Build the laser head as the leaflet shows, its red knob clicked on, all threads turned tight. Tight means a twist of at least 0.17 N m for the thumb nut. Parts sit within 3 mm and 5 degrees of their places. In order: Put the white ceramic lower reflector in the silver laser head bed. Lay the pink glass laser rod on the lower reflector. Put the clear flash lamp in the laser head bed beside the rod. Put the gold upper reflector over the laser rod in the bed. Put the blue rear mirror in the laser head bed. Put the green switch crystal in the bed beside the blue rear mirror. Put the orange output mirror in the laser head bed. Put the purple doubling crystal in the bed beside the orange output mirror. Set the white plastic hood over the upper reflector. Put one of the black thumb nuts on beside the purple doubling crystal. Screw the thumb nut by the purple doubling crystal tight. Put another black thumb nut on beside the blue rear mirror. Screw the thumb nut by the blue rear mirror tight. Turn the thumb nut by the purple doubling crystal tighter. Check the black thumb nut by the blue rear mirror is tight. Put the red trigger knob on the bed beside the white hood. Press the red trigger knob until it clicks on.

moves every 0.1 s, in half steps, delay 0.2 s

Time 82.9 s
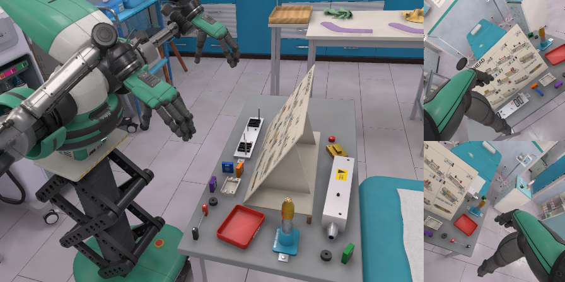C534 R463598413499600500591501459096t515488623i521606624m504606625r487607622l472604602e381585373 L490593493500600500409501541096t515512623i521394624m504394625r487393622l472396602e463584581

hold
Lm500502500
Li498500500m500519499r500511501l500502501
Li496500500m500544485r500542494l502524507
Li495500500m501554462r502563467l506554496
Lm502540457r503549448l507560468
Li498500500m502516470l505537455
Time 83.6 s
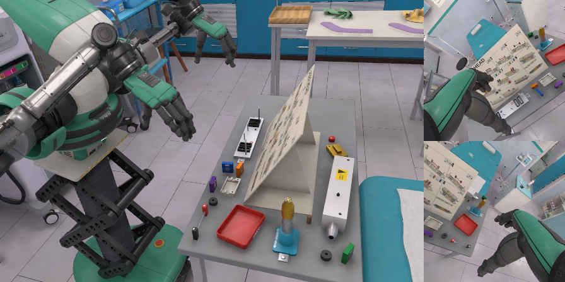C534 R463598413499600500591501459096t515488623i521606624m504606625r487607622l472604602e381585373 L490593493500600500409501541080t515512623i517394624m504440608r488439612l474425609e463584581

Lm501504488r501503481l501510466
Lm500501494l500500486
Li500501500m500500496r500500495l500499494
R495492482 L501516490500488500500t500494502i500506502m500500497
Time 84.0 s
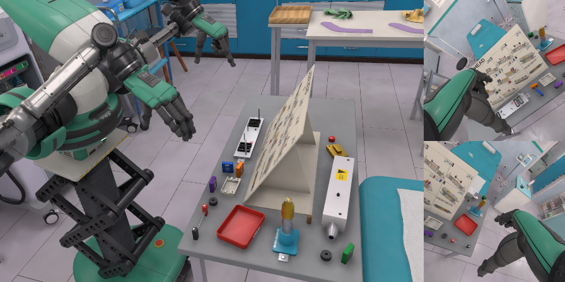C534 R463598413499600500591501459096t515488623i521606624m504606625r487607622l472604602e381585373 L490593493501600500409501541072t515512623i515395624m506457578r490460570l478462563e463584581

R488482454 L503544473500472500500t500489501i500509501
R479482419 L505574450500452500500t500490501i500508501
R472490388 L508596434500436500500t500496500i500505500
R470498373 L509610425501426501500t500497500i500504500e537480396
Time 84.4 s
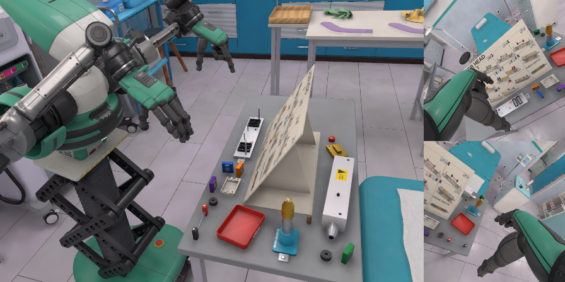C534 R460595404499600500591501459096t515488623i521606624m504606625r487607622l472604602e376587372 L491601488500600499403500524057t515502625i515404626m506457575r490460566l479461560e466583576

R468504371 L509614422501424501500t500488501i500513501m500500497r500499498l500499498e525464383
R473510392499500499500 L509612425501424499500t500496500i500504500m500500499r500499500l500500499e509452371
R479516422 L509612427500424497500t500503499i500496499l501500500e500462360
R488514457 L512612430500424497500m500500501r500500501e500496354
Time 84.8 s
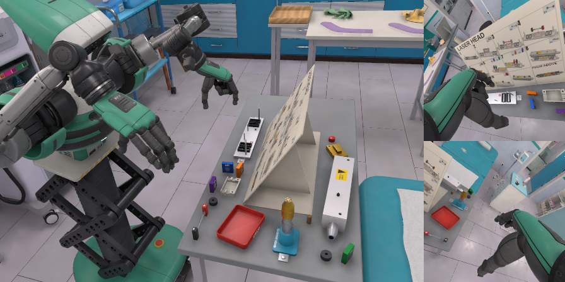C534 R455596379500600500591501459096t515488623i521606624m504606625r487607622l472604602e364593369 L493625472499600500404499471044t515494625i515414626m506457573r490460565l478461559e472577552

R495506482 L513612429499424499500m500500501l500500501e506544357
L512614427500424500500
L511612429500426500500
L508596437499436499500
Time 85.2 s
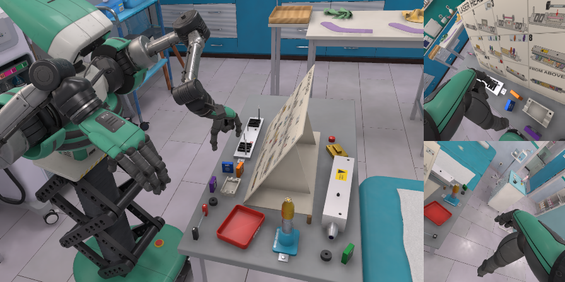C534 R453598373500600500591500459096t515488623i521606624m504606625r487607622l472604602e360595368 L495649457500600501434500425054t515501624i515406625m506457574r490460566l479461560e473583522

L505570453499452499500
L503540473499472499500
L502516491
L503502500499498499500
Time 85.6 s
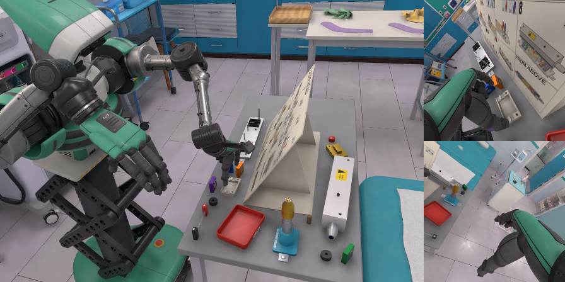C534 R453598373500600500591500459096t515488623i521606624m504606625r487607622l472604602e360594368 L496665447499600501464501407054t515501624i515406625m506457574r490460566l478461560e468598504

hold
hold
L497510497e503514503
L491528495499502499500e504532501
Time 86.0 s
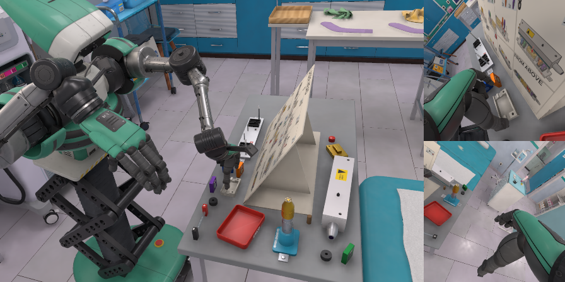C534 R453598373500600500591500459096t515488623i521606624m504606625r487607622l472604602e360594368 L496665447500600500465500406054t515501624i515406625m506457574r490460566l478461560e468599503

L491540495e503536500
L497538497e501532499
L499528499e500524500
L500512500
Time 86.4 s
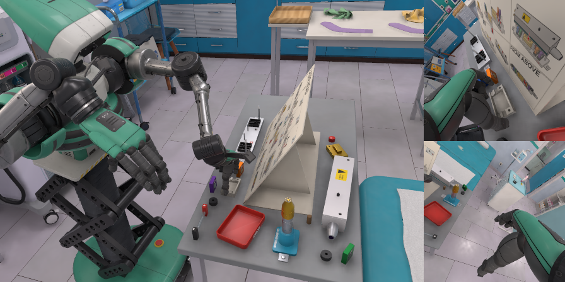C534 R453598373500600500591500459096t515488623i521606624m504606625r487607622l472604602e361595368 L495672446500600500465500406054t515501624i515406625m506457574r490460566l478461560e469605503

hold
hold
Lt500497500i500503500
Lt500493500i500507500
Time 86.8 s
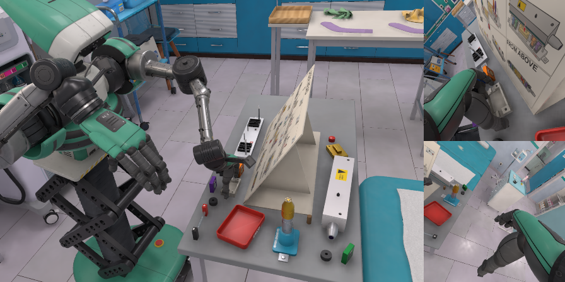C534 R453598373500600500591500459096t515488623i521606624m504606625r487607622l472604602e360595368 L495674446500600500465500406054t515501624i515406625m506457574r490460566l478461560e469607503

Lt500493500i500507500
Lt500493500i500507500
Lt500494500i500507500
hold
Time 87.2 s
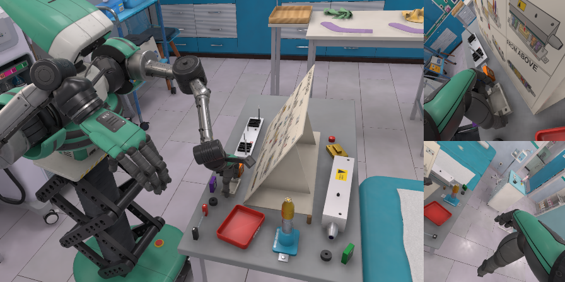C534 R453598373500600500591500459096t515488623i521606624m504606625r487607622l472604602e360595368 L495674446500600500465500406044t515494624i515414625m506457574r490460566l478461560e469606503

Lt500489500i500511500m500500497r500500497l500500498
Lt501483500i501516500l501500497
Lm500500497r500500497
L500494500t501483499i501516499m500500497r500500497l501499497
L500482500m500500497
L500464500t501485499i501514499m500500497r500500497l500500498
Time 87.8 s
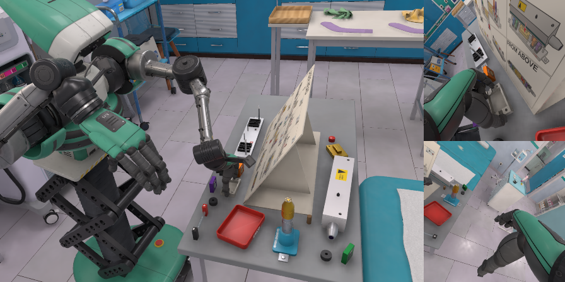C534 R453598373500600500591500459096t515488623i521606624m504606625r487607622l472604602e360595368 L495673446500600500465500406042t515492624i515415625m506457571r490460563l479461557e469606503

L500444500t501485499i502515499m500500497r500500497l500500498
L499450501e500468503
L499474501i501515499m500500497r500499497l500499498e499478501
Le499492499
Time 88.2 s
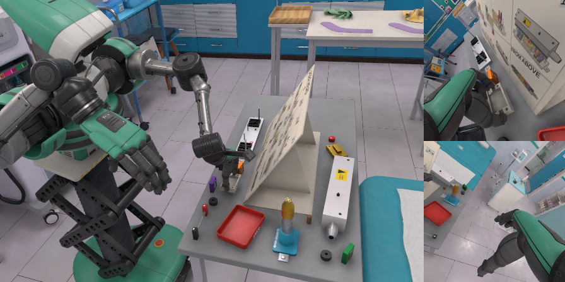C534 R453598373500600500591500459096t515488623i521606624m504606625r487607622l472604602e361595368 L495665446500600500465500406040t515491624i515416625m506456567r491460559l479460554e469601504

hold
Lt501486498i501512498m500499498r499499499l500499499
Lt499504501i499497501m500499501r499500501l500500501
Lt499502501i499500501m500500510r500501509l500502508
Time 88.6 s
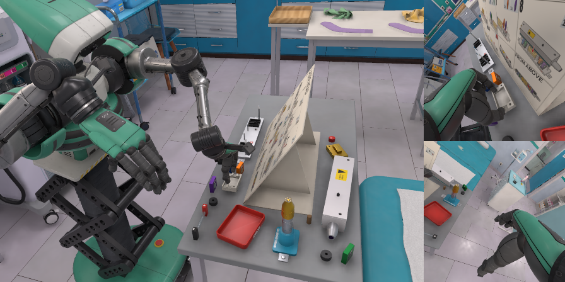C534 R453598373500600500591500459096t515488623i521606624m504606625r487607622l472604602e360595368 L495664446500600500465500406019t516477623i516430624m506456564r491459557l479459552e469600504

Lt499500501i499500501
hold
Lt500495500i500504500
Lt500495500i500504500m500500501
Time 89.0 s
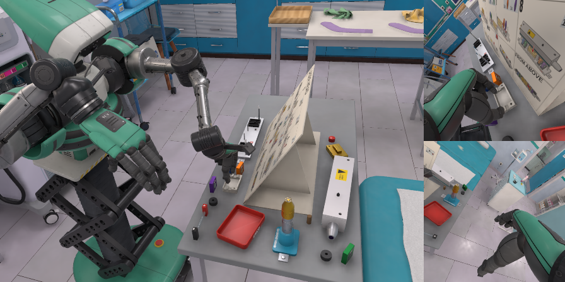C534 R453598373500600500591500459096t515488623i521606624m504606625r487607622l472604602e360595368 L495664446500600500465500406017t515476624i515432625m506456573r490460565l478461559e469600504

Lt500495500i500504500
Lt500496500i500504500
Lt500496500i500504500
Lt500496500i500504500
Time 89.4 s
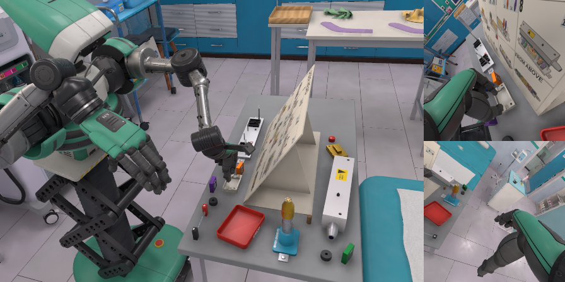C534 R453598373500600500591500459096t515488623i521606624m504606625r487607622l472604602e360595368 L495664446500600500465500406009t515470624i516436625m506456574r490460566l478461560e469600504

Lt499496500i500505500
Lt500496500i501505500
Lt500496500i501505500
Lt500496500i500505500
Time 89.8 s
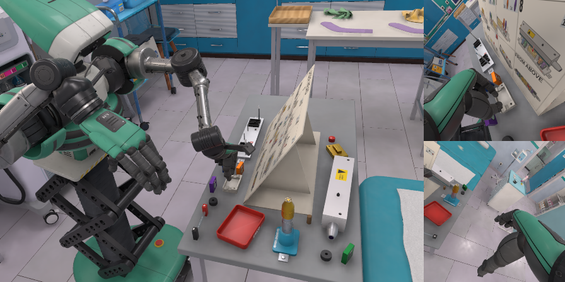C534 R453598373500600500591500459096t515488623i521606624m504606625r487607622l472604602e360595368 L495664446500600500465500406002t515465624i516442626m506456574r490460566l478461560e469600504

Lt500496500i500505500
L501496496500498500500t500507500i499492500
L503488484500496500500t500512500i499486499e491512483
L505492480500494500500e488522478
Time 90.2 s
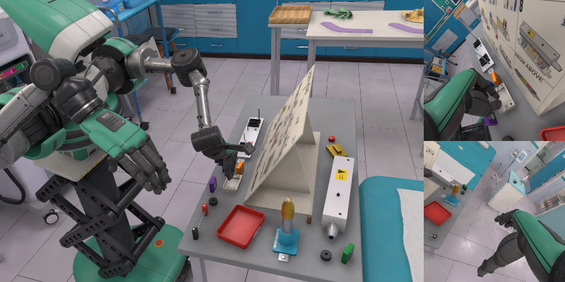C534 R453598373500600500591500459096t515488623i521606624m504606625r487607622l472604602e360595368 L495664446500600500465500406000t515461624i516447626m506456574r490460566l478461560e469600504

L503508484500494500500i499493500e489526479
L502516491
L500510497t500501500
L500502500500500500500
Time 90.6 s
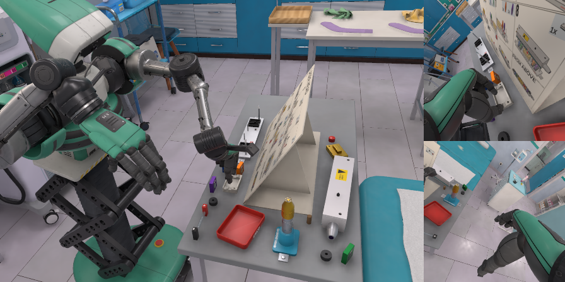C534 R453598373500600500591500459096t515488623i521606624m504606625r487607622l472604602e361595368 L496664443500600500469500405013t515473624i515433625m506456574r490460566l478461560e466605500

hold
hold
L499520501
L499538501
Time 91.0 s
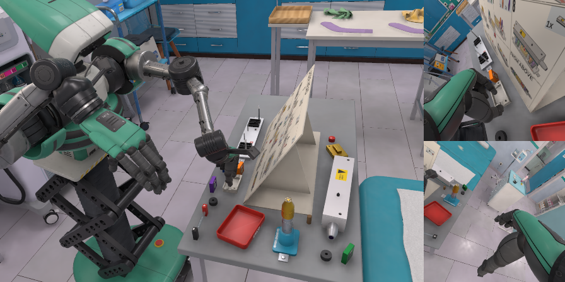C534 R453598373500600500591500459096t515488623i521606624m504606625r487607622l472604602e361595368 L496665442500600500469500405014t515473624i515433626m506456574r490460566l478461560e466605499

L499546501e500538500
L500538500
L500522500
L500506500
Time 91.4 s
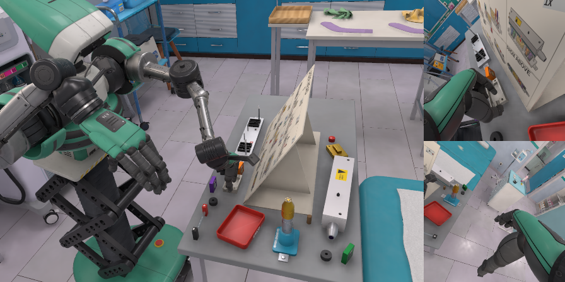C534 R453598373500600500591500459096t515488623i521606624m504606625r487607622l472604602e361595368 L496672443499600500469500405014t515473624i515433626m506456574r490460566l478461560e466611499

hold
hold
Lt500497500i500503500
Lt500495500i501506500
Lt500495500
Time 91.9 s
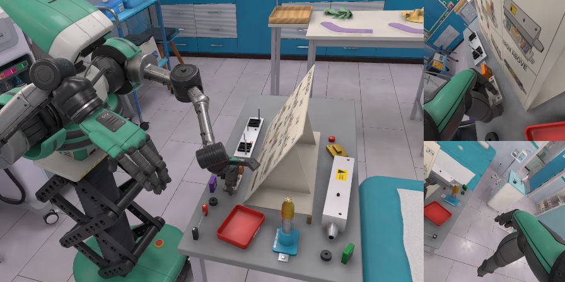C534 R453598373500600500591500459096t515488623i521606624m504606625r487607622l472604602e361595368 L496674443500600500469500405013t515473624i515433626m506456574r490460566l478461560e466612499

Lt500496500i501506500
Lt500496500i500506500
Lt500496500i500506500
Lt500496500i500501500
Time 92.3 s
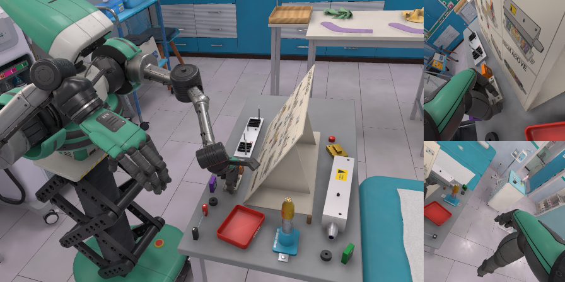C534 R453598373500600500591500459096t515488623i521606624m504606625r487607622l472604602e361595368 L496674443500600500469500405004t515467624i516441626m506456574r490460566l478461560e466612499

Lt500495499i501507498
Lt501485494i503517493m500500497r500500498l501500498
Lt503475489i505526487r500500497
L499498501t503473488i505528486m500500497l501499497
L499488501m500500497r500500497
L500474500t503473488m500500497r500500497l501500497
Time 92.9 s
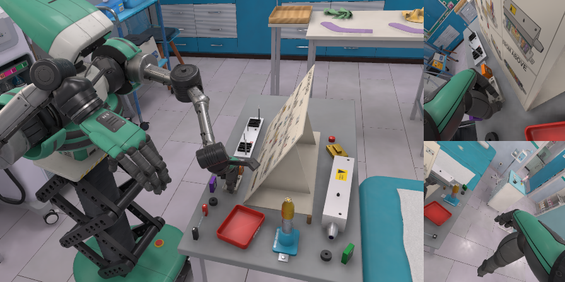C534 R453598373500600500591500459096t515488623i521606624m504606625r487607622l472604602e361595368 L496674443500600500469500405000t515465624i516444625m506456572r490460564l479461558e466612499

L500454500m500500497l500500498
L500444500m500500497r500500497l500500498e500458503
L500458500
Lt506474489m500500497r500499497l500499498
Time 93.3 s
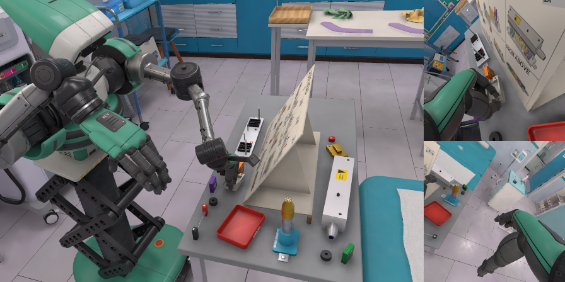C534 R453598373500600500591500459096t515488623i521606624m504606625r487607622l472604602e361595368 L496667443500600500469500405000t514464624i517444626m506456568r491460560l479460555e467607500

hold
Lm500500497l500499498
L500494500m500499498r499499498l500499498
L499468501e499472501
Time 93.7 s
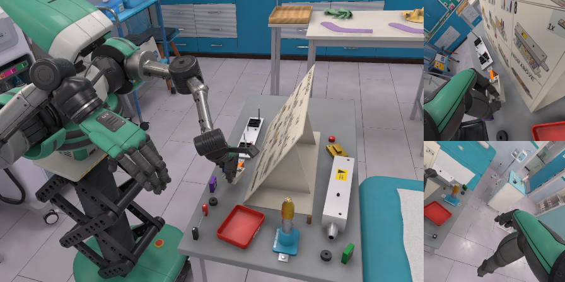C534 R453598373500600500591500459096t515488623i521606624m504606625r487607622l472604602e360595368 L496664443500600500469500405000t514464624i517444626m506456565r491459557l479459553e466605500

L500438506500506500500e500446508
L506420527499528499500e517418550
L512420552499554499500e530406592
L517448577497574500500t507474489r500499500e539420627
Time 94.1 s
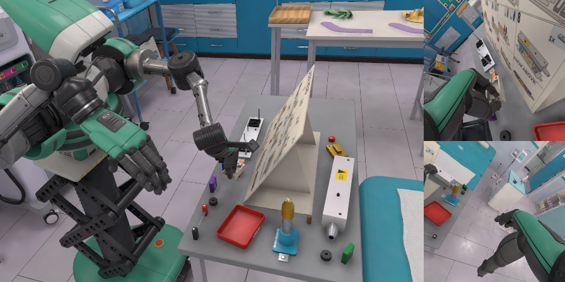C534 R453598373500600500591500459096t515488623i521606624m504606625r487607622l472604602e360594368 L496656443500600500465500406000t514464624i517444626m506455563r490458556l478458551e468595504

L518478587497586500500e536448648
L519496590497592500500e526470662
L517502588497594500500
L518498584497594497500
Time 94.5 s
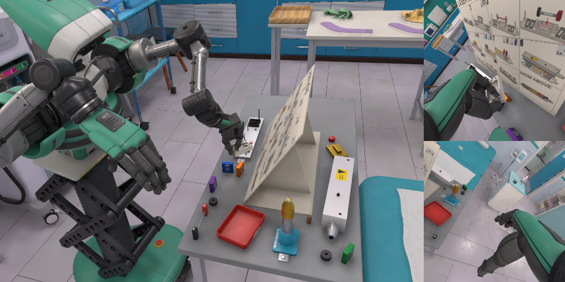C534 R453598373500600500591500459096t515488623i521606624m504606625r487607622l472604602e360595368 L500647459501600497421499438000t515464624i517444626m506455563r490457556l478458551e475583533

L517500586496594496500
L517498586496594496500
L517498586496592496500
L518500581496588496500
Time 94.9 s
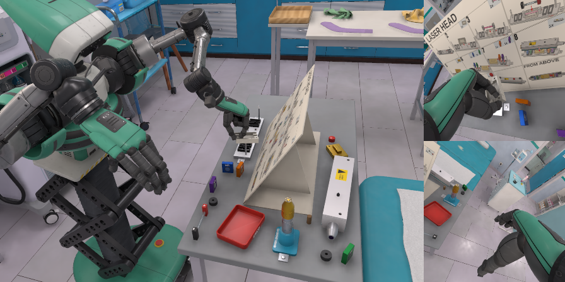C534 R453598373500600500591500459096t515488623i521606624m504606625r487607622l472604602e361595368 L504647476500600495400500502000t516464624i517444626m506455563r490457556l478458551e471587570

L519500577496584496500
L518500573496578496500
L518500570496574496500
L519500568497572494500
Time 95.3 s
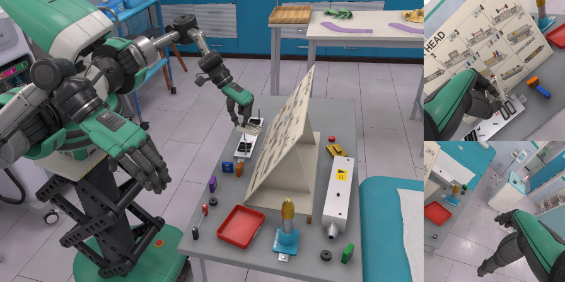C534 R453598373500600500591500459096t515488623i521606624m504606625r487607622l472604602e360595368 L508646493500600494420504560000t516464624i517444626m506455563r490457556l478458551e457599594

L520498567495572493500
L519500568495574493500
L520514570495576493500
L519540571497578494500
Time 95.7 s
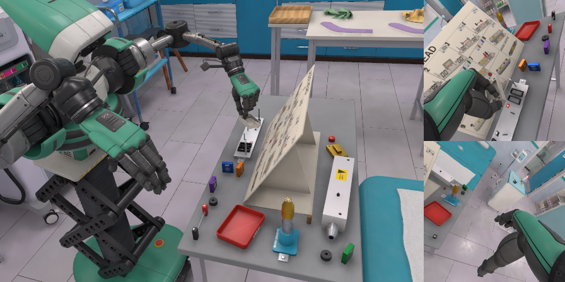C534 R453598373500600500591500459096t515488623i521606624m504606625r487607622l472604602e360595368 L512647507501600492460508592000t516464624i517444626m506455563r490457556l478458551e450604600

L515556554497562497500e521498486
L507560528499532499500e516496488
L503542508499510499500e510498492
L499520501500502500500e503504497
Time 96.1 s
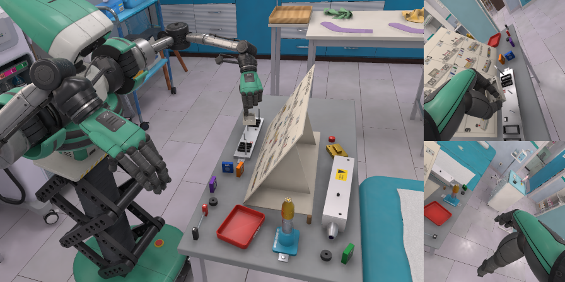C534 R453598373500600500591500459096t515488623i521606624m504606625r487607622l472604602e361595368 L515655520500599489506511599000t516464624i517444626m506455563r490457556l478458551e453604598

hold
hold
L501498501501504499500
L506498503503518494500
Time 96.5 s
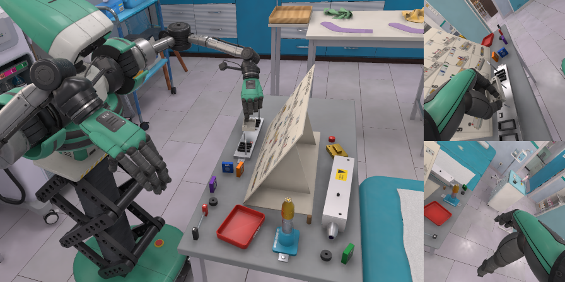C534 R453598373500600500591500459096t515488623i521606624m504606625r487607622l472604602e361595368 L515660520500599489508511599000t516464624i517444626m506455563r490457556l478458551e453605598

L507498504505530491500
L506504503504524493500t506474488
L503512500
L500514500
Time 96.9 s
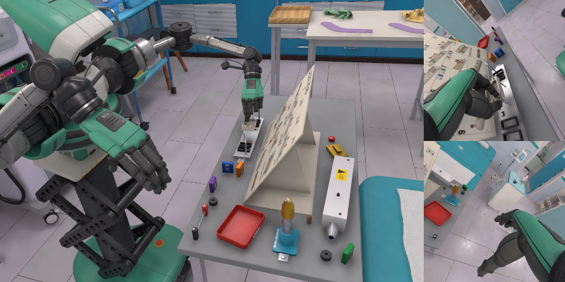C534 R453598373500600500591500459096t515488623i521606624m504606625r487607622l472604602e361595368 L516660521503600492522507597000t516464624i517444626m506455563r490457556l478458551e456604595

L501510501
hold
Lt501475489
hold
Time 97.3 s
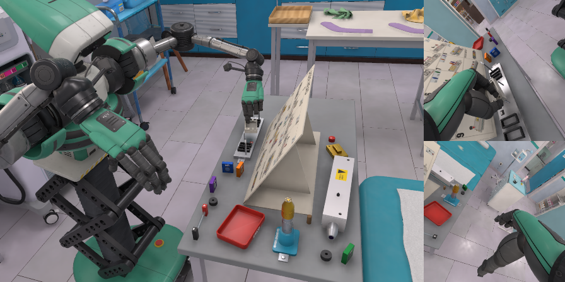C534 R453598373500600500591500459096t515488623i521606624m504606625r487607622l472604602e361595368 L517662521503600492524507597000t520464624i517443626m506455563r490457556l478458551e456604595

hold
L499500499497530494500
L499500499495556490500
L501500499497544492500
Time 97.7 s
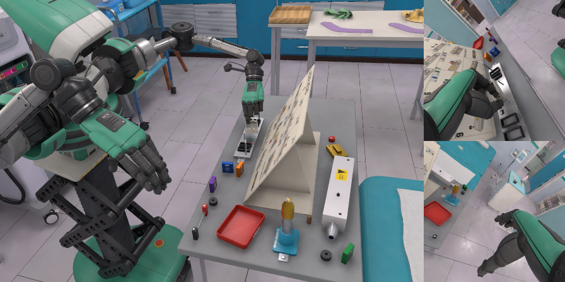C534 R453598373500600500591500459096t515488623i521606624m504606625r487607622l472604602e361595368 L517662521503600492526507596000t520464624i517443626m506455563r490457556l478458551e457604594

L501500499500518497500
L500502500t499475489i504528486
hold
L499504501
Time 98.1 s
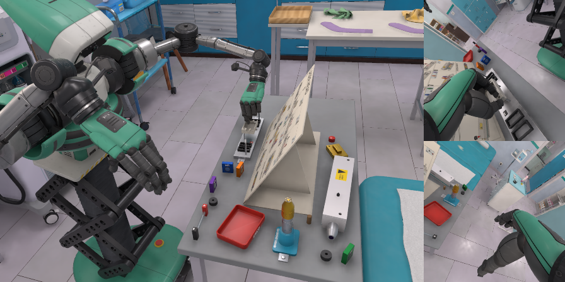C534 R453598373500600500591500459096t515488623i521606624m504606625r487607622l472604602e361595368 L517663520505599489550507586000t520464624i517443626m506455563r490457556l478458551e461604590

L499506501
hold
hold
L500500500
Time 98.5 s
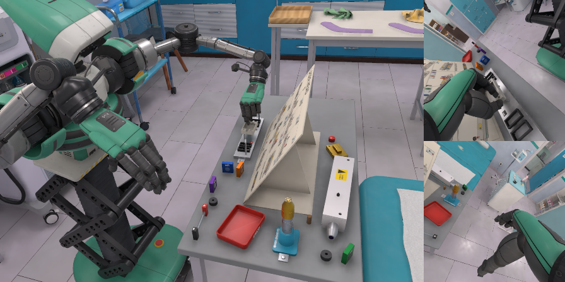C534 R453598373500600500591500459096t515488623i521606624m504606625r487607622l472604602e361595368 L517664521505599489550507586000t519463624i517443626m506455563r490457556l478458551e461604590

hold
L500500500
L500506500500498503500
L499514501t499476490
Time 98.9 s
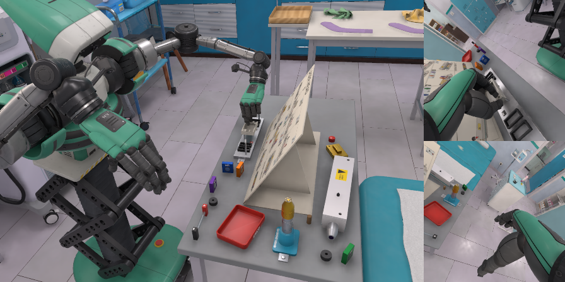C534 R453598373500600500591500459096t515488623i521606624m504606625r487607622l472604602e361595368 L517664520505599489550507586000t519463624i517443626m506455563r490457556l478458551e461605590

L499518501500498503500
L500518500
L500518500
L500518500
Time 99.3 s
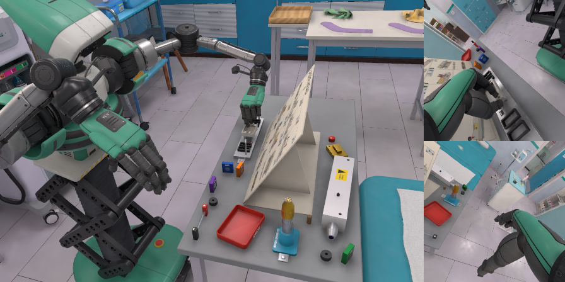C534 R453598373500600500591500459096t515488623i521606624m504606625r487607622l472604602e361595368 L517667521503599489548508587000t518464624i517443626m506455563r490457556l478458551e461605590

L500512500
L500506500
L500502500
hold
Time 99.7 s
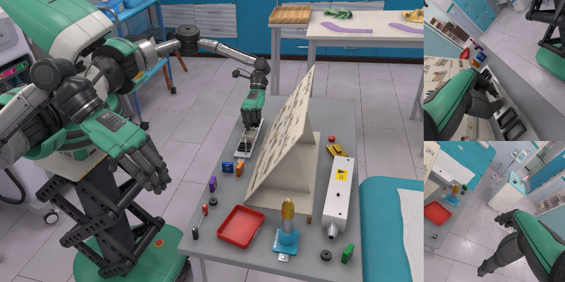C534 R453598373500600500591500459096t515488623i521606624m504606625r487607622l472604602e361595368 L517670520503599489548508587000t518464624i517443626m506455563r490457556l478458551e462606589

Lt498475489i505529485
hold
Lt498481493i503522490
Lt499494498i501508497
Lt500501500i499500500
L499500501i498499500
Lt500502500i500499500
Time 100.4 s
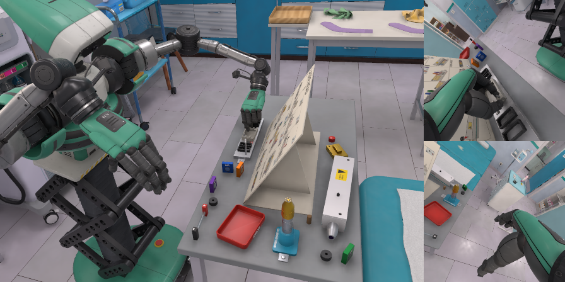C534 R453598373500600500591500459096t515488623i521606624m504606625r487607622l472604602e361595368 L517670520503599489548508587002t518465624i517442626m506455563r490457556l478458551e462606589

Lt500502500i500498500
Lt499506500i499494499m500500502r500501501l500501501
Lt498505500i499493499m500499504r500503503l501502503
Lt498503500i499495499m500500505r500502506l501502505
Lt498501500i499499500m500501507l500500504
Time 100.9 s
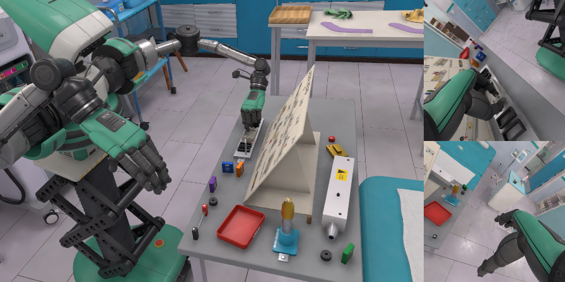C534 R453598373500600500591500459096t515488623i521606624m504606625r487607622l472604602e361595368 L517670521503599489549508587008t518470624i516437626m506455564r490458557l478459552e462606589

Lr500500503l500500502
Lm500500502r500500502l500500502
Lm500500502r500500502
L500496500r500500502l500500502e501494499
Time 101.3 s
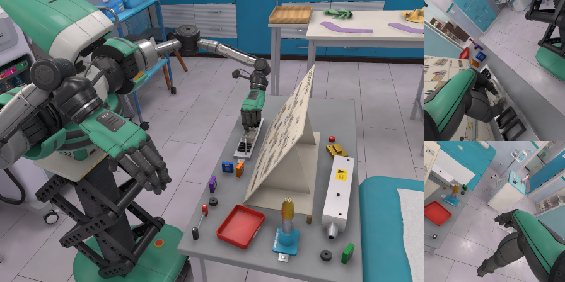C534 R453598373500600500591500459096t515488623i521606624m504606625r487607622l472604602e361595368 L517670521503599489549508587011t516472624i515434625m507456571r490460562l478460556e462606589

L500492500r500500502e500492500
L500478500m500500502r500500502l501500502e499492501
L497466500500498500500e493492507
L497454500499486501500e487488515
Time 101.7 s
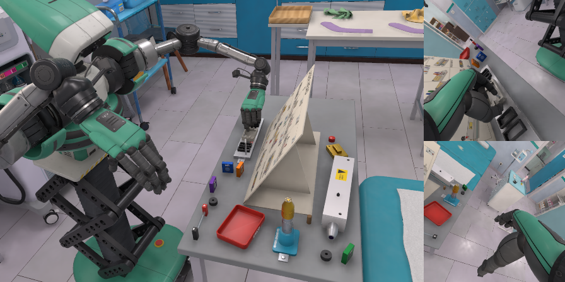C534 R453598373500600500591500459096t515488623i521606624m504606625r487607622l472604602e361595368 L517669521503599489549508587011t516472624i515435625m507456573r490460565l478461559e462605589

L494450500500472506500
L494436497500458508500
L493428496500452508500
L494438497499458507500
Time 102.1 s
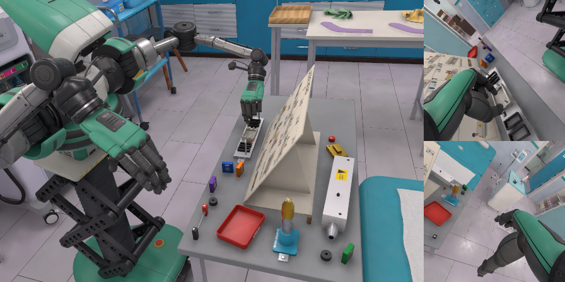C534 R453598373500600500591500459096t515488623i521606624m504606625r487607622l472604602e360595368 L516658520502599490532509594011t516472624i515435625m507456574r490460566l479461560e457603594

L494456500500470506500
L497478500500484503500
hold
L500500500
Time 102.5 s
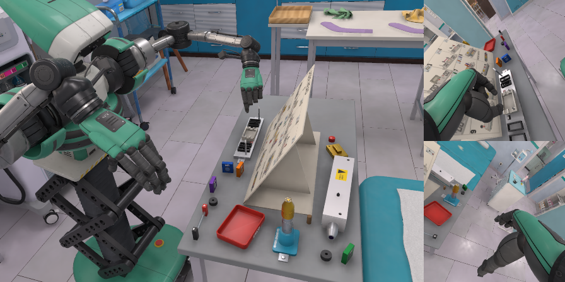C534 R453598373500600500591500459096t515488623i521606624m504606625r487607622l472604602e360595368 L515648520501599490509510599011t516472624i515435625m507456574r490460566l479461560e452603598

L500500500500500500500
hold
B500501500
B503508504
B509521510
B515535517
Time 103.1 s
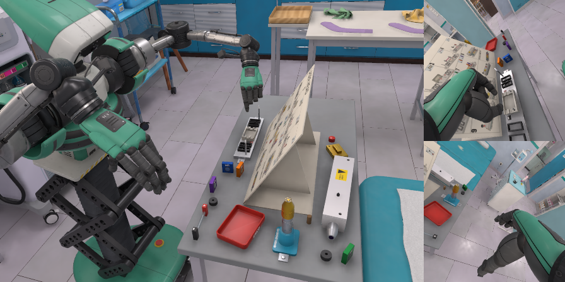C534 R454598374500600500591500459096t515488623i521606624m504606625r487607622l472604602e362595369 L515648521501600490508510599011t516472624i515435625m507456574r490460566l479461560e453603599

B520545522
B522551525
B522552525
B519547523
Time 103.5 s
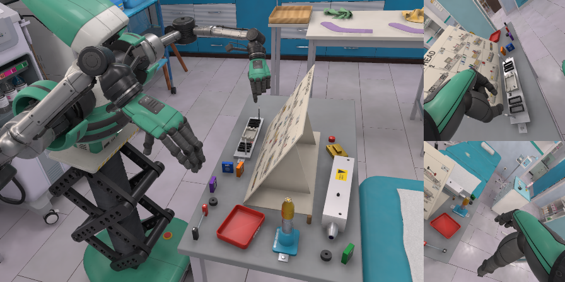C534 R476598392500600500594500465096t515488623i521606624m504606625r487607622l472604602e383595382 L528648543501599490502510599011t516472624i515435625m507456574r490460566l479461560e460603617

B515536518
B510522511
hold
hold
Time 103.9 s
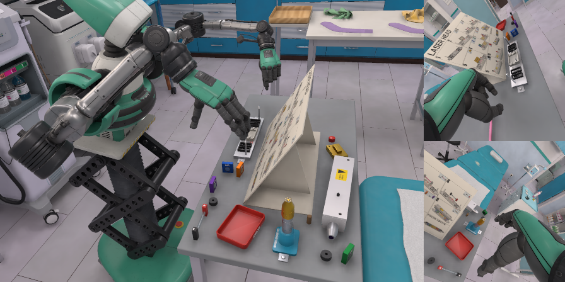C534 R493598411499600499595500470096t515488623i521606624m504606625r487607622l472604602e401594394 L538649563502599489497511599011t516472624i515435625m507456574r490460566l479461560e466603633

hold
hold
hold
hold
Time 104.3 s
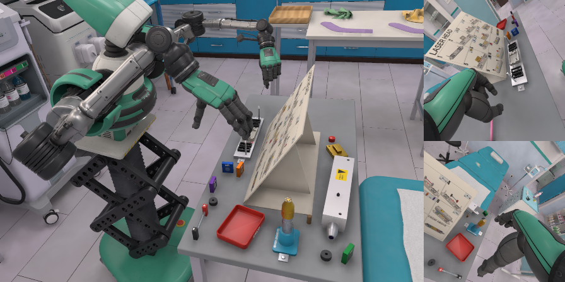C534 R492598409500600500595500470096t515488623i521606624m504606625r487607622l472604602e402595394 L537648562502600490497510599011t516472624i515435625m507456574r490460566l479461560e466603633

hold
hold
hold
hold
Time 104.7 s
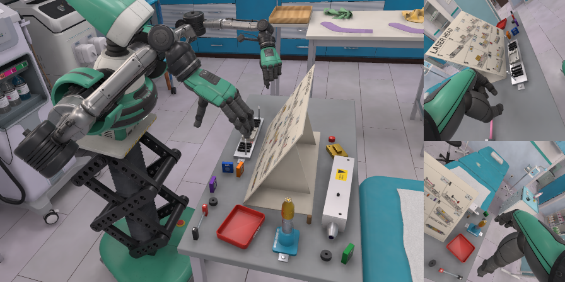C534 R493598410500600500595500470096t515488623i521606624m504606625r487607622l472604602e402595394 L538648563502599490497510599011t516472624i515435625m507456574r490460566l479461560e466603633

L523508510503508500500t499502500i500498500
L546516520504516498500t499503500i500497500
L571526529508524500500
L587530535508528500500
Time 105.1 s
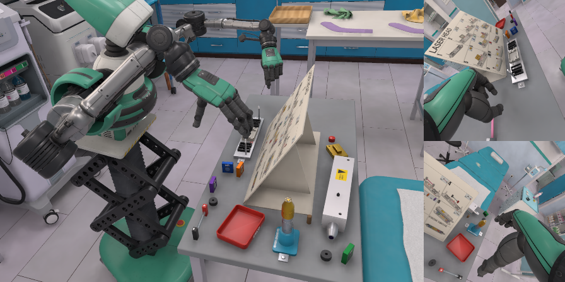C534 R493598410500600500595500470096t515488623i521606624m504606625r487607622l472604602e402595394 L542650565502600491502508600014t515473624i515433625m507456574r490460566l479461560e470602630

L590534535508530500500
L581536533508528500500
L565532527508522500500
L549526520507516498500
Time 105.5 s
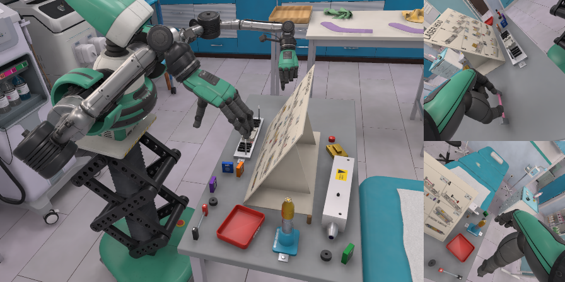C534 R493598410500600500595500470096t515488623i521606624m504606625r487607622l472604602e402595394 L559657572500600497522503597016t515475624i515432625m507456574r490460566l479461560e487603613

L529518513504510498500
hold
hold
hold
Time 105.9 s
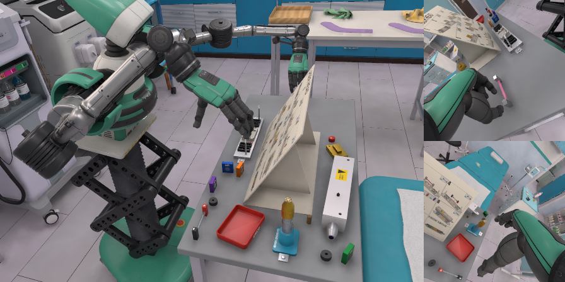C534 R493598409500600500595500470096t515488623i521606624m504606625r487607622l472604602e402595394 L566661575499600499530501595016t515475624i515432625m507456574r490460566l479461560e495606599

hold
hold
L499518501503500500500
L497536503
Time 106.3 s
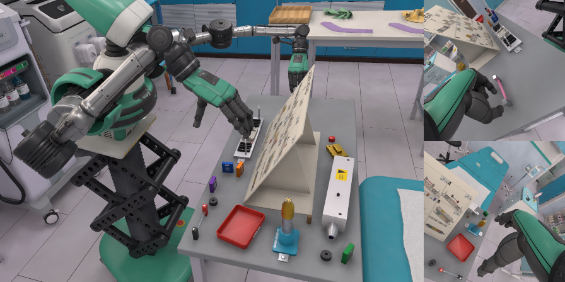C534 R493598410500600500595500470096t515488623i521606624m504606625r487607622l472604602e402595394 L566661575500600499530501595016t515475624i515432625m507456574r490460566l479461560e495606599

L499544501
L501536501
L500520500
hold
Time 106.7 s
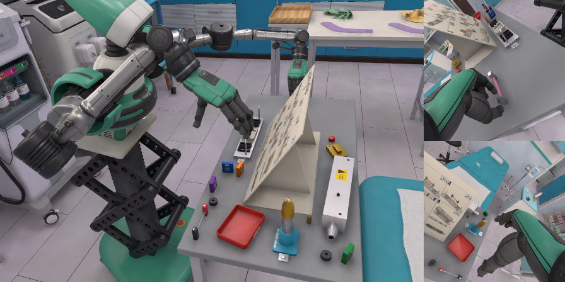C534 R493598410500600500595500470096t515488623i521606624m504606625r487607622l472604602e402595394 L566669575500600501530500595016t515475624i515432625m507456574r490460566l479461560e495610598

hold
L500498500
hold
hold
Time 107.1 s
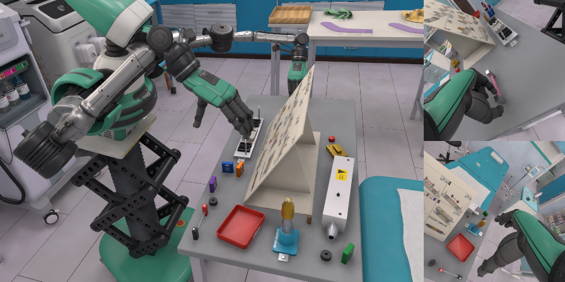C534 R493598410500600500595500470096t515488623i521606624m504606625r487607622l472604602e402595394 L566669575500600501530500595016t515475624i515432625m507456574r490460566l479461560e495610599

Lt500497500i500503500
Lt500495500i500505500
Li500505500
Lt500496500i500505500
L500500500t500497500i500505500
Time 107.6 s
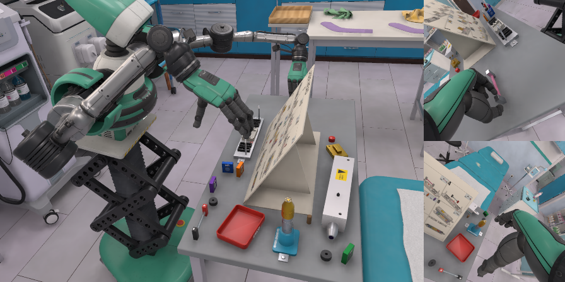C534 R493598410500600500595500470096t515488623i521606624m504606625r487607622l472604602e402595394 L566669575500600501530500595011t515471624i515435625m507456574r490460566l479461560e495610598

Lt500497500i501505500
Lt500497500i501506500
Lt500496500i500501500
Lt500496499i500505498m500500499
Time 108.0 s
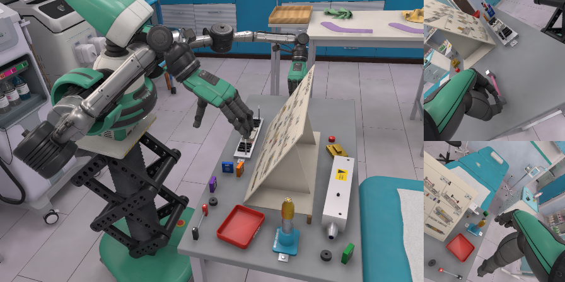C534 R493598410500600500595500470096t515488623i521606624m504606625r487607622l472604602e402595394 L566670575500600501530500595004t515468624i516441626m507456574r490460566l479461560e495610598

Lt501491497i502510496m500500497r500500497l500500498
L500498500t502487495i503515494
L500488500m500500497r500500497l501500497
L500474500t501487496m500500497r500500497
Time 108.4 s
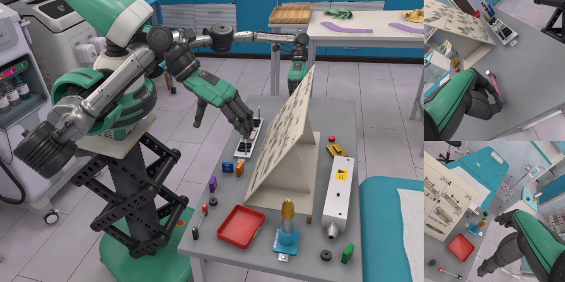C534 R493598410500600500595500470096t515488623i521606624m504606625r487607622l472604602e402595394 L566670575500600501530500595002t515467624i516443625m507456572r490460564l479461558e495610598

L497454500m500500497l501500498
L497444500m500500497r500500497l500500498
L499460501
L500484500t502487496i501513495m500500497r500499497l500500498
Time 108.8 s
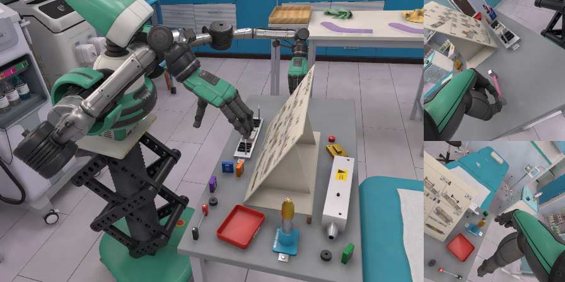C534 R493598410500600500595500470096t515488623i521606624m504606625r487607622l472604602e402595394 L566661575500600501530499595002t515466624i517443625m507456568r490460561l479460555e494607600

hold
Lm500500497r500499498l500499498
L499494499
L497470497m500499497r499499498l500499498
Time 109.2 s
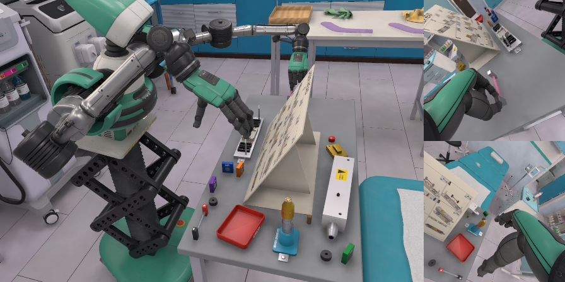C534 R493598410500600500595500470096t515488623i521606624m504606625r487607622l472604602e402595394 L566660575500600501530499595002t515466624i516443625m507456565r490459558l479460553e495606600

L494446495e493468510
L475432474e476458538
L452436449499498501500r500498499l500499499
L434456427
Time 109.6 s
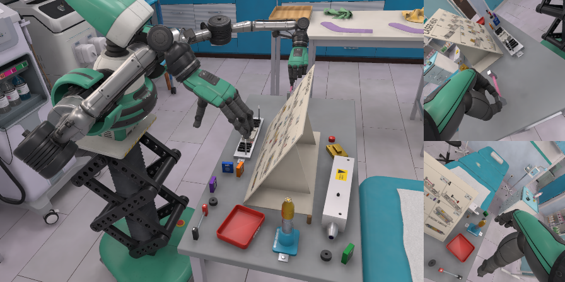C534 R493598410500600500595500470096t515488623i521606624m504606625r487607622l472604602e402595394 L564651573500600501530499595003t515466624i516443625m507455563r490458556l478459551e493601603

L424484417497498503500
L421498412e468496544
L419500411496498502500e475494534
L419500411496498502500e481496524
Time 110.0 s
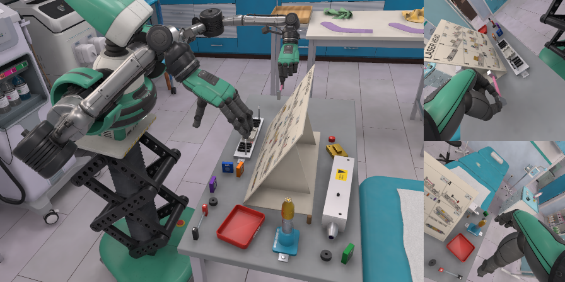C534 R493598410500600500595500470096t515488623i521606624m504606625r487607622l472604602e402595394 L549645557500600500529500596003t515466624i516443625m507455562r490457555l478458551e485598615

L419498411494498503500e485496516
L419498411
L422502413497498503500
L428522419497498503500
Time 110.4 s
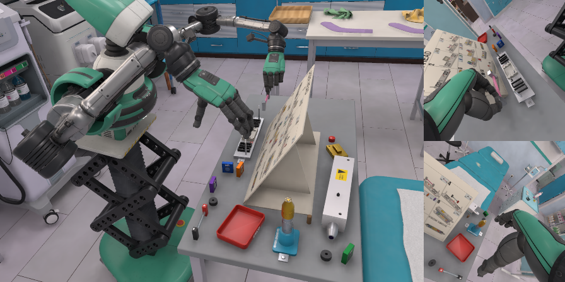C534 R493598410500600500595500470096t515488623i521606624m504606625r487607622l472604602e401594394 L533645538499600498528502596003t515466624i516443625m507455562r490457555l478458551e482596618

L438540428496498502500e509502490
L459550452
L482546478
L494530495
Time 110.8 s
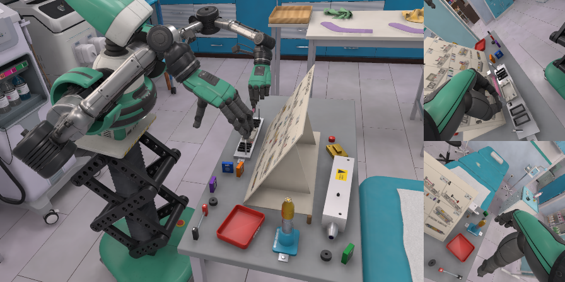C534 R493598409500600500595500470096t515488623i521606624m504606625r487607622l472604602e401594394 L520652523498600497527504596003t515466624i516443625m507455562r490457555l478458551e484597617

L497512500
hold
hold
L501506499
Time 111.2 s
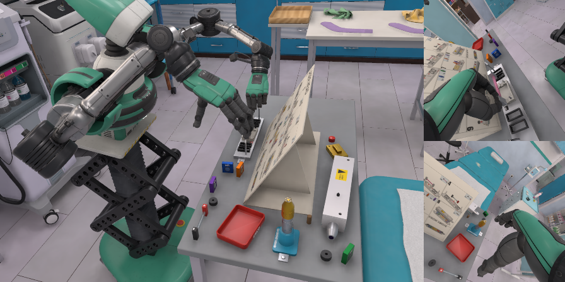C534 R493598410500600500595500470096t515488623i521606624m504606625r487607622l472604602e401594394 L520656523498600496527504596003t515466624i516443625m507455562r490457555l478458551e484598617

L503516500501502501500
L501526501
L500528500
L500522500
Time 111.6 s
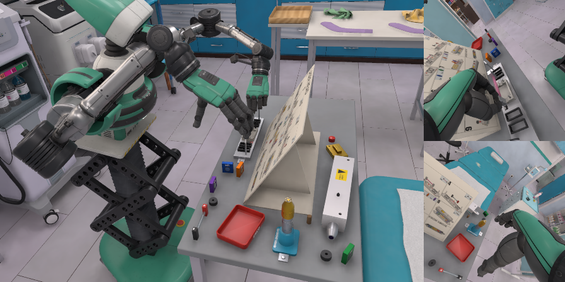C534 R493598410500600500595500470096t515488623i521606624m504606625r487607622l472604602e401594394 L520659523497600497528504596003t515466624i516443625m507455562r490457555l478458551e485599616

L500512500
L500508500
L500506500
hold
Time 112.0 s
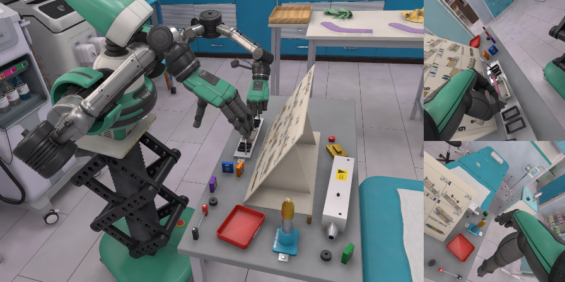C534 R493598410500600500595500470096t515488623i521606624m504606625r487607622l472604602e401594394 L520662523497600497528504596003t515466624i516443625m507455562r490457555l478458551e485601616

hold
hold
L499508501
L499518501
L499518501
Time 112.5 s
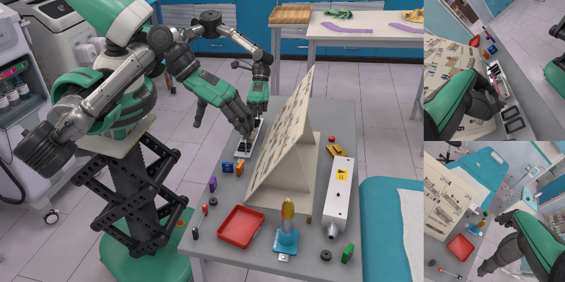C534 R493598410500600500595500470096t515488623i521606624m504606625r487607622l472604602e401594394 L520663523497600497528504596003t515466624i516443625m507455562r490457555l478458551e485601616

hold
L500502500
hold
hold
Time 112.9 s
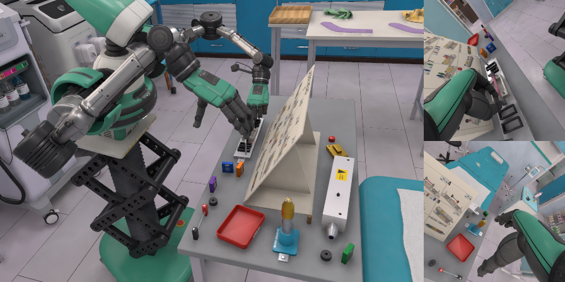C534 R493598410500600500595500470096t515488623i521606624m504606625r487607622l472604602e401594394 L520666523497600497528504596003t515466624i516443625m507455562r490457555l478458551e485602615

Lt503486496i502512496
Lt502490497i501509497
Lt501497499i501503499
Lt500501500i500500499
Lt500502500i500499500
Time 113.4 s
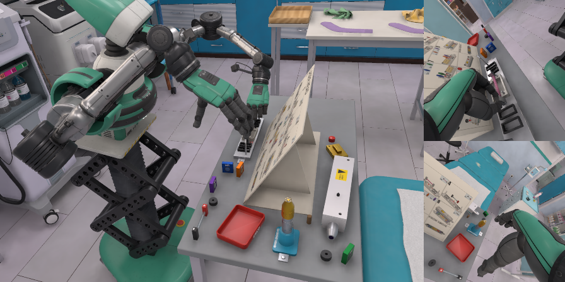C534 R493598410500600500595500470096t515488623i521606624m504606625r487607622l472604602e401594394 L520666523497600497528504596003t515466624i516442625m507455562r490457555l478458551e485602615

Lt500502500i500499500
Lt500502500i500498500
Lt500504500i499495500m500500502r500501501l500501501
Li499495500r500503503l501503503
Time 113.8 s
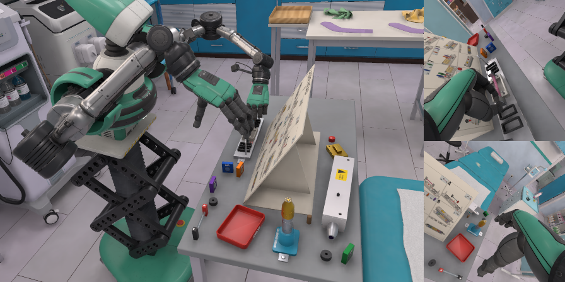C534 R493598410500600500595500470096t515488623i521606624m504606625r487607622l472604602e401594394 L520666523497600497528504596007t515469624i516440625m507455562r490457555l478458551e485602615

Li499496500m500501507r500501505l500501504
Li500498500m499502508r500501504l501501503
Lr500501506l501501505
Lm500499503r500501505l501501504
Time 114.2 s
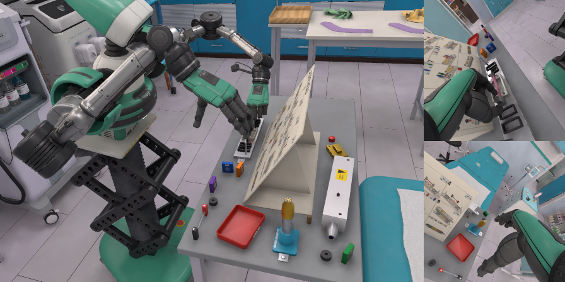C534 R493598410500600500595500470096t515488623i521606624m504606625r487607622l472604602e401594394 L520666523497600497528504596012t515472624i515434625m507456569r490459560l478460554e485602615

Lm500500502r500500504l500500504
L500496500m500500502r500500502
L500490500m500500502
L500472500r500500501
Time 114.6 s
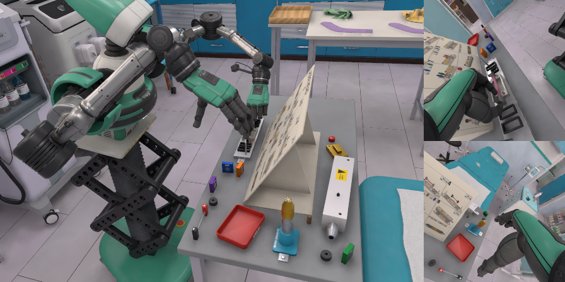C534 R493598410500600500595500470096t515488623i521606624m504606625r487607622l472604602e401594394 L520666523497600497528504596012t515472624i515434625m506457573r490460565l478461559e485602615

L497458500e496478502
L497466500e497480500
L500484500e497492503
L500500500500500500500
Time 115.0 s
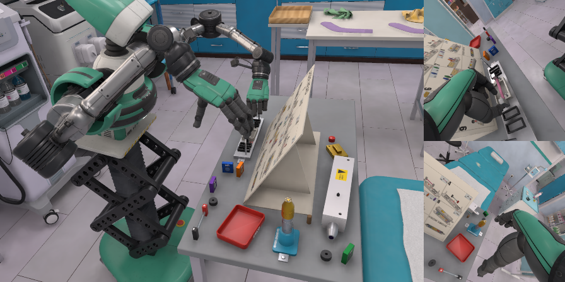C534 R493598410500600500595500470096t515488623i521606624m504606625r487607622l472604602e401594394 L520659523497600497528504596012t515472624i515434625m506456574r490460566l478461560e484599616

hold
hold
Ri499500500m500493500r500499500
Ri497500500m500467494r500480501l501492504
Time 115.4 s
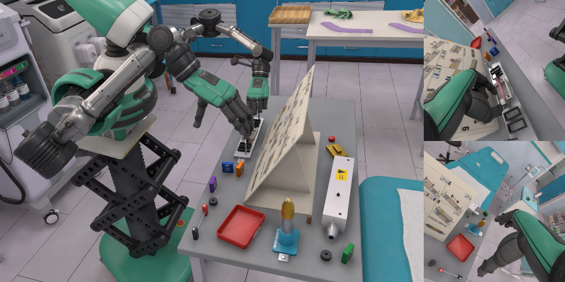C534 R493598410500600500595500470096t515488623i521606624m504606625r487607622l472604602e402595394 L520659523497600497528504596012t515472624i515434625m506456574r490460566l478461560e485599616

Ri495500500m501445473r501448487l503463506
Rm502450457r502438457l507439486
Ri497500500m502474462r502460448l506448460
Rr502488462l504475456
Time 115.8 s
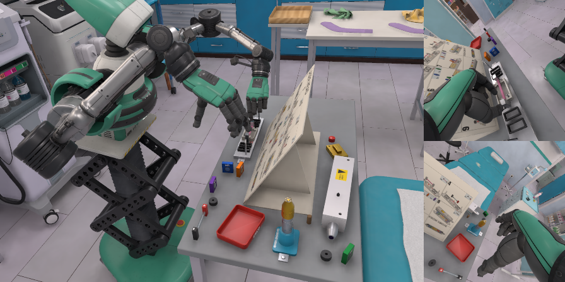C534 R493598410500600500595500470074t515488623i517604624m505551599r489552605l475563607e402595394 L520659523497600497528504596012t515472624i515434625m506456574r490460566l478461560e485599616

Rm500498493r501499488l500497475
Rm500500494r500500498l500500492
R499502501500502500500t500502501i500493502r500500497l500501495 L500496503
R493520505500514500500t500508501i500488501 L508478515501500499500
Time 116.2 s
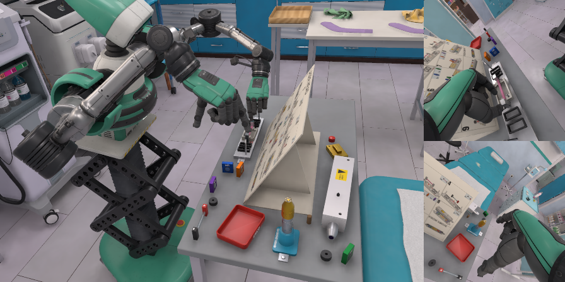C534 R493598410500600500595500470071t515488623i515605624m506543577r490540569l478539563e402595394 L520659523497600497528504596012t515472624i515434625m506456574r490460566l478461560e485599616

R489540509500528500500t500512501i500485501 L519456533
R485554511500540500500t500513501i500489500 L534444558
R484560512500544500500i500489500 L546444580501500499500
R482564514500546500500i500488500 L553446594503500497500e480492522
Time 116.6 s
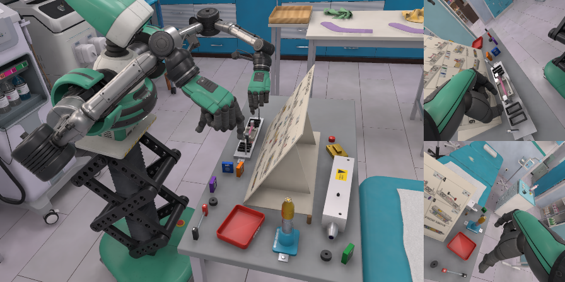C534 R491605411500600500589500454052t515499626i515589625m506544574r490540566l478539560e400596394 L524652529498600497528503596012t515472624i515434625m506456574r490460566l478461560e482598619

R484564515500546500500t500503498i500489500 L554448598e482490516
R484564512500546500500t500508499i500488500 L556452596504500498500e489490509
R484564512501546501500t500511500i500495500 L553456591e494490503
R484564512501546501500t500512500i500494500 L542464573e501492499
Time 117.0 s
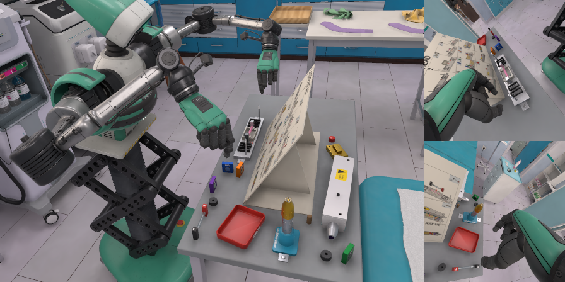C534 R487619414501600500569499427037t515507624i515575626m506544574r490540566l478539560e399599393 L535641549500600498527502596012t515472624i515434625m506456574r490460566l478461560e478597623

R482564514500546500500t500511500 L529476551503500500500
R482564514499546501500t500510500 L515488525
R482564514499546501500t500503500i500494499
R484564512501546501500t501514497i502483495m500500498r500501498l501500498 L500500500501502499500
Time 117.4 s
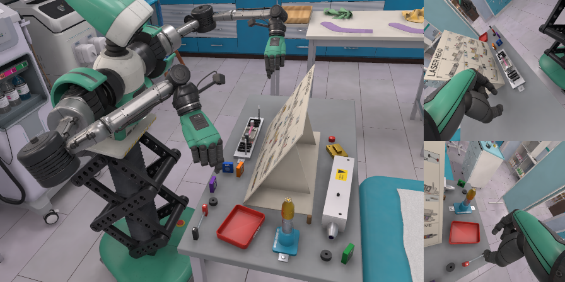C534 R483634417500600500537500407019t515522624i515569626m506544574r490540566l478539560e403601393 L541635561500600499527501596012t515472624i515434625m506456574r490460566l478461560e478596623

R485566513501546501500t500503500i499500500m500500501r499500500l501500500
R484564515500546500500t500508498i500497499m500499500r500500499l500500499e530496506
R482564514500546500500t499496501i499509502m500500501r500500501l500500501e530484508
R482560511500546500500e532486510
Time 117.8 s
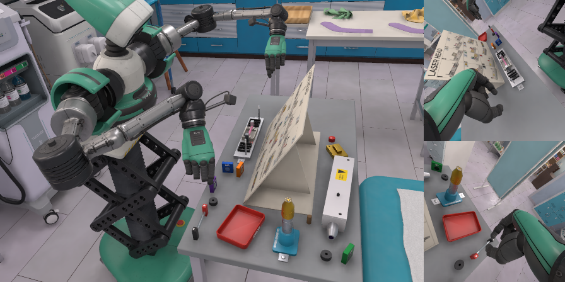C534 R480646419500600500509500400010t516528624i516563624m506544574r490540565l479539559e410603394 L541636561500600500528500596012t515472624i515434625m506456574r490460566l478461560e478596623

R484560512500544500500e530494508
R488550511500538500500e526496507
R490538508500528500500e523498507 L500498500
R493522505501516501500e513502504
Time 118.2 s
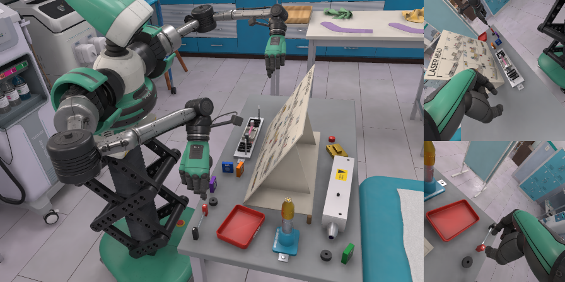C534 R477658422500600500478500402015t515525624i515568625m506544574r490540566l479539560e415601396 L541635561501600500528500596012t515472624i515434625m506456574r490460566l478461560e478595622

Re504502501
hold
hold
R494520500499498499500e496494499
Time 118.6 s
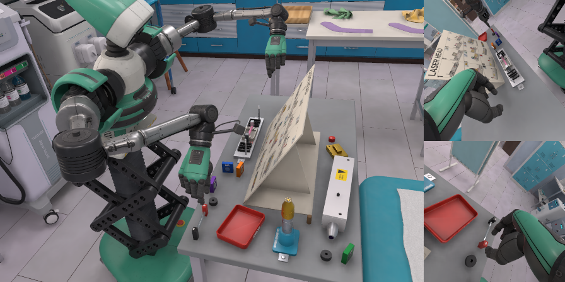C534 R476661422500600500471500404015t515525624i515568625m506544574r490540566l479539560e417601397 L541636561500600500528500596012t515472624i515434625m506456574r490460566l478461560e478596622

R489540501e496496499
R492548500e499502499
R496542499500498500500e501510499
R500524500
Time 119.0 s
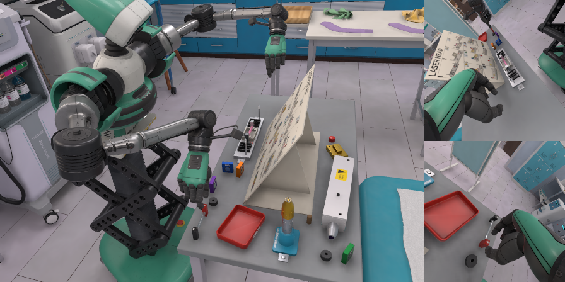C534 R474667422500600500472500404015t515525624i515568625m506544574r490540566l479539560e417601397 L541636561500600500528500596012t515472624i515434625m506456574r490460566l478461560e478596622

hold
hold
hold
R499500499
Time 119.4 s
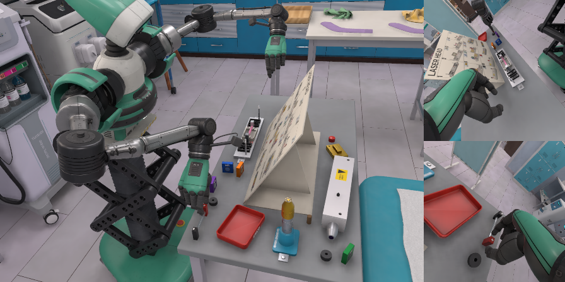C534 R474670422500600499473500404015t515525624i515568625m506544574r490540566l479539560e417602397 L541636561500600500528500596012t515472624i515434625m506456574r490460566l478461560e478596622

hold
Rt500505500i500496500
hold
Rt500505500i500496500
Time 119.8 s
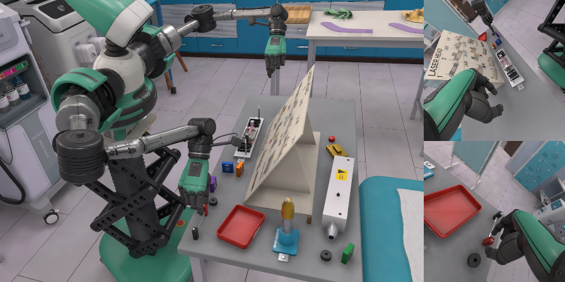C534 R474671422500600500473500404014t515526624i515567625m506544574r490540566l479539560e417602397 L541636561500600500528500596012t515472624i515434625m506456574r490460566l478461560e478596622

Rt500504500i500496500
Rt500503500i500496500
Rt500504500i500496500
Rt500504500i500495500
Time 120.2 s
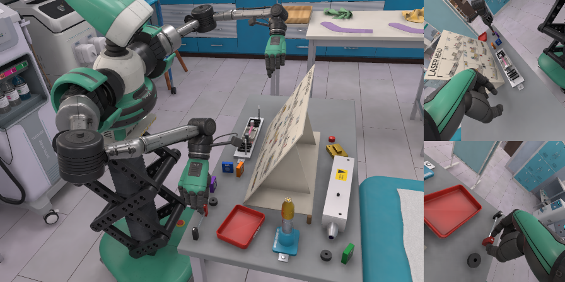C534 R474671422500600500473500404006t515532624i516562625m506544574r490540566l479539560e417602397 L541636561500600500528500596012t515472624i515434625m506456574r490460566l478461560e478596622

Rt500504500
Rt500503499i500496499
Rt501508497i502492497m500500498r500500498l500500498
Rt501513495i502487494m500500497r500500497
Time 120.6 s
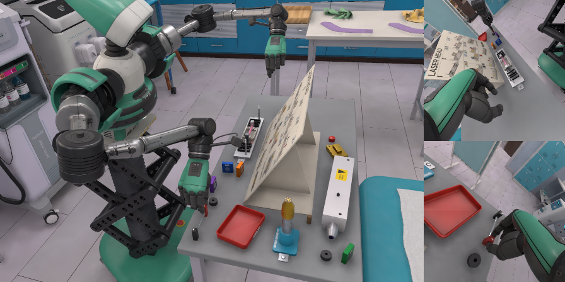C534 R474670422500600500473500404003t515534625i516559626m506544574r490540566l479539560e417602397 L541636561500600500528500596012t515472624i515434625m506456574r490460566l478461560e478596622

Rt501514495i502487495m500500497r500500497l501500497
R500492500t501514496m500500497r500500497
R500482500i502487496m500500497r500500497l501501498e496484499
R500464500m500500497r500500497l501500498e494472500
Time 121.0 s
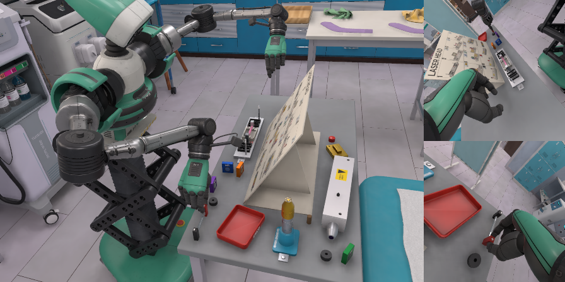C534 R474670422500600500473500404001t515535624i516558625m506544571r490540562l479539557e417602397 L541636561500600500528500596012t515472624i515434625m506456574r490460566l478461560e478596622

R499446501m500500497r500500497l500500498e493466502
R499432501e490456505 Le499500499
R500424500m500500497r500501497l500500498e486444506
R500418500e488450508
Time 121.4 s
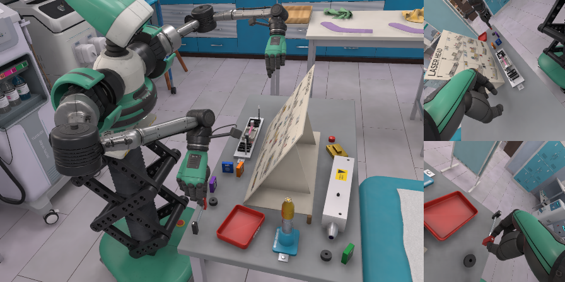C534 R474660422501600499473500404001t515535624i516559625m506544567r490540559l479540554e416595397 L541636561500600500528500596012t515472624i515434625m506456574r490460566l478461560e478596622

R499418501m500500497l500501498e486452509
R500434500e486454509
R500468500m500501498r499501499e495476506
hold
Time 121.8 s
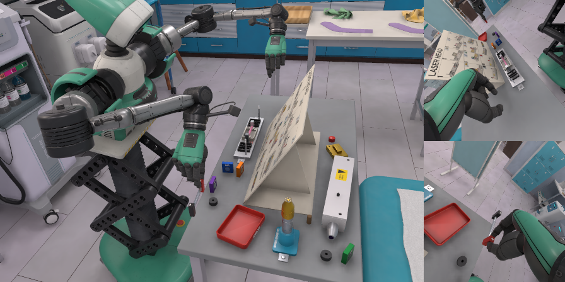C534 R474645422501600500473500404001t515535624i516559625m507544564r490541557l478541552e413584399 L541636561500600500528500596012t515472624i515434625m506456574r490460566l478461560e478596622

R500500500t502513496r500502499l500501499
hold
L496486502
L489462503
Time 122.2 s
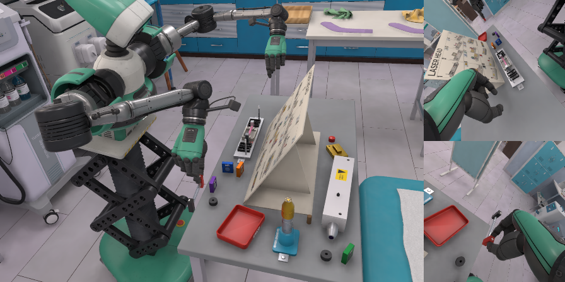C534 R474644422500600499473500404002t515535624i516559625m507545563r490543556l478542551e413584399 L541636561500600500528500596012t515472624i515434625m506456574r490460566l478461560e478596622

L468448511
L436450523
L408466536
L394484542
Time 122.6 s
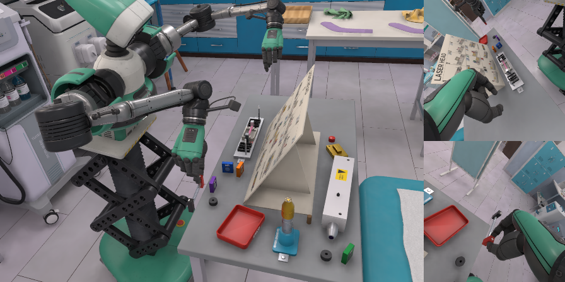C534 R475644422500600500473500404002t515535624i516559625m507545563r490543556l478542551e413584399 L535627563501600500528500596012t515472624i515434625m506456574r490460566l478461560e474596627

L392498542
L394508539
L411512533500500503500
L436516523
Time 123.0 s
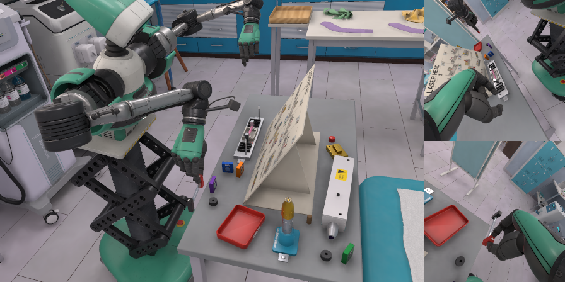C534 R474644422500600499473500404002t515535624i516559625m507545563r490543556l478542551e413584399 L513626572501600500528500596012t515472624i515434625m506456574r490460566l478461560e457604638

L461514513
L483506506
hold
L500500500
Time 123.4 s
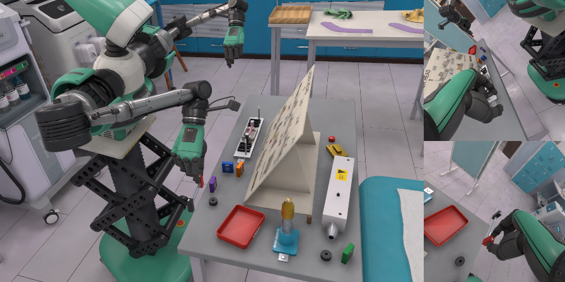C534 R474644422500600499473500404002t515535624i516559625m507545563r490543556l478542551e413584399 L504628575501600500528500596012t515472624i515434625m506456574r490460566l478461560e449609641

hold
B501502496
B503509484
B507518468
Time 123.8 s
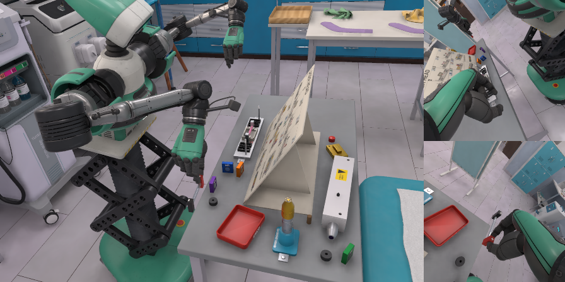C534 R474644422500600499473500404002t515535624i516559625m507545563r490543556l478542551e413584399 L504628575500600500528500596012t515472624i515434625m506456574r490460566l478461560e449609641

B511526452
R506498505500500500500 B514532440
B516536432
B517537429
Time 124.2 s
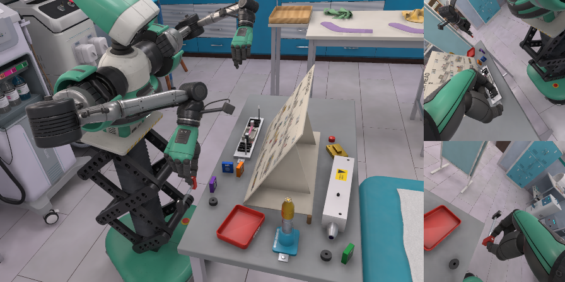C534 R468643421500600500461500408002t515535624i516559625m507545563r490543556l478542551e404584406 L517628569500600500540500592012t515472624i515434625m506456574r490460566l478461560e471609642

B516536431
B514532438
B512527450
B508519465
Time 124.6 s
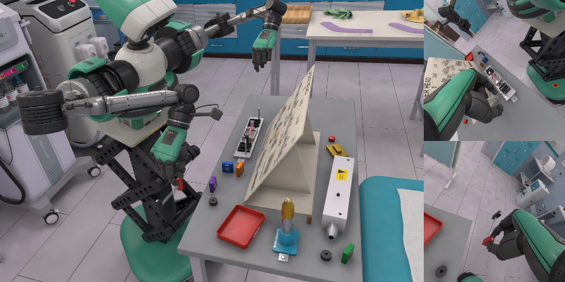C534 R458643421500600500444500417002t515535624i516559625m507545563r490543556l478542551e392584419 L535628557500600500557500582012t515472624i515434625m506456574r490460566l478461560e504609637

B504510482
hold
R493500499
hold
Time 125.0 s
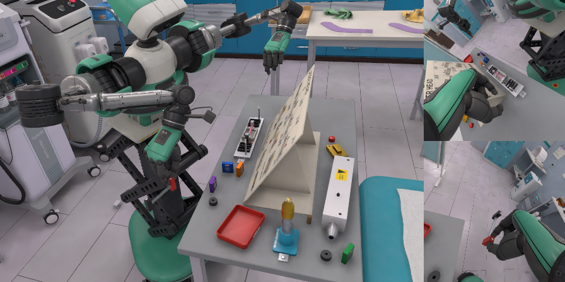C534 R455643422500600500438500421002t515535624i516559625m507545563r490543556l478542551e389584424 L541628552500600500562500578012t515472624i515434625m506456574r490460566l478461560e515609634

hold
hold
hold
hold
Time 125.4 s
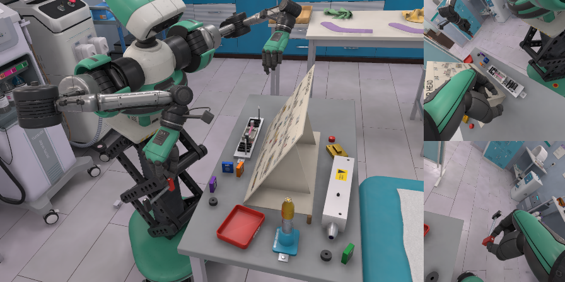C534 R455644422500600500438500421002t515535624i516559625m507545563r490543556l478542551e389584424 L540628552500600500562500578012t515472624i515434625m506456574r490460566l478461560e515609634

R515490522500522500500e539470508
R538480548501548499500e579442520
R559480572500570500500e612436531
R569490584503586500500e621444542
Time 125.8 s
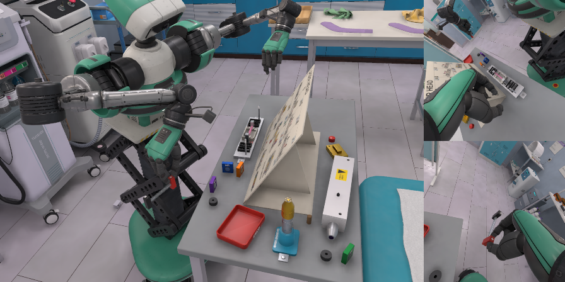C534 R458642426501600500427500432002t515535624i516559625m507545563r490543556l478542551e397578425 L540628552500600500562500578012t515472624i515434625m506456574r490460566l478461560e514609634

R574496591503594500500e617464544
R574496591503594500500e601488538
R573500593506594500500e585504531
R573500593506594500500
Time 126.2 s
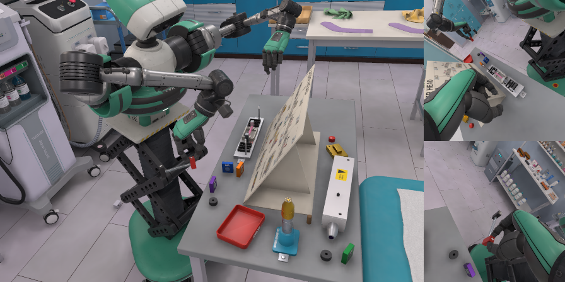C534 R473640444500600500401500488002t515535624i516559625m507545563r490543556l478542551e420570434 L540628552500600500562500578012t515472624i515434625m506456574r490460566l478461560e514609634

R573500593503594500500
R573500593503594500500
R573500593504596498500
R574500591504596498500
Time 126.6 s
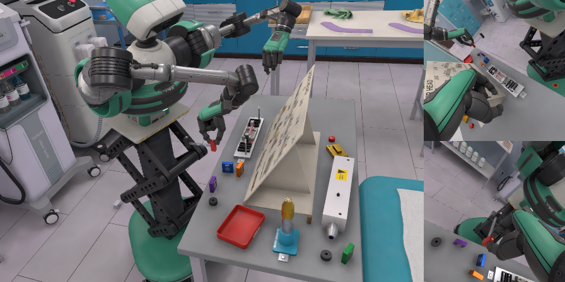C534 R488641463499600501415499552002t515535624i516559625m507545563r490543556l478542551e433572439 L540628552500600500562500578012t515472624i515434625m506456574r490460566l478461560e514609634

R572500590504594501500
R574498591504594501500
R573498593503596500500
R571504591503594500500
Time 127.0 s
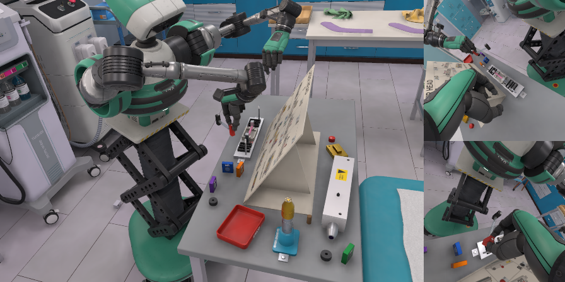C534 R502641483498600502466497594002t515535624i516559625m507545563r490543556l478542551e437573443 L540628552500600500562500578012t515472624i515434625m506456574r490460566l478461560e514609634

R565528580503586500500e511492515
R554554565503572500500e516514503
R533564541503544497500e517532491
R514556518503518497500e512534487
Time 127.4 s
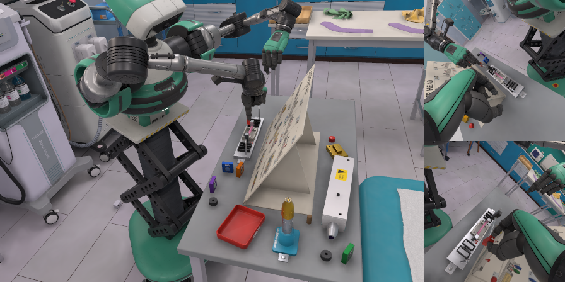C534 R516646500497600504526497597002t515535624i516559625m507545563r490543556l478542551e440571446 L540628552500600500562500578012t515472624i515434625m506456574r490460566l478461560e514609634

R503534503
hold
hold
R499500501
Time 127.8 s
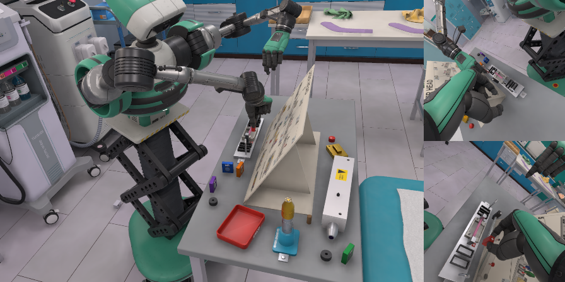C534 R517654502498600505533496594002t515535624i516559625m507545563r490543556l478542551e442576445 L540628552500600500562500578012t515472624i515434625m506456574r490460566l478461560e514609634

R499502501
R492510503501498499500
R485516505501496499500
R487512505503496500500
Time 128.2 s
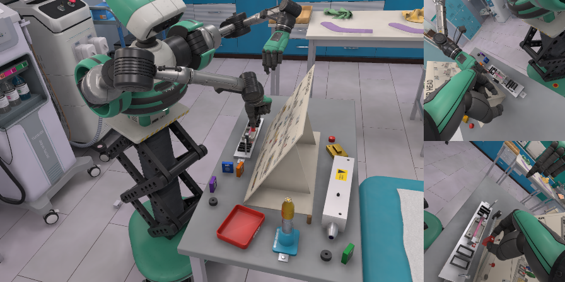C534 R517655502499600505533496594002t515535624i516559625m507545563r490543556l478542551e442576444 L540628552500600500562500578012t515472624i515434625m506456574r490460566l478461560e514609634

hold
hold
hold
hold
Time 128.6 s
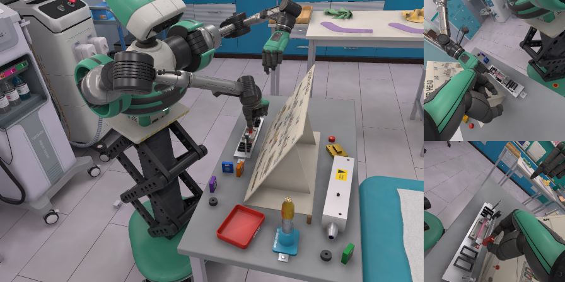C534 R515656503499600506531494595002t515535624i516559625m507545563r490543556l478542551e442577443 L540628552500600500562500578012t515472624i515434625m506456574r490460566l478461560e514609634

R500502500
R500506500499500501500
R500514500
R499520499
R499526499
R500526500e504520493
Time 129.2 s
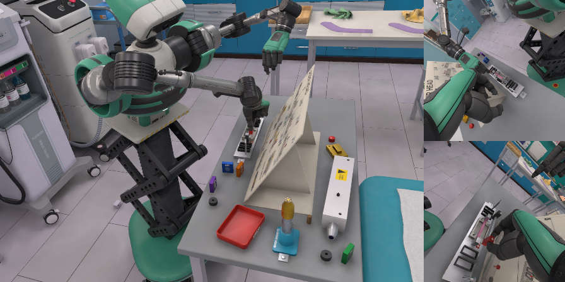C534 R515658503498600506531495595002t515535624i516559625m507545563r490543556l478542551e443578443 L540628552500600500562500578012t515472624i515434625m506456574r490460566l478461560e514609634

R500518500e502520491
R500510500e500516492
R500506500e501510496
R499506501
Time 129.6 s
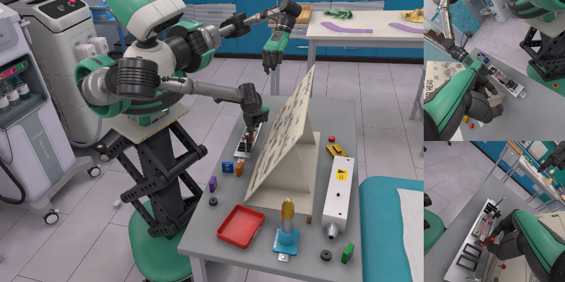C534 R515663503498600506531495595002t515535624i516559625m507545563r490543556l478542551e444582442 L540628552500600500562500578012t515472624i515434625m506456574r490460566l478461560e515609634

hold
hold
R500500500
hold
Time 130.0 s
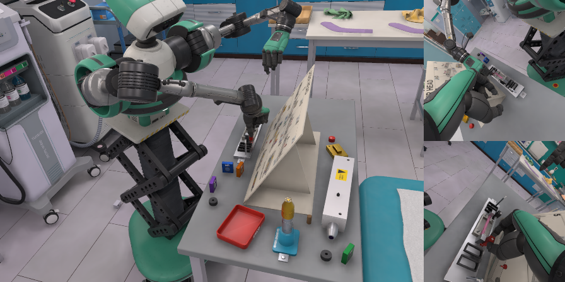C534 R515664503498600506531495595002t515535624i516559625m507545563r490543556l478542551e444583442 L540628552500600500562500578012t515472624i515434625m506456574r490460566l478461560e514609634

R500502500
R499508499
R499516499
R500514500
R500510500499498499500
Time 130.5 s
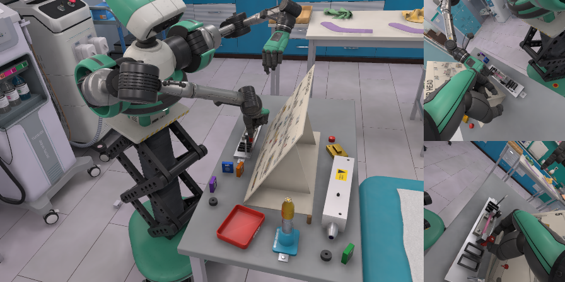C534 R515666503498600506531495595002t515535624i516559625m507545563r490543556l478542551e444584442 L540628552500600500562500578012t515472624i515434625m506456574r490460566l478461560e514609634

hold
hold
hold
Rt501506498i501493498
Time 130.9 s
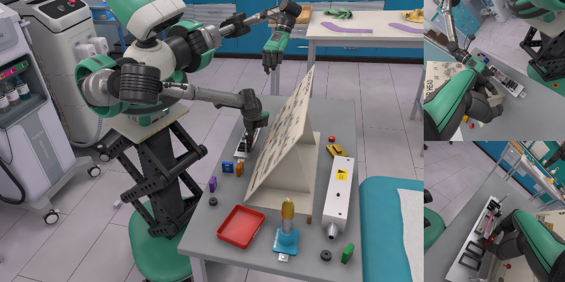C534 R515667503499600505530496595003t515534624i516559626m507545563r490543556l478542551e444584442 L540628552500600500562500578012t515472624i515434625m506456574r490460566l478461560e514609634

Rt500499500i500499500
Ri500501500
Rt500499500i500502500
Rt500498500i500502500
Rt500497500i499503500
Rt500495500i499505500m500498503r500498504l500499503
Rm500499504r500499504
Rm500499507r500498507l501498506
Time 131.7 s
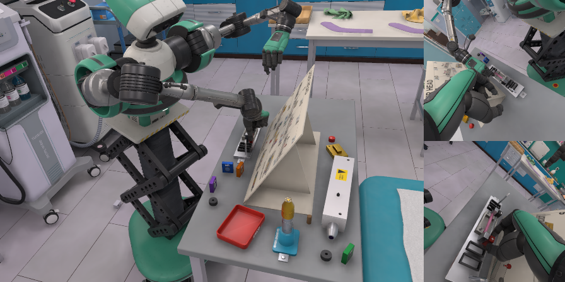C534 R515667503499600505530496595008t515531624i515563626m507545563r490543556l478542551e444584442 L540628552500600500562500578012t515472624i515434625m506456574r490460566l478461560e514609634

hold
Rm500500503r500499505l500500503
Rm500500502r500500502l500500502
Rm500500502r500500502l500500502
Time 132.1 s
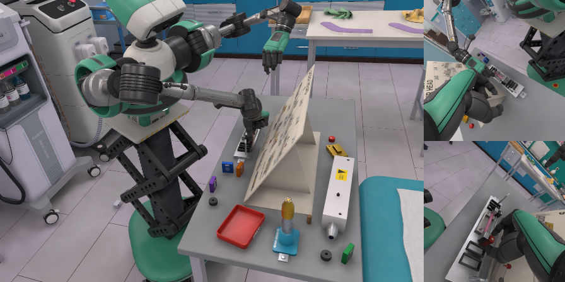C534 R515667503499600505530496595012t515528624i515566626m507544570r490540563l479539557e444584442 L540628552500600500562500578012t515472624i515434625m506456574r490460566l478461560e514609634

R500498500
Rm499500502
R500494500m499500502
R500482500m500500502
R499462501
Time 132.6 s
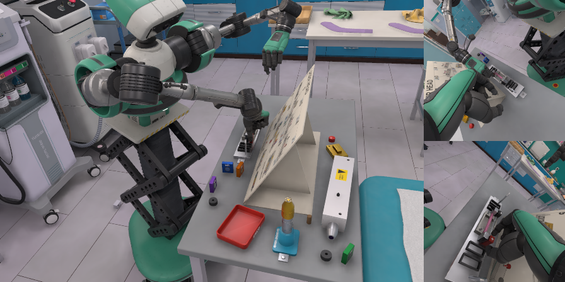C534 R515667503499600505530496595012t515528624i515566626m506543573r490540566l478539559e444584442 L540628552500600500562500578012t515472624i515434625m506456574r490460566l478461560e514609634

R499458501
hold
R500494500
hold
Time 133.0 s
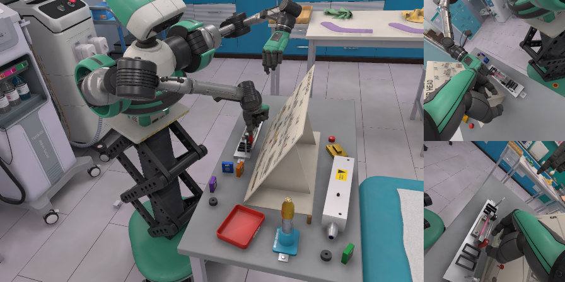C534 R515660503499600505530496595012t515528624i515566626m507543574r490540566l478539559e443581442 L540628552500600500562500578012t515472624i515434625m506456574r490460566l478461560e514609634

hold
R485478481 L517482478500494503500t500507500i500493500
R465458458 L540462456499486507500t500512500i500488500
R444454428500502500500 L569446436499478510500t500513500i500487500
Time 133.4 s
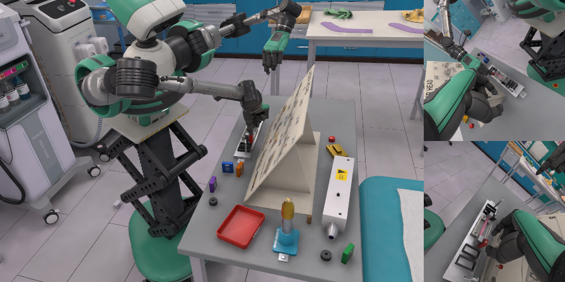C534 R514659502498600505530496595012t515528624i515566626m507543574r490540566l478539559e442580441 L541627551499600500561501579015t515474624i515432625m506456574r490460566l478461560e516608633

R429466406500502500500 L593440433499472510500
R421472393 L613446438501468511500
R418474394499500501500 L625456449499468513500e548452414
R418474394 L631474451499468513500
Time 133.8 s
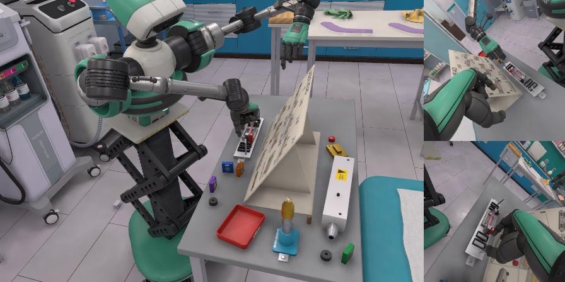C534 R501651484500600505531495595012t515528624i515566626m507543574r490540566l478539559e423576431 L559616537491600498545505589033t515486624i515420625m506456574r490460566l478461560e528599619

R417474395499500501500 L628486446502466513500
R418474394497500500500e393526476 L602508420504464514500
R418476394e400542479 L573524393504462514500
R417476392497502503500e406544488 L538540378505464513500
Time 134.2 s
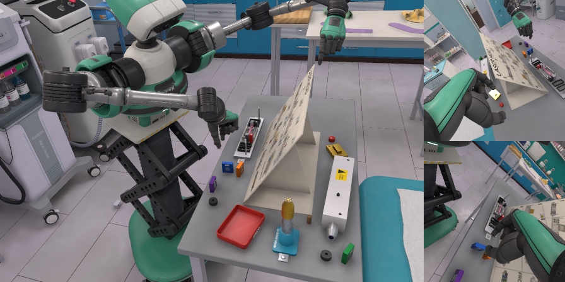C534 R485646462501600504532496595012t515528624i515566626m507543574r490540566l478539559e400579425 L583613525480598496522509597034t515487624i515420625m506456574r490460566l478461560e537592597

R415478391497502503500e418542496 L514554375505468513500
R417476392e424532504 L501564377506472511500
R418476394497500503500e437538505 L498574383506474511500
R420476395 L498592398505476510500
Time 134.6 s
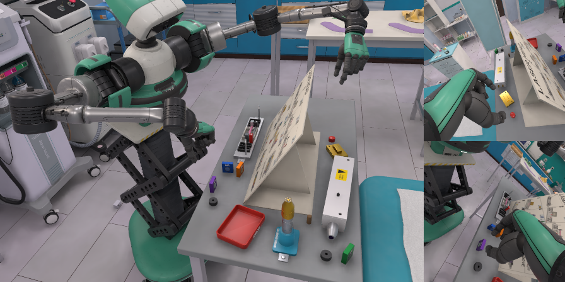C534 R468641440501600503533497594012t515528624i515566626m507543574r490540566l478539559e381588424 L588623499471596494499506600034t515487624i515420625m506456574r490460566l478461560e540593577

R423478398497500503500 L500612419502480507500
R438480417 L501628455502488504500
R456484441 L501630482e500552492
R477490471 L501610499
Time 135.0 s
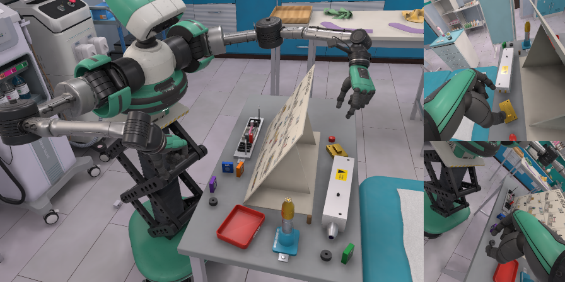C534 R453637419501600502533498594012t515528624i515566626m507543574r490540566l478539559e372594425 L587645482466594493485502599034t515487624i515420625m506456574r490460566l478461560e540602566

R492496490 L500578500
L500540500
L500514500
hold
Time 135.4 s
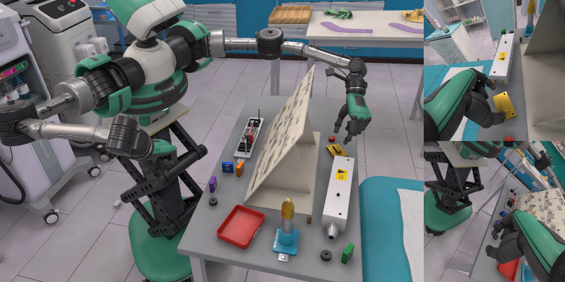C534 R450636416500600501533499594012t515528624i515566626m507543574r490540566l478539559e371594425 L587662482466594493485502599034t515487624i515420625m506456574r490460566l478461560e540609565

hold
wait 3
L501498501
hold
L500498500
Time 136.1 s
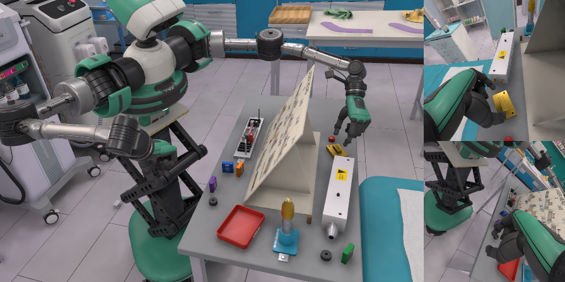C534 R450636416500600501533499594012t515528624i515566626m507543574r490540566l478539559e371594425 L587662482466594493485502599034t515487624i515420625m506456574r490460566l478461560e540609565

hold
hold
L493518499
L487536496
L489546498
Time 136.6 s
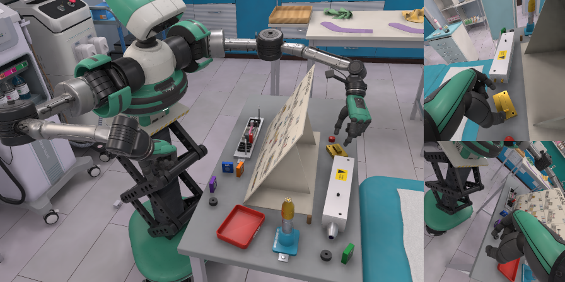C534 R450636416500600501533499594012t515528624i515566626m507543574r490540566l478539559e371594425 L587663482466594493485502599034t515487624i515420625m506456574r490460566l478461560e540610565

L496540499
L500524500499500499500
hold
hold
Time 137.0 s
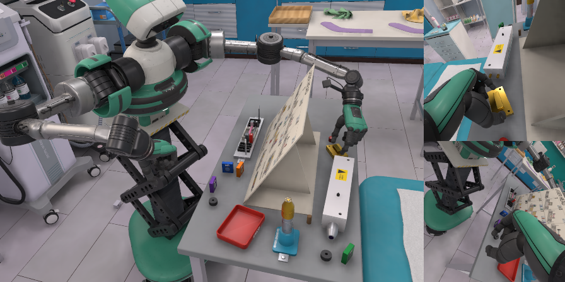C534 R450636416500600501533499594012t515528624i515566626m507543574r490540566l478539559e371594425 L585671481466594492485503599034t515487624i515420625m506456574r490460566l478461560e540614565

Lt500496500i500503500
Lt500494500i500505500
hold
Lt500501500i500505500
Lt500499500i500502500
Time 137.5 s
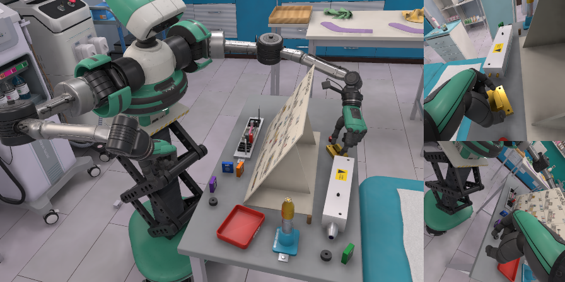C534 R450636416500600501533499594012t515528624i515566626m507543574r490540566l478539559e371594425 L585671481467594492485503599029t515483624i515423625m506456574r490460566l478461560e540614565

Lt500493499i500507499m500500499r500500498l501500499
Lt501486498i501511498m500500497r500500497l501500497
Lt501485498i501513498r500500497
L500498500t501484498i501514498m500500497r500500497l501500497
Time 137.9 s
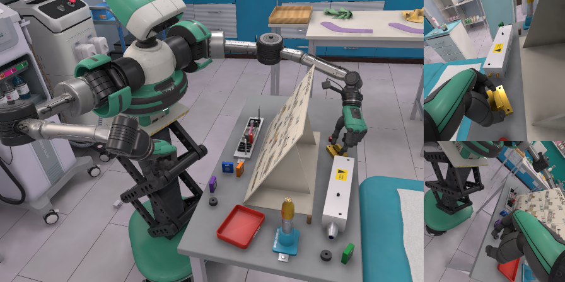C534 R450636416500600501533499594012t515528624i515566626m507543574r490540566l478539559e371594425 L585671481467594492485503599028t515483624i515425625m506456573r490460565l479461559e540614565

L500488500m500500497r500500497
L500474500m500500497r500500497l500500498
L499454501i502514497m500500497r500500497l500500498
L499442501e503468508
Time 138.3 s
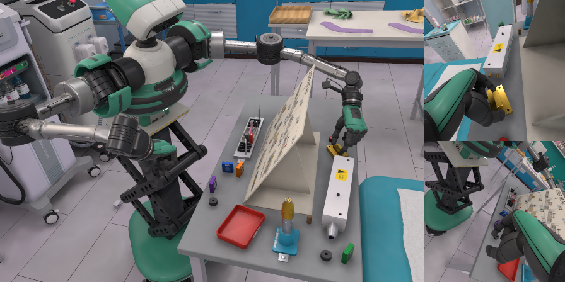C534 R450636416500600501533499594012t515528624i515566626m507543574r490540566l478539559e371594425 L586670481467594492485503599027t514483624i515426625m506456569r490460561l479461555e540613566

L499458501t502484497m500500497r500499497l500499498
L500482500
Li501513498m500500497l500499498
hold
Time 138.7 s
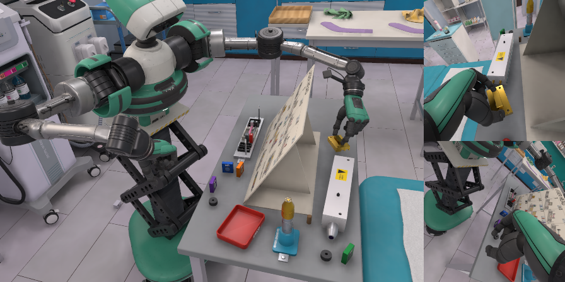C534 R450635416500600501533499594012t515528624i515566626m507543574r490540566l478539559e371594425 L585661481467594492485503599027t514484625i516427625m506456566r490459558l479460553e540608567

Lt503483497m500499498r499499499l500499499
hold
L497500500
Lr500498499
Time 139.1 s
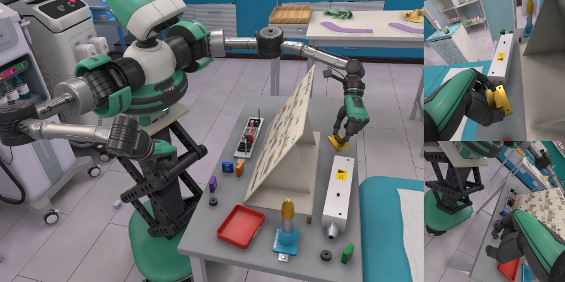C534 R450636416500600501533499594012t515528624i515566626m507543574r490540566l478539559e371594425 L586661481467594492485503599027t514483624i515426626m507455563r490459557l478459551e540608567

hold
hold
L499466501
L499430501
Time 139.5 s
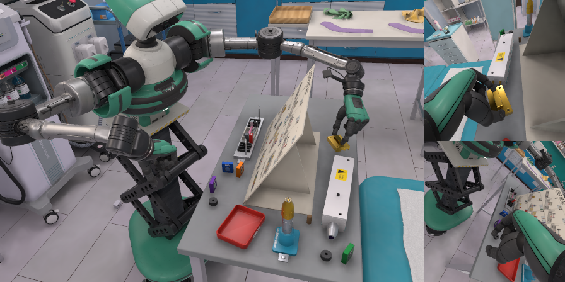C534 R450636416500600501533499594012t515528624i515566626m507543574r490540566l478539559e371594425 L585661481467594492485503599028t515483625i515426626m506455563r490457556l478459551e540608567

L500394500
L500380506500502500500e494446497
L502382534500504500500
L503398565500506500500
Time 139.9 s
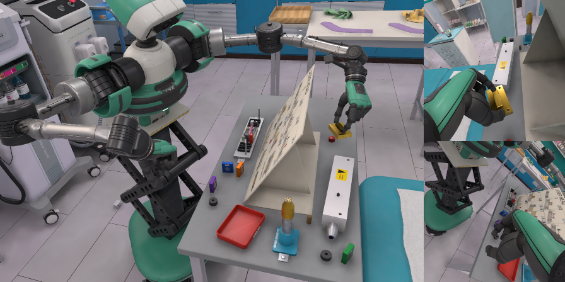C534 R450636416500600501533499594012t515528624i515566626m507543574r490540566l478539559e371594425 L585643482467594492485503599028t515483625i515426626m506455563r490457556l478459551e540600568

L508422596501510501500t500487497i501511497
L508438613501512501500t500493499i501507498
L510450617501512501500t498506503i498497503m500501512r500503510l501502508
L505472578t499506503e496486543
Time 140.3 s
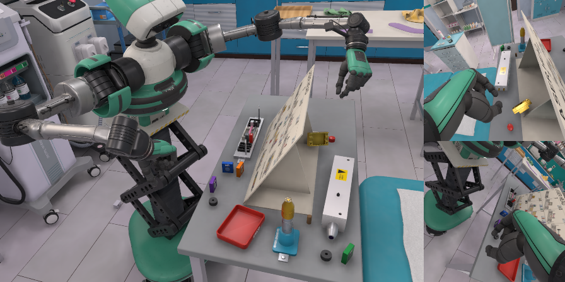C534 R450636416500600501533499594012t515528624i515566626m507543574r490540566l478539559e371594425 L587625499467594494491503600000t516464621i517443622m507455563r490457556l478459551e540594579

L502490531500504500500t499502502i499498502e496492513
Lt500496501i501505500l500500502
L500500497i501506500r500500501
Lt500495500i501505500
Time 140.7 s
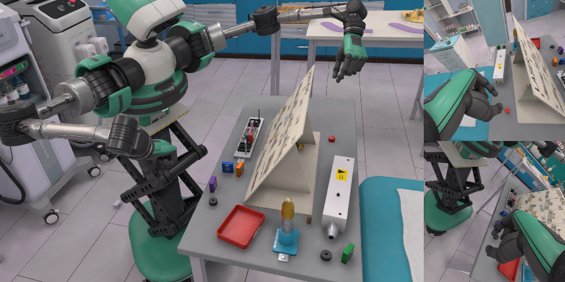C534 R450635416500600501533499594012t515528624i515566626m507543574r490540566l478539559e371594425 L588621509467594495495503600005t515468624i516440626m507456574r490460566l479461559e539592585

Lt500495500i501506500
Lt500499500i500503500
L499506486503494500500t500507500i499491500
L500518465504486501500t499513500i498484500
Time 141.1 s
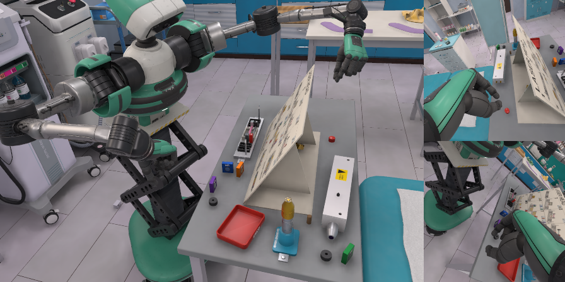C534 R450636416500600501533499594012t515528624i515566626m507543574r490540566l478539559e371594425 L588621509467594496495503600000t515463625i517446626m507456574r490460566l479461559e539593584

L497530443507480501500t500517500i499480500
L499536429510474501500t500514500i499485500
L498540422510472501500
L500540422510470501500
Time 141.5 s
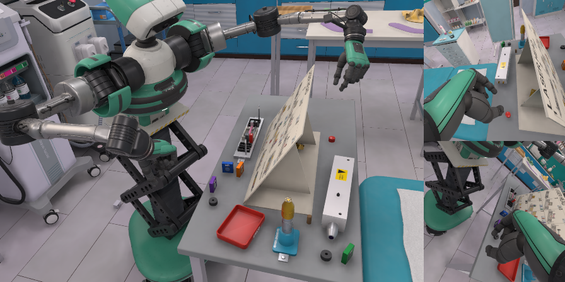C534 R450636416500600501533499594012t515528624i515566626m507543574r490540566l478539559e371594425 L587627498466594496481498598024t515480625i515426626m507456575r490460566l479461559e540593580

L500532435508474500500
L500524452506480500500
L500514473503490500500
L501506490501496499500
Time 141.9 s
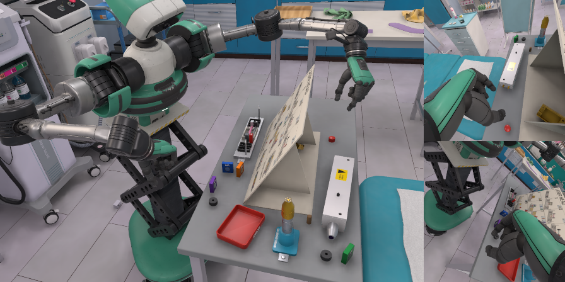C534 R450636416500600501533499594012t515528624i515566626m507543574r490540566l478539559e371594425 L587634485466594496464492593029t515483625i515423626m507456575r490460566l479461559e540594572

hold
hold
L499498501
hold
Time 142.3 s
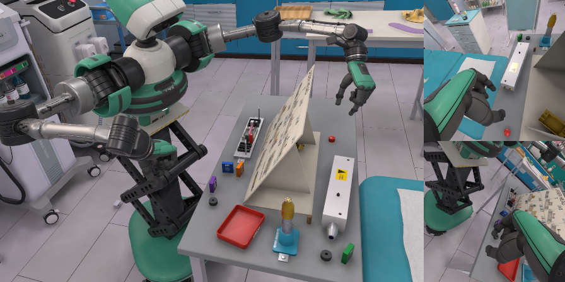C534 R450636416500600501533499594012t515528624i515566626m507543574r490540566l478539559e371594425 L587635483467594496463491592029t515483625i515423626m507456575r490460566l479461559e539594571

L500498503e499492501 B500500499
L500500506500498500500 B500501497
L500500508 B500502495
L503500511500498500500 B500502494
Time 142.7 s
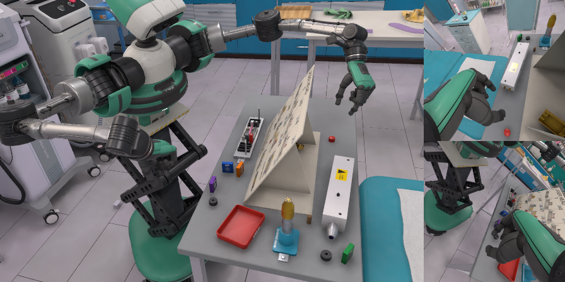C534 R450636416500600501533499594012t515528624i515566626m507543574r490540566l478539559e371594425 L587634483467594496463491592029t515483625i515423626m507456575r490460566l479461559e540593571

L504498514500496500500 B500502493
L504498514 B499503492
L504498517500496500500 B499504490
L502500521500496500500 B500504489
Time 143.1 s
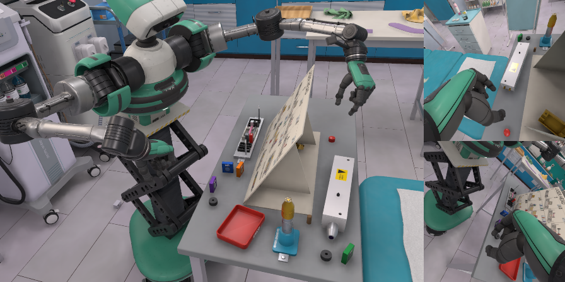C534 R448636416500600501535499594012t515528624i515566626m507543574r490540566l478539559e369594427 L587634483467594496462491592029t515483625i515423626m507456575r490460566l479461559e541593572

L505500524500494500500 B500504488
L507502522 B499505487
L507500525500494500500 B499506485
L504498528500494500500 B500506484
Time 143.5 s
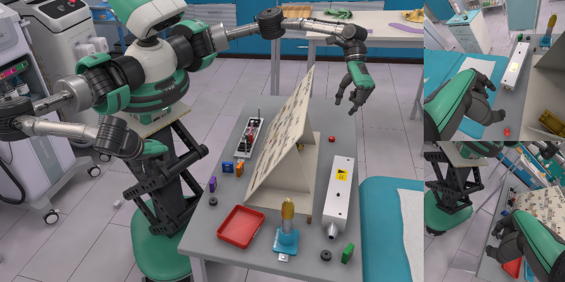C534 R444636417500600501538499592012t515528624i515566626m507543574r490540566l478539559e366594431 L587635484467594496463491592029t515483625i515423626m507456575r490460566l479461559e543593575

L507498531499492501500 B500506483
L507498531499494501500 B499506482
L506500532501494501500 B499506481
L506500535500492500500 B499507480
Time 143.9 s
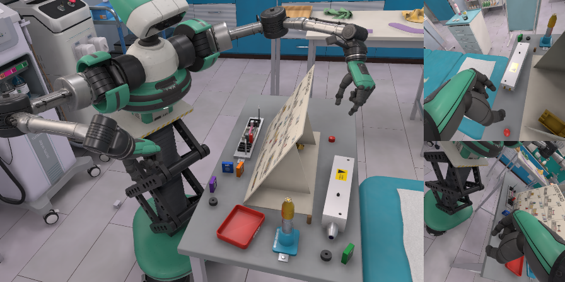C534 R439636418500600501543499590012t515528624i515566626m507543574r490540566l478539559e362594436 L587635483467594495463492592029t515483625i515423626m507456575r490460566l479461559e546593577

L507500536500492500500 B500508479
Re500502500 L509500538500492500500e497494536 B499508478
L510500539501492501500 B499508478
L508500539500490500500 B499508477
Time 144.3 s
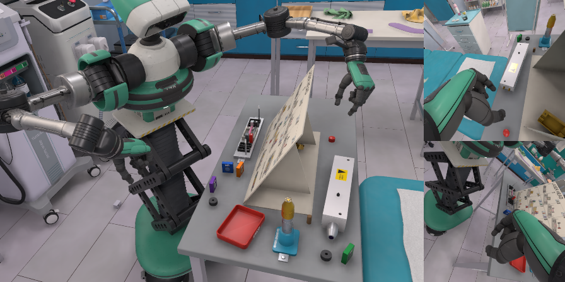C534 R434635420500600501548499588012t515528624i515566626m507543574r490540566l478539559e357594442 L587635483467594495463492592029t515483625i515423626m507456575r490460566l479461559e550593580

L506498541500490500500 B500508476
R500500500 L509500541500490500500 B499509476
L511500542501492501500 B499509475
L511500545501492501500 B499509475
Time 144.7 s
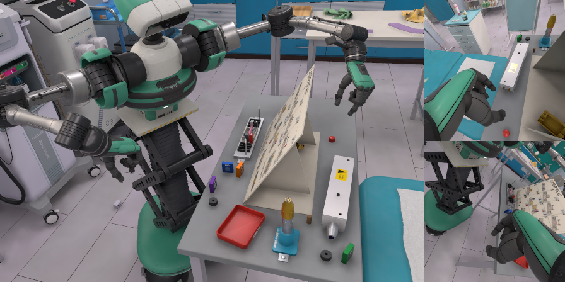C534 R427636422500600501554499584012t515528624i515566626m507543574r490540566l478539559e353594449 L587634483467594495462492592029t515483625i515423626m507456575r490460566l479461559e554594582

L509498543500490500500 B500509474
L509500543500490500500 B499509474
L509500543500490500500 B499509474
L509500543500490500500 B499509475
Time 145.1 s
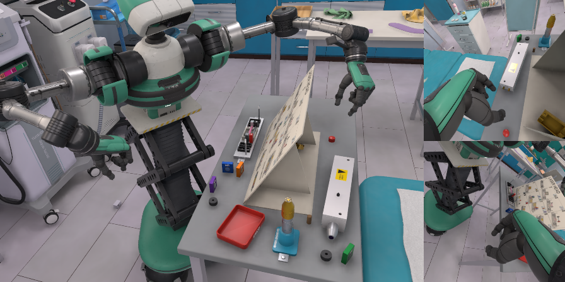C534 R420636425500600501560499580012t515528624i515566626m507543574r490540566l478539559e348594458 L587635483467594495463491593029t515483625i515423626m507456575r490460566l479461559e558596584

L508498545500490500500 B500510474
L511500545501490501500 B499509474
L512500543501490501500 B499509474
L509500543500490500500 B499509474
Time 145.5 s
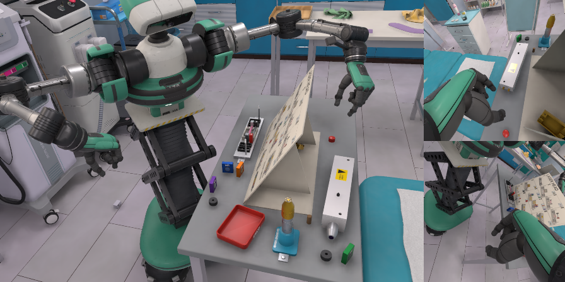C534 R414636428500600501566499575012t515528624i515566626m507543574r490540566l478539559e344594467 L587634483467594495463491592029t515483625i515423626m507456575r490460566l479461559e562599586

L508498542500490500500 B499510474
L511500542500490500500 B499509475
L511500542500492500500 B499509476
L509500541500492500500 B500508476
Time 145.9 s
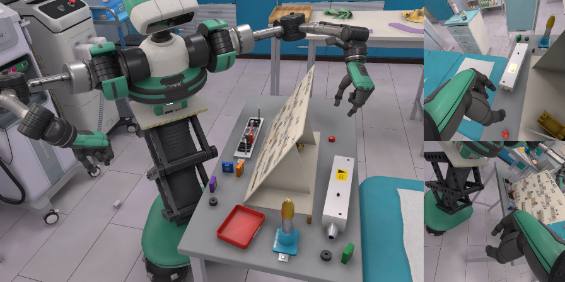C534 R407636433500600501571499570012t515528624i515566626m507543574r490540566l478539559e341594476 L587634483467594495463491592029t515483625i515423626m507456575r490460566l479461559e566603587

L508500539501492501500 B499508476
L509500538503492500500 B499508477
L509498538500492500500 B499508478
L509498538500492500500 B500508479
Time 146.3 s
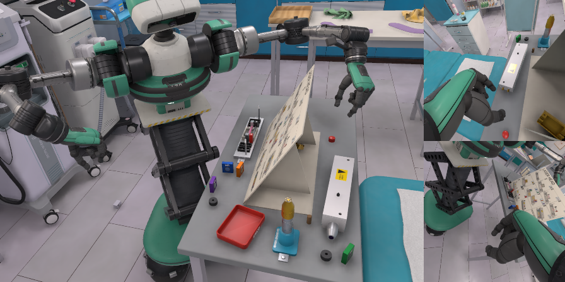C534 R401636437500600501576499565012t515528624i515566626m507543574r490540566l478539559e338594484 L587635482466594496463491593029t515483625i515423626m507456575r490460566l479461559e569607586

L507500534500492500500 B499507480
L507500531500492500500 B499507480
L507500531500492500500e490522523 B500507481
L506498529500494500500e492522520 B500507482
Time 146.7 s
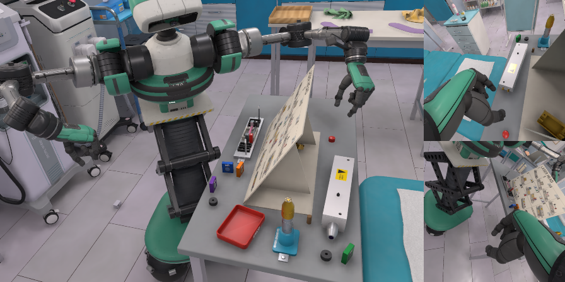C534 R397636441500600501580499560012t515528624i515566626m507543574r490540566l478539559e337594492 L587635482467594495463492593029t515483625i515423626m507456575r490460566l479461559e572610586

L508500526501494501500e492520517 B499506484
L507500525503494500500 B499505485
L506498527500496500500 B500505486
L504500522500496500500 B500505487
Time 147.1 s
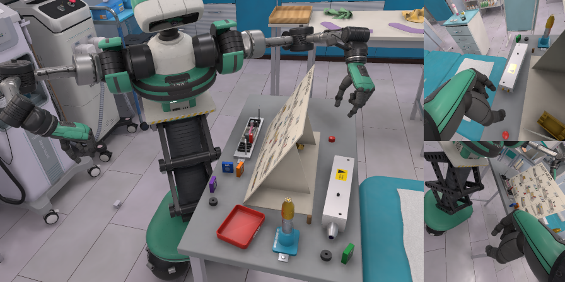C534 R394635444500600501583499556012t515528624i515566626m507543574r490540566l478539559e336594498 L587634482467594496463491593029t515483625i515423626m507456575r490460566l479461559e574614585

L505500518500496500500 B499504488
L505500518500496500500 B499503489
L504498517500496500500 B500503491
L501498514 B500503492
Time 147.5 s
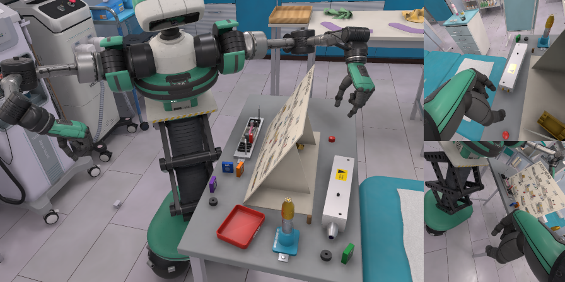C534 R391636446500600501585499553012t515528624i515566626m507543574r490540566l478539559e335594503 L587635482467594496464491593029t515483625i515423626m507456575r490460566l479461559e575617585

L502500510500498500500 B500503493
L503500508 B500502495
L503500506500498500500 B500501496
L502500504
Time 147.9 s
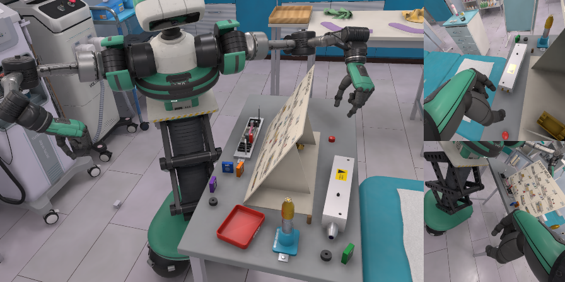C534 R390636448500600501586499552012t515528624i515566626m507543574r490540566l478539559e335594505 L587634482467594496464492593029t515483625i515423626m507456575r490460566l479461559e575618584

hold
hold
hold
L496510499500516503500t500496500i500505500
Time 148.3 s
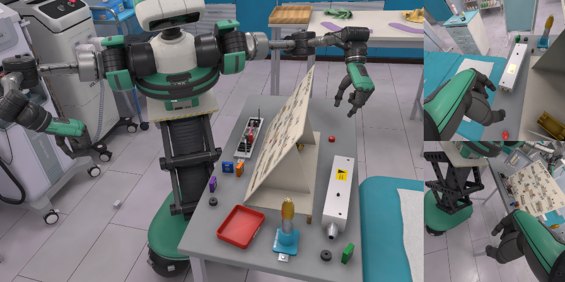C534 R389636448500600501586499551012t515528624i515566626m507543574r490540566l478539559e335594506 L587634482467594496464492593029t515483625i515423626m507456575r490460566l479461559e575619584

L491518498503532506500t500490500i500511500
L488526495505542510500t500487500i501515500
L488530495503546511500t500488500i500508500
L488530495504548514500t500496499i500506499
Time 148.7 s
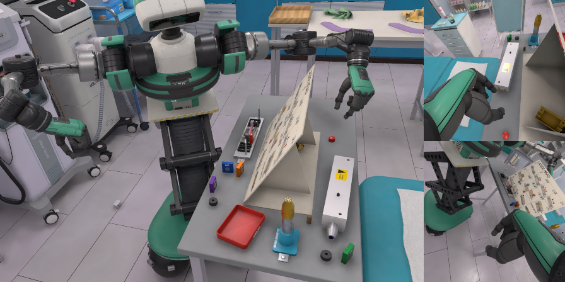C534 R389636448500600501586499551012t515528624i515566626m507543574r490540566l478539559e335594506 L585638482463593504482488598015t515475625i515433626m507456575r490460566l479461559e577616581

L488530495502548515500t500496499
L487530494501546517500i501507498m500500499r500500499
L487532494501546520500t500500501i500501500m499500500r500499500
L487532496501544523500t500500499i500501500r500499500
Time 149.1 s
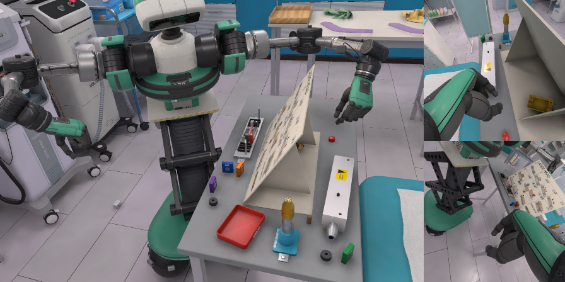C534 R389636448500600501586499551012t515528624i515566626m507543574r490540566l478539559e335594506 L582644481458588520518486598005t515468624i516440625m507456574r490460566l479461559e579610573

L489530498500544524500t501494498i501505498m500500498r500500499l500500499
L483532498498542526500t500499500i500499500m500501500r500501500l500501500
L476536500498542526500
L462538506498534523500m500500501l500500501e495510455
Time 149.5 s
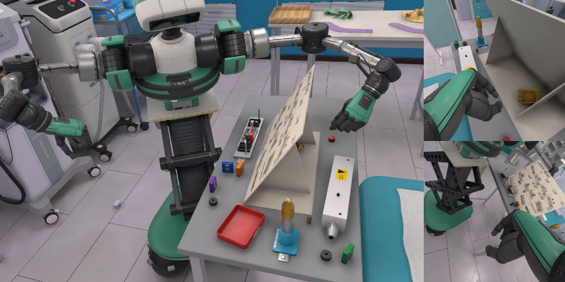C534 R389636448500600501586499551012t515528624i515566626m507543574r490540566l478539559e335594506 L579651481452580535549492587000t516465623i516444624m506456573r490460565l479461559e580604559

L450538511498524517500e498520485
L441534517
L440526519500504503500
L448522518
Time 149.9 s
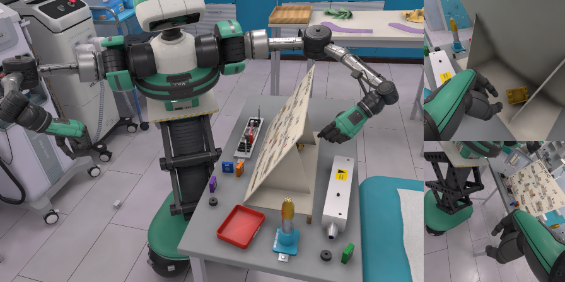C534 R389635448500600501586499551012t515528624i515566626m507543574r490540566l478539559e335594506 L569659483450574544565500576004t515467624i516440625m506456574r490460566l478461560e580607554

L462516512
L479508505
hold
hold
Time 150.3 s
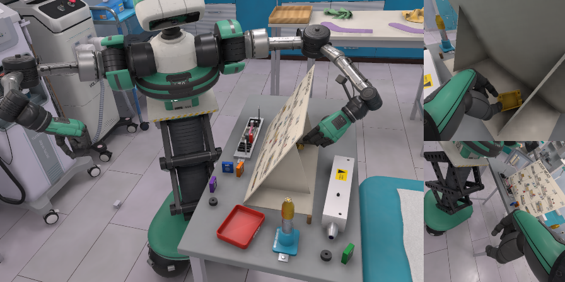C534 R389636448500600501586499551012t515528624i515566626m507543574r490540566l478539559e335594506 L561662486450574544566500575004t515467624i516440625m506456574r490460566l478461560e580608559

hold
L493506507
L488512513497500500500
L491514516
L496512513500500500500
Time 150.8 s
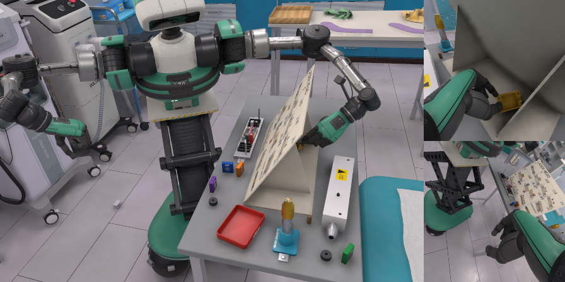C534 R389636448500600501586499551012t515528624i515566626m507543574r490540566l478539559e335594506 L560663486450574544566500575004t515467624i516440625m506456574r490460566l478461560e580608560

L500512506
L499510499
L496506496
L493502493
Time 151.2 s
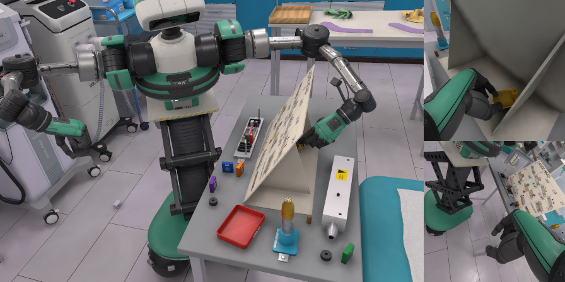C534 R389636448500600501586499551012t515528624i515566626m507543574r490540566l478539559e335594506 L559666488449574544566500575004t515467624i516440625m506456574r490460566l478461560e580609561

L491502492
L491502489
L491502489
L492502490
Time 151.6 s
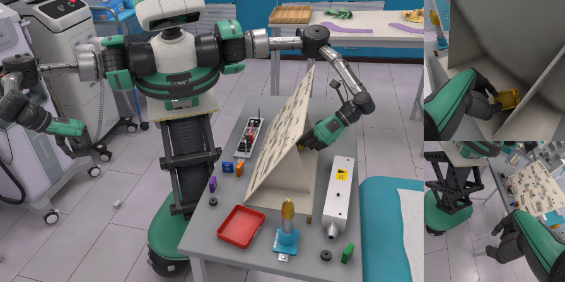C534 R389636448500600501586499551012t515528624i515566626m507543574r490540566l478539559e335594506 L557667487450574544566500575004t515467624i516440625m506456574r490460566l478461560e580608560

L494502492
L494504492
L494504495
L496502496
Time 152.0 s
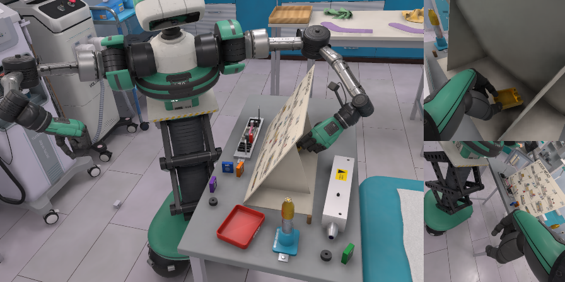C534 R389636448500600501586499551012t515528624i515566626m507543574r490540566l478539559e335594506 L556668485450574544566500575004t515467624i516440625m506456574r490460566l478461560e580608558

hold
hold
hold
L501496501t500506500i499493500
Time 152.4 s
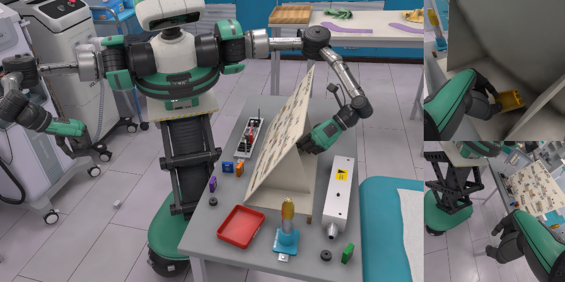C534 R389636448500600501586499551012t515528624i515566626m507543574r490540566l478539559e335594506 L555668484450574544566500575004t515467624i516440625m506456574r490460566l478461560e580608557

L500490503t500512500i499487500
L497490503t500516500i499483500
L494494503t500516500i500484500
L494498503t500511500
L496500504i500495500
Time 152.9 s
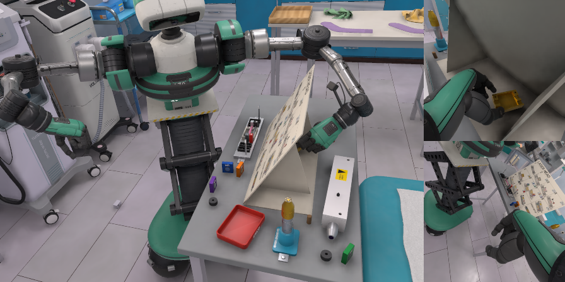C534 R389636448500600501586499551012t515528624i515566626m507543574r490540566l478539559e335594506 L555667484450574544566500575029t515483624i515422625m506456574r490460566l478461560e580608559

L496500504
L496500504
L496500504
L495500506
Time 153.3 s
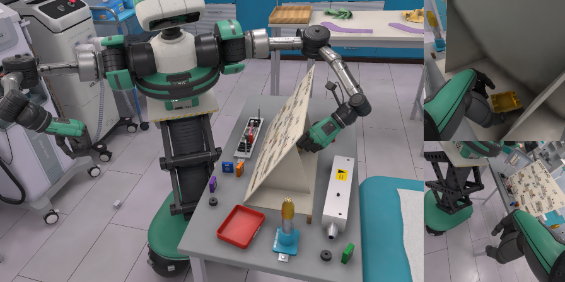C534 R389636448500600501586499551012t515528624i515566626m507543574r490540566l478539559e335594506 L554667485450574544566500576037t515489624i515418625m506456574r490460566l478461560e580608560

L495500506
L496500504
L496500504500502500500
L496500504
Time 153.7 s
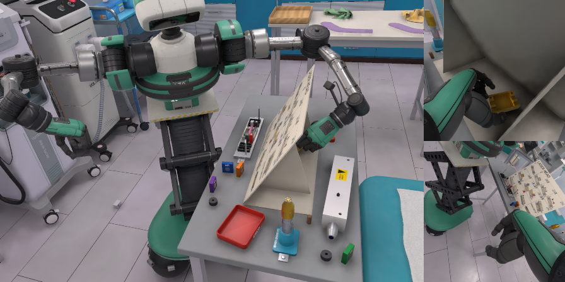C534 R389636448500600501586499551012t515528624i515566626m507543574r490540566l478539559e335594506 L553667486450574544566500576037t515489624i515418625m506456574r490460566l478461560e580609561

L496500504
L496500504
L497506503
L499514501
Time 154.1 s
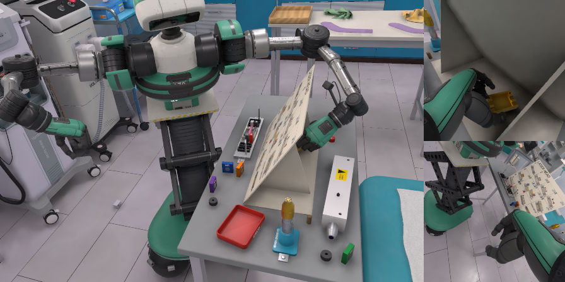C534 R389636448500600501586499551012t515528624i515566626m507543574r490540566l478539559e335594506 L552667487450574544566500575037t515489624i515418625m506456574r490460566l478461560e580609561

L500520500
L500520500
L500516500
L500512500
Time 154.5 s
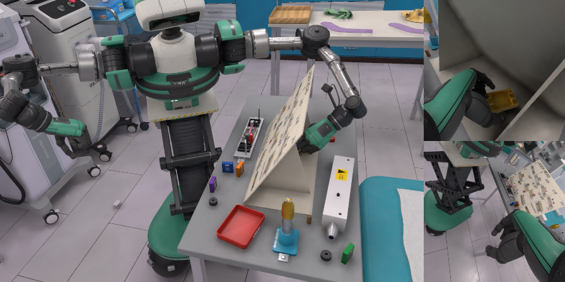C534 R389636448500600501586499551012t515528624i515566626m507543574r490540566l478539559e335594506 L552671487450574544566500575037t515489624i515418625m506456574r490460566l478461560e580609560

L499508501
hold
hold
hold
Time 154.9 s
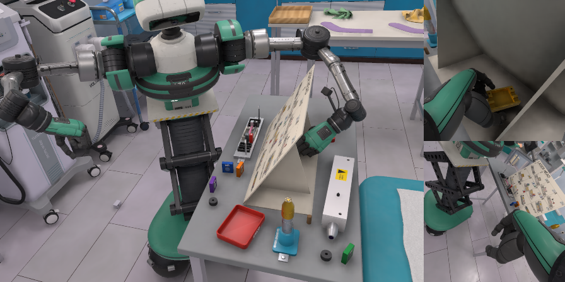C534 R389636448500600501586499551012t515528624i515566626m507543574r490540566l478539559e335594506 L552673487450574544566500575037t515489624i515418625m506456574r490460566l478461560e580609560

Lt500493500i500505500
hold
Li500505500
Lt500496500i500505500
Lt500497500i500505500
Lt500497500i500499500
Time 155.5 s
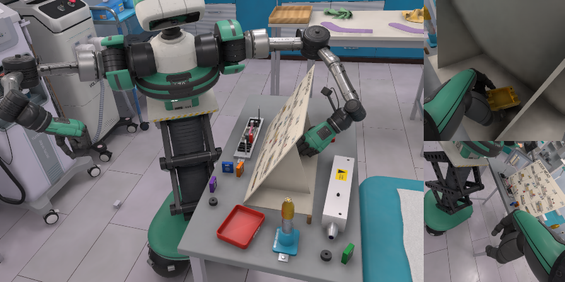C534 R389636448500600501586499551012t515528624i515566626m507543574r490540566l478539559e335594506 L552672487450574544566500575027t515482624i515423625m506456574r490460566l478461560e580609560

Lt500495499i500505499l501500499
Lt501486497i502515497m500500497r500499498l501500498
Lt502477494i503525494r500500497l501500497
Lt502476494i503525494m500500497r500500497
L500496500t502475493i503526493m500500497r500500497l501500497
L500492500m500500497r500500497
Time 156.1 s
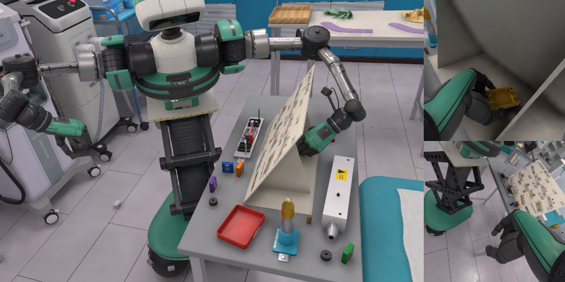C534 R389636448500600501586499551012t515528624i515566626m507543574r490540566l478539559e335594506 L552673487450574544566500575024t515480624i515426625m506456572r490460564l479461557e580609560

L500488500m500500497r500500497l500500498
L500484500m500500497r500500497l500500498
L500486500
L500490500m500500497r500499498l500499498
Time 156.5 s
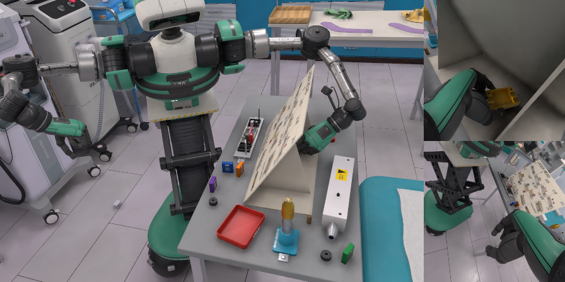C534 R389636448500600501586499551012t515528624i515566626m507543574r490540566l478539559e335594506 L552671487450574544566500575024t515480624i515426625m506456568r490460560l479461555e580609561

hold
hold
Lm500499498r499499498l500499499
L508494497500496500500
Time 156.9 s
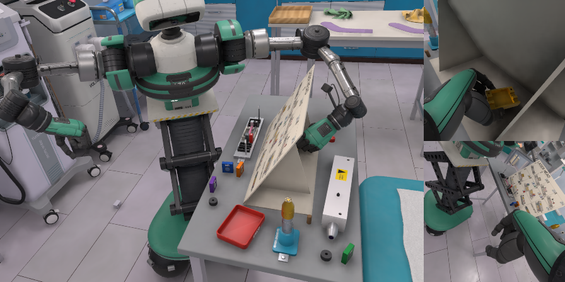C534 R389636448500600501586499551012t515528624i515566626m507543574r490540566l478539559e335594506 L552669487450574544566500575024t515480624i515426625m506456564r490459558l479460552e580609561

L521486489500490500500
L532478483500486500500r500498499l500499499
L536476478500486500500
L540476480499486499500
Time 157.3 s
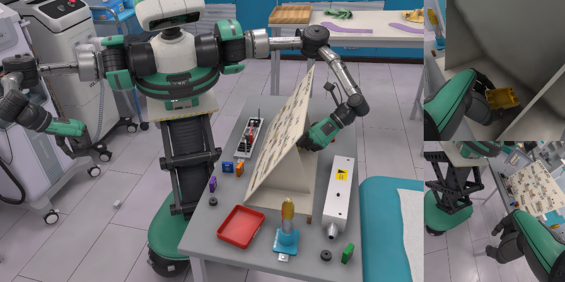C534 R389636448500600501586499551012t515528624i515566626m507543574r490540566l478539559e335594506 L555667485447574541562500579024t515480624i515426625m506455563r490458556l478459551e580609561

L543480482498486496500
L546484488497488494500
L546486491497490492500
L548488492495492490500
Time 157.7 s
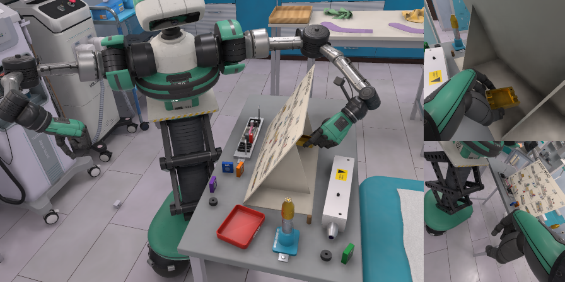C534 R389636448500600501586499551012t515528624i515566626m507543574r490540566l478539559e335594506 L564663481445576535554500584024t515480624i515426625m506455563r490457556l478458551e580608561

L549490493494492489500
L548490495494492489500
L548488495494492489500
L544488494494494492500
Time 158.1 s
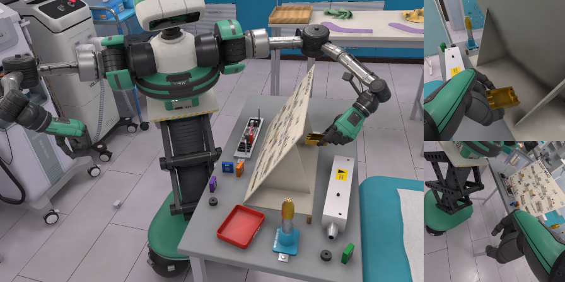C534 R389636448500600501586499551012t515528624i515566626m507543574r490540566l478539559e335594506 L574661479449581528548500588024t515480624i515426625m506455563r490457556l478458551e580608561

L535492494495494493500
L522496496
L511496499500498497500
hold
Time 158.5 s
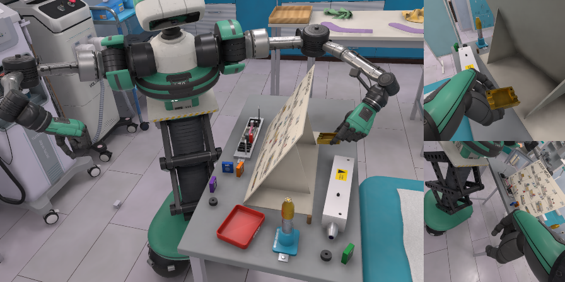C534 R389636448500600501586499551012t515528624i515566626m507543574r490540566l478539559e335594506 L582660478452584524545500589024t515480624i515426625m506455563r490457556l478458551e580608561

hold
hold
B500499503
B501497510
B502493522
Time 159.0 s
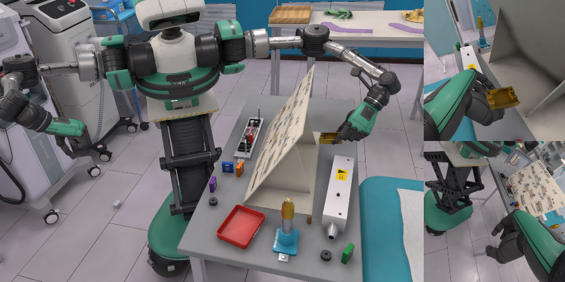C534 R389636448500600501586499551012t515528624i515566626m507543574r490540566l478539559e335594506 L582659478452585524544500590024t515480624i515426625m506455563r490457556l478458551e580608561

B503489534
B504486546
B505483555
B506481564
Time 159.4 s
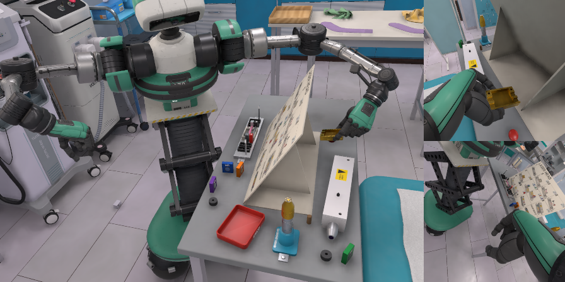C534 R395636443500600501582499558012t515528624i515566626m507543574r490540566l478539559e337594493 L586659487451585520538500593024t515480624i515426625m506455563r490457556l478458551e576608571

B506479571
B507477577
B508476580
B508475582
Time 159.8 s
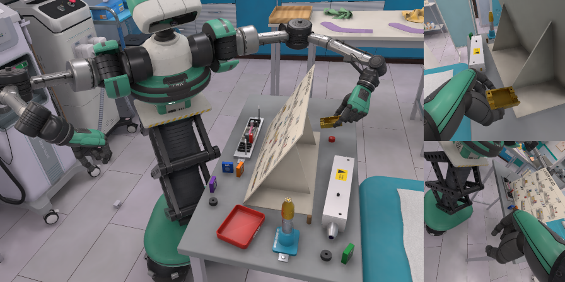C534 R412636430500600501569499572012t515528624i515566626m507543574r490540566l478539559e346594468 L590659510448585511520500598024t515480624i515426625m506455563r490457556l478458551e564608591

B508475581
L500500500 B508476579
B507478574
B506480568
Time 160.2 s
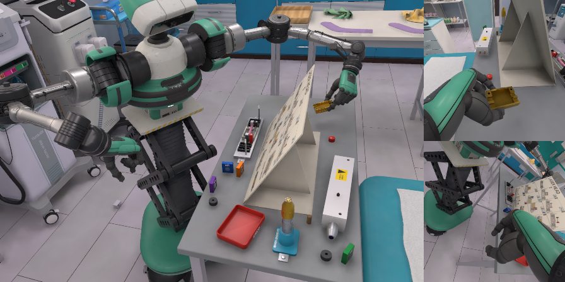C534 R435636419500600501551499586012t515528624i515566626m507543574r490540566l478539559e362594441 L590659538447585498496500600024t515480624i515426625m506455563r490457556l478458551e546608612

B505482560
B505485551
B503488540
B502491529
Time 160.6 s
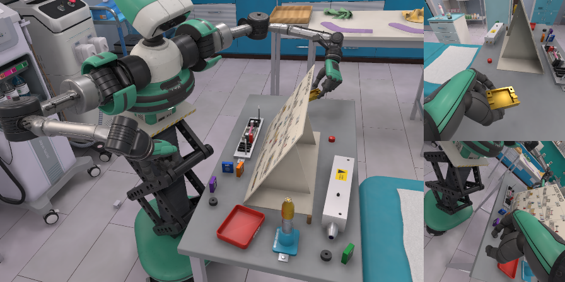C534 R455636415500600501533499594012t515528624i515566626m507543574r490540566l478539559e378594424 L585659561448585488477500597024t515480624i515426625m506455563r490457556l478458551e529608624

B501495516
hold
hold
hold
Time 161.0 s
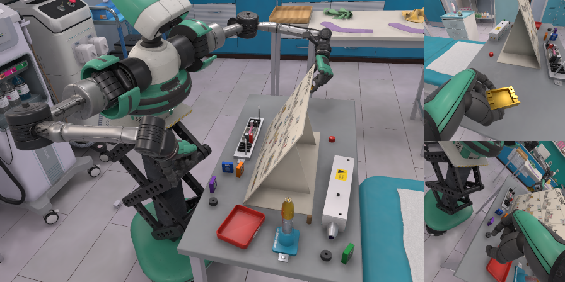C534 R462636414500600501527499596012t515528624i515566626m507543574r490540566l478539559e384594419 L581659569449585484470500596024t515480624i515426625m506455563r490457556l478458551e523608628

hold
hold
L497496494503502481500
L494496489507502463500
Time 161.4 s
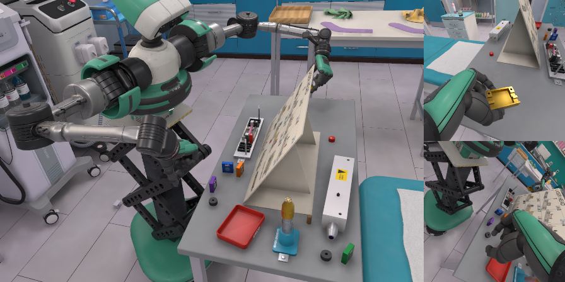C534 R463636415500600501527499596012t515528624i515566626m507543574r490540566l478539559e383594419 L582659570449585484470500596024t515480624i515426625m506455563r490457556l478458551e523608627

L491494486507504450500
L492496485507506444500
L492496485510506441500
L491498483511504443500
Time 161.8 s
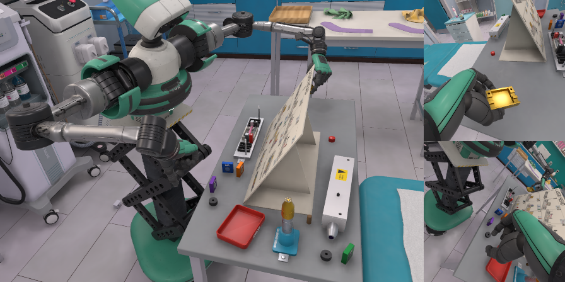C534 R463636415500600501527499596012t515528624i515566626m507543574r490540566l478539559e383594419 L582659568473596490473503596024t515480624i515426625m506455563r490457556l478458551e515608635

L491502483511504443500
L492506485511506443500
L492510485511506443500
L492512485513504444500e463510520
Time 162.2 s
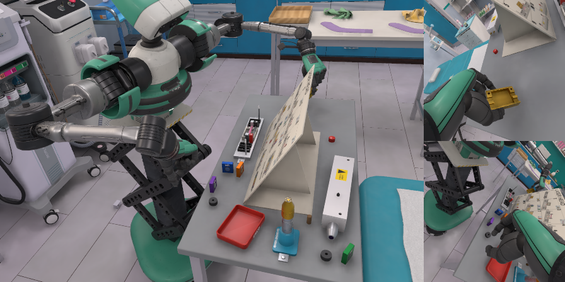C534 R463636415500600501527499596012t515528624i515566626m507543574r490540566l478539559e383594419 L582660565514599498479505598024t515480624i515426625m506455563r490457556l478458551e505610642

L494514483514504443500
L495514485513504444500
L494514486512504454500
L495508490510504466500
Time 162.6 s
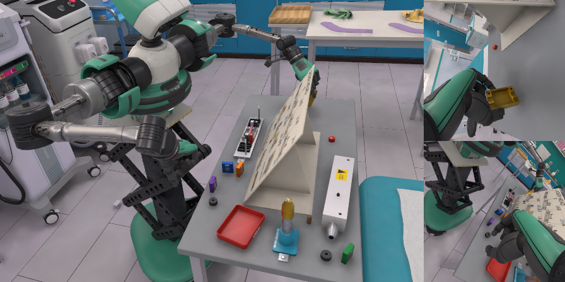C534 R462636415500600501527499596012t515528624i515566626m507543574r490540566l478539559e383594419 L582662561553585506484503599024t515480624i515426625m506455563r490457556l478458551e498611645

L498504496506502481500
L500502500502500491500
hold
L500500500500500500500
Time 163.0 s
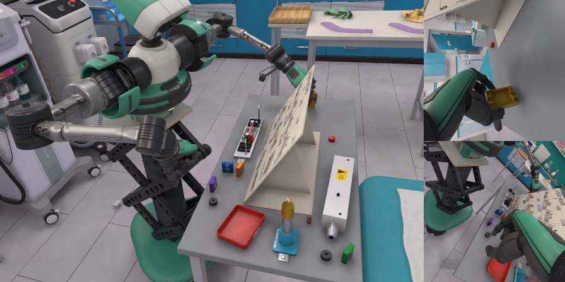C534 R463636415500600501527499596012t515528624i515566626m507543574r490540566l478539559e383594419 L582663560569572509486500599024t515480624i515426625m506455563r490457556l478458551e496611645

hold
hold
L499504501501500493500
L497508500502498486500
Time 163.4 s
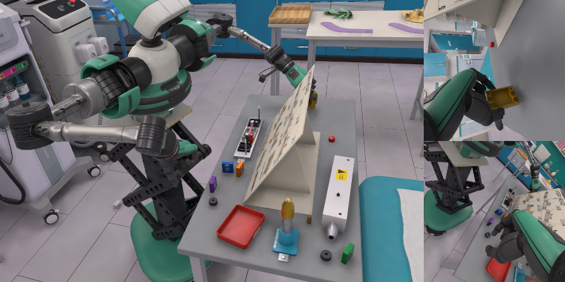C534 R463636415500600501527499596012t515528624i515566626m507543574r490540566l478539559e383594419 L582663560569571509486500599024t515480624i515426625m506455563r490457556l478458551e496611645

L497510500502498489500
L500508500
L500508500
L500506500
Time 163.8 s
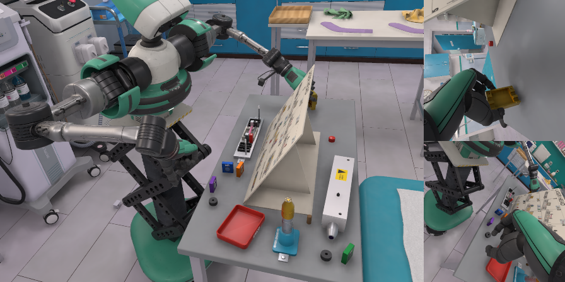C534 R462636415500600501527499596012t515528624i515566626m507543574r490540566l478539559e383594419 L582665560574567511485500599024t515480624i515426625m506455563r490457556l478458551e495613646

L500504500
L499504501
hold
hold
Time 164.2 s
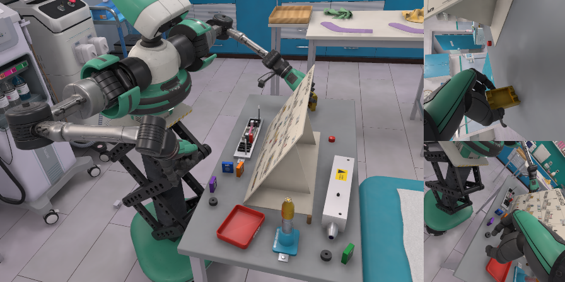C534 R462636415500600501527499596012t515528624i515566626m507543574r490540566l478539559e383594419 L582666560574566511486500599024t515480624i515426625m506455563r490457556l478458551e496613646

L501502501500500500500
hold
Lt503481496i503519496
L500502500t501494499i501507499
L500500500t500501500i500499500
Lt500501500
Lt500501500i500498500
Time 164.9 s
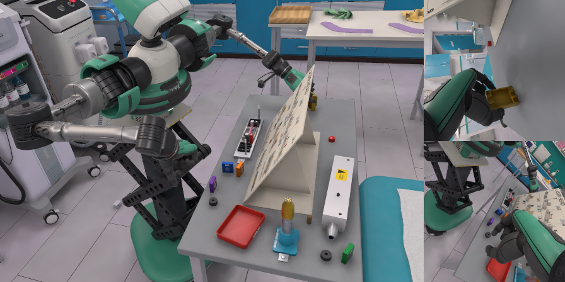C534 R462636415500600501527499596012t515528624i515566626m507543574r490540566l478539559e383594419 L582666560574566511486500599027t514481624i515424625m506455563r490457556l478458551e495613646

Lt500502500i500498500
Lt500507500i500495500m500500502r500501501l500501501
L500498500t501512500i500489500m500501506r500501502
Lt501512500i500489500r500502506l501502505
Li500493500m500500506r500501504l501501503
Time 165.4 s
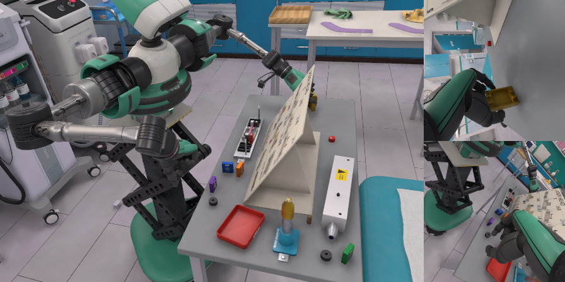C534 R462636415500600501527499596012t515528624i515566626m507543574r490540566l478539559e383594419 L582666560574566511486500599037t514488624i515418625m506456565r490458557l478459551e495613646

L499498501500500503500t500503500m500500506l501501506
L501494501498500517500r500502503
L506490503497500533500r500502503l500501504
L509486502494500546500r500501503l500500502e526486489
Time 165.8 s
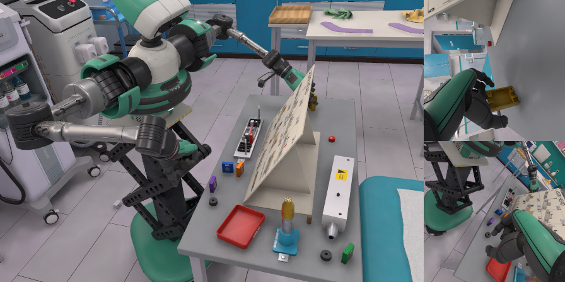C534 R462636415500600501527499596012t515528624i515566626m507543574r490540566l478539559e383594419 L582665560571570511485500599047t515496624i515411625m506456573r490460562l479461558e496612645

L509484502491502551500
L508484500491502554500r500499502
L508484500491500554500
L508488500493500556500
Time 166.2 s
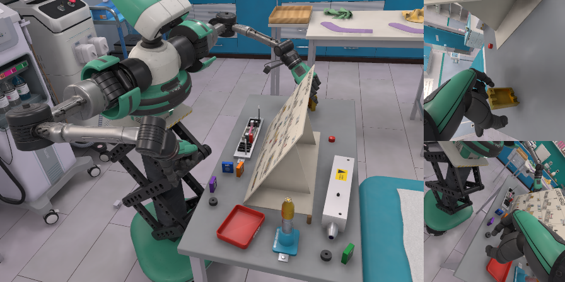C534 R463636415500600501527499596012t515528624i515566626m507543574r490540566l478539559e383594419 L583663561543590506486500599047t515496624i515411625m506456574r490460565l478461560e503610642

L508492500493500556500
L508494500491500554500
L510498501491500554500
L511502502491500554500
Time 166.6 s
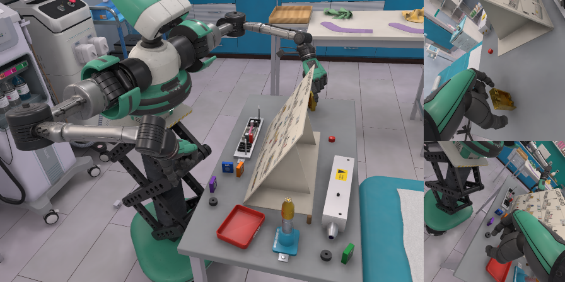C534 R462636415500600501527499596012t515528624i515566626m507543574r490540566l478539559e383594419 L583662560505600501486500599047t515496624i515411625m506456574r490460566l479461560e514608636

L511504502494500554500
L511506502494500554500
L511510502494500554500
L511516502493500553500e553508424
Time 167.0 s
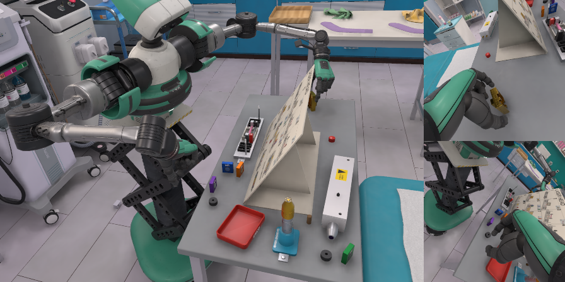C534 R462636415500600501527499596012t515528624i515566626m507543574r490540566l478539559e383594419 L584663560466594495486500599047t515496624i515411625m506456574r490460566l479461560e525608625

L511516502493500550500
L511512502495500541500
L507514504497500533500
L504508501
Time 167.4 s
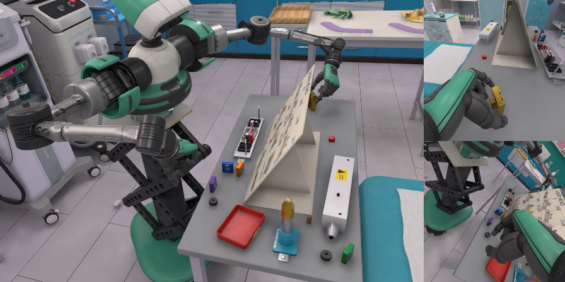C534 R463636415500600501527499596012t515528624i515566626m507543574r490540566l478539559e383594419 L584665560436576491486500599047t515496624i515411625m506456574r490460566l479461560e536612608

L500504500500500506500
hold
hold
hold
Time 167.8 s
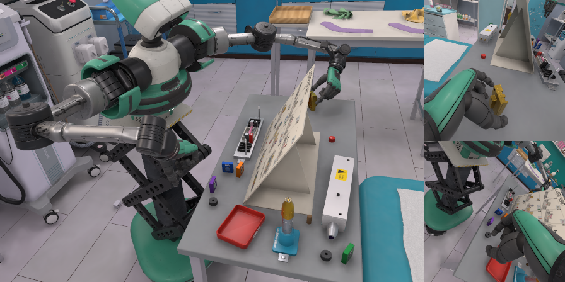C534 R463636415500600501527499596012t515528624i515566626m507543574r490540566l478539559e383594419 L584666560430571490486500599047t515496624i515411625m506456574r490460566l479461560e538614603

hold
L501500501
hold
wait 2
L499504499t500494500i500506500
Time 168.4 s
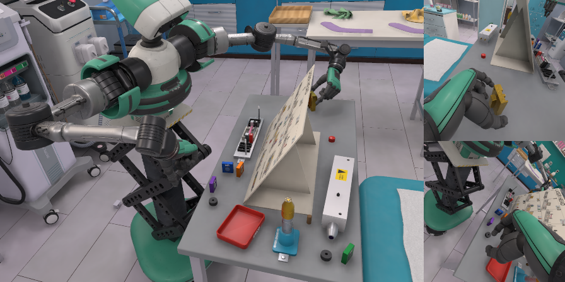C534 R462636415500600501527499596012t515528624i515566626m507543574r490540566l478539559e383594419 L585666560430571490486500599047t515496624i515411625m506456574r490460566l479461560e538614603

L497506497501498499500e496508510
L497508497t500495500i500506500e494510513
L499506499501498499500t500496500i500504500
L499504499t501489500i501511500m500500498r500500498l500500498
Lt500498500i500502500m500500501r500500501l501500500
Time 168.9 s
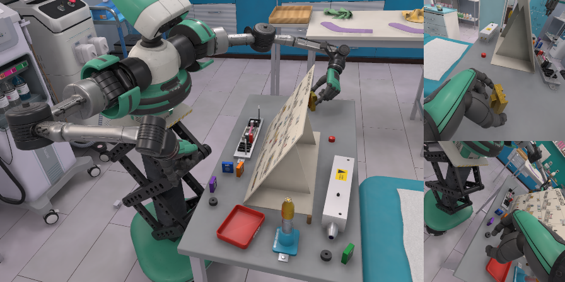C534 R462636415500600501527499596012t515528624i515566626m507543574r490540566l478539559e383594419 L584668560430571490485499599038t515490624i515417625m506456574r490460566l479461560e537616604

Lt500502500i500497500m500500501r500500501
Ll500500501
L500500500t500498500i500504500
Lt500495500i500505500
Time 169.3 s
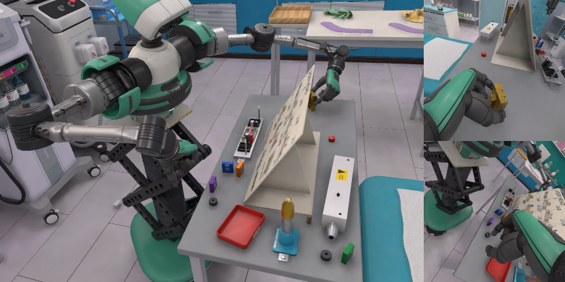C534 R462636415500600501527499596012t515528624i515566626m507543574r490540566l478539559e383594419 L584668560431571490485499599034t515487624i515420625m506456574r490460566l479461560e537616605

Lt500494500i500505500
Lt500495500i500505500
Lt500496500
Lt500498500i500503500
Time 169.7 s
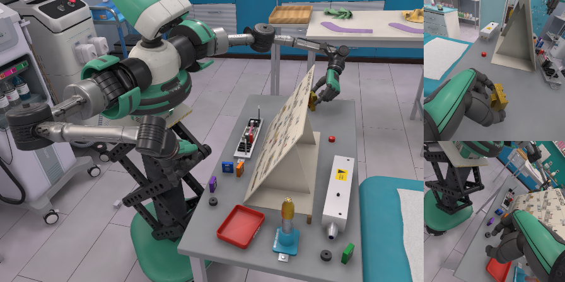C534 R463636415500600501527499596012t515528624i515566626m507543574r490540566l478539559e383594419 L584668560431571490485499599028t515483624i515424625m506456574r490460566l478461560e537616605

Lt501490498i501510498m500500498r500500498l501500498
Lt501482496i502518496m500500497r500500497
Lt501479495i502521495m500500497r500500497l501500497
L500494500t501478495i502522495m500500497r500500497
L500488500m500500497r500500497l501500497
L500480500m500500497r500500497
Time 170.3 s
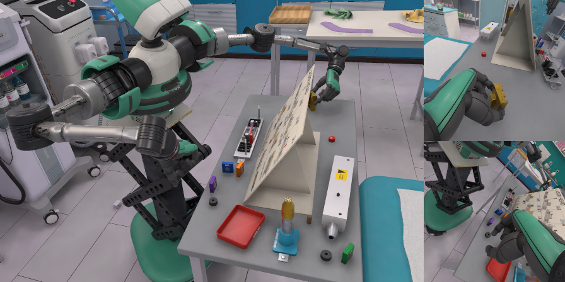C534 R463636415500600501527499596012t515528624i515566626m507543574r490540566l478539559e383594419 L584668560431571490485499599024t515480624i515426625m506456571r490460563l479461557e537616605

L499478501m500500497r500500497l500500498
L499484501t502478495m500500497r500500497l500500498
hold
Lm500500497r500499498l500499498
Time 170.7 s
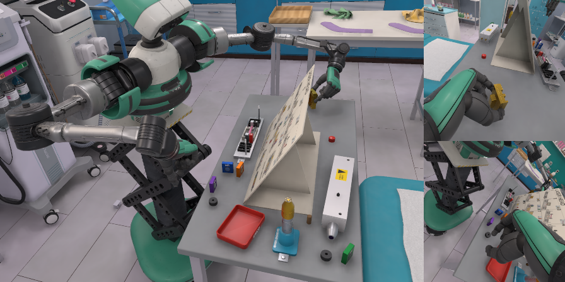C534 R463636415500600501527499596012t515528624i515566626m507543574r490540566l478539559e383594419 L584665560431571490485499599024t515481624i514427625m506456567r491460559l479461554e537614606

hold
L500498500497500497500
L500496500486506482500m500499499r499499499l500499499
L501496501473512467500
L502494504465518455500
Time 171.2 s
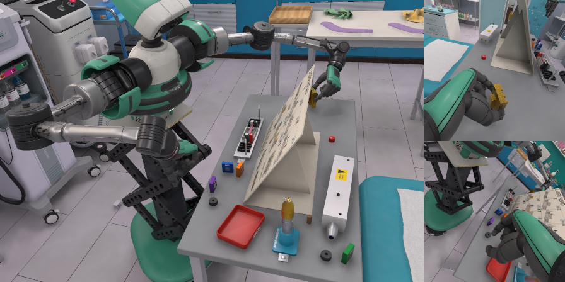C534 R463636414500600501527499596012t515528624i515566626m507543574r490540566l478539559e383594419 L584664560432573489485501599024t515481624i514427625m506456564r491459557l479460552e536614608

L503496506462522449500r500498499l500499499
L503496503463526445500
L503498503467526444500
L503498503469526442500
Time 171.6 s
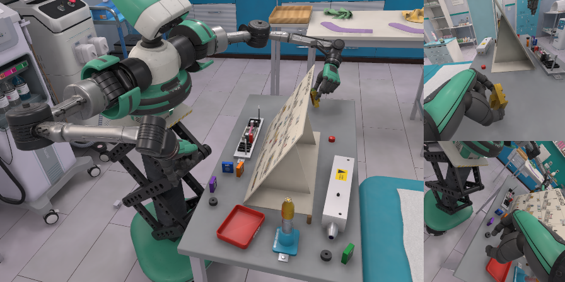C534 R462636415500600501527499596012t515528624i515566626m507543574r490540566l478539559e383594419 L586664560456587477504527596025t515481624i514427625m506455563r490458556l478458551e532614615

L503502503472526442500
L503510503474528442500
L503516503479528440500
L503520503481526437500
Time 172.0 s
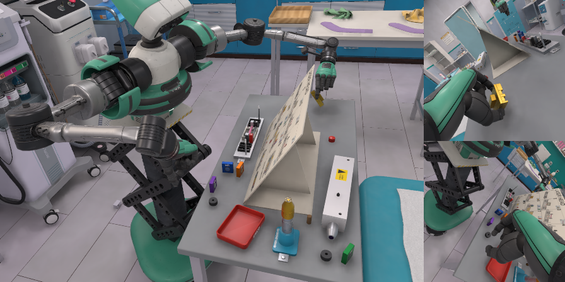C534 R462636415500600501527499596012t515528624i515566626m507543574r490540566l478539559e383594419 L588665560489592464536538585025t515481624i514427625m506455563r490457556l478458551e528613622

L502522504484526437500
L502522504487524437500
L503522503490522437500
L501518501493518445500
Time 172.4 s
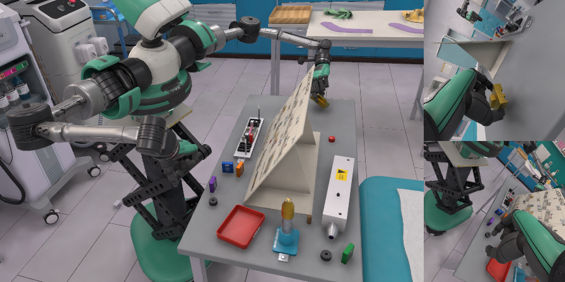C534 R463636415500600501527499596012t515528624i515566626m507543574r490540566l478539559e383594419 L590669560521585451566524571025t515481624i514427625m506455563r490457556l478458551e523612628

L501514501497514459500
L501508501499508477500
hold
hold
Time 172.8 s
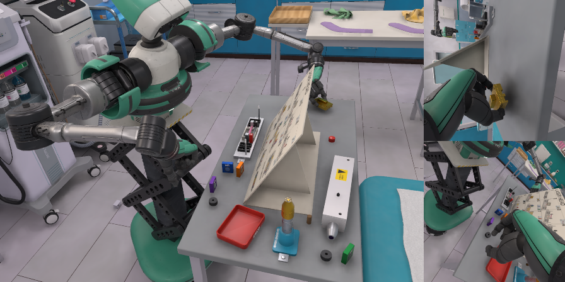C534 R462636415500600501527499596012t515528624i515566626m507543574r490540566l478539559e383594419 L591672560542571444579501562025t515481624i514427625m506455563r490457556l478458551e519610631

hold
L500504500499500499500
L500508500497500494500t500478495
L499510501
L499508501499500499500
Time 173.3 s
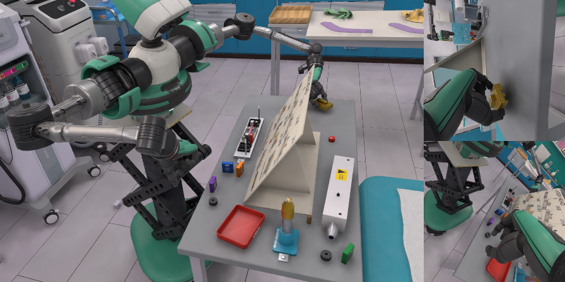C534 R463636415500600501527499596012t515528624i515566626m507543574r490540566l478539559e383594419 L592673560544570444579500561025t515481624i514427625m506455563r490457556l478458551e519610631

L500508500
L500506500
L500504500
hold
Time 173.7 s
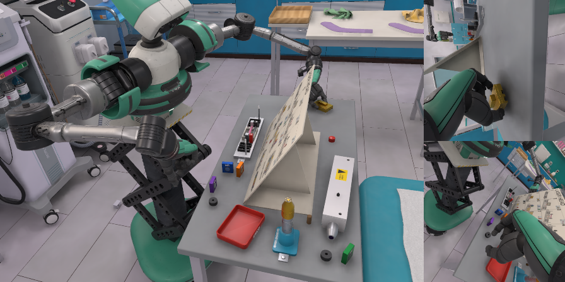C534 R463636415500600501527499596012t515528624i515566626m507543574r490540566l478539559e383594419 L592675560544569443579499561025t514481624i514427625m506455563r490457556l478458551e519611631

hold
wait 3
L500496500
hold
hold
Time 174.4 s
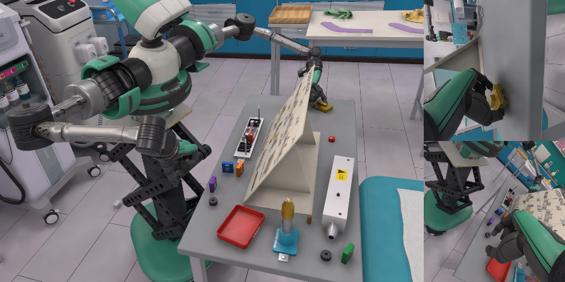C534 R463636415500600501527499596012t515528624i515566626m507543574r490540566l478539559e383594419 L592676560544569443579499561025t514481624i514427625m506455563r490457556l478458551e520611631

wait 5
L499496499
L499496499501502499500
hold
hold
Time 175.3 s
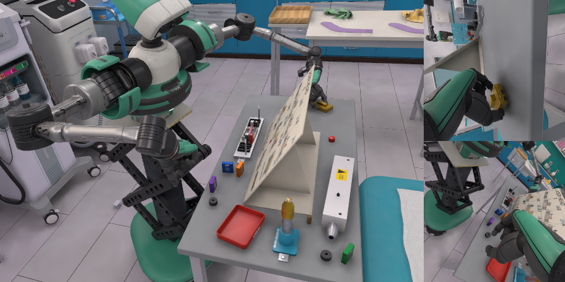C534 R463636415500600501527499596012t515528624i515566626m507543574r490540566l478539559e383594419 L592675560544569443580499561025t514481624i514427625m506455563r490457556l478458551e519610631

L501498499
Le500502497
L500498497e500502497
Le500502497
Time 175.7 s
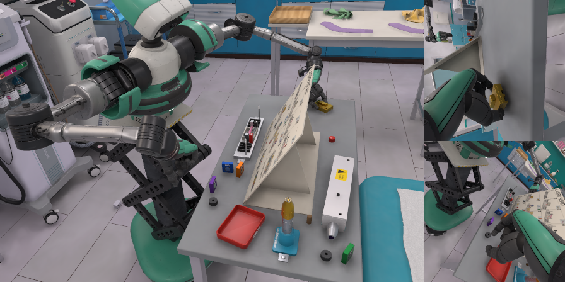C534 R463636415500600501527499596012t515528624i515566626m507543574r490540566l478539559e383594419 L592675560544569443580499560025t514481624i514427625m506455563r490457556l478458551e520611631

Le500504497
L499498499e500502497
L500498497e500504497
L500498497500502500500e500506497
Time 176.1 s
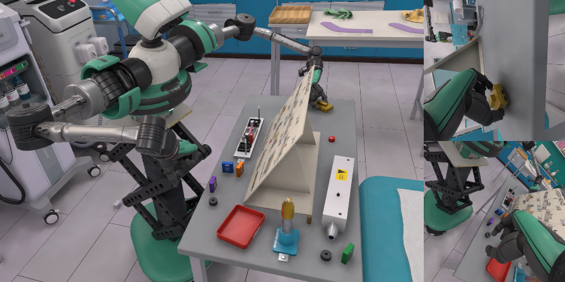C534 R463636415500600501527499596012t515528624i515566626m507543574r490540566l478539559e383594419 L592675559544569443580499560025t514481624i514427625m506455563r490457556l478458551e520611631

Le500506497
L500498497e499506499
hold
hold
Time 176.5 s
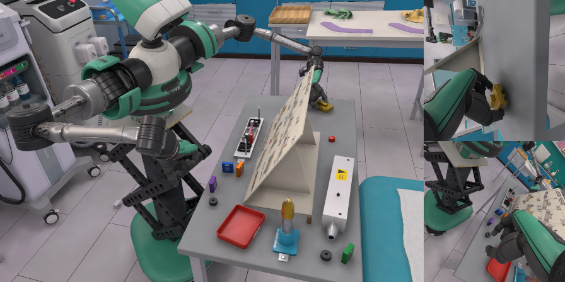C534 R463636414500600501527499596012t515528624i515566626m507543574r490540566l478539559e383594419 L592675559544569443580499560025t514481624i514427625m506455563r490457556l478458551e520612631

L501494501
hold
L501498501500500497500
L500498500
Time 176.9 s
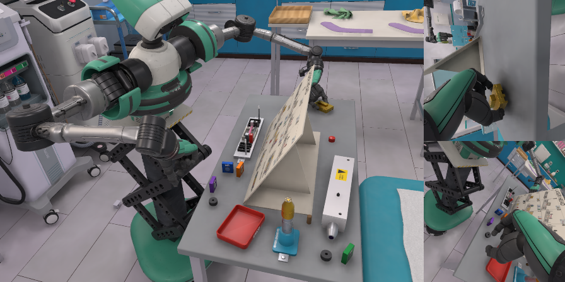C534 R463636415500600501527499596012t515528624i515566626m507543574r490540566l478539559e383595419 L592675559544569443580499560025t514481624i514427625m506455563r490457556l478458551e520612631

L500498500t501485497i502515497
Lt501496499i501505499e492530503
L501496501t500501500i500499500e467636495
Lt500501500i500499500e451724458
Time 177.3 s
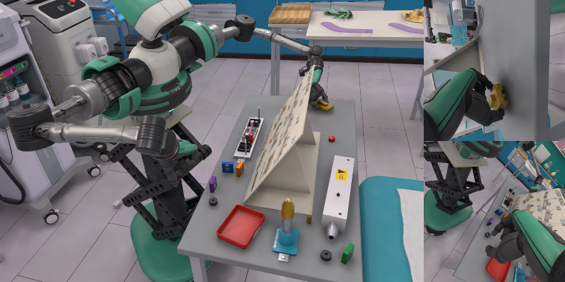C534 R463636415500600501527499596012t515528624i515566626m507543574r490540566l478539559e383595419 L592674558544568442580498560026t514481624i514426625m506455563r490457556l478458551e520613631

L507500528501490501500t500501500i500498500
Lt500502500i500498500
L512504562t500506500i500494500m500501502r500501502l500501501
L503468524t500507500i500492500m500501506r500502504l500502504
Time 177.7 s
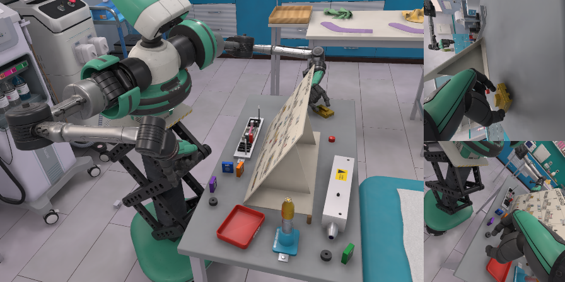C534 R463636414500600501527499596012t515528624i515566626m507543574r490540566l478539559e383594419 L591674557543568441581500559029t514483624i514423625m506455563r490457556l478458551e515638626

L501432496499496504500m500502507l501503504
L503432494491474524500i501497500m500501507r500501506l501501505
L503450494485452546500i501500500m500500505
L503472494483438557500r500500504l500500503
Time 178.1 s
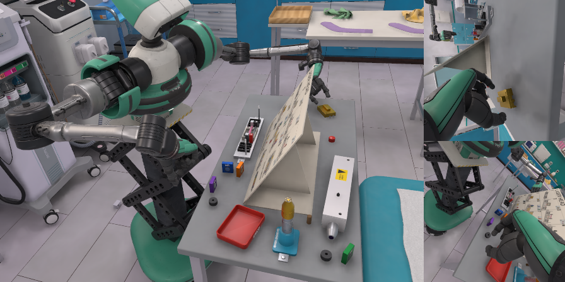C534 R463636414500600501527499596012t515528624i515566626m507543574r490540566l478539559e383594419 L592665560544571445574507567038t514490624i515416625m506457571r490459561l479461555e514638627

L503484494482430559500m500499502e466512520
L501492493484426559500r500500502l500500502e457510526
L500494492486424557500e456506528
L501494493487420553500
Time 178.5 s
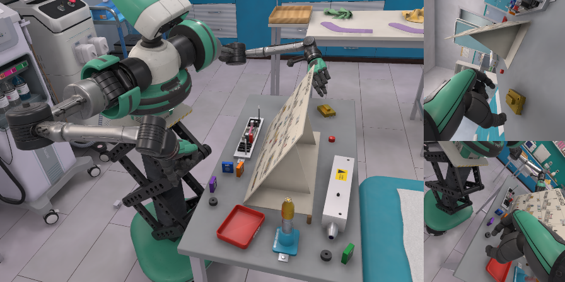C534 R463636415500600501527499596012t515528624i515566626m507543574r490540566l478539559e383594419 L592662560536582455525538589039t515490624i515416625m506456574r490459565l478461558e508640631

L501494493490420550500
L501496493492424544500
L501498493495428538500
L500498494496432534500e498448523
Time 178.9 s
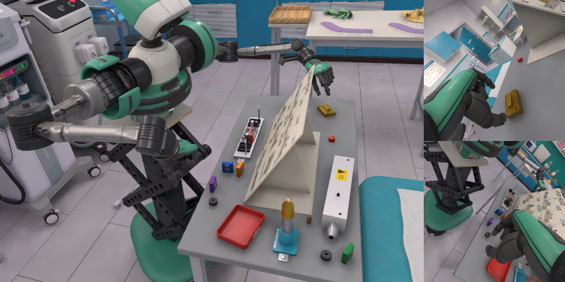C534 R462636415500600501527499596012t515528624i515566626m507543574r490540566l478539559e383594419 L592661560526591467460542582039t515490624i515416625m506456574r490459566l478460559e501637636

L500500494499434531500
L500500494500436530500
L504502496501428528500
L506500497504418531500
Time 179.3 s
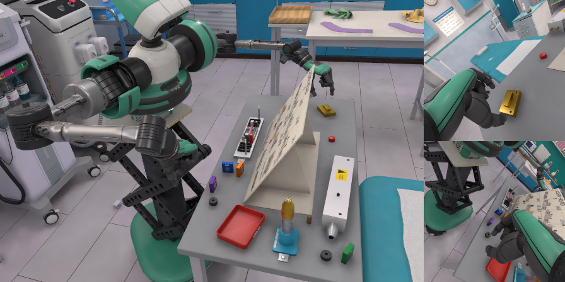C534 R462636415500600501527499596012t515528624i515566626m507543574r490540566l478539559e383594419 L592661559518595476419529552039t515490624i515416625m506456574r490459566l478460559e502629639

L504500498509412529500
L504500498510408528500
L504502501513404525500e596336433
L506502505515404522500
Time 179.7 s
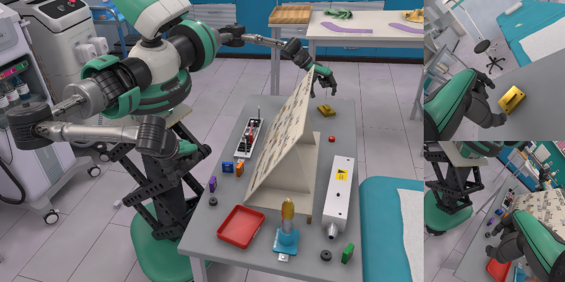C534 R462636415500600501527499596012t515528624i515566626m507543574r490540566l478539559e383594419 L592661558509599487400508496039t515490624i515416625m506456574r490459566l478460559e515614634

L501506499515420516500
L501512496513440512500
L500512497509466508500
L499506501504486504500
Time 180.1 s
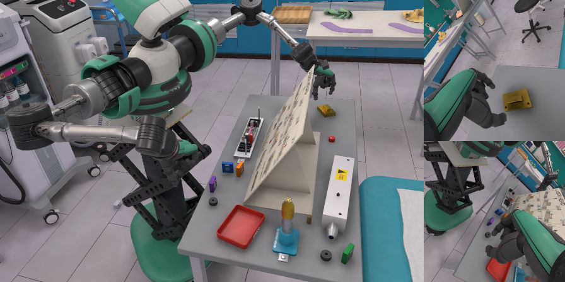C534 R463636414500600501527499596012t515528624i515566626m507543574r490540566l478539559e383594419 L593662558501600498417500444039t515490624i515416625m506456574r490459566l478460559e530589615

hold
L500498503
hold
hold
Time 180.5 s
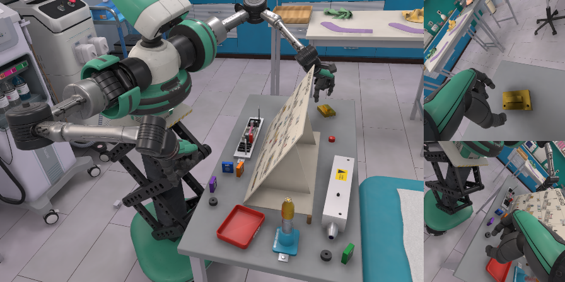C534 R462636415500600501527499596012t515528624i515566626m507543574r490540566l478539559e383594419 L593663558500600500421500439039t515490624i515416625m506456574r490459566l478460559e531587612

L503496506
L505492515501498499500
L507488525501498496500e491496513
L510486533501498496500e487494518
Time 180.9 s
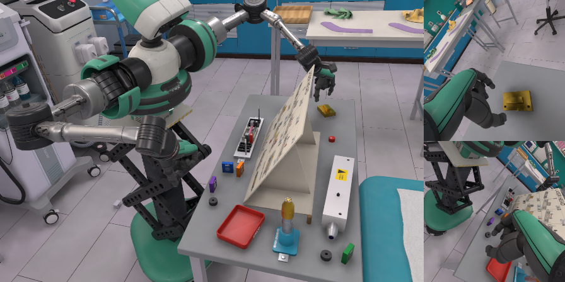C534 R463636414500600501527499596012t515528624i515566626m507543574r490540566l478539559e383594419 L594662560500600500421500438039t515490624i515416625m506456574r490459566l478460559e531587613

L513484539503496497500e486498522
L512484546503496497500e483504528
L512482552503496497500e480504531
L510484555501496499500e478506534
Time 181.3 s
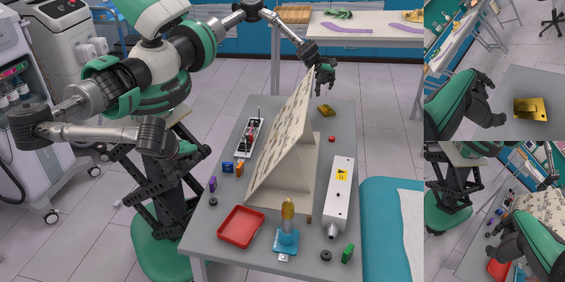C534 R463636414500600501527499596012t515528624i515566626m507543574r490540566l478539559e383594419 L596660567502600502423503437039t515490624i515416625m506456574r490459566l478460559e528587617

L508488556501496499500e477506531
L505494554500496500500e476510532
L502498551e476522535
L501502544499500501500e479528532
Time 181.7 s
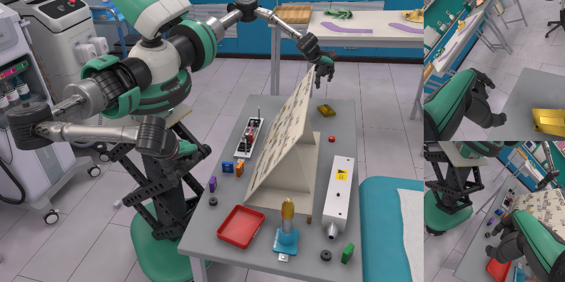C534 R462636415500600501527499596012t515528624i515566626m507543574r490540566l478539559e383594419 L598657579503600502424503435039t515490624i515416625m506456574r490459566l478460559e523589624

L497508536497502503500
L495514523497504503500e486536522
L493518510499506504500e490540518
L494520497497510506500e496540510
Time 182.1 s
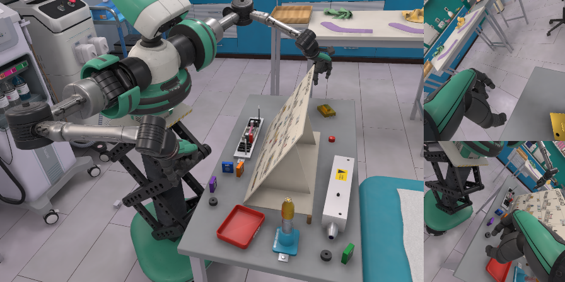C534 R462636415500600501527499596012t515528624i515566626m507543574r490540566l478539559e383594419 L597659585501600499423500436039t515490624i515416625m506456574r490459566l478460559e518596631

Re500502500 L495520485496512504500e497540506
L494520473494514503500e503544500
L495522461496518504500
L500508452499520501500
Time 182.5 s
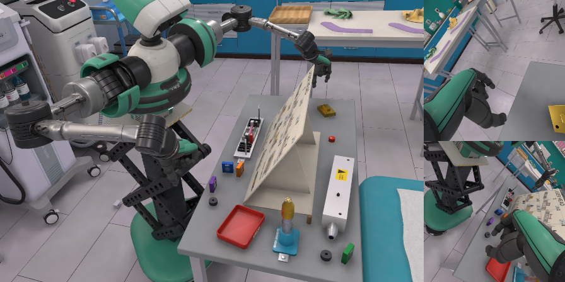C534 R462636415499600501527499596012t515528624i515566626m507543574r490540566l478539559e383594419 L596664582497600497418496443039t515490624i515416625m506456574r490459566l478460559e518605632

L497510446499520501500e515532487
L497504443499520499500
L500496441499522499500
L497498441501522499500e519518479
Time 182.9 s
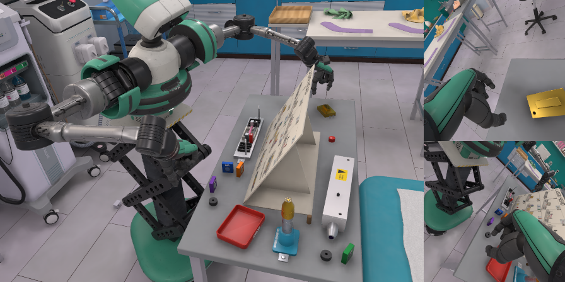C534 R463636415500600501527499596012t515528624i515566626m507543574r490540566l478539559e383594419 L596665571496600496411495456039t515490624i515416625m506456574r490459566l478460559e521611629

L500490443500520497500e517508481
L500488449501518496500e516504482
L499490456501516496500e515506481
L498490463501514496500e513504482
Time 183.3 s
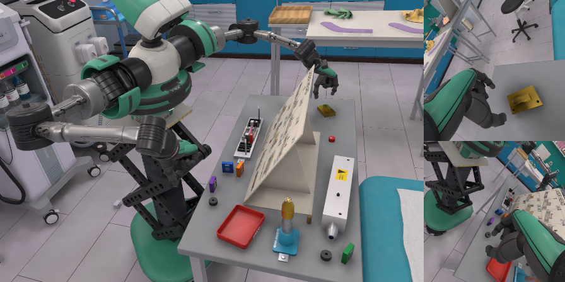C534 R463636414500600501527499596012t515528624i515566626m507543574r490540566l478539559e383594419 L596664559497600498405497469039t515490624i515416625m506456574r490459566l478460559e525615625

L499490472503512497500e509498490
L499492477501508499500
L499492486501504499500
L500496494
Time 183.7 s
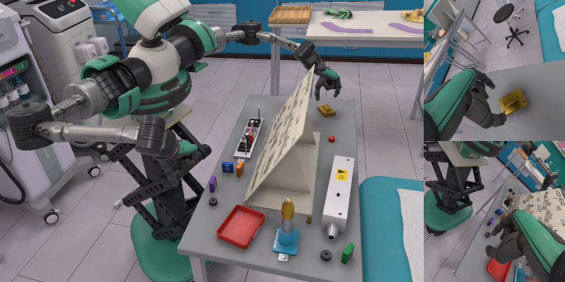C534 R462636415500600501527499596012t515528624i515566626m507543574r490540566l478539559e383594419 L595662553499600500402500478039t515490624i515416625m506456574r490459566l478460559e527615622

L500498500499502499500
hold
L500500500500500500500
hold
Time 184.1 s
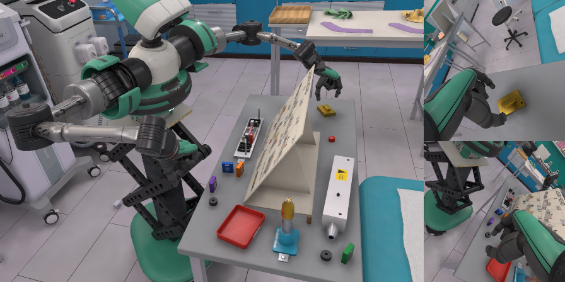C534 R462636415500600501527499596012t515528624i515566626m507543574r490540566l478539559e383594419 L595662552500600500402500479039t515490624i515416625m506456574r490459566l478460559e527615622

L498510496
L497526492500502500500
L497540489
L497546492500502500500
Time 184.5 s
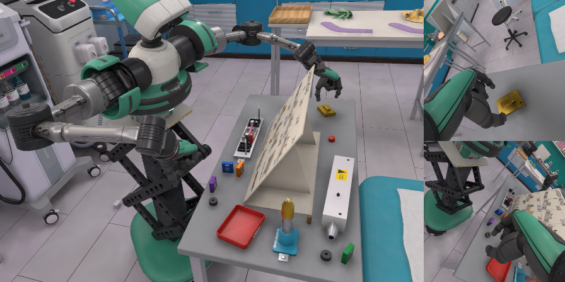C534 R462636415500600501527499596012t515528624i515566626m507543574r490540566l478539559e383594419 L595665551500600500402500480039t515490624i515416625m506456574r490459566l478460559e528616621

L498546496
L500538500
L500524500
L500510500
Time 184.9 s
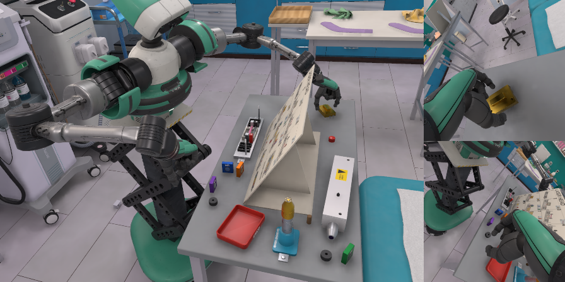C534 R463636415500600501527499596012t515528624i515566626m507543574r490540566l478539559e383594419 L595673550500600500402500480039t515490624i515416625m506456574r490459566l478460559e528618620

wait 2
Lt501497500i500503500
Lt501495500i500505500
Li500505500
Lt500496500i500505500
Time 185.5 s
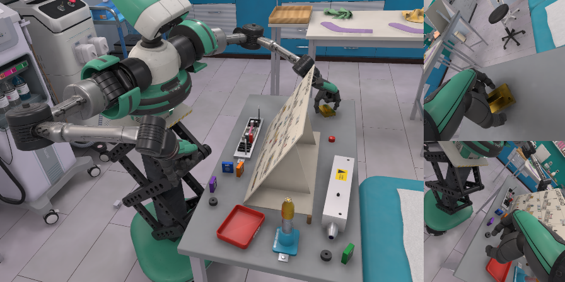C534 R462636415500600501527499596012t515528624i515566626m507543574r490540566l478539559e383594419 L595675550500600500402500480037t515489624i515418625m506456574r490459566l478460559e528619620

Lt500496500i500505500
Lt500496500i500505500
Lt500496500i500505500
Lt500496500i499500500
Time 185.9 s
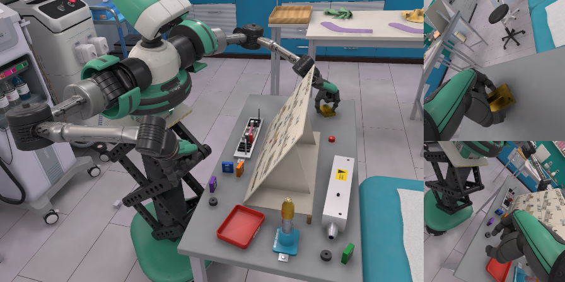C534 R462636415500600501527499596012t515528624i515566626m507543574r490540566l478539559e383594419 L595675550500600500402500480029t515484624i515424625m506456574r490459566l478460559e528619620

Li500505499
Lt500490499i501511498m500500497r500500498l501500498
Lt501484497i502518496r500500497
Lm500500497l501500497
L500496500t501482496i502518496m500500497r500500497
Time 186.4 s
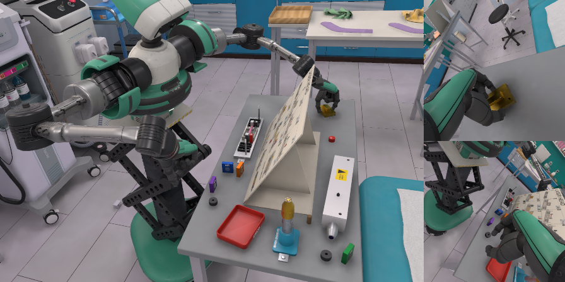C534 R463636415500600501527499596012t515528624i515566626m507543574r490540566l478539559e383594419 L595675550500600500402500480026t515482624i515426625m506456573r490459564l479460558e528619620

L500486500m500500497r500500497l500500498
L500472500m500500497r500500497l500500498
L499454501t501483497m500500497r500500497l500500498
L499440501
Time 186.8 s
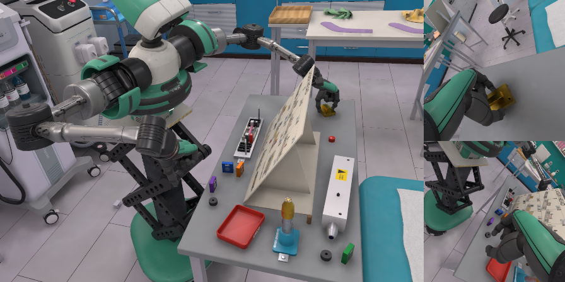C534 R463636415500600501527499596012t515528624i515566626m507543574r490540566l478539559e383594419 L595673550500600500402500480025t515481624i515427625m506456569r490460561l479460555e528618621

L500440500m500500497r500499497l500499498
L500444500
L500450500m500500497l500499498
L500452500m500499498r499499499
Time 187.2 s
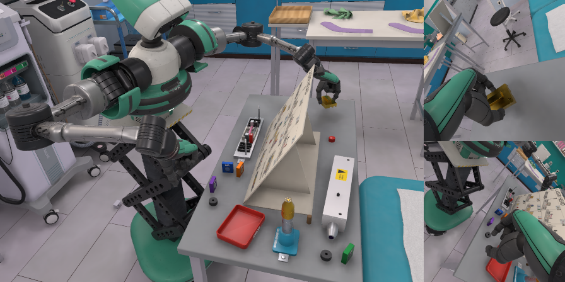C534 R462636415500600501527499596012t515528624i515566626m507543574r490540566l478539559e383594419 L595662550500600500402500480025t515481624i515427625m506456565r490459558l479460553e528616621

L500472500
hold
L500498500
Lr500499499l500499500
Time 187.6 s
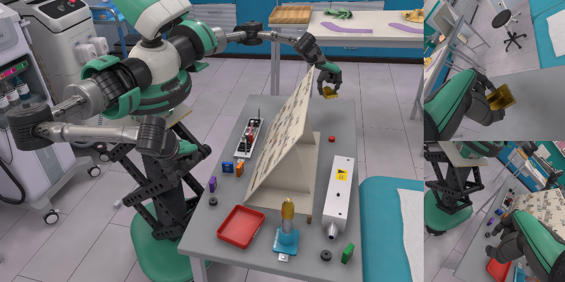C534 R462636415500600501527499596012t515528624i515566626m507543574r490540566l478539559e383594419 L595654550500600500402500480025t515481624i515427625m506455563r490458556l478459551e528615620

R499494501 L499498504500506500500
R490470505 L499500516500526500500
R477448514 L500500527500548500500
R446450532 L499500537499568501500
R421470545 L495500536499580501500
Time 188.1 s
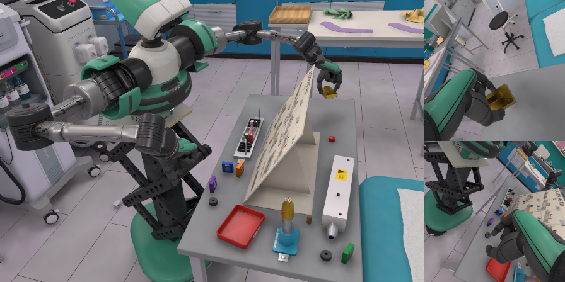C534 R461632415500600501527499596012t515528624i515566626m507543574r490540566l478539559e382594419 L595654552500600501400500492025t515481624i515427625m506455563r490457556l478458551e525612625

R426496540 L483496506497584500500
R448510528500500500500 L469494469499582499500
R475512513 L460496440499582499500
L454498423499582501500
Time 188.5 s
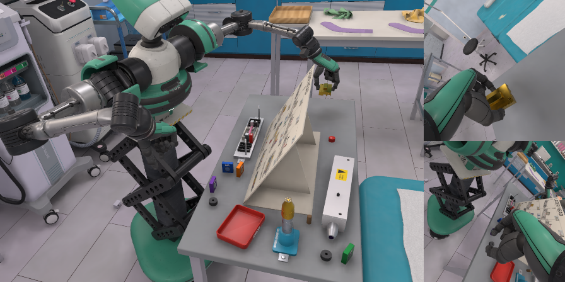C534 R448627423500600500527500596012t515528624i515566626m507543574r490540566l478539559e369602424 L593654555500600500411500546025t515481624i515427625m506455563r490457556l478458551e517606633

L451496417499582501500
L452496422499578501500
L459496435499564501500
L471496452499546501500e527516468
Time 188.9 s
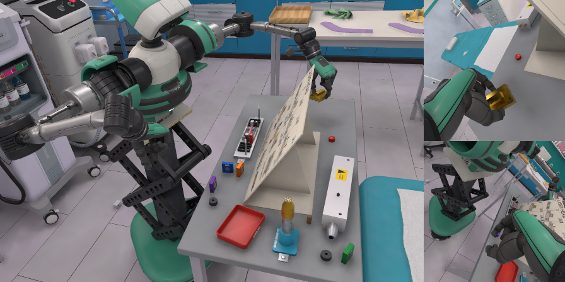C534 R446628424500600500527500596012t515528624i515566626m507543574r490540566l478539559e369603424 L584654540500600501451500587025t515481624i515427625m506455563r490457556l478458551e523611628

L485496475500524500500
R499498501
hold
L500500500
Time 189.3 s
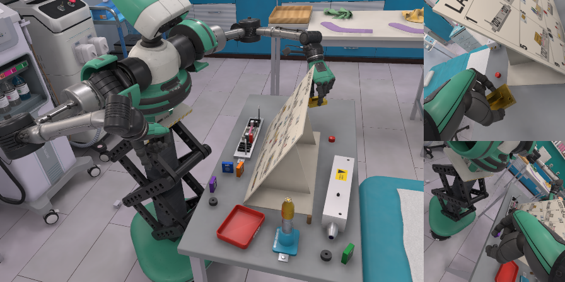C534 R446628424500600500527500596012t515528624i515566626m507543574r490540566l478539559e368603424 L578653531500600501477499597025t515481624i515427625m506455563r490457556l478458551e526613624

B500499502
B500497508
B499492518
B498486530
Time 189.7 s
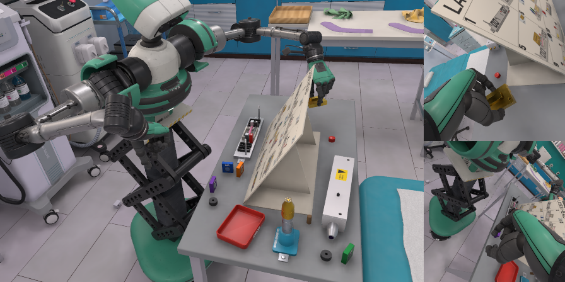C534 R446628424500600500526500596012t515528624i515566626m507543574r490540566l478539559e369603423 L578653532500600501477499597025t515481624i515427625m506455563r490457556l478458551e525613624

B497479543
L496496499499500499500 B497475554
Lt500482496 B497470563
B498467570
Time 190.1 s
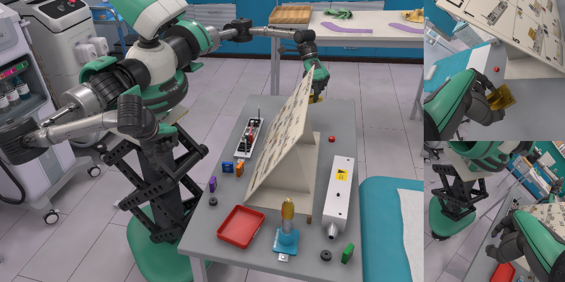C534 R453628422500600500517500599012t515528624i515566626m507543574r490540566l478539559e378603412 L574654542500600500467500594025t515481624i515427625m506455563r490457556l478458551e509613629

B497464576
B497463579
B497462581
B497463580
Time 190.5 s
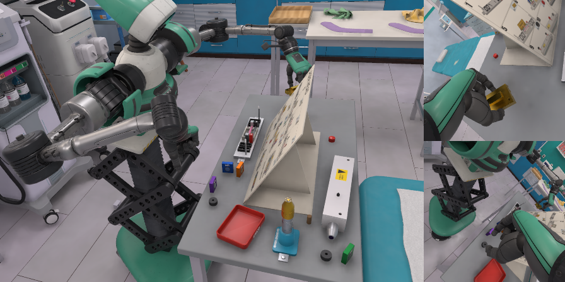C534 R468628419500600500496500600012t515528624i515566626m507543574r490540566l478539559e397603393 L562654562500600500448500586025t514481624i515427625m506455563r490457556l478458551e479613634

B497464577
B497466572
B497469565
B497474556
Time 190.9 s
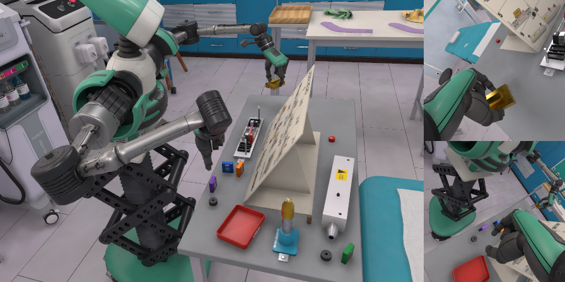C534 R485628419500600500474500597012t515528624i515566626m507543574r490540566l478539559e421603378 L544653579501600500430500572025t514481624i515427625m506455563r490457556l478458551e448612631

B498478546
B498484535
L501500501 B499490523
hold
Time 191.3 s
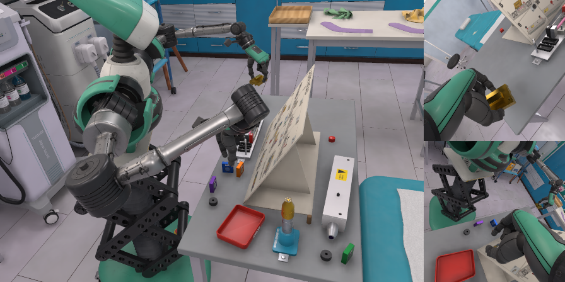C534 R496628421500600500459500591012t515528624i515566626m507543574r490540566l478539559e438603372 L530653589501600500420500560025t514481624i515427625m506455563r490457556l478458551e429612626

hold
hold
hold
hold
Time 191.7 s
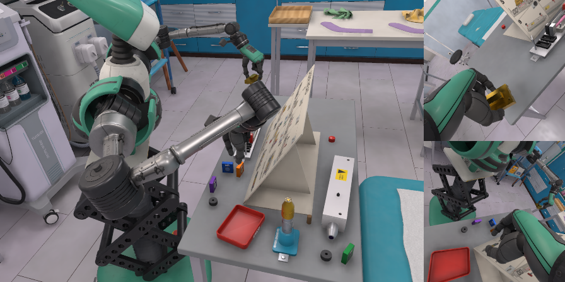C534 R498628423500600500457500590012t515528624i515566626m507543574r490540566l478539559e440603372 L527653591500600500419500558025t514481624i515427625m506455563r490457556l478458551e427613626

L496482478500498500500
L493466454500494500500
L488468421500490500500t502482497
L485482397500486500500
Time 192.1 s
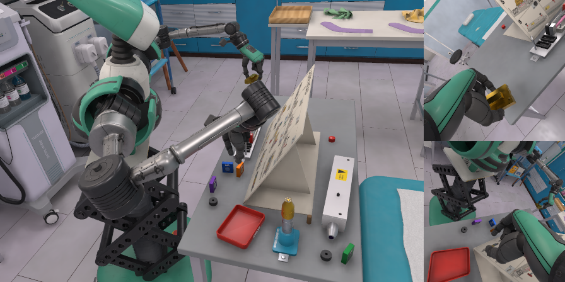C534 R498628422500600500457500590012t515528624i515566626m507543574r490540566l478539559e440603372 L527651588500600500418500557025t514481624i515427625m506455563r490457556l478458551e428612626

L483494385500486500500
L484498383500486500500
L484500383500486500500
L484500383500484500500e565520476
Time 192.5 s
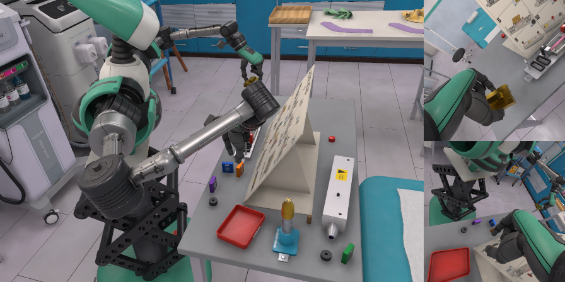C534 R498628422500600500457500590012t515528624i515566626m507543574r490540566l478539559e440603372 L524648567500600500413500549025t514481624i515427625m506455563r490457556l478458551e434615624

L482500383499484499500
L483498382499484499500
L484500383499486501500
L484502386500486500500
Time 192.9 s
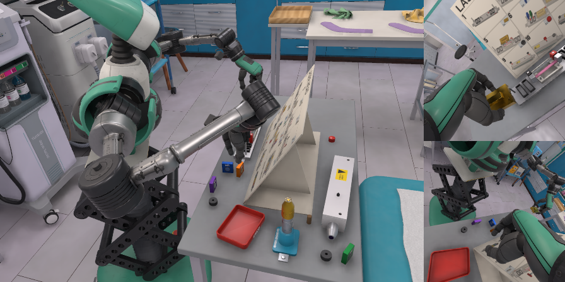C534 R498628422500600500457500590012t515528624i515566626m507543574r490540566l478539559e440603372 L521648542501600500408501539025t514481624i515427625m506455563r490457556l478458551e449620617

L486518393500486500500
L487536407499488499500e563524436
L490548440500492500500e535522459
L494546473e510520482
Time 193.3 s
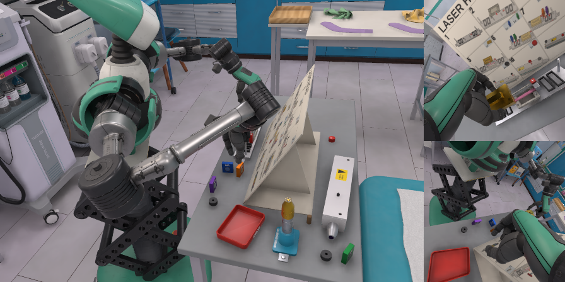C534 R498628422500600500457500590012t515528624i515566626m507543574r490540566l478539559e440603372 L518650519500600499405500530025t514481624i515427625m506455563r490457556l478458551e466626603

L498528493e498512496
hold
hold
hold
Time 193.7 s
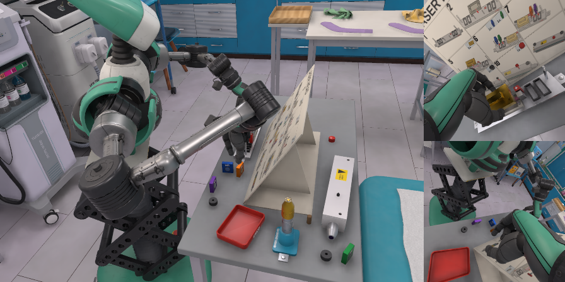C534 R498628422500600500457500590012t515528624i515566626m507543574r490540566l478539559e440603372 L517658513500600500404500528025t514481624i515427625m506455563r490457556l478458551e467628601

L498506496499500501500
L497512494497502503500
L497512497
L500508500
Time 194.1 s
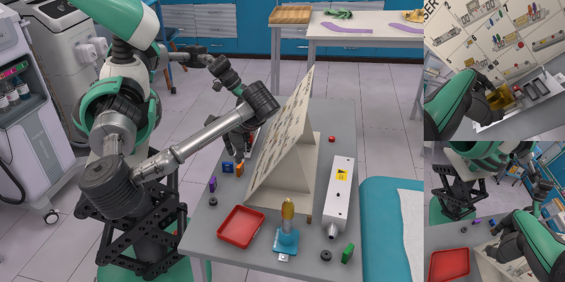C534 R498628422500600500457500590012t515528624i515566626m507543574r490540566l478539559e440603372 L516660512499600499404500528025t514481624i515427625m506455563r490457556l478458551e467629601

L500506500t502482496i502517497
L500506500
L500506500
L499506501
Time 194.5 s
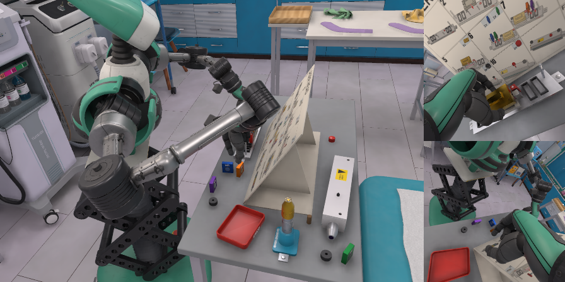C534 R498628422500600500457500590012t515528624i515566626m507543574r490540566l478539559e440603372 L516661512499600498404500528025t515481624i515426626m506455563r490457556l478458551e466630601

L499504501
hold
hold
L499494499
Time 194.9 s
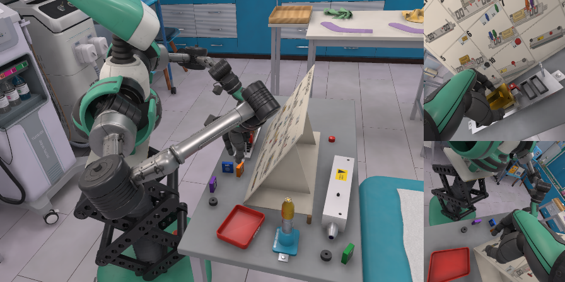C534 R498628422500600500457500590012t515528624i515566626m507543574r490540566l478539559e440603372 L516662513499600499404500528025t515481624i515426626m506455563r490457556l478458551e466630601

L499490499
L500488500
L500488500
hold
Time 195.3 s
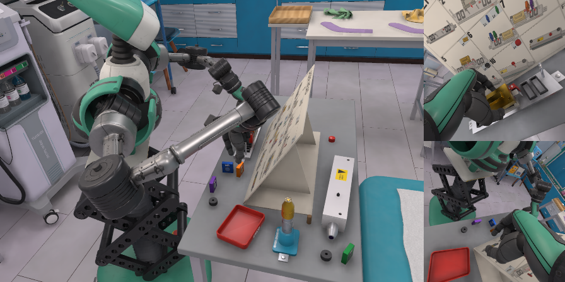C534 R498628422500600500457500590012t515528624i515566626m507543574r490540566l478539559e440603372 L516661512499600498404500528025t515481624i515426626m506455563r490457556l478458551e466630601

L500496500
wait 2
L499502501500502497500
L499504501501504496500
L497506500
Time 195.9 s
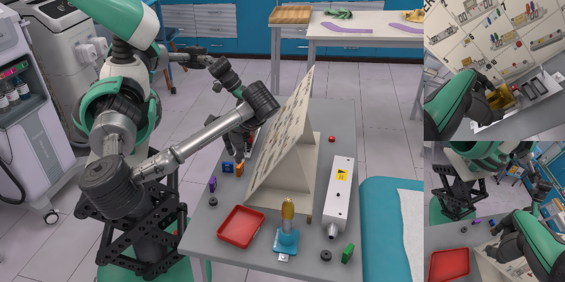C534 R498628422500600500457500590012t515528624i515566626m507543574r490540566l478539559e440603372 L516660512499600498404500529025t515481624i515426626m506455563r490457556l478458551e466629601

L497506500
L497506500
L500506500
hold
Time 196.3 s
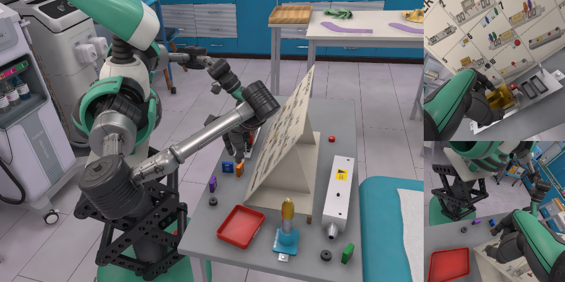C534 R498628422500600500457500590012t515528624i515566626m507543574r490540566l478539559e440603372 L516662513501600499405501530025t515481624i515426626m506455563r490457556l478458551e466630602

hold
hold
L500506500499500499500
L500512500
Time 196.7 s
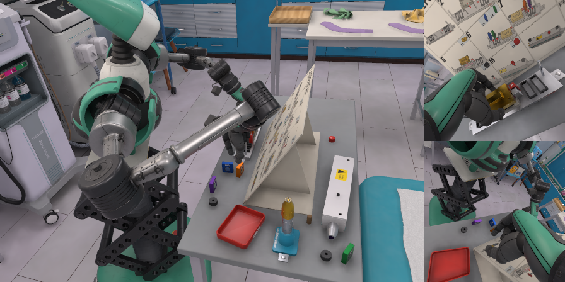C534 R498628422500600500457500590012t515528624i515566626m507543574r490540566l478539559e440603372 L516662513501600499405501530025t515481624i515426626m506455563r490457556l478458551e466630602

L499516501
L499516501
L500512500
L500506500
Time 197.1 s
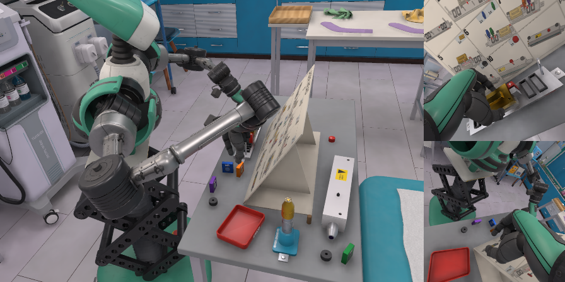C534 R498628422500600500457500590012t515528624i515566626m507543574r490540566l478539559e440603372 L516666513501600498405502530025t515481624i515426626m506455563r490457556l478458551e465632602

hold
hold
hold
L500500500t500491499i501509499
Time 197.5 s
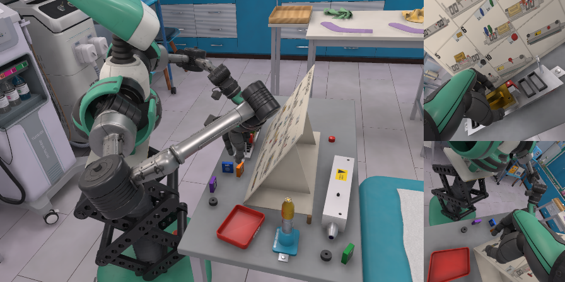C534 R498628422500600500457500590012t515528624i515566626m507543574r490540566l478539559e440603372 L516666513502600498405502530028t515482624i514424626m506455563r490457556l478458551e464632602

Lt499500500i500501500
Lt500501500i500499500
Lt500501500i500499500
Lt500502500i500498500
Lt500503500i500498500
Lt500507500i500493500m500501504r500500503l501502502
Lt501505500i501494500m500501506r500501504l500501503
Li501497500m500500506r500502507l501502505
Lm500500506l500501504
Lm500500505r500500504
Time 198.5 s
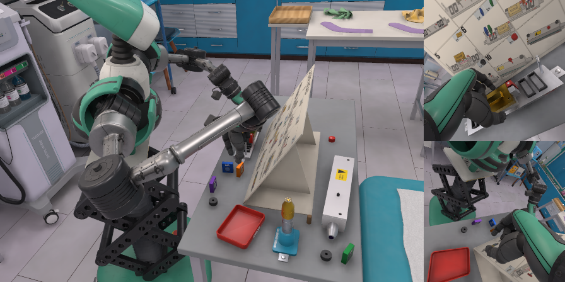C534 R498628422500600500457500590012t515528624i515566626m507543574r490540566l478539559e440603372 L516667513501600498405502530037t515489624i515418626m506456567r490458559l478459554e464632602

Lt500499500m500501504r500500502l500500502
L500498500r500500502
L500496500m500500501l501500502
L499486499r500500502
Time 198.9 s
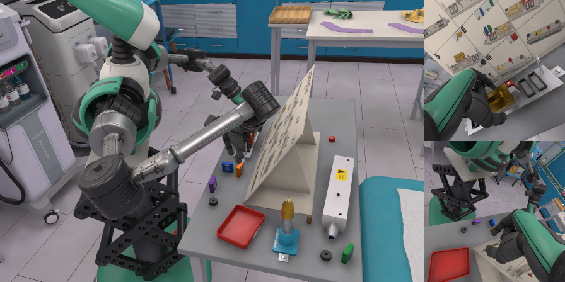C534 R498628422500600500457500590012t515528624i515566626m507543574r490540566l478539559e440603372 L516667513501600498405502530036t515489624i515418626m506457574r490459564l478460558e464632602

L497472500
L500460500
L500456500e510478501
L500466500
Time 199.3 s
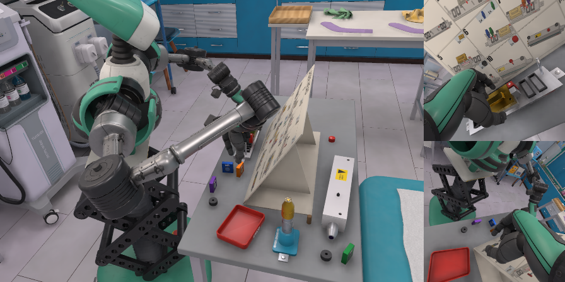C534 R498628422500600500457500590012t515528624i515566626m507543574r490540566l478539559e440603372 L516663513502600498405502530036t515488624i515418626m506456574r490459566l479461559e465630602

L500480500
hold
hold
hold
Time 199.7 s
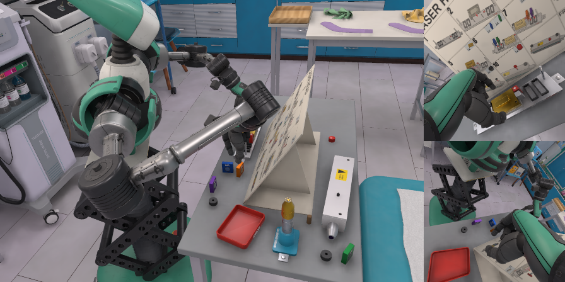C534 R498628422500600500457500590012t515528624i515566626m507543574r490540566l478539559e440603372 L516657513502600498405502530036t515488624i515418626m506456574r490459566l479461559e467628602

hold
L492478488t500498500i500502500
L486458471500498500500t500495500i500504500
L472456439500496500500i500504500
L457472413501494501500t500499500i500501500
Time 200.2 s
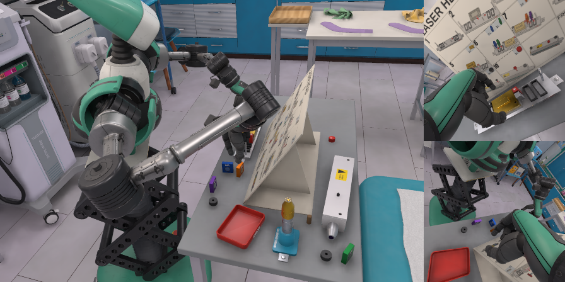C534 R498628423500600500457500590012t515528624i515566626m507543574r490540566l478539559e440603372 L515653510502600498405502530033t515486624i515420626m506456574r490459566l479461559e469627599

L450488398501494501500t500495499i500506499m500500499r500500499e562494399
L449496392501494501500t500499500i500502500m499500500e556494391
L447500392501494501500t500496500i500506499m499500500e545492385
L448502394500494500500t499500500i500499500m500500501e538468389
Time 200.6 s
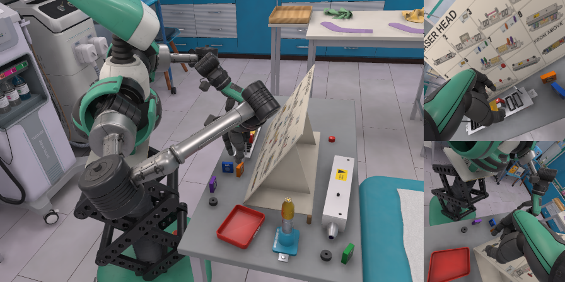C534 R498628422500600500457500590012t515528624i515566626m507543574r490540566l478539559e440603372 L505649490500600499403501526026t515482624i515425625m506456574r490459566l479461559e481626580

L451522405500494500500e529452405
L461544421500494500500r500500501e516472420
L476552452t500501500e503502452
L489548479
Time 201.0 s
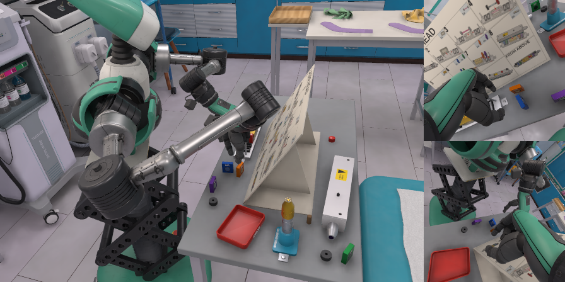C534 R498628422500600500457500590012t515528624i515566626m507543574r490540566l478539559e440603372 L495654470500600500402500521026t515482624i515424625m506456574r490459566l479461559e487619559

L497530497
hold
hold
hold
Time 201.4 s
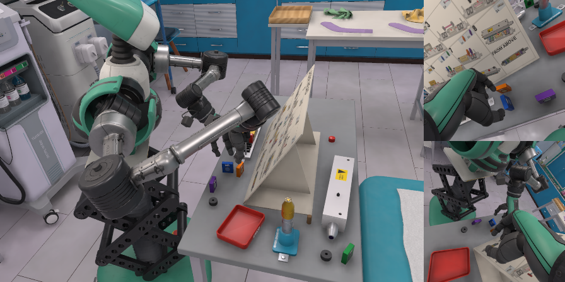C534 R498628422500600500457500590012t515528624i515566626m507543574r490540566l478539559e440603372 L494660467500600499402501521027t515482624i515424625m506456575r490459566l479460559e487622557

L497518497501500501500
L496536496
L496542496
L497534500
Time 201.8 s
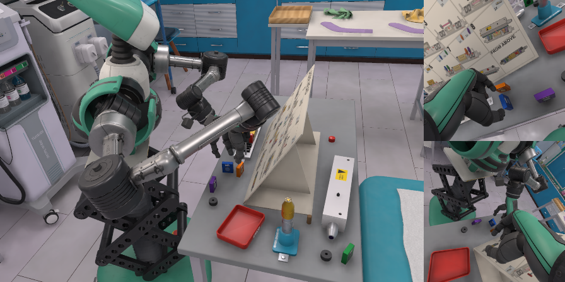C534 R498628422500600500457500590012t515528624i515566626m507543574r490540566l478539559e440603372 L493664467500600500402500521027t515482624i515424625m506456575r490459566l479460559e487623557

L499520501
hold
L500500500
hold
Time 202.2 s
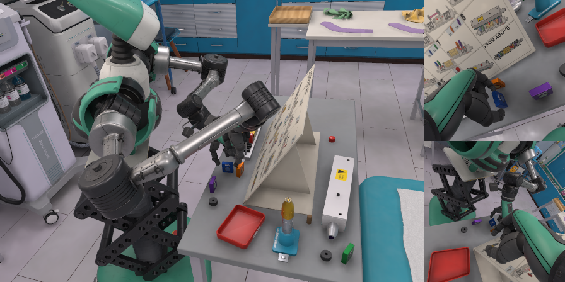C534 R498628422500600500457500590012t515528624i515566626m507543574r490540566l478539559e440603372 L493669467500600500402500521027t515482624i515424625m506456575r490459566l479460559e486626557

hold
hold
Lt500496500i500505500
hold
Lt500496500i500505500
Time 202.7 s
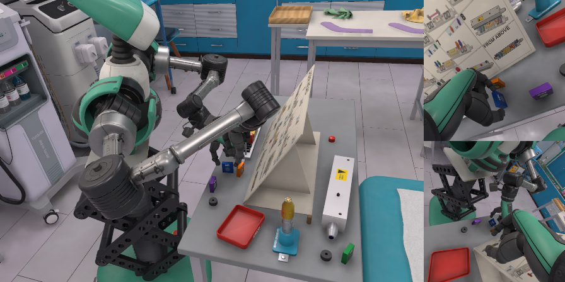C534 R498628422500600500457500590012t515528624i515566626m507543574r490540566l478539559e440603372 L493669467500600500402500521027t515482624i515424625m506456575r490459566l479460559e486626557

Lt500496500i500505500
Li500505500
Lt500499500i500503499
Lt501494499i501508498m500500498r500500498l500500499
Lt501488498i501512497m500500497r500500497l500500497
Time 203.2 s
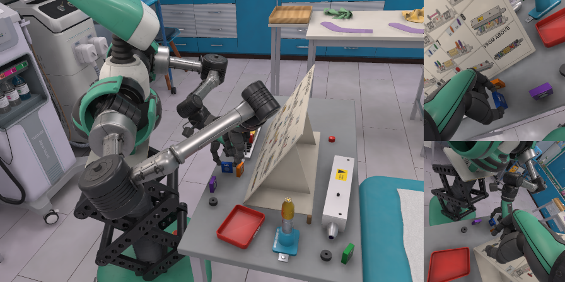C534 R498628422500600500457500590012t515528624i515566626m507543574r490540566l478539559e440603372 L493669467500600500402500521020t515478624i515430626m506456575r490459566l479460559e486626557

L500494500t501486497i501513497m500500497r500500497
L500482500t501485497i501514497m500500497r500500497l501499498
L500464500m500500497r500500497l501499498
L500446500m500500497r500500497l501499498e507472495
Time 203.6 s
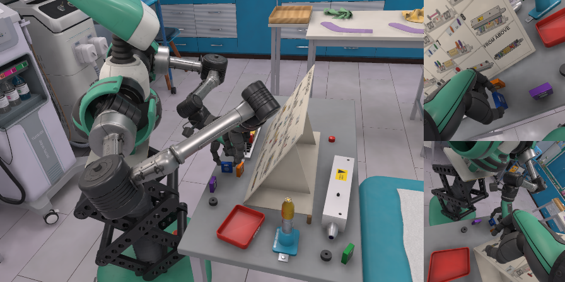C534 R498628422500600500457500590012t515528624i515566626m507543574r490540566l478539559e440603372 L493668467500600500402500521018t515477624i515431625m506456571r490459563l479460557e486625557

L500450500m500500497r500500497l500500498
L499472501
Lm500500497r500499497l500500498
hold
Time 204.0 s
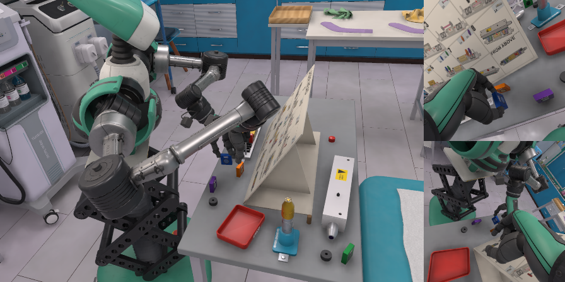C534 R498628422500600500457500590012t515528624i515566626m507543574r490540566l478539559e440603372 L493659467500600500402500521018t515477624i515431625m506456568r490459560l479459554e487621556

Lm500500497r500499498l500499498
hold
Lm500499498r499499499l500499499
L501500499
hold
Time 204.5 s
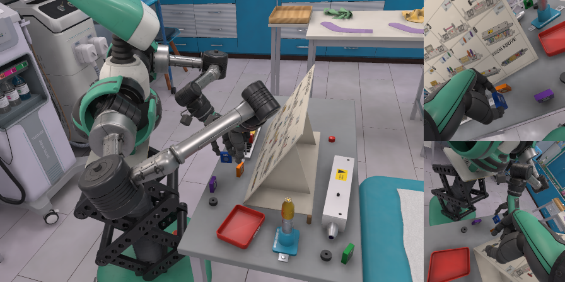C534 R498628422500600500457500590012t515528624i515566626m507543574r490540566l478539559e440603372 L493659467500600500402500521018t515477624i514431625m506456563r490458557l478458551e487621556

L500500500
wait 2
L502468504e504478501
L506440514e508442512
L519432547500502500500t500485496i503514496r500499499e504418552
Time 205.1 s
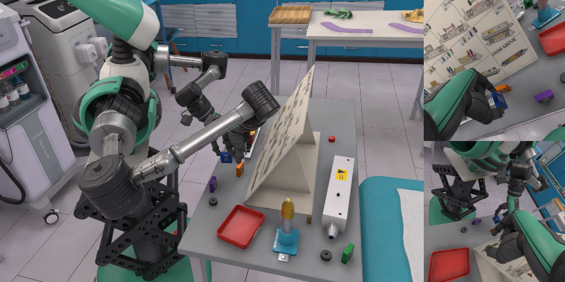C534 R498628422500600500457500590012t515528624i515566626m507543574r490540566l478539559e440603372 L493659467500600500402500521019t515477624i514431625m506455563r490458557l478458551e488620556

L534446582500504500500e492438592
L543468607500506500500e478476620
L550488615501506501500e464500626
L551498616501504501500
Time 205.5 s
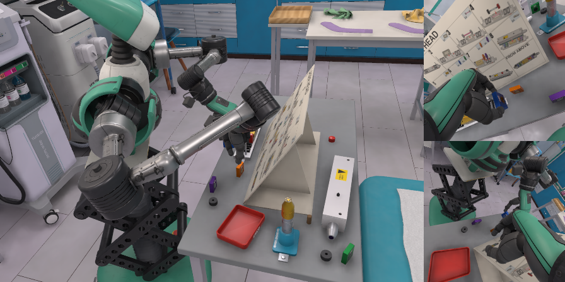C534 R498628422500600500457500590012t515528624i515566626m507543574r490540566l478539559e440603372 L498646478500600500403500523019t514477624i516431625m506455563r490457556l478458551e486608573

L550500615501504501500e441520616
L547502615499506501500
L550500615500506500500
L551500616500504500500
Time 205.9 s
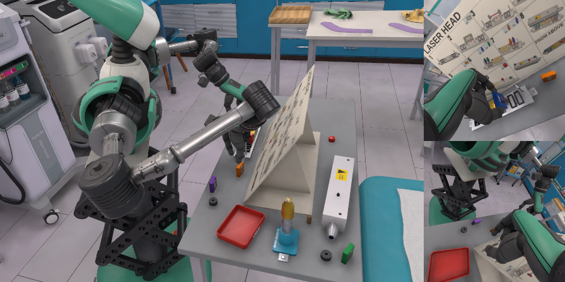C534 R498628422500600500457500590012t515528624i515566626m507543574r490540566l478539559e440603372 L509646503500600500404500526018t514477624i516431625m506455563r490457556l478458551e474612597

L549504612500504500500
L543530598500504500500
L534558579500504500500
L519568547
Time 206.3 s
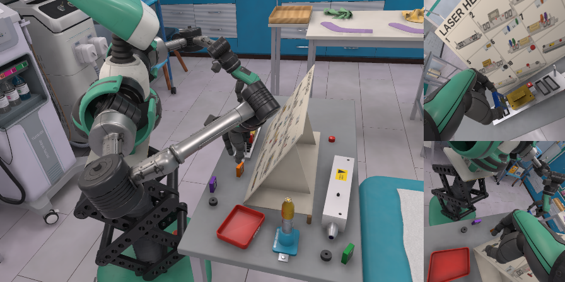C534 R498628422500600500457500590012t515528624i515566626m507543574r490540566l478539559e440603372 L520647527500600500405500530018t514477624i516431625m506455563r490457556l478458551e458613613

L508558518t502486497
L501534501
L499514499
Le501492501
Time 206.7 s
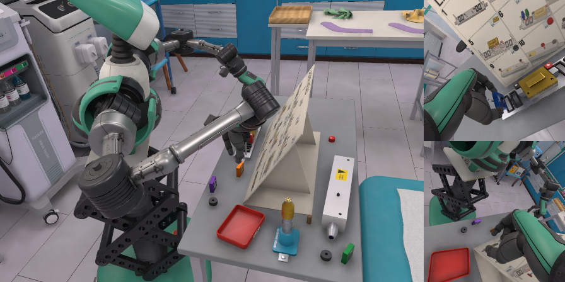C534 R498628422500600500457500590012t515528624i515566626m507543574r490540566l478539559e440603372 L523660535499600500405499531019t514477624i516431625m506455563r490457556l478458551e453617615

hold
hold
L501500501500494500500
L501504501501490499500
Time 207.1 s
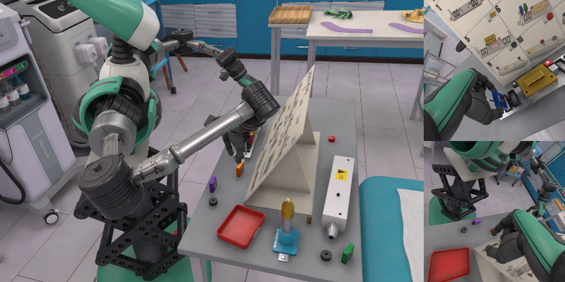C534 R498628422500600500457500590012t515528624i515566626m507543574r490540566l478539559e440603372 L523661535500600500405500531019t514477624i516431625m506455563r490457556l478458551e453616616

L501508501501492499500t503485497i501514497
L500508500
hold
hold
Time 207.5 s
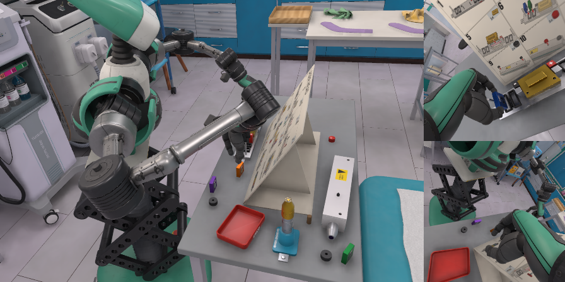C534 R498628422500600500457500590012t515528624i515566626m507543574r490540566l478539559e440603372 L523662535500600501404500526019t515477624i515431625m506455563r490457556l478458551e454617615

hold
hold
L499500499500506500500
L497502500500512500500t500486497i502515496
L499504501500510500500
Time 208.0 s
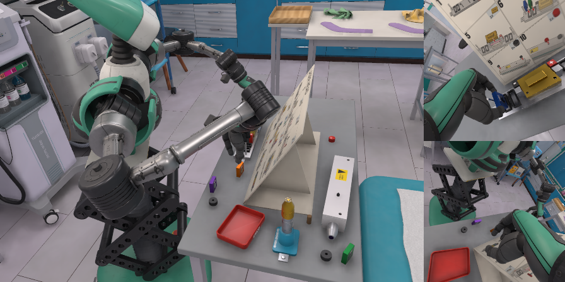C534 R498628422500600500457500590012t515528624i515566626m507543574r490540566l478539559e440603372 L523662535500600501404500527018t516476624i515431626m506455563r490457556l478458551e454617615

L499504501
L500506500
L500506500
L500504500
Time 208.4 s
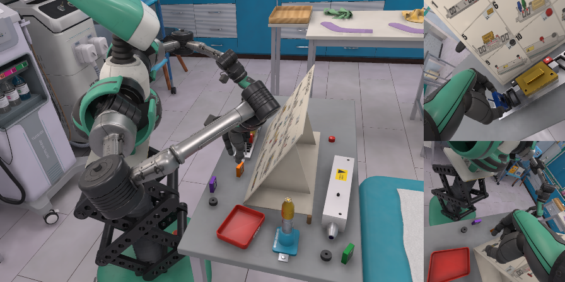C534 R498628422500600500457500590012t515528624i515566626m507543574r490540566l478539559e440603372 L523663535500600501405500532019t515477624i515431625m506455563r490457556l478458551e453617616

hold
hold
L500504500
L500506500
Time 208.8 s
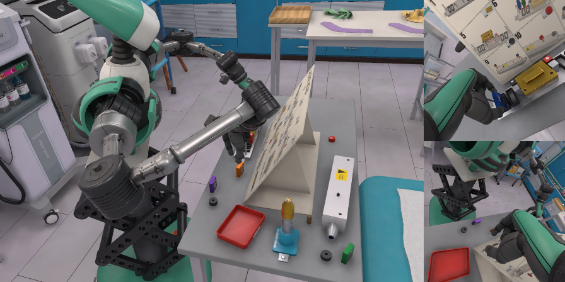C534 R498628422500600500457500590012t515528624i515566626m507543574r490540566l478539559e440603372 L523664535500600501405500532019t515477624i515431625m506455563r490457556l478458551e453617616

L499508499500498500500
L500506500
L500504500
hold
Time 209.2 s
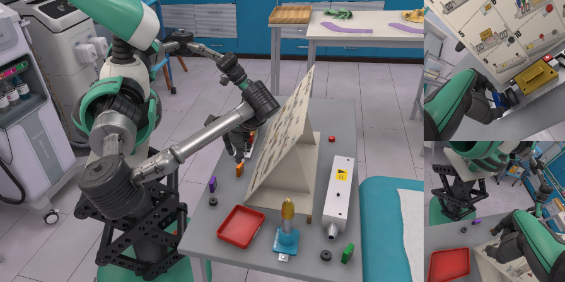C534 R498628422500600500457500590012t515528624i515566626m507543574r490540566l478539559e440603372 L523665535500600501405500531019t515477624i515431625m506455563r490457556l478458551e453618616

hold
Lt500489498i501511498
Lt500496499i500504499
Lt500501500i500499500
Lt500501500
Lt500502500i500498500
Lt500502500i500498500
Lt500505500i500494500m500500502r500501501l500501501
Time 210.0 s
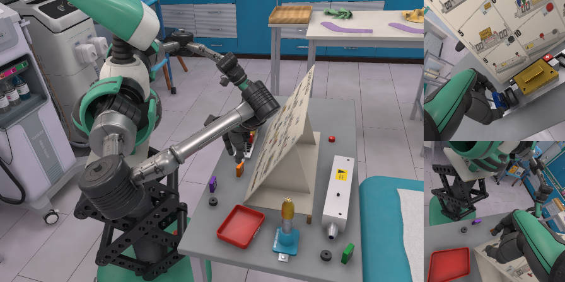C534 R498628422500600500457500590012t515528624i515566626m507543574r490540566l478539559e440603372 L523666535500600501405500531022t515479624i515428626m506455563r490457556l478458551e453618616

Lm500501506r500501502l500500503
Lr500502506l500501504
Lm500500506r500501504l501503504
Lm500500506l501502505
Lr500500502
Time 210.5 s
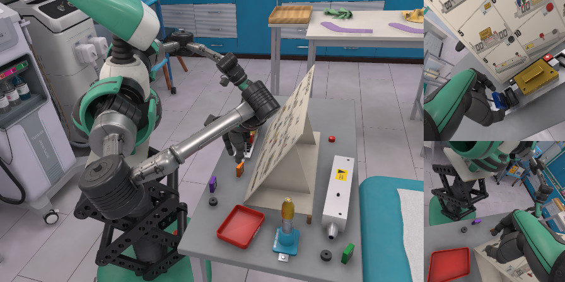C534 R498628422500600500457500590012t515528624i515566626m507543574r490540566l478539559e440603372 L523666535500600501405500531029t515483624i515423626m506456568r490459560l478459554e453618616

hold
L499496501r500500502l500500502
L499490501r500500502
L499470499r500500502
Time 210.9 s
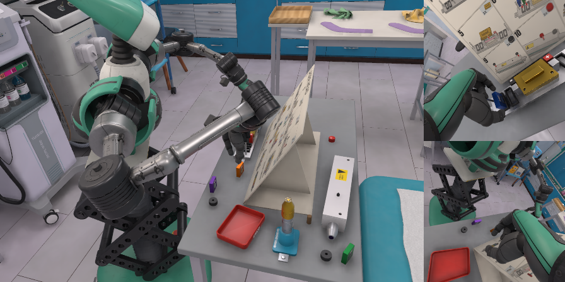C534 R498628422500600500457500590012t515528624i515566626m507543574r490540566l478539559e440603372 L523666535500600501405500531029t515484624i515423626m506456574r490459563l478461559e453618616

L499456499r500500502l501500500
L500464500
Lr500501501
L500498500
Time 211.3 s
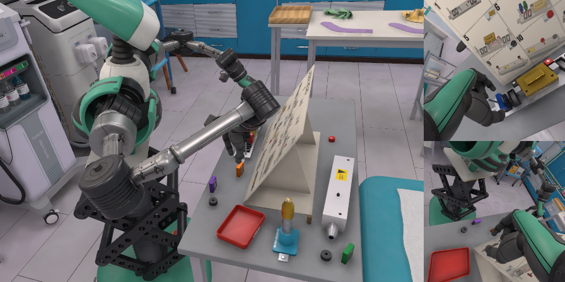C534 R498628422500600500457500590012t515528624i515566626m507543574r490540566l478539559e440603372 L523659535500600501405500531029t515484624i515423626m506456574r490459565l479461560e453616616

hold
R504496498500502500500t500498500i500502499 L500496500
R523484483500514500500t500492500i500507499 L500474506
R549472466500526500500t500487500i500513500 L499452518
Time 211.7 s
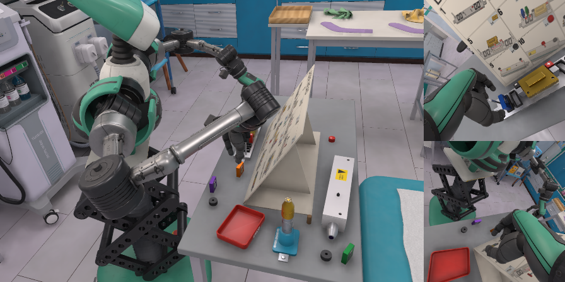C534 R499628422500600500457500590013t515527624i515567626m507543574r490540566l478539559e440603372 L523658535500600501405500531029t515484624i515423626m506456574r490460566l479461560e453616616

R577464448500542500500 L501446552
R599462436500552500500 L503452586
R608474428500558500500 L504458609
R613492427499562499500 L503462613500498500500
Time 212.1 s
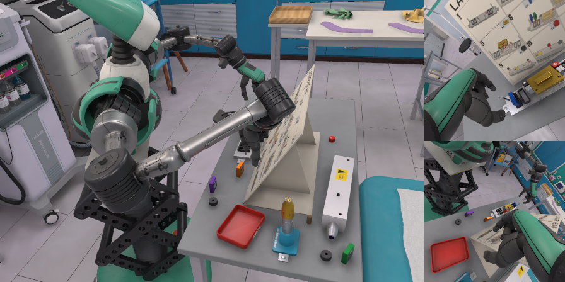C534 R513621412499600501483499599031t515515624i515579625m507543574r490540566l478539559e445598373 L523649545500600501405500531029t515484624i515423626m506456574r490460566l479461560e447612620

R613516427499562499500e539472519 L503466616
R610534427497560497500 L503466613499498501500
R606552428497556497500 L504468612
R600568434498554496500 L504468606
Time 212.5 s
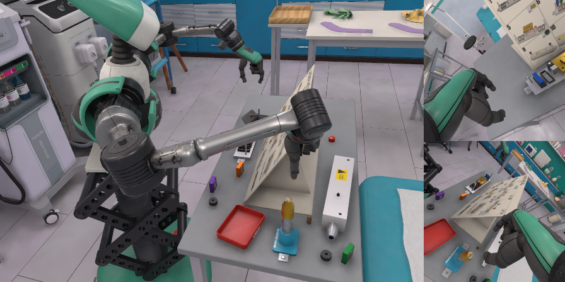C534 R536623398499600501526500597032t515514624i515579625m507543574r490540566l478539559e454593378 L524641569500600501405500530029t515484624i515423626m506456574r490460566l479461560e432609625

R595580437498550496500 L503476583500498500500
R588588442499546499500 L503482557
R571602451499538499500 L501492528
R555612463497530497500
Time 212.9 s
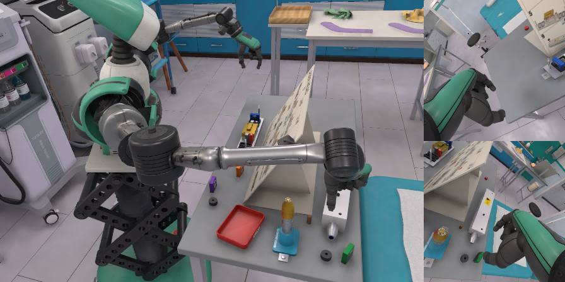C534 R556639385499600501558500582032t515514624i515579625m507543574r490540566l478539559e465594384 L524636587500600500404500529029t515484624i515423626m506456574r490460566l479461560e425607626

R531598477497518497500
R515572489
R503538497
R500514500
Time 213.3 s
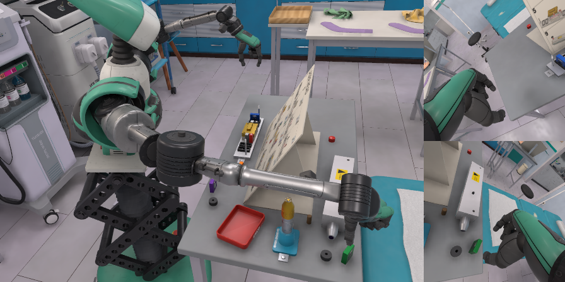C534 R564659380499600500569500572032t515514624i515579625m507543574r490540566l478539559e472601387 L525636588500600500404500529029t515484624i515423626m506456574r490460566l479461560e425607626

hold
hold
hold
hold
R494514500
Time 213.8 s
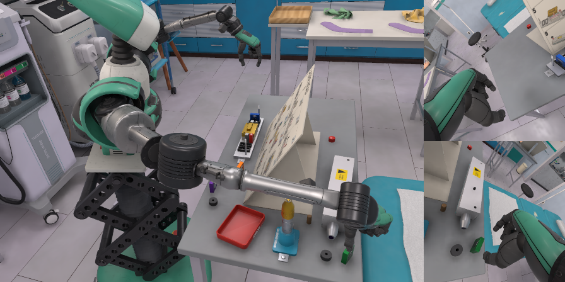C534 R564660380500600500569500572032t515514624i515579625m507543574r490540566l478539559e472602387 L525636588500600500404500529029t515484624i515423626m506456574r490460566l479461560e425607626

R487528502501502499500
R486538501
R490538499
R494534500
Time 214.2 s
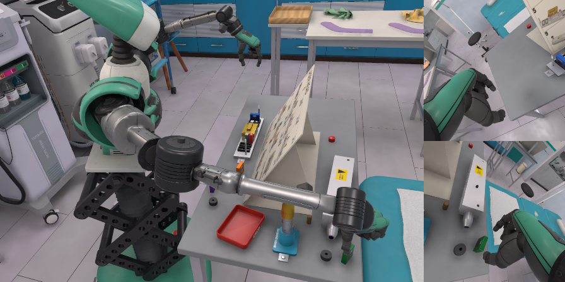C534 R562665380500600500570499572032t515514624i515579625m507543574r490540566l478539559e469604385 L525636588500600500404500529029t515484624i515423626m506456574r490460566l479461560e425607626

R499528501
R500516500
hold
R500498500
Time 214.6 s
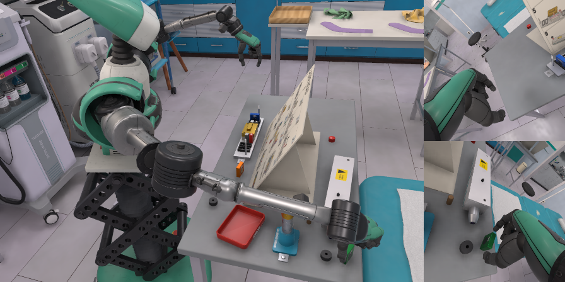C534 R561671380500600501570499572032t515514624i515579625m507543574r490540566l478539559e469606385 L525636588500600500404500529029t515484624i515423626m506456574r490460566l479461560e425607626

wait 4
R501498501
hold
hold
hold
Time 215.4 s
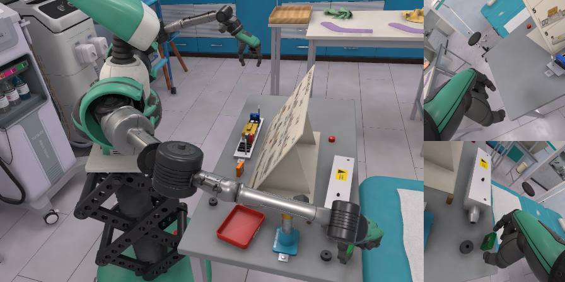C534 R561671380500600500570499572032t515514624i515579625m507543574r490540566l478539559e470606385 L525636588500600500404500529029t515484624i515423626m506456574r490460566l479461560e425607626

Rt500506500i500495500
hold
Ri500495500
Rt500504500i500494500
Rt500504500i500494500
Ri500494500
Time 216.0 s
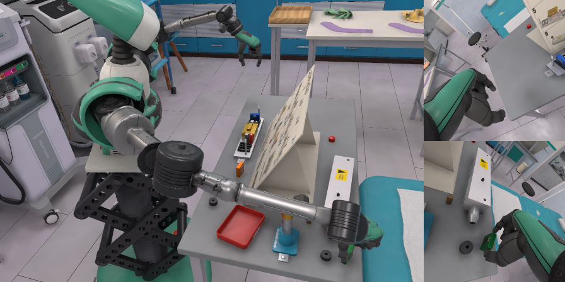C534 R561671380500600500570499572024t515520624i515574626m507543574r490540566l478539559e470606385 L525636588500600500404500529029t515484624i515423626m506456574r490460566l479461560e425607626

Rt500501500i500497500
Rt501504499i501494499
Rt501510498i502489497m500500497r500500497l501500498
Rt501515497i502485496
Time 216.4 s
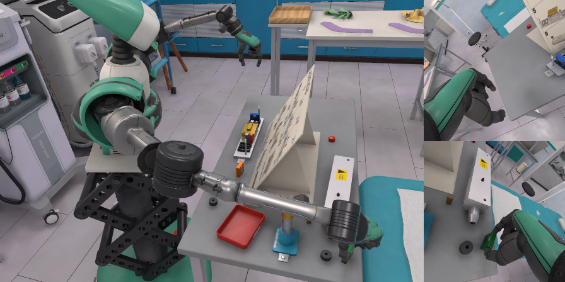C534 R561671380500600500570499572020t515522624i515570626m507543574r490540566l478539559e470606385 L525636588500600500404500529029t515484624i515423626m506456574r490460566l479461560e425607626

R499492499m500500497r500500497l501500497
R499482499t501515497m500500497r500500497
R499464501m500500497l500500498
R499446501m500500497r500500497l500500498
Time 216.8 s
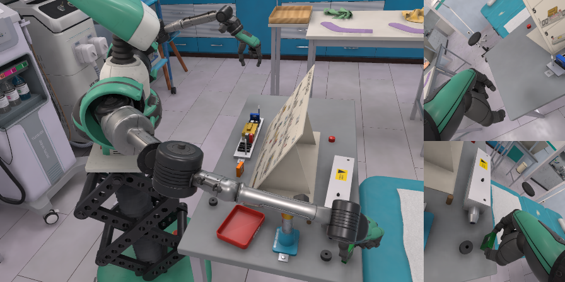C534 R561670380501600500570499572018t515522624i515568625m507543570r491540562l479540556e469605385 L525636588500600500404500529029t515484624i515423626m506456574r490460566l479461560e425607626

R499448501
Rm500500497r499500497l500501498
R499494499
Rm500500497r500501498l500501498
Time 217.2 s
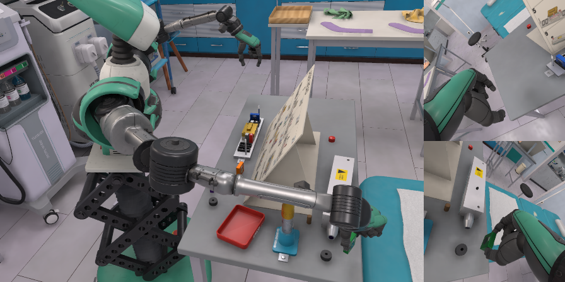C534 R561661380501600500570499572018t515522624i515568625m507544567r490540559l479540554e468602384 L525636588500600500404500529029t515484624i515423626m506456574r490460566l479461560e425607626

hold
R497482503e496486499
R489454506500498500500m500501499r499501499l500501499
R479420511500496500500
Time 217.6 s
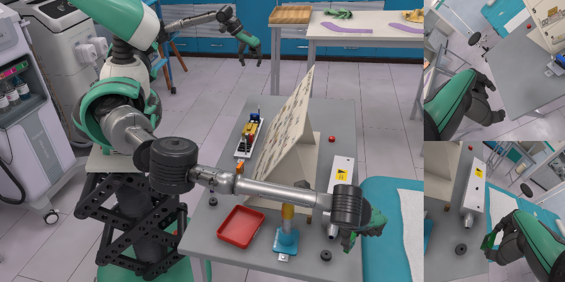C534 R561660380500600500569499572018t515522624i515568625m507544564r490541557l479541552e468601384 L525636588500600500404500529029t515484624i515423626m506456574r490460566l479461560e425607626

R474394514500494500500
R466382520500492500500m500501499r500502499
R456384525500488503500
R437404534500484503500
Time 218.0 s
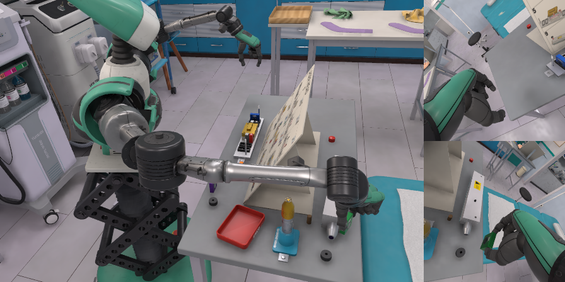C534 R556640383501600500567499575019t515522624i515568625m507545563r490542556l478542551e461595381 L525636588500600500404500529029t515484624i515423626m506456574r490460566l479461560e425607626

R416430545500476503500
R399456554500470500500
R391472561501464501500
R391486566500456503500
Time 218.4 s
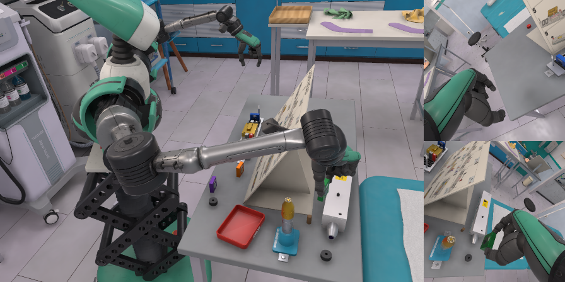C534 R540625392501600500554500584019t515522624i515568625m507545562r490543556l478542551e449596375 L525636588500600500404500529029t515484624i515423626m506456574r490460566l479461560e425607626

R395500575500446503500
R401510580500438503500
R404518583500432503500
R415522591500428503500
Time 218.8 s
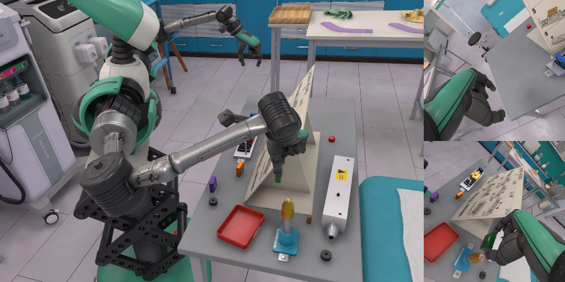C534 R519624406501600499521501598019t515522624i515568625m507545562r490543556l478542551e439603372 L525636588500600500404500529029t515484624i515423626m506456574r490460566l479461560e425607626

R433524604500426503500
R456526617500426503500e543462515
R478526623500428503500e571440526
R491526626500430503500e590428541 L500500503
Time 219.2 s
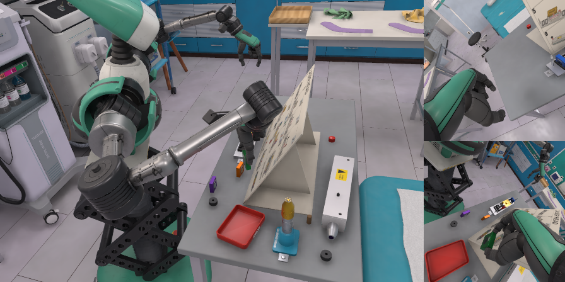C534 R504628427501600499470502595019t515522624i515568625m507545562r490543556l478542551e442601372 L524636588500600500404500529029t515484624i515423626m506456574r490460566l479461560e424607626

R496530629500430503500
R496528629501430501500
R496528629501430501500
R499528629501434501500
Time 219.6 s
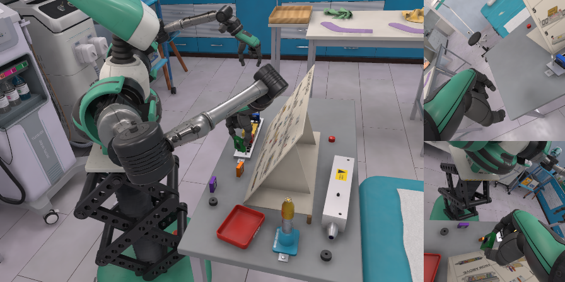C534 R503634452501600498428502569019t515522624i515568625m507545562r490543556l478542551e462587383 L525636588500600500404500529029t515484624i515423626m506456574r490460566l479461560e424607626

R505528629501442501500e601472615
R513526628503458500500e585482618 L500500500
R523524626503474500500e572496617
R533522624503488500500e561506617
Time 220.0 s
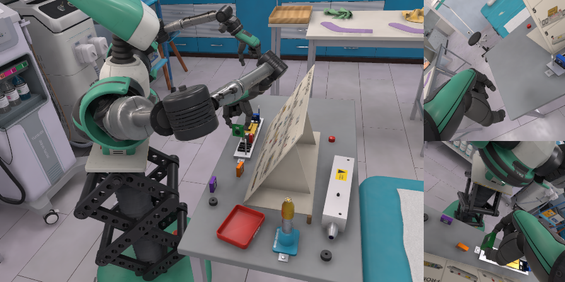C534 R504639478500600499406501535019t515522624i515568625m507545562r490543556l478542551e482581406 L525636588500600500404500529029t515484624i515423626m506456574r490460566l479461560e424607626

R539520624e551514619
R540520623e540516623
R539520624
R539528621
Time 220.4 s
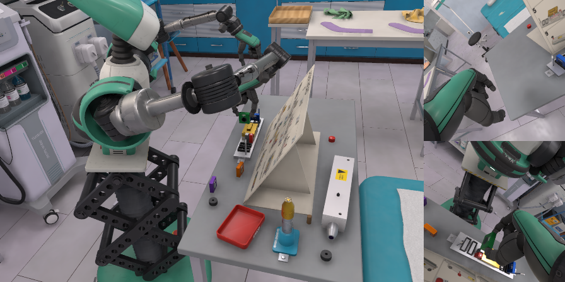C534 R511643503500600499405500530019t515522624i515568625m507545562r490543556l478542551e493583431 L525636588500600501404500529029t515484624i515423626m506456574r490460566l479461560e424607626

R537542614
R529552593
R519552563e499554575
R509540535e499542540
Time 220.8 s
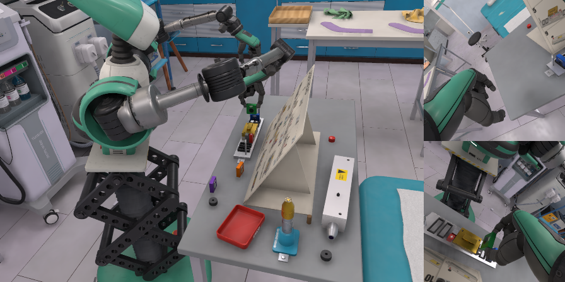C534 R518651526499600499405500530019t515522624i515568625m507545562r490543556l478542551e495592456 L525636589500600500404500529029t515484624i515423626m506456574r490460566l479461560e424607626

R504520514e501520517
Re501508501
hold
hold
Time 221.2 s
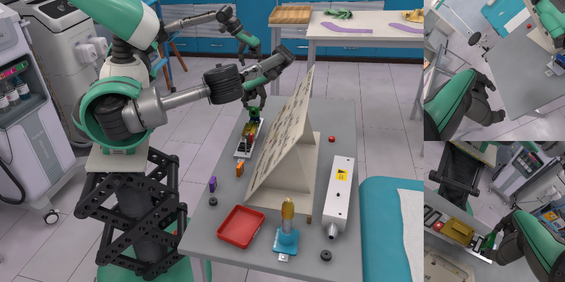C534 R520656530500600500405500530019t515522624i515568625m507545562r490543556l478542551e495597462 L525636588500600500404500529029t515484624i515423626m506456574r490460566l479461560e424607626

hold
hold
R497528500e504524501
R496552502500500503500e504546501
R496546502e504546501
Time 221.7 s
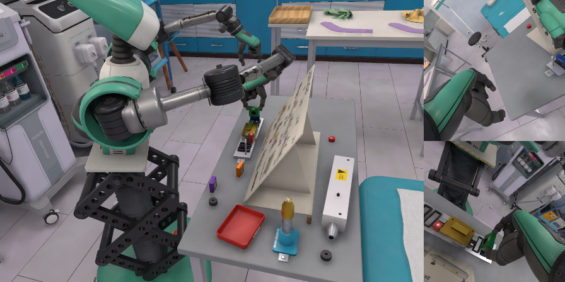C534 R519658530500600500405500530019t515522624i515568625m507545562r490543556l478542551e496599461 L525636588500600500404500529029t515484624i515423626m506456574r490460566l479461560e424606626

R499522501
R500508500
R499506499
R499508499e501516499
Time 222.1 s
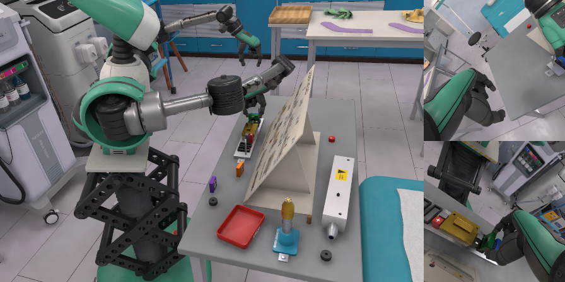C534 R519664531499600500405499531019t515522624i515568625m507545562r490543556l478542551e496605461 L525636588500600500404500529029t515484624i515423626m506456574r490460566l479461560e424607626

R500506500e500518500
R500506500
hold
hold
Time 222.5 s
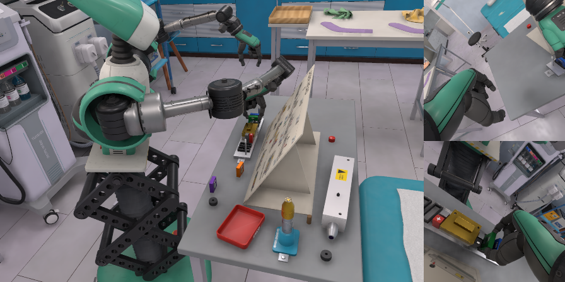C534 R519666530499600500405499530019t515522624i515568625m507545562r490543556l478542551e496608461 L525636588500600500404500529029t515484624i515423626m506456574r490460566l479461560e424606626

hold
R500498500
hold
Rt502515497
R499498499
hold
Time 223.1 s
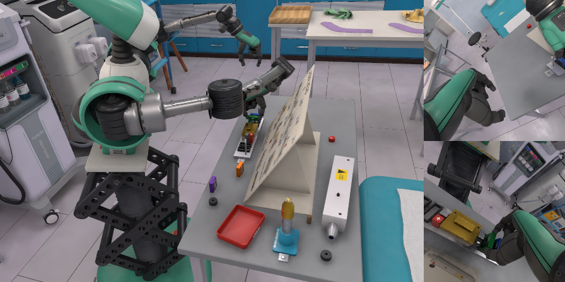C534 R519666531499600500405499531019t515522624i515568625m507545562r490543556l478542551e496608461 L525636588500600500404500529029t515484624i515423626m506456574r490460566l479461560e424606626

hold
hold
R500500500499500501500
R500502500
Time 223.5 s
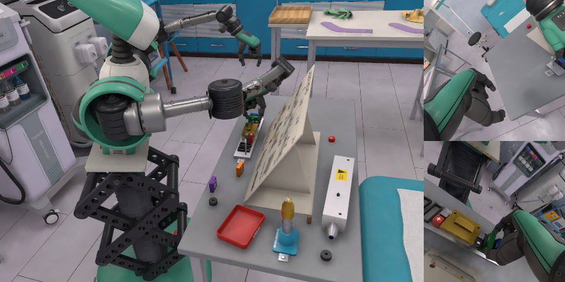C534 R519666530499600500405499530019t515522624i515568625m507545562r490543556l478542551e496608461 L525636588500600500404500529029t515484624i515423626m506456574r490460566l479461560e424606626

R499506501500500503500e500516506
R499506501e500518503
Re500512500
hold
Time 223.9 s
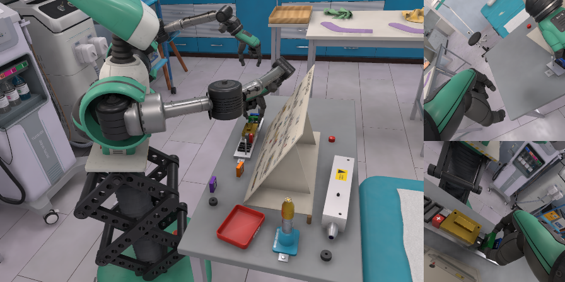C534 R519667531497600500405498531019t515522624i515568625m507545562r490543556l478542551e496610462 L525636588500600500404500529029t515484624i515423626m506456574r490460566l479461560e424607626

hold
hold
hold
Rt501508499i501494499
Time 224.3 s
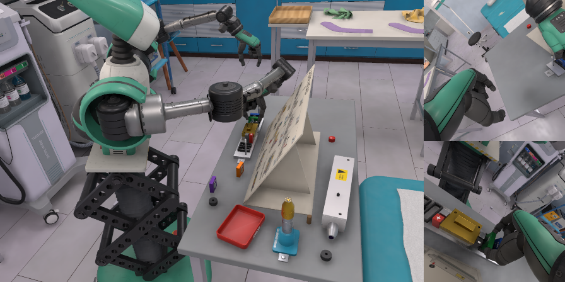C534 R519667531497600500405498531019t515522624i515568625m507545562r490543556l478542551e496611462 L525636588500600500404500529029t515484624i515423626m506456574r490460566l479461560e424607626

Rt500499500i500499500
Ri500501500
Rt500499500i500502500
Rt500499500i500502500
Rt500498500i500503500
Rt500494500i500506500m500499504r500498504l501498502
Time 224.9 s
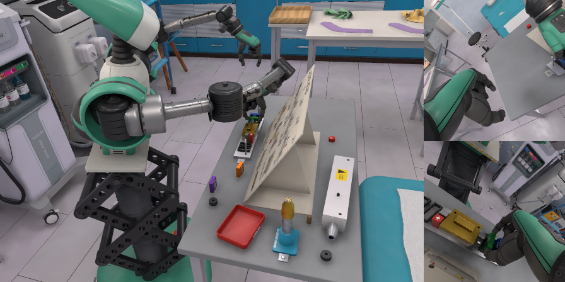C534 R519667531497600500405498530023t515520625i515570625m507545562r490543556l478542551e496610462 L525636588500600500404500529029t515484624i515423626m506456574r490460566l479461560e424607626

Rt500496500i500506500m500498507r500499503l500499503
Rt500498500m500499508r500498507l500498505
Rm500500506r500500504l500499504
Rt500501500m500500505r500500504l500500502
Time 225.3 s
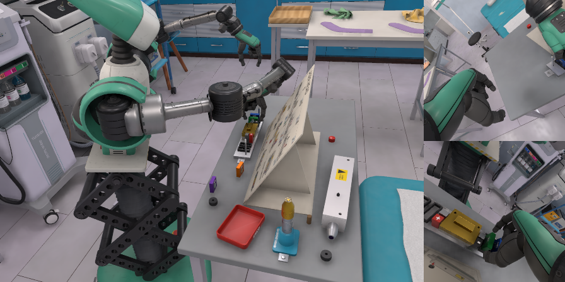C534 R519667531497600500405498531030t515515625i515577626m507544570r490541561l478540555e496611462 L525636588500600500404500529029t515484624i515423626m506456574r490460566l479461560e424607626

Rr500500502l501500502
R500498500r500500502
R500496500
R500480500r500499501l500500502
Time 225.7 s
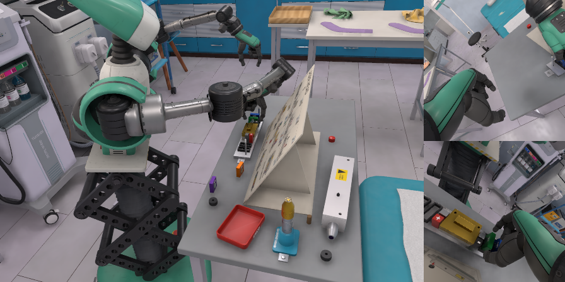C534 R519667531497600500405498531029t515516625i515577626m507543574r490541564l479539558e496611462 L525636588500600500404500529029t515484624i515423626m506456574r490460566l479461560e424607626

R499458499r500499501
R499456499r500499501
R499476499
hold
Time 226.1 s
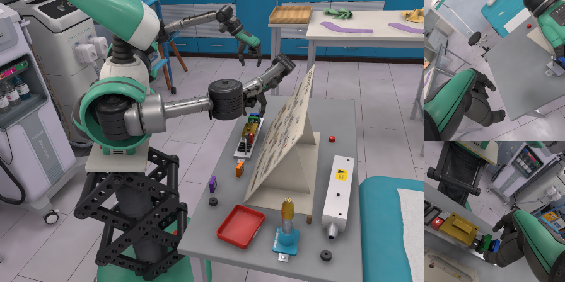C534 R519661531498600500405498530029t515516625i515577626m507543574r490540566l478539560e496607461 L525636588500600500404500529029t515484624i515423626m506456574r490460566l479461560e424607626

hold
hold
hold
R485486475500506500500 L493504466500514500500t500502500i500498500
R470474446499514499500 L488508430500528500500
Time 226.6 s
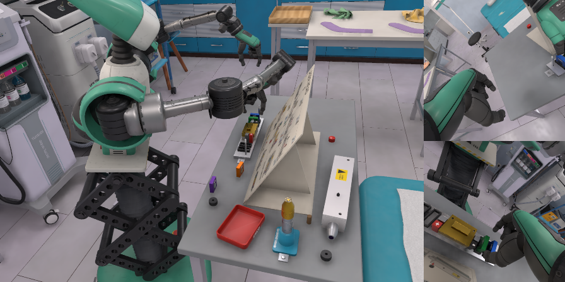C534 R519660530497600500405498531029t515516625i515577626m507543574r490540566l478539560e496607461 L525636588500600500404500529029t515484624i515423626m506456574r490460566l479461560e424607626

R463466410500522500500 L482512392500542500500e531500496
R459468387500526500500 L478514372500550500500
R463470374501528501500 L476516362500554500500
R467472373501530501500 L475518364499554501500
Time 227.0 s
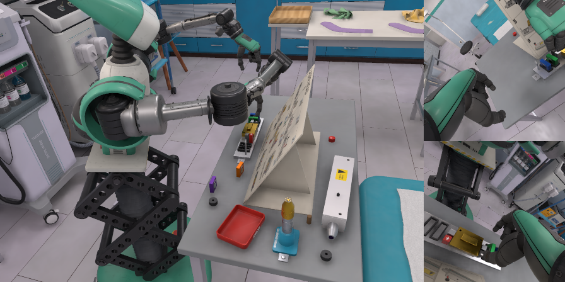C534 R513655518498600499409499541029t515516625i515577626m507543574r490540566l478539560e498604435 L522638573500600500413500549032t515485624i515421626m506456574r490460566l479461560e430607625

R470472373499532501500 L474518365499554501500
R468472371499530501500 L476518365500556500500
R470472370499530501500 L475518364500556500500e588514456
R470472370499530501500 L475518364497554500500e591512445
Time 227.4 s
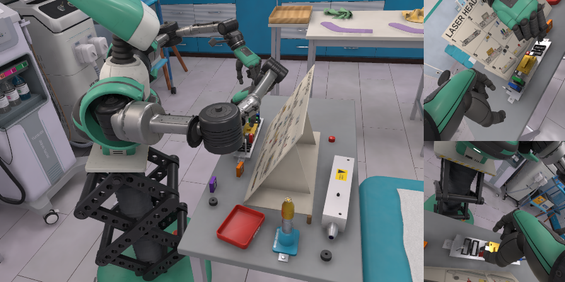C534 R507649492499600500420500559029t515516625i515577626m507543574r490540566l478539560e487602405 L517642544500600501439499579032t515485624i515421626m506456574r490460566l479461560e446611620

R470472370499530501500 L476516365497554500500e592514435
R470474370500530500500 L476518365500554500500
R474472368500530500500 L478516367500554500500
R477472368500530503500 L478516364499554499500
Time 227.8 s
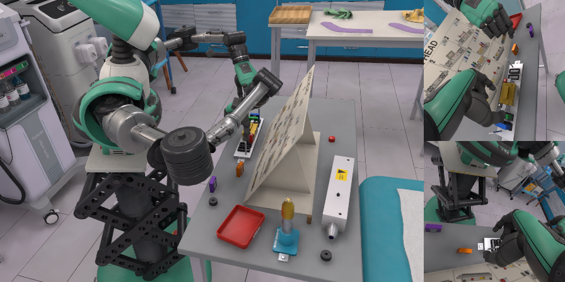C534 R501644465500600500434500575029t515516625i515577626m507543574r490540566l478539560e466602383 L512645515500600501474499597032t515485624i515421626m506456574r490460566l479461560e466614606

R481472369500528503500 L476518365497554500500e574512386
R484474375500528500500 L476520365497554500500e563510377
R489480399499522499500 L478526369499552499500e550512370
R494486427499516501500 L480534379499548499500e536516371
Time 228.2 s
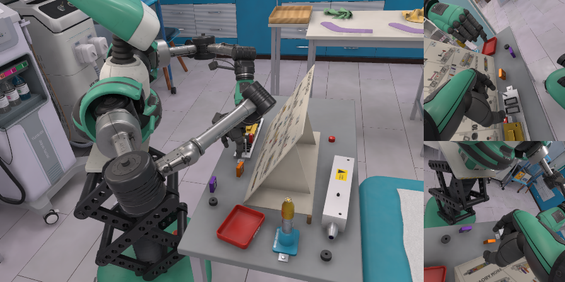C534 R497638438500600500451499587029t515516625i515577626m507543574r490540566l478539560e443605372 L507649487500600501514499599032t515485624i515421626m506456574r490460566l479461560e482617583

R498492460499508501500 L487544413499536499500e518520406
L493548451497520500500e506522443
L498532482499508499500
hold
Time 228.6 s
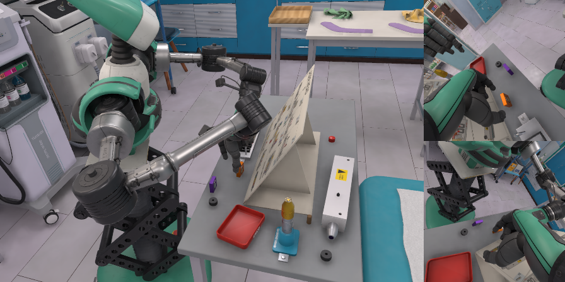C534 R495636425500600500460500592029t515516625i515577626m507543574r490540566l478539560e436606371 L503657464500600501543499590032t515485624i515421626m506456574r490460566l479461560e487620562

hold
L501500501
hold
hold
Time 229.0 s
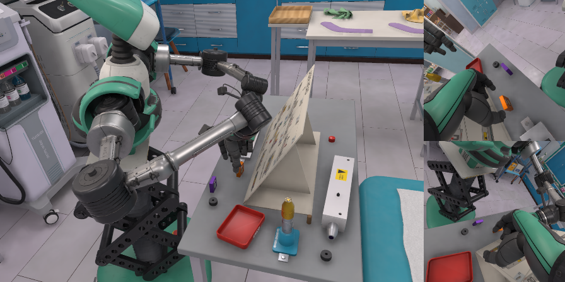C534 R495636425500600500460500592029t515516625i515577626m507543574r490540566l478539560e436605371 L503660463501600500545499589032t515485624i515421626m506456574r490460566l479461560e487621561

hold
R500500500
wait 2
L501520499499500501500
R501498501 L503540497
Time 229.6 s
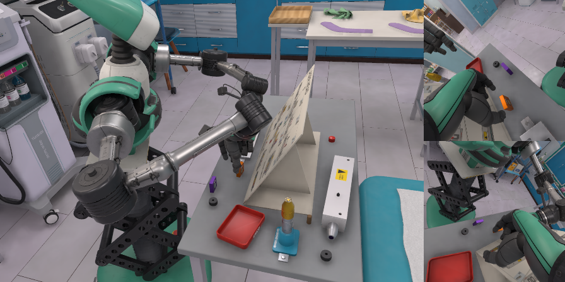C534 R496636425500600500460500592029t515516625i515577626m507543574r490540566l478539560e436605371 L503660463501600500545500589032t515485624i515421626m506456574r490460566l479461560e487621561

L503548497
L501540499
L500524500
hold
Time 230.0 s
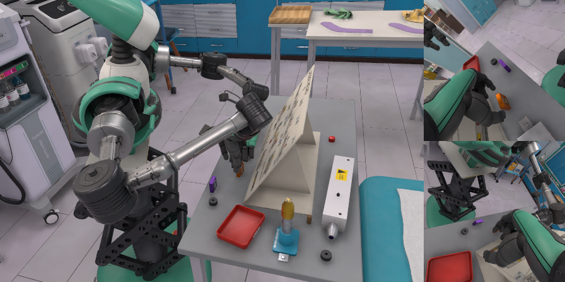C534 R496636425500600500460500592029t515516625i515577626m507543574r490540566l478539560e437605371 L504667463500600500545500589032t515485624i515421626m506456574r490460566l479461560e486626561

hold
hold
Lt500494500i500505500
hold
Li500506500
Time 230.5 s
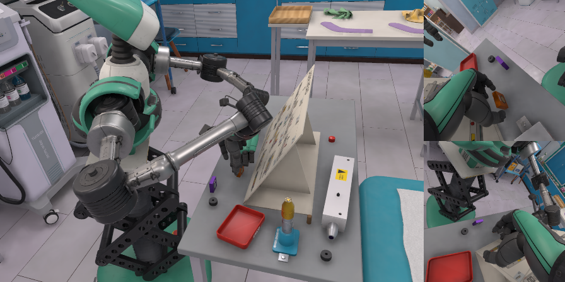C534 R496636425500600500460500592029t515516625i515577626m507543574r490540566l478539560e437605371 L504669463500600500545500589032t515485624i515421626m506456574r490460566l479461560e486626561

Lt500496500i500506500
Lt500496500i500506500
Lt500496500i500506500
Lt500500499i500502500
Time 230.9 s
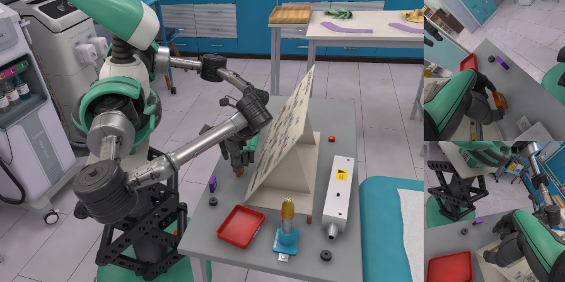C534 R496636425500600500460500592029t515516625i515577626m507543574r490540566l478539560e437605371 L504669463500600500545500589021t515479624i515428626m506456574r490460566l479461560e486626561

Lt501495499i501507498r500500499l500500499
Lt501489498i502512497m500500497r500500497l500500497
Lt501485497i502514496l501500497
L499494501m500500497r500500497
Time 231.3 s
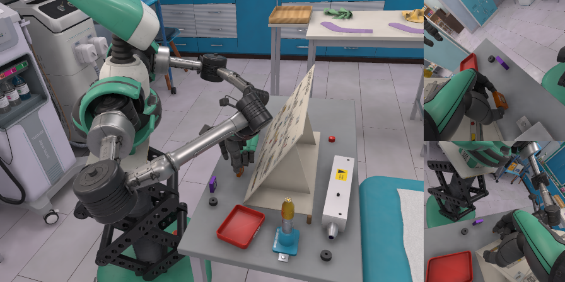C534 R496636425500600500460500592029t515516625i515577626m507543574r490540566l478539560e437605371 L504669463500600500545500589020t515478624i515431625m506456574r490460565l479461559e486626561

L499482501t501485497i502514497m500500497r500500497l501499497
L500464500m500500497
L500446500m500500497r500500497l500500498
L499450499i501514496m500500497r500499497l500500498e507472498
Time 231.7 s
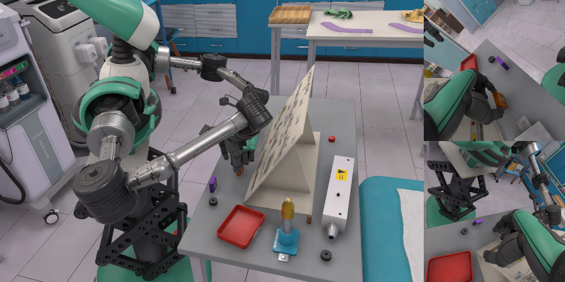C534 R496636425500600500460500592029t515516625i515577626m507543574r490540566l478539560e437605371 L504667463500600500545500589018t515477624i516431625m507456569r490460561l479460555e486625561

L500472500
Lm500500497r500499498l500499498
hold
L500500500
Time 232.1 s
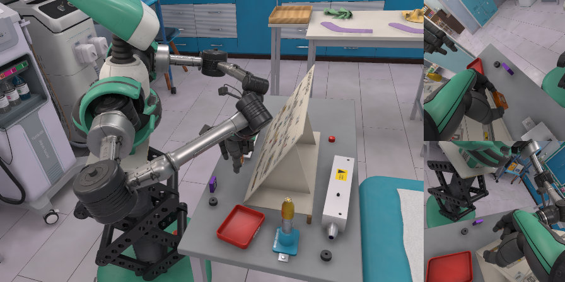C534 R496636425500600500460500592029t515516625i515577626m507543574r490540566l478539560e437605371 L504659463500600500545500589018t515477624i515432625m507456566r490460558l479460553e487621561

L500484500m500499498r500499499l500499499
L500458500
L502434513500484500500
L504426531501456501500r499499499
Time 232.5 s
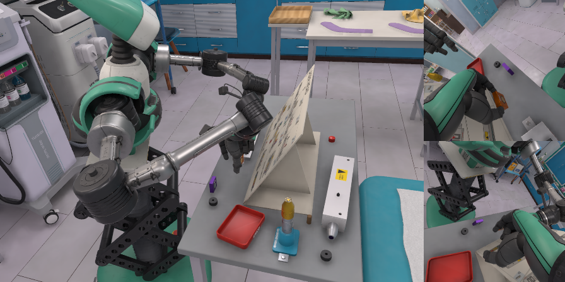C534 R496636425500600500460500592029t515516625i515577626m507543574r490540566l478539560e437605371 L504657463500600500545500589019t515477624i515432625m507455563r490459557l478459551e487620561

L509440549500430500500
L511468559500418500500e480464593
L512490562499412501500e475466590
R499500499 L513498560499410501500
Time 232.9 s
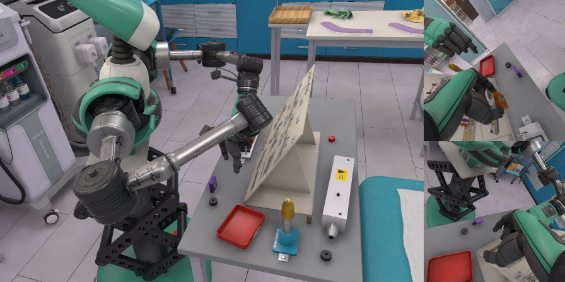C534 R496636425500600500460500592029t515516625i515577626m507543574r490540566l478539560e437605371 L505644470500600500511500599019t515477624i515432625m507455562r490458556l478458551e485613575

L513500560500410503500
L514500559500410503500
L514502559501410501500
L513508560501410501500
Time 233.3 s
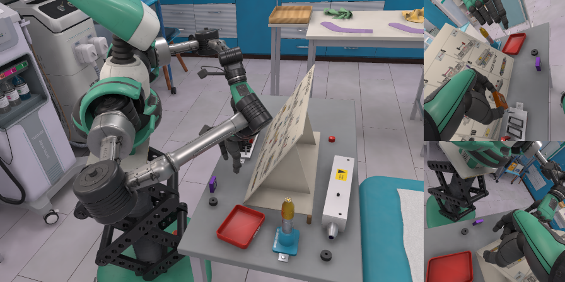C534 R496636425500600500460500592029t515516625i515577626m507543574r490540566l478539560e436606371 L508644483499600499449501586019t515477624i515432625m507455562r490458556l478458551e480607589

L513530555501418501500
L511564545501434501500
L507582528501458501500e500526497
L502572513501480501500
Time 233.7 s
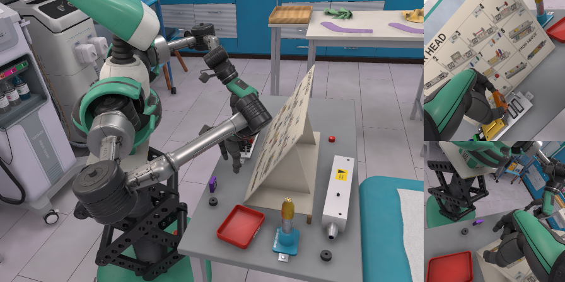C534 R496636425500600500460500592029t515516625i515577626m507543574r490540566l478539560e436606371 L511648494499600497409500542019t515477624i515432625m507455562r490458556l478458551e478608592

L500546503
L497522500
hold
L500500500
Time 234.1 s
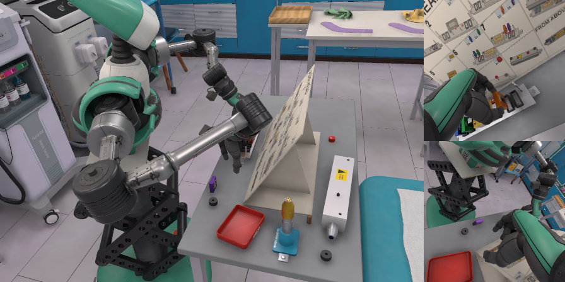C534 R496636425500600500460500592029t515516625i515577626m507543574r490540566l478539560e436605371 L512661497499600498404500530019t515477624i515432625m507455562r490458556l478458551e478612592

hold
L499500499
L497504497501502499500
L497506497
L499506499
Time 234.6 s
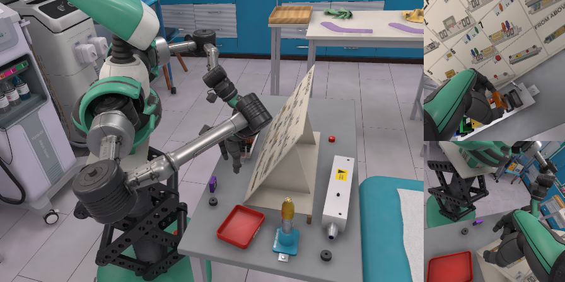C534 R496636425500600500460500592029t515516625i515577626m507543574r490540566l478539560e436605371 L512661497499600498405500530019t515477624i515432625m507455562r490458556l478458551e478612592

L500504500
L500506500
L500506500
L500506500
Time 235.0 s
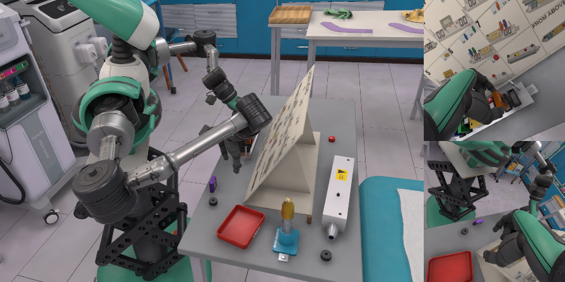C534 R496636425500600500460500592029t515516625i515577626m507543574r490540566l478539560e436605371 L511663497500600499405500531019t515477624i515432625m507455562r490458556l478458551e478613592

L500506500
hold
hold
hold
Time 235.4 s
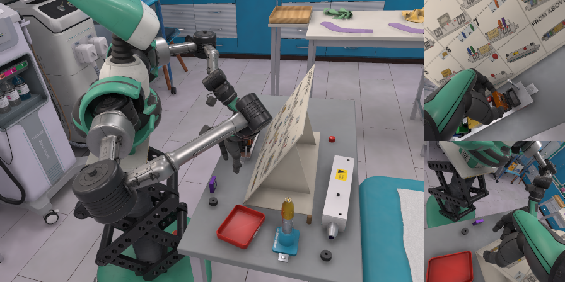C534 R496636425500600500460500592029t515516625i515577626m507543574r490540566l478539560e436605371 L511664496500600498405500531019t515477624i515432625m507455562r490458556l478458551e478613591

L497500500499498499500
L497504500
L499506501
L500506500
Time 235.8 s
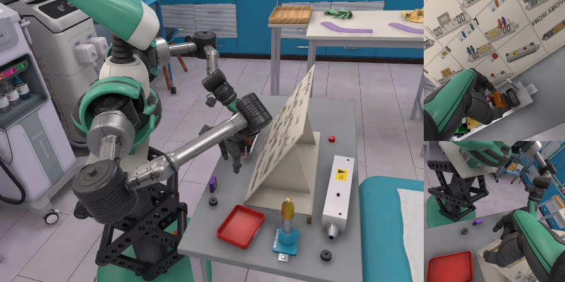C534 R496636425500600500460500592029t515516625i515577626m507543574r490540566l478539560e436605371 L511665496500600498405501530019t515477624i515432625m507455562r490458556l478458551e478614592

hold
hold
hold
Lt500492499i501507499
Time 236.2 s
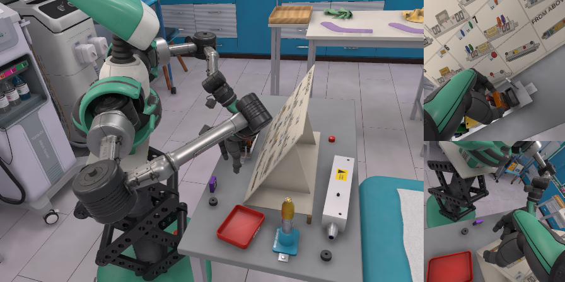C534 R496636425500600500460500592029t515516625i515577626m507543574r490540566l478539560e436605371 L511666496500600498405501530019t515477624i515432625m507455562r490458556l478458551e478614592

Lt501500500i500501500
Lt500501500i500499500
Lt500501500i500499500
Lt500502500i500498500
Lt500503500i500497500
Lt500505500i500493500m500501504r500500503l500501503
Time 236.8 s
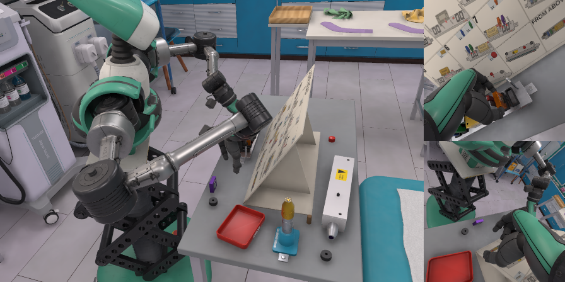C534 R496636425500600500460500592029t515516625i515577626m507543574r490540566l478539560e436605371 L511666496500600498405501530022t515479625i515430626m507455562r490458556l478458551e478614592

Lt500503500m500501506r500501504
Li500497500m500500507r500502507l501502506
Lm500500506
Lm500500505r500500504l500500503
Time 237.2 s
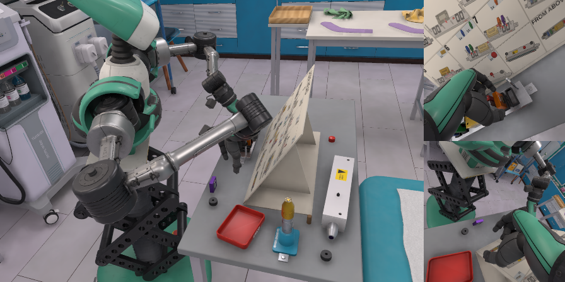C534 R496636425500600500460500592029t515516625i515577626m507543574r490540566l478539560e436605371 L511666496500600498405501530029t515483625i515423626m507456567r490459559l478460554e478614592

Lm500500504r500500502l500500502
L500498500r500500502
L500496500
L500482500l501500501
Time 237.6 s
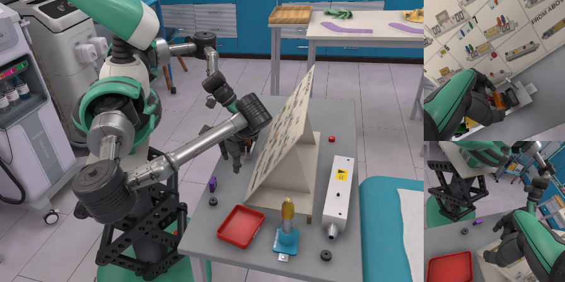C534 R496636425500600500460500592029t515516625i515577626m507543574r490540566l478539560e436605371 L511666496500600498405501530029t515484625i515423626m507456574r490460565l478461558e478614592

L500460500
L500456500
L499474501
hold
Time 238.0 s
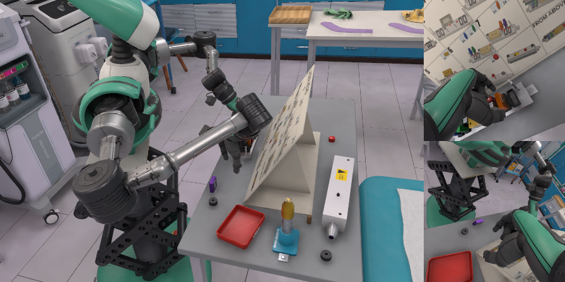C534 R496636425500600500460500592029t515516625i515577626m507543574r490540566l478539560e436605371 L511659496500600498405501530029t515484625i515423626m507456574r490460566l479461559e478612592

L500498500
hold
hold
L491474483500514497500t500502500i500498500e504482496
L478452464500532492500e505472494
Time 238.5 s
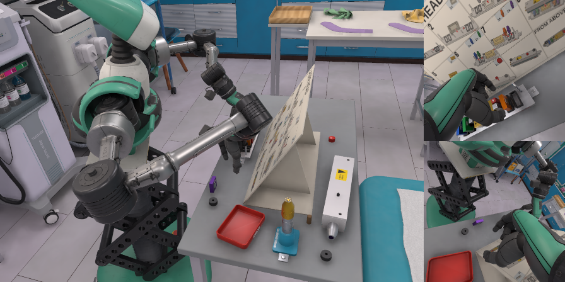C534 R496636425500600500460500592029t515516625i515577626m507543574r490540566l478539560e436605371 L511658497500600498405501530029t515484625i515423626m507456574r490460566l479461559e478611592

L459456435499560486500e508480488
L443476411500584479500e513492477
L436492398503596476500e519496464
L435498396506598476500e524494449
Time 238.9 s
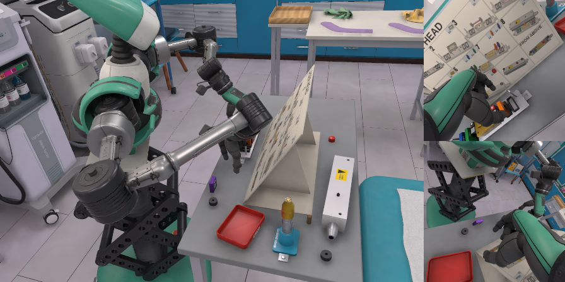C534 R496636425500600500460500592029t515516625i515577626m507543574r490540566l478539560e436605371 L505651487507600497418507557032t515485625i515421626m507456574r490460566l479461559e480607589

L435500396510596474500e528488433
L435502396513596474500e527482419
L436514398516592474500e525482407
L442530407516584477500e519488401
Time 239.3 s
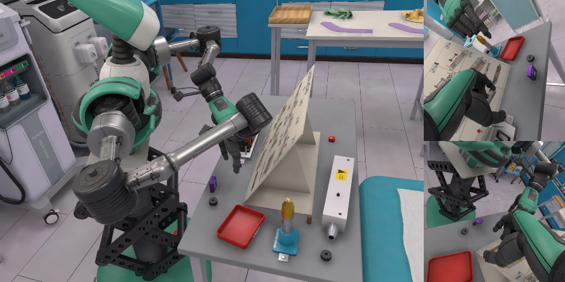C534 R496636425500600500460500592029t515516625i515577626m507543574r490540566l478539560e436605371 L493650465522597494476512596032t515485625i515421626m507456574r490460566l479461559e486604575

L459546435512558484500
L481548467507532490500
L492534490
L497514497500504500500
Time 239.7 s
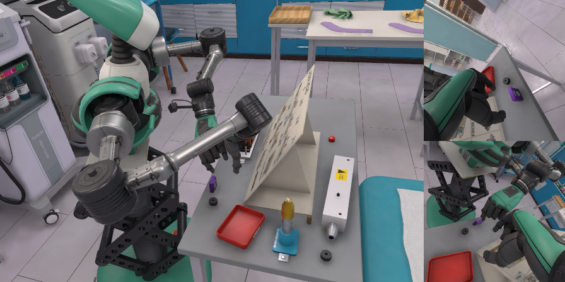C534 R496636425500600500460500592029t515516625i515577626m507543574r490540566l478539560e436605371 L483657448532594490526501596032t515485625i515421626m507456574r490460566l479461559e488604559

L500502500
hold
L500502500
L496518499
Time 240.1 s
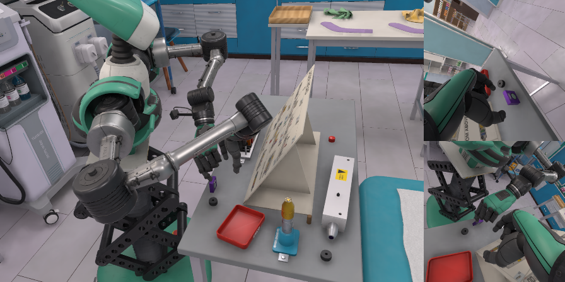C534 R496636425500600500460500592029t515516625i515577626m507543574r490540566l478539560e436605371 L482660448533594490530500596032t515485625i515421626m507456574r490460566l479461559e488605559

L493536496
L494542497
L496536499
L497522500
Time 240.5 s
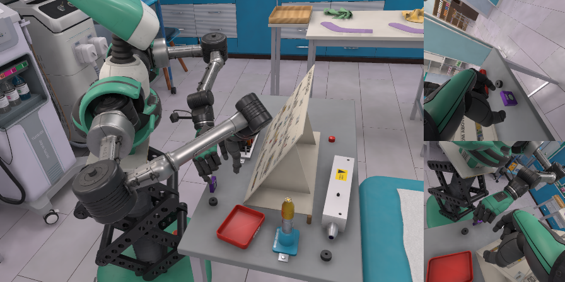C534 R496636425500600500460500592029t515516625i515577626m507543574r490540566l478539560e436605371 L481665447533594490530500596032t515485625i515421626m507456574r490460566l479461559e489608558

hold
L500500500
hold
Lt500497500i500503500
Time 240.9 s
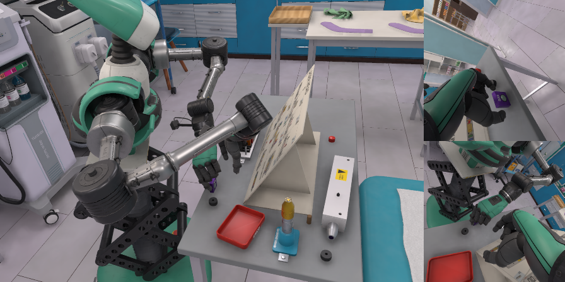C534 R496636425500600500460500592029t515516625i515577626m507543574r490540566l478539560e436605371 L481669447533594490530500596032t515485625i515421626m507456574r490460566l479461559e489610558

Lt500494500i500505500
Li500506500
Lt500495500i500506500
Lt500496500i500506500
Lt500496500i500507500
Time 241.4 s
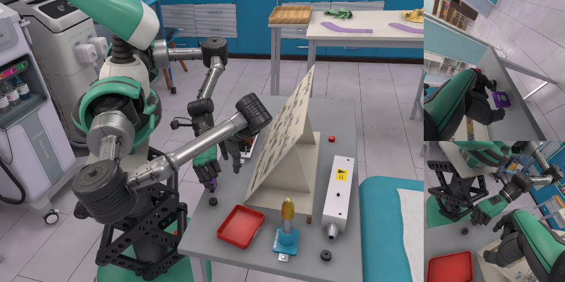C534 R496636425500600500460500592029t515516625i515577626m507543574r490540566l478539560e436605371 L481669447533594490530500596023t515480625i515427626m507456574r490460566l479461559e488610557

Lt500496500i500504500
Lt500495499i501506499
Lt501490498i502511497m500500497r500500498l500500498
Lt501485496i502516495r500500497
L500498500i502514496m500500497l501500497
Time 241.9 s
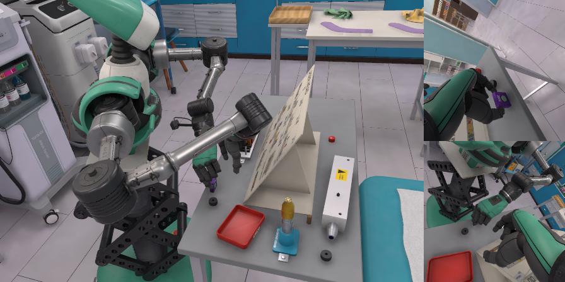C534 R496636425500600500460500592029t515516625i515577626m507543574r490540566l478539560e436605371 L481669447533594490530500596020t515478625i515431626m507456574r490460566l479461559e488610557

L500488500t501483496i502515496m500500497r500500497
L500474500m500500497r500500497l501499498
L500454500t501484496m500500497l500500498e500472503
L500444500m500500497r500500497l500500498e500466503
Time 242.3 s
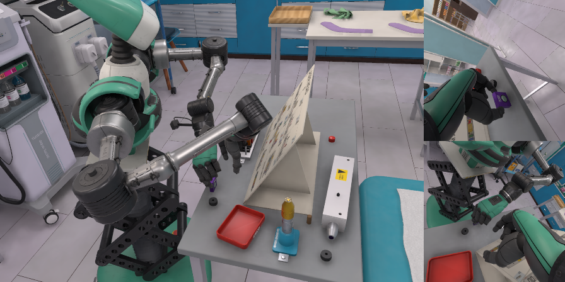C534 R496636425500600500460500592029t515516625i515577626m507543574r490540566l478539560e436605371 L481667447533594490530500596019t515477624i515432625m507456570r490460562l479461556e489609558

L500460500
Lt501485497m500500497r500499497l500499498
L500498500
Lm500500497r500499498l500499498
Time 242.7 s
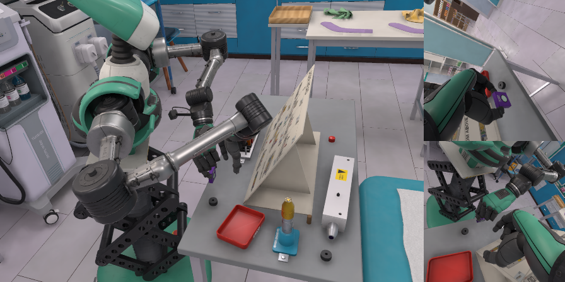C534 R496636425500600500460500592029t515516625i515577626m507543574r490540566l478539560e436605371 L481659447533594490530500596019t515477624i515432625m507456566r490460559l479460554e489604558

L499494501
L500468500
L503442503499496501500t502484496m500499499r500499499l500499499
L514426521499478504500
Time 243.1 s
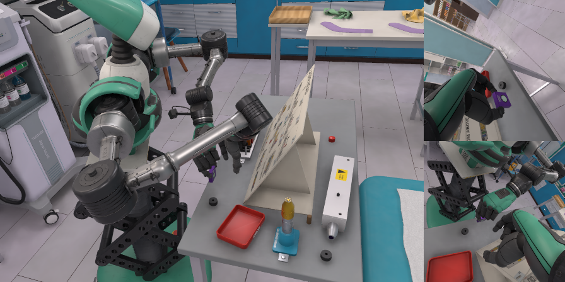C534 R496636425500600500460500592029t515516625i515577626m507543574r490540566l478539560e436605371 L481658447533594490530500596019t515477624i515432625m507456563r490459557l478459552e488603558

L528428541498456509500
L541454562498434511500e490464547
L550482573499420513500e488470546
L553498578502414510500
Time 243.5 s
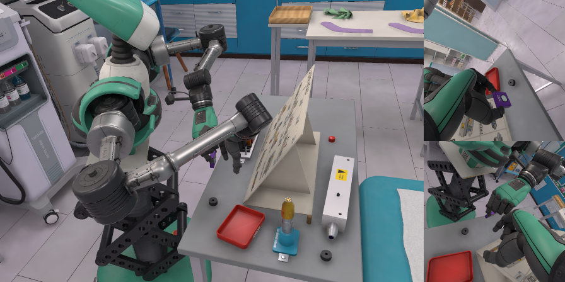C534 R496636425500600500460500592029t515516625i515577626m507543574r490540566l478539560e436605371 L485644453530595495509503600019t516477624i515432625m507455562r490458556l478458551e487596565

L556498578503412506500
L556500578506410503500
L555500579510410498500e494470497
L556502581511410494500e496472486
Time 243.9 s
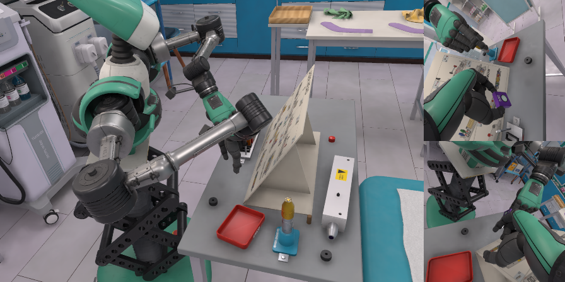C534 R496636425500600500460500592029t515516625i515577626m507543574r490540566l478539560e436605371 L496643470521597511449501586019t516477624i515432625m507455562r490458556l478458551e485592572

L555510577512414489500e499476480
L541544559511436491500
L526576537508460494500
L511584518506480497500
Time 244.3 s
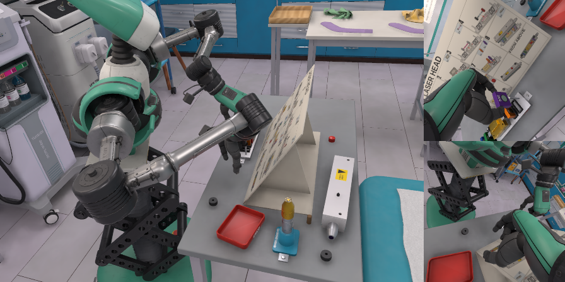C534 R496636425500600500460500592029t515516625i515577626m507543574r490540566l478539560e436605371 L507645486513595527409500541019t516477624i515432625m507455562r490458556l478458551e485589569

L503564506
L500536500
hold
hold
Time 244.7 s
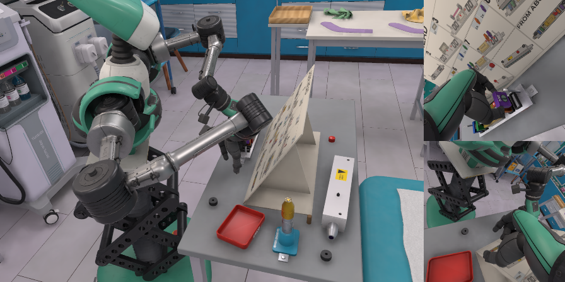C534 R496636425500600500460500592029t515516625i515577626m507543574r490540566l478539560e436605371 L509660490510594532404501529019t516477624i515432625m507455562r490458556l478458551e487595567

Lt500485497r500499500
hold
L499502499501502501500
L496504499501504501500
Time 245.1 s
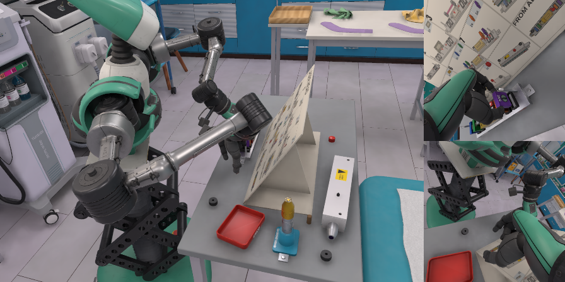C534 R496636425500600500460500592029t515516625i515577626m507543574r490540566l478539560e436605371 L509661490511594532404501529019t516477624i515432625m507455562r490458556l478458551e487595566

L496508499501504501500
L499510499
L499508499
L500506500
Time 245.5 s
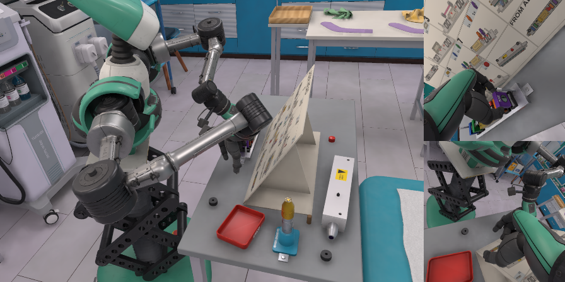C534 R496636425500600500460500592029t515516625i515577626m507543574r490540566l478539560e436605371 L509662489510594532405500531019t515477624i515432625m507455562r490457556l478458551e487596566

L500508500
L500508500
Le500494497
hold
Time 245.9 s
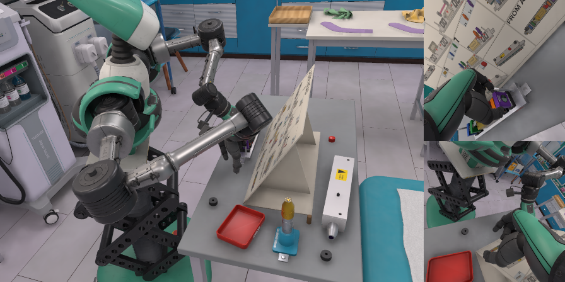C534 R496636425500600500460500592029t515516625i515577626m507543574r490540566l478539560e436605371 L509664489510594532405500531019t515477624i515432625m507455562r490457556l478458551e487597566

hold
Lt502484496
L499500501
L499502501500498500500
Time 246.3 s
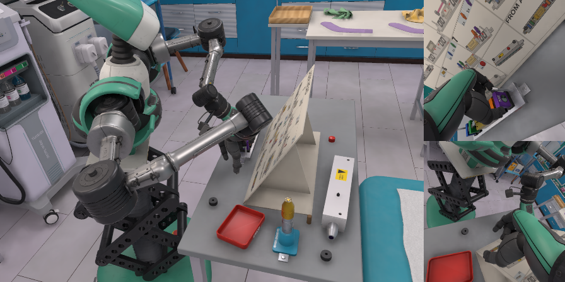C534 R496636425500600500460500592029t515516625i515577626m507543574r490540566l478539560e436605371 L509664489510594532405500531019t515477624i515432625m507455562r490457556l478458551e487596565

L500506500
L500508500497498500500
L500508500
L500504503500500500500
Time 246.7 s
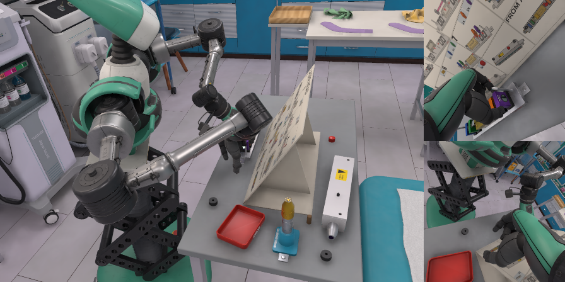C534 R496636425500600500460500592029t515516625i515577626m507543574r490540566l478539560e436605371 L509665489510594532405500531019t516477624i515432625m507455562r490457556l478458551e487597565

L500500500
hold
hold
Lt500488498i501511498
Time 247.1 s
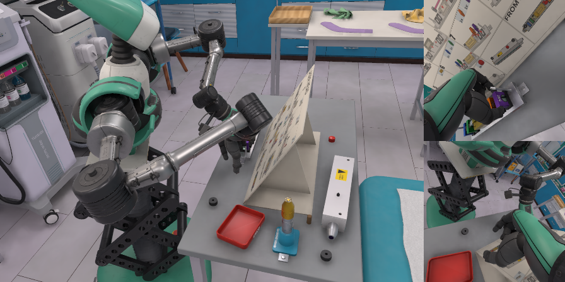C534 R496636425500600500460500592029t515516625i515577626m507543574r490540566l478539560e436605371 L509666489510594532405500530019t516477624i515432625m507455562r490457556l478458551e487597565

Lt500496499i500504499
Lt500501500i500499500
Lt500501500
Lt500502500i500499500
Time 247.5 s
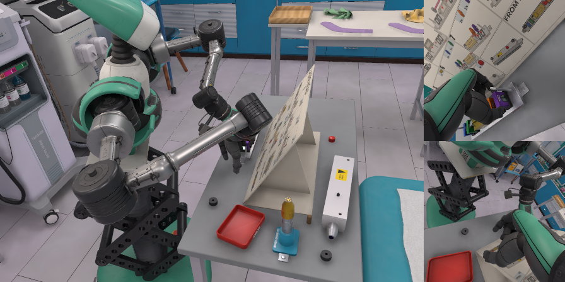C534 R496636425500600500460500592029t515516625i515577626m507543574r490540566l478539560e436605371 L509666489510594532405500530021t516479624i515430626m507455562r490457556l478458551e487597565

Lt500502500i500498500
Lt500506500i500494500m500501502r500501501l500501501
Lt500505500i501494500m500501506r500502504
Lt500502500m500500507l501502505
Li500498500m500500506r500501507l501501503
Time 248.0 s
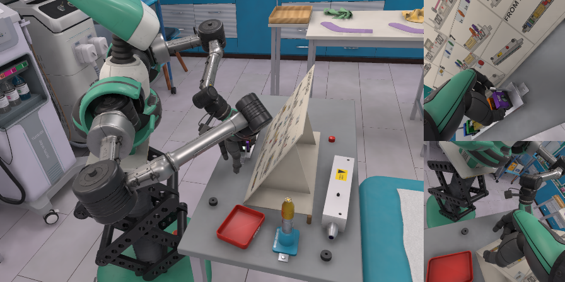C534 R496636425500600500460500592029t515516625i515577626m507543574r490540566l478539560e436605371 L509666489510594532405500530029t515484624i515424626m507456565r490458558l478459552e487597565

Lm499500505l501501506
Lm499501504r500500504
Lm500501503r500500502l500501504
L499496501
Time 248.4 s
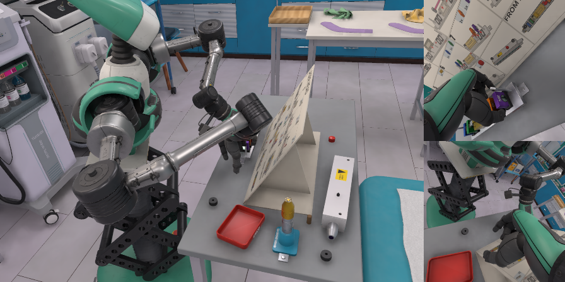C534 R496636425500600500460500592029t515516625i515577626m507543574r490540566l478539560e436605371 L509666489510594532405500530029t516483624i515423626m506456573r490459565l479461558e487597565

L499490501m500500501r500500501l500500501
L500470500
L500454500
L500464500
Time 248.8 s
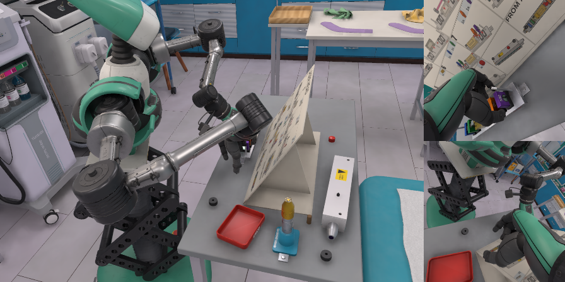C534 R496636425500600500460500592029t515516625i515577626m507543574r490540566l478539560e436605371 L509663489510594532405500530029t515483624i515423626m506457574r490460566l479461560e487596566

hold
L500498500
hold
R500498500
R499492501 L499492499
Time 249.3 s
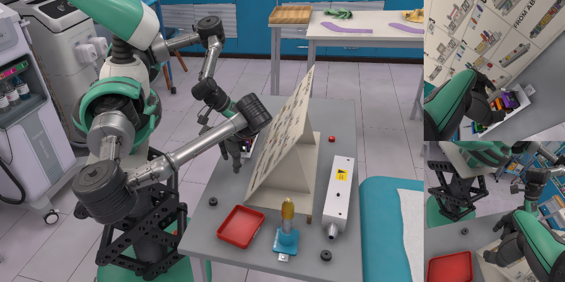C534 R496636425500600500460500592029t515516625i515577626m507543574r490540566l478539560e436605371 L509658489510594532405500530029t515483624i515423626m506457574r490460566l479461560e486594567

R499482501e497482500 L499482499e499508504
R499470501e497464500 L500468500e493508507
R497458500e494452500 L499458501500500497500e489496506
R497452500e497452500 L497452500e487490505
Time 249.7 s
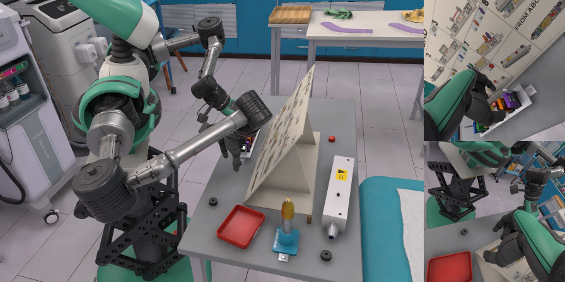C534 R496632425500600500460500592029t515516625i515577626m507543574r490540566l478539560e436602371 L509654489510594532405500530029t515483624i515423626m506457574r490460566l479461560e486595567

R499442499e499452501 L499444501e487486505
R500448500e499454501 L501450501e487482505
R501456501e497458500 L501458501e489478503
R501462501e499462501 L499462499e489478501
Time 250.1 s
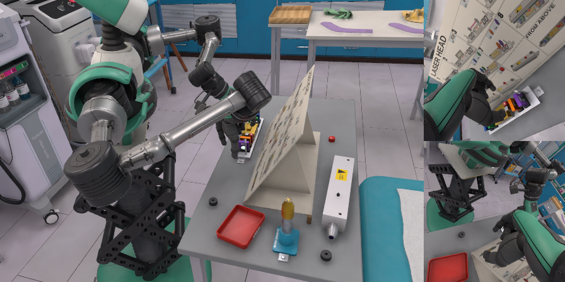C534 R495621425500600500460500592029t515516625i515577626m507543574r490540566l478539560e436592371 L509644489511594532405501530029t515483624i515423626m506457574r490460566l479461560e483592568

R500464500e499464501 L499462499e489478501
R500464500e497466500 L500464500e489476501
R500462500e497464500 L500464500e489476501
R500460500e497460500 L500460500e489474501
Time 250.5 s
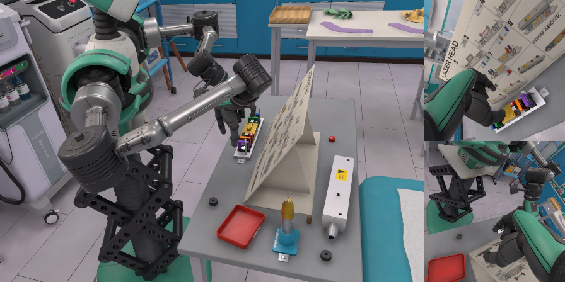C534 R495613425500600500460500592029t515516625i515577626m507543574r490540566l478539560e436584372 L509636489511594532405501530029t515483624i515423626m506457574r490460566l479461560e481587568

R500456500e497456500 L500456500e489472501
R500452500e499456501 L500454500e489472501
R500454500e499456501 L500456500e489472501
R500456500e499456501 L500456500e490472499
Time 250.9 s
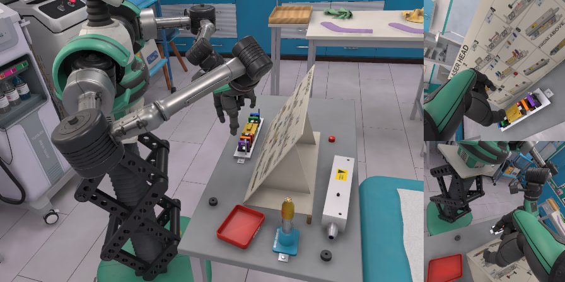C534 R495604425500600500460500592029t515516625i515577626m507543574r490540566l478539560e436575372 L509627489511594532405501530029t515483624i515423626m506457574r490460566l479461560e479581568

R501456501e499456501 L500456500e492474500
R501460501e500460500 L500460500e492478500
R501460501e500464500 L500462500e492482500
R500460500e500464500 L500460500e491482498
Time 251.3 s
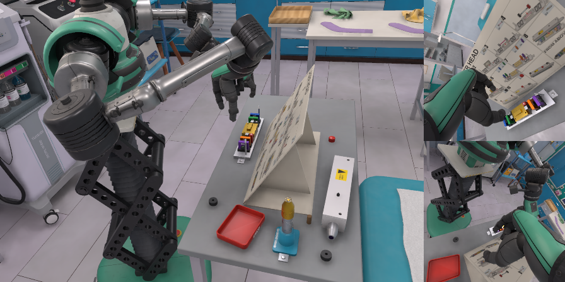C534 R496595425500600500460500592029t515516625i515577626m507543574r490540566l478539560e436566372 L509618489511594532405501530029t515483624i515423626m506457574r490460566l479461560e477576568

R500462500e499462501 L500462500e491486498
R500468500e497464500 L500468500499500501500e489492498
R499480501e497472500 L500480500e489502498
R499490501 L500490500500500500500e491512498
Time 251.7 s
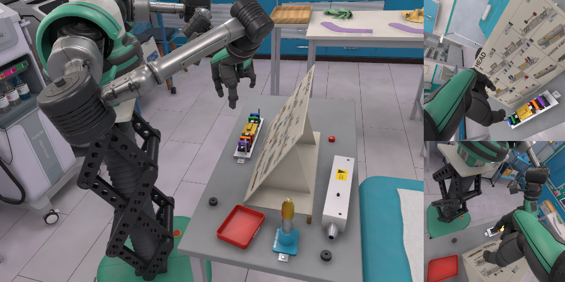C534 R496587425500600500460500592029t515516625i515577626m507543574r490540566l478539560e436559372 L509610489510594532405500530029t515483624i515423626m506457574r490460566l479461560e475573568

R500500500 Le496516496
L500500500
hold
hold
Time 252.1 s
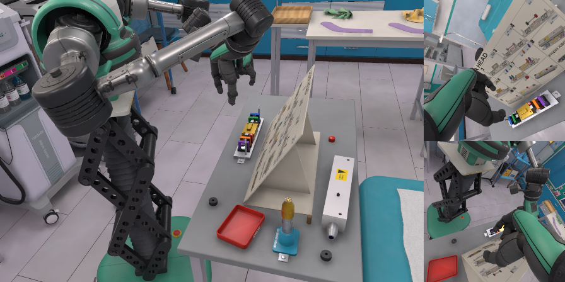C534 R496587425500600500460500592029t515516625i515577626m507543574r490540566l478539560e436557372 L509609489510594532405500530029t515483624i515423626m506457574r490460566l479461560e474575567

B500500501
B500498506
B500494517
B499488530
B499484542
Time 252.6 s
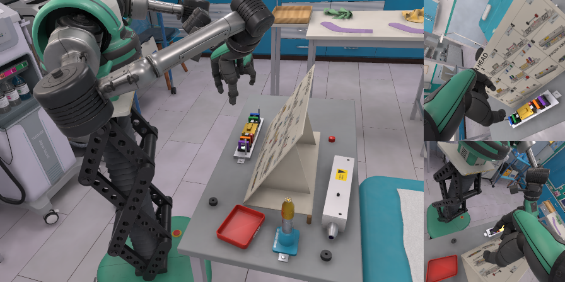C534 R497586426500600500459500591029t515516625i515577626m507543574r490540566l478539560e439557372 L509609490510594532404500529029t515483624i515423626m506457574r490460566l479461560e473575568

B499480553
B499476563
B499473571
B500471577
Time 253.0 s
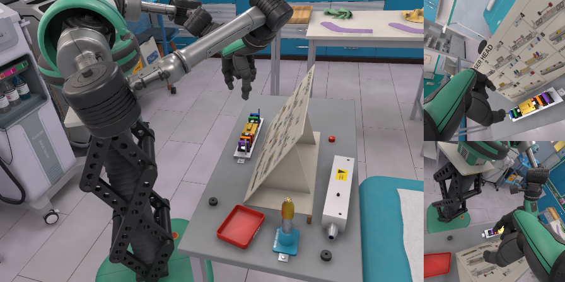C534 R505586431500600500447500585029t515516625i515577626m507543574r490540566l478539560e457557370 L509609496506594533401500516029t515483624i515423626m506457574r490460566l479461560e462575568

B500470580
B500470580
B500471577
B499472573
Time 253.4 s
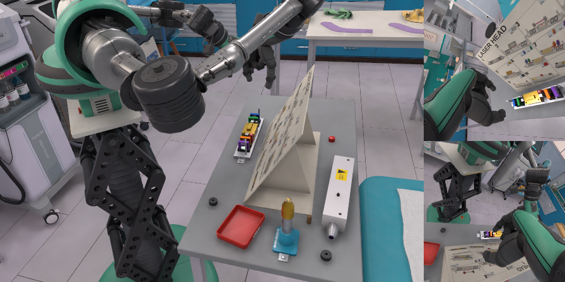C534 R519586443500600500430500571029t515516625i515577626m507543574r490540566l478539560e486557373 L508609507498594533400500494029t515483624i515423626m506457574r490460566l479461560e446575567

B499475567
B499478558
B499482547
B499487535
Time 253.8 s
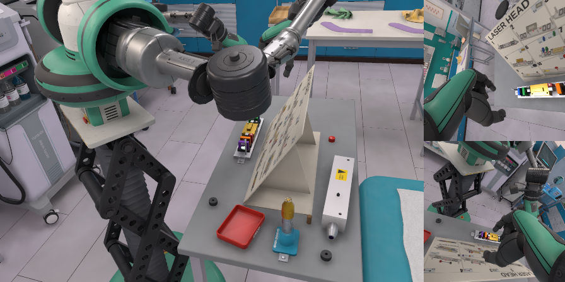C534 R529586455500600500417500555029t515516625i515577626m507543574r490540566l478539560e510557380 L506609516491594532403500474029t515483624i515423626m506457574r490460566l479461560e433575563

B500492522
B500496510
hold
hold
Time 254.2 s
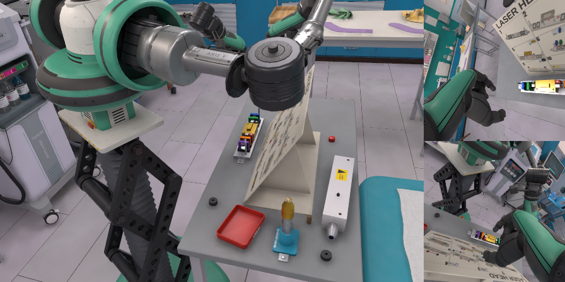C534 R533586462500600500412500548029t515516625i515577626m507543574r490540566l478539560e518557384 L504609520489594531406500465029t515483624i515423626m506457574r490460566l479461560e428575561

hold
hold
hold
hold
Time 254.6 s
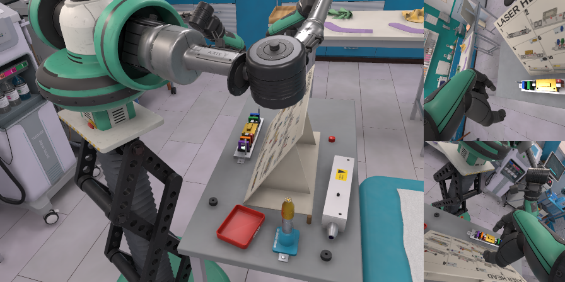C534 R533586462500600500412500548029t515516625i515577626m507543574r490540566l478539560e518557384 L503609521489594531406500465029t515483624i515423626m506457574r490460566l479461560e428575561

hold
hold
Rt500499500i500502500m499500501
Rt500492501i502510501m499501514
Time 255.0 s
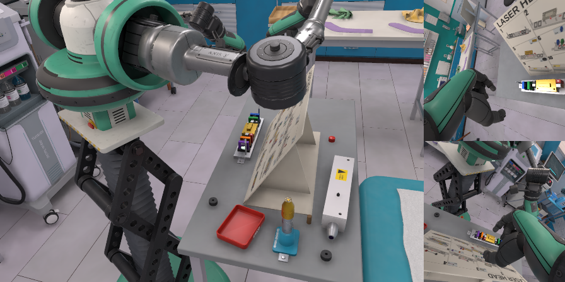C534 R533586462500600500412500548029t515516625i515577626m507543574r490540566l478539560e518557383 L504609520489594531406500465029t515483624i515423626m506457574r490460566l479461560e428575561

Rt500482501i504516501m498511534
Rt500476499i505523499m499542546
Rt500480497i506516499m501555534
Ri505511498m502548515
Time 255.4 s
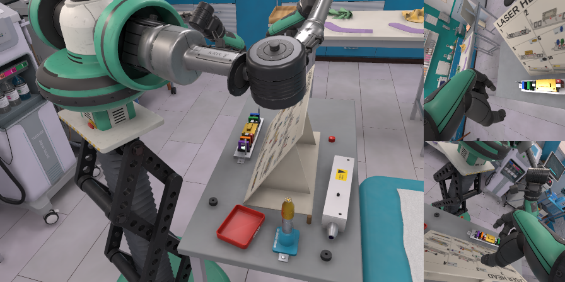C534 R533586462500600500412500548062t515499626i519595627m504557611r490540566l478539560e518557383 L504609520489594531406500465029t515483624i515423626m506457574r490460566l479461560e428575561

Rm502526502
hold
Rm500503499
Rt500505501i500499500m500500499
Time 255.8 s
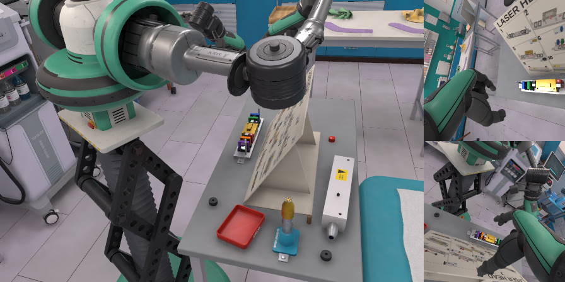C534 R533586462500600500412500548096t515488623i524604625m507606626r490540566l478539560e518557383 L504609520489594531406500465029t515483624i515423626m506457574r490460566l479461560e428575561

R516502488t500510502i500493501m500494500 L488500516497502500500
R540506468500498500500t500509501i500489500m500488500 L472500540494504500500
R564510447500496500500t500506500m500488500 L457500566491506498500
R582512434500494500500t500504500m500495500 L443500586489506498500
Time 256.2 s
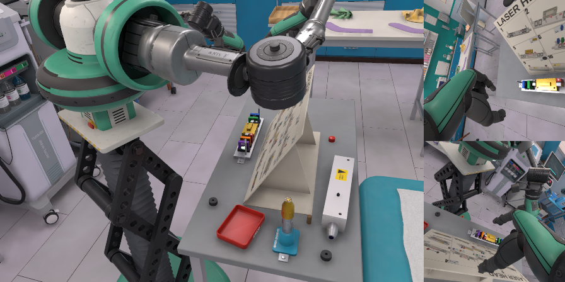C534 R537587459500600500412500547086t515496625i523595627m507600625r490540566l478539560e518557383 L501609524489595530406499467029t515483624i515423626m506457574r490460566l479461560e424575564

R593516427500492500500t500503500m500497500 L435502595486506498500
R595520425499492499500m500499500 L433500598486508498500e368490548
R586538429499492499500 L434500597486508498500e364482536
R576564437499494499500 L435500598486508498500e364478522
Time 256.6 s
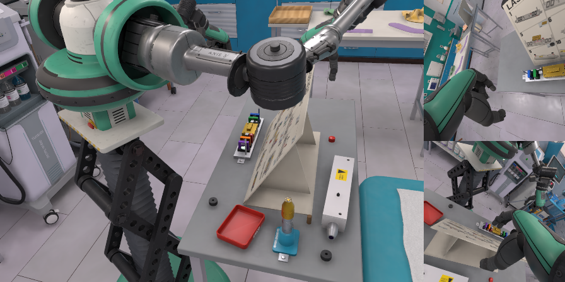C534 R555590445499600501410499543077t515501624i524592625m506593625r490540566l478539560e519558385 L489610543492597522404499472029t515483624i515423626m506457574r490460566l479461560e399576575

R556590451499494499500 L435502598486508498500
R537608466 L435500598487508496500
R521620476497496497500 L435502598487508496500
R517622481 L435500598487508496500
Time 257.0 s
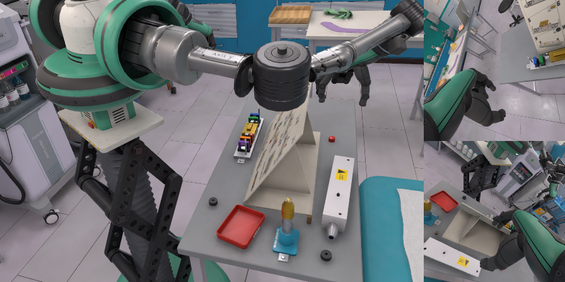C534 R567607434499600501408499540077t515501624i524592625m506593625r490540566l478539560e521562388 L476610563495599513403498478029t515483624i515423626m506457574r490460566l479461560e372571577

R513622485 L438500598487508496500
R512622489500498497500 L440500596487508496500
R507622495 L449500580490508496500
R504618498 L463500558493506496500
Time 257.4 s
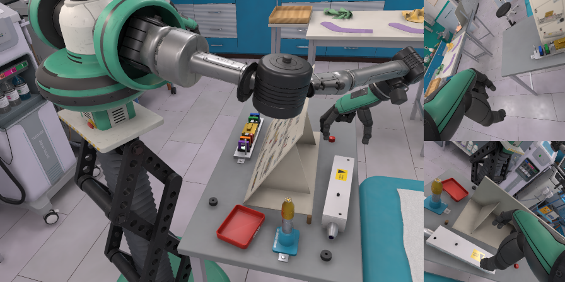C534 R570633431499600500408499538077t515501624i524592625m506593625r490540566l478539560e522569392 L462610583499600504401499484029t515483624i515423626m506457574r490460566l479461560e354564573

R500600500 L479500532
R500574500 L491500513497500500500
R500542500
R500516500
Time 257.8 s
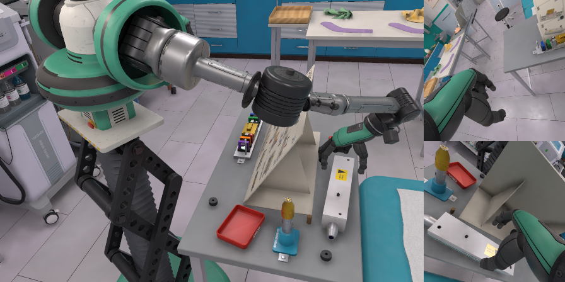C534 R570654430500600500407500538077t515501624i524592625m506593625r490540566l478539560e523577400 L457610591500600500401500486029t515483624i515423626m506457574r490460566l479461560e349562571

hold
hold
hold
R500516500
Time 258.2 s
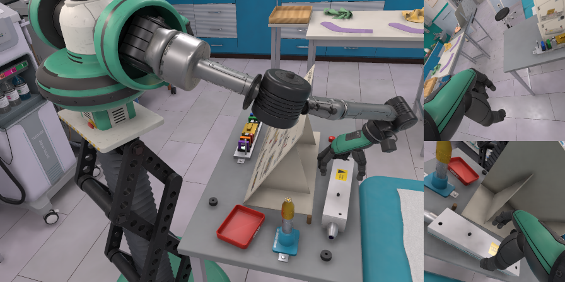C534 R570656430500600500407500538077t515501624i524592625m506593625r490540566l478539560e523578400 L457610591500600500401500486029t515483624i515423626m506457574r490460566l479461560e350562572

R500534500
R499546501
R500546500
R501542501 L500500500
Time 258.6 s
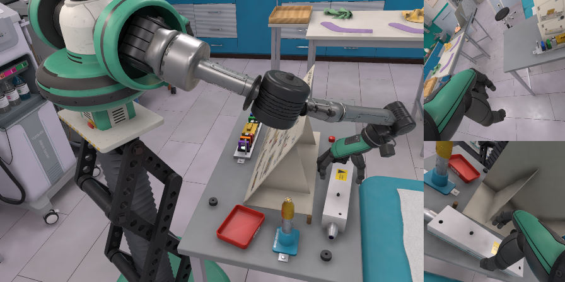C534 R570662430500600500407500538077t515501624i524592625m506593625r490540566l478539560e523581404 L457610591500600500401500486029t515483624i515423626m506457574r490460566l479461560e350562572

R501532501
R499518501
hold
hold
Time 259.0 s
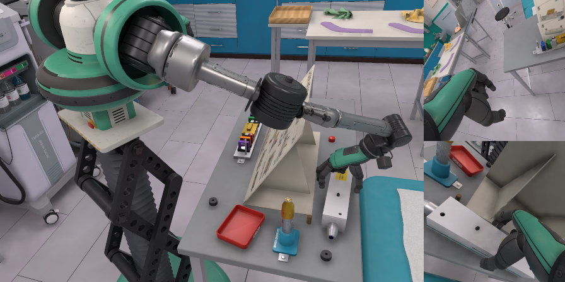C534 R570669431500600500407500538077t515501624i524592625m506593625r490540566l478539560e523585410 L457610591500600500401500486029t515483624i515423626m506457574r490460566l479461560e350563572

R501498499
hold
hold
Rt500503500i500496500m500497500
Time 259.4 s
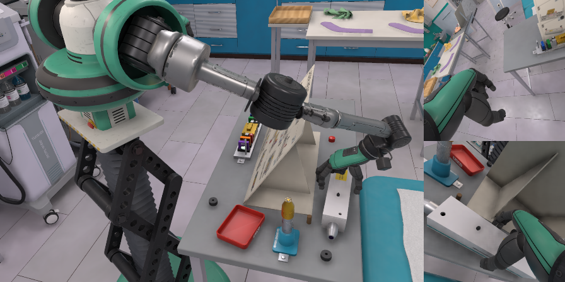C534 R570669430500600500407500538077t515501624i524592625m506593625r490540566l478539560e523585410 L457610591500600500401500486029t515483624i515423626m506457574r490460566l479461560e350563572

Rt500505500i500494500m500495500
Rt500505500i500494500m500495500
Rt500505500i500494500m500495500
Rt500505500i500494500m500495500
Rt500505500i500494500m500495500
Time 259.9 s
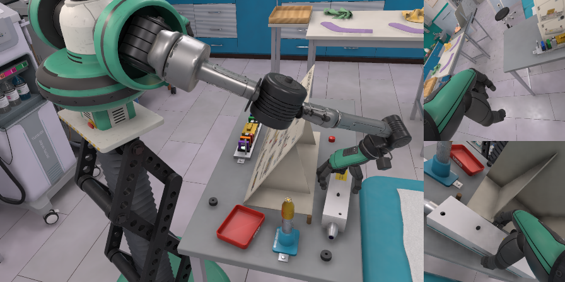C534 R570669431500600500407500538065t515506624i524585625m506587625r490540566l478539560e523585410 L457610591500600500401500486029t515483624i515423626m506457574r490460566l479461560e350563572

Rt500505500i500495500m500495500
Rt500505500i500500501m500495500
Rt500499500i500501500m500495500
Rt500504500i500497500m500499500
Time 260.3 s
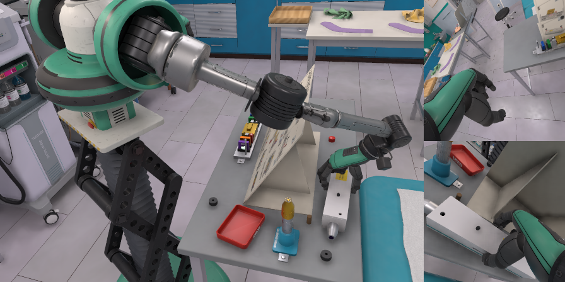C534 R570669431500600500407500538056t515510624i524582626m506581625r490540566l478539560e523585410 L457610591500600500401500486029t515483624i515423626m506457574r490460566l479461560e350563572

Rt501514499i500492499m500494499r500500498l501500498
Rt501525497i499488499m500490498r500500497
R500498500t502527495i499487498m500488497r500500497l501500497
R500488500t502528495i499486498m499486497r500500497
R500474500i499485498r500500497l500500498
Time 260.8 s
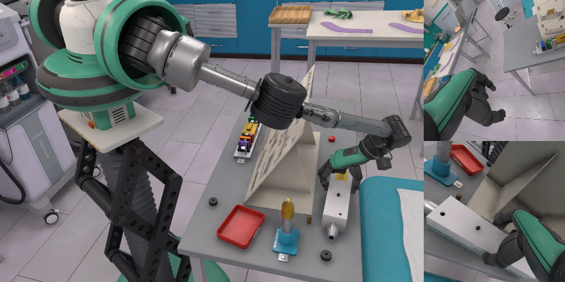C534 R570669431500600500407500538052t515513624i524580625m507580625r490540563l479539557e523585410 L457610591500600500401500486029t515483624i515423626m506457574r490460566l479461560e350563572

R500454500r500500497l500500498
R497444500r500500497l500500498
R497458500
Rr500501497l500501498
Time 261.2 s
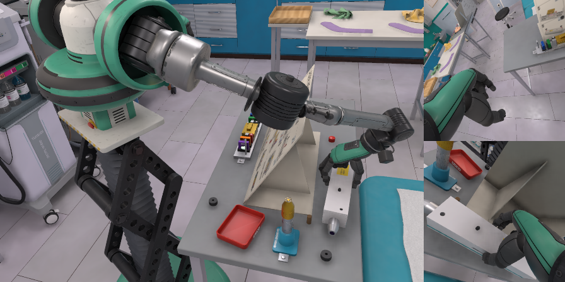C534 R570661431500600500407500538052t515512625i524579625m506579625r490540560l479540555e523580403 L457610591500600500401500486029t515483624i515423626m506457574r490460566l479461560e350563572

hold
hold
R500498500r499501499l500501498
R500494500
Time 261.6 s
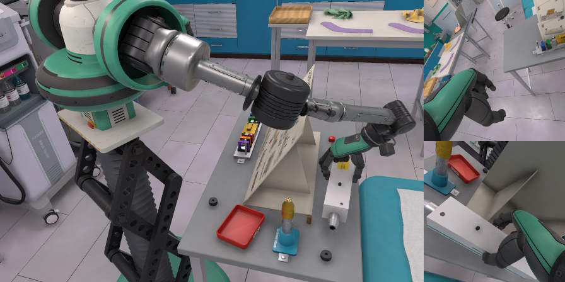C534 R570659431500600500407500538052t515512625i524579625m506579625r490541557l478540553e523580402 L457610591500600500401500486029t515483624i515423626m506457574r490460566l479461560e350563572

R500470500
R502442504r500502499
R502418507
R500404508
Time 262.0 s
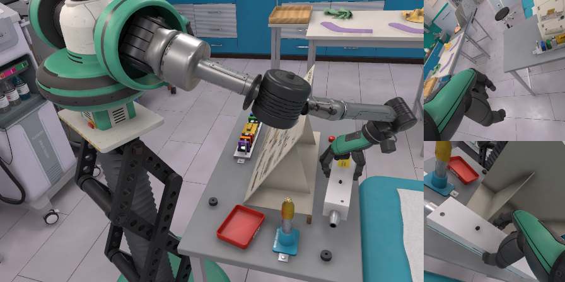C534 R570653431500600500407500538052t515512625i524579625m506579625r490542556l478541551e523577399 L457610591500600500401500486029t515483624i515423626m506457574r490460566l479461560e350563572

R501396511
R501396514500500503500
R501398520
R500400524499498501500
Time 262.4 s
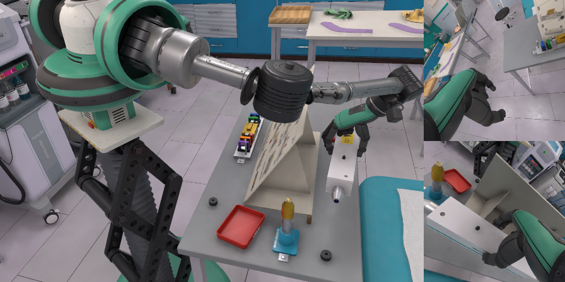C534 R571633433500600500407500538052t515512625i524579625m506579625r490543556l478541551e523570394 L457610591500600500401500486029t515483624i515423626m506457574r490460566l479461560e350563572

R501402528
R500402530
R499404534e512470516
R496406534500498500500e513452515
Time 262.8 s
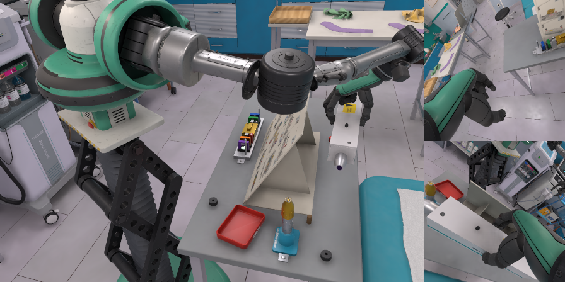C534 R571612439500600499407500537052t515512625i524579625m506579625r490543556l478541551e524565395 L457610591500600500401500486029t515483624i515423626m506457574r490460566l479461560e350563572

R486412542e511450512
R474422552500498500500e508462512
R458442564e506474508
R445466572500498500500
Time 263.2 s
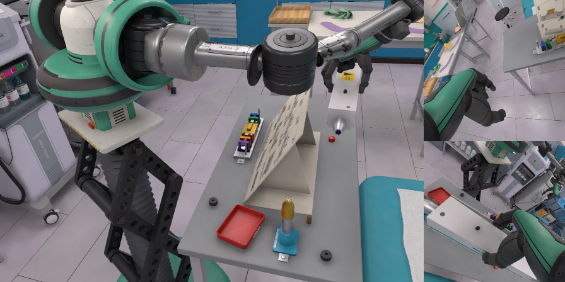C534 R568594448500600499407500536052t515512625i524579625m506579625r490543556l478541551e526556398 L457610591500600500401500486029t515483624i515423626m506457574r490460566l479461560e350563572

R436486577499498501500
R432494578500498503500
R432500578501498501500
R433500577501498501500
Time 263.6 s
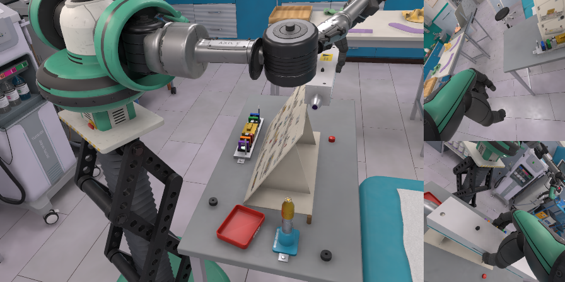C534 R556590463500600498406500534052t515512625i524579625m506579625r490543556l478541551e527555399 L457610591500600500401500486029t515483624i515423626m506457574r490460566l479461560e350563572

R430504577501498501500
R430512577500498500500
R436526574500498500500
R441540571
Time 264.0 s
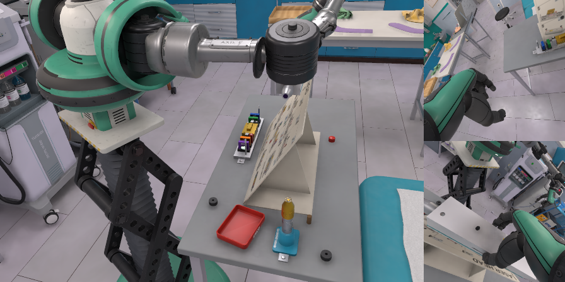C534 R542591479500600498405500533052t515512625i524579625m506579625r490543556l478541551e528556404 L457610591500600500401500486029t515483624i515423626m506457574r490460566l479461560e350563572

R448558563501498501500
R452570556
R454576553501498501500t501528495m500487497
R456576552
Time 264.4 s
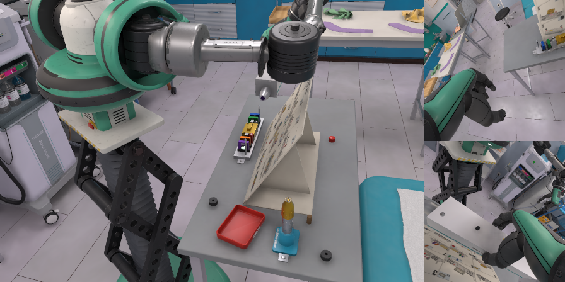C534 R530602492499600498405500531052t515512625i524579625m506579625r490543556l478541551e530560411 L457611591500600500401500486029t515483624i515423626m506457574r490460566l479461560e350563572

R457578550501498499500
R457578550e502522542
R461580546500498500500
R467584543
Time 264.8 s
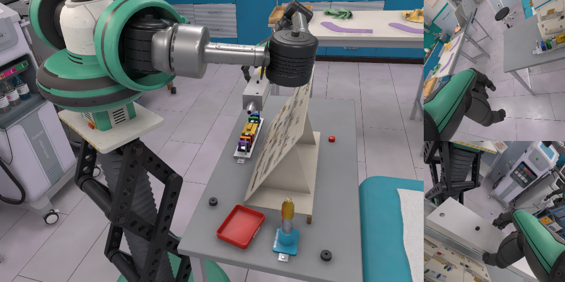C534 R521619503499600498405500530052t515512625i524579625m506579625r490543556l478541551e530566419 L457610591500600500401500486029t515483624i515423626m506457574r490460566l479461560e350563572

R475590534
R481590526
R490578518
R496558510
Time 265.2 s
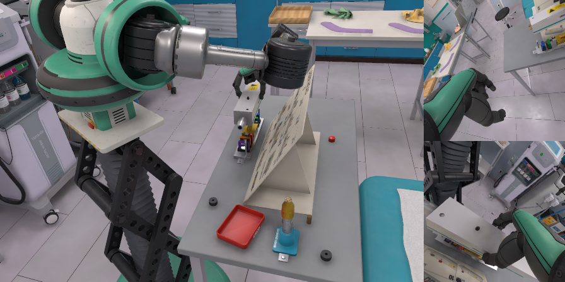C534 R515637510499600497404500530052t515512625i524579625m506579625r490543556l478541551e529573428 L457611591500600500401500486029t515483624i515423626m506457574r490460566l479461560e350563572

R499530504
R499510501
hold
hold
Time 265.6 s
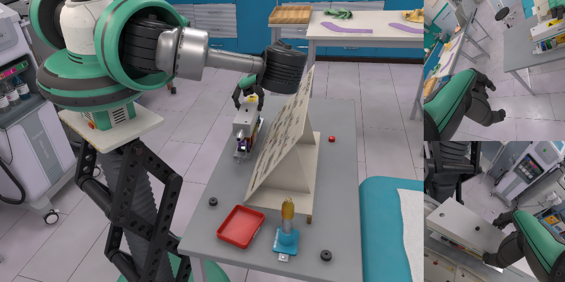C534 R514645512499600498404500530052t515512625i524579625m506579625r490543556l478541551e528576430 L457610591500600500401500486029t515483624i515423626m506457574r490460566l479461560e350563572

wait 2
R497508500500500497500
R494516500
R494524500
R500526500
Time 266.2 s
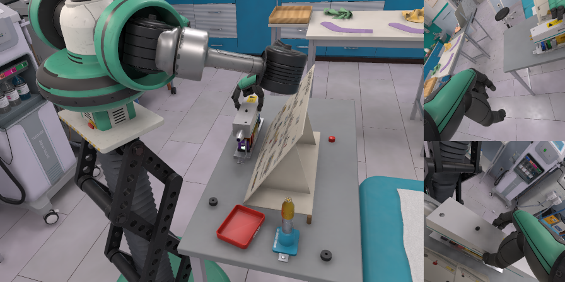C534 R514646512500600498404501530052t515512625i524579625m506579625r490543556l478541551e528577430 L457610591500600500401500486029t515483624i515423626m506457574r490460566l479461560e350563572

R500528500
R500528500
R500530500t503528495i498486498
R500528500
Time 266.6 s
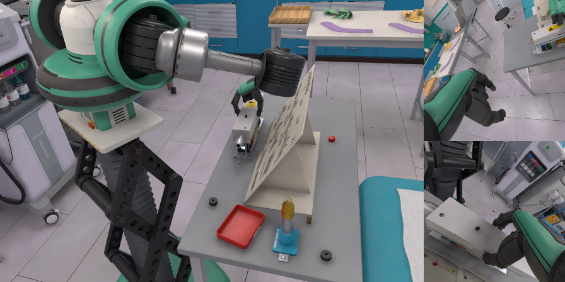C534 R513652512500600498404501530052t515512625i524579625m506579625r490543556l478541551e527579432 L457610591500600500401500486029t515483624i515423626m506457574r490460566l479461560e350563572

R500528500
R500526500499500499500
R500516500
R500504500
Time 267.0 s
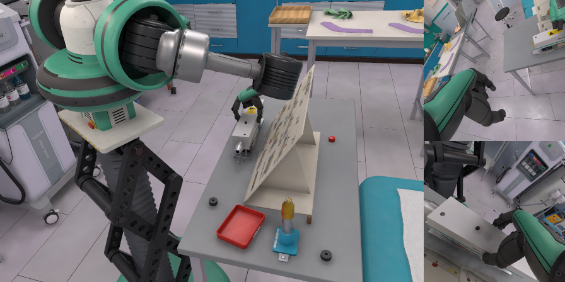C534 R514659512500600498405501530052t516512625i523579625m506579625r490543556l478541551e526582433 L457610591500600500401500486029t515483624i515423626m506457574r490460566l479461560e350563572

hold
hold
hold
hold
R499498499
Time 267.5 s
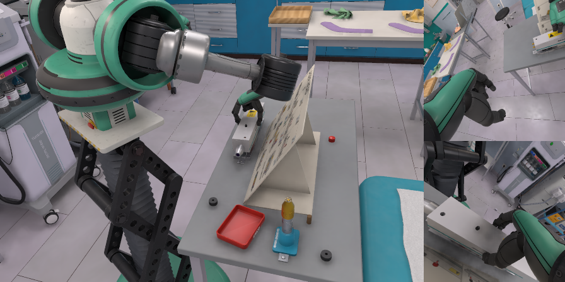C534 R513660512501600497404501530052t516512625i523579625m506579625r490543556l478541551e526582433 L457610591500600500401500486029t515483624i515423626m506457574r490460566l479461560e350563572

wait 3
R500500500501498501500
R500502500
R500502500
R500504500
R500504500
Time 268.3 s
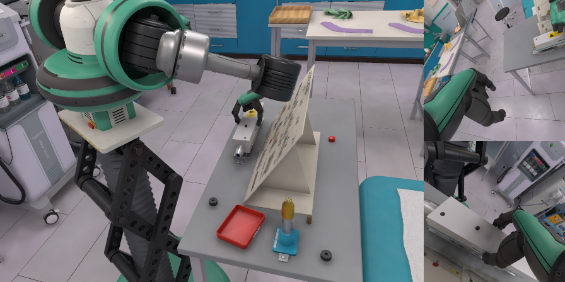C534 R513661512500600498404501529052t516512625i523579625m506579625r490543556l478541551e526583433 L457610591500600500401500486029t515483624i515423626m506457574r490460566l479461560e350563572

R500506500t501528495
hold
hold
hold
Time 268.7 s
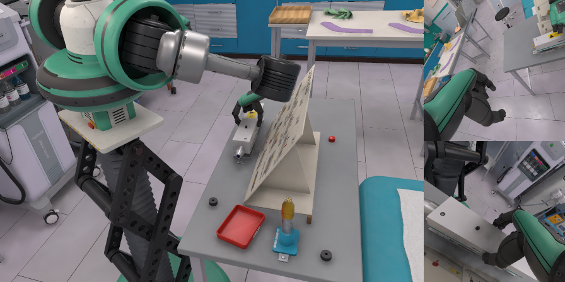C534 R514662512500600498404501529052t515512625i523579625m506579625r490543556l478541551e525583434 L457610591500600500401500486029t515483624i515423626m506457574r490460566l479461560e350563572

R499508499
R499518499
R499518499
R500508500
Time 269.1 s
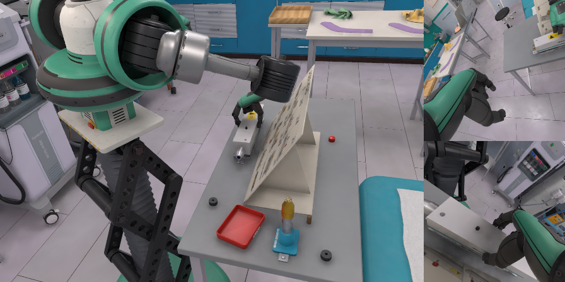C534 R513664512500600498404501529052t515512625i523579625m506579625r490543556l478541551e525584434 L457610591500600500401500486029t515483624i515423626m506457574r490460566l479461560e350563572

hold
R500500500
hold
hold
Rt501521497i499489499m500490498
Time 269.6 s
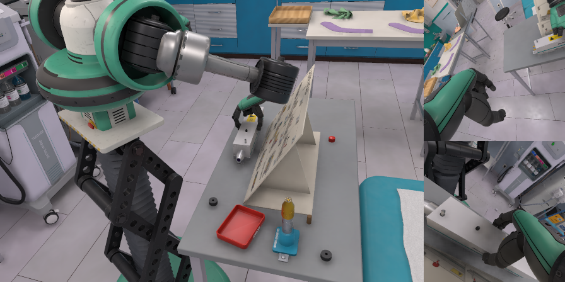C534 R513665512500600498404501529054t515511625i523580626m506580626r490543556l478541551e525585435 L457610591500600500401500486029t515483624i515423626m506457574r490460566l479461560e350563572

Rt500507500i500496500m500497500
Rt500499500i500501500m500501500
Rt500499500i500501500m500501500
Rt500499500i500502500m500502500
Rt500499500i500502500m500502500
Rt500495500i500505500m500506500r500499501l500499501
Rt500493500i500508500m500508500r500499502l501498503
Rt500495500r500498506l501498505
Rr500499504
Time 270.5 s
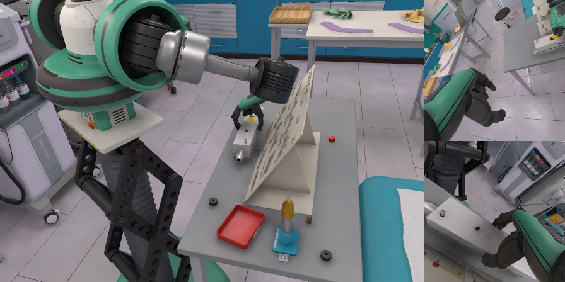C534 R513665512500600498404501529066t515505625i523586626m506587626r490542557l478540552e525585435 L457610591500600500401500486029t515483624i515423626m506457574r490460566l479461560e350563572

hold
Rt500501500r500498503l500500502
Rr500498503
R500496500r500499503l500500502
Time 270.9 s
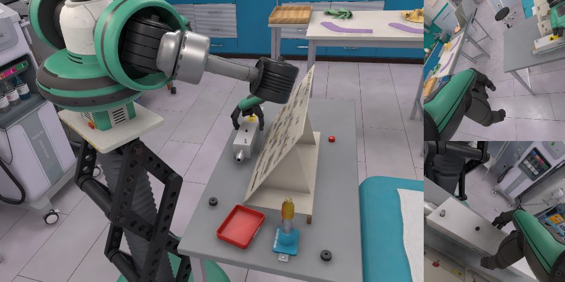C534 R513665512500600498404501529071t515503625i523590626m506590626r490540562l479539556e525585435 L457610591500600500401500486029t515483624i515423626m506457574r490460566l479461560e350563572

R500492500
R500476500r500501502l501500502
R500460500
R500450500
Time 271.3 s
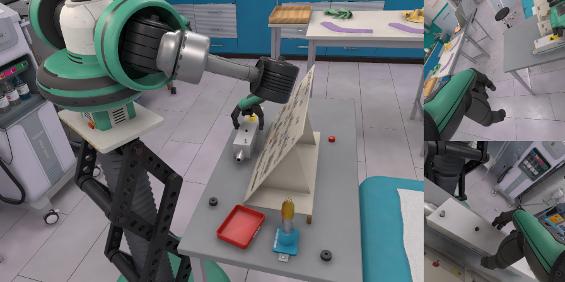C534 R513663512500600498404501529071t515504625i523590626m506590626r490540565l478539559e525584434 L457611591500600500401500486029t515483624i515423626m506457574r490460566l479461560e350563572

R499452499
R499468499
R500488500
hold
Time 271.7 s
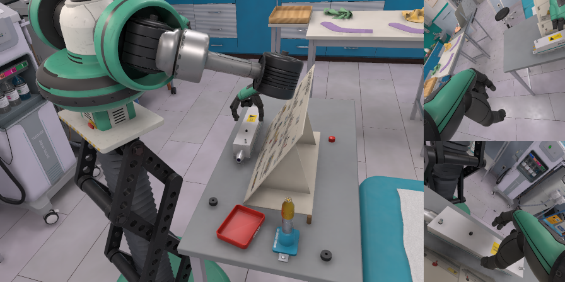C534 R513654512500600498404501529071t515504625i523590626m506590626r490540566l479539559e527580432 L457610591500600500401500486029t515483624i515423626m506457574r490460566l479461560e350563572

hold
R499468489t500501500i500499500m500497500
R500432476501502499500t500507500i500493500m500492500
R504398463503506500500t500510500i500490500m500488500
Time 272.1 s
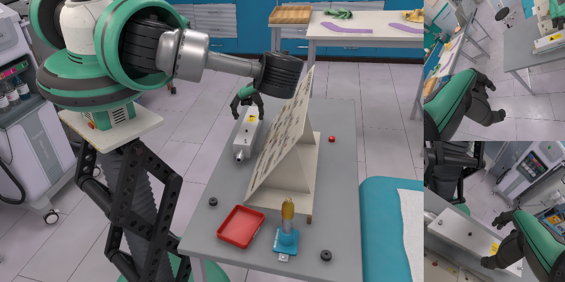C534 R513652511500600498404501529070t515504625i523590626m506589626r490540566l479539559e527579431 L457611591500600500401500486029t515483624i515423626m506457574r490460566l479461560e350563572

R503382452501506501500t500510500i500490500m500488500
R508376440501508501500t500509500i500490500m500494500
R513382429501508501500t500502500i500495500m500496500
R523396413500510503500t500502500i500496500
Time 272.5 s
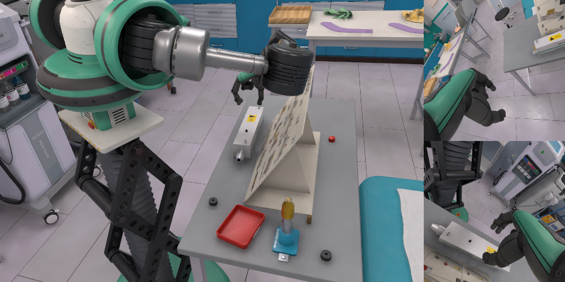C534 R515629502501600500406501533046t515515625i523577626m506576626r490540566l479539559e529569416 L457610591500600500401500486029t515483624i515423626m506457574r490460566l479461560e350563572

R529406402499510501500t500500499
R533412395499512501500t500507499i500496499m500496499r500500499l500500499
R533414392499512501500t500502500i500500499m500500499r500500501l500500501
R531418391497512503500t500502500i500501500m500501500r500500501l500500501
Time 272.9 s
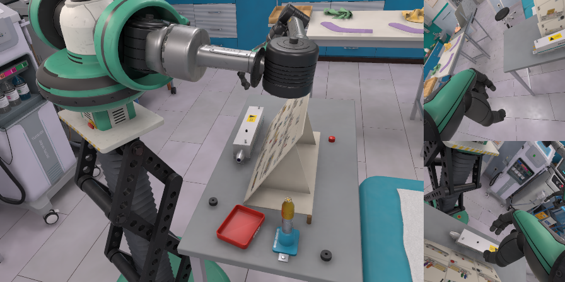C534 R520609483501600501408501540040t515518624i523573626m506573625r490540566l479539559e525561396 L457611591500600500401500486029t515483624i515423626m506457574r490460566l479461560e350563572

R533422389499512501500
R538438383499512501500
R542456376499512501500l500500499
R543476369499514501500
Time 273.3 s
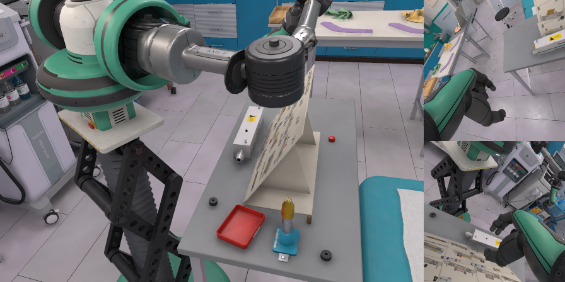C534 R527593460501600501412501548039t515520624i523574625m506574625r490540567l479539560e514554378 L457610591500600500401500486029t515483624i515423626m506457574r490460566l479461560e350563572

R544492365499514501500e435492441
R544502365499514501500e440496453
R544512368499514501500
R538534372499514501500
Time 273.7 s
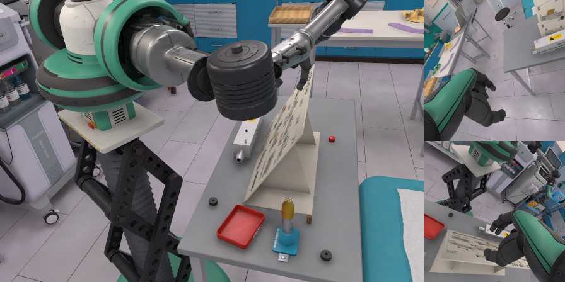C534 R536590433501600501417500556039t515520624i523574625m506574625r490540567l479539559e500552366 L457610591500600500401500486029t515483624i515423626m506457574r490460566l479461560e350563572

R532556378497514500500
R526576385497512500500
R522588393499512499500
R519594396499512499500e485506492
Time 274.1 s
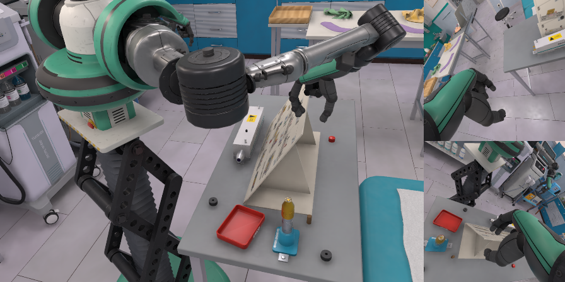C534 R543600408500600500423500564039t515520624i523574625m506574625r490540567l479539559e491550360 L457611591500600500401500486029t515483624i515423626m506457574r490460566l479461560e350563572

R518596400499510499500
R516604414499508499500
R514616431499508499500
R511626458499506499500
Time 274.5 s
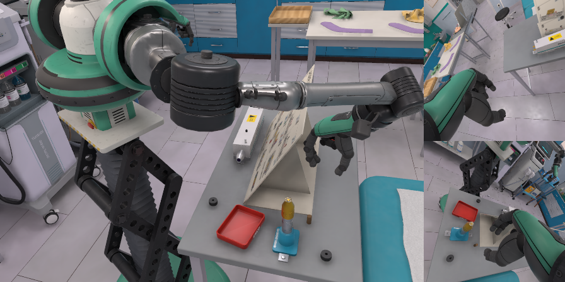C534 R547621388500600501428499570039t515520624i523574625m506574625r490540567l479539559e490551360 L457610591500600500401500486029t515483624i515423626m506457574r490460566l479461560e350563572

R506634481
R503636494499502499500
R501630499
R501604499
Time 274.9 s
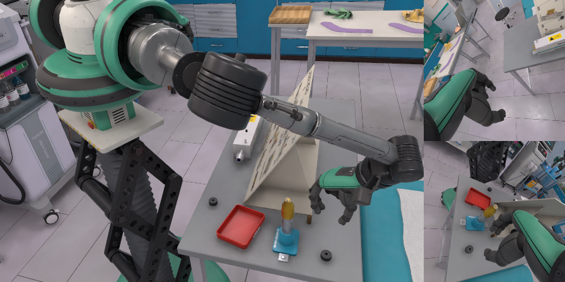C534 R548648382499600500431499572039t515520624i523574625m506574625r490540567l479539559e500555366 L457610591500600500401500486029t515483624i515423626m506457574r490460566l479461560e350563572

R501572499
R500538500
R499514501499500499500
hold
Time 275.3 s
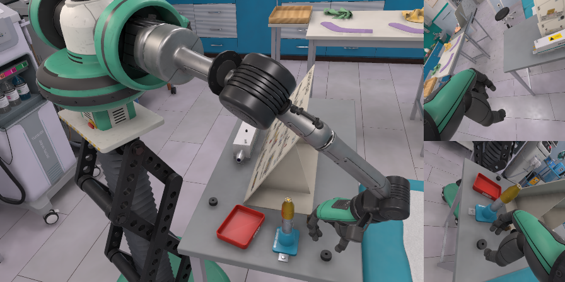C534 R548665381499600500431499572039t515520624i523574625m506574625r490540567l479539559e510560374 L457610591500600500401500486029t515483624i515423626m506457574r490460566l479461560e350563572

R500498500
R501500501
R501518501
R500538503501500499500
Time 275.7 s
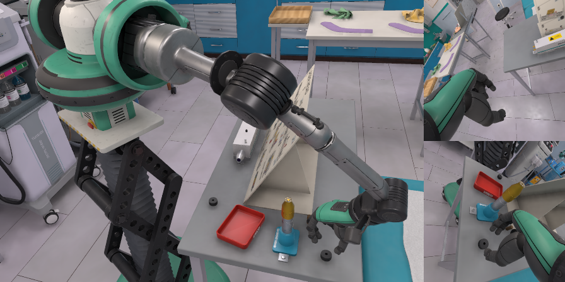C534 R548665381500600500431500573039t515520624i523574625m506574625r490540567l479539559e510560374 L457610591500600500401500486029t515483624i515423626m506457574r490460566l479461560e350563572

R500544503
R501538501
R500522500
hold
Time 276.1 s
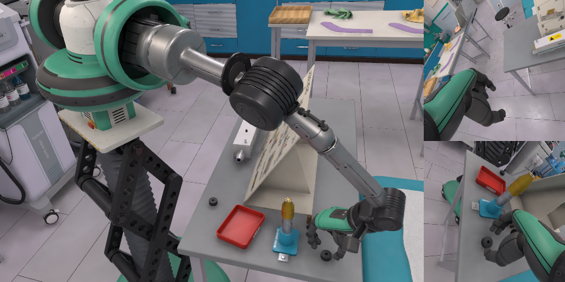C534 R548673382500600500431500573039t515520624i523574625m506574625r490540567l479539559e514565379 L457610591500600500401500486029t515483624i515423626m506457574r490460566l479461560e350563572

hold
hold
Rt500502500i500497500m500497500
Rt500504500i500495500m500495500
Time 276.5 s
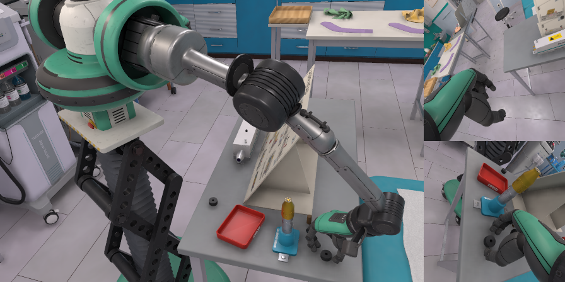C534 R548674382500600500431500573038t515520624i523574625m506574625r490540567l479539559e514565380 L457610591500600500401500486029t515483624i515423626m506457574r490460566l479461560e350563572

Rt500504500i500495500m500495500
Rt500504500i500495500m500495500
Rt500504500i500495500m500495500
Ri500495500m500495500
Rt500504500i500494500m500495500
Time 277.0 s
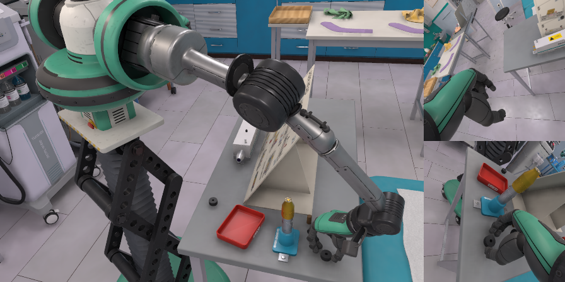C534 R548674382500600500431500573027t515525624i523567626m506568625r490540567l479539559e514565380 L457610591500600500401500486029t515483624i515423626m506457574r490460566l479461560e350563572

Rt500504500i500494500m500495500
Rt500499500i500499500m500495500
Rm500494500
Rm500494500
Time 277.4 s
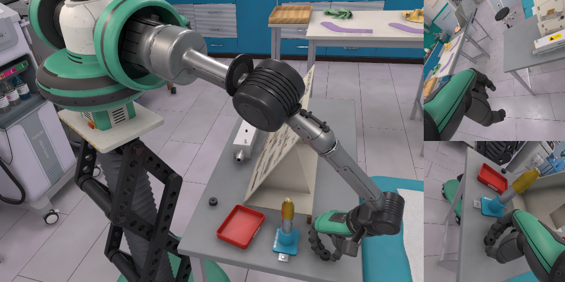C534 R548674382500600500431500573019t515527625i524562626m506561626r490540567l479539559e514565380 L457610591500600500401500486029t515483624i515423626m506457574r490460566l479461560e350563572

Rt500506499i500495499m500499499r500500499
Rt500511498i499493498m500499498r500500497l500500498
Rt500510498l501500497
R500498500m500497498r500500497
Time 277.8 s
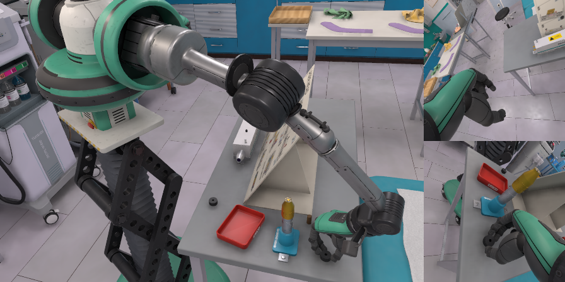C534 R548674382500600500431500573017t515527624i524561626m506557625r490540566l479539559e514565380 L457610591500600500401500486029t515483624i515423626m506457574r490460566l479461560e350563572

R500488500t502510498i499494498m500496498r500500497l501501497
R500474500t502511497i499493498r500500497
R499456499t502513497i499492498m499496499r500500497l500500498
R496446499r500500497l500500498
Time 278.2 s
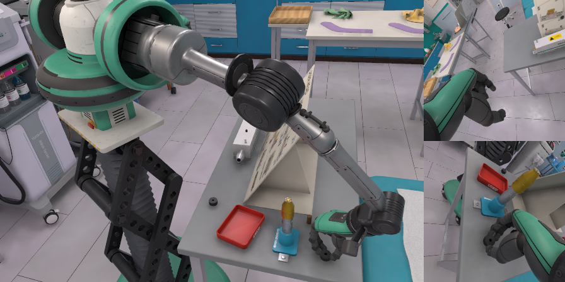C534 R548673382500600500431500573015t515528624i524561625m507557624r490540562l479540555e513564378 L457610591500600500401500486029t515483624i515423626m506457574r490460566l479461560e350563572

R499460499l500501498
R500484500t502514496i498489496m500496498r500501497l500501498
hold
Rt503515496i498487496m500495498l500501499
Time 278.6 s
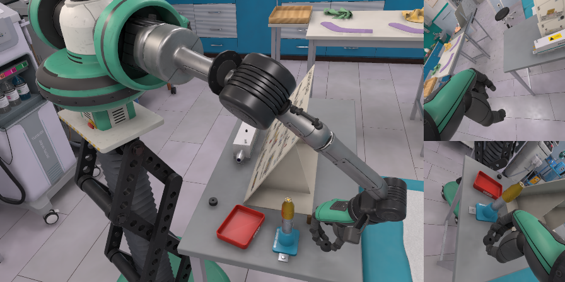C534 R548664381501600500431500572014t515530624i524562626m506556624r490540559l479540553e509560373 L457610591500600500401500486029t515483624i515423626m506457574r490460566l479461560e350563572

Rr499501499l500501499
Rt503516496m500496499
R499482499t503517495r500501499
R499452501i497487495r500502499
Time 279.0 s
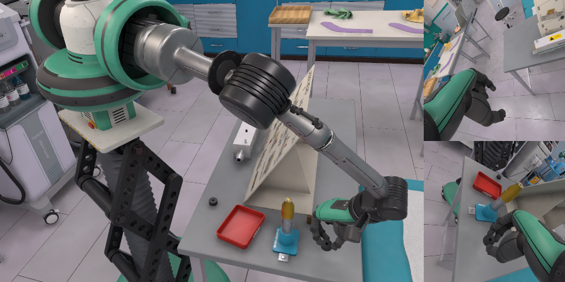C534 R548664382501600500431500572013t515530624i525561626m506554624r490541557l478542551e509560373 L457611591500600500401500486029t515483624i515423626m506457574r490460566l479461560e350563572

R499420501500498500500i496486495
R499392501499496501500
R497378503500494503500i497486495
R498374509500494503500
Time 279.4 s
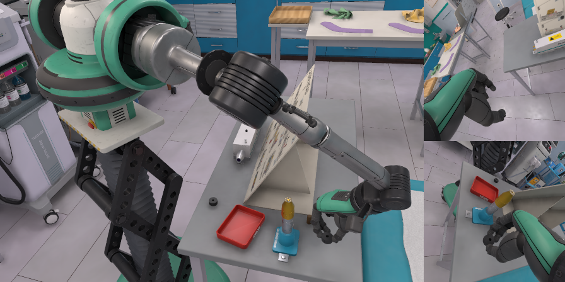C534 R548653382501600500430501572012t515530624i524561626m506554624r490543556l478542551e501554366 L457610591500600500401500486029t515483624i515423626m506457574r490460566l479461560e350563572

R495378523500490503500
R491384546500482503500
R485394567501476501500
R480404582501474501500
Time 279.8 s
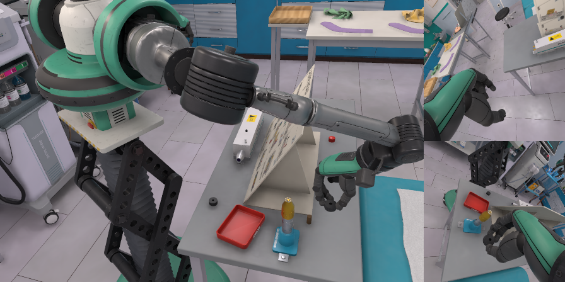C534 R547627385500600500426501567012t515530624i525561626m506554624r490543556l478542551e492549361 L457610591500600500401500486029t515483624i515423626m506457574r490460566l479461560e350563572

R479410589501472501500m500498499
R476412592500470503500
R475420596500466503500
R471434603501462501500
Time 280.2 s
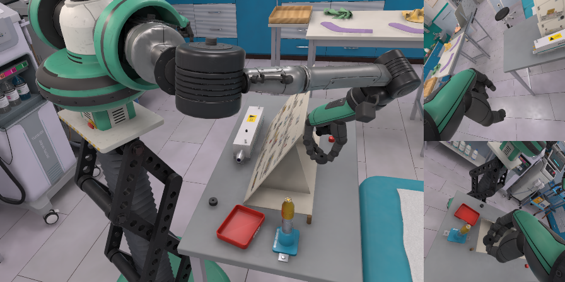C534 R543607402501600500414501552012t515530624i525561626m506554624r490543556l478542551e493547361 L457610591500600500401500486029t515483624i515423626m506457574r490460566l479461560e350563572

R466454612501458501500
R459476617500456500500
R455494618499452501500t504517495i497485495m500499500
R453504620500448500500
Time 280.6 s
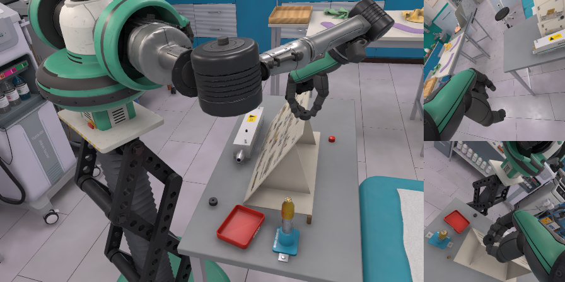C534 R537595423500600500403501526012t515530624i525561626m506554624r490543556l478542551e503550368 L457610591500600500401500486029t515483624i515423626m506457574r490460566l479461560e350563572

R453516617501438501500
R453530611501424501500
R455544600500412500500e572532611
R457554586500408500500e558508609
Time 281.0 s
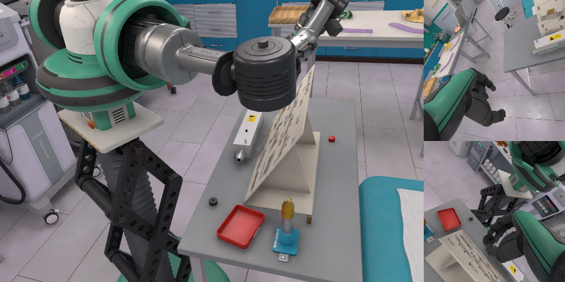C534 R527597447500600500401500484013t515530624i525561626m506555625r490543556l478542551e519558385 L457610591500600500401500486029t515483624i515423626m506457574r490460566l479461560e350563572

R463558574501404499500e545492605
R464562570501400499500i496484494e536486609
R462564568501398499500e527486613 Le501498501
R465564563501398499500e517472612
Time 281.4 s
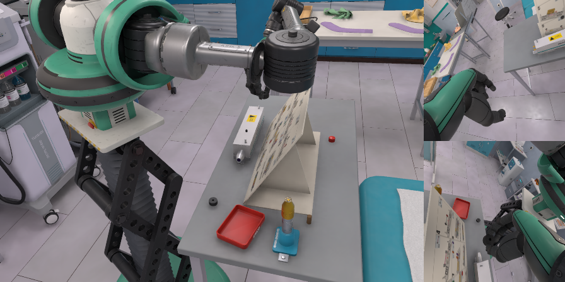C534 R519608465500600500433500426013t515530624i525561626m506555625r490543556l478542551e529558408 L457610591500600500401500486029t515483624i515423626m506457574r490460566l479461560e350562572

R472560555501396499500e508450604
R479560541501396499500e496436594
R486558528503396497500e493458567
R491556516503398497500e495490538
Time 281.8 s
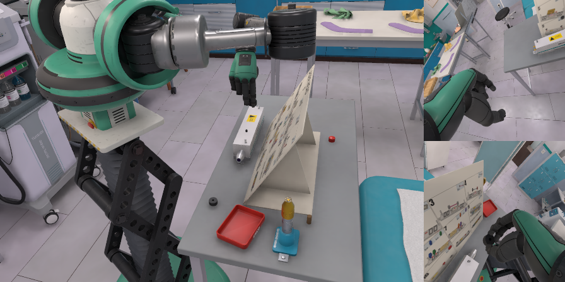C534 R512622478500600501502501400013t515530624i524562626m506555625r490543556l478542551e531549430 L457610591500600500401500486029t515483624i515423626m506457574r490460566l479461560e350562572

R495552512503396497500e499500516
R496556507503396497500e500512503
R495556509503396497500e502512491
R495556509504398496500e502512483
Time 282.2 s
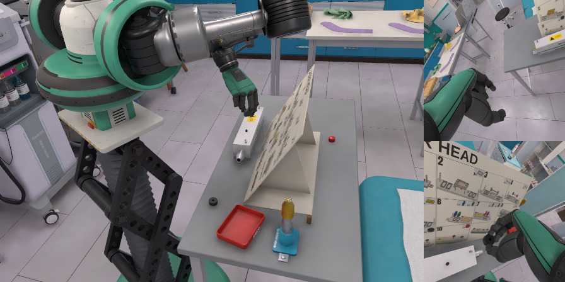C534 R510634481500600503570502428013t515530624i524562626m506555625r490543556l478542551e530548435 L457610591500600500401500486029t515483624i515423626m506457574r490460566l479461560e350562572

R493550507504408496500e505522464 Le500500500
R493538505504428496500e505532453
R496526502503452497500e503534455
R500512500501476499500
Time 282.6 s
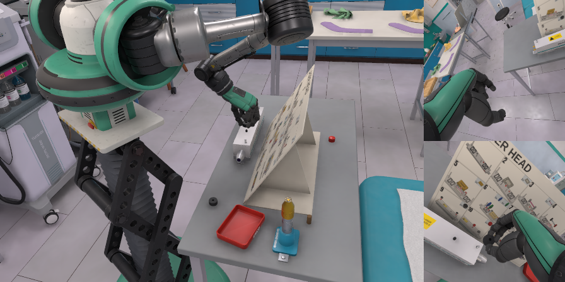C534 R509645484500600505599501490013t515530624i524562626m506555625r490543556l478542551e531552430 L457610591500600500401500486029t515483624i515423626m506457574r490460566l479461560e350562572

R501502501
R500500500
hold
R500502497
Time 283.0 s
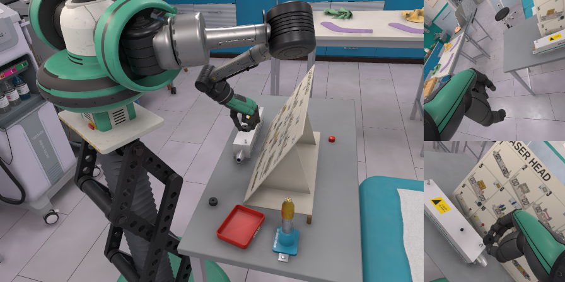C534 R509647484500600506600499506013t515530624i524562626m506555625r490543556l478542551e531554427 L457610591500600500401500486029t515483624i515423626m506457574r490460566l479461560e350562572

R498506496497502497500
R500514494496500496500
R500520497497500497500
R500524500
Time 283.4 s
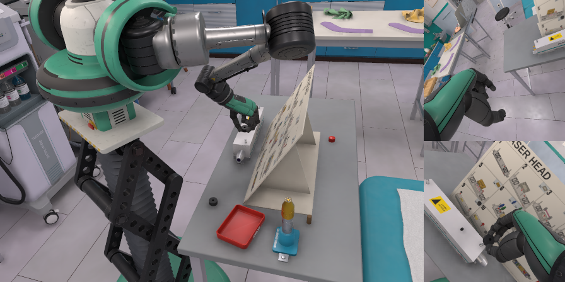C534 R508649483502600504600498505013t515530624i524562626m506555625r490543556l478542551e531555428 L457610591500600500401500486029t515483624i515423626m506457574r490460566l479461560e350563572

R497526500
R500522500
R500512500
hold
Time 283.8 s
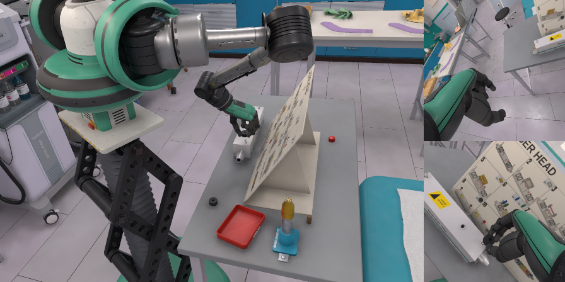C534 R508653483502600504600498505013t516530624i524562626m506555625r490543556l478542551e531558431 L457610591500600500401500486029t515483624i515423626m506457574r490460566l479461560e350563572

hold
R501500499499500499500
hold
R501502499499500499500
R500504500
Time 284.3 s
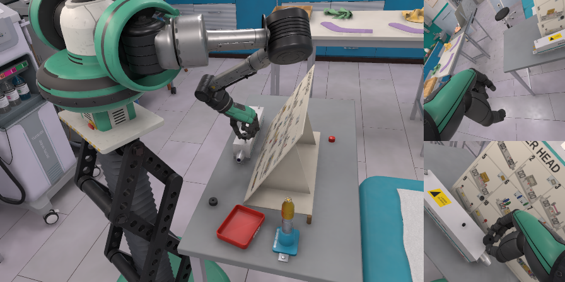C534 R508654483502600503600497505013t515530624i524562626m506555625r490543556l478542551e531559431 L457610591500600500401500486029t515483624i515423626m506457574r490460566l479461560e350563572

R500506500
R500506500
hold
R499502499
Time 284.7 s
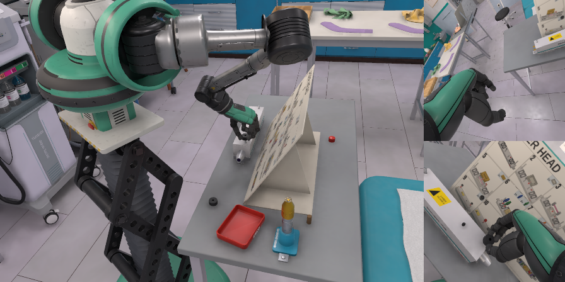C534 R508655483503600503600497505013t515530624i524562626m506555625r490543556l478542551e531559432 L457610591500600500401500486029t515483624i515423626m506457574r490460566l479461560e350563572

Rt502517495
hold
hold
R500502500
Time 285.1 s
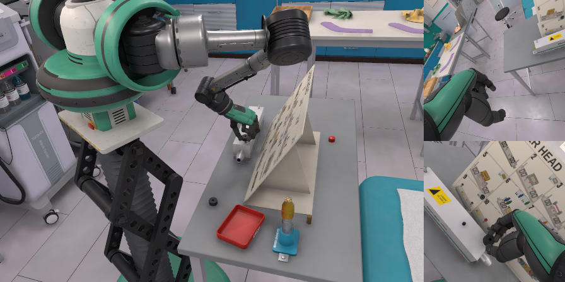C534 R508656483503600503600497505013t515530624i524562626m506555625r490543556l478542551e531559432 L457610591500600500401500486029t515483624i515423626m506457574r490460566l479461560e350563572

R500506500501500499500
R500508500
R500508500
hold
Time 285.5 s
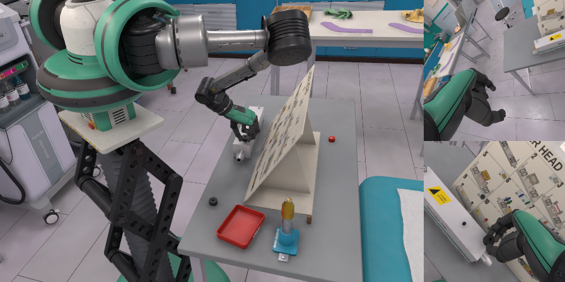C534 R508657483503600503600497505013t515530624i524561626m506555625r490543556l478542551e531560432 L457610591500600500401500486029t515483624i515423626m506457574r490460566l479461560e350563572

hold
R497502500500544500500
R496502502501590501500
R496502502501612501500
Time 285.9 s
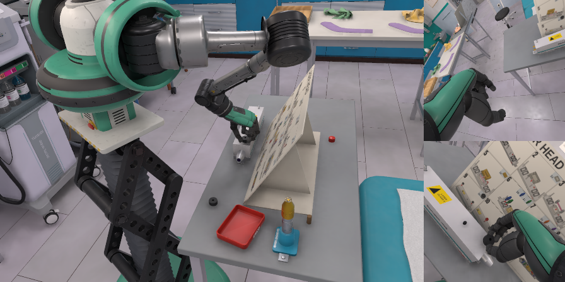C534 R508657483503600504600496503013t515530624i524561626m506555625r490543556l478542551e531562434 L457610591500600500401500486029t515483624i515423626m506457574r490460566l479461560e350562572

R496502502501614501500
R496502502500614500500e487530529
R497502503501614501500e490508532
R499500504501614501500e495494523
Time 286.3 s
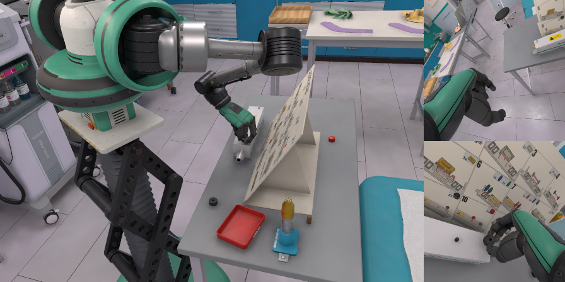C534 R508658483505600500573497432013t514530624i524561626m506555625r490543556l478542551e528572441 L457610591500600500401500486029t515483624i515423626m506457574r490460566l479461560e350562572

R499502504501614501500t505517495
R502500504501614501500
R503502503501614501500
R503502503501614501500
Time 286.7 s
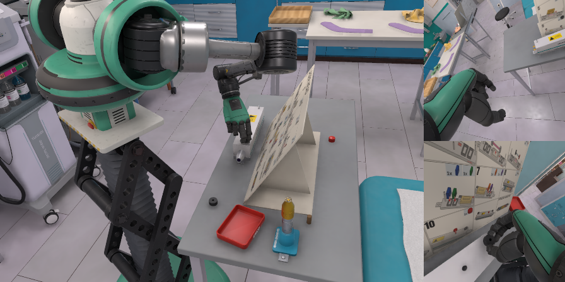C534 R507658484504600497501497400013t514530624i524561626m506555625r490543556l478542551e527573442 L457611591500600500401500486029t515483624i515423626m506457574r490460566l479461560e350562572

R504502501501616501500e506508443
R504502501501616501500
R504502498501614501500
R506502497501614501500t506518495
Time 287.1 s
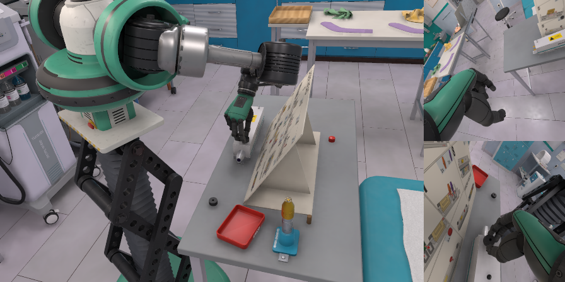C534 R507658485500600495428497431013t514530624i524561626m506555625r490543556l478542551e528576432 L457610591500600500401500486029t515483624i515423626m506457574r490460566l479461560e350562572

R504502496501608501500
R504502496501570501500
R503502494
R500502494500506500500
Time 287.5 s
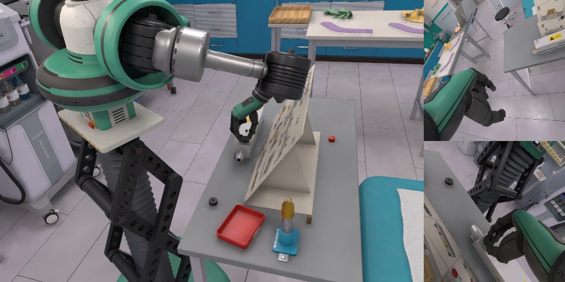C534 R508658485496600497400496500013t513530624i524561626m506555625r490543556l478542551e528575416 L457611591500600500401500486029t515483624i515423626m506457574r490460566l479461560e350562572

hold
hold
Rt506514496i498488496m500499500
R500502494500498500500t502505499i499496499
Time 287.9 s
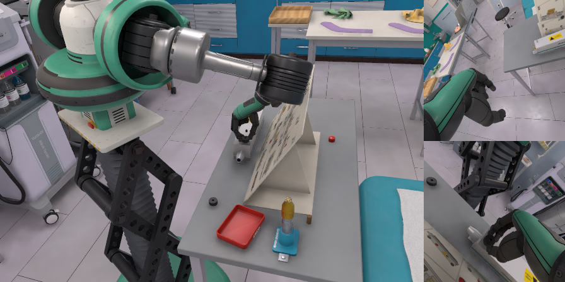C534 R508658485496600497400496505013t513530624i524561626m506555625r490543556l478542551e528575415 L457611591500600500401500486029t515483624i515423626m506457574r490460566l479461560e350562572

Rt500499500i500501500m500501500
Rt500499500i500501500m500502500
Rt500498500i500502500m500503500
R500502494500492500500t501498500i500502500m500503500
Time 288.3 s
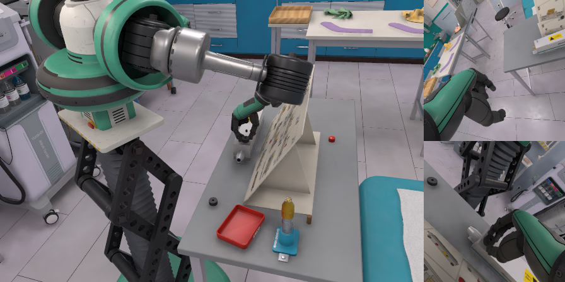C534 R508658485496600497400496505015t513528624i524562626m505555625r490543556l478542551e528575415 L457611591500600500401500486029t515483624i515423626m506457574r490460566l479461560e350562572

R500502494501450499500t501495500i499506500m500509501r500499501l500499501
R498502493504406498500t501492500i500508499m501517501r500499502
R500500494503384500500t501494500i500506499m501517500r500498506l501498505
R501498499503380500500t501499500m501508500r500499504l501499504
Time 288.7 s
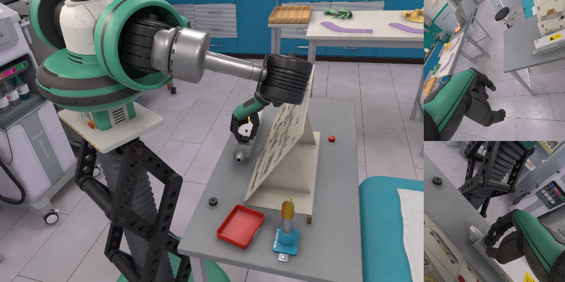C534 R508658485497600498402497482025t514525625i523567626m505562625r490542556l478541551e528576422 L457610591500600500401500486029t515483624i515423626m506457574r490460566l479461560e350562572

R500498500503380497500t501502500m501500500l501498503
R501498499503380497500m500497500r500498503l501499503
R500498497500378497500r500498503
R501498499500378497500r500499503l500500502e499478540
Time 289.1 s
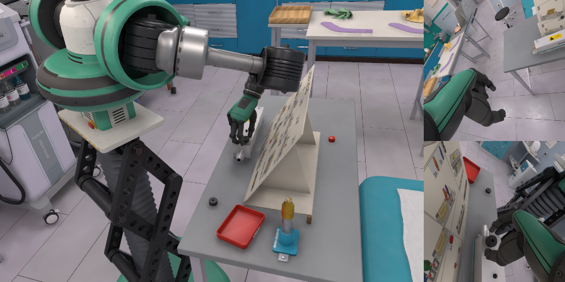C534 R508658484498600500449499414035t515522624i524571625m507573625r490541561l479539556e528576435 L457611591500600500401500486029t515483624i515423626m506457574r490460566l479461560e350562572

R501500499500378497500m500499500l500500501
R503500500500378497500r500501501l500500501
R501500501499380499500r500501501
R501498501499380499500r500501501l500501501
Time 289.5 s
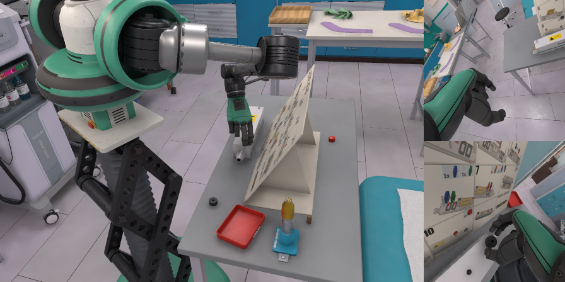C534 R509658484500600500533500406033t515523624i524571625m506571625r490539565l479538558e528571441 L457610591500600500401500486029t515483624i515423626m506457574r490460566l479461560e350562572

R503498500499380499500e512454484
R501500499499380499500r500500501
R501500499499380499500e512454454
R499500499500388500500e510480415
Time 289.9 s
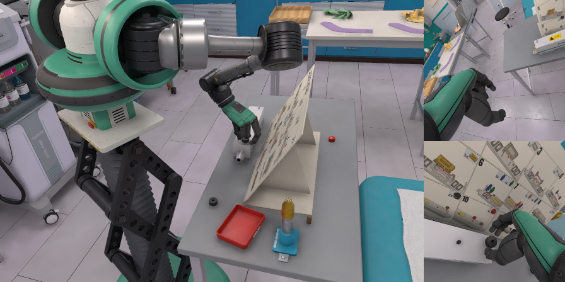C534 R509658484500600500593500464033t515523625i524571625m506571625r490540566l479539560e530563438 L457611591500600500401500486029t515483624i515423626m506457574r490460566l479461560e350562572

R497498500500428500500e506498425
R499498499500472500500
R500500500
hold
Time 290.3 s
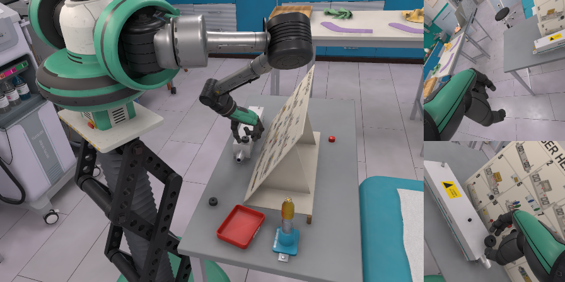C534 R509658484500600499596500527033t515523625i524571625m506571625r490540566l479539560e531560426 L457610591500600500401500486029t515483624i515423626m506457574r490460566l479461560e350562572

hold
hold
Re499510489
Re499518477
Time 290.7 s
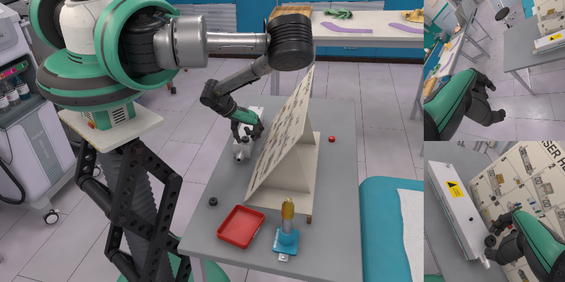C534 R509658484500600499596500527033t515523625i524571625m506571625r490540566l479539560e531560426 L457611591500600500401500486029t515483624i515423626m506457574r490460566l479461560e350562572

R499500499e497524473
Rt500505500i500496500m500496500e497520476
Ri500495500m500495500e498518482
Rt500505500i500495500m500495500
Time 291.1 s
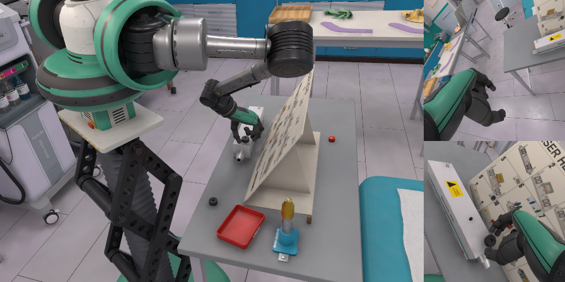C534 R509658484500600499596500527033t515523625i524571625m506571625r490540566l479539560e531565422 L457610591500600500401500486029t515483624i515423626m506457574r490460566l479461560e350562572

Rt500505500i500495500m500495500
R500498500501502499500t501500500i500495500m500495500
Rt500499500i500495500m500495500
R501500501500502500500i500495500m500495500
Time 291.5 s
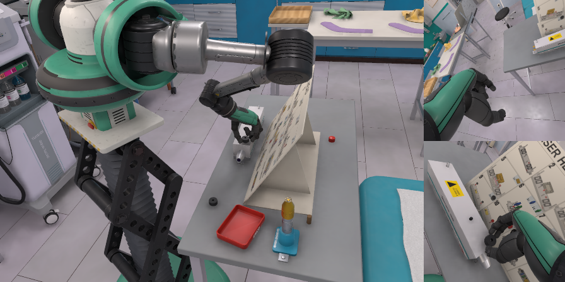C534 R509658484500600500596500527022t515527625i524564625m506564625r490540566l479539560e530566421 L457610591500600500401500486029t515483624i515423626m506457574r490460566l479461560e350562572

Ri500499500m500495500
R500500500500518500500m500495500
R497500500501556501500t501505499i500497499m500499499
R497500500501592501500t502515496i499493498m500496497r500500498l500500499e492538563
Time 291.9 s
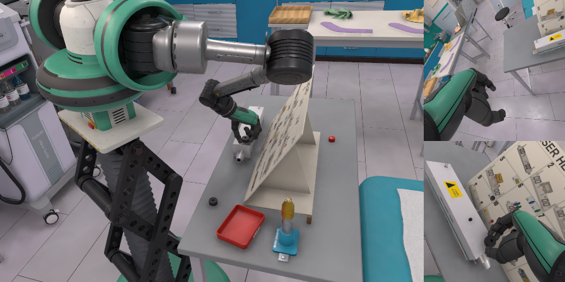C534 R509658484500600500597500524019t514525625i524561626m506558626r490540566l479539560e530567422 L457610591500600500401500486029t515483624i515423626m506457574r490460566l479461560e350562572

R496500502501610501500t503522494i498489497m499492496r500500497l500500497
R496498502500614500500t504525492i498488496m499490495l501500497
R497498503500616500500r500500497e489520554
R499498501500616500500t506523492i497487495m500490495r500500497l501501498e492508544
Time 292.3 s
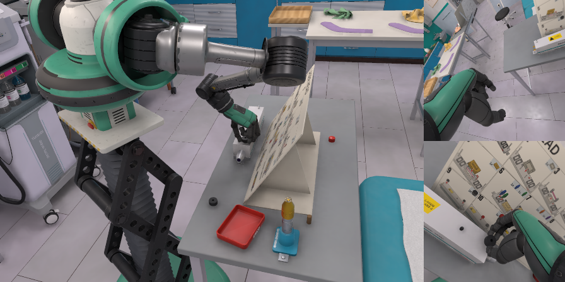C534 R509658484500600500592500461015t512528624i524560626m506557625r490540564l479539558e528575432 L457610591500600500401500486029t515483624i515423626m506457574r490460566l479461560e350562572

R499498504500616500500i497486495m500491496r500500497l500500498
R499498504501616501500r500500497l500500498
R500498503501616501500t506522493r500500497l500500498
R500498503503616500500
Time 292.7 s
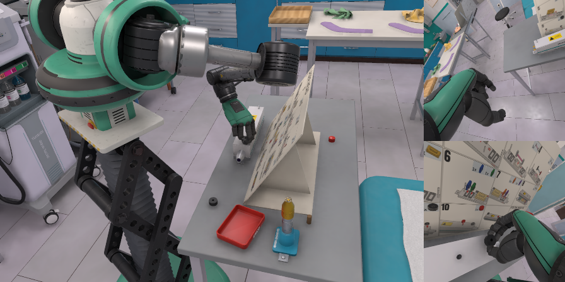C534 R508658484500600499534499406014t513530624i525560626m506557624r490540561l479540555e526579438 L457611591500600500401500486029t515483624i515423626m506457574r490460566l479461560e350562572

R500498503503616500500t506522493r500501498l500501498
R501498501501616501500
R501498501501616501500
R501498501501616501500m499493496r499501499l500501499
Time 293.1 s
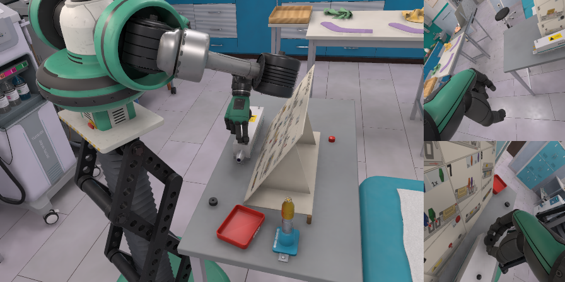C534 R507658484500600500454500411014t514529624i525560626m506556624r491541558l479540552e526583431 L457610591500600500401500486029t515483624i515423626m506457574r490460566l479461560e350562572

R501498501503616500500e500492422
R503498500503616500500
R501498499501616501500t506523492i496485494m500494497r500501499
R501500499501616501500
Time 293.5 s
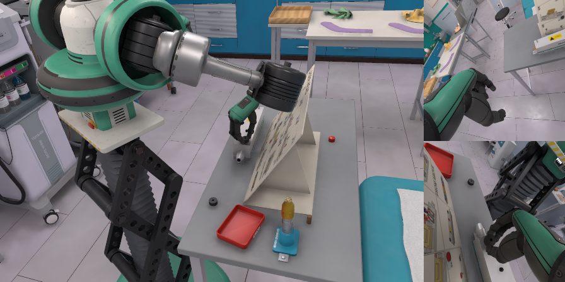C534 R508658485501600500404500473013t514529624i525560626m506555624r490541557l478542551e526582416 L457611591500600500401500486029t515483624i515423626m506457574r490460566l479461560e350562572

R500500497501616501500
R500500497503614500500
R498500496503608500500t505524492m500495498r500501500
R498500496501598501500
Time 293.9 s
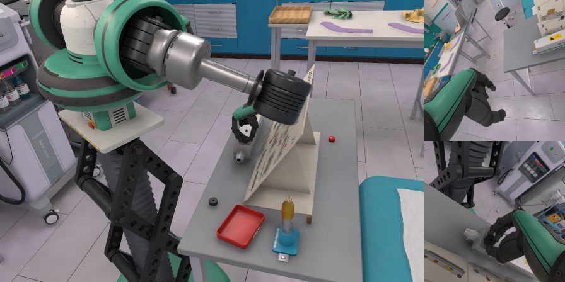C534 R508658486500600499414500552013t514529624i524560626m506554623r490542556l478542551e522577398 L457611591500600500401500486029t515483624i515423626m506457574r490460566l479461560e350562572

R496500496501566501500
R494500497501534501500
R494500497500516500500
R494500497500514500500
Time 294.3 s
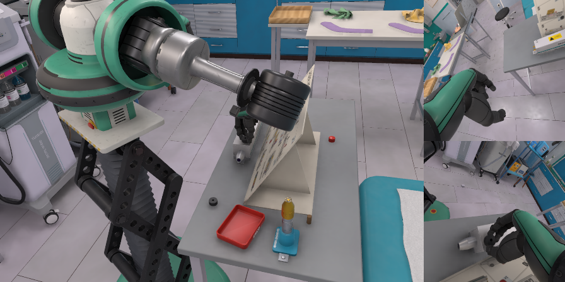C534 R509658485500600500457500590013t514529624i524560626m506555624r490543556l478542551e519573390 L457610591500600500401500486029t515483624i515423626m506457574r490460566l479461560e350562572

R494500497500514500500
R493500499500512500500
R493500499499512501500
R493500499499514501500t506524492m500496498
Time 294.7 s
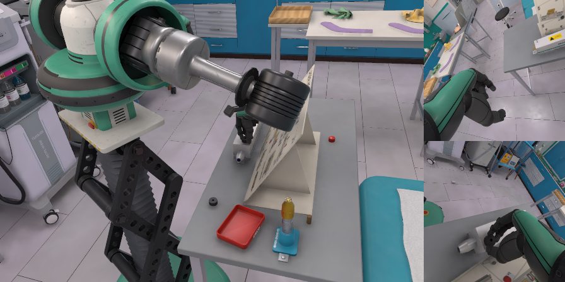C534 R509658485501600500466500594013t514529624i524560626m506555624r490543556l478542551e519573388 L457610591500600500401500486029t515483624i515423626m506457574r490460566l479461560e350562572

R493500499500514500500
R493500499500512500500
R493500499501512501500
R490500502500512503500e493510493
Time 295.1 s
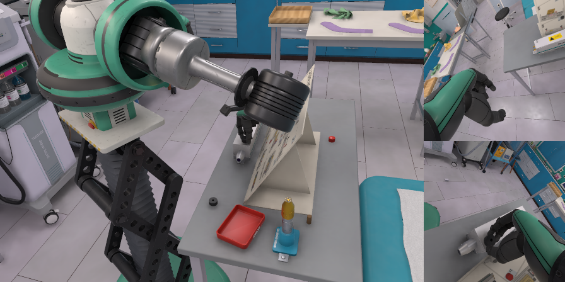C534 R509658485501600500475500597013t514529624i524560626m506555624r490543556l478542551e518572388 L457610591500600500401500486029t515483624i515423626m506457574r490460566l479461560e350562572

R486500506500510503500e484528488
R486498504501512501500e471542482
R487498502501514501500e462552476
R483498509501512501500e454566480
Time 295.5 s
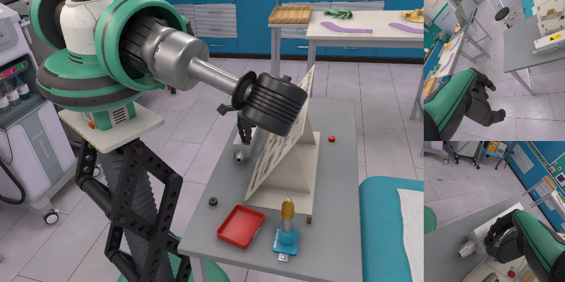C534 R509658485500600500482500598013t513528624i524559625m505554624r490543556l478542551e515577385 L457610591500600500401500486029t515483624i515423626m506457574r490460566l479461560e350562572

R485498508501512501500t509525492i497485494m500496499e444572482
R489500501500520503500t505525492i498489496m500493497e421584480
R490500499500534503500e379614485
R492500500500544500500e340634504
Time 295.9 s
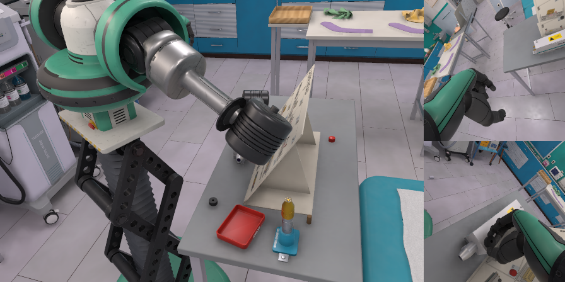C534 R509658486500600501492499600014t511527624i524558625m505554624r490543556l478542551e504590381 L458610591500600500401500486029t515483624i515423626m506457574r490460566l479461560e350562572

R490500499500550500500e322628530
R492500500499550501500e324602554
R492502500499538501500e376562550
hold
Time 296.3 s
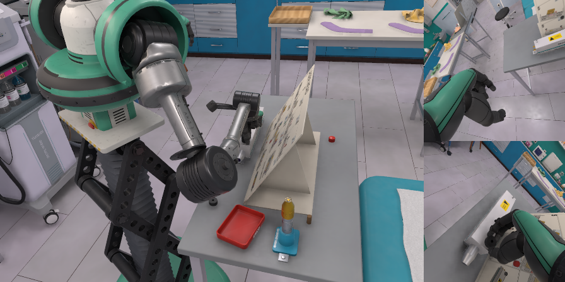C534 R510658485500600501523499597013t508529624i525558625m506555624r490543556l478542551e471615385 L457610591500600500401500486029t515483624i515423626m506457574r490460566l479461560e350562572

hold
Rt510523493m500491495
Rt509521494i497490496
Rt504509498i499496498m500496498e489504506
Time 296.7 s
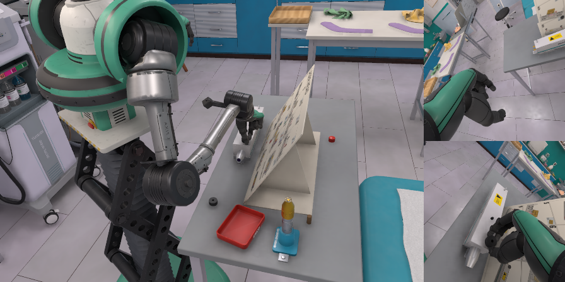C534 R510658485501600501535499594012t508529624i525558625m506556624r490543556l478542551e464618388 L457611591500600500401500486029t515483624i515423626m506457574r490460566l479461560e350562572

Rt499500500i500499500m500500501e482508511
R490500502t499499500i500501500m500501500e478508512
Rt500499500i500501500m500502500e481508512
R492502500499498501500t501498500i500502500m500502500e481506512
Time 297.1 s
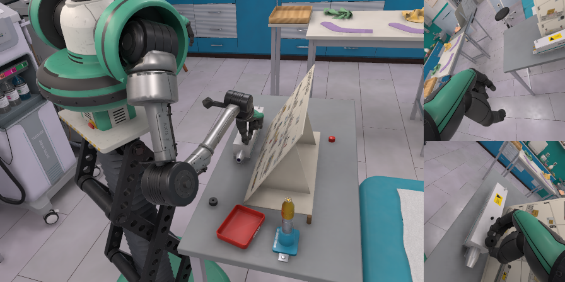C534 R510658485500600501535499594015t507527624i525559625m505557625r490543556l478542551e462619390 L457610591500600500401500486029t515483624i515423626m506457574r490460566l479461560e350562572

Rt502497500i500504500m500503500e482508514
R494500500500468500500t505493500i500511500m500512500r500499502l500499501e517502505
R496500502500424500500t506496500i499509500m501513500r500498506l501498505
R500498500500396500500t505499500i499506500m501511500r500499504l500499504
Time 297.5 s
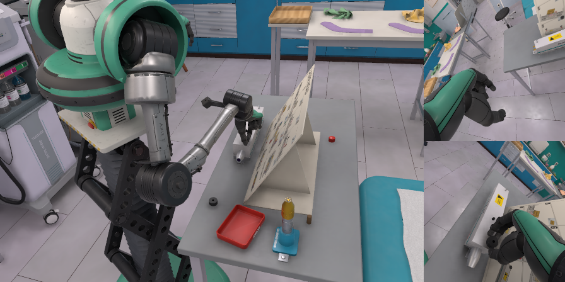C534 R509658485500600500532500595022t508525624i525562625m505562625r490543556l478542551e460620391 L457610591500600500401500486029t515483624i515423626m506457574r490460566l479461560e350562572

R504498498500390500500t503501500m501502500l500499503e635464500
R504498498501390501500m500498500r500500502l500500502
R501496499501388501500t501501500
R500496500501388501500r500500502l500500502
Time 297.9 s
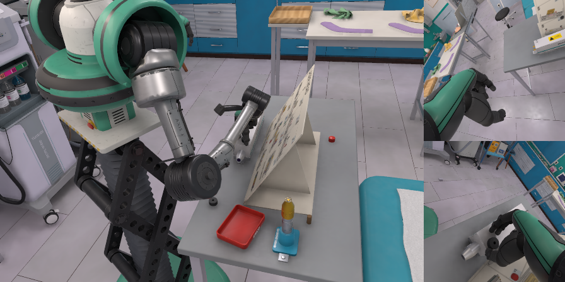C534 R508658485500600499453501588034t514522624i524570625m506572625r490541561l478540556e485614392 L457610591500600500401500486029t515483624i515423626m506457574r490460566l479461560e350562572

R500496500500388500500r500500502e573490577
R499496499500388500500r500500502l500500502
R497498500500388500500t501500500l501500501e568474577
R500498500499420501500r500499501l501500501e556468554
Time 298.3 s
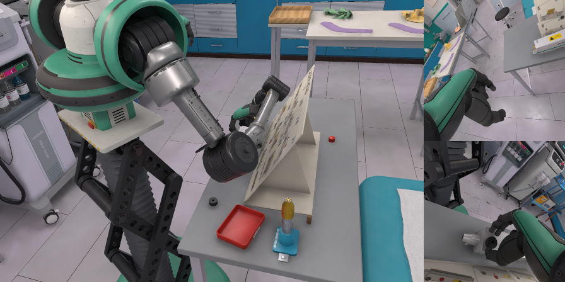C534 R508658485500600500407500538033t514522624i524570625m506571625r490541564l478540558e501611406 L457611591500600500401500486029t515483624i515423626m506457574r490460566l479461560e350562572

R503498500497464500500r500499501
Rr500499501l500499501
R499500499500498500500
hold
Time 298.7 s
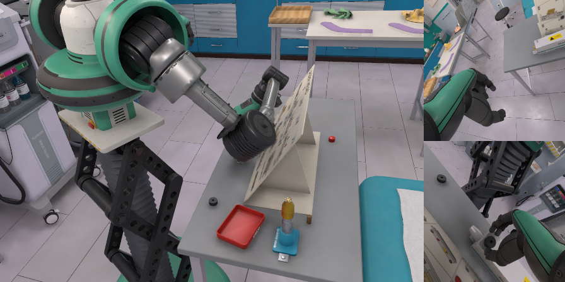C534 R508658485500600499400500493033t515522624i524570625m506571625r490540565l479540559e508607413 L457610591500600500401500486029t515483624i515423626m506457574r490460566l479461560e350562572

hold
R503500500
R504500501501500499500t500501500e510490495
hold
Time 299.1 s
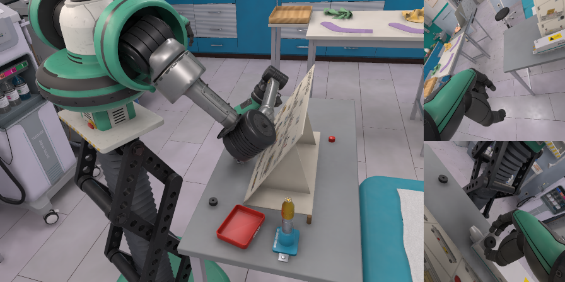C534 R508658485500600499400500492033t515522624i524570625m506571625r490540566l478539560e508607413 L457610591500600500401500486029t515483624i515423626m506457574r490460566l479461560e350562572

R501498499
hold
hold
Rt500501500i500497500m500498500
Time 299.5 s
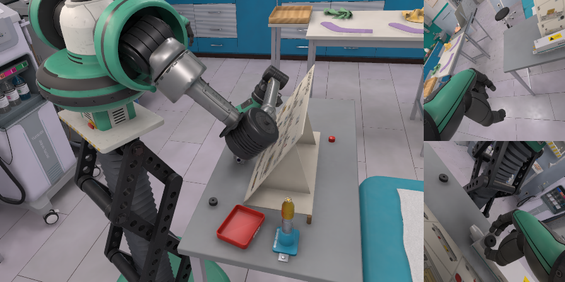C534 R508658485500600500400500492033t515523624i524570625m506571625r490540566l478539560e509606413 L457610591500600500401500486029t515483624i515423626m506457574r490460566l479461560e350562572

R500500500500502500500t500504500i500495500m500496500
Rm500496500
Rt500503500i500495500m500496500
R500500500501502501500t500498500i500495500m500496500
Ri500495500m500496500
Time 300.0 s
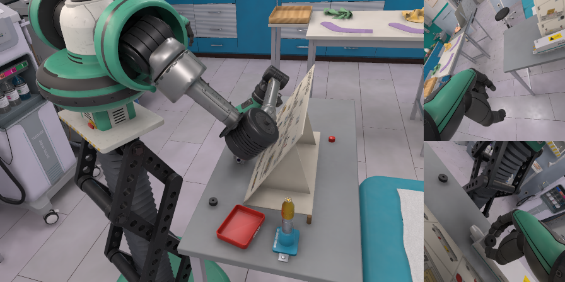C534 R508658485500600500400500493025t515525624i524565625m506566625r490540566l478539560e509606412 L457610591500600500401500486029t515483624i515423626m506457574r490460566l479461560e350562572

R500500500500502500500i500495500m500496500
R500500500500508500500i500495500m500496500
R500500500500542500500i499500500m500496500
R503500500500582500500m500496500
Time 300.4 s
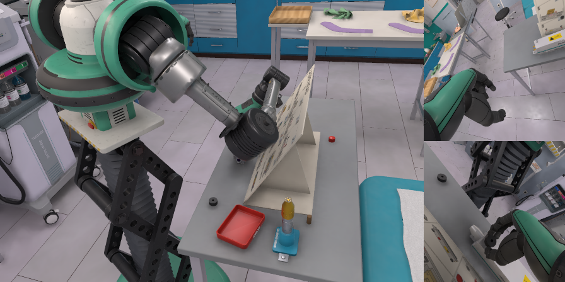C534 R508658485500600500400500496022t515523624i524560626m506561625r490540566l478539560e509606412 L457610591500600500401500486029t515483624i515423626m506457574r490460566l479461560e350562572

R504500501500604500500m500495500
R506498500500610500500m500495500e457494413
R504498498500610500500t500506500i500496499m500498499l500500499
R504500498501610499500t501514497i499492497m500494496r500501498l501501498
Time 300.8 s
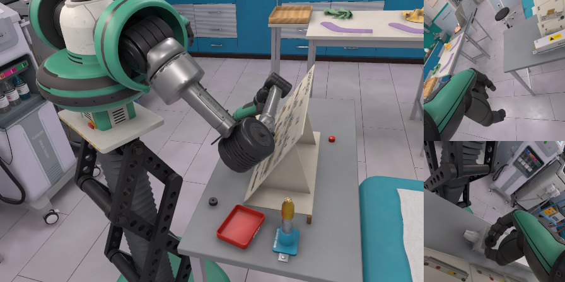C534 R509658485500600499419501558021t515523624i523561626m506559626r490540566l478539560e503605397 L457610591500600500401500486029t515483624i515423626m506457574r490460566l479461560e350562572

R506500497501612499500t501521494i499489496m499490494r500500497l501500497e437494429
R506500497503608500500t502521494i498489496m499488494r500500497l501501497e421514450
R504498498503590500500t502521494i498487496m499487494r500500497e403540479
R504498498501572499500t502520494r500500497l500500498
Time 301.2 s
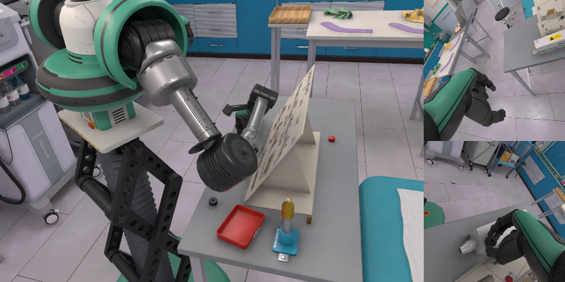C534 R509658485500600499484500599016t515528624i524560625m506559626r490540563l479539557e490605383 L457610591500600500401500486029t515483624i515423626m506457574r490460566l479461560e350562572

R503498500499562499500r500500497l500500498e396554522
R501498501499550499500t502519495i498488496m499488495r500500497l500500498e391556539
R503498500499530499500t501517495i498490496m500490495r500501497l500501498
Rt501514496i498492497m500492496l500501498
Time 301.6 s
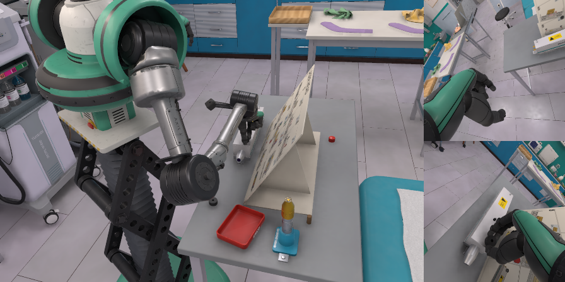C534 R510658485500600500532500595016t515527624i525558625m506558625r491540559l479540554e469616386 L457610591500600500401500486029t515483624i515423626m506457574r490460566l479461560e350562572

Rr499501498l500501498
Rt502517495i497490496m499491496l500501498
Rt501511498i498494498m500495498l500500499e494502503
R500498500500498500500t500502500i500499500m500499500r501500501l500500501e489504506
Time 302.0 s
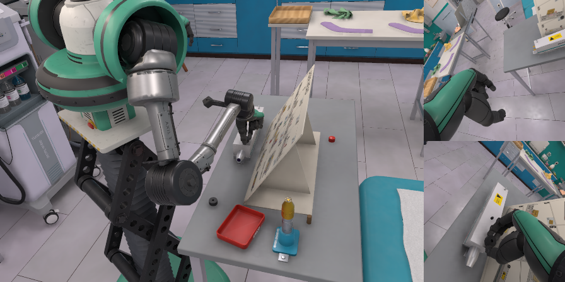C534 R510658485500600500534500594016t515527624i524559625m506558625r490541557l478541552e466617388 L457610591500600500401500486029t515483624i515423626m506457574r490460566l479461560e350562572

Rt500499500i500501500m500501500e485506511
Rt500499500i500501500m500501500e485508511
Rt500498499i500502499m500502499e484508512
R500500500500498500500t500498500i500502500m500503500e484508512
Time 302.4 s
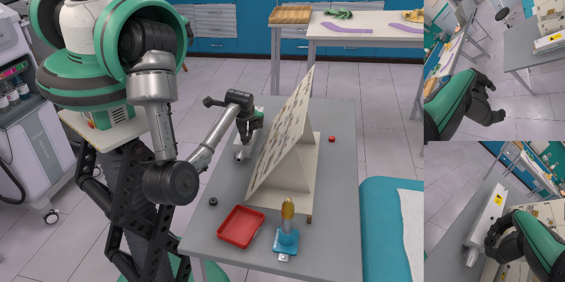C534 R510658485500600499534500594020t515525624i525561626m506560626r491541558l478541553e463619389 L457610591500600500401500486029t515483624i515423626m506457574r490460566l479461560e350562572

R500500500500480500500t500494500i500510500m500511500r499499502l501499502e499506510
R497502500500438500500t500496500m500510500r500498503l501498503
R496500502500400500500t500499500i499507500r499499506l500499502
R500500500501384501500t500502500i499502500l500500502
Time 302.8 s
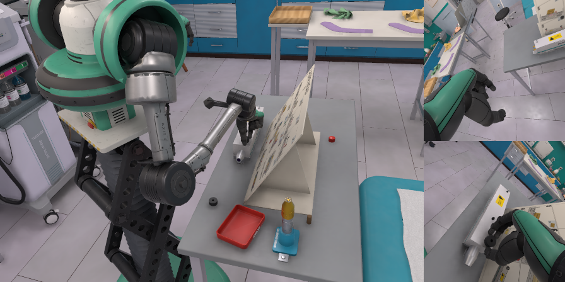C534 R509658485500600499515501599033t515520624i525569626m506569626r490540560l479540554e466619390 L457611591500600500401500486029t515483624i515423626m506457574r490460566l479461560e350562572

R500500500501380501500l500500502
R499500499501380501500r500500502
R496498499501380501500r500500502l500500502
R496498499499382501500
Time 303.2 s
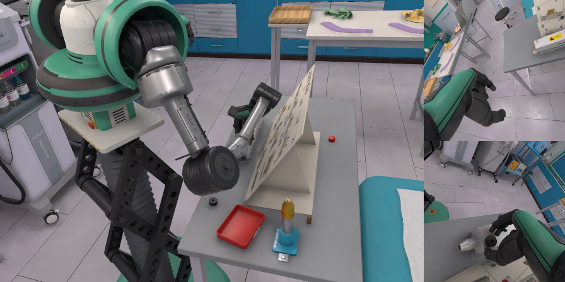C534 R509658485501600500436501577034t515522624i524571626m506571625r490540565l478540557e491613395 L457610591500600500401500486029t515483624i515423626m506457574r490460566l479461560e350562572

R496498499499380501500l500500502
R497498500500380500500e578462581
R499498499500380500500e587436574
R503500494499382499500e586422572
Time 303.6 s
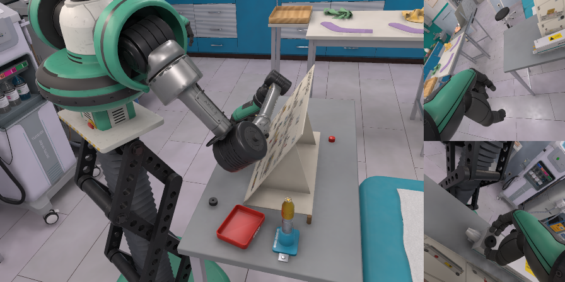C534 R508658485500600501400500502033t515522624i524571626m506571625r490540566l478540559e506608411 L457610591500600500401500486029t515483624i515423626m506457574r490460566l479461560e350562572

R504500493497382500500e572420576
R504500496496382499500e558418576
R504496498499382499500e548414576
R503498497499382499500e539408573
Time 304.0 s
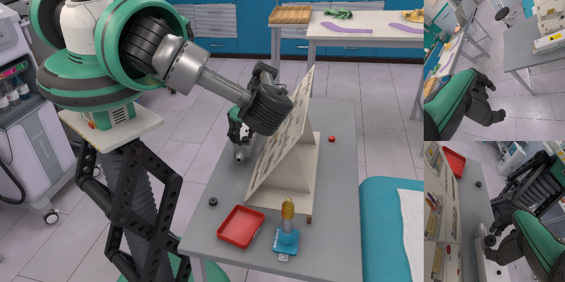C534 R508658484500600501432500426033t515522624i524571626m506571625r490540566l478540559e521592426 L457610591500600500401500486029t515483624i515423626m506457574r490460566l479461560e350562572

R504500496497382497500e527414565
R506498497497382497500
R503498497497382500500
R501500499497382500500e506470511
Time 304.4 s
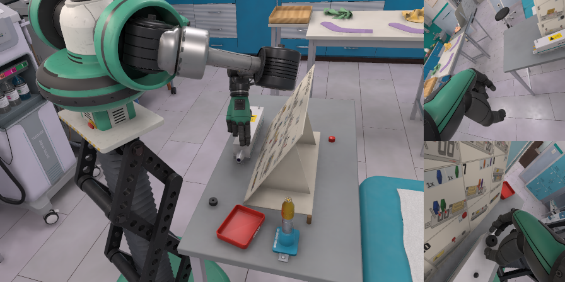C534 R509658484500600500511500401033t515522624i524571626m506571625r490540566l478540559e527576438 L457610591500600500401500486029t515483624i515423626m506457574r490460566l479461560e350562572

R500500500499380499500
R500498503499380499500
R499500501499382499500e511468470
R499500501499382499500
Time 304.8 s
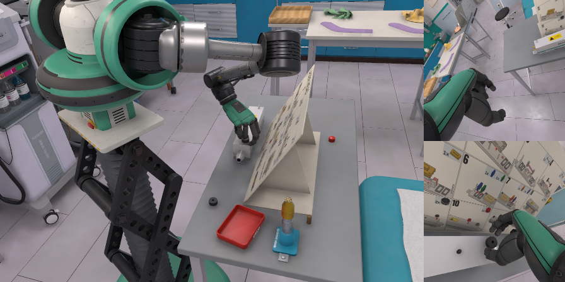C534 R509658484500600500583500444033t515522624i524571626m506571625r490540566l478540559e529569438 L457610591500600500401500486029t515483624i515423626m506457574r490460566l479461560e350562572

R500500500500390500500
R500498500500406500500e508464440
R497498500500420500500
R499500501500432500500e503456470
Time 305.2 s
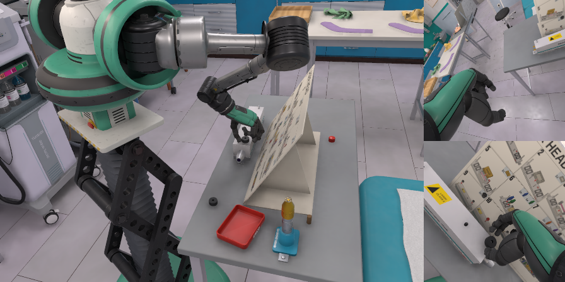C534 R509658484500600499598500518033t515522624i524571626m506571625r490540566l478540559e531561429 L457610591500600500401500486029t515483624i515423626m506457574r490460566l479461560e350562572

R500500500500458500500
Re500480503
hold
hold
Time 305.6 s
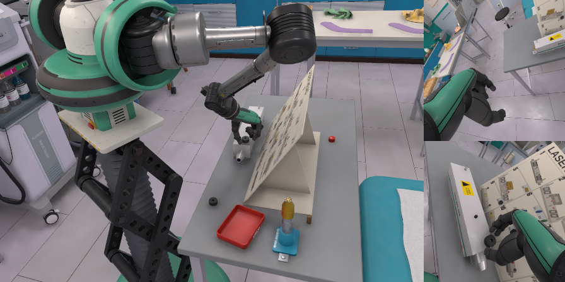C534 R509658484501600499587500549033t515522624i524571626m506571625r490540566l478540559e531555425 L457610591500600500401500486029t515483624i515423626m506457574r490460566l479461560e350562572

R500500500
Ri500499500m500499500
Rt500505500i500494500m500495500
R500500500m500495500
Ri500494500m500495500
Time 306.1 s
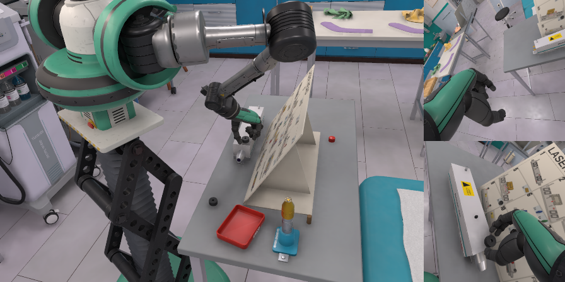C534 R509658484501600500588500548033t515523624i524570626m506570625r490540566l478540559e531554425 L457610591500600500401500486029t515483624i515423626m506457574r490460566l479461560e350562572

R500500500500502500500t500499500i500494500m500495500e501508490
Ri500494500m500495500e501510487
R500500500500502500500i500494500m500495500
Ri500499500m500495500
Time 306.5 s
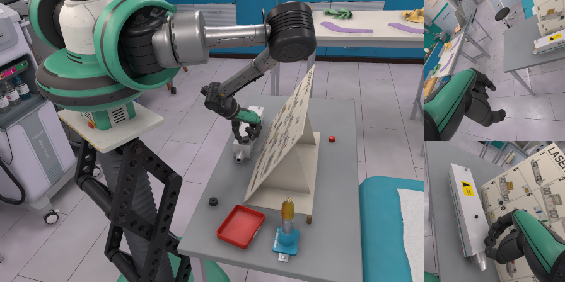C534 R509658484500600500588500548023t515525624i524562626m506563626r490540566l478540559e531556424 L457611591500600500401500486029t515483624i515423626m506457574r490460566l479461560e350562572

R500500500500502500500m500495500
R499500499501530501500m500494500e497536497
R499500499501572501500t500506499i499495499m500498499
R500500497501604501500t501514497i499491497m500495496r500501498l501500498
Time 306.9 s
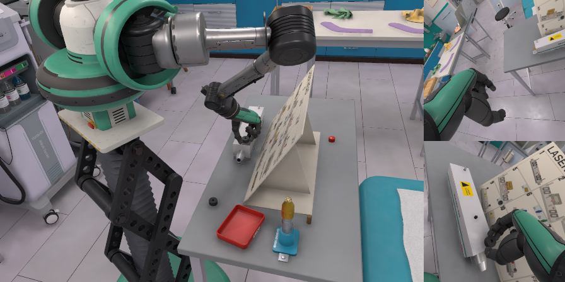C534 R509658484501600500589500545020t515524624i524560626m506558626r490540566l478540559e531558424 L457610591500600500401500486029t515483624i515423626m506457574r490460566l479461560e350562572

R497500500500616500500t502521495i498488496m499492495r500500497
R497498500500620500500t503523493i498488495m499490495r500500497l501501497e486546560
R496498502500620500500t505524493i497487496r500500497
R497498500500620500500i497487495m500490496r500500497l500500498e488528537
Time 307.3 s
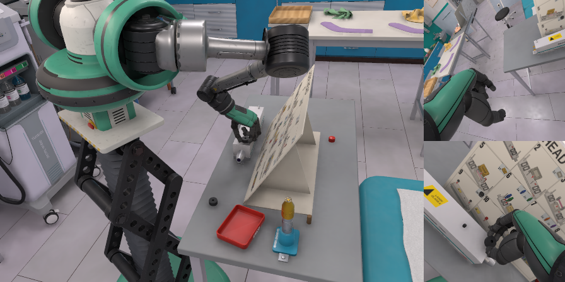C534 R509658484500600500597500474015t513527624i524558626m506556624r490540564l479540557e529570434 L457610591500600500401500486029t515483624i515423626m506457574r490460566l479461560e350562572

R499498501501620501500t506522493i497486495r500500497l500500498e492510533
R497498503503620500500r500500497l500500498
R499498504501620499500
R500498506501620501500t506522493r500501497l500501498e498518482
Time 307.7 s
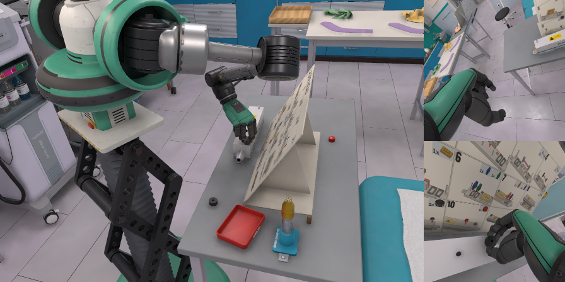C534 R508658483500600500544500410015t513528624i525558626m506557625r490540560l479540555e527574440 L457610591500600500401500486029t515483624i515423626m506457574r490460566l479461560e350562572

R500498506501620501500
R502500504503620500500
R503500506503620500500t506522493i496485494r500501499l500501498
R503500506503620500500
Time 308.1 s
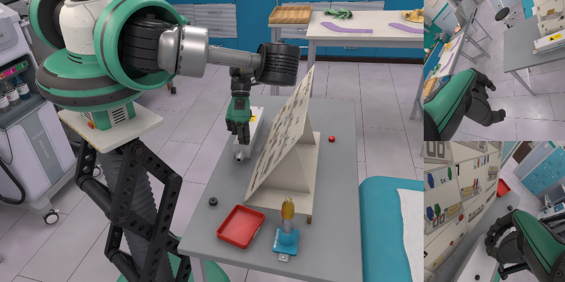C534 R508658484500600499462499408014t514528624i525559626m506557625r490541557l478541552e527578434 L457610591500600500401500486029t515483624i515423626m506457574r490460566l479461560e350562572

R504500504503620500500
R506500503503622500500r500501499
R506500503503622500500e494484405
R507500501503620500500
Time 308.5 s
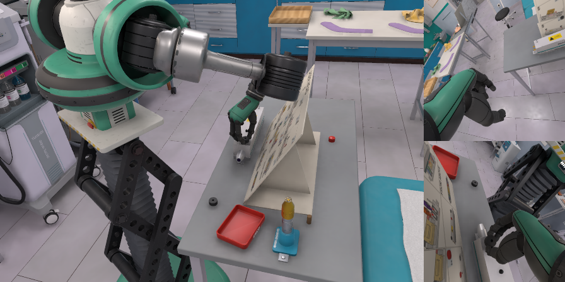C534 R508658485500600499405500468015t515528624i524559626m506556625r490542557l478542551e527578419 L457610591500600500401500486029t515483624i515423626m506457574r490460566l479461560e350562572

R508500500503620500500
R510500498503618500500
R510500498503612500500
R508500497503594500500
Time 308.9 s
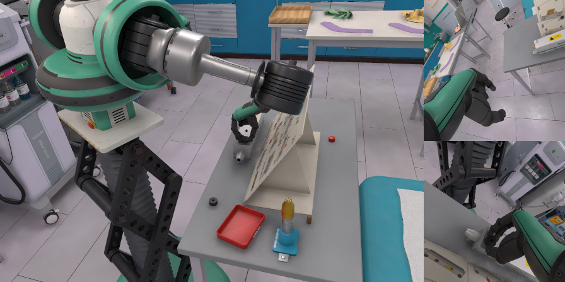C534 R508658485500600499414500550015t515528624i525560626m506556625r490542556l478542550e524574400 L457610591500600500401500486029t515483624i515423626m506457574r490460566l479461560e350562572

R507498498503562500500i496483493m500491496r499501500
R506498497501536499500
R506500497501526499500
R506500497501524499500
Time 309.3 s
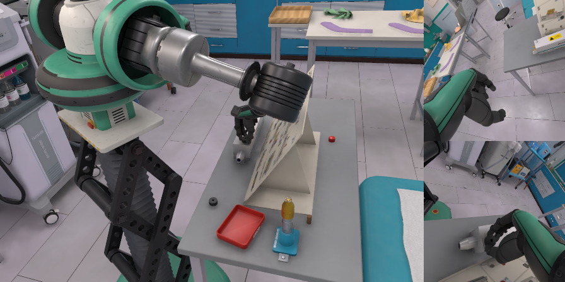C534 R509658485500600500456500590015t517528624i524560626m507556625r490543556l478542550e521571391 L457610591500600500401500486029t515483624i515423626m506457574r490460566l479461560e350562572

R504498496500524500500
R504500496500522500500
R504500498500522500500t502521493
R501498499500522500500e487514485
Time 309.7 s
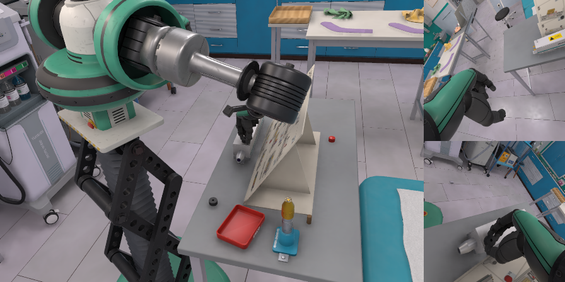C534 R509658485499600500470499595015t517528624i524560626m507556625r490543556l478542550e520570389 L457610591500600500401500486029t515483624i515423626m506457574r490460566l479461560e350562572

R501498499500522500500e478530477
R501500499501516499500t501520494i497484494m499493497e471540476
R493498507501508499500t502521493m499492496e466554480
R493496510501508499500t502522493i497483494e455568481
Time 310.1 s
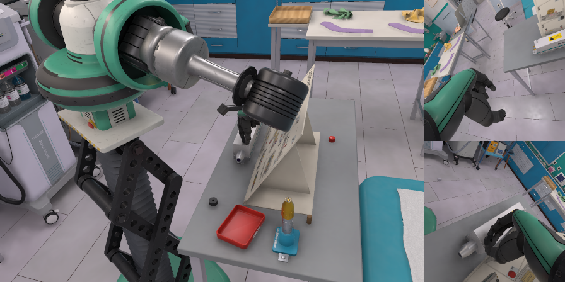C534 R509658485499600501485499599015t516528624i524560626m507556625r490543556l478542550e516575385 L457611591500600500401500486029t515483624i515423626m506457574r490460566l479461560e350562572

R501498501500514500500t503521494i498486495m499494497e442572475
R504498496500514500500t504525492i498487495e445560477
R504500496499514499500m499494497e454546485
R503500497499512499500t503518495i497487495m500495498e461538492
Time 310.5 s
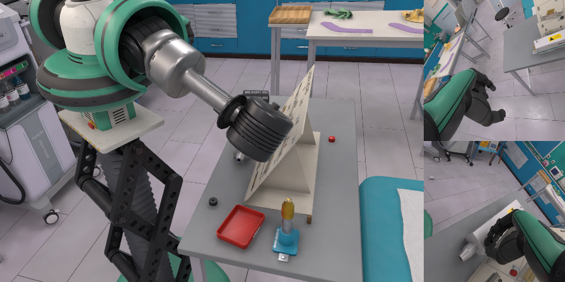C534 R509658485500600501492499600015t515527624i524559626m506556625r489543556l478542550e506588381 L457610591500600500401500486029t515483624i515423626m506457574r490460566l479461560e350562572

R501498499500512500500t503516496e462538495
R501500499500512500500e459540498
R501500499500512500500e456540498
R501500499500512500500t503517495e456538501
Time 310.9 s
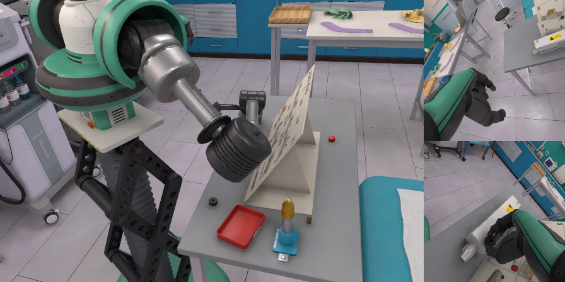C534 R509658485500600501501499600015t515527624i524559626m507556626r489543556l478542550e498596379 L457611591500600500401500486029t515483624i515423626m506457574r490460566l479461560e350562572

R501500499500512500500t503519494i498485494m499493497e458536502
R501500499499512499500t503521493i497484494e458534505
R501500499499510499500t503522492m499492496e458532508
R501500499500510500500t503517495i496486495m500495498e459530509
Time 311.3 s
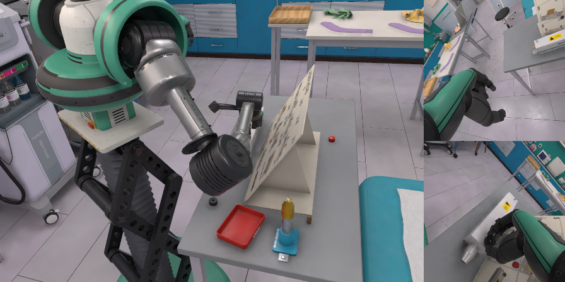C534 R510658485500600501510499600015t515528624i525559626m506556626r489543556l478542550e489604380 L457611591500600500401500486029t515483624i515423626m506457574r490460566l479461560e350562572

R501500499500512500500t503515496i497486495e459528509
R500500500500512500500t503517495e461526510
R500500500500512500500t503520494i497484494m499493497e461524513
R500500500500512500500t503520494e460524515
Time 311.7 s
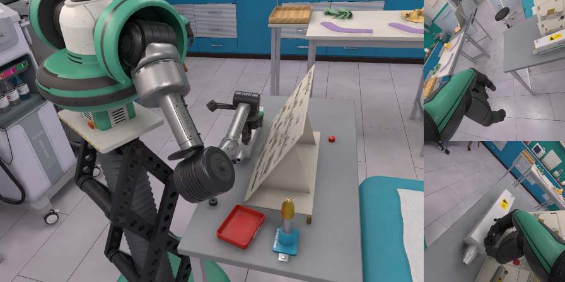C534 R510658485500600501518499598015t515528624i524560626m507556626r490543556l478542550e480610382 L457610591500600500401500486029t515483624i515423626m506457574r490460566l479461560e350562572

R500500500500512500500t503516496i498487495m500496498e461524516
R500500500500512500500m500496498e463522517
hold
R500500500499504499500
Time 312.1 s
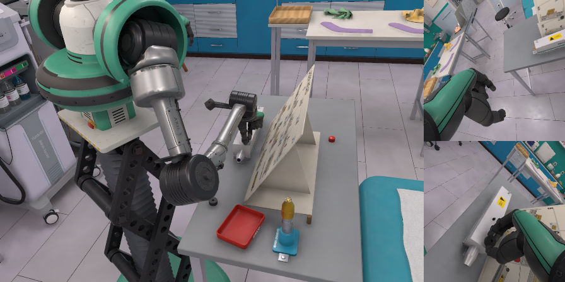C534 R510658485500600501527499596015t515527624i524559626m506556625r489543556l478542550e472614385 L457611591500600500401500486029t515483624i515423626m506457574r490460566l479461560e350562572

hold
R501500499500500500500
hold
hold
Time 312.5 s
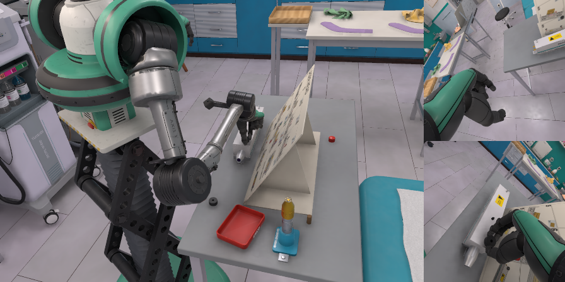C534 R510658485501600500529500596015t514527624i525559626m506556625r489543556l478542550e471615385 L457610591500600500401500486029t515483624i515423626m506457574r490460566l479461560e350562572

Rt504518495i497487495e493504505
Rt502509498i498494498m500498499
Rt500499500i500501500m500501500e483508509
R500500500e482510511
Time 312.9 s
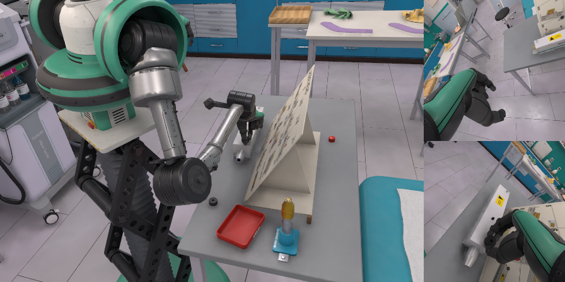C534 R510658485500600500529500596015t514527624i525559626m506556625r489543556l478542550e470615386 L457610591500600500401500486029t515483624i515423626m506457574r490460566l479461560e350562572

R500500500500498500500t500498500i500501500m500501500e481510512
Rt500498500i500502500m500502500e484510512
R500500500500492500500t500497500i500503500m500504500e489508512
R497500500500454500500t500493500i500511499m500513500r500500503l500499501e536496503
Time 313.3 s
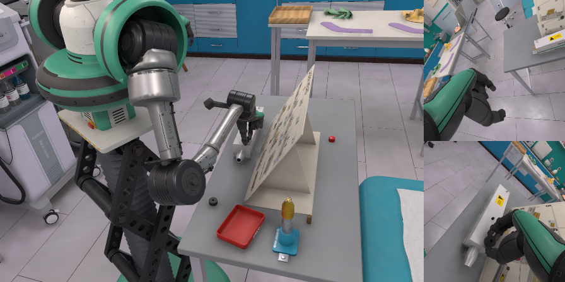C534 R510658485500600500528500596019t514525624i525561626m506558626r489543556l478542550e466617388 L457610591500600500401500486029t515483624i515423626m506457574r490460566l479461560e350562572

R496498502500412500500t501496500i499509499r500499504l501498505
R499498501500390500500t501499500r501496505l501497505
R500498500499386501500t501503500r500498505l501498505e626464525
R500498500499386501500r500501504l500500503
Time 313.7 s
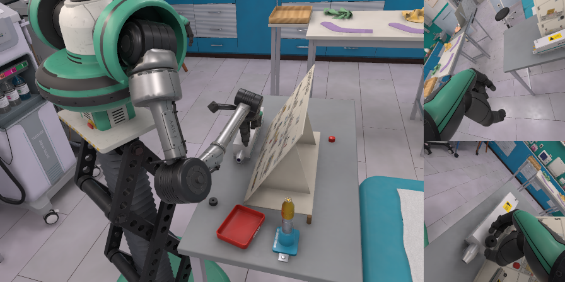C534 R509658485501600500487500599035t515520624i524571625m506570626r490542559l478540554e481614388 L457610591500600500401500486029t515483624i515423626m506457574r490460566l479461560e350562572

R499498499499386501500r500501503l500501503
R496498499500384503500i500499500r500500502l500500502
R496498499500384503500e557494586
R497498500500384500500r500499501e554486587
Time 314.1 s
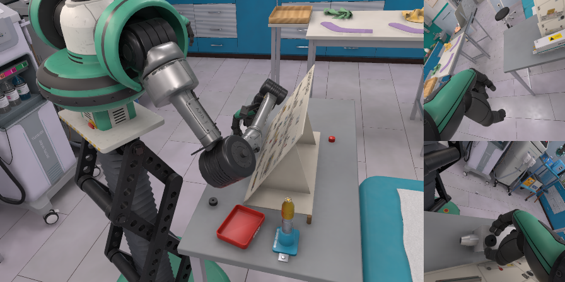C534 R509659485501600499419501559033t515523624i524571625m506571626r490541564l478540558e500610401 L457610591500600500401500486029t515483624i515423626m506457574r490460566l479461560e350562572

R497498500500384500500l501500501e569460579
R500498497499384499500r500500501e577438573
R504498496497386500500e570430572
R504498496497386500500e557428571
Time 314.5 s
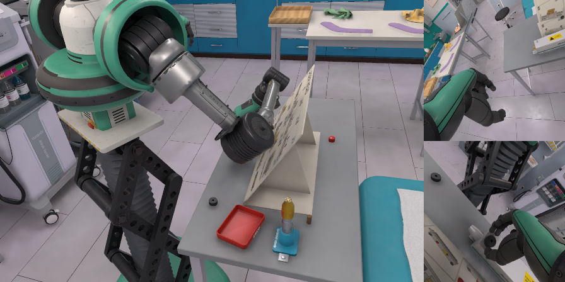C534 R508659485500600500402500480033t515523624i524570625m506571626r490540566l479539559e513603417 L457611591500600500401500486029t515483624i515423626m506457574r490460566l479461560e350562572

R503498497499386499500e549426568
R503498497499386499500e541424565
R503498497499386499500e534424561
R503498497499386499500
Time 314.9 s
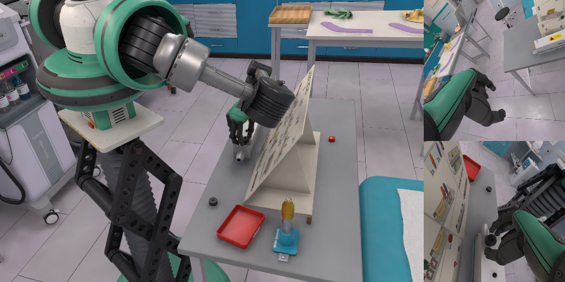C534 R508659484501600501448501415033t515523624i524570625m506571626r490540566l479539560e523588431 L457610591500600500401500486029t515483624i515423626m506457574r490460566l479461560e350562572

R503498497499386499500e510464528
R501498499497386500500
R503498500499388499500
R500500500499388499500
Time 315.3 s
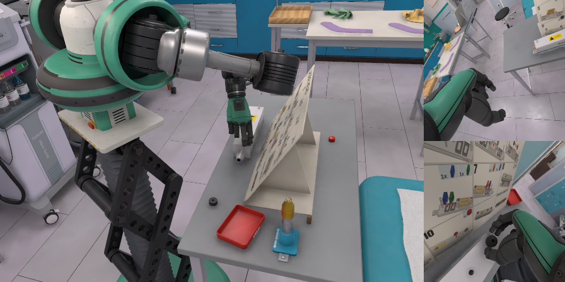C534 R509658484500600501528501404033t515523624i524570625m506571626r490540566l479539560e527578437 L457610591500600500401500486029t515483624i515423626m506457574r490460566l479461560e350562572

R500500500499386499500
R501500501499386499500
R501500501499386499500
R500500500500386500500e512446448
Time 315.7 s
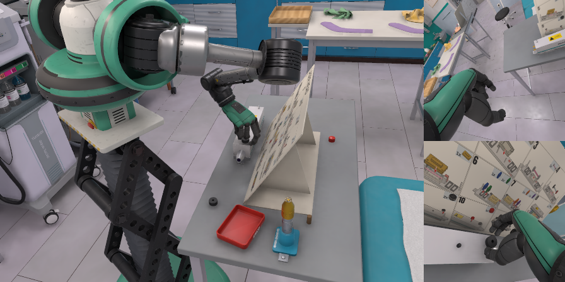C534 R509659484500600500589500455033t515523624i524570625m506571626r490540566l479539560e529571433 L457610591500600500401500486029t515483624i515423626m506457574r490460566l479461560e350562572

R497498500500394500500e508454432
R497498500500432500500
hold
hold
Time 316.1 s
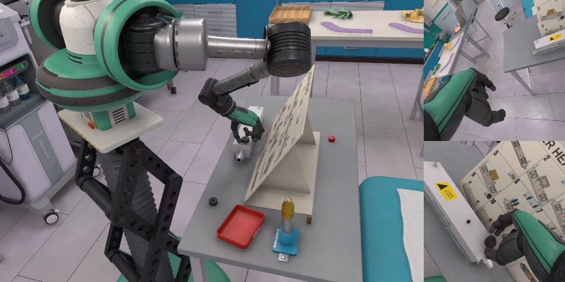C534 R509658484500600500596500529033t515523624i524570625m506571626r490540566l479539560e531563422 L457610591500600500401500486029t515483624i515423626m506457574r490460566l479461560e350562572

hold
hold
Rt500503500i500498500m500497500
Rt500505500i500496500m500494500
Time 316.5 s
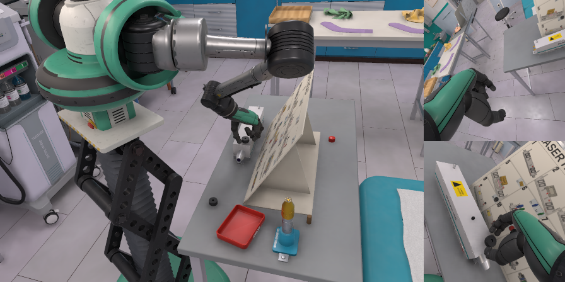C534 R509658484500600500594500534033t515523624i524570625m506571626r490540566l479539560e531562422 L457611591500600500401500486029t515483624i515423626m506457574r490460566l479461560e350562572

Rt500505500i500496500
R500500500500502500500t500505500i500496500m500494500
Rt500499500i500496500m500494500
Ri500496500m500494500
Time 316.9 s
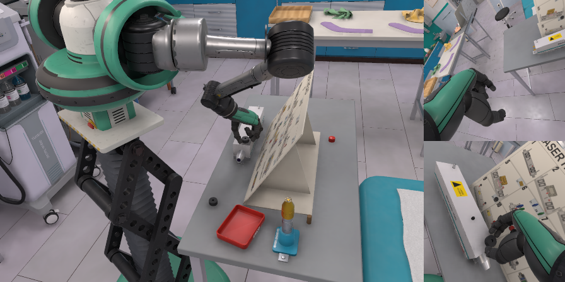C534 R509658484500600500594500533025t515526625i524566625m506566626r490540566l479539560e531563422 L457610591500600500401500486029t515483624i515423626m506457574r490460566l479461560e350562572

R503500500500502500500i500495500m500494499
R500498500500508500500i500495500m500494500
R500498500501544501500i500495500m500494500
R500500500501584501500t500503500i500499500m500499500
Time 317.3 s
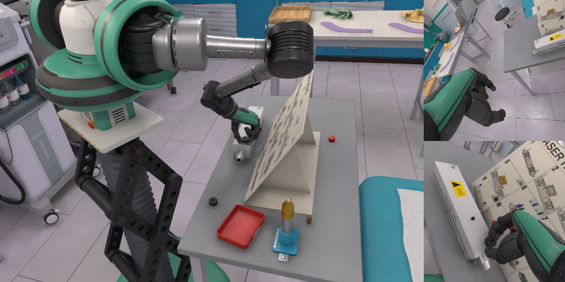C534 R509658484500600500595500531020t515525625i524561625m506559626r490540566l479539560e531563422 L457610591500600500401500486029t515483624i515423626m506457574r490460566l479461560e350562572

R497500500500606500500t501512498i499497499m500496497r500500499l500500499
R496500502500614500500t502521494i499494497m499493495r500500497l500500497
R496500502500616500500t504526492i498491496m499488494e485544546
R499500501500616500500t504524492i498490496r500500497l501500497e491512549
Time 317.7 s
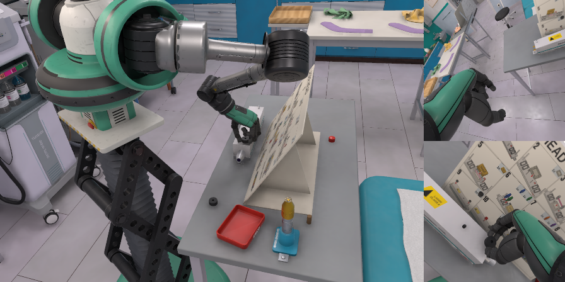C534 R509658484500600501596500474018t514526625i524559625m507558626r490540566l479539559e529572432 L457610591500600500401500486029t515483624i515423626m506457574r490460566l479461560e350562572

R500498503501614499500i498489496m499486494r500500497e493502540
R500498503501616499500t504523493l501501498
R500498503501616501500i498488496r500500497l500500498
R500498503501616501500
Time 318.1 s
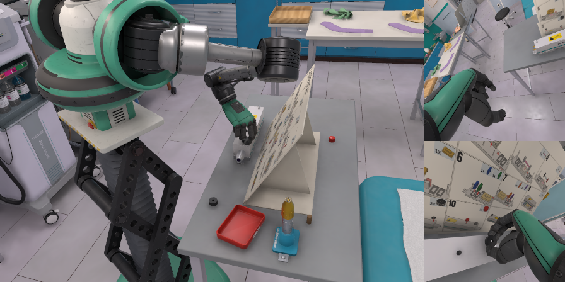C534 R508659484501600500547500411015t514528624i524559625m506558626r490540562l479539556e527576439 L457610591500600500401500486029t515483624i515423626m506457574r490460566l479461560e350562572

R502500504501616501500r500501497l500500498
R503500503503616500500
R503500503503616500500
R503500503503616500500r500501498l500501498
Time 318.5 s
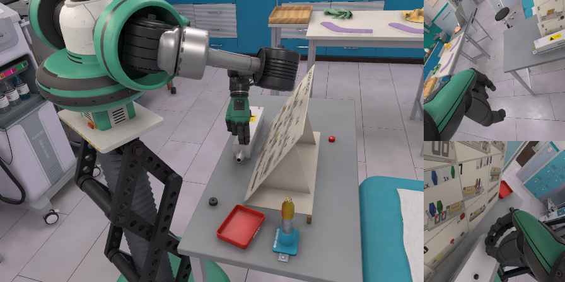C534 R508659484500600499466499406015t515528624i523559625m505557626r490541558l479540553e526580434 L457610591500600500401500486029t515483624i515423626m506457574r490460566l479461560e350562572

R503500503501616501500
R504500501501616501500
R504500501503616500500m500488494r499501499l500501499
R506500500503616500500
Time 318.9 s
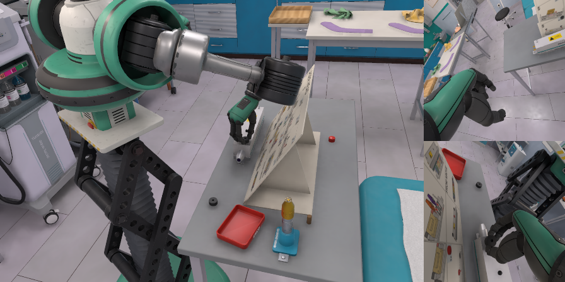C534 R508659484500600499408499460015t515528624i523559625m505557626r490542556l478541551e526581420 L457610591500600500401500486029t515483624i515423626m506457574r490460566l479461560e350562572

R506500500503616500500
R507500498503616500500
R508500497501612499500
R508500497501606499500
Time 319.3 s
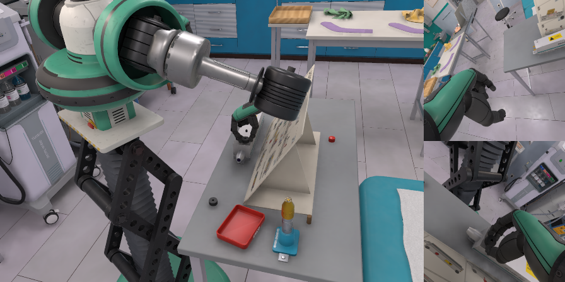C534 R508659485500600499408500540015t516528624i524560625m506557626r490542556l478542551e523578401 L457610591500600500401500486029t515483624i515423626m506457574r490460566l479461560e350562572

R506500497503578500500
R504500496503544500500
R506500497500522500500
R506500497500518500500
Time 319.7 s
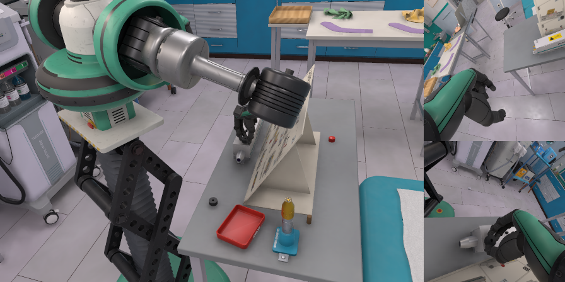C534 R509658485499600500450500587015t516528624i524560626m506557626r490542556l478542551e520573391 L457610591500600500401500486029t515483624i515423626m506457574r490460566l479461560e350562572

R504500496500518500500
R504500496501516499500t500522493r500501500
R503500497500516497500
R503500497499518499500
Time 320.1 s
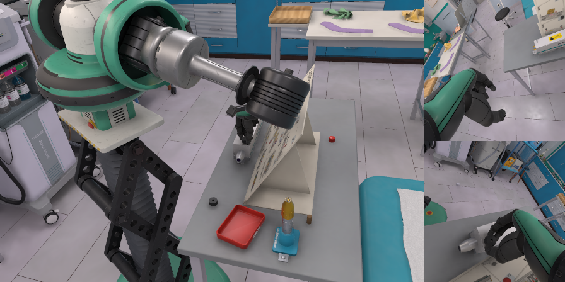C534 R509658485499600500462500592015t517529624i524560626m506557626r490542556l478542551e519572389 L457611591500600500401500486029t515483624i515423626m506457574r490460566l479461560e350562572

R503500497500518500500
R504500496500516500500
R506500497500516500500
R501500499500516500500e492506490
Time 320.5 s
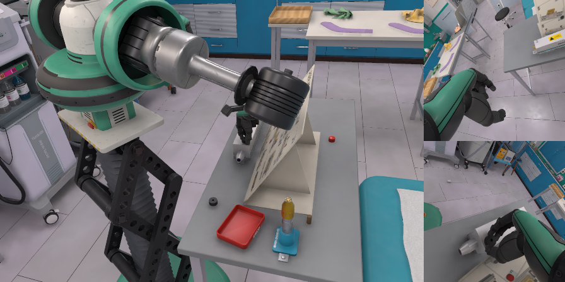C534 R509658485499600500473500596015t516528624i524560626m506557626r490543556l478542551e519572388 L457610591500600500401500486029t515483624i515423626m506457574r490460566l479461560e350562572

R500500500500516500500e482524484
R497500503500516500500e472542480
R491498513501510499500e461564481
R491496513503510500500e447578479
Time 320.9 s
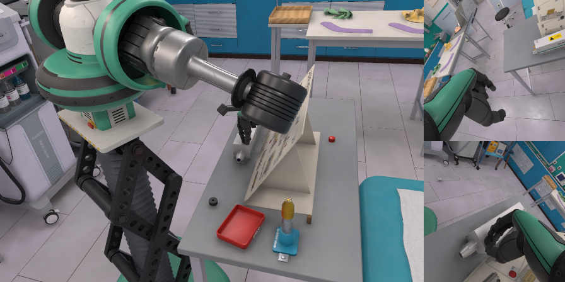C534 R509658485499600500484500599015t515528624i524559625m506557626r490543556l478542551e515576385 L457610591500600500401500486029t515483624i515423626m506457574r490460566l479461560e350562572

R501498499500514500500t502525492i499491497m499490495e432578474
R504500493500516500500e438560476
R503500494499516499500e454540485
R503500497499514499500t503523492i497489495e466532493
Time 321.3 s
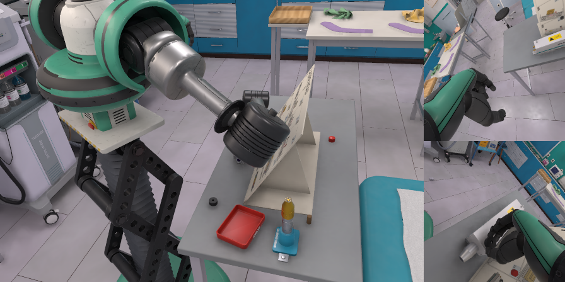C534 R509658485499600500493500600015t514527624i524558625m506556626r490543556l478542551e504590380 L457610591500600500401500486029t515483624i515423626m506457574r490460566l479461560e350562572

R501500499500512500500e463536496
R500500500500512500500e457540499
R501500499500512500500e453542501
R501500499500512500500e453538504
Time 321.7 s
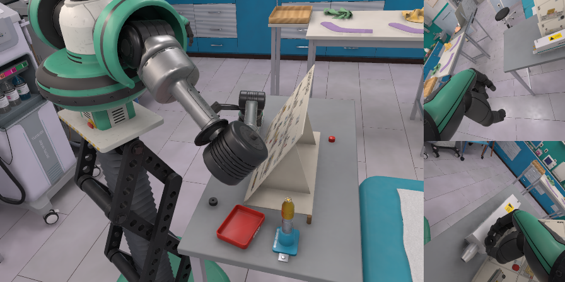C534 R509658485499600500503500600015t515528624i523559625m505557626r490543556l478542551e496598379 L457611591500600500401500486029t515483624i515423626m506457574r490460566l479461560e350562572

R500500500499512499500e455536505
R501500499499512499500e458532508
R501500499500512500500e458532508
R500500500500512500500e458530511
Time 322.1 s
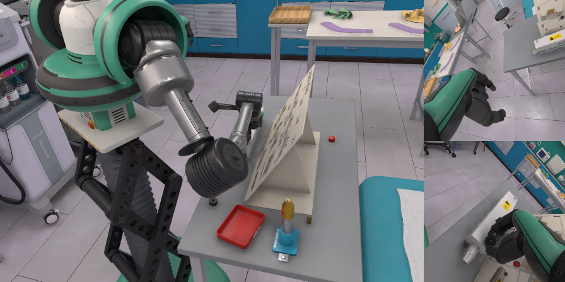C534 R509658485499600500512500599015t515528624i523560625m505557626r490543556l478542551e486605380 L457610591500600500401500486029t515483624i515423626m506457574r490460566l479461560e350562572

R500500500500512500500e457528512
R500500500500512500500e458526513
R500500500500512500500e460526515
R500500500500512500500e458524516
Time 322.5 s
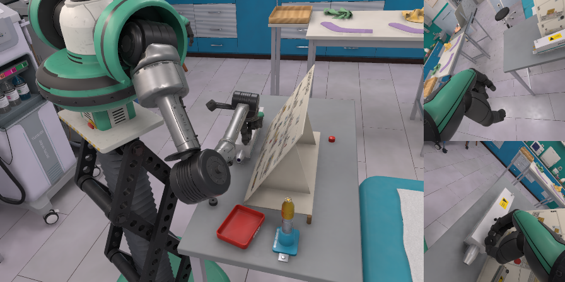C534 R510658485499600501521500598015t515528624i523560625m505557626r490543556l478542551e477611383 L457610591500600500401500486029t515483624i515423626m506457574r490460566l479461560e350562572

R500500500500510500500
hold
hold
Rt500517495i499490497m500491496e490508508
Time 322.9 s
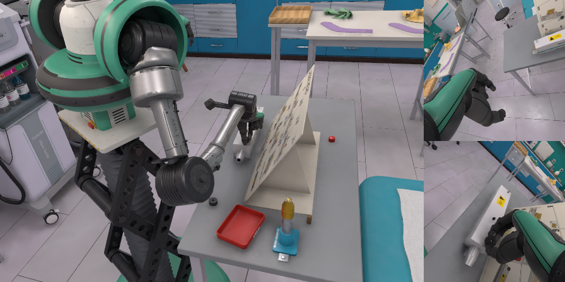C534 R510658485499600501528500596015t515528624i523559625m505557626r490543556l478542551e472614385 L457610591500600500401500486029t515483624i515423626m506457574r490460566l479461560e350562572

Rt500506499i500497499m500497499e482512511
Rt500499500i500501500m500501500e481512512
R500500500499498499500t500499500i499502500m500501500e485508511
Rt500499500i499502500m500502500e485508511
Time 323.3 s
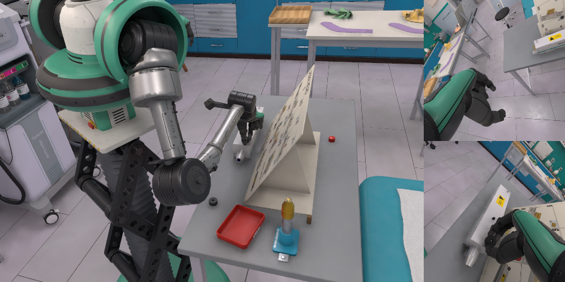C534 R510658485499600501528500596016t515527624i524560625m505557626r490543556l478542551e469616386 L457611591500600500401500486029t515483624i515423626m506457574r490460566l479461560e350562572

R500500500500492500500t500499500i500502500m500502500e489508512
R497502500500454500500t500495500i500506500m500508500r500499501l500499501e534496504
R497500500500412500500t500494500i501508500m500512500r500500503l501497503
R500498500500390500500t500496500m501510499r500499505l500499504
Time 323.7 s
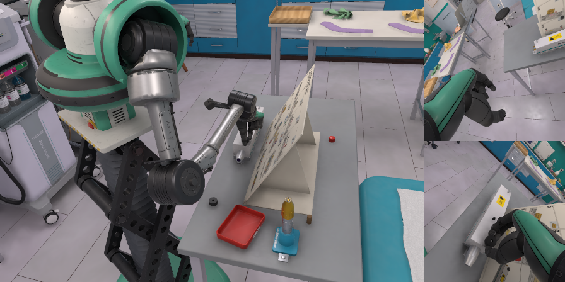C534 R509659485499600500522500597021t515525624i523563625m505560626r490543556l478542551e469617388 L457610591500600500401500486029t515483624i515423626m506457574r490460566l479461560e350562572

R501498501500386500500t500501500r500497505l501499503
R500498500500386500500r500498505l501500505
R499496499501384501500i500501500r500499505
R496496499500384503500l500500504
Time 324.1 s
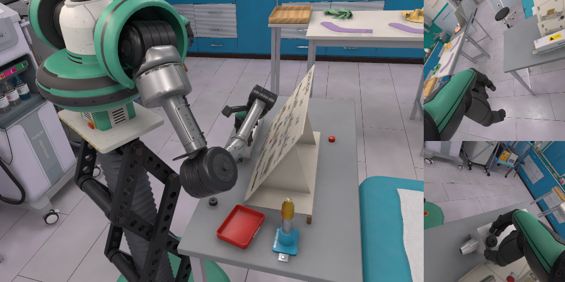C534 R509659485501600499448501586034t515521624i524570625m506571625r490540561l478539555e492611393 L457610591500600500401500486029t515483624i515423626m506457574r490460566l479461560e350562572

R496498499499384501500
R497498500500384500500
R500498500500384500500e566460579
R501498499499386499500e577436573
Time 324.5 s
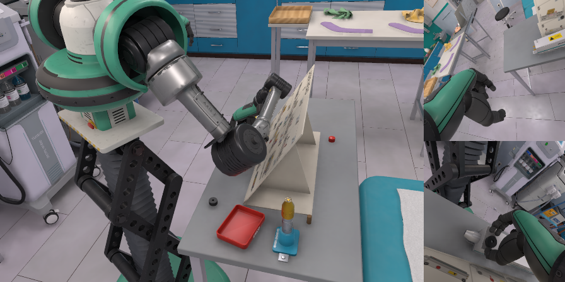C534 R508659485500600500402500520033t515522624i524571625m506571625r490540566l478539559e505609409 L457610591500600500401500486029t515483624i515423626m506457574r490460566l479461560e350562572

R504498496497386497500e571428570
R504498496499386499500e559430569
R503496497497386500500e549426568
R503498497499386499500e541422565
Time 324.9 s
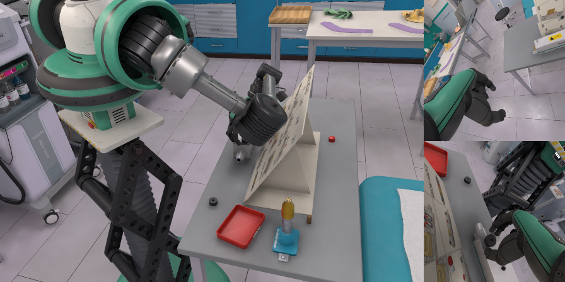C534 R508659485501600501419501442033t515522624i524571625m506571625r490540566l478539559e519596424 L457611591500600500401500486029t515483624i515423626m506457574r490460566l479461560e350562572

R503498497499386499500e534418563
R504498498499386499500e527418560
R506498497496386499500
R503498497496388499500e508460524
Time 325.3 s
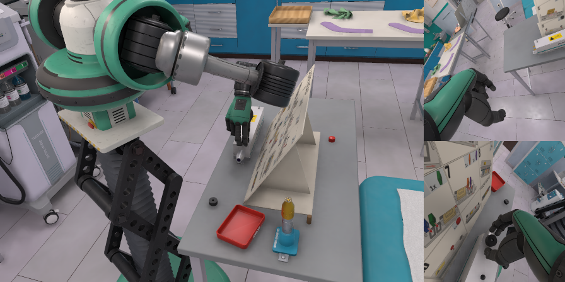C534 R508659484500600501488501401033t515522624i524571625m506571625r490540566l478539559e526579437 L457611591500600500401500486029t515483624i515423626m506457574r490460566l479461560e350562572

R501500499499388499500
R500500500500386500500
R500500500497386500500
R500500500499388499500
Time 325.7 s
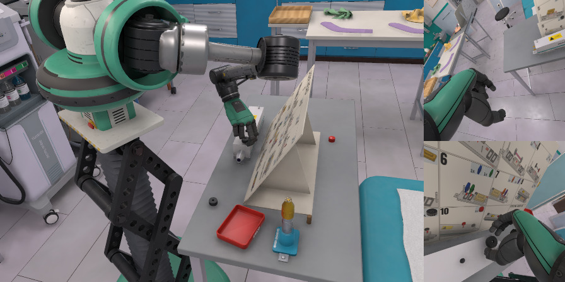C534 R509659484500600501564501423033t515522624i524571625m506571625r490540566l478539559e528571439 L457610591500600500401500486029t515483624i515423626m506457574r490460566l479461560e350562572

R501500501499388499500
R500500500499386499500e511458443
R499500499500394500500e506472419
R499500499500432500500
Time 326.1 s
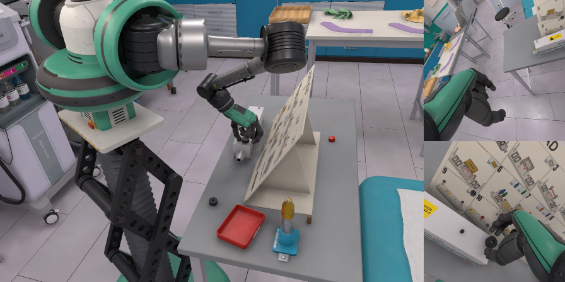C534 R509659484500600500600500495033t515522624i524571625m506571625r490540566l478539559e531563431 L457610591500600500401500486029t515483624i515423626m506457574r490460566l479461560e350562572

R499498499e500500467
R500500500501496501500
hold
hold
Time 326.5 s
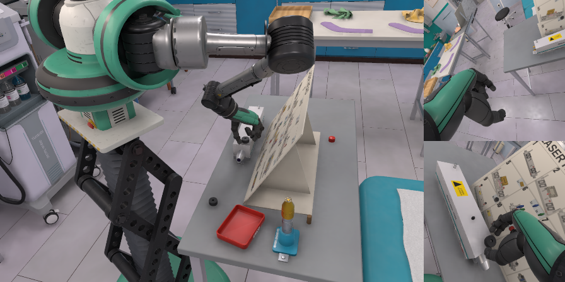C534 R509659484500600500594500535033t515522624i524571625m506571625r490540566l478539559e531561422 L457610591500600500401500486029t515483624i515423626m506457574r490460566l479461560e350562572

Rt500503500i500498500m500498500
R500500500500502500500t500505500i500496500m500496500e498512493
Rt500505500i500496500m500496500e498514490
R500500500500502500500t499500500i500495500m500496500
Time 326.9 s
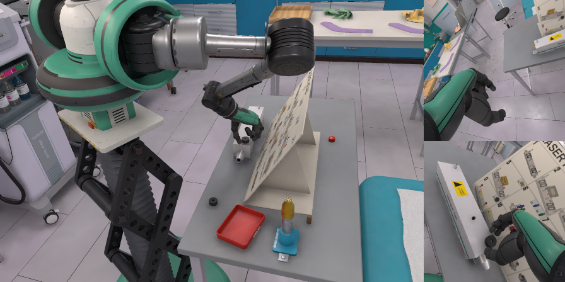C534 R509659484499600500594500535031t515524624i524570625m506570625r490540566l478539559e531562422 L457610591500600500401500486029t515483624i515423626m506457574r490460566l479461560e350562572

Rt500499500i500495500m500496500e498508493
R501500501500502500500i500495500m500496500
Ri500495500m500496500
R500500500500508500500i500495500m500496500
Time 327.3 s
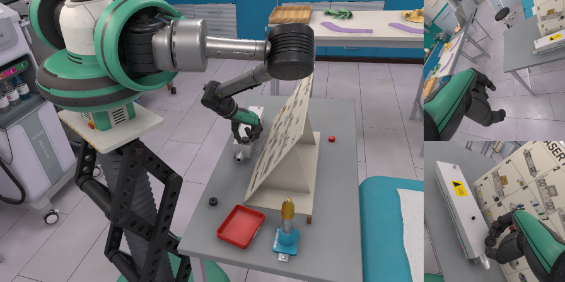C534 R509659484499600500594500534024t515525625i524564625m506565625r490540566l478539559e531564420 L457610591500600500401500486029t515483624i515423626m506457574r490460566l479461560e350562572

R500500500500544500500i500495500m500496500
R499500499500584500500i500499500m500496500e496536558
R497500500501606499500i500501500m500496501e492542568
R497500500501614499500t500503500i499498500m501500500
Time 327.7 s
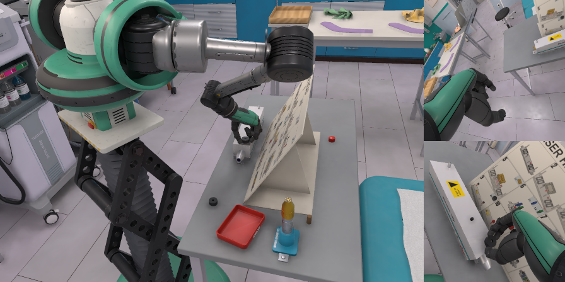C534 R509659484499600500599501513020t515524625i524559626m506560625r490540566l478539559e530568426 L457610591500600500401500486029t515483624i515423626m506457574r490460566l479461560e350562572

R497500500501614501500t501511498i499493498m500497498r500500499l501500499
R496500499500614503500t502520495i498490497m499492496r500500497l501500497e489518544
R496500499500614503500t502523492i498488495m499487493e495490547
R497498500500614500500t502521493r500500497l501500497e497490533
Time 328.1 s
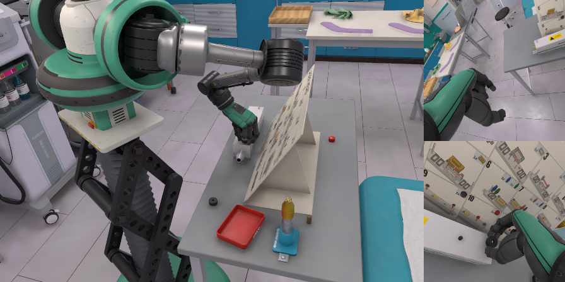C534 R509659484500600501578501438017t515527624i524558626m507560626r490540565l479539559e528575436 L457611591500600500401500486029t515483624i515423626m506457574r490460566l479461560e350562572

R496498502500614500500t502522493i497487495m499486493r500500497
R496498502501614501500l500500498
R496498502503614503500r500500497l500500498
R496498504503614503500t502521493l500500498
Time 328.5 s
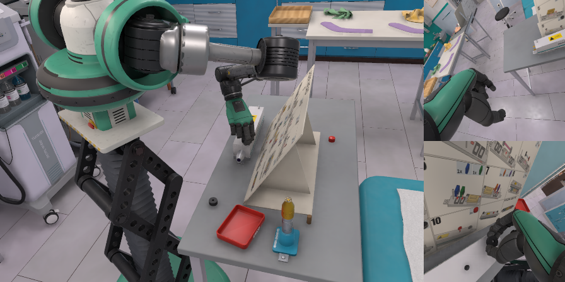C534 R509659484501600500507500400015t515529624i524557625m507561625r490540561l479539555e527576439 L457611591500600500401500486029t515483624i515423626m506457574r490460566l479461560e350562572

R497498506501614501500r500501497l500501498
R497498506503614500500
R499498507503614500500
R499498507504614501500r500501499l500501499
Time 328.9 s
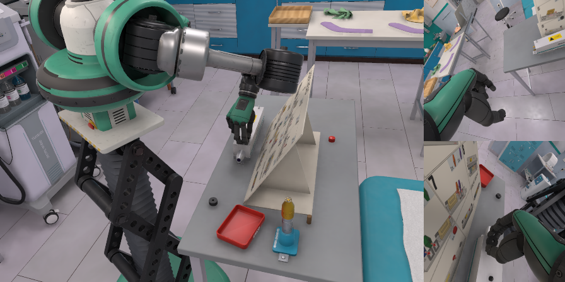C534 R508659484501600498432499427015t516529624i524558626m506560625r490540558l479540553e527579429 L457610591500600500401500486029t515483624i515423626m506457574r490460566l479461560e350562572

R502498507506614500500
R505498507504614498500
R506498508504616498500t500521493m499487494r500501499l500501499
R507498507504614498500
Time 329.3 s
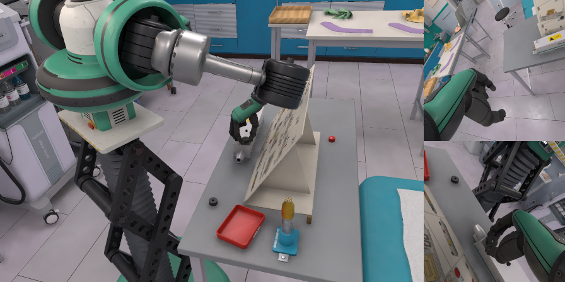C534 R508659484500600498400500499015t516529624i524558626m506560625r490541557l478541552e526578411 L457610591500600500401500486029t515483624i515423626m506457574r490460566l479461560e350562572

R510498504504610498500
R513498504503604497500
R511498502503578497500
R511498502503544497500t498521493r499501499
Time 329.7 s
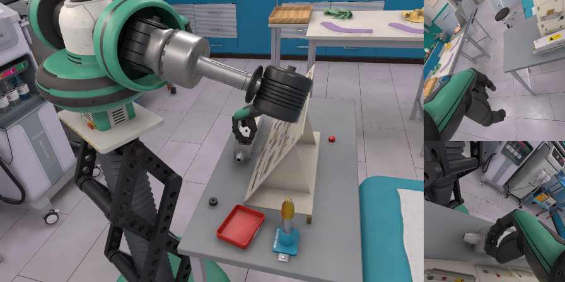C534 R508659485499600498430500571015t517529624i524558626m506560625r490542556l478542551e522574395 L457610591500600500401500486029t515483624i515423626m506457574r490460566l479461560e349562572

R511498502503522497500
R511498502503516497500
R511498502503516497500
R511498502501516496500
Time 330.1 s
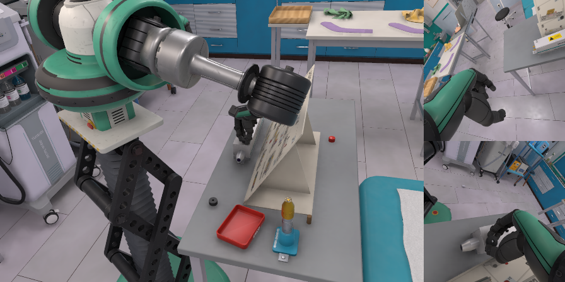C534 R508659485498600498456500590015t516529624i524558626m506559625r490543556l478542551e521572391 L457610591500600500401500486029t515483624i515423626m506457574r490460566l479461560e350562572

R511498499501516496500
R511498499501516496500
R513498501501516496500
R513498501501516496500
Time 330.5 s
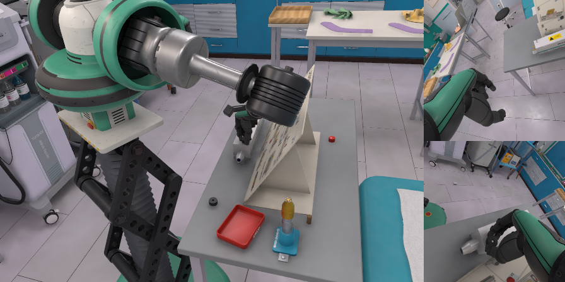C534 R508659485498600499467500594015t516529624i524558626m506560625r490543556l478542551e520571390 L457610591500600500401500486029t515483624i515423626m506457574r490460566l479461560e350562572

R511498499503516497500
R509498502503516497500e491506489
R509498502501516496500t497521493e481524483
R509498502500514497500e472540477
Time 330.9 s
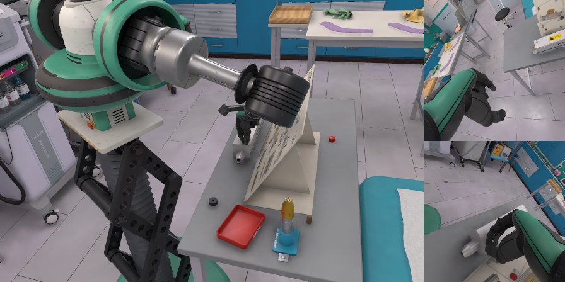C534 R508659485498600500479500598015t516529624i524558626m506560625r490543556l478542551e519572388 L457610591500600500401500486029t515483624i515423626m506457574r490460566l479461560e350562572

R511498499500512497500e466544475
R513498498e475530483
R513498498501502496500
hold
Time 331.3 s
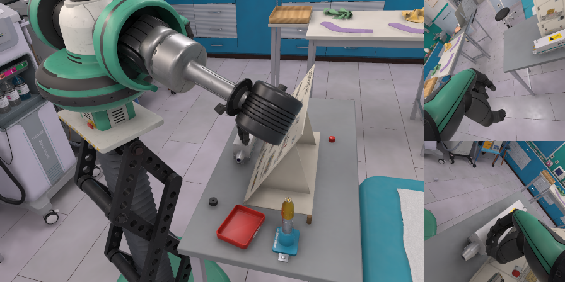C534 R508659485497600499489500599015t514528624i523557625m506559625r490543556l478542551e513579384 L457610591500600500401500486029t515483624i515423626m506457574r490460566l479461560e350562572

hold
hold
hold
hold
hold
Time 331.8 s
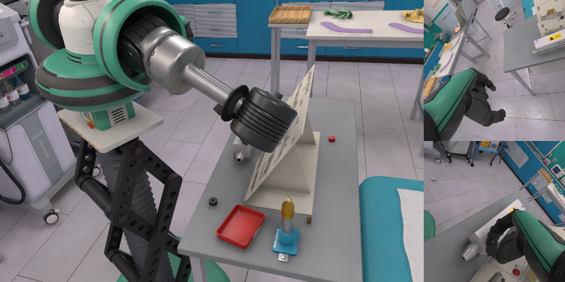C534 R508659485498600500490500599015t514528624i524557625m506559625r490543556l478542551e513580384 L457610591500600500401500486029t515483624i515423626m506457574r490460566l479461560e350562572

Rt499516495i499492497m500491496
Rt500505499i500498499m500497499
Rt500499500i500501500m500501500
Rt499499500i499501500
R508498500500496497500t499498500i499501500m500501500
R506500500500492497500t499498500i499501500m500502500
R504500498500466497500t499495500i500506499m500508500r500499502l500499501
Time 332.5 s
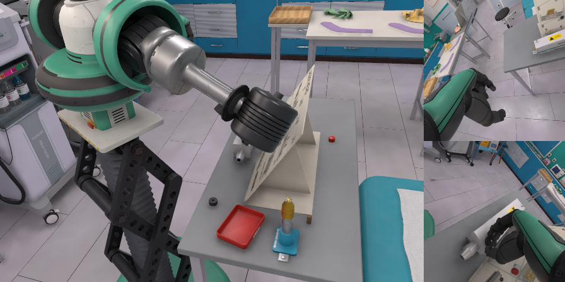C534 R509659485498600500489500599020t515525625i524561626m506561626r490543556l478542551e513579384 L457610591500600500401500486029t515483624i515423626m506457574r490460566l479461560e350562572

R503500497501438496500t500494500i500512499m500509500r500498504l500498504
R501500499503420497500t500497500i499512499l501498506
R499500499501406499500t500501500i500506500r500499506l501499504
R499498499501394499500i500499500
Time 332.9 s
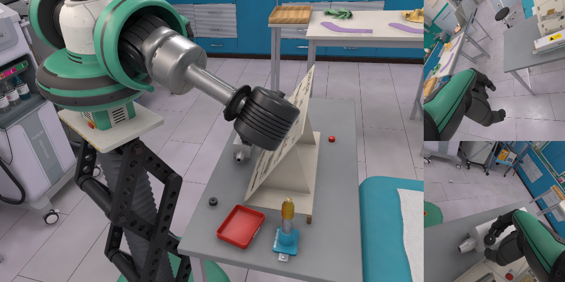C534 R510659485500600500454500589035t515520625i524572625m506570626r490541559l478540554e515581387 L457610591500600500401500486029t515483624i515423626m506457574r490460566l479461560e350562572

R499498501501386499500t500502500l500500502
R500498500501384499500r500500502
R500498500500384497500r500500502l500500502
R500500497499386499500r500500502
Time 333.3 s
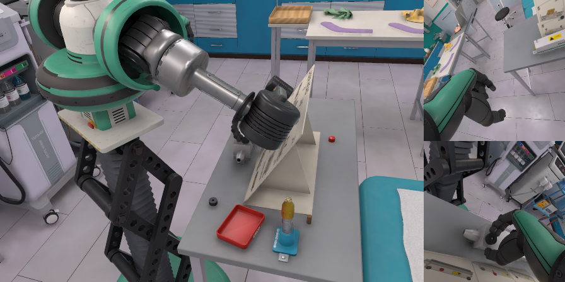C534 R510659485500600502405499531033t515522625i524571625m506571626r490541564l478540558e518590402 L457610591500600500401500486029t515483624i515423626m506457574r490460566l479461560e350562572

R500500497497386497500
R503498497497386497500
R503498500496386502500l501499501e518484587
R503498500492386503500e527456589
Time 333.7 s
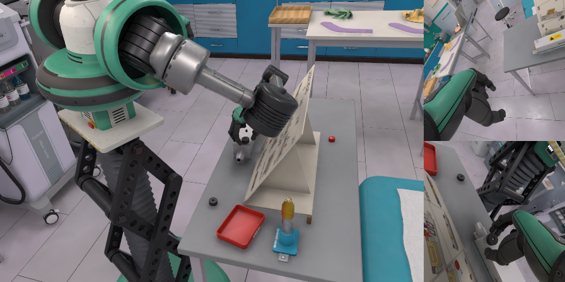C534 R509659484498600503412500453033t515522625i524571625m506571626r490541566l478540559e520593419 L457610591500600500401500486029t515483624i515423626m506457574r490460566l479461560e350562572

R506498500492386500500e530434586
R506498500494386497500e525420579
R506500497497386497500e519420568
R506498497497386497500
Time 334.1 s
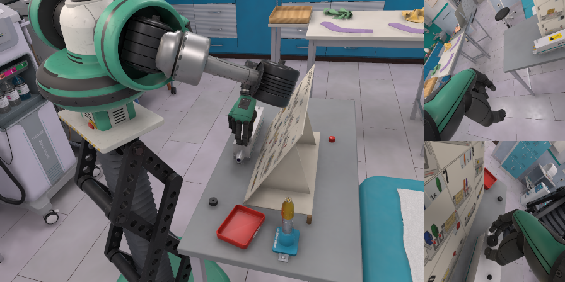C534 R510659484497600497474496404033t515522625i524571625m506571626r490541566l479539560e526581436 L457610591500600500401500486029t515483624i515423626m506457574r490460566l479461560e350562572

R503498497497386497500e506460529
R501498499499388499500
R501500499499388499500
R500500500499398499500
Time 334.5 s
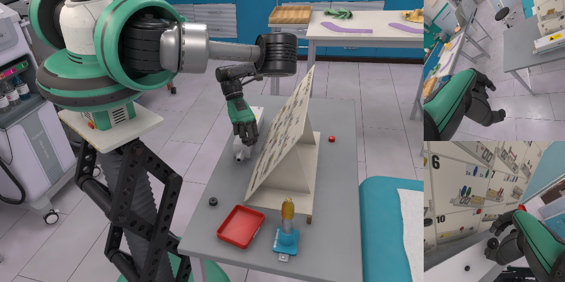C534 R510659484501600495553496415033t515522625i524571625m506571626r490541566l479539560e527571443 L457611591500600500401500486029t515483624i515423626m506457574r490460566l479461560e350562572

R499498499499436499500
R499498499
Rt498503499
hold
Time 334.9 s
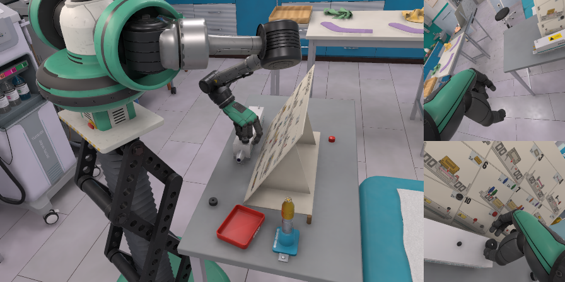C534 R510659484503600496586495450034t516521625i524571625m506571626r490541566l479539560e528567442 L457610591500600500401500486029t515483624i515423626m506457574r490460566l479461560e350562572

hold
R494502500501500499500
R490504502503500497500
R490502502t498503500
R496500502
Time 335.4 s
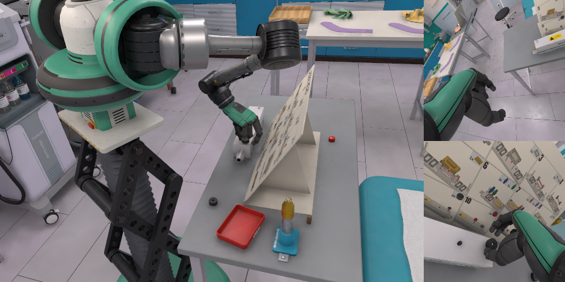C534 R510659484504600496586495449033t515523624i524571625m506571626r490541566l479539560e528568443 L457610591500600500401500486029t515483624i515423626m506457574r490460566l479461560e350562572

hold
Rt499500500
hold
Rt500499500
R501502499
Rt500498500
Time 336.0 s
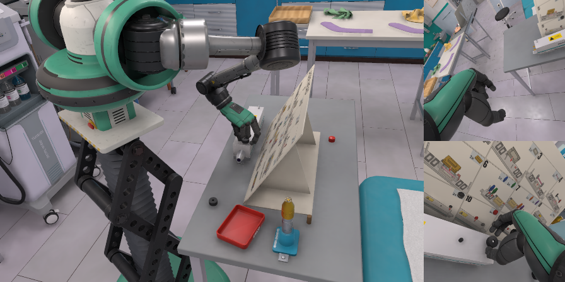C534 R509659484505600497586495449031t514524624i524571625m506571626r490541566l479539560e528568444 L457610591500600500401500486029t515483624i515423626m506457574r490460566l479461560e350562572

hold
R500502500t501498500
Rt501498501
Rm500498499
Rt501503500i500496500m500494499
Rt501504500
Rt501504500i500496500m500495500
Rt501504500i500496500m500496500
Rt501499500i500496500m500496500
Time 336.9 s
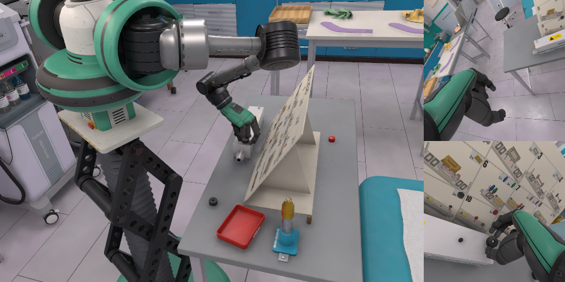C534 R509659485504600497586495449025t514526624i524567625m506565625r490541566l479539560e528568443 L457610591500600500401500486029t515483624i515423626m506457574r490460566l479461560e350562572

Ri500495500m500496500
Ri500495500m500501500
Ri500495500m500501500
Ri500495500
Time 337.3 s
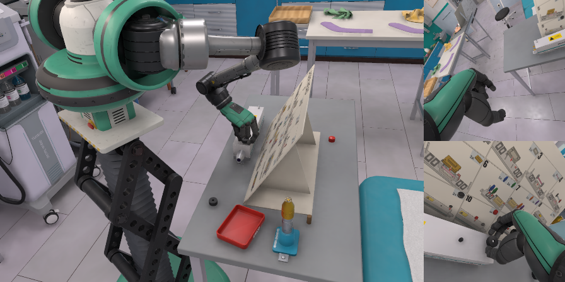C534 R509659484504600497586495449021t514525624i524562625m506561625r490541566l479539560e528568443 L457610591500600500401500486029t515483624i515423626m506457574r490460566l479461560e350562572

Ri500495500
Rt501510498i499496498m500496498
Rt503525492i498489495m500489495r500500497l500500498
Rt505538485i496483492m499483492l501500497
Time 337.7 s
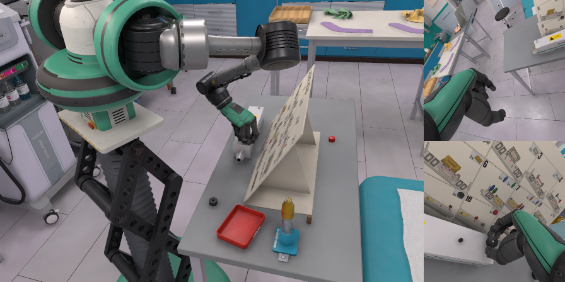C534 R509659484505600497586495449020t514525624i524558626m506562625r490541566l479539560e528568443 L457610591500600500401500486029t515483624i515423626m506457574r490460566l479461560e350562572

Rt505538483i496482491m499484492r500500497
R501500499500520500500i496480491m499483492r500500497l501501497
R500500497500552500500t504537483m499482492
R498500496500574500500r500500497l500500498
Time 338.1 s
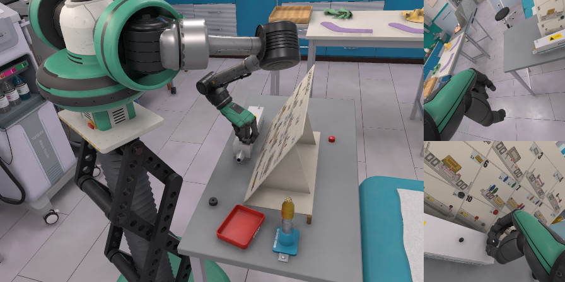C534 R509659485504600497585495448014t515529624i522558625m506560624r490540563l479539557e528568444 L457610591500600500401500486029t515483624i515423626m506457574r490460566l479461560e350562572

R497500497500580500500r500501497l500500498
R496500496501580501500e494514503
R494500497501580501500i500479490r500501497l500501498e499500504
R494500497501560501500
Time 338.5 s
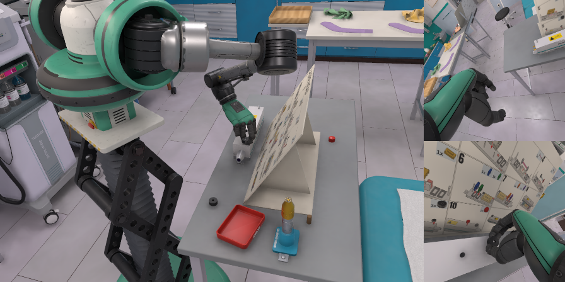C534 R509659484503600495549494413014t515529624i520558625m504560625r490541559l479540554e527573444 L457611591500600500401500486029t515483624i515423626m506457574r490460566l479461560e350562572

R494500500500530500500
Rt501537483i503477490m501484492r500501499l500501499
hold
Rt499537483r500501499l500501499
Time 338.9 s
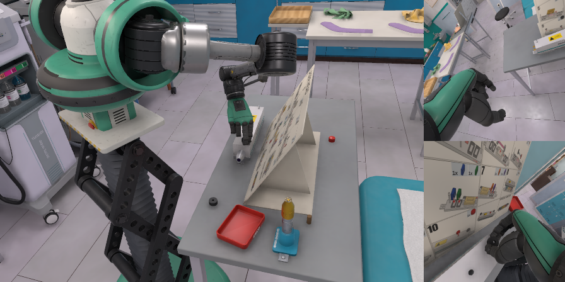C534 R509659484501600494515494401014t517529624i517559625m504558624r490541557l478541552e527573444 L457610591500600500401500486029t515483624i515423626m506457574r490460566l479461560e350562572

R497500500501514501500t498537483i498480491m500484491
R497500500501536501500
R497500500501552501500
R497500500501558501500t504536483i496484493m496480490
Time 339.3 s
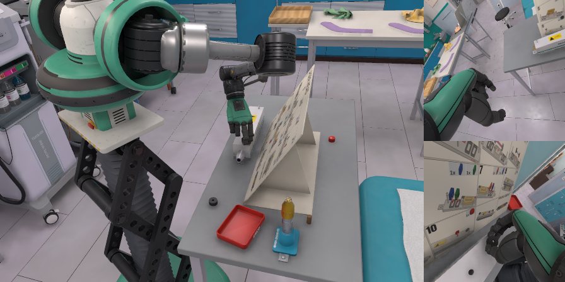C534 R509659484501600494508494400014t514529624i524557625m508560625r490542556l478542551e527574443 L457610591500600500401500486029t515483624i515423626m506457574r490460566l479461560e350562572

R496500499501546501500
Rt510536484m495478489
hold
R493498502500500500500
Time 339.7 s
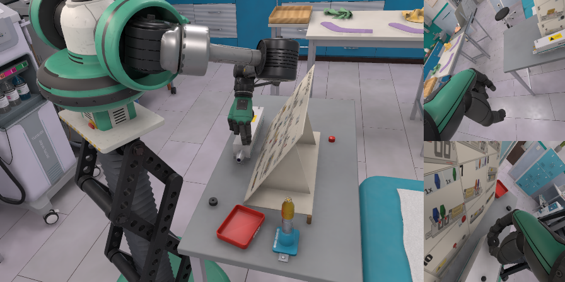C534 R510660484499600494473494404013t507530623i523554624m510562625r490542556l478542551e527575440 L457610591500600500401500486029t515483624i515423626m506457574r490460566l479461560e350562572

Rt509537483m501481490
Rt506536484
Rt501518494i499492497m501492496
R496500502t498500500i500499500m499500500
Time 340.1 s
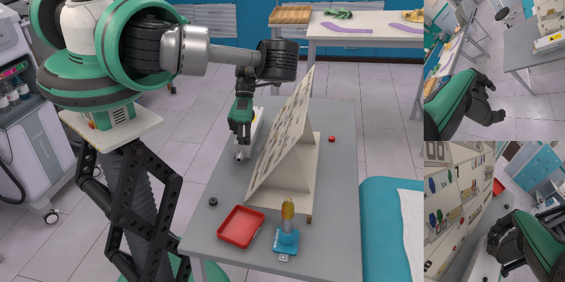C534 R509659484499600494472494404013t514529624i523557625m504560625r490542556l478542551e527575440 L457610591500600500401500486029t515483624i515423626m506457574r490460566l479461560e350562572

Rt498499500i499500500m499501500
Rt498499500i499501500m499501500
R499500501501496501500t498499499i500501499m499502499
Rt498497499i500502499m499503500
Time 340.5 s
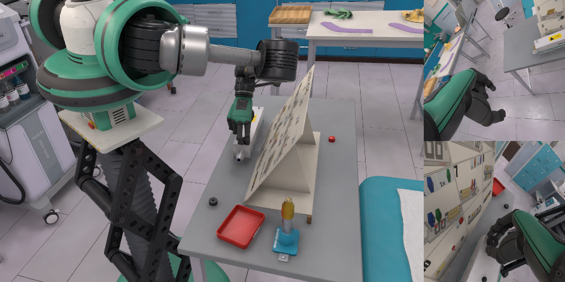C534 R509659484499600494473494404018t514527624i523559626m503561625r490542556l478542551e527575440 L457610591500600500401500486029t515483624i515423626m506457574r490460566l479461560e350562572

R497500500500470500500t499492500i500512500m501509501r500498503l500499501
R497500500501432499500t501493501i500513500m502507501r500498506l501498505
R499500501501402499500t502496501i500509500m503505500r500498506l500499504e499476528
R500500503499392499500i500502500r500500503l501498504
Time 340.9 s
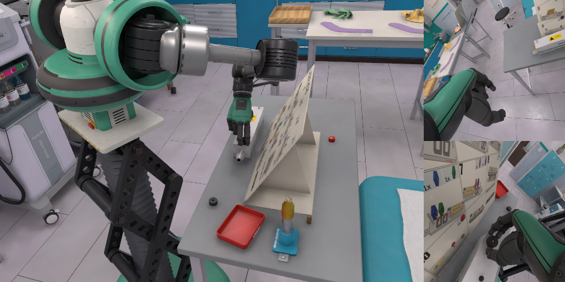C534 R509659484499600495495495400032t514522624i523569625m503569626r490541559l478541553e527574442 L457610591500600500401500486029t515483624i515423626m506457574r490460566l479461560e350562572

R500500503497392497500i500499500m502501500r500500502l501498503
R500500503499392499500r500500502l501499503
R499502501499418499500
R497502500499460499500t499500500r500500502
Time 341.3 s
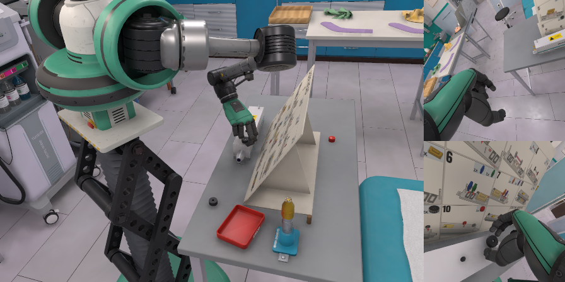C534 R509659485503600497565495424035t516521624i523571625m506571625r490540563l479538558e527568446 L457611591500600500401500486029t515483624i515423626m506457574r490460566l479461560e350562572

Rr500500502l500500501
R500502500500498500500t498500501l500500501
hold
Rt497499501
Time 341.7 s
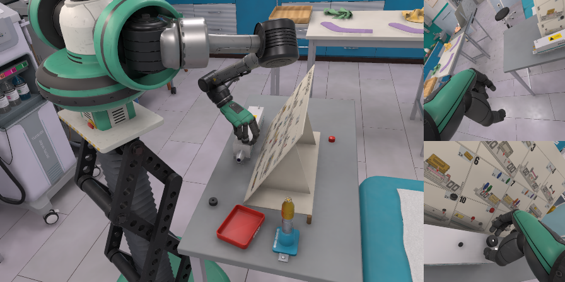C534 R509659485504600497578495437034t516522624i523571625m506571625r490540566l479539559e527567446 L457610591500600500401500486029t515483624i515423626m506457574r490460566l479461560e350562572

R500502494
R500502492t497499500
R500502492497500500500
hold
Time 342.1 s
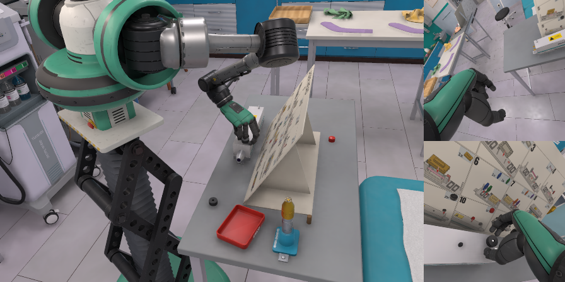C534 R508659484504600497578495437034t516522625i523571625m506571625r490540566l479539559e528567445 L457610591500600500401500486029t515483624i515423626m506457574r490460566l479461560e350562572

Rt498500499
hold
Rt499502499m500499500
Rt500505500i500496500m500495500
Rt501505500
Ri500496500m500495500
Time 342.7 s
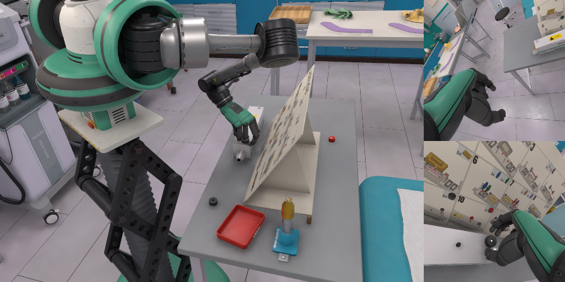C534 R508659484504600496578495437032t514523624i523570625m506569625r490540566l479539559e528567445 L457610591500600500401500486029t515483624i515423626m506457574r490460566l479461560e350562572

Rt501504500i500495500m500495500
Rt500504500m500495500
Rt500505500i500495500m500495500
Rt500499500i500495500m500495500
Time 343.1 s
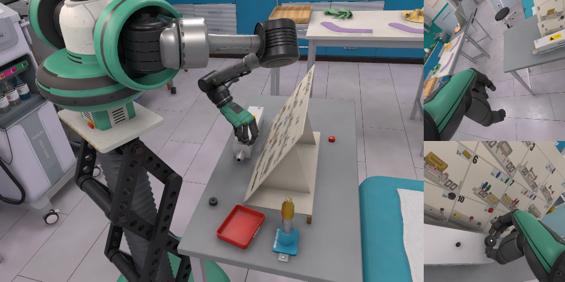C534 R508659483504600496578495437022t515526624i523564625m506562625r490540566l479539559e528567445 L457610591500600500401500486029t515483624i515423626m506457574r490460566l479461560e350562572

Ri500495500m500495500
Ri500500499m500494500
Rt501513498i499496499m500496498
Rt503528491i498489496m499491494r500500498l500501498
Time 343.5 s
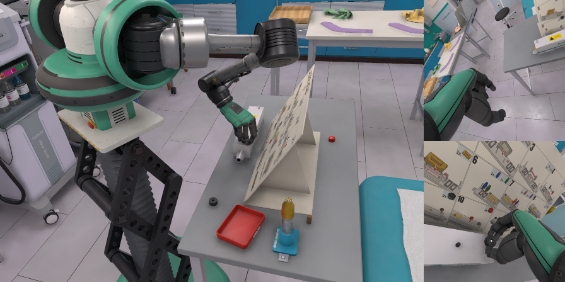C534 R509659483504600496578494437019t515525624i524561625m506557626r490540566l479539559e528567445 L457610591500600500401500486029t515483624i515423626m506457574r490460566l479461560e350562572

Rt505541482i497482493m499485490r500500497l501500497
R501502499500516500500t505540481i497481492m499483490l501500497
R503500500501544499500t505540481i497479491m497482490r500500497l501501497
R503500500500562500500r500500497l500500498
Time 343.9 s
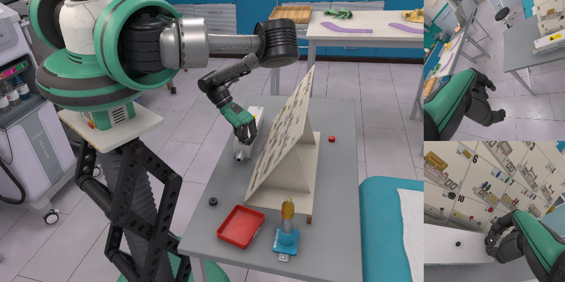C534 R508659483504600496575495434014t514529624i523560625m507557625r490540563l479539557e528567445 L457610591500600500401500486029t515483624i515423626m506457574r490460566l479461560e350562572

R503500500500568500500m502488493r500500497l500500498
R504500501503568500500t508538482m499486492r500500497l500500498
R506500503501570499500
R504500501500552500500t512537482m497484491r500501498l500501498
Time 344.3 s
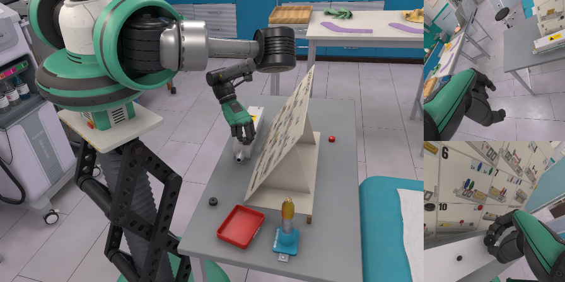C534 R508660483502600495533495406009t509532623i527558625m506554624r491540559l479540553e527572445 L457610591500600500401500486029t515483624i515423626m506457574r490460566l479461560e350562572

R504498498500526500500
Rt515536483i493480491m501486493r499501498
hold
Rt516537482i492480490r499501499l500501499
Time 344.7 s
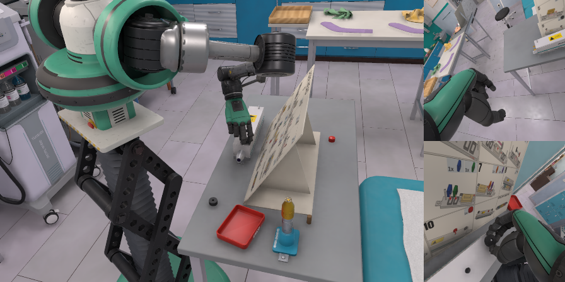C534 R508660484501600494516494401008t508532623i528557625m505553623r490541557l479540552e527573444 L457610591500600500401500486029t515483624i515423626m506457574r490460566l479461560e350562572

R507498498500518500500i489479489m503494496r500502499
R506498497500544500500t517536482i492476488m502498499
R508498494500546500500t512536482i496471487m502501500
hold
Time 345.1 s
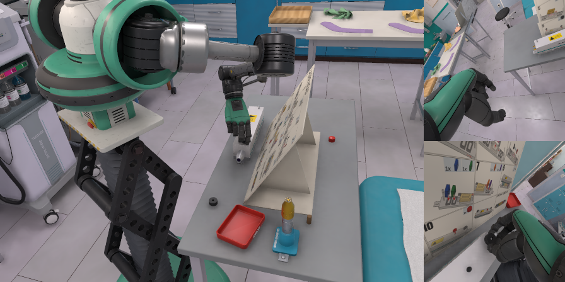C534 R507660484500600494503494400006t515533623i526562626m505546621r490543556l478541551e526574443 L457611592500600500401500486029t515483624i515423626m506457574r490460566l479461560e350562572

R512498492500508500500i493471486
hold
Rt509535482i493473487m500501500
Rt505518494i495486495
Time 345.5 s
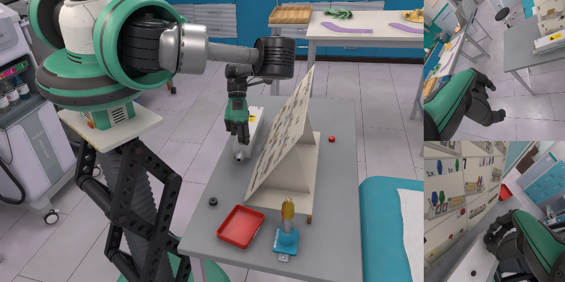C534 R507659484499600495492495400006t515533623i527562626m506546621r490543556l478541551e526575443 L456611591500600500401500486029t515483624i515423626m506457574r490460566l479461560e350562572

Rt499500500i501500500m500501500
Rt499499500i502500500
Rt499499500i501501500m500503501
Rt500499500i500502500m500504501
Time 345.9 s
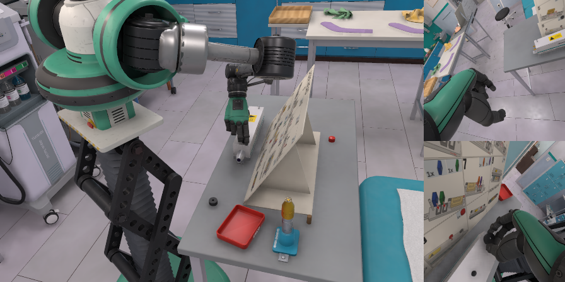C534 R507659484499600495492495400009t515530624i526563626m505545620r490543556l478541551e526575442 L457611591500600500401500486029t515483624i515423626m506457574r490460566l479461560e350562572

R513500495499498499500t500498500i500503500m500506501
R513500495499478499500t501493500i499507500m501520503r500498503l501498502
R513500495499446499500t502490500i498507499m501523503r500498506l500498505
R511500494500424500500t502490500i498504499m502527503r500499504l500498505e502478515
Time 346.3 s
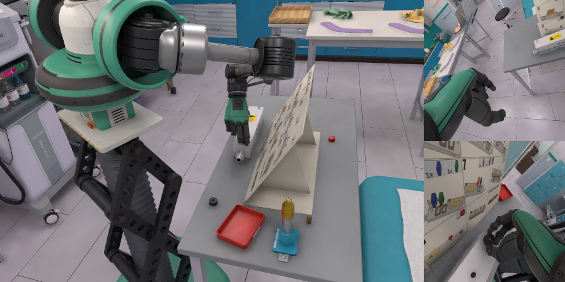C534 R507659484500600494498494400017t513528624i526567626m505552621r490542557l478541551e526575443 L457610591500600500401500486029t515483624i515423626m506457574r490460566l479461560e350562572

R503500497500418500500t502493500m501512501r500500502
R500500500499418499500m500501501r500500502
R499500501499416499500l501500502
R497500500499436499500m500496501r500500502
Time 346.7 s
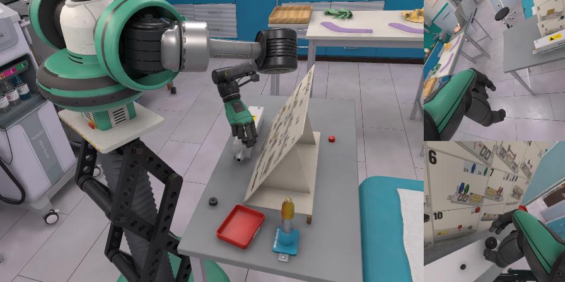C534 R509659483503600495551495414039t517519624i524571625m507574625r490541561l478539556e527570445 L457610591500600500401500486029t515483624i515423626m506457574r490460566l479461560e350562572

Rt498499501r500500502
R500500500500494500500t498500501r500500502l500500502
Rt498501501r500500502
R500502500500500500500t498500500m500499500
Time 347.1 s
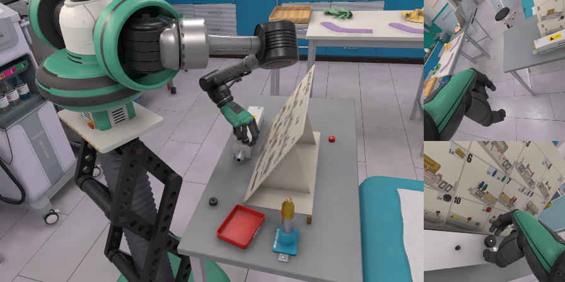C534 R508659483504600496573495432038t516518624i524571625m507571626r490541564l479539558e528568445 L457610591500600500401500486029t515483624i515423626m506457574r490460566l479461560e350562572

Rt499506500i499496500m500494500r500499501
hold
R500502497t500506500i500496500m500494500
Rt500506500i500496500m500494500
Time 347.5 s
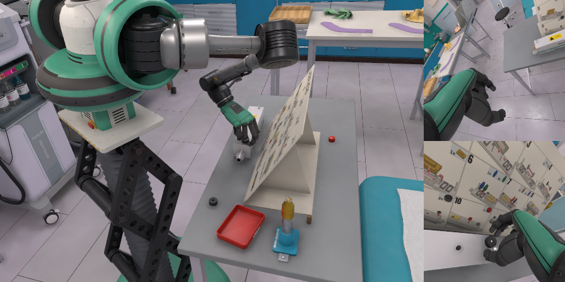C534 R508659484504600497573495432031t515521625i524568625m507566626r490540566l479539559e528568445 L457610591500600500401500486029t515483624i515423626m506457574r490460566l479461560e350562572

Rt500506500i500496500m500494500
Rt500506499i500496500m500494499
Rt500502499i500496500m500494499
Ri500495500m500499500
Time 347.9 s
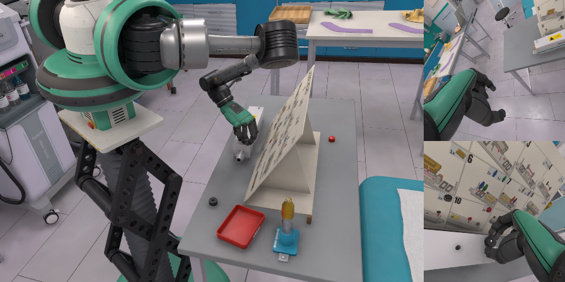C534 R508659483504600497573495432021t515525625i524564625m507559625r490540566l479539559e528568445 L457610591500600500401500486029t515483624i515423626m506457574r490460566l479461560e350562572

Ri500495500
Ri500495500
Rt500503500i500499500m499498500
Rt501519495i498493497m499491496r500501498l500501499
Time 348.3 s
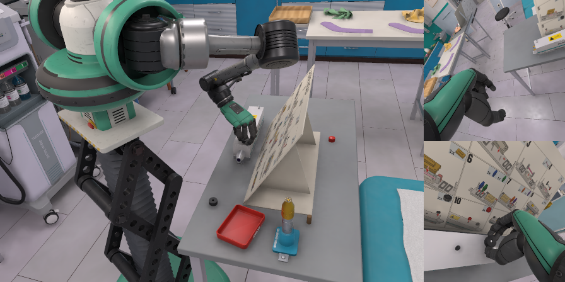C534 R509659483504600497573495432019t515524624i524559626m507558626r490540566l479539559e528568445 L457610591500600500401500486029t515483624i515423626m506457574r490460566l479461560e350562572

Rt503533488i497486494m499485492r500500497l501500497
Rt505541482i497481491m499482489r500500497l501500497
R500500500500518500500t505539483r500500497l501501497
R500500500500546500500t505539482i495480491m498481490r500500497l501500497
R503500500500548500500m500487493r500500497l500500498
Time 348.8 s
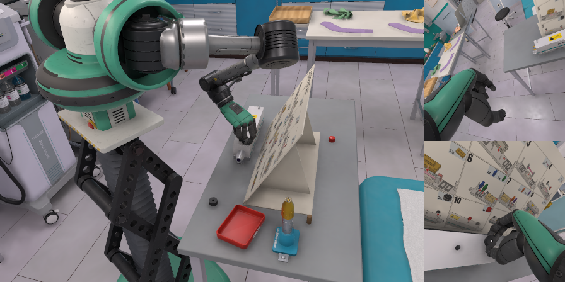C534 R508659483504600496573495431013t515528624i526558625m505554624r490540563l479539557e527568445 L457610591500600500401500486029t515483624i515423626m506457574r490460566l479461560e350562572

R503500500500526500500t508537483i494478490r500500497l500500498
hold
R509498502501502499500m498488493r500501498l500501498
R509498505501502499500
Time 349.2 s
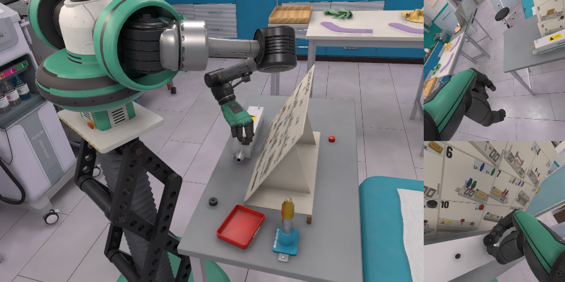C534 R507660483502600495554495416009t512531623i524559626m508551623r490540559l479540554e527570445 L457610591500600500401500486029t515483624i515423626m506457574r490460566l479461560e350562572

R506498505501518499500t515535483i491475488m499490496r499501498
R504498504500544500500t513533485i492479492m501491496l500501499
R506498503500546500500i492479491m501489494r500501499
R509498505t513531485i495475490m499487493l500501499
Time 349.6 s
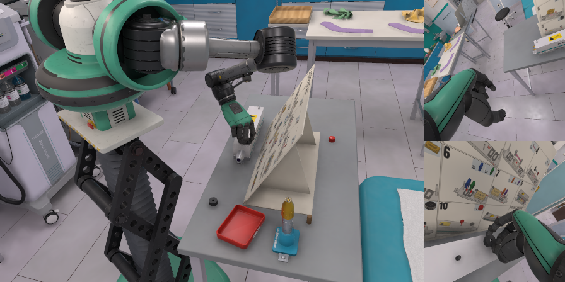C534 R507660483503600495546494412000t505540620i526557625m505545621r490541557l479541552e527572445 L457610591500600500401500486029t515483624i515423626m506457574r490460566l479461560e350562572

R509498508503508500500t514531485i498476490m498484491r500502499
R508498510503502500500m498482489
Ri495480491m498480487
Rt514523490i496482492m498484490r500500501l500500501
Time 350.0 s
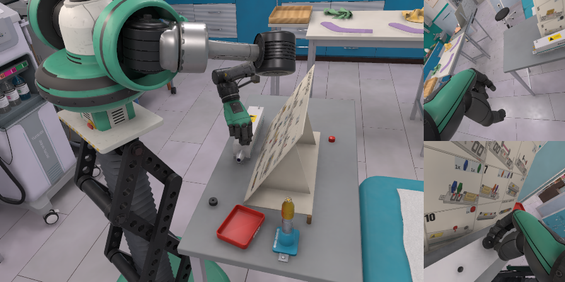C534 R508660482502600494531494405000t504544619i524553626m506550625r490543556l478542551e527572444 L457610591500600500401500486029t515483624i515423626m506457574r490460566l479461560e350562572

Rt511504499i499499497m499501497r500500503l500500503
Rt510482505i501513501m500518501r500498507l501498506
Rt510475505i502518500m500519499r500498508l501498507
Rt511470506i501518500m500516500r500498506
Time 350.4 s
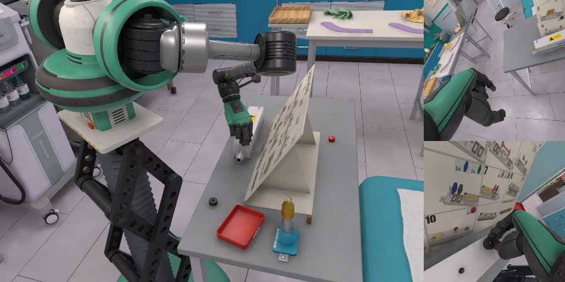C534 R508660482502600494531494405000t503546619i522555625m506554626r490543558l478542553e527572444 L457610591500600500401500486029t515483624i515423626m506457574r490460566l479461560e350562572

Rt513477502i500510499m500508499l500499503
Rt511486500i500503500r500500502
Rt508491500r500500501
Rt505496500
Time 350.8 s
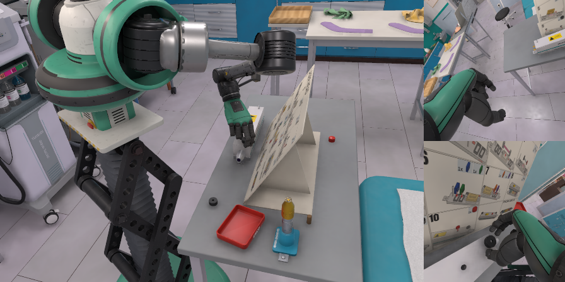C534 R508659483502600495531495405041t515517624i524574625m506573625r490540565l479539559e527572444 L457610591500600500401500486029t515483624i515423626m506457574r490460566l479461560e350562572

Rt502499500
Rt500502500
Rt499504500
R500500500t498505500
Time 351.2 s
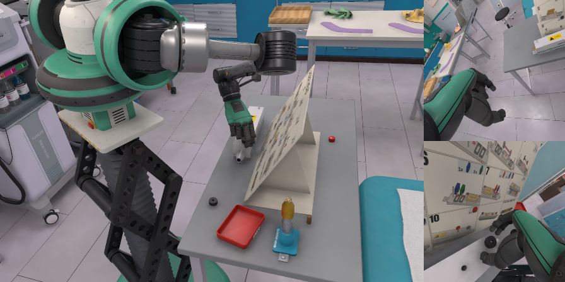C534 R508659483502600495531495405046t520512624i524573626m506573625r490540566l479539560e527572444 L457610591500600500401500486029t515483624i515423626m506457574r490460566l479461560e350562572

Rt497506500
Rt497506500
Rt497505500
Rt497505500
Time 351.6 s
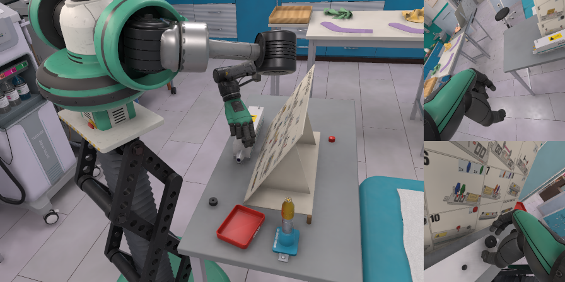C534 R508659483502600495531495405041t518517624i524573626m506573625r490540566l479539560e527572444 L457610591500600500401500486029t515483624i515423626m506457574r490460566l479461560e350562572

hold
hold
Rt499501501
Rt499501501
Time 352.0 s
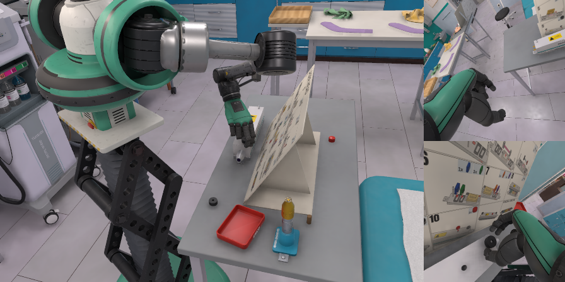C534 R508659483502600495531495405036t515522625i524573626m506573625r490540566l479539560e527572444 L457610591500600500401500486029t515483624i515423626m506457574r490460566l479461560e350562572

hold
Rt499500500
Rt499499500
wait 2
R499478499t499498499 L513508474500504500500
R499454499500498500500e508462500 L527516446500510500500
R493428499501484501500e511438499 L540524420500514500500
R487414496503468503500t501500500e510422498 L548528406500514500500
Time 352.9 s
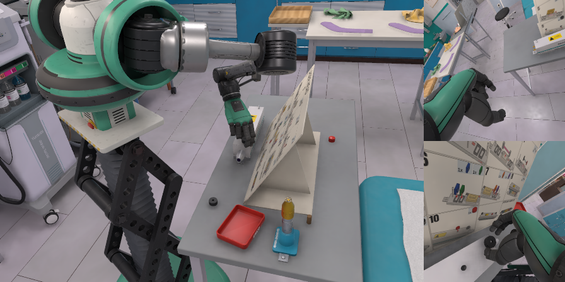C534 R508656483502600495531495405037t514521624i524573626m506573625r490540566l479539560e528569444 L459612588500600500401500488029t515483624i515423626m506457574r490460566l479461560e351563572

R480410495503454503500e507418495 L552530398500516500500
R478416494503450503500e504428490 L550530400500516500500
R480432495503458503500 L540524420500512500500
R487452496501470501500e501462487 L527516443500508500500
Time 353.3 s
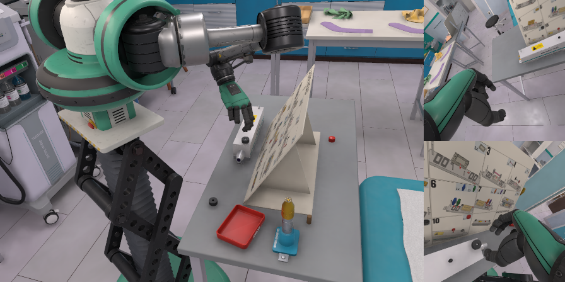C534 R505639483501600498554498416038t515520624i524573626m506573625r490540566l479539560e529553442 L469618569500600500400500499029t515483624i515423626m506457574r490460566l479461560e361570575

R493476499e500476497 L514508470
Re497488506 L504504490500502500500
R500498503500500500500
R500502500 L499502501
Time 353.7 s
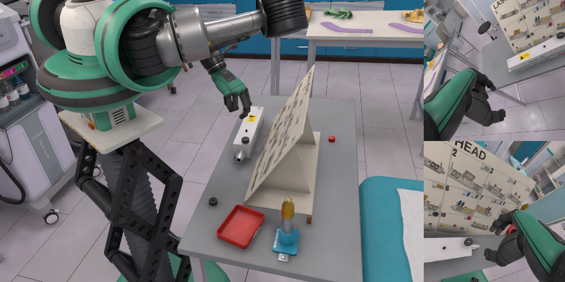C534 R503631482500600500568500427038t515520624i524573626m506573625r490540566l479539560e529547441 L474620558500600500400500504029t515483624i515423626m506457574r490460566l479461560e366572576

hold
hold
hold
B500503496
B500512483
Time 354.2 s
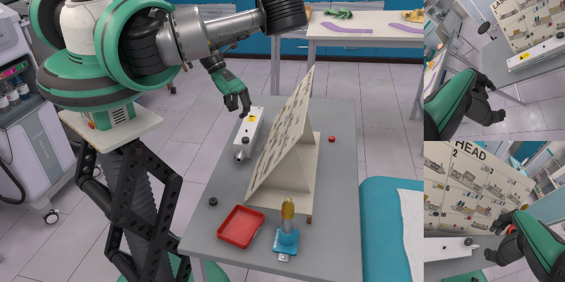C534 R503631482500600500568500427038t515520624i524573626m506573625r490540566l479539560e529547441 L474621558500600500400500504029t515483624i515423626m506457574r490460566l479461560e366572576

B500525466
B501536451
B501542442
B502543440
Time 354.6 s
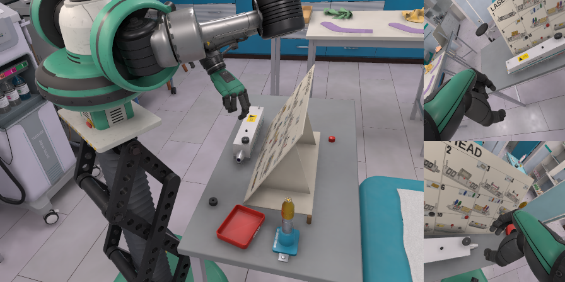C534 R500631480500600500563500422038t515520624i524573626m506573625r490540566l479539560e521547438 L476620558499600500401499511029t515483624i515423626m506457574r490460566l479461560e370573587

B501539446
B501530458
B500517475
B500506489
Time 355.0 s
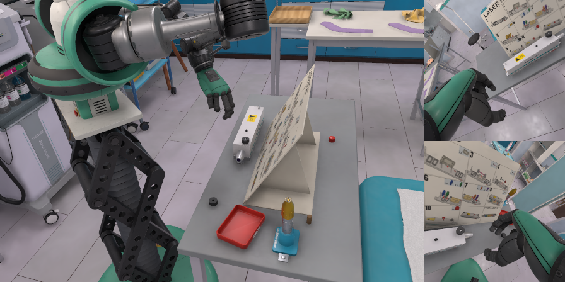C534 R489630482501600499550499413038t515520624i524573626m506573625r490540566l479539560e506547435 L478621563500600500404500527029t515483624i515423626m506457574r490460566l479461560e379572605

B500503492
B500504486
B501507477
B501510470
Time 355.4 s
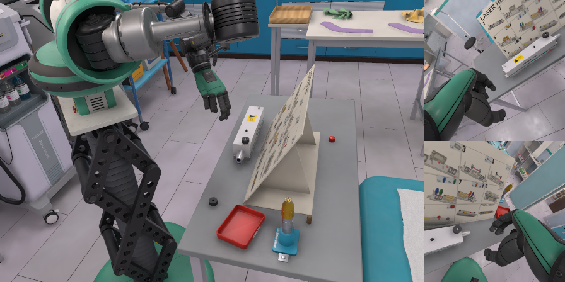C534 R489631480500600500546500411038t515520624i524573626m506573625r490540566l479539560e503547433 L481621561500600500405500531029t515483624i515423626m506457574r490460566l479461560e382572608

B502513462
B502514454
B502515447
B502517440
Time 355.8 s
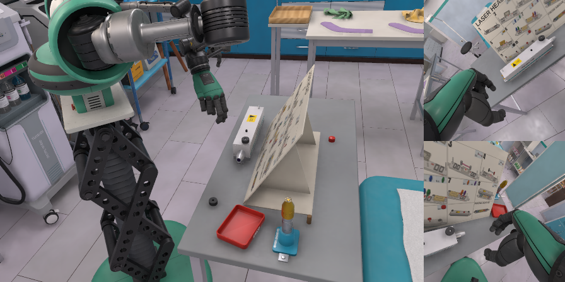C534 R486631477500600500538500407038t515520624i524573626m506573625r490540566l479539560e495547428 L486621558500600500408500540029t515483624i515423626m506457574r490460566l479461560e394572614

B503520434
B503522429
B504523425
B504524421
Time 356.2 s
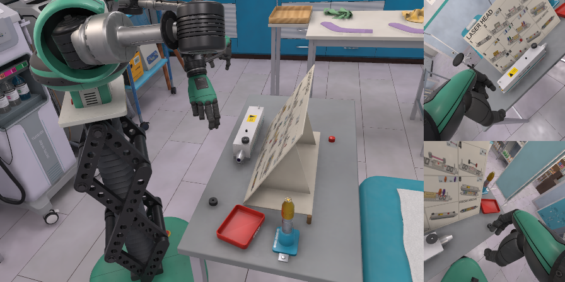C534 R481631468500600500520500402038t515520624i524573626m506573625r490540566l479539560e480547419 L495620549500600500417500555029t515483624i515423626m506457574r490460566l479461560e415572621

B504525418
B504526415
B505526414
B504527413
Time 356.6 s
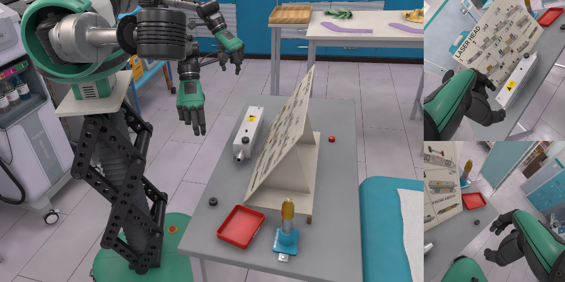C534 R472631461500600500498500400038t515520624i524573626m506573625r490540566l479539560e460547413 L505621536500600500431500573029t515483624i515423626m506457574r490460566l479461560e444572624

B504527413
B504526413
B505525415
B504525418
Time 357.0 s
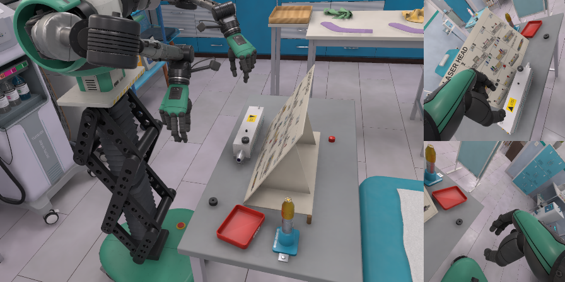C534 R461631456500600500473500404038t515520624i524573626m506573625r490540566l479539560e436547411 L511621520500600500452500588029t515483624i515423626m506457574r490460566l479461560e474572620

B504525421
B503523424
B503522429
B503520435
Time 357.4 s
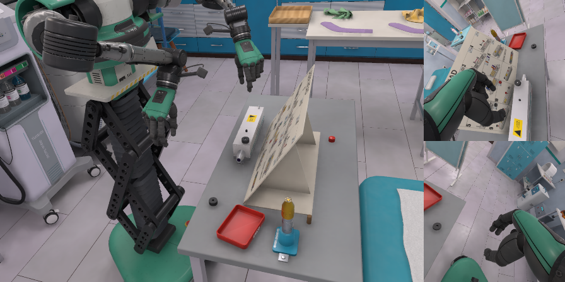C534 R449631453500600500451500413038t515520624i524573626m506573625r490540566l479539560e416547415 L513621503500600500474500597029t515483624i515423626m506457574r490460566l479461560e500573610

B503518440
B502516446
B502514453
B502512461
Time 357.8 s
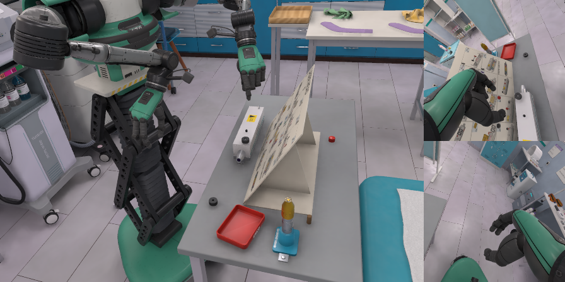C534 R440631452500600500436500424038t515520624i524573626m506573625r490540566l479539560e401547422 L512621490500600500492500600029t515483624i515423626m506457574r490460566l479461560e518572598

B501510468
B500508476
B500505484
hold
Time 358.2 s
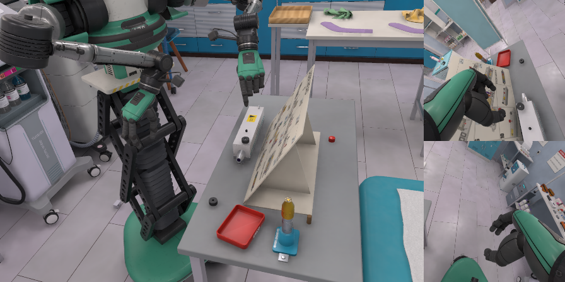C534 R435631453500600500428500431038t515520624i524573626m506573625r490540566l479539560e393547426 L511621483500600500503500600029t515483624i515423626m506457574r490460566l479461560e527572591

hold
hold
hold
hold
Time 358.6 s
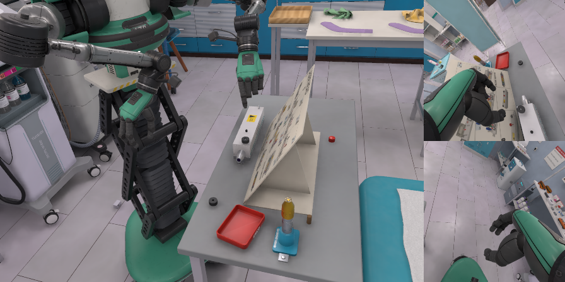C534 R434631453500600500426500432038t515520624i524573626m506573625r490540566l479539560e392547427 L510621482500600500505500600029t515483624i515423626m506457574r490460566l479461560e528572590

hold
Lt499501500
Lt499505501i501493501m500500508
Lt499515501i504483501m499492528
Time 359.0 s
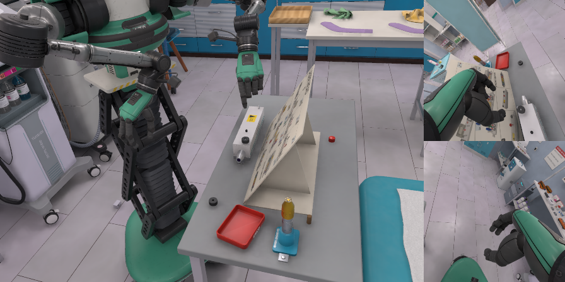C534 R434631453500600500426500432038t515520624i524573626m506573625r490540566l479539560e392547427 L510621482500600500505500600029t515483624i515423626m506457574r490460566l479461560e528572590

Lt500523500i506480500m499465546
Lt501522497i506483498m500443539
Lt501514497i505488497m501454520
Li503493498m501473503
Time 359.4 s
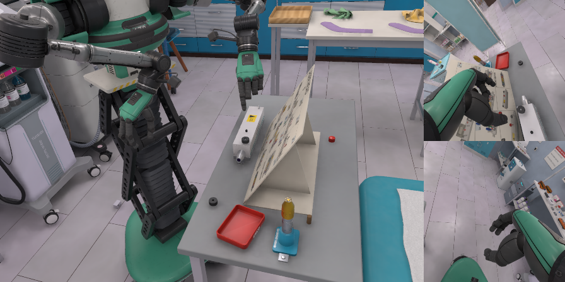C534 R434631453500600500426500432038t515520624i524573626m506573625r490540566l479539560e392547427 L510621482500600500505500600068t515503625i520403626m505437616r490460566l479461560e528572590

Lm501487500
hold
hold
R494488468 L489514482500498500500t500490502i500509502m500507500
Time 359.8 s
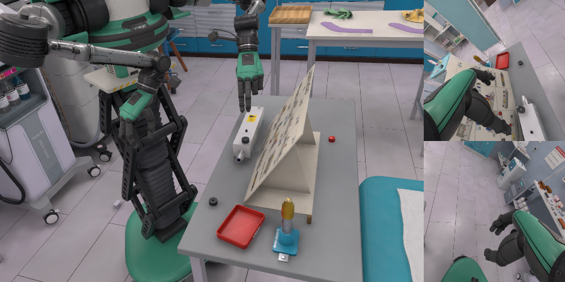C534 R434631453500600500426500432038t515520624i524573626m506573625r490540566l479539560e392547427 L510621482500600500505500600096t515512623i524394624m506395625r490460566l479461560e528572590

R488478430 L480532463t500484502i500515502m500512500
R483482390 L467548444500496500500t500484501i500514501m500511500
R479492368 L464554432500494500500t500489500i500510500m500511500
R477500358 L462558428500494500500t499490500i500509500m500512500
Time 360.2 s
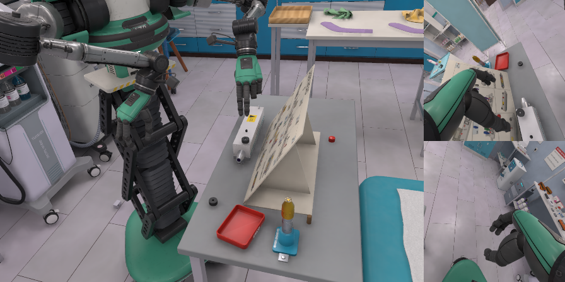C534 R432628444500600500426500432038t515520624i523573626m506573625r490540566l479539560e382545426 L508625477500600500504500600081t516500625i524406626m506403626r490460566l479461560e528577582

R478504364 L462558428499494499500t499487500i500510500m500512500
R482510392 L463560431499494499500t500488500i500510500m500512500
R488516424 L463560431499494499500t500497500i500506500m500507500
R494512459 L463560431499494499500t501497499i500502499m500503499l500500499
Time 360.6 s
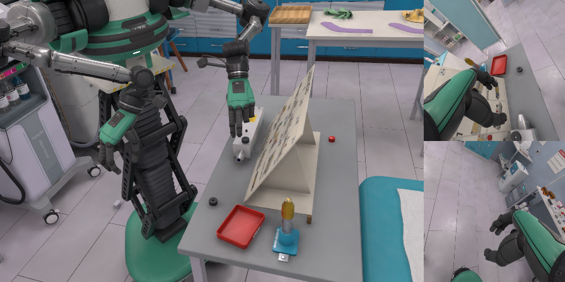C534 R428629416500600500426500432038t515520624i523573626m506573625r490540566l479539560e370545426 L499637462499600501500499600053t515486625i524419626m506417626r490460566l479461560e525587566

L462558428499494499500t500501500i500503500m500502500l501500500e464532430
L462558428497494500500i500502500e460528428
L461558430497494500500t500495499i500505499m500504499r500500499l500500499e454528431
L463560431499494499500t500499500i500501500m500501500r499500500l499500500e447528433
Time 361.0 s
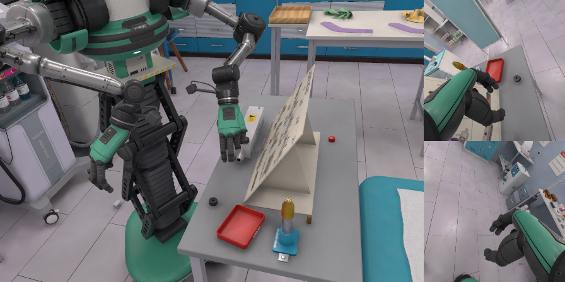C534 R427631408500600500426500432037t515521624i523573626m506573625r490540566l479539560e370546426 L491650447499600501496499600044t515482624i524424626m506423625r490460566l479461559e517594551

L466556434499494499500t500494499i500503499m500503499r500500499l500500499e444522436
L472544445t500500501i500499500m500501500r500500501l500500501
L478532461497496497500t500496500i500502500m500502500r500501500l501500500
L491518481t500502501i500499501m500500501r500500501
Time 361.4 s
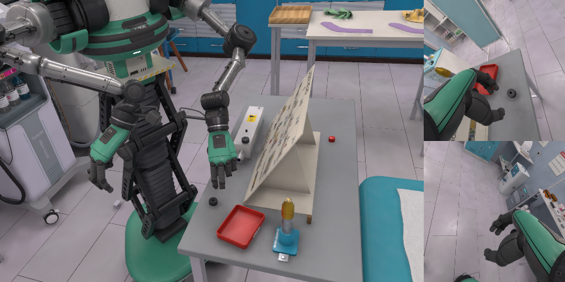C534 R427631408500600500426500432037t515521624i523573626m506573625r490540566l479539560e370546426 L484661434499600501492499600037t515479624i524427625m506426625r490460565l479461559e507598537

L497506494t500502500
Li500499500m500499500
hold
hold
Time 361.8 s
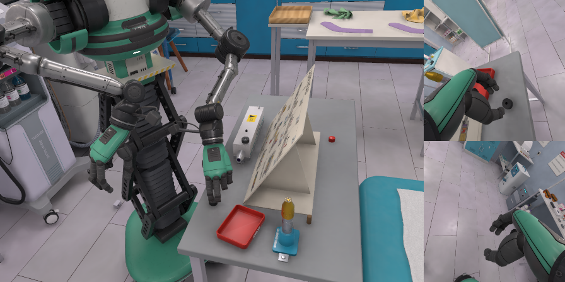C534 R427631408500600500426500432037t515521624i523573626m506573625r490540566l479539560e370546426 L482665430500600500490500600038t515480625i524426626m506427625r490460566l479461559e504599535

hold
L497518503
L495538506500498503500
L495546506
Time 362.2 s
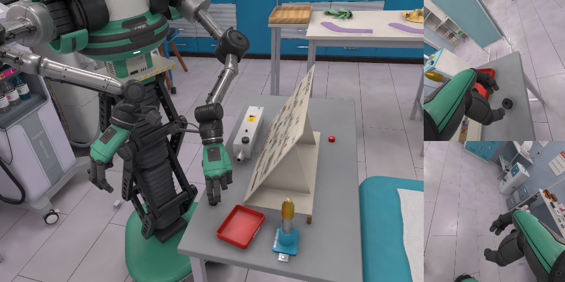C534 R427631408500600500426500432037t515521624i523573626m506573625r490540566l479539560e370546426 L482666430500600500490500600039t515480624i524426625m506426625r490460566l479461559e504599535

L497536503
L499522501
hold
hold
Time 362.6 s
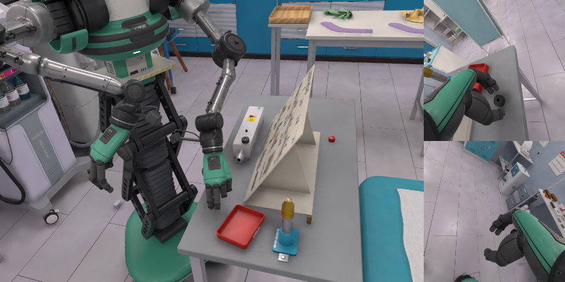C534 R427631409500600500426500432037t515521624i523573626m506573625r490540566l479539560e370546426 L481674431499600500490500599039t515480624i524426625m506426625r490460566l479461559e501602535

hold
Lt500494500i500505500m500505500
hold
Lt500495500i500505500m500505500
Lt500495500i500505500m500505500
Lt500496500i500505500m500505500
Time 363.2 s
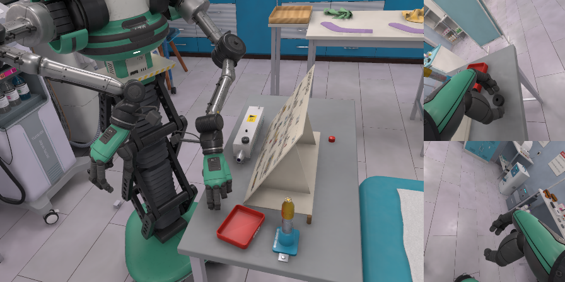C534 R427631409500600500426500432037t515521624i523573626m506573625r490540566l479539560e370546426 L481674431499600500490500599030t515475624i524431625m506430625r490460566l479461559e501602535

Lt500495500i500505500m500505500
Lt500496500i500505500m500505500
Lt499500500i500503500m500505500
Lt500496499m500501499
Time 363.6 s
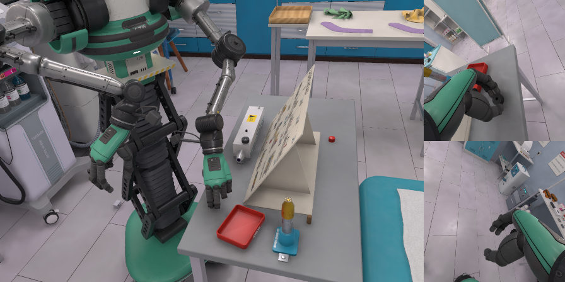C534 R427631409500600500426500432037t515521624i523573626m506573625r490540566l479539560e370546426 L481674431499600500490500599020t515471625i524436626m506436625r490460566l479461559e501602535

L500500500t501489496i499504498m500503498r500500498l500500499
Lt502483495i499506498m500505498r500500497l500500497
Li499507498m500506498r500500497
L500494500i499508498m500507497r500500497l501500497
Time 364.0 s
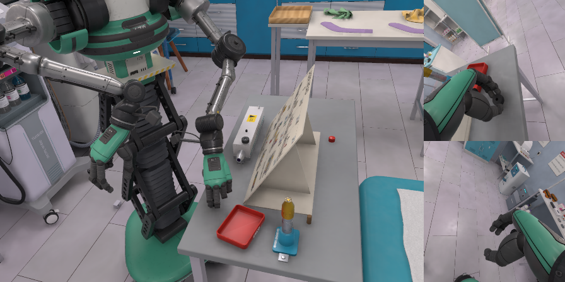C534 R427631408500600500426500432037t515521624i523573626m506573625r490540566l479539560e370546426 L481674431499600500490500599017t515470624i524437625m506437625r490460565l479461559e501602535

L500482500i498509497r500500497
L500464500r500500497l501499498
L500446500t501486496r500500497l500500498
L500450500
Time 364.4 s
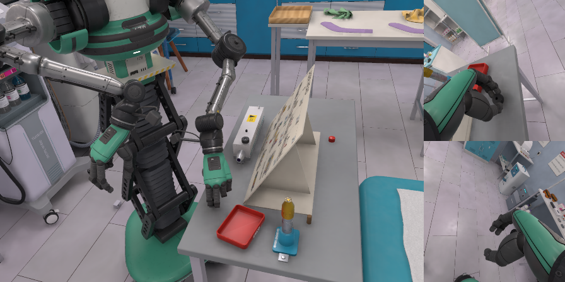C534 R427631408500600500426500432037t515521624i523573626m506573625r490540566l479539560e370546426 L481672431499600500490500599016t515469624i524437625m507438625r490460561l479461555e502601536

L499472501t502484495m499507497r500499497l500500498
Le506492497
Ll500499499
Lr499499499l500499499
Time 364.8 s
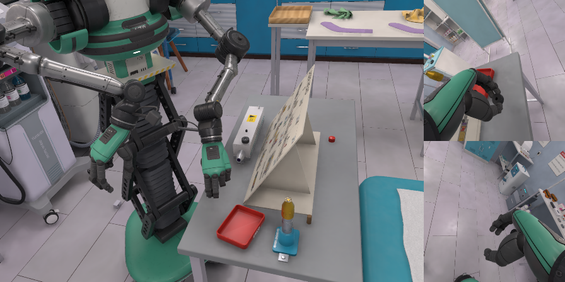C534 R427631409500600500426500432037t515521624i523573626m506573625r490540566l479539560e370546426 L481664431499600500489500599016t515469624i524438625m506438625r491459558l479460553e504599536

hold
hold
L502472504500502500500r500499499l500499499
L505444513
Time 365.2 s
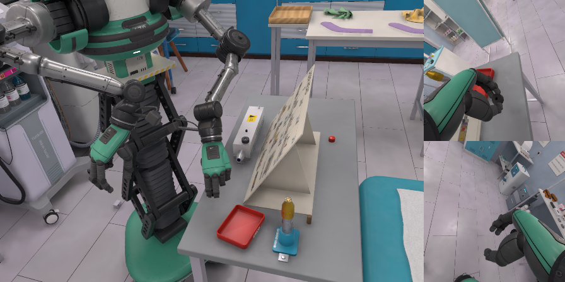C534 R427631408500600500426500432037t515521624i523573626m506573625r490540566l479539560e370546426 L481664431499600500489500599016t515469624i524438625m506438625r490458557l479459552e505599536

L518434543500506500500
L532446578500508500500
L543464601500510500500
L547484612501512501500e558478606
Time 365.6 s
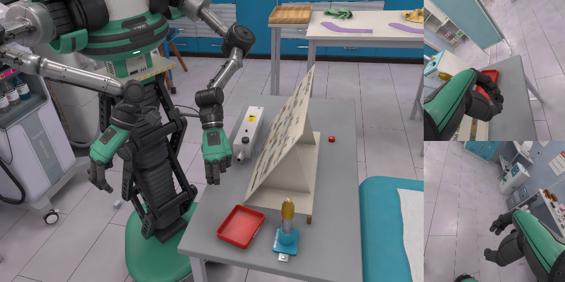C534 R427631408500600500426500432037t515521624i523573626m506573625r490540566l479539560e370546426 L484652439500600499493501600016t515469624i524437625m506438625r490458556l478458551e513596544

L548494614503512503500e551472611
L547498612501512501500e541466613
L545498614501514501500
L545496614500514503500
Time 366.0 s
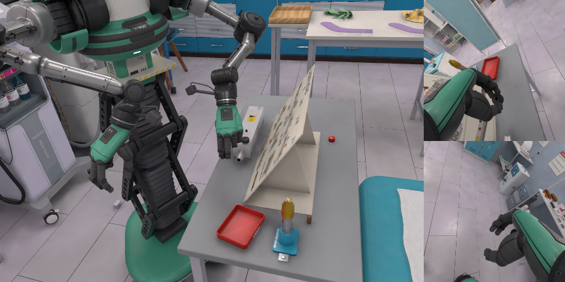C534 R427631409500600500426500432037t515521624i523573626m506573625r490540566l479539560e370546426 L494650462499600499501501600016t515469624i524437625m506438625r490458556l478458551e523591567

L548496614500512503500
L548496614501512501500
L547496612503512503500
L547496612500512503500
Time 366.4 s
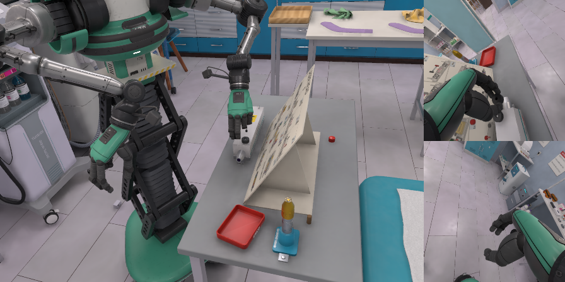C534 R427631409500600500426500432037t515521624i523573626m506573625r490540566l479539560e370546426 L504649485499600499510501599016t515469624i524437625m506438625r490458556l478458551e526581591

L547498612500512503500
L548498614500512503500
L548496611500512503500
L548496611501512501500
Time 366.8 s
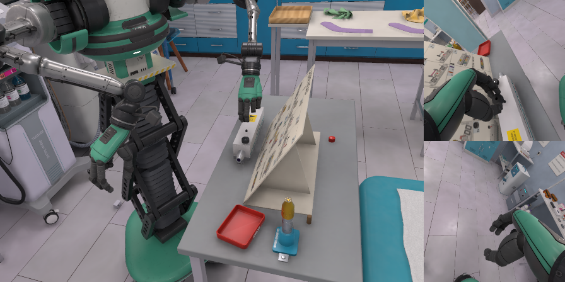C534 R427631409500600500426500432037t515521624i523573626m506573625r490540566l479539560e370546426 L514649508498600499519502598016t515469624i524437625m506438625r490458556l478458551e521567610

L549496609500512500500
L548496605499512501500
L540496584499508501500
L527498560501506501500
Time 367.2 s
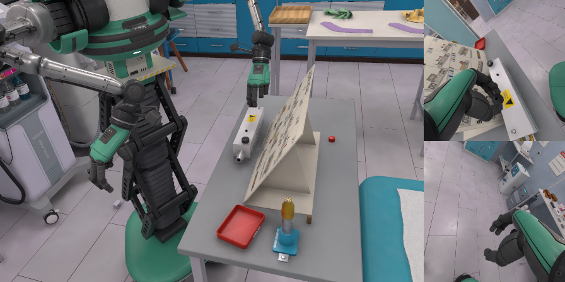C534 R427631409500600500426500432037t515521624i523573626m506573625r490540566l479539560e370546426 L523648531497600499527502596016t515469624i524437625m506438625r490458556l478458551e514554622

L514500532501504501500
Lt501484495i499509497r500499500
L501500501500500500500
hold
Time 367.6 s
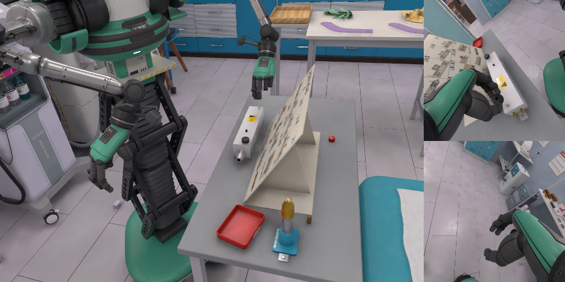C534 R427631409500600500426500432037t515521624i523573626m506573625r490540566l479539560e370546426 L527648539497600499530502595016t515469624i524438625m506438625r490458556l478458551e511551625

hold
L502504504501500499500
L503510506
L503518506501500499500
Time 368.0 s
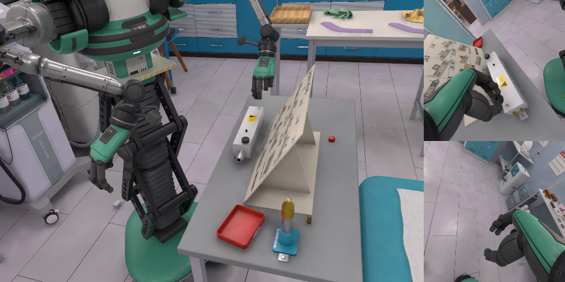C534 R427631409500600500426500432037t515521624i523573626m506573625r490540566l479539560e370546426 L527648539497600499530502595016t514469624i524438625m506438625r490457556l478458551e511551625

L501524501
L500526500
L500524500
L500514500
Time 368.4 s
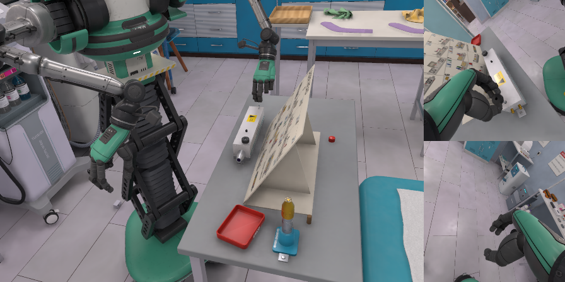C534 R427631409500600500426500432037t515521624i523573626m506573625r490540566l479539560e370546426 L527652540498600499530501595016t514469624i524438625m506438625r490457556l478458551e512553623

hold
hold
L499500501
hold
hold
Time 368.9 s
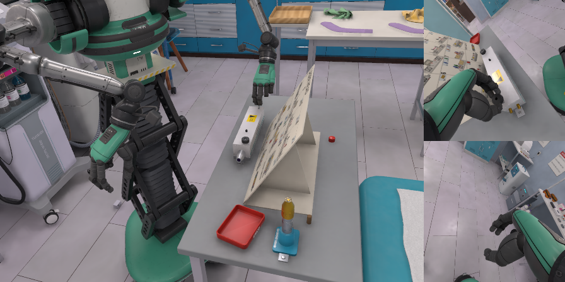C534 R427631409500600500426500432037t515521624i523573626m506573625r490540566l479539560e370546426 L527654540498600499530501595016t514469624i524438625m506438625r490457556l478458551e513554623

L500500500
L500502500
L500504500
L500504500t503484495i498509497
L500504500
L500506500
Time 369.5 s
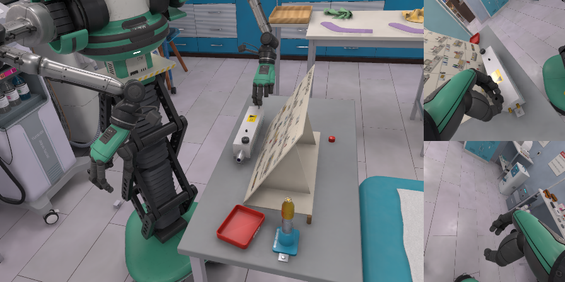C534 R427631409500600500426500432037t515521624i523573626m506573625r490540566l479539560e370546426 L527655540498600499530501595016t514469624i524438625m506438625r490457556l478458551e513554623

hold
L500502500
L500500500499500499500
hold
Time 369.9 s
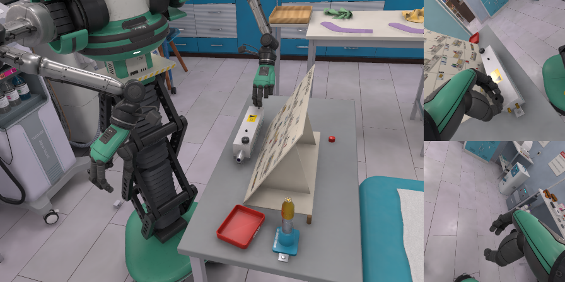C534 R427631409500600500426500432037t515521624i523573626m506573625r490540566l479539560e370546426 L527656540498600499530501595016t515469624i524438625m506438625r490457556l478458551e513554622

hold
L500502500
L500506500
L500508500
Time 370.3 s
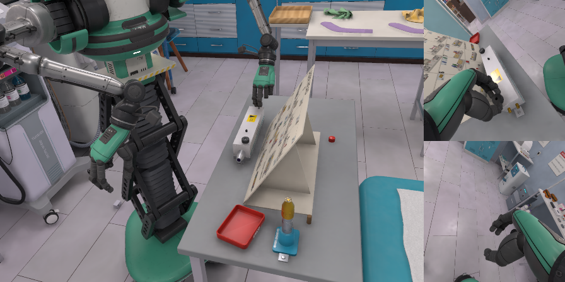C534 R427631409500600500426500432037t515521624i523573626m506573625r490540566l479539560e370546426 L527656540498600499530502595016t515469624i524438625m506438625r490457556l478458551e513554622

L500508500
hold
hold
hold
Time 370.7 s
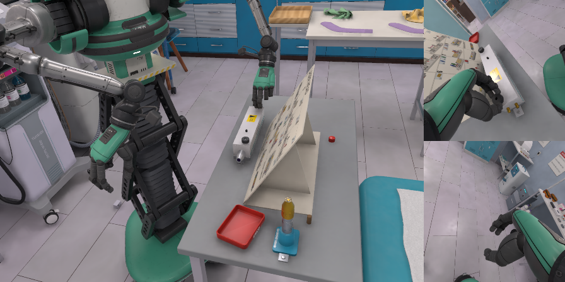C534 R427631409500600500426500432037t515521624i523573626m506573625r490540566l479539560e370546426 L527658540498600499530502595016t515469624i524438625m506438624r490457556l478458551e514555622

L500502500501546501500
L500502500501590501500
L501502501499612501500
L501502501499616501500
L500502503500616500500e535548432
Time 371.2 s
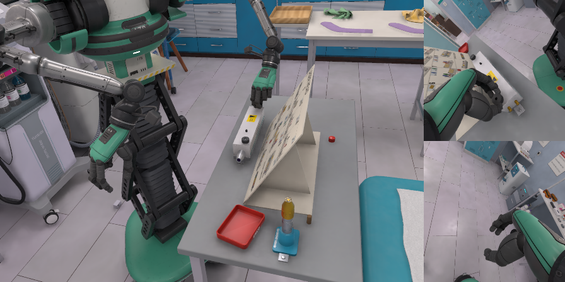C534 R427631409500600499426500432037t515521624i523573626m506573625r490540566l479539560e370546426 L527658540498600500565501576016t515469624i524438625m505438624r490457556l478458551e518562616

L500502503501614499500
L500502503501616499500
L500502503503616500500
L500502503503614500500e518522435
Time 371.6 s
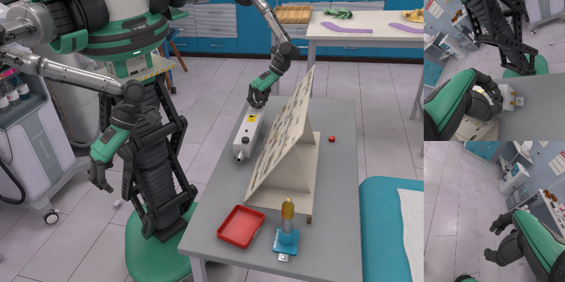C534 R427631408500600500426500432037t515521624i523573626m506573625r490540566l479539560e370546426 L527658540499600501600501504016t515468624i524438625m505438625r490457556l478458551e525571602

L502502504503614500500
L502502504501614499500
L502502504501606499500
L502502504501568499500
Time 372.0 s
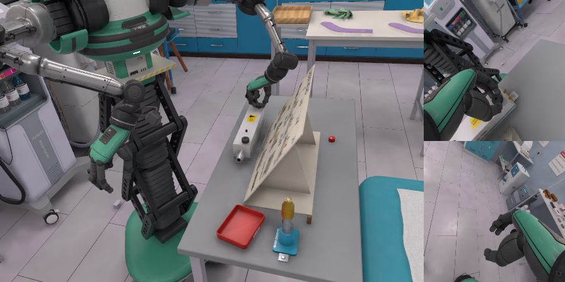C534 R427631408500600500426500432037t515521624i523573626m506573625r490540566l479539560e370546426 L527658539500600502563501423016t514469624i524438625m505438624r490457556l478458551e527575591

L502502504503528500500
hold
hold
L502502504500498500500t502488497i499507498m501504499
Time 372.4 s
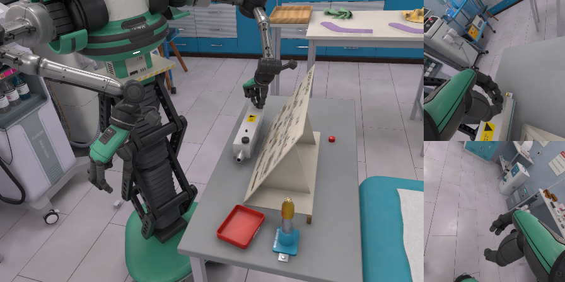C534 R427631408500600500426500432037t515521624i523573626m506573625r490540566l479539560e370546426 L527658539501600502536502407016t515469624i524438625m505438624r490457556l478458551e528576588

Lt501496499i500502499m500502499
Lt500501500i500499500m500499500
Lt500501500i500498500
L503502503500496500500t500501500i500498500m500498500
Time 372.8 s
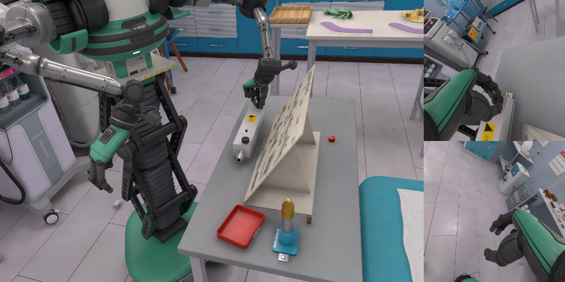C534 R427631408500600500426500432037t515521624i523573626m506573625r490540566l479539560e370546426 L527658539501600502536502407017t514470624i524438625m506438625r490457556l478458551e528576589

L503502503500488500500t501501500i500497500m500497500
L499500501499452499500t501505500i500494500m500494500r500501501l500501501e499492513
L497498500497412497500t501506500m500494501r500500503
L497498500497390497500i500496501r500501504l500501504
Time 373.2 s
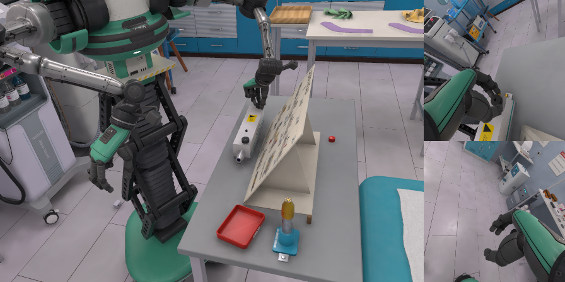C534 R427631409500600500426500432037t515521624i523573626m506573625r490540566l479539560e370546426 L527658540501600503543502410023t514473624i524435625m505435625r490457556l478459551e528575590

L497498500497384500500t500501500m501498500
L499498499497382500500i500499500r500502506l501501506
L500498497497382500500
L500498497496382499500r500501504l501501504
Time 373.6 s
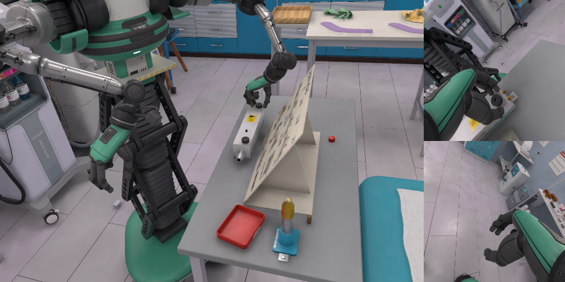C534 R427631409500600500426500432037t515521624i523573626m506573625r490540566l479539560e370546426 L527658540501600502594500465033t515478624i524430626m506430625r490458560l478460555e525572599

L499496499496382499500
L499496499497382500500r500500501l500500501
L500498497497382500500
L501500499497382500500
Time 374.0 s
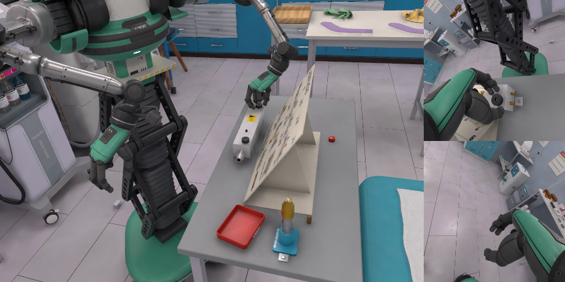C534 R427631409500600500426500432037t515521624i523573626m506573625r490540566l479539560e370546426 L527658540501600501589499546033t515477624i524430625m506429625r490460565l479461559e520564613

L503498500499388499500
L501498499500416500500
L500498497497446500500
L500498497497462500500e491492510
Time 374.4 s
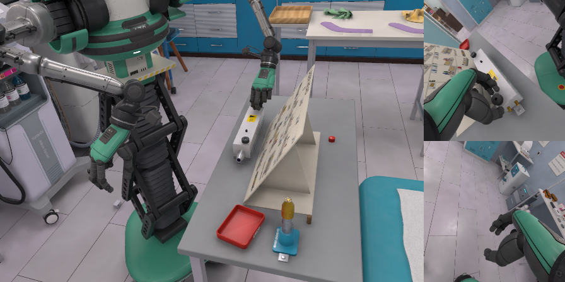C534 R427631409500600500426500432037t515521624i523573626m506573625r490540566l479539560e370546426 L527658540500600501529499596033t515477624i524430625m506429625r490460566l479461559e514554622

Re500494500 L500498500500468500500
L500500500500468500500
L500498500500468500500e496492504
L500502500500468500500
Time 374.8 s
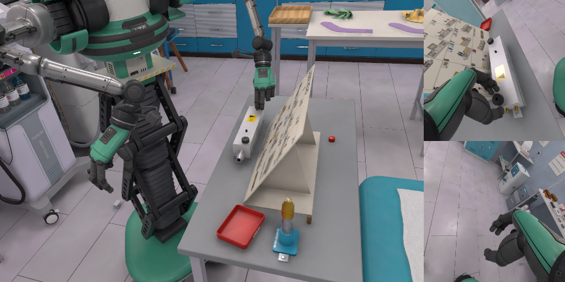C534 R427631409500600500426500432037t515521624i523573626m506573625r490540566l479539560e370545426 L527658539499600501502499600033t515477624i524430625m506429625r490460566l479461559e512552623

L500498500499466499500
L500498500500464500500
L500498500500464500500
L501500499500464500500
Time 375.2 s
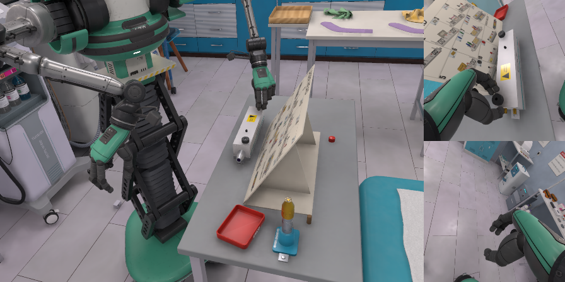C534 R427631408500600500426500432037t515521624i523573626m506573625r490540566l479539560e370546426 L527658540500600500479500598033t515477624i524430625m506429625r490460566l479461559e511552625

L501500499500464500500
L501500499500464500500
L500500500501454499500
L501500501501426499500
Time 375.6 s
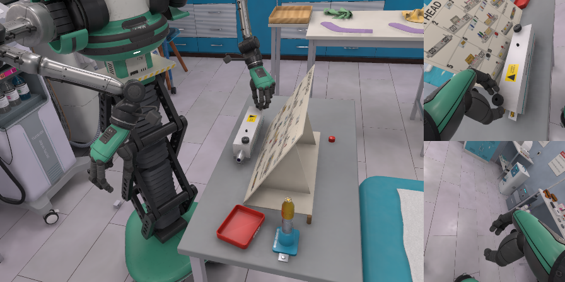C534 R427631409500600500426500432037t515521624i523573626m506573625r490540566l479539560e370546426 L527658540499600500455499589033t515477624i524430625m506429625r490460566l479461559e510554626

L501498501500402500500
L501498501500388500500
L500500503501384499500
L500502503504384498500
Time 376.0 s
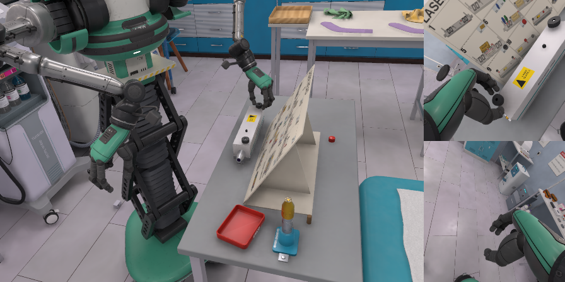C534 R427631409500600499426500432037t515521624i523573626m506573625r490540566l479539560e370546426 L528658540499600499414499552033t515477624i524430625m506429625r490460566l479461559e515560621

L500502503504384501500
R500500500 L497502503504384501500e542540406
L497500503504398501500
L497498500503440500500
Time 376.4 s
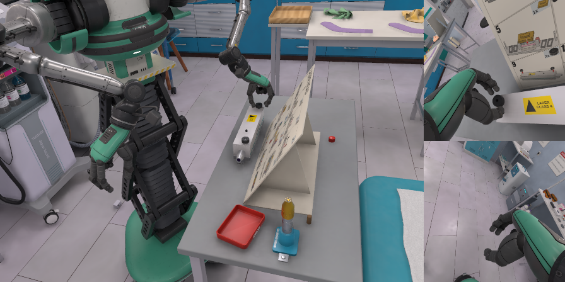C534 R427631408500600499426500432037t515521624i523573626m506573625r490540566l479539560e370546426 L528658540500600498404499471033t515477624i524430625m506429625r490460566l479461559e524569604

L496500502504478501500
hold
L499500501501500501500
hold
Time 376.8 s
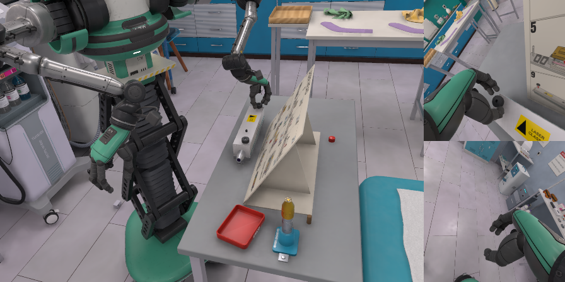C534 R427631408500600500426500432037t515521624i523573626m506573625r490540566l479539560e370546426 L528658540501600500421500438033t515477624i524430625m506429625r490460566l479461560e526571598

hold
L499500499
L496498496499500501500
hold
hold
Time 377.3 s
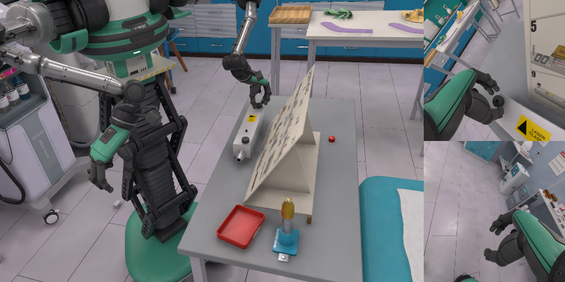C534 R427631409500600500426500432037t515521624i523573626m506573625r490540566l479539560e370546426 L528658540500600500421500438033t515477624i524430625m506429625r490460566l479461560e526571598

hold
Lt500496500i500503500m500503500
Lt500495500i500504500m500504500
Lt500495500i500504500m500504500
L500500500500502500500t500495500i500504500m500504500
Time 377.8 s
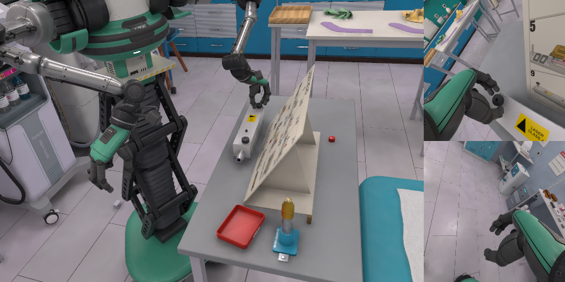C534 R427631409500600500426500432037t515521624i523573626m506573625r490540566l479539560e370546426 L527658540500600500421499438028t515474624i524432625m506432625r490460566l479461560e526571598

Lt500501500i500504500m500504500
Lt500501500i500504500m500504500
L500500500500502500500i500504500m500504500
L500500500500510500500i500505500m500504500
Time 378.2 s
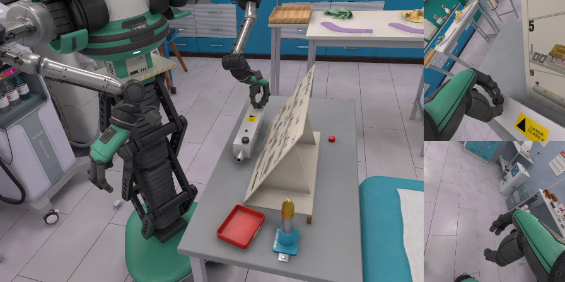C534 R427631409500600500426500432037t515521624i523573626m506573625r490540566l479539560e370546426 L527658540500600500421499439022t515474625i524437625m506437625r490460566l479461560e526571598

L500500500500544500500i500501500m500504500
L501500499499584501500i500499500m500505500
L500500497497608500500t501490498i499505499m500502499l500500499
L500500497497614500500t502482495i498509497m500505497r500500497l500500497
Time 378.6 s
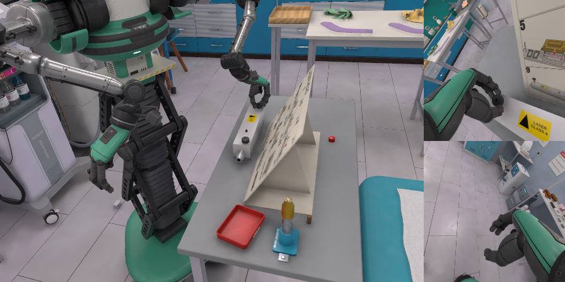C534 R427631408500600500426500432037t515521624i523573626m506573625r490540566l479539560e370546426 L528658540499600500406499466020t515474625i524438626m506441625r490460566l479461560e524569604

L498500496497616500500t502475492i498512496m499509495l501500497
L498498496497616500500t502477493r500500497
L498498496497616500500r500500497l501499498
L500500497497610500500l501500498
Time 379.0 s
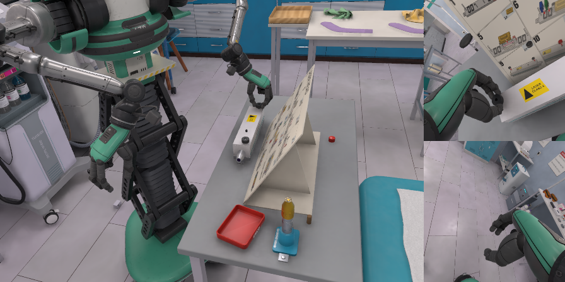C534 R427631409500600500426500432037t515521624i523573626m506573625r490540566l479539560e370546426 L527658539499600501411499546015t515471624i524440625m506441624r490460563l479461557e515560620

L500498497497584500500r500500497l500500498
L501498499497556500500r500500497l500500498
L501498499499540501500
L501498499500536500500r500499498l500499498
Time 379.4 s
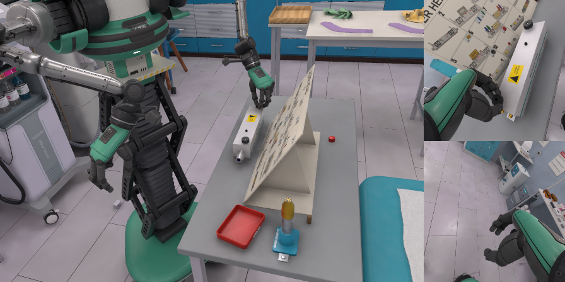C534 R427631409500600499426500432037t515521624i523573626m506573625r490540566l479539560e370546426 L527658539499600501455499589015t515471624i524440625m505441624r491460559l479461554e510554626

L500498500500536500500
L500498500499536499500e505494494
L500498500499536499500t501479493r499499499l500499499
L501498499500536500500
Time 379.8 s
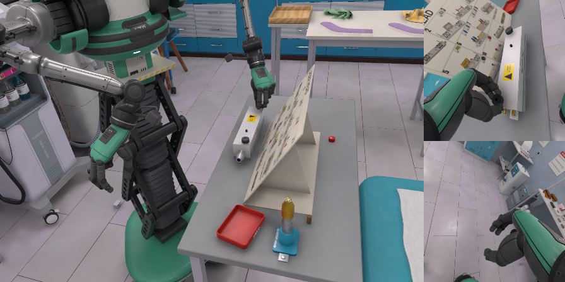C534 R427631409500600500426500432037t515521624i523573626m506573625r490540566l479539560e370546426 L527658539499600501479499598015t515471624i524440625m505441625r491459558l479460552e511552624

L501498499500534500500
L500498500500534500500r500499499
L500498500500534500500
L500498500500536500500
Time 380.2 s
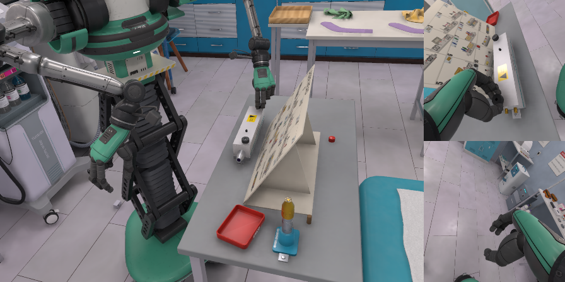C534 R427631409500600500426500432037t515521624i523573626m506573625r490540566l479539560e370546426 L527658539500600501503499600015t515471624i524440625m505441625r490458557l478459551e513553623

L500498500500536500500
L500498500500558500500
L499498499500590500500
L499498499499612501500
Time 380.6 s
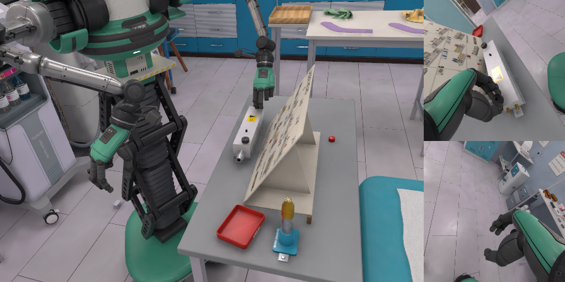C534 R427631409500600499426500432037t515521624i523573626m506573625r490540566l479539560e370546426 L527658539500600501532499595015t516470624i524440625m505441625r490458556l478459551e514556621

L499498499499618501500
L497498500500618500500t499479493i497512496
L497498500503618500500
L499498501503618500500
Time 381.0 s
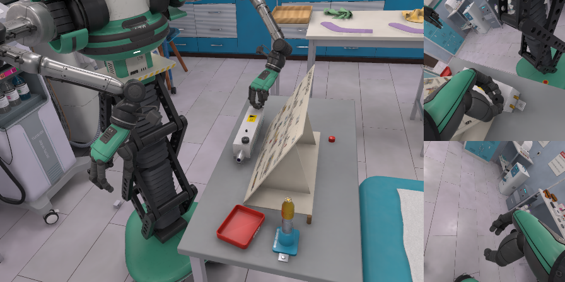C534 R427631409500600499426500432037t515521624i523573626m506573625r490540566l479539560e370546426 L527658539501600499591500543015t516471624i524440626m505441625r490458556l478459551e521566611

L499498501503618500500e525534431
L499498501501618499500
L500498500501618499500
L500498500501618499500
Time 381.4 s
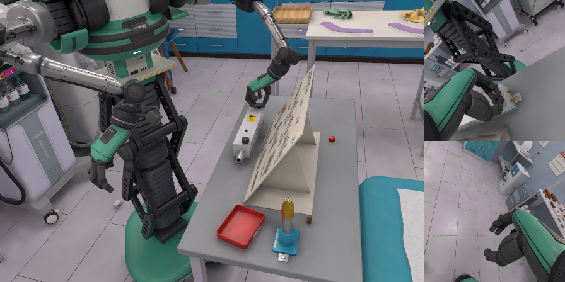C534 R427631409500600499426499432037t515521624i523573626m506573625r490540566l479539560e370546426 L527658539500600499592499462015t515471624i523439626m505441625r490458556l478459551e525574598

L500498500503616497500
L500498500503584497500
L500496500504540498500
hold
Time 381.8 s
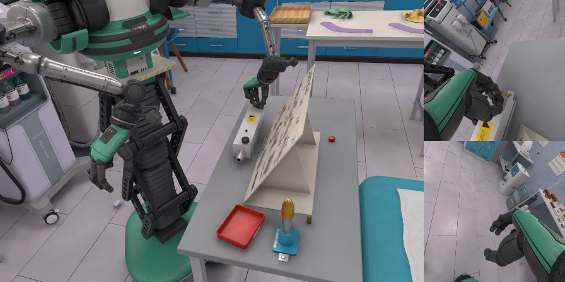C534 R427631409500600499426500432037t515521624i523573626m506573625r490540566l479539560e370546426 L527658539500600499541499409015t515470624i524439626m505441625r490458556l478459551e527577591

hold
Lt499486496i499509497m500506498
Lt500497499i500502499m500501499
L500498500499498499500t500501500i500499500m500499500
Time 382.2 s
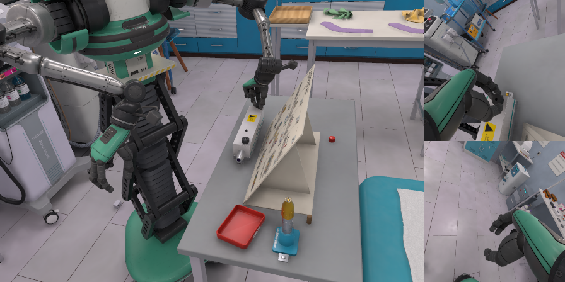C534 R427631409500600500426500432037t515521624i523573626m506573625r490540566l479539560e370546426 L527658539500600500537500407015t515470624i524439626m505441625r490458556l478459551e527577590

Lt500501500i499498500m500499500
Lt500502500i499498500m500498500
L500498500500492500500t500502500i499498500m500498500
L500498500500454500500t500506500i500492500m500492500r500501502l500501502e500492506
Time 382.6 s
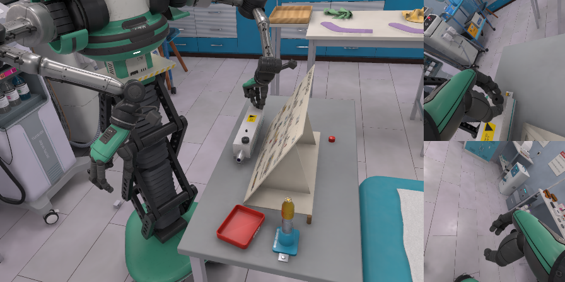C534 R427631409500600500426500432037t515521624i523573626m506573625r490540566l479539560e370546426 L527658539500600499538499407020t515473624i524436626m505439625r490458556l478459551e527577591

L499500501501412501500t500505500i500491499m501492500r500503503l501503503
L501500501501388501500t500503500i500495499r500501506l500502505
L500500500500384500500r500501504
L500498500500384500500m500499500l501501503
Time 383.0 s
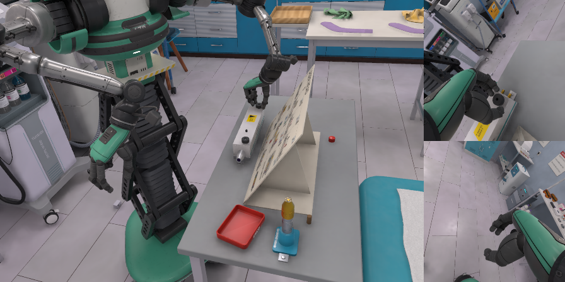C534 R427631408500600500426500432037t515521624i523573626m506573625r490540566l479539560e370546426 L526658539500600500579500438033t515478624i523428625m506430625r490460560l479461554e526575594

L500498500500382500500r500500502l501500502
L501500501500382500500r500500502
L503500500500382500500r500500502l500500501
L503498500499384501500r500500502l500500501
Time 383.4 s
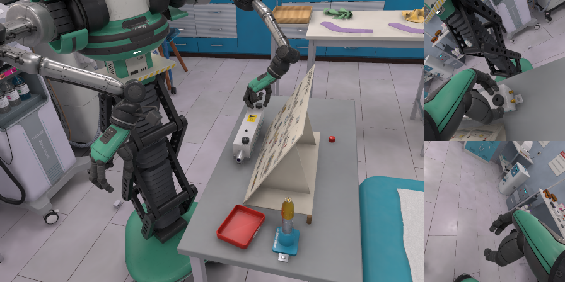C534 R427631409500600500426500432037t515521624i523573626m506573625r490540566l479539560e370546426 L526658539500600501599499517034t515478624i523428625m506429625r490460563l479461558e523570607

L500498500497384500500r500500502l500500501
L501500501499382499500
L501500501500388500500l500499501
L501500501499416499500
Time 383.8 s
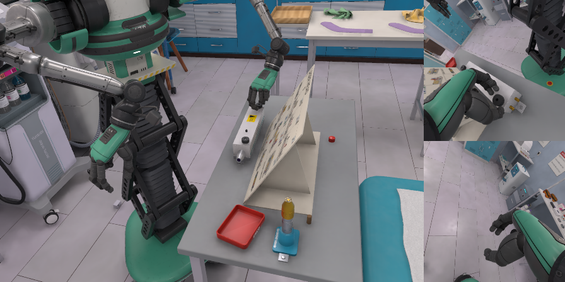C534 R427631409500600500426500432037t515521624i523573626m506573625r490540566l479539560e370546426 L527658539500600501554499584034t515478624i523429625m506429625r490460566l479461559e516559619

L500498500499448499500
L500500500499466499500
L500500500500470500500e495492506
L500500500500470500500
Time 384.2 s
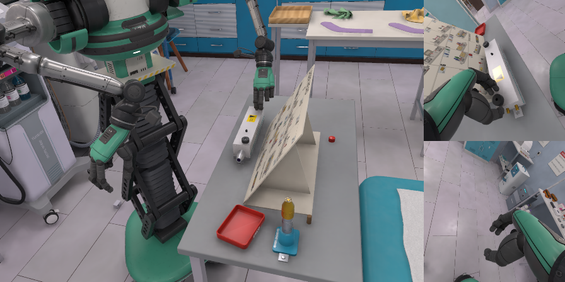C534 R427631409500600500426500432037t515521624i523573626m506573625r490540566l479539560e370546426 L527658539500600500512500599034t515478624i523429625m506429625r490460566l479461560e513553622

L501498499500470500500
L500500500500470500500
L499500499500468500500
L499500501500466500500
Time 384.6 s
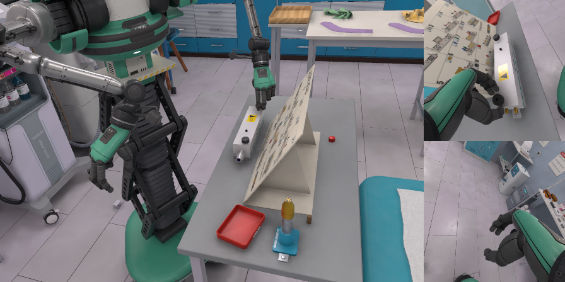C534 R427631409500600500426500432037t515521624i523573626m506573625r490540566l479539560e370546426 L527658539500600500490500600034t515478624i523429625m506429625r490460566l479461560e513551623

L501498499500464500500
L501498499500464500500
L501498499499466499500
L500500500499466499500
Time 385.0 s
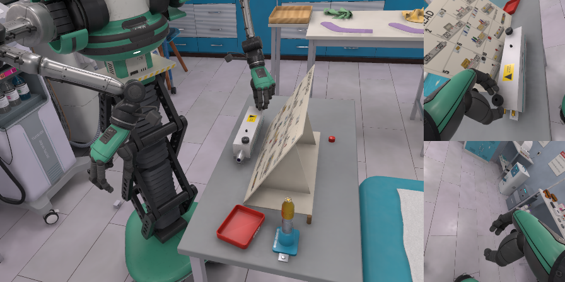C534 R427631409500600500426500432037t515521624i523573626m506573625r490540566l479539560e370546426 L527658539499600500466499594034t515478624i523429625m506429625r490460566l479461560e511553625

L500500500500464500500
L500500500501442501500
L500500500501410501500
L501498501501390499500
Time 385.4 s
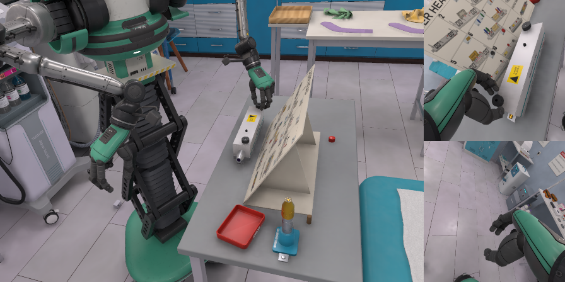C534 R427631409500600500426500432037t515521624i523573626m506573625r490540566l479539560e370546426 L527658539499600500440499580034t515478624i523429625m506429625r490460566l479461560e511555625

L501498501501384499500
L500500503501384499500
L499502501503384500500e549556410
L497502503506384500500
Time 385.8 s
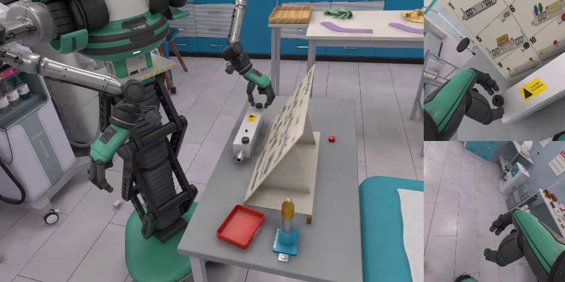C534 R427631409500600499426500432037t515521624i523573626m506573625r490540566l479539560e370546426 L528658539500600498401500512034t515478624i523429625m506429625r490460566l479461560e519564615

L499498501506386500500
L496498502504418501500
L497500500503462503500
L499502501501490501500
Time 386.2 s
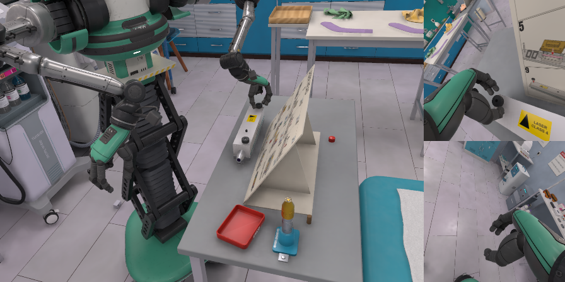C534 R427631408500600500426500432037t515521624i523573626m506573625r490540566l479539560e370546426 L528658539501600499419500441034t515478624i523429625m506429625r490460566l479461560e525572599

hold
hold
Lt500499500m500501500
Lt500495500i500504500m500505500
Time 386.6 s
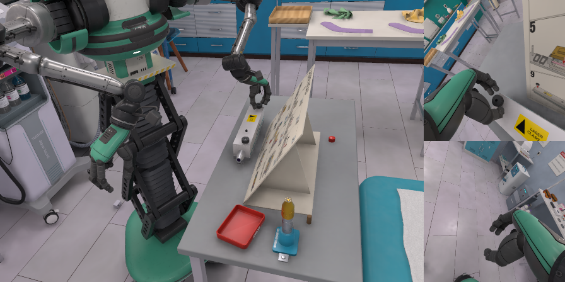C534 R427631409500600499426500432037t515521624i523573626m506573625r490540566l479539560e370546426 L527658540500600500422500438034t515478624i523429625m506429625r490460566l479461560e526573598

L500500500501502501500
Lt500495500i501504500m500505500
L499498501500502500500t500501500i500504500m500505500
Lt500501500i500504500m500505500
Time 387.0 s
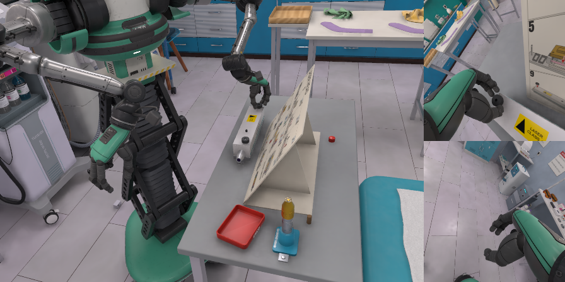C534 R427631409500600500426500432037t515521624i523573626m506573625r490540566l479539560e370546426 L527658539500600500421500439025t515474625i523432625m506434625r490460566l479461560e526573598

L500500500i500504500m500505500
L500500500500508500500i500504500m500505500
L501500499500546500500i500504500m500505500
L500500497499586501500i500504500m501500500
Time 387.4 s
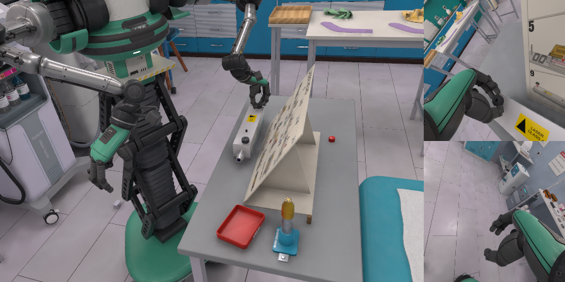C534 R427631409500600500426500432037t515521624i523573626m506573625r490540566l479539560e370546426 L527658540500600500420500441021t515475625i524437625m506440626r490460566l479461560e525573599

L498500496499608501500i500504500
L497500497497614500500t500494499i500501500m500503499
L496500496497616500500t501486497i499505498m499508497r500500498l500500498
L496500496497616500500t502478494i498509496m499512495r500500497
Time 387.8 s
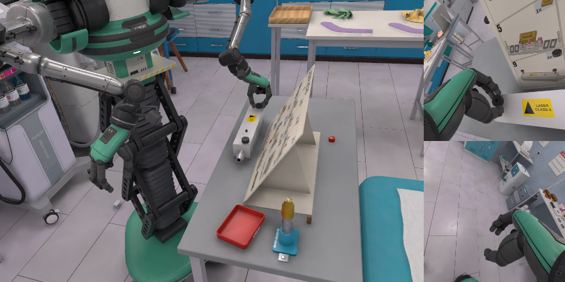C534 R427631409500600500426500432037t515521624i523573626m506573625r490540566l479539560e370546426 L528658539500600501400500506019t515474624i524440626m507440626r490460566l479461560e520565613

L496498496497616500500t502477493i498511496m499513494r500500497l501500497
L496498499499610501500m500513494r500500497
L496498499499584501500r500500497l501499498
L497498497496554502500m500513494r500500497l501500498
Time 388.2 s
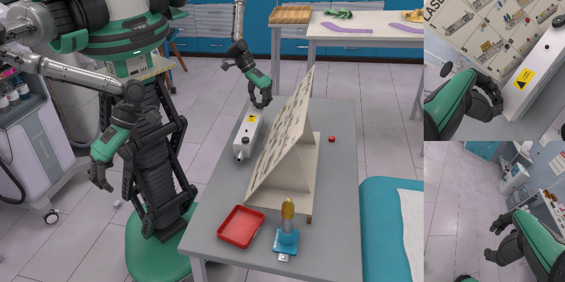C534 R427631409500600500426500432037t515521624i523573626m506573625r490540566l479539560e370546426 L527658539500600501443499582015t516471624i524441625m506441626r490460562l479460556e512555624

L497498497497538503500r500500497l500500498
L496498499499536501500
L497498500500536500500t501478492r500499497l500500498e503496497
L497498500500536500500t500480494i498509497m500512495l500499498
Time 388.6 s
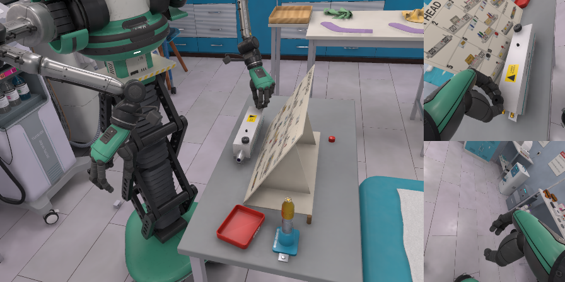C534 R427631409500600500426500432037t515521624i523573626m506573625r490540566l479539560e370546426 L527658539500600500466500594015t516472624i524441625m506442626r490460559l479460554e511553625

L497498500500534500500t500478493i498510496m500513494l500499498
L497498500500534500500t499485496i499507498m500510496r499499499
L497498500500532500500l500499499
L497498500500530500500r500499499
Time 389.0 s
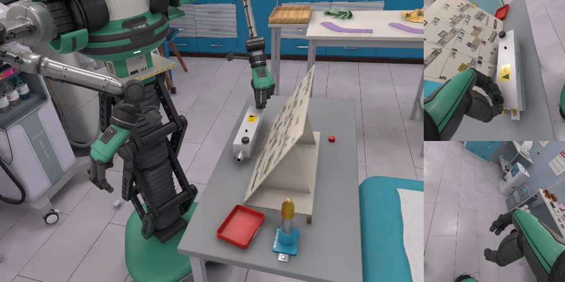C534 R427631409500600500426500432037t515521624i523573626m506573625r490540566l479539560e370546426 L527658539500600500490500599016t515472624i524441625m506441626r490459557l478459552e513551623

L497498500500530500500t500484495r500498499
L497498500499532501500
L499498501499532501500
L499498501500536500500
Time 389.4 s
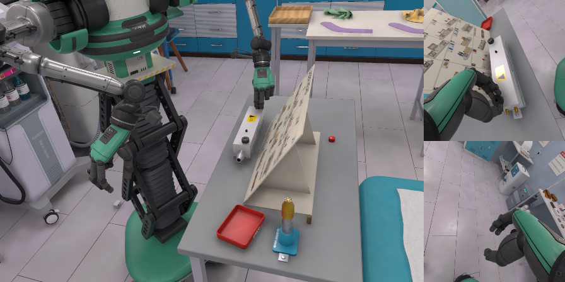C534 R427631409500600500426500432037t515521624i523573626m506573625r490540566l479539560e370546426 L527658539500600500512500599016t515472624i524441625m506441626r490457556l478458551e513553622

L496498502500562500500
L496498502500594500500
L497498503500612500500t500483495i498507497m500511495
L497498503500616500500t500480494i498508497m500512494
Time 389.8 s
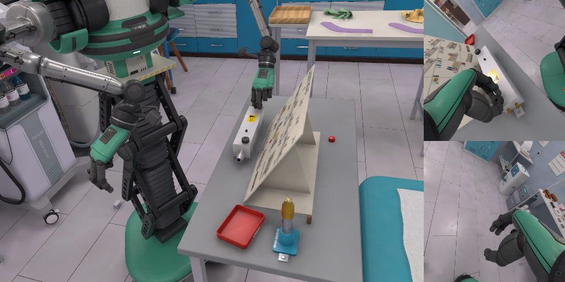C534 R427631409500600500426500432037t515521624i523573626m506573625r490540566l479539560e370546426 L527658539500600500553500585016t515472624i524441625m506441626r490457556l478458551e516558619

L499498504501616501500t501478493i498509497m499513494
L499498504503616500500t501477492i498509496m499513493
L502498504501616499500
L502498504501616499500
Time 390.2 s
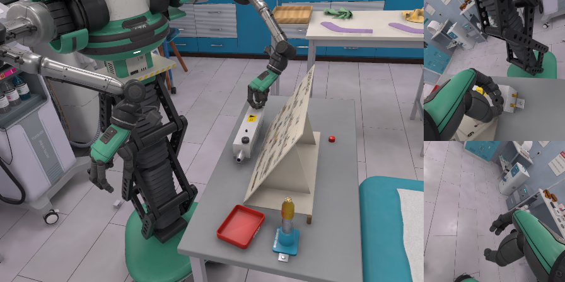C534 R427631408500600500426500432037t515521624i523573626m506573625r490540566l479539560e370546426 L526658540500600499598500518015t515472624i524442625m506442626r490457556l478458551e522570608

L502496504501616499500
L502496504501616499500e514520445
L503498503501616499500
L503496503501610499500
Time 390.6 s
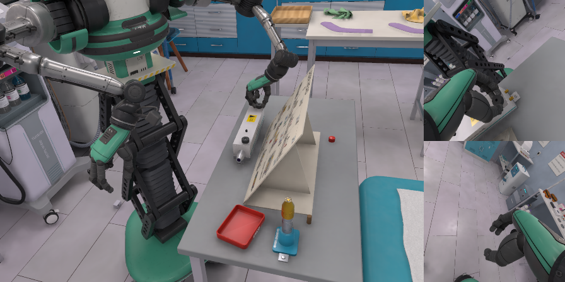C534 R427631408500600500426500432037t515521624i523573626m506573625r490540566l479539560e370546426 L526658540500600499579500439016t515472624i524441625m507441626r490457556l478458551e525577596

L501496501501574499500
L501496501503530500500
Lt501480494i498508498
Lt500483495i498506498m499512495
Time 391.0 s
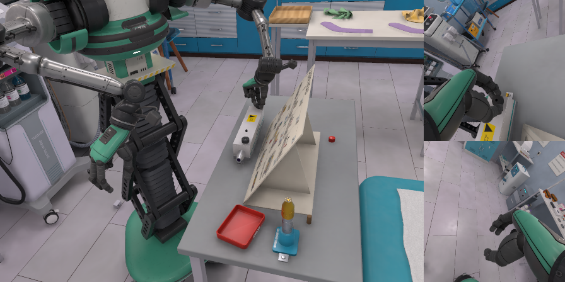C534 R427631408500600500426500432037t515521624i523573626m506573625r490540566l479539560e370546426 L526658540500600500537500407016t515472624i524441625m507441626r490457556l478458551e526579592

Lt500486496i499506498m499510496
Lt500494499i500502499m499504499
Lt500500499i500500499m500499500
L500498500499498499500t500501500i500499500
Lt500501500i500498500m501498499
Lt500502500i500497500m500498499
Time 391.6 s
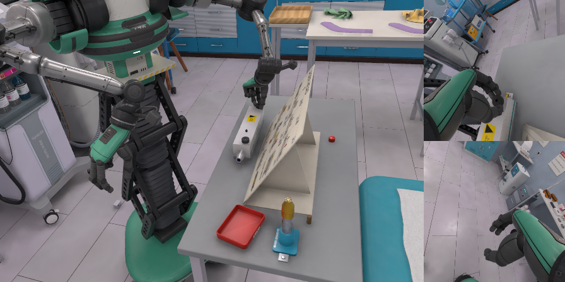C534 R427631409500600500426500432037t515521624i523573626m506573625r490540566l479539560e370546426 L527658540500600500537500407019t514474624i524440625m507440627r490457556l478458551e526579591

L500500500500494500500t500504500i500494500m500494499r500501501l500500501
L500500500500458500500t500505500i500491500m500488499r500502504l501502503
L499500499500414500500t501503500m500491500r500501503l501503503
L499500499499390501500t501500500m499496500r500501506l500501502
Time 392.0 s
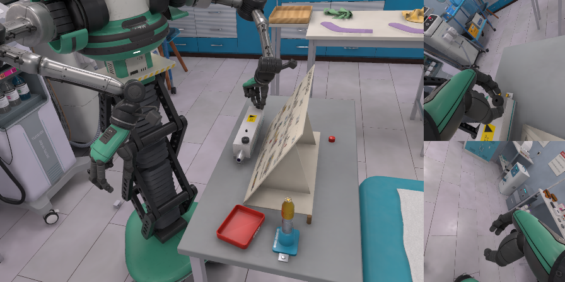C534 R427631409500600500426500432037t515521624i523573626m506573625r490540566l479539560e370546426 L527658540500600500547500412030t514478624i524434625m507433625r490458557l478459552e526579592

L500498500499384501500r500501505l501502503
L500498500499382501500i499499501r500500504l500499504e490470553
L499498499500382500500t500499500r500500502l500499503
L499500499499384499500r500500502l500500503
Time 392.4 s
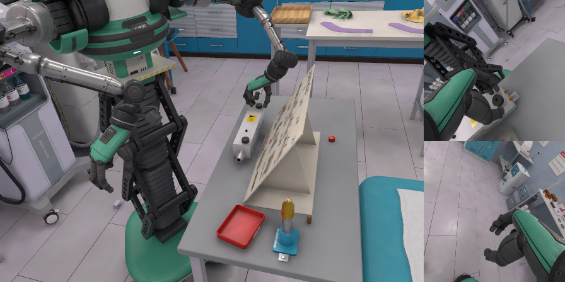C534 R427631409500600500426500432037t515521624i523573626m506573625r490540566l479539560e370546426 L526658540500600500596500473034t515478624i524429625m506428625r490459564l479461557e524575600

L499500499497384500500l500500501
L500498497497382500500l500500501
L501498499499382501500
L501500501500382500500
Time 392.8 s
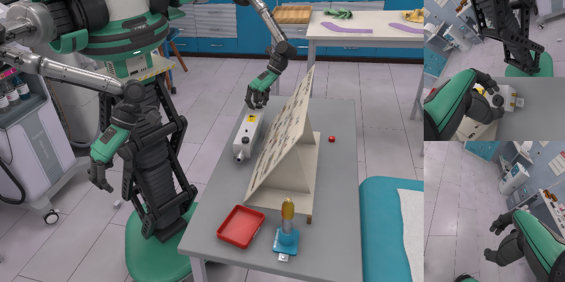C534 R427631409500600500426500432037t515521624i523573626m506573625r490540566l479539560e370546426 L527658539501600500585499553034t515477624i523429626m506429625r490459565l478461559e519565613

L501500501499386499500
L500500500499414499500
L497500500497448500500
L499500499499468499500
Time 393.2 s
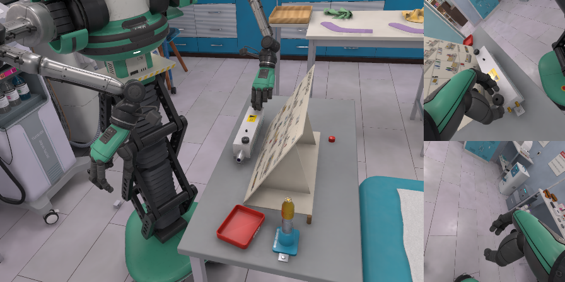C534 R427631409500600500426500432037t515521624i523573626m506573625r490540566l479539560e370546426 L527658540500600501525499597034t515477624i523429626m506429625r490459566l478461559e514554621

L500500500499472499500
L501498499500472500500
L500500500500472500500e496494504
L500500500501472499500
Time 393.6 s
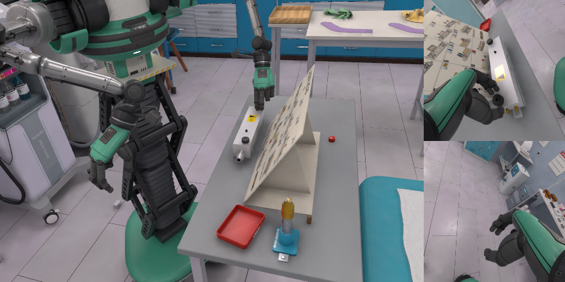C534 R427631409500600500426500432037t515521624i523573626m506573625r490540566l479539560e370546426 L527658539500600500503500600034t515477624i523429626m506429625r490459566l478461559e514551622

L499498499500472500500
L499498501500470500500
L500500500500466500500
L501500499500464500500
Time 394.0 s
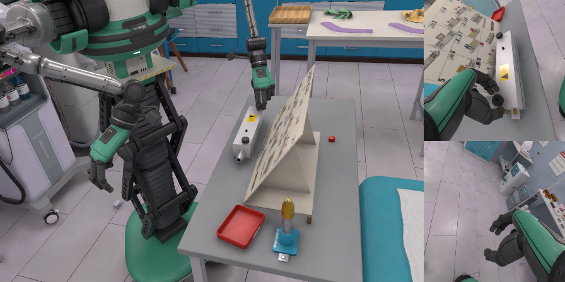C534 R427631409500600500426500432037t515521624i523573626m506573625r490540566l479539560e370546426 L527658540500600501481500598034t515477624i523429626m506429625r490459566l478461559e512551623

L501500499500464500500
L500498500499464499500
L500498500499464499500
L500500500500458500500
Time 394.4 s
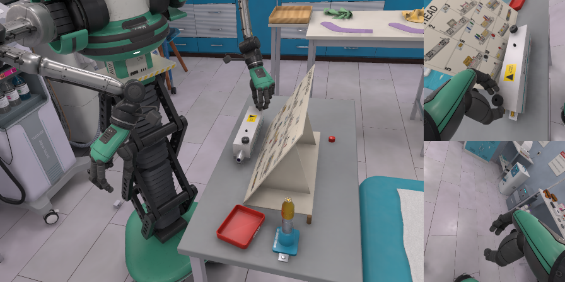C534 R427631409500600500426500432037t515521624i523573626m506573625r490540566l479539560e370546426 L527658539500600501459500591034t515477624i523429626m506429625r490459566l478461559e511553625

L500500500501430501500
L501500501500400500500
L501498501501386499500
L501500501501384499500
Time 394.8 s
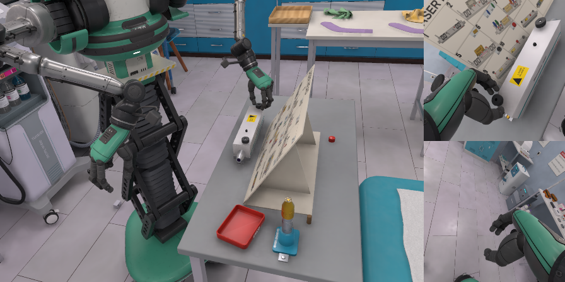C534 R427631409500600499426500432037t515521624i523573626m506573625r490540566l479539560e370546426 L527658539500600500421500562034t515477624i523429626m506429625r490459566l478461559e513557623

L499500501503384500500
L499500501503384500500
L497500503504384501500
L497500503504394501500e526542424
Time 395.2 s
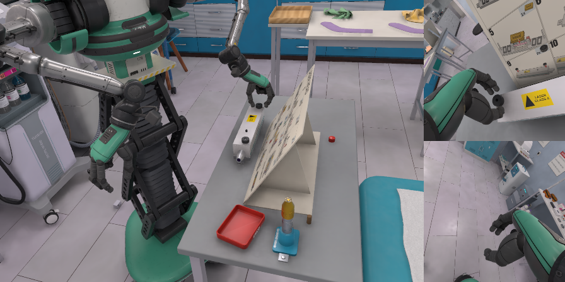C534 R427631409500600499426500432037t515521624i523573626m506573625r490540566l479539560e370546426 L528658539500600499401500483034t515477624i523429626m506429625r490459566l478460559e522569609

L497500500504436501500
L499500499503476500500
hold
hold
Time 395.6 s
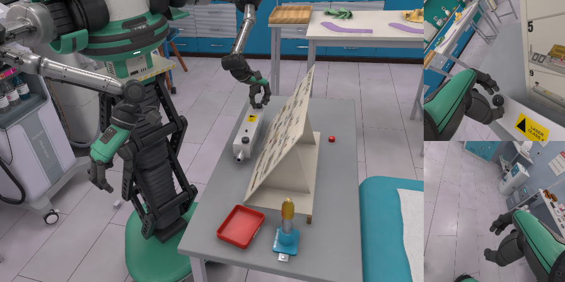C534 R427631408500600500426500432037t515521624i523573626m506573625r490540566l479539560e370546426 L527658539500600500421500438034t515477624i523429626m506429625r490459566l478460559e525574599

hold
hold
L499500499
hold
hold
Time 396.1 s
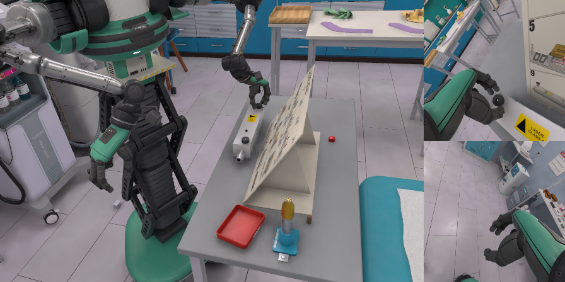C534 R427631409500600500426500432037t515521624i523573626m506573625r490540566l479539560e370546426 L527658540500600501421500438034t515477624i523429626m506429625r490459566l478461559e525574599

Li500502500
Lt500495500i500506500m500505500
Li500506500
L500500500500502500500i500507500m500505500
Lt500496500i500507500m500505500
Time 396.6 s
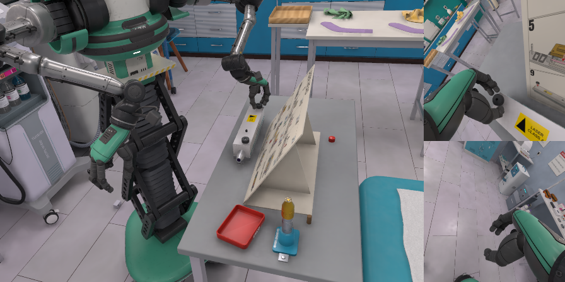C534 R427631409500600500426500432037t515521624i523573626m506573625r490540566l479539560e370546426 L527658540500600501421500438026t515474624i523434626m506432625r490459566l478461559e525574599

Lt500501500i500507499m500505500
Li500502499m500505500
L500500500500502500500m500505500
L499500499500510500500m500505500
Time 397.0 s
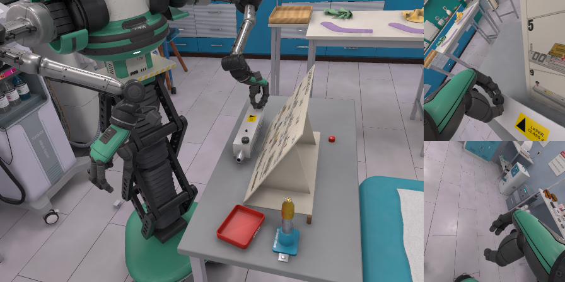C534 R427631409500600500426500432037t515521624i523573626m506573625r490540566l479539560e370546426 L527658540500600501421500439021t515474624i524439626m506438625r490459566l478460559e525574599

L499500499499546501500t500496499i500503499m500502499
L499500499499584501500t501487497i499507498m500505497r500500498l501500499
L499500499499608501500t502479494i498511497m500508495r500500497l501500497
L499498499497614500500t502478493i498512496m500510495
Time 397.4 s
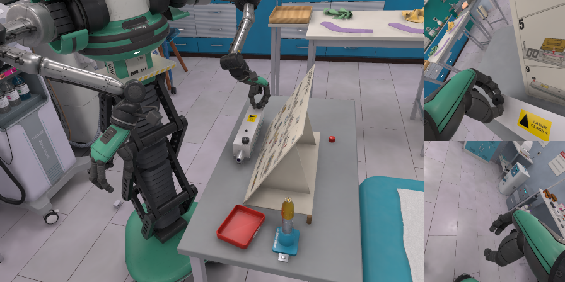C534 R427631409500600500426500432037t515521624i523573626m506573625r490540566l479539560e370546426 L527658540499600501406500466018t515472624i524439625m506441625r490459565l478461559e523571605

L500498497497616500500i498513496r500500497l501500498
L498498496497616500500r500500497l500500498
L497498497497616500500l500500498
L497498497497612500500r500500497l500500498
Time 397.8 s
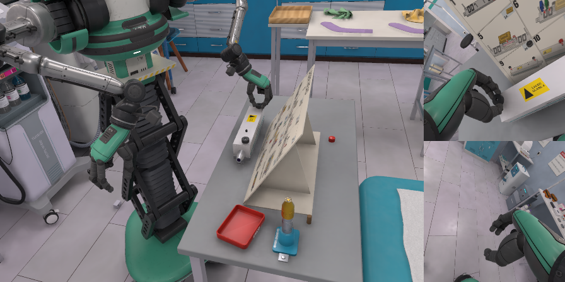C534 R427631409500600499426500432037t515521624i523573626m506573625r490540566l479539560e370546426 L527658540500600501411499546016t515471624i524440625m506441625r490460561l479460556e515560620

L497498497497584500500
L499498499497554500500t503479493r500499497l500499498
L497498500500538500500
L497498500500536500500
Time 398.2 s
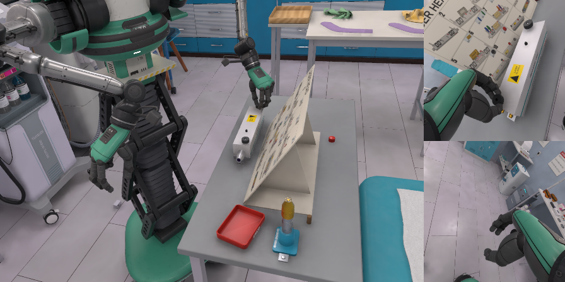C534 R427631409500600500426500432037t515521624i523573626m506573625r490540566l479539560e370546426 L527658540501600500457500590016t515471624i524440626m507441625r490459558l479460553e511553625

L497498500500536500500m499510496r499499499l500499498
L497498500500536500500
L497498500501534501500e511488488
L497498500500530500500i498513495r500499499
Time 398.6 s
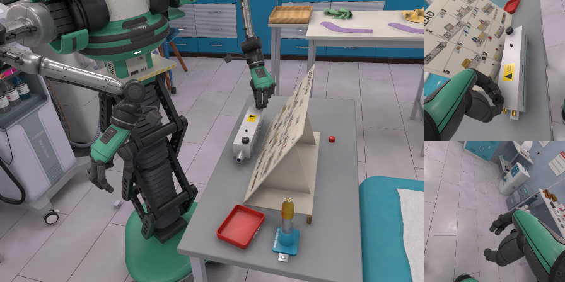C534 R427631409500600500426500432037t515521624i523573626m506573625r490540566l479539560e370546426 L527658539501600500478500598016t515471624i524440626m506441625r490458557l478459551e512551623

L499498501500528500500
L499498501500528500500
L499498501500528500500
L497498500500528500500
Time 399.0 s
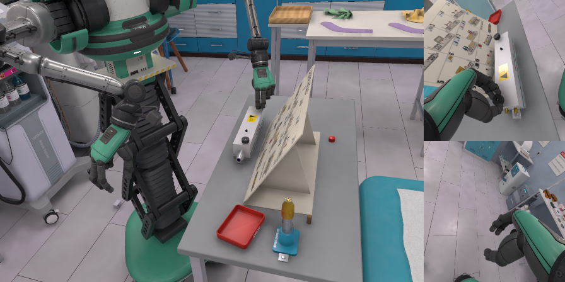C534 R427631408500600500426500432037t515521624i523573626m506573625r490540566l479539560e370546426 L527658539501600500498500600015t515471624i525440626m506441625r490457556l478459551e514550621

L497498500500528500500
L499498501500528500500
L499498501500534500500
L497498500500564500500
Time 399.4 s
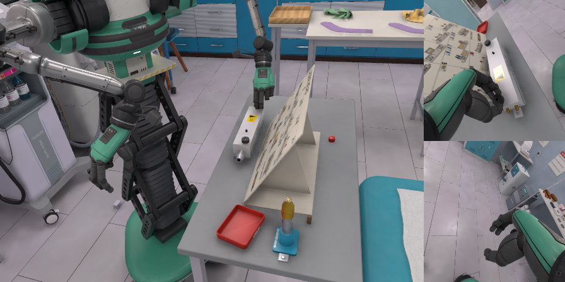C534 R427631409500600500426500432037t515521624i523573626m506573625r490540566l479539560e370546426 L527658539501600500518500598015t515471624i525440625m506441625r490457556l478459551e514552621

L496498502500596500500
L497498503499614501500
L497498503501616501500
L497498503501616501500
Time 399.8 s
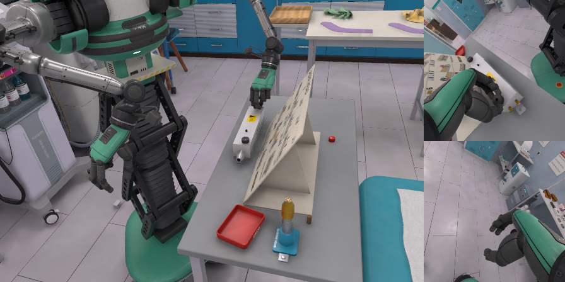C534 R427631409500600500426500432037t515521624i523573626m506573625r490540566l479539560e370546426 L527659539501600499571500571015t515471624i525440625m506442625r490457556l478459551e518562617

L497498503501616499500e527554435
L499498504501616499500
L500498503503616500500t504478493i497513495m500508496
L500498503503616500500
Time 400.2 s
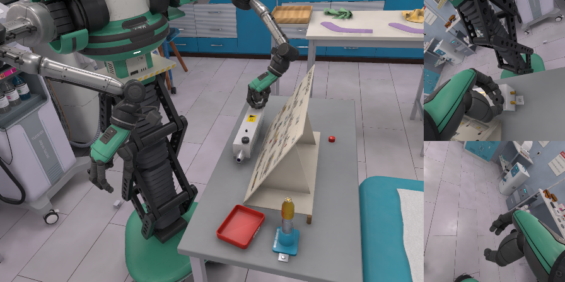C534 R427631408500600500426500432037t515521624i523573626m506573625r490540566l479539560e370546426 L526659539500600498600500495015t515471624i525440625m506442625r490457556l478459551e523574604

L500498503501616499500e513520447
L500498503501616499500
L501498501501608499500
L501498501501568499500
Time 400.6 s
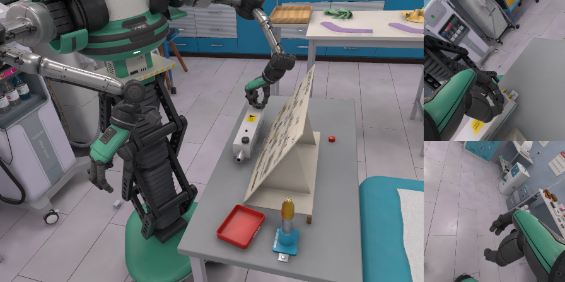C534 R427631408500600500426500432037t515521624i523573626m506573625r490540566l479539560e370546426 L526658539499600499563500423016t516471624i524440625m506442625r490457556l478459551e525579594

L501498501501526499500
hold
hold
Lt502483495i498510496m500506497
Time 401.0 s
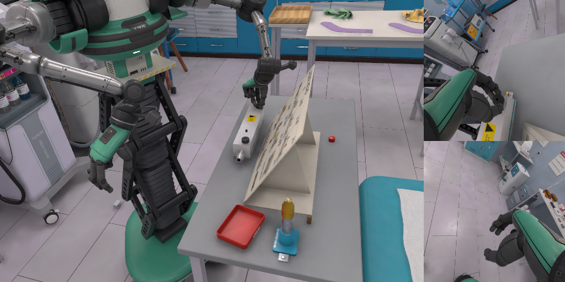C534 R427631409500600500426500432037t515521624i523573626m506573625r490540566l479539560e370546426 L526658540500600500536500407015t516471624i524440625m506442625r490457556l478459551e526580591

Lt501494499i499504499m500502499
L500498500500496500500t500501500i500499500m500499500
Lt500501500i500499500m500499500
Lt500501500i500498500m500498500
L500500500500490500500t500502500i500498500m500498500
L500500500500452500500t500505500i500493500m500493500r500501501l500501501
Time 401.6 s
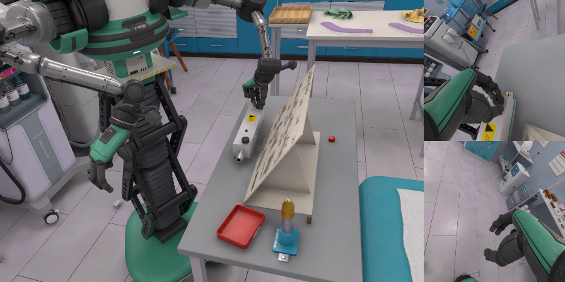C534 R427631409500600500426500432037t515521624i523573626m506573625r490540566l479539560e370546426 L526658540500600500537500407020t516473624i524438626m506440625r490457556l478459551e526580591

L500500500500412500500t500506500i500492500m500490500r500503503
L500500500500390500500t500503500i500494500m500492500r500502506l500501504
L500498500500384500500t499500500
L499498501499382499500r500500503l501501506
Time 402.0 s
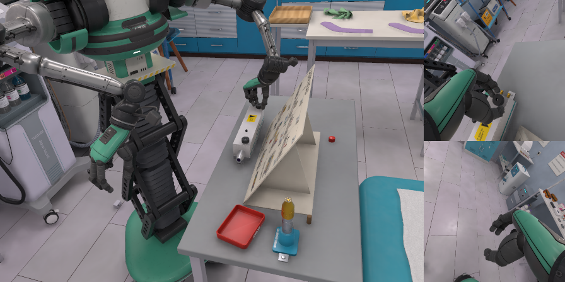C534 R427631408500600500426500432037t515521624i523573626m506573625r490540566l479539560e370546426 L526658539500600500572500430033t516478624i524430626m506431625r490460558l478460552e525579595

L500498500499382499500r500500502
L500500500497382500500r500500502l501501504
L500500500499382501500r500500502l500500502
L500498500499384501500r500500502
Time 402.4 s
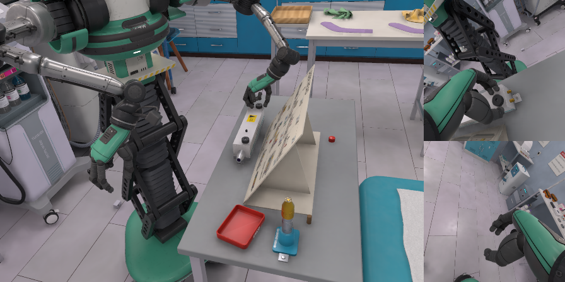C534 R427631409500600500426500432037t515521624i523573626m506573625r490540566l479539560e370546426 L526658539501600501600499506034t515478624i524429626m506429625r490460563l479461558e521572607

L501498499499384499500r500500502
L501500499499382499500
L500500500499388499500
L500498500497418500500
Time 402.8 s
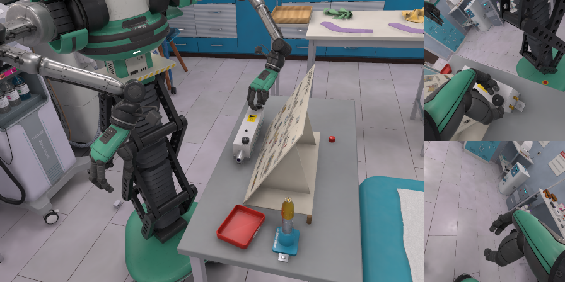C534 R427631409500600500426500432037t515521624i523573626m506573625r490540566l479539560e370546426 L527659539501600501563499578034t515478624i524429626m506429625r490460565l478461559e516558618

L500498500497450500500e488480516
L500500500500468500500
L501500499500472500500
L500500500500472500500
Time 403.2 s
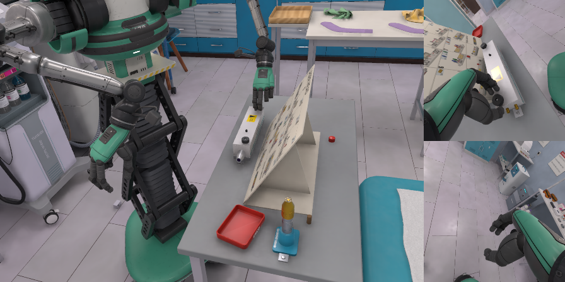C534 R427631409500600500426500432037t515521624i523573626m506573625r490540566l479539560e370546426 L527658540500600500516500599034t515478624i524429626m506429625r490460566l478461560e514553622

L500500500500472500500
L499500499500472500500
L499500499500472500500
L500498500500470500500
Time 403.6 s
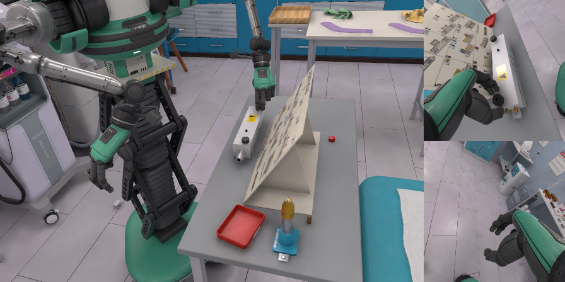C534 R427631409500600500426500432037t515521624i523573626m506573625r490540566l479539560e370546426 L527659539500600501496499600034t515478624i524429626m506429625r490460566l478461560e513551622

L501498501500468500500
L501498501499466499500
L500500500499464499500
L501500499500464500500
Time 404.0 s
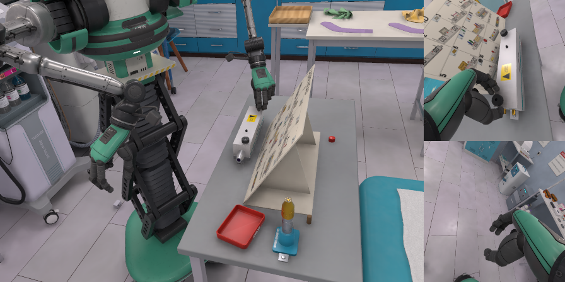C534 R427631409500600500426500432037t515521624i523573626m506573625r490540566l479539560e370546426 L527659539499600501475499597034t515478624i524429626m506429625r490460566l478461560e512552624

L500500497500464500500
L500500500501458499500
L500500500501432499500
L501500501500404500500
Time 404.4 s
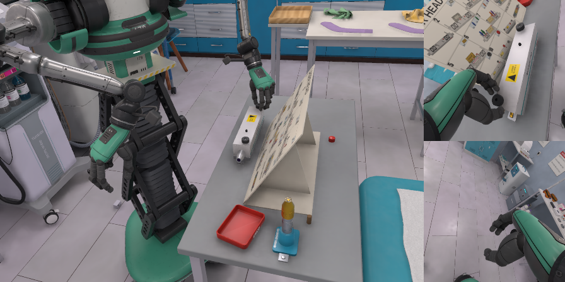C534 R427631409500600500426500432037t515521624i523573626m506573625r490540566l479539560e370546426 L527659539500600500451500587034t515478624i524429626m506429625r490460566l478461560e511554625

L500498500500388500500
L499500501501384499500
L499500501503384500500
L500502503503384500500
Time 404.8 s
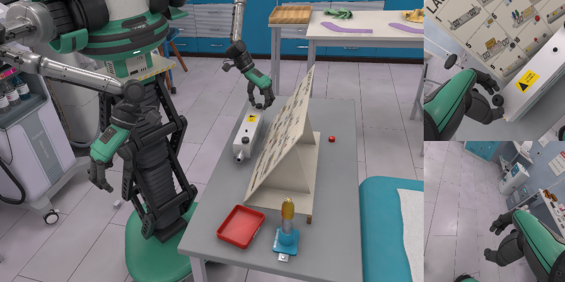C534 R427631409500600499426500432037t515521624i523573626m506573625r490540566l479539560e370546426 L527658539500600499407500536034t515478624i524429626m506429625r490460566l478461560e517562617

L497502503504384501500
L496500502504392501500
L496498502504430501500
hold
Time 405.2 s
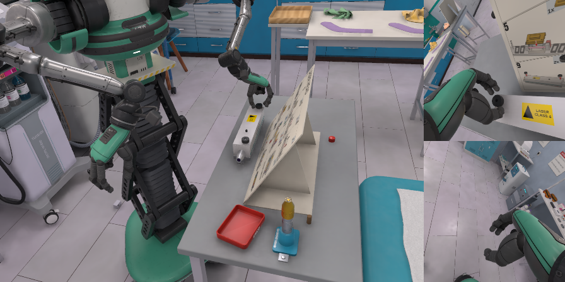C534 R427631409500600499426500432037t515521624i523573626m506573625r490540566l479539560e370546426 L527658539500600499410500456034t515478624i524429626m506429625r490460566l478461560e524574602

L499502501501494501500
L497502500
hold
Lt500497500i500504500m500503500
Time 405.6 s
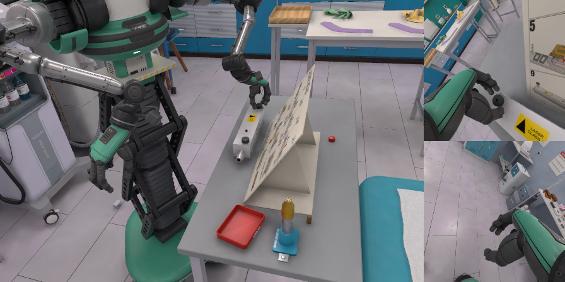C534 R427631409500600500426500432037t515521624i523573626m506573625r490540566l479539560e370546426 L527658540500600500422500438034t515478624i524429626m506429625r490460566l478461560e524576600

Lt500495500i500506500m500505500
L500500500500502500500t500495500i500506500m500505500
Lt500495500i500507500m500505500
L500498500500502500500t500498500i500507500m500505500
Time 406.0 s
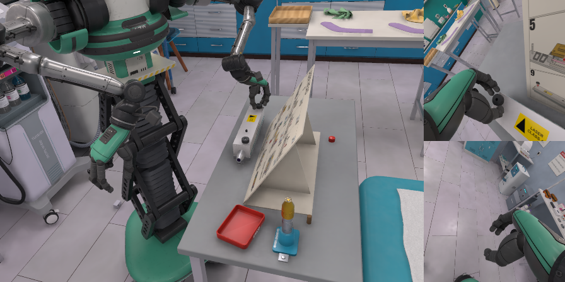C534 R427631409500600500426500432037t515521624i523573626m506573625r490540566l479539560e370546426 L527658540500600500422500438026t515474624i524433626m506433625r490460566l478461560e524576600

Lt500501500i499507500m500505500
L501500501500502500500i499502500m500505500
Li499501499m500505500
L497500500500508500500t501493499i500505498m500501499
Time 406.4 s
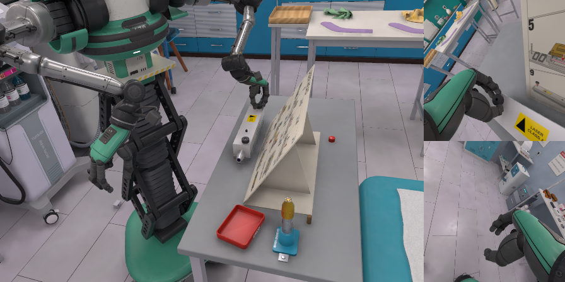C534 R427631409500600500426500432037t515521624i523573626m506573625r490540566l479539560e370546426 L527658540500600500421500439020t515474625i524439627m506438626r490460566l478461560e524575600

L499500499500544500500t501485496i499509497m500504497r500499498l501500498
L500500497499584501500t501481495i498511497m500506497r500500497
L501500499499608501500t501482495i498512497m499508497r500500497l501500497
L500500500499614501500t502480494i498512496m499509496r500500497
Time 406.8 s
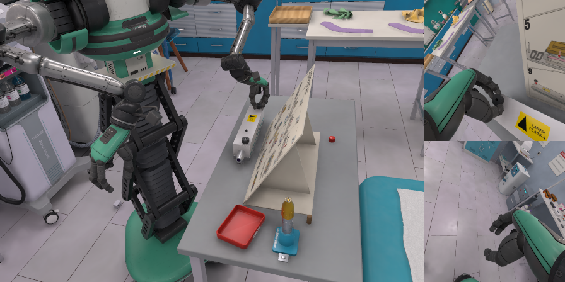C534 R427631408500600500426500432037t515521624i523573626m506573625r490540566l479539560e370546426 L527658539500600500410500457017t515472624i524440626m506440625r490459565l479461558e523572605

L499500499497616500500t503477493i498512496m499509496r500500497l501500498
L500500497497616500500t503476492i497513495m500510495r500500497l500500498
L499498499497618500500i497512495r500500497l500500498
L499498499499612501500l500500498
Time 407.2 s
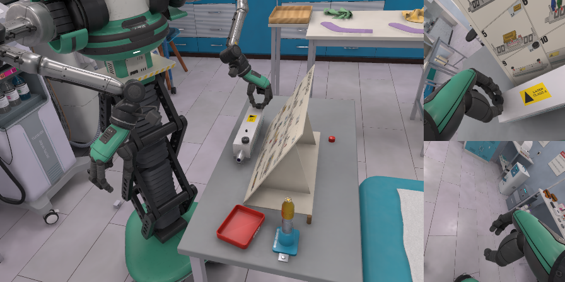C534 R427631409500600500426500432037t515521624i523573626m506573625r490540566l479539560e370546426 L527659539500600500407499536016t514472624i524442626m506440625r490460561l479461556e515560620

L499498499499584501500m499509496r500499497l500499498
L500498500497554500500
L500498500497538500500
L500498500500534500500r499499499l500499499
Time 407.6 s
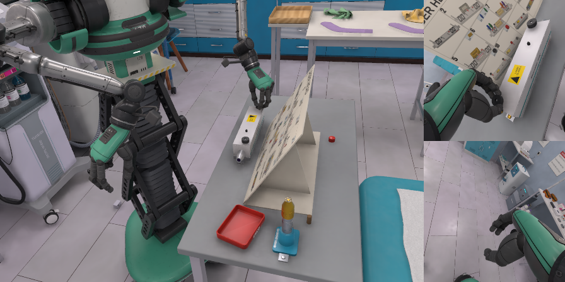C534 R427631409500600500426500432037t515521624i523573626m506573625r490540566l479539560e370546426 L527659539500600501451499587016t514472624i524442626m506440625r490459558l479460553e512553624

L500498500500534500500
L500498500500536500500e504494496
L500498500500534500500r500498499l500499499
L501498499500532500500
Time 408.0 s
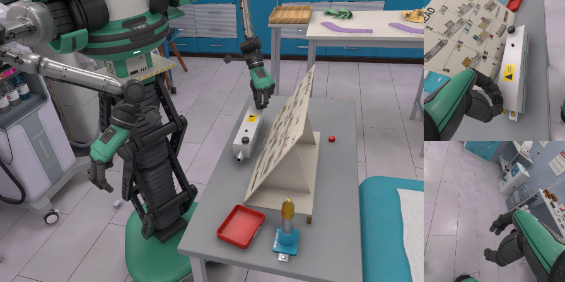C534 R427631409500600500426500432037t515521624i523573626m506573625r490540566l479539560e370546426 L527659539500600500474499597016t515471624i524441626m505440625r490458557l478459552e512551623

L500498500500530500500
L501498499500528500500
L501498499500528500500
L500498500500530500500
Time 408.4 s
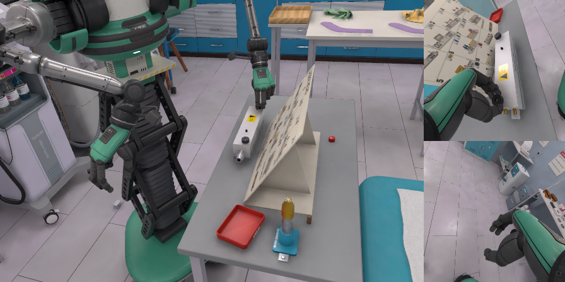C534 R427631409500600499426500432037t515521624i523573626m506573625r490540566l479539560e370546426 L527659539500600501496499600016t515472624i524441626m505440625r490457556l478458551e514551621

L500498500500530500500
L500498500500530500500
L500498500500534500500
L499498499500564500500t500477492
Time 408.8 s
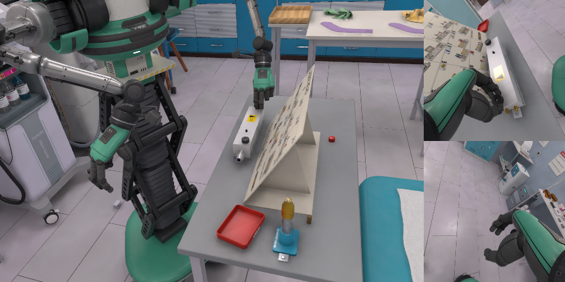C534 R427631409500600500426500432037t515521624i523573626m506573625r490540566l479539560e370546426 L527659539500600501516499599016t516472624i524441626m505440625r490457556l478458551e514553621

L499498499500596500500
L499496499499614501500
L499496499500618500500
L500496500500618500500
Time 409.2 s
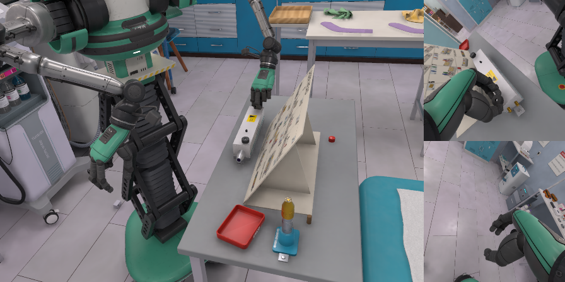C534 R427631409500600499426500432037t515521624i523573626m506573625r490540566l479539560e370546426 L527659539501600500562500578016t515472624i524441626m505440625r490457556l478458551e518562617

L499496501503618500500
L499496501503618500500
L500496500503618500500
L500498500501618499500
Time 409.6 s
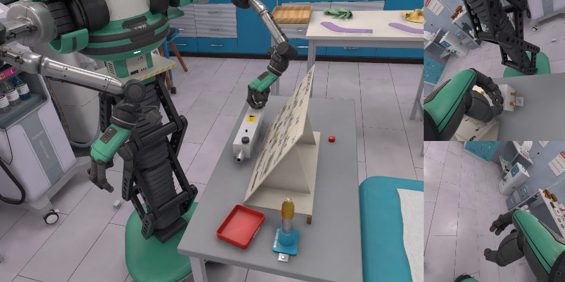C534 R427631409500600499426500432037t515521624i523573626m506573625r490540566l479539560e370546426 L526659540500600499600500506016t515472624i524441626m505440625r490457556l478458551e522575605

L500496500501618499500
L500496500503618497500
L500496500503610497500e508506467
L499496499503572497500
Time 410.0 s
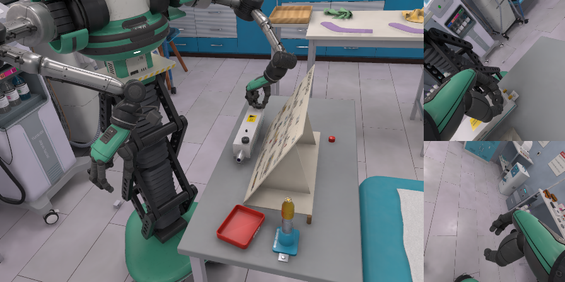C534 R427631409500600499426500432037t515521624i523573626m506573625r490540566l479539560e370546426 L526659540499600498572499430016t515472624i524441626m505440625r490457556l478458551e524582595

hold
L497496500501506499500
hold
hold
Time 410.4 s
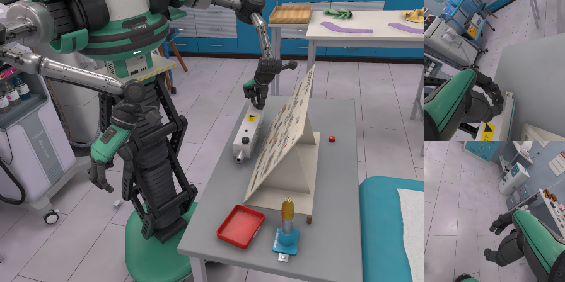C534 R427631409500600499426500432037t515521624i523573626m506573625r490540566l479539560e370546426 L527659540500600499537499407016t515472624i524441626m505440625r490457556l478458551e525582593

Lt500482495i498510497m500507497
L497496500501500499500t500494499i499503499m500503499
Lt500501500i500499500m500499500
Lt500501500m500499500
L500498500501498499500t500501500i500498500m500498500
L500498500501490499500t500502500i500498500m500498500
L500498500501454499500t500505499i500493499m500494499r500501501l500501501
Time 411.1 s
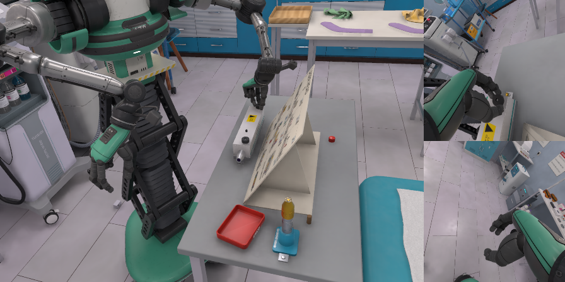C534 R427631409500600500426500432037t515521624i523573626m506573625r490540566l479539560e370546426 L526658540499600499537500407020t515474625i524439626m506439625r490457556l478458551e525582592

L500500500501412499500t500506499i499490499m500492500r500501502l500500503
L501500501499388499500t500502500i499493500r500502506l500501504
L501500501499384499500t500499500r500501504l501502506
L501498501500384500500m501499500r500503504
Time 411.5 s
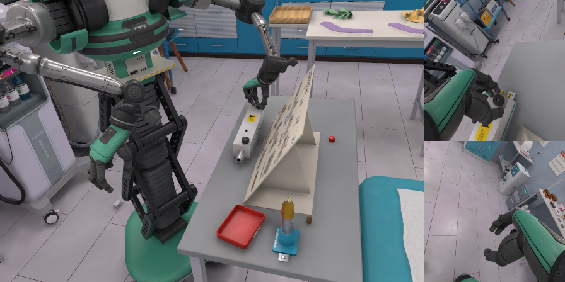C534 R427631408500600500426500432037t515521624i523573626m506573625r490540566l479539560e370546426 L526658539500600500572500430033t515479624i524431625m506431625r490458557l478458553e524581596

L501498499499384501500t500499500r500502504l500500502
L501500499499384499500l500500502
L501500499499384499500
L500498500500382500500r500499501l501501502
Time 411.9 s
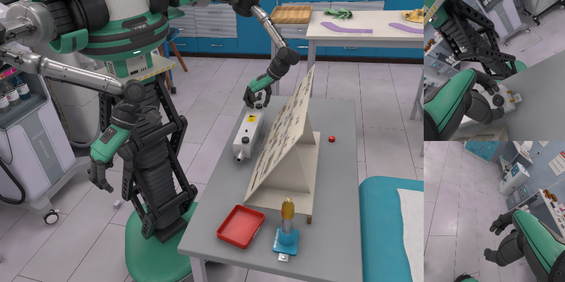C534 R427631409500600500426500432037t515521624i523573626m506573625r490540566l479539560e370546426 L526659539500600500600500506033t515478624i523429626m507430625r490461564l478460558e521574608

L503498500499382501500r500499501
L501500501499384499500r500499501
L501500501499390499500
L500500500499420499500
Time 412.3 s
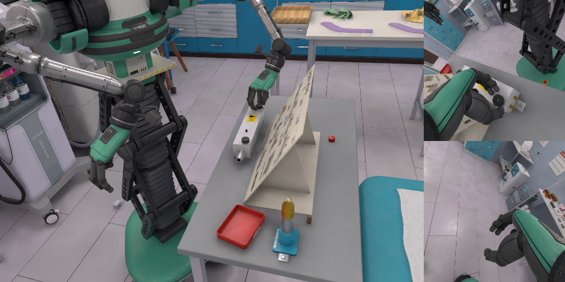C534 R427631409500600500426500432037t515521624i523573626m506573625r490540566l479539560e370546426 L527659539500600501563499578033t515477624i523429626m507430625r490460565l479461560e517559618

L500500500499452499500
L499500499500472500500
L500500500500476500500
L500500500500476500500
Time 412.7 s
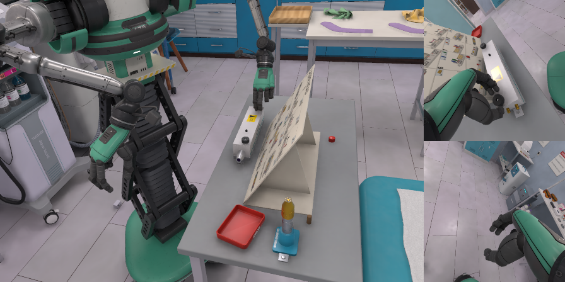C534 R427631409500600500426500432037t515521624i523573626m506573625r490540566l479539560e370546426 L527659539500600501517499599033t515477624i523429626m507430625r490460566l479461560e515552620

L500500500499476499500
L500498500500476497500
L500498500501476499500
L497500500500476500500
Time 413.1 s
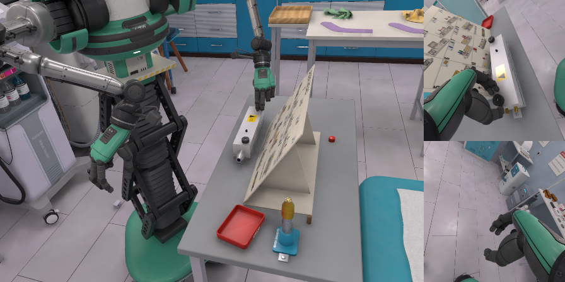C534 R427631409500600500426500432037t515521624i523573626m506573625r490540566l479539560e370546426 L527659539500600500500500600033t515477624i523429626m507430625r490460566l479461560e515549620

L499500501499474501500
L500500500499468501500
L503500500500464500500
L501498499500462500500
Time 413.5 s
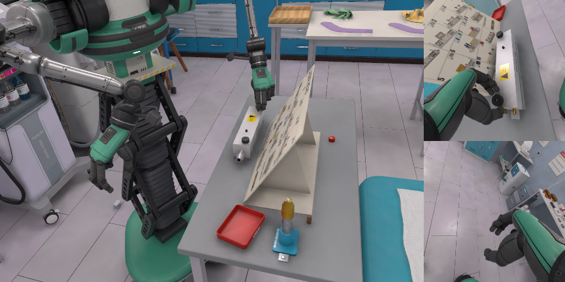C534 R427631409500600500426500432037t515521624i523573626m506573625r490540566l479539560e370546426 L527659539500600500482500598033t515477624i523429626m507430625r490460566l479461560e513550622

L500498500500462500500
L500500500500462500500
L501500499501456499500
L500500500501428499500
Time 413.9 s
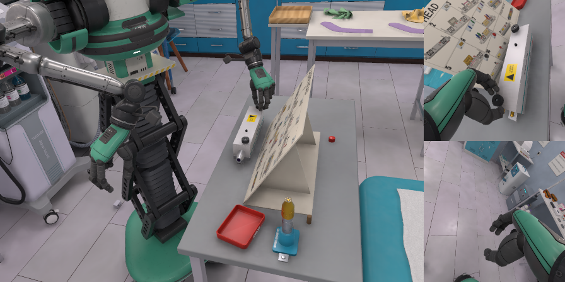C534 R427631409500600500426500432037t515521624i523573626m506573625r490540566l479539560e370546426 L527659539500600501457499590033t515477624i523429626m507430625r490460566l479461560e512552624

L501500501500402500500
L500498500499388499500
L500498500501384499500
L499500501503384500500
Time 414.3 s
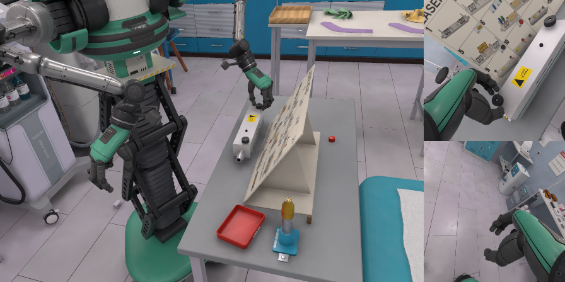C534 R427631409500600499426500432037t515521624i523573626m506573625r490540566l479539560e370546426 L528659539499600500416500554033t515477624i523429626m507430625r490460566l479461560e515559620

L497502503503384500500
L497502503503384500500
L496500502504394501500
L497500500504434501500
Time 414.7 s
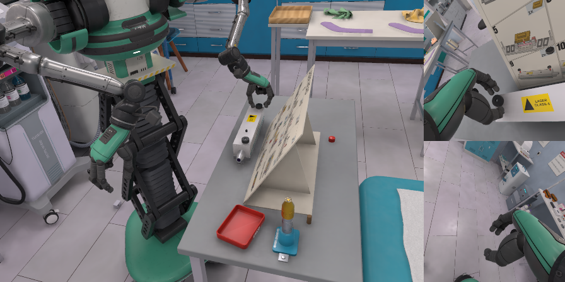C534 R427631409500600500426500432037t515521624i523573626m506573625r490540566l479539560e370546426 L527658539500600498404500474033t515477624i523429626m507430625r490460566l479461560e522573606

hold
hold
hold
L499500501t500497500i500505499m500503500
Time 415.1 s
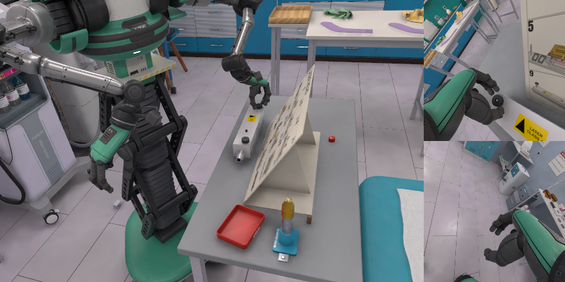C534 R427631408500600500426500432037t515521624i523573626m506573625r490540566l479539560e370546426 L527658539500600500421500438033t515477624i523429626m507430625r490460566l479461560e523578601

Lt500495500i500507499m500505500
Li500506500
L500500500500502500500t500496500i500504500m500505500
Lt500496500i500504500m500505500
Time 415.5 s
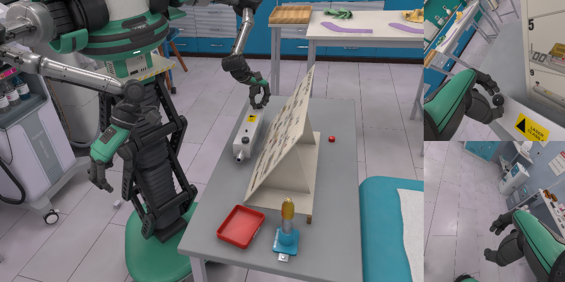C534 R427631409500600500426500432037t515521624i523573626m506573625r490540566l479539560e370546426 L527658540500600500421500439025t515474624i523435625m507433625r490460566l479461560e523578601

Lt500501500i500505500m500505500
L500500500500502500500i501500500m500505500
L500500500500510500500t500494499i500502499m500502499l500500499
L499500499499546501500t501485496i499506498m499505497r500500498l500500498
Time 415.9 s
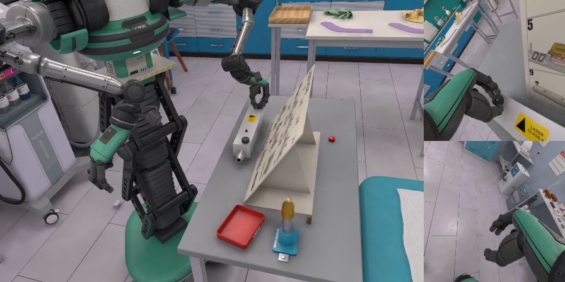C534 R427631409500600500426500432037t515521624i523573626m506573625r490540566l479539560e370546426 L527658540500600500420500439020t515473625i524438626m507438626r490460566l479461560e523578601

L499500499499586501500t501482495i498507497m499507496r500500497l501500497
L499500499500612500500t500487496i499505498m500506497r500500497
L499500499500620500500t500485496i499506498m500507497r500500497l501499497
L499498499499620501500t501483495i499508498m500508497r500500497
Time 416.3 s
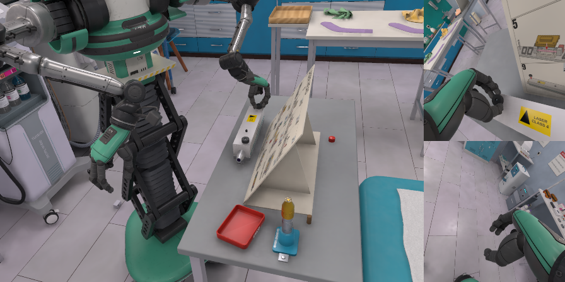C534 R427631408500600500426500432037t515521624i523573626m506573625r490540566l479539560e370546426 L527659539499600500403499477016t516470624i523439625m506439625r490460563l479461558e520570610

L500498497497620500500t501482494i498509497m499510496r500500497l500500498
L497500497497622500500t501479493i498510497m500511496r500500497l500500498
L499500499499616501500l500500498
L499498499499584501500r500499498l500499498
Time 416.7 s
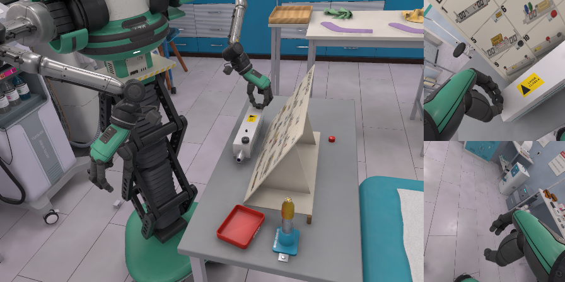C534 R427631409500600499426500432037t515521624i523573626m506573625r490540566l479539560e370546426 L527659539500600501419500559016t516470624i523440625m506439625r490460560l479460555e514556622

L499498499497548500500r500499498l500499498
L499498499499528501500
L499498499499524501500
L497500500499524501500i499509497r499499499l500499499
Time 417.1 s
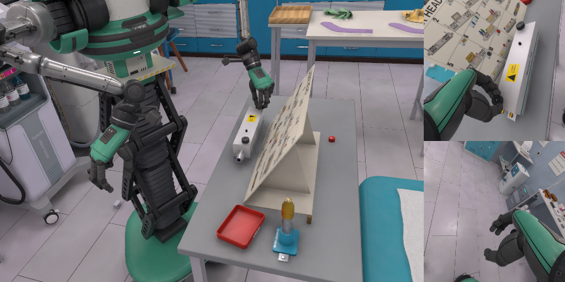C534 R427631409500600500426500432037t515521624i523573626m506573625r490540566l479539560e370546426 L527659539501600501460500592016t515470624i523440625m507439625r490459557l478459552e512551623

L497500500500524500500
L497498500500524500500
L497498500500524500500r500498499e508492488
L497500500501524501500
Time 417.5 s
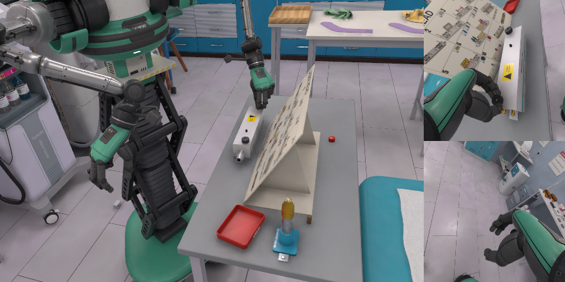C534 R427631409500600499426500432037t515521624i523573626m506573625r490540566l479539560e370546426 L527659539500600500476500597016t515470624i524440625m507439625r490458556l478458551e513550622

L497500497500526500500e514488478
L496500499500524500500
L499498499500520500500
L499498499500520500500
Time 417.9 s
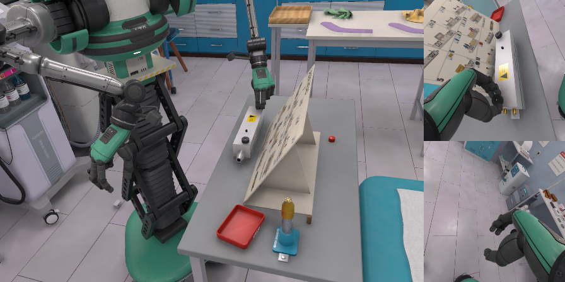C534 R427631409500600499426500432037t515521624i523573626m506573625r490540566l479539560e370546426 L527659540500600500493500600016t515471624i524441625m507439625r490457556l478458551e516547619

L497498500500522500500
L497498500500522500500
L497500500499520501500
L497498500499520501500
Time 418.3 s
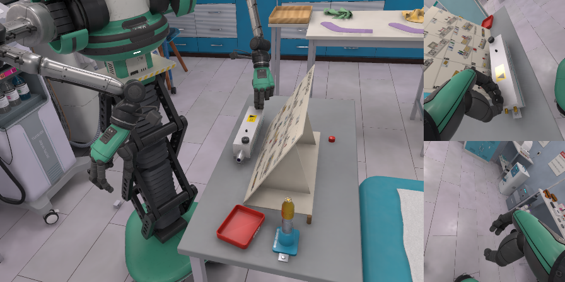C534 R427631409500600500426500432037t515521624i523573626m506573625r490540566l479539560e370546426 L527659540501600500508500600016t515471624i524441625m507439625r490457556l478458551e515550620

L497498500500520500500
L497498500501520501500
L497498497500520500500
L499498499500520500500
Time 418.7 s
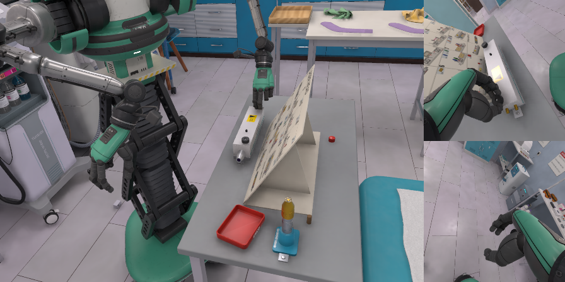C534 R427631409500600500426500432037t515521624i523573626m506573625r490540566l479539560e370546426 L527659540501600500522500598016t515471624i524441625m507439625r490457556l478458551e515552620

L497498500500530500500
L497498500500564500500
L497498500500600500500
L496498502500618500500
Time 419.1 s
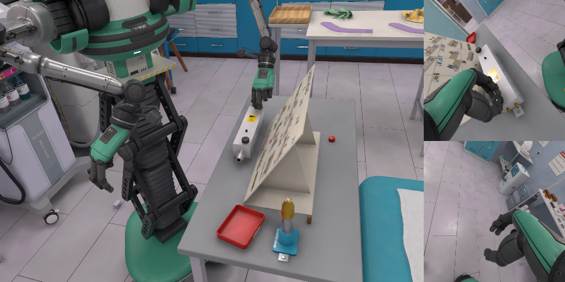C534 R427631409500600499426500432037t515521624i523573626m506573625r490540566l479539560e370546426 L527659540501600500541500591016t515471624i524441625m507439625r490457556l478458551e516557619

L497498503501620501500
L499498501503620500500
L499498501503622500500
L500498503501622499500e516554431
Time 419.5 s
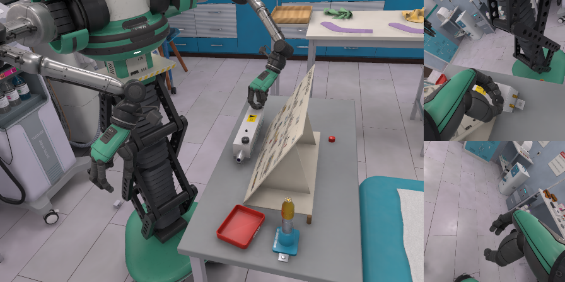C534 R427631409500600499426499432037t515521624i523573626m506573625r490540566l479539560e370546426 L526659540500600499595500532016t515471624i524441625m507439625r490457556l478458551e519574610

L500498503501610499500
L500498503503568500500
L500498503503526500500
Lt497478492i498508497m499508496
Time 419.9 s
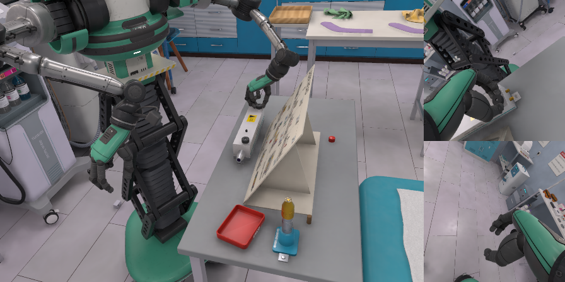C534 R427631408500600500426500432037t515521624i523573626m506573625r490540566l479539560e370546426 L526659540500600498589500455016t518471624i524440625m507440625r490457556l478458551e522583599

hold
L500498503501500499500t498484495i499506498m499506497
Lt499496499i500502499m500502499
Lt500501500i501500500m501500500
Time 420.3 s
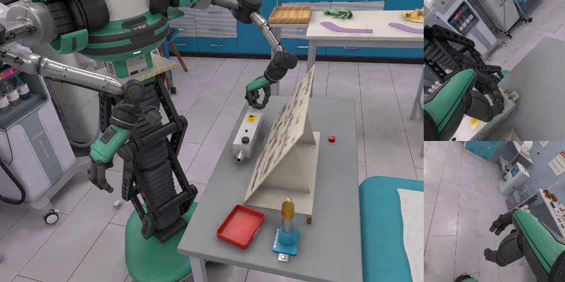C534 R427631409500600500426500432037t515521624i523573626m506573625r490540566l479539560e370546426 L526659540500600499587500451016t518471624i523440625m506440625r490457556l478458551e522583599

Lt500502500i500499500m501499500
L501498501500498500500t500502500i500498500m501498500
Lt500502500i500497500m500497500
L500500500500488500500t500505500i500493500m500492500r500501502l500501501
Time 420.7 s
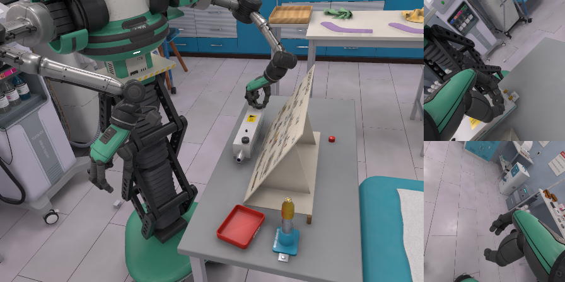C534 R427631409500600500426500432037t515521624i523573626m506573625r490540566l479539560e370546426 L526659540500600500587500451020t518474624i524439625m507438625r490457556l478458551e522583599

L499500499500452500500t498504500i500492500m500492500r500502504l500502504
L499500499500414500500t498502500r500503505l501503504
L500500500500394506500t498500500r500501506l501501505
L501500499499388510500r500500503
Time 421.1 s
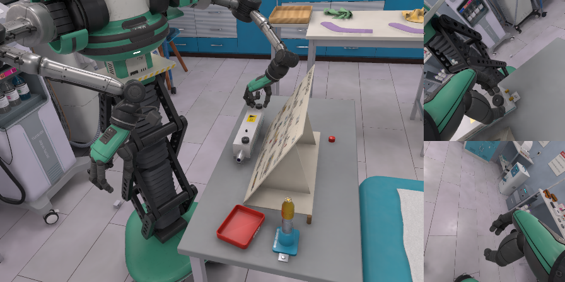C534 R427631408500600500426500432037t515521624i523573626m506573625r490540566l479539560e370546426 L526659540500600500598500481033t517478624i524431625m507430625r490459559l478460554e521581603

L501500499496388507500t499500500r500500502l500500503
L501500499497388503500r500500502
L501498499497388500500l500500502
L501498499499388499500m499500500r500500502
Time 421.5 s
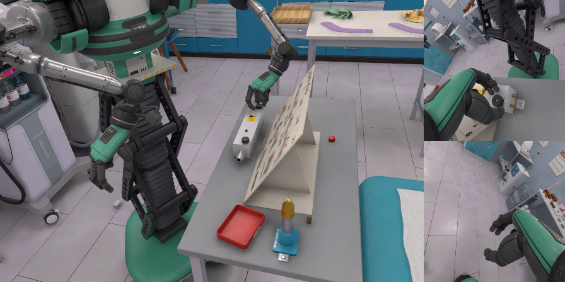C534 R427631409500600500426500432037t515521624i523573626m506573625r490540566l479539560e370546426 L526659540496600498583505556033t515478624i524430625m507429625r490460563l478461558e518568615

L500500500500388500500r500500502
L500500500500398500500
L500500500499438499500
L500500500499476499500
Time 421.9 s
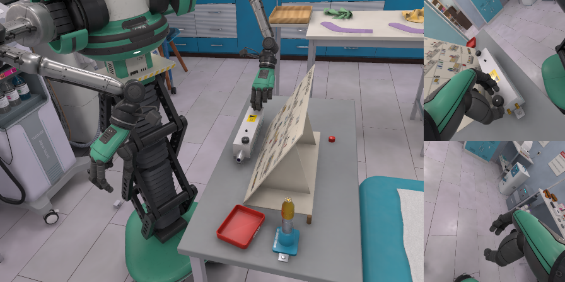C534 R427631409500600500426500432037t515521624i523573626m506573625r490540566l479539560e370546426 L527659539499600496520504598033t515478624i524430625m506429625r490460566l478461559e516551619

hold
hold
Lt500496500i500502500m500503500
Lt500495500i500504500m500505500
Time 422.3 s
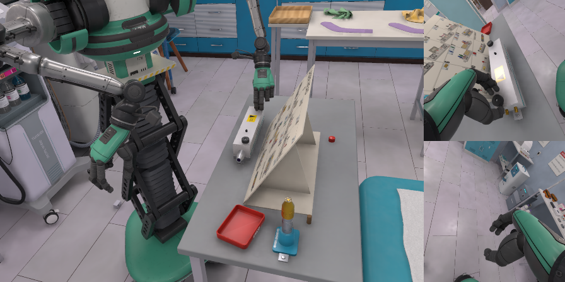C534 R427631409500600500426500432037t515521624i523573626m506573625r490540566l479539560e370546426 L527659540500600495509505599033t515478624i524430625m506429625r490459566l478461559e515549619

Lt500495500m500505500
Lt500495500i500504500m500505500
Lt500501500i500504500m500505500
Lt500501500i500504500m500505500
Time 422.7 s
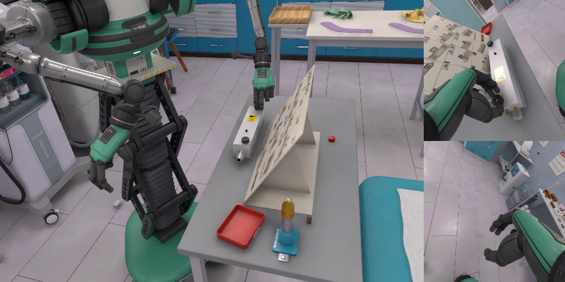C534 R427631409500600500426500432037t515521624i523573626m506573625r490540566l479539560e370546426 L527659540500600495510505599024t515473625i524434625m506435625r490459566l478461559e515549620

Li500504501m500505500
Li500504500m500505500
Li500505500m500501500
Li500506500
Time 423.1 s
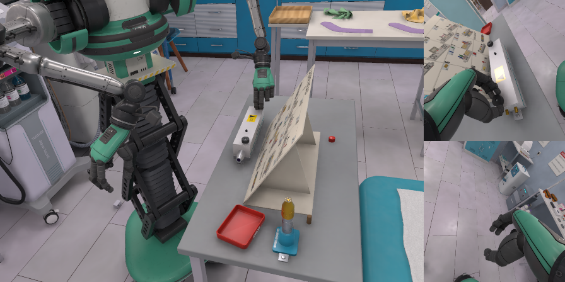C534 R427631409500600500426500432037t515521624i523573626m506573625r490540566l479539560e370546426 L527659539500600495510505599020t515475625i524439626m506440626r490459566l478461559e515549619

Lt500489498i499504499m500505498
Lt502474492i498510495m500512494r500500497l501500498
L499500501500508500500t503469489i497513494m499515493
L500500500500534500500r500500497l501499497
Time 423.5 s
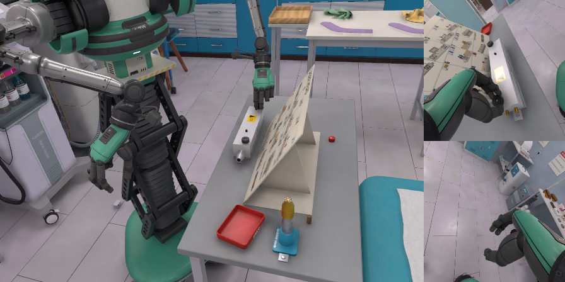C534 R427631409500600500426500432037t515521624i523573626m506573625r490540566l479539560e370546426 L527659539500600495510505599016t515472624i524441626m506441625r490459565l478461559e515549619

L500498500500554500500i497514494m499516492r500500497
L500498500500540500500m500515493r500500497l500500498
L499498501500516500500t500472489i497515494m501514493r500500497l500500498
Lr500500497l500500498
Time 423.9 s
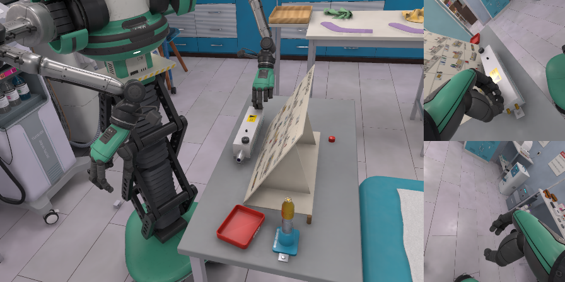C534 R427631409500600500426500432037t515521624i523573626m506573625r490540566l479539560e370546426 L527659540499600496535505593014t518471624i524441625m504443625r490459561l479460556e516554619

L497498500t498468487i496517493m501515492l500499498
Lt498465485i496519492m500517491r500499497l500499498
Lt499461482i496521491m499518490l500499498
L496498502500506503500l500499498
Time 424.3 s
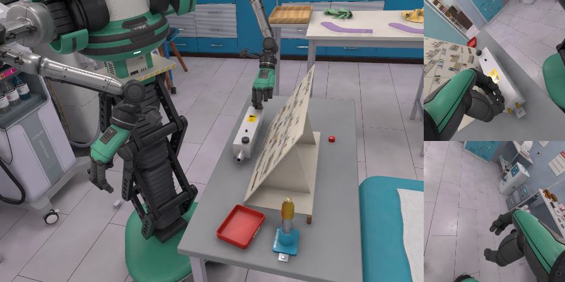C534 R427631408500600500426500432037t515521624i523573626m506573625r490540566l479539560e370546426 L527659539499600495537504593014t519471624i524441625m506443625r490459558l478459553e516554619

L496498502500530503500i494519491m499519489r500499499
L496498502501548501500t499461481i492517492
L494498503500538500500
Lt498462482i496521491m498518490r499499499
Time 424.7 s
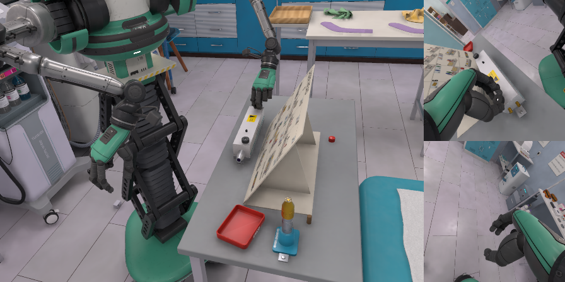C534 R427631408500600500426500432037t515521624i523573626m506573625r490540566l479539560e370546426 L527659539498600496552505585014t519471624i524440625m507443626r490458556l478458551e516558618

L494498503
Lt495462482
L493498505503508503500
L493498505503534503500
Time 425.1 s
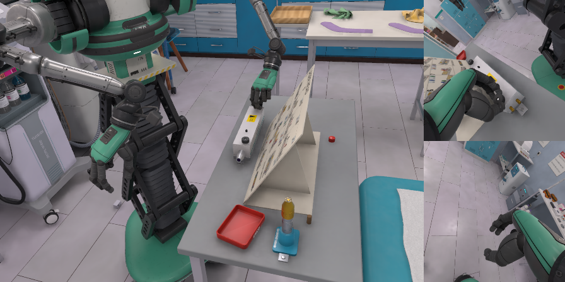C534 R427631408500600500426500432037t515521624i523573626m506573625r490540566l479539560e370546426 L528659539499600495558505581014t520471624i527441625m508443626r490457556l478458551e517559618

L493500505501552501500
L495498506501540501500
hold
hold
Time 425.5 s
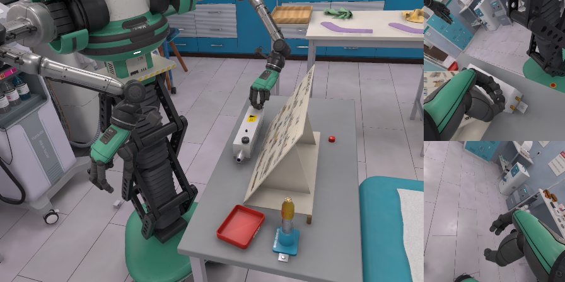C534 R427631408500600500426500432037t515521624i523573626m506573625r490540566l479539560e370546426 L527659539497600496576505565014t520470624i527441625m508442626r490457556l478458551e517565616

L495498506501504501500
L495498506501518501500
L495498506503532500500
L496498507503526500500
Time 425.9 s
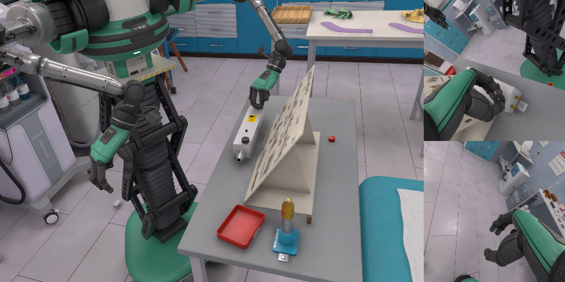C534 R427631408500600500426500432037t515521624i523573626m506573625r490540566l479539560e370546426 L527659539497600495579505560014t520470624i527441625m508442626r490457556l478458551e518567615

Lt494462482
hold
hold
L495498509501524501500e506516484
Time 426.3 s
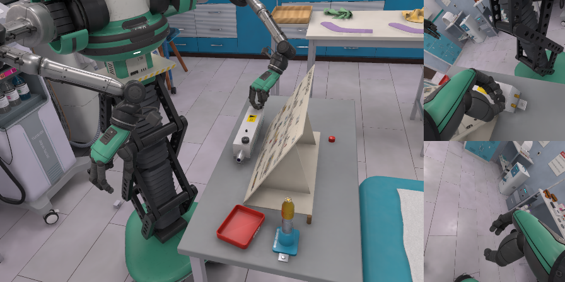C534 R427631408500600500426500432037t515521624i523573626m506573625r490540566l479539560e370546426 L527659539497600496585505552014t520470624i527441625m508443626r490457556l478458551e518570614

L496498510501542501500e509526476
L498498509504534501500
L498498509504516501500
L496498510503506500500t492462482
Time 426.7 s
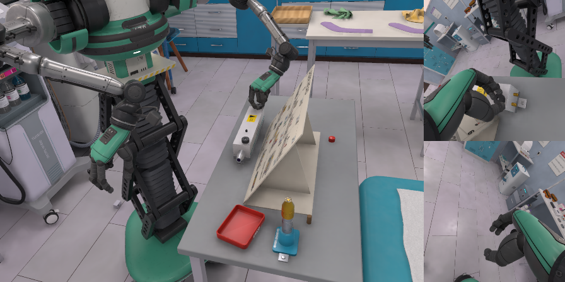C534 R427631408500600500426500432037t515521624i523573626m506573625r490540566l479539560e370546426 L527659539496600497593505535013t521470624i527441626m508443626r490457556l478458551e519573611

hold
hold
Lt497472489i494515494m498513493
Lt497490497i498505498m499505498
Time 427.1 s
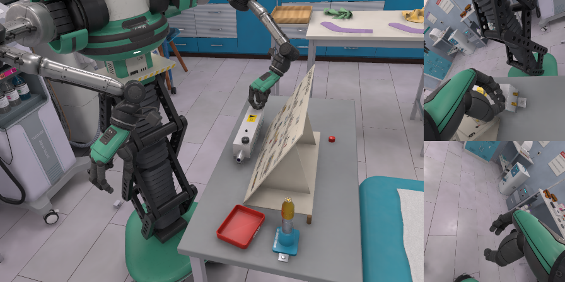C534 R427631408500600500426500432037t515521624i523573626m506573625r490540566l479539560e370546426 L527659539496600497594505534014t521470624i527441626m507443626r490457556l478458551e519573611

Lt500501500i501500500m500499500
Lt500502500i501499500
Lt500502500i500498500m501498500
L499500507t500502500i500498500m501498500
Lt499504500i500494500m501493500r500501501l500501501
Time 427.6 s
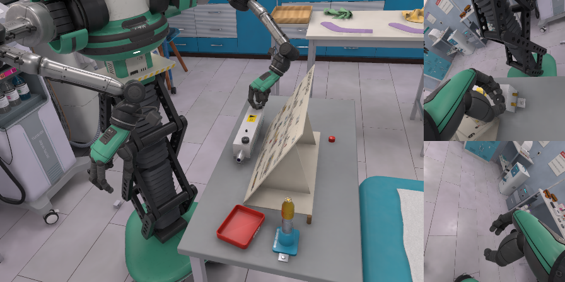C534 R427631408500600500426500432037t515521624i523573626m506573625r490540566l479539560e370546426 L527659539496600497594505533018t521473624i527439626m507441626r490457556l478458551e519573611

Lt497507500i499490500m500487498r501503503l500500503
Lt496504500i498492500m499487498r500502506l500501504
Lt496501500i497496500m499494499r500501504l501503504
Lt497499500m499501501r500500503l501502504
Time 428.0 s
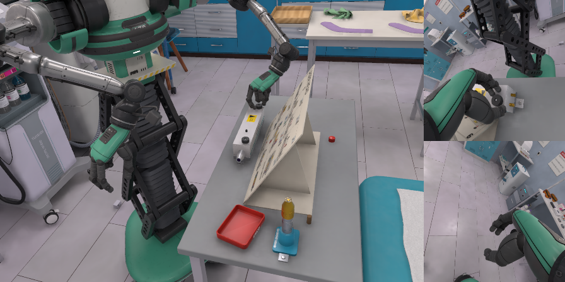C534 R427631409500600499426500432037t515521624i523573626m506573625r490540566l479539560e370546426 L526659540496600498594505533035t518479624i526430626m507428625r490460559l478459554e519573611

Lr500499504l501501504
Lt499499500m500502500
Lr500500502
Lr500500502l500500501
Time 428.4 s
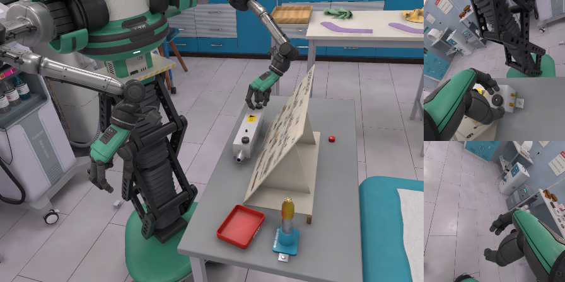C534 R427631409500600500426500432037t515521624i523573626m506573625r490540566l479539560e370546426 L527659540496600498594505533034t515478624i524429626m507429625r490459564l479461559e519573611

hold
Lr500500501
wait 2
L499472499500498500500t500502500i500498500m500497500
L497446492500490500500
L488448465501460499500
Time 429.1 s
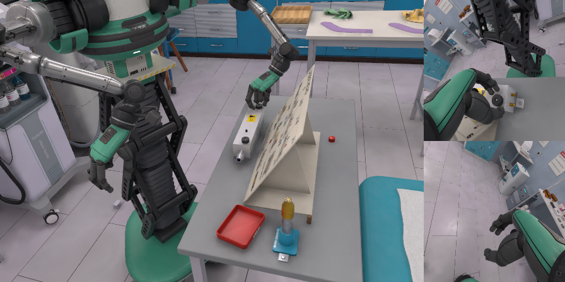C534 R427631409500600500426500432037t515521624i523573626m506573625r490540566l479539560e370546426 L526657540496600498594505533034t515478624i524429626m507428625r490460566l479461560e519572611

L478468435503428497500
L473484419503408500500
L473492419501406499500
L478494429500418497500
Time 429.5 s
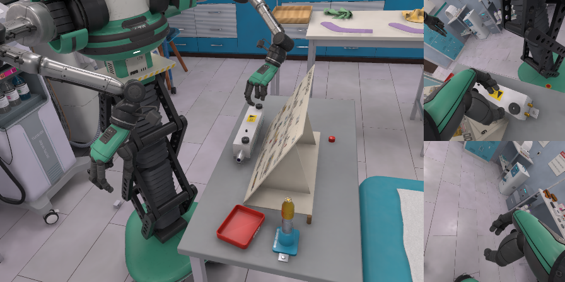C534 R427631409500600500426500432037t515521624i523573626m506573625r490540566l479539560e370546426 L523649529498600499571502570038t515479624i524427626m507426625r490460566l479461560e518565615

L480494439499430499500
L483496444499436499500
L483500447497440497500
L482502446497442497500
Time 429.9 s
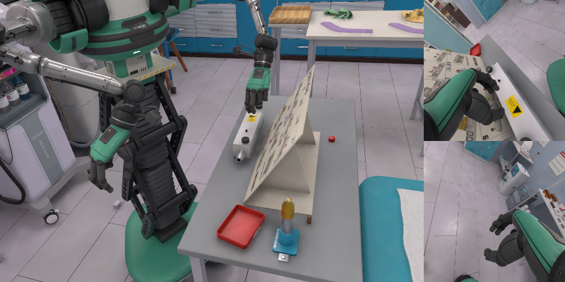C534 R427631409500600500426500432037t515521624i523573626m506573625r490540566l479539560e370546426 L519648516499600499526501597038t515479624i524427626m507426625r490460566l479461560e518566615

L482504446497442497500e498558482
L481506437497434497500e484600472
L481510426497418497500
L480510417496408496500
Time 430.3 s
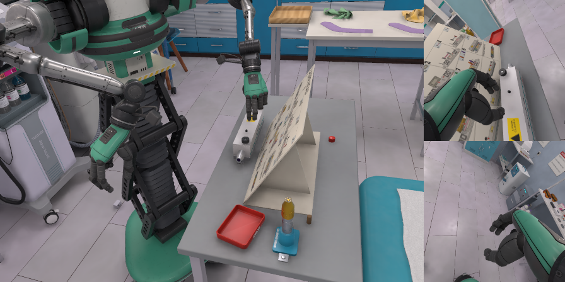C534 R427631409500600500426500432037t515521624i523573626m506573625r490540566l479539560e370546426 L516649504501600498484502599038t515479624i524427626m507426625r490460566l479461560e517578611

L482510416497404494500
L482508427497418494500
L483506444496438496500
L489504468498462496500
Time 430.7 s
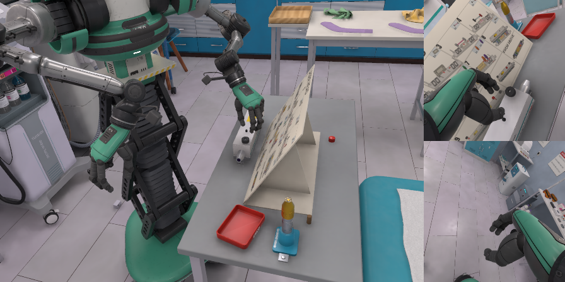C534 R427631409500600499426500432037t515521624i523573626m506573625r490540566l479539560e370546426 L512651488503600497429504570038t515479624i524427626m507426625r490460566l479461560e507608592

L495502487
L500500497501496499500
hold
Lt500499500i500502500
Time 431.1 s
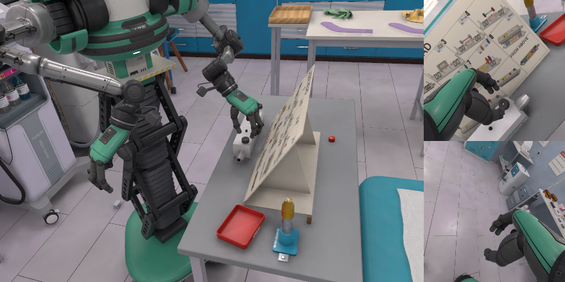C534 R427631409500600500426500432037t515521624i523573626m506573625r490540566l479539560e370546426 L510652484505600497418505557038t515479624i524427626m507426625r490460566l479461560e502614584

L499510501500500500500t500497500m500501500
L496524504t500493499i499504499m499503499r500500499l500500499
L496532504499498501500t500498500i499501500m500501500r500501500l501500500
L499532504t500502500i500499500m500501500r500500501
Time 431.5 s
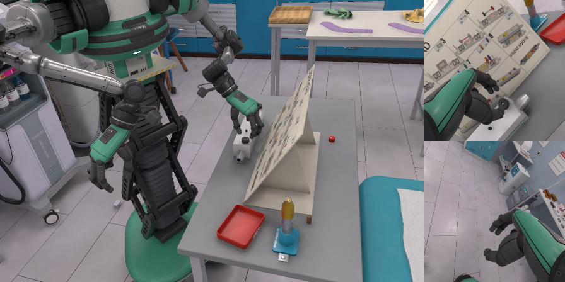C534 R427631408500600500426500432037t515521624i523573626m506573625r490540566l479539560e370546426 L510654484505600497418505557033t515476624i524429625m506427625r490460566l478461559e501614585

L499522501r500500501
hold
hold
hold
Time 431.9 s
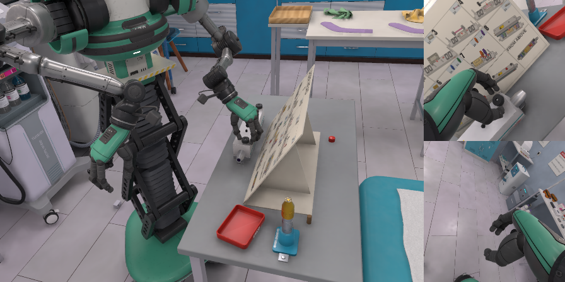C534 R427631409500600500426500432037t515521624i523573626m506573625r490540566l479539560e370546426 L510659484504600497417505556035t515478624i524429626m506428625r490460566l479461560e500615586

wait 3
L501498501
hold
hold
Li500501500
Lt500495500i500505500m500504500
Li500505500
Li500506500m500504500
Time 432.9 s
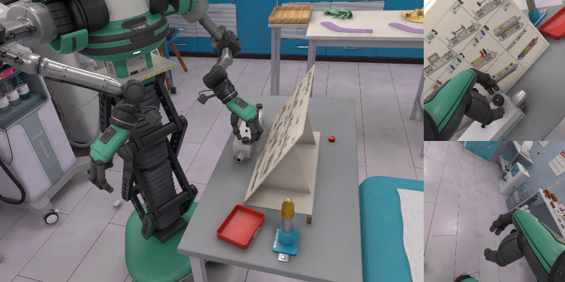C534 R427631409500600500426500432037t515521624i523573626m506573625r490540566l479539560e370546426 L510659485504600497417505556034t515478624i524429626m506428625r490460566l479461560e500615586

Lt500496500i500506500m500504500
Lt500501500i500506500m500504500
Li500506500m500504500
Li500506500m500504501
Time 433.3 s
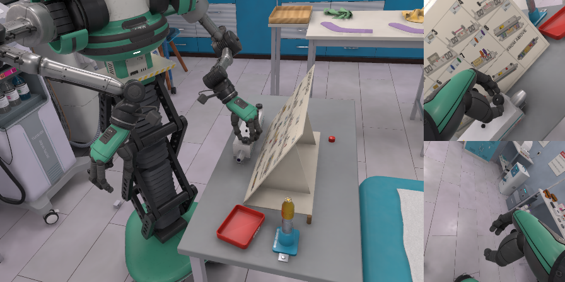C534 R427631409500600500426500432037t515521624i523573626m506573625r490540566l479539560e370546426 L510659485504600497417505556023t515473624i524437626m506434625r490460566l479461560e500615586

Li500501499m500504500
Lm500505500
Lm500506500
Lt500499500m500501500
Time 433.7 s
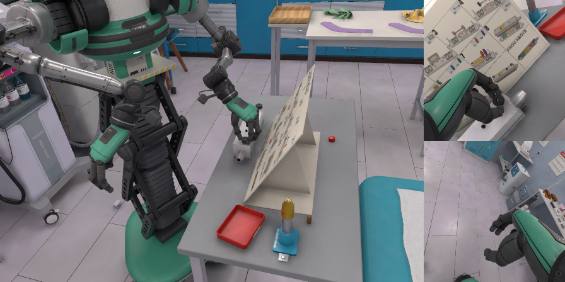C534 R427631408500600500426500432037t515521624i523573626m506573625r490540566l479539560e370546426 L510659484504600497417505556021t515475624i524440626m506439625r490460566l479461560e500615586

Lt501483496i498508498m499507496r500500498l500500499
Lt503469489i497515495m499513492r500500497l500500497
Lt504461483i496520492m499518490r500500497
L499498499500520500500t504470489i497516494m499514493r500500497l501500497
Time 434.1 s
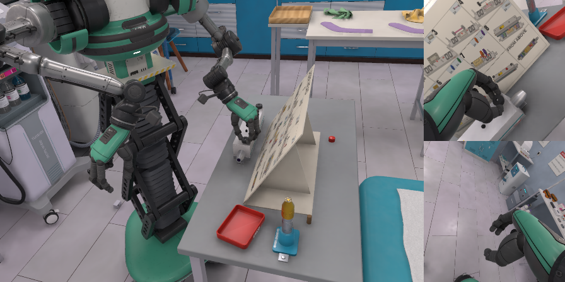C534 R427631409500600500426500432037t515521624i523573626m506573625r490540566l479539560e370546426 L510659484504600497417505556016t515472624i524440625m506441625r490460565l479461558e500615586

L499498499500550500500t503475491i498514495m498512494r500500497e537462531
L497498500500572500500t504470488i498516493m497514493r500500497l501500498
L497500500500578500500r500500497l500500498
L497500500501578501500t504467486i497519492m500516492l500500498
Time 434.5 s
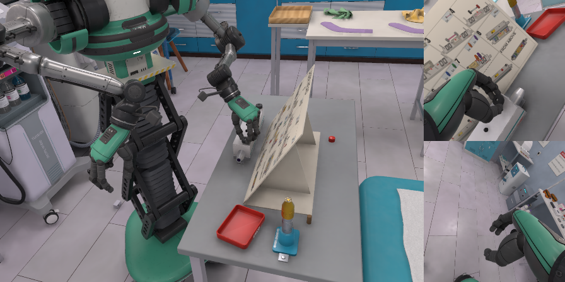C534 R427631409500600500426500432037t515521624i523573626m506573625r490540566l479539560e370546426 L510659484503600496437505578015t515471624i524440625m506442625r490460561l480461555e506608591

L497500500500578503500t504464484i496521491m500516491r500499497l500500498
L497498500500558503500m499517491l500499498
L496498502499528501500
Lm500516491r499499499
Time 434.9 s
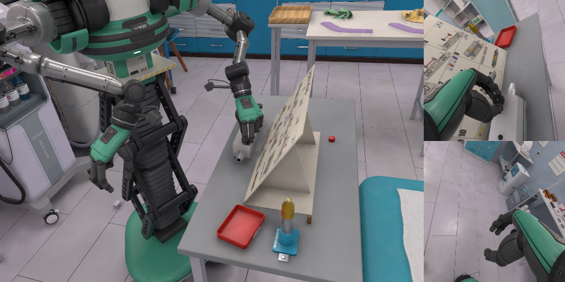C534 R427631408500600500426500432037t515521624i523573626m506573625r490540566l479539560e370546426 L510659484501600495484505599015t515471624i521439625m505442624r491459558l479460553e515598594

hold
Li500522490r500499499l500499499
L499500501500514500500t502465484i500523490m503514493r500499499
L499500501501540501500
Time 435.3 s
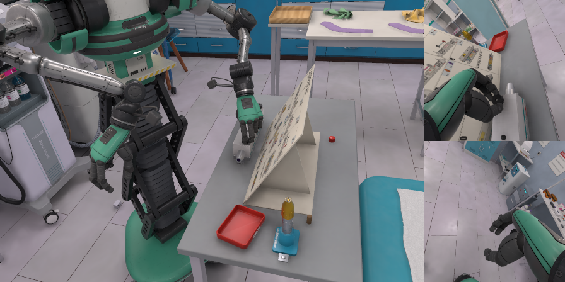C534 R427631409500600500426500432037t515521624i523573626m506573625r490540566l479539560e370546426 L510659484501600495487505599014t516470624i520439625m501444624r490459557l479459552e515597595

L499500501501558501500
L499500501500564500500t500466484i504525489r500499499l500499500
L499498501499550501500
Lt498466484
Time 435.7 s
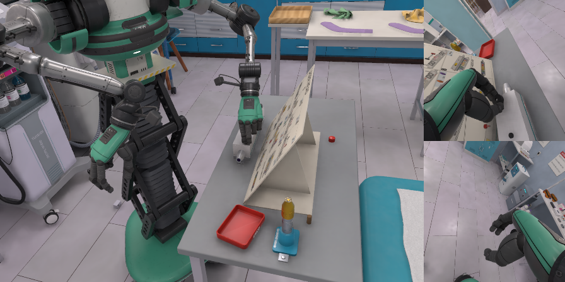C534 R427631408500600500426500432037t515521624i523573626m506573625r490540566l479539560e370546426 L510659484499600495523505597014t518470624i518438625m503444624r490458556l478459551e520592592

L497498503500506500500t499466484i498523490
hold
L499498501
L501500501500522500500i503524489m502516491
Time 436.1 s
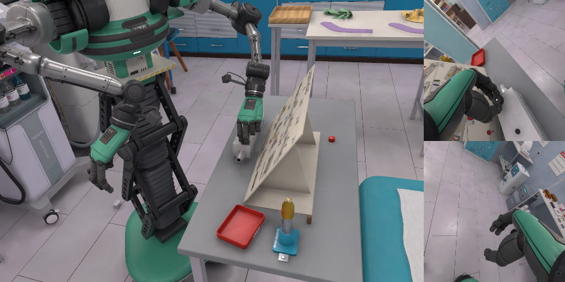C534 R427631408500600500426500432037t515521624i523573626m506573625r490540566l479539560e370546426 L509659484498600495533505594015t513470623i517439625m503442625r490457556l478458551e520591591

L501500501500556500500
L501500501501582501500
L500498503501596501500i500521491
L499498504500586500500
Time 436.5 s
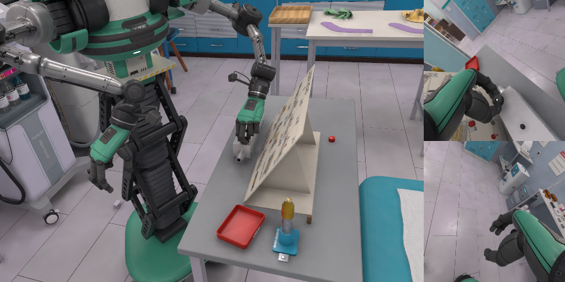C534 R427631408500600500426500432037t515521624i523573626m506573625r490540566l479539560e370546426 L509659483497600496562505578014t510470623i521440625m508441625r490457556l478458551e521592584

L499498504500550500500i497518492
Lt508467485i494514494m495518490
hold
Lt510467485i495516493
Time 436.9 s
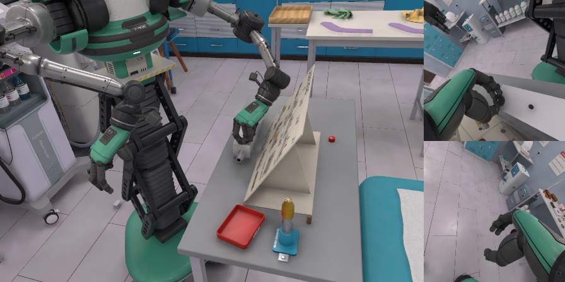C534 R427631408500600500426500432037t515521624i523573626m506573625r490540566l479539560e370546426 L509659483495600497587506548012t508469623i526442624m510442625r490457556l478458551e521594575

Lt506479493i496510496m496512494
Lt501496499i499502499m500502499
Lt500501500i501500500m501499500
Lt500501500i501499500m501499500
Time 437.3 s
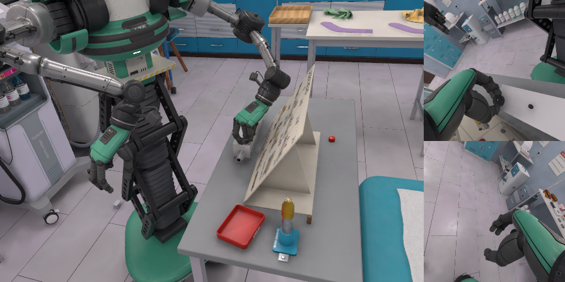C534 R427631408500600500426500432037t515521624i523573626m506573625r490540566l479539560e370546426 L509659483495600497587506548014t508470623i525441625m509441625r490457556l478458551e521594574

L500498506t500501500i500498500m501499500
Lt501502500i500498500m501498500
Lt503507500i500493500m500491499r500501502l500501502
Lt505508501i499491500m499489499r500501503l500501503
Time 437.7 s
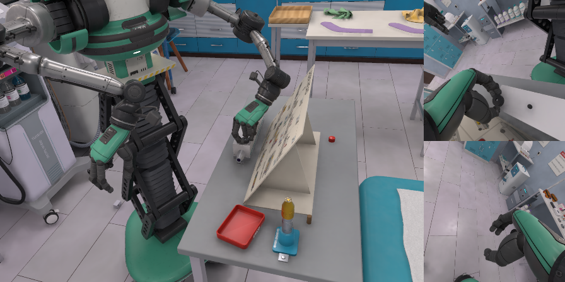C534 R427631409500600500426500432037t515521624i523573626m506573625r490540566l479539560e370546426 L509658484495600497587506548019t508472623i526439625m511437626r490457556l478458551e521594575

Lt505504501m496491499r500502507l501502505
Lt504500501i498496500m497498500r500500505l500501503
Lm497501501r500501503l501502503
Lr500500502l501501503
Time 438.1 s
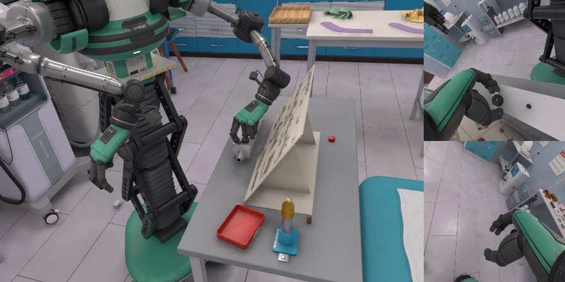C534 R427631409500600500426500432037t515521624i523573626m506573625r490540566l479539560e370546426 L509659484495600498587505548035t513478624i525430625m508427625r490459562l478460556e521594575

Lm499501500r500500502l501501503
Lr500500502
Lr500500502
Ll500500501
hold
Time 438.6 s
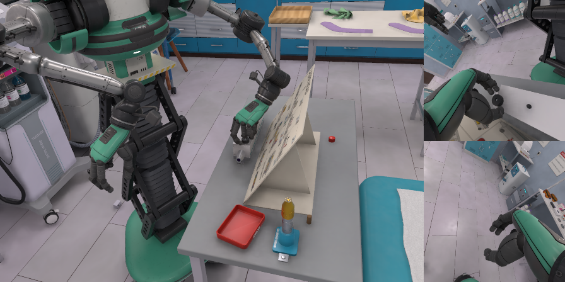C534 R427631409500600500426500432037t515521624i523573626m506573625r490540566l479539560e370546426 L509659484495600498587505548033t514477624i524430625m507429625r490459566l479461559e521594575

hold
L500500500501456499500
L500502500501412499500e502484575
L499500504499398499500r500501500
L497498503499404499500e486498569
L494498500499406499500e465534557
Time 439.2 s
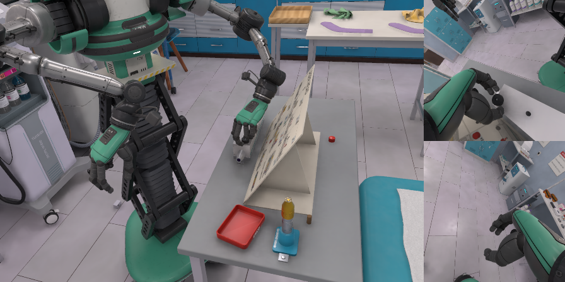C534 R427631408500600500426500432037t515521624i523573626m506573625r490540566l479539560e370546426 L509659484497600497562504578033t514477624i524430625m507429625r490459566l479461560e521592586

L497500497499404499500e446558545
L500500497497400497500
L501496496497394497500
L503496497497390497500
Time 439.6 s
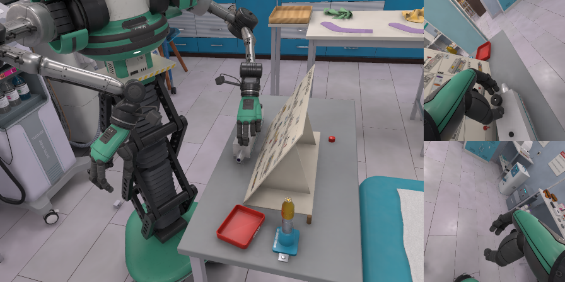C534 R427631409500600500426500432037t515521624i523573626m506573625r490540566l479539560e370546426 L509659484500600496500504600033t514477624i524430625m507429625r490460566l479461560e512601595

L504496498498386496500
L503498500500402497500
L500498500500442497500
hold
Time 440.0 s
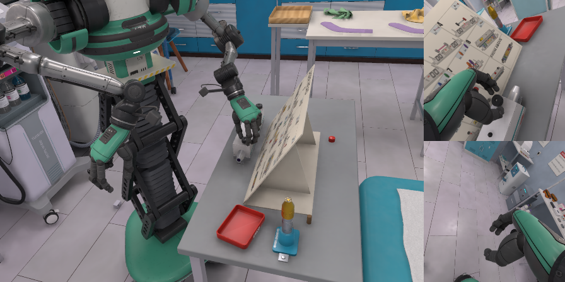C534 R427631409500600500426500432037t515521624i523573626m506573625r490540566l479539560e370546426 L509659484503600496430505571033t514477624i524430625m507429625r490460566l479461560e496617588

hold
hold
hold
Lt501499500m500501500
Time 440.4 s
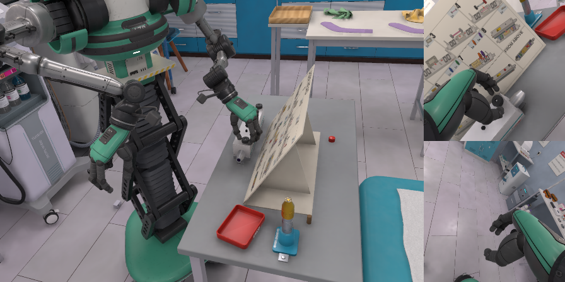C534 R427631409500600500426500432037t515521624i523573626m506573625r490540566l479539560e370546426 L510659484505600497420505559033t514477624i524430625m507429625r490460566l479461560e494618586

Lt501495500i500503500m500505500
L500500500
Lt500496500i500504500m500505500
Lt500501500i500503500m500505500
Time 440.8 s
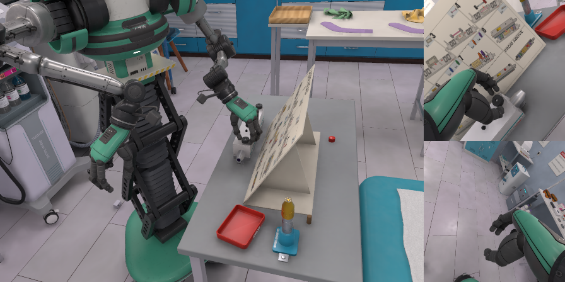C534 R427631409500600500426500432037t515521624i523573626m506573625r490540566l479539560e370546426 L509659484505600497420505559028t515475624i524431625m507432625r490460566l479461560e494618586

Li500504500m500505500
Li500504500m500505500
Li500504500m500505500
Li500504500m499500500
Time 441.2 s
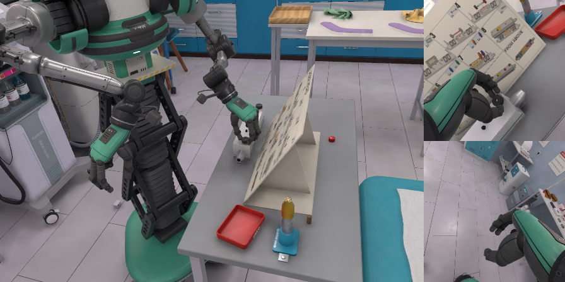C534 R427631409500600500426500432037t515521624i523573626m506573625r490540566l479539560e370546426 L510659484505600497420505559023t515475624i524436625m507438625r490460566l479461560e494618586

Li500504500
Li500504500
Lt500495499i500501499m500503499
Lt501484496i499506498m500508497r500499498l500499498
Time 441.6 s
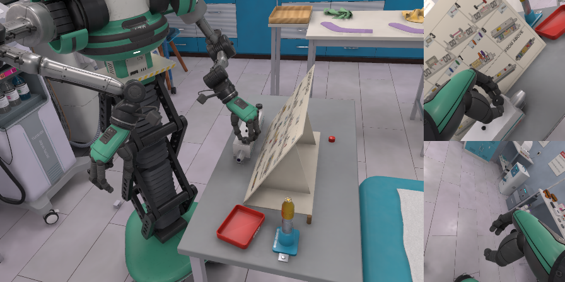C534 R427631409500600500426500432037t515521624i523573626m506573625r490540566l479539560e370546426 L510659484505600497420505559021t515475624i524440625m506439625r490460566l479461560e494618586

Lt501481495i498508497m500510496r500500497l501500497
L500498500500502500500t502479494i498510497m500510496l501500497
L500498500500524500500t503476492i498512496m500512495r500500497l501500497
L500500500500550500500t503474491i498513495m499513494r500500497
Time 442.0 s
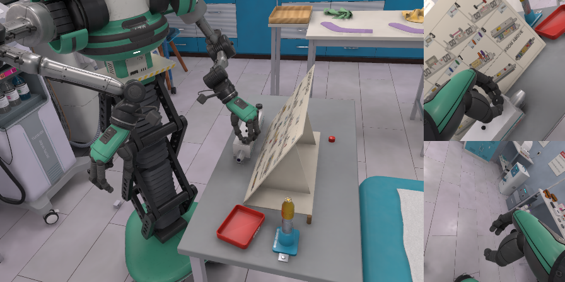C534 R427631409500600500426500432037t515521624i523573626m506573625r490540566l479539560e370546426 L510659484505600497420505560016t515472624i524440625m506441625r490460563l479461557e494618587

L497500500500568500500r500500497l500500498
L496500502501572501500t500474490i497512495r500500497l500500498
L494500500500574503500t498472488i497514494m501513493l500500498
L494500500500572503500t496469486i496518492m501514492r499499498l500499498
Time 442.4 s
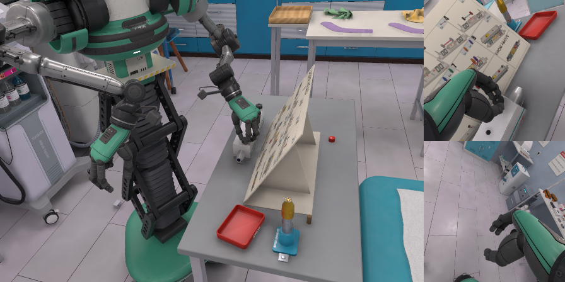C534 R427631409500600499426500432037t515521624i523573626m506573625r490540566l479539560e370546426 L510659484504600496446505584014t520470624i524441625m504442625r491460560l479461554e503610593

L494500500499550501500t496467484i496520491m501516491r499499498
Lt494467484l500499499
Lt491467485i497521491r500499499l500499499
Lm498514492
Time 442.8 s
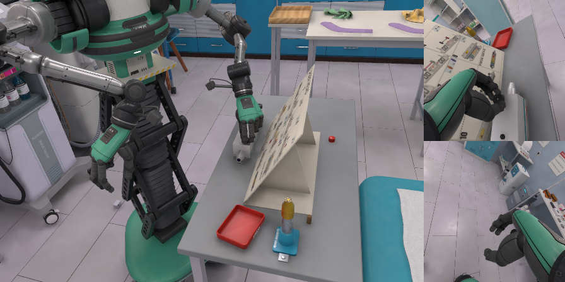C534 R428631409500600500426499432037t515521624i523573626m506573625r490540566l479539560e370546426 L511659484502600495484506599013t525469623i523439625m507443624r490459557l479460552e511602596

Lt489471488i497518492m498512493
Lt495488496i498507497m499505497
Lt501501500i499499500m501500500r500501500
Lt501502500i499499500m501499500
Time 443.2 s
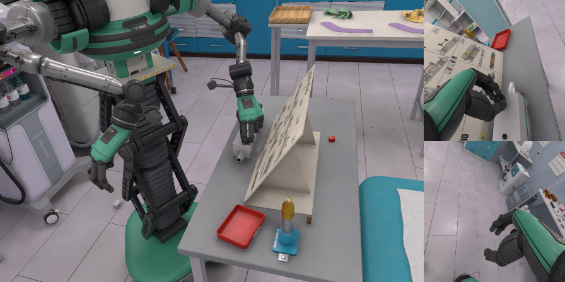C534 R427631409500600500426500432037t515521624i523573626m506573625r490540566l479539560e370546426 L511659484502600495484506599013t525469623i525439625m506443624r490459557l478459552e511602596

Lt500502500i499498500m502498500
Lt500502500i499498500m501497500
L487498499t499504500i500496500m501494500r500500501l500501501
Lt494509501i500492500m501486500r500500503
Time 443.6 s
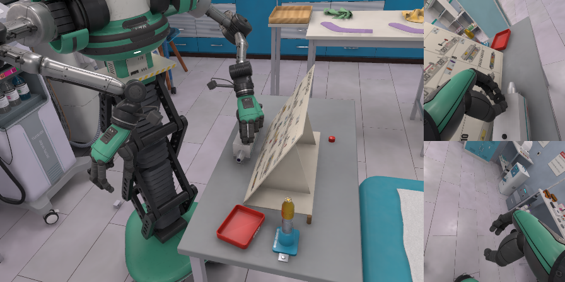C534 R428631409500600500426499432037t515521624i523573626m506573625r490540566l479539560e370546426 L511659484502600495485506599017t526471623i524436625m507442624r490460557l478459551e511602596

Lt492506501m500485500r500501504l500501505
Lt492504501m499490500r500500506
Lt495501500m499499500
Lt497500500r500499503l500500502
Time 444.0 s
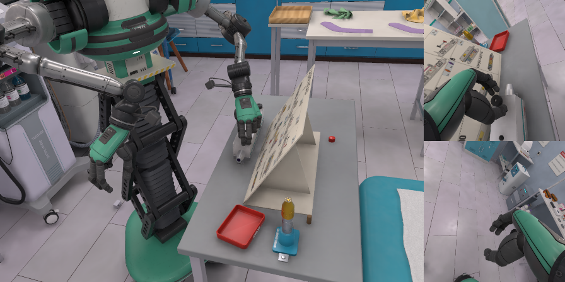C534 R427631409500600500426500432037t515521624i523573626m506573625r490540566l479539560e370546426 L509659484501600495485506599036t520478624i524428625m508426625r490460560l478460555e511602596

Lm500503501r500500502
Lt499500500r500500502l501500502
Lt499500500
hold
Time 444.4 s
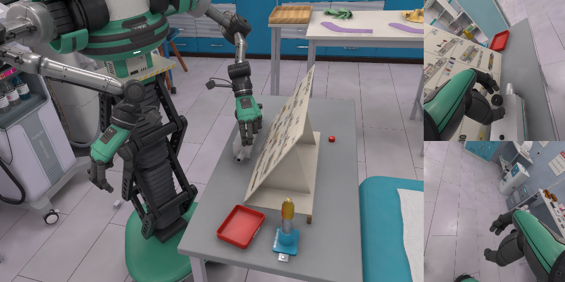C534 R427631409500600500426500432037t515521624i523573626m506573625r490540566l479539560e370546426 L509659484501600495485505599036t516479624i524428625m507427625r490460565l478460558e511602596

Ll500501501
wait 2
L503500500500502500500t500496500i500504500m500505500
L504500498t500495500m500506500
L504500498501502501500i500504500m500506500
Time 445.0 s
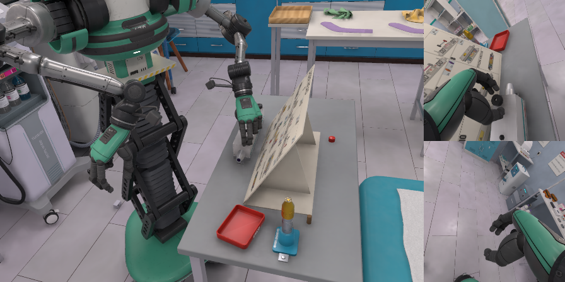C534 R427631409500600500426500432037t515521624i523573626m506573625r490540566l479539560e370546426 L509659484501600495485505599034t515478624i524429625m507429626r490460566l478461560e511602596

Lt500496500i500504500m500506500
Lt500496500i500504500m500506500
Lt500501500i500505500m500506500
L500500500500502500500i500505500m500506500
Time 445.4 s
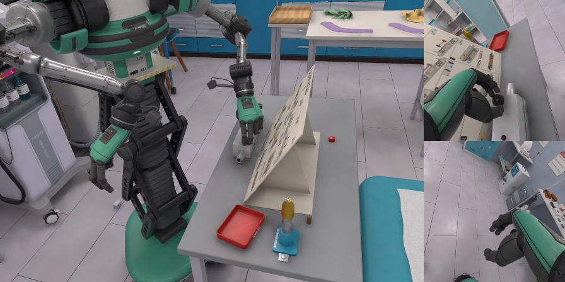C534 R427631409500600500426500432037t515521624i523573626m506573625r490540566l479539560e370546426 L510659484501600495486505599023t515474624i524434625m507437626r490460566l478461560e511602595

L500500500500504500500i500505500m500501499
L499500501500514500500i500505500
L499500501500526500500i500503500
L500500503500532500500t500491498i499503498m499506498r500500499l500500499
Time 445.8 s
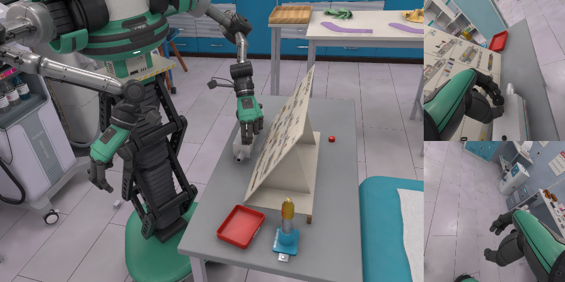C534 R427631408500600500426500432037t515521624i523573626m506573625r490540566l479539560e370546426 L510659484501600495491505599021t515475624i524439626m507439625r490460566l478461560e512601595

L500500503500532500500t501482496i498508497m499510497r500500497l501499498
L500500503500520500500t502475492i498512495m499514494l501499497
Li498514495r500500497
Lt501477492i498515495m499513494r500500497l500500498
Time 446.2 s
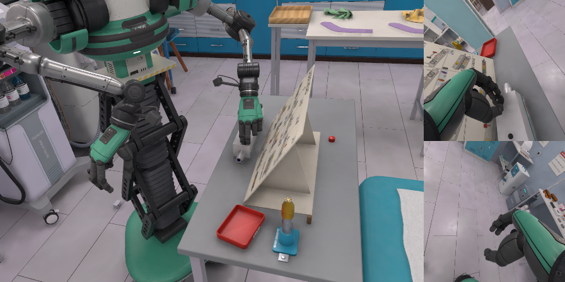C534 R427631408500600500426500432037t515521624i523573626m506573625r490540566l479539560e370546426 L510659484500600495511505599016t516471624i524439625m506442625r490460563l479460557e515598594

Lr500500497l500500498
L499500501500504500500i497514495r500500497l500500498
L499500501500518500500
L499498501501530501500t501477492r500499497l500499498
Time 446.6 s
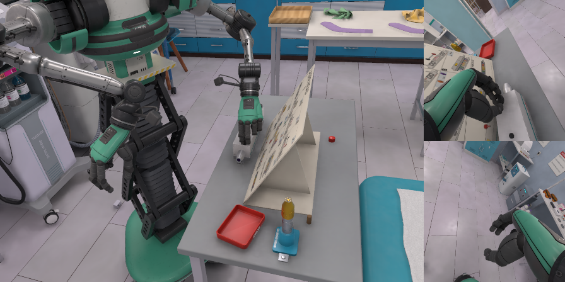C534 R427631408500600500426500432037t515521624i523573626m506573625r490540566l479539560e370546426 L510659484500600495512505599015t516471624i524440625m505442625r490460560l479460555e515598594

L499498501501524501500
hold
Lt498477492r499499499l500499498
hold
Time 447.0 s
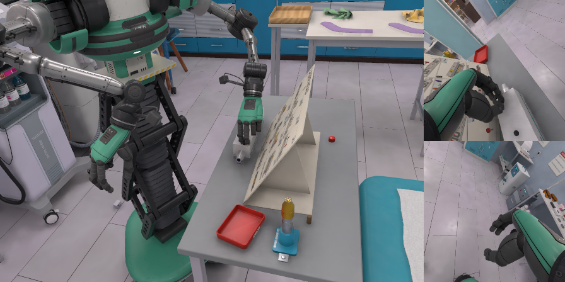C534 R427631408500600500426500432037t515521624i523573626m506573625r490540566l479539560e370546426 L510659484499600496526505596015t518471624i524440626m505443625r491459557l479459553e517596592

L499500501500506500500
L500500503500524500500t497477492r500499499
L499500504500540500500
L497500503500534500500
Lt494478492i498515494
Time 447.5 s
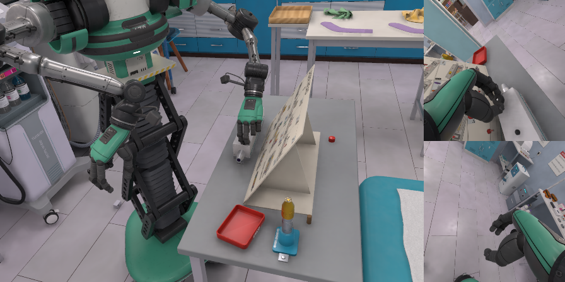C534 R427631408500600500426500432037t515521624i523573626m506573625r490540566l479539560e370546426 L510659484499600495536505593014t519470624i524439626m505443625r490458556l478458551e518596590

hold
Lt491478492
Lt495484495i498511496m501508496
Lt497494499i499504499m500503499
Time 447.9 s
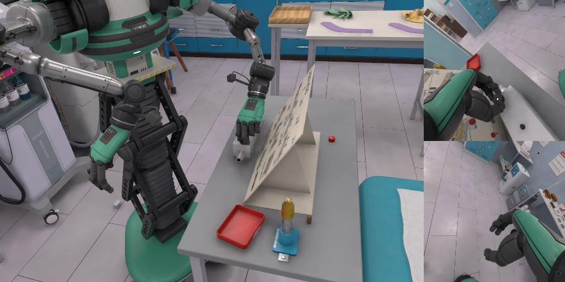C534 R427631408500600500426500432037t515521624i523573626m506573625r490540566l479539560e370546426 L510659484499600495545505589014t521470624i524439625m505444625r490458556l478458551e518596589

Lt500501500i500499500m500499500
Lt499501500i500499500
Lt499502500i500498500m500498500
Lt499502500i500498500m500498500
Lt499506500i499494500m500492500r500501501l500501501
Lt497506500i499493500m501486500r500503503
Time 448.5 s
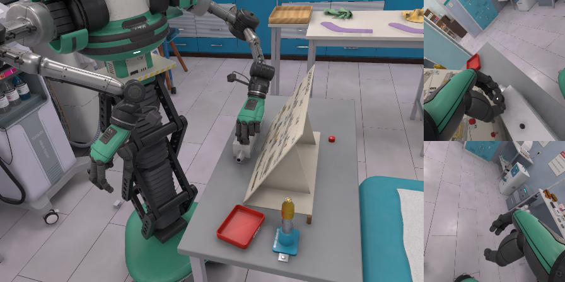C534 R427631409500600500426500432037t515521624i523573626m506573625r490540566l479539560e370546426 L510659484498600495546505589018t521472624i525436626m505442625r490458556l478458551e518596589

Lt496503500m501485500r500502506l501502505
Lt496501500m501493500l501501504
Lm501500500r500500503
Lr500500502l500500502
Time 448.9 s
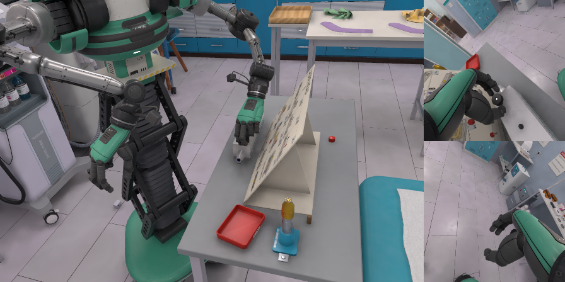C534 R427631409500600500426500432037t515521624i523573626m506573625r490540566l479539560e370546426 L509659484498600496546505589034t517477624i524429626m505427625r490460561l478460554e518596589

Lr500500502
L500498500r500500502l500500502
Lr500500502
Lr500500502l500500502
hold
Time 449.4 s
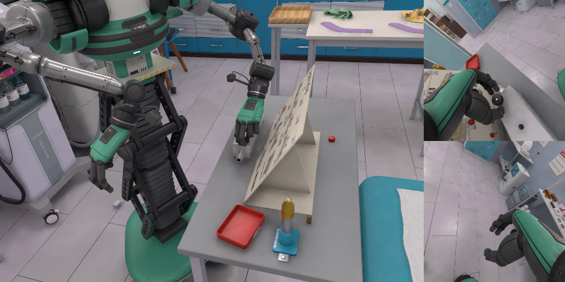C534 R427631409500600500426500432037t515521624i523573626m506573625r490540566l479539560e370546426 L509659484498600496546505589034t516478624i524429626m506429625r490460565l478461558e518596589

hold
L500472500t499501500i500499499m500499500l501500501
L502446507
L512444538500494500500i500499500
L524462575501486501500
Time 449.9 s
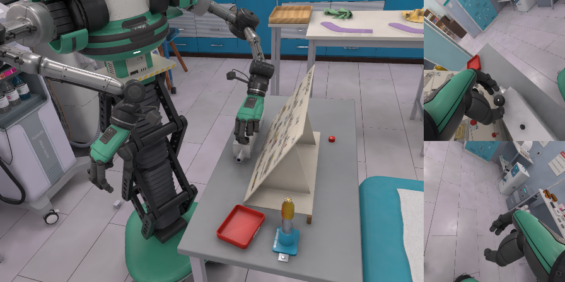C534 R427631408500600500426500432037t515521624i523573626m506573625r490540566l479539560e370546426 L510653484498600495546505589035t515478624i524428625m506428625r490460566l479461560e519594590

L530482600501482501500
L532494610500482500500
L535500613500482500500
L535500613500480503500
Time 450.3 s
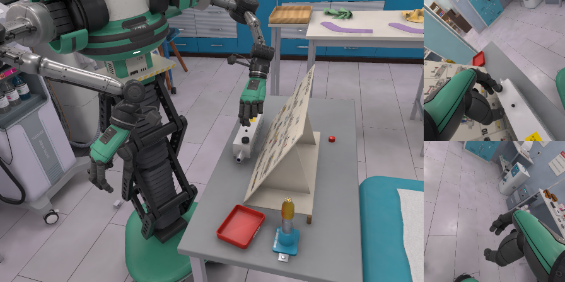C534 R427631409500600500426500432037t515521624i523573626m506573625r490540566l479539560e370546426 L515648503499600495536505593036t515479624i524428626m506428625r490460566l479461560e519579608

L535500610500480503500
L534502609501480501500
L535510604501482501500
L534518596500482500500
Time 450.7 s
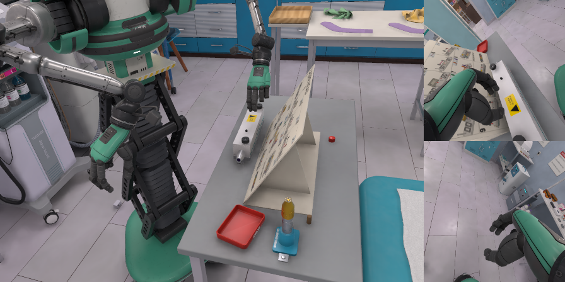C534 R427631409500600500426500432037t515521624i523573626m506573625r490540566l479539560e370546426 L523648526499600495522505597036t515479624i524428626m506428625r490460566l479461560e516553619

L523532561500488500500
L508542526
L500536503
L499524499
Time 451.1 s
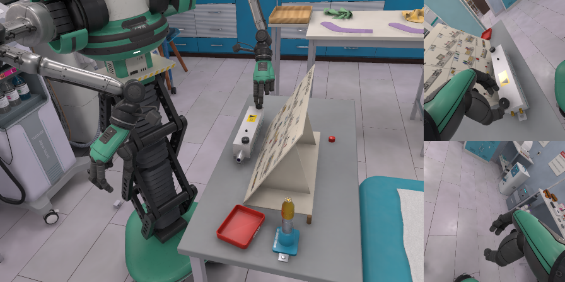C534 R427631409500600499426500432037t515521624i523573626m506573625r490540566l479539560e370546426 L527655540499600495514505599036t515479624i524428626m506428625r490460566l479461560e514547621

L499514499
L499512499
hold
hold
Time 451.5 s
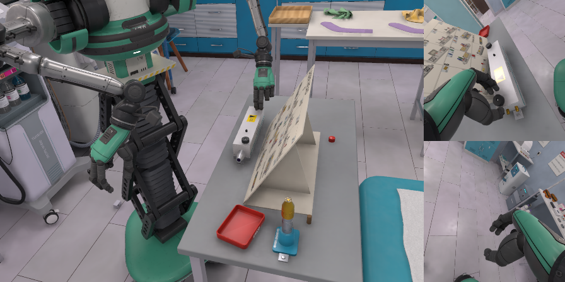C534 R427631408500600500426500432037t515521624i523573626m506573625r490540566l479539560e370546426 L527659540499600495514505599036t515479624i524428626m506428625r490460566l479461560e515551621

hold
Lt500495500i500505500m500504500
L500500500500502500500
Li500506500m500504500
Lt500497500i500506500m500504500
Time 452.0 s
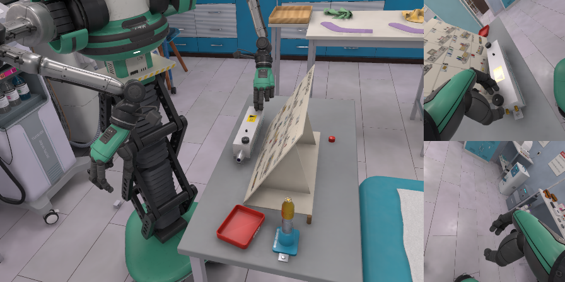C534 R427631409500600500426500432037t515521624i523573626m506573625r490540566l479539560e370546426 L527659540499600495515505599031t515476624i524430626m506430625r490460566l479461560e515551621

Lt500497500i500506500m500504500
L500498500500502500500t500497500i500506500m500504500
Lt500499500i500506499m500504500
L500500500500506500500t500501500i500501499m500504500
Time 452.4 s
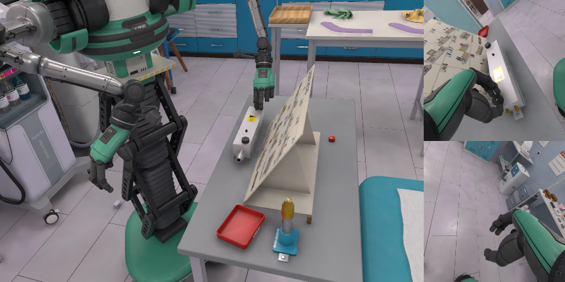C534 R427631409500600500426500432037t515521624i523573626m506573625r490540566l479539560e370546426 L527659540499600495515505599022t515473624i524437626m506435625r490460566l479461560e515551621

L500500500500528500500m500504500
L499500501500552500500m500504500
L499498501500566500500t500494499i499503499m500501499
L500500503500566500500t501484496i499508498m500505497r500499498l500500498
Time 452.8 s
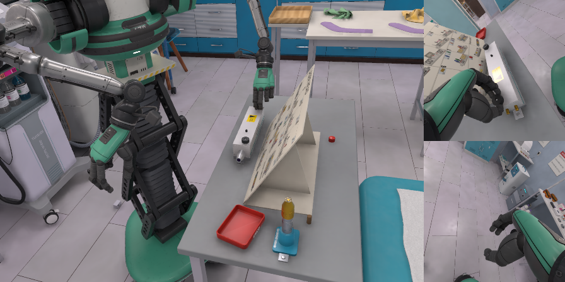C534 R427631409500600500426500432037t515521624i523573626m506573625r490540566l479539560e370546426 L527659539499600495529505596020t515474624i524438625m506439625r490460566l479461560e515554620

L500500503500544500500t502476492i498512496m500510495r500500497
Lt500482494i499509497m500508496r500500497l501500497
Lt499483495i498510497m499509496r500500497
Lt499481494i498512496m499510496r500500497l501500498
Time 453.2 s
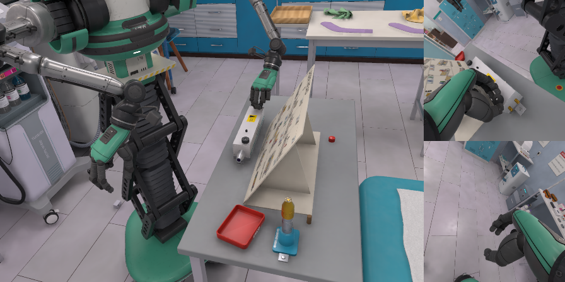C534 R427631408500600500426500432037t515521624i523573626m506573625r490540566l479539560e370546426 L527659540497600496562505578016t517470624i524438625m506440625r490460564l479461558e517560618

L499498501501504501500t499477492i498513495m499511495r500500497l500500498
L499498501500520500500r500500497l500500498
L499498501500534500500l500500498
L499498501500528500500t498477492r500499497l500499498
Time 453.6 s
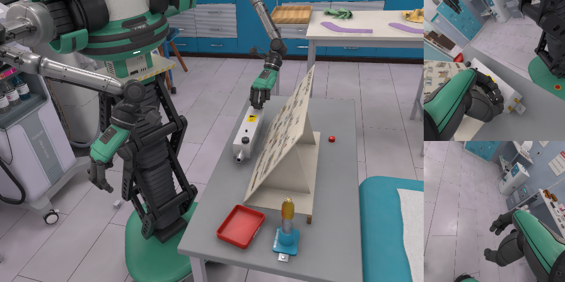C534 R427631409500600500426500432037t515521624i523573626m506573625r490540566l479539560e370546426 L527659540497600496564505577016t517471624i524439625m505440625r490460560l479460555e517561617

hold
hold
L497498503500526500500i498514495m501508496r499499499l500499498
L497498503500548500500
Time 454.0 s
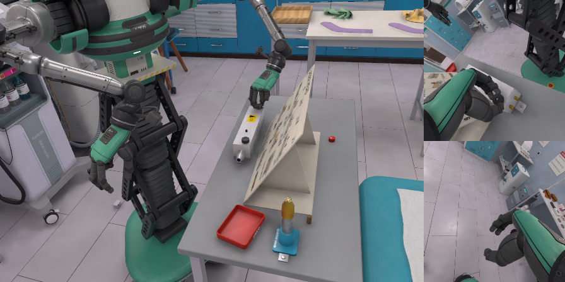C534 R427631408500600500426500432037t515521624i523573626m506573625r490540566l479539560e370546426 L527659539496600497574505567015t518470624i524438625m505442624r490459557l479460553e518564616

L500498503500538500500
L499498504501516501500t495478491i497514495r500498499
hold
hold
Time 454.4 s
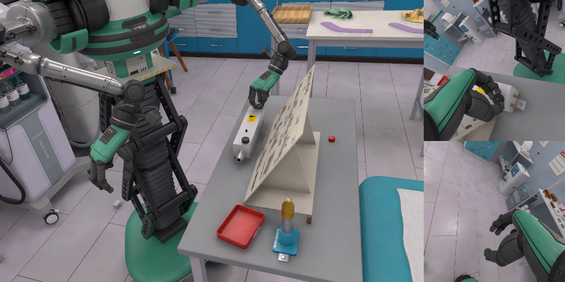C534 R427631408500600500426500432037t515521624i523573626m506573625r490540566l479539560e370546426 L527659539496600497587505549014t520469624i525438625m506442624r490458557l478459551e519569613

Lt495484495i498511497m500506498
Lt498494499i499504499m500502499
Lt500501500i500499500m500499500r500501500
Lt500501500m500498500
Lt500502500i500498500m500498500
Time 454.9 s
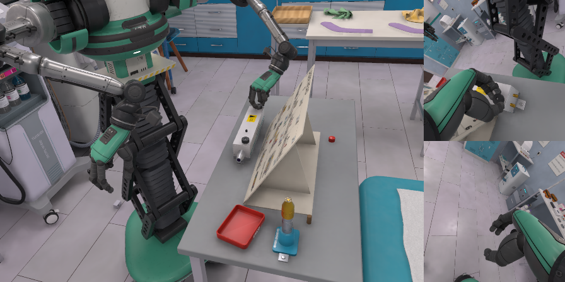C534 R427631408500600500426500432037t515521624i523573626m506573625r490540566l479539560e370546426 L527659539495600498587505548016t520470624i525437626m505441624r490457556l478459551e519570613

Lt500502500i500498500m500498500
Lt499505500i500494500m501493500r500500501l500501501
L499500501t497507500i499493500m501488500r500501502l500501503
Lt497505500i499494500m501488500r500501506l500501503
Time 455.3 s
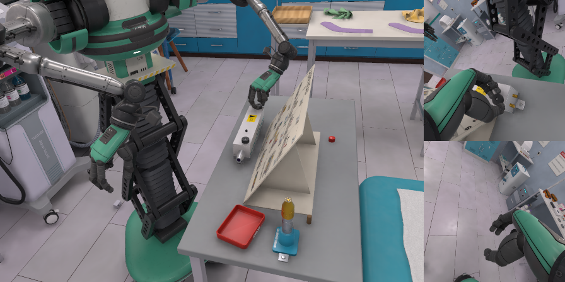C534 R427631409500600500426500432037t515521624i523573626m506573625r490540566l479539560e370546426 L527659540495600498588505548021t520473624i525435626m505438625r490458556l478459551e519569613

Lt497503500m500494500r500501504l501501506
Lm500500501l500500504
Lr500500502l500500503
Ll500500502
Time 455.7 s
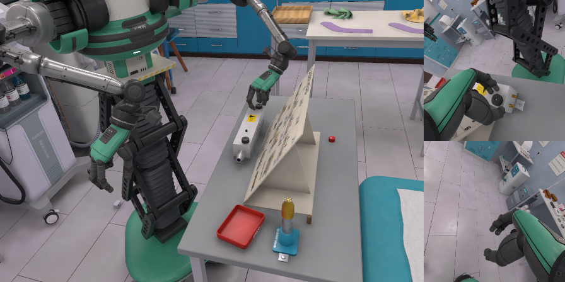C534 R427631409500600500426500432037t515521624i523573626m506573625r490540566l479539560e370546426 L527659540495600498588505548037t516478624i524428626m506426625r490459561l478460556e519569613

Lr500500502
Lr500500502
Lr500500502l501500501
Lr500500502
hold
Lr500501501l500501500
L500494500
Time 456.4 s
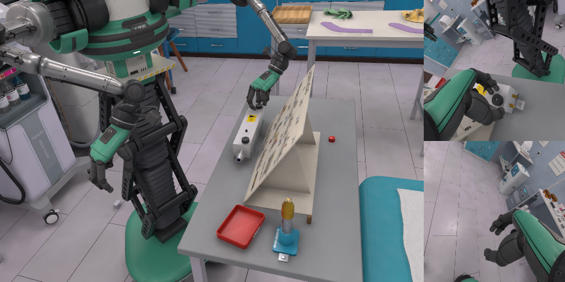C534 R427631409500600500426500432037t515521624i523573626m506573625r490540566l479539560e370546426 L527659540495600498588505548036t516479624i524428626m506428626r490459565l479460559e519569613

L500472500
L504446504
L532434515501492499500
L562436530503482497500
L588448540501476496500
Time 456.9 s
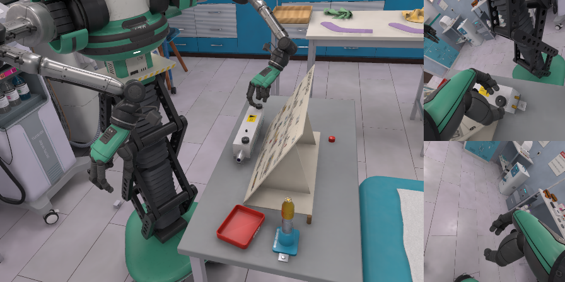C534 R427631409500600500426500432037t515521624i523573626m506573625r490540566l479539560e370546426 L528652540496600498587505548036t516479624i524428626m506428626r490460566l479461559e518564615

L600462542503474497500
L606470523503472497500
L609472499503472497500
L608476473501472496500
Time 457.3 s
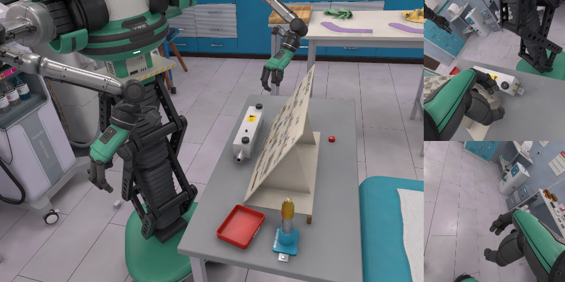C534 R427631409500600500426500432037t515521624i523573626m506573625r490540566l479539560e370546426 L546642548498600499578502563036t516479624i524428626m506428626r490460566l479461559e518560616

L608480455500474497500e530558438
L608482447501474499500
L609480442501474499500
L605482438500474497500
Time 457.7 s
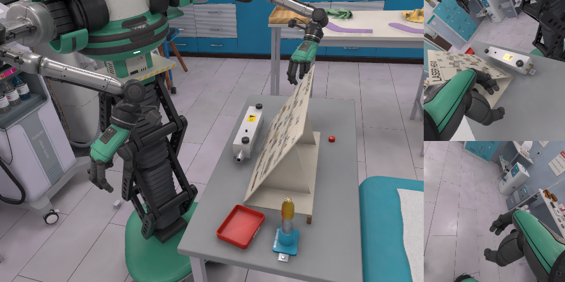C534 R427631409500600499426500432037t515521624i523573626m506573625r490540566l479539560e370546426 L569637543499600499564501577036t516479624i524428626m506428626r490460566l479461559e523571604

L591482429500476497500
L554488408503480497500
L513492388503486497500
L493496380501490496500
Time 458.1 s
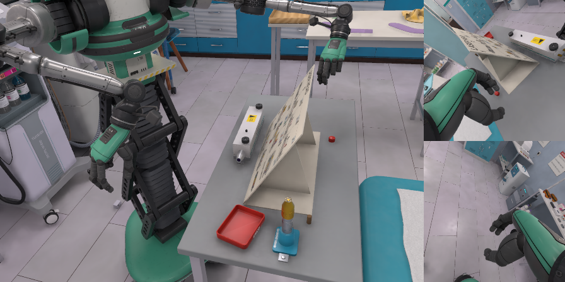C534 R427631409500600499426499432037t515521624i523573626m506573625r490540566l479539560e370546426 L588633530498600499549502587036t516479624i524428626m506428626r490460566l479461559e529575580

L489496384500492497500
L490498407500494497500
L493498434500494497500
L498500466
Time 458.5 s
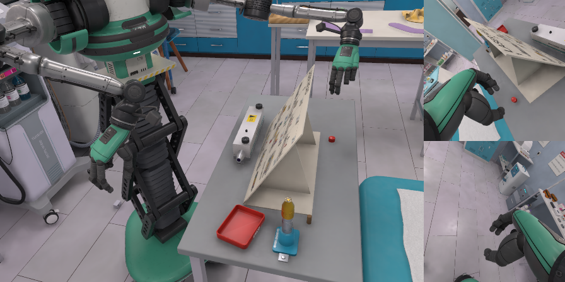C534 R427631409500600499426500432037t515521624i523573626m506573625r490540566l479539560e370546426 L587633506499600500543500590036t516479624i524428626m506428626r490460566l479461559e529575565

hold
hold
hold
L496500507499512501500
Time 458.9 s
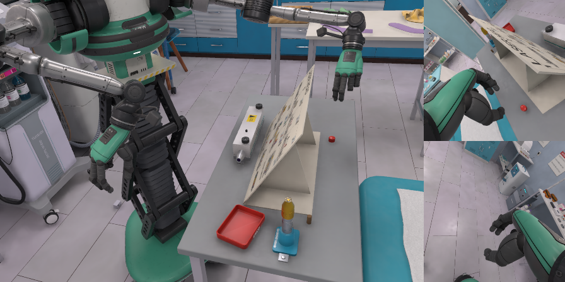C534 R427631409500600500426500432037t515521624i523573626m506573625r490540566l479539560e370546426 L587633500500600500541500591036t516479624i524428626m506428626r490460566l479461559e529575562

L492500512500522503500
L493500507501518501500
hold
hold
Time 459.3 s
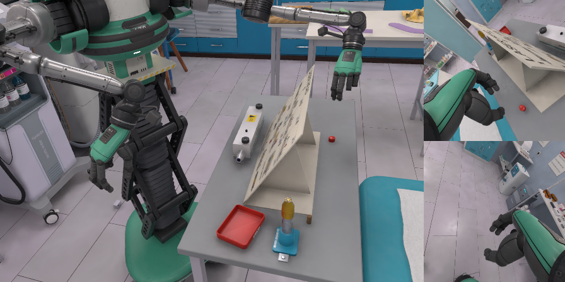C534 R427631409500600499426500432037t515521624i523573626m506573625r490540566l479539560e370546426 L586633501499600500549501587036t516479624i524428626m506428626r490460566l479461559e529573557

hold
hold
R500508500e499512499 L500506500e500508500
R500522500e494536497 L500520500e499526501
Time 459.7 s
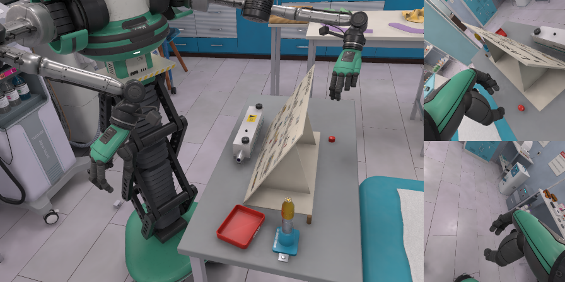C534 R427631409500600500426500432037t515521624i523573626m506573625r490540566l479539560e370546426 L586633501499600500551500586036t516479624i524428626m506428626r490460566l479461559e529572557

R500538500501500501500e490560496 L500538500e500548503
R500548500e490574496 L501548499e500562503
R500558500e490580496 L501558499e500568500
R500554500e490574496 L501552499e500566503
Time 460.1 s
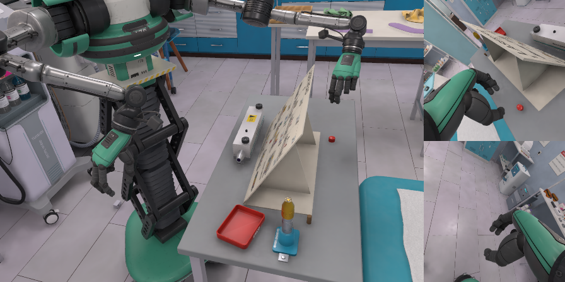C534 R427637409499600500426500432037t515521624i523573626m506573625r490540566l479539560e369557425 L585639501499600500551500586036t516479624i524428626m506428626r490460566l479461559e528581557

R500548500e493566496 L501548501e502562507
R500542500e493562496 L501542501e502560510
R499544501e493562496 L499544501e503564508
R500542500e493560496 L500540500e503562508
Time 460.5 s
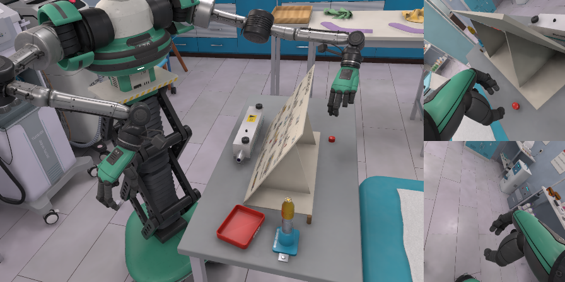C534 R427648408499600500426500432037t515521624i523573626m506573625r490540566l479539560e367571424 L586650501499600500551500586036t516479624i524428626m506428626r490460566l479461559e529594558

R500544500e496562496 L500544500e502562507
R501544501e496562496 L500542500e502562507
R499542501e493564496 L500542500e500564506
R500534500e490564496 L500534500e502564507
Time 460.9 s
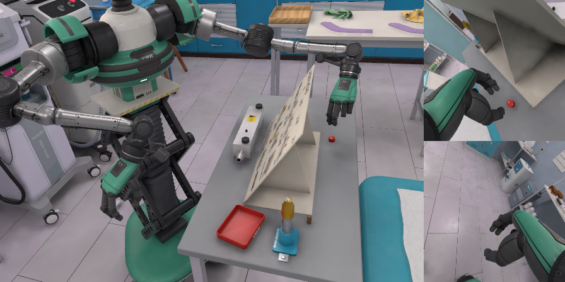C534 R427657409499600500426500432037t515521624i523573626m506573625r490540566l479539560e366584424 L586660501499600500550500586036t516479624i524428626m506428626r490460566l479461559e529607559

R500522500e491556498 L500520500e502554507
Re492534500 L499504501499500499500e502532504
hold
hold
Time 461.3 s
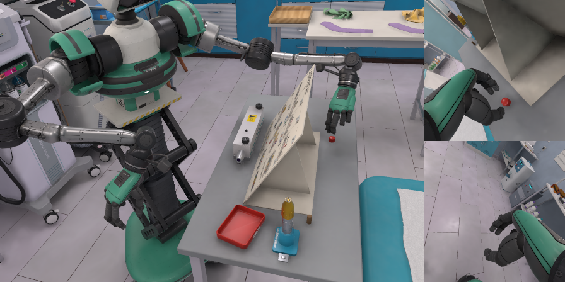C534 R427663408499600500426499432037t515521624i523573626m506573625r490540566l479539560e364596423 L586666501499600500550500586036t516479624i524428626m506428626r490460566l479461559e530619561

hold
hold
L500526497
L500546494503500500500
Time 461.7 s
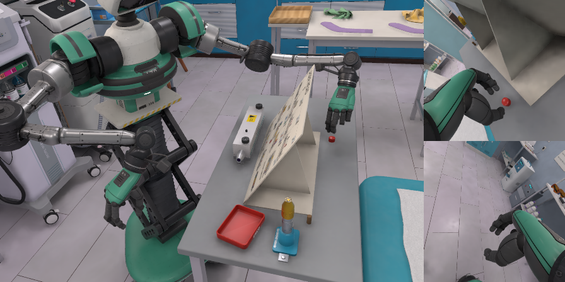C534 R427663409500600500426500432037t515521624i523573626m506573625r490540566l479539560e364595423 L586665501500600499550501586036t516479624i524428626m506428626r490460566l479461559e529618561

L498554496
L500544497
L500528500
hold
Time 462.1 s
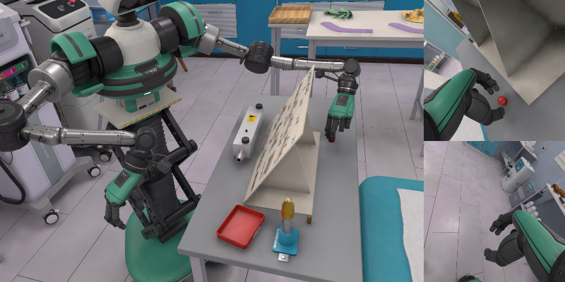C534 R427663408499600500426499432037t515521624i523573626m506573625r490540566l479539560e364595423 L585673501499600501551500586036t516479624i524428626m506428626r490460566l479461559e529619558

L500502500
hold
Lt499498501i500504500m500504500
Lt499496501i500506500m500506500
Lt500495500i500506500m500506500
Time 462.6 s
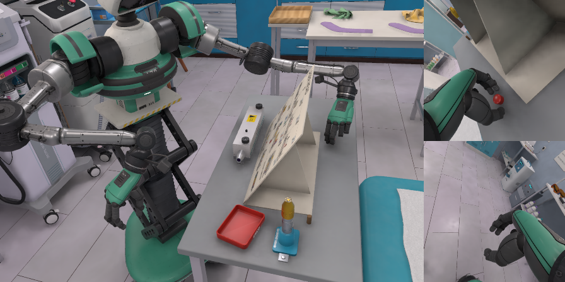C534 R427663409499600500426499432037t515521624i523573626m506573625r490540566l479539560e364595423 L585676501500600501551500586035t515479624i524429626m506429626r490460566l479461559e529619557

Lt500494500i500506500m500506500
Lt500494500i500506500m500506500
Lt500495500i500506500m500506500
Lt500495500i500506500m500506500
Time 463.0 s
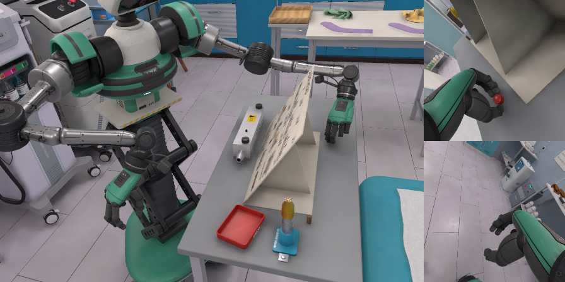C534 R427663409499600500426499432037t515521624i523573626m506573625r490540566l479539560e364595423 L585676501500600501551500586020t515472625i524437626m506437626r490460566l479461559e529619557

Lt500499499i500502499m500506499
Lt500496499i499503499m500502499
Lt501489497i499505498m500503498r500499499l500499499
Lt501484496i499507498m500504497r500500497l501500497
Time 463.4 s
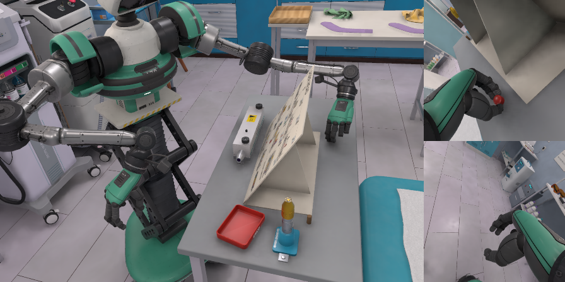C534 R427663409499600500426499432037t515521624i523573626m506573625r490540566l479539560e364595423 L585676501500600501551500586016t515472625i524440626m506441626r490460566l479461559e529619557

Lt501487497i499506499m500504498l501499497
L499498501i499506498m500505498r500500497
L499488501i498507498r500500497l501500498
L500476500r500500497l500500498
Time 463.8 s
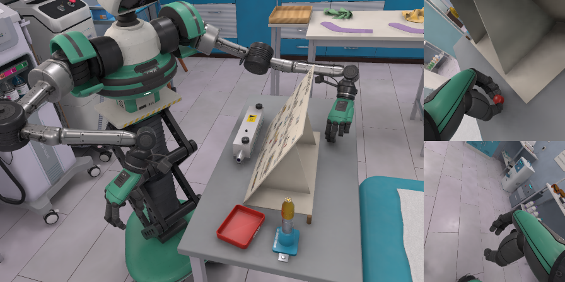C534 R427663409499600500426499432037t515521624i523573626m506573625r490540566l479539560e364595423 L585676501500600501551500586014t515469625i524440626m506441625r490460563l479460556e529619557

L499456499r500500497l500500498
L497444500t502488496r500500497l500500498
L499460501l500499498
Lt502487496r500499498l500499498
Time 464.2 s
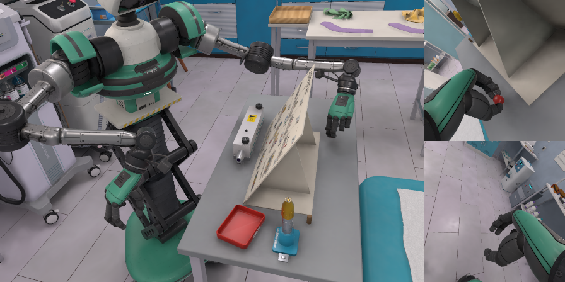C534 R427663408499600500426499432037t515521624i523573626m506573625r490540566l479539560e364595423 L585668501500600501551500586014t515469625i524440626m506441625r491460559l479460554e529619560

Li499508497m499506497
L500500500l500499499
L499496504r499499499l500499499
L501486528500502500500t501486496
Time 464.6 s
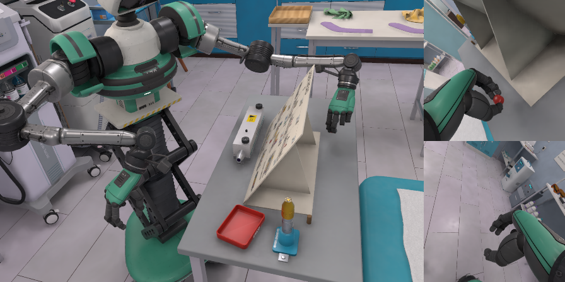C534 R427663408499600500426499432037t515521624i523573626m506573625r490540566l479539560e364595423 L585666501500600501550500586014t515469624i524440626m506441625r491459557l479459552e529618560

L506474556r499499499
L510458587499502499500r500498499
L509450606t501485496
L507446614500504500500
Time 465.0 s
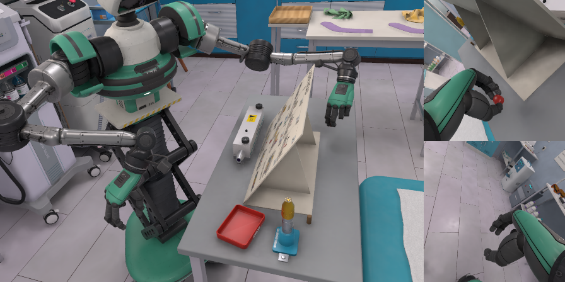C534 R427663408499600500426500432037t515521624i523573626m506573625r490540566l479539560e364595423 L587661511500600500551500586013t515469624i524440626m506441625r490458556l478458551e530619568

L496448612501506501500
L456458593501514501500e484488604
L417470571501520501500e471478630
L402478552500522503500e466466623
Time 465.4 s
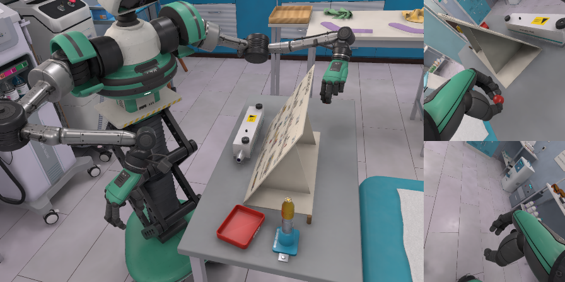C534 R427663408499600500426500432037t515521624i523573626m506573625r490540566l479539560e364595423 L585651533501600500555500583013t515469624i524440626m506441625r490457556l478458551e528617586

R499498501 L410482540500520503500e468452601
L417484532502520504500
L414486527502522504500
L406486523499524504500
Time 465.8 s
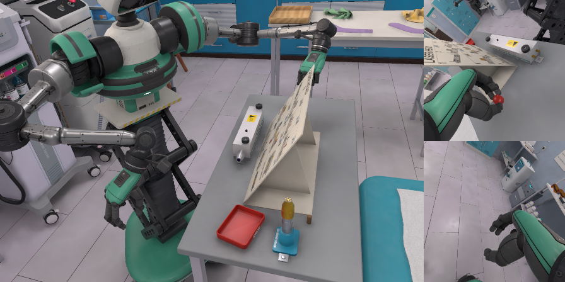C534 R427663409500600500426500432037t515521624i523573626m506573625r490540566l479539560e364595423 L567646543502600500566499575013t515469624i524440626m506441625r490457556l478458551e521609609

L398490508500528503500
L391494480500532503500t502485495i498509497e481516515
L385500458500538503500e498482511
L381502449500540503500e509474502
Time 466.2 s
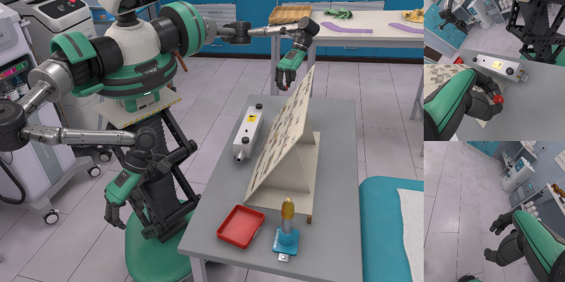C534 R427663409499600500426499432037t515521624i523573626m506573625r490540566l479539560e364595423 L547644544501600500580499561013t515469624i524440626m506441625r490457556l478458551e515613615

L398502448500534503500e516482488
L431502451500522503500e525474482
L454502453500514503500e531456477
L462506455500508503500e528468475
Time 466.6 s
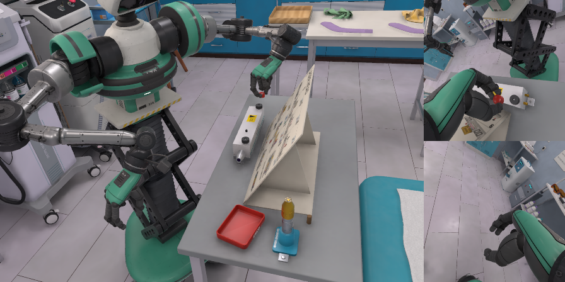C534 R427663409499600500426499432037t515521624i523573626m506573625r490540566l479539560e365595423 L527644533501600500592499540013t515469624i524440626m506441625r490457556l478458551e518607614

L468504446500506503500
L469506424499506504500
L468506404500506503500
L466512394501506501500
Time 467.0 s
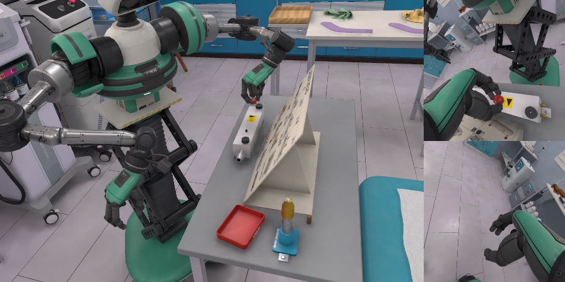C534 R427663409499600500426499432037t515521624i523573626m506573625r490540566l479539560e364596423 L519645521499600501594501534013t515469624i524440626m506441625r490457556l478458551e523611604

L465518396500506500500
L475532429
L487542469
L497532494
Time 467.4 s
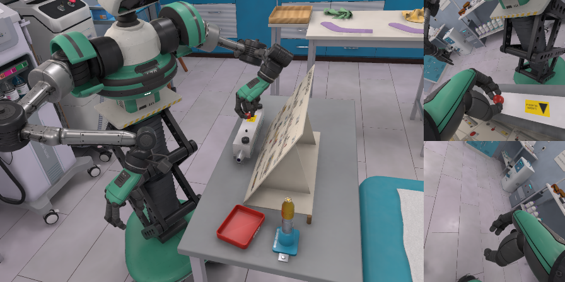C534 R427663408499600500426499432037t515521624i523573626m506573625r490540566l479539560e364596423 L512649501498600503596501530013t515469624i524440626m506441625r490457556l478458551e525625582

hold
L501502501500500500500
hold
hold
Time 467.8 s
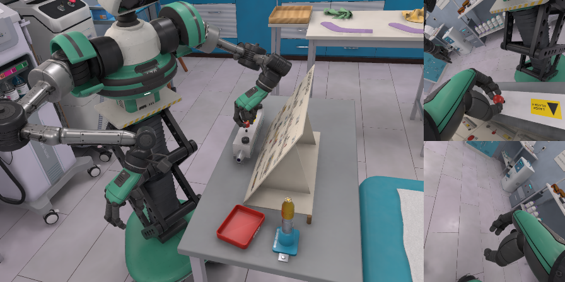C534 R427663409499600500426499432037t515521624i523573626m506573625r490540566l479539560e364596423 L512653501498600503595501530013t515469624i524440626m506441625r490457556l478458551e525626582

L497506500499500499500
L496512499
L497512500
L500510500
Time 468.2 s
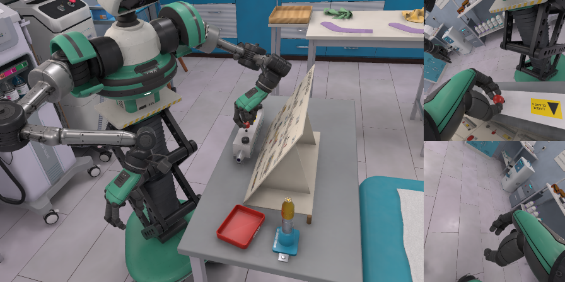C534 R427663409499600500426499432037t515521624i523573626m506573625r490540566l479539560e364596423 L512655500499600502595500530013t515469624i524440626m506441625r490457556l478458551e524627582

L500508500
L500506500
L500506500
L500506500
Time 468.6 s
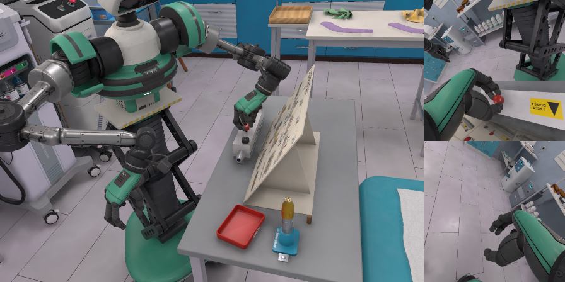C534 R427663409499600500426499432037t515521624i523573626m506573625r490540566l479539560e364596423 L511656500499600502595500530013t515469624i524440626m506441625r490457556l478458551e524627583

L499504501
hold
L500500500
hold
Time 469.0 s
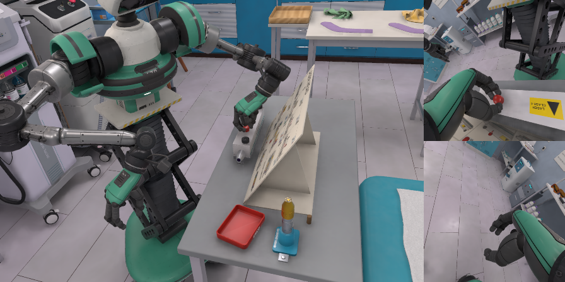C534 R427663409499600500426499432037t515521624i523573626m506573625r490540566l479539560e364596423 L511657500499600502595500530013t515469624i524440626m506441625r490457556l478458551e524627583

Li498510497m501505499
hold
L500502500500500497500
L500504500501500496500
L499504501
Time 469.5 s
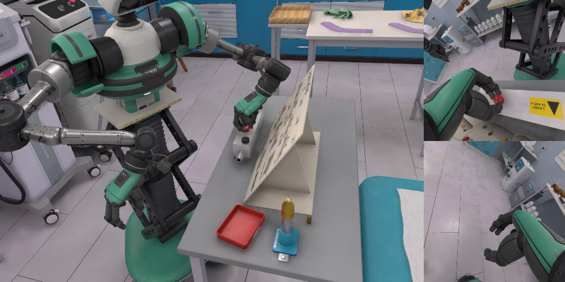C534 R427663409499600500426499432037t515521624i523573626m506573625r490540566l479539560e364596423 L512658500500600502595500530013t515469624i525440626m507440626r490457556l478458551e524627583

L500504500
L500504500
Lm499506497
hold
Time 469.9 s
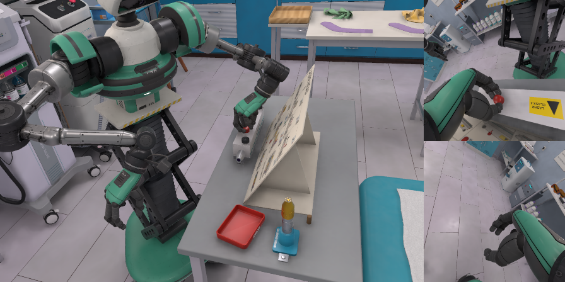C534 R427663409499600500426499432037t515521624i523573626m506573625r490540566l479539560e364596423 L512658500501600503595498530013t515469624i525440626m507441626r490457556l478458551e524627583

hold
Lt501492498i499505498m500503499
Lt500499500i500499500m501500500
L500500500t500501500m500499500
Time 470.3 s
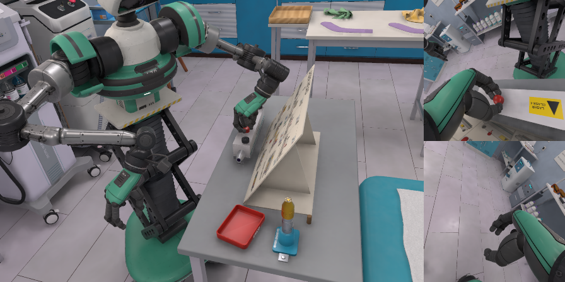C534 R427663409499600500426499432037t515521624i523573626m506573625r490540566l479539560e364596423 L511658500501600503595498530014t515469624i525440626m506441625r490457556l478458551e524628583

Lt500501500i500498500m500498500
Lt500502500i500498500m500497500
Lt500502500i500497500m500497500
Lt500507500i499492500m500491500r500502504l500501503
Lt500505500m500493500r500501503
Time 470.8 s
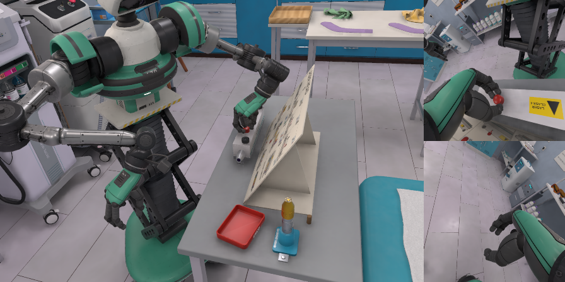C534 R427663409499600500426499432037t515521624i523573626m506573625r490540566l479539560e364596423 L511659500501600503595498530019t515472625i525437626m507438626r490457556l478458551e524628583

Lt500502500i499496500r500502507l501502506
hold
Lr500500504l500500503
Lr500500502l500500502
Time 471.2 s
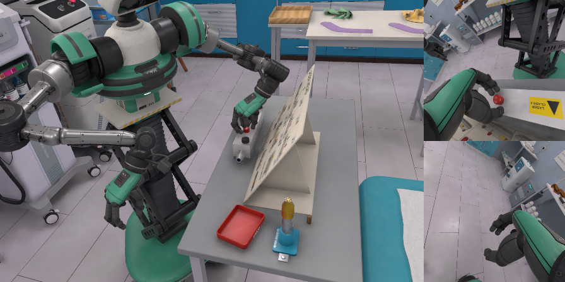C534 R427663409499600500426499432037t515521624i523573626m506573625r490540566l479539560e364596423 L511659500501600503595498530031t515476625i524430626m507431626r490459562l479460556e524628583

L500496500r500500502
L500492500
L499482501497500500500l500500501
L500474503494500500500
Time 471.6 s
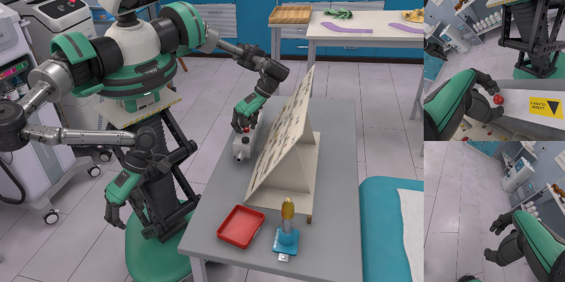C534 R427663409499600500426499432037t515521624i523573626m506573625r490540566l479539560e364596423 L511658500501600503595498530030t515476625i524431626m507431626r490459565l479461559e524627583

L490476499496500502500
L469486493
L463498491499500501500
L478504494
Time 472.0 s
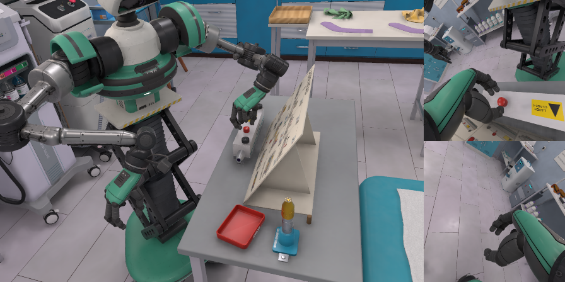C534 R427663409499600500426499432037t515521624i523573626m506573625r490540566l479539560e364596423 L509654500500600500595500530030t515476625i524431626m507431626r490459566l478461559e524627583

L494508497
L500512500
L500514500
L500514500
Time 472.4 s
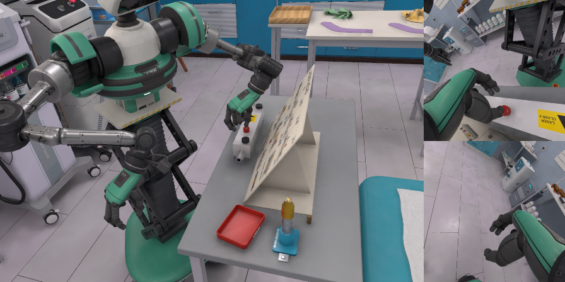C534 R427663409499600500426499432037t515521624i523573626m506573625r490540566l479539560e364596423 L506655499500600500595500530031t515476625i524431626m507431626r490459566l478461559e523628583

L500518500
Lt500499500
L503506500
L501492501
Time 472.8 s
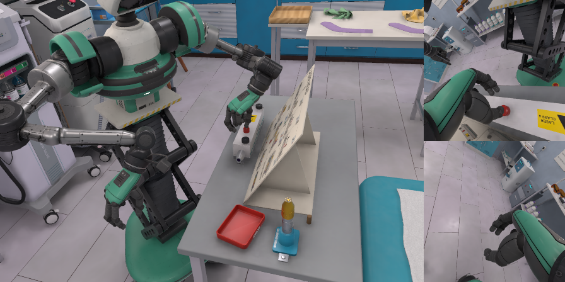C534 R427663409500600500426500432037t515521624i523573626m506573625r490540566l479539560e364596423 L506656499501600500595499530031t515476624i524431626m507431626r490459566l478461559e523628583

L513486504
L532486510
L535500512
L520516508
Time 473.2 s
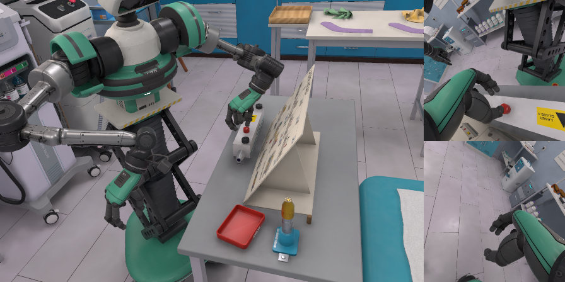C534 R427663409499600500426499432037t515521624i523573626m506573625r490540566l479539560e364596423 L509654500500600500595500530030t515475624i524431626m507431626r490459566l478461559e524627583

L507524501
L501520499
L499512499
hold
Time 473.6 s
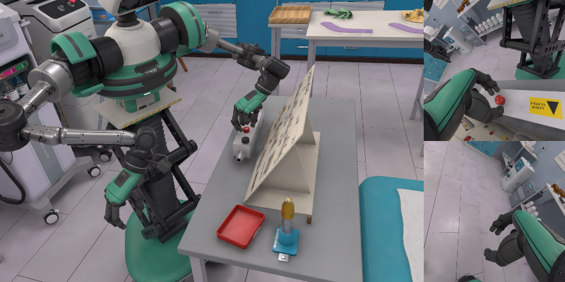C534 R427663409499600500426499432037t515521624i523573626m506573625r490540566l479539560e364596423 L512658501500600500595500530030t515475624i524431626m507431626r490459566l478461559e523627584

hold
hold
Lt500495500i500507500m500506500
hold
Lt500495500i500507500m500506500
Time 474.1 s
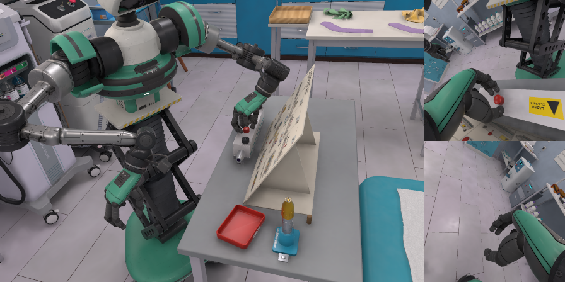C534 R427663409499600500426499432037t515521624i523573626m506573625r490540566l479539560e364596423 L512658500500600500595500530027t515474624i524432626m507432626r490459566l478461559e523628584

Lt500496500i500507500m500506500
Lt500496500i500507500m500506500
Lt500501500i500502499m500506499
Lt500497499i499505498m500502499
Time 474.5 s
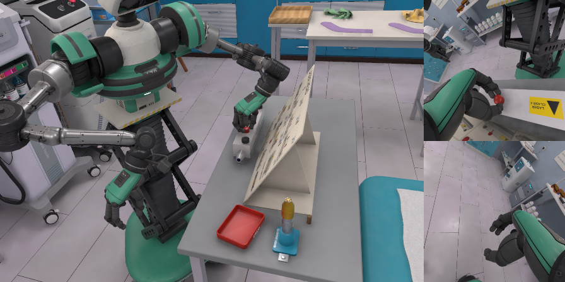C534 R427663409499600500426499432037t515521624i523573626m506573625r490540566l479539560e364596423 L511658500500600500595500530016t515470625i524440627m507440626r490459566l478461559e523627584

Lt501492498i499506498m500503498r500500499l501500499
L501500501t501487497i499508498m499504498r500500497l501500497
Lt501490497i499507498
Lr500500497l501500497
L500496500r500500497l500500498
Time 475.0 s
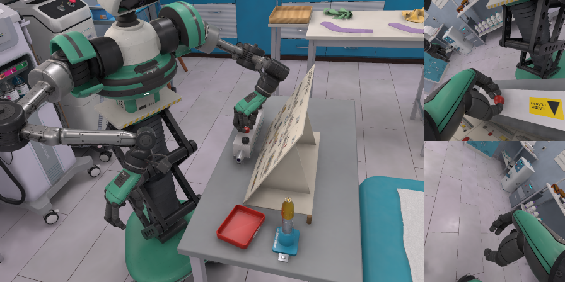C534 R427663409499600500426499432037t515521624i523573626m506573625r490540566l479539560e364596423 L511658500500600500595500530013t515469624i525441626m506441626r490459564l479461557e523627584

L500494500l500500498
Lr500500497l500500498
Lt501490498i498508498l500499498
Lt501489497i498508497m500505497r500499497l500499498
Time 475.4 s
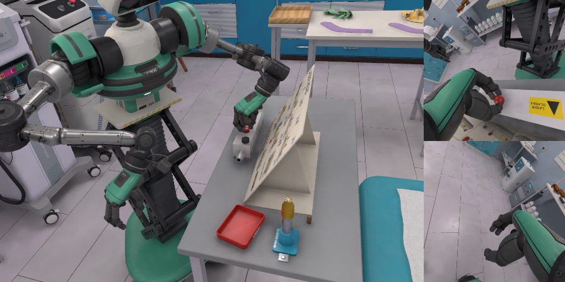C534 R427663409499600500426499432037t515521624i523573626m506573625r490540566l479539560e364596423 L512658500500600500595500530013t515469624i525441626m506441626r490460560l479461555e523627584

Lt501488497i498509497l500499498
Lt501494499i499504499m500502499r500500499l500500499
Lt500500499i500499500m500500501r500501501l500501501
Lt500501500i500499500m500499501
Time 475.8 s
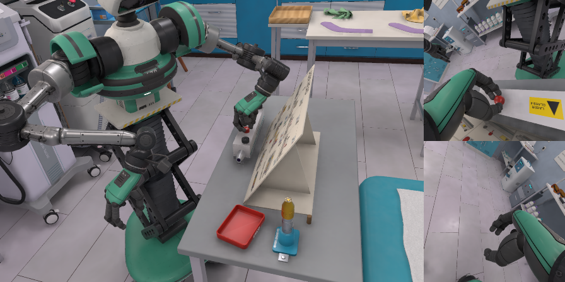C534 R427663409499600500426499432037t515521624i523573626m506573625r490540566l479539560e364596423 L512658500500600500595500530013t515469624i525441626m506441625r490459557l478459552e523627584

Lt500502500i500499500m500498500
Lt500502500i500498500m500497500r500500501
Lt500503500i500497500m500497500
Lt500508500i499490499m500491500r500500502l501500502
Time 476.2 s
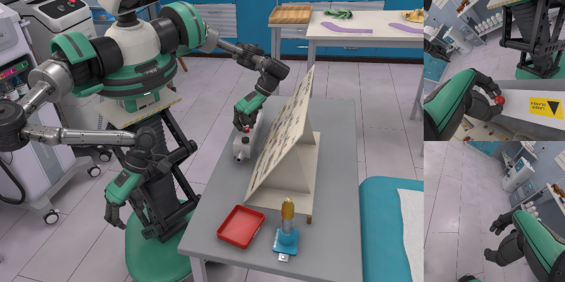C534 R427663409499600500426499432037t515521624i523573626m506573625r490540566l479539560e364596423 L512657500500600500595500530017t515471624i525439627m506439626r491460559l478460553e523627584

Lt500511500i499487499m500488499r500501503l501500504
Lt500507500i499490499r500500502
Lr500500502l500500504
Li500499500r500500502l500500502
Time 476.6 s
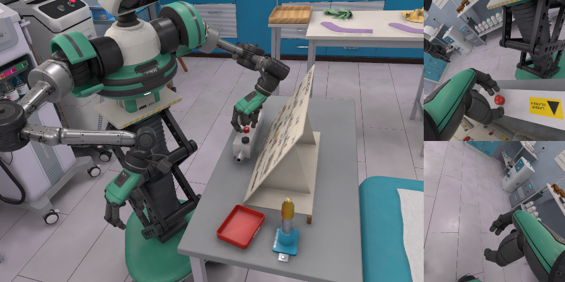C534 R427663409499600500426499432037t515521624i523573626m506573625r490540566l479539560e364596423 L512658500500600500595500530039t515481624i524426625m506427625r491460562l479461557e523627584

Ll500500502
Lr500500502
hold
L500498500r499500502
L500494500
L500482500r500499501
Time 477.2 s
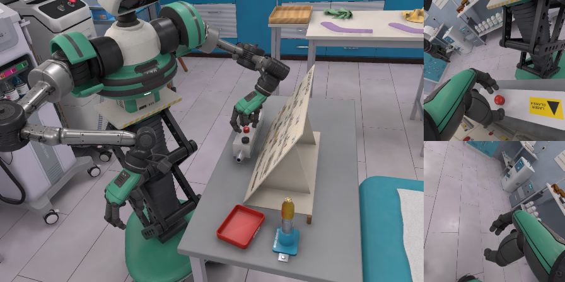C534 R427663409499600500426499432037t515521624i523573626m506573625r490540566l479539560e364596423 L512657500500600500595500530041t515481624i524425625m506426625r490460565l479461559e523627584

L500462503
L501446514
L500436533e511468521
L500438554501502499500e509458543
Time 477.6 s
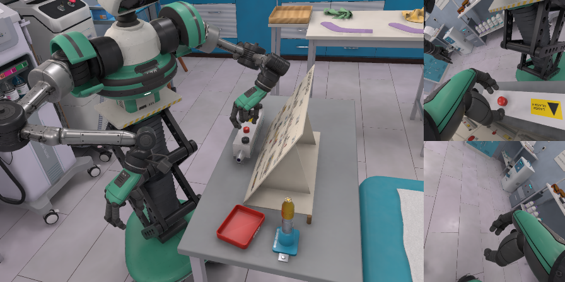C534 R427663409499600500426499432037t515521624i523573626m506573625r490540566l479539560e364596423 L512651501500600499595500530041t515481624i524425625m506426625r490460566l479461559e525625584

L503448571
L503460581501502501500
L504462582501504501500
L502466575
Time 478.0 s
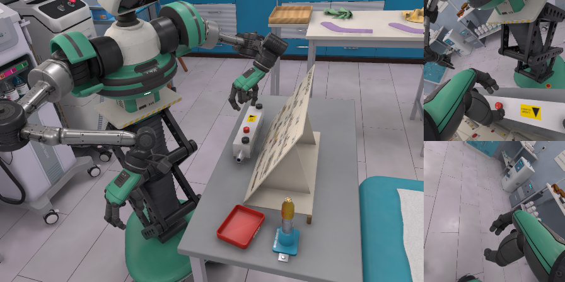C534 R427663409499600500426499432037t515521624i523573626m506573625r490540566l479539560e364595423 L512639515501600499596500529041t515481624i524425625m506426625r490460566l479461559e525615597

L502470564501502501500e482424567
L499478545501502501500e484450545
Le492478517
L500498506
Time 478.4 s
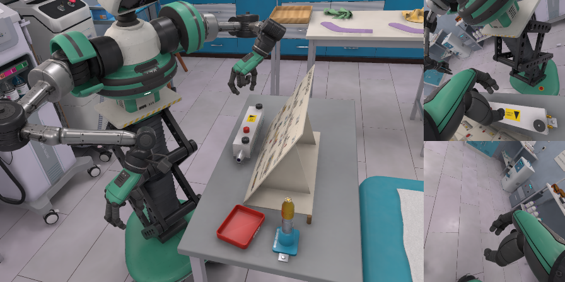C534 R427663409500600500426500432037t515521624i523573626m506573625r490540566l479539560e364595423 L513633528501600499596500528041t515481624i524425625m506426625r490460566l479461559e522601611

hold
hold
hold
hold
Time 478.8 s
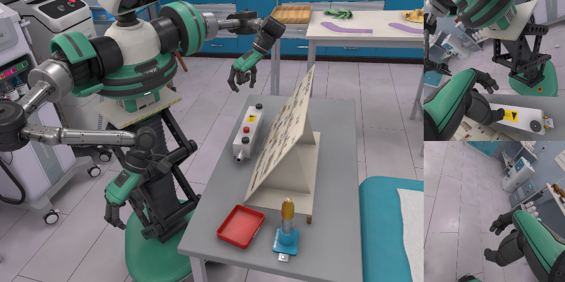C534 R427663409499600500426499432037t515521624i523573626m506573625r490540566l479539560e364595423 L513633529500600500596500527041t515481624i524425625m506426625r490460566l479461559e521601611

hold
hold
hold
hold
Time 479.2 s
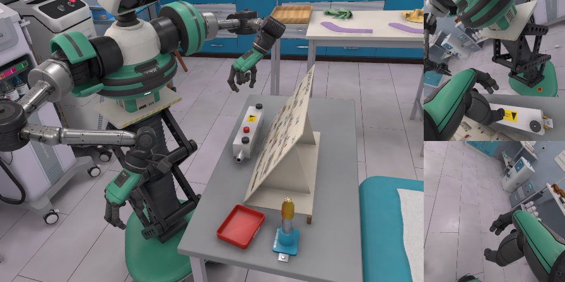C534 R427663409499600500426499432037t515521624i523573626m506573625r490540566l479539560e364595423 L513633529500600500596500527041t515481624i524425625m506426625r490460566l479461559e521601611

hold
hold
hold
hold
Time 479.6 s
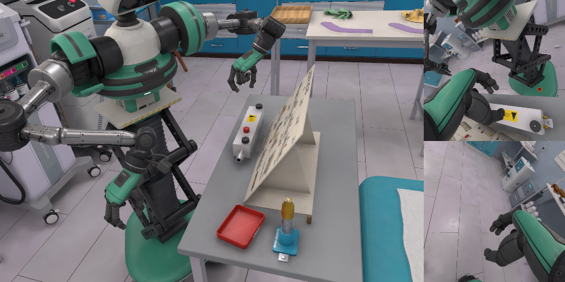C534 R427663409499600500426499432037t515521624i523573626m506573625r490540566l479539560e364595423 L513633529500600500596500527041t515481624i524425625m506426625r490460566l479461559e521601611

done
